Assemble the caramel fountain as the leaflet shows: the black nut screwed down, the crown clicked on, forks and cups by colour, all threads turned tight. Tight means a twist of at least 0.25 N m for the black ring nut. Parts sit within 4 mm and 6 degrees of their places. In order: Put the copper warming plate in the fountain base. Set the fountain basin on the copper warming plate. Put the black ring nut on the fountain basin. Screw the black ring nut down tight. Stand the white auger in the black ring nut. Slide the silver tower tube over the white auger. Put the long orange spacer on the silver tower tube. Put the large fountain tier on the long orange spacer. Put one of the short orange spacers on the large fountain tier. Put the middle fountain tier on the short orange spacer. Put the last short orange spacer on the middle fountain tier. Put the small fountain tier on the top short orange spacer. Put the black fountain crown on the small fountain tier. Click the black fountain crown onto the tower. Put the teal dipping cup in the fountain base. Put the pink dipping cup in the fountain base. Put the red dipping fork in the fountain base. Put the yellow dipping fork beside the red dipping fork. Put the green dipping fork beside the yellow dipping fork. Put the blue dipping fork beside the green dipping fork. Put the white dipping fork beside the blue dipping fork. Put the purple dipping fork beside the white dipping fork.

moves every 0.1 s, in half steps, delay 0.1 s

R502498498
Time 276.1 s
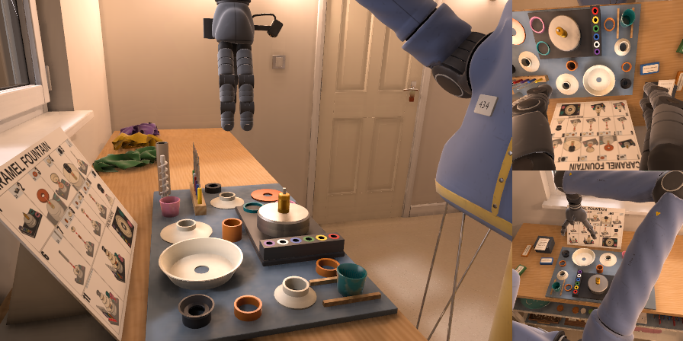C516 R491519413500600501515501401152t500408677i515590678m485590678e530411514

hold
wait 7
R504494499t500501500i500499500m500499500
R504482499t500509500i500491500m500491500
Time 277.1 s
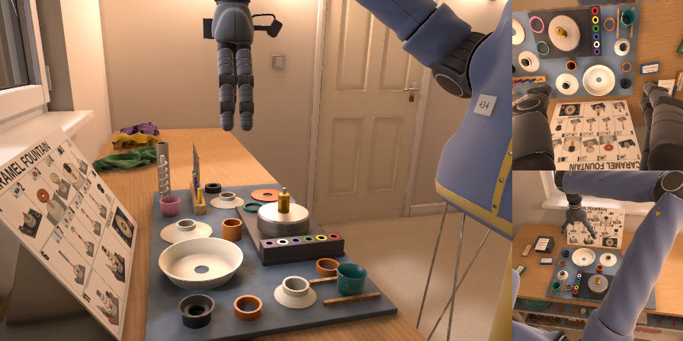C516 R491519413500600501515501401152t500408677i515590678m485590678e529411514

R504472497t500512500i500488500m500488500e517478495
R504480497t500511499i500489499m500489499e517478493
R504490497t500508499i500490499m500490499
Rt500506500i500489500m500489500
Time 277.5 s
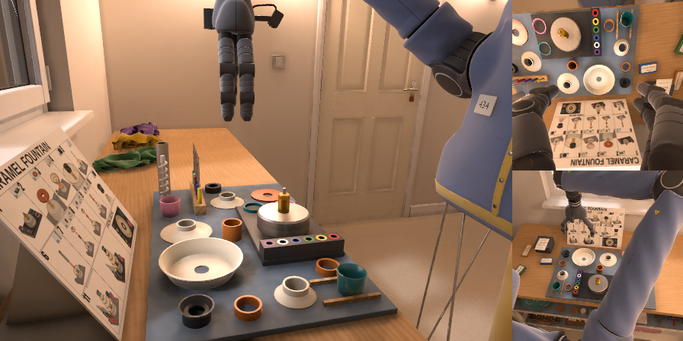C516 R491516413500600501515501401135t500420677i515578678m485578678e533407514

Rt500506500i500488500m500488500
Rt500506500i500488500m500488500
Rt500507500i500488500m500488500
R506496497t500508500i500488500m500488500
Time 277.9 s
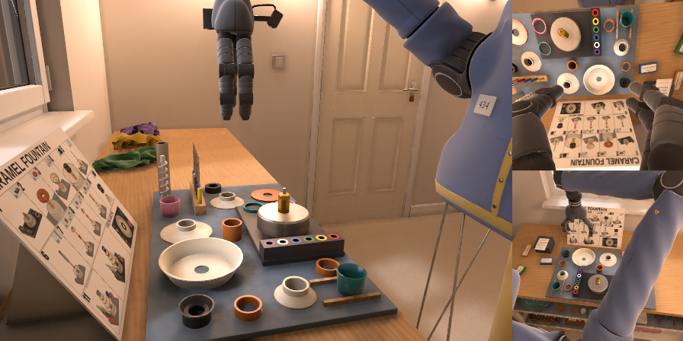C516 R491516413500600501515501401110t500430677i515562678m485562678e533407514

R505496495t500509500i500488500m500488500
Rt500509500i500488497m500488497
R504496497t500509500i500488491m500488491
Rt500510500
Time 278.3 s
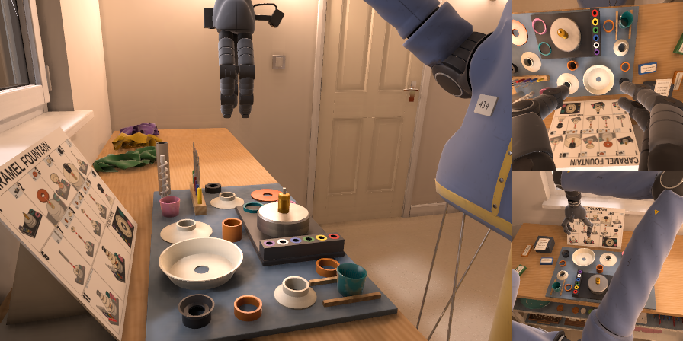C516 R492515413500600501515501401087t500439677i515548677m485548677e533407514

Rt500510500i500495493m500495493
Rt500511494i500496492m500496492
R502492498t500512488i500497494m500497494
R502478498t500510490i500499499m500499499e498484500
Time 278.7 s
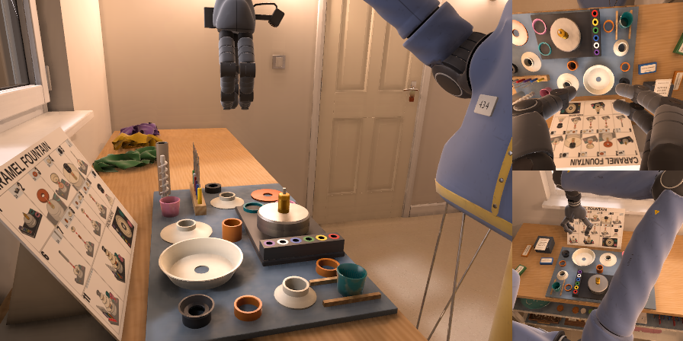C516 R492515413500600501515501401060t500454673i515537665m485537665e533407514

R504462497t500508500i500495498m500495498e496468501
R504452497t500498502i500500499m500500499e498460500
R504452499t500500496e500462500
R504454499t500502496i500499500m500499500e498464500
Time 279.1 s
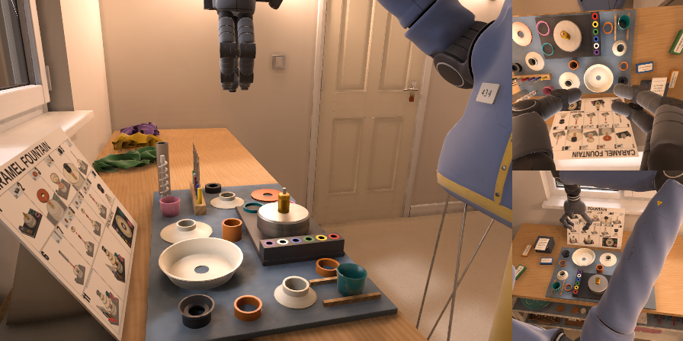C516 R492507413500600500515501401051t500461669i515535663m485535663e533400514

R502462498t500508496i500494499m500494499e494466499
R502476498t500500497i500501500m500501500e492474500
hold
hold
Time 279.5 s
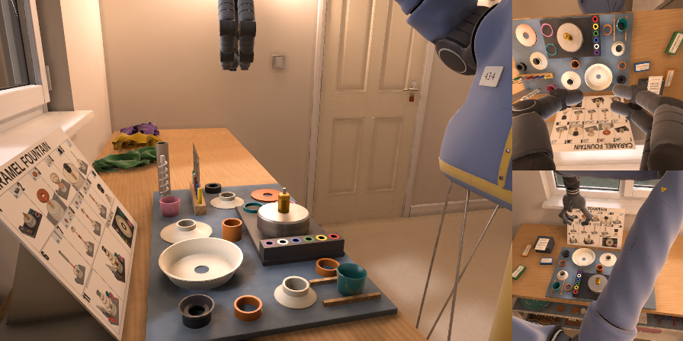C516 R492500413500600501515501401044t500466663i515532662m485532662e533392514

hold
hold
hold
R509510517500496500500t500502499i500499500m500499500
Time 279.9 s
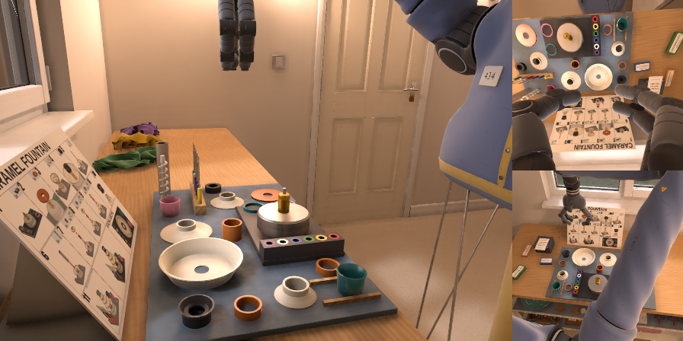C516 R492500413500600501515501401051t500462662i515536663m485536663e533392514

R515526538500492500500t500504499i500496499m500496499
R520542563500488500500t500502498i500497497m500497497
R526554583500482500500t500503499i500497499m500497499e503524579
R529562592500476500500t500508497i500494498m500494498e508526586
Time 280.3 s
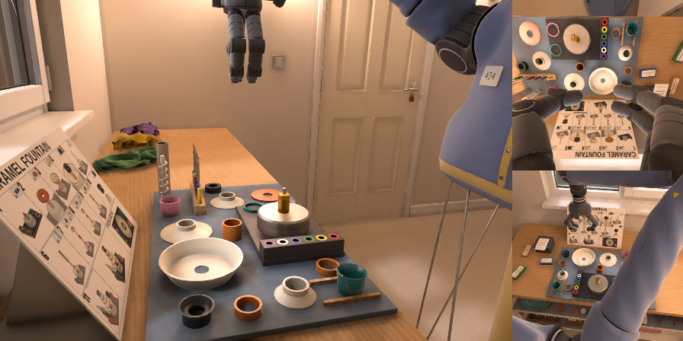C516 R495508424500600500522500403045t500465660i515533661m485533661e533395522

R532562594500472500500t500499500i500498499m500498499e510532588
R530564596500470500500t500498499i500501499m500501499e510538588
R530564596500468500500e515538589
R530564596502466500500e518540586
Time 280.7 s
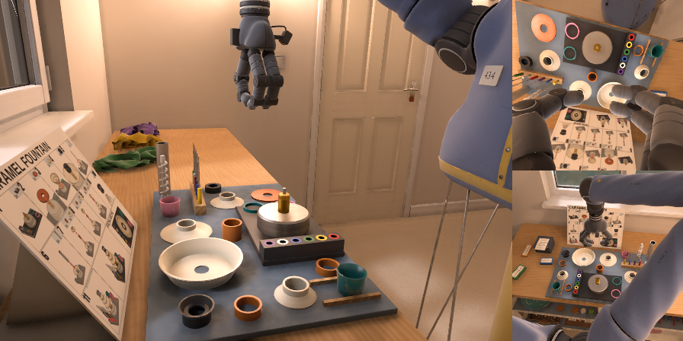C516 R501523446500600500543500410042t500466659i515531660m485531660e535401542

R530564596502466502500e520544584
R530564594500466502500e524546585
R530564594500464500500e526548585
R530566594502464500500e528552582
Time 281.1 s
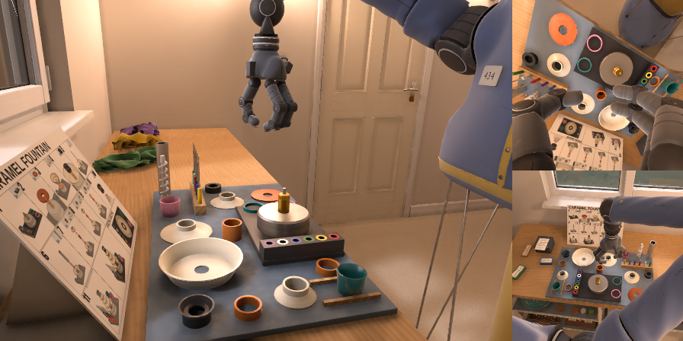C516 R507538468499600499566500425044t500466658i515532660m485532660e540410562

R530566594502466500500e532556582
R532568594502468500500e536560583
R529568592502468502500e540562582
R529572590502470502500e541566578
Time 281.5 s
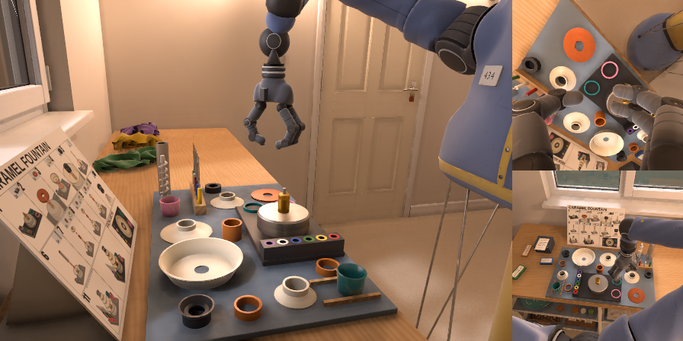C516 R513554490500600500584500445044t500466658i515532660m485532660e547422581

R528574586502474500500
R524576573502480500500e536594575
R519576559500484502500e532596563
R513562536500490502500e520572539
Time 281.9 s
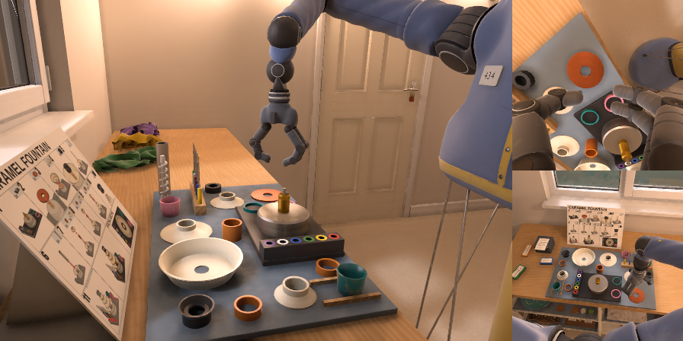C516 R518572508500600499593499462044t500466658i515532660m485532660e556440597

R507544513502494502500e502558520
R504524501e498546511
Re504530509
Re508526513
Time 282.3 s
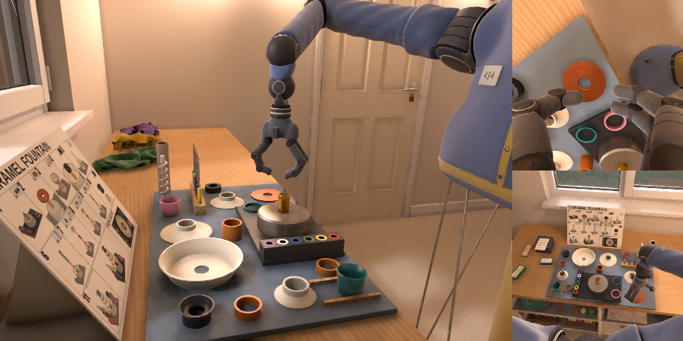C516 R519581512500600500594500466044t500466658i515532660m485532660e557452603

R502498500
hold
hold
hold
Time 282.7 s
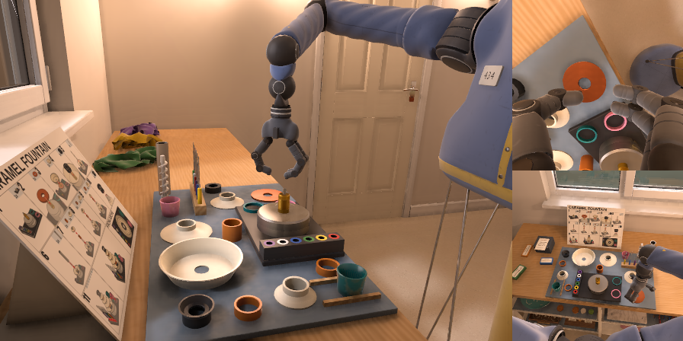C516 R519581512500600500594500466044t500466658i515532660m485532660e558455604

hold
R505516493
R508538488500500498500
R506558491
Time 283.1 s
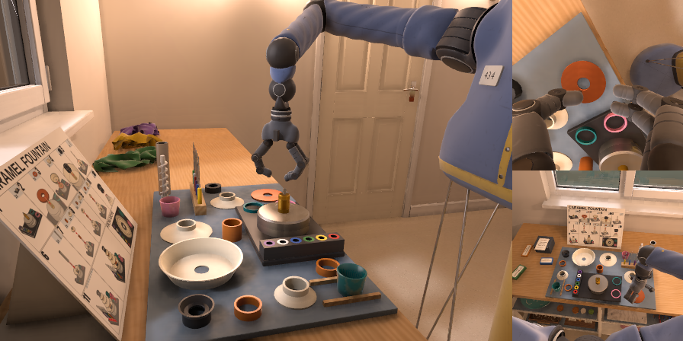C516 R519584511500600500594500466044t500466658i515532660m485532660e557456603

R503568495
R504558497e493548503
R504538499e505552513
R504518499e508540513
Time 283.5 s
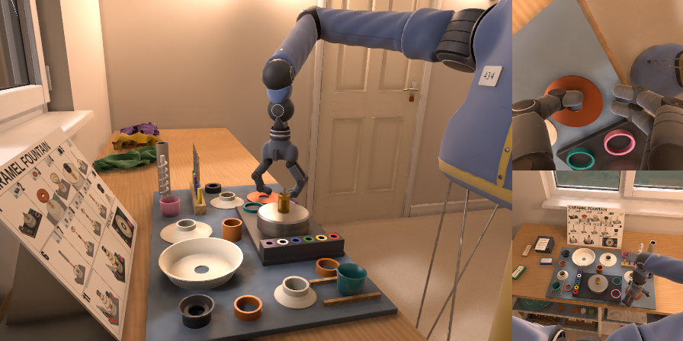C516 R519597510501600500594499466043t500467657i515532660m485532660e552463601

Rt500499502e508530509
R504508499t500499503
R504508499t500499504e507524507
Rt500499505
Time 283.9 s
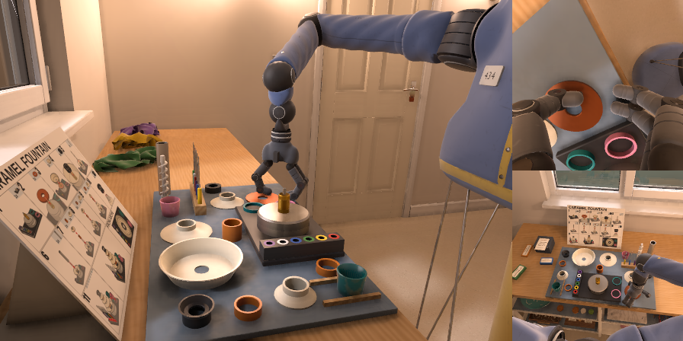C516 R519597510499600500594501466043t500467656i515532660m485532660e553469603

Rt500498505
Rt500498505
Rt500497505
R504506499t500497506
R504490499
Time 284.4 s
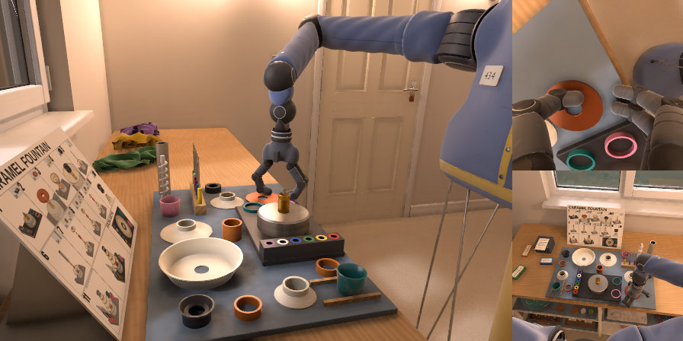C516 R519597510499600500594502466043t500467657i515532660m485532660e553470603

R504468499
R502440500t500497503
R504424497t500501498
R503434495t500502496e513472504
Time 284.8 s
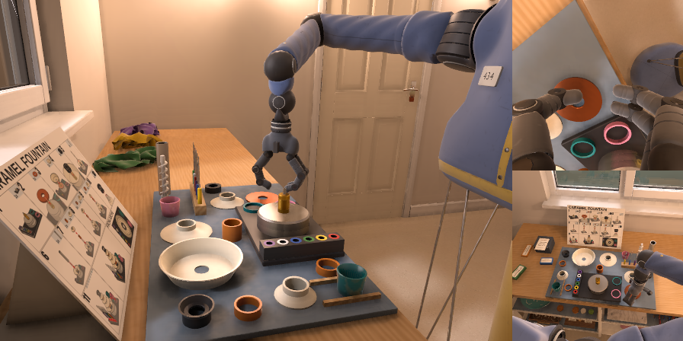C516 R519588510500600500594500466046t500464663i515532660m485532660e556468605

R501454496
R500474498
R502490500
hold
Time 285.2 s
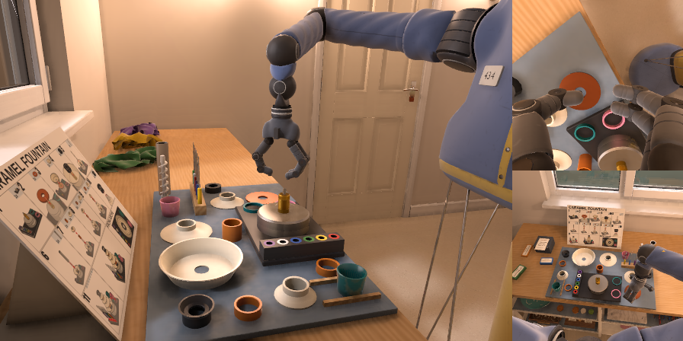C516 R519580510500600500594500466044t500466659i515532660m485532660e557463605

R502496498
hold
hold
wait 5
R502478498500498500500
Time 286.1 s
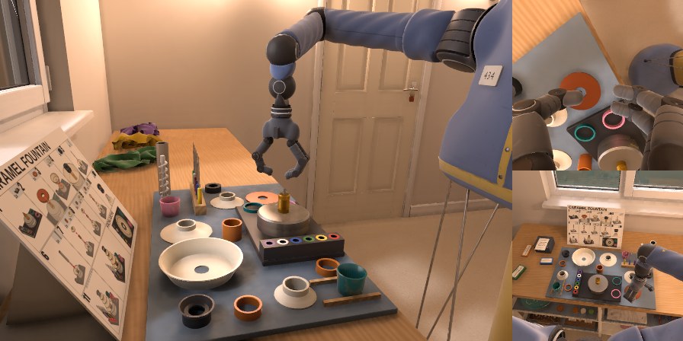C516 R519580510500600500594499466044t500466659i515532660m485532660e557463605

R499462494500492500500
R491470483500476502500
R483492475502464502500
R486516478502470500500
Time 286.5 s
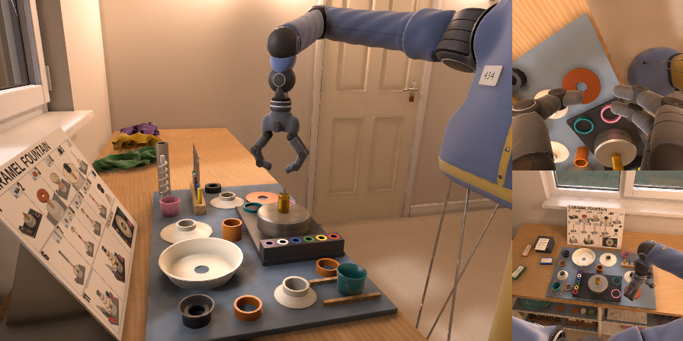C516 R518575509500600500597500475044t500466659i515532660m485532660e557461605

R494530489500482500500e489508494
R502520498
R504504499500498500500
hold
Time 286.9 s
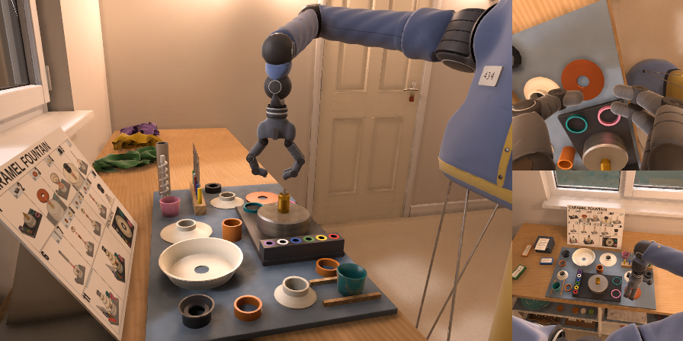C516 R516580506500600500600500491044t500466659i515532660m485532660e552461601

R502498498
hold
hold
hold
R504518497498498502500
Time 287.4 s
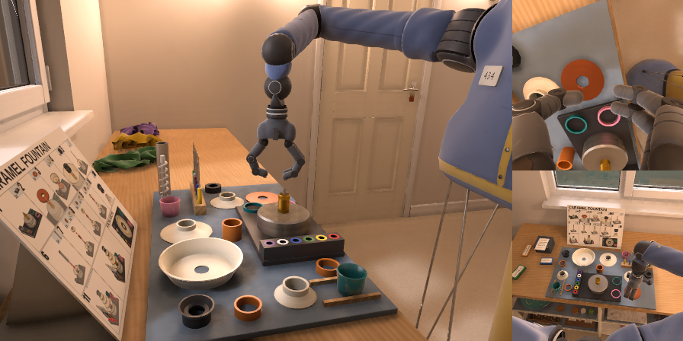C516 R516580506500600500600500491044t500466659i515532660m485532660e552461601

R503540495
R502560498
R502570498
R502560498e491530498
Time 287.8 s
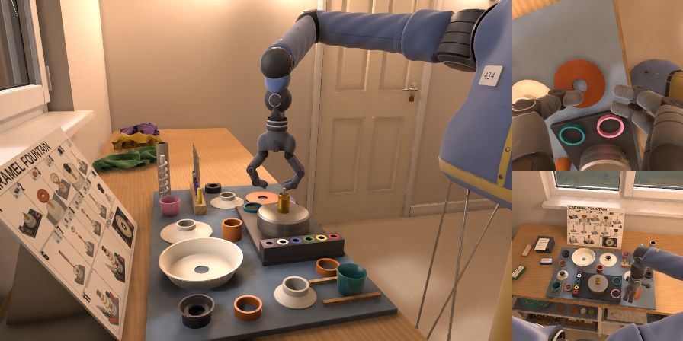C516 R516591506500600500600500492044t500466659i515532660m485532660e550466600

R504538499e495518497
R504516499e503508504
R504504499e505508503
hold
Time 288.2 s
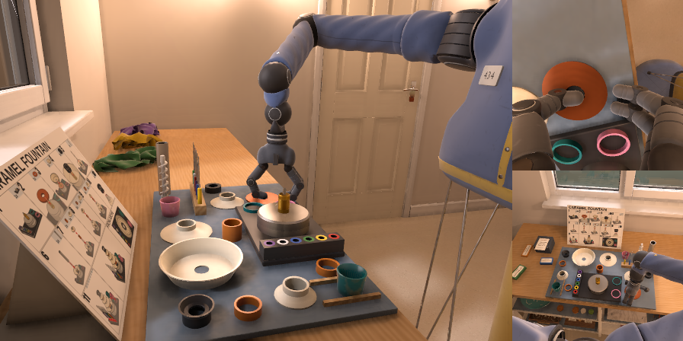C516 R516598506499600500600501492043t500466658i515532659m485532660e548469599

Rt500499501i500501501
Rm500501501
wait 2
Rt500506501i500496501m500496501
hold
Rt500502500m500496500
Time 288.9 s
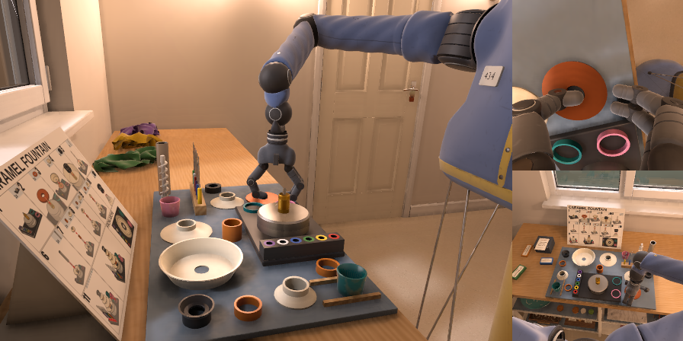C516 R516598506499600500600501492042t500467658i515532659m485532660e548470599

Rt500499499i500495500m500495500
Rm500495500
Ri500496501
Ri500496501m500496501
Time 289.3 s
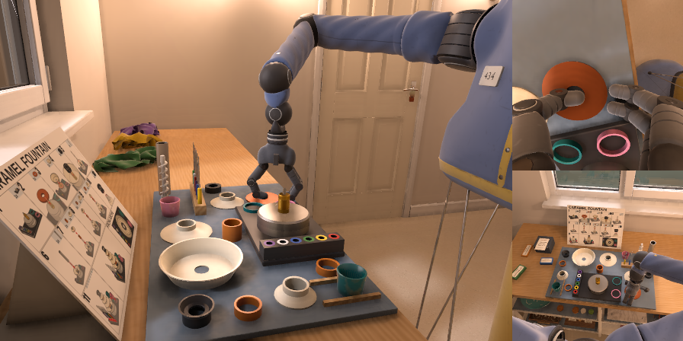C516 R516598506499600500600501492035t500468658i515526659m485526659e548470599

Ri500496501m500496501
Ri500496501m500496501
Ri500496501m500496501
Ri500501500m500495500
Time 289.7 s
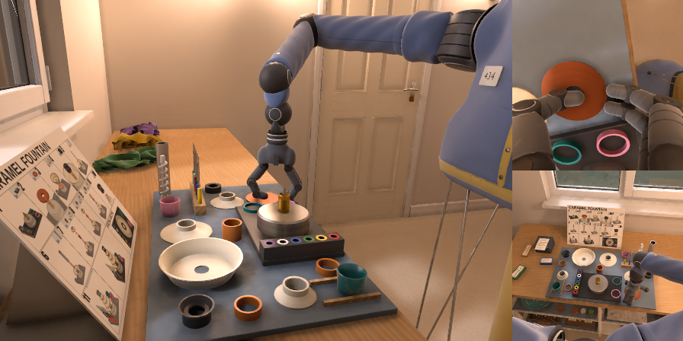C516 R516598506499600500600501492031t500468658i515521660m485520660e548470599

Rt500504500i500500501m500500501
Rt500506499i500499499m500499499
Rt500508499i500496499m500497499
Rt500508498i500495498m500495498
hold
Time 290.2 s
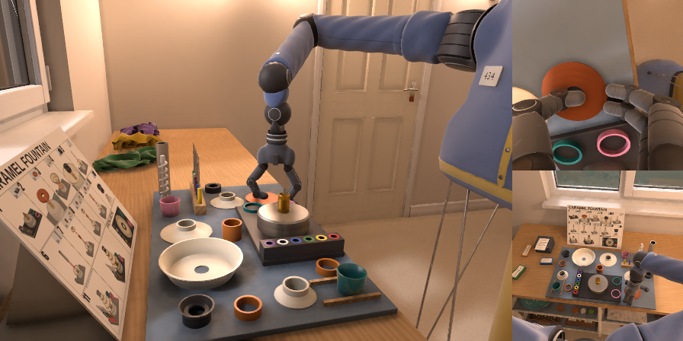C516 R516598506499600500600501492029t500469658i515521659m485521660e548470599

Rt500508498i500495499m500493498
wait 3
R504502497
R504500497
hold
hold
R504498497
R504496497
hold
R504492499
R504486497
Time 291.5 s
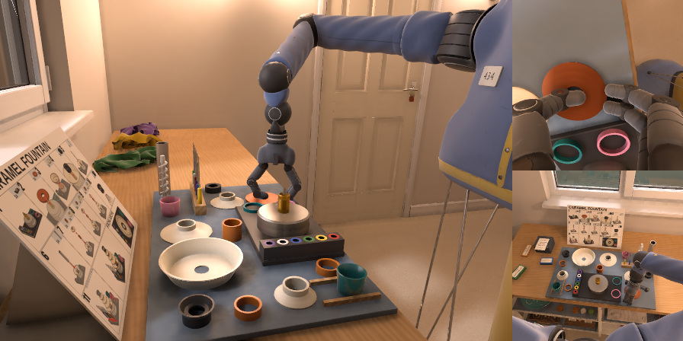C516 R516598506499600500600501492028t500470659i515520660m485520661e548470599

R503472495
R504456491500504500500
R514444477500510500500
R525440461500514500500e489470486
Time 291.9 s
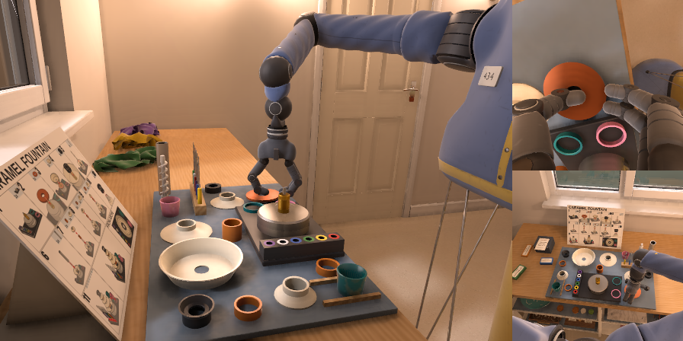C516 R517593505500600499600500491028t500469661i515520660m485520660e549468600

R533448447500516502500t500509495e477468474
R537462438500518502500
R543482435500518500500
R543498435500518498500
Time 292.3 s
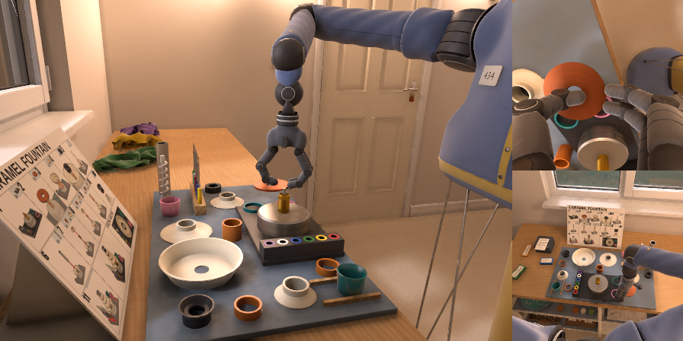C516 R523583494499600500598501478028t500469661i515520660m485520660e544461594

R536516444500514500500
R527532458500510500500e463516464
R516536479500506500500e478520480
R507528495e493522497
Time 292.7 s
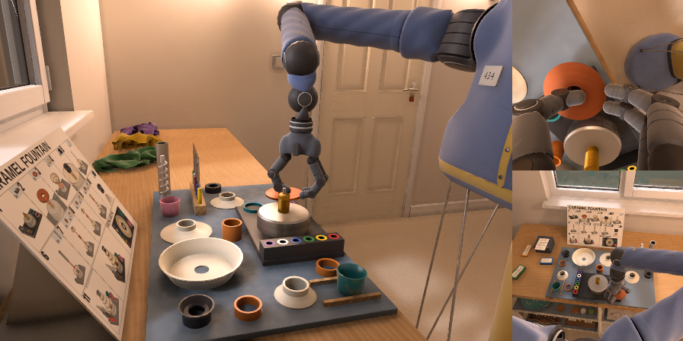C516 R531587483500600500594500467028t500469661i515520660m485520660e532462582

R502514500e503516507
Re508508511
R502498498
hold
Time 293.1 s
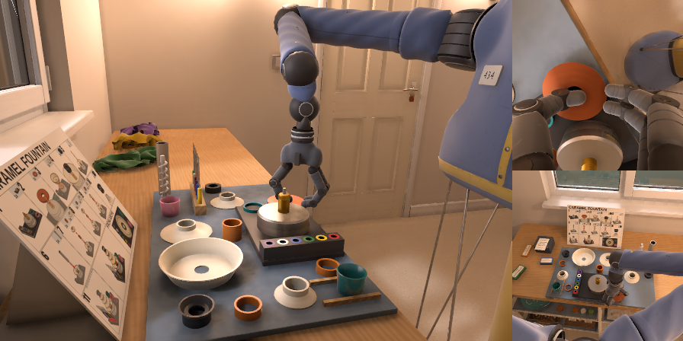C516 R532591482500600500594500467028t500470660i515520660m485520661e531465581

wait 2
R502498498t500506497i500497499m500495498
Rt500502499i500499500m500498499
Rt500499500i500501500m500501500
Rt500498500i500502500m500502500
Rt500496500i500504500m500504500
Rt500495500i500505500m500505500
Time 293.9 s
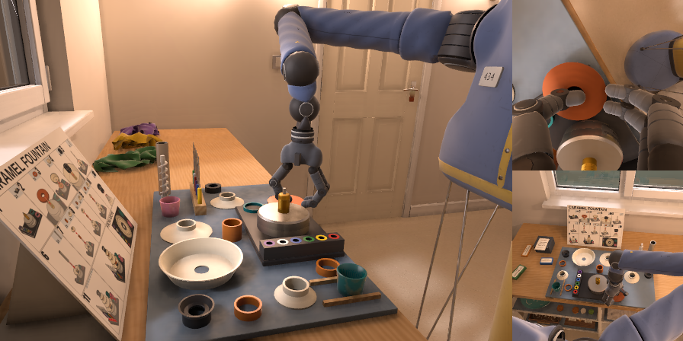C516 R531591482500600500594500466030t500469660i515521660m485521661e531465581

R504498499t500499500i500507500m500508500
Rt500502499m500506499
R502494500t500503499m500503499
R502480498t500503499
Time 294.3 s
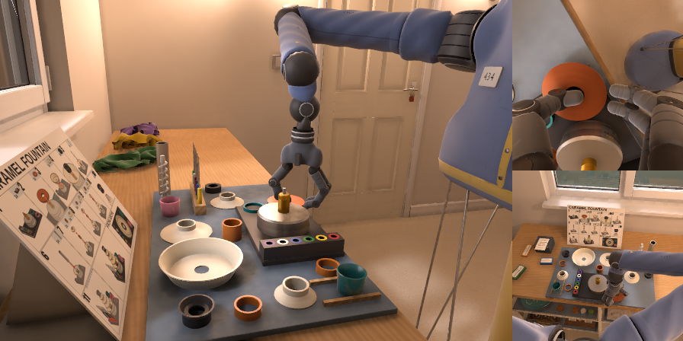C516 R532592482499600500594500467039t500467659i515528660m485528661e531465581

R502466498
R504462497
R504464499
R502478500e510486510
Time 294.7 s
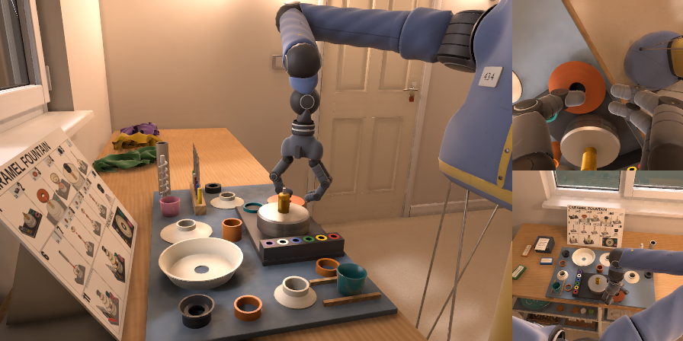C516 R532586482499600500594501467037t500469658i515529660m485529660e532462582

R502492498
R500496498
hold
hold
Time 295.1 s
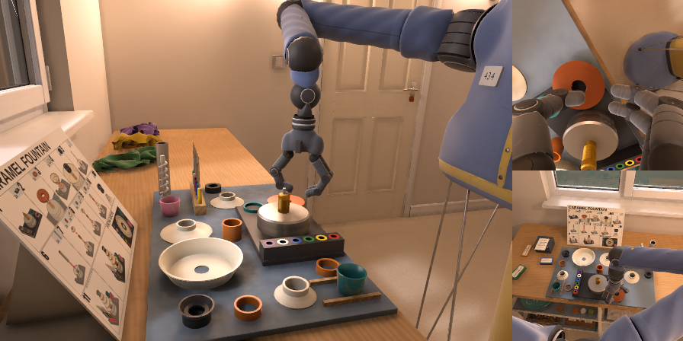C516 R532583482499600500594500467037t500470658i515529660m485529660e533460582

hold
R490492502t500493502i500508504m500508504
R479486506t500490510i500517517m500517517
R475484507t500478518i500523517m500523517
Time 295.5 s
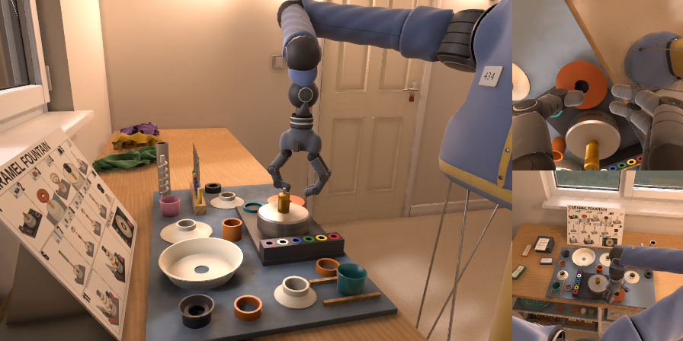C516 R530582483499600500594501466045t500466660i515534664m485534663e533459583

R475488507t500475514i500519509m500520509
R475498507500502500500t500473507i500522503m500522503
R479508506
R489522504500500500500
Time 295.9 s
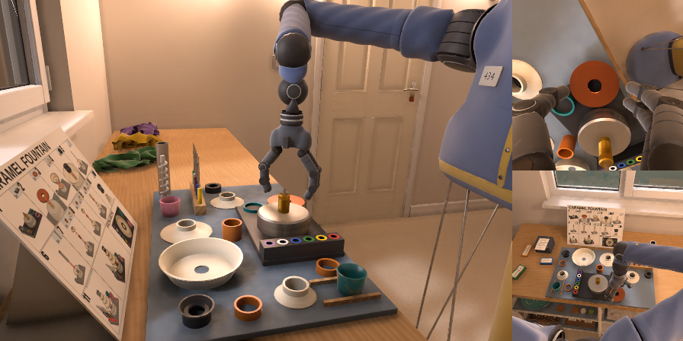C516 R524581484500600500594500466097t500439677i515558678m485558678e535459585

R498532500e499518504
R502530500
R504522499
R504512497
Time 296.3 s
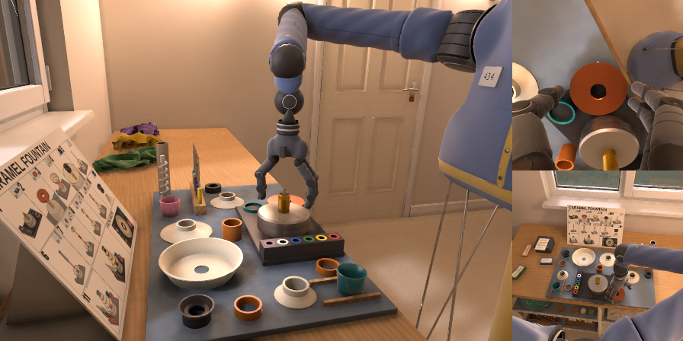C516 R523588485500600500594500466115t500430677i515568679m485568678e534462584

R502504498
hold
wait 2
Rt500507500i500496500m500496500
hold
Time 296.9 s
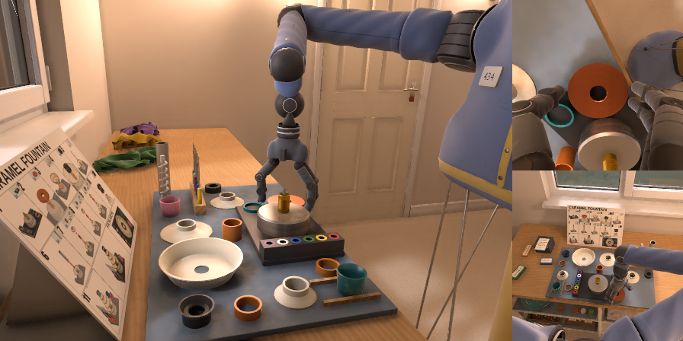C516 R523590485500600500594500466115t500431677i515568679m485568678e534464584

Rm500495500
Rt500501500i500496500m500501500
Rm500501500
Rt500501500i500496500
Rt500502500i500496500
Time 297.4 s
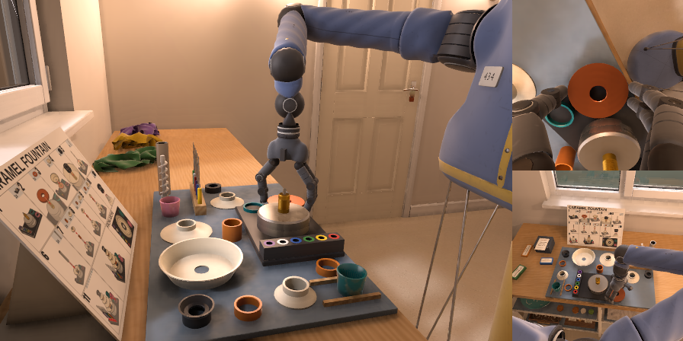C516 R523590485500600500594500466106t500436677i515563678m485567678e534464584

Rt500503500i500496500
Ri500496500
Rt500502500i500501500
Ri500497500m500497500
Rt500510500i500491500m500490501
Rt500518500i500484500m500484501
Rt500519499i500484499m500483500
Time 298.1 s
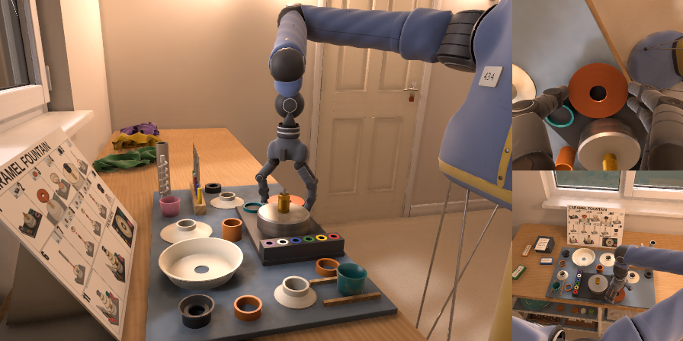C516 R523590485500600500594500466101t500439677i515559678m485566678e534464584

Rt500518499i500482499m500482500
Ri500480499
Rm500484500
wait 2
R498474498
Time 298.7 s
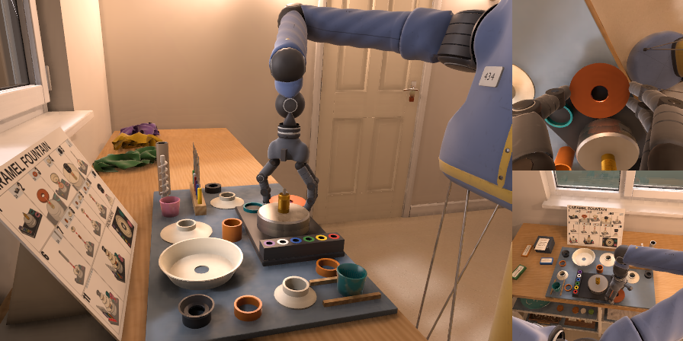C516 R523590485500600500594500467097t500443677i515561678m485564678e534464584

R498446498
R501416496t500519499i500478499e520456510
R504392489e522440508
R499388464e503436483
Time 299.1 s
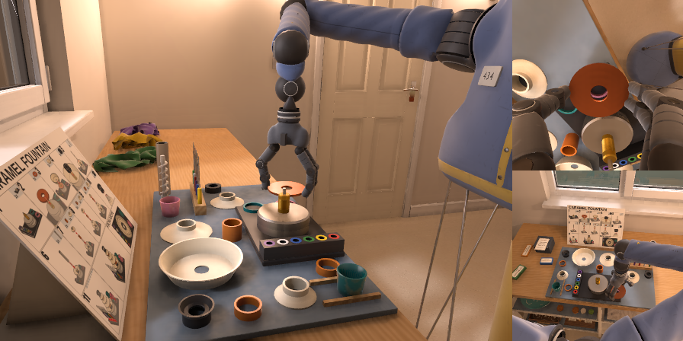C516 R522579485500600499594500466095t500442677i515560678m485559678e536458585

R494400436e479438455
R487426409e455444425
R486456393e442454405
R486492395e444452395
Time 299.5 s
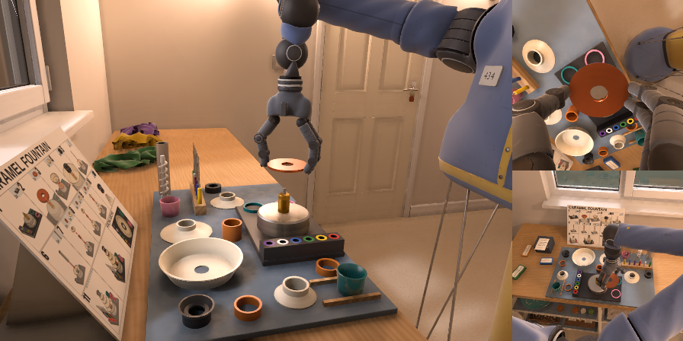C516 R521558469499600500594501466095t500442677i515559678m485559678e532443575

R489518408e450470406
R494530444e466504447
R500532478e483522483
R501520496
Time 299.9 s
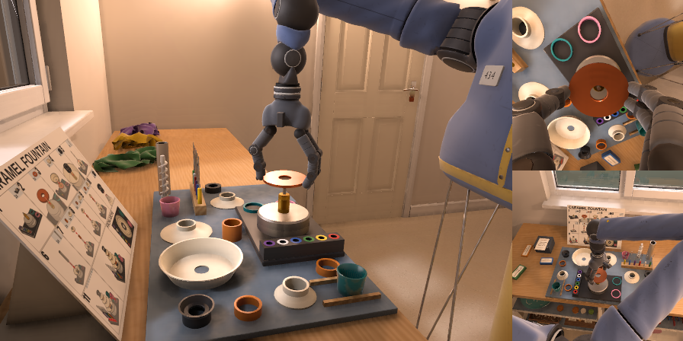C516 R518563453500600501594500466095t500442677i515559678m485559678e520437554

hold
hold
hold
hold
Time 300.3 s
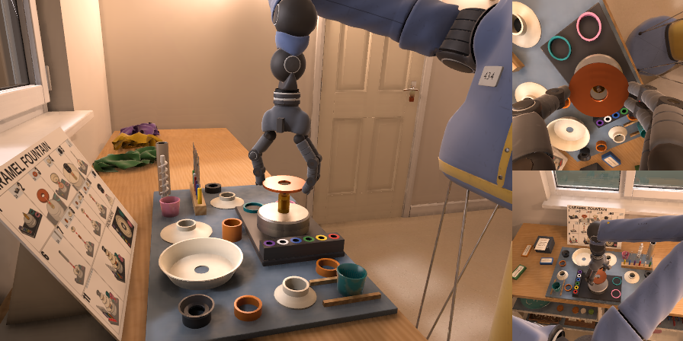C516 R518565453500600500594500466095t500442677i515559678m485559678e519439553

hold
hold
R504510499496500503500
R506524497494500503500
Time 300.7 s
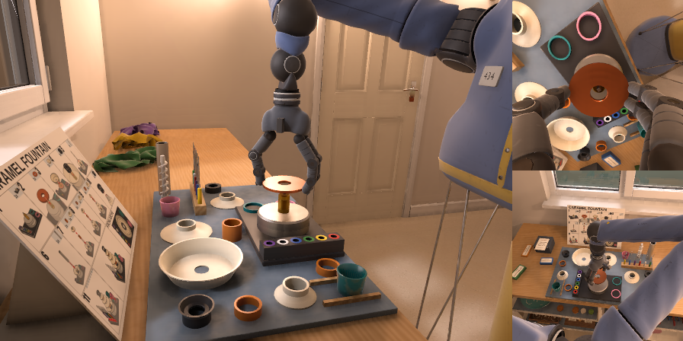C516 R518565453499600499594500466095t500442677i515559678m485559678e519439553

R506528499
R502524498
R502528498
R504536497e491524498
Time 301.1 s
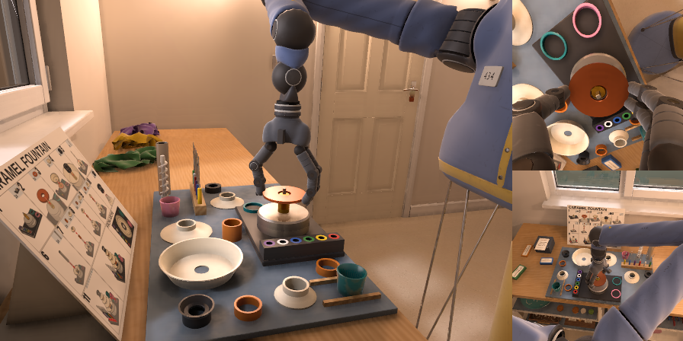C516 R518572453499600497594500466095t500442677i515559678m485559678e518445554

R504532497
R504522497
R504512499
R504502499
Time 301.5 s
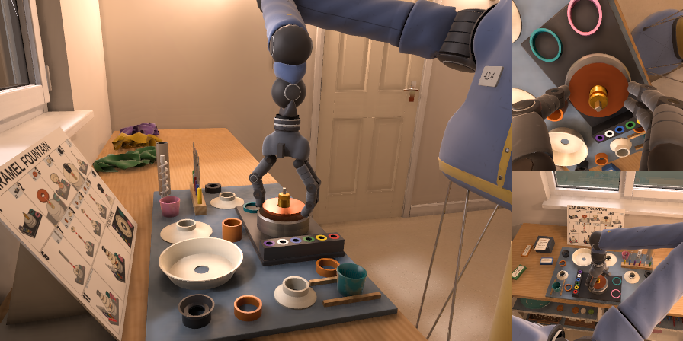C516 R519580453499600497594500466095t500442677i515559678m485559678e516449553

hold
R502498498
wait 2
R502500498500500502500t500516499i500485500m500494500
Rt500496501i500504501m500510500
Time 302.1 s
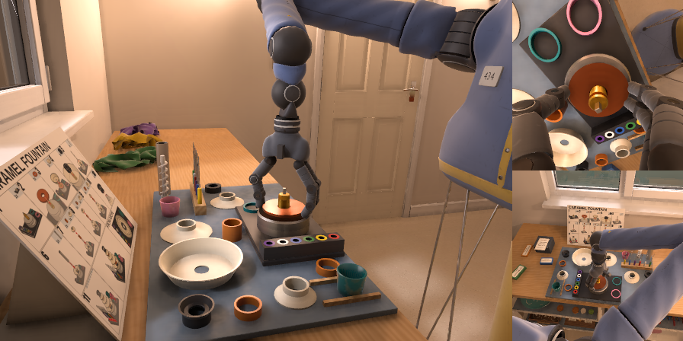C516 R519580453499600497594500466095t500441677i515559678m485558678e516450553

Rt500467496i500529497m500529498
Rt500451487i500546489m500551486
Rt500454483i500543486m500546483
Rt500473485i500526488m500530484
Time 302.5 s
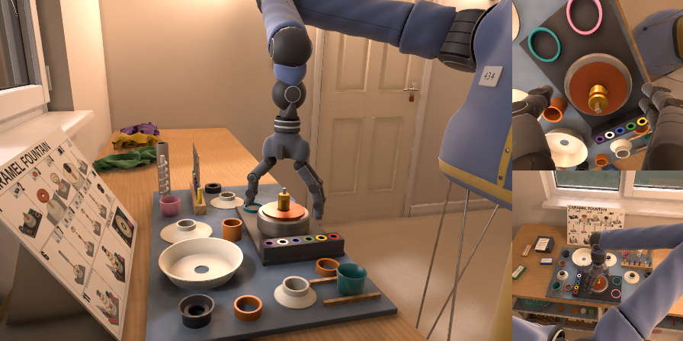C516 R519580453499600497594500466152t500412674i515586676m485588676e515450553

Rt500485490i500518490m500514491
hold
hold
Rt500499498
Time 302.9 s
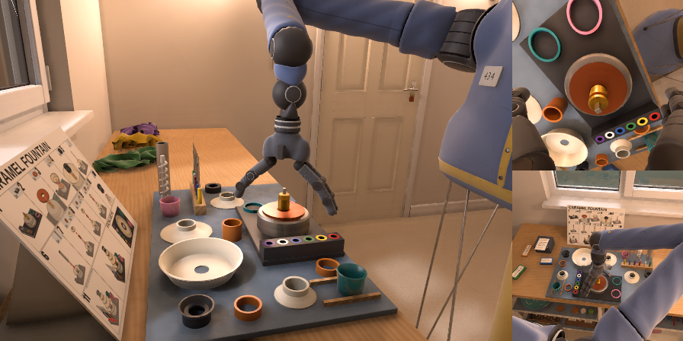C516 R519580453498600497594501466152t500382658i515617661m485618660e515450553

R502484498t500513511i500491505m500490506
R501462496t500513511i500487508m500487509
R488442482t500513510m500488508
R466428460i500492505m500492505e501454473
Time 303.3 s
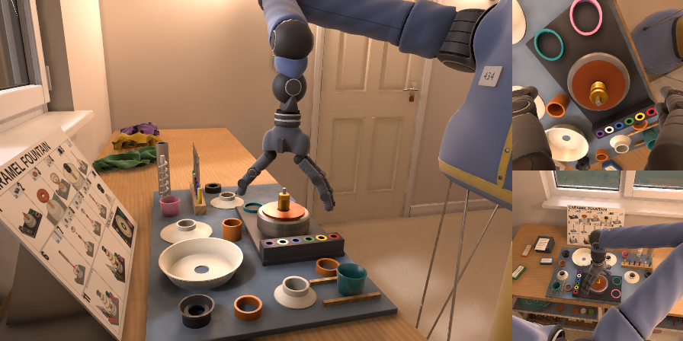C516 R518575452498600497594501466152t500392667i515609666m485609667e516448553

R444432437502500498500t500504503i500495504m500493504e490452447
R428444420i500495503m500495503
R420462411502500500500i500499501m500499501
R418476408502500500500t500507504i500495503m500495503
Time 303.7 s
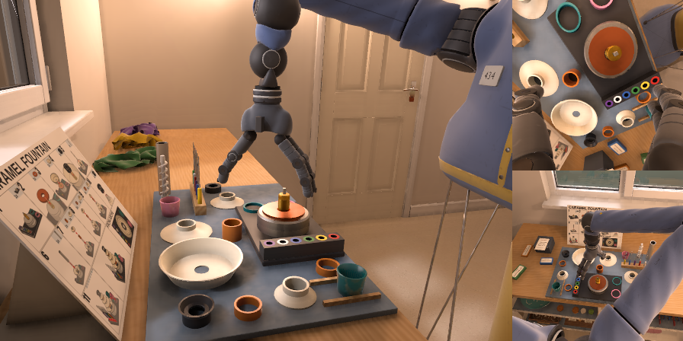C516 R507563440499600498594500466152t500397670i515603671m485602671e514438542

R418492408502500500500t500502501i500499500m500500501e468502402
R416506408t500499500i500499501m500500501e469508400
R423526415500500502500t500497498e470524406
R433546425e471540412
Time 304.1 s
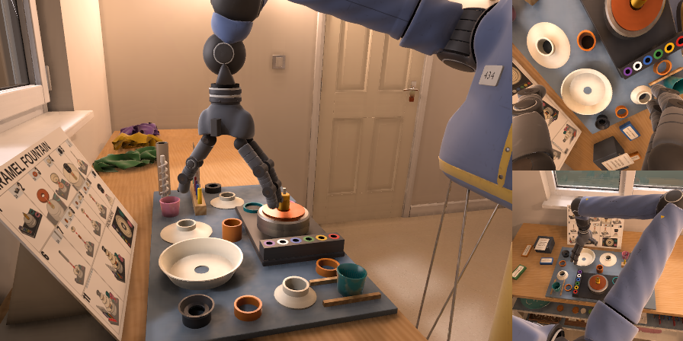C516 R486561417501600500594499466152t500399672i515601672m485601672e507438520

R451552446e478542435
R479548473
R497532493
R502516502500500502500
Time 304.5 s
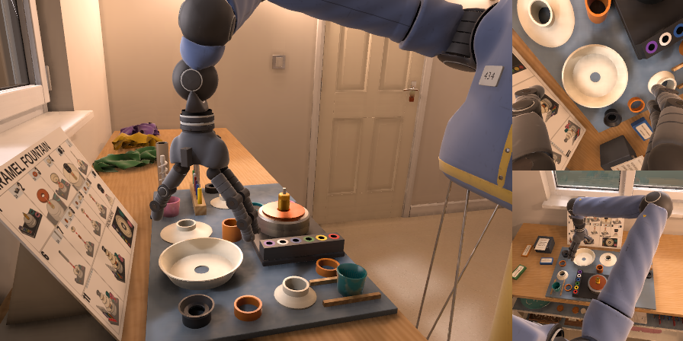C516 R477572407501600500594499466152t500398671i515601672m485601673e503445505

hold
hold
hold
hold
R500516500
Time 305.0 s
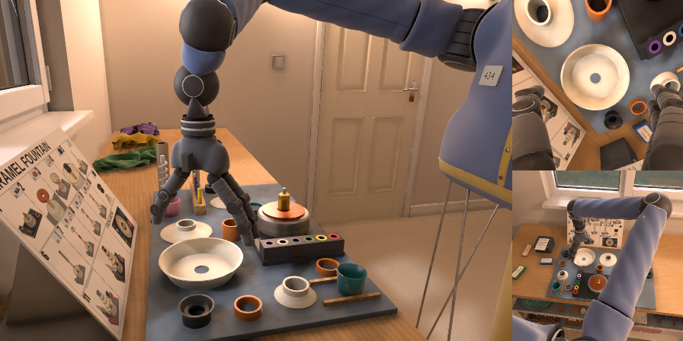C516 R477573407501600500594499466152t500398671i515601672m485601673e502446505

R500536502500500502500
R500552502
R502560500
R502550498e492532491
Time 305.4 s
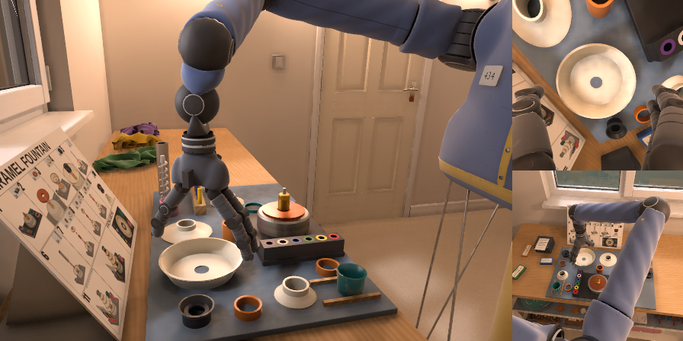C516 R476583408500600500594500466152t500398671i515601672m485601673e501451504

R502532498
R502514498
R504504499
hold
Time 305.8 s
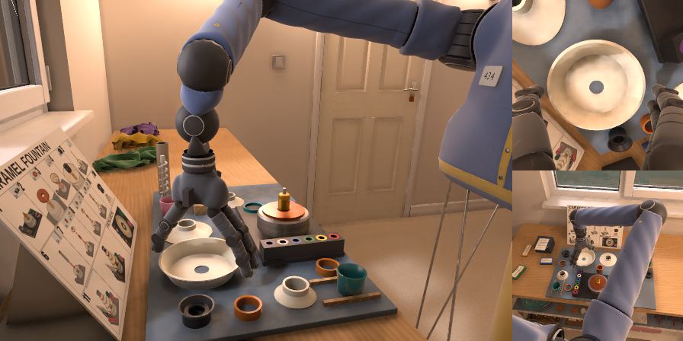C516 R476590407500600500594500466152t500398671i515601672m485601673e500456502

hold
hold
Rt500504503i500494504m500492505
hold
Rt500505503i500494503m500491504
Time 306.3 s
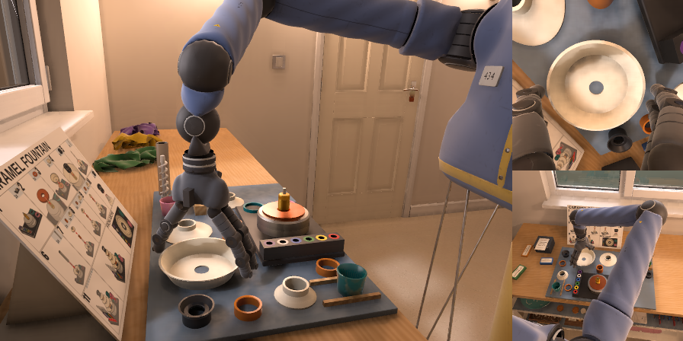C516 R476590408500600500594500466152t500400672i515598674m485597675e500456503

Rt500505503i500493503m500490502
Ri500494502
Rt500499499m500495500
Ri500494501m500501500
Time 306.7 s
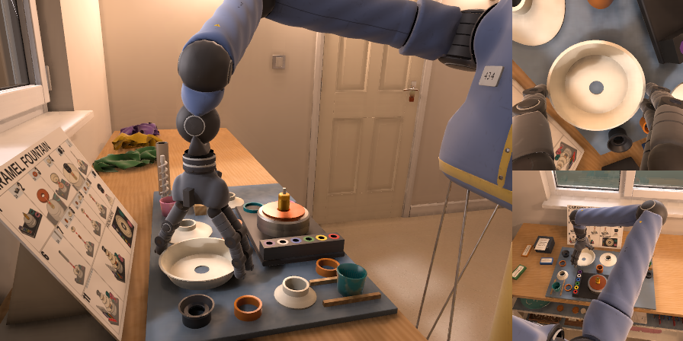C516 R476590408500600500594500466152t500404675i515590677m485587678e500456503

Ri500494501m500501501
Ri500495500
Rt500510505i500499501m500496501
Rt500515507i500497502m500492502
Rt500519507i500492503m500489502
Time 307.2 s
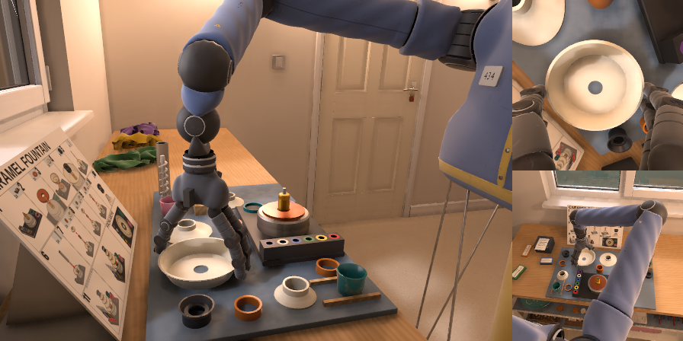C516 R476590408500600500594500466152t500403674i515586678m485587679e500456503

Ri500487504m500488503
Rt500515505
Ri500487504
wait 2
R502478498
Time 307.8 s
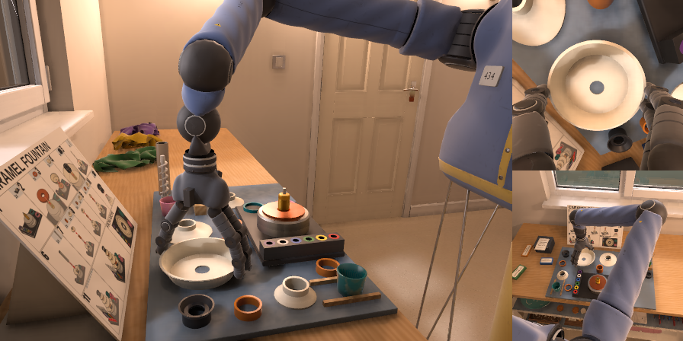C516 R476590408499600500594501466152t500407675i515587678m485586678e500456502

R504452501
R514426512
R529410525e518446541
R546406540e523442557
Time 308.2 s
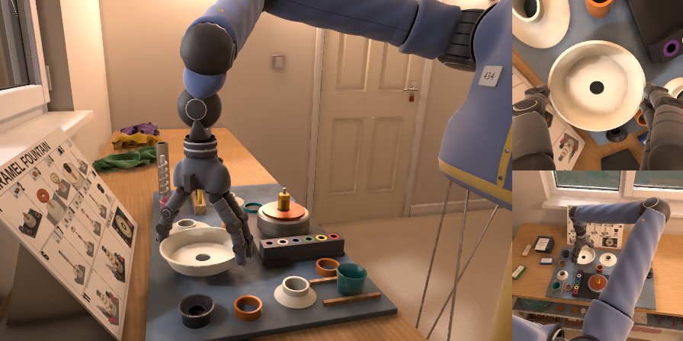C516 R477583408499600500594501466152t500407676i515587678m485586678e501451506

R559416552t500513505i500487504m500487504e527448568
R567430563e530456576
R572438570e532466584
R577448573e534472585
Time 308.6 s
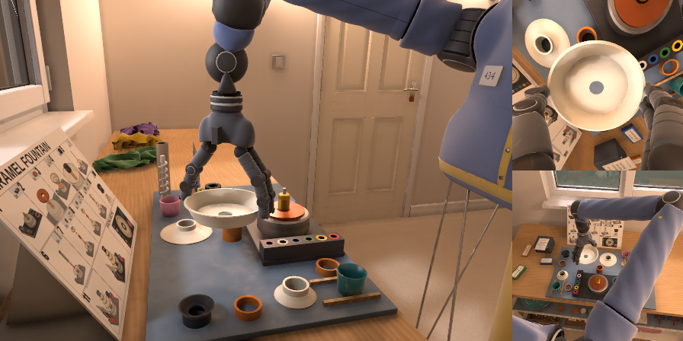C516 R489562421499600500594501466152t500406675i515586679m485585679e508438521

R580460579e537476587
R580472581e538484584
R580482581e539496586
R575502574e531512578
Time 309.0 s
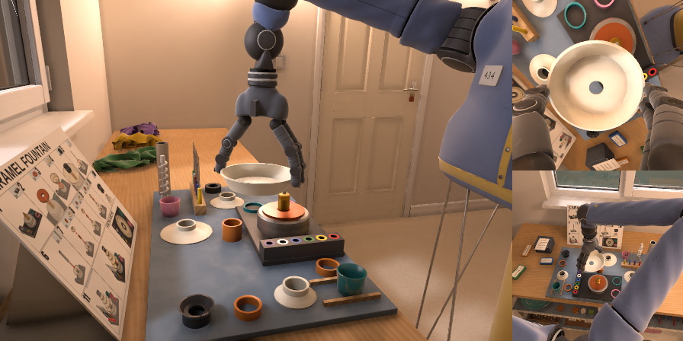C516 R506554438498600499594501466152t500406675i515586679m485585679e516432540

R562516562e524516563
R537526536e509522537
R517528515e499524516
R507518503e497516507
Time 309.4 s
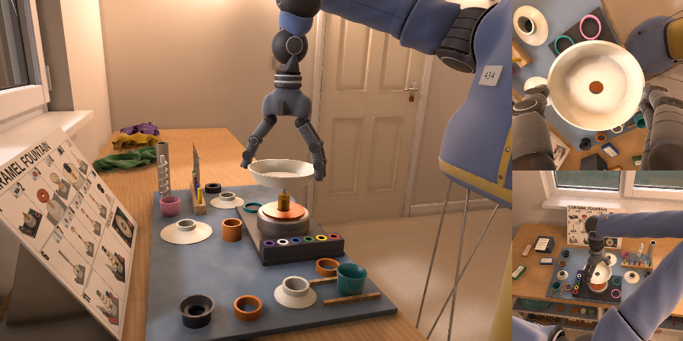C516 R518557452499600499594501466152t500406675i515585679m485585679e521434553

R504504499e499508506
R504498497e499506506
Re501504506
hold
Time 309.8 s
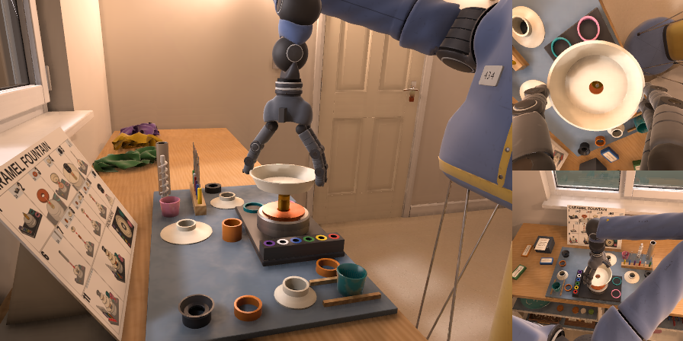C516 R519559453500600500594500466152t500406675i515585679m485585679e520436554

hold
hold
R504512497502500502500
R507526497504500501500
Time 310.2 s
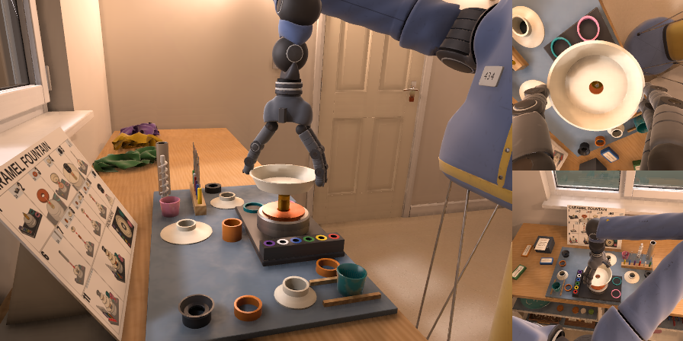C516 R519560453500600500594500466152t500406675i515585679m485585679e520436553

R506528497
R502526498502500502500
R504532499t500513505m500488503e489522494
R504540499e489524496
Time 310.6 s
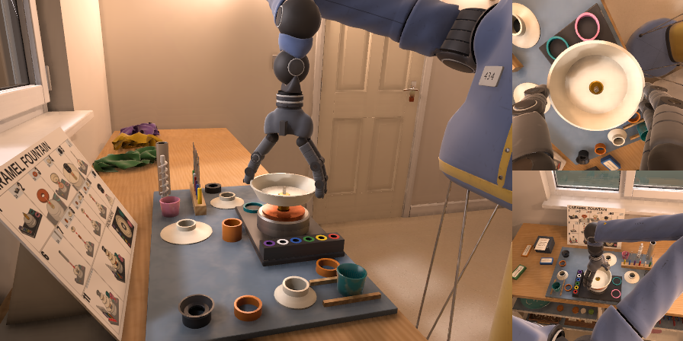C516 R519567452499600503594502466152t500405675i515585679m485585679e517440550

R502536498
R502526498
R504514499
hold
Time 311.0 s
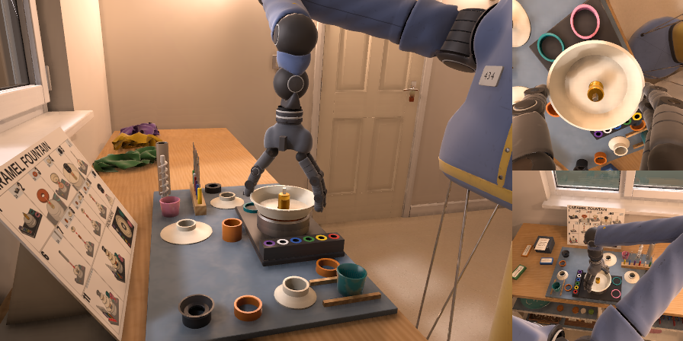C516 R520574452499600503594502466152t500405675i515585679m485584679e515444548

hold
R502502500t500510504i500492503m500491503
Rt500503502i500497501m500497501
Rt500499500i500501500m500501500
Rt500498499i500502500m500502500
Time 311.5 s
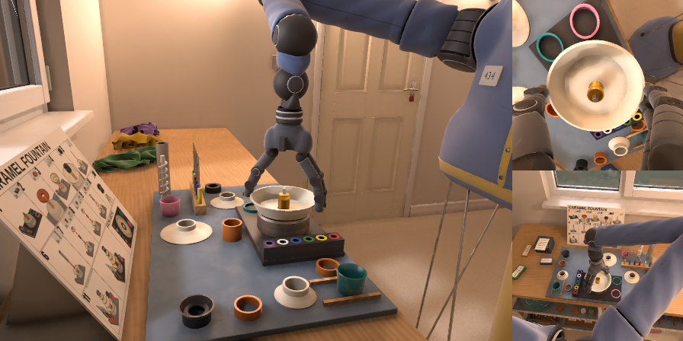C516 R520575452499600502594501466152t500404675i515586679m485585679e515445548

Rt500498499i500503500m500503501
Rt500497498i500504499m500504500
R504496497t500491493i500512493m500513493
Rt500492494i500513492m500514491
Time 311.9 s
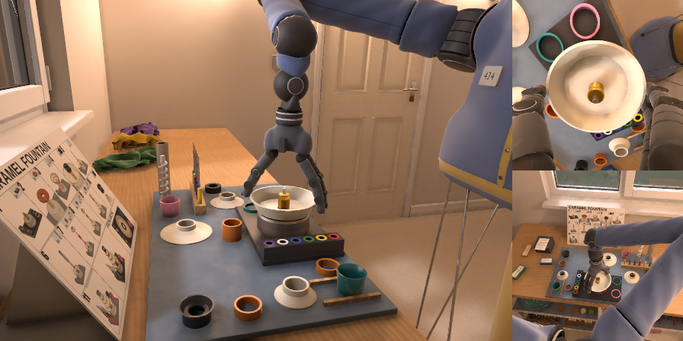C516 R520575453499600502594502466152t500400673i515590678m485590678e515445548

Rt500496497m500511493
Ri500506497
hold
hold
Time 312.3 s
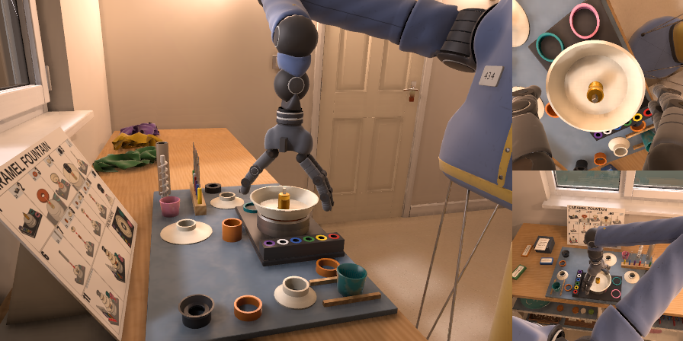C516 R520575452499600502594502466152t500394668i515603671m485602671e514445548

R502496498
R502484498
R502470500
R504462499
R504462499
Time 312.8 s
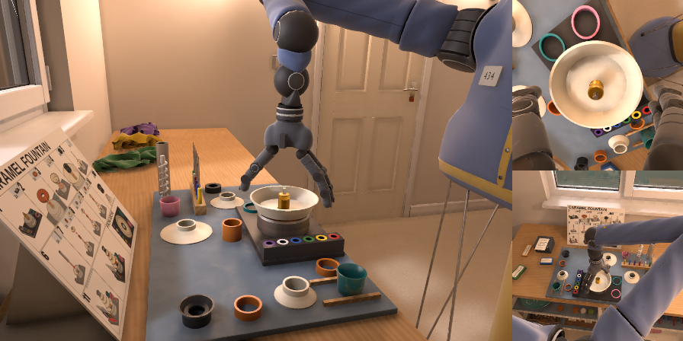C516 R519572452499600502594502466152t500395668i515604670m485603670e515443549

R502474498
hold
hold
hold
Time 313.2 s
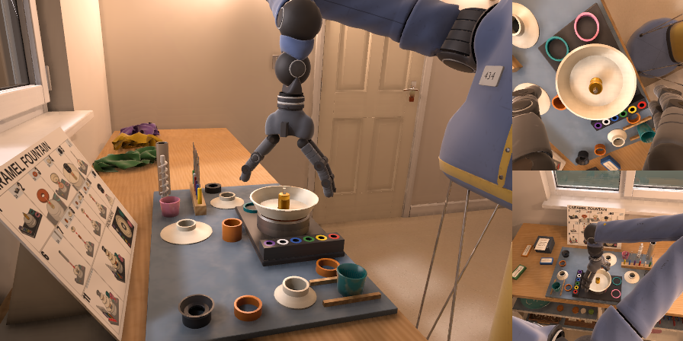C516 R520567452499600502594502466152t500395668i515604670m485603670e517440550

R490494514500502500500t500506504i500494504m500497503
R478492533500504500500t500514508i500486508m500489507e520504543
R471492542500508500500t500513507i500486507m500487507e526502550
R470490544500510500500t500511504i500487504m500486505e528504550
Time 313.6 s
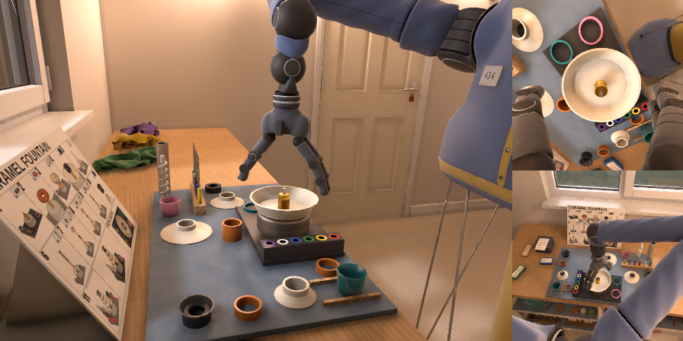C516 R517566456499600502594502465152t500401672i515598674m485599673e519440554

R468490545500510500500t500507501i500489501m500488502e528506550
R468490545500510500500t500504501i500488500m500488501e527508548
R468492545500512500500i500489500m500488500e527508544
R466492545500514502500t500506500i500488500m500489500
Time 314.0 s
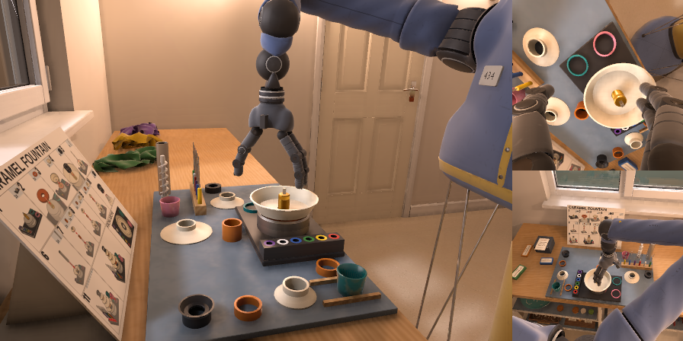C516 R509565466500600502591501458146t500413677i515581678m485582678e525441564

R468492545500514502500t500510500i500488500m500489500
R468492547500514500500t500511500i500488500m500489500
R468494545500514500500t500510500i500488500m500489500
R468494545502514502500t500509500i500488500m500489500
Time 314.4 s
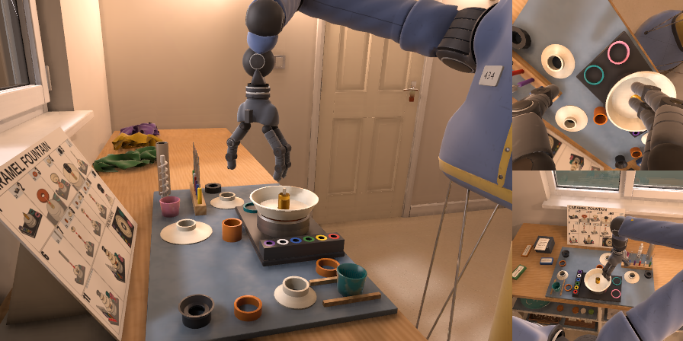C516 R502564476500600501586501449125t500421677i515567678m485569678e531443574

R468494545502516502500t500509499i500488500m500489500e522504529
R468494545500516500500t500509499i500488500m500489500e521508527
R468496545500516500500t500510500i500489500m500488500e522510530
R468498547500516502500t500510500i500495500m500490500
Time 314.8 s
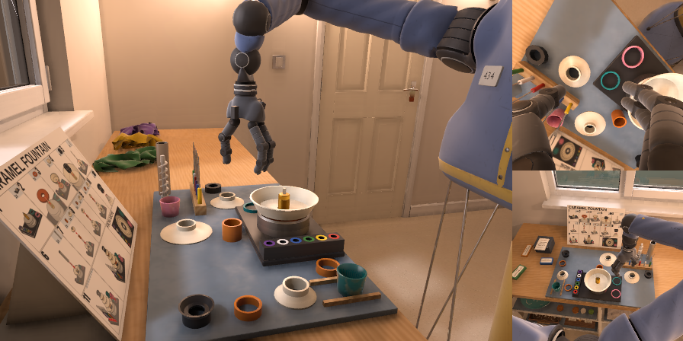C516 R493563487501600501579500438095t500434677i515551678m485553678e536444580

R468498545500516502500t500511500i500496500m500495500
R468500545500516502500t500510500m500497500
R468502545500514502500t500511500m500498500
R468502545500514500500t500501500i500497500m500496500e513508516
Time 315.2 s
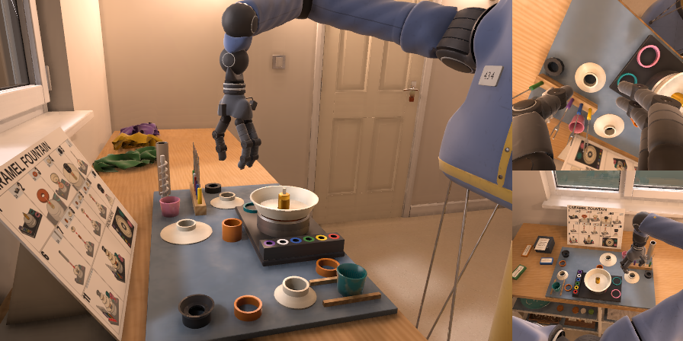C516 R485563498500600500570500429075t500447677i515544678m485545678e540447586

R468502545502514500500t500504499i500494499m500494499
R468504545502514502500t500502500i500499500m500499500
R470508544500514502500t500507499i500497499m500497499
R470510544500512502500t500502500i500503500m500503500
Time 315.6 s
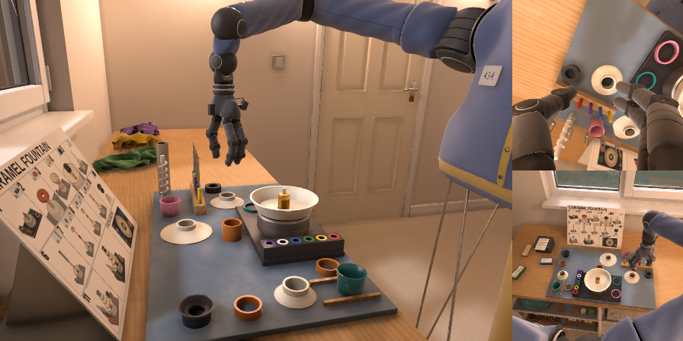C516 R477565508501600500562500422065t500453676i515540678m485540678e542448589

R470512544500512502500
R469516542500510502500
R472526538500510502500e498514502
R479534530500508502500
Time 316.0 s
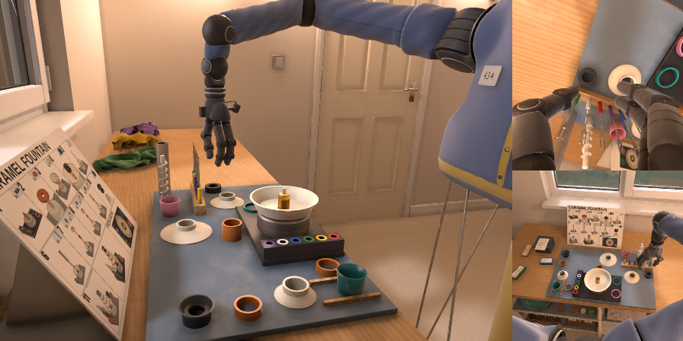C516 R470568518500600499555499416065t500455676i515543678m485543678e544452592

R487536519500506502500
R497532507
R500518500
hold
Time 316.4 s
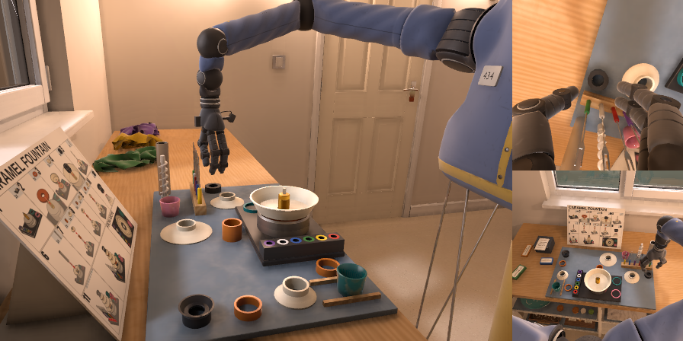C516 R466577523500600499551499414065t500455676i515543678m485543678e543455592

hold
R504496499
hold
hold
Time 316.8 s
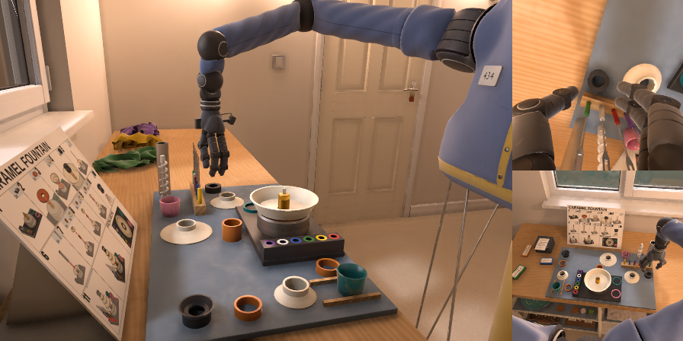C516 R466577523500600499551500414065t500455676i515543678m485543678e543456592

hold
R504514499502502500500
R508532499
R506550499
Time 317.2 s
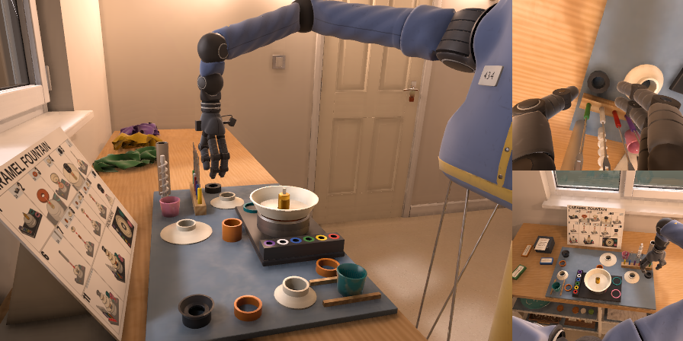C516 R467580523500600500550500413065t500455676i515543678m485543678e543457592

R504558499e484528491
R504548499500500500500e489520494
R504530497
R504512497
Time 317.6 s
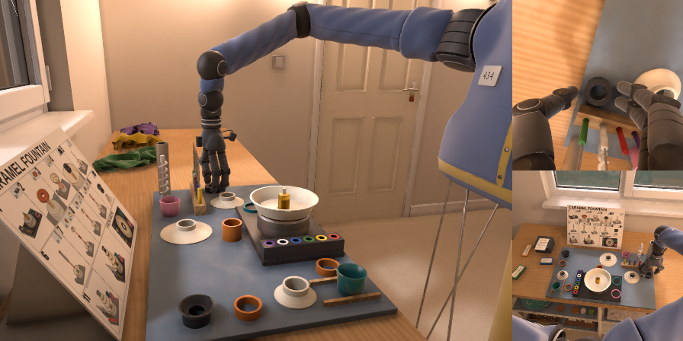C516 R467592523501600500550500413065t500455676i515543678m485543678e540461591

R504502499
R502498500
hold
R502498498
hold
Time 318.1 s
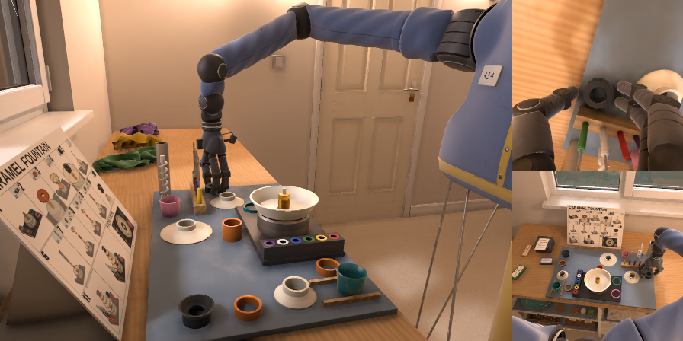C516 R467593523500600500550500413065t500455676i515543678m485543678e540462591

hold
Rt500505500i500495500m500495500
hold
Rt500505500
Rt500504500i500496500m500495500
Rt500504500i500496500
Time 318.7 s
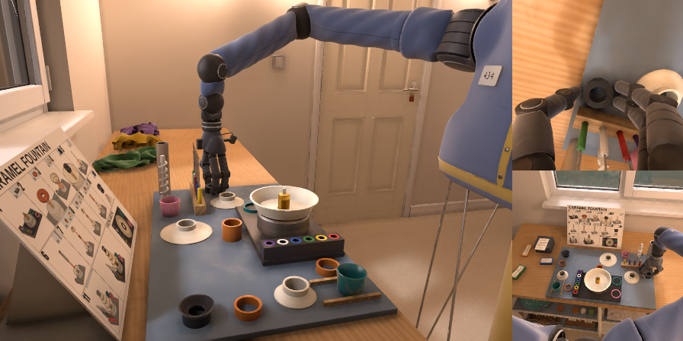C516 R467593523500600500550500413056t500460676i515539678m485539678e540462591

Rt500504500i500496500m500495500
Rt500505500i500496500m500495500
Rt500504500i500496500
Rt500504500i500496500m500496500
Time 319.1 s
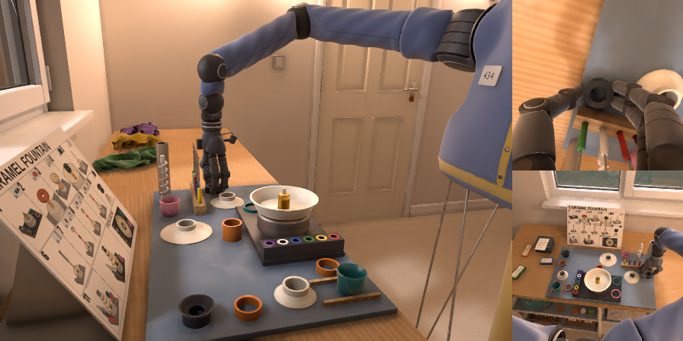C516 R467593523500600500550500413046t500465676i515534678m485534678e540462591

Rt500500501i500501500m500500501
Rt500505498i500497499m500496499
Rt500511497i500492498m500492498
Rt500515495i500489497m500489497
Ri500489498
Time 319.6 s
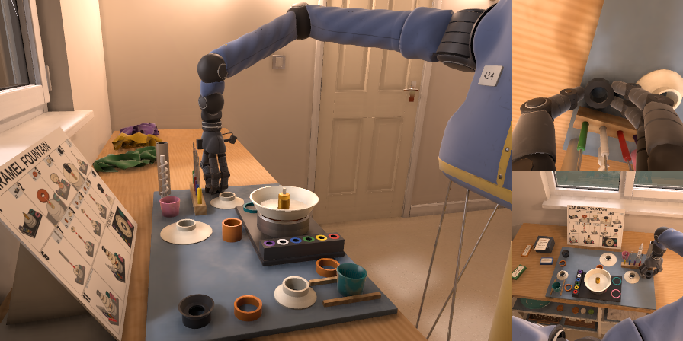C516 R467593523500600500550500413043t500467676i515533677m485533678e540462591

Ri500489498m500489498
hold
hold
R504474497500492500500
R507450493500478500500
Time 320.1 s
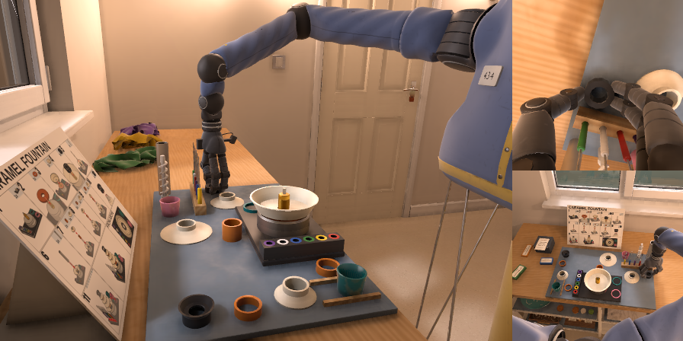C516 R467593523500600500550500413042t500468676i515532678m485533678e540462591

R519426480500454500500
R533414467500430500500e512452498
R543420457502416500500e509450494
R546430451502410500500e504458491
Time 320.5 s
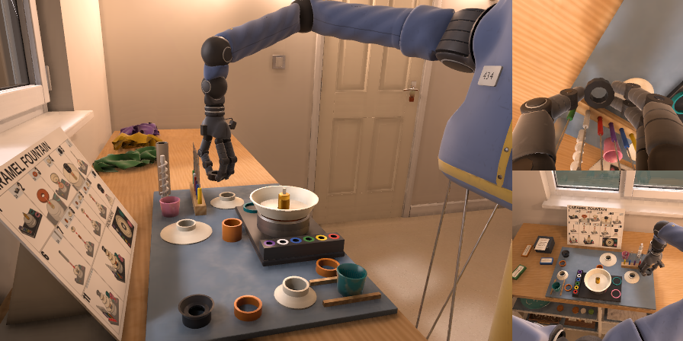C516 R471579520500600500576500435042t500468676i515532678m485533678e543455592

R545444447500408498500e502462491
R545452447500408498500e500466488
R545458447500410498500e497470486
R545464447500410498500e495472485
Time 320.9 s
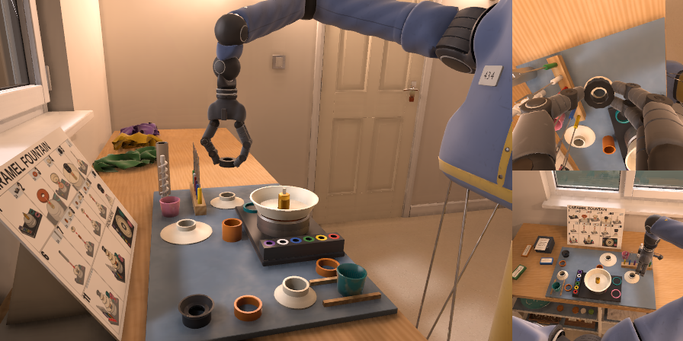C516 R481566509500600500600500500042t500468676i515532678m485533678e544445590

R543466447500410500500e493474483
R543470447500410500500e492476481
R543472445500408498500e490476479
R542476443500408498500e487476476
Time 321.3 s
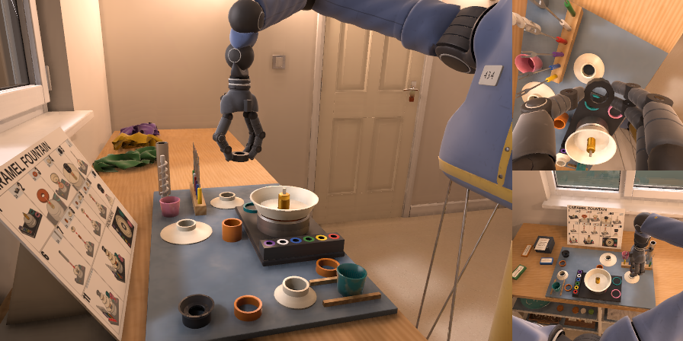C516 R490559498499600501576500565042t500468676i515532678m485533678e543438585

R540476444498410498500e489474474
R542478443498410498500e489474472
R542482441500410500500
R541484437500410500500
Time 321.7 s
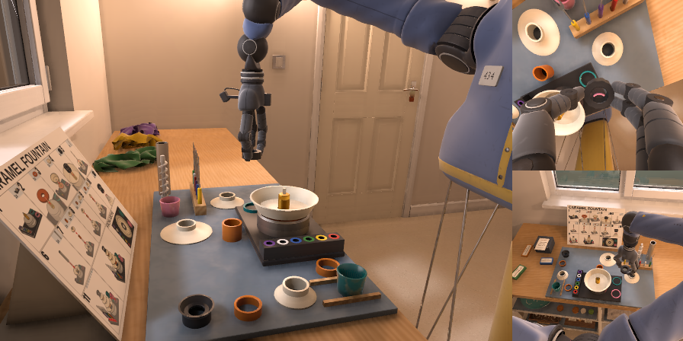C516 R498555487500600500524500597042t500468676i515532678m485533678e540431578

R542488433498410498500e479480461
R544490431498410498500e477478455
R545494424500410500500e470480447
R546504420500410500500e464486438
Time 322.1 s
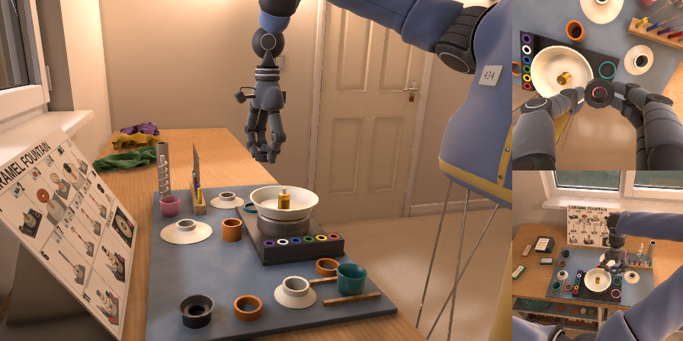C516 R509553471500600501447499585042t500468676i515532678m485533678e534425567

R544520421498418498500e459498434
R540534430498430498500e458510437
R524540457498452498500
R511538482498476500500
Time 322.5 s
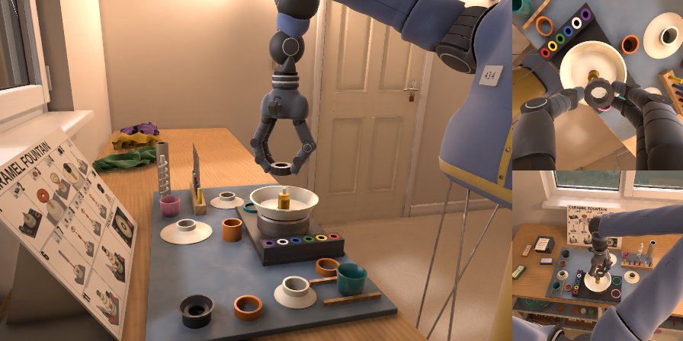C516 R518557455500600501407500537042t500468676i515532678m485533678e525422550

R505522495498490500500
hold
R502498500
hold
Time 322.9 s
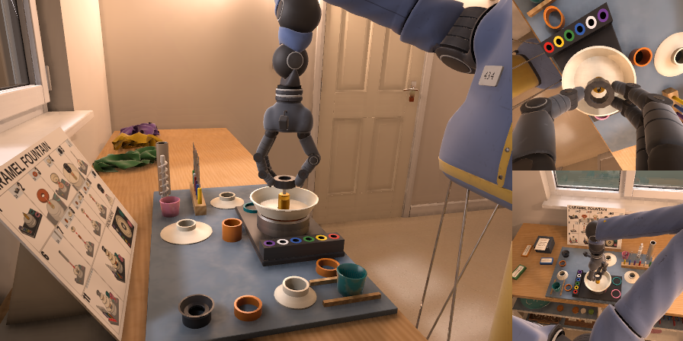C516 R519563453500600500403500525042t500468676i515532678m485533678e522426547

R502498498
hold
hold
R504510501501500504500
R504522501501500506500
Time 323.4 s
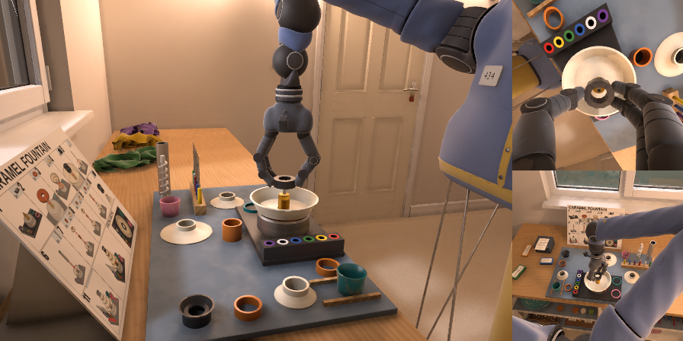C516 R519563452500600500403500526042t500468676i515532678m485533678e522426548

R502526500501500506500
R502526500
R504528499t500513497m500488497
R504530499e489520494
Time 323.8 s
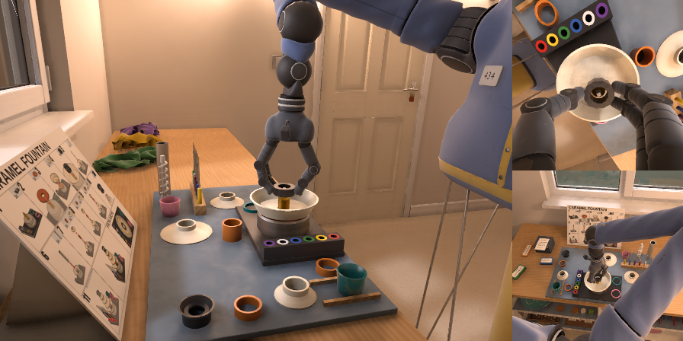C516 R519569453497600501403497526042t500468676i515532678m485533678e519430546

R502528500
R502522498
R504512497
hold
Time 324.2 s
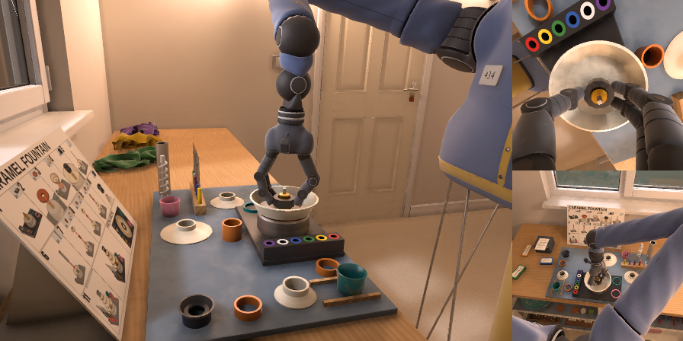C516 R520576453497600501403497526042t500468676i515532678m485533678e517434544

R502500500
hold
hold
R502500498502528500500
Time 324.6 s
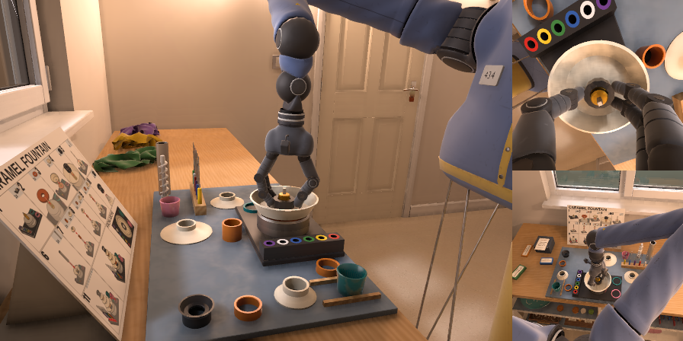C516 R520576453497600501403497525042t500468676i515532678m485533678e517434544

R502500498502558500500
R500500498500578500500e498510498
R500500498500588500500
R500500500500594500500
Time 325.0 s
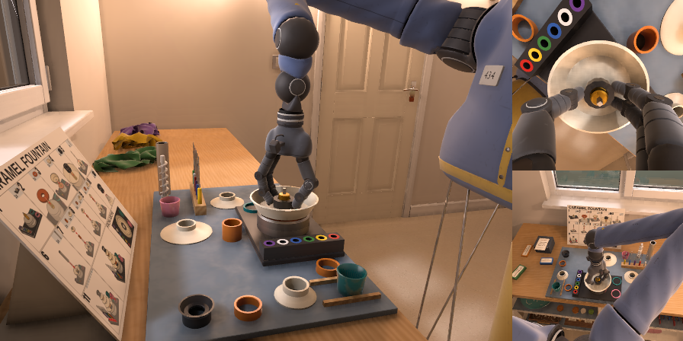C516 R519576453497600502415497552042t500468676i515532678m485533678e516435544

R498500500502596500500e497514505
R498500502502596500500
R500500502502598500500e498514509
R498500502502598500500
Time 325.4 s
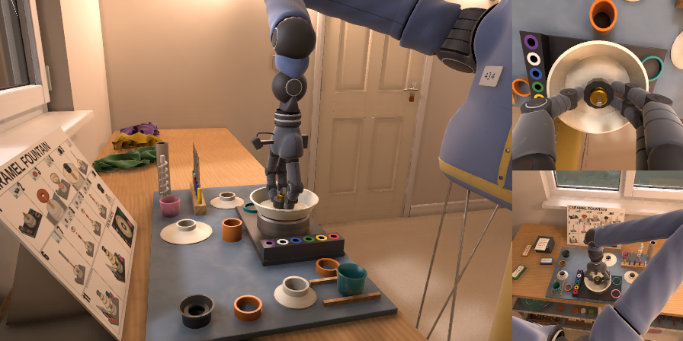C516 R519576453500600503479497598042t500467676i515531678m485532678e516437544

R499500504502596500500e500516512
R501500506502596500500
R501500506502596500500e503516518
R501500506502598500500
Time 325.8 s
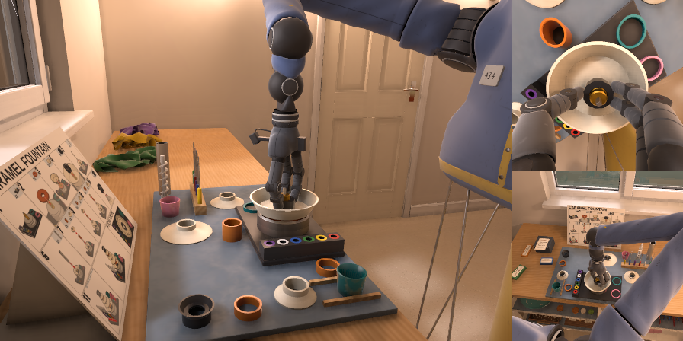C516 R519576453502600502550497587042t500466676i515531678m485532678e515440547

R501500506502598500500
R503500506502596500500e504518520
R503500507502596500500
R505500507502596498500e506514519
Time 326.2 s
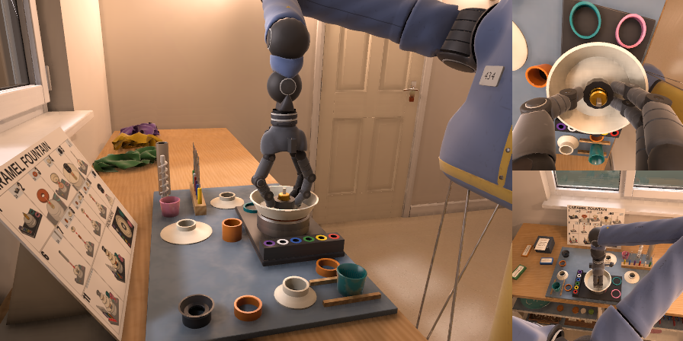C516 R519576453503600500595497530042t500466676i515531678m485532678e516444550

R505500507502596498500e505514517
R505500507502594498500e505516517
R507500505502594498500
R507500505502592498500
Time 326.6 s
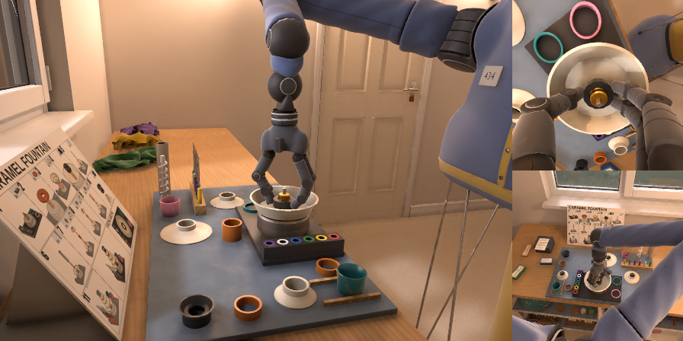C516 R519576454502600498591497458042t500467676i515531678m485532678e517446554

R509500504500592498500e505518517
R509500502500592498500e505512513
R509500502502592498500e502514510
R510500500502592498500e500518510
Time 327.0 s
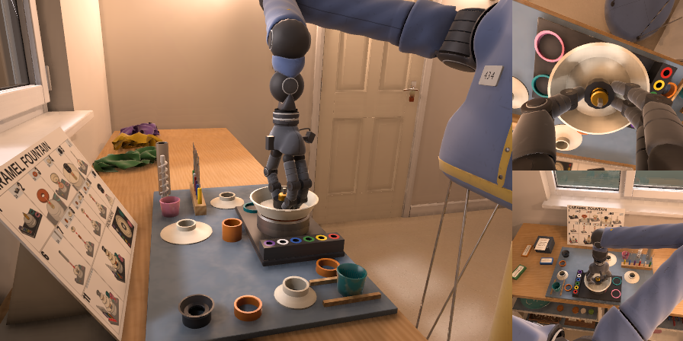C516 R519576454501600497542497409042t500468676i515532678m485533678e517448556

R510500500500592498500e501514508
R508500500500592500500e501510506
R508500499500592500500e499514504
R507500497500592498500e498512500
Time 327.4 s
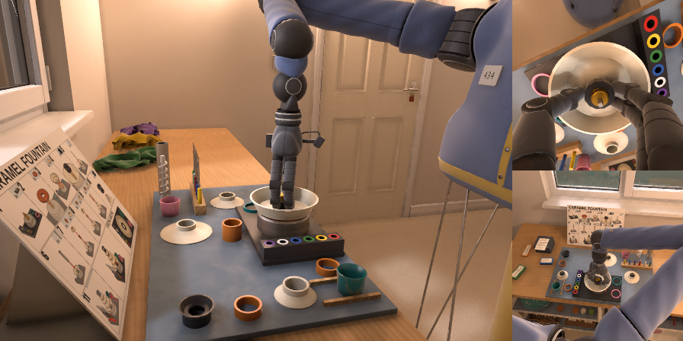C516 R519576454499600497473497404042t500469676i515533678m485534678e517450556

R506500497500590498500e498510498
R506500497500580500500
R506500497500566500500
R504500497500538500500
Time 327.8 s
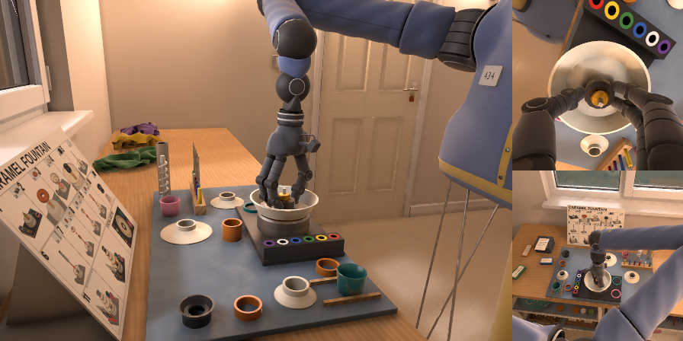C516 R520576454497600498419496442042t500469676i515533678m485534678e516451555

R504500499500512500500
R504500499
hold
Rt500509498i500491498m500490498
R502498500t500503499i500497499m500497499
R500498502500496500500t500499500i500501500m500501500
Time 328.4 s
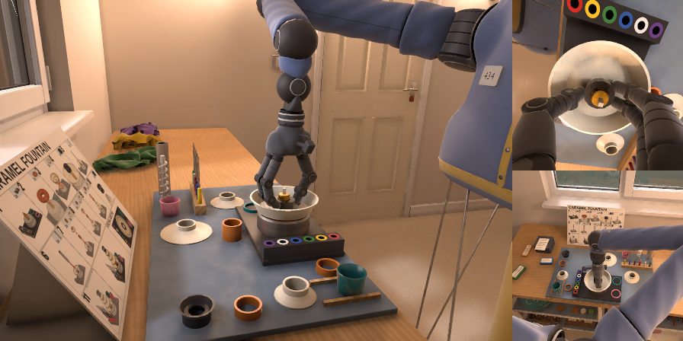C516 R520576453497600498410496456042t500469676i515533678m485534678e516452555

R500498502500472500500t500498500i500502500m500502500e506496509
R500496502500444500500t500497500i500503500m500503500
R502496500500426500500t500496500i500503500m500504500
R502498500500414500500t500493500i500505500m500504500e506500511
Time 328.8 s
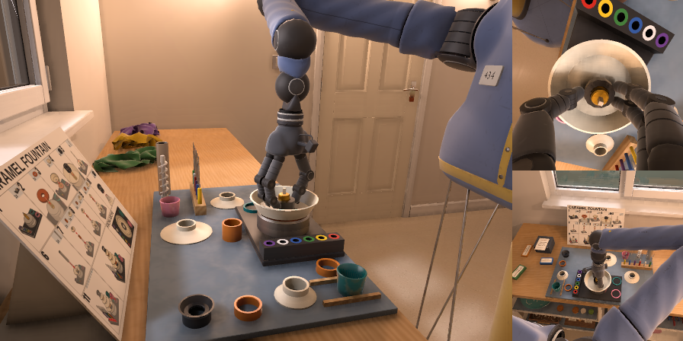C516 R519576454497600498422497437048t500466676i515536678m485536678e516451555

R500498500500410502500i500503500
R500496500500410502500e505496507
R502498498500410500500m500501500
R500498498500410500500e503496504
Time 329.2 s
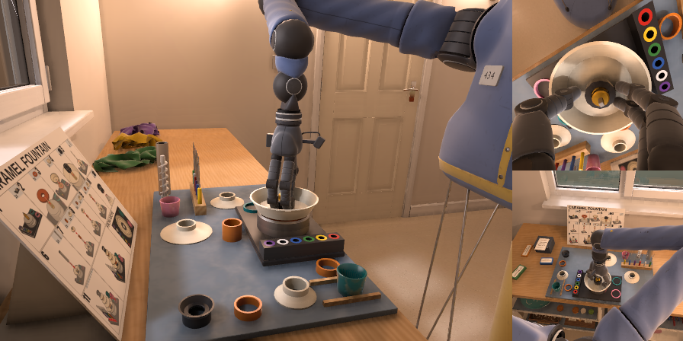C516 R519576454499600497479497402058t500459676i515540678m485539678e517450556

R500498498500410500500
R502496498500412500500e502492498
R502496498500412502500
R500496498500410502500e499492496
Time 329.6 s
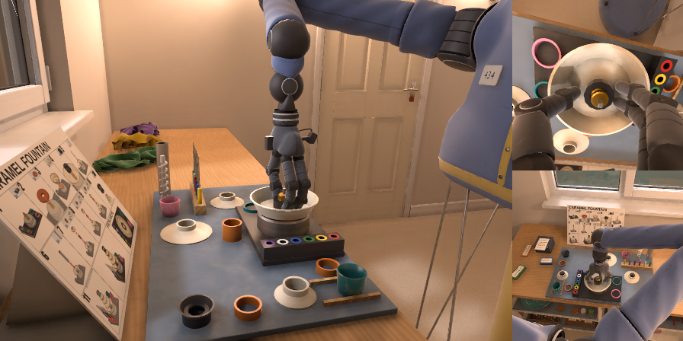C516 R519576454502600497547497412058t500459676i515540678m485540678e517448555

R501498496500406500500
R501498496500406500500e498492490
R501498496500406500500
R501498496500406500500e496490491
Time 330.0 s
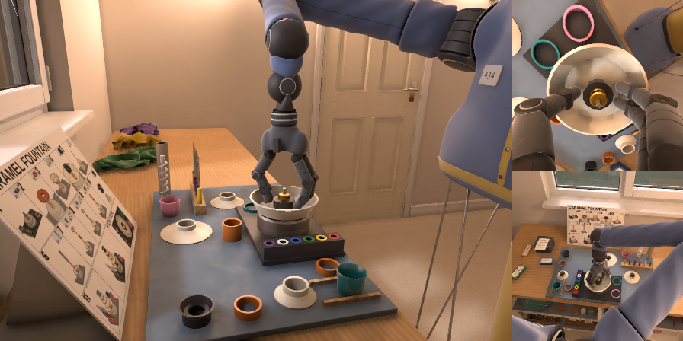C516 R519576454503600499594497465058t500459676i515540678m485540678e516446553

R504498497500406500500
R504498497500408502500e498486488
R504498497498406502500
R504496497500406500500e498490490
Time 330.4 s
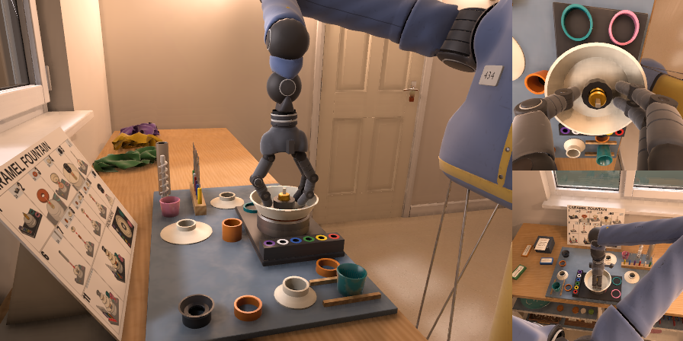C516 R519576454503600501593496536058t500459676i515540678m485540678e516443549

R504496497500408500500
R504498497500406500500e500488490
R504498497500406502500
R504496497498406502500e503488495
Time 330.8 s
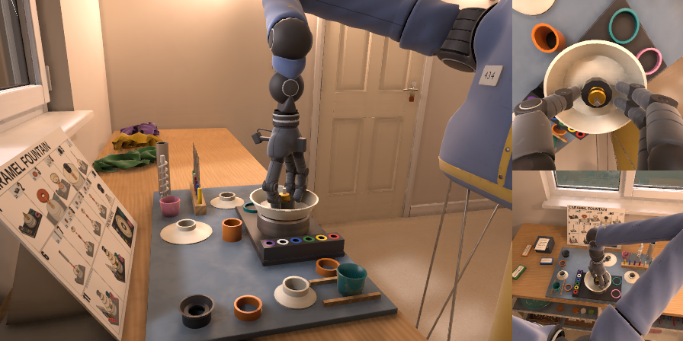C516 R519576453502600503553496585058t500459676i515540678m485540678e515440546

R504498499500406500500
R504498499500408500500
R504498497500408500500e503492504
R504496499500406500500
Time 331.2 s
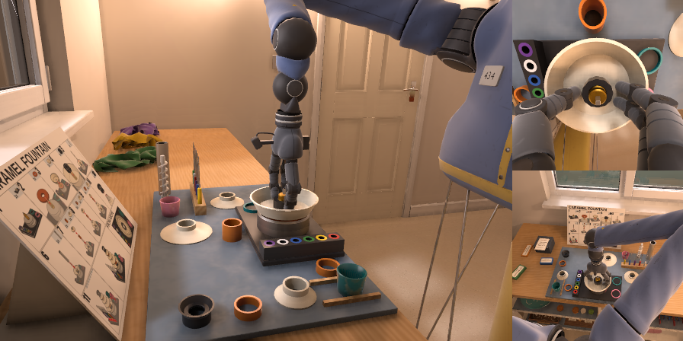C516 R519576453499600503473496596058t500459676i515540678m485540678e515438544

R504496499500406500500e505492507
R504498499498408500500
R502498500498412500500e508496511
R502498500500420500500
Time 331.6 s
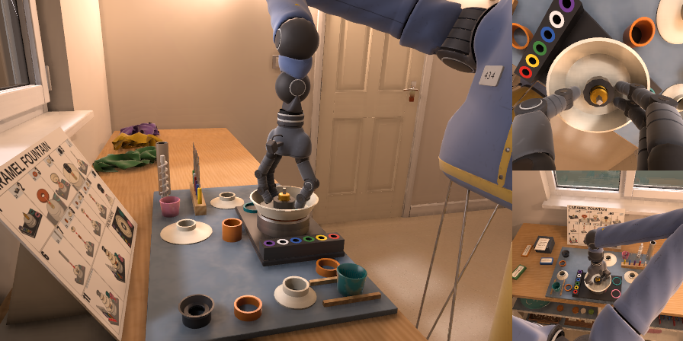C516 R520576453498600502421497561058t500459676i515540678m485540678e516435544

R502496500500432502500
R502498500500460502500
R502498500500486500500
hold
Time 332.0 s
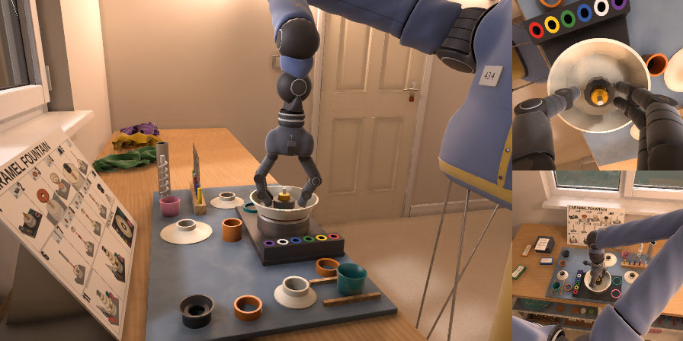C516 R520576454496600500400496507058t500459676i515540678m485540678e517434545

hold
Rt500503500i500497500m500497500
Rt500504500i500495500m500495500
Rt500504500i500495500
Rt500504500i500495500m500495500
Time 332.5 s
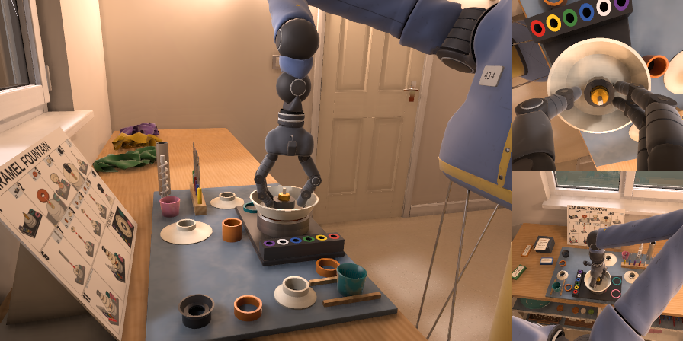C516 R520576454497600500400497506056t500460676i515538678m485538678e517434545

Rt500504500i500499500m500495500
Rt500504500i500501500m500495500
Rt500504500i500501500m500499500
Rt500501500i500498500m500499500
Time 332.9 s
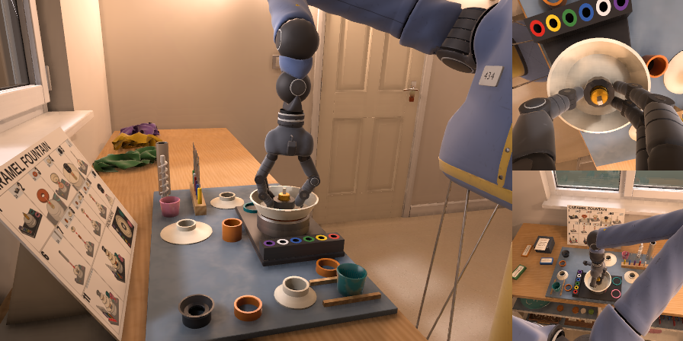C516 R520576454497600500400497507046t500466676i515536678m485533678e517434545

Rt500506499i500493499m500494499
Rt500511497i500489498m500489498
Rt500514496i500488497m500488497
Rt500515496i500487497m500487497
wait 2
R502496498500528500500
R501498496500560500500e498506498
R501498496500578500500
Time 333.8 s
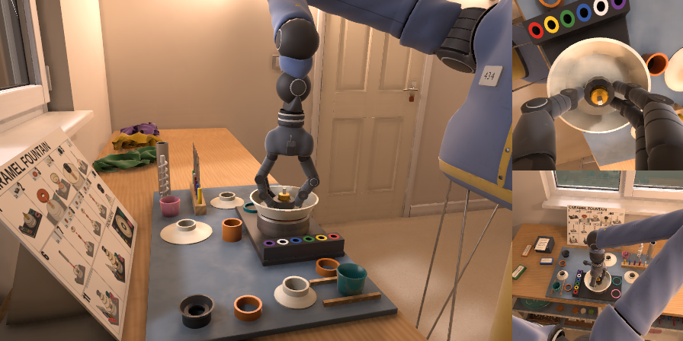C516 R520576454497600501401497515042t500468676i515534678m485531678e517435545

R501496496500586500500
R502498498500590500500e496510499
R500498498502594500500
R500498498502594500500
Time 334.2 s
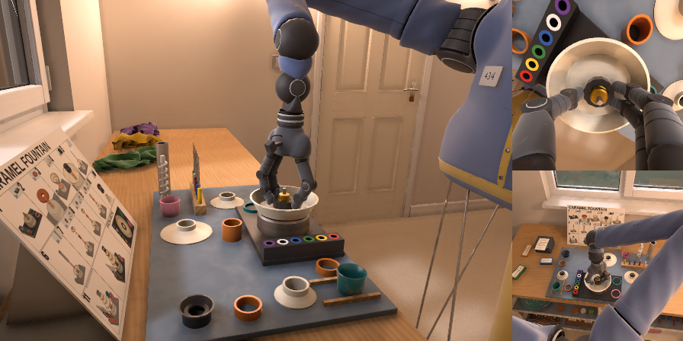C516 R520576453498600502430497572042t500467676i515533678m485530678e516436544

R500498498500594500500e500512508
R498498500500594500500
R498498500502594500500
R498498502502596500500e500514510
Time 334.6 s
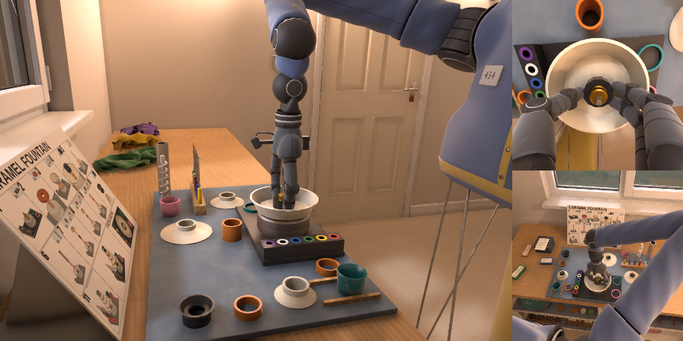C516 R519576453500600503496497600042t500467677i515533678m485530678e515438545

R498498502502594500500
R499498504502594500500i500490498m500490497
R499498504502594500500e503516518
R501498504502594500500
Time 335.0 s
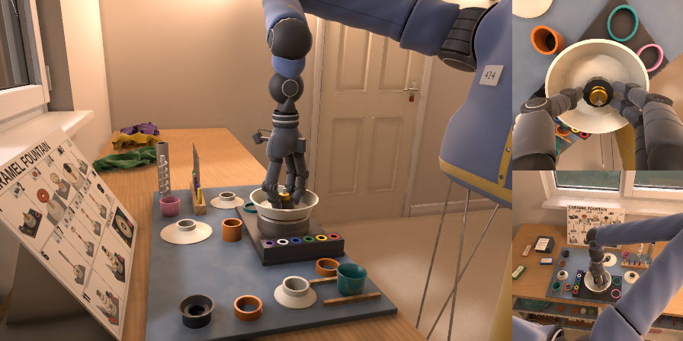C516 R519576453503600502564497576042t500466677i515532678m485530678e515442547

R501498506502596500500e506514519
R501498508502594500500
R503498507502594500500
R503498507502594498500e506516519
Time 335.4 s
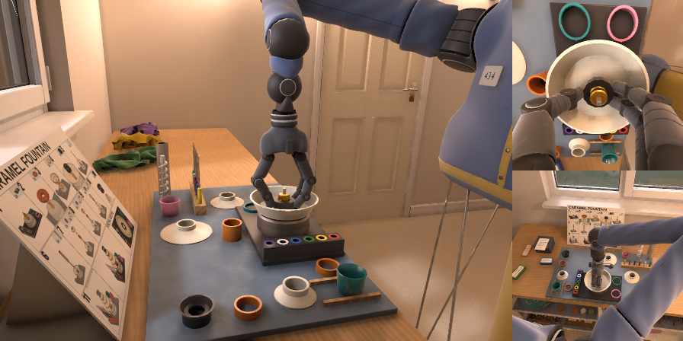C516 R519577453503600500599497514042t500467677i515533678m485530678e516444550

R505498507502594498500e505510517
R505498507502594500500e506514519
R507498507502592500500e506516519
R507498507502592498500e506516519
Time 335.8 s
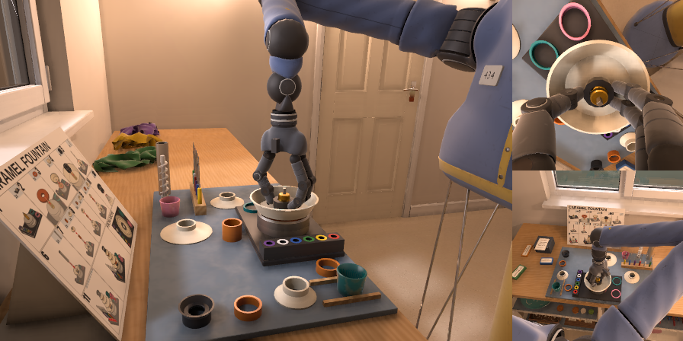C516 R518577453502600498583497444042t500467676i515533678m485531678e517447554

R509498504500592498500e505514517
R509498504500590498500e505516513
R511498502502590498500i500488497m500487497e501512508
R511498502502590500500e500514508
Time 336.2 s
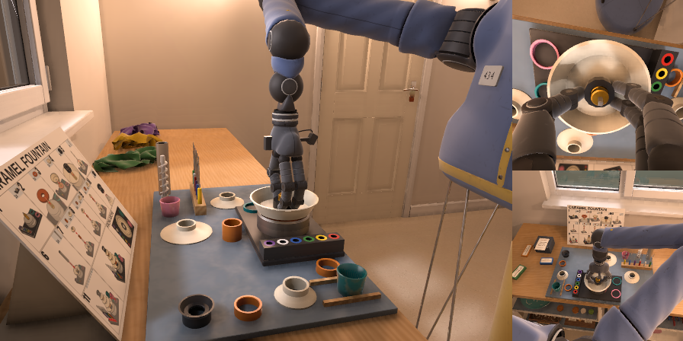C516 R518577454501600497526497403042t500468676i515534678m485532678e517449556

R510498500500588500500e501512508
R510498500500588498500e501510506
R508498499500590498500e500508502
R508498499500588500500
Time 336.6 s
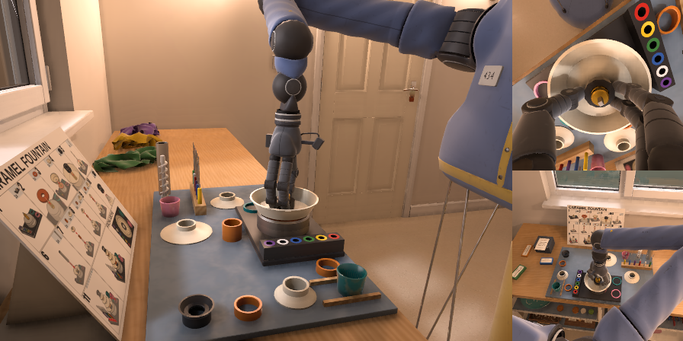C516 R519577454498600497458497409042t500469676i515534678m485532678e517451556

R507498497502580500500
R506498497502570498500
R506498497500542500500e500502500
R504498497500514500500
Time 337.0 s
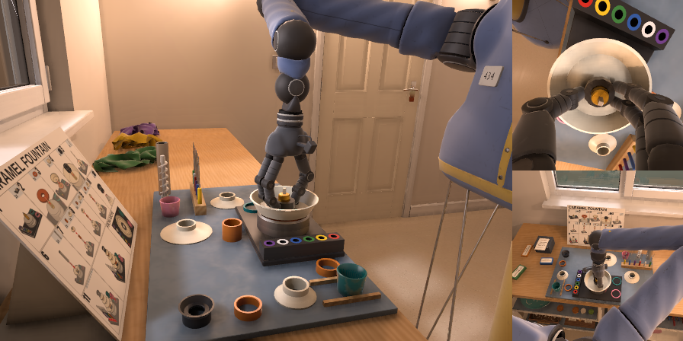C516 R519577454497600499413497451042t500468676i515534678m485532678e516452555

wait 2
Rt500508498i500493499m500492498
Rt500501500i500499500m500499500
Rt500499500i500501500m500501500
Rt500498500i500503500m500503500
Rt500497500i500504500m500504500
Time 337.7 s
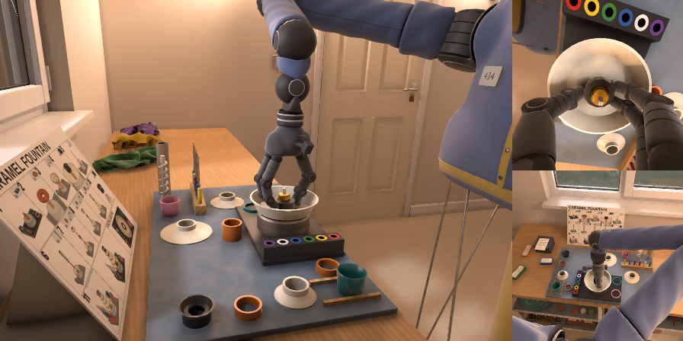C516 R519577454497600499410497457045t500467677i515536679m485533679e516452554

Rt500492500i500507500m500507500
Ri500504500
Ri500501500
hold
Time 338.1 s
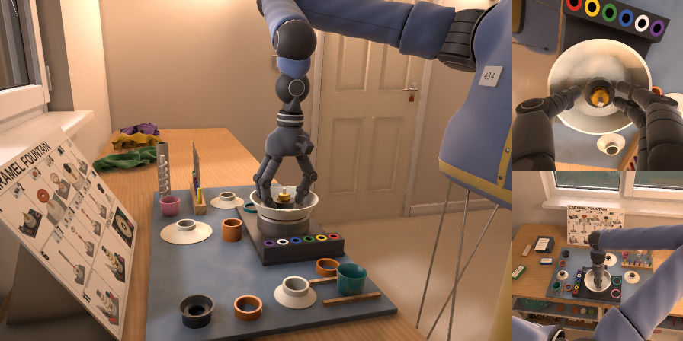C516 R520577454497600499410497457059t500459677i515541679m485540679e516452554

hold
R502496500500486500500m500500499
R502496500500460500500
R502498500500436502500
R502498500500420502500e506498509
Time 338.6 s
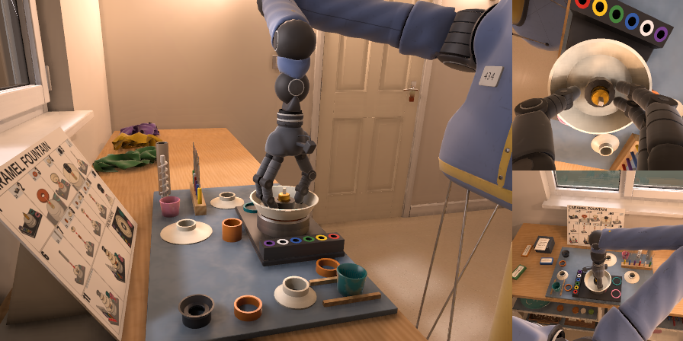C516 R520577454498600499414497449059t500458677i515541679m485540678e516452555

R502498500500412500500
R500498500500410500500e506498511
R500498498500410500500
R500496498500410500500e503496506
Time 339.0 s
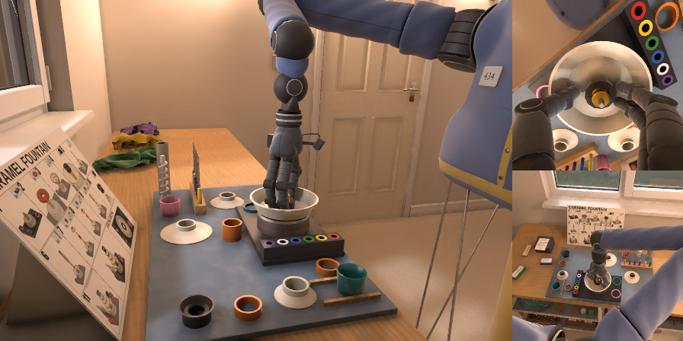C516 R519577454499600497469497405059t500458677i515541679m485540678e517451556

R500496498500410500500
R502496498500410500500e502492502
R502498498500410500500
R500498498498410500500e502494498
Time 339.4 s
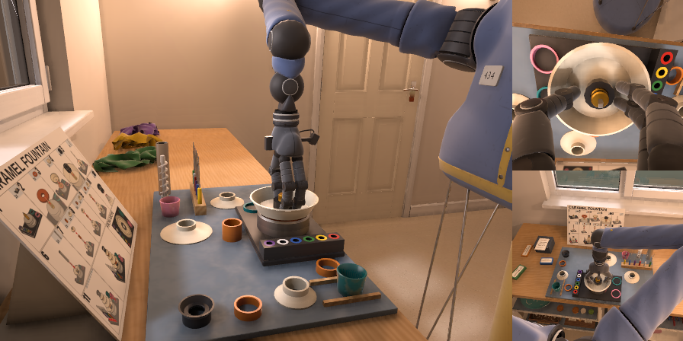C516 R519577454502600497538497407059t500458677i515541679m485540678e517449555

R502498498498408500500
R501498496500406502500
R501498496500406502500e497488486
R501496496500406500500
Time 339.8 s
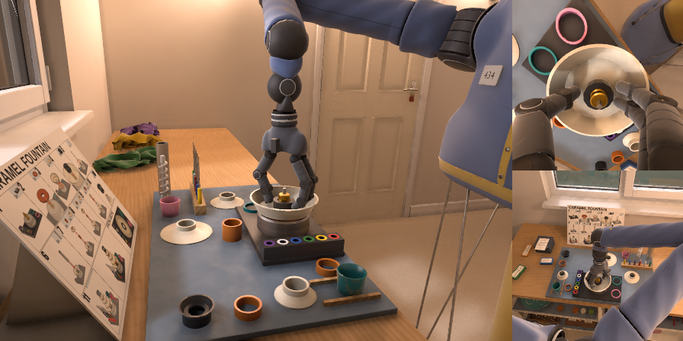C516 R519577454503600499589497455059t500458677i515541679m485540678e516447553

R502496498500406500500
R502498498500406500500e496492489
R504498497500406502500
R503498495498406502500e500484488
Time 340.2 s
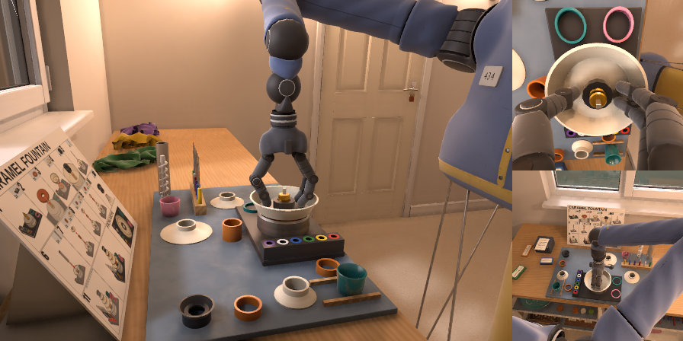C516 R519577454504600501596496527059t500458677i515541679m485540678e516444550

R504498497500406500500
R504496497500406500500
R504498497500406500500e499492494
R504498497500406500500
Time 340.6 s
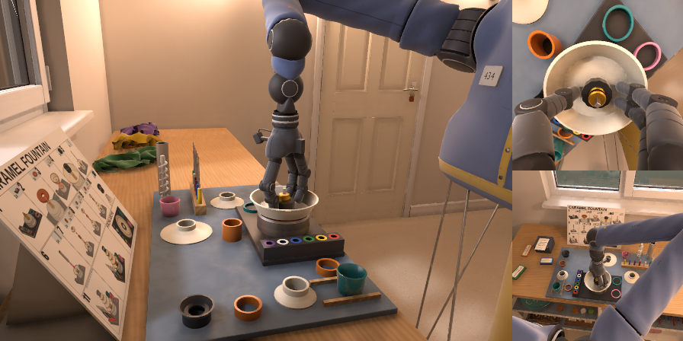C516 R519577453502600503554496584059t500458677i515541679m485540678e515441546

R504496497498406500500e503490495
R504498499498406502500
R504498499500406502500
R504496499500406500500e504492499
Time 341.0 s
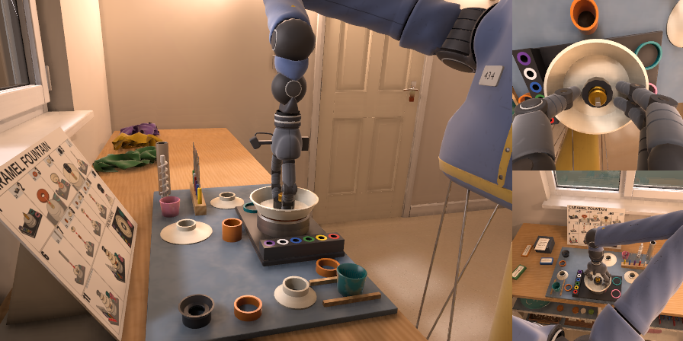C516 R519577453499600503483497599059t500458677i515541679m485540678e515438544

R504496499500406500500
R504498499500408500500e505494507
R504498499500410500500
R502496500500414500500e506496511
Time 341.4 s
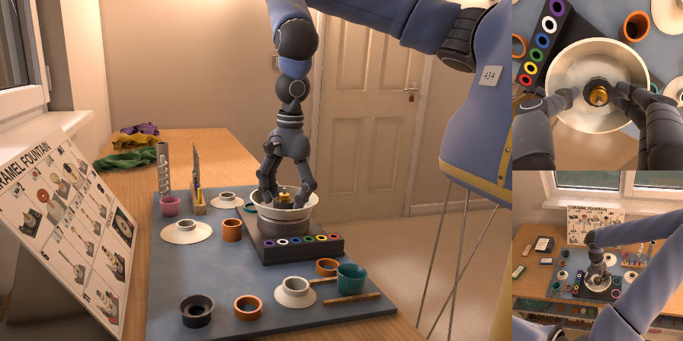C516 R520577454498600502422497562059t500458677i515541679m485540678e516435544

R502498500498424500500
R502498500498440500500
R502498500500470500500
hold
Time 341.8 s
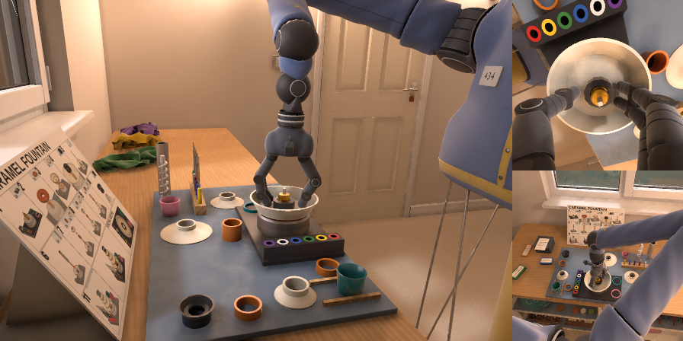C516 R520577454497600500400497509059t500458677i515541679m485540678e517435546

hold
Rt500503500i500497499m500498500
Rt500505500i500494499m500496500
Rt500505500
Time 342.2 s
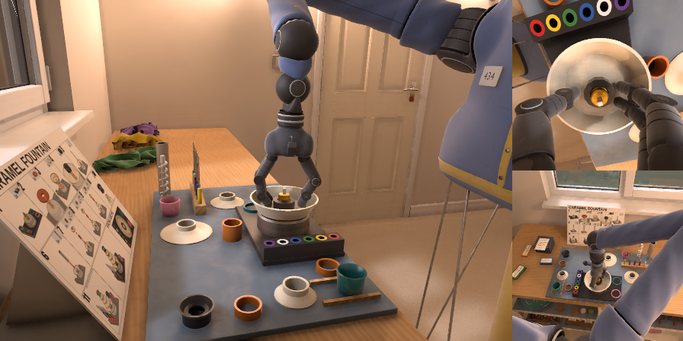C516 R520577454497600500400497506057t500460677i515539678m485540678e517435545

Rt500505500i500495500m500496500
Rt500505500i500495500m500496500
Rt500505500i500501500m500496500
Rt500501500i500501500m500496500
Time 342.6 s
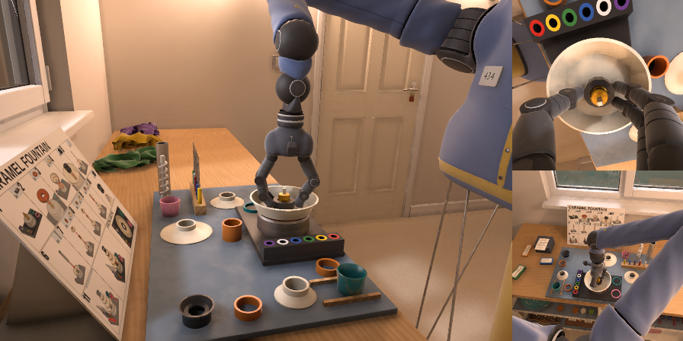C516 R520577454497600500400497506047t500466677i515535678m485535678e517435545

Rm500496501
Rt500503499i500498500m500499500
Rt500509498i500494499m500496499
Rt500514496i500490498m500492497
Rt500516495i500489497m500490497
Rt500516495i500488497m500489497
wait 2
R502496498500528502500e500498498
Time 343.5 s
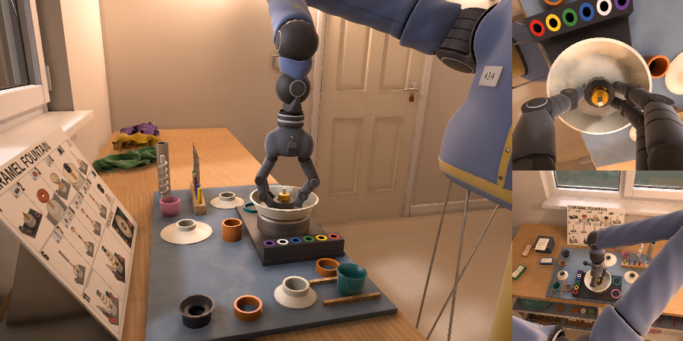C516 R520577454497600500400497506042t500468676i515534678m485532678e517435545

R502496498500560500500
R502496498500578500500
R500496498502586500500e496508499
R500496498502590500500
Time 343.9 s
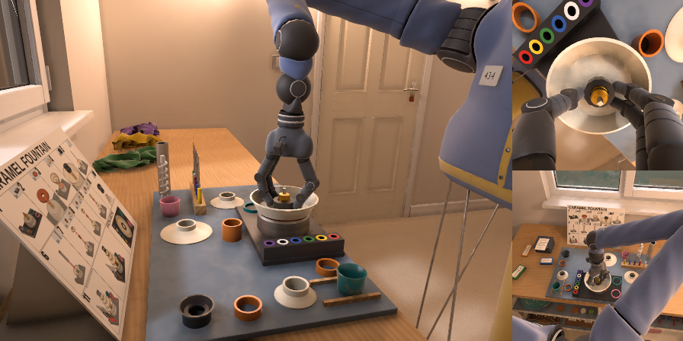C516 R520577454497600501410497544042t500468676i515534678m485532677e516436545

R500496498500594500500e498510502
R500496500500594500500
R500496500502594500500
R500496500502594500500i500491498m500491498e499510504
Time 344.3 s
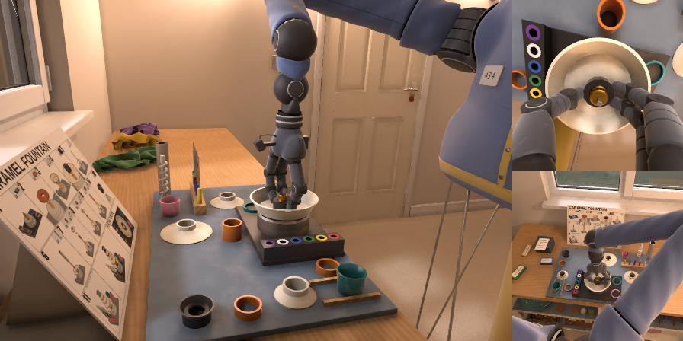C516 R520577453499600503469497595042t500467676i515533677m485531677e515437544

R498496500502596500500
R498496502502596500500
R501498504502596500500e501514516
R501498504502594500500
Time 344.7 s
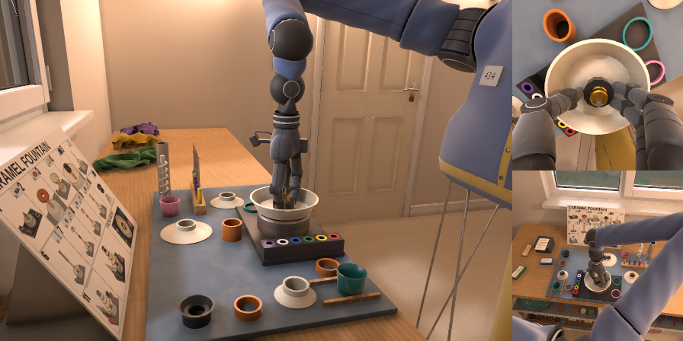C516 R519577453502600503541497591042t500467676i515533678m485531678e515440546

R501498504502594500500
R501498506502594500500e505512517
R501498506502596500500
R503498506502594500500
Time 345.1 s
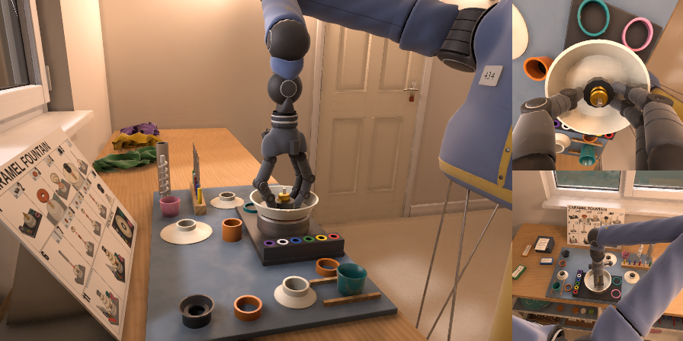C516 R519577453503600501591497541042t500467676i515533678m485531678e515443548

R503498507502594498500e506516521
R505498507502594498500e506514519
R505498505502596498500e504520522
R507498505502594498500
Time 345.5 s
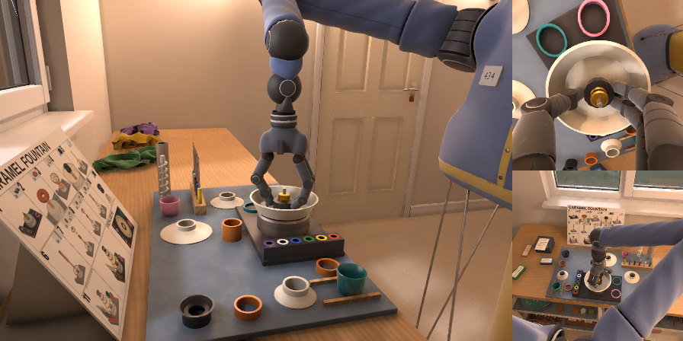C516 R518577453502600499595497469042t500468676i515533678m485532678e516446552

R507498505502594498500e505514517
R509498502500594498500
R509498502500592498500i500489498m500488497e506516519
R509498502500590498500e504512509
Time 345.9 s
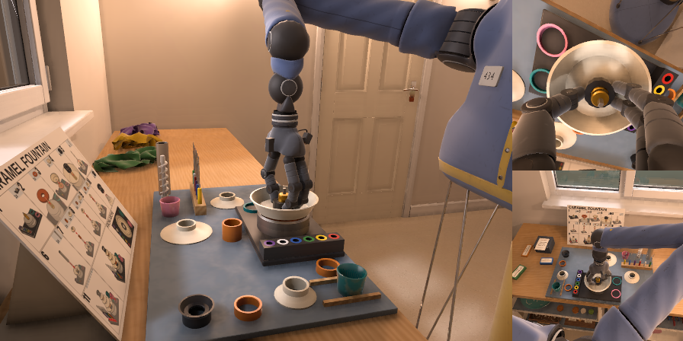C516 R518577454501600497550497414042t500469676i515534678m485533678e517449555

R508498500500590498500e504510509
R508498500500590498500
R508498499500590498500
R508498499500590498500t500514496i500488497m500487496e501510506
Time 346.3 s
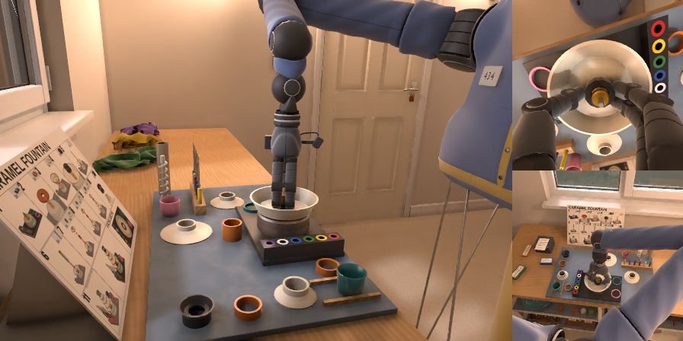C516 R519577454499600497483497401042t500469676i515534678m485533678e517450556

R508498499500592500500e499508504
R506498497500590500500e498510502
R506498497500582500500
R504498497500568500500
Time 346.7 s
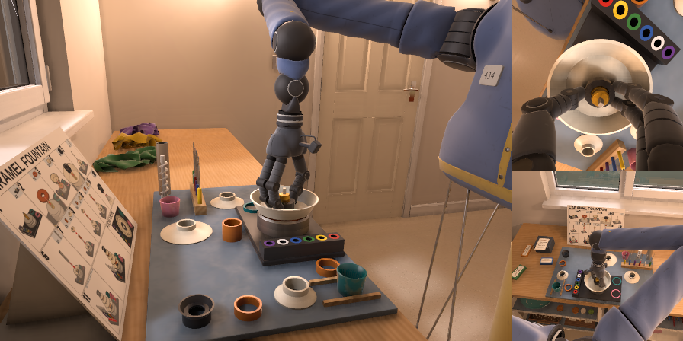C516 R519577454498600499424497435042t500469676i515534678m485533678e516452555

R504498497498542500500
hold
hold
Rt500511498i500491498m500490498
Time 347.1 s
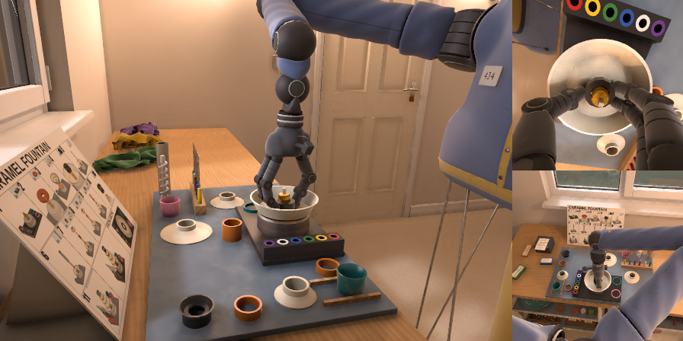C516 R520577454498600499410497456042t500469676i515534678m485533678e516453555

Rt500504499i500496499m500496499
Rt500499500i500501500m500501500
Rt500498500i500502500m500502500
R502498500t500497500i500503500m500503500
Rt500496500i500504500m500504500
Rt500491500i500505500m500506500
Rt500490500i500502500m500503500
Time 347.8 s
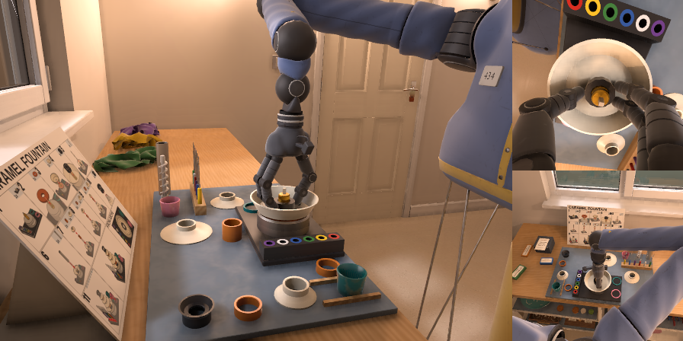C516 R520577454497600498410497456050t500465676i515539678m485537678e516453555

Rt500491501
Rt500494501
R502498498500498500500
R502500498500476500500e503496504
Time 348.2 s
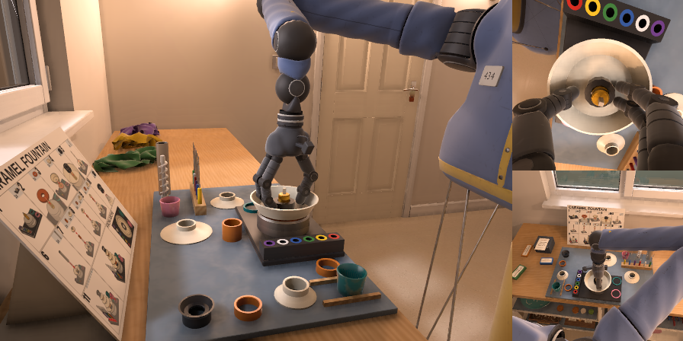C516 R520577454497600498410497456061t500456677i515540678m485540678e516453555

R502500500500448502500t500499500
R502500500500426502500
R502500502500414500500t500502500e507502513
R500500502498412500500
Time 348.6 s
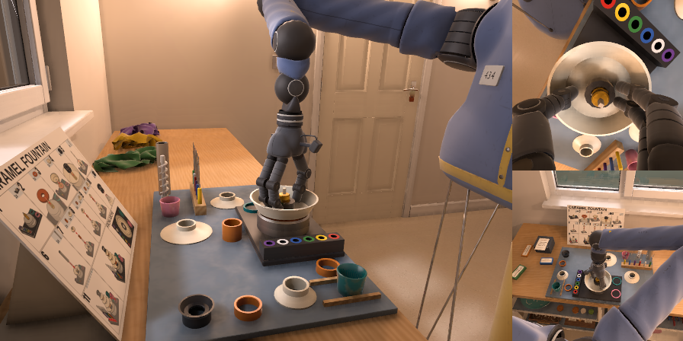C516 R520577454498600498438497422062t500455676i515540678m485540678e516452555

R500498500498412502500t500503500e508496511
R500500498500410502500
R500500498500410500500
R500498498498412500500t500502501e505496507
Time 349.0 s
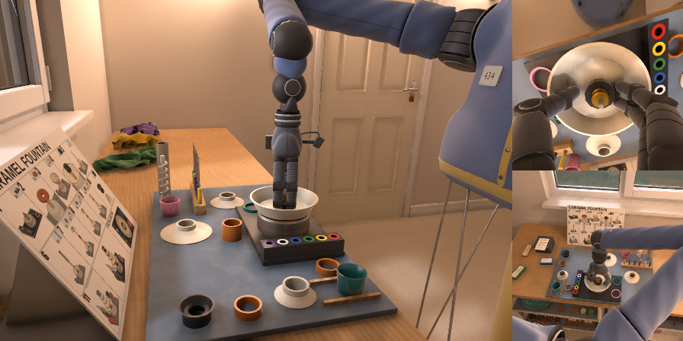C516 R519577454500600498502498400060t500458676i515540678m485540678e517450555

R502498498498410500500
R502500498498408500500
R499500496498408500500e502494498
R499500496500408500500t500499500
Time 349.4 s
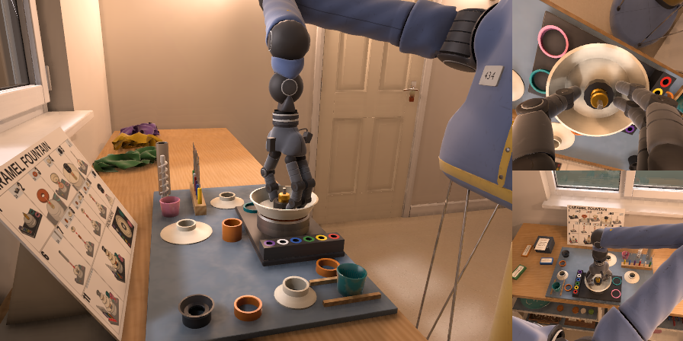C516 R519577454502600498566497425058t500460677i515540678m485540678e517449555

R501500496500406500500
R501500496498408500500e499494494
R502500498498408500500t500499500
R504500497500406500500
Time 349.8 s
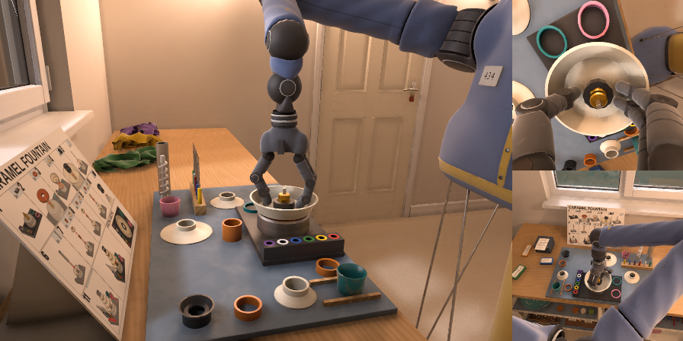C516 R519577454503600500599497487058t500459677i515540678m485540678e516446552

R503500495500406500500e497488486
R503500495500404500500t500499500
R503500495500406500500
R504500497500418498500e499494492
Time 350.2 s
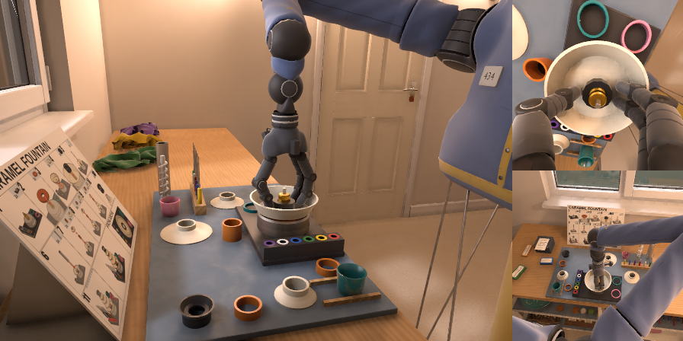C516 R519577454502600502582497557059t500459677i515540678m485540678e515443548

R504500499500436498500t500499500
R504500497500464500500
hold
hold
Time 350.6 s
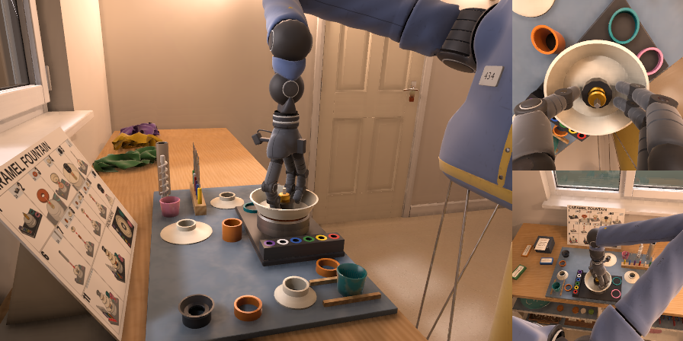C516 R519577454501600502553497585059t500458676i515540678m485540678e515441547

Rt500504500i500495500m500495500
hold
Rt500505500i500495500m500495500
Rt500505500i500495500m500495500
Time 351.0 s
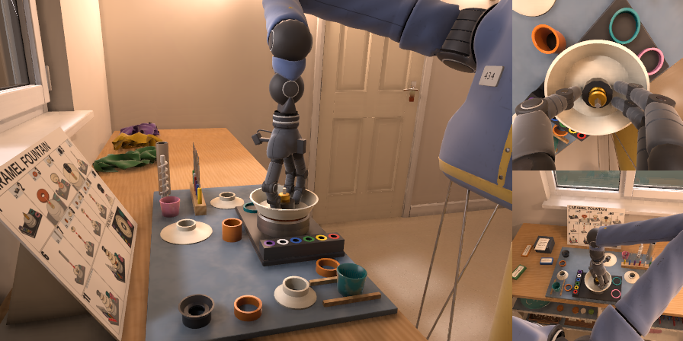C516 R519577453501600502553497585053t500461676i515536678m485536678e515441547

Rt500505500i500495500m500495500
Rt500505500i500495500m500495500
Rt500499500i500495500m500499500
Rt500501500i500499500m500499500
Rt500514496i500491497m500490497
Rt500525492i500483494m500482494
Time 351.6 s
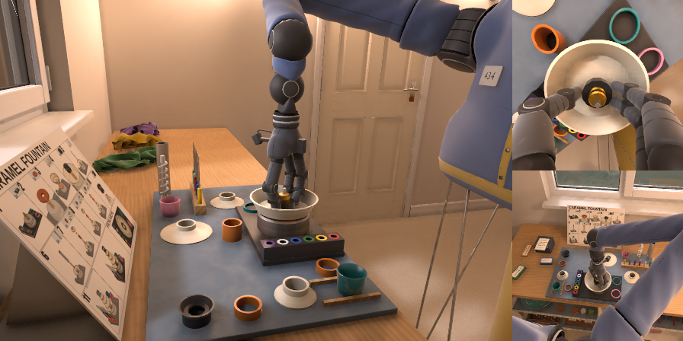C516 R519577453501600502553497585046t500463677i515531679m485532678e515441547

Rt500531489i500478492m500477492
Rm500478493
Rt500530490i500478493m500478493
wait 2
R502498500502528500500
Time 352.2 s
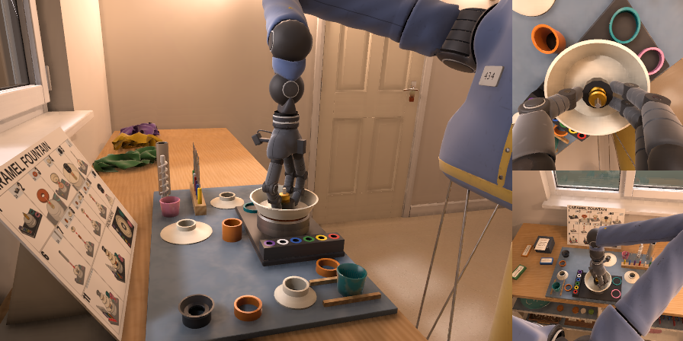C516 R519577453502600502554497584042t500465676i515529678m485530677e515441547

R502498500502560500500e500510508
R502498502502578498500
R502498502502588498500e503516516
R502498502502594500500
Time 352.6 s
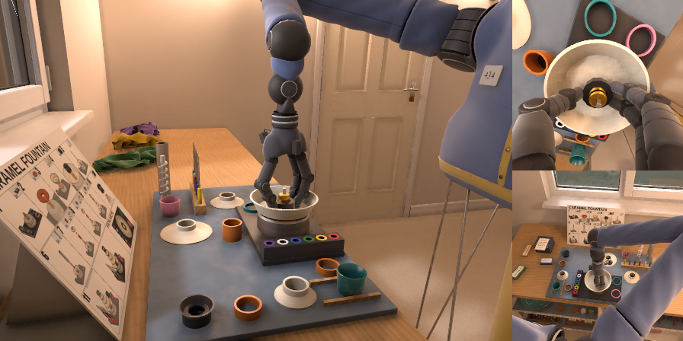C516 R519577453503600501586497551042t500465676i515529678m485530677e515443548

R502498502502594498500e504518520
R503498504502594498500
R503498504502596498500e505514517
R503498504502594498500
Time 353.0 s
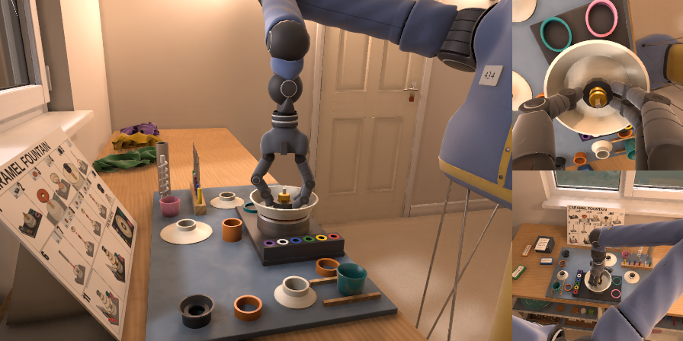C516 R519577453502600499598498481042t500466676i515530678m485530678e516446552

R503498504502594498500
R503498504500596498500e506518521
R505498503500594498500
R505498503500592498500e506514519
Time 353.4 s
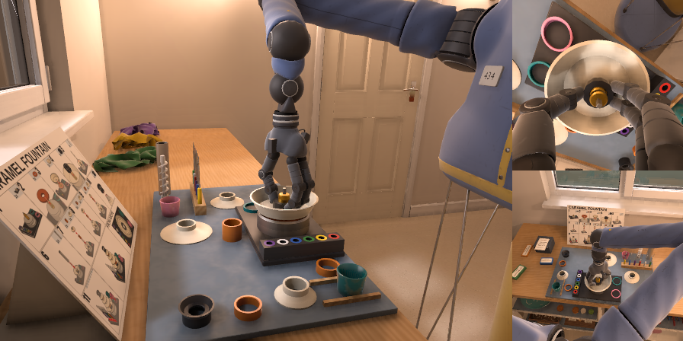C516 R519577453501600498568498427041t500467676i515530678m485531678e516448554

R505498503500584498500t500528490i500476492m500475492
R502498502500570498500
R498498500500542498500t500525491m500472491e504506511
hold
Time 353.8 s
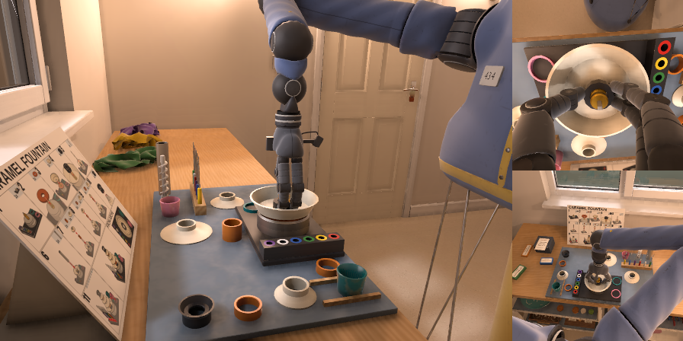C516 R520577454500600497511497401040t500468675i515529678m485533678e517451556

hold
Rt500519494i500483495m500478494
Rt500507498i500494498m500492498
Rt500499500i500501500m500501500
Rt500498500i500502500m500502500
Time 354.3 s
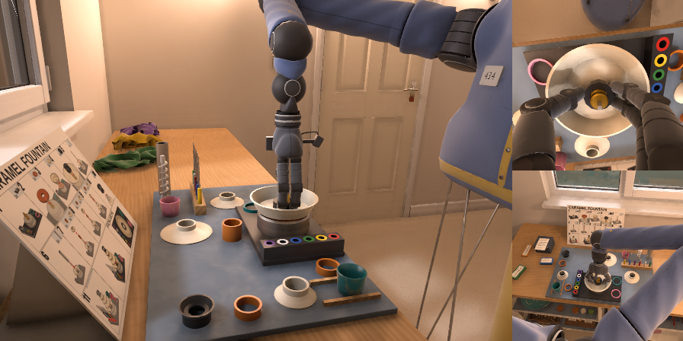C516 R520577454501600497509497400042t500468675i515531678m485534678e517450556

Rt500497500i500502500m500503500
Rt500496500i500502500m500503500
R502498500t500491501i500508500m500506500
Rt500489501i500509499m500504499
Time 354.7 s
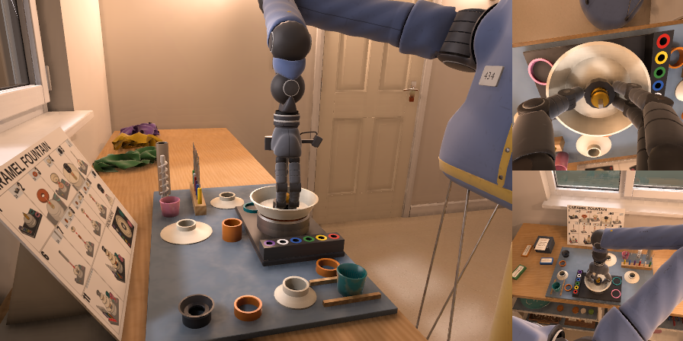C516 R519577454501600497507497400048t500465675i515535679m485537678e517450556

Rt500490501i500506499
Rt500492501i500501500
hold
hold
R502496500t500498501i500499500
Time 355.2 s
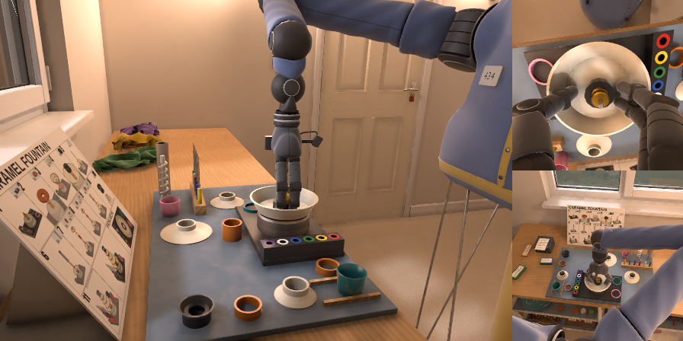C516 R519577454500600497507497400064t500455676i515542678m485541678e517450556

R502476500t500499501
R500452500498498500500t500503501
R483426505500490500500t500505500e525460524
R460410516502482500500e533446526
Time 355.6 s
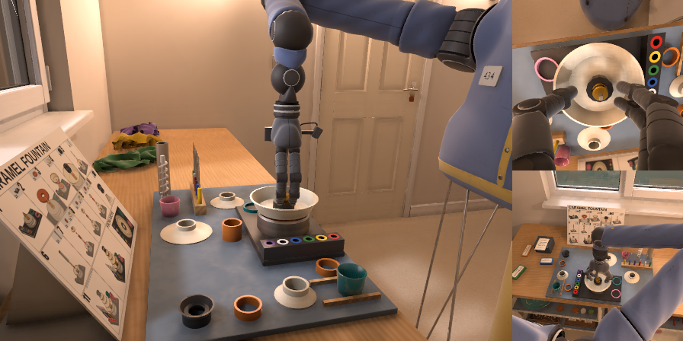C516 R519570455500600497509497400064t500454677i515541678m485541678e519447558

R434414529502476500500t500503499e537454534
R414430539502472500500e533470535
R401444547502468500500e525480526
R395456550502466502500e520484519
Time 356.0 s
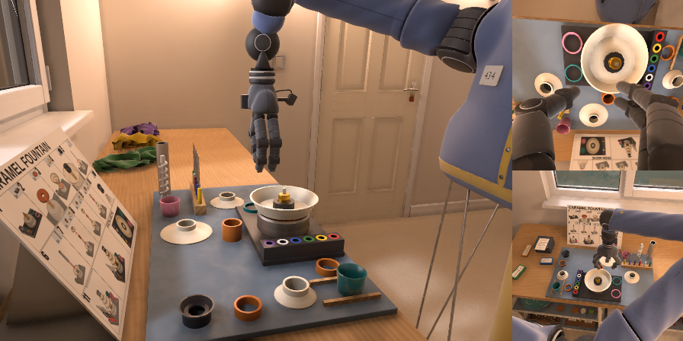C516 R505554461501600497525497403060t500458677i515541678m485541678e526437564

R394464552502464502500e512488510
R394470554503462504500e507488503
R395478556503460504500e502490498
R395482556503462504500e496494491
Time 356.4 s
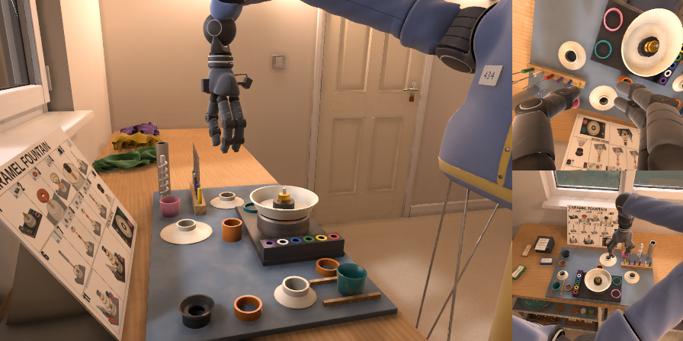C516 R481546473502600498551497414060t500458677i515541678m485541678e529433567

R393488559503464504500e493494485
R391492561503464504500
R394500563503466506500
R400510561503470506500
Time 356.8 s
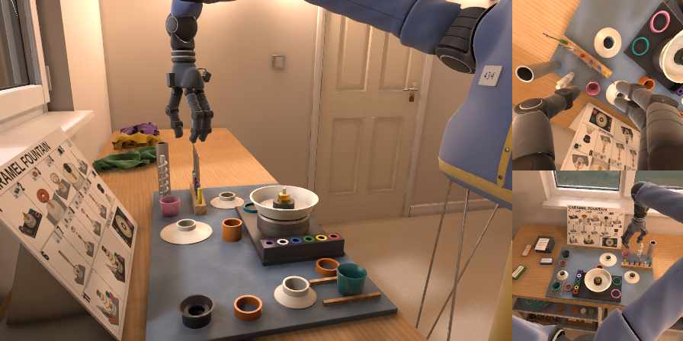C516 R453543488502600499576497435060t500458677i515541678m485541678e528432564

R412526553503476504500
R431542543503482504500e472522471
R462546523503490504500
R489538508503496504500
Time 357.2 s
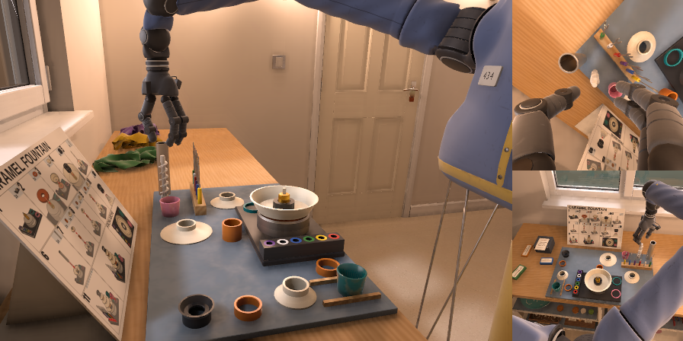C516 R435550499502600499586498449060t500458677i515541678m485541678e523435558

R502524500
hold
R502500498
R502500498500500502500
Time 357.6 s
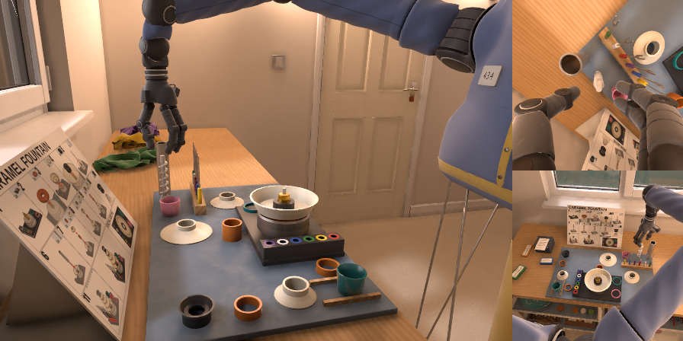C516 R434555499501600500586499450060t500458677i515541678m485541678e522438557

hold
hold
hold
R504510497500498500500t500505500i500495500m500492501
R501528496m500490501
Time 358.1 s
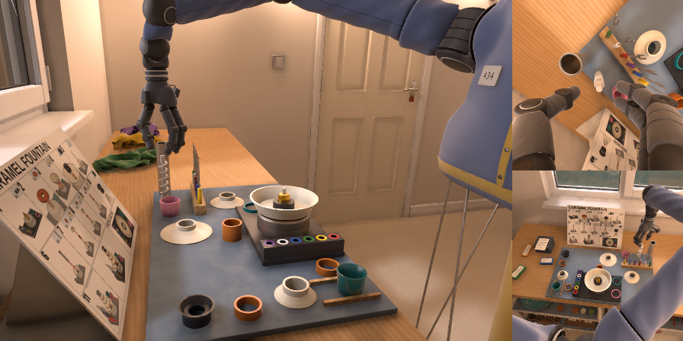C516 R434555499500600500586500450060t500458677i515541678m485541678e522438558

R501544496t500505500i500495500m500495500
R504550497t500505500i500495500m500495500
R504540497t500505500i500495500
R504526497t500503499i500497499m500497499
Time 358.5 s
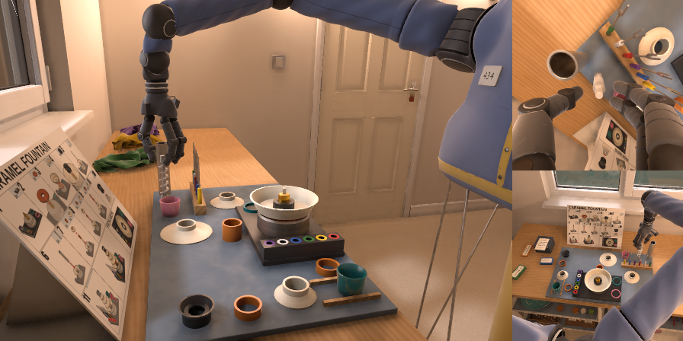C516 R434565499501600500587500450047t500464677i515535678m485533678e520443557

R502510498t500509498i500493498m500492498
Rt500502500i500498500m500498500
Rt500505499i500496499m500496499
R504498499t500497501i500502501m500504501
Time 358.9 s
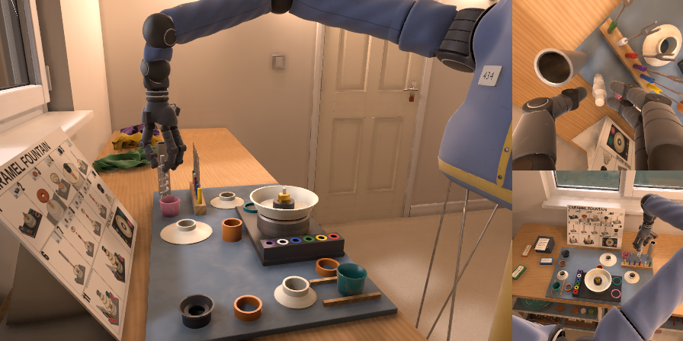C516 R434569499500600500587500450035t500471676i515529677m485527677e519445557

Rt500497501
Ri500502501
R502496498
hold
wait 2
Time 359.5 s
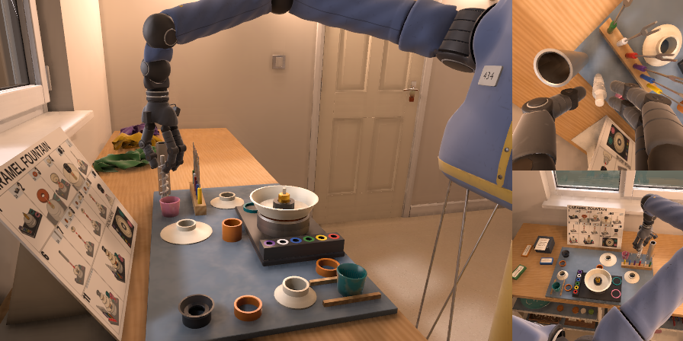C516 R434569499500600500587500450039t500468677i515531678m485530678e519445557

Rt500505500i500495500m500495500
hold
Rt500505500i500495500m500495500
Rt500505500i500495500m500495500
Rt500505500i500495500m500495500
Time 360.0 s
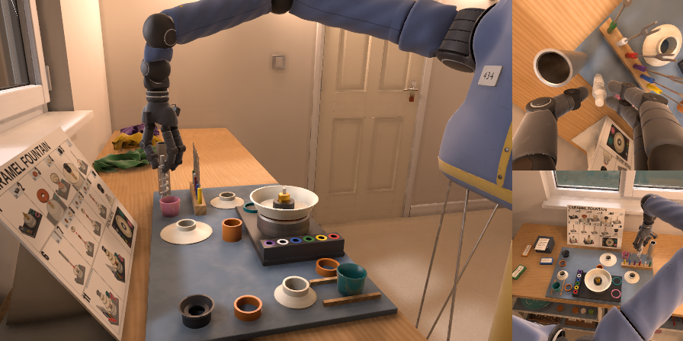C516 R434569499500600500587500450029t500474677i515525678m485525678e519445557

Rt500505500i500495500m500495500
Rt500505500i500495500m500495500
Rt500505500i500495500m500495500
Rt500505500i500495500m500495500
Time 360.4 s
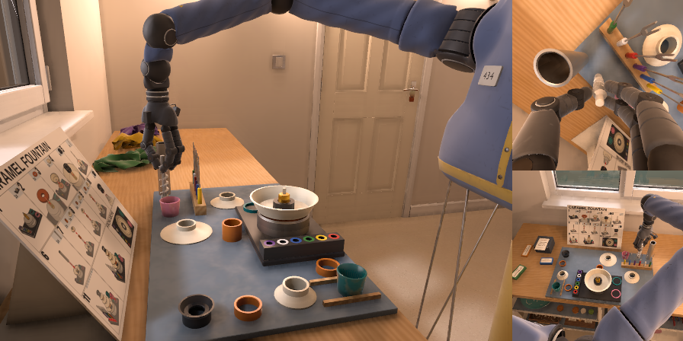C516 R434569499500600500587500450017t500480677i515520678m485519678e519445557

Rt500499500i500500499m500495500
Rt500502499i500498499m500499499
Rt500505498i500496499m500498499
Rt500508498i500495499m500498499
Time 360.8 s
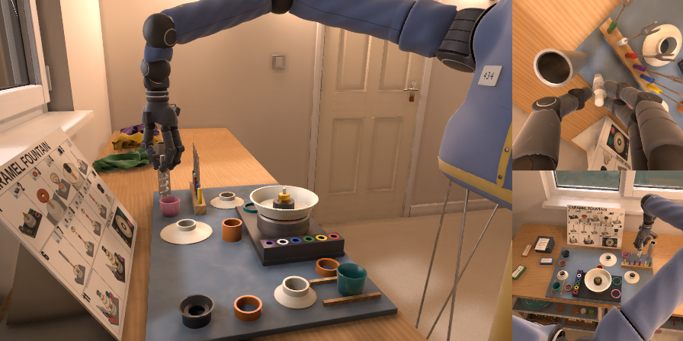C516 R434569499500600500587500450015t500480677i515519678m485517678e519445557

Rm500497499
Rt500505498i500495498
Rt500505498i500494498m500496499
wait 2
R502474498t500506498e501490496
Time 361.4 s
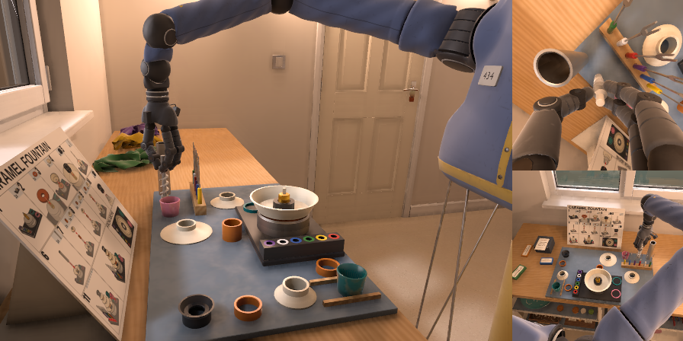C516 R434569499500600500587500450013t500482677i515518678m485516678e519445557

R502450498e507474497
R504430497
R507418495
R516404479i500493498m500496498
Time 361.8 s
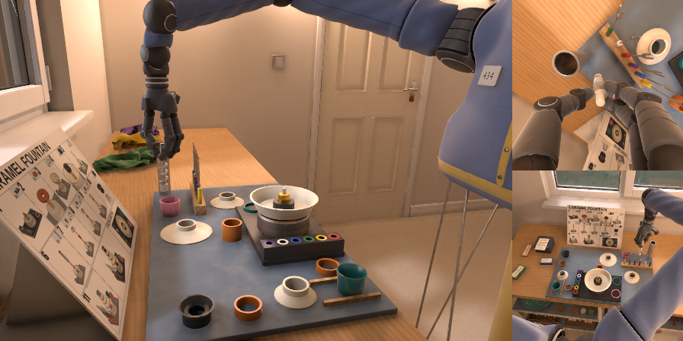C516 R434558498500600500587500450012t500482677i515518678m485516678e521440558

R531396458t500507497e514450487
R549406438e514452487
R567424424e512462488
R581446420e511472492
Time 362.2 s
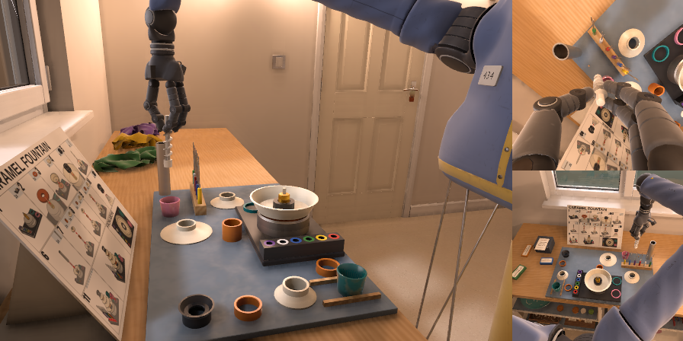C516 R443537488499600500587501450012t500483676i515518678m485516677e525429557

R590458418e514460487
R597470421e517452485
R604476426e515464491
R610482433e513482502
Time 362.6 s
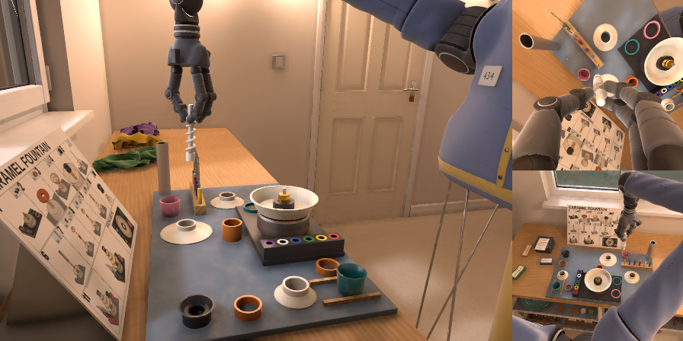C516 R463529472499600501587501450012t500483676i515518678m485516677e530419555

R613486440e509492506
R616492448e508494509
R619496451e505496505
R623504459e506500509
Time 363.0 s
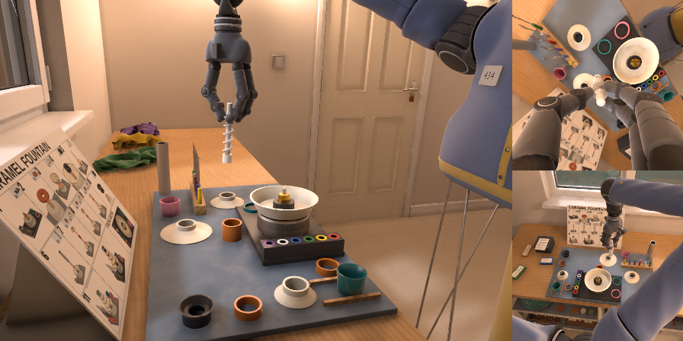C516 R485527461499600501587501450012t500483676i515518678m485516677e533414555

R622512467e506502509
R614524477e500510510
R597536486e494518509
R560542493e487524507
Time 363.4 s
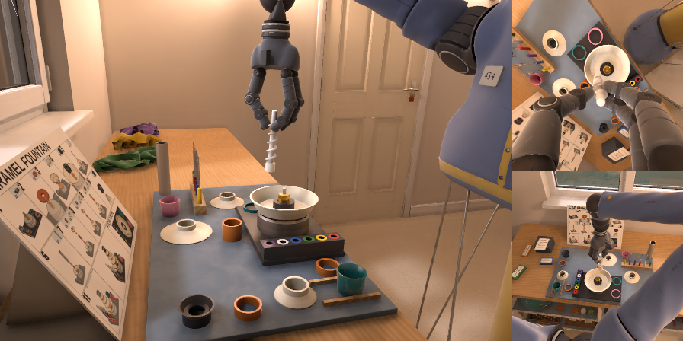C516 R513531454499600501587502450012t500483676i515518678m485516677e534413556

R528540495e485526505
R509524496
hold
R504498497
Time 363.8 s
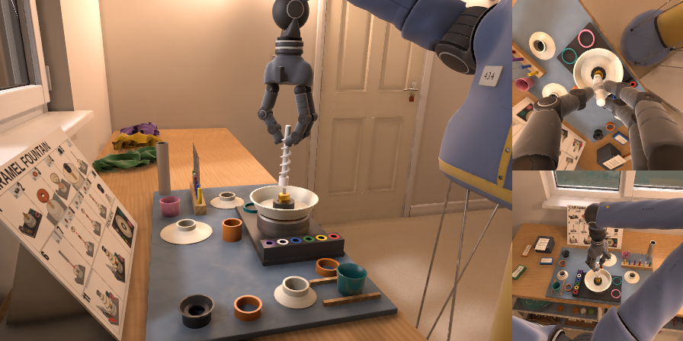C516 R518539454500600500587500450012t500483676i515518678m485516677e531417555

hold
hold
hold
R502506498499500496500
R501514496500500492500
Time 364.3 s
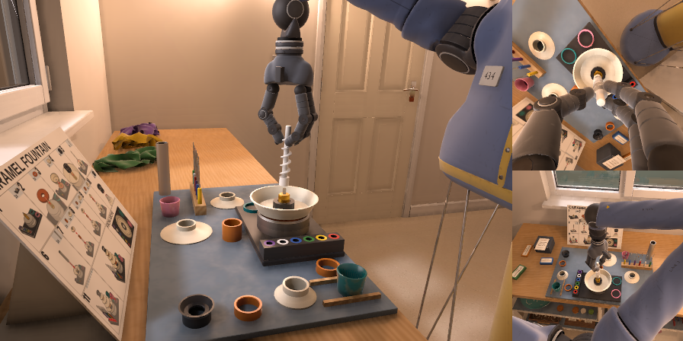C516 R519539454500600500587500450012t500483676i515518678m485516677e531417555

R499516496
R501514496
R504514497i500492497
R504514497
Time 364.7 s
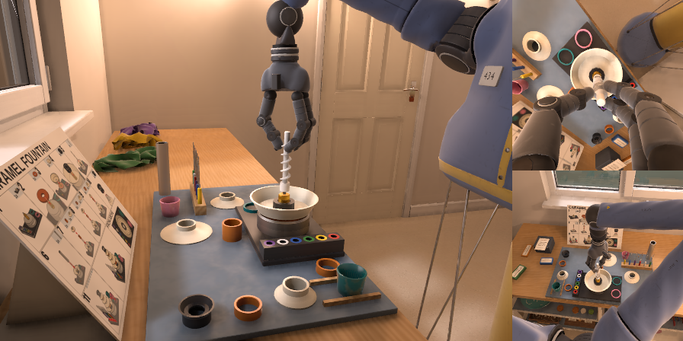C516 R518542453504600501587497450012t500483676i515518678m485516677e529420554

R502508498
R502502498
hold
hold
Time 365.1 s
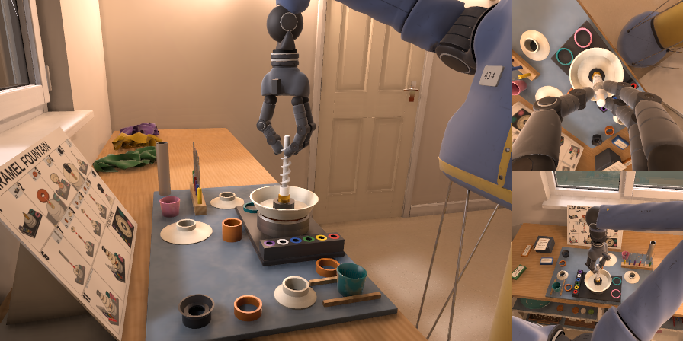C516 R518544453504600501587497450012t500483676i515518678m485516677e528421554

Rt500503499i500496499m500498500
Rt500501500i500499500m500499500
Rt500499500i500502500m500502500
Rt500497500i500503500m500503500
Rt500496500i500504500m500504500
Rt500491500i500508500m500509500
Rt500484500i500515500m500516500
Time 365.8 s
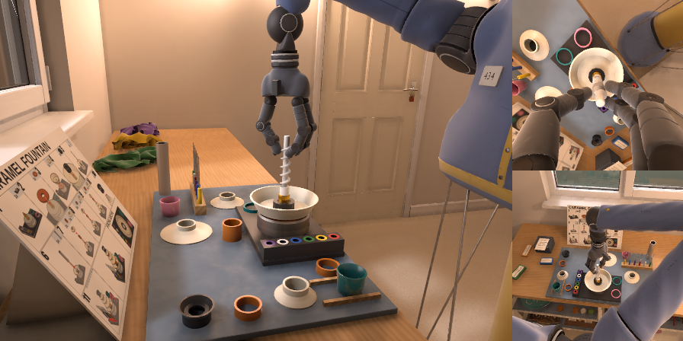C516 R518545453504600500587497450020t500478676i515522678m485519678e528422554

Rt500486500m500515501
Rt500491500
R502498500m500505500
hold
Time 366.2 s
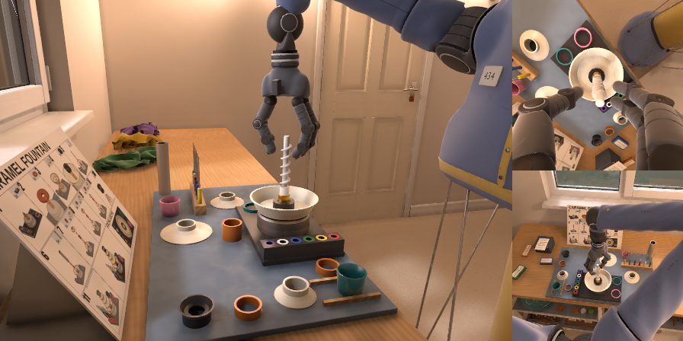C516 R518545453504600500587497450050t500463677i515536678m485535678e528422554

hold
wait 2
R504486497
R504466497
R502440498e524468510
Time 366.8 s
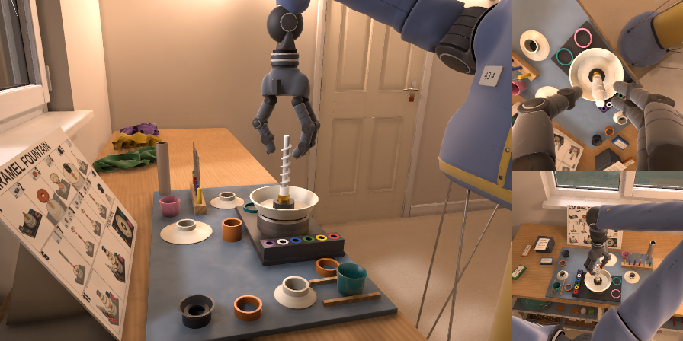C516 R518544453504600500587497450051t500462677i515536678m485536678e528421554

R500420500e535456512
R483414509e536462520
R460422524e533476524
R434440537e527488525
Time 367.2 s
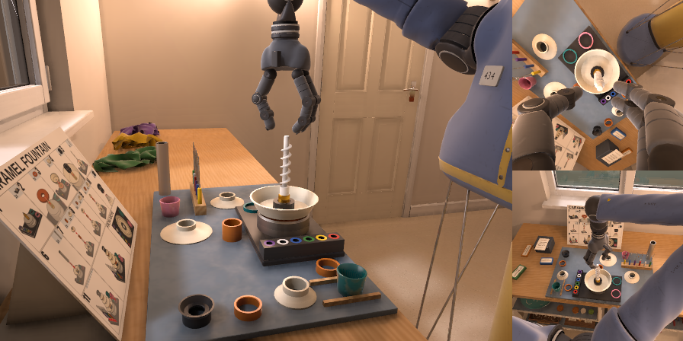C516 R517528454503600500587497450051t500462677i515536678m485536678e535413557

R414462551e526482520
R403478559500500502500e526474509
R402490561e516488507
R404502563503500504500e500510508
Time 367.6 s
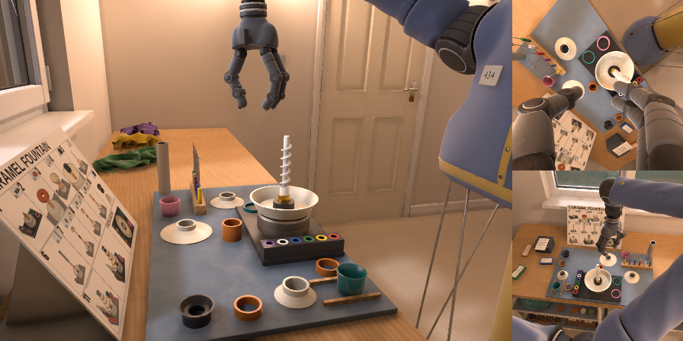C516 R498519465504600499587496450051t500462677i515536678m485536678e542408561

R404508563e491518508
R404514565e489520506
R407518566501500506500e487522505
R409524566e484524501
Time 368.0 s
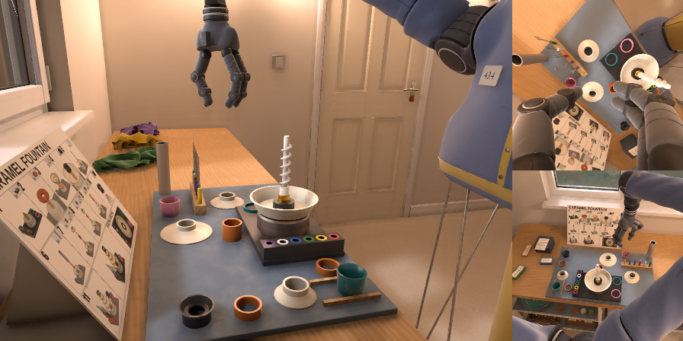C516 R476521479504600499587496450051t500462677i515536678m485536678e541410563

R411526568e477530498
R411530568e472542501
R411536568503500506500
R415542569
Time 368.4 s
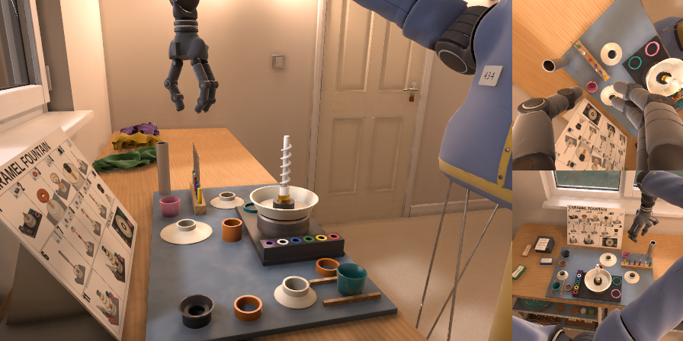C516 R458525493503600499587497451051t500462677i515536678m485536678e536416563

R419546566
R426554563
R437562555e467544486
R458560536501500504500e473546495
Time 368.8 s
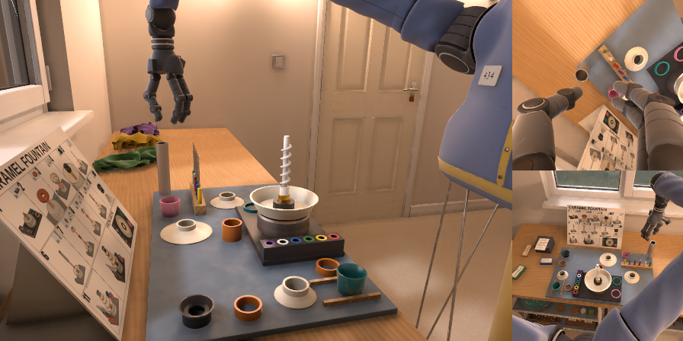C516 R436537510502600499587498451051t500462677i515536678m485536678e530425560

R483548515e483544505
R499532504e489534506
R502512498
R501502496
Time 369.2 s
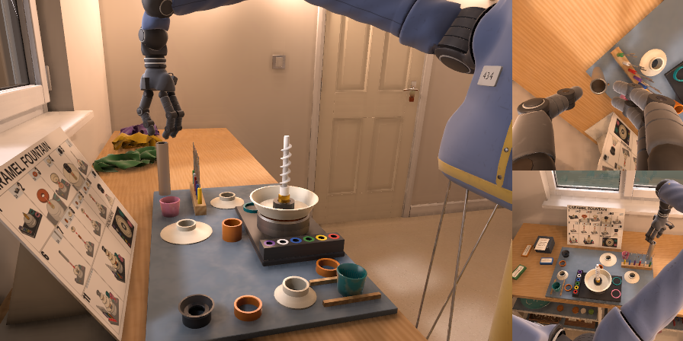C516 R430548515501600499587499451051t500462677i515536678m485536678e526432560

hold
hold
hold
hold
R506520499
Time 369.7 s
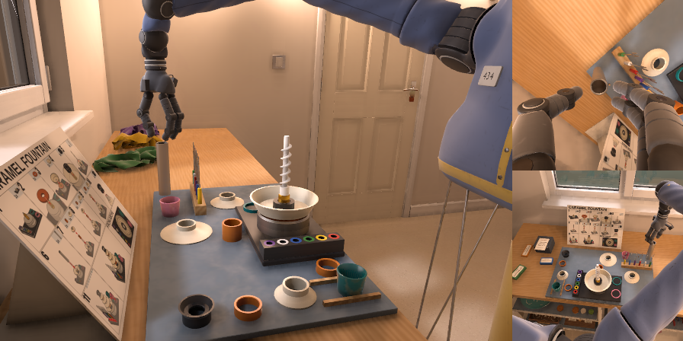C516 R430549515500600500587499451051t500462677i515536678m485536678e526433560

R506544499502502502500e487542508
R504550501e486556515
R504542501
R504524499
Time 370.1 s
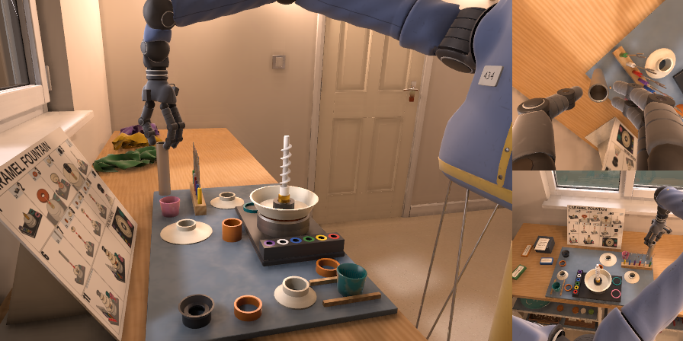C516 R430557515500600501586500450051t500462677i515536678m485536678e524439562

hold
hold
R504496497
hold
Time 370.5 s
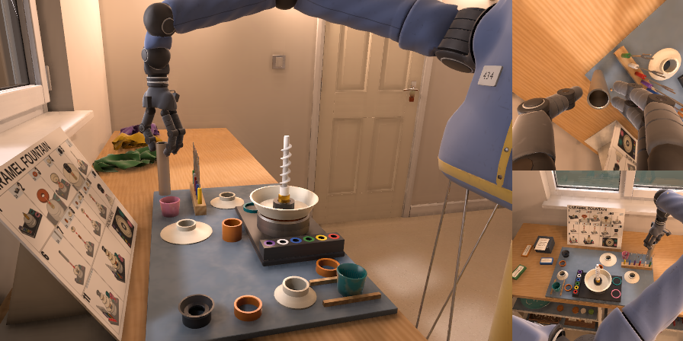C516 R430560515500600501587500450051t500462677i515536678m485536678e524441563

hold
hold
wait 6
Rt500505500i500494500m500495500
hold
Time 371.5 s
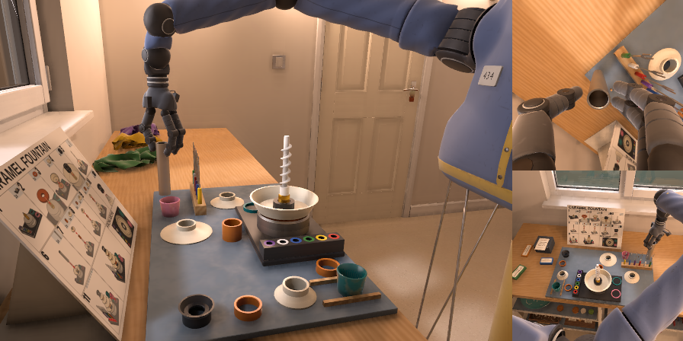C516 R430560515500600501587500450051t500463677i515536678m485536678e524441563

Rt500505500i500494500m500495500
Rt500505500i500494500m500495500
Rt500505500i500494500m500495500
Rt500505500i500494500m500495500
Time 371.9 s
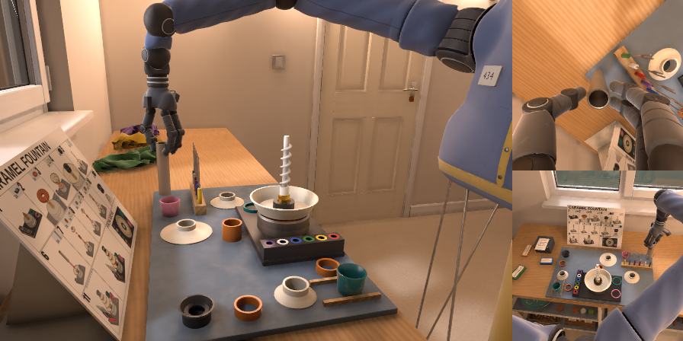C516 R430560515500600501587500450039t500469677i515529678m485531678e524441563

Rt500505500i500494500m500496500
Rt500505500i500494500m500496500
Rt500499500i500499499m500496500
Ri500500499m500495500
Rt500504499i500496499m500499500
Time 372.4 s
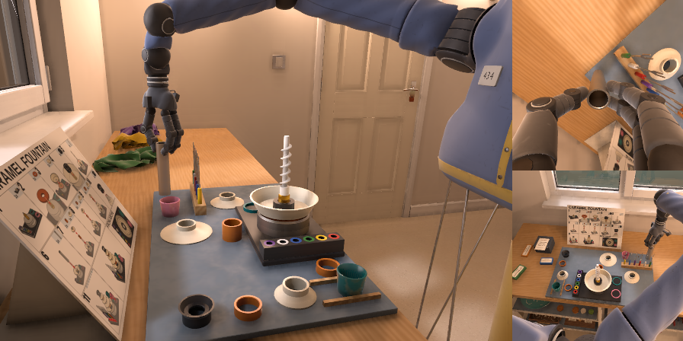C516 R430560515500600501586500450029t500472677i515524679m485524678e524441563

Rt500509498i500494499m500499499
Rt500511497i500493498m500498498
Rt500508497m500496498
Ri500492498m500495499
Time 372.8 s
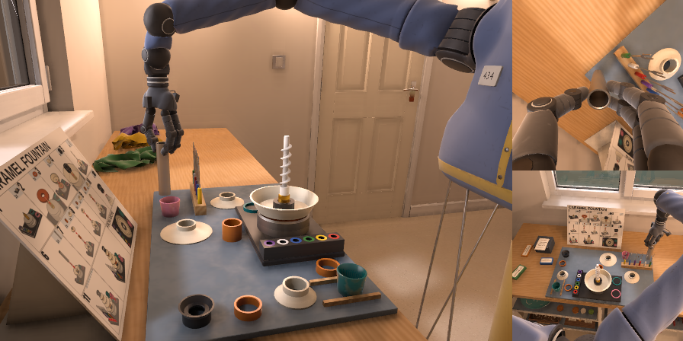C516 R430560515500600501587500450027t500474677i515524678m485524678e524441563

Rt500507498
Rt500508498
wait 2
R502474498m500495498
R504452497t500509497
R504436497t500510497i500491497m500494498
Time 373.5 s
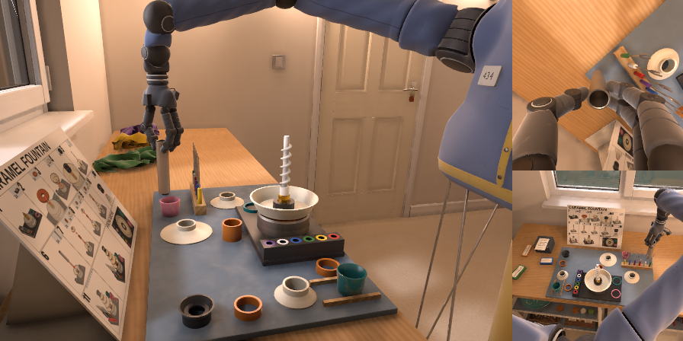C516 R430559515500600501586500450027t500474677i515523679m485524678e524441563

R504424497i500490497
R511412492
R523404483e517456495
R543404470e522452498
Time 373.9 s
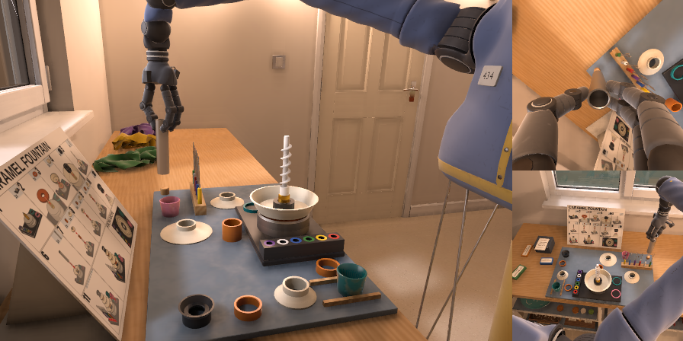C516 R432541514499600500587501450026t500474677i515523679m485524678e527434564

R561404456e527454505
R574412448e528460507
R579422445e525464505
R581430442e525468505
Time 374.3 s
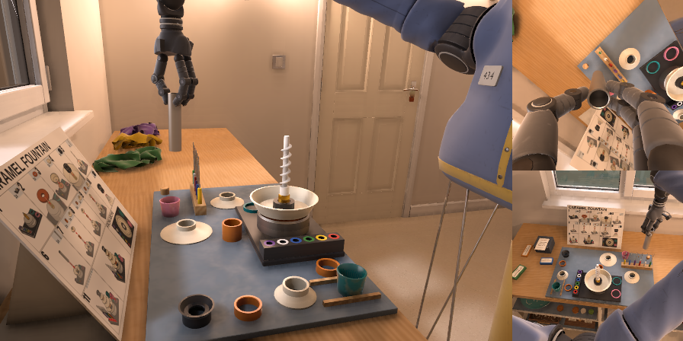C516 R443523506499600501586502450026t500474677i515523679m485524678e535422566

R584432439e523470506
R588436437e523472504
R590440436e520472500
R591446434e518474499
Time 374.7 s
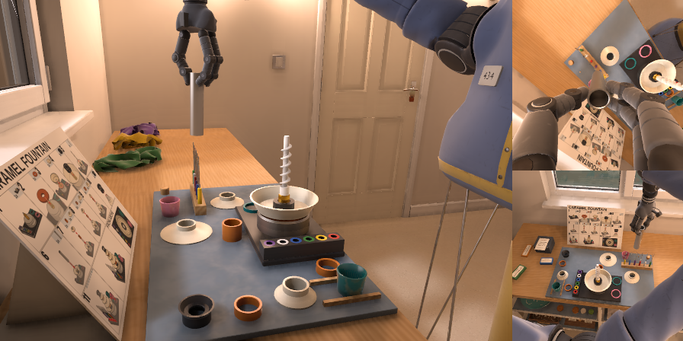C516 R464507492498600501586502450026t500474677i515523679m485524678e542414568

R591448432e521466494
R589454434e532446484
R588460437e531448482
R589464434e535444479
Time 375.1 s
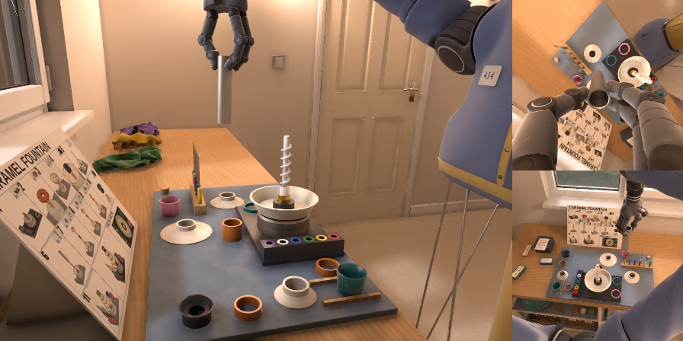C516 R481498480498600501586502450026t500474677i515523679m485524678e548404566

R591470432497498496500e533450480
R597474429e536446475
R599482429e530454474
R591496434e511476482
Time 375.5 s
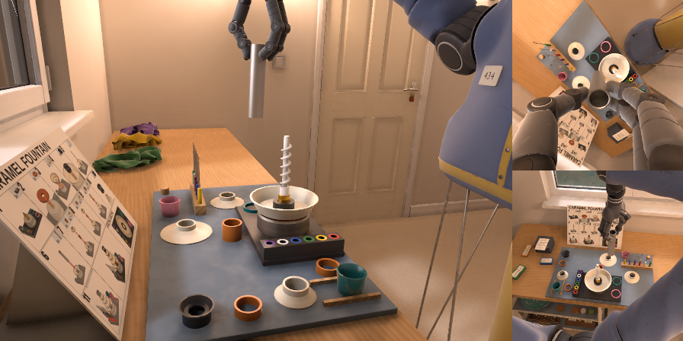C516 R504491464499600501587502450026t500474677i515523679m485524678e556391560

R579514443e493498487
R553526459
R527532479
R511524492
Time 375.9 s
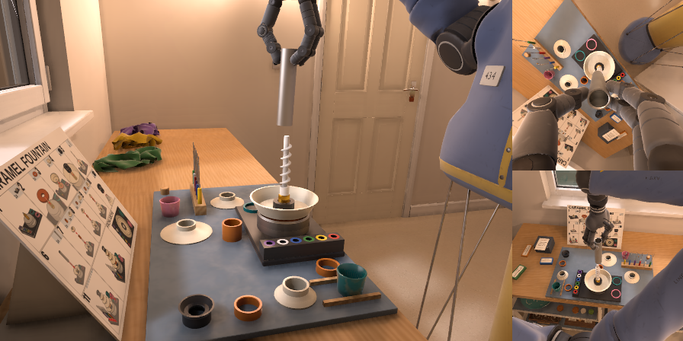C516 R518494454499600501587502450026t500474677i515523679m485524678e557387555

R506508497
R506498497
hold
hold
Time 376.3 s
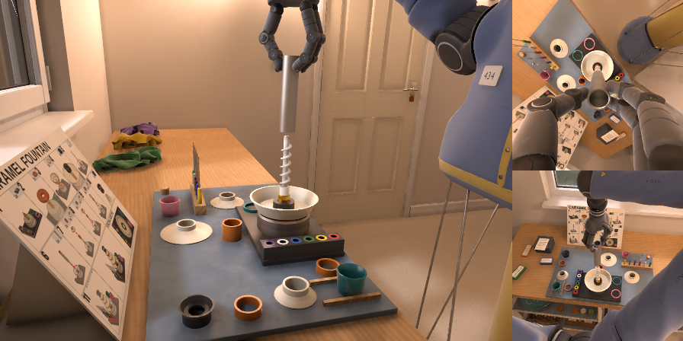C516 R519498454500600500587500450026t500474677i515523679m485524678e555389556

R502498498
hold
hold
R499508496502500500500
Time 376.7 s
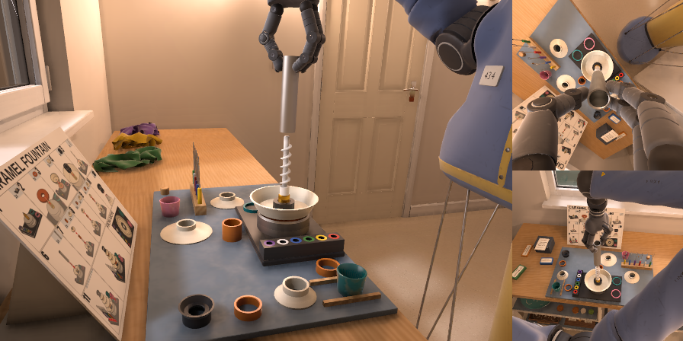C516 R519498454500600500587500450026t500474677i515523679m485524678e555389556

R497522496504500497500
R497528496
R502530498e486514503
R504534499e486516503
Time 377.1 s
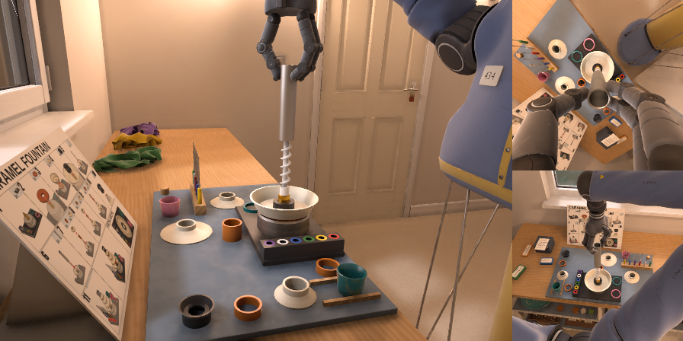C516 R518503453501600502587500450026t500474677i515523679m485524678e552391554

R504540499e478522504
R504554497e472530501
R502566498e467534500
R502572498e464538501
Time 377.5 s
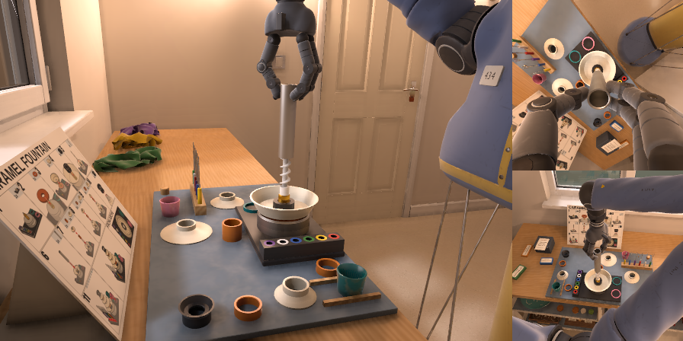C516 R519515453501600502587500450026t500474677i515523679m485524678e547395553

R504568497e465538500
R504564499e467538500
R504556499e471534499
R504540497e478526500
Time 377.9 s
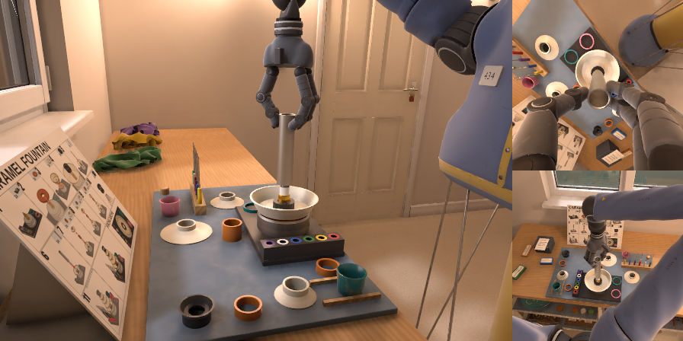C516 R518531454501600502587500450026t500474677i515523679m485524678e539402551

R504526497e486520503
R504518499e491516504
R502516500e491516504
R502516498e491516504
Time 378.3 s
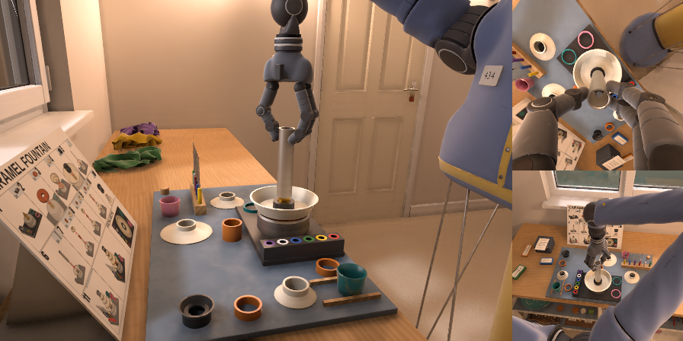C516 R519537454501600502587500450026t500474677i515523679m485524678e535406550

R504514497e492514501
R504508497e494510503
Re497506505
hold
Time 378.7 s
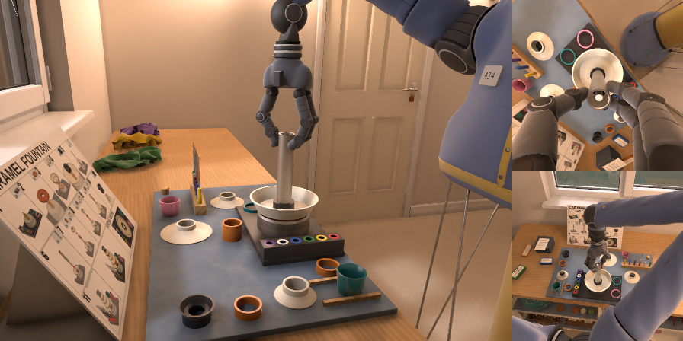C516 R519540453501600502587500450026t500474677i515523678m485524678e534408549

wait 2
R502500498t500505499i500495499m500497499
Rt500501500i500499500m500499500
Rt500498500i500502500m500502500
Rt500497500i500503500m500503500
Rt500497500i500504500m500504500
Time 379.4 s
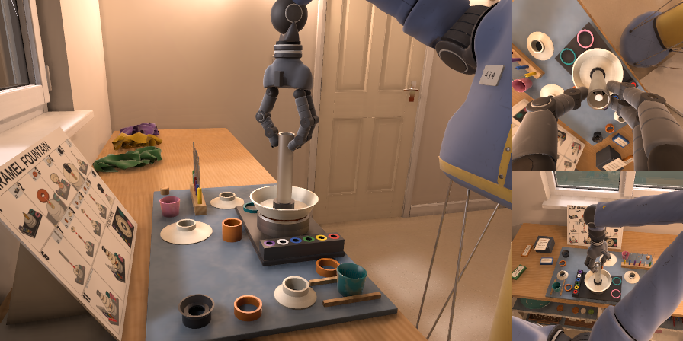C516 R519541453501600502587500450030t500472677i515525679m485525678e534408549

Rt500493500i500509500m500508500
Rt500488499i500514499m500513500
Ri500511499
Rt500494500
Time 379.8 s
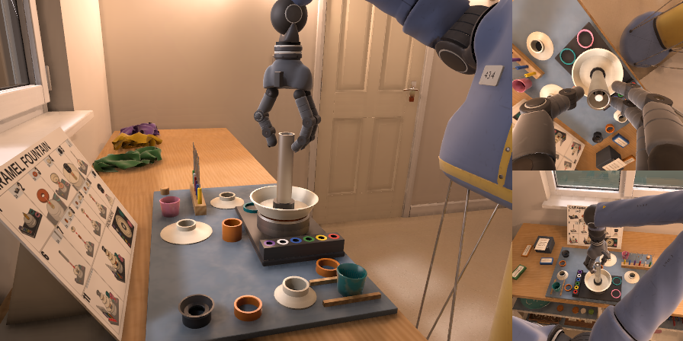C516 R519541453501600502587500450050t500463677i515536678m485535678e533408549

Ri500502500
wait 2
R502486500
R502466500
R504442497
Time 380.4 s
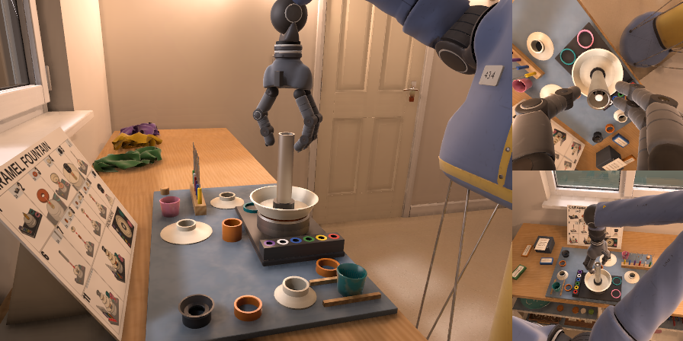C516 R519540453501600502587500450058t500459677i515539678m485539678e534408550

R504426497500498500500e537466513
R491426494498488502500e537468513
R473440485494470503500e523482514
R449468479489452504500e505504515
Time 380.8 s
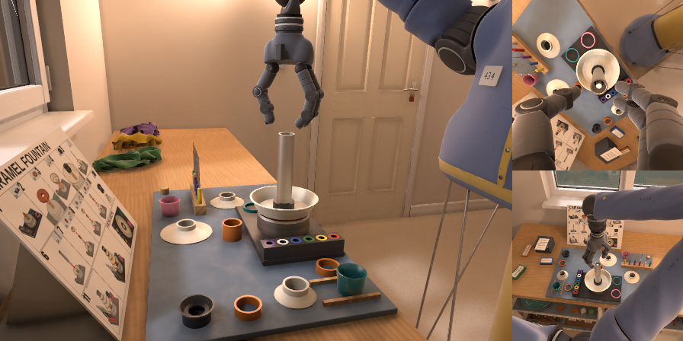C516 R518525453500600501589500454058t500459677i515539678m485540678e541401552

R432504476484436503500e487528519
R430530476482426503500e477544521
R442544482480424502500e473552521
R453552488480424500500e471554518
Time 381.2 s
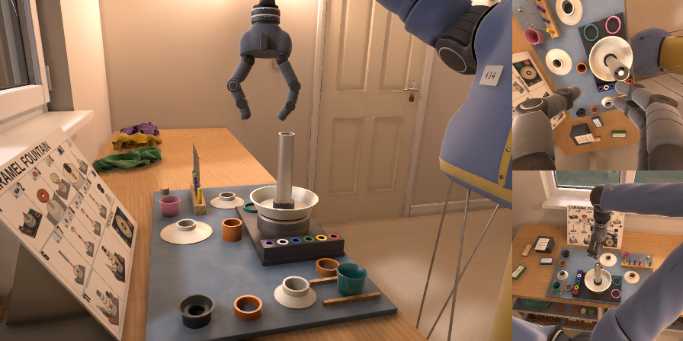C516 R504525448501599490600499499058t500459677i515539678m485540678e540405555

R460558491479422496500e467552506
R464564491480422493500e461548489
R470568491482422491500e453542464
R472568493484422489500e448532440
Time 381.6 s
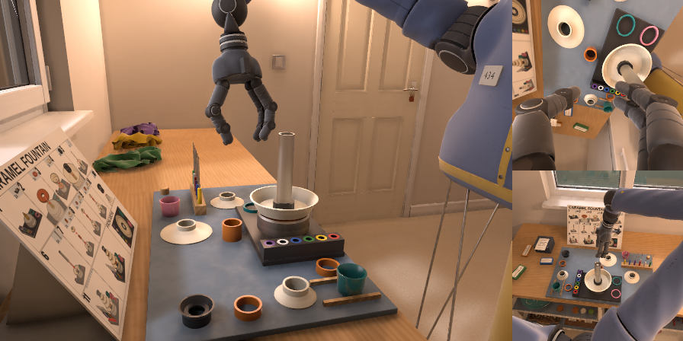C516 R495536446513597480586498550058t500459677i515539678m485540678e532414554

R476570492487424486500e443524415
R482574493491426485500e440520387
R486578492493428485500e438530373
R489586494495430485500e433556372
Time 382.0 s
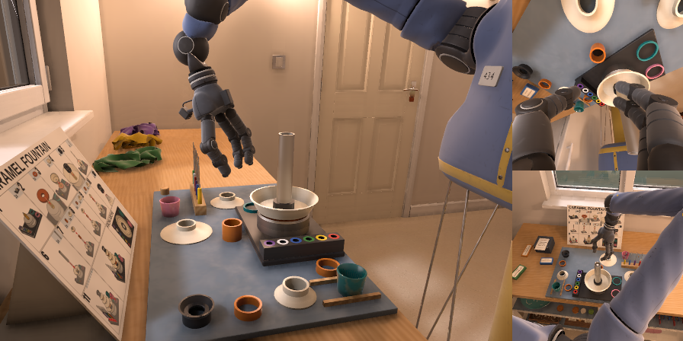C516 R489554444538591486536499593058t500459677i515539678m485540678e520419534

R493586495498440488500e439574391
R499568496499464494500e458570437
R504540499502484498500e475554476
R505514503e487534496
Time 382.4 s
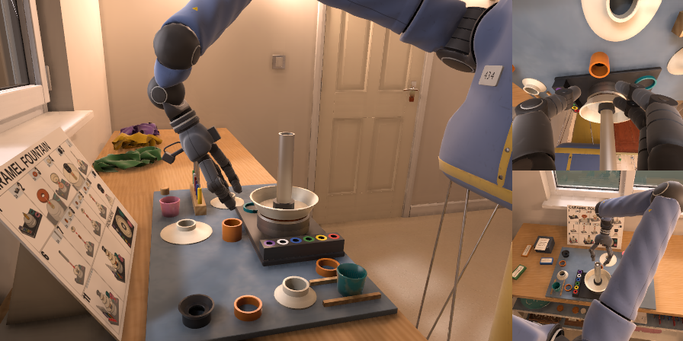C516 R487572444550587503494500600058t500459677i515539678m485540678e508432513

Re493524503
R502498498
R501500496e494518501
hold
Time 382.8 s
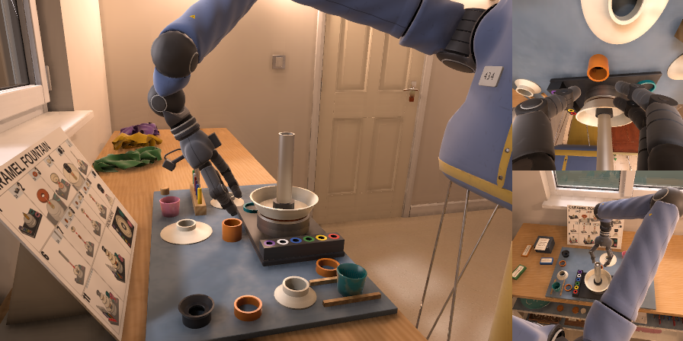C516 R487574444550587504492500600058t500459677i515539678m485540678e506438513

R502498500
hold
hold
R506514497e491530508
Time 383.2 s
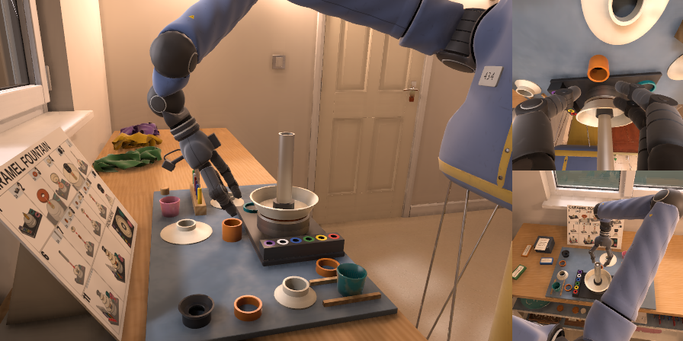C516 R487574444550587505492500600058t500459677i515539678m485540678e506439514

R508534499498500500500e485556515
R506552501e483562507
R502558500
R504548497
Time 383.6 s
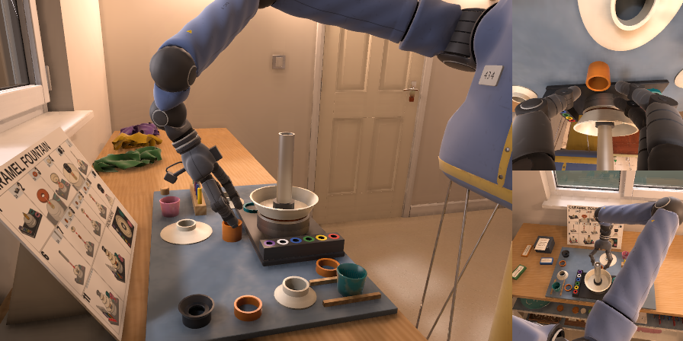C516 R488583444550587504491501600058t500459677i515539678m485540678e504447516

R504530497
R504514499
R502504500
hold
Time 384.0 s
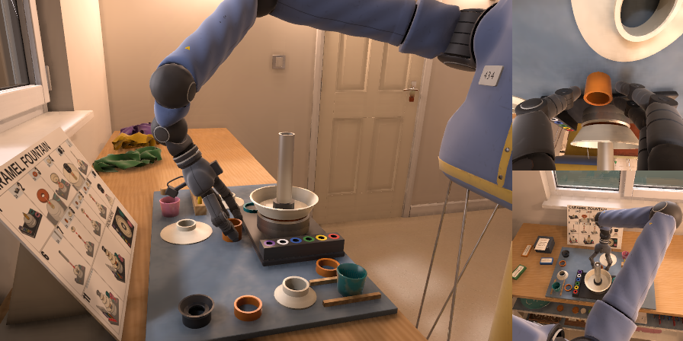C516 R488590444550587504491500600058t500459677i515539678m485540678e502453516

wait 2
Rt500505500i500495500m500496500
hold
R502498500t500505500i500495500m500496500
Rt500505500i500495500m500496500
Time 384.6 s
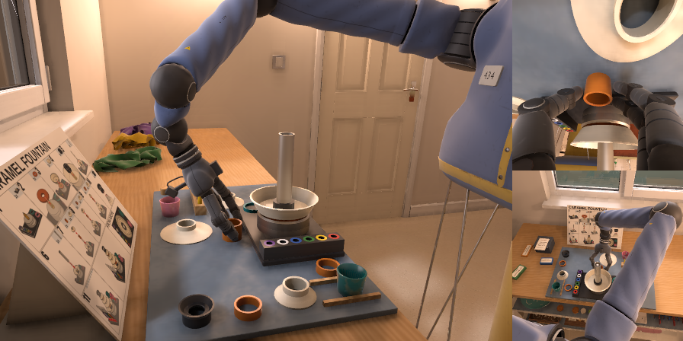C516 R488590444550587504492501600050t500463677i515535678m485537678e502453516

Rt500505500i500495500m500496500
Rt500505500i500495500m500496500
Rt500501500i500499500m500496500
Ri500501500m500496501
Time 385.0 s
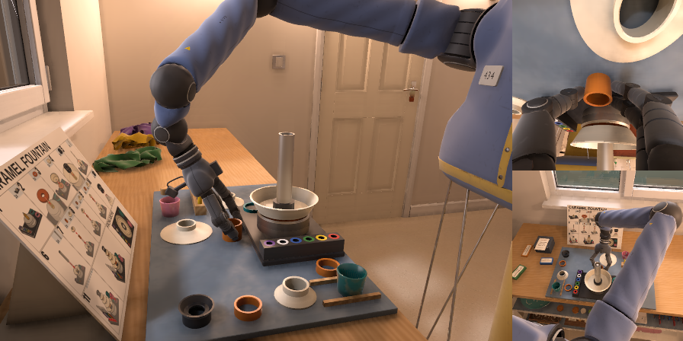C516 R488590444550587504492501600042t500467677i515532678m485533678e502453516

Rm500496501
Rm500495500
Rt500504499i500498499m500498499
Rt500507498i500495499m500497498
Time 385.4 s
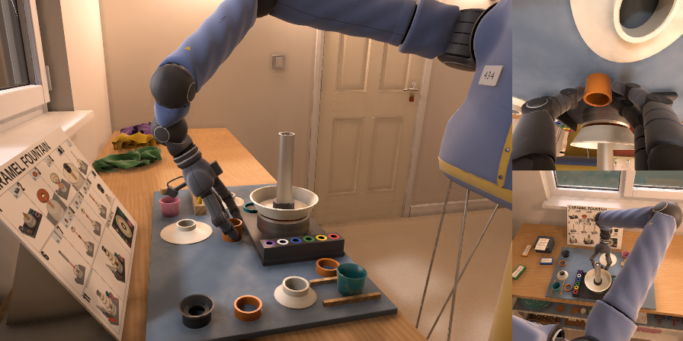C516 R488590444550587504492501600042t500467677i515533678m485529679e502453516

Rt500510497i500493498m500495498
Rt500510497i500492498m500493498
Rm500492498
hold
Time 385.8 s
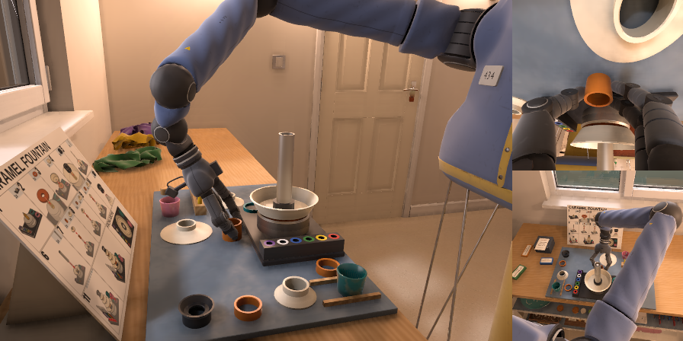C516 R488590444550587504492501600039t500469676i515532678m485529678e502453516

hold
R502472498
R502444498
R504412499
R504390499
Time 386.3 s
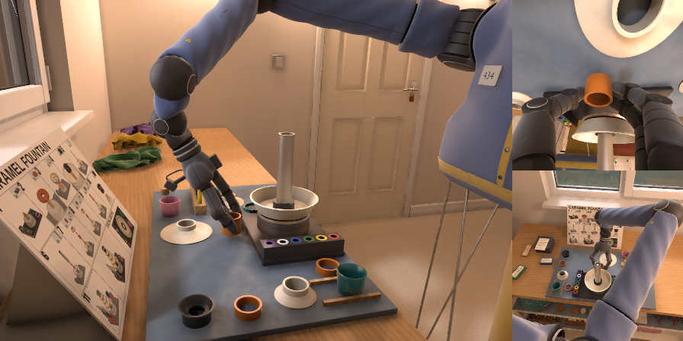C516 R487586444550587504492501600039t500469676i515532678m485529678e503449517

R504376497
R508372499e528420497
R513372502
R521372504
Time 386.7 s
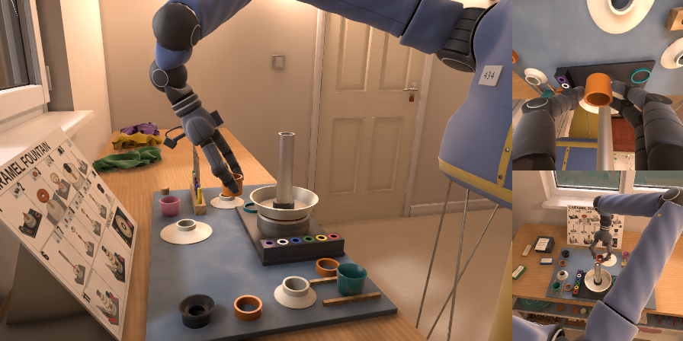C516 R488559444549587503492501600039t500469676i515532678m485529678e509433520

R534378510
R550384515
R573400519
R590422524e546454552
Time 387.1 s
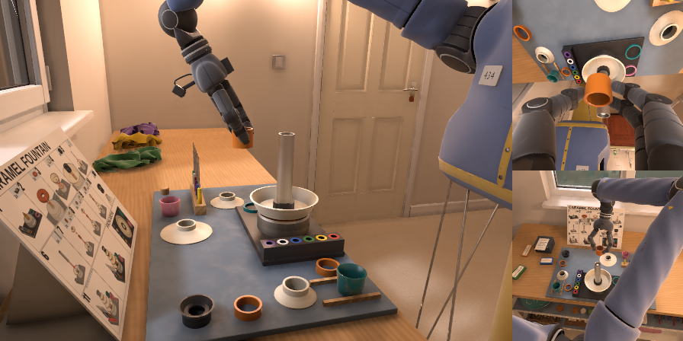C516 R495532447549587503492501600039t500469676i515532678m485529678e519416527

R594458525e547454546
R590490522e534476542
R559516511
R527530503
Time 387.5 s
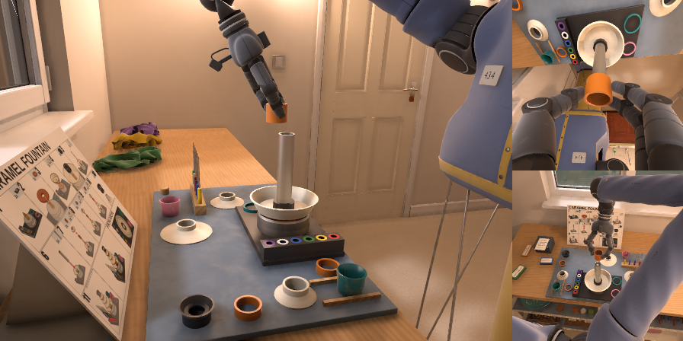C516 R515522453549587504492500600039t500469676i515532678m485529678e529407539

R508522499
R506506499
hold
R506498499
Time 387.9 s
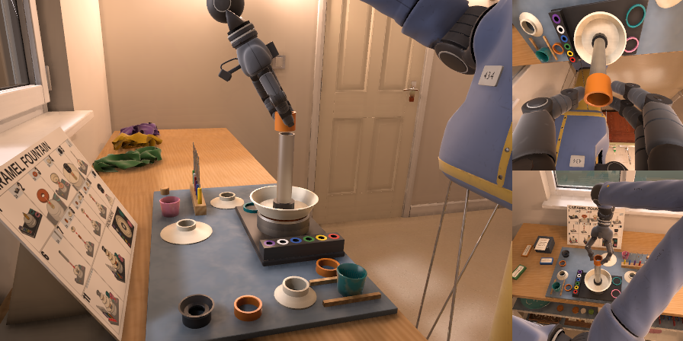C516 R518527453550587504492500600039t500469676i515532678m485529678e528410542

hold
hold
hold
hold
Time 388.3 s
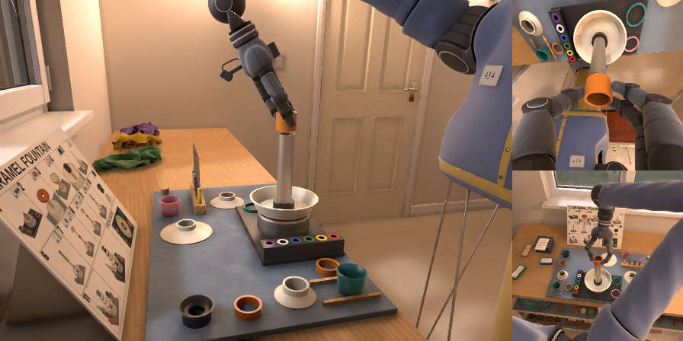C516 R518527454550587504492500600039t500469676i515532678m485529678e528411542

R505506495501500504500
R505518493500500508500
R505534495
R504552497
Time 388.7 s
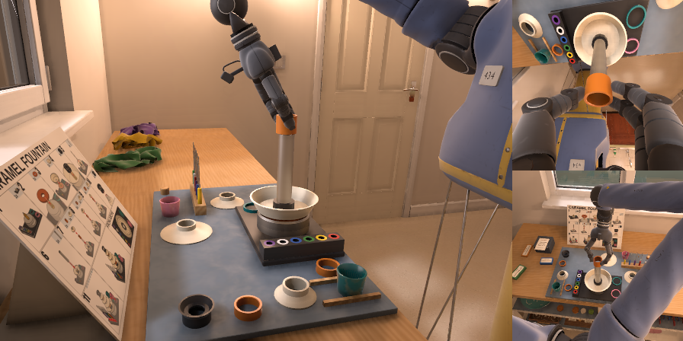C516 R518529453547588504492500600039t500469676i515532678m485529678e528412542

R502570500e475540495
R504582499
R504586499
R504586499
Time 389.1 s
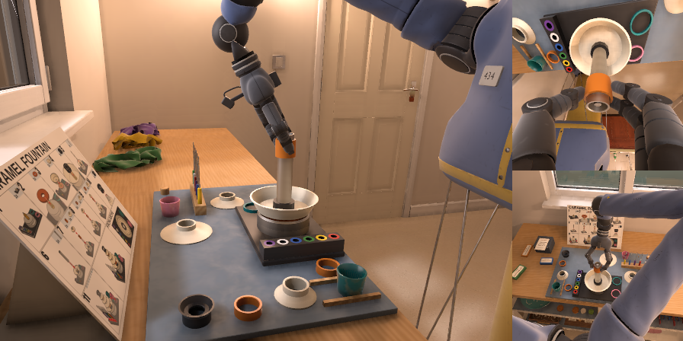C516 R519545453547588504491500600038t500469676i515532678m485528678e522420541

R504586501
R504580501e476546490
R504560499500500502500e480538492
R504538497e485544505
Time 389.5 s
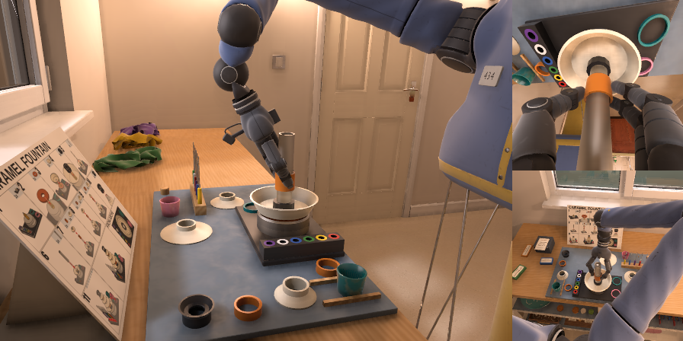C516 R519564453547588504491500600038t500469676i515532678m485528678e516432540

R504518499e490542514
R502504500e494530513
R502500500e498516509
hold
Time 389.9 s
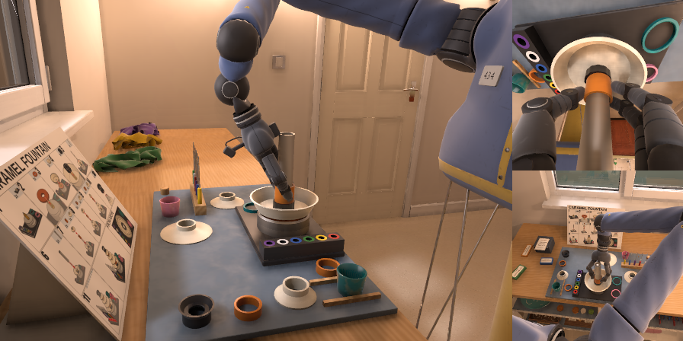C516 R519570453547588504491500600038t500469676i515531678m485528678e513440541

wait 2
Rt500505499i500496499m500497499
Rt500499500i500499500m500499500
Rt500498500i500501500m500501500
Rt500497500i500503500m500503500
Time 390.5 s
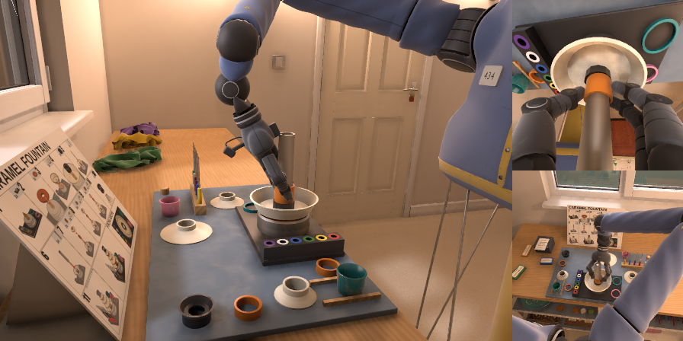C516 R519570453546588504491500600040t500468676i515532678m485529678e513440541

Rt500497500i500504500m500504500
Rt500493500i500508500m500509500
Ri500505500
Rm500506500
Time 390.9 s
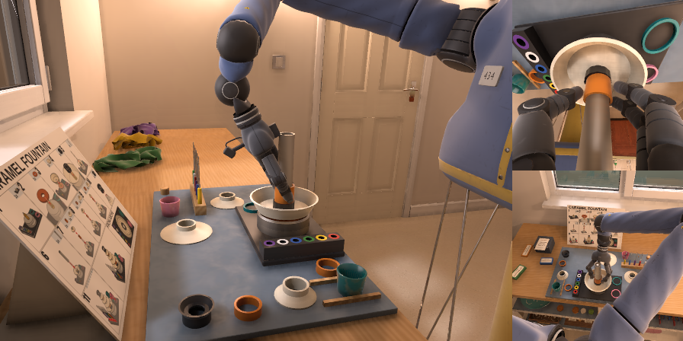C516 R519570453547588504491500600052t500462676i515538678m485535678e513440541

hold
hold
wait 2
R502486498
R502464498
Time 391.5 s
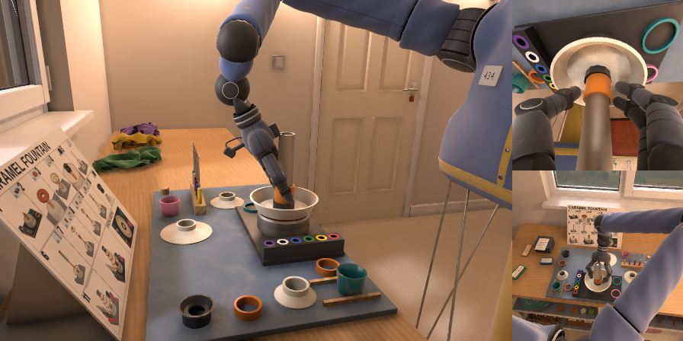C516 R519570453547588504491500600057t500460676i515539678m485539678e513440541

R492446500501500504500
R472438501500500508500
R443446500498500513500
R413462500499500518500e510464486
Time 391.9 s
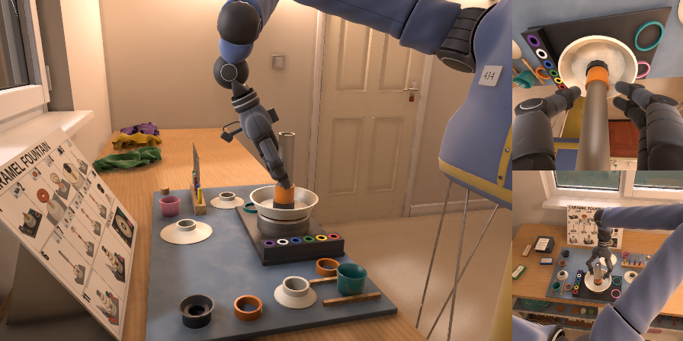C516 R516560454544590503492500600057t500460676i515539678m485539678e516434543

R392476498500500522500e504470477
R385484493499500525500e498482478
R384490491499500529500e496490478
R386494489500500531500e493494475
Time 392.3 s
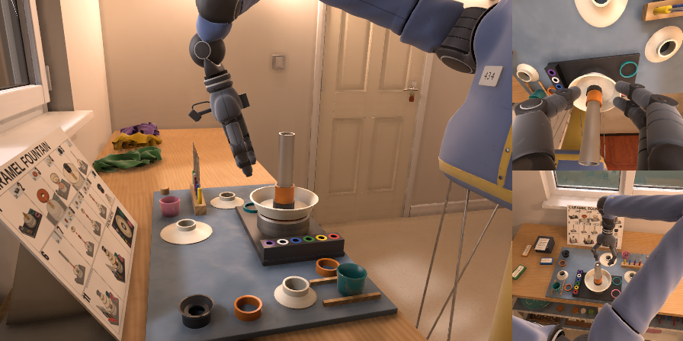C516 R492554453530595502492501600057t500460676i515539678m485539678e518427540

R394508487499500529500e489502474
R404526485499500525500
R426552485498500523500
R455576490500500520500
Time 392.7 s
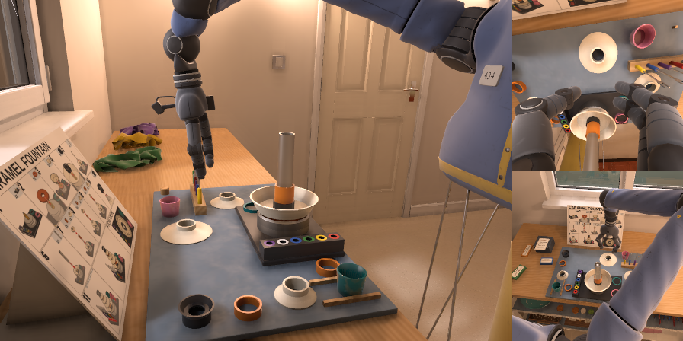C516 R468556450511599501491500600057t500460676i515539678m485539678e515427533

R480576493499500516500e476572513
R497558496e482570522
R504536499e488546512
R504514497e494520503
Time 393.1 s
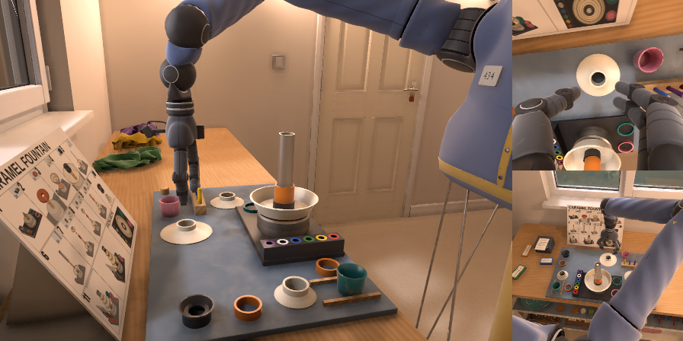C516 R461572449502600500491500600057t500460676i515539678m485539678e511440534

R504504497500500502500
hold
hold
hold
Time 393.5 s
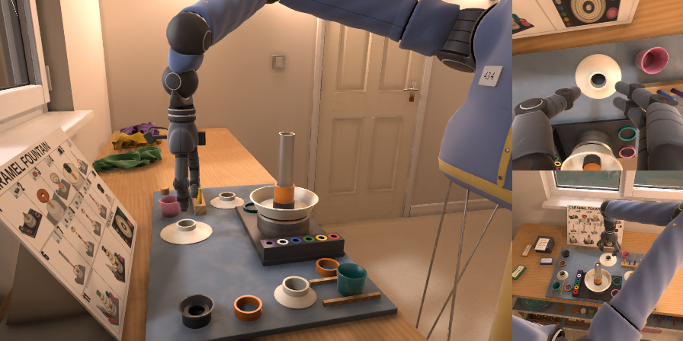C516 R461574449500600500491500600057t500460676i515539678m485539678e510441534

hold
R502516498
R502534498500500502500
R502552500
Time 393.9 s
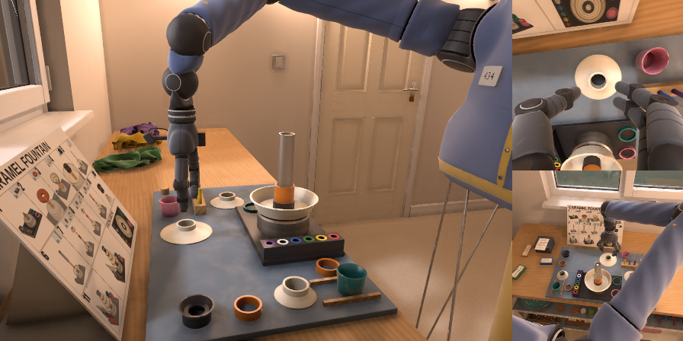C516 R461576449500600500491500600057t500460676i515539678m485539678e510443534

R502560500
R502552500
R502532498
R502514498
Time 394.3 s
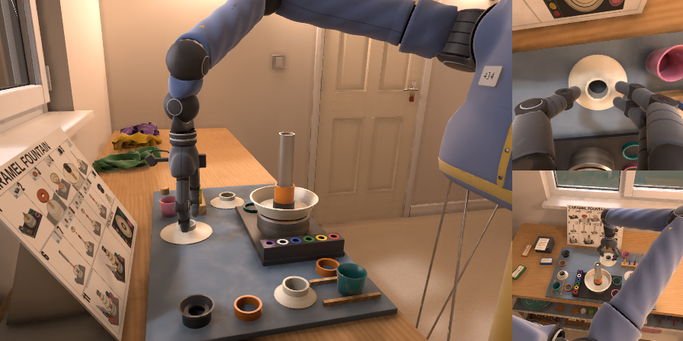C516 R461588449500600500491500600057t500460676i515539678m485539678e507450533

hold
hold
hold
hold
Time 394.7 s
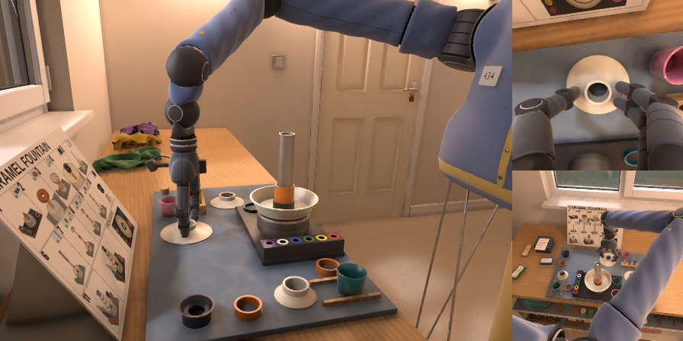C516 R461590449500600500491500600057t500460676i515539678m485539678e507452533

hold
Rt500504500i500497500m500496500
Ri500496500m500495500
Rt500504500i500496500
Rt500504500i500496500m500495500
Rt500504500i500496500m500495500
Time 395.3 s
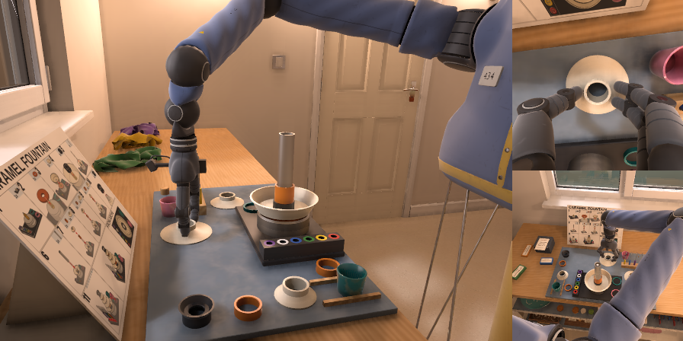C516 R461590449500600500491500600050t500463676i515536678m485536678e507452533

Rt500504500i500496500
Rt500499500i500496500m500495500
Ri500496500m500495500
Ri500496500m500495500
Ri500496500m500495500
Ri500496500m500495500
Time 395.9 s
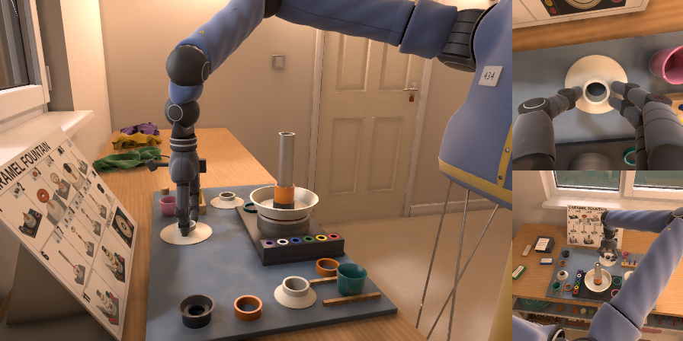C516 R461590449500600501491499600045t500463677i515530678m485530678e507452533

Ri500496500m500495500
Ri500495500m500494500
Rt500501500
Rt500501500i500495500m500494500
Ri500495500m500494500
Ri500495500m500493500
Rt500501500i500494500m500493499
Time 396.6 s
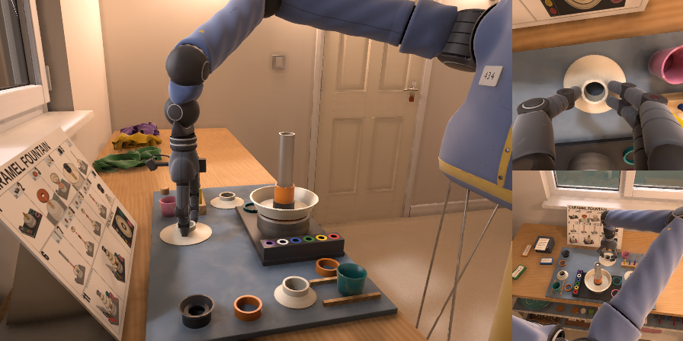C516 R461590449500600501491499600043t500461677i515526678m485527679e507451532

Ri500494500m500492499
R504504497i500494499m500492499
Rt500502499i500493499m500493499
Rt500502499m500493499
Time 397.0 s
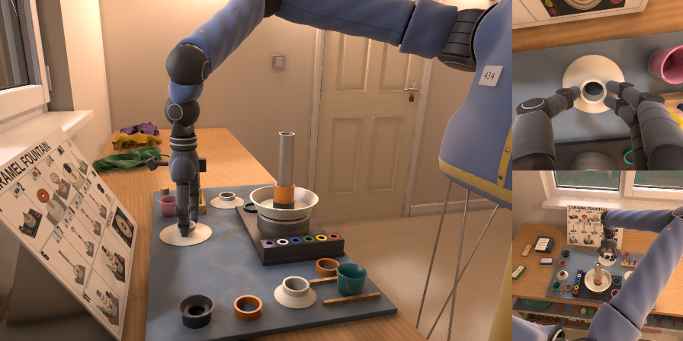C516 R461590449499600501491499600041t500459677i515522679m485522679e507451532

Rt500502499i500499499
Rt500501500m500494500
hold
Rm500494499
Rt500501499i500501500m500493499
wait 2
Rt500501500m500494500
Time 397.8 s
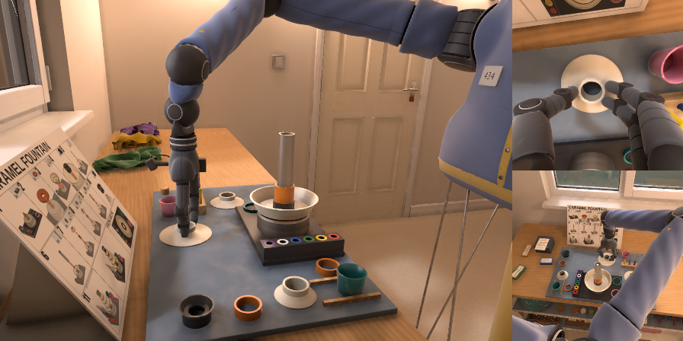C516 R461590449500600501491499600041t500455677i515521678m485517678e507451532

Rm500498499
Rt500506499i500497499m500495498
Rt500511498i500494498m500493497
Rt500512498i500493498m500492497
Ri500496499
hold
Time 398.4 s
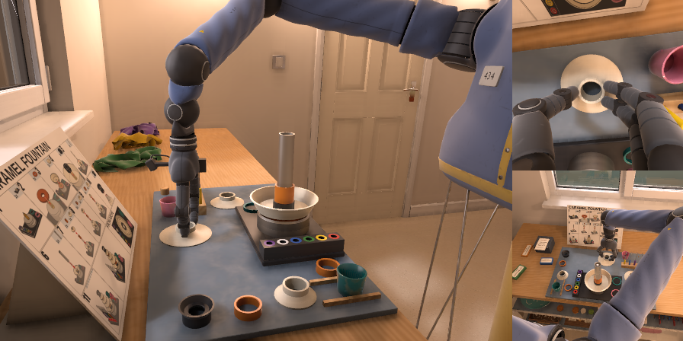C516 R461590449500600501491499600038t500457677i515518677m485517677e507451532

Rm500492498
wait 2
R502480500
R502456500
R504422497e517454513
R508398499e521442512
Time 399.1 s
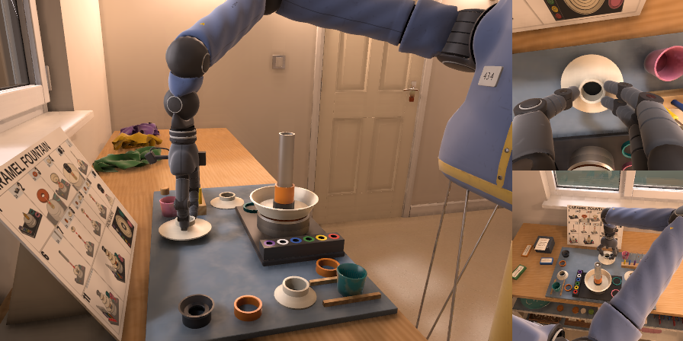C516 R461584449500600500491500600038t500458676i515519677m485517678e508449534

R514384499500500500500e525440516
R518384501e527440515
R529386501e530442519
R539386501e535440522
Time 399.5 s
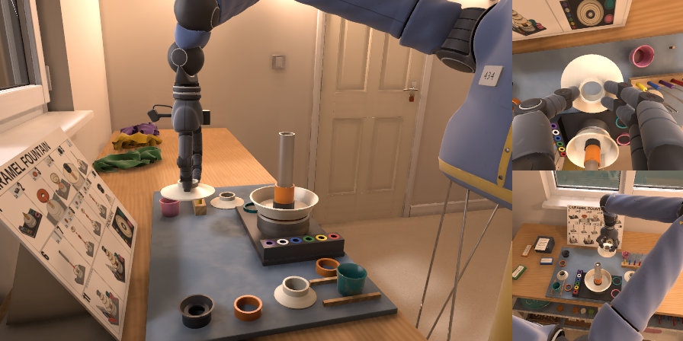C516 R463562449499600500491500600038t500458676i515519677m485517678e514435538

R554394504e537444524
R566398506e540448529
R578408506e541454533
R587418506e541460535
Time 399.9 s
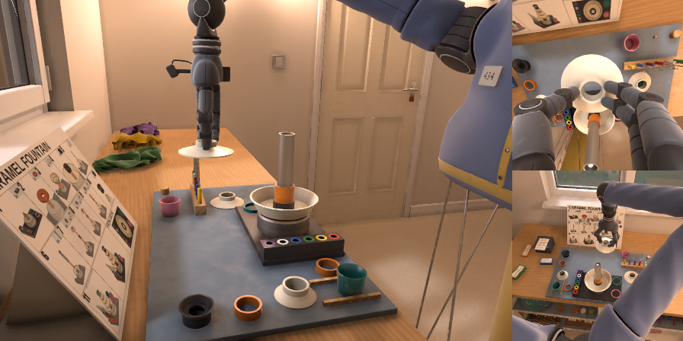C516 R476536451498600500492500600038t500458676i515519677m485517678e523421545

R595430509e540466537
R603442509e540472539
R610456510e538480540
R612472510e535484536
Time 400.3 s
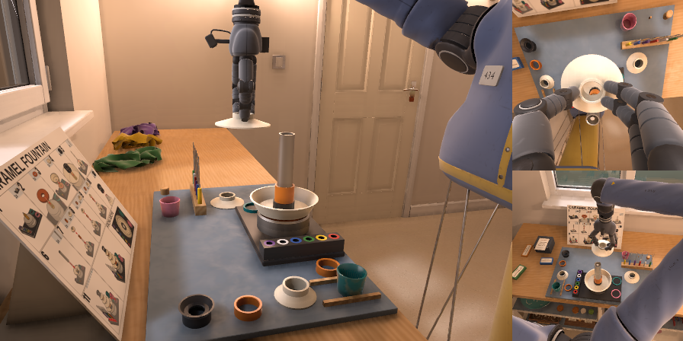C516 R498522454498600500492500600038t500458676i515519677m485517678e533412553

R601494510t500509498i500495498m500491497e537472524
R585512507e529474515
R553524502e508498509
R524528498e491516506
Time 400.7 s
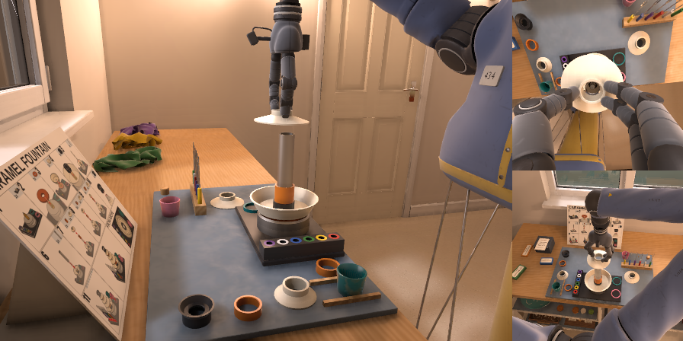C516 R518522456498600500491500600038t500458676i515519677m485517678e541406558

R508520499e491516506
R504508499e497510507
Re499506506
hold
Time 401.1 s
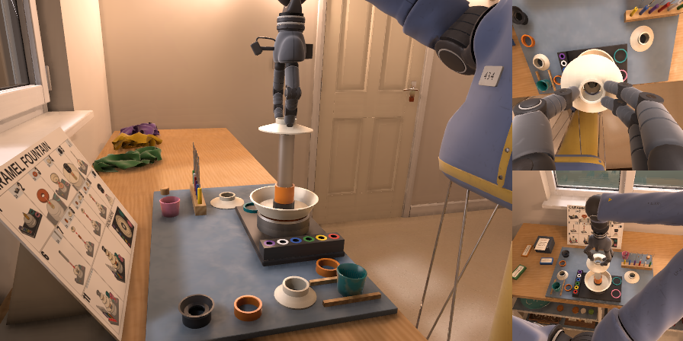C516 R519527457499600500492500600038t500458676i515519677m485517678e540408558

hold
hold
hold
hold
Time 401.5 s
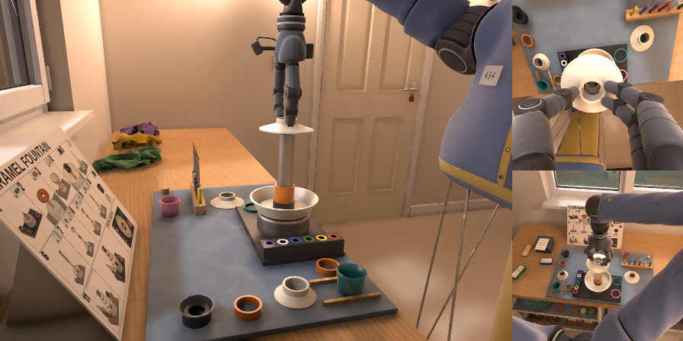C516 R519526456499600500492500600038t500458676i515519677m485517678e540408558

R503506495502500500500
R505518495506500499500
R503536495
R501554496e474530493
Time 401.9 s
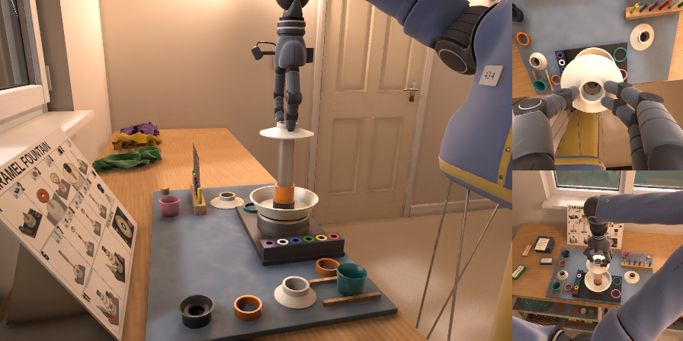C516 R519530456500600503491497600038t500458676i515519677m485517678e538408556

R502572500e469540496
R504580499e464550494
R504584499500500500500e462554493
R504580499e464552492
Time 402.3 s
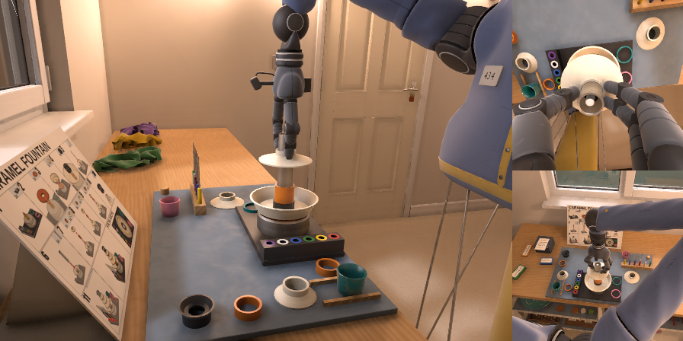C516 R519547456501600503492497600038t500458676i515519677m485517678e530416553

R504560499e475542497
R504536499e486530503
R504516499
R502504498
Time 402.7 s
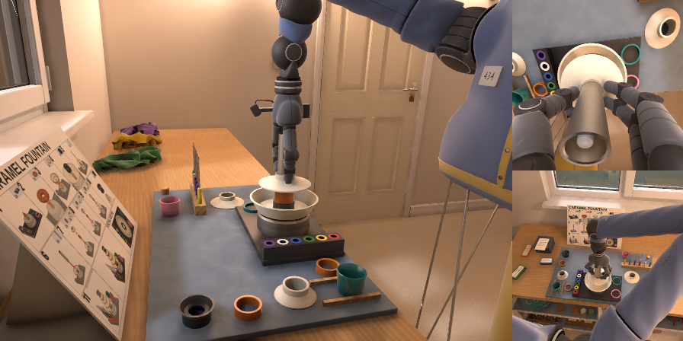C516 R519559456501600503491497600038t500458676i515519677m485517678e524424550

hold
hold
Rt500506499i500496499m500493498
Rt500502500i500499500m500498500
Rt500499500i500501500m500501500
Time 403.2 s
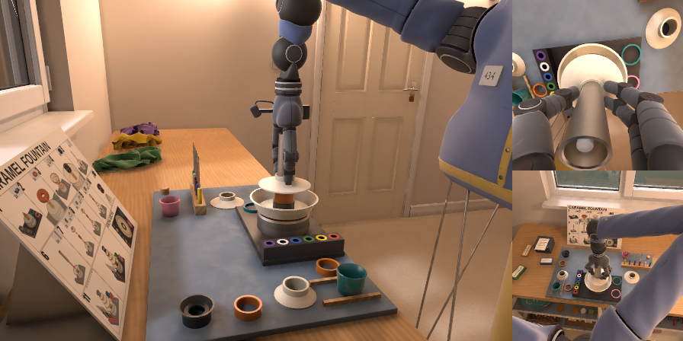C516 R519559456501600503491497600038t500457676i515519677m485517678e524425550

Rt500498500i500502500m500502500
Rt500497500i500504500m500504500
Rt500496500i500505500m500505500
Rt500493500i500516501m500517500
Rt500497500i500516501m500519500
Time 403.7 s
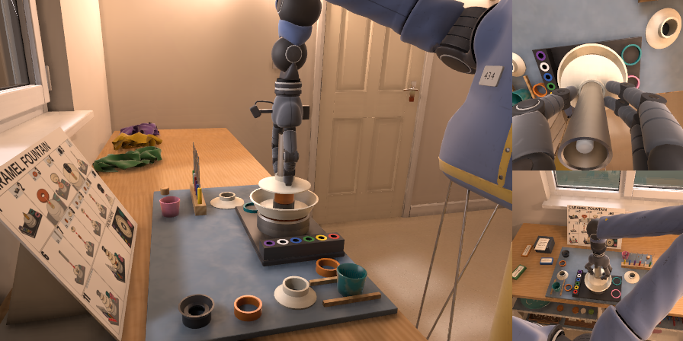C516 R519559456501600503491497600048t500453676i515524677m485522678e524425550

Rt500501500
Rt500505500
Rt500506500
Rt500507500
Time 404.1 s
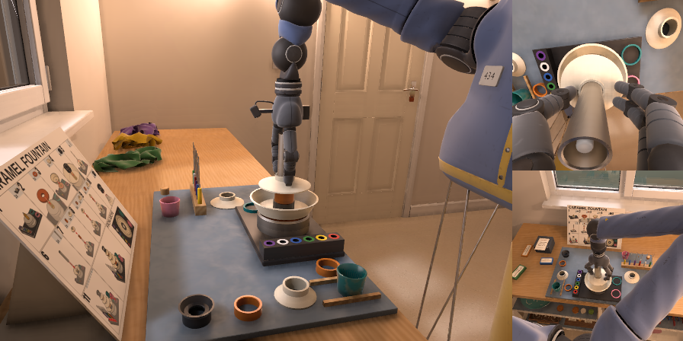C516 R519559456501600503491497600063t500453676i515538678m485539678e524425550

Ri500501500
hold
hold
Rt500502500
R504494499
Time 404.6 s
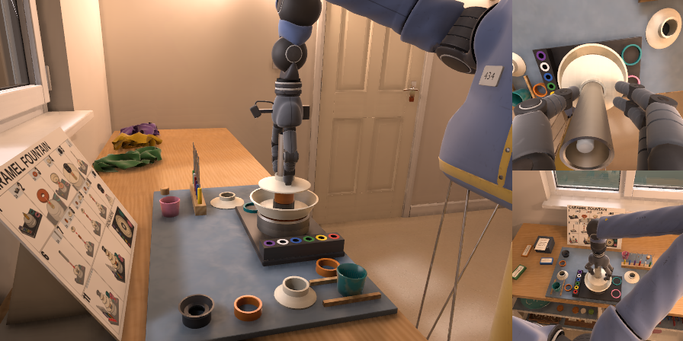C516 R519559456501600503491497600059t500458677i515539678m485539678e524425550

R504476499500502500500t500503500
R506456497500506500500
R519444494500514500500
R536442487500524500500t500499500e521466506
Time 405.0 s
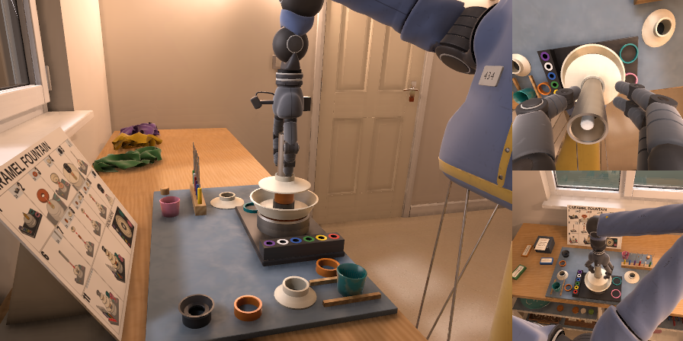C516 R520553456501600502495498600057t500460677i515539678m485539678e526422552

R560464473500536500500e507474484
R579494455500548500500e485490462
R578520441500556498500e466506439
R566534431500560498500e455516423
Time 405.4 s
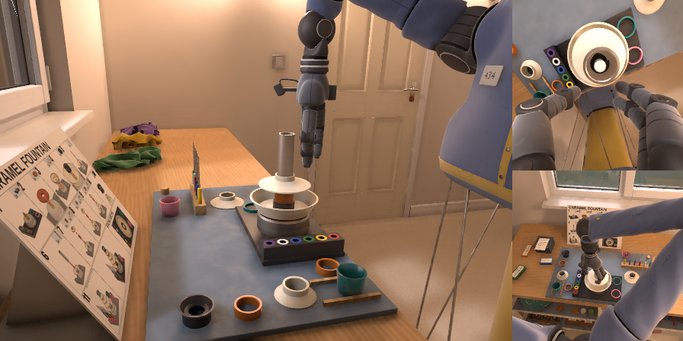C516 R534548449500600502527498596058t500459677i515539678m485540678e527416547

R552544419500564498500e448526406
R538546408498566500500e446534394
R520548399498568500500e447542392
R499550394498566500500e454546395
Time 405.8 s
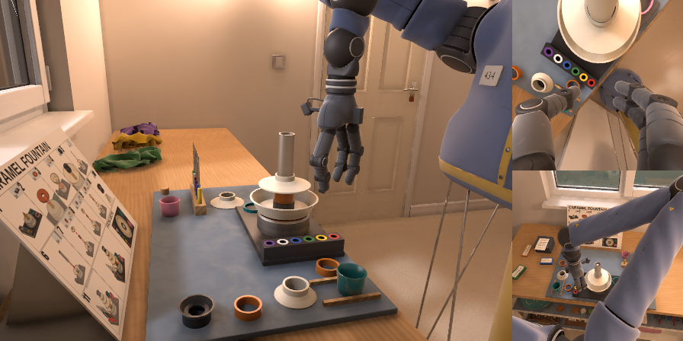C516 R544558431501600501570499572058t500459677i515539678m485540678e516420524

R482556406498558500500e461552410
R475562423498546500500
R479558451498530502500
R490548479498516502500
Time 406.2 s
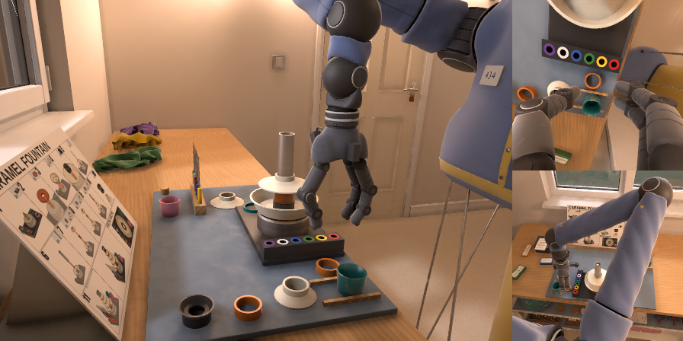C516 R540571412501600501592499539058t500459677i515539678m485540678e507430501

R499530494
R502512500498502500500
R502502500
hold
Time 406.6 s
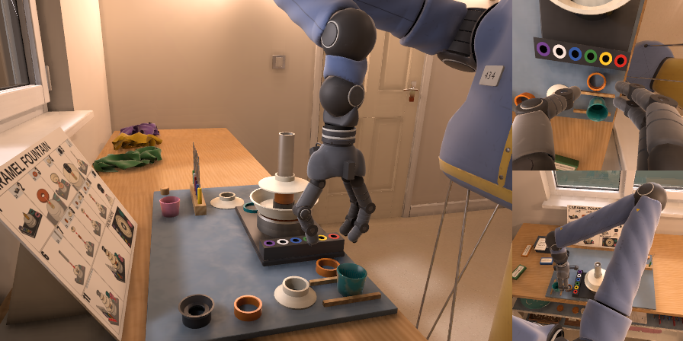C516 R539577411501600500594499534058t500459677i515539678m485540678e505437497

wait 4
R502500500
hold
hold
R502500498
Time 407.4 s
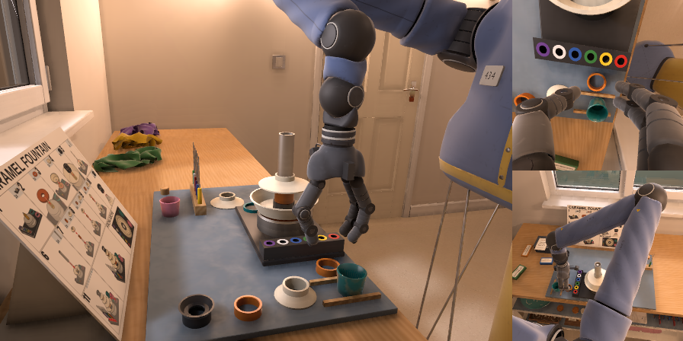C516 R539577411501600500594500534058t500459677i515539678m485540678e505438498

R499516496500500502500
R499534496e492524489
R499552496e487538486
R502560498
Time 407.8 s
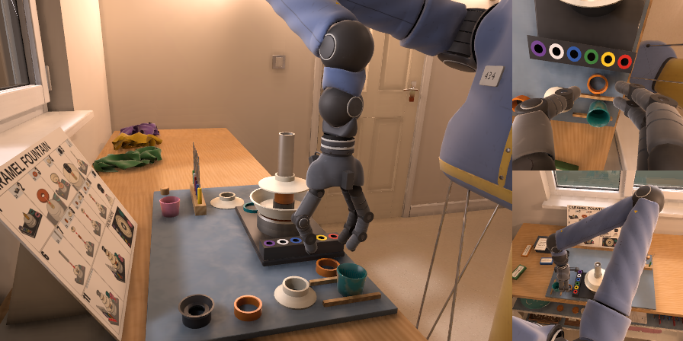C516 R539583410500600500594500534058t500459677i515539678m485540678e504440496

R502552500
R502534500
R502516500
hold
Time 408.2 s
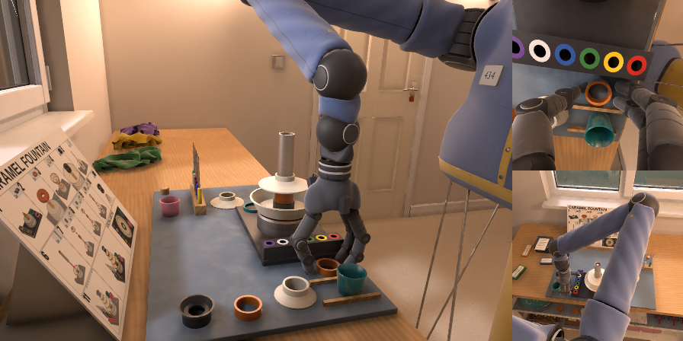C516 R538593410500600500594500534058t500459677i515539678m485540678e501449493

R502500498
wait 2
Rt500505500i500495500m500495500
hold
Rt500505500m500495500
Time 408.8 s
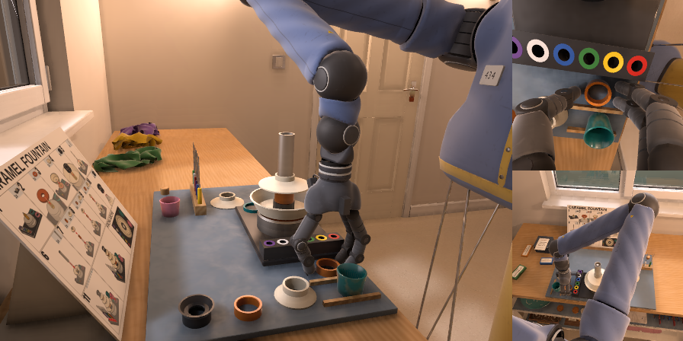C516 R539593410500600500594500534056t500460677i515539678m485539678e501450493

Rt500505500i500495500m500495500
Rt500505500m500495500
Rt500505500i500495500m500495500
Rt500505500i500496500m500495500
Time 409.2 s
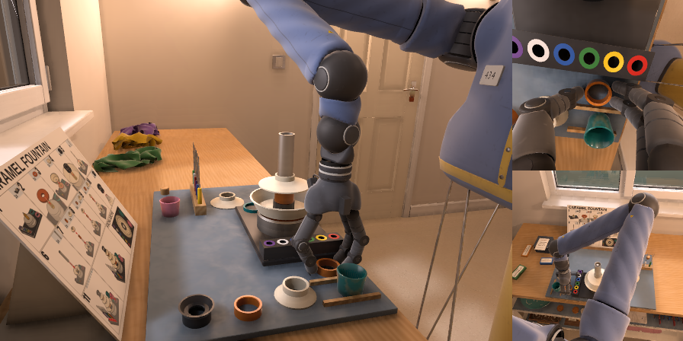C516 R538593410500600500594500534045t500465677i515533678m485532678e501450493

Rt500505500i500496500m500495500
Rt500500499i500496500m500501500
Rt500503499i500499500m500498500
Rt500507498i500497499m500496499
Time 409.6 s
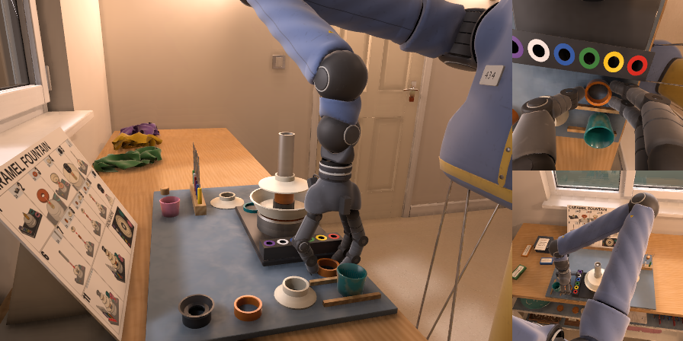C516 R539593410500600500594500534040t500467677i515529678m485530678e501450493

Rt500511497i500495498m500493498
Rt500511497i500494498m500492498
hold
Ri500493499
Rm500492498
hold
R502488498
R502466498
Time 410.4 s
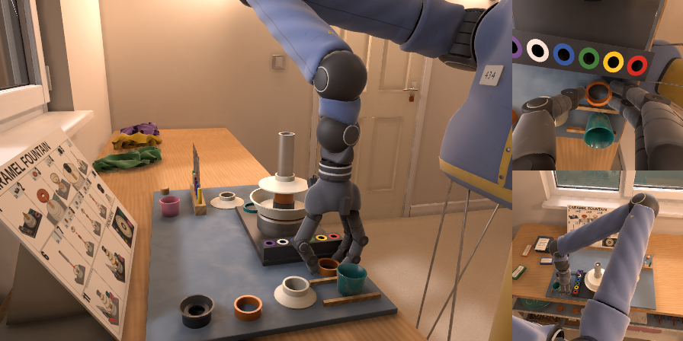C516 R539593410500600500594500534038t500469676i515529678m485530678e501450493

R502436500e515450517
R504408499e523428524
R502390502e529420533
R498382509e535416544
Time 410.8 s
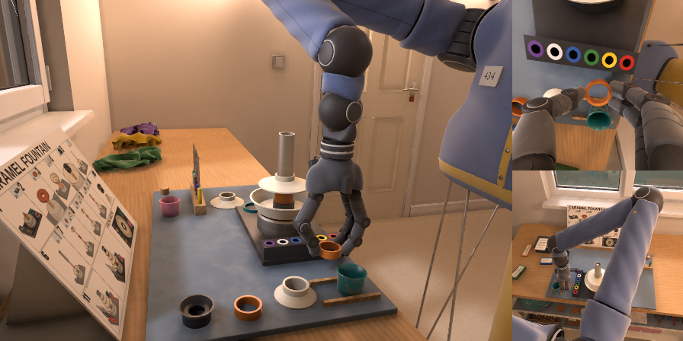C516 R538584411500600500594500534038t500469676i515529678m485530678e504439496

R493384520e540420560
R487386531e545426575
R482390546e547434589
R478396557e551442596
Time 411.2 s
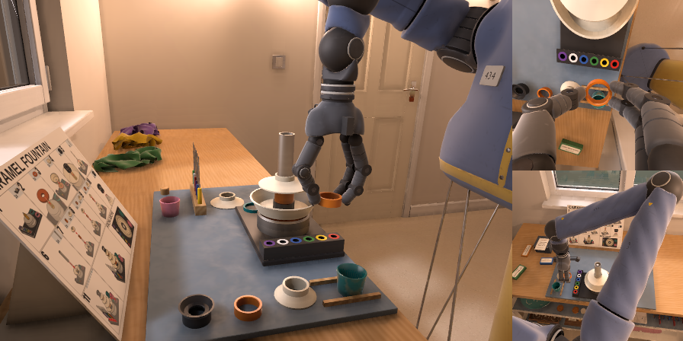C516 R537555415499600499594501534038t500469676i515529678m485530678e513420509

R473402564e556452602
R468412571e558462603
R464422582e557474607
R460434591e557486607
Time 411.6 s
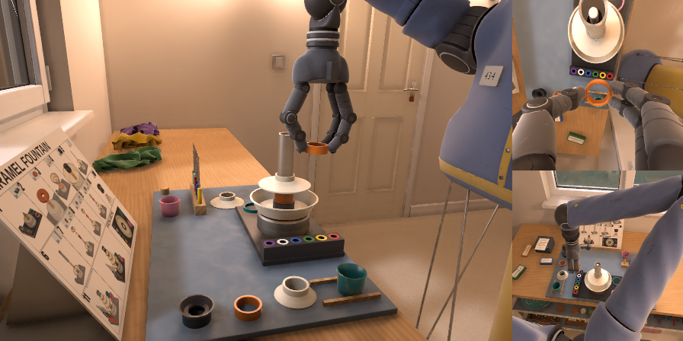C516 R531534429499600499594501534038t500469676i515529678m485530678e525409532

R460460591e549502597
R461486585e536516583
R469510563
R484524532
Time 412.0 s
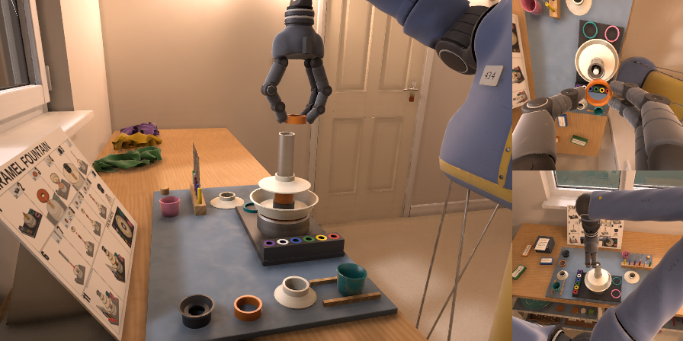C516 R522525449500600499594500534038t500469676i515529678m485530678e536408554

R496524511
R502512500
hold
R504498499
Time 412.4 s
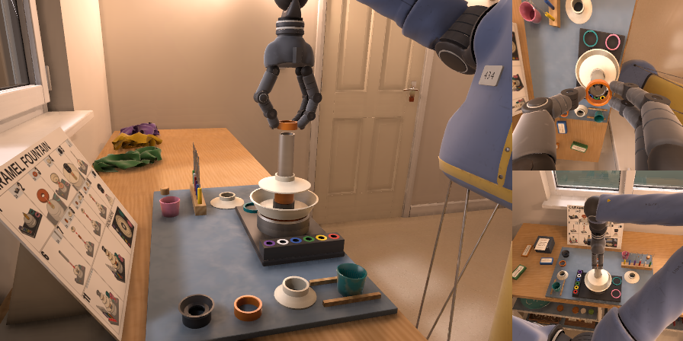C516 R519529454500600500594500534038t500469676i515529678m485530678e535412557

hold
hold
hold
R502498498
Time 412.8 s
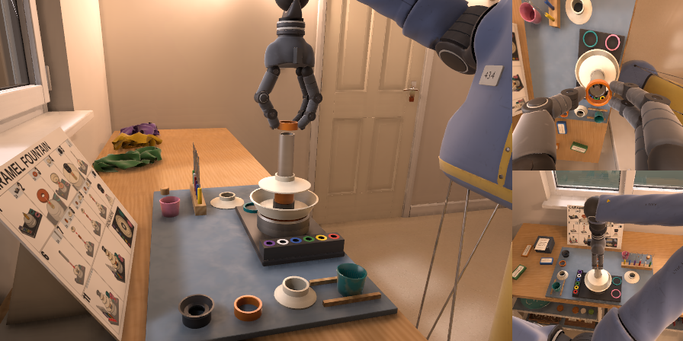C516 R519529454500600500594500534038t500469676i515529678m485530678e536412557

hold
R502502498
R501512494502498500500
R499520494
R499528496502500500500
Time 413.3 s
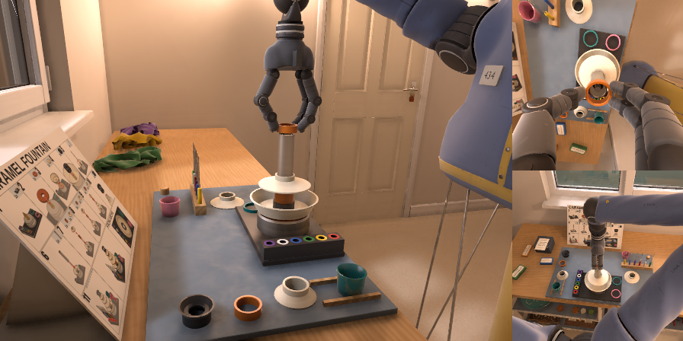C516 R519531453500600501594499535038t500469676i515529678m485530678e534412556

R502542498e483524495
R504562499e477534494
R504572499e471544495
R502574498e469548496
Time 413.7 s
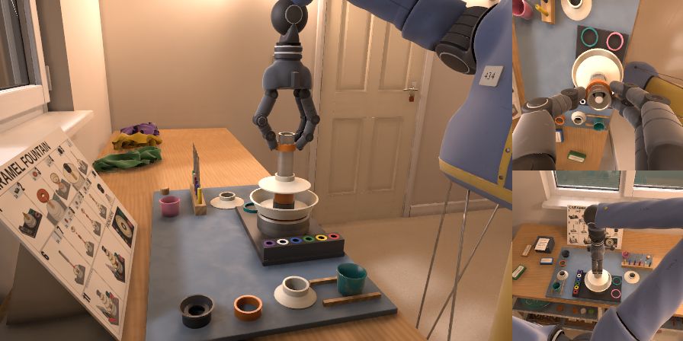C516 R518543453501600502594499534038t500469676i515529678m485530678e530417553

R502564500t500509498i500492497e475544497
R504542499
R504522499
R502508498
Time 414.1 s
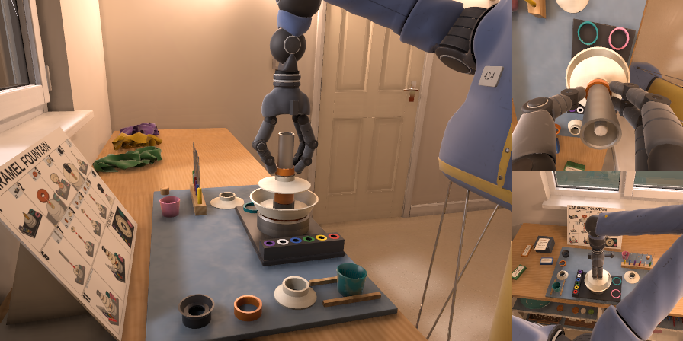C516 R518556454501600501594499534038t500469676i515529677m485529678e524425551

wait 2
Rt500507499i500495499m500494499
Rt500502500i500498500m500498500
Rt500499500i500501500m500501500
Rt500498500i500502500m500502500
Rt500497500i500503500m500503500
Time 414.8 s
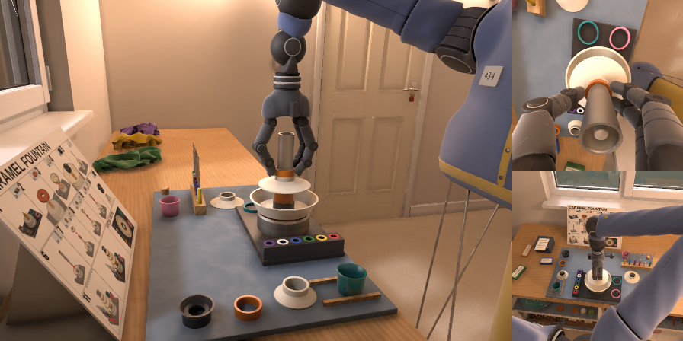C516 R518556453500600501594499535040t500467677i515530677m485531678e524426551

Rt500496500i500504500m500504500
Rt500493500i500507500m500507500
Ri500507500m500506500
hold
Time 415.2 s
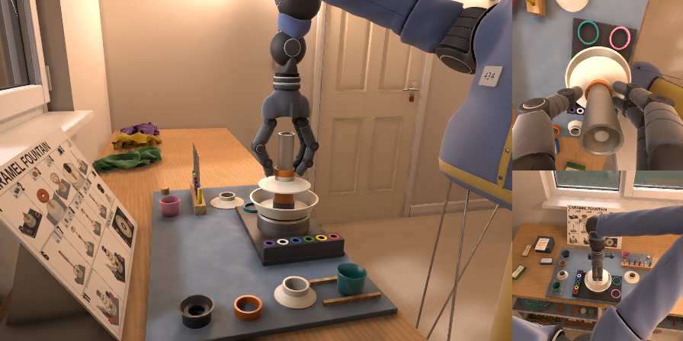C516 R518557453500600501594499534052t500462677i515536678m485536678e523426551

Rm500502500
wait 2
R504494499
R504474499500502500500
R502452502500504500500
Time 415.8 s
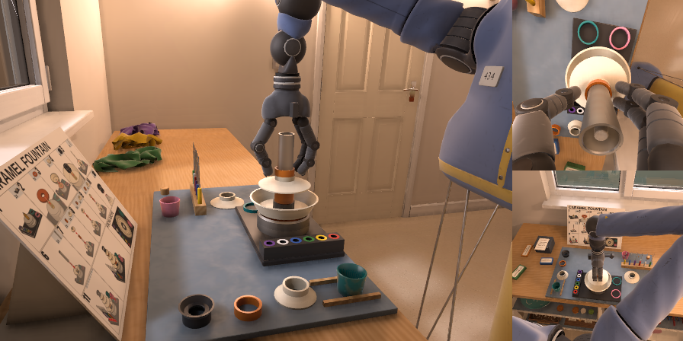C516 R518556453500600501594499534057t500460677i515539678m485539678e524426551

R502434522500510500500e538468538
R501428549500516500500e555470563
R491448581500524500500e564496590
R477478604500532500500e564524604
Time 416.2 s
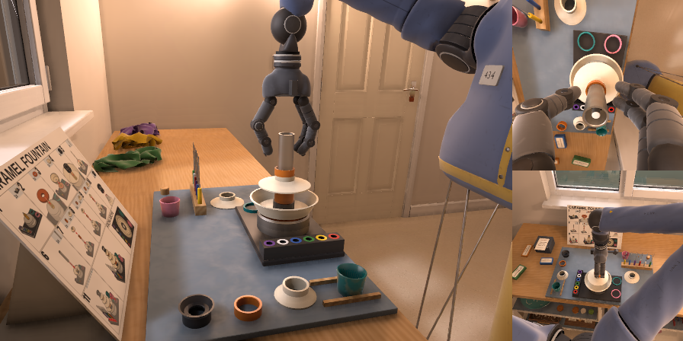C516 R518545457500600501596500529057t500459677i515539678m485539678e532420560

R458508612500538500500e554542594
R444532602502540500500e537552577
R431550586502542500500e518556554
R422560572502542502500e505554536
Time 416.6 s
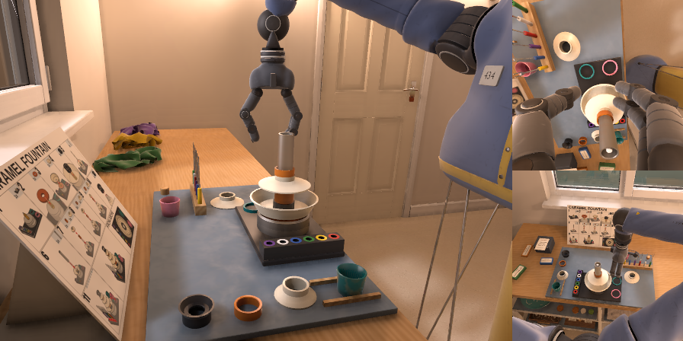C516 R511543480500600499600500504057t500459677i515539678m485539678e544427580

R415568559502540502500e491550518
R415576546502538502500e478550504
R421578533503532504500e468548490
R431574521503524504500e467544488
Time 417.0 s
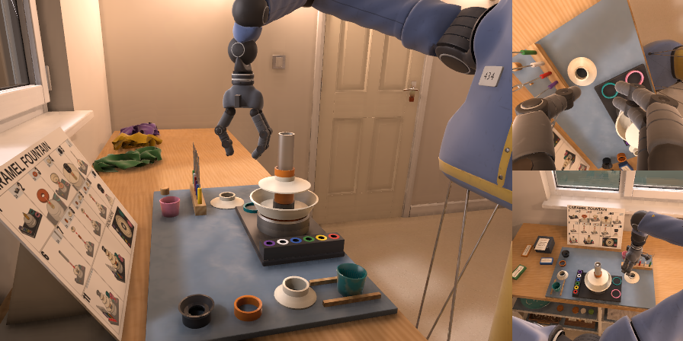C516 R490559496502600499595498470057t500459677i515539678m485539678e542438584

R457562508501514504500e476536490
R484546501501506504500
R500522498
R502506498
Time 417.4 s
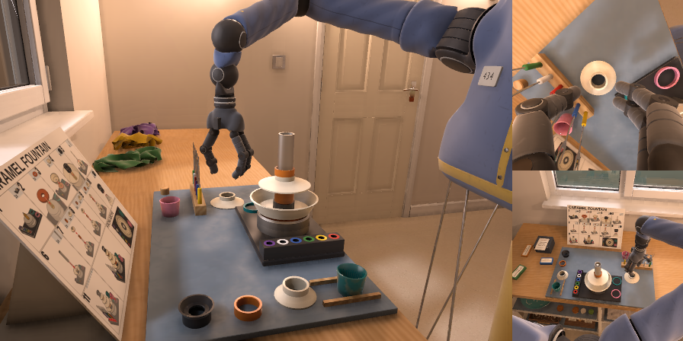C516 R480572499501600500591499458057t500459677i515539678m485539678e536445581

hold
hold
hold
hold
R506514497
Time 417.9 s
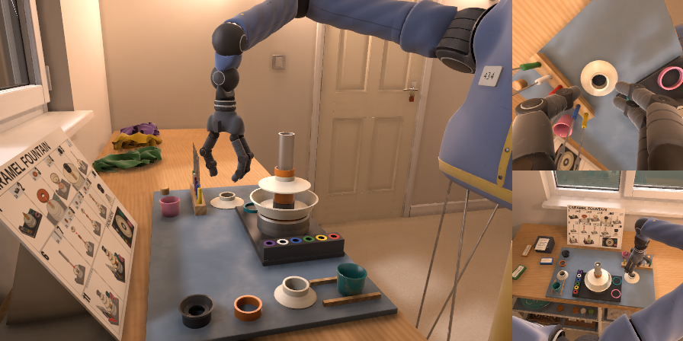C516 R480574499500600500591500458057t500459677i515539678m485539678e536446581

R507534497e491540506
R506552497500502500500e487560508
R504562499e486556503
R502550500
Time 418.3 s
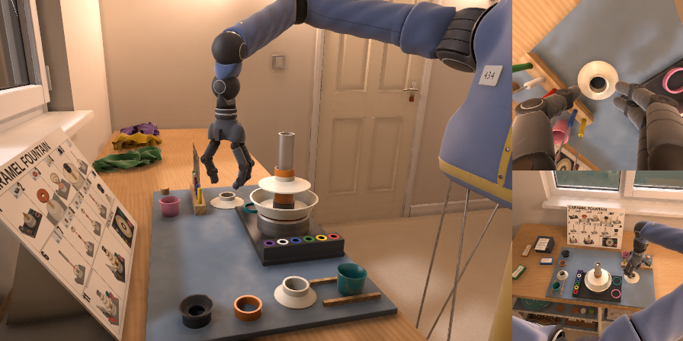C516 R481582498500600500591500458057t500459677i515539678m485539678e534453582

R502530500500500502500
R504514497
R504504497
hold
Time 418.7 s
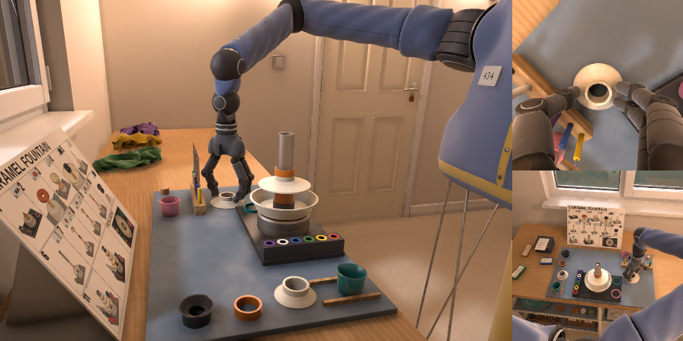C516 R481590498500600500591500457057t500459677i515539678m485539678e532458581

hold
hold
Rt500505500i500496500m500495500
hold
Rt500505500i500496500m500495500
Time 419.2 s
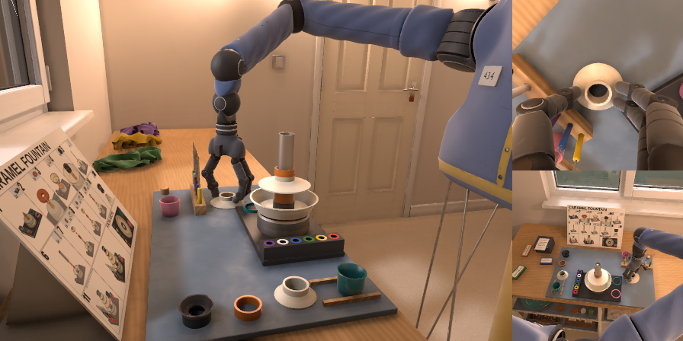C516 R480591498500600500591500457055t500460677i515539678m485538678e532458581

Rt500505500i500496500m500495500
Rt500505500i500496500m500495500
Rt500505500i500496500m500495500
Rt500500499i500496501m500495500
Rt500499500i500496501m500494500
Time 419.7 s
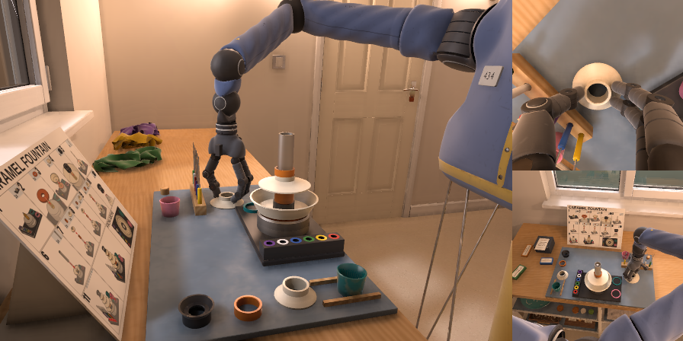C516 R481590498500600500591500458043t500467677i515532678m485533678e532458581

Ri500495500
Ri500494500m500494500
Ri500494500m500494500
Rm500494499
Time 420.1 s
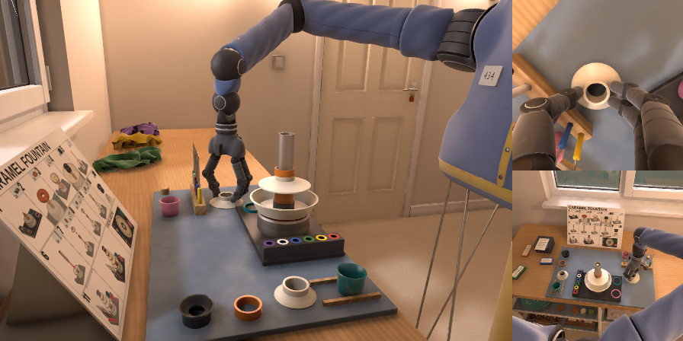C516 R481590498500600500591500458042t500464677i515529679m485529679e532458581

Rt500502499i500494499m500493499
Ri500493499m500493499
Rt500502499
Rt500502499i500494499m500494499
Rt500502500i500494500m500499500
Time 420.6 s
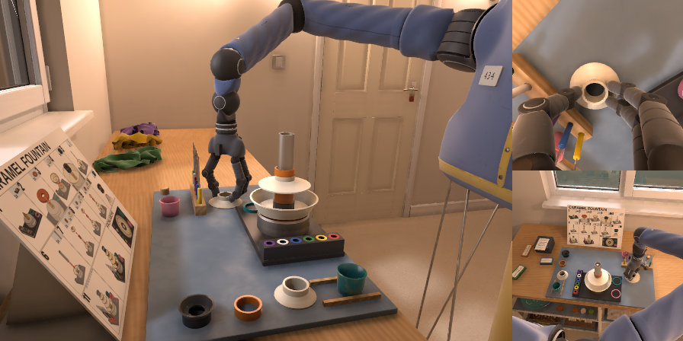C516 R481590498500600500591500457040t500462677i515525678m485524679e532458582

Rt500501500
Ri500494500
Rt500502499i500493499
hold
Rt500502499i500493499
Rt500501499
Ri500493499
Rt500501499i500493499
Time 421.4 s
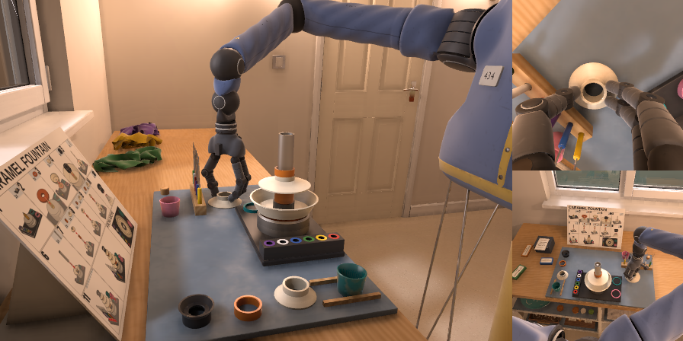C516 R481590498500600500590499457042t500459677i515522679m485524679e532458581

Rt500501500
Rt500501500i500493499
Rt500501500
Rt500501500
Rt500501500i500493500
hold
Ri500493499
Rt500501500i500492499
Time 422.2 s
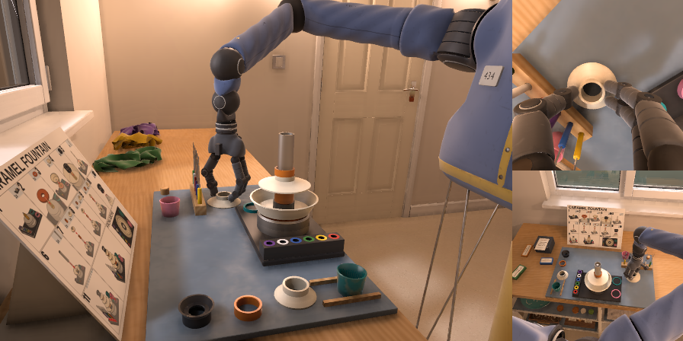C516 R481590498500600500590500457043t500456677i515519679m485524679e532458581

Ri500491499
hold
Rt500501499i500491498
Ri500491498
Rt500501499i500491498
Rt500501500
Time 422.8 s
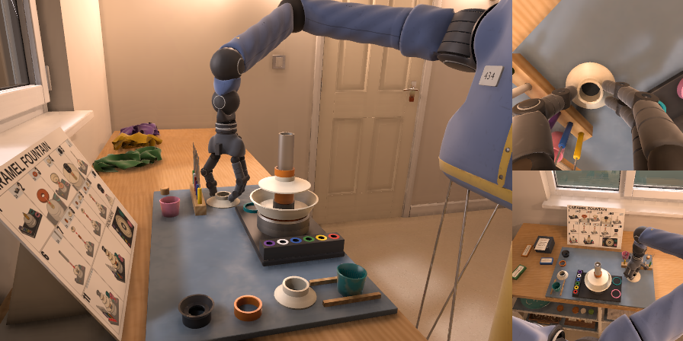C516 R481590498500600500590500457045t500453677i515516679m485524679e532458581

Rt500501500i500492499
Rt500501500i500492499
Rt500503500i500495498m500497499
Rt500508499i500493497m500494498
Rt500512498i500491495m500492497
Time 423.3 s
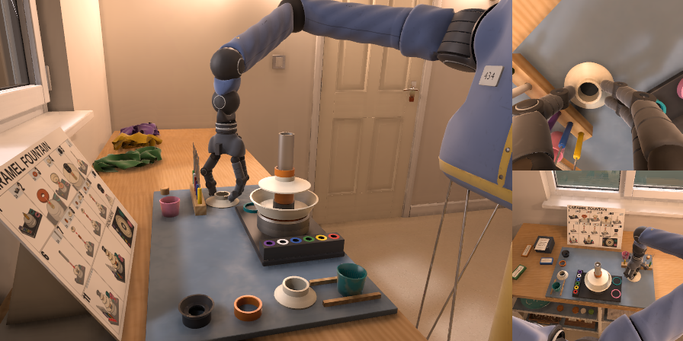C516 R481590498500600500590500457046t500450677i515514680m485523678e532458581

Ri500490496
hold
hold
R504482497m500499500
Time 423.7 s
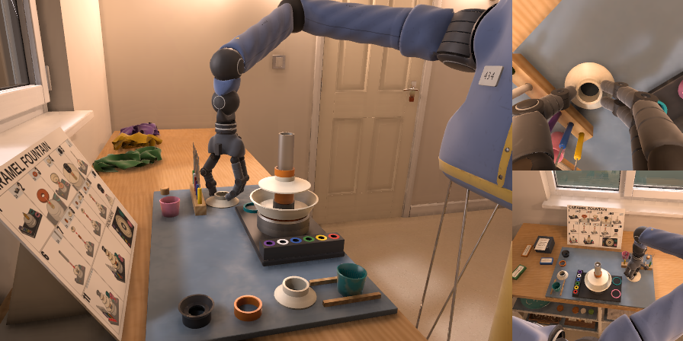C516 R480590499500600500590500457040t500452676i515514678m485516676e532458581

R504456497
R502424498t500510499i500488496m500498500e518466511
R504402497e520454507
R508388490e521452506
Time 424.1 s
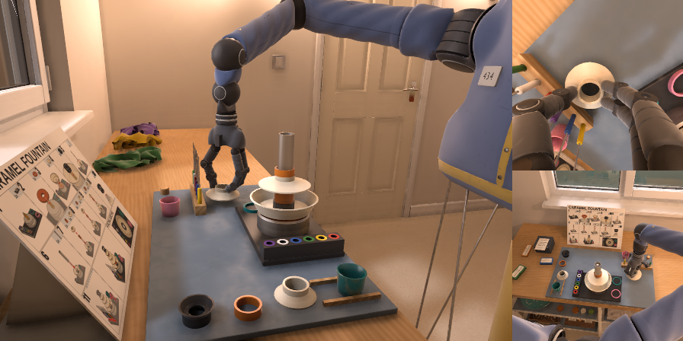C516 R480581499500600500591500457038t500454676i515514679m485516676e535453583

R514386485e518454501
R522388474e515450495
R531394462e513448492
R540400452e507450484
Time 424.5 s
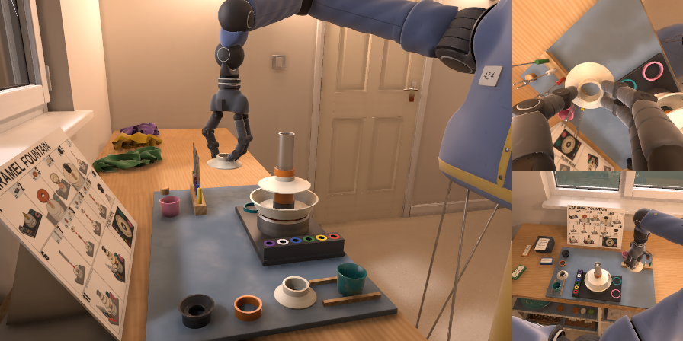C516 R483557496499600500590501457038t500454676i515514679m485516676e540442584

R547404445e505452481
R554410439e501452475
R557416434e501450471
R560424428
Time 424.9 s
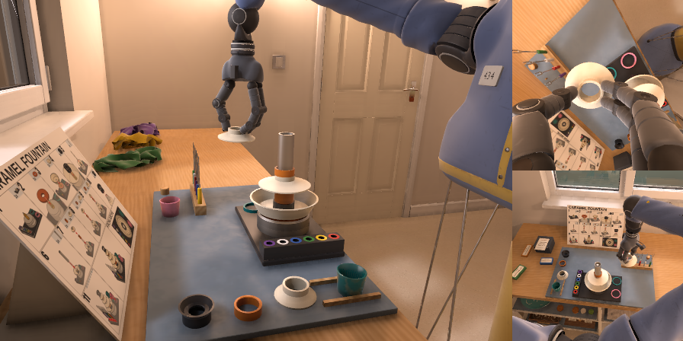C516 R493536485498600500590501457038t500454676i515514679m485516676e542430580

R565434421
R568448416
R569464414e485460450
R564488419e495440442
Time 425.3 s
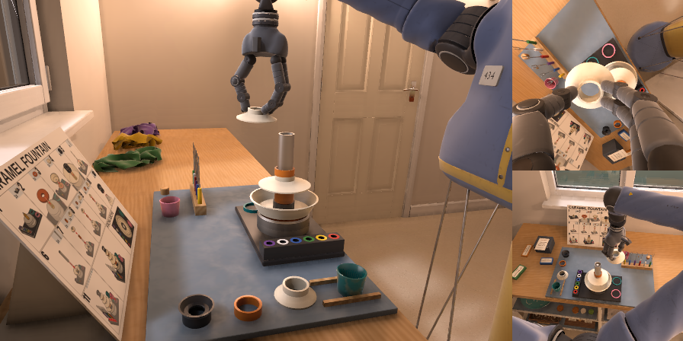C516 R507522468498600501590502457038t500454676i515514679m485516676e540420570

R556508431e507430440
R536522455e501462463
R519524480e492502489
R507518495e491514506
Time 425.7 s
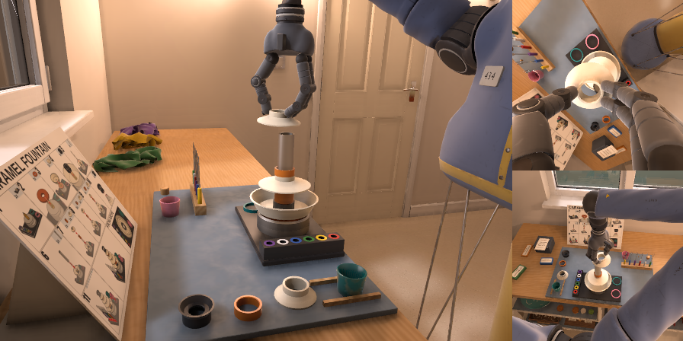C516 R518523455499600501590502457038t500454676i515514679m485516676e539406556

Re498510509
R504498497i500487495m500497499
hold
hold
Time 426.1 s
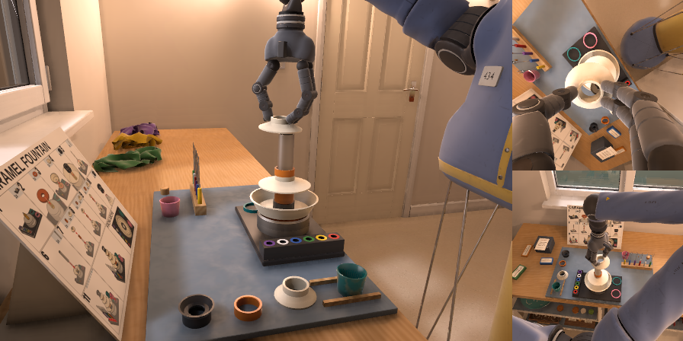C516 R519526454499600500590501457038t500454676i515514679m485516676e538408556

hold
hold
R511500492497500496500
R518502488495498493500
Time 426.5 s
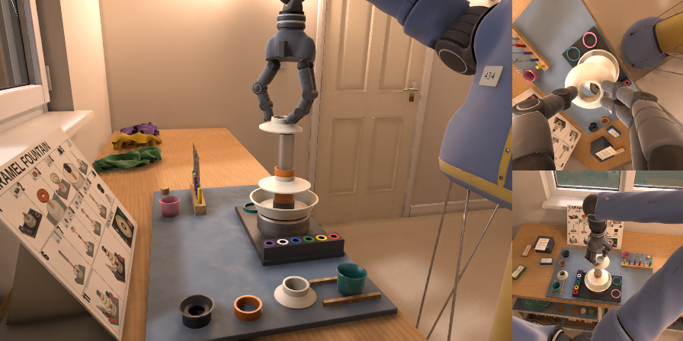C516 R519526454499600500590501457038t500454676i515514679m485515676e538408556

R516508489495498493500
R511516492495500497500
R507536495
R504554497e477530498
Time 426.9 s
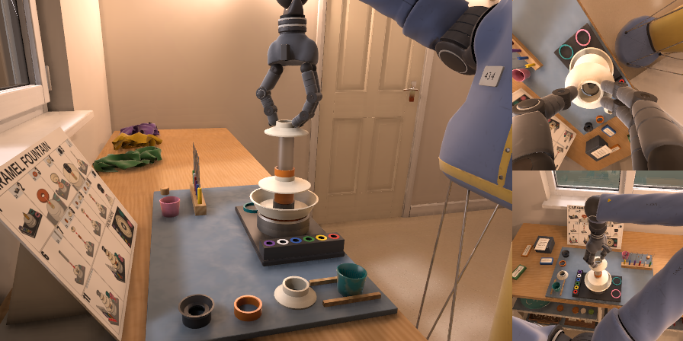C516 R522528452504600497591495458038t500454676i515514679m485515676e537411558

R502568498e471538495
R504570497500500500500e471542495
R504556499e477536498
R504534499e486526503
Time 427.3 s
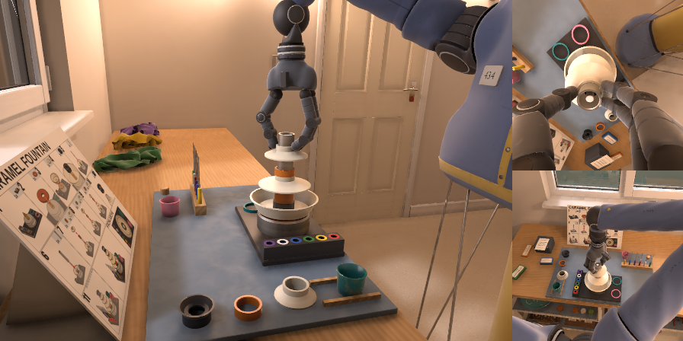C516 R522543452504600497591495458038t500454676i515514679m485515676e530418556

R504514499
R504504499
hold
hold
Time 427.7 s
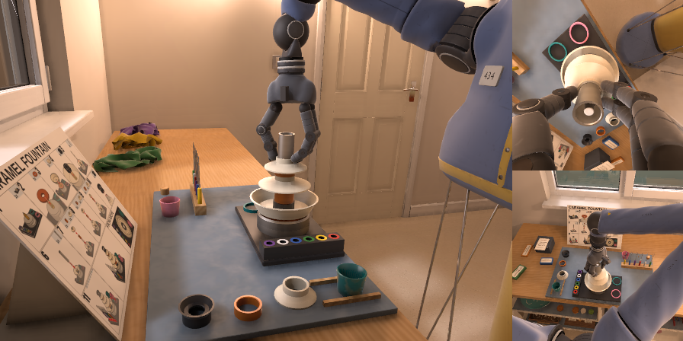C516 R522548452504600496591495458038t500454676i515514679m485515676e528421555

R502498498t500507499i500490496
Rt500502500i500496499m500499500
Rt500499500i500501500m500501500
Rt500498500i500502500m500503500
Rt500497500i500503500m500504500
Rt500496500i500504500m500505500
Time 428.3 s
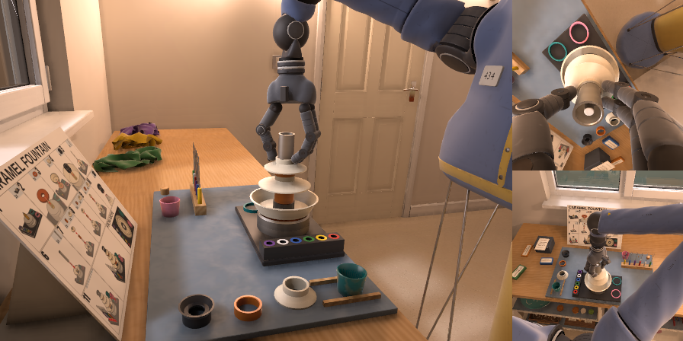C516 R522548452504600496591495458042t500452676i515516679m485517676e528421555

Rt500493500i500515499m500517501
Rt500497500i500521499m500519502
Rt500501500i500519499m500516501
Rt500505500
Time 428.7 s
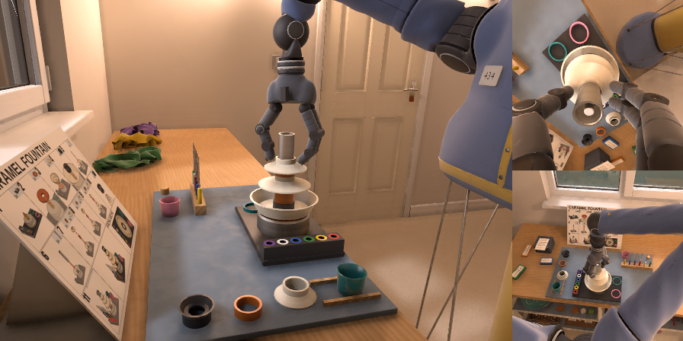C516 R522548452504600496591495458064t500447676i515532679m485534678e528421555

Rt500506500
Rt500507500i500501500
Rt500507500
Rt500506500
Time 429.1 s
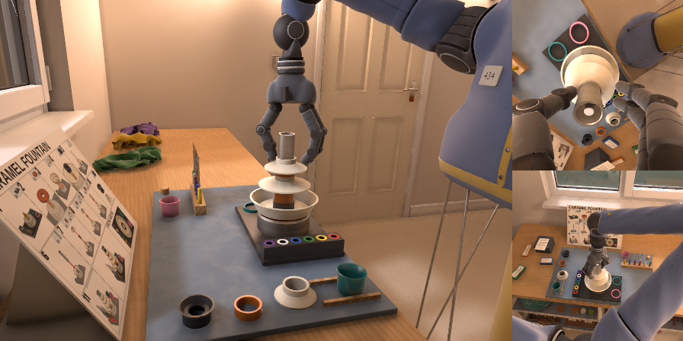C516 R522548452504600496591495458064t500453676i515540678m485539678e528421555

Rt500505500
Rt500504500
hold
hold
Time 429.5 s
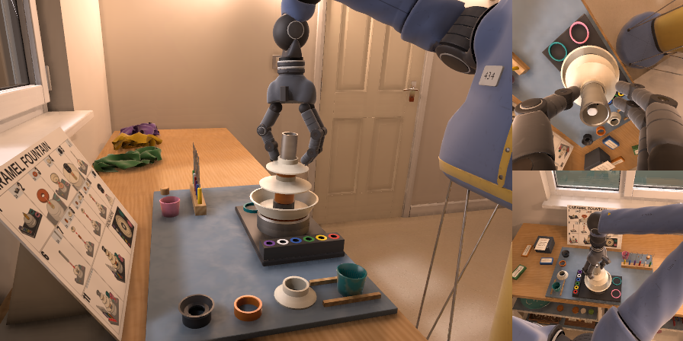C516 R522548452504600496591495458058t500459677i515540678m485539678e528421555

R504494497
R502474498
R501454494
R494452477
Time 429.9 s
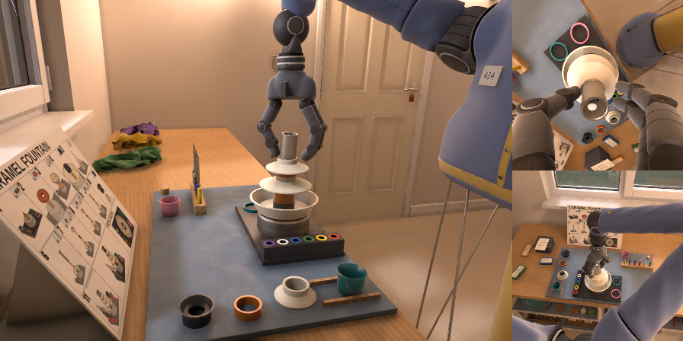C516 R522545452504600496591495458057t500460677i515540678m485539678e529420556

R483460452t500499500e493474461
R474488424502500500500e470484426
R465514399502500502500e451500399
R463530387e445514388
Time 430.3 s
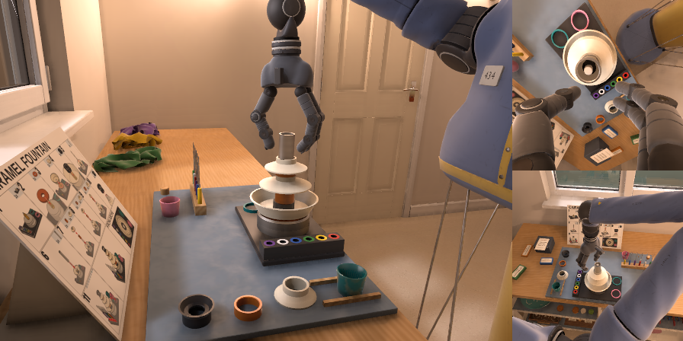C516 R518539442504600497591495458057t500459677i515540678m485539678e527415546

R465534387500500502500e447520388
R467536386501500504500e452526385
R469538386e458530386
R470540384e464532385
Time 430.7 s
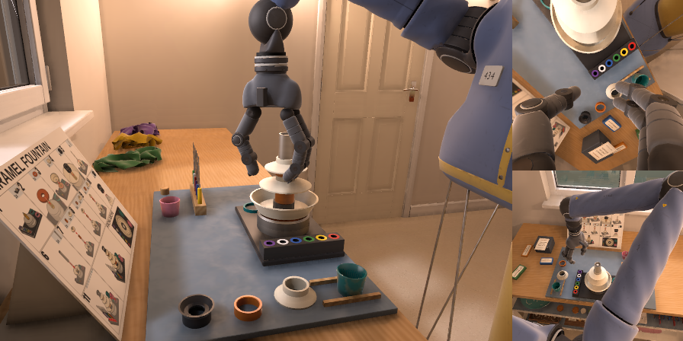C516 R509548414503600499591497458058t500459677i515540678m485539678e516418518

R472540385501500504500
R475548387
R476558393499500504500
R483572418499500504500e480556412
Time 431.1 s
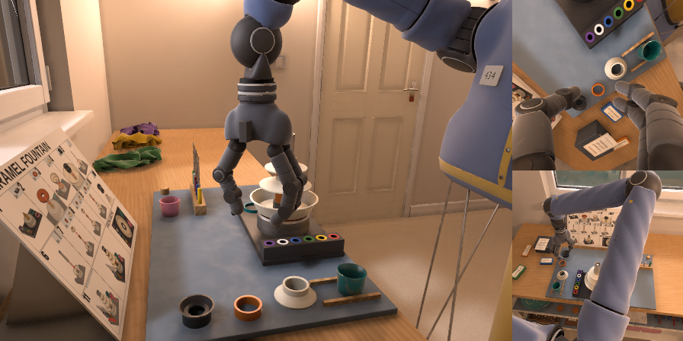C516 R503557391503600500591498458058t500459677i515540678m485539678e509425491

R491582443e483558430
R496570470
R500548492
R500524502
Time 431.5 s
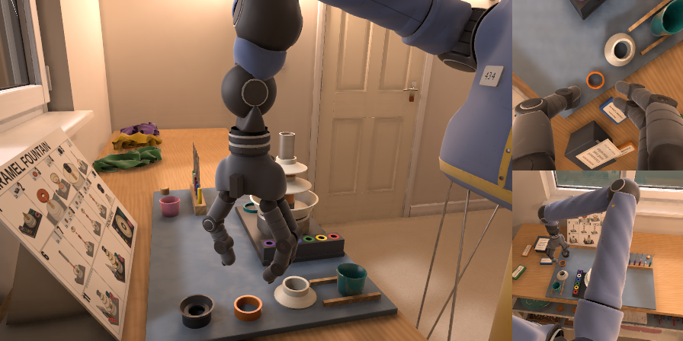C516 R500575377502600500591499458058t500459677i515540678m485539678e506437474

hold
R502500498500500502500
hold
hold
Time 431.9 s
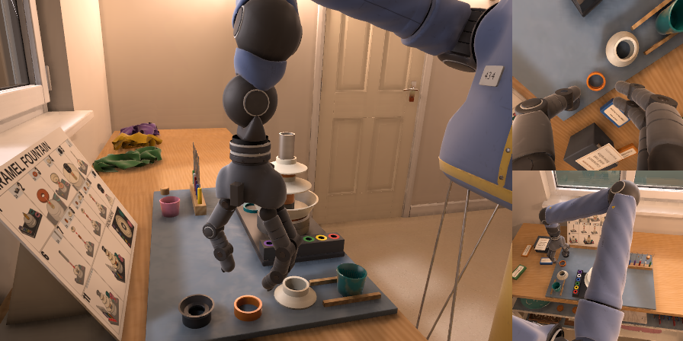C516 R500577378501600500591499458058t500459677i515540678m485539678e505439474

hold
R500516502
R496536503
R496554501
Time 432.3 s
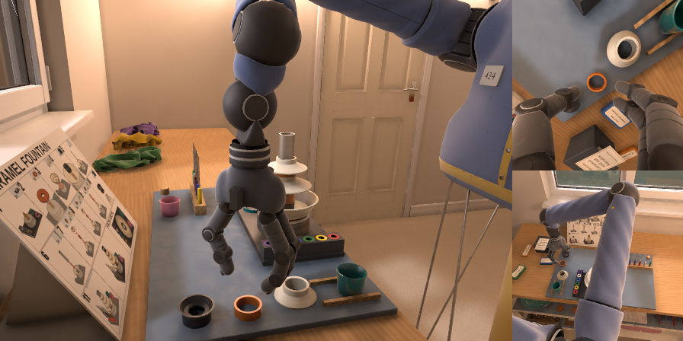C516 R500580378500600500591500458058t500459677i515540678m485539678e505440474

R500562498500502502500e489544486
R502554498e492536487
R502534498e495524493
R502516500
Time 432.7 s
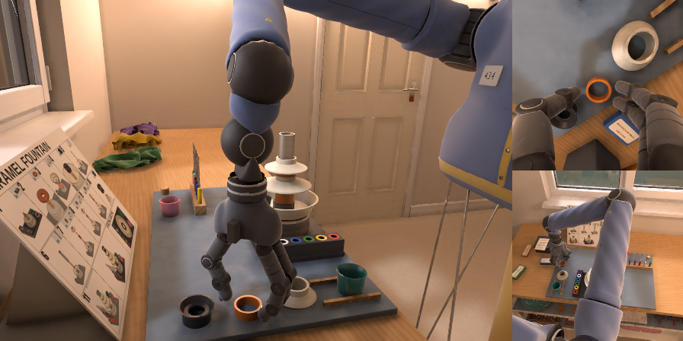C516 R499592378500600500590500457058t500459677i515540678m485539678e503449471

R504504499
hold
R502500500
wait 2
Rt500505500i500495500m500496500
hold
Rt500505500m500496500
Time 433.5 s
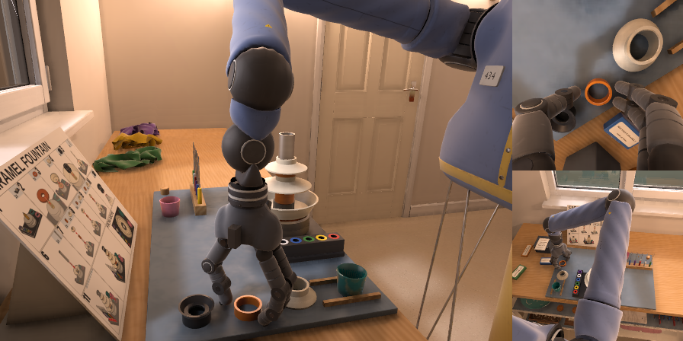C516 R499593378500600500590500457057t500460677i515539678m485539678e502450471

Rt500505500i500495500m500496500
Rt500505500i500495500m500496500
Rt500505500i500495500m500496500
Rt500505500i500495500m500496500
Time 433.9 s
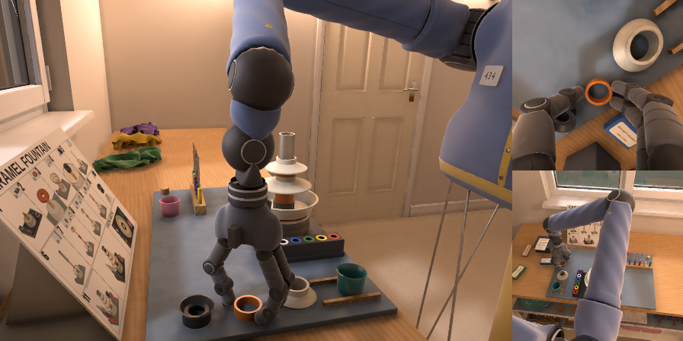C516 R499593378500600500590500457044t500466677i515532678m485533678e502450471

Rt500505500i500495500m500496500
Rt500501500i500499500m500496501
Rt500502499m500501500
Rt500506498i500496499m500498499
Rt500510497i500494498m500496498
Rt500511497i500492498m500493498
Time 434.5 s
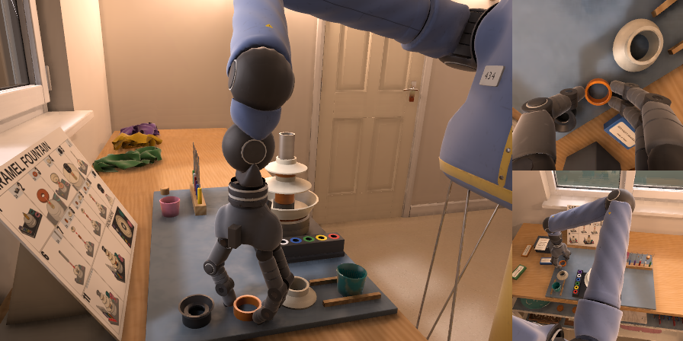C516 R499593378500600500590501457040t500467677i515530678m485530678e502450471

hold
R502500500t500509498
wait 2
R502476500
R502448500
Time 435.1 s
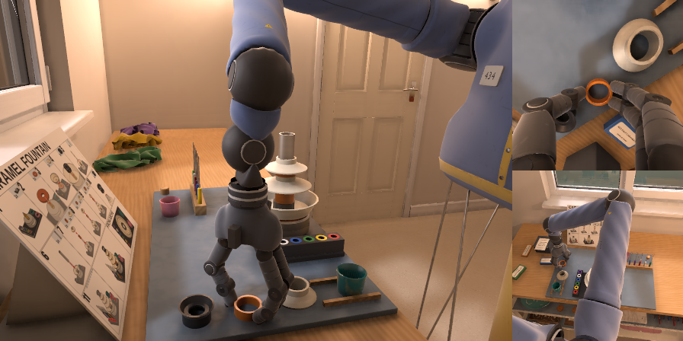C516 R499593378500600500590500457038t500469676i515530678m485530677e502450471

R503414506
R507392515e517430536
R512384532e522422551
R517388550e523426567
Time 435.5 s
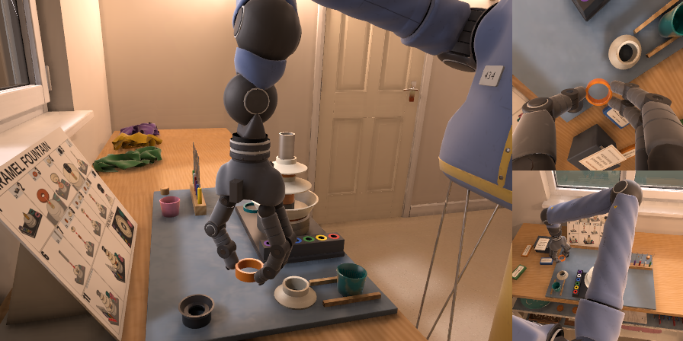C516 R500576380499600500590500457038t500469676i515530678m485530677e505438477

R520394565e525430581
R522400573e528436586
R523408581e531442592
R526412587e535446599
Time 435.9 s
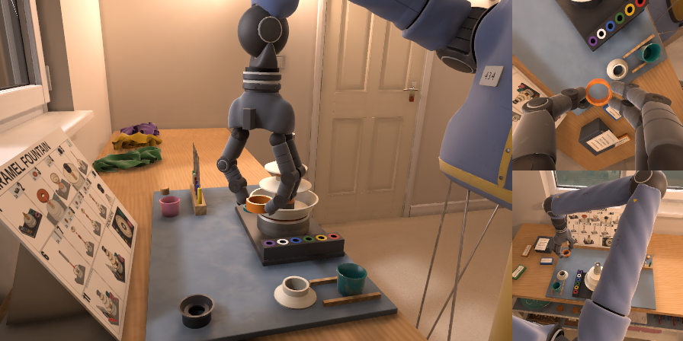C516 R503553394499600499590501457038t500469676i515530678m485530677e511422494

R529418592e539452602
R529426598502500498500e544458606
R529432602e547466609
R530440604e551474610
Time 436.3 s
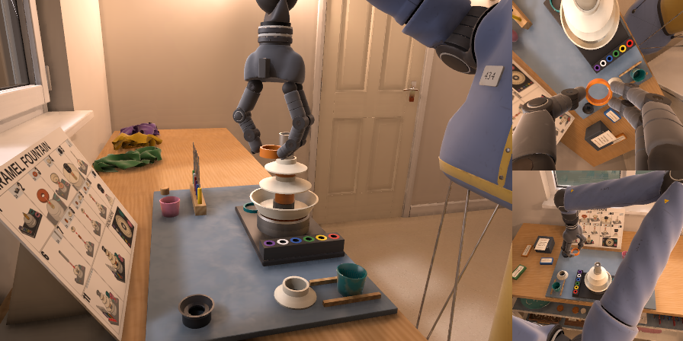C516 R510533418499600499590500457038t500469676i515530678m485530677e520410518

R533450610e553482612
R533462612e556492614
R530482606e550506605
R527504591e537518587
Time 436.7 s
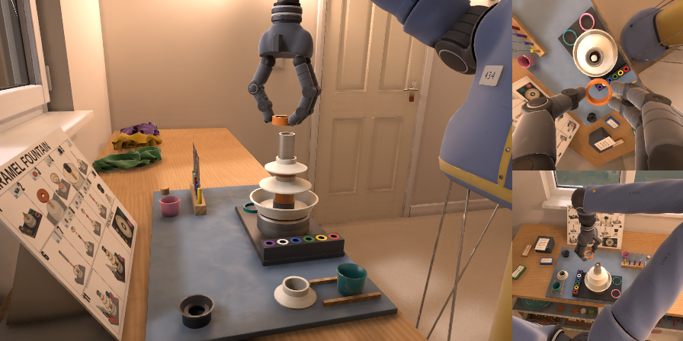C516 R516524443499600499590500457038t500469676i515530678m485530677e533406544

R517522556e516522552
R508530521
R503520504
R504506499
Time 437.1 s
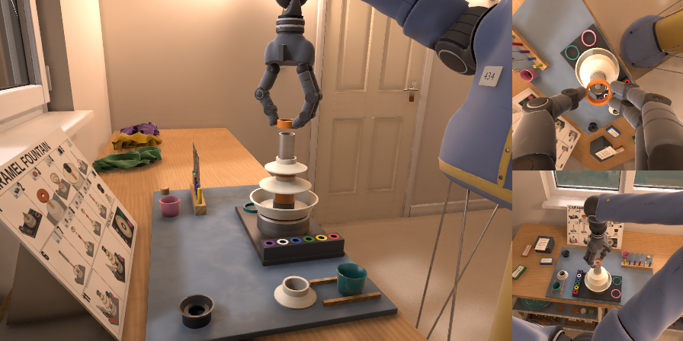C516 R519529453500600499590500457038t500469676i515530678m485530677e537409556

hold
hold
R502498500
hold
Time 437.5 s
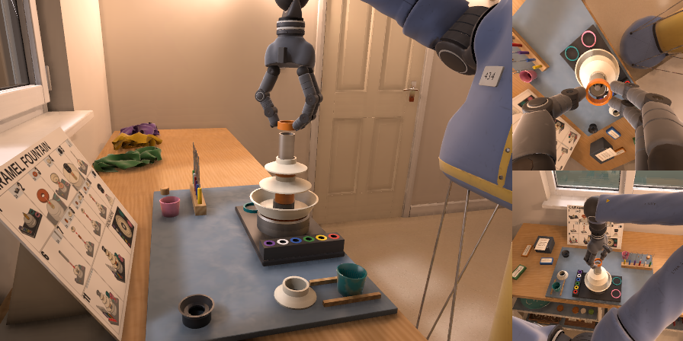C516 R519529454500600500590500457038t500469676i515530678m485530677e537410556

hold
hold
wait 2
R504496497
hold
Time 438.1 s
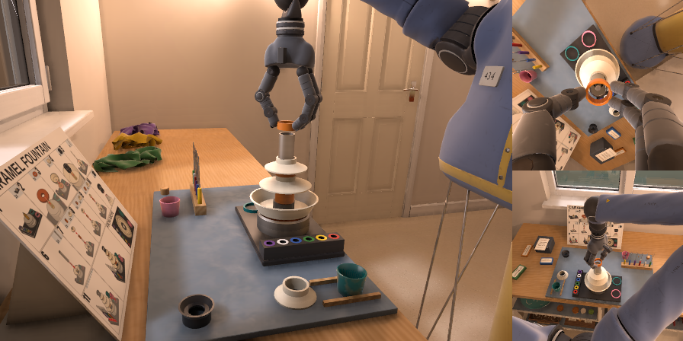C516 R519529454500600500590500457038t500469676i515530678m485530677e537410556

hold
hold
R502506498
R501516496
R501524496
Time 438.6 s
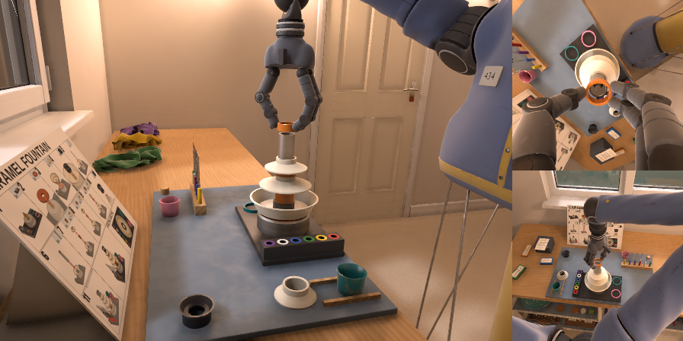C516 R519530454500600500590500457038t500469676i515530678m485530677e536410556

R502532498
R504546499e480526500
R504554499e477530496
R502544498
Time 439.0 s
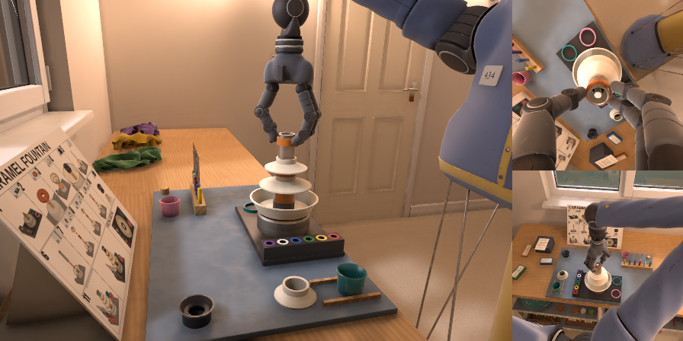C516 R519539453500600500590500457038t500469676i515530678m485530677e532414554

R502528498
R504512499
R504504499
hold
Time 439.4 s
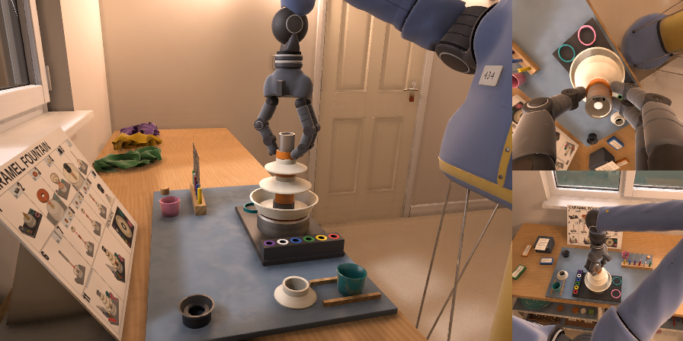C516 R519546453500600500590500457038t500469676i515530678m485530677e529419553

R502498498
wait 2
Rt500506499i500494499m500495499
Rt500502500i500498500m500498500
Rt500499500i500501500m500501500
Rt500498500i500502500m500502500
Rt500497500i500503500m500504500
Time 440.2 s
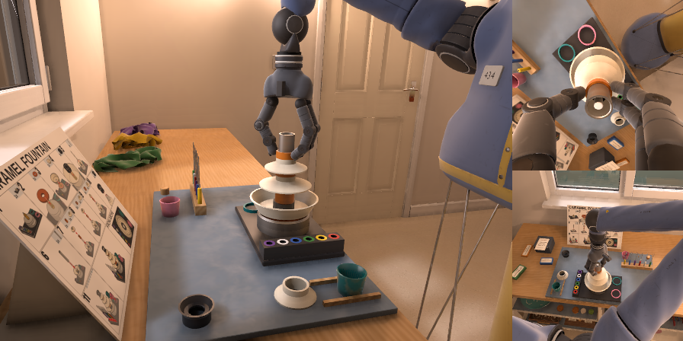C516 R519546453500600500590500457041t500467677i515532678m485531678e529419553

Rt500496500i500504500m500504500
Rt500493500i500507500m500507500
hold
Rt500496500m500504500
hold
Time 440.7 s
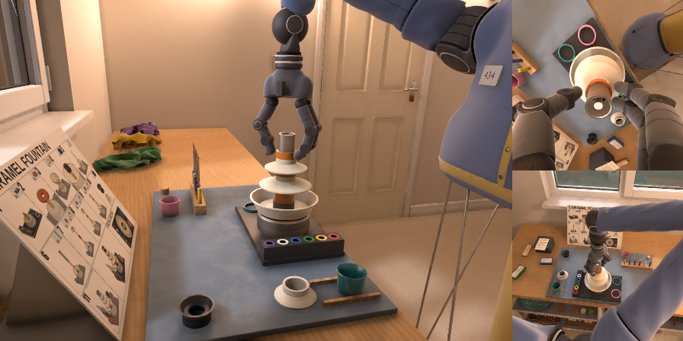C516 R519546453500600500590500457054t500461677i515538678m485537678e529419553

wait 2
R502494498
R502476498
R501456496
R498448480e515472493
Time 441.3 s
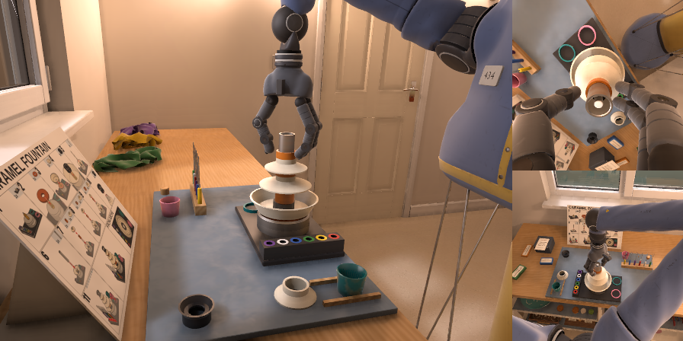C516 R519544453500600500590500457057t500459677i515539678m485539678e530418554

R495450462e505470473
R489472433e481480442
R487498407e460494416
R490518392e451506399
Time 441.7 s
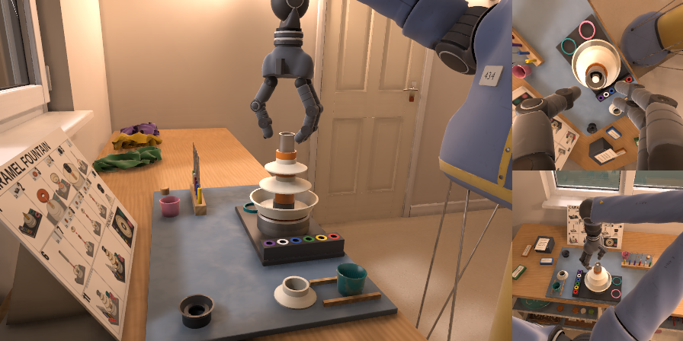C516 R517534448500600500590500457057t500459677i515539678m485539678e530411546

R496528389e450514395
R501534388e454520393
R508538389498498502500e458526394
R512544392e460532396
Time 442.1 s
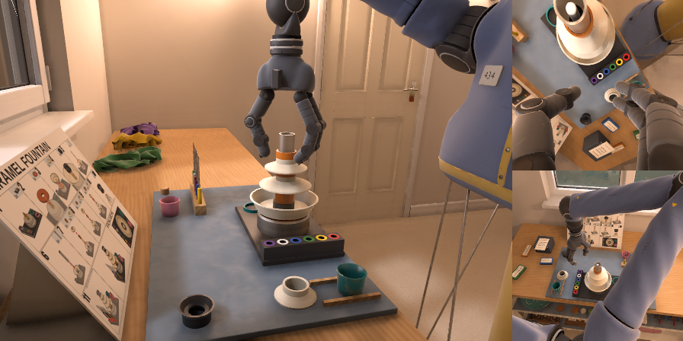C516 R515541421501600501590500457057t500459677i515539678m485539678e519413521

R517550397e465536399
R521564405e466546403
R521576419e467558412
R516584444e469564434
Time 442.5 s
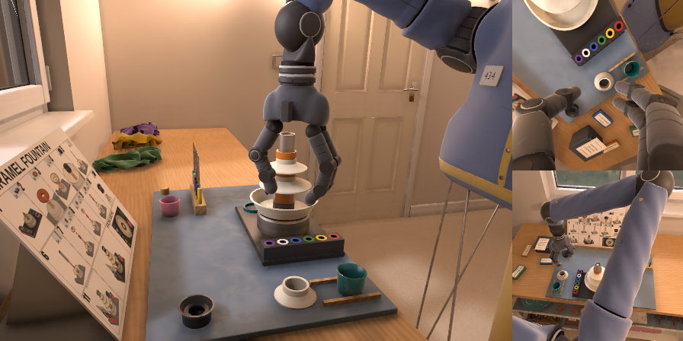C516 R518551400500600501591500458057t500459677i515539678m485539678e512420496

R513588469e472566456
R508570486e479554475
R504546497e486538492
R502522502
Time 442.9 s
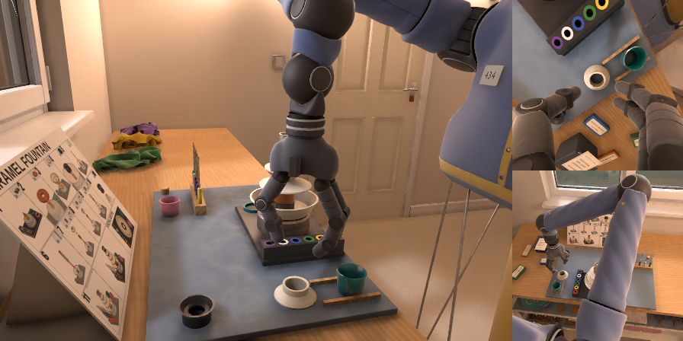C516 R521571389500600501591500458057t500459677i515539678m485539678e507432483

R502506500
hold
hold
hold
hold
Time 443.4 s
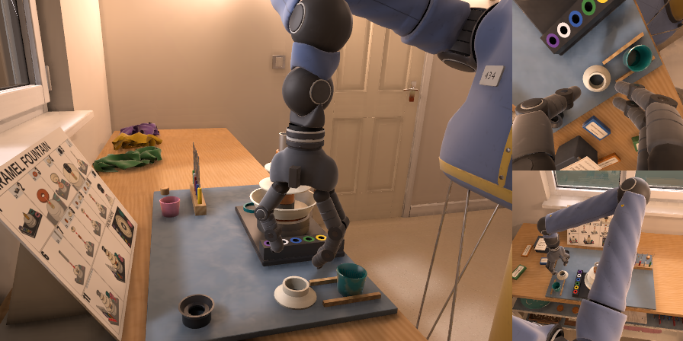C516 R521574389500600500591500458057t500459677i515539678m485539678e506435483

hold
R502500500
hold
R502498500
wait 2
R500516500
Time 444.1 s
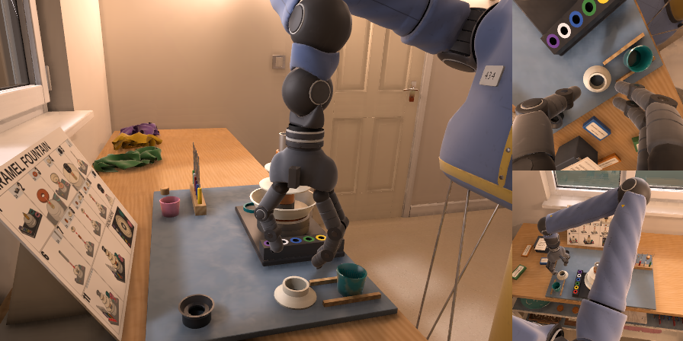C516 R521574390500600500591500458057t500459677i515539678m485539678e506435483

R498536500
R500554498500502498500
R502562498e487546486
R502552500
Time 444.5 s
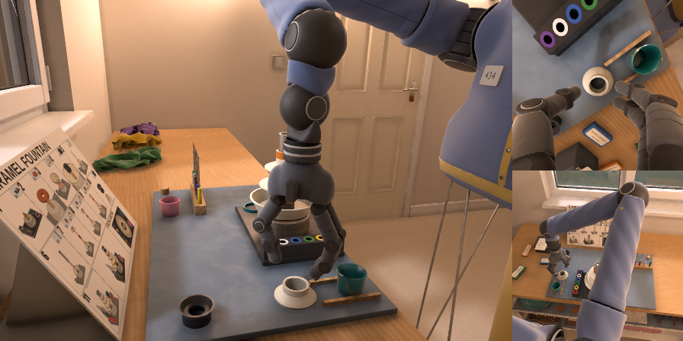C516 R520581390500600500591499458057t500459677i515539678m485539678e504441482

R504534497
R504516499
R502504500
hold
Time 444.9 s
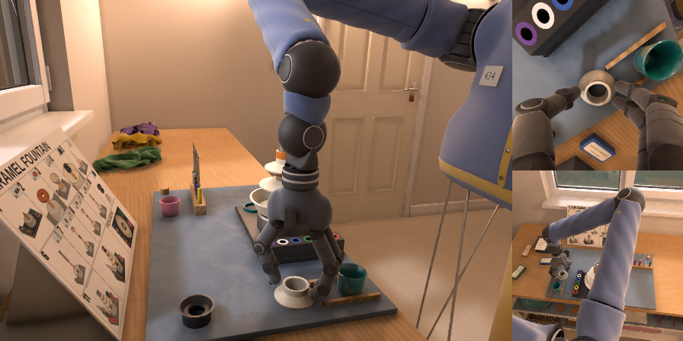C516 R520590390501600500590499457057t500459677i515539678m485539678e502447480

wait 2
Rt500505500i500495500m500495500
hold
Rt500505500i500495500
Rt500505500i500495500m500496500
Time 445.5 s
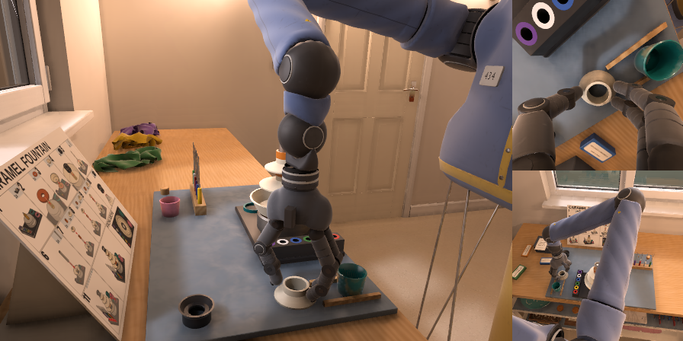C516 R520590390501600500590499457049t500463677i515535678m485535678e502447480

Rt500505500i500495500m500496500
Rt500505500i500495500m500496500
Rt500505500i500495500m500496500
Rt500501500i500499500m500501500
Rt500504499i500497499m500498500
Rt500508497i500494498m500495499
Rt500511497i500492498m500492498
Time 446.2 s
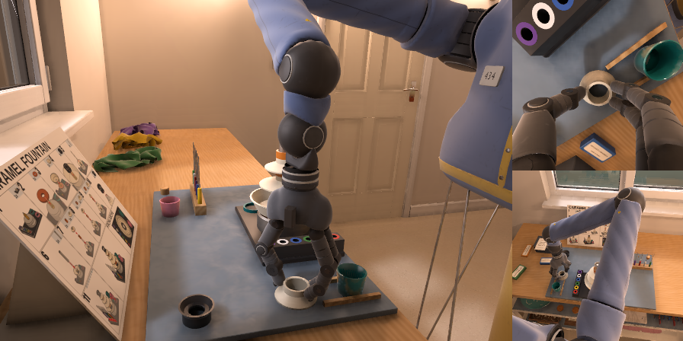C516 R520590390501600500590499457040t500468677i515531678m485532678e502447480

Rt500510497
Ri500492498m500492498
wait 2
R502476500
R502452500
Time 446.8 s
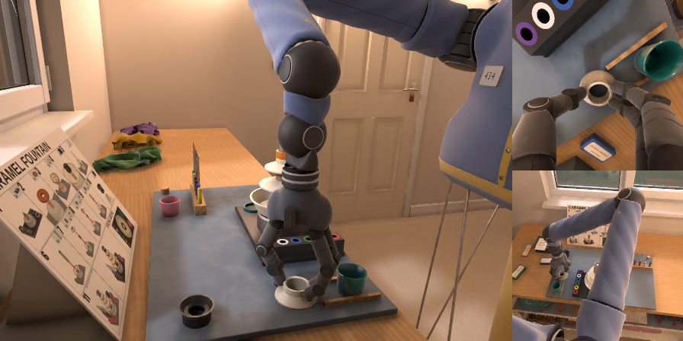C516 R520591390501600500590499457038t500470676i515530678m485530678e502447480

R502422500
R500402502e521434523
R499392516e527424536
R500390535e529428556
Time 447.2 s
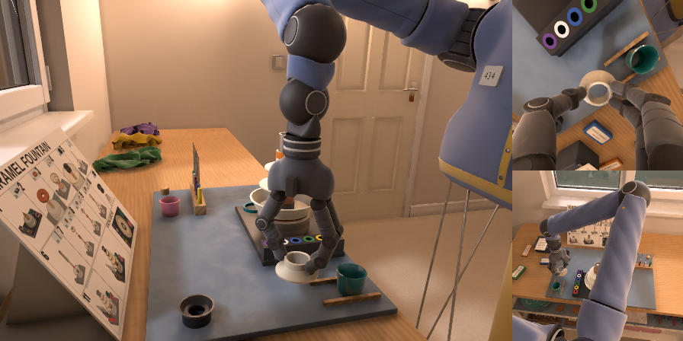C516 R520575390500600499590500457038t500470676i515530678m485530678e505436485

R499394549e530434572
R497400560e533440579
R496406568e536444585
R499410573e540450592
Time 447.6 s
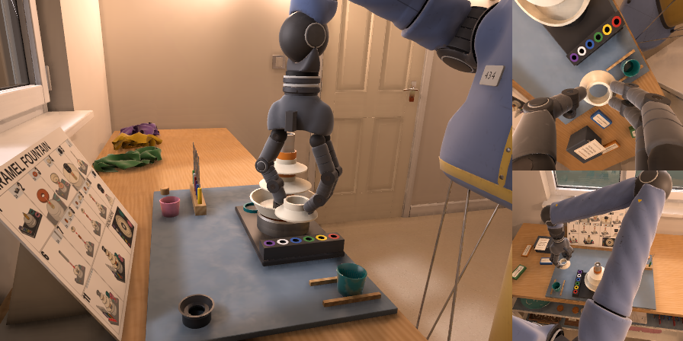C516 R520552401500600499590500457038t500470676i515530678m485530678e512419500

R501416579e544456594
R500420586e548460595
R499426592
R500436596502498500500
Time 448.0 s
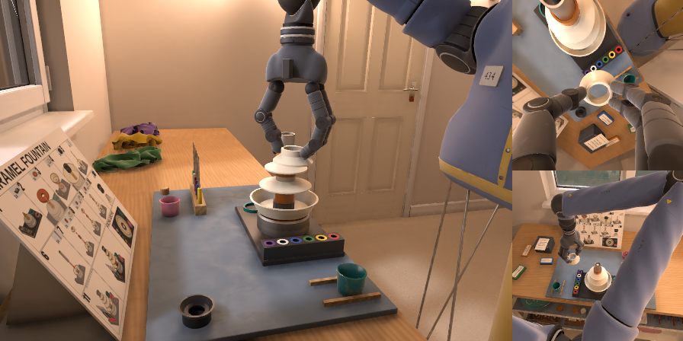C516 R519533419500600499590500457038t500470676i515530678m485530678e523408522

R501448602e554486604
R503462605e556492602
R502484597
R503504579
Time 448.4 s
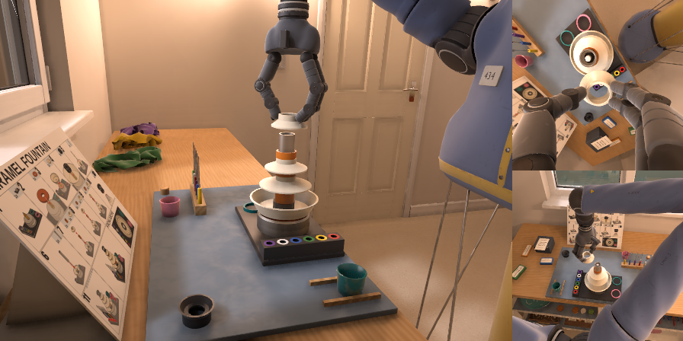C516 R519521442500600499591500458038t500470676i515530678m485530678e535405547

R503520548
R502526520
R502518502
R504506497
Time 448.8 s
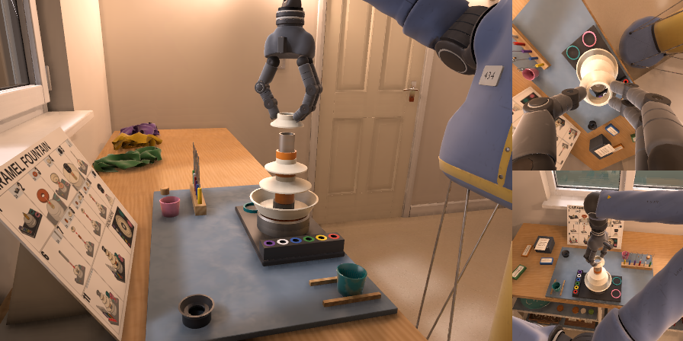C516 R519525454500600499591499458038t500470676i515530678m485530678e538409557

hold
hold
R502498500
hold
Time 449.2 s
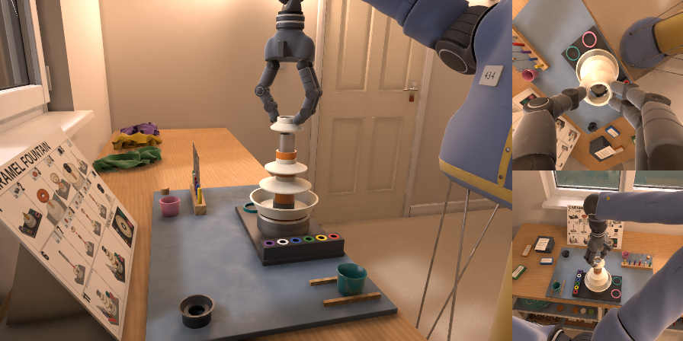C516 R519526454500600500591500458038t500470676i515530678m485530678e537410557

hold
hold
hold
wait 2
R504496497
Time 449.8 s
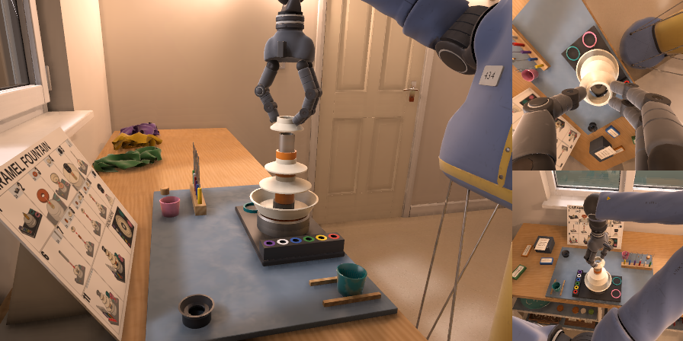C516 R519526454500600500591500458038t500470676i515530678m485530678e537410557

hold
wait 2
R504508497500500498500e498506502
R504520497
R502534500
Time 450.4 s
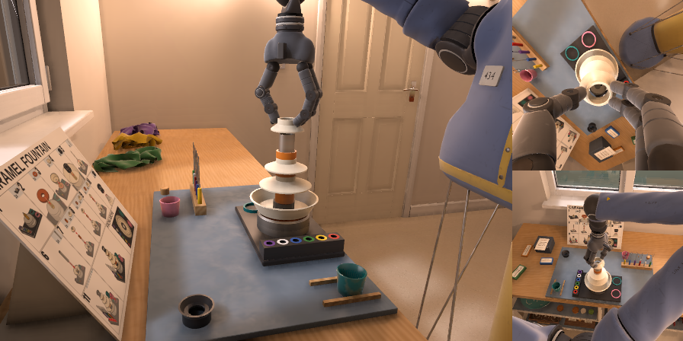C516 R519527454501600500591499458038t500470676i515530678m485530678e537410557

R502544500
R502542498
R504532497
R504518497e493512505
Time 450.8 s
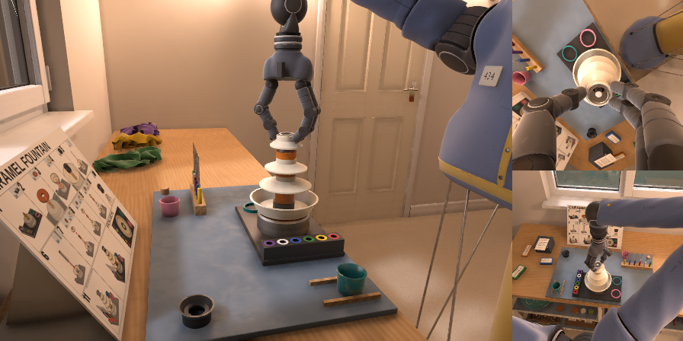C516 R519537454501600500591498458038t500470676i515530678m485530678e533415556

Re499506506
R502498500
hold
hold
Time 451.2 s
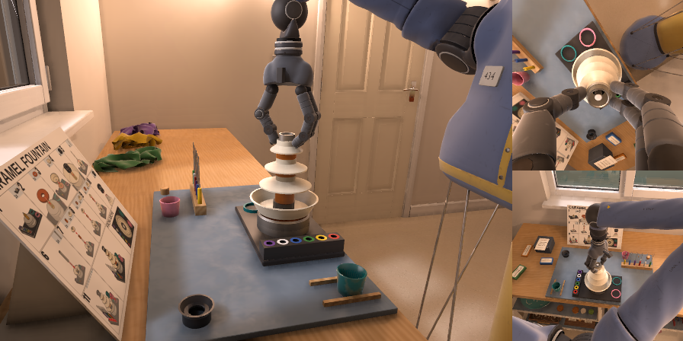C516 R519539454501600499591499458038t500470676i515530678m485530678e532416556

hold
Rt500505499i500496499m500496499
Rt500501500i500499500m500499500
Rt500498500i500502500m500502500
Rt500497500i500503500m500503500
Rt500496500i500504500m500504500
Rt500492500i500507500m500508500
Rt500486500i500513500m500513500
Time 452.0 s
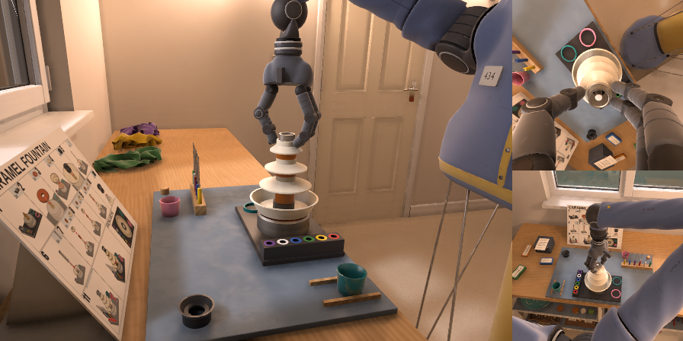C516 R519539454501600499591499458043t500467677i515532678m485533678e532416556

R504498497
hold
hold
hold
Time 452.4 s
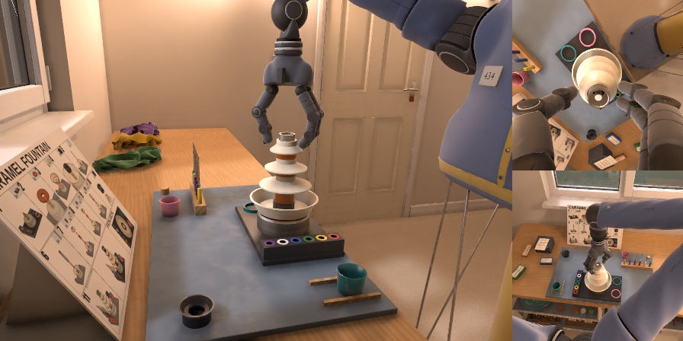C516 R519539454501600499591499458070t500453677i515545678m485546678e532416556

Ri500501500
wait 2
R502486498
R502464498
R501444494e521474506
R501434484e522466498
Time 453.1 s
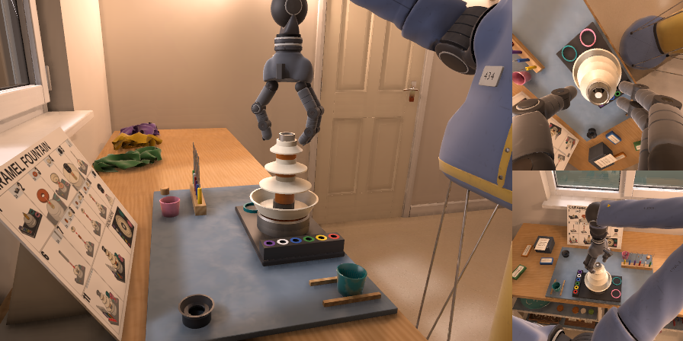C516 R519535454501600499591499458071t500453677i515546678m485546678e533415556

R495442460e505468475
R486470434e480480445
R475500411e459494420
R467524398e448508406
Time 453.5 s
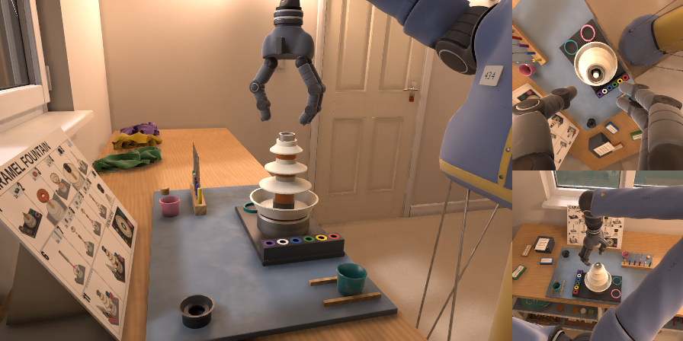C516 R517525446501600499591499458071t500453677i515546678m485546678e534407549

R464538395e445518400
R462544397e445526400
R461546399e449532402
R457548402498502502500e456536405
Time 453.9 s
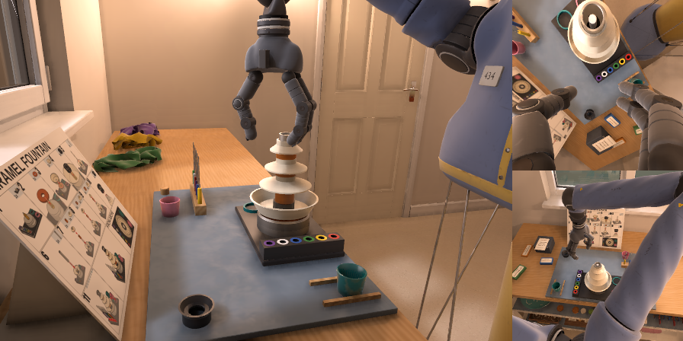C516 R509532423502600500591498458071t500453677i515546678m485546678e522410525

R453550403e460540404
R450550406
R448550406499500504500
R446552408
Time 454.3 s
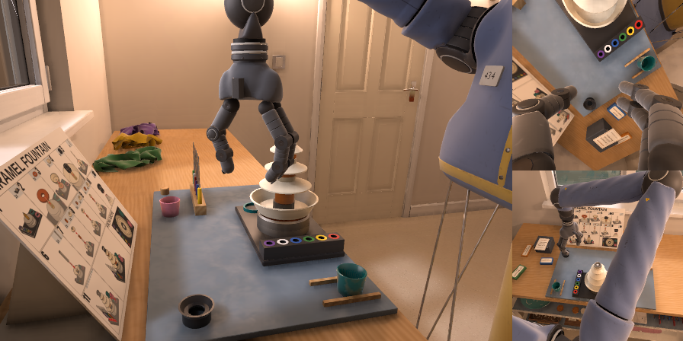C516 R498544401502600500590498457071t500453677i515546678m485546678e514417502

R445556413e478546404
R444560417
R448568428
R458580447
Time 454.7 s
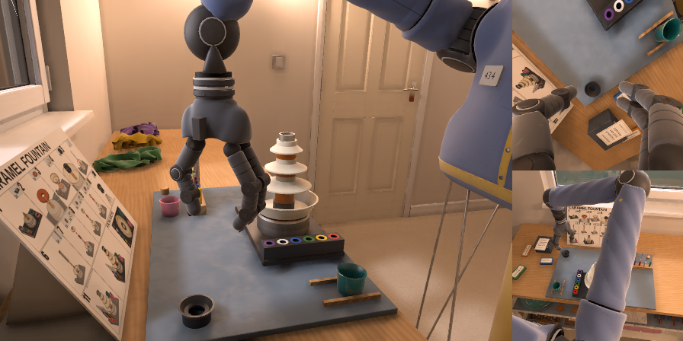C516 R486556381502600501590499457071t500453677i515546678m485546678e509427479

R474574468
R490556488
R498532498
R502514500
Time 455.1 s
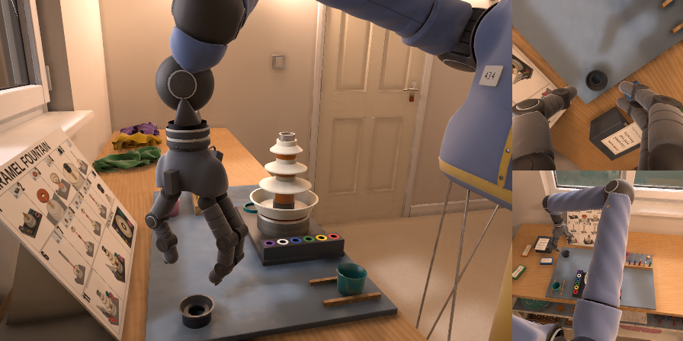C516 R479572373501600500590499457071t500453677i515546678m485546678e506440469

R502502500500500502500
hold
hold
hold
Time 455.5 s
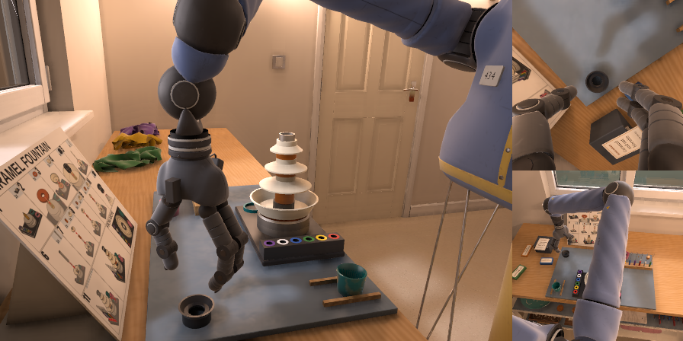C516 R479574373500600500590500457071t500453677i515546678m485546678e505441469

hold
hold
R502498500
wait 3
R502516498e499510492
R500536498
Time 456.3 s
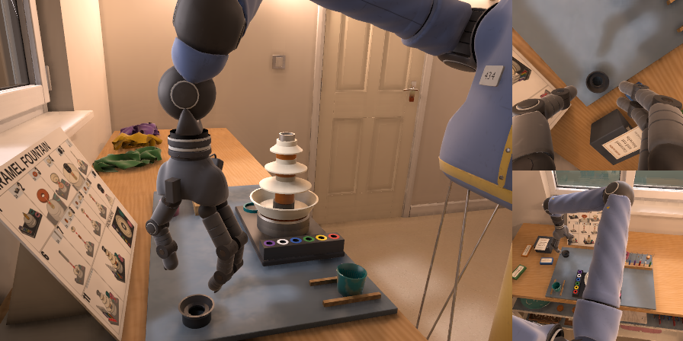C516 R479574373500600500590500457071t500453677i515546678m485546678e505441469

R500552498
R502560500
R504552499
R502534500498500502500
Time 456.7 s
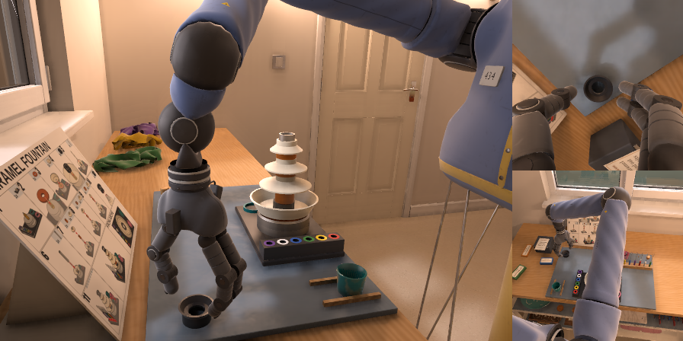C516 R479587373501600501590500457071t500453677i515546678m485546678e504448467

R502516500
R502502500
hold
hold
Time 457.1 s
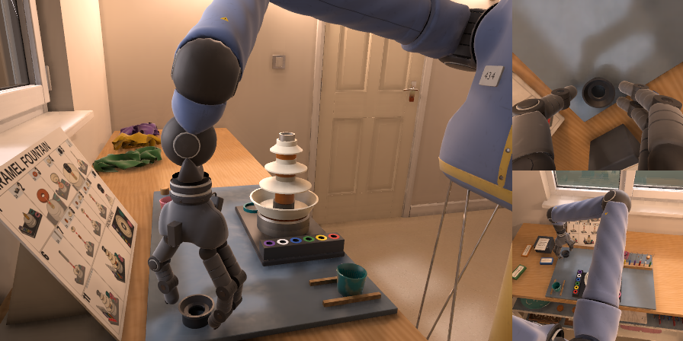C516 R479590373500600500590500457071t500453677i515546678m485546678e503451467

hold
Rt500505500i500495500m500495500
hold
Rt500505500i500495500m500495500
Rt500505500i500495500m500495500
Rt500505500i500495500m500495500
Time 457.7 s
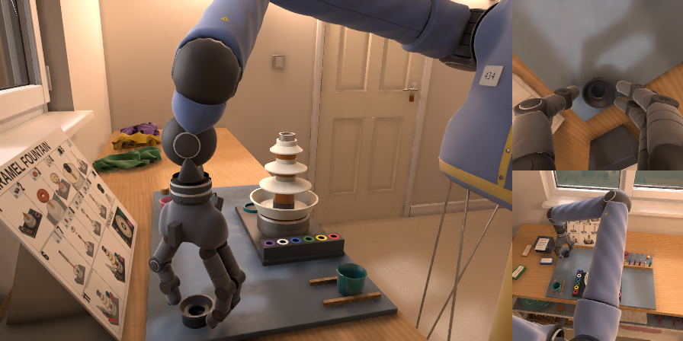C516 R479590373500600500590500457062t500457677i515542678m485542678e503451467

Rt500505500i500495500m500495500
Rt500505500i500495500m500495500
Rt500505500i500495500m500495500
Rt500501500i500499500m500499500
Rt500504499i500497499m500498499
Rt500507498i500495499m500496499
Rt500509498i500494499m500494499
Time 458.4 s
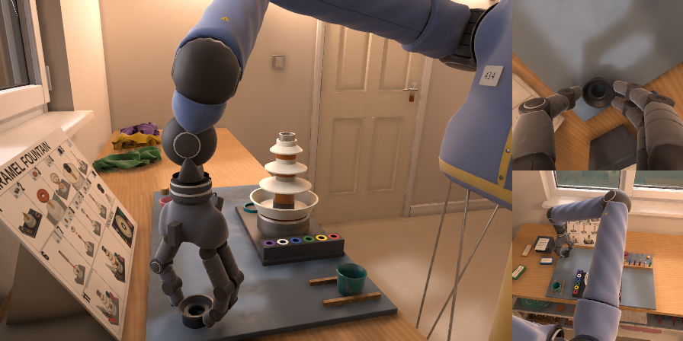C516 R479590373500600500590500457051t500463677i515536678m485536678e503451467

hold
Ri500493499m500493499
Rt500508498
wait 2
R502476498
R504450501e507468505
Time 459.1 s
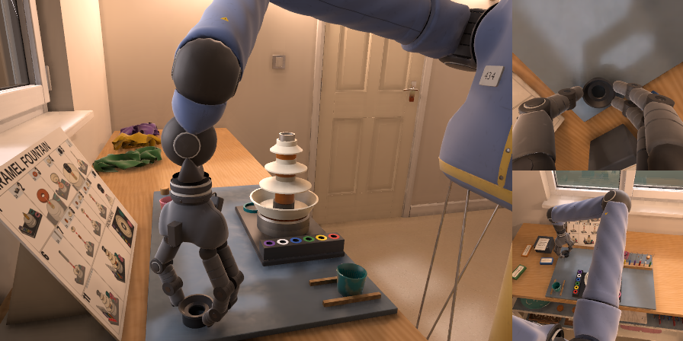C516 R479590373500600500590500457049t500464677i515535678m485536678e503451467

R510422512e510450521
R519406527e513438538
R525400546e515434556
R531402559e517436568
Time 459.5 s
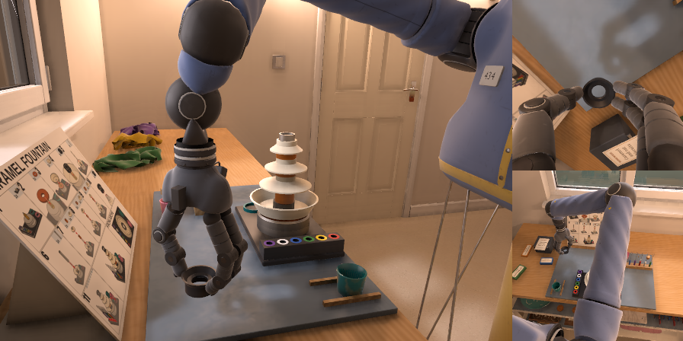C516 R481575377499600500590501457049t500464677i515535678m485536678e505440473

R537406568e520438576
R542410572e523440581
R543416575e526446583
R543420579e528450586
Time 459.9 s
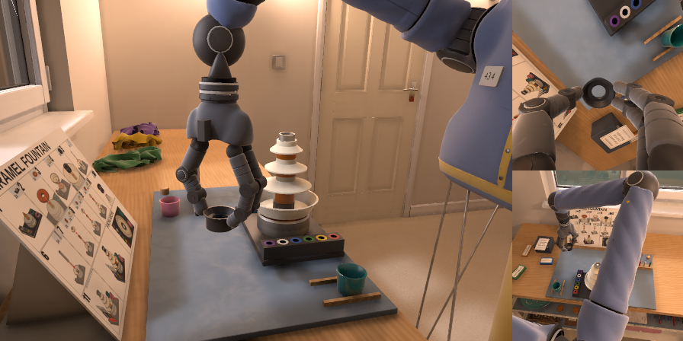C516 R488554392499600499590501457049t500464677i515535678m485536678e510425491

R546424581e533454588
R546426585e537456591
R547432589e540462592
R549436590502498498500e542466596
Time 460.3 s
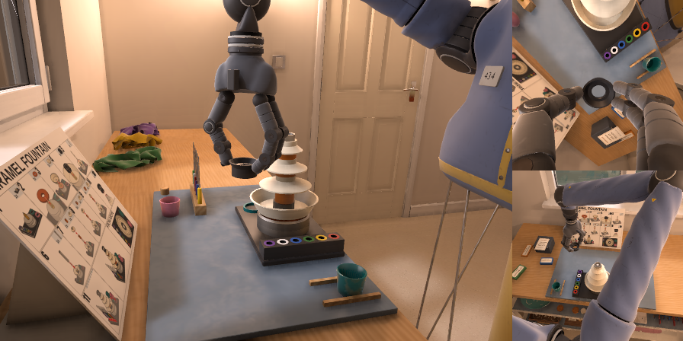C516 R496539408499600499590501457049t500464677i515535678m485536678e518413512

R550442592e547472597
R550446594e551478600
R553454598e554486602
R551466598e553494600
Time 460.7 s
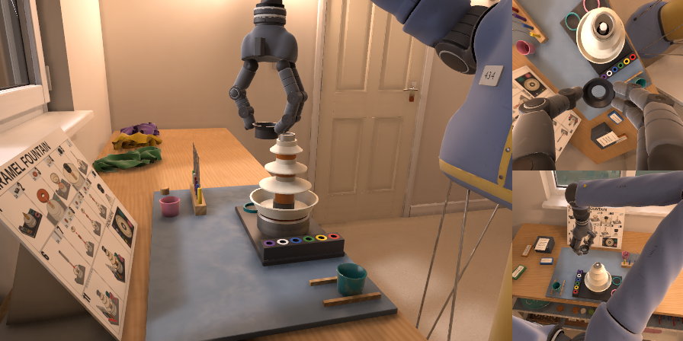C516 R508525432499600499591501458049t500464677i515535678m485536678e529406535

R545488589e545506587
R538508572e531516569
R524522540
R511530514
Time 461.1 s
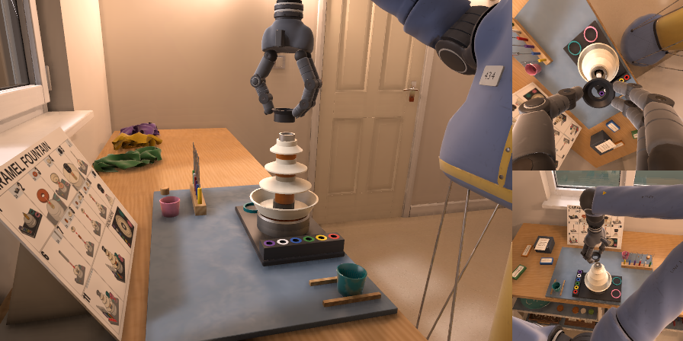C516 R517522452499600499591501458049t500464677i515535678m485536678e539406555

R504522501
R504506499
hold
hold
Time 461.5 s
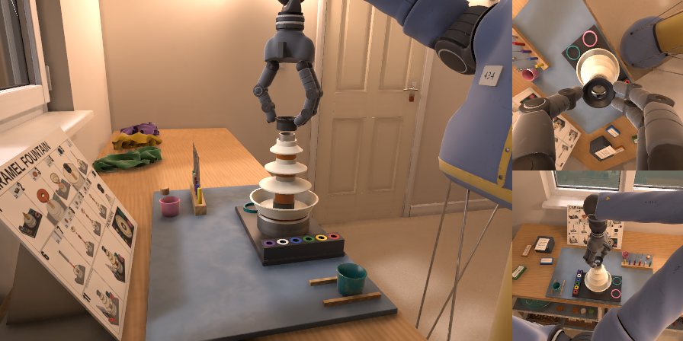C516 R518526454500600500591500458049t500464677i515535678m485536678e538408557

hold
hold
hold
hold
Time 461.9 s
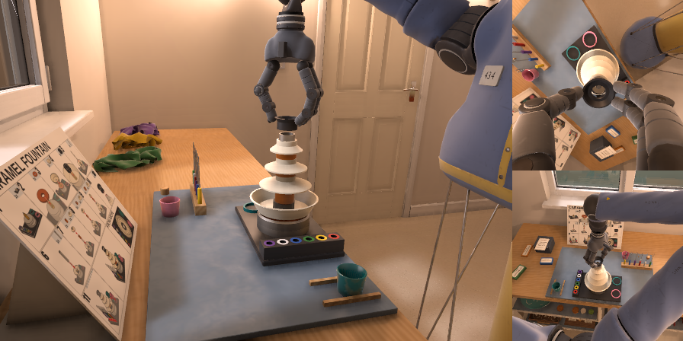C516 R519526454500600500591500458049t500464677i515535678m485536678e538408557

hold
R504498497
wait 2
R504506497
R504516497
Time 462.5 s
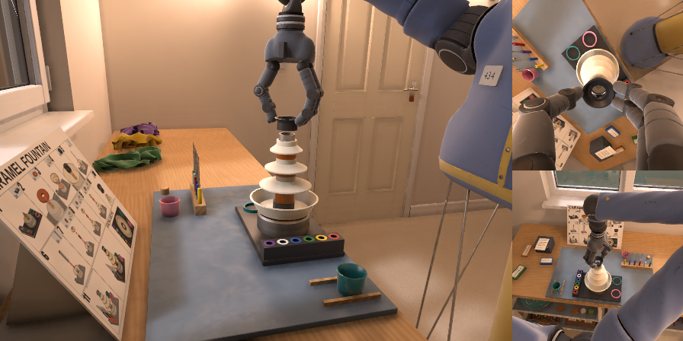C516 R519527454500600500591500458049t500464677i515535678m485536678e538408557

R504520497
R504516497
R502508498
hold
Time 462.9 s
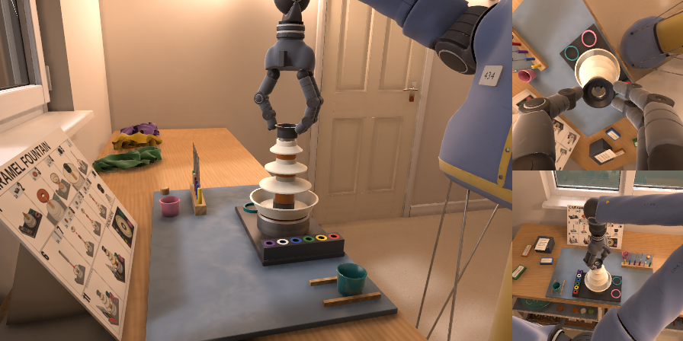C516 R519531454500600500591500458049t500464677i515535678m485536678e536411556

R504498499
hold
R502498498
hold
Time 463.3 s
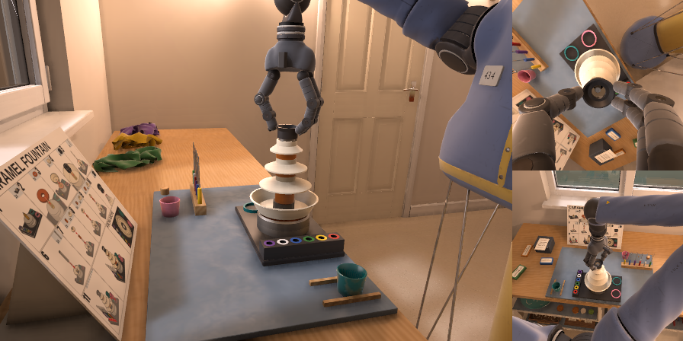C516 R519531454500600500591500458049t500464677i515535678m485536678e535411556

hold
Rt500505499i500496499m500496499
Rt500501500i500499500m500499500
Rt500499500i500501500m500501500
Rt500498500i500503500m500503500
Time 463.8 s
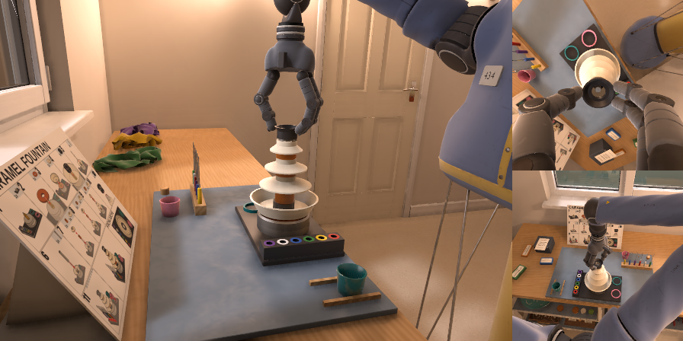C516 R519531454500600500591500458050t500463677i515536678m485536678e535411556

Rt500497500i500504500m500504500
hold
Rt500498500m500501500
hold
R504494497
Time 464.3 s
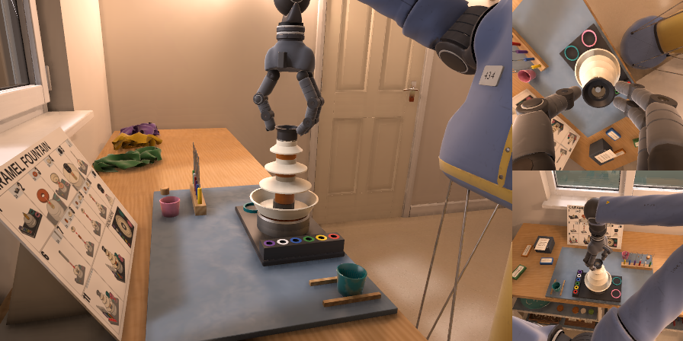C516 R519531454500600500591500458057t500460677i515539678m485540678e535411556

R504486497
R504480497
R506478497e511488502
R506482497
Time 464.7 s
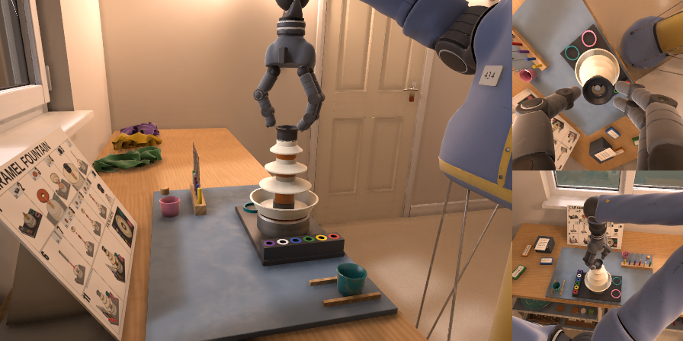C516 R519529454500600500591500458058t500460677i515540678m485540678e536410556

hold
R502496498
R502496498
hold
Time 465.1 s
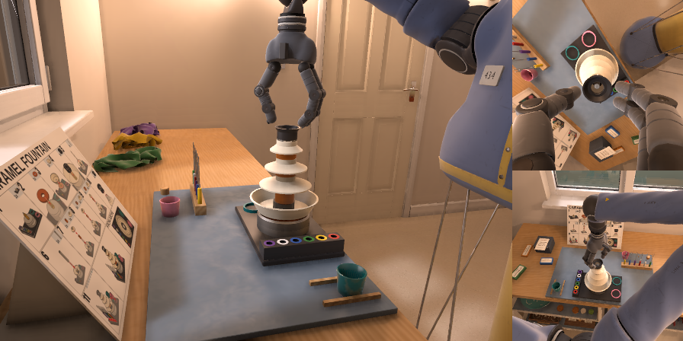C516 R519527453500600500591500458058t500460677i515540678m485540678e537408556

hold
R502498498t500503500i500497500m500498500
R498500498t500511500i500489500m500489500
Rt500512500i500488500m500488500
Rt500511500i500489500m500488500
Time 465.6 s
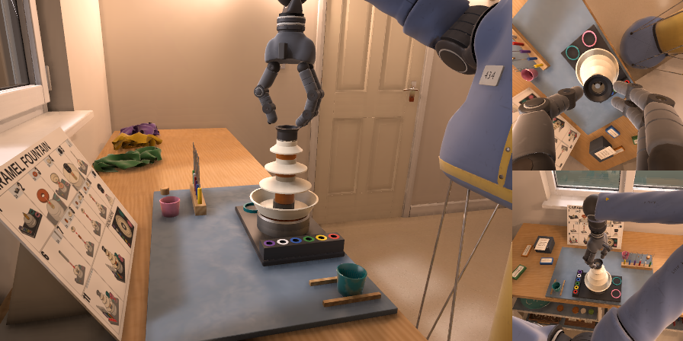C516 R519527453500600500591500458045t500466677i515533678m485534678e537408556

Rt500507498i500494498m500495499
Rt500503500i500497500m500498500
Rt500506498i500495499m500496499
Rt500513496i500490497m500490497
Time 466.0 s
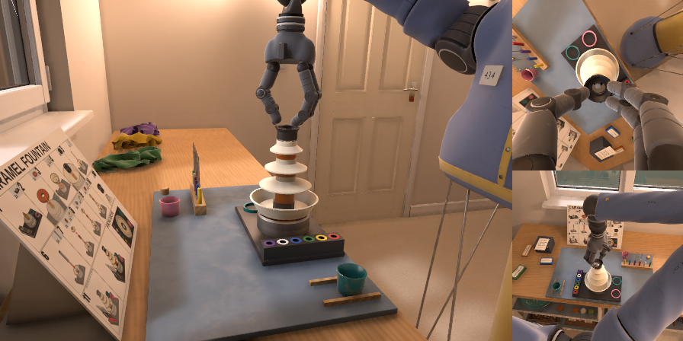C516 R519527453500600500591500458028t500475676i515525678m485526678e537408556

Rt500498501i500500501m500499501
Ri500503501
R502502498m500504502
R504506497
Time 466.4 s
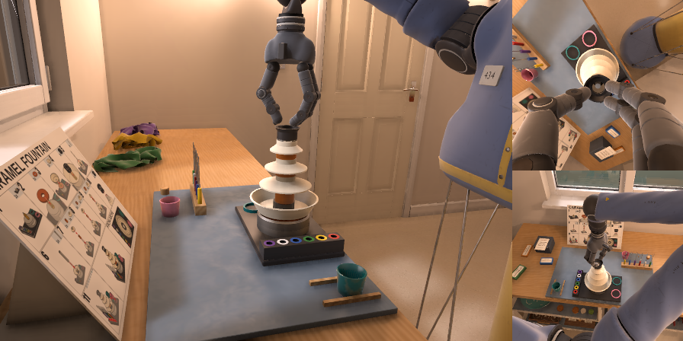C516 R519527453500600500591500458025t500475676i515523678m485523678e537408556

R504508497
R502510498m500501500
R502512498i500501501
R502514500502500500500
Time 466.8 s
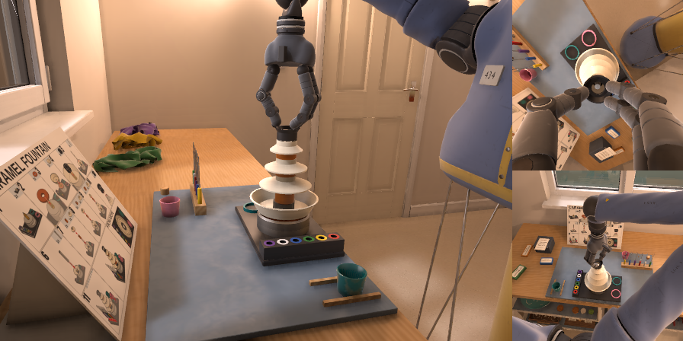C516 R519528453500600500591500458027t500474677i515523677m485523677e536409556

Ri500502502
R502514498i500503502m500503501
hold
R502516500t500501500m500504502
Ri500504503
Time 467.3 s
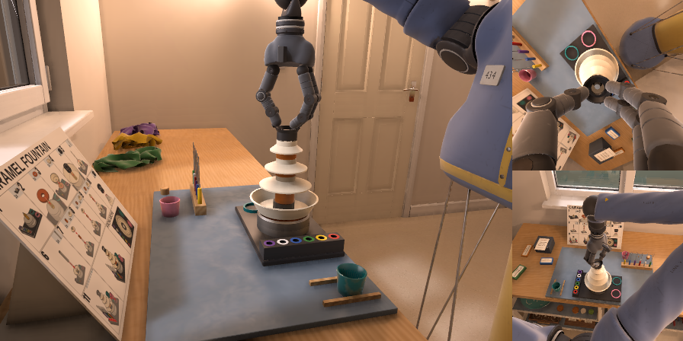C516 R519529453501600500591499458027t500474677i515523677m485523677e536409555

hold
R502512500i500505503
R502502500m500505503
R502488500
R504470499i500504502
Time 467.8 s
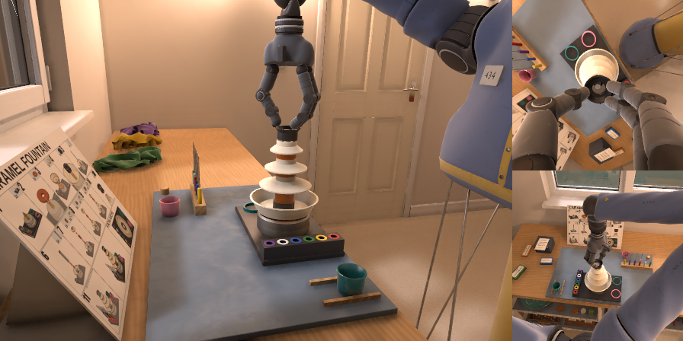C516 R519528453501600500591499458028t500474677i515525679m485526679e536409555

R506456497i500500499m500500499e520480510
R504468497i500498499m500498499e516484507
Rt500499500i500497499m500497499
R502498498i500498499m500498499
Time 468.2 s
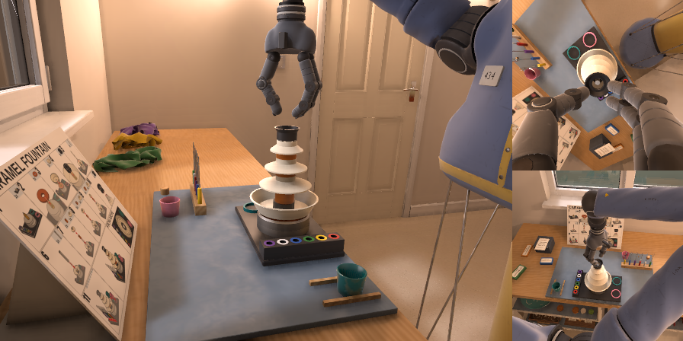C516 R519522453500600500591500458029t500474677i515526679m485526679e539406556

hold
R503500495t500496500i500503500m500503500
R512506479500498500500t500488500i500512500m500512500
R521512458500492500500t500481500i500520500m500520500
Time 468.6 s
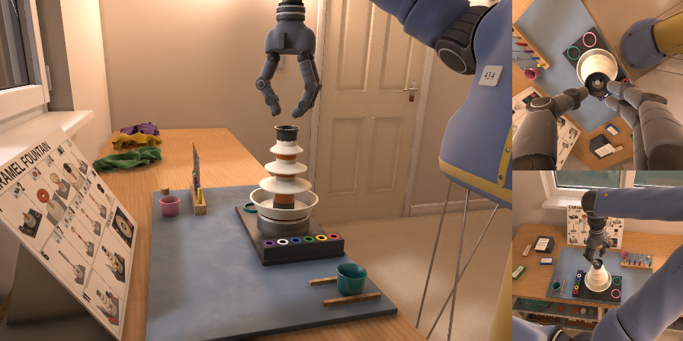C516 R519522452500600500591500458032t500471677i515526678m485526678e539406556

R530518429500484500500t500484500i500517500e466496439
R538522408500478500500e460494418
R544532398500472500500e453502403
R546542396498466500500e451510399
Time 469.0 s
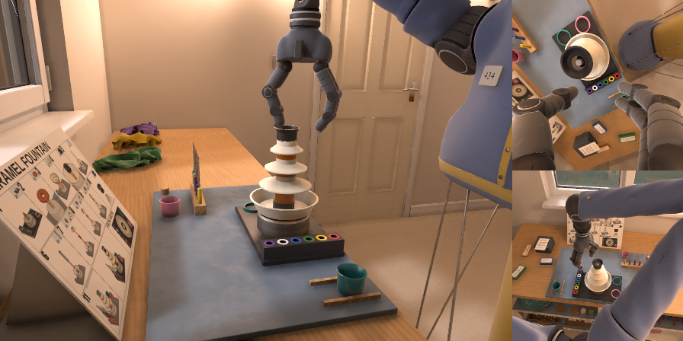C516 R525526439500600501595500468067t500454677i515544678m485544678e532404541

R545550402498464500500m500501500e450518397
R544560406498462500500e452528395
R543568413498462500500e454536397
R541574417498462500500e457544398
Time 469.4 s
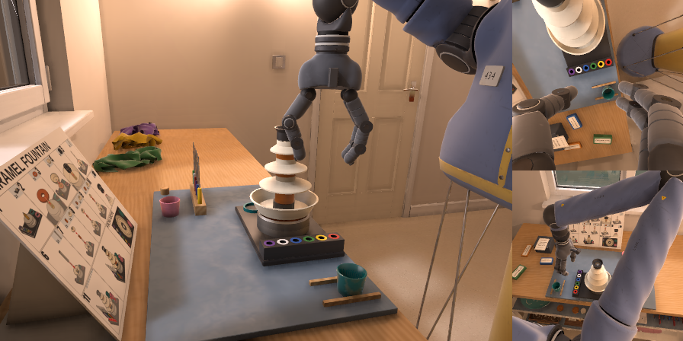C516 R535540415500600501600500499069t500453677i515545678m485545678e522407515

R540582421496464501500e459552400
R537588428496466499500e464558403
R532588443498472500500
R526584456498478500500
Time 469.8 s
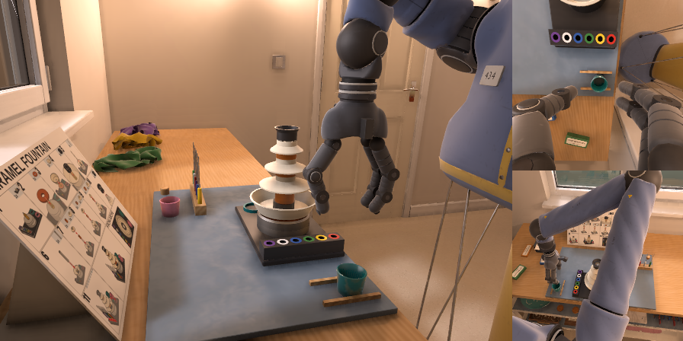C516 R544559398501600501597499526069t500453677i515545678m485545678e514417489

R518566474498486500500
R508546490
R504522497
R502506498
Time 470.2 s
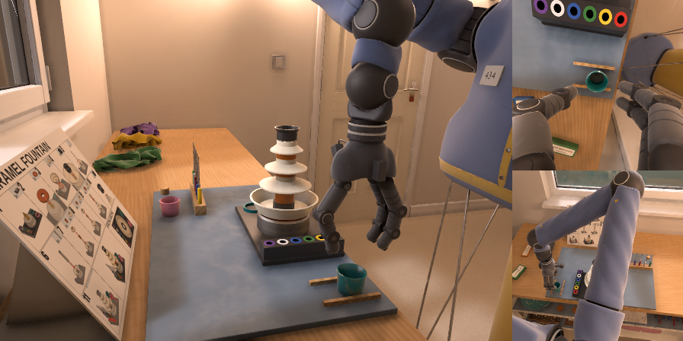C516 R547573394501600501594499534069t500453677i515545678m485545678e509428477

hold
R502500498
hold
hold
hold
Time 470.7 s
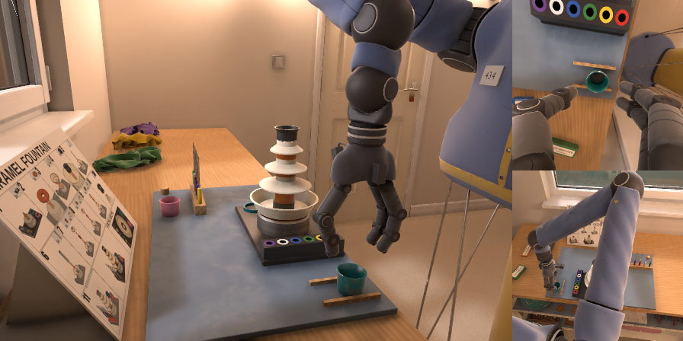C516 R546573394500600500594500534069t500453677i515545678m485545678e508429477

hold
R502516500500498500500e496510499
R500536502
R500554500
R500562500
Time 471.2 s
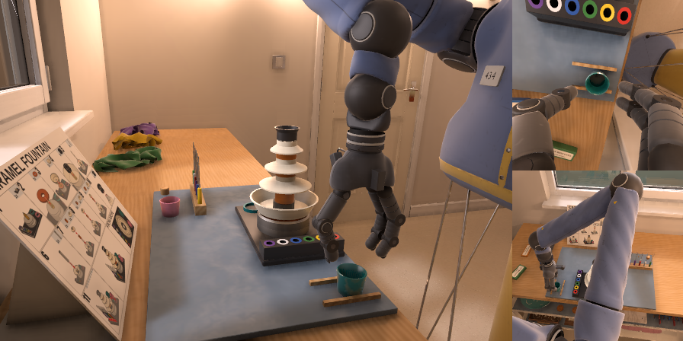C516 R546576394500600500594500534069t500453677i515545678m485545678e508432476

R502552500
R502536500e492524491
R504516497e497510494
R504504499500500502500e498508498
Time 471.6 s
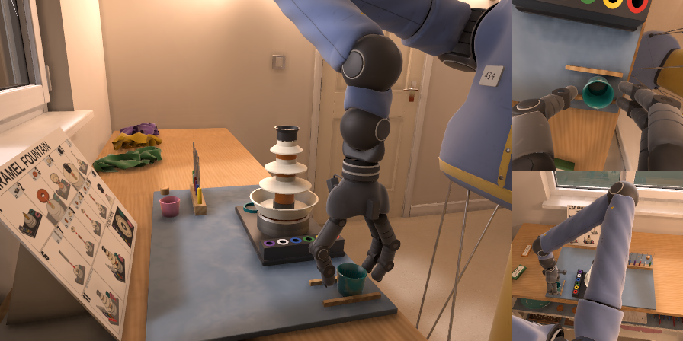C516 R546589394501600500594499534069t500453677i515545678m485545678e505441473

hold
hold
hold
R502498498
Rt500504500i500496500m500496500
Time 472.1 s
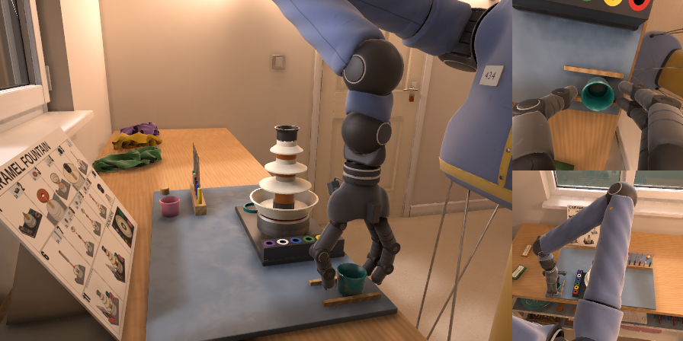C516 R546590394500600500594500534069t500453677i515545678m485545678e505441472

Rt500505500i500495500m500495500
Rt500505500i500495500m500495500
Rt500505500i500495500m500495500
Rt500505500i500495500m500495500
Rt500505500i500495500m500495500
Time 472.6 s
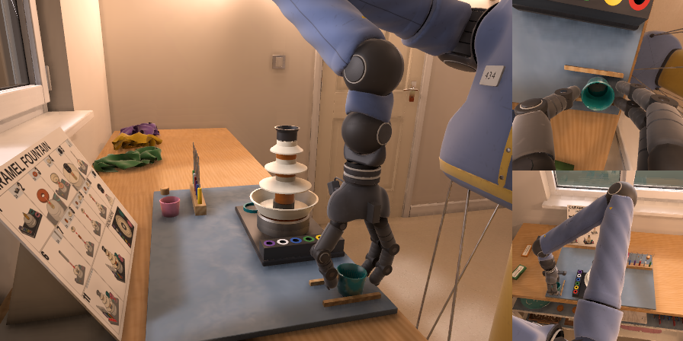C516 R546589394500600500594500534059t500459677i515540678m485540678e505441472

Rt500505500i500494500m500495500
Rt500506500i500494500m500495500
Rt500506500i500494500m500495500
Rt500502500i500494500m500495500
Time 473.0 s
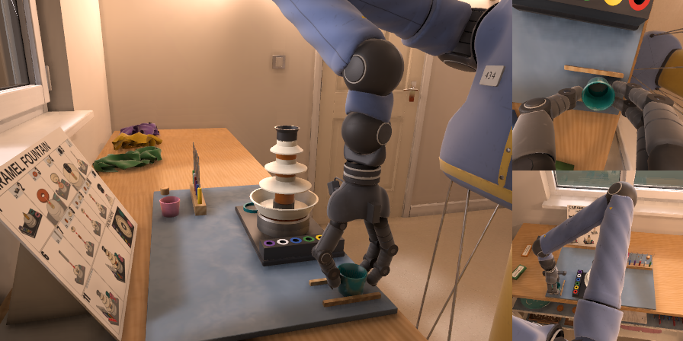C516 R546589394500600500594500534048t500464677i515534678m485535678e505441472

Rt500502499i500498499m500499499
Rt500505498i500497498m500497499
Rt500509498i500495499m500496499
Rt500510498i500493499m500494499
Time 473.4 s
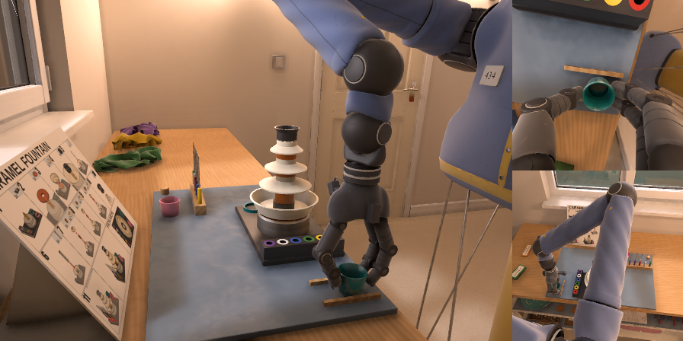C516 R546590394500600500594500534043t500466677i515532678m485532678e505441472

Rt500509498
Rt500508498i500492498
hold
hold
R500474498
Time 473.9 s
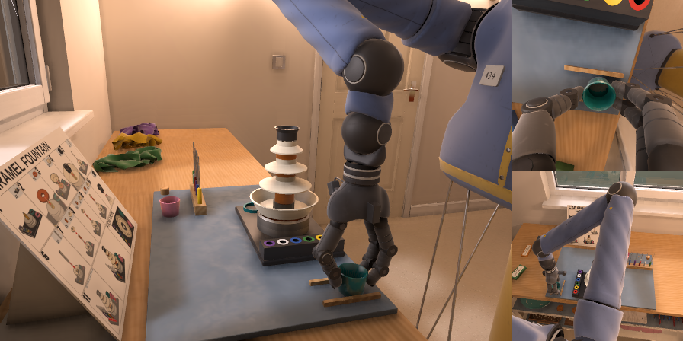C516 R546590394500600500594500534042t500468677i515532678m485532678e505441472

R492448500
R468426502e514446542
R440416503e519438556
R416416508e518444566
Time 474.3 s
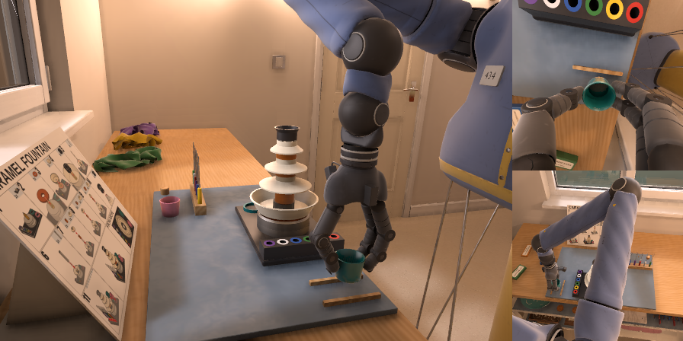C516 R542580394500600500594500534042t500467677i515532678m485532678e507433477

R405424514e517454568
R400430523e516462566
R398436531e516466564
R400442541e516472564
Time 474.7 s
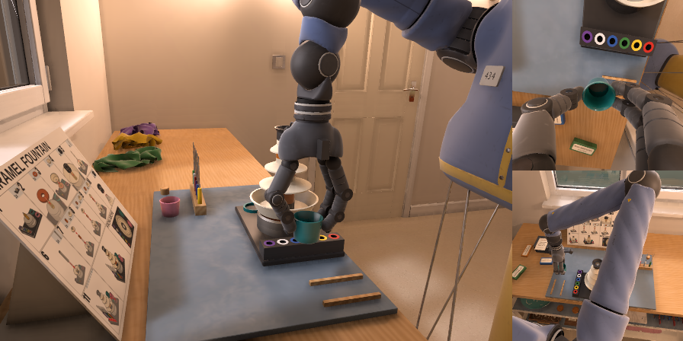C516 R522563398500600500594500534042t500467677i515532678m485532678e511422492

R404446553500500502500e518474564
R411452566e519478570
R419456578e520482574
R434464594e521488581
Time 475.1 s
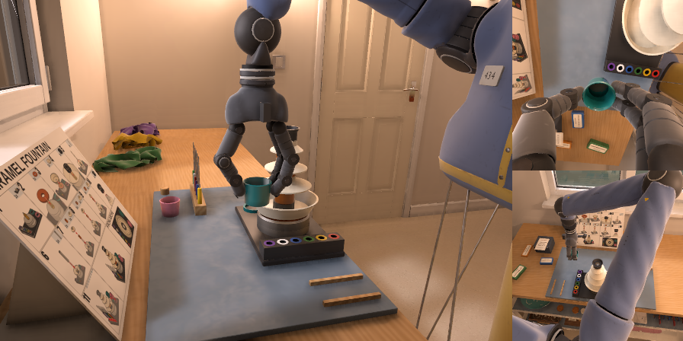C516 R500551410500600500594500534042t500467677i515532678m485532678e515416507

R449472607e525492589
R471486615e528498594
R490498620e531502598
R506510621e533510602
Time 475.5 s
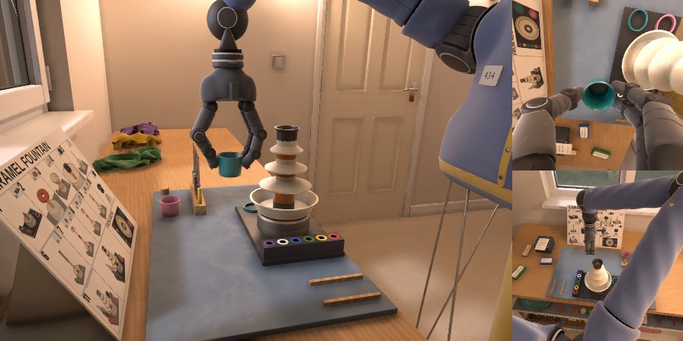C516 R487545433500600499594500534042t500467677i515532678m485532678e521413528

R522520616e535518599
R533532612e534526597
R540542604e531532592
R544560592e523542581
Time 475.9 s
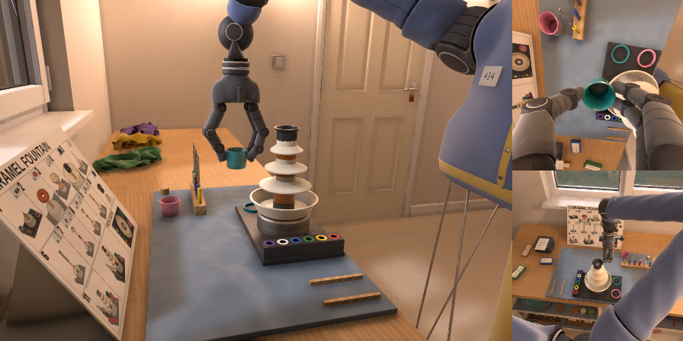C516 R491550460500600499594500534042t500467677i515532678m485532678e529416551

R545576579e514552566
R532588553e498556541
R519590525e479562516
R509572506e476566511
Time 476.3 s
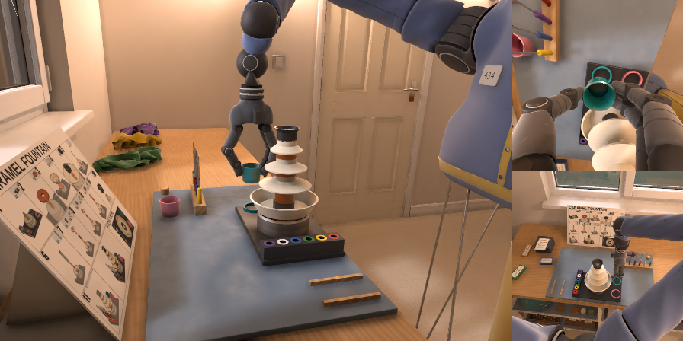C516 R499567478500600499594500535042t500467677i515532678m485532678e532427566

R504548501e483566517
R504522499e491554518
R504504499e497536515
Re501528514
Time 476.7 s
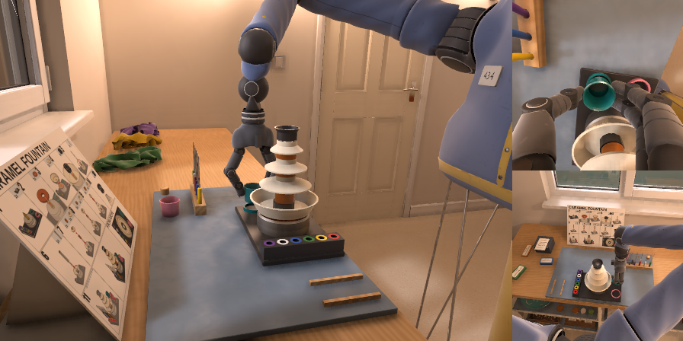C516 R500580479500600500594500534042t500467677i515532678m485532678e528439568

R502498498e500524512
Re500518508
hold
hold
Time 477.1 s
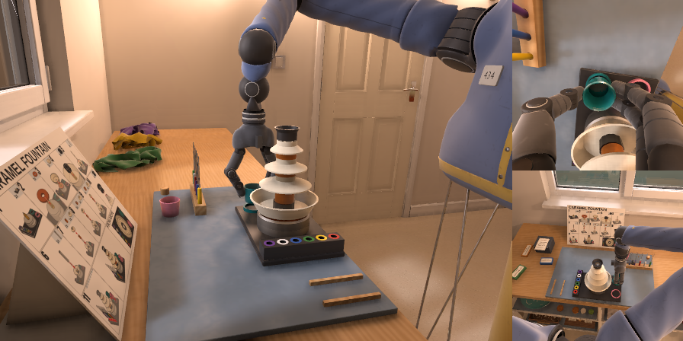C516 R500580479500600500594500535042t500467677i515532678m485532678e528443570

hold
R503504495e499516504
R505514495e495532507
R504518497e496536511
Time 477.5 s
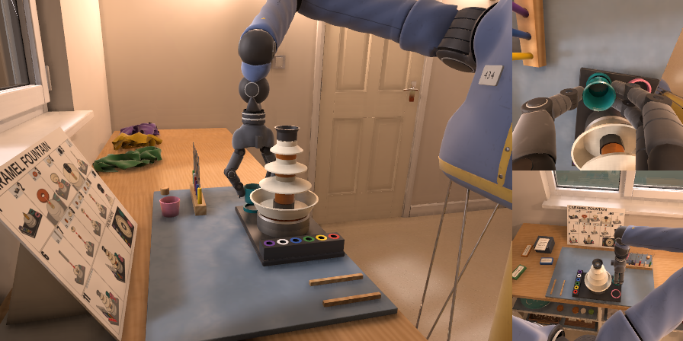C516 R500580478500600500594500535042t500467677i515532678m485532678e528445570

R502514498e496534509
R502512498
R504510497
R504506497
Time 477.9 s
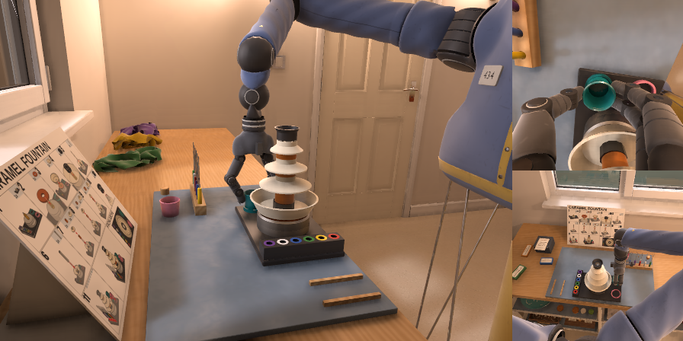C516 R500584478500600500594500535042t500467677i515532678m485532678e526451571

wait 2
R502500500t500506499i500495499m500495499
Rt500502500i500498500m500498500
Rt500499500i500501500m500501500
Rt500498500i500502500m500502500
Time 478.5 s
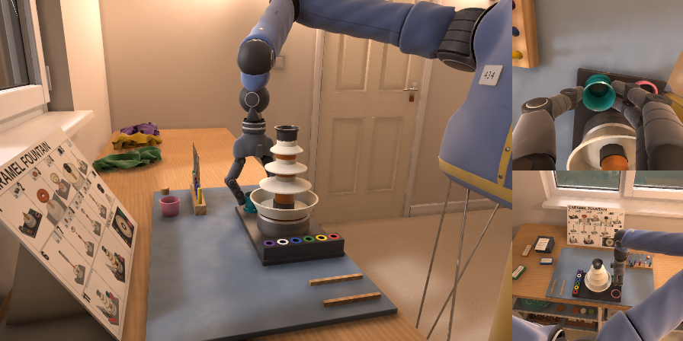C516 R500586478500600500594500535042t500467677i515532678m485532678e526451571

Rt500497500i500503500m500504500
Rt500496500i500504500m500505500
Rt500489500i500511500m500511500
Rt500489500i500510500
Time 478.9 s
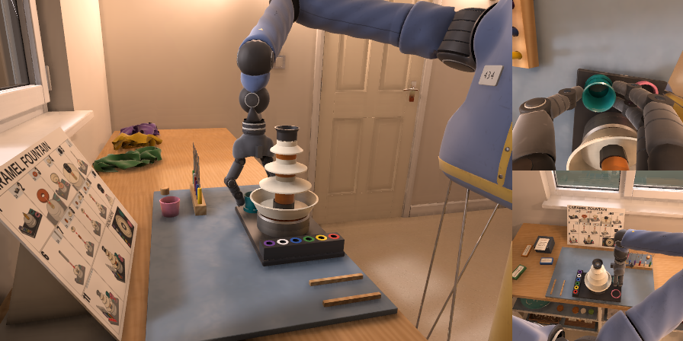C516 R500586478500600500594500535049t500464677i515535678m485536678e526452571

R502496498
hold
hold
hold
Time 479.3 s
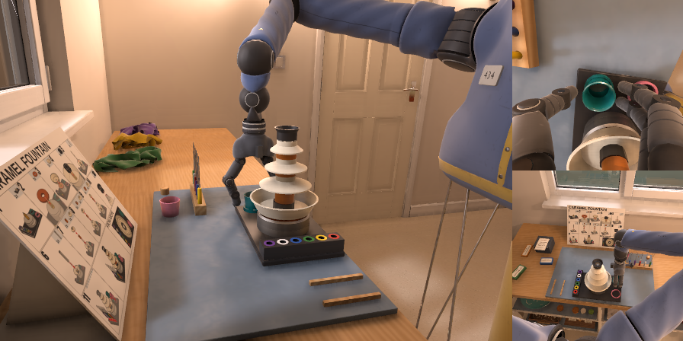C516 R500586478500600500594500535069t500453677i515545678m485545678e526452571

R502494498
R502476498
R504454497
R504430499
R500416498500502500500e521458506
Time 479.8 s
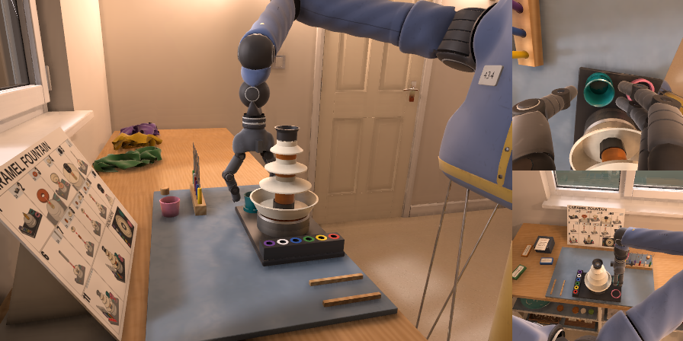C516 R500581478500600500594500535069t500453677i515545678m485545678e527449572

R484416489500510500500e515452495
R463428476502518500500e498464480
R433438468502530498500e483476464
R409450468502542498500e473484454
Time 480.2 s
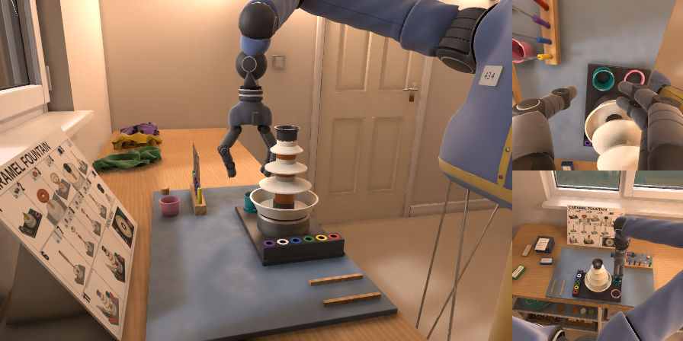C516 R496563476499600500596501527070t500453677i515545678m485545678e530439571

R397460472500548500500e471490453
R393470481500550502500e471498455
R389482496500552502500e472508458
R387494507500552502500e470518461
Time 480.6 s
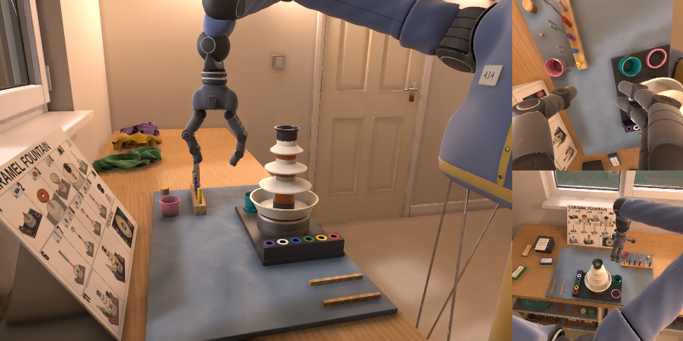C516 R477555470501600500600499497070t500453677i515545678m485545678e524436560

R393514516500550502500e469528465
R407538524501546504500
R433560523503536504500
R461572518503528504500
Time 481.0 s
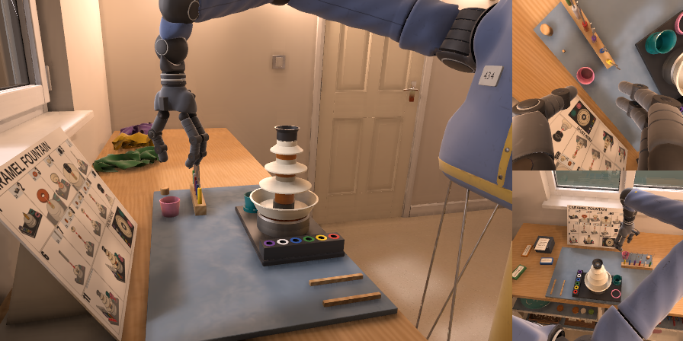C516 R449558473501600500589499455070t500453677i515545678m485545678e518441552

R483564509501516504500
R498544502501508504500
R504522499500502502500
hold
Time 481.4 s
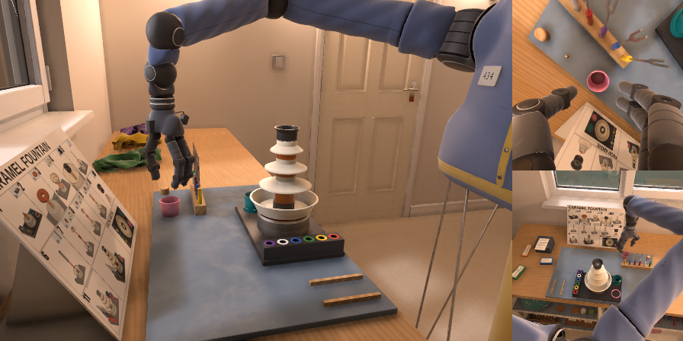C516 R443572475500600500582500442070t500453677i515545678m485545678e514450551

R504500499
hold
hold
hold
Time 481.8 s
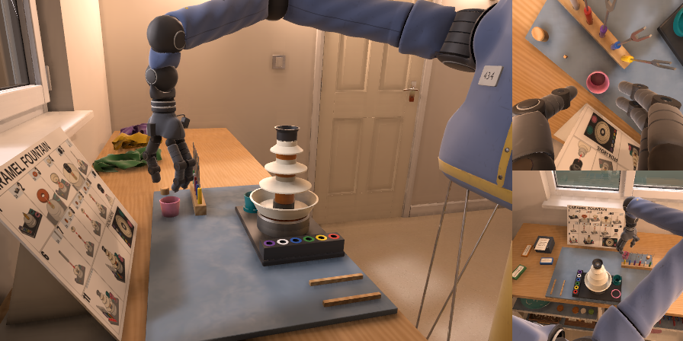C516 R444573476500600500582500443070t500453677i515545678m485545678e514451551

R504514499e495510495
R504534501e493520497
R504552501e491532498
R502558500e489540496
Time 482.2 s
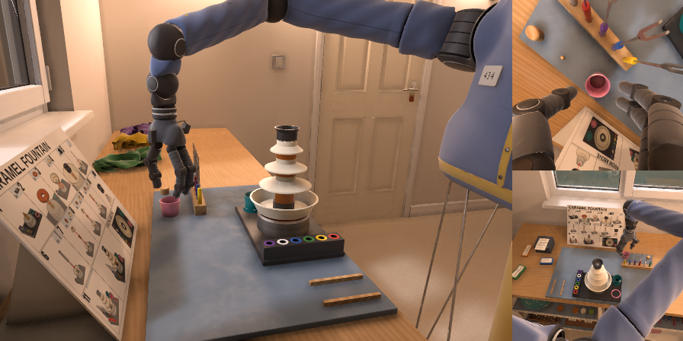C516 R444579476500600500582500443070t500453677i515545678m485545678e514453551

R502550500e491534498
R504532499
R504514497
R502502498
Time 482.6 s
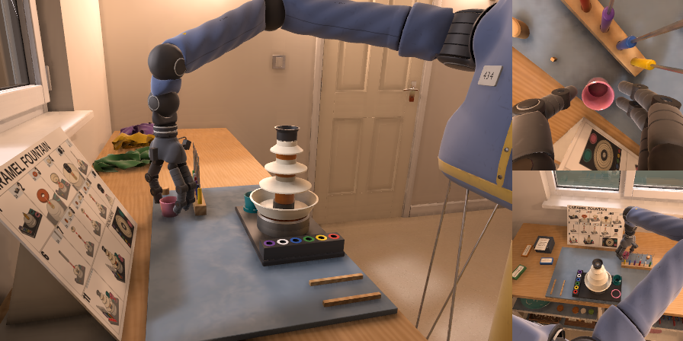C516 R444588476500600500582500443070t500453677i515545678m485545678e512459550

R502498500
R502498500
hold
hold
hold
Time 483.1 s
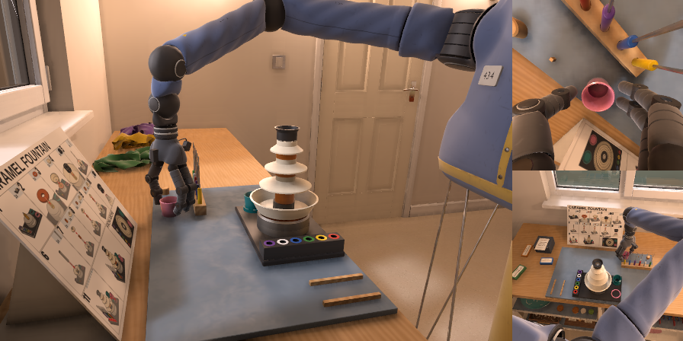C516 R444589476500600500582500443070t500453677i515545678m485545678e512459550

hold
hold
R502496500
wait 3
Rt500505500i500495500m500495500
hold
Rt500505500i500495500m500495500
Rt500505500i500495500m500495500
Rt500505500i500494500m500495500
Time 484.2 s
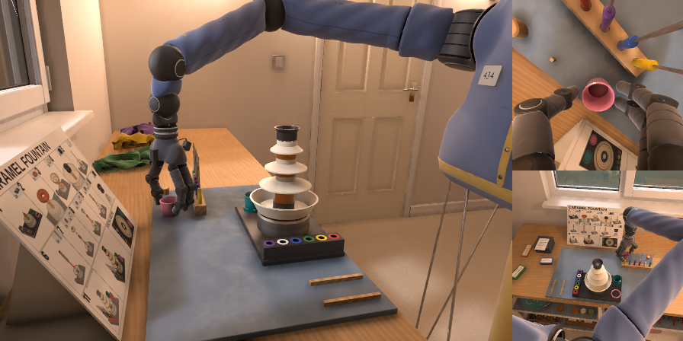C516 R444589476500600500582500443061t500457677i515541678m485541678e512459550

Rt500506500i500494500m500495500
Rt500506500i500494500m500495500
Rt500506500i500494500m500495500
Rt500506500i500494500m500495500
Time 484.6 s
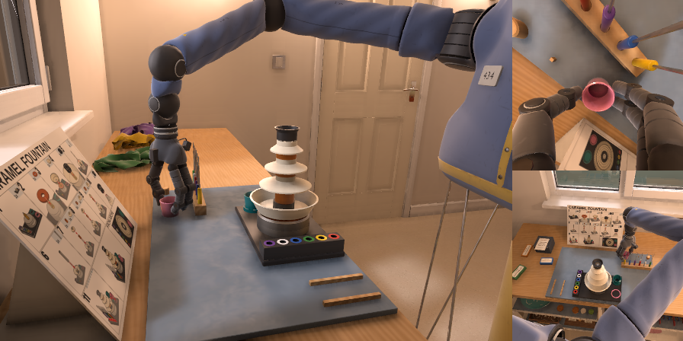C516 R444589476500600500582500443048t500464677i515534678m485535678e512459550

Rt500501500i500499500m500499500
Rt500504499i500497499m500498499
Rt500507498i500495498m500495499
Rt500509497i500493498m500493498
hold
Rt500509498
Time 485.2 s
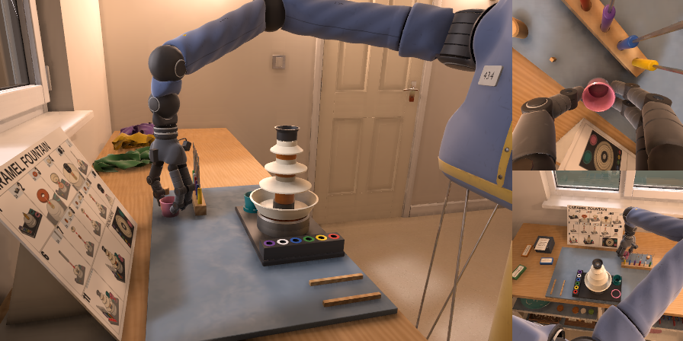C516 R444589476500600500582500443042t500467677i515531678m485532678e512459550

Ri500493498
hold
hold
R502472498
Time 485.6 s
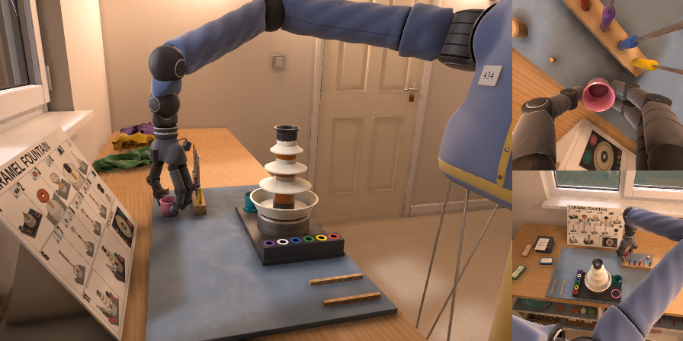C516 R444589476500600500582500443042t500467677i515531678m485532678e512459550

R502444498
R502412498
R506392499e515446503
R508378500500498500500e519438505
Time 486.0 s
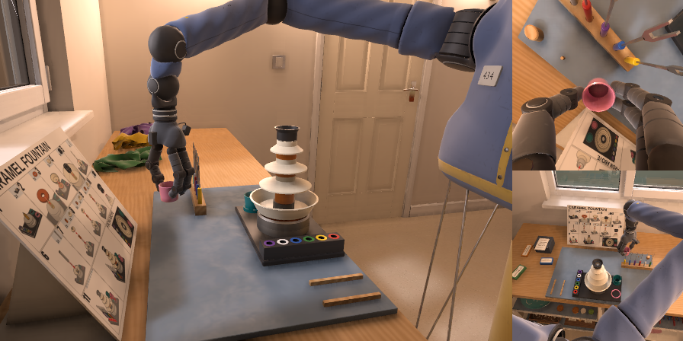C516 R444575476500600500582500443042t500467677i515531678m485532678e514454551

R515376503500496500500e524440510
R537384511500494498500e530444521
R560394517500494498500e540450537
R588422522502492498500e547464554
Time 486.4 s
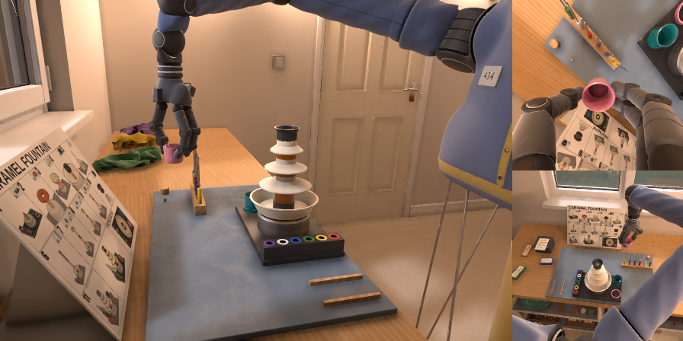C516 R448552478499600500584501445042t500467677i515531678m485532678e521439556

R608452525502490498500e548482560
R618482523502490498500e549498566
R621508518500490498500e546504561
R618530511500490498500e541492547
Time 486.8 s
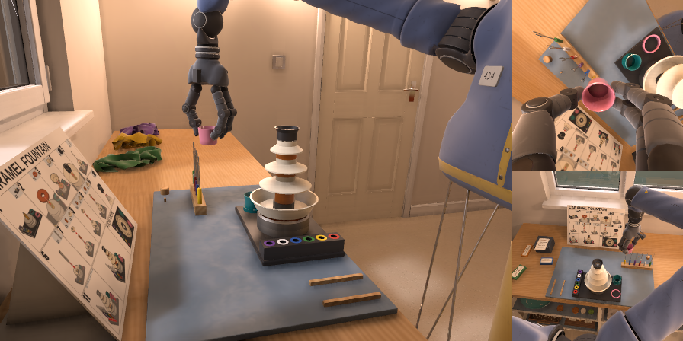C516 R473541484498600500587502452042t500467677i515531678m485532678e532434570

R615544507501490496500e532500539
R614556501501488496500e521522537
R610566500500490498500e515536536
R601572497500492498500e506540529
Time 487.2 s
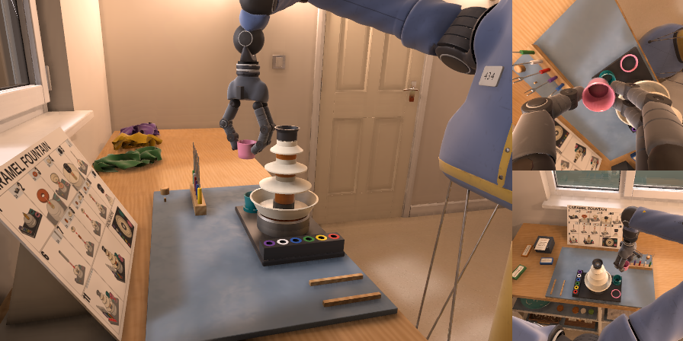C516 R498553486499600500591501459042t500467677i515531678m485532678e539434579

R597578494500492498500e495546519
R584580490500492498500e487548508
R571578489500494498500
R547562491500496498500e485556509
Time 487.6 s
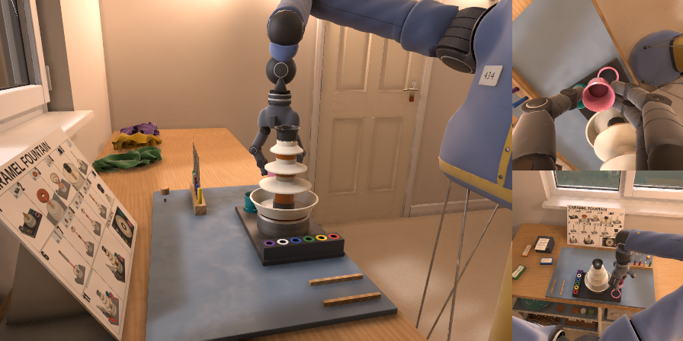C516 R518571485499600501593501464042t500467677i515531678m485532678e538442582

R522544496
R510522498
R506504499
hold
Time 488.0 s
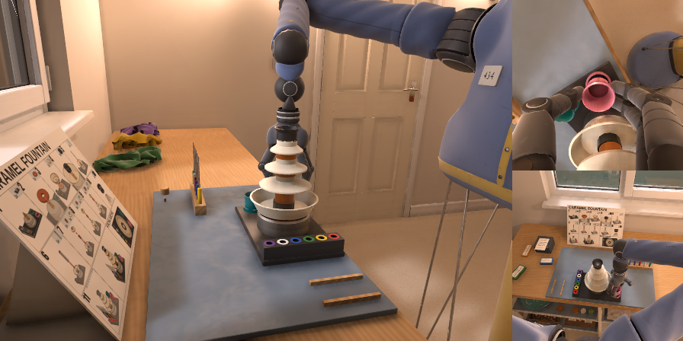C516 R522579484500600500594500465042t500467677i515531678m485532678e534451582

hold
hold
R500498498
hold
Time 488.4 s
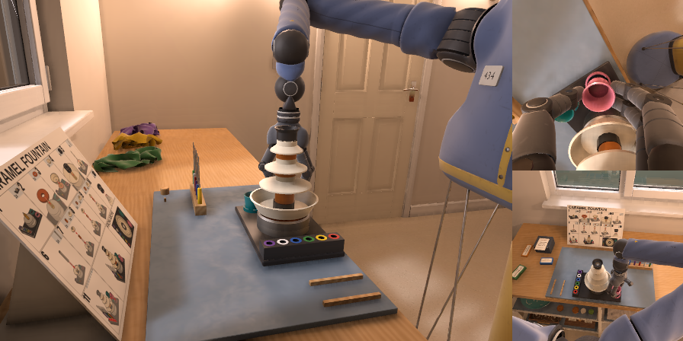C516 R522579484500600500594500465042t500467677i515531678m485532678e535451582

R502502498
R504510499
R502516500
R502518500
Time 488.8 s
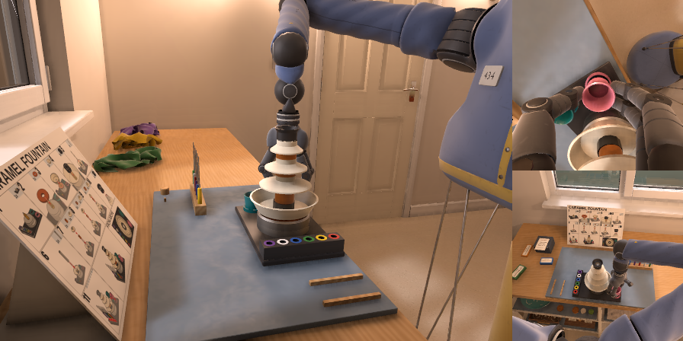C516 R522581485500600500594500465042t500467677i515531678m485532678e534452582

R504516497
R502512498
R502508498
R502504500
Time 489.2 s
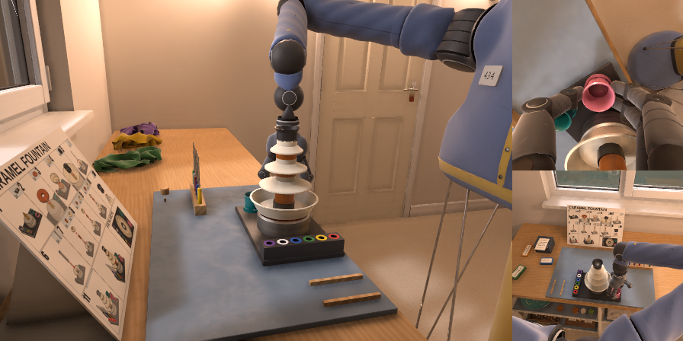C516 R522585484500600500594500465042t500467677i515531678m485532678e533455581

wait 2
R502500498t500507498i500495499m500495499
Rt500502500i500498500m500498500
Rt500499500i500501500m500501500
Rt500498500i500502500m500502500
Rt500497500i500503500m500503500
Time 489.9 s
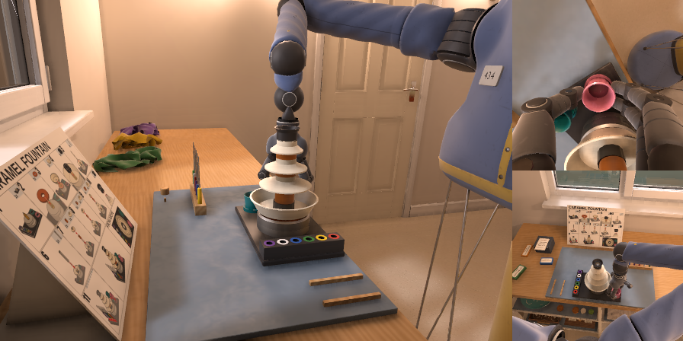C516 R522586485500600500594500465044t500466677i515533678m485533678e533455581

Rt500496500i500504500m500504500
Rt500492500i500508500m500507500
hold
hold
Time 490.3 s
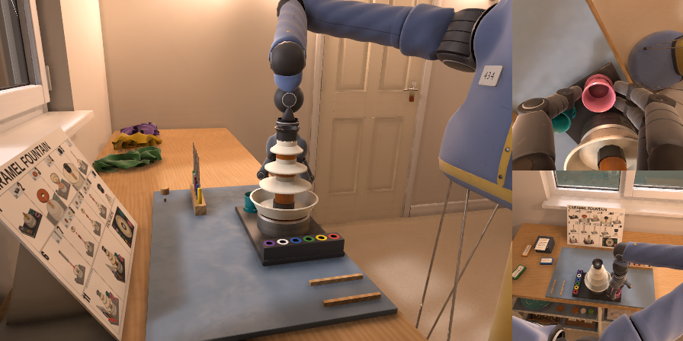C516 R522586484500600500594500465056t500460677i515539678m485539678e533455581

hold
R502494500
R502484500
R504472497
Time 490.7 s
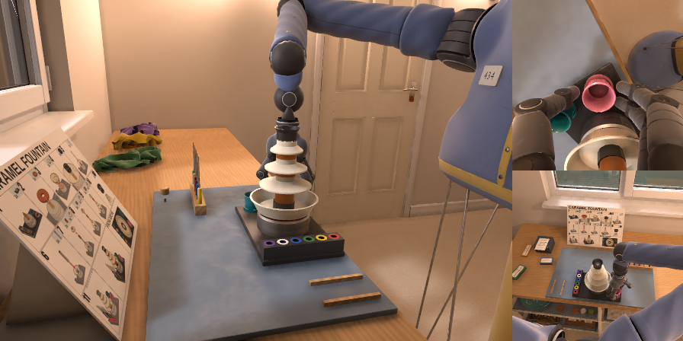C516 R522585485500600500594500465061t500457677i515541678m485541678e533455581

R504462497e514480510
R502458498e516476511
R502474498
R502490498
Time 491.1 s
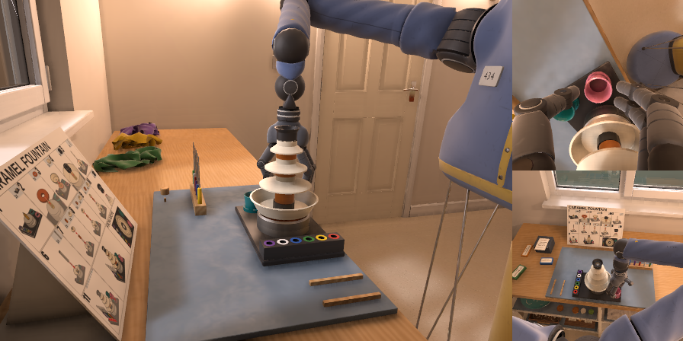C516 R522578485499600500594501466061t500457677i515541678m485541678e535451582

hold
hold
R502474500t500509500i500492500m500492500
R502446498t500512500i500488500m500488500
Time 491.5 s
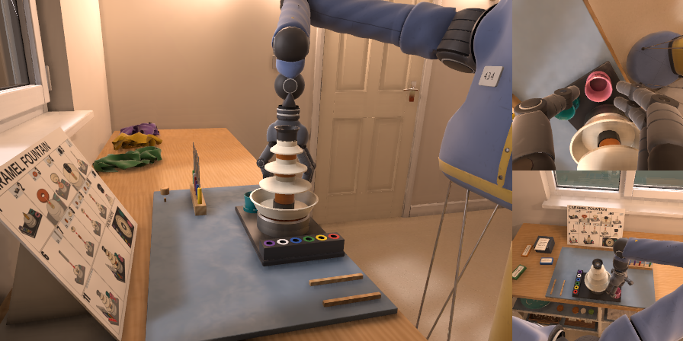C516 R522577485500600500594500465061t500457677i515541678m485541678e535450582

R502424498t500512500i500488500m500488500e527462515
R502416498t500513500i500488500m500488500e529456515
R496432499500502500500t500512500i500488500m500488500e525470514
R486458503500506500500t500503499i500497500m500498500e518484511
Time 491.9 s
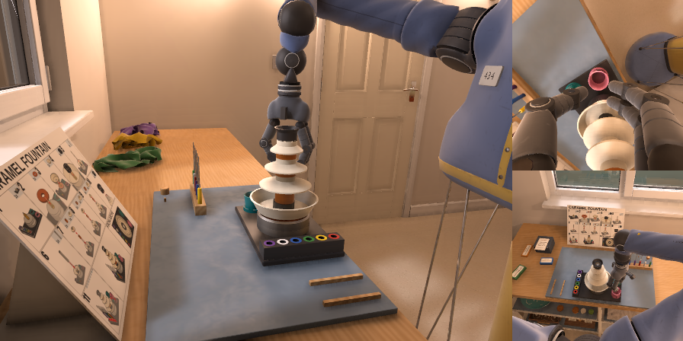C516 R522561485499600500594501465030t500474677i515526678m485526678e541442585

R462466513502522498500t500503500i500497500m500498500
R437462520502540498500t500502500m500499500
R415456526500562500500t500506499i500496499m500495499
R404450532500582500500t500501500i500499500m500499500e512492508
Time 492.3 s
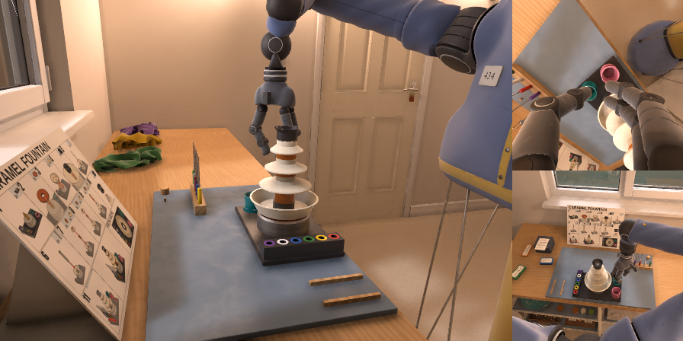C516 R511553488500600500583500444021t500479677i515522678m485522678e544439586

R401452535502590500500t500503499i500497499m500497499e504490501
R402458532502594500500t500499500i500498500m500499500e495496493
R402466531502594502500t500502500e489492486
R400472531502594502500t500498501e487474474
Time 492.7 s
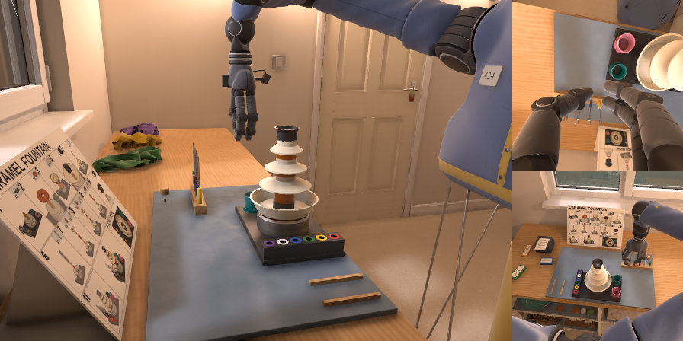C516 R488543496501600499527499404016t500481676i515519678m485520677e544437586

R396484534502594502500e480480469
R392496534502590502500e470504471
R404522530502576502500e465524474
R425542522500560502500e466534480
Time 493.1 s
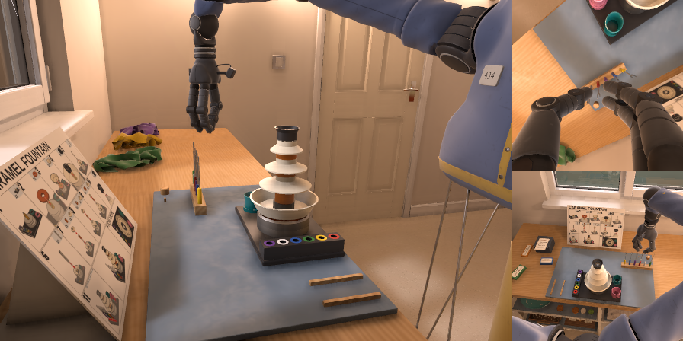C516 R464541503502600499458500409017t500479677i515519678m485520678e540433580

R459548512501536504500e476534490
R488542502503516504500
R502524498
R504506497
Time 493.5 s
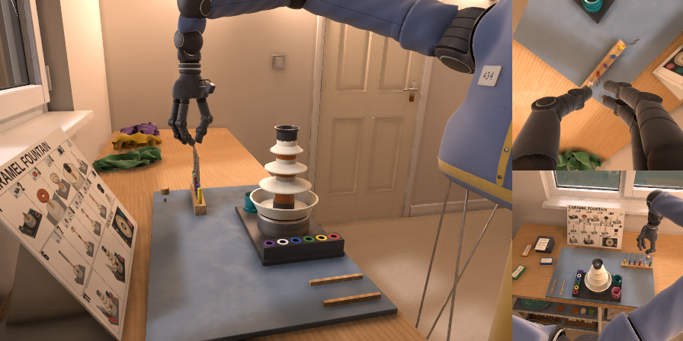C516 R456551506501600500437501422017t500479677i515519678m485520678e534439576

R504500497500500502500
hold
R502498498
hold
hold
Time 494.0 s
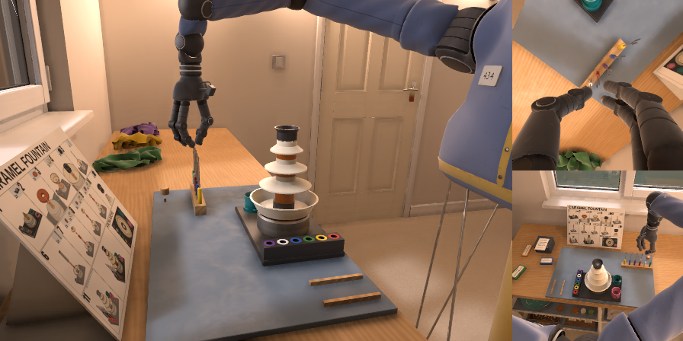C516 R456552506500600500437500422017t500479677i515519678m485520678e534440577

R504516501
R505540503
R502566502e488534502
R502582500e484542499
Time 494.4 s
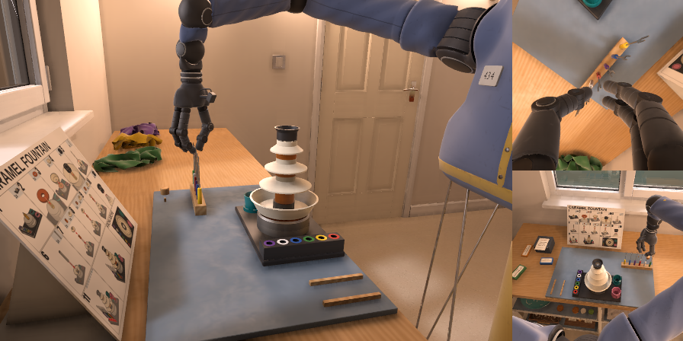C516 R456557506500600500437500422017t500479677i515519678m485520678e534443577

R502586498500500502500e484546499
R504580497e486544499
R504558499e490536502
R504536499e494522501
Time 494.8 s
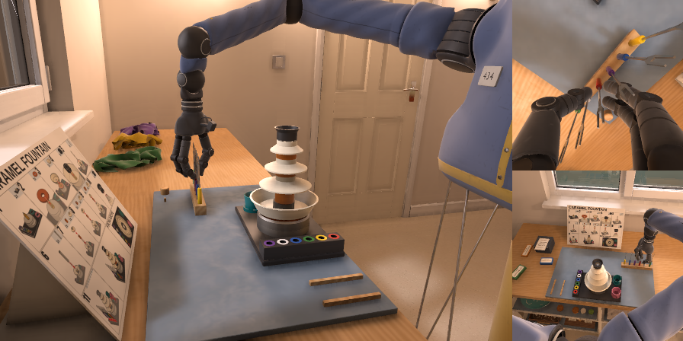C516 R456578506500600500437500422017t500479677i515519678m485520678e530451576

R502518498e496514501
R502506498
hold
hold
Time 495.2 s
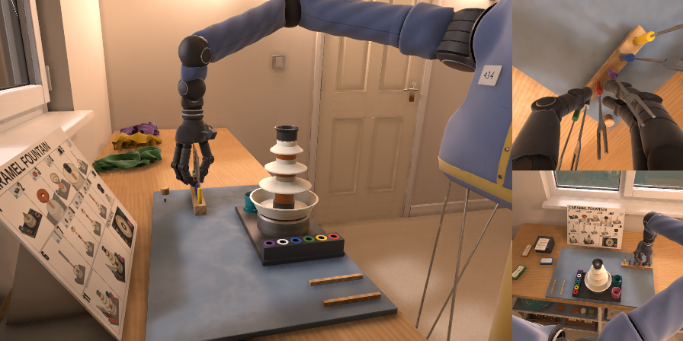C516 R456582506500600500437500422017t500479677i515519678m485519678e529454576

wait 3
R504498499t500506499i500496500m500496500
R506498499
R506496499t500505500i500496500m500496500
Rt500504500i500495500m500496500
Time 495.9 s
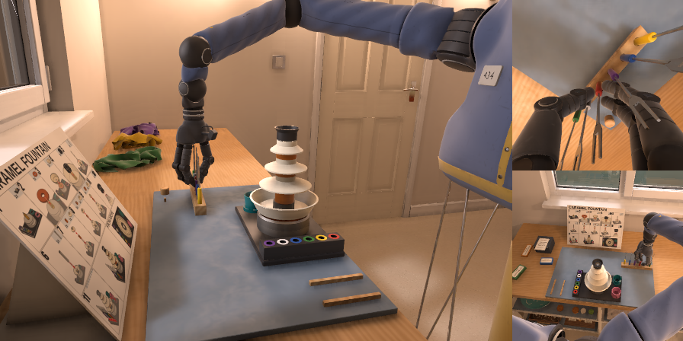C516 R456582506500600500437500422009t500484676i515516678m485516678e529454576

Rt500504500m500496500
Rt500499500i500501500m500496500
Rt500499500i500501500m500496500
Rm500496501
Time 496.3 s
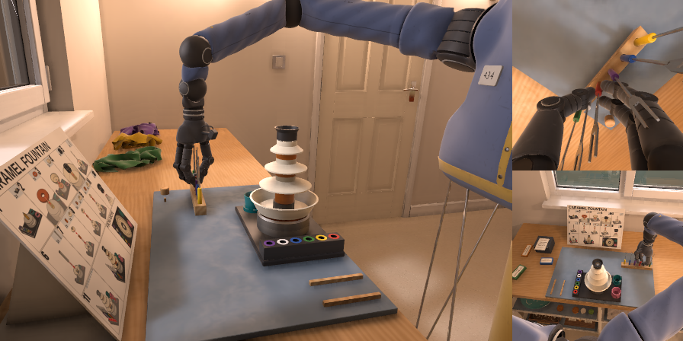C516 R457582506500600500437500422005t500486677i515515678m485512678e529454576

Rm500496500
Rt500502499i500498499m500500499
Rt500506498i500495498m500498498
Rt500508497i500493498m500497498
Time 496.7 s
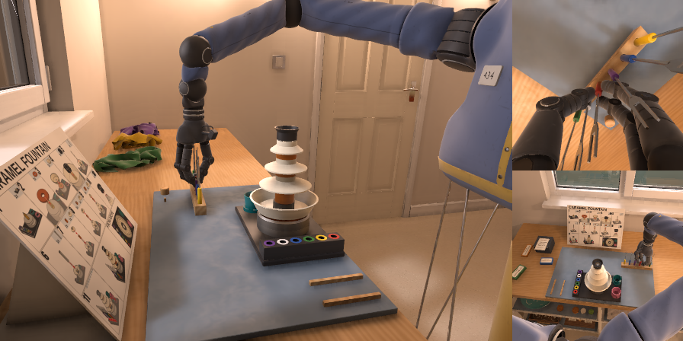C516 R457582506500600500437500422003t500486676i515514678m485509677e529454576

Ri500493498m500496499
hold
Ri500492497
hold
hold
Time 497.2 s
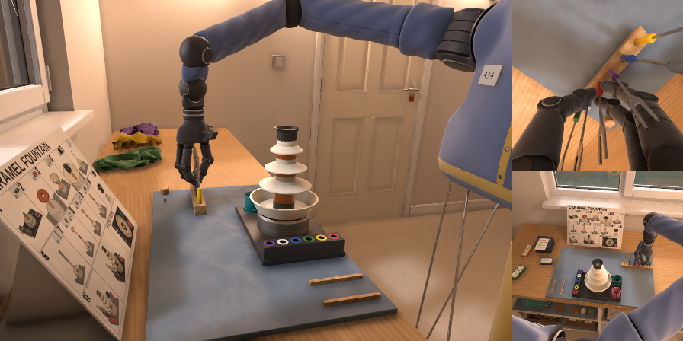C516 R457582506500600500437500422000t500489676i515514678m485505676e529454576

R502476498
R502454498
R502434498
R504420497e513466502
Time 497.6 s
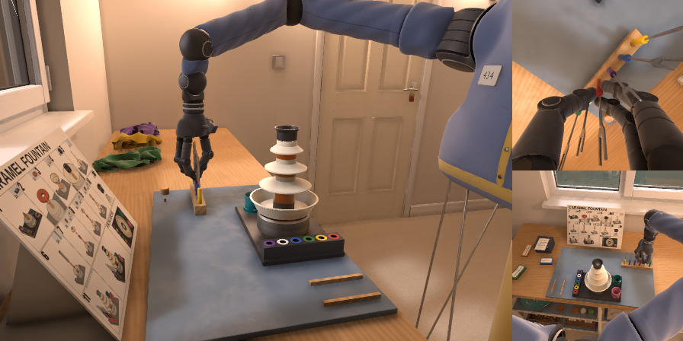C516 R456576506500600500437500422000t500489676i515514678m485505676e530452577

R504402499e516454501
R502386498e518448499
R500384498e515452495
R502390498e515450491
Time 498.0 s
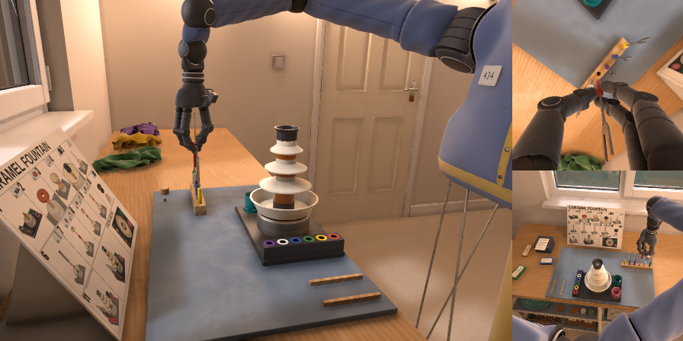C516 R457553506499600500437499422000t500489676i515514678m485505676e535442578

R503408493e513440481
R503426485e508444476
R509440460e497460472
R517446430500502498500e487470464
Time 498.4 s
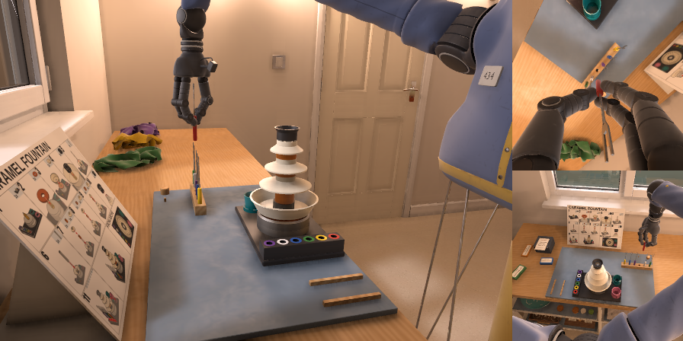C516 R457537505499600500437499422000t500489675i515514678m485505676e538429576

R527452407e489452451
R537458395e490446445
R549464393498502500500e488466456
R558476396e485482464
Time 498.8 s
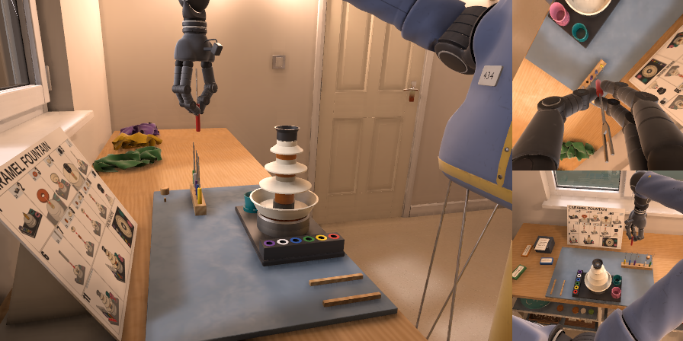C516 R464525484499600500436499423000t500489675i515514678m485505676e537418565

R562484399e486488466
R569490402496502499500e484494468
R576498406e485498474
R583502411e483500475
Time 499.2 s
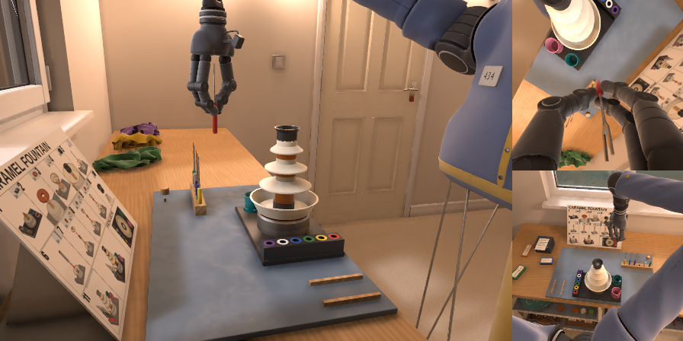C516 R478523462499600498435498424000t500489675i515514678m485505676e534414556

R588512416496502501500e483506477
R592518424e482508479
R597526433496502499500e480512479
R598532439e478516478
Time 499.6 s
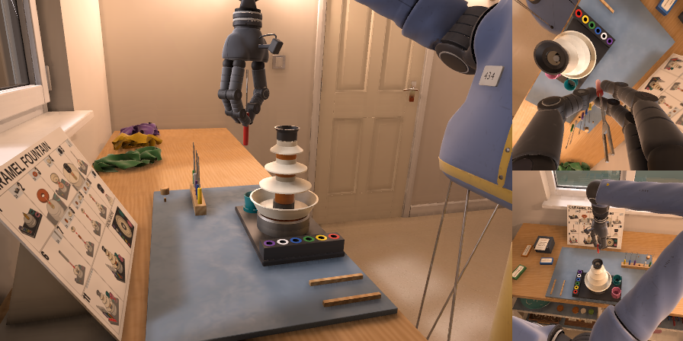C516 R498527445498600497434497425000t500489675i515514678m485505676e530413549

R600542447e475520476
R601548453496502499500e475522474
R601554461e473526475
R598560468497502496500e468532471
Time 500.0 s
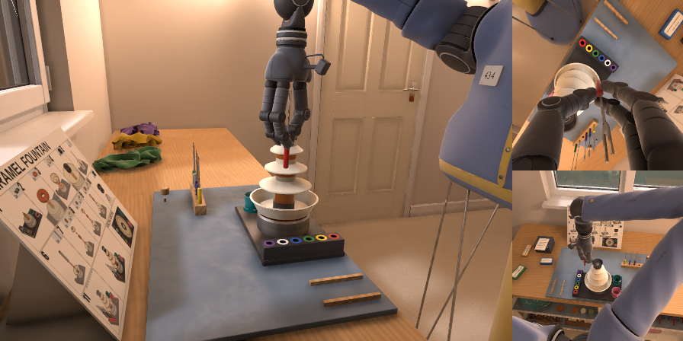C516 R520537434498600496433495426000t500489675i515514678m485505676e525415541

R593572476497502496500e463542466
R586580482e459550465
R571584489e459556463
R551584492498502500500e458566471
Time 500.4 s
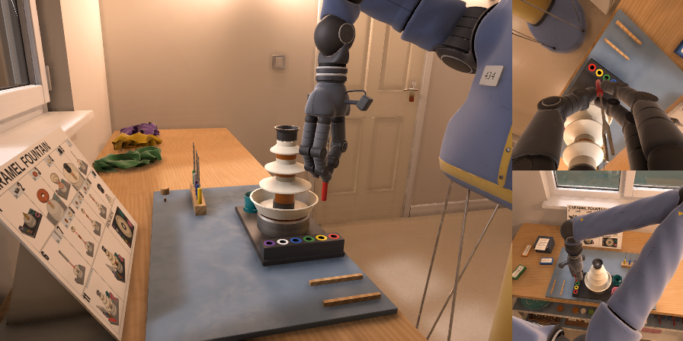C516 R539554430499600495433495426000t500489675i515514678m485505676e517422530

R530566496e462578493
R514544499e475560507
R506522499
hold
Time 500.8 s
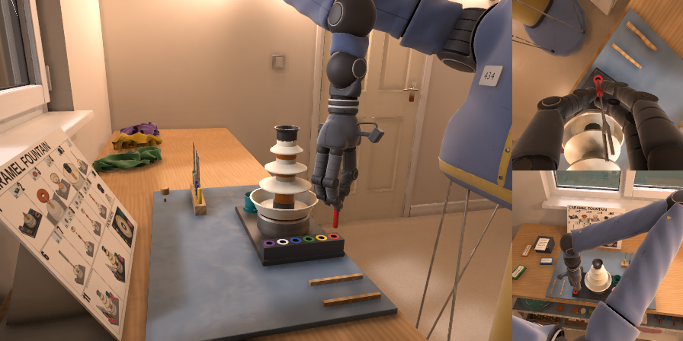C516 R544567429499600494432495427000t500489675i515514678m485505676e510435525

R502498498
hold
hold
Rt500504499i500491497
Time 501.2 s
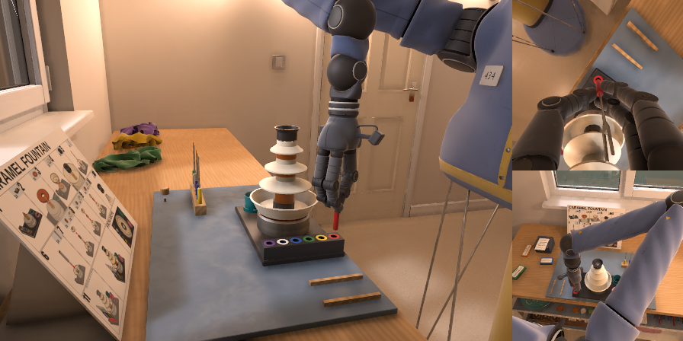C516 R544567429498600494432495427000t500489675i515514678m485505676e509436524

hold
hold
R502504498500508500500
R502512498500514500500
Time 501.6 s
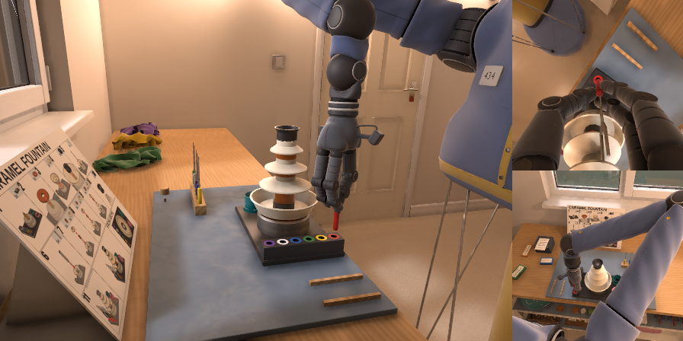C516 R544568429498600494431494427000t500488676i515513678m485505676e509436524

R500514498500510500500
R500512498500504500500
R502510500500502500500
R504510499
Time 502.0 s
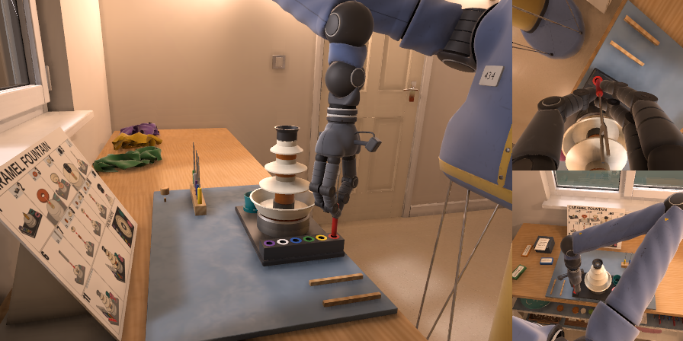C516 R544571429498600494427495432000t500488676i515513678m485505676e508439524

R504506497
R502502498
hold
hold
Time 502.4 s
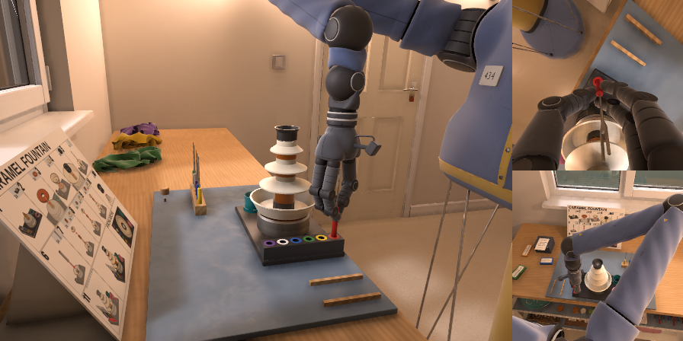C516 R544573429498600494427495432000t500488676i515513678m485505676e507441523

hold
R504510497
R504524497
R502526500
R502522500e494518503
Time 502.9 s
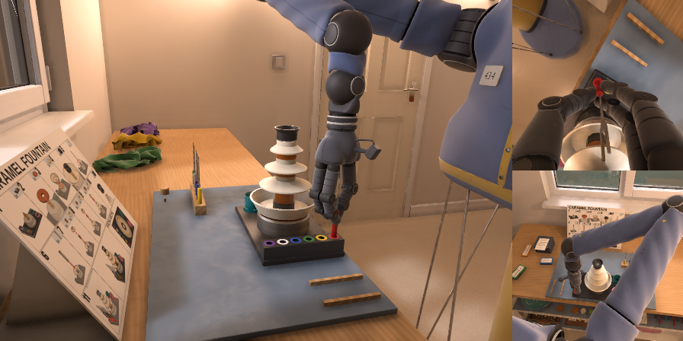C516 R544575429498600494427495432000t500488676i515513678m485505676e506443522

R502512498
R504502497
hold
hold
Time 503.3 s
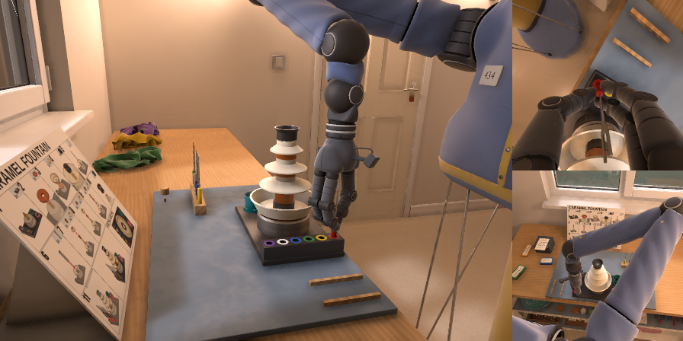C516 R544579429498600494427495432000t500488676i515513678m485505676e505445522

hold
Rt500503499i500495498
Rt500499500i500499500
Rt500498500i500502500m500502500
Rt500497500i500503500m500503500
Rt500497500i500504500m500505500
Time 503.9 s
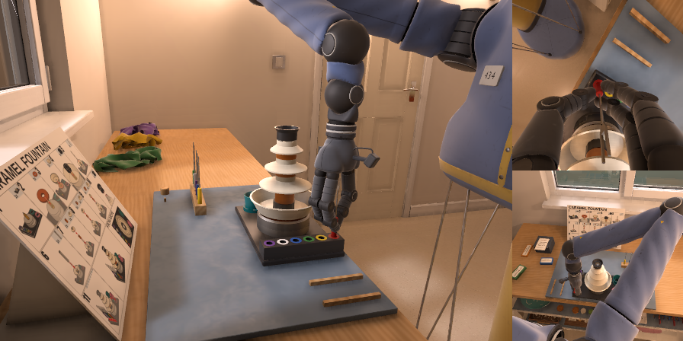C516 R544579429498600494427495432001t500486676i515515678m485505676e505445522

Rt500494500i500506500m500510501
Ri500503499m500510501
Ri500501500m500508502
hold
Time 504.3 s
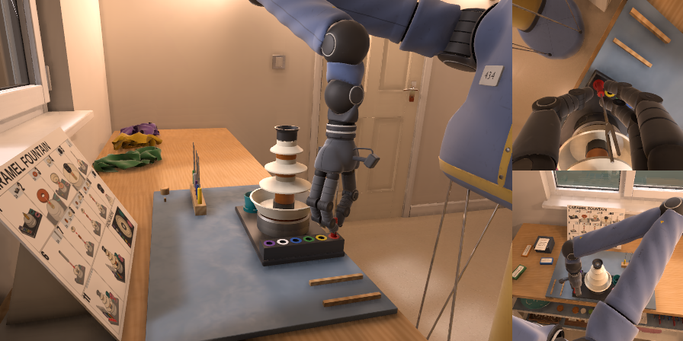C516 R544579429498600494427495432013t500481676i515519678m485514677e505445522

hold
Rm500501500
Rt500499500m500501500
R502486500
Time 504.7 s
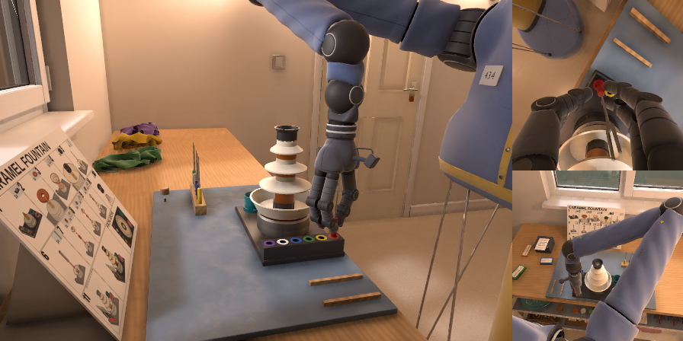C516 R544579429498600494427495432016t500480676i515519678m485518678e505445522

R502464500
R502434498
R502404498e534428530
R498388500e544414541
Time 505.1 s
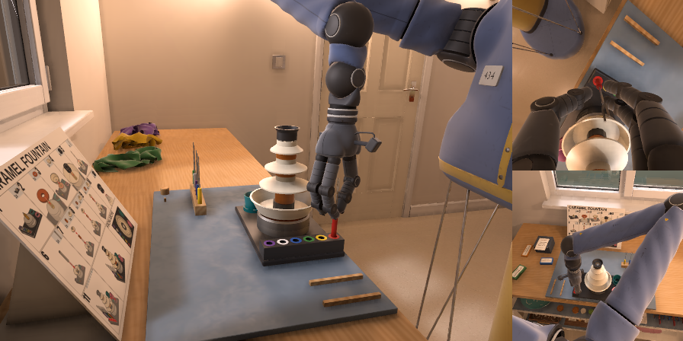C516 R544568429498600494427494432017t500479676i515519678m485519678e508439524

R493378503502498500500e550416550
R478378510e556426561
R459384520502496498500e560438570
R439396532502496498500e557456577
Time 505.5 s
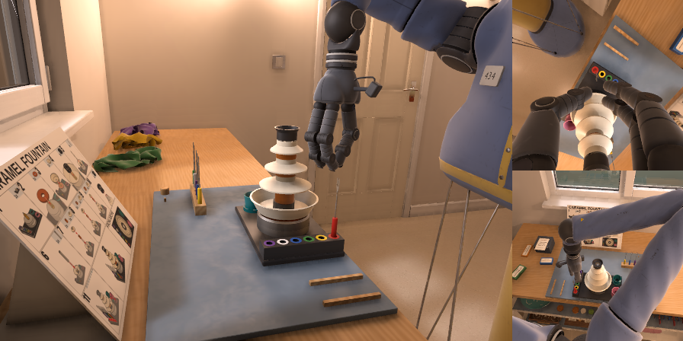C516 R541545431498600494427494432017t500479676i515519678m485519678e519420534

R421414543502496500500e550474574
R410438551504496499500e541490566
R401456557504496499500e531502555
R396474562504496499500e527500544
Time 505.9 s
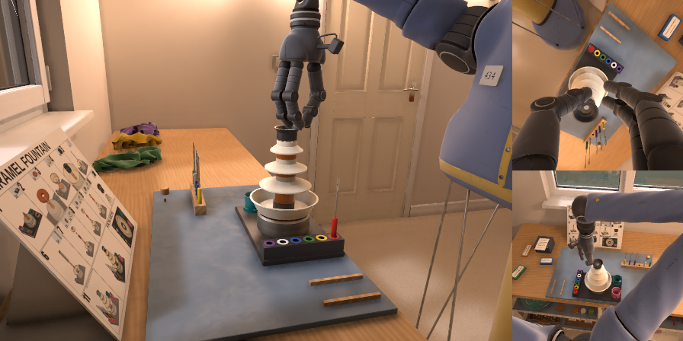C516 R525526440499600495430496429017t500479676i515519678m485519678e530413550

R394490565504494501500e530482529
R396506566e521492523
R396516566505496503500e504514522
R397530570505494503500e493526518
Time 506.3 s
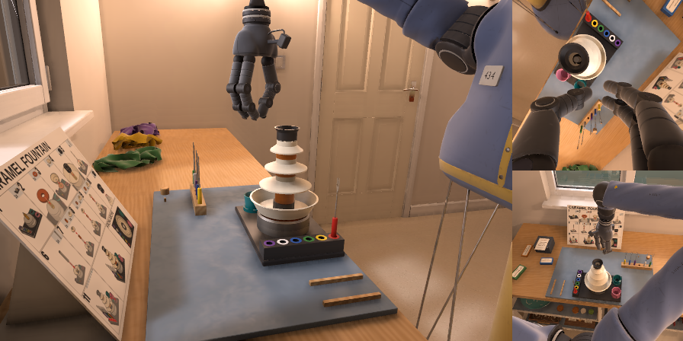C516 R498524456501600496432498426017t500479676i515519678m485519678e536412557

R401540569e488532512
R405548569502496502500e486534511
R411554566505496503500
R418564560e473554509
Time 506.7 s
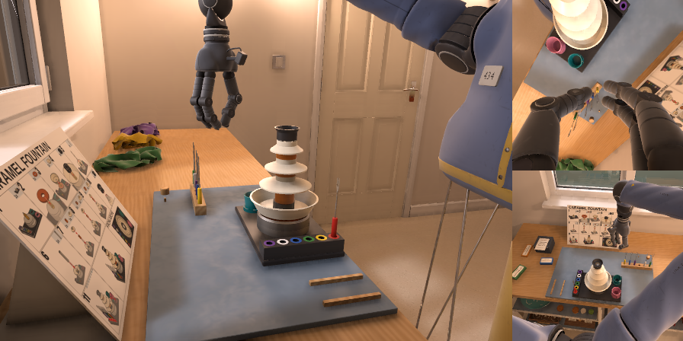C516 R476533471502600498435499424017t500479676i515519678m485519678e534418561

R430572552503498504500e471562509
R450570540e476552504
R477558521503498504500e482536501
R495536505
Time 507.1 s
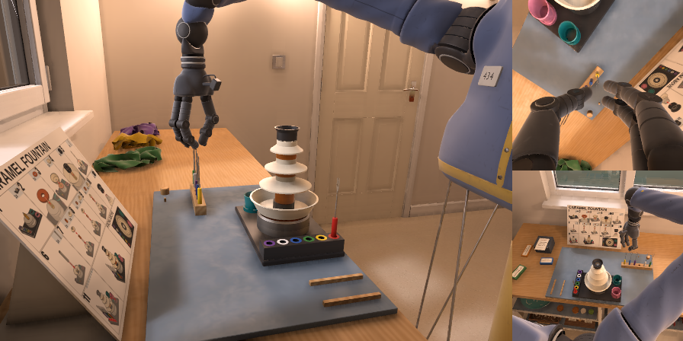C516 R462549481501600499436500423017t500479676i515519678m485519678e529428562

R502514500
hold
R502500500
hold
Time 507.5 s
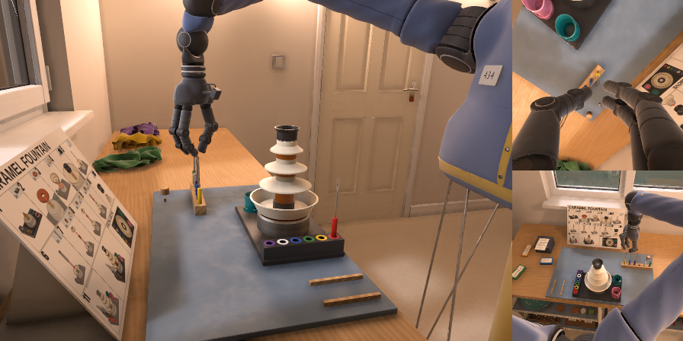C516 R462552482500600500437500422017t500479676i515519678m485519678e528430562

hold
hold
hold
R506516499
R508540500500502500500
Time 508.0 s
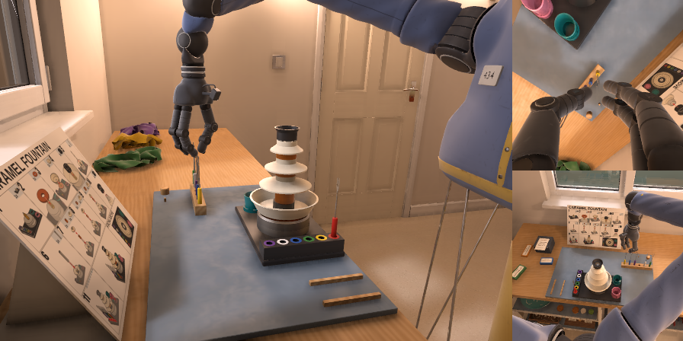C516 R462552482500600500437500423017t500479676i515519678m485519678e527431562

R506566501
R504580499e479544494
R504586499e478546492
R504582497
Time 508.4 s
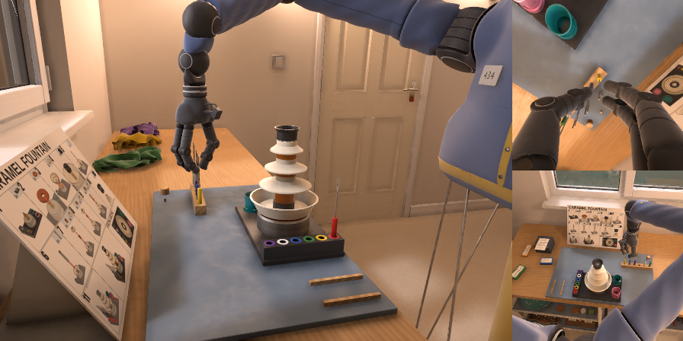C516 R463564482500600500436500423017t500479676i515519678m485519678e524438561

R504560497e485556507
R502536500e490554512
R502518502e496538513
R504506499
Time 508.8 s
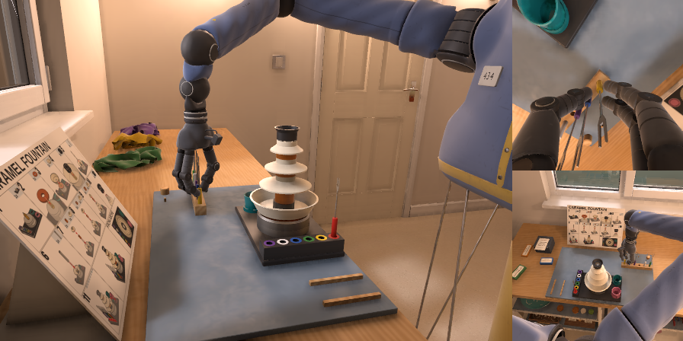C516 R462581482500600500436500423017t500479676i515519678m485519678e521449562

R503500495
hold
hold
hold
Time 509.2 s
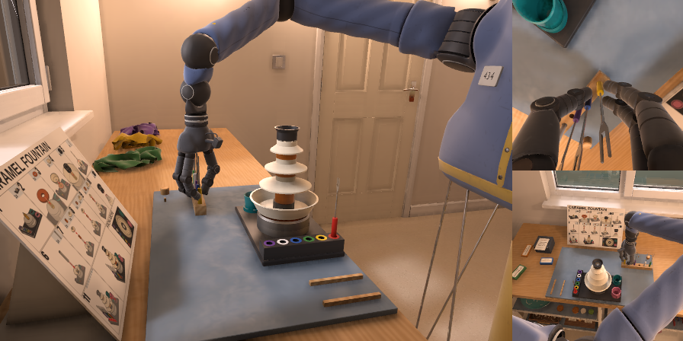C516 R463582482500600500436500423017t500479676i515519678m485519678e520451562

hold
hold
hold
hold
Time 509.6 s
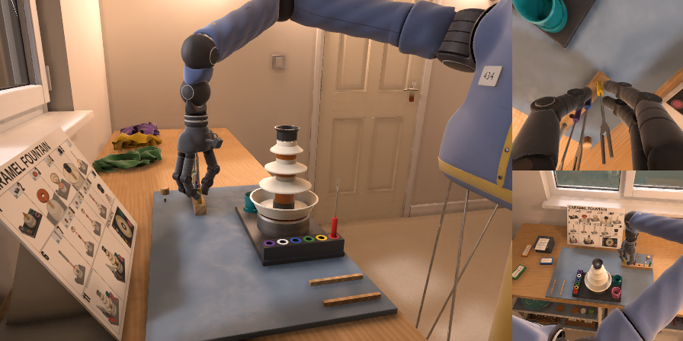C516 R463582482500600500436500423017t500479676i515519678m485519678e521451562

R502494498t500504500i500494500m500495500
hold
R504494499t500504501i500494500m500495500
Rt500504501i500494500m500495500
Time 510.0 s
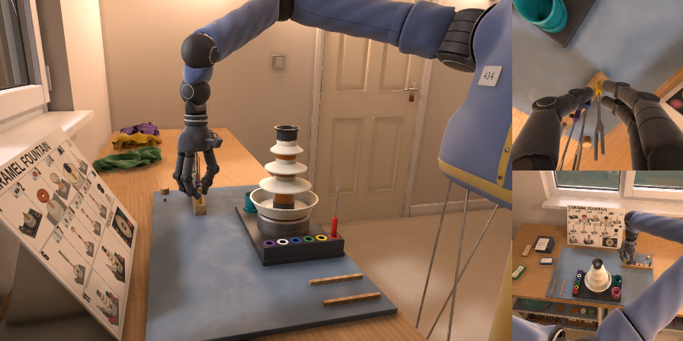C516 R463582482500600500436500423011t500482676i515515678m485515678e521450562

Rt500505500i500494500m500495500
Rt500506500i500499499m500495500
Rt500502499i500497499m500499500
R502498498t500504498i500494498m500498499
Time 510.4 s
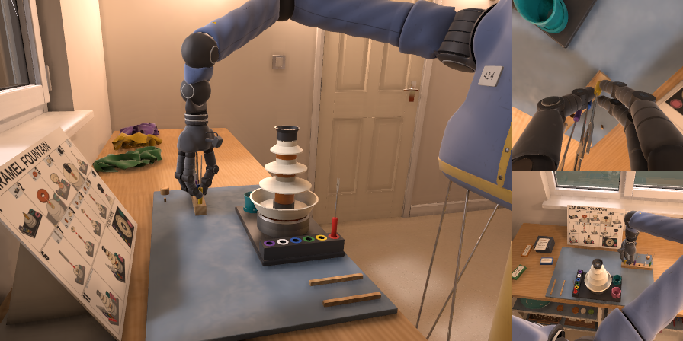C516 R463582482500600500436500423004t500485677i515512679m485510678e521450563

Rt500506497i500490497m500497498
Rt500508496i500490496m500496497
Ri500490496m500496498
hold
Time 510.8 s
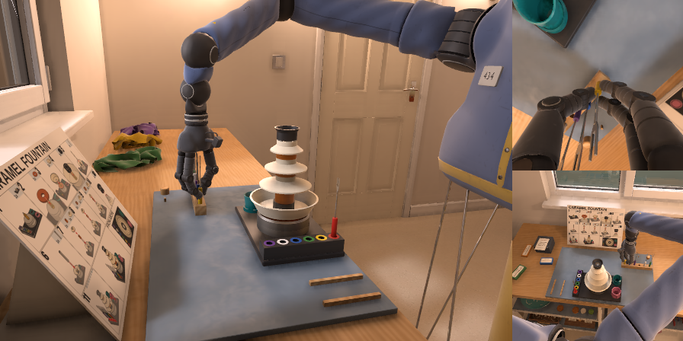C516 R463582482500600500436500423000t500487677i515512679m485507676e521450562

R502492500m500499500
R502476500
R502456500
R502440500
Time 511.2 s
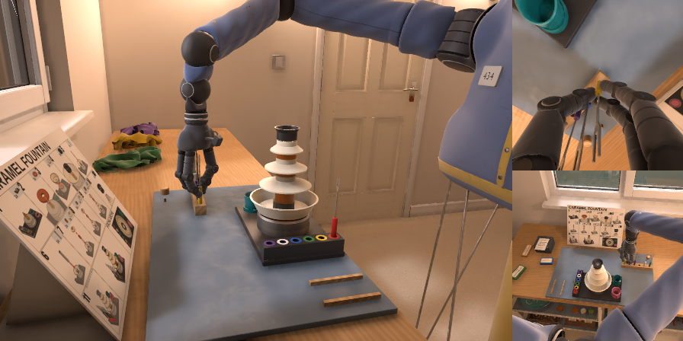C516 R463580482500600499436500423000t500488676i515512679m485505675e521450563

R504430497e510466498
R504414491e511456494
R505398481e513452493
R513396461e509452484
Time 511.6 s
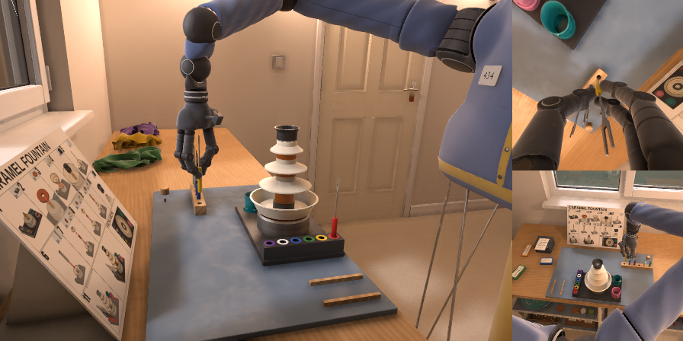C516 R463565481500600499436499423000t500488676i515512679m485505676e524441564

R524402441500502498500e503454473
R536420422500502498500e495460464
R546434410498502498500e491468461
R560450407e488474459
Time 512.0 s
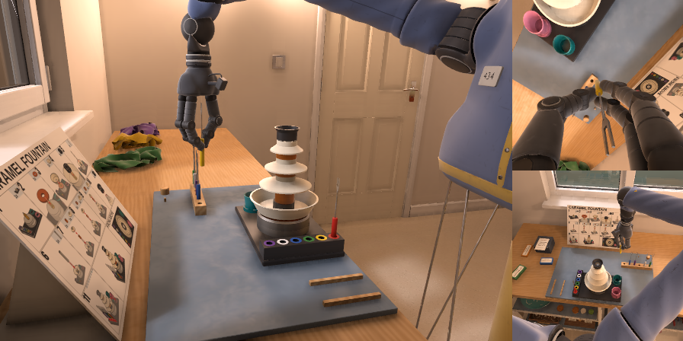C516 R468544469500600499435499424000t500488676i515512679m485505676e526430559

R569462410498502500500e497452452
R577474412498504500500e499452453
R586482417e495474462
R592492424496502499500e491494473
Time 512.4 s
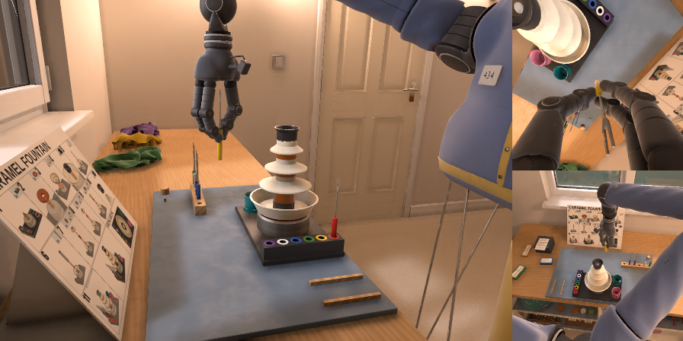C516 R483536450499600498434498425000t500488676i515512679m485505676e525420548

R597500431e490500478
R603510440496502499500t500506498i500489495e487504476
R606518448e485508474
R606530458497502496500e481516477
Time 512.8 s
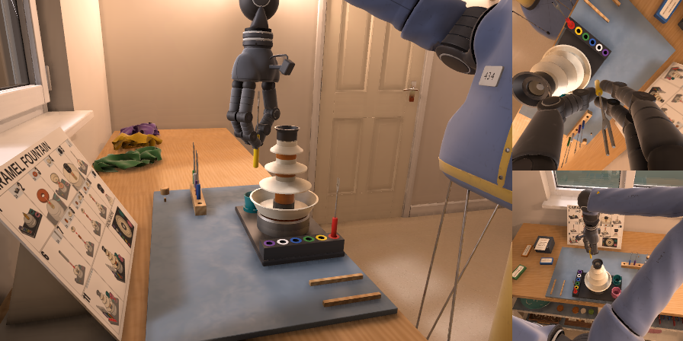C516 R504536435498600496433496426000t500488676i515512679m485505676e523418541

R606544466497504496500e478524478
R597560476e469538477
R585574484498502498500e465546478
R564586492e463558478
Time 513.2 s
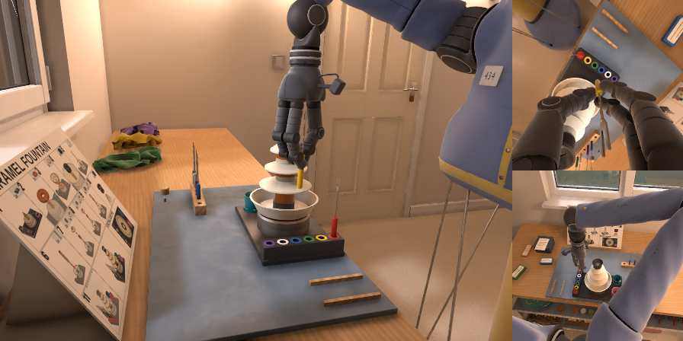C516 R526546428499600495431496428000t500488676i515512679m485505676e518421533

R544586496498500498500e464566482
R522568498e469572498
R508544500498500500500e481556508
R504522499e491532508
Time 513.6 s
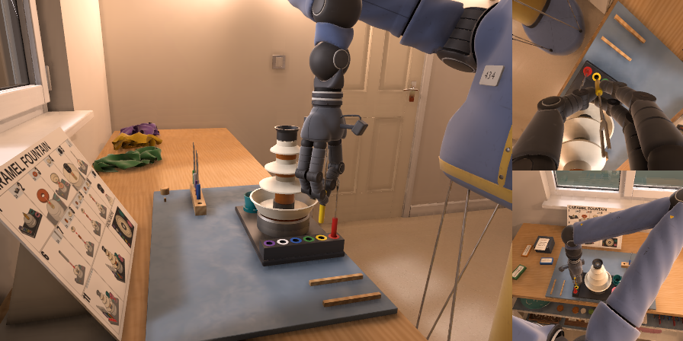C516 R536564427499600494431495428000t500488676i515512679m485505676e510434527

hold
R504498497
hold
hold
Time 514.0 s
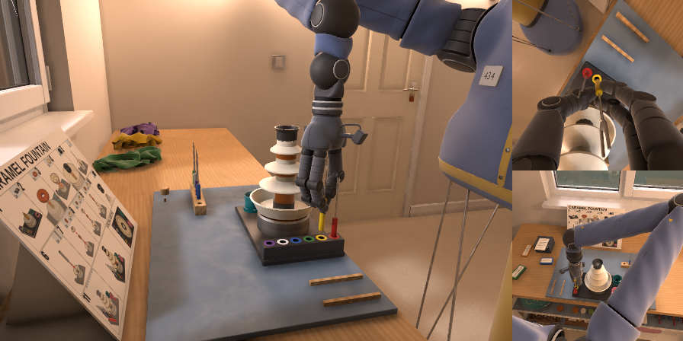C516 R536567427499600494431495428000t500488676i515512679m485505676e509438527

hold
hold
R502506498502492498500
R501512496501482496500
R501514496502484498500
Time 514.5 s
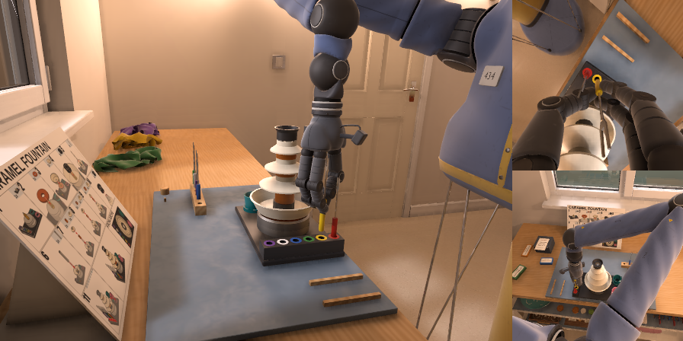C516 R536568427500600494432496426000t500488676i515512679m485505676e509438527

R500514498
R502512498500498500500
R504508497
R502504500
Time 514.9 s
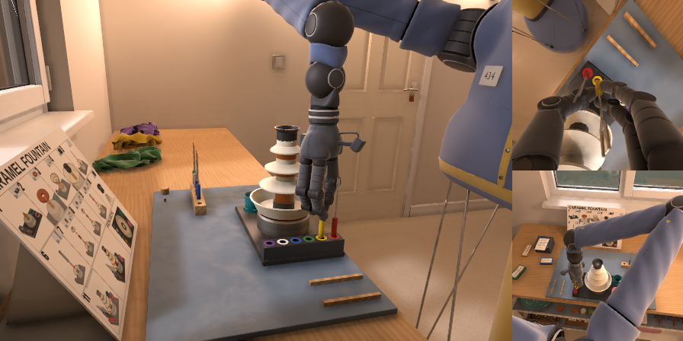C516 R536571427502600495438497422000t500488676i515512679m485505676e508442526

R502502500
R502500498
Rt500505498i500488495
hold
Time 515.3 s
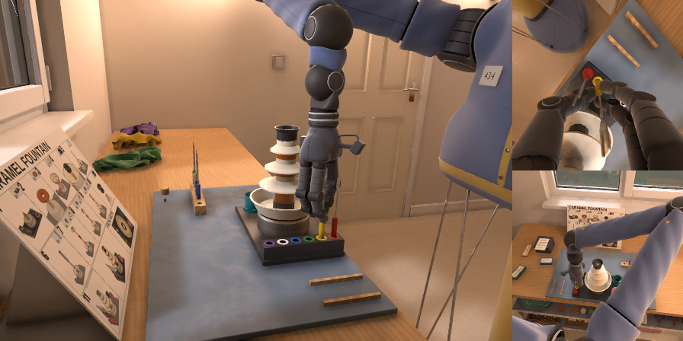C516 R536572427502600494438497421000t500488676i515512679m485505676e507442526

hold
R504512499
R504524499
R502526498
R502522498e495514497
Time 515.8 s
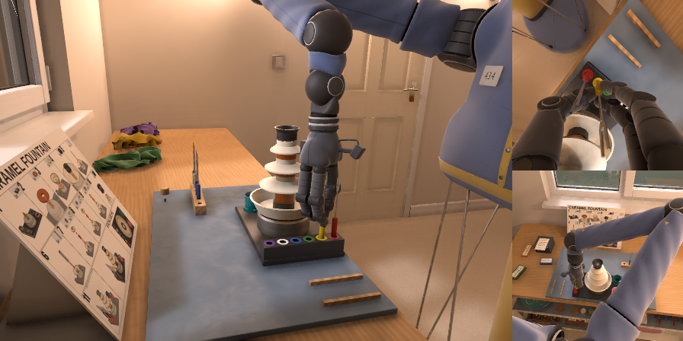C516 R536575427502600495438497421000t500488676i515512679m485505676e506445525

R502512500e499506496
Re501506504
hold
hold
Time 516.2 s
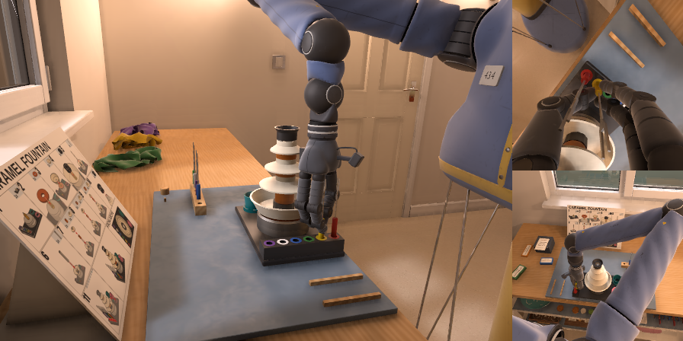C516 R536578427502600495438497421000t500487676i515512679m485505676e506446524

R502500498t500504499i500491497
Rt500501500i500497499
Rt500499500i500501500m500501500
Rt500498500i500502500m500503500
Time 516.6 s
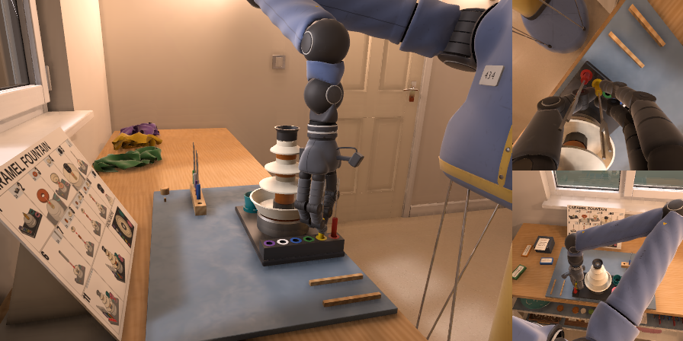C516 R536578427502600494438497421000t500487676i515512679m485505676e506447524

Rt500497500i500503500m500504500
Rt500496500i500504500m500505501
Rt500494500i500506500m500509502
Rt500496500i500504499m500509502
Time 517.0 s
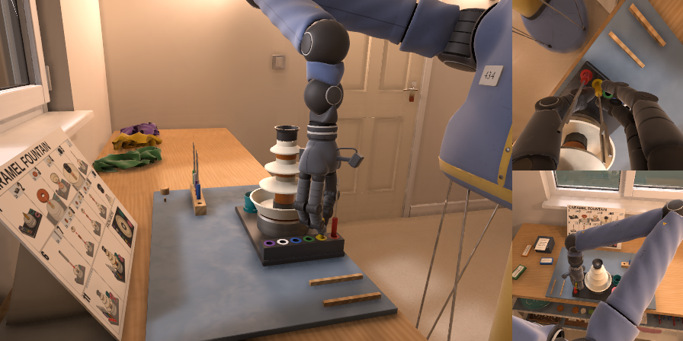C516 R536579427502600494438497421006t500484677i515516679m485508676e506447524

Rm500507501
Rm500504501
Rm500503501
hold
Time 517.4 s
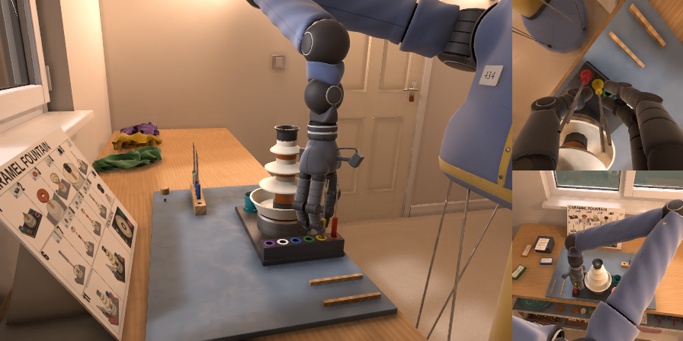C516 R536579427502600494438497421016t500480677i515519678m485517678e506447524

R504494499m500501500
R504476499
R502452498
R502422498
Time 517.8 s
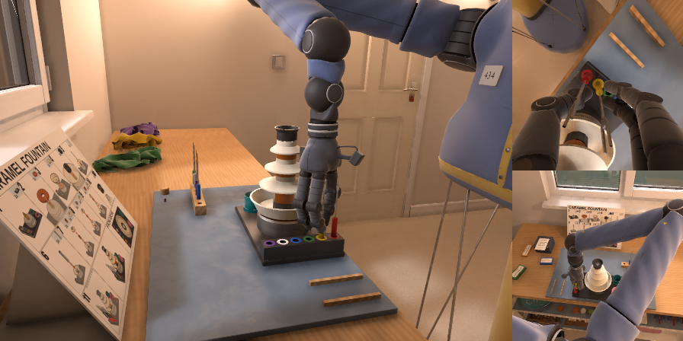C516 R536578427502600495438497421017t500480677i515519678m485519678e506445525

R502400498e533428522
R500388500e542418527
R495382505502500500500e545424536
R487382517e550434548
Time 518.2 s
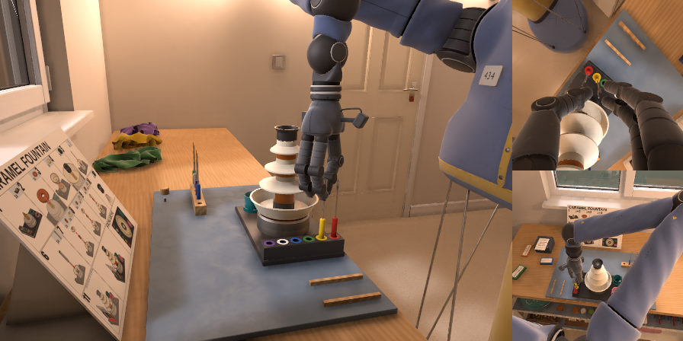C516 R536556427501600494438496421017t500480677i515519678m485519678e513430529

R475388529e554442561
R460402546502500500500e554458573
R446418561e553474578
R436440573e549488578
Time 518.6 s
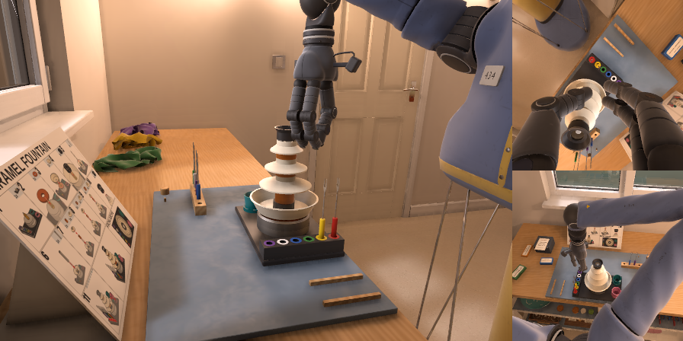C516 R530532434501600495438497422017t500480677i515519678m485519678e525416543

R430458582504502499500e543502575
R424474585e538512570
R423488588e536510562
R423498590505500503500e542490549
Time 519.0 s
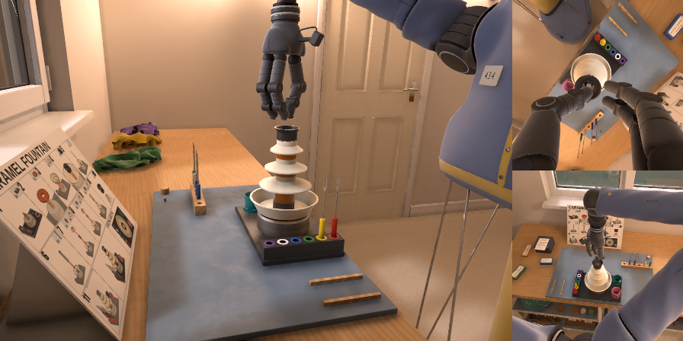C516 R514522451502600495438498422017t500480677i515519678m485519678e535416560

R423504590e536494542
R425508589505502503500e524514542
R424516592e516526540
R425522589e511528535
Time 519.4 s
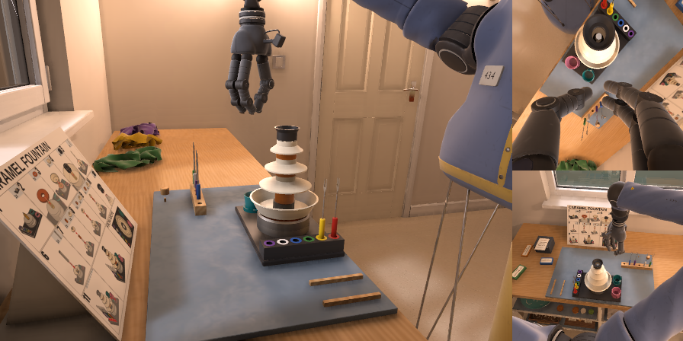C516 R497523471501600497437498422017t500480677i515520678m485519678e542416570

R425524589e509526529
R425524589505502503500
R427528587
R428532585e497528517
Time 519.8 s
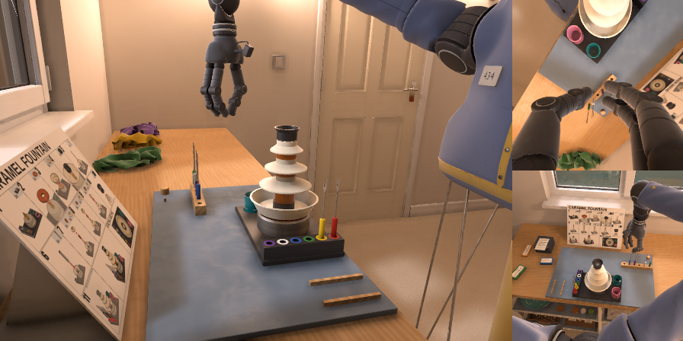C516 R482527489502600497437499422017t500480677i515519678m485519678e545422577

R429536587505500503500e494526511
R429540587e489528508
R430546584e487530505
R438554573503502504500e483540505
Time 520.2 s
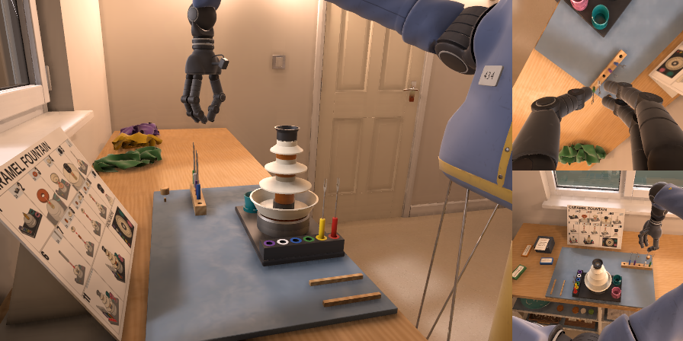C516 R463536510501600499437500423017t500480677i515519678m485519678e544427580

R452562560e479552508
R474554535e483544507
R492542514
R500522502
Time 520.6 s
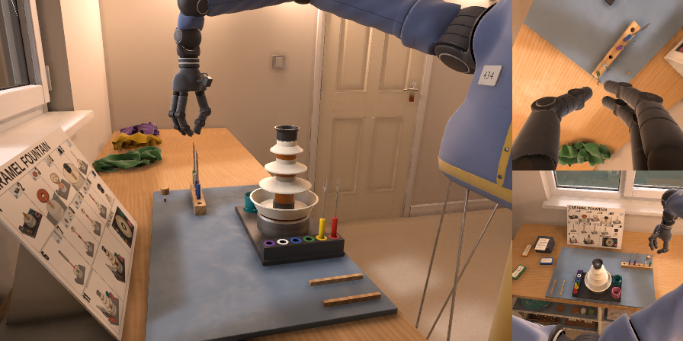C516 R452547522501600499436500423017t500480677i515519678m485519678e540435581

hold
hold
R502500500
hold
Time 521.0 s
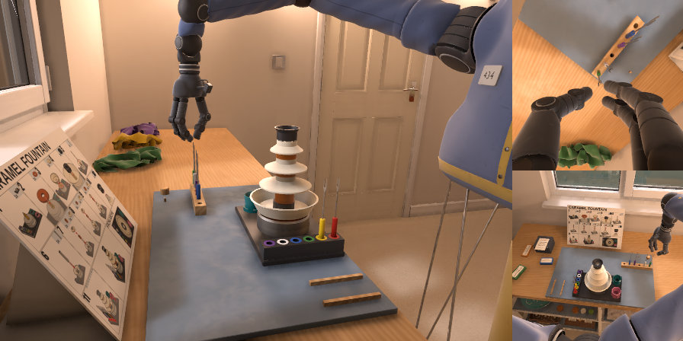C516 R452552523500600500436500423017t500480677i515520678m485519678e540437582

hold
hold
R505516495502500500500
R505540495
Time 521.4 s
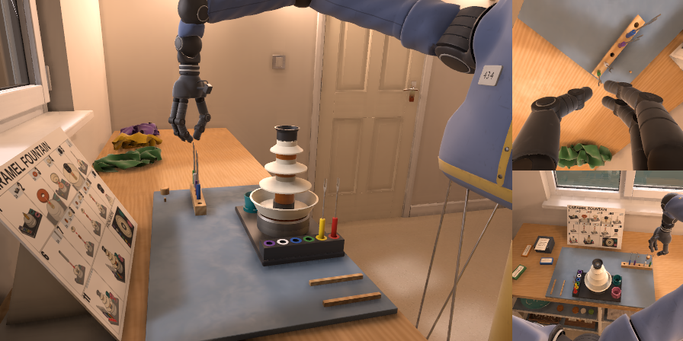C516 R451552523500600500436500423017t500480677i515520678m485519678e540437582

R503564495
R504582497e481540497
R504588499e481542495
R504580499
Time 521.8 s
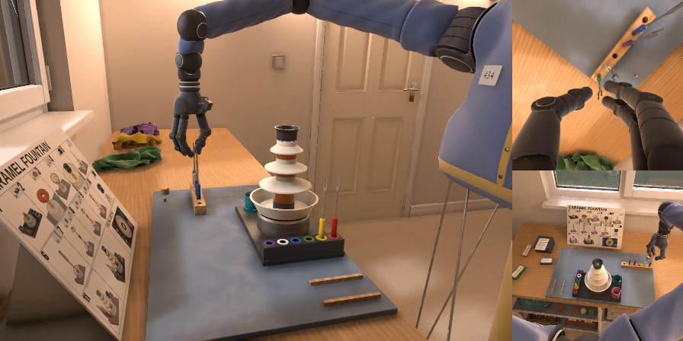C516 R452566523501600501436501423017t500480677i515519678m485519678e536443581

R504560499e489548506
R502536500e494550511
R502518500e495536507
R504506499
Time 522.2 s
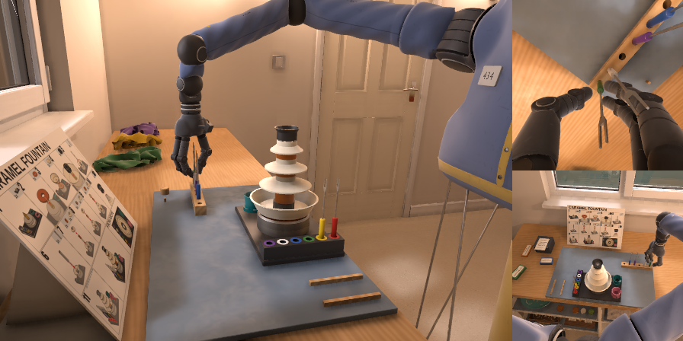C516 R452581523500600500436501423017t500480677i515520678m485519678e534453581

hold
R502498498
hold
hold
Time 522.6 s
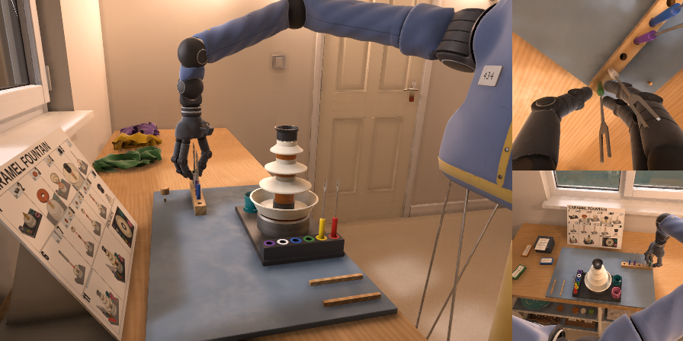C516 R452582523500600500436500423017t500480677i515520678m485519678e534454582

hold
R504494497t500505500i500495500m500495500
R503492495
Rt500505500i500495500m500495500
Rt500505500i500495500m500495500
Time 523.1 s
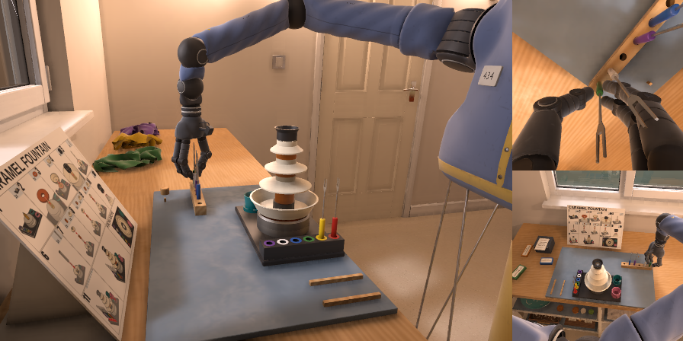C516 R452582523500600500436500423012t500482677i515517678m485517678e534454582

Rt500505500i500495500m500495500
Rt500501500i500499500m500495500
Rt500501499i500498499m500500499
Rt500504498i500496498m500499499
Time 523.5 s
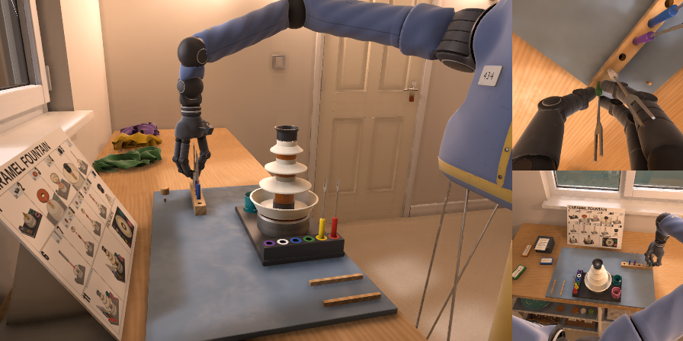C516 R452582522500600500436500423003t500487677i515514679m485510678e534454582

Rt500507497i500494497m500497498
Rt500509497i500493498m500496499
Rt500507497i500493497
Ri500492497m500498499
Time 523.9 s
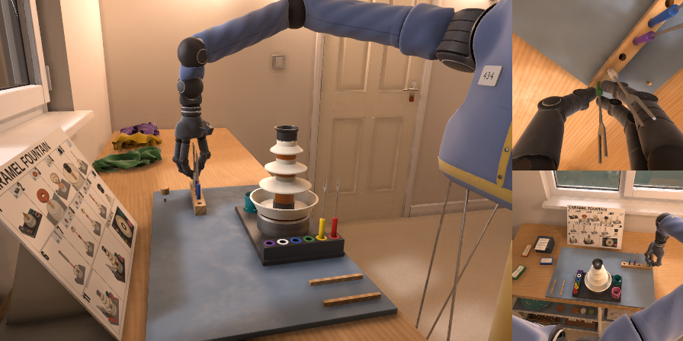C516 R452582523500600500436500423000t500489676i515514678m485507676e534454582

R502492500i500491497
R502476500
R502454498
R504434497
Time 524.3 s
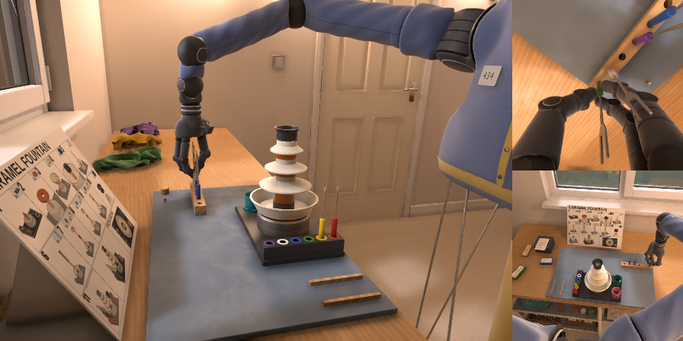C516 R452580523500600500436500423000t500489676i515514678m485505676e534453582

R504416497e513466502
R501398496e511456496
R499382496e513450493
R501380496e513452492
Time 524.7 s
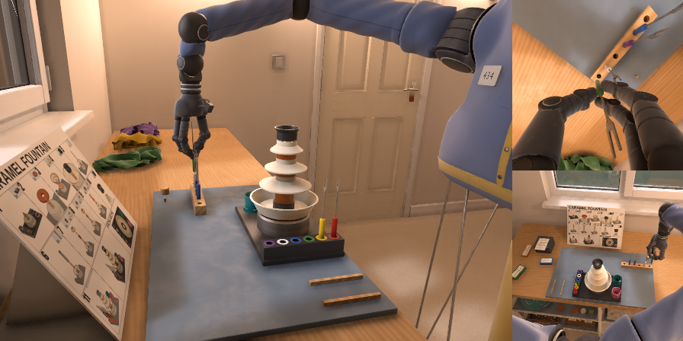C516 R452562523499600500436500423000t500489676i515514679m485505676e538446583

R503386495e510450486
R504404489e508440478
R505420475e503442471
R514430444e494458469
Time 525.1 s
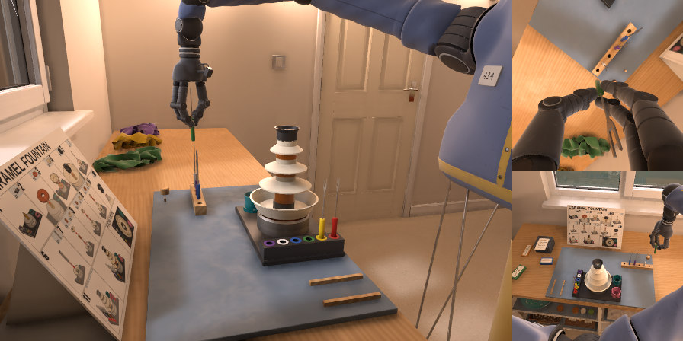C516 R452540522499600500436500423000t500489676i515514679m485505676e542433582

R527438414e492450459
R536448398500500500500e493440450
R545458392498502498500e492456457
R551468391e487478466
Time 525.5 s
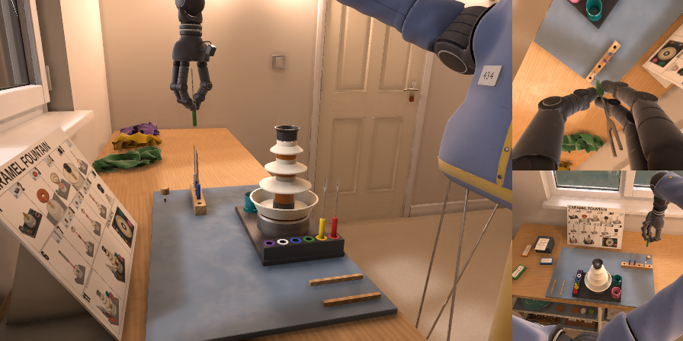C516 R456526508499600500436500423000t500489676i515514679m485505676e542420573

R555476394e484486470
R560484395498502500500e485490472
R566490394496502499500e485492472
R572496395496502499500e482496471
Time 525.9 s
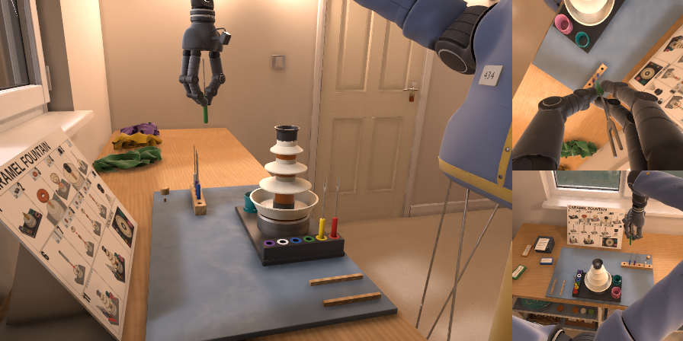C516 R469520482499600500435499424000t500489676i515514679m485505676e539414565

R575502399t500504498i500490496e481498473
R578510404496502499500e478504471
R580516408e476506470
R583524413496502499500e474510468
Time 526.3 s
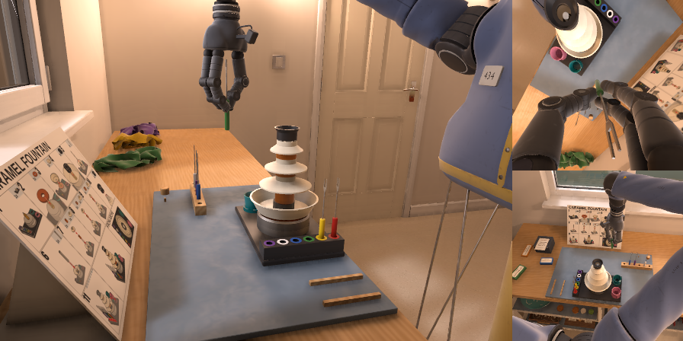C516 R486521460499600498433498425000t500489676i515514678m485505676e535412557

R584532415496502499500e471514467
R587540421496502499500e467518463
R588548427496502499500e464522462
R586560435496502499500e462530458
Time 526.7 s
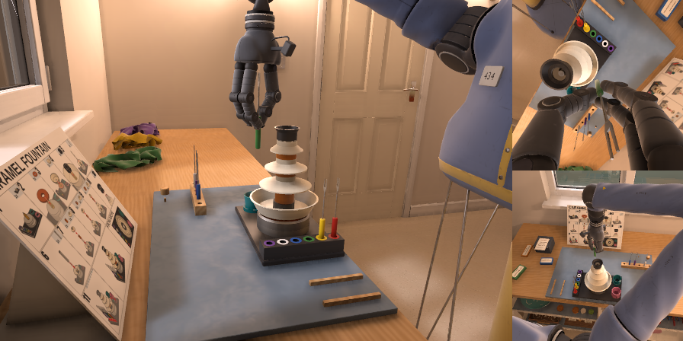C516 R504528442498600497432497426000t500489676i515513678m485505676e529413547

R581572442e459538455
R574582452496502499500e455548454
R566592461e452558452
R552598472e454564460
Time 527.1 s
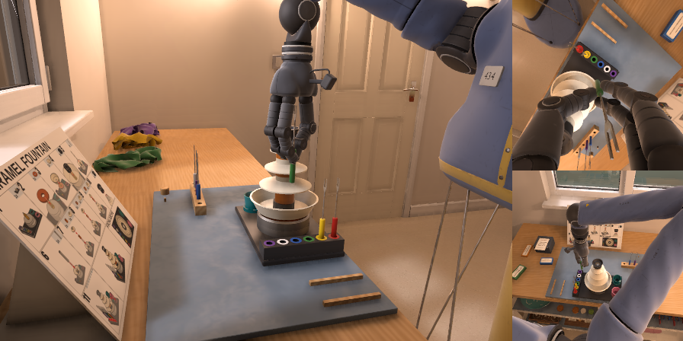C516 R522544430498600496431496427000t500489676i515513678m485505676e520419534

R534594484498502498500e458574473
R519572492e464578494
R509548496e476562504
R504524497
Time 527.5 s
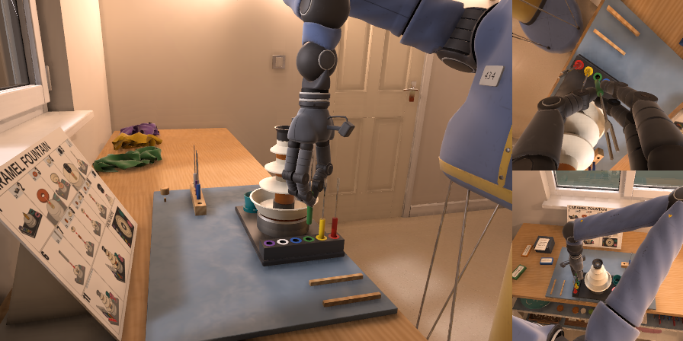C516 R530564426499600495430496428000t500489676i515513678m485505676e511433526

hold
hold
hold
hold
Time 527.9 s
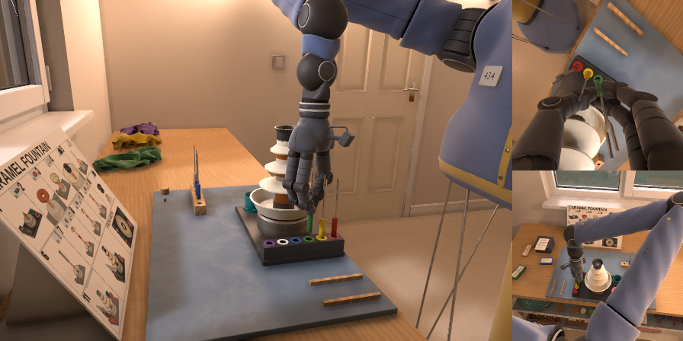C516 R530568425499600495431496428000t500489676i515513678m485505676e509437525

R502500500
hold
R502500498498494502500
R501506496496484503500
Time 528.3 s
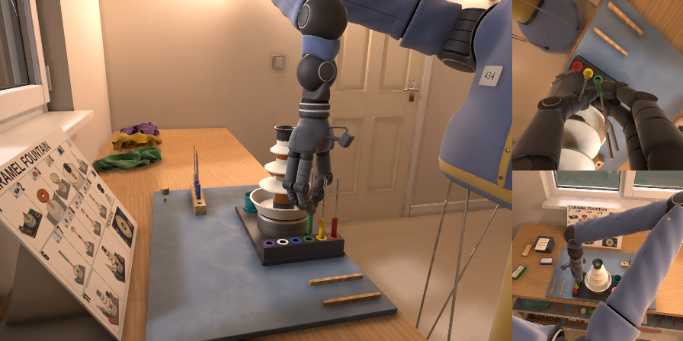C516 R530568425499600494431495428000t500489676i515513678m485505676e509437526

R502512498496482503500
R502512498
R502510498
R502510498
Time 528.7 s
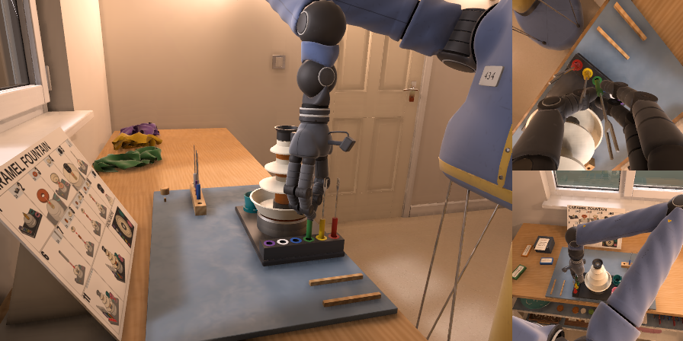C516 R530571425498600492438493422000t500489676i515513678m485505676e509439527

R502506498
R502502500
R502500500500498500500
hold
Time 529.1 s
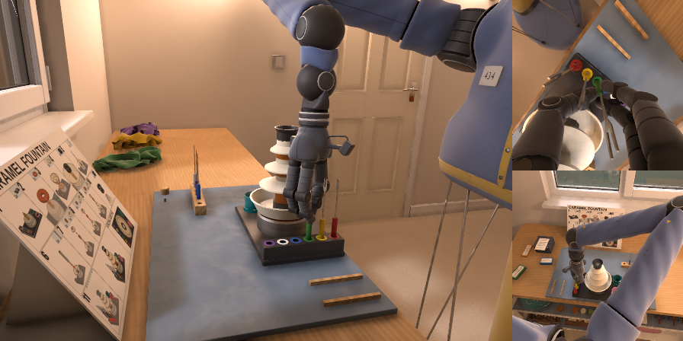C516 R529572425498600492438493422000t500489676i515513678m485505676e508441527

hold
R504510497
R504524497
R502526498e493520497
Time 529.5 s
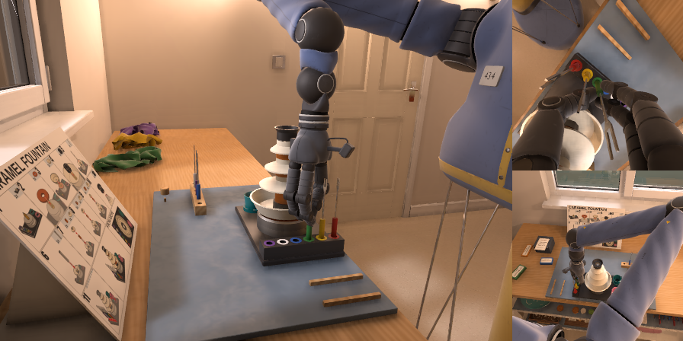C516 R530574425499600492439493421000t500489676i515513678m485505676e508442526

R502522500e496514499
R504512499
hold
hold
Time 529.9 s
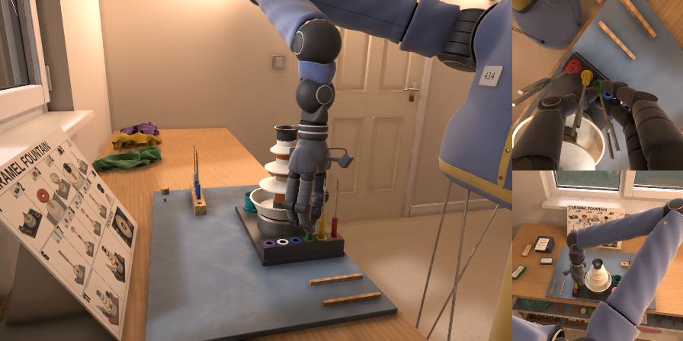C516 R530579425499600492439493421000t500489676i515513678m485505676e506445525

R502500498
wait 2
Rt500503499i500492497
Rt500501500i500497499
Rt500499500i500501500m500501500
Rt500498500i500502500m500503500
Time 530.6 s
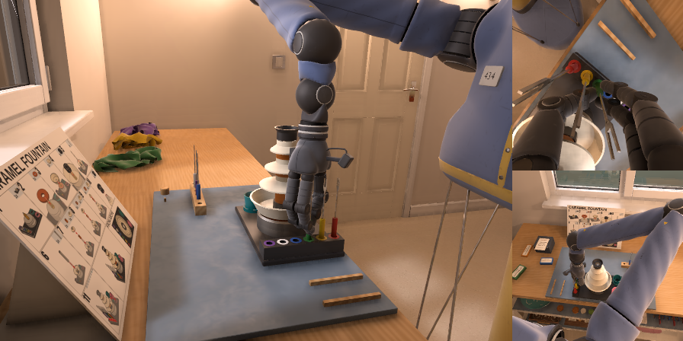C516 R530579425499600492439493421000t500488676i515513678m485505676e506445525

Rt500497500i500503500m500504500
Rt500496500i500504500m500505500
Rt500494500i500505499m500508501
Ri500502500m500508502
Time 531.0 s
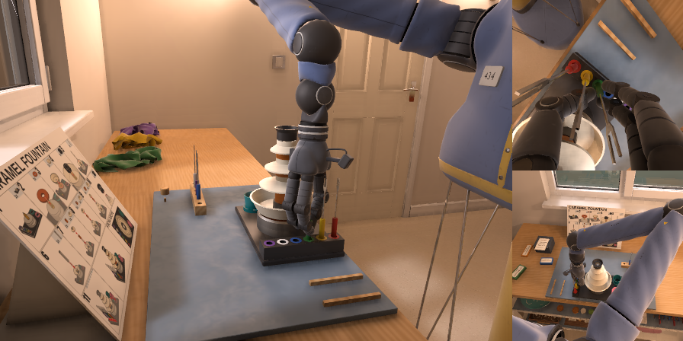C516 R529579425499600492439493421005t500485676i515517678m485509675e506445525

Rt500497501m500507502
hold
hold
hold
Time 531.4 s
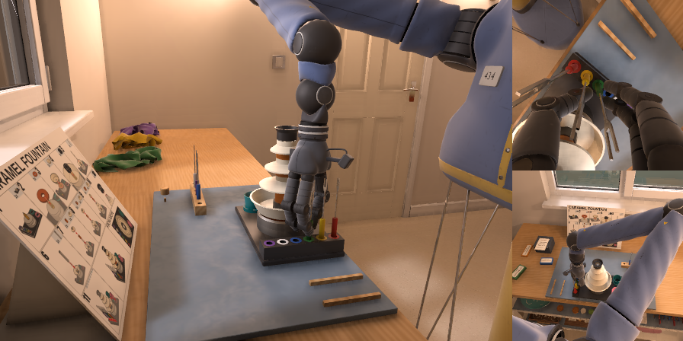C516 R530579425499600492439493421015t500480676i515519678m485517677e506445525

R502494500m500501501
R502476500
R502452498
R502424498e522448518
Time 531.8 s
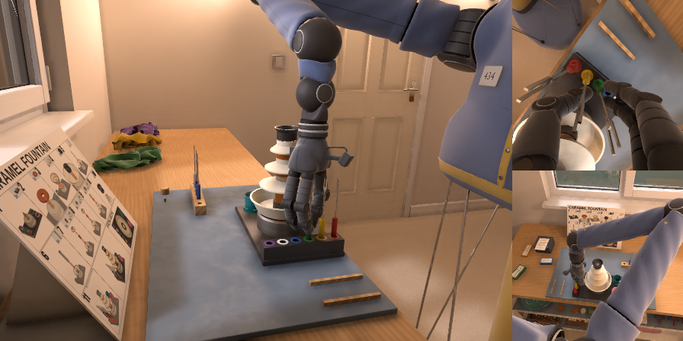C516 R530578425499600492439493421016t500480677i515519678m485519678e507444526

R498402500e531434527
R484390503502502500500e539430533
R467390508e542436539
R446396516e543446543
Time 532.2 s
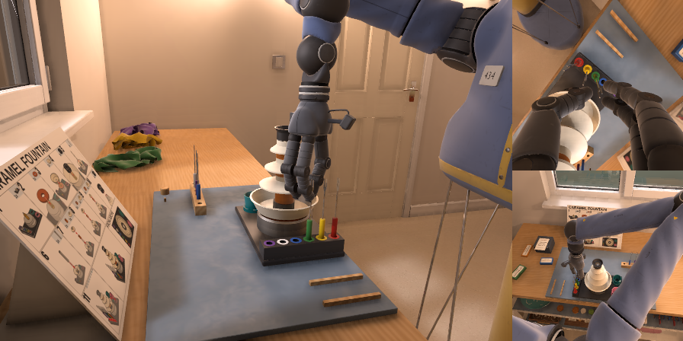C516 R528557426498600492438493422016t500480677i515519678m485519678e514430531

R429410525504500499500e537458546
R417426536e532472543
R411440545504502499500e528482542
R406456554e525490538
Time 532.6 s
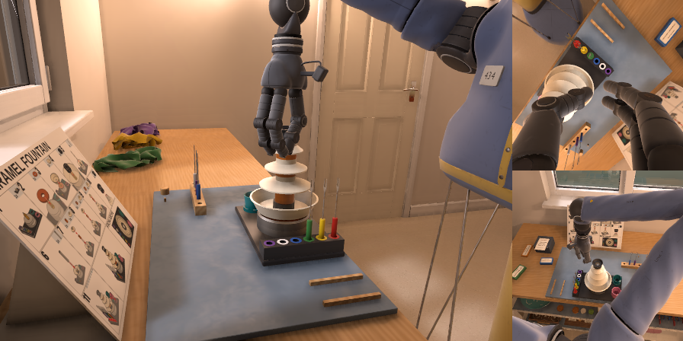C516 R513537431499600494438494422016t500480677i515519678m485519678e522419541

R408470562504500501500
R411482569504500501500
R414494575504502501500
R419504580504502501500e510512533
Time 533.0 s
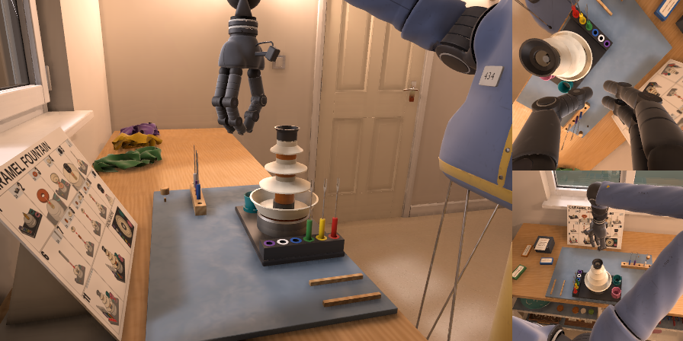C516 R492530445500600495438496422016t500480677i515519678m485519678e527418549

R425514587504502501500e510512531
R431522590504502501500e508520533
R436530593505500503500e507528535
R444538594505500503500e507532535
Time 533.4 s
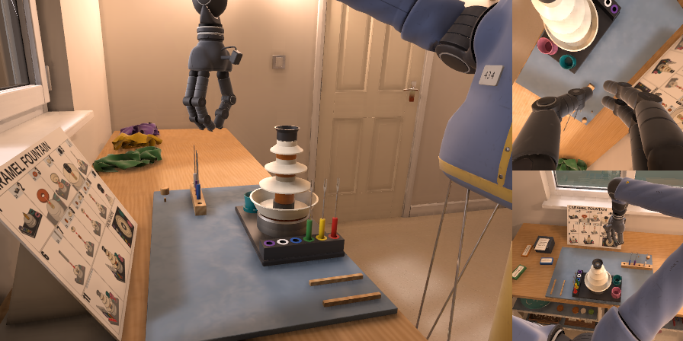C516 R474532465501600497436498423016t500480677i515519678m485519678e530421557

R453548594e507534535
R465554584
R476556568504502501500
R489550539
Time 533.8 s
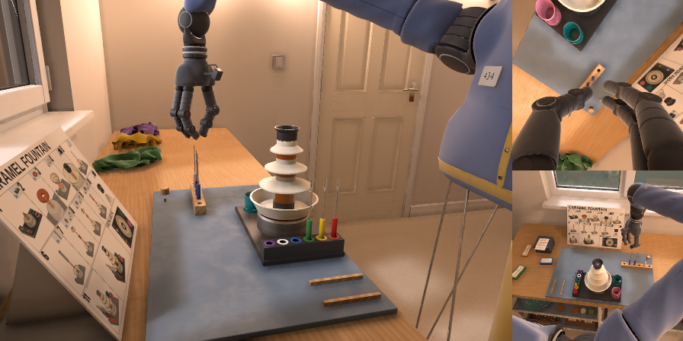C516 R462543485500600498437499423016t500480677i515519678m485519678e532428566

R498538513
R502520500
hold
R504498499
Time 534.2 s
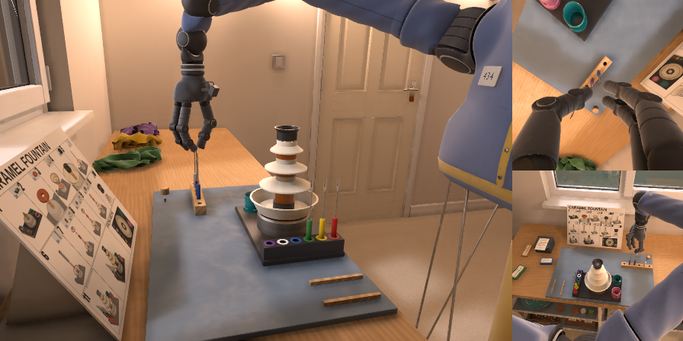C516 R460551490500600500436500423016t500480677i515519678m485519678e530433568

R504498499
hold
hold
hold
R506518497500498500500e493508497
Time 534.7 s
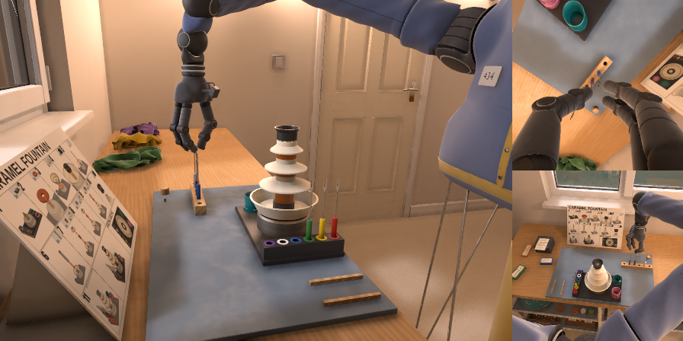C516 R460552490500600500436500423016t500480677i515519678m485519678e530433568

R506542497
R504566497
R502580498e479546498
R504586497e479548496
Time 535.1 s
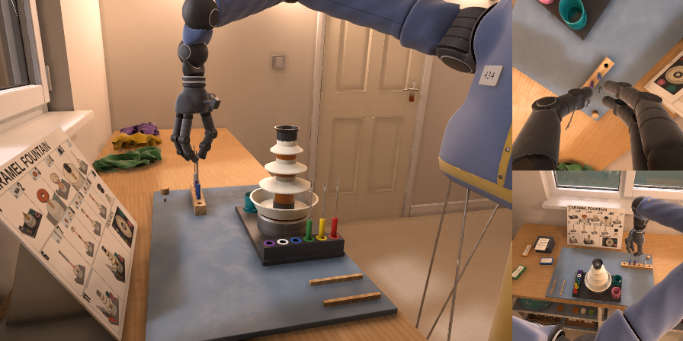C516 R461559490500600500437500423016t500480677i515519678m485519678e528438567

R504582497e482550499
R504562499e487554508
R502538500e492554514
R502518500e496538511
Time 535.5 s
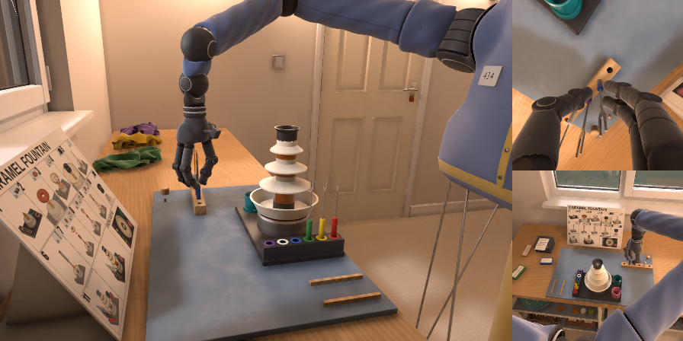C516 R461579490501600500437500423016t500480677i515519678m485519678e524448566

R502506500
R502498498
hold
R502498498
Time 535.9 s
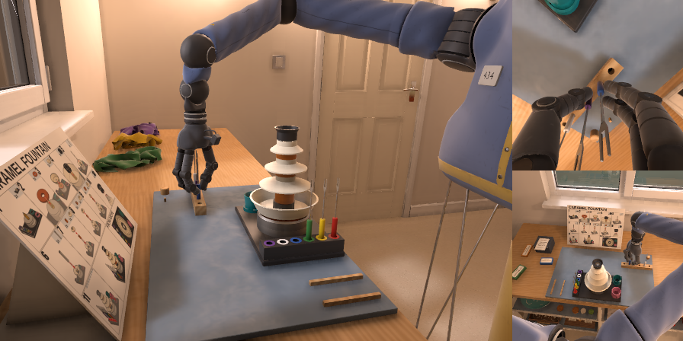C516 R461582490500600500437500423016t500480677i515519678m485519678e523452568

hold
hold
hold
R504494497t500506500i500495500m500494500
hold
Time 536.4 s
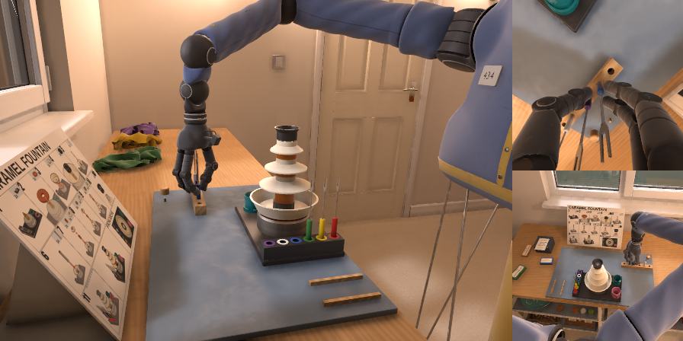C516 R461582490500600500437500423016t500480677i515519678m485519678e523452568

R502494498t500506500i500494500m500494500
Rt500506500i500494500m500494500
Rt500501500i500499500m500494500
Rt500502499i500497499m500498499
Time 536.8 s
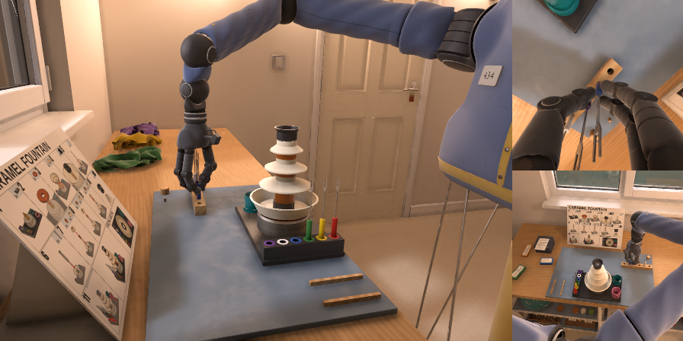C516 R461582490500600500437500423004t500487677i515514679m485512679e523452568

Rt500505497i500495497m500498498
Rt500508497i500493497m500497498
Rt500508497i500493497m500497498
Ri500492497m500497499
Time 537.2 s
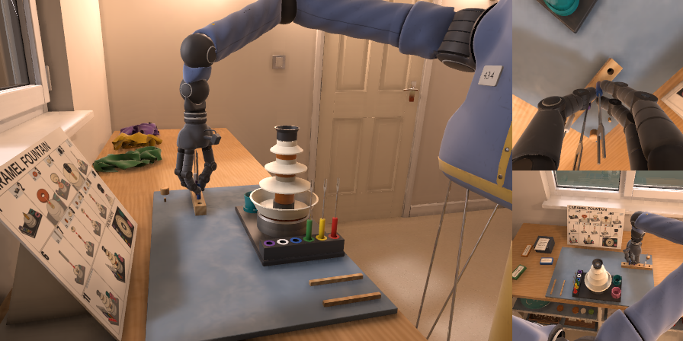C516 R461582490500600500437500423000t500488676i515514678m485508677e523452568

Ri500491497
hold
R502494498
R502476498
R502454498
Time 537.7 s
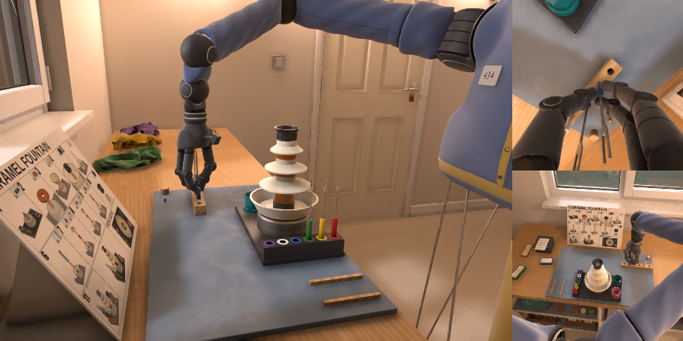C516 R461581490500600500437500423000t500489676i515514679m485505676e523452568

R504438499
R504432499e513470506
R503442495e508472499
R504452491e503478493
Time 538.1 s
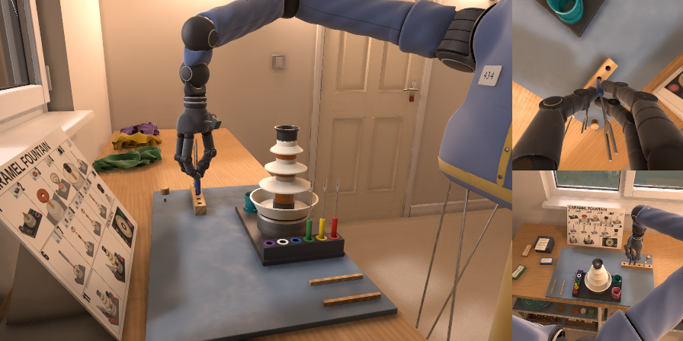C516 R461571490500600500437499423000t500489676i515514679m485505676e526446569

R510456476
R515452459500500500500
R529442438500502500500
R542432419e492466469
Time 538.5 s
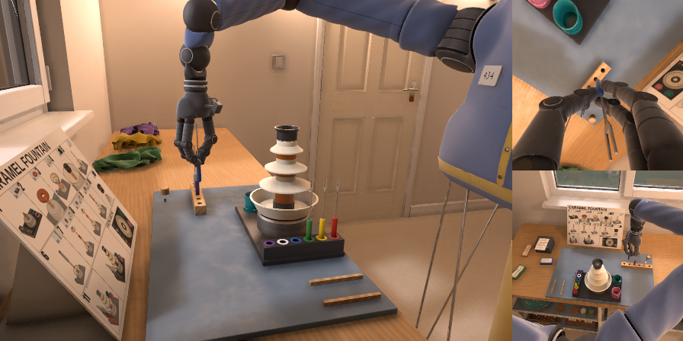C516 R463560485500600500437499423000t500489676i515514679m485505676e527441567

R550430409498502500500e491462463
R556434408e491466465
R562442409498502498500e491470463
R568448408496504499500e495464460
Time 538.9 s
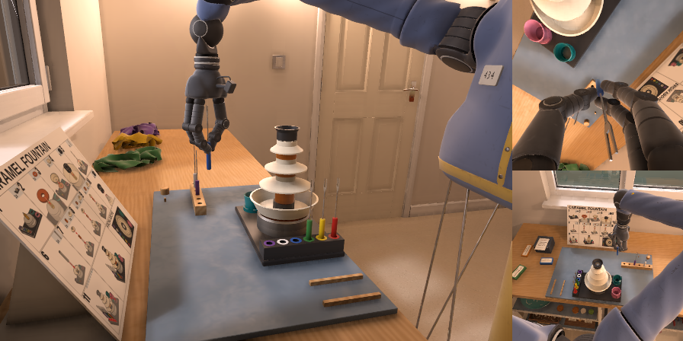C516 R473545466499600499435498424000t500489676i515514679m485505676e525432559

R576458408e499448453
R583468409498502498500e497454452
R589482412496502499500e490478457
R594498417496502499500e484494460
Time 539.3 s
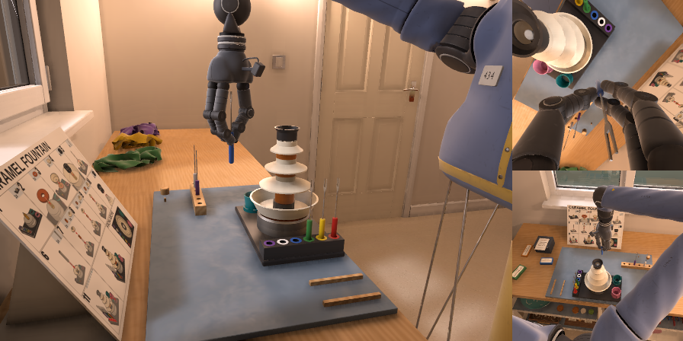C516 R490536447498600497433497425000t500489676i515514679m485505676e525421548

R596518425496504499500e478506457
R597538433e469520455
R589560443e463536456
R577582455498502498500e460550459
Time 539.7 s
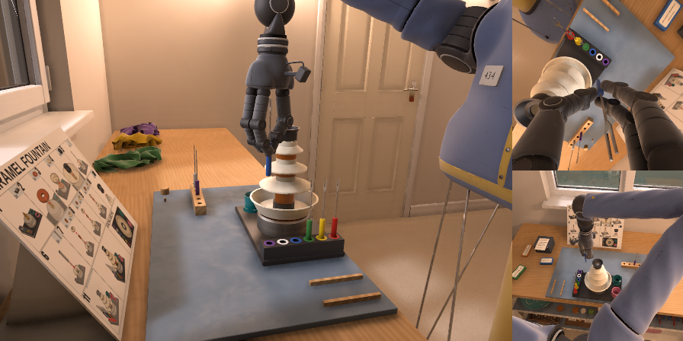C516 R511540430498600496432495427000t500489676i515514679m485505676e520420537

R556596471e458562471
R532596486496502499500e463572478
R513578493e469578500
R506552497t500505498i500490496e479562506
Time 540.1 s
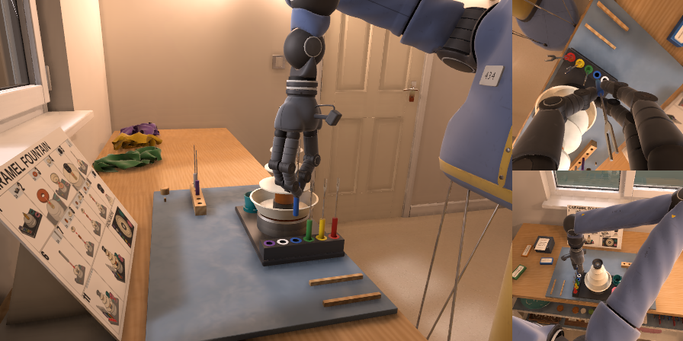C516 R523560424498600495431495428000t500489676i515514679m485505676e511432527

R504524499e491532506
hold
R502498498
hold
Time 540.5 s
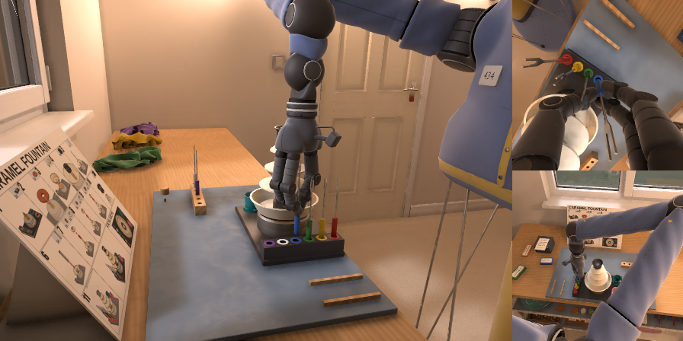C516 R523568424499600494431494428000t500489676i515514679m485505676e509440527

hold
hold
hold
R502504498500490500500
R500510498500480500500
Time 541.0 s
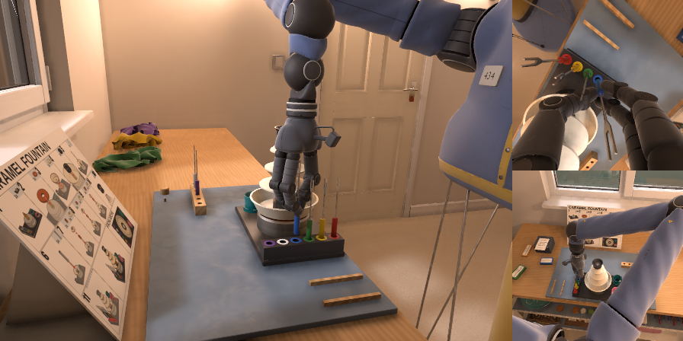C516 R523568424498600493431494428000t500489676i515514679m485505676e509440527

R500512498500484500500
R500512498
R502510500
R504508499
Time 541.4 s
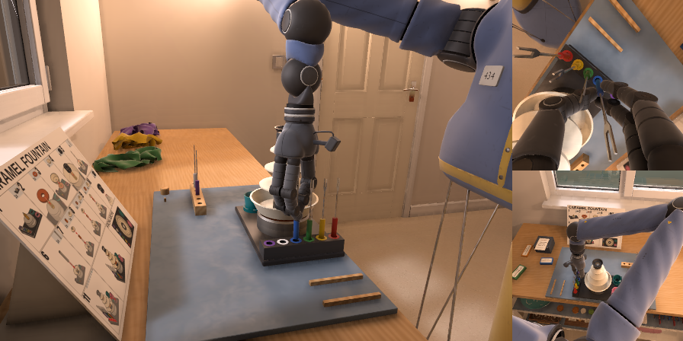C516 R522571423499600493439494421000t500489676i515514679m485505676e508442527

R504506499
hold
hold
hold
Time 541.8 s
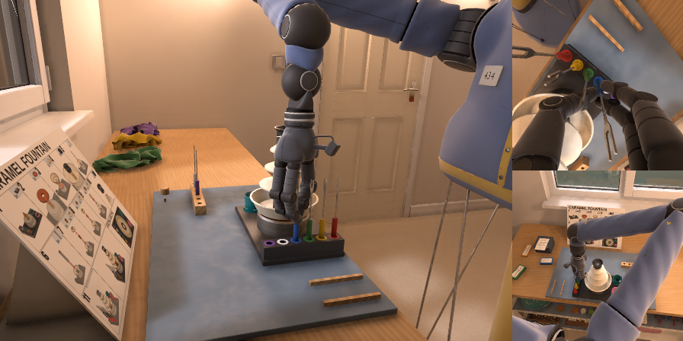C516 R523572424499600493438494421000t500489676i515514679m485505676e507444527

R502512498
R502524498
R502526500
R504522499
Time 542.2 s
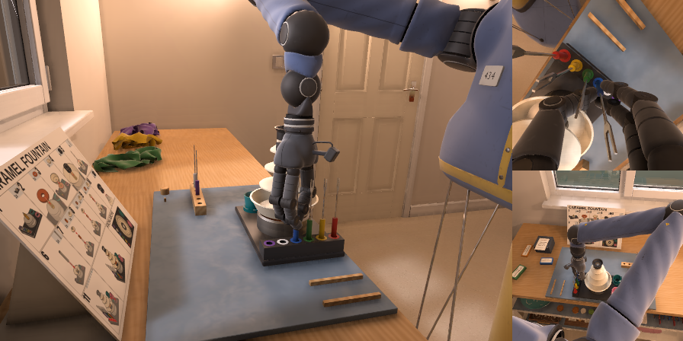C516 R522576424499600493438494421000t500489676i515514679m485505676e506446526

R504512499
R502502498
Re502496498
hold
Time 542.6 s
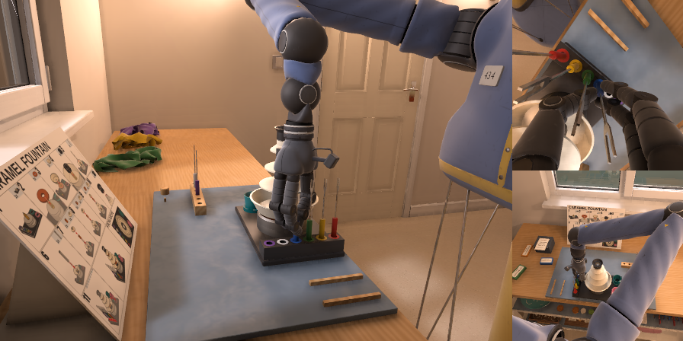C516 R523578424500600493438494421000t500489676i515514678m485505676e506449526

hold
hold
Rt500503499i500492497
Rt500501500i500497499
Rt500499500i500501500m500501500
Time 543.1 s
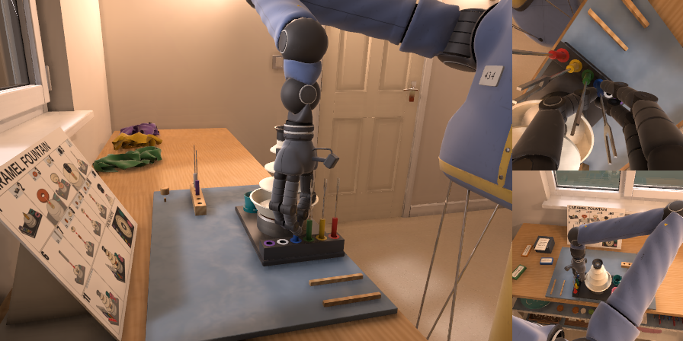C516 R523578424499600493438494421000t500489676i515514678m485505676e506447526

Rt500498500i500502500m500503500
Rt500497500i500503500m500504500
Rt500496500i500504500m500505500
Rt500493500i500506500m500509501
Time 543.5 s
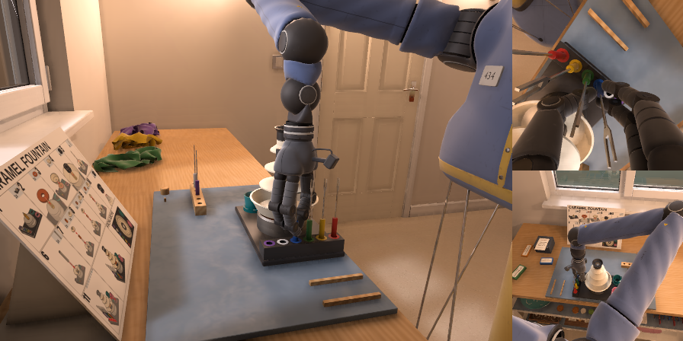C516 R523579424499600493438494421004t500486677i515517679m485508676e506447526

Ri500502500m500509502
hold
Rm500504501
hold
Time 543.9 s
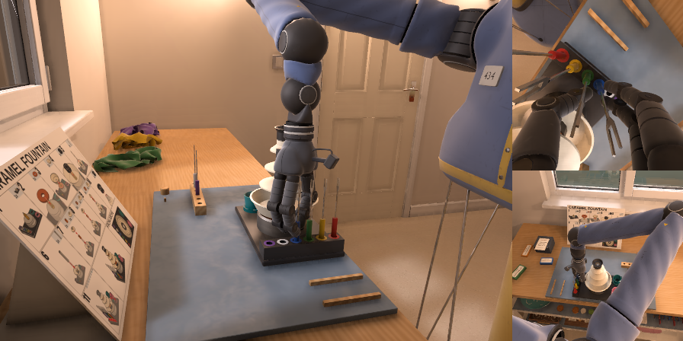C516 R523579424499600493438494421016t500480677i515520679m485517678e506447525

hold
R502494500
R502474500
R502450498
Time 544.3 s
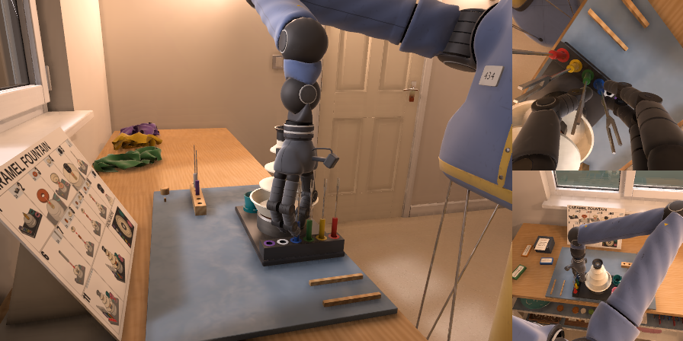C516 R523578424499600493438494421016t500480677i515519678m485518678e506447526

R504420497
R500394500e532428518
R491382504502500500500
R478382512
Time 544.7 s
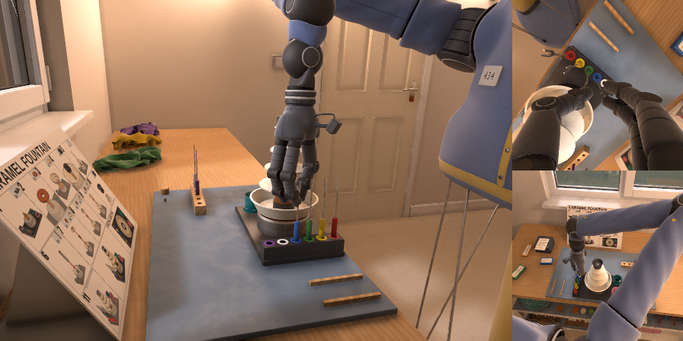C516 R522559424499600493438494421017t500480677i515519679m485519678e511436529

R458390528502500500500e544444549
R441404544e547450554
R428422560504500499500
R421442570
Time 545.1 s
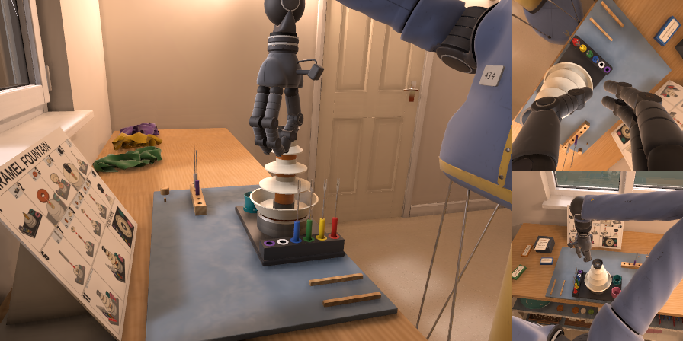C516 R511536432499600494439495421017t500480677i515519679m485519678e520422540

R417460579504502499500
R416472585e532494551
R419482588e540472537
R425490591504500501500e535476534
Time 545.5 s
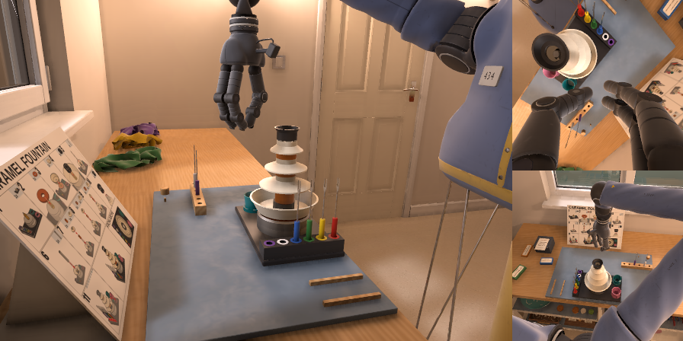C516 R492528450500600495438496422017t500480677i515519679m485519678e528420553

R426496595e523500538
R427504599504502501500e518514539
R432512602e516520540
R438516603505502503500
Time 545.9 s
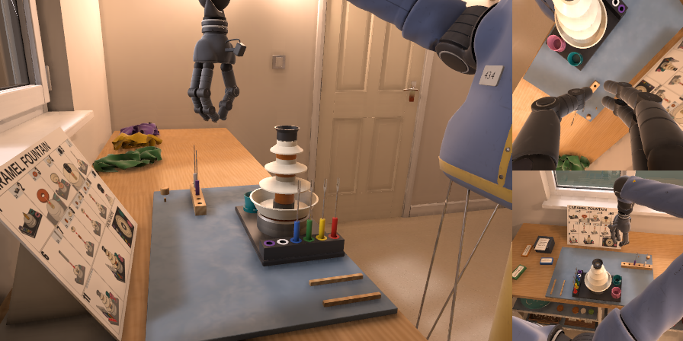C516 R477527469501600496438498422017t500480677i515519679m485519678e535418562

R442520604
R446528606504500501500e507526529
R448538605506500501500e505526526
R454544602e503532528
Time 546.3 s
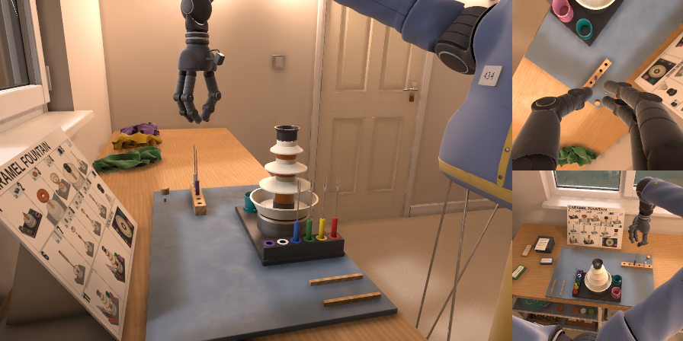C516 R462533495501600498437499422017t500480677i515519679m485519678e538423570

R464558592e500550535
R477566573e495556529
R490562543
R499546514502502502500
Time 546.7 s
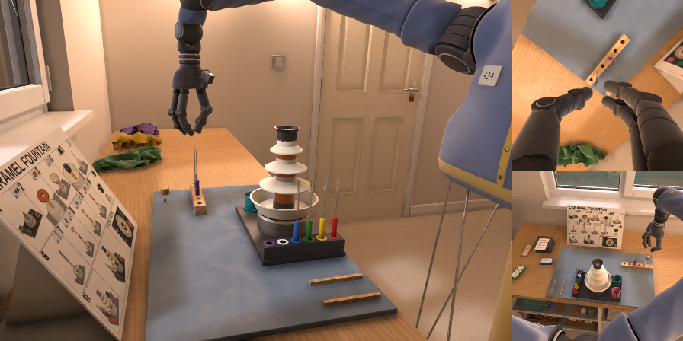C516 R455545513501600499437500422017t500480677i515519679m485519678e539432577

R502524500
R504506497502500502500
hold
hold
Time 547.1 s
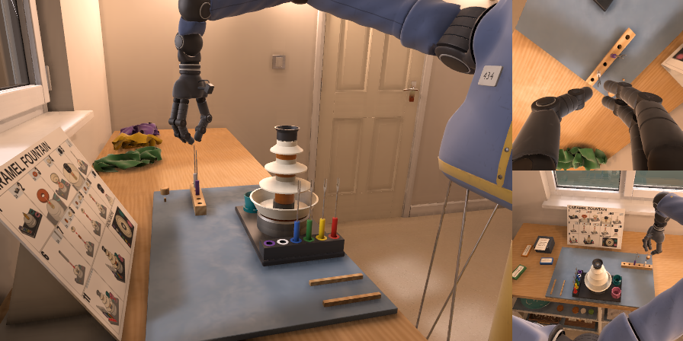C516 R454551515500600500437501423017t500480677i515519679m485519678e537435578

hold
hold
hold
R502518498
R504542497
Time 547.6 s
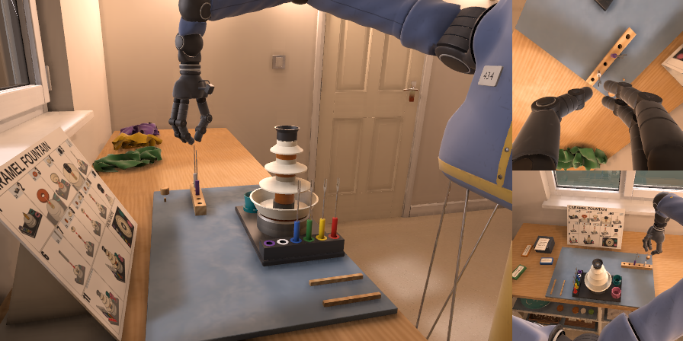C516 R454552515500600500437500423017t500480677i515519679m485519678e538435578

R504566497498500502500e486536503
R502580498e484540501
R502586500e479548498
R504582497
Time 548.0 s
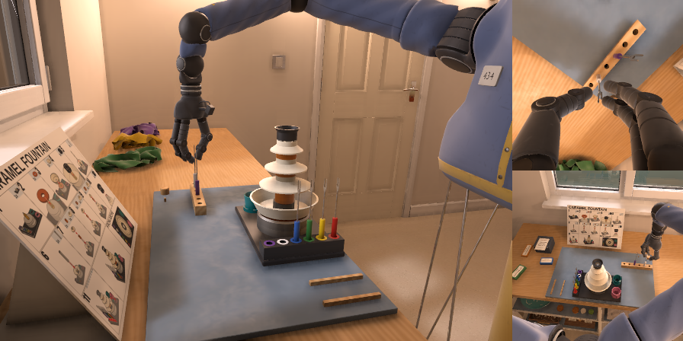C516 R454568514500600500437500423017t500480677i515519679m485519678e535442578

R504562497e487554507
R504536499e492552510
R504516499e495534507
R502506500e496520503
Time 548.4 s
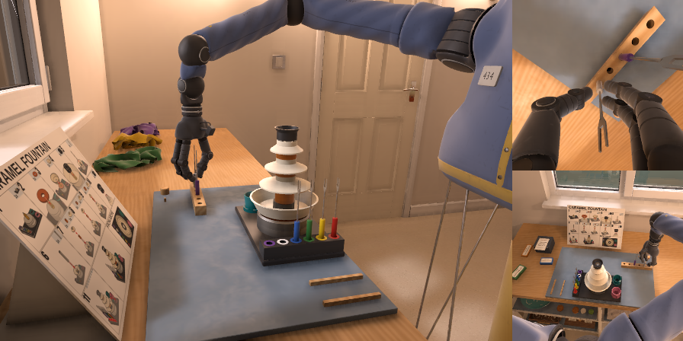C516 R454581514500600500437500423017t500480677i515519679m485519678e532452579

Re496510499
R502498498500502500500
R502496498
hold
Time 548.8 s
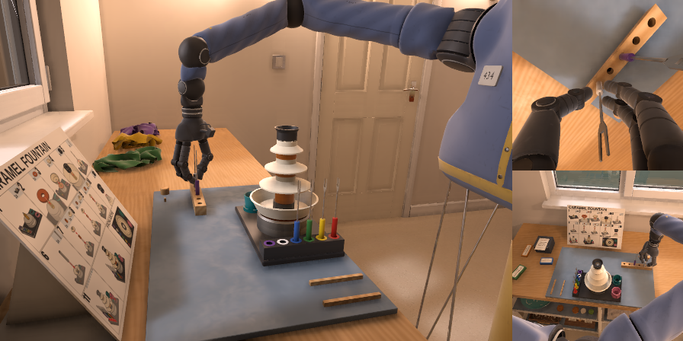C516 R454582514500600500436500423017t500480677i515519679m485519678e532454579

hold
Rt500505500i500494499m500495500
R504494497
Rt500505500i500494500m500495500
Rt500505500i500496500m500495500
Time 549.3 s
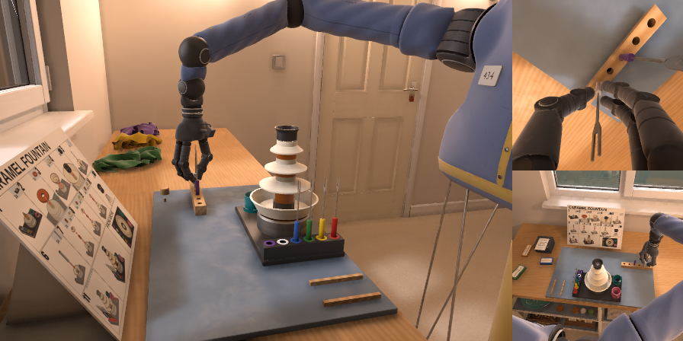C516 R454582514500600500436500423008t500484677i515515678m485515678e532454579

Rt500505500i500495500m500495500
Rt500499500i500500499m500495500
Rt500501499i500498499m500499500
Rt500505498i500496498m500499499
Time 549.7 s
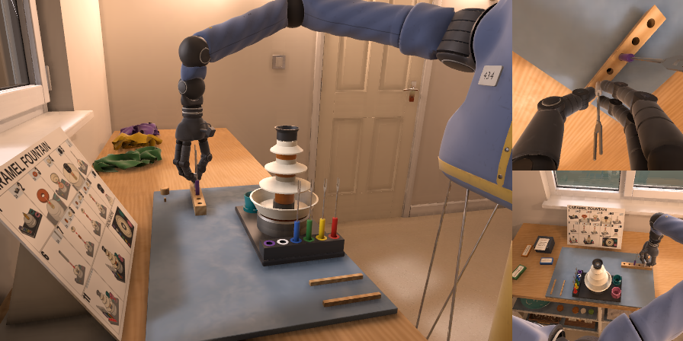C516 R454582514500600500436500423003t500486677i515514678m485509678e532454579

Rt500508497i500494498m500497498
Rt500509497i500493498m500496498
Rt500507497i500492497
hold
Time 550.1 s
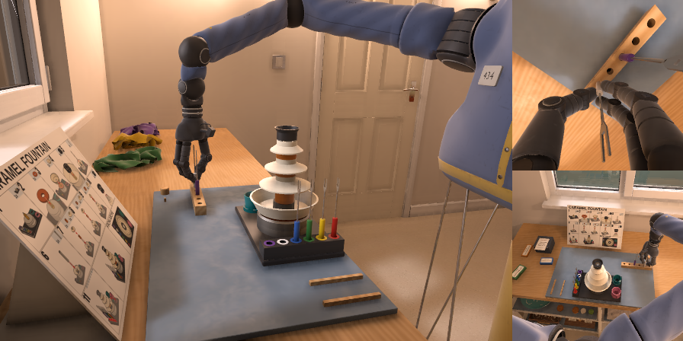C516 R454582514500600500436500423000t500489676i515514678m485506676e532454579

R502492498i500491497
R502476498
R502456500
R504440499e508474500
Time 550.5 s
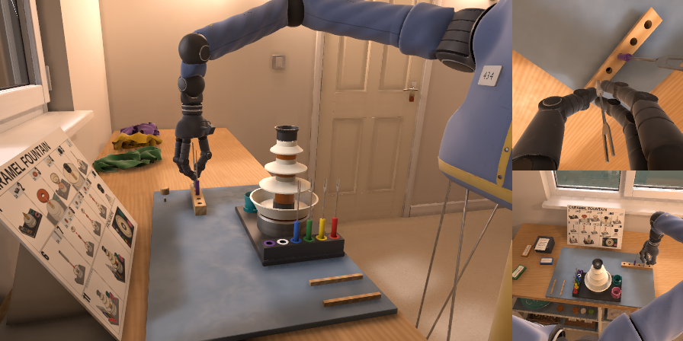C516 R454578514500600500436499423000t500489676i515514678m485506676e532453580

R504428497e510466498
R503408493t500504498i500492497m500501500e512462498
R502392489i500491497e511460496
R505384473t500505498m500499500e508452486
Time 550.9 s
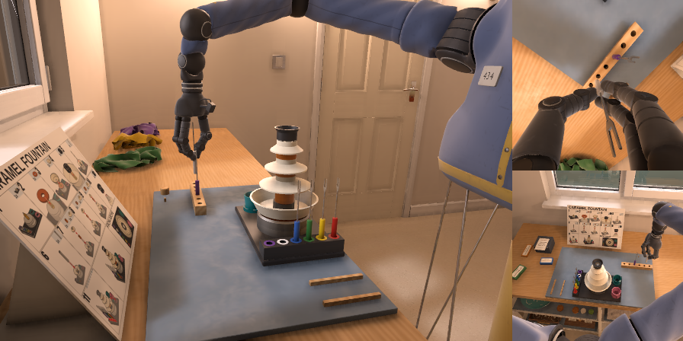C516 R454561514499600499436499423000t500489676i515514679m485506676e536445581

R508390456500502498500m500499500e500452476
R513406430e492454467
R522426410e488438449
R532448396500502498500e486444446
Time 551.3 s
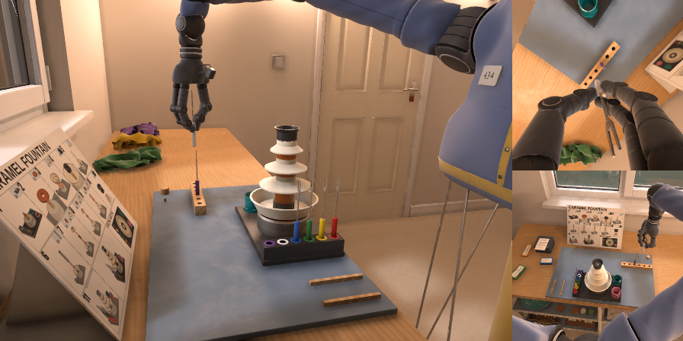C516 R457539502499600499435498424000t500489676i515514679m485505676e537434576

R538466389498502500500e481468455
R545484390498502500500e476488460
R549498393498502498500e472498460
R555510394496502499500e470504461
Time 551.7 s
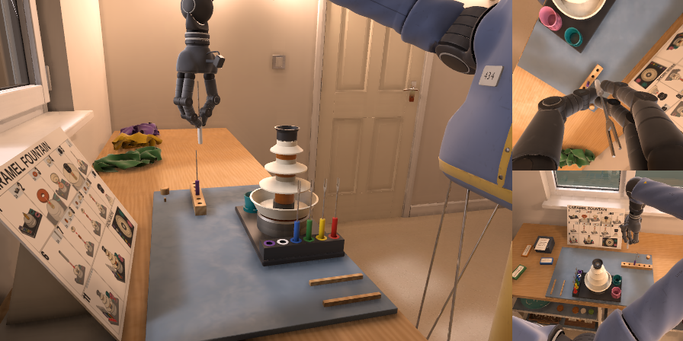C516 R466533478499600499434498425000t500489676i515514679m485505676e533424565

R559516393496502499500e470506461
R564522398496502499500e470512461
R567524402496502501500e470514461
R572530407496502501500e468518459
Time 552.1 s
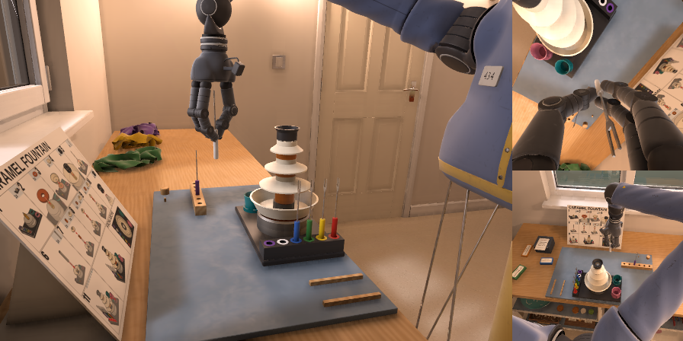C516 R479538456499600497433497426000t500489676i515514679m485505676e527424555

R576534408496502499500e468518457
R578538414496502499500
R579542420
R582550426498502498500i500490496
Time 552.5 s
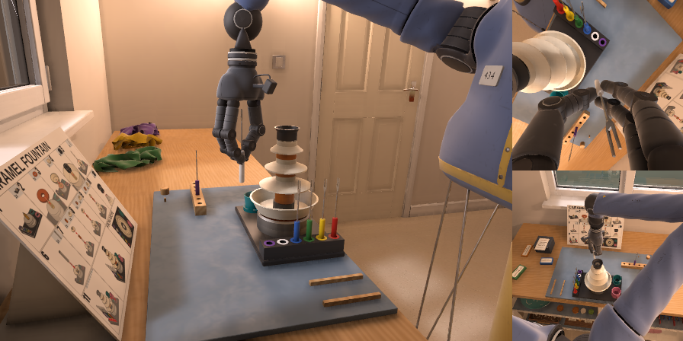C516 R496546437498600496432496427000t500489676i515514679m485505676e520426543

R583556432e465530445
R575562443496502501500e469536453
R561564456
R538556477e472560483
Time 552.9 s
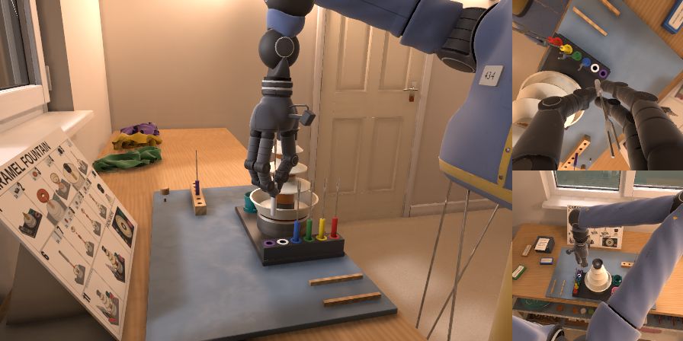C516 R511558424498600495431495428000t500489676i515514678m485505676e512432530

R515540491e482552499
R504522497
hold
R504498499
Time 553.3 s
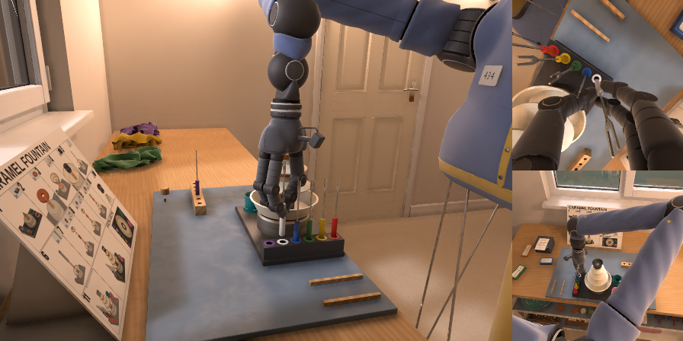C516 R515568422498600494431494428000t500489676i515514678m485505676e508441526

hold
hold
R502498498
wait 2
R504504497500490500500
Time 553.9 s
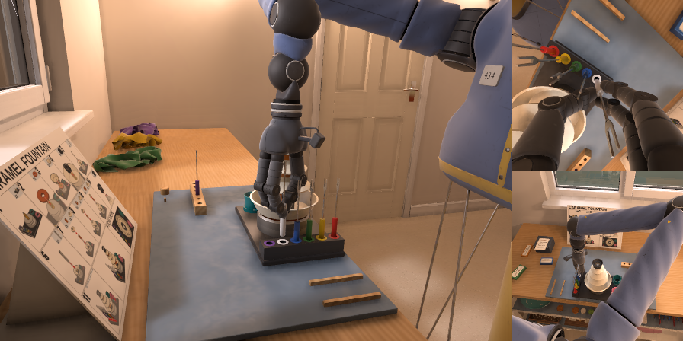C516 R515568421498600493431494428000t500489676i515514678m485505676e508441526

R503510495500480500500
R501510496500484500500
R502510498
R504510497
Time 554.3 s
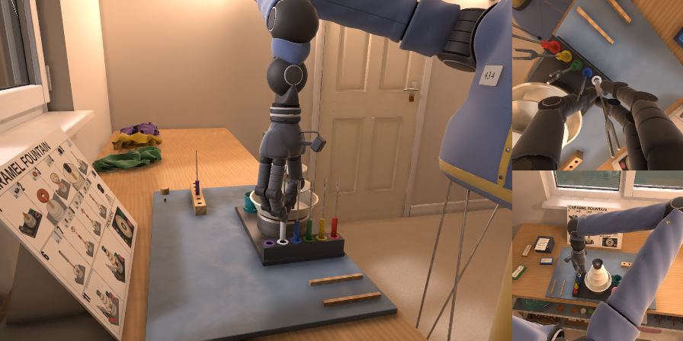C516 R515570421499600493438494421000t500489676i515514678m485505676e507443526

R504506497
R502502498
R502502500
hold
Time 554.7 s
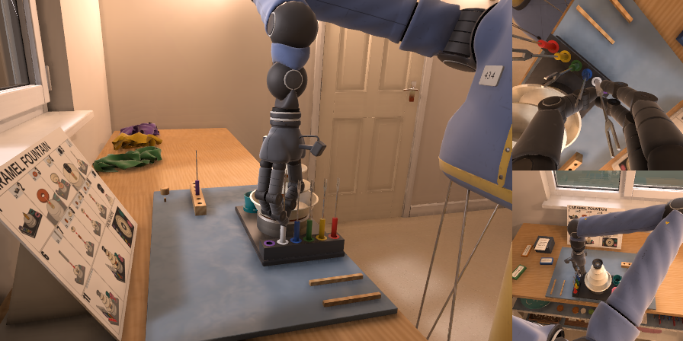C516 R515572421499600493438494421000t500489676i515514678m485505676e507444526

hold
hold
R502510498
R502522498t500504499
R504526499
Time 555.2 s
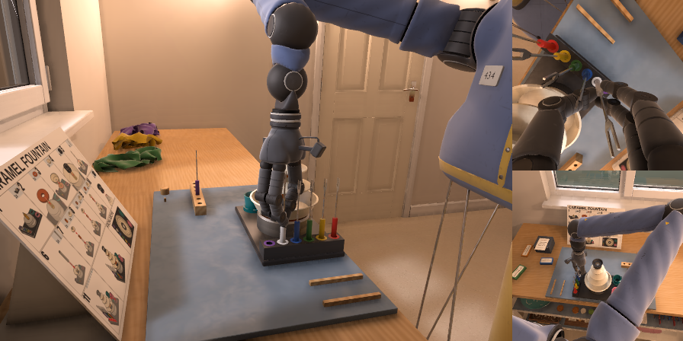C516 R515573421499600493438494421000t500489676i515514678m485505676e506445526

R504522499e496514499
R502512498
R502502498
hold
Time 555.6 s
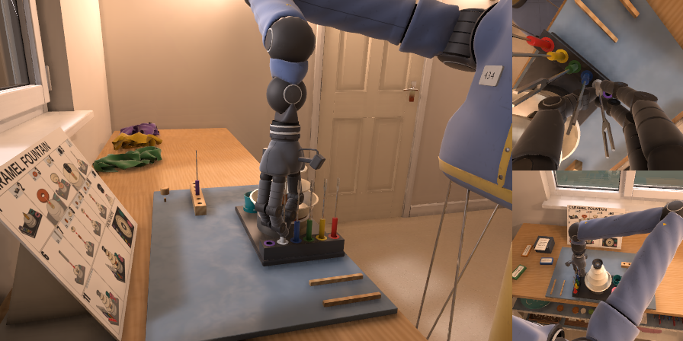C516 R515578421499600493438494421000t500488676i515513678m485505676e505448524

hold
Rt500504499i500492497
Rt500501500i500497499
Rt500499500i500501500m500501500
Rt500498500i500502500m500503500
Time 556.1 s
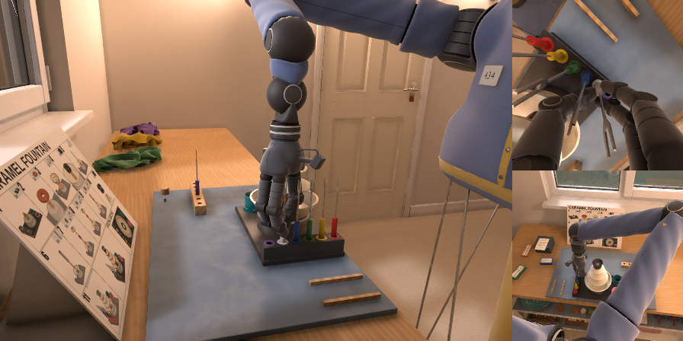C516 R516578421499600493438494421000t500488677i515513678m485505676e505448524

Rt500497500i500503500m500504500
Rt500496500i500504500m500505501
Rt500494500i500506500m500509502
Ri500502500m500509502
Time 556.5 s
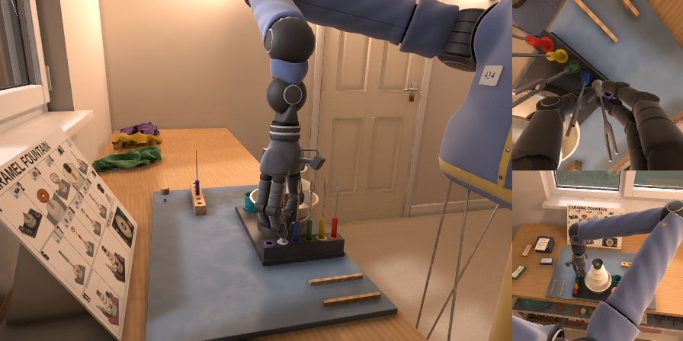C516 R516578421499600493438494421006t500485677i515517679m485509676e505448524

Rm500507501
hold
Rm500502500
hold
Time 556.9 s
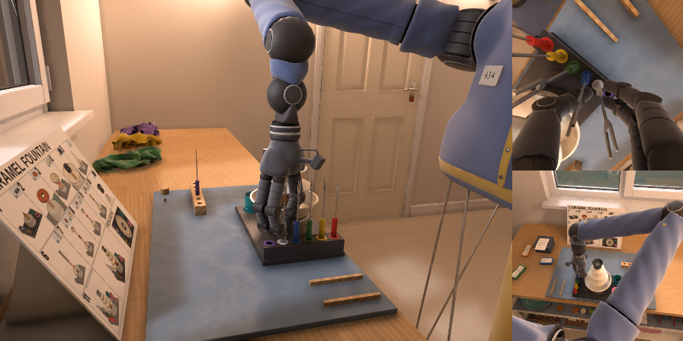C516 R516578421499600493438494421016t500480677i515519679m485518678e505448524

R502494498
R502476498
R502452500
R494424503
R483406509502500500500e527440523
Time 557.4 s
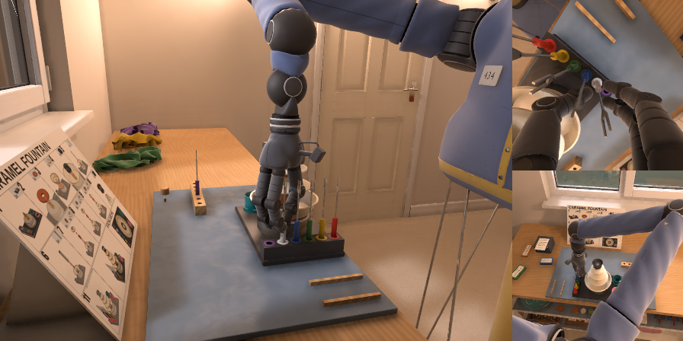C516 R515573421499600493438494422016t500480677i515519679m485519678e506445526

R461402520e533438533
R441408535e535452548
R426428550504500499500e532466549
R416446562504502499500e528480550
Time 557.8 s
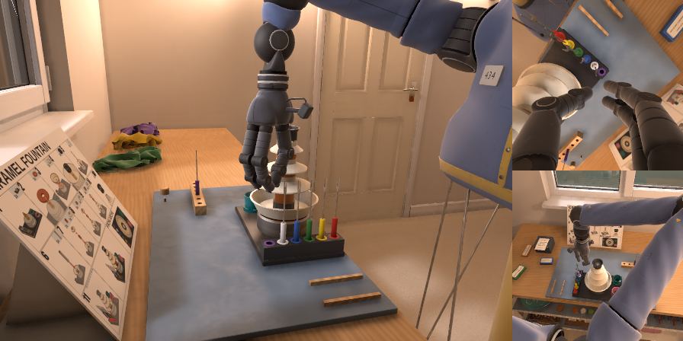C516 R507553426499600494438494422016t500480677i515519679m485519678e513432534

R414460573504502499500e526490552
R419470580e526494550
R424476585504500501500e523500549
R427482591504502501500e523500547
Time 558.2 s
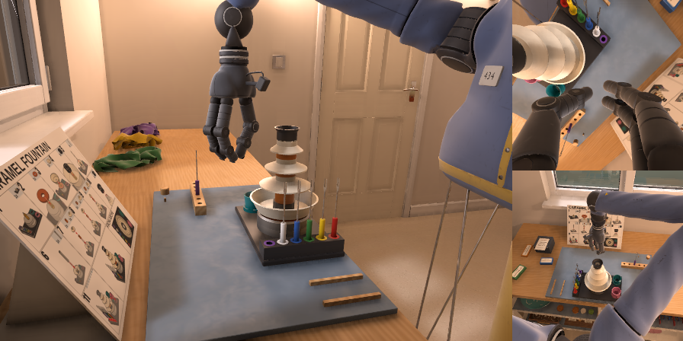C516 R488543442500600495438496422016t500480677i515519679m485519678e520428546

R432486594504502501500e523502545
R437488599e522506543
R444492604504500501500e525506546
R451496607504502501500e525508544
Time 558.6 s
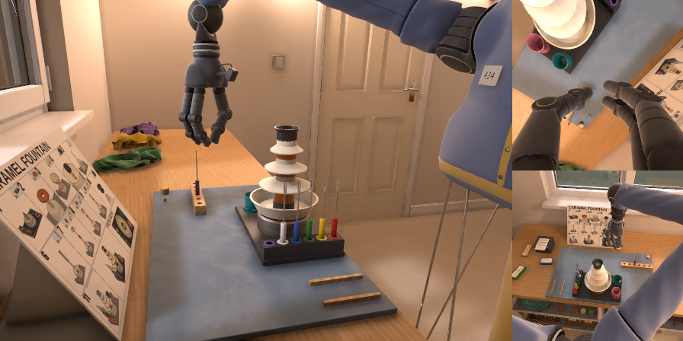C516 R471540463501600497437498422016t500480677i515519679m485519678e526429557

R457502610504502501500e525514546
R463510609e523518545
R476526592504500501500e518524541
R487540572e510528531
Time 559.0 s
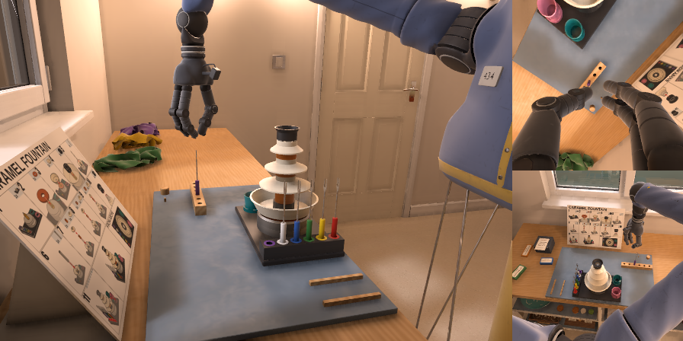C516 R461541488501600498436499423016t500480677i515519679m485519678e532431568

R495544540
R500536510
R502520498
R504506497
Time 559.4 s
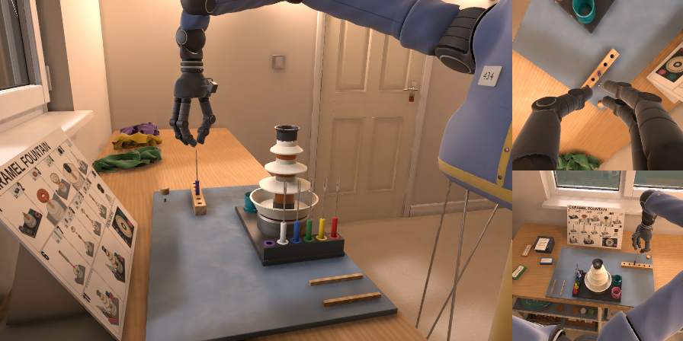C516 R458550498501600500436500423016t500480677i515519679m485519678e533436572

hold
hold
hold
R504518497
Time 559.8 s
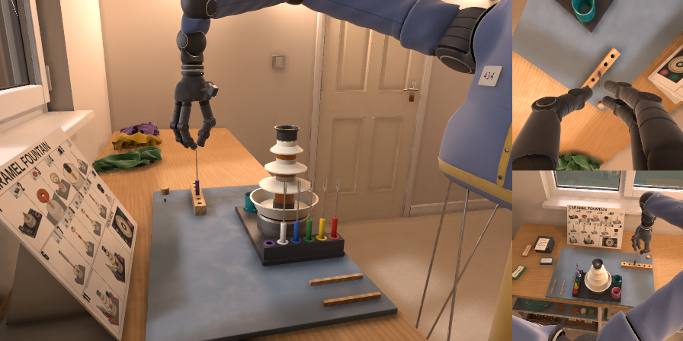C516 R459552499500600500436500423016t500480677i515519679m485519678e533437573

R503542495
R502566498500500502500e486534501
R502582500e481540495
R504588499e482548499
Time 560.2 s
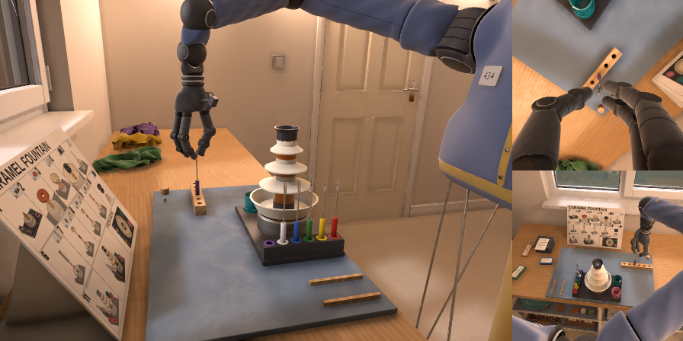C516 R459561498500600500436500423016t500480677i515519679m485519678e531441572

R504582497e481548497
R504562499e488538500
R504536499
R502516498
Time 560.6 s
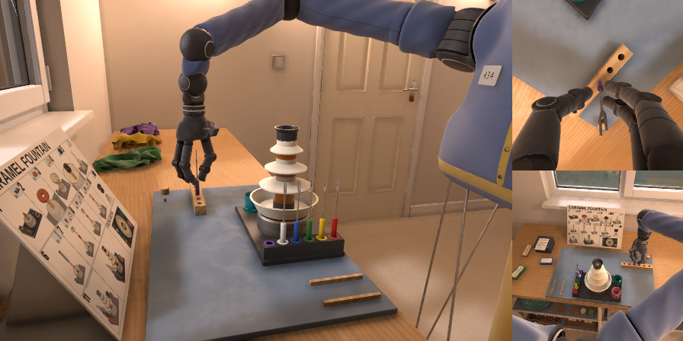C516 R459579498500600500436501423016t500480677i515519679m485519678e527449571

R502506498
hold
hold
hold
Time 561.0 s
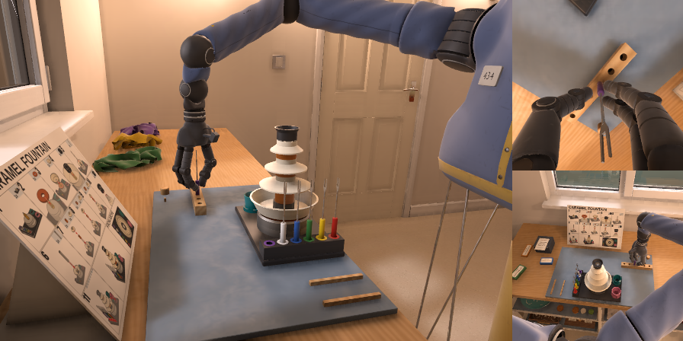C516 R459582498500600500436500423016t500480677i515519679m485519678e526451571

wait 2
R504496497t500506500i500494500m500495500
R503494495
Rt500506499i500494499m500495500
Rt500506500i500494499m500495500
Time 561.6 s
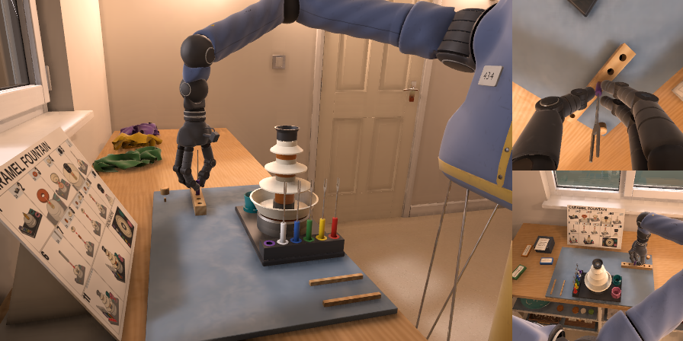C516 R459582498500600500436500423007t500485677i515514679m485515678e526451571

Rt500501500i500499500m500495500
Rm500495500
Rt500502499i500498499m500498500
Rt500505498i500495498m500499499
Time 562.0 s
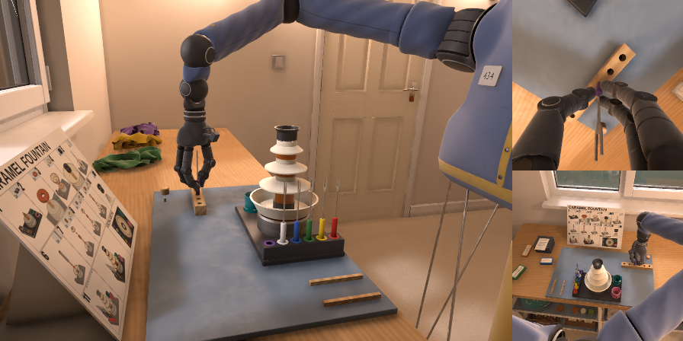C516 R459582498500600500436500423003t500486677i515514679m485509678e526451571

Rt500508497i500493497m500498498
Rt500509497i500492497m500496498
Rm500497499
Ri500491497
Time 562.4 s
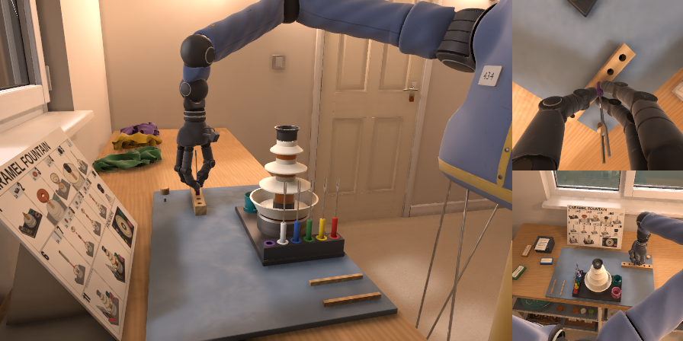C516 R459582498500600500436500423000t500489676i515514679m485506676e526451571

R502492500
R502474500t500506497
R502454498
R504438497e508472499
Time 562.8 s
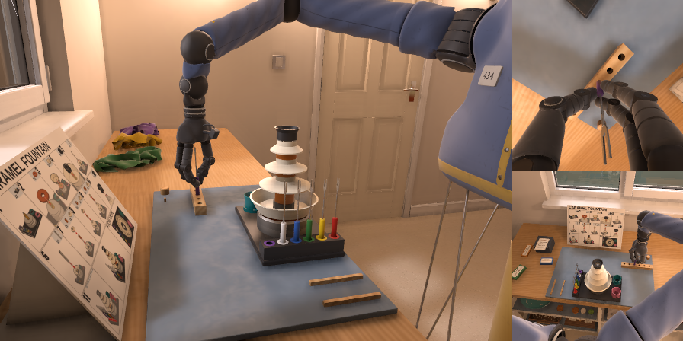C516 R459578498500600500436500423000t500489676i515514679m485506676e527450572

R504426497e513466502
R506412487500502500500e512462498
R511404473e508460490
R526418444500502498500e501464482
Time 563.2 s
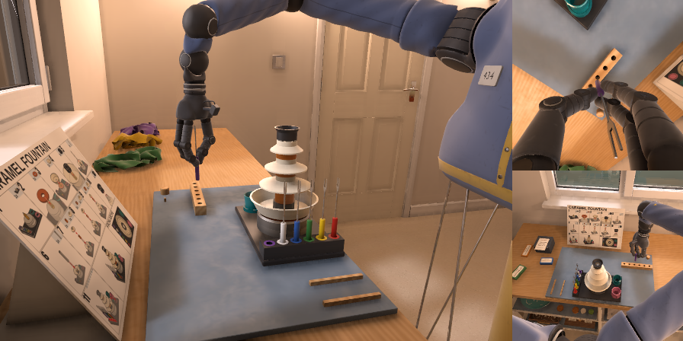C516 R459561496499600500436499423000t500490676i515514679m485506676e530442573

R541440415e488472468
R550464399500502498500e478480459
R555482392498502498500e474490458
R561494391496502501500e473496456
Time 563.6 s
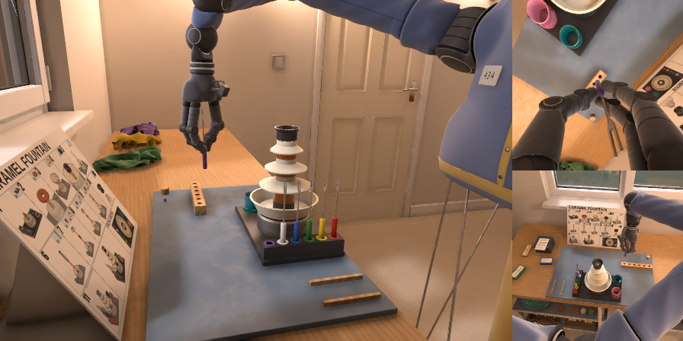C516 R469550478499600499435499424000t500490676i515514679m485506676e529434566

R563502393496504501500e471502453
R567506392e466508449
R568508394496504499500e467504445
R568512396
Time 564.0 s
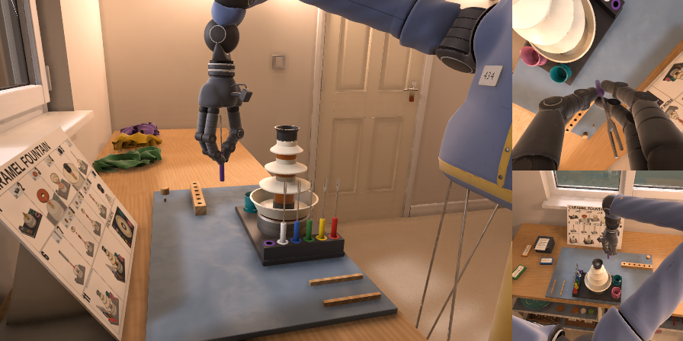C516 R483551454499600497433497426000t500490676i515514679m485506676e522433555

R570516397496502499500
R571522401496502499500t500505498i500489496e466516437
R570526406496502499500e467516431
R565538415e466528435
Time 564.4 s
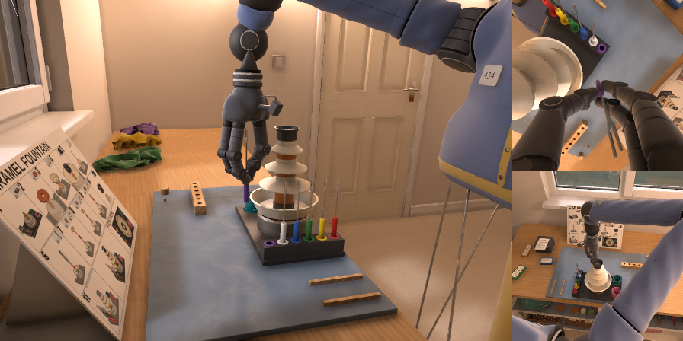C516 R498556432499600495431496427000t500490676i515514679m485506676e515434539

R556548431498502500500e469532441
R537548457
R517538483
R506522497
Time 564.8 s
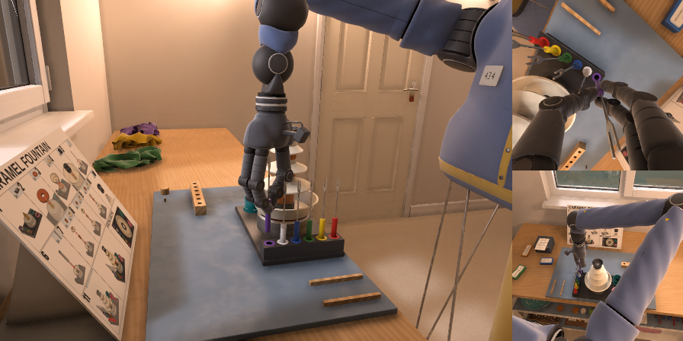C516 R508566419499600495430495428000t500489676i515514679m485505676e508439525

hold
R502498500
R504498497
hold
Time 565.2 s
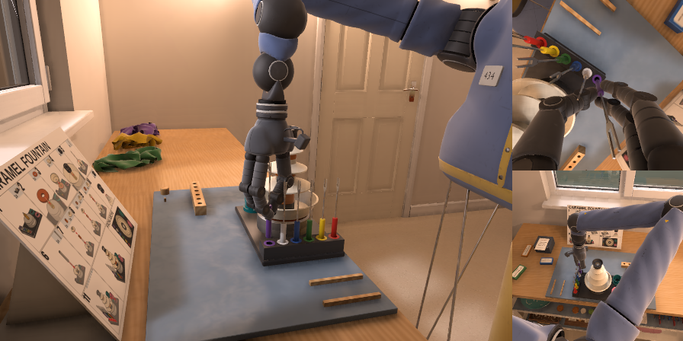C516 R508568419499600494431495428000t500489676i515514679m485505676e507441524

hold
hold
hold
R504504501496508501500
R506510501496514499500
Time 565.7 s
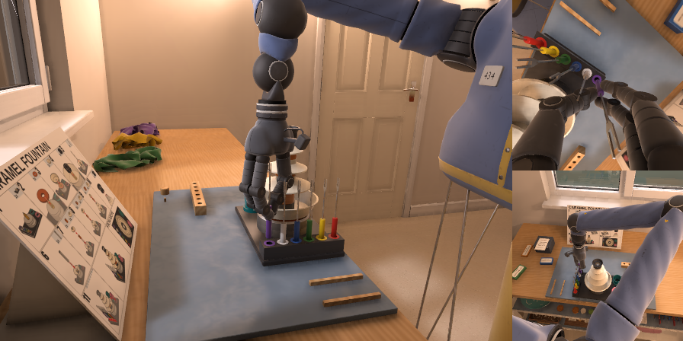C516 R508568419499600494431495428000t500489676i515514679m485505676e507442524

R504512501
R502510498498502500500
R502508498
R502508500
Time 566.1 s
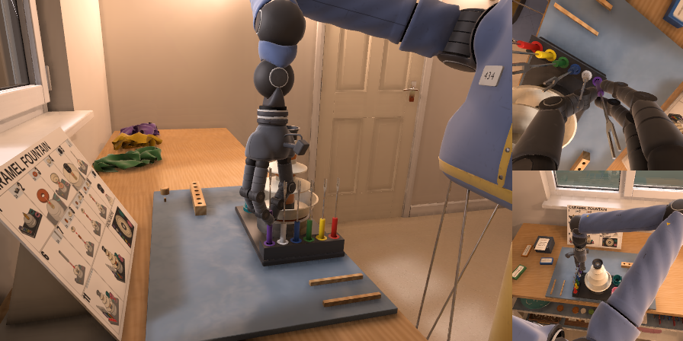C516 R509571420499600492426494433000t500489676i515514679m485505676e507445527

hold
R504502497
hold
hold
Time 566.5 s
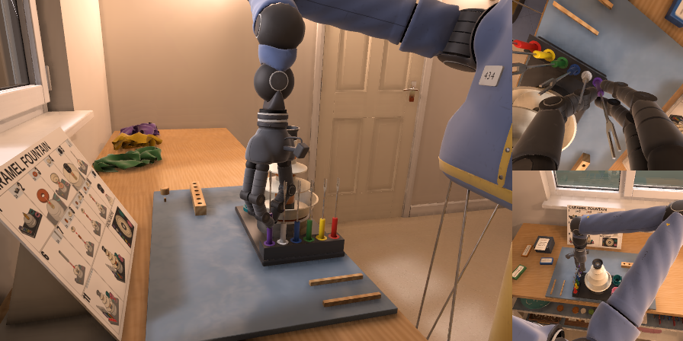C516 R509572420499600492426493433000t500489676i515514679m485505676e506446527

hold
R502510500
R502522500e495514497
R502526498
R502522498
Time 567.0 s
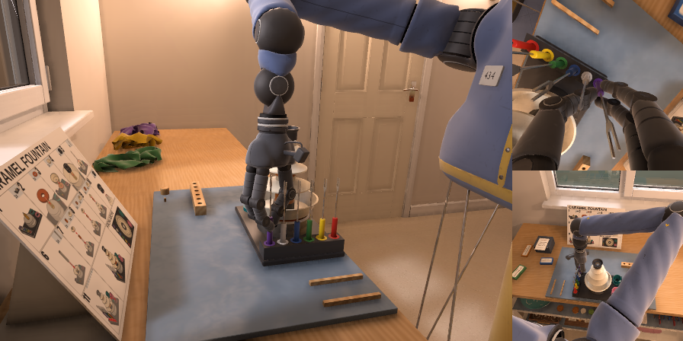C516 R509575420499600492426494433000t500489676i515514679m485505676e506448526

R502512500
R502502500500500502500
hold
hold
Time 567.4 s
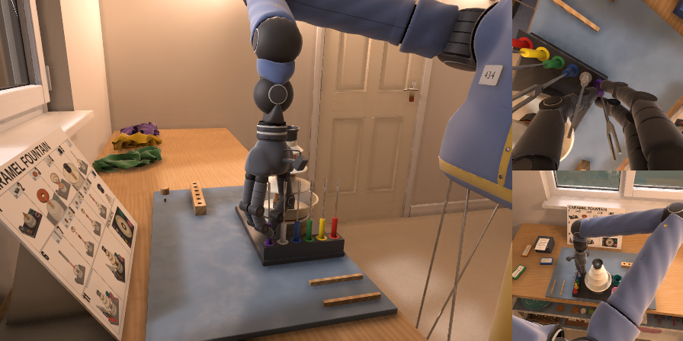C516 R509578420498600492426493433000t500490676i515514679m485505676e505450526

hold
Rt500502499i500495498
Rt500499500i500499500
Rt500499500i500502500m500502500
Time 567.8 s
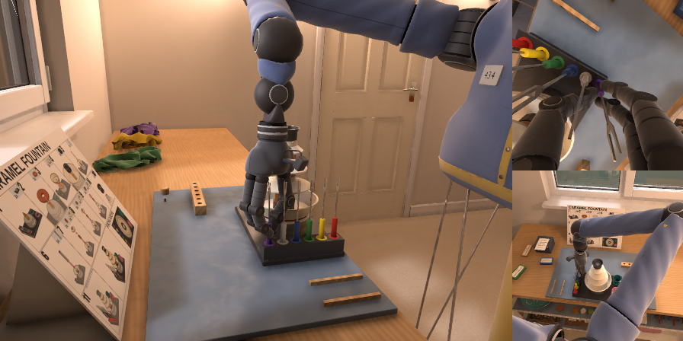C516 R509578420498600492426493433000t500489676i515514679m485505676e505450526

Rt500498500i500503500m500503500
R504500497t500497500i500504500m500505500
Rt500492500i500506500m500509501
Ri500504499m500509501
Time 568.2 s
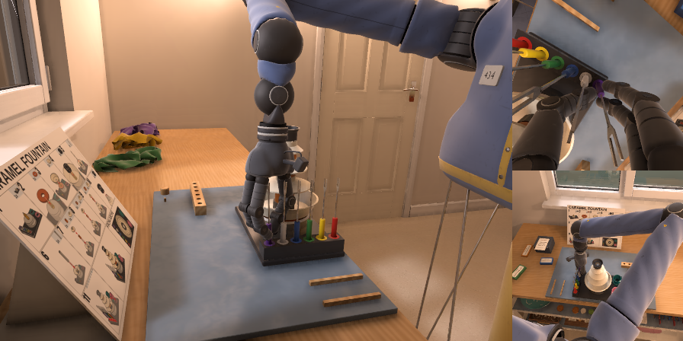C516 R509579420498600492426493433005t500486676i515518679m485509676e505450525

Ri500501499m500507501
Rm500504501
Ri500499500m500503501
hold
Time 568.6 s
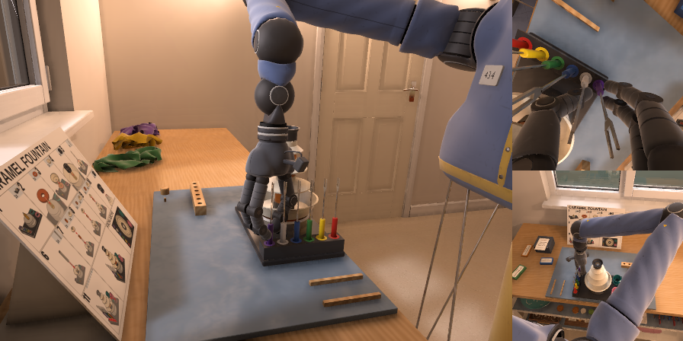C516 R509579420498600492426493433016t500480676i515520678m485517677e505450525

hold
R502484498
R502462498
R502436500e515462514
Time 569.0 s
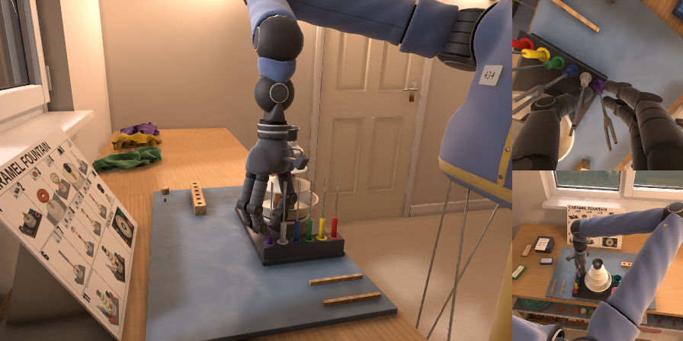C516 R509576420498600492426493433017t500480676i515519678m485519678e505449525

R502414500e521446516
R502400498e525438516
R502394498e527438515
R499394496e527442515
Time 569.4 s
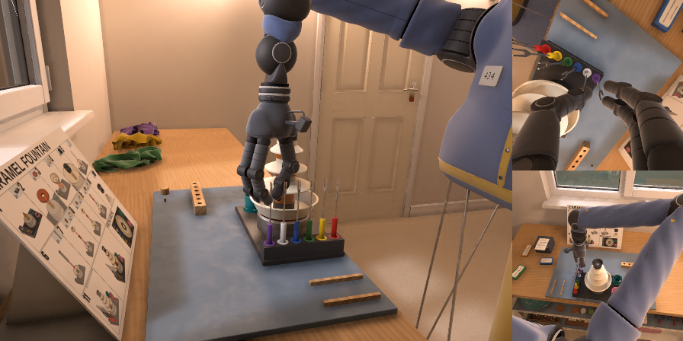C516 R509560420498600492426493433017t500480676i515519678m485519678e510437528

R492396491e526446509
R485400485e523450502
R480406479e521452492
R482420479e516460489
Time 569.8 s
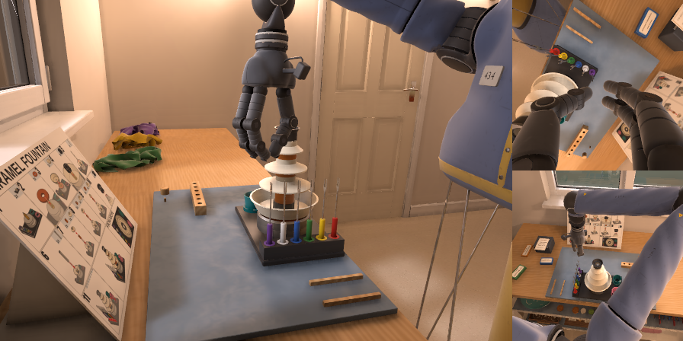C516 R506535418498600491426493433017t500480676i515519678m485519678e516424530

R485440485e513472492
R492464489e506486499
R497484494e502496500
hold
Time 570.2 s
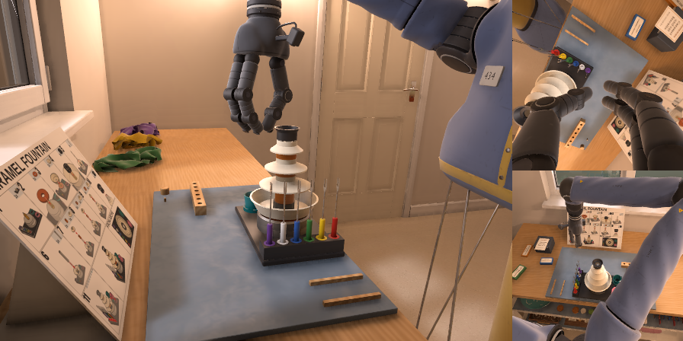C516 R504524415498600492426493433017t500480676i515519678m485519678e519417528

hold
R504496497
hold
hold
hold
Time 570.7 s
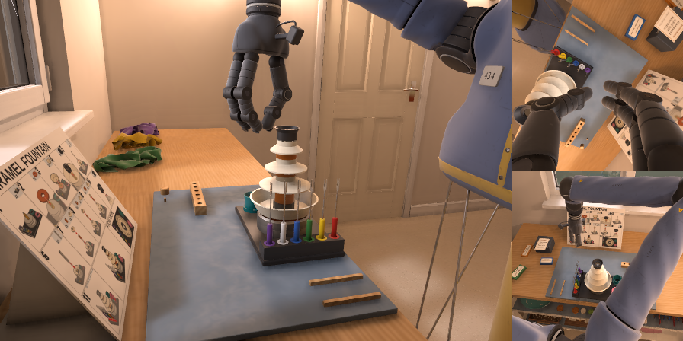C516 R503523415498600492426493433017t500480676i515519678m485519678e519416528

hold
hold
R504500497
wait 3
Rt500491500i500509500m500509500
Rt500483500i500517500m500517500
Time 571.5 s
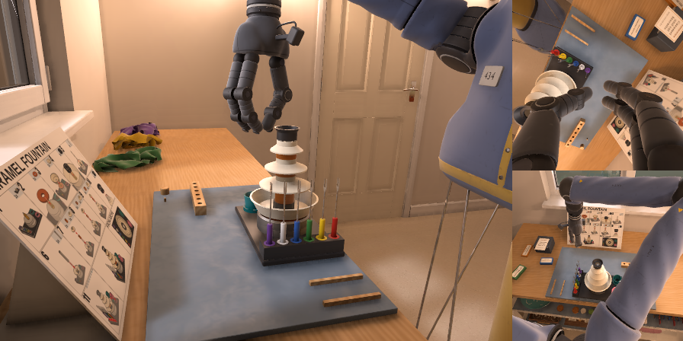C516 R503524415498600492426493433018t500479676i515519678m485519678e519416528

Rt500476500i500524500m500524500
Rt500474500i500526500m500526500
Rt500475500i500526500m500526500
Rt500483500
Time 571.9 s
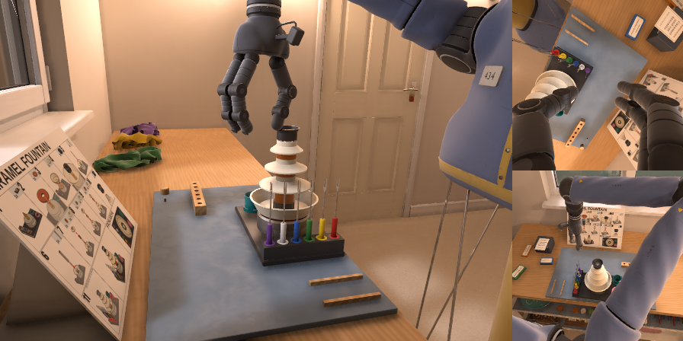C516 R503524415498600492426493433074t500451677i515547679m485547678e519416528

hold
hold
hold
hold
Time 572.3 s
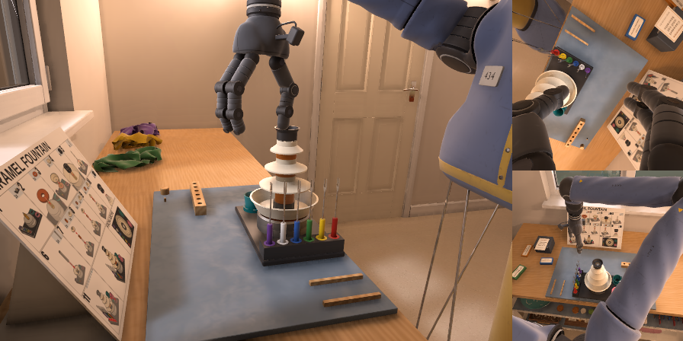C516 R503524415498600492426493433099t500438677i515560678m485560678e519416528

hold
hold
hold
hold
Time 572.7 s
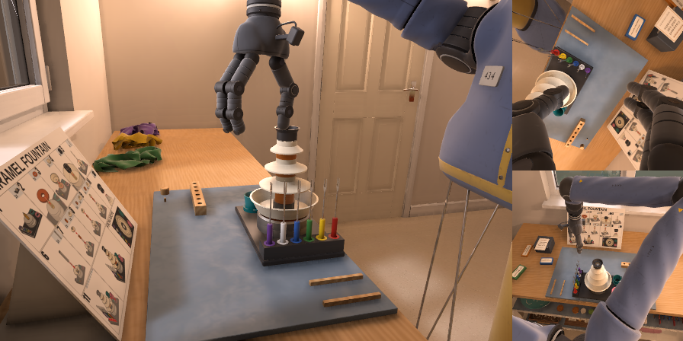C516 R503524415498600492426493433099t500438677i515560678m485560678e519416528

hold
hold
hold
hold
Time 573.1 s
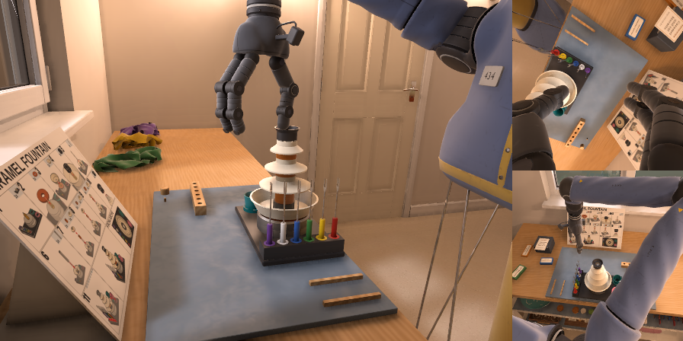C516 R503524415498600492426493433099t500438677i515560678m485560678e519416528

done
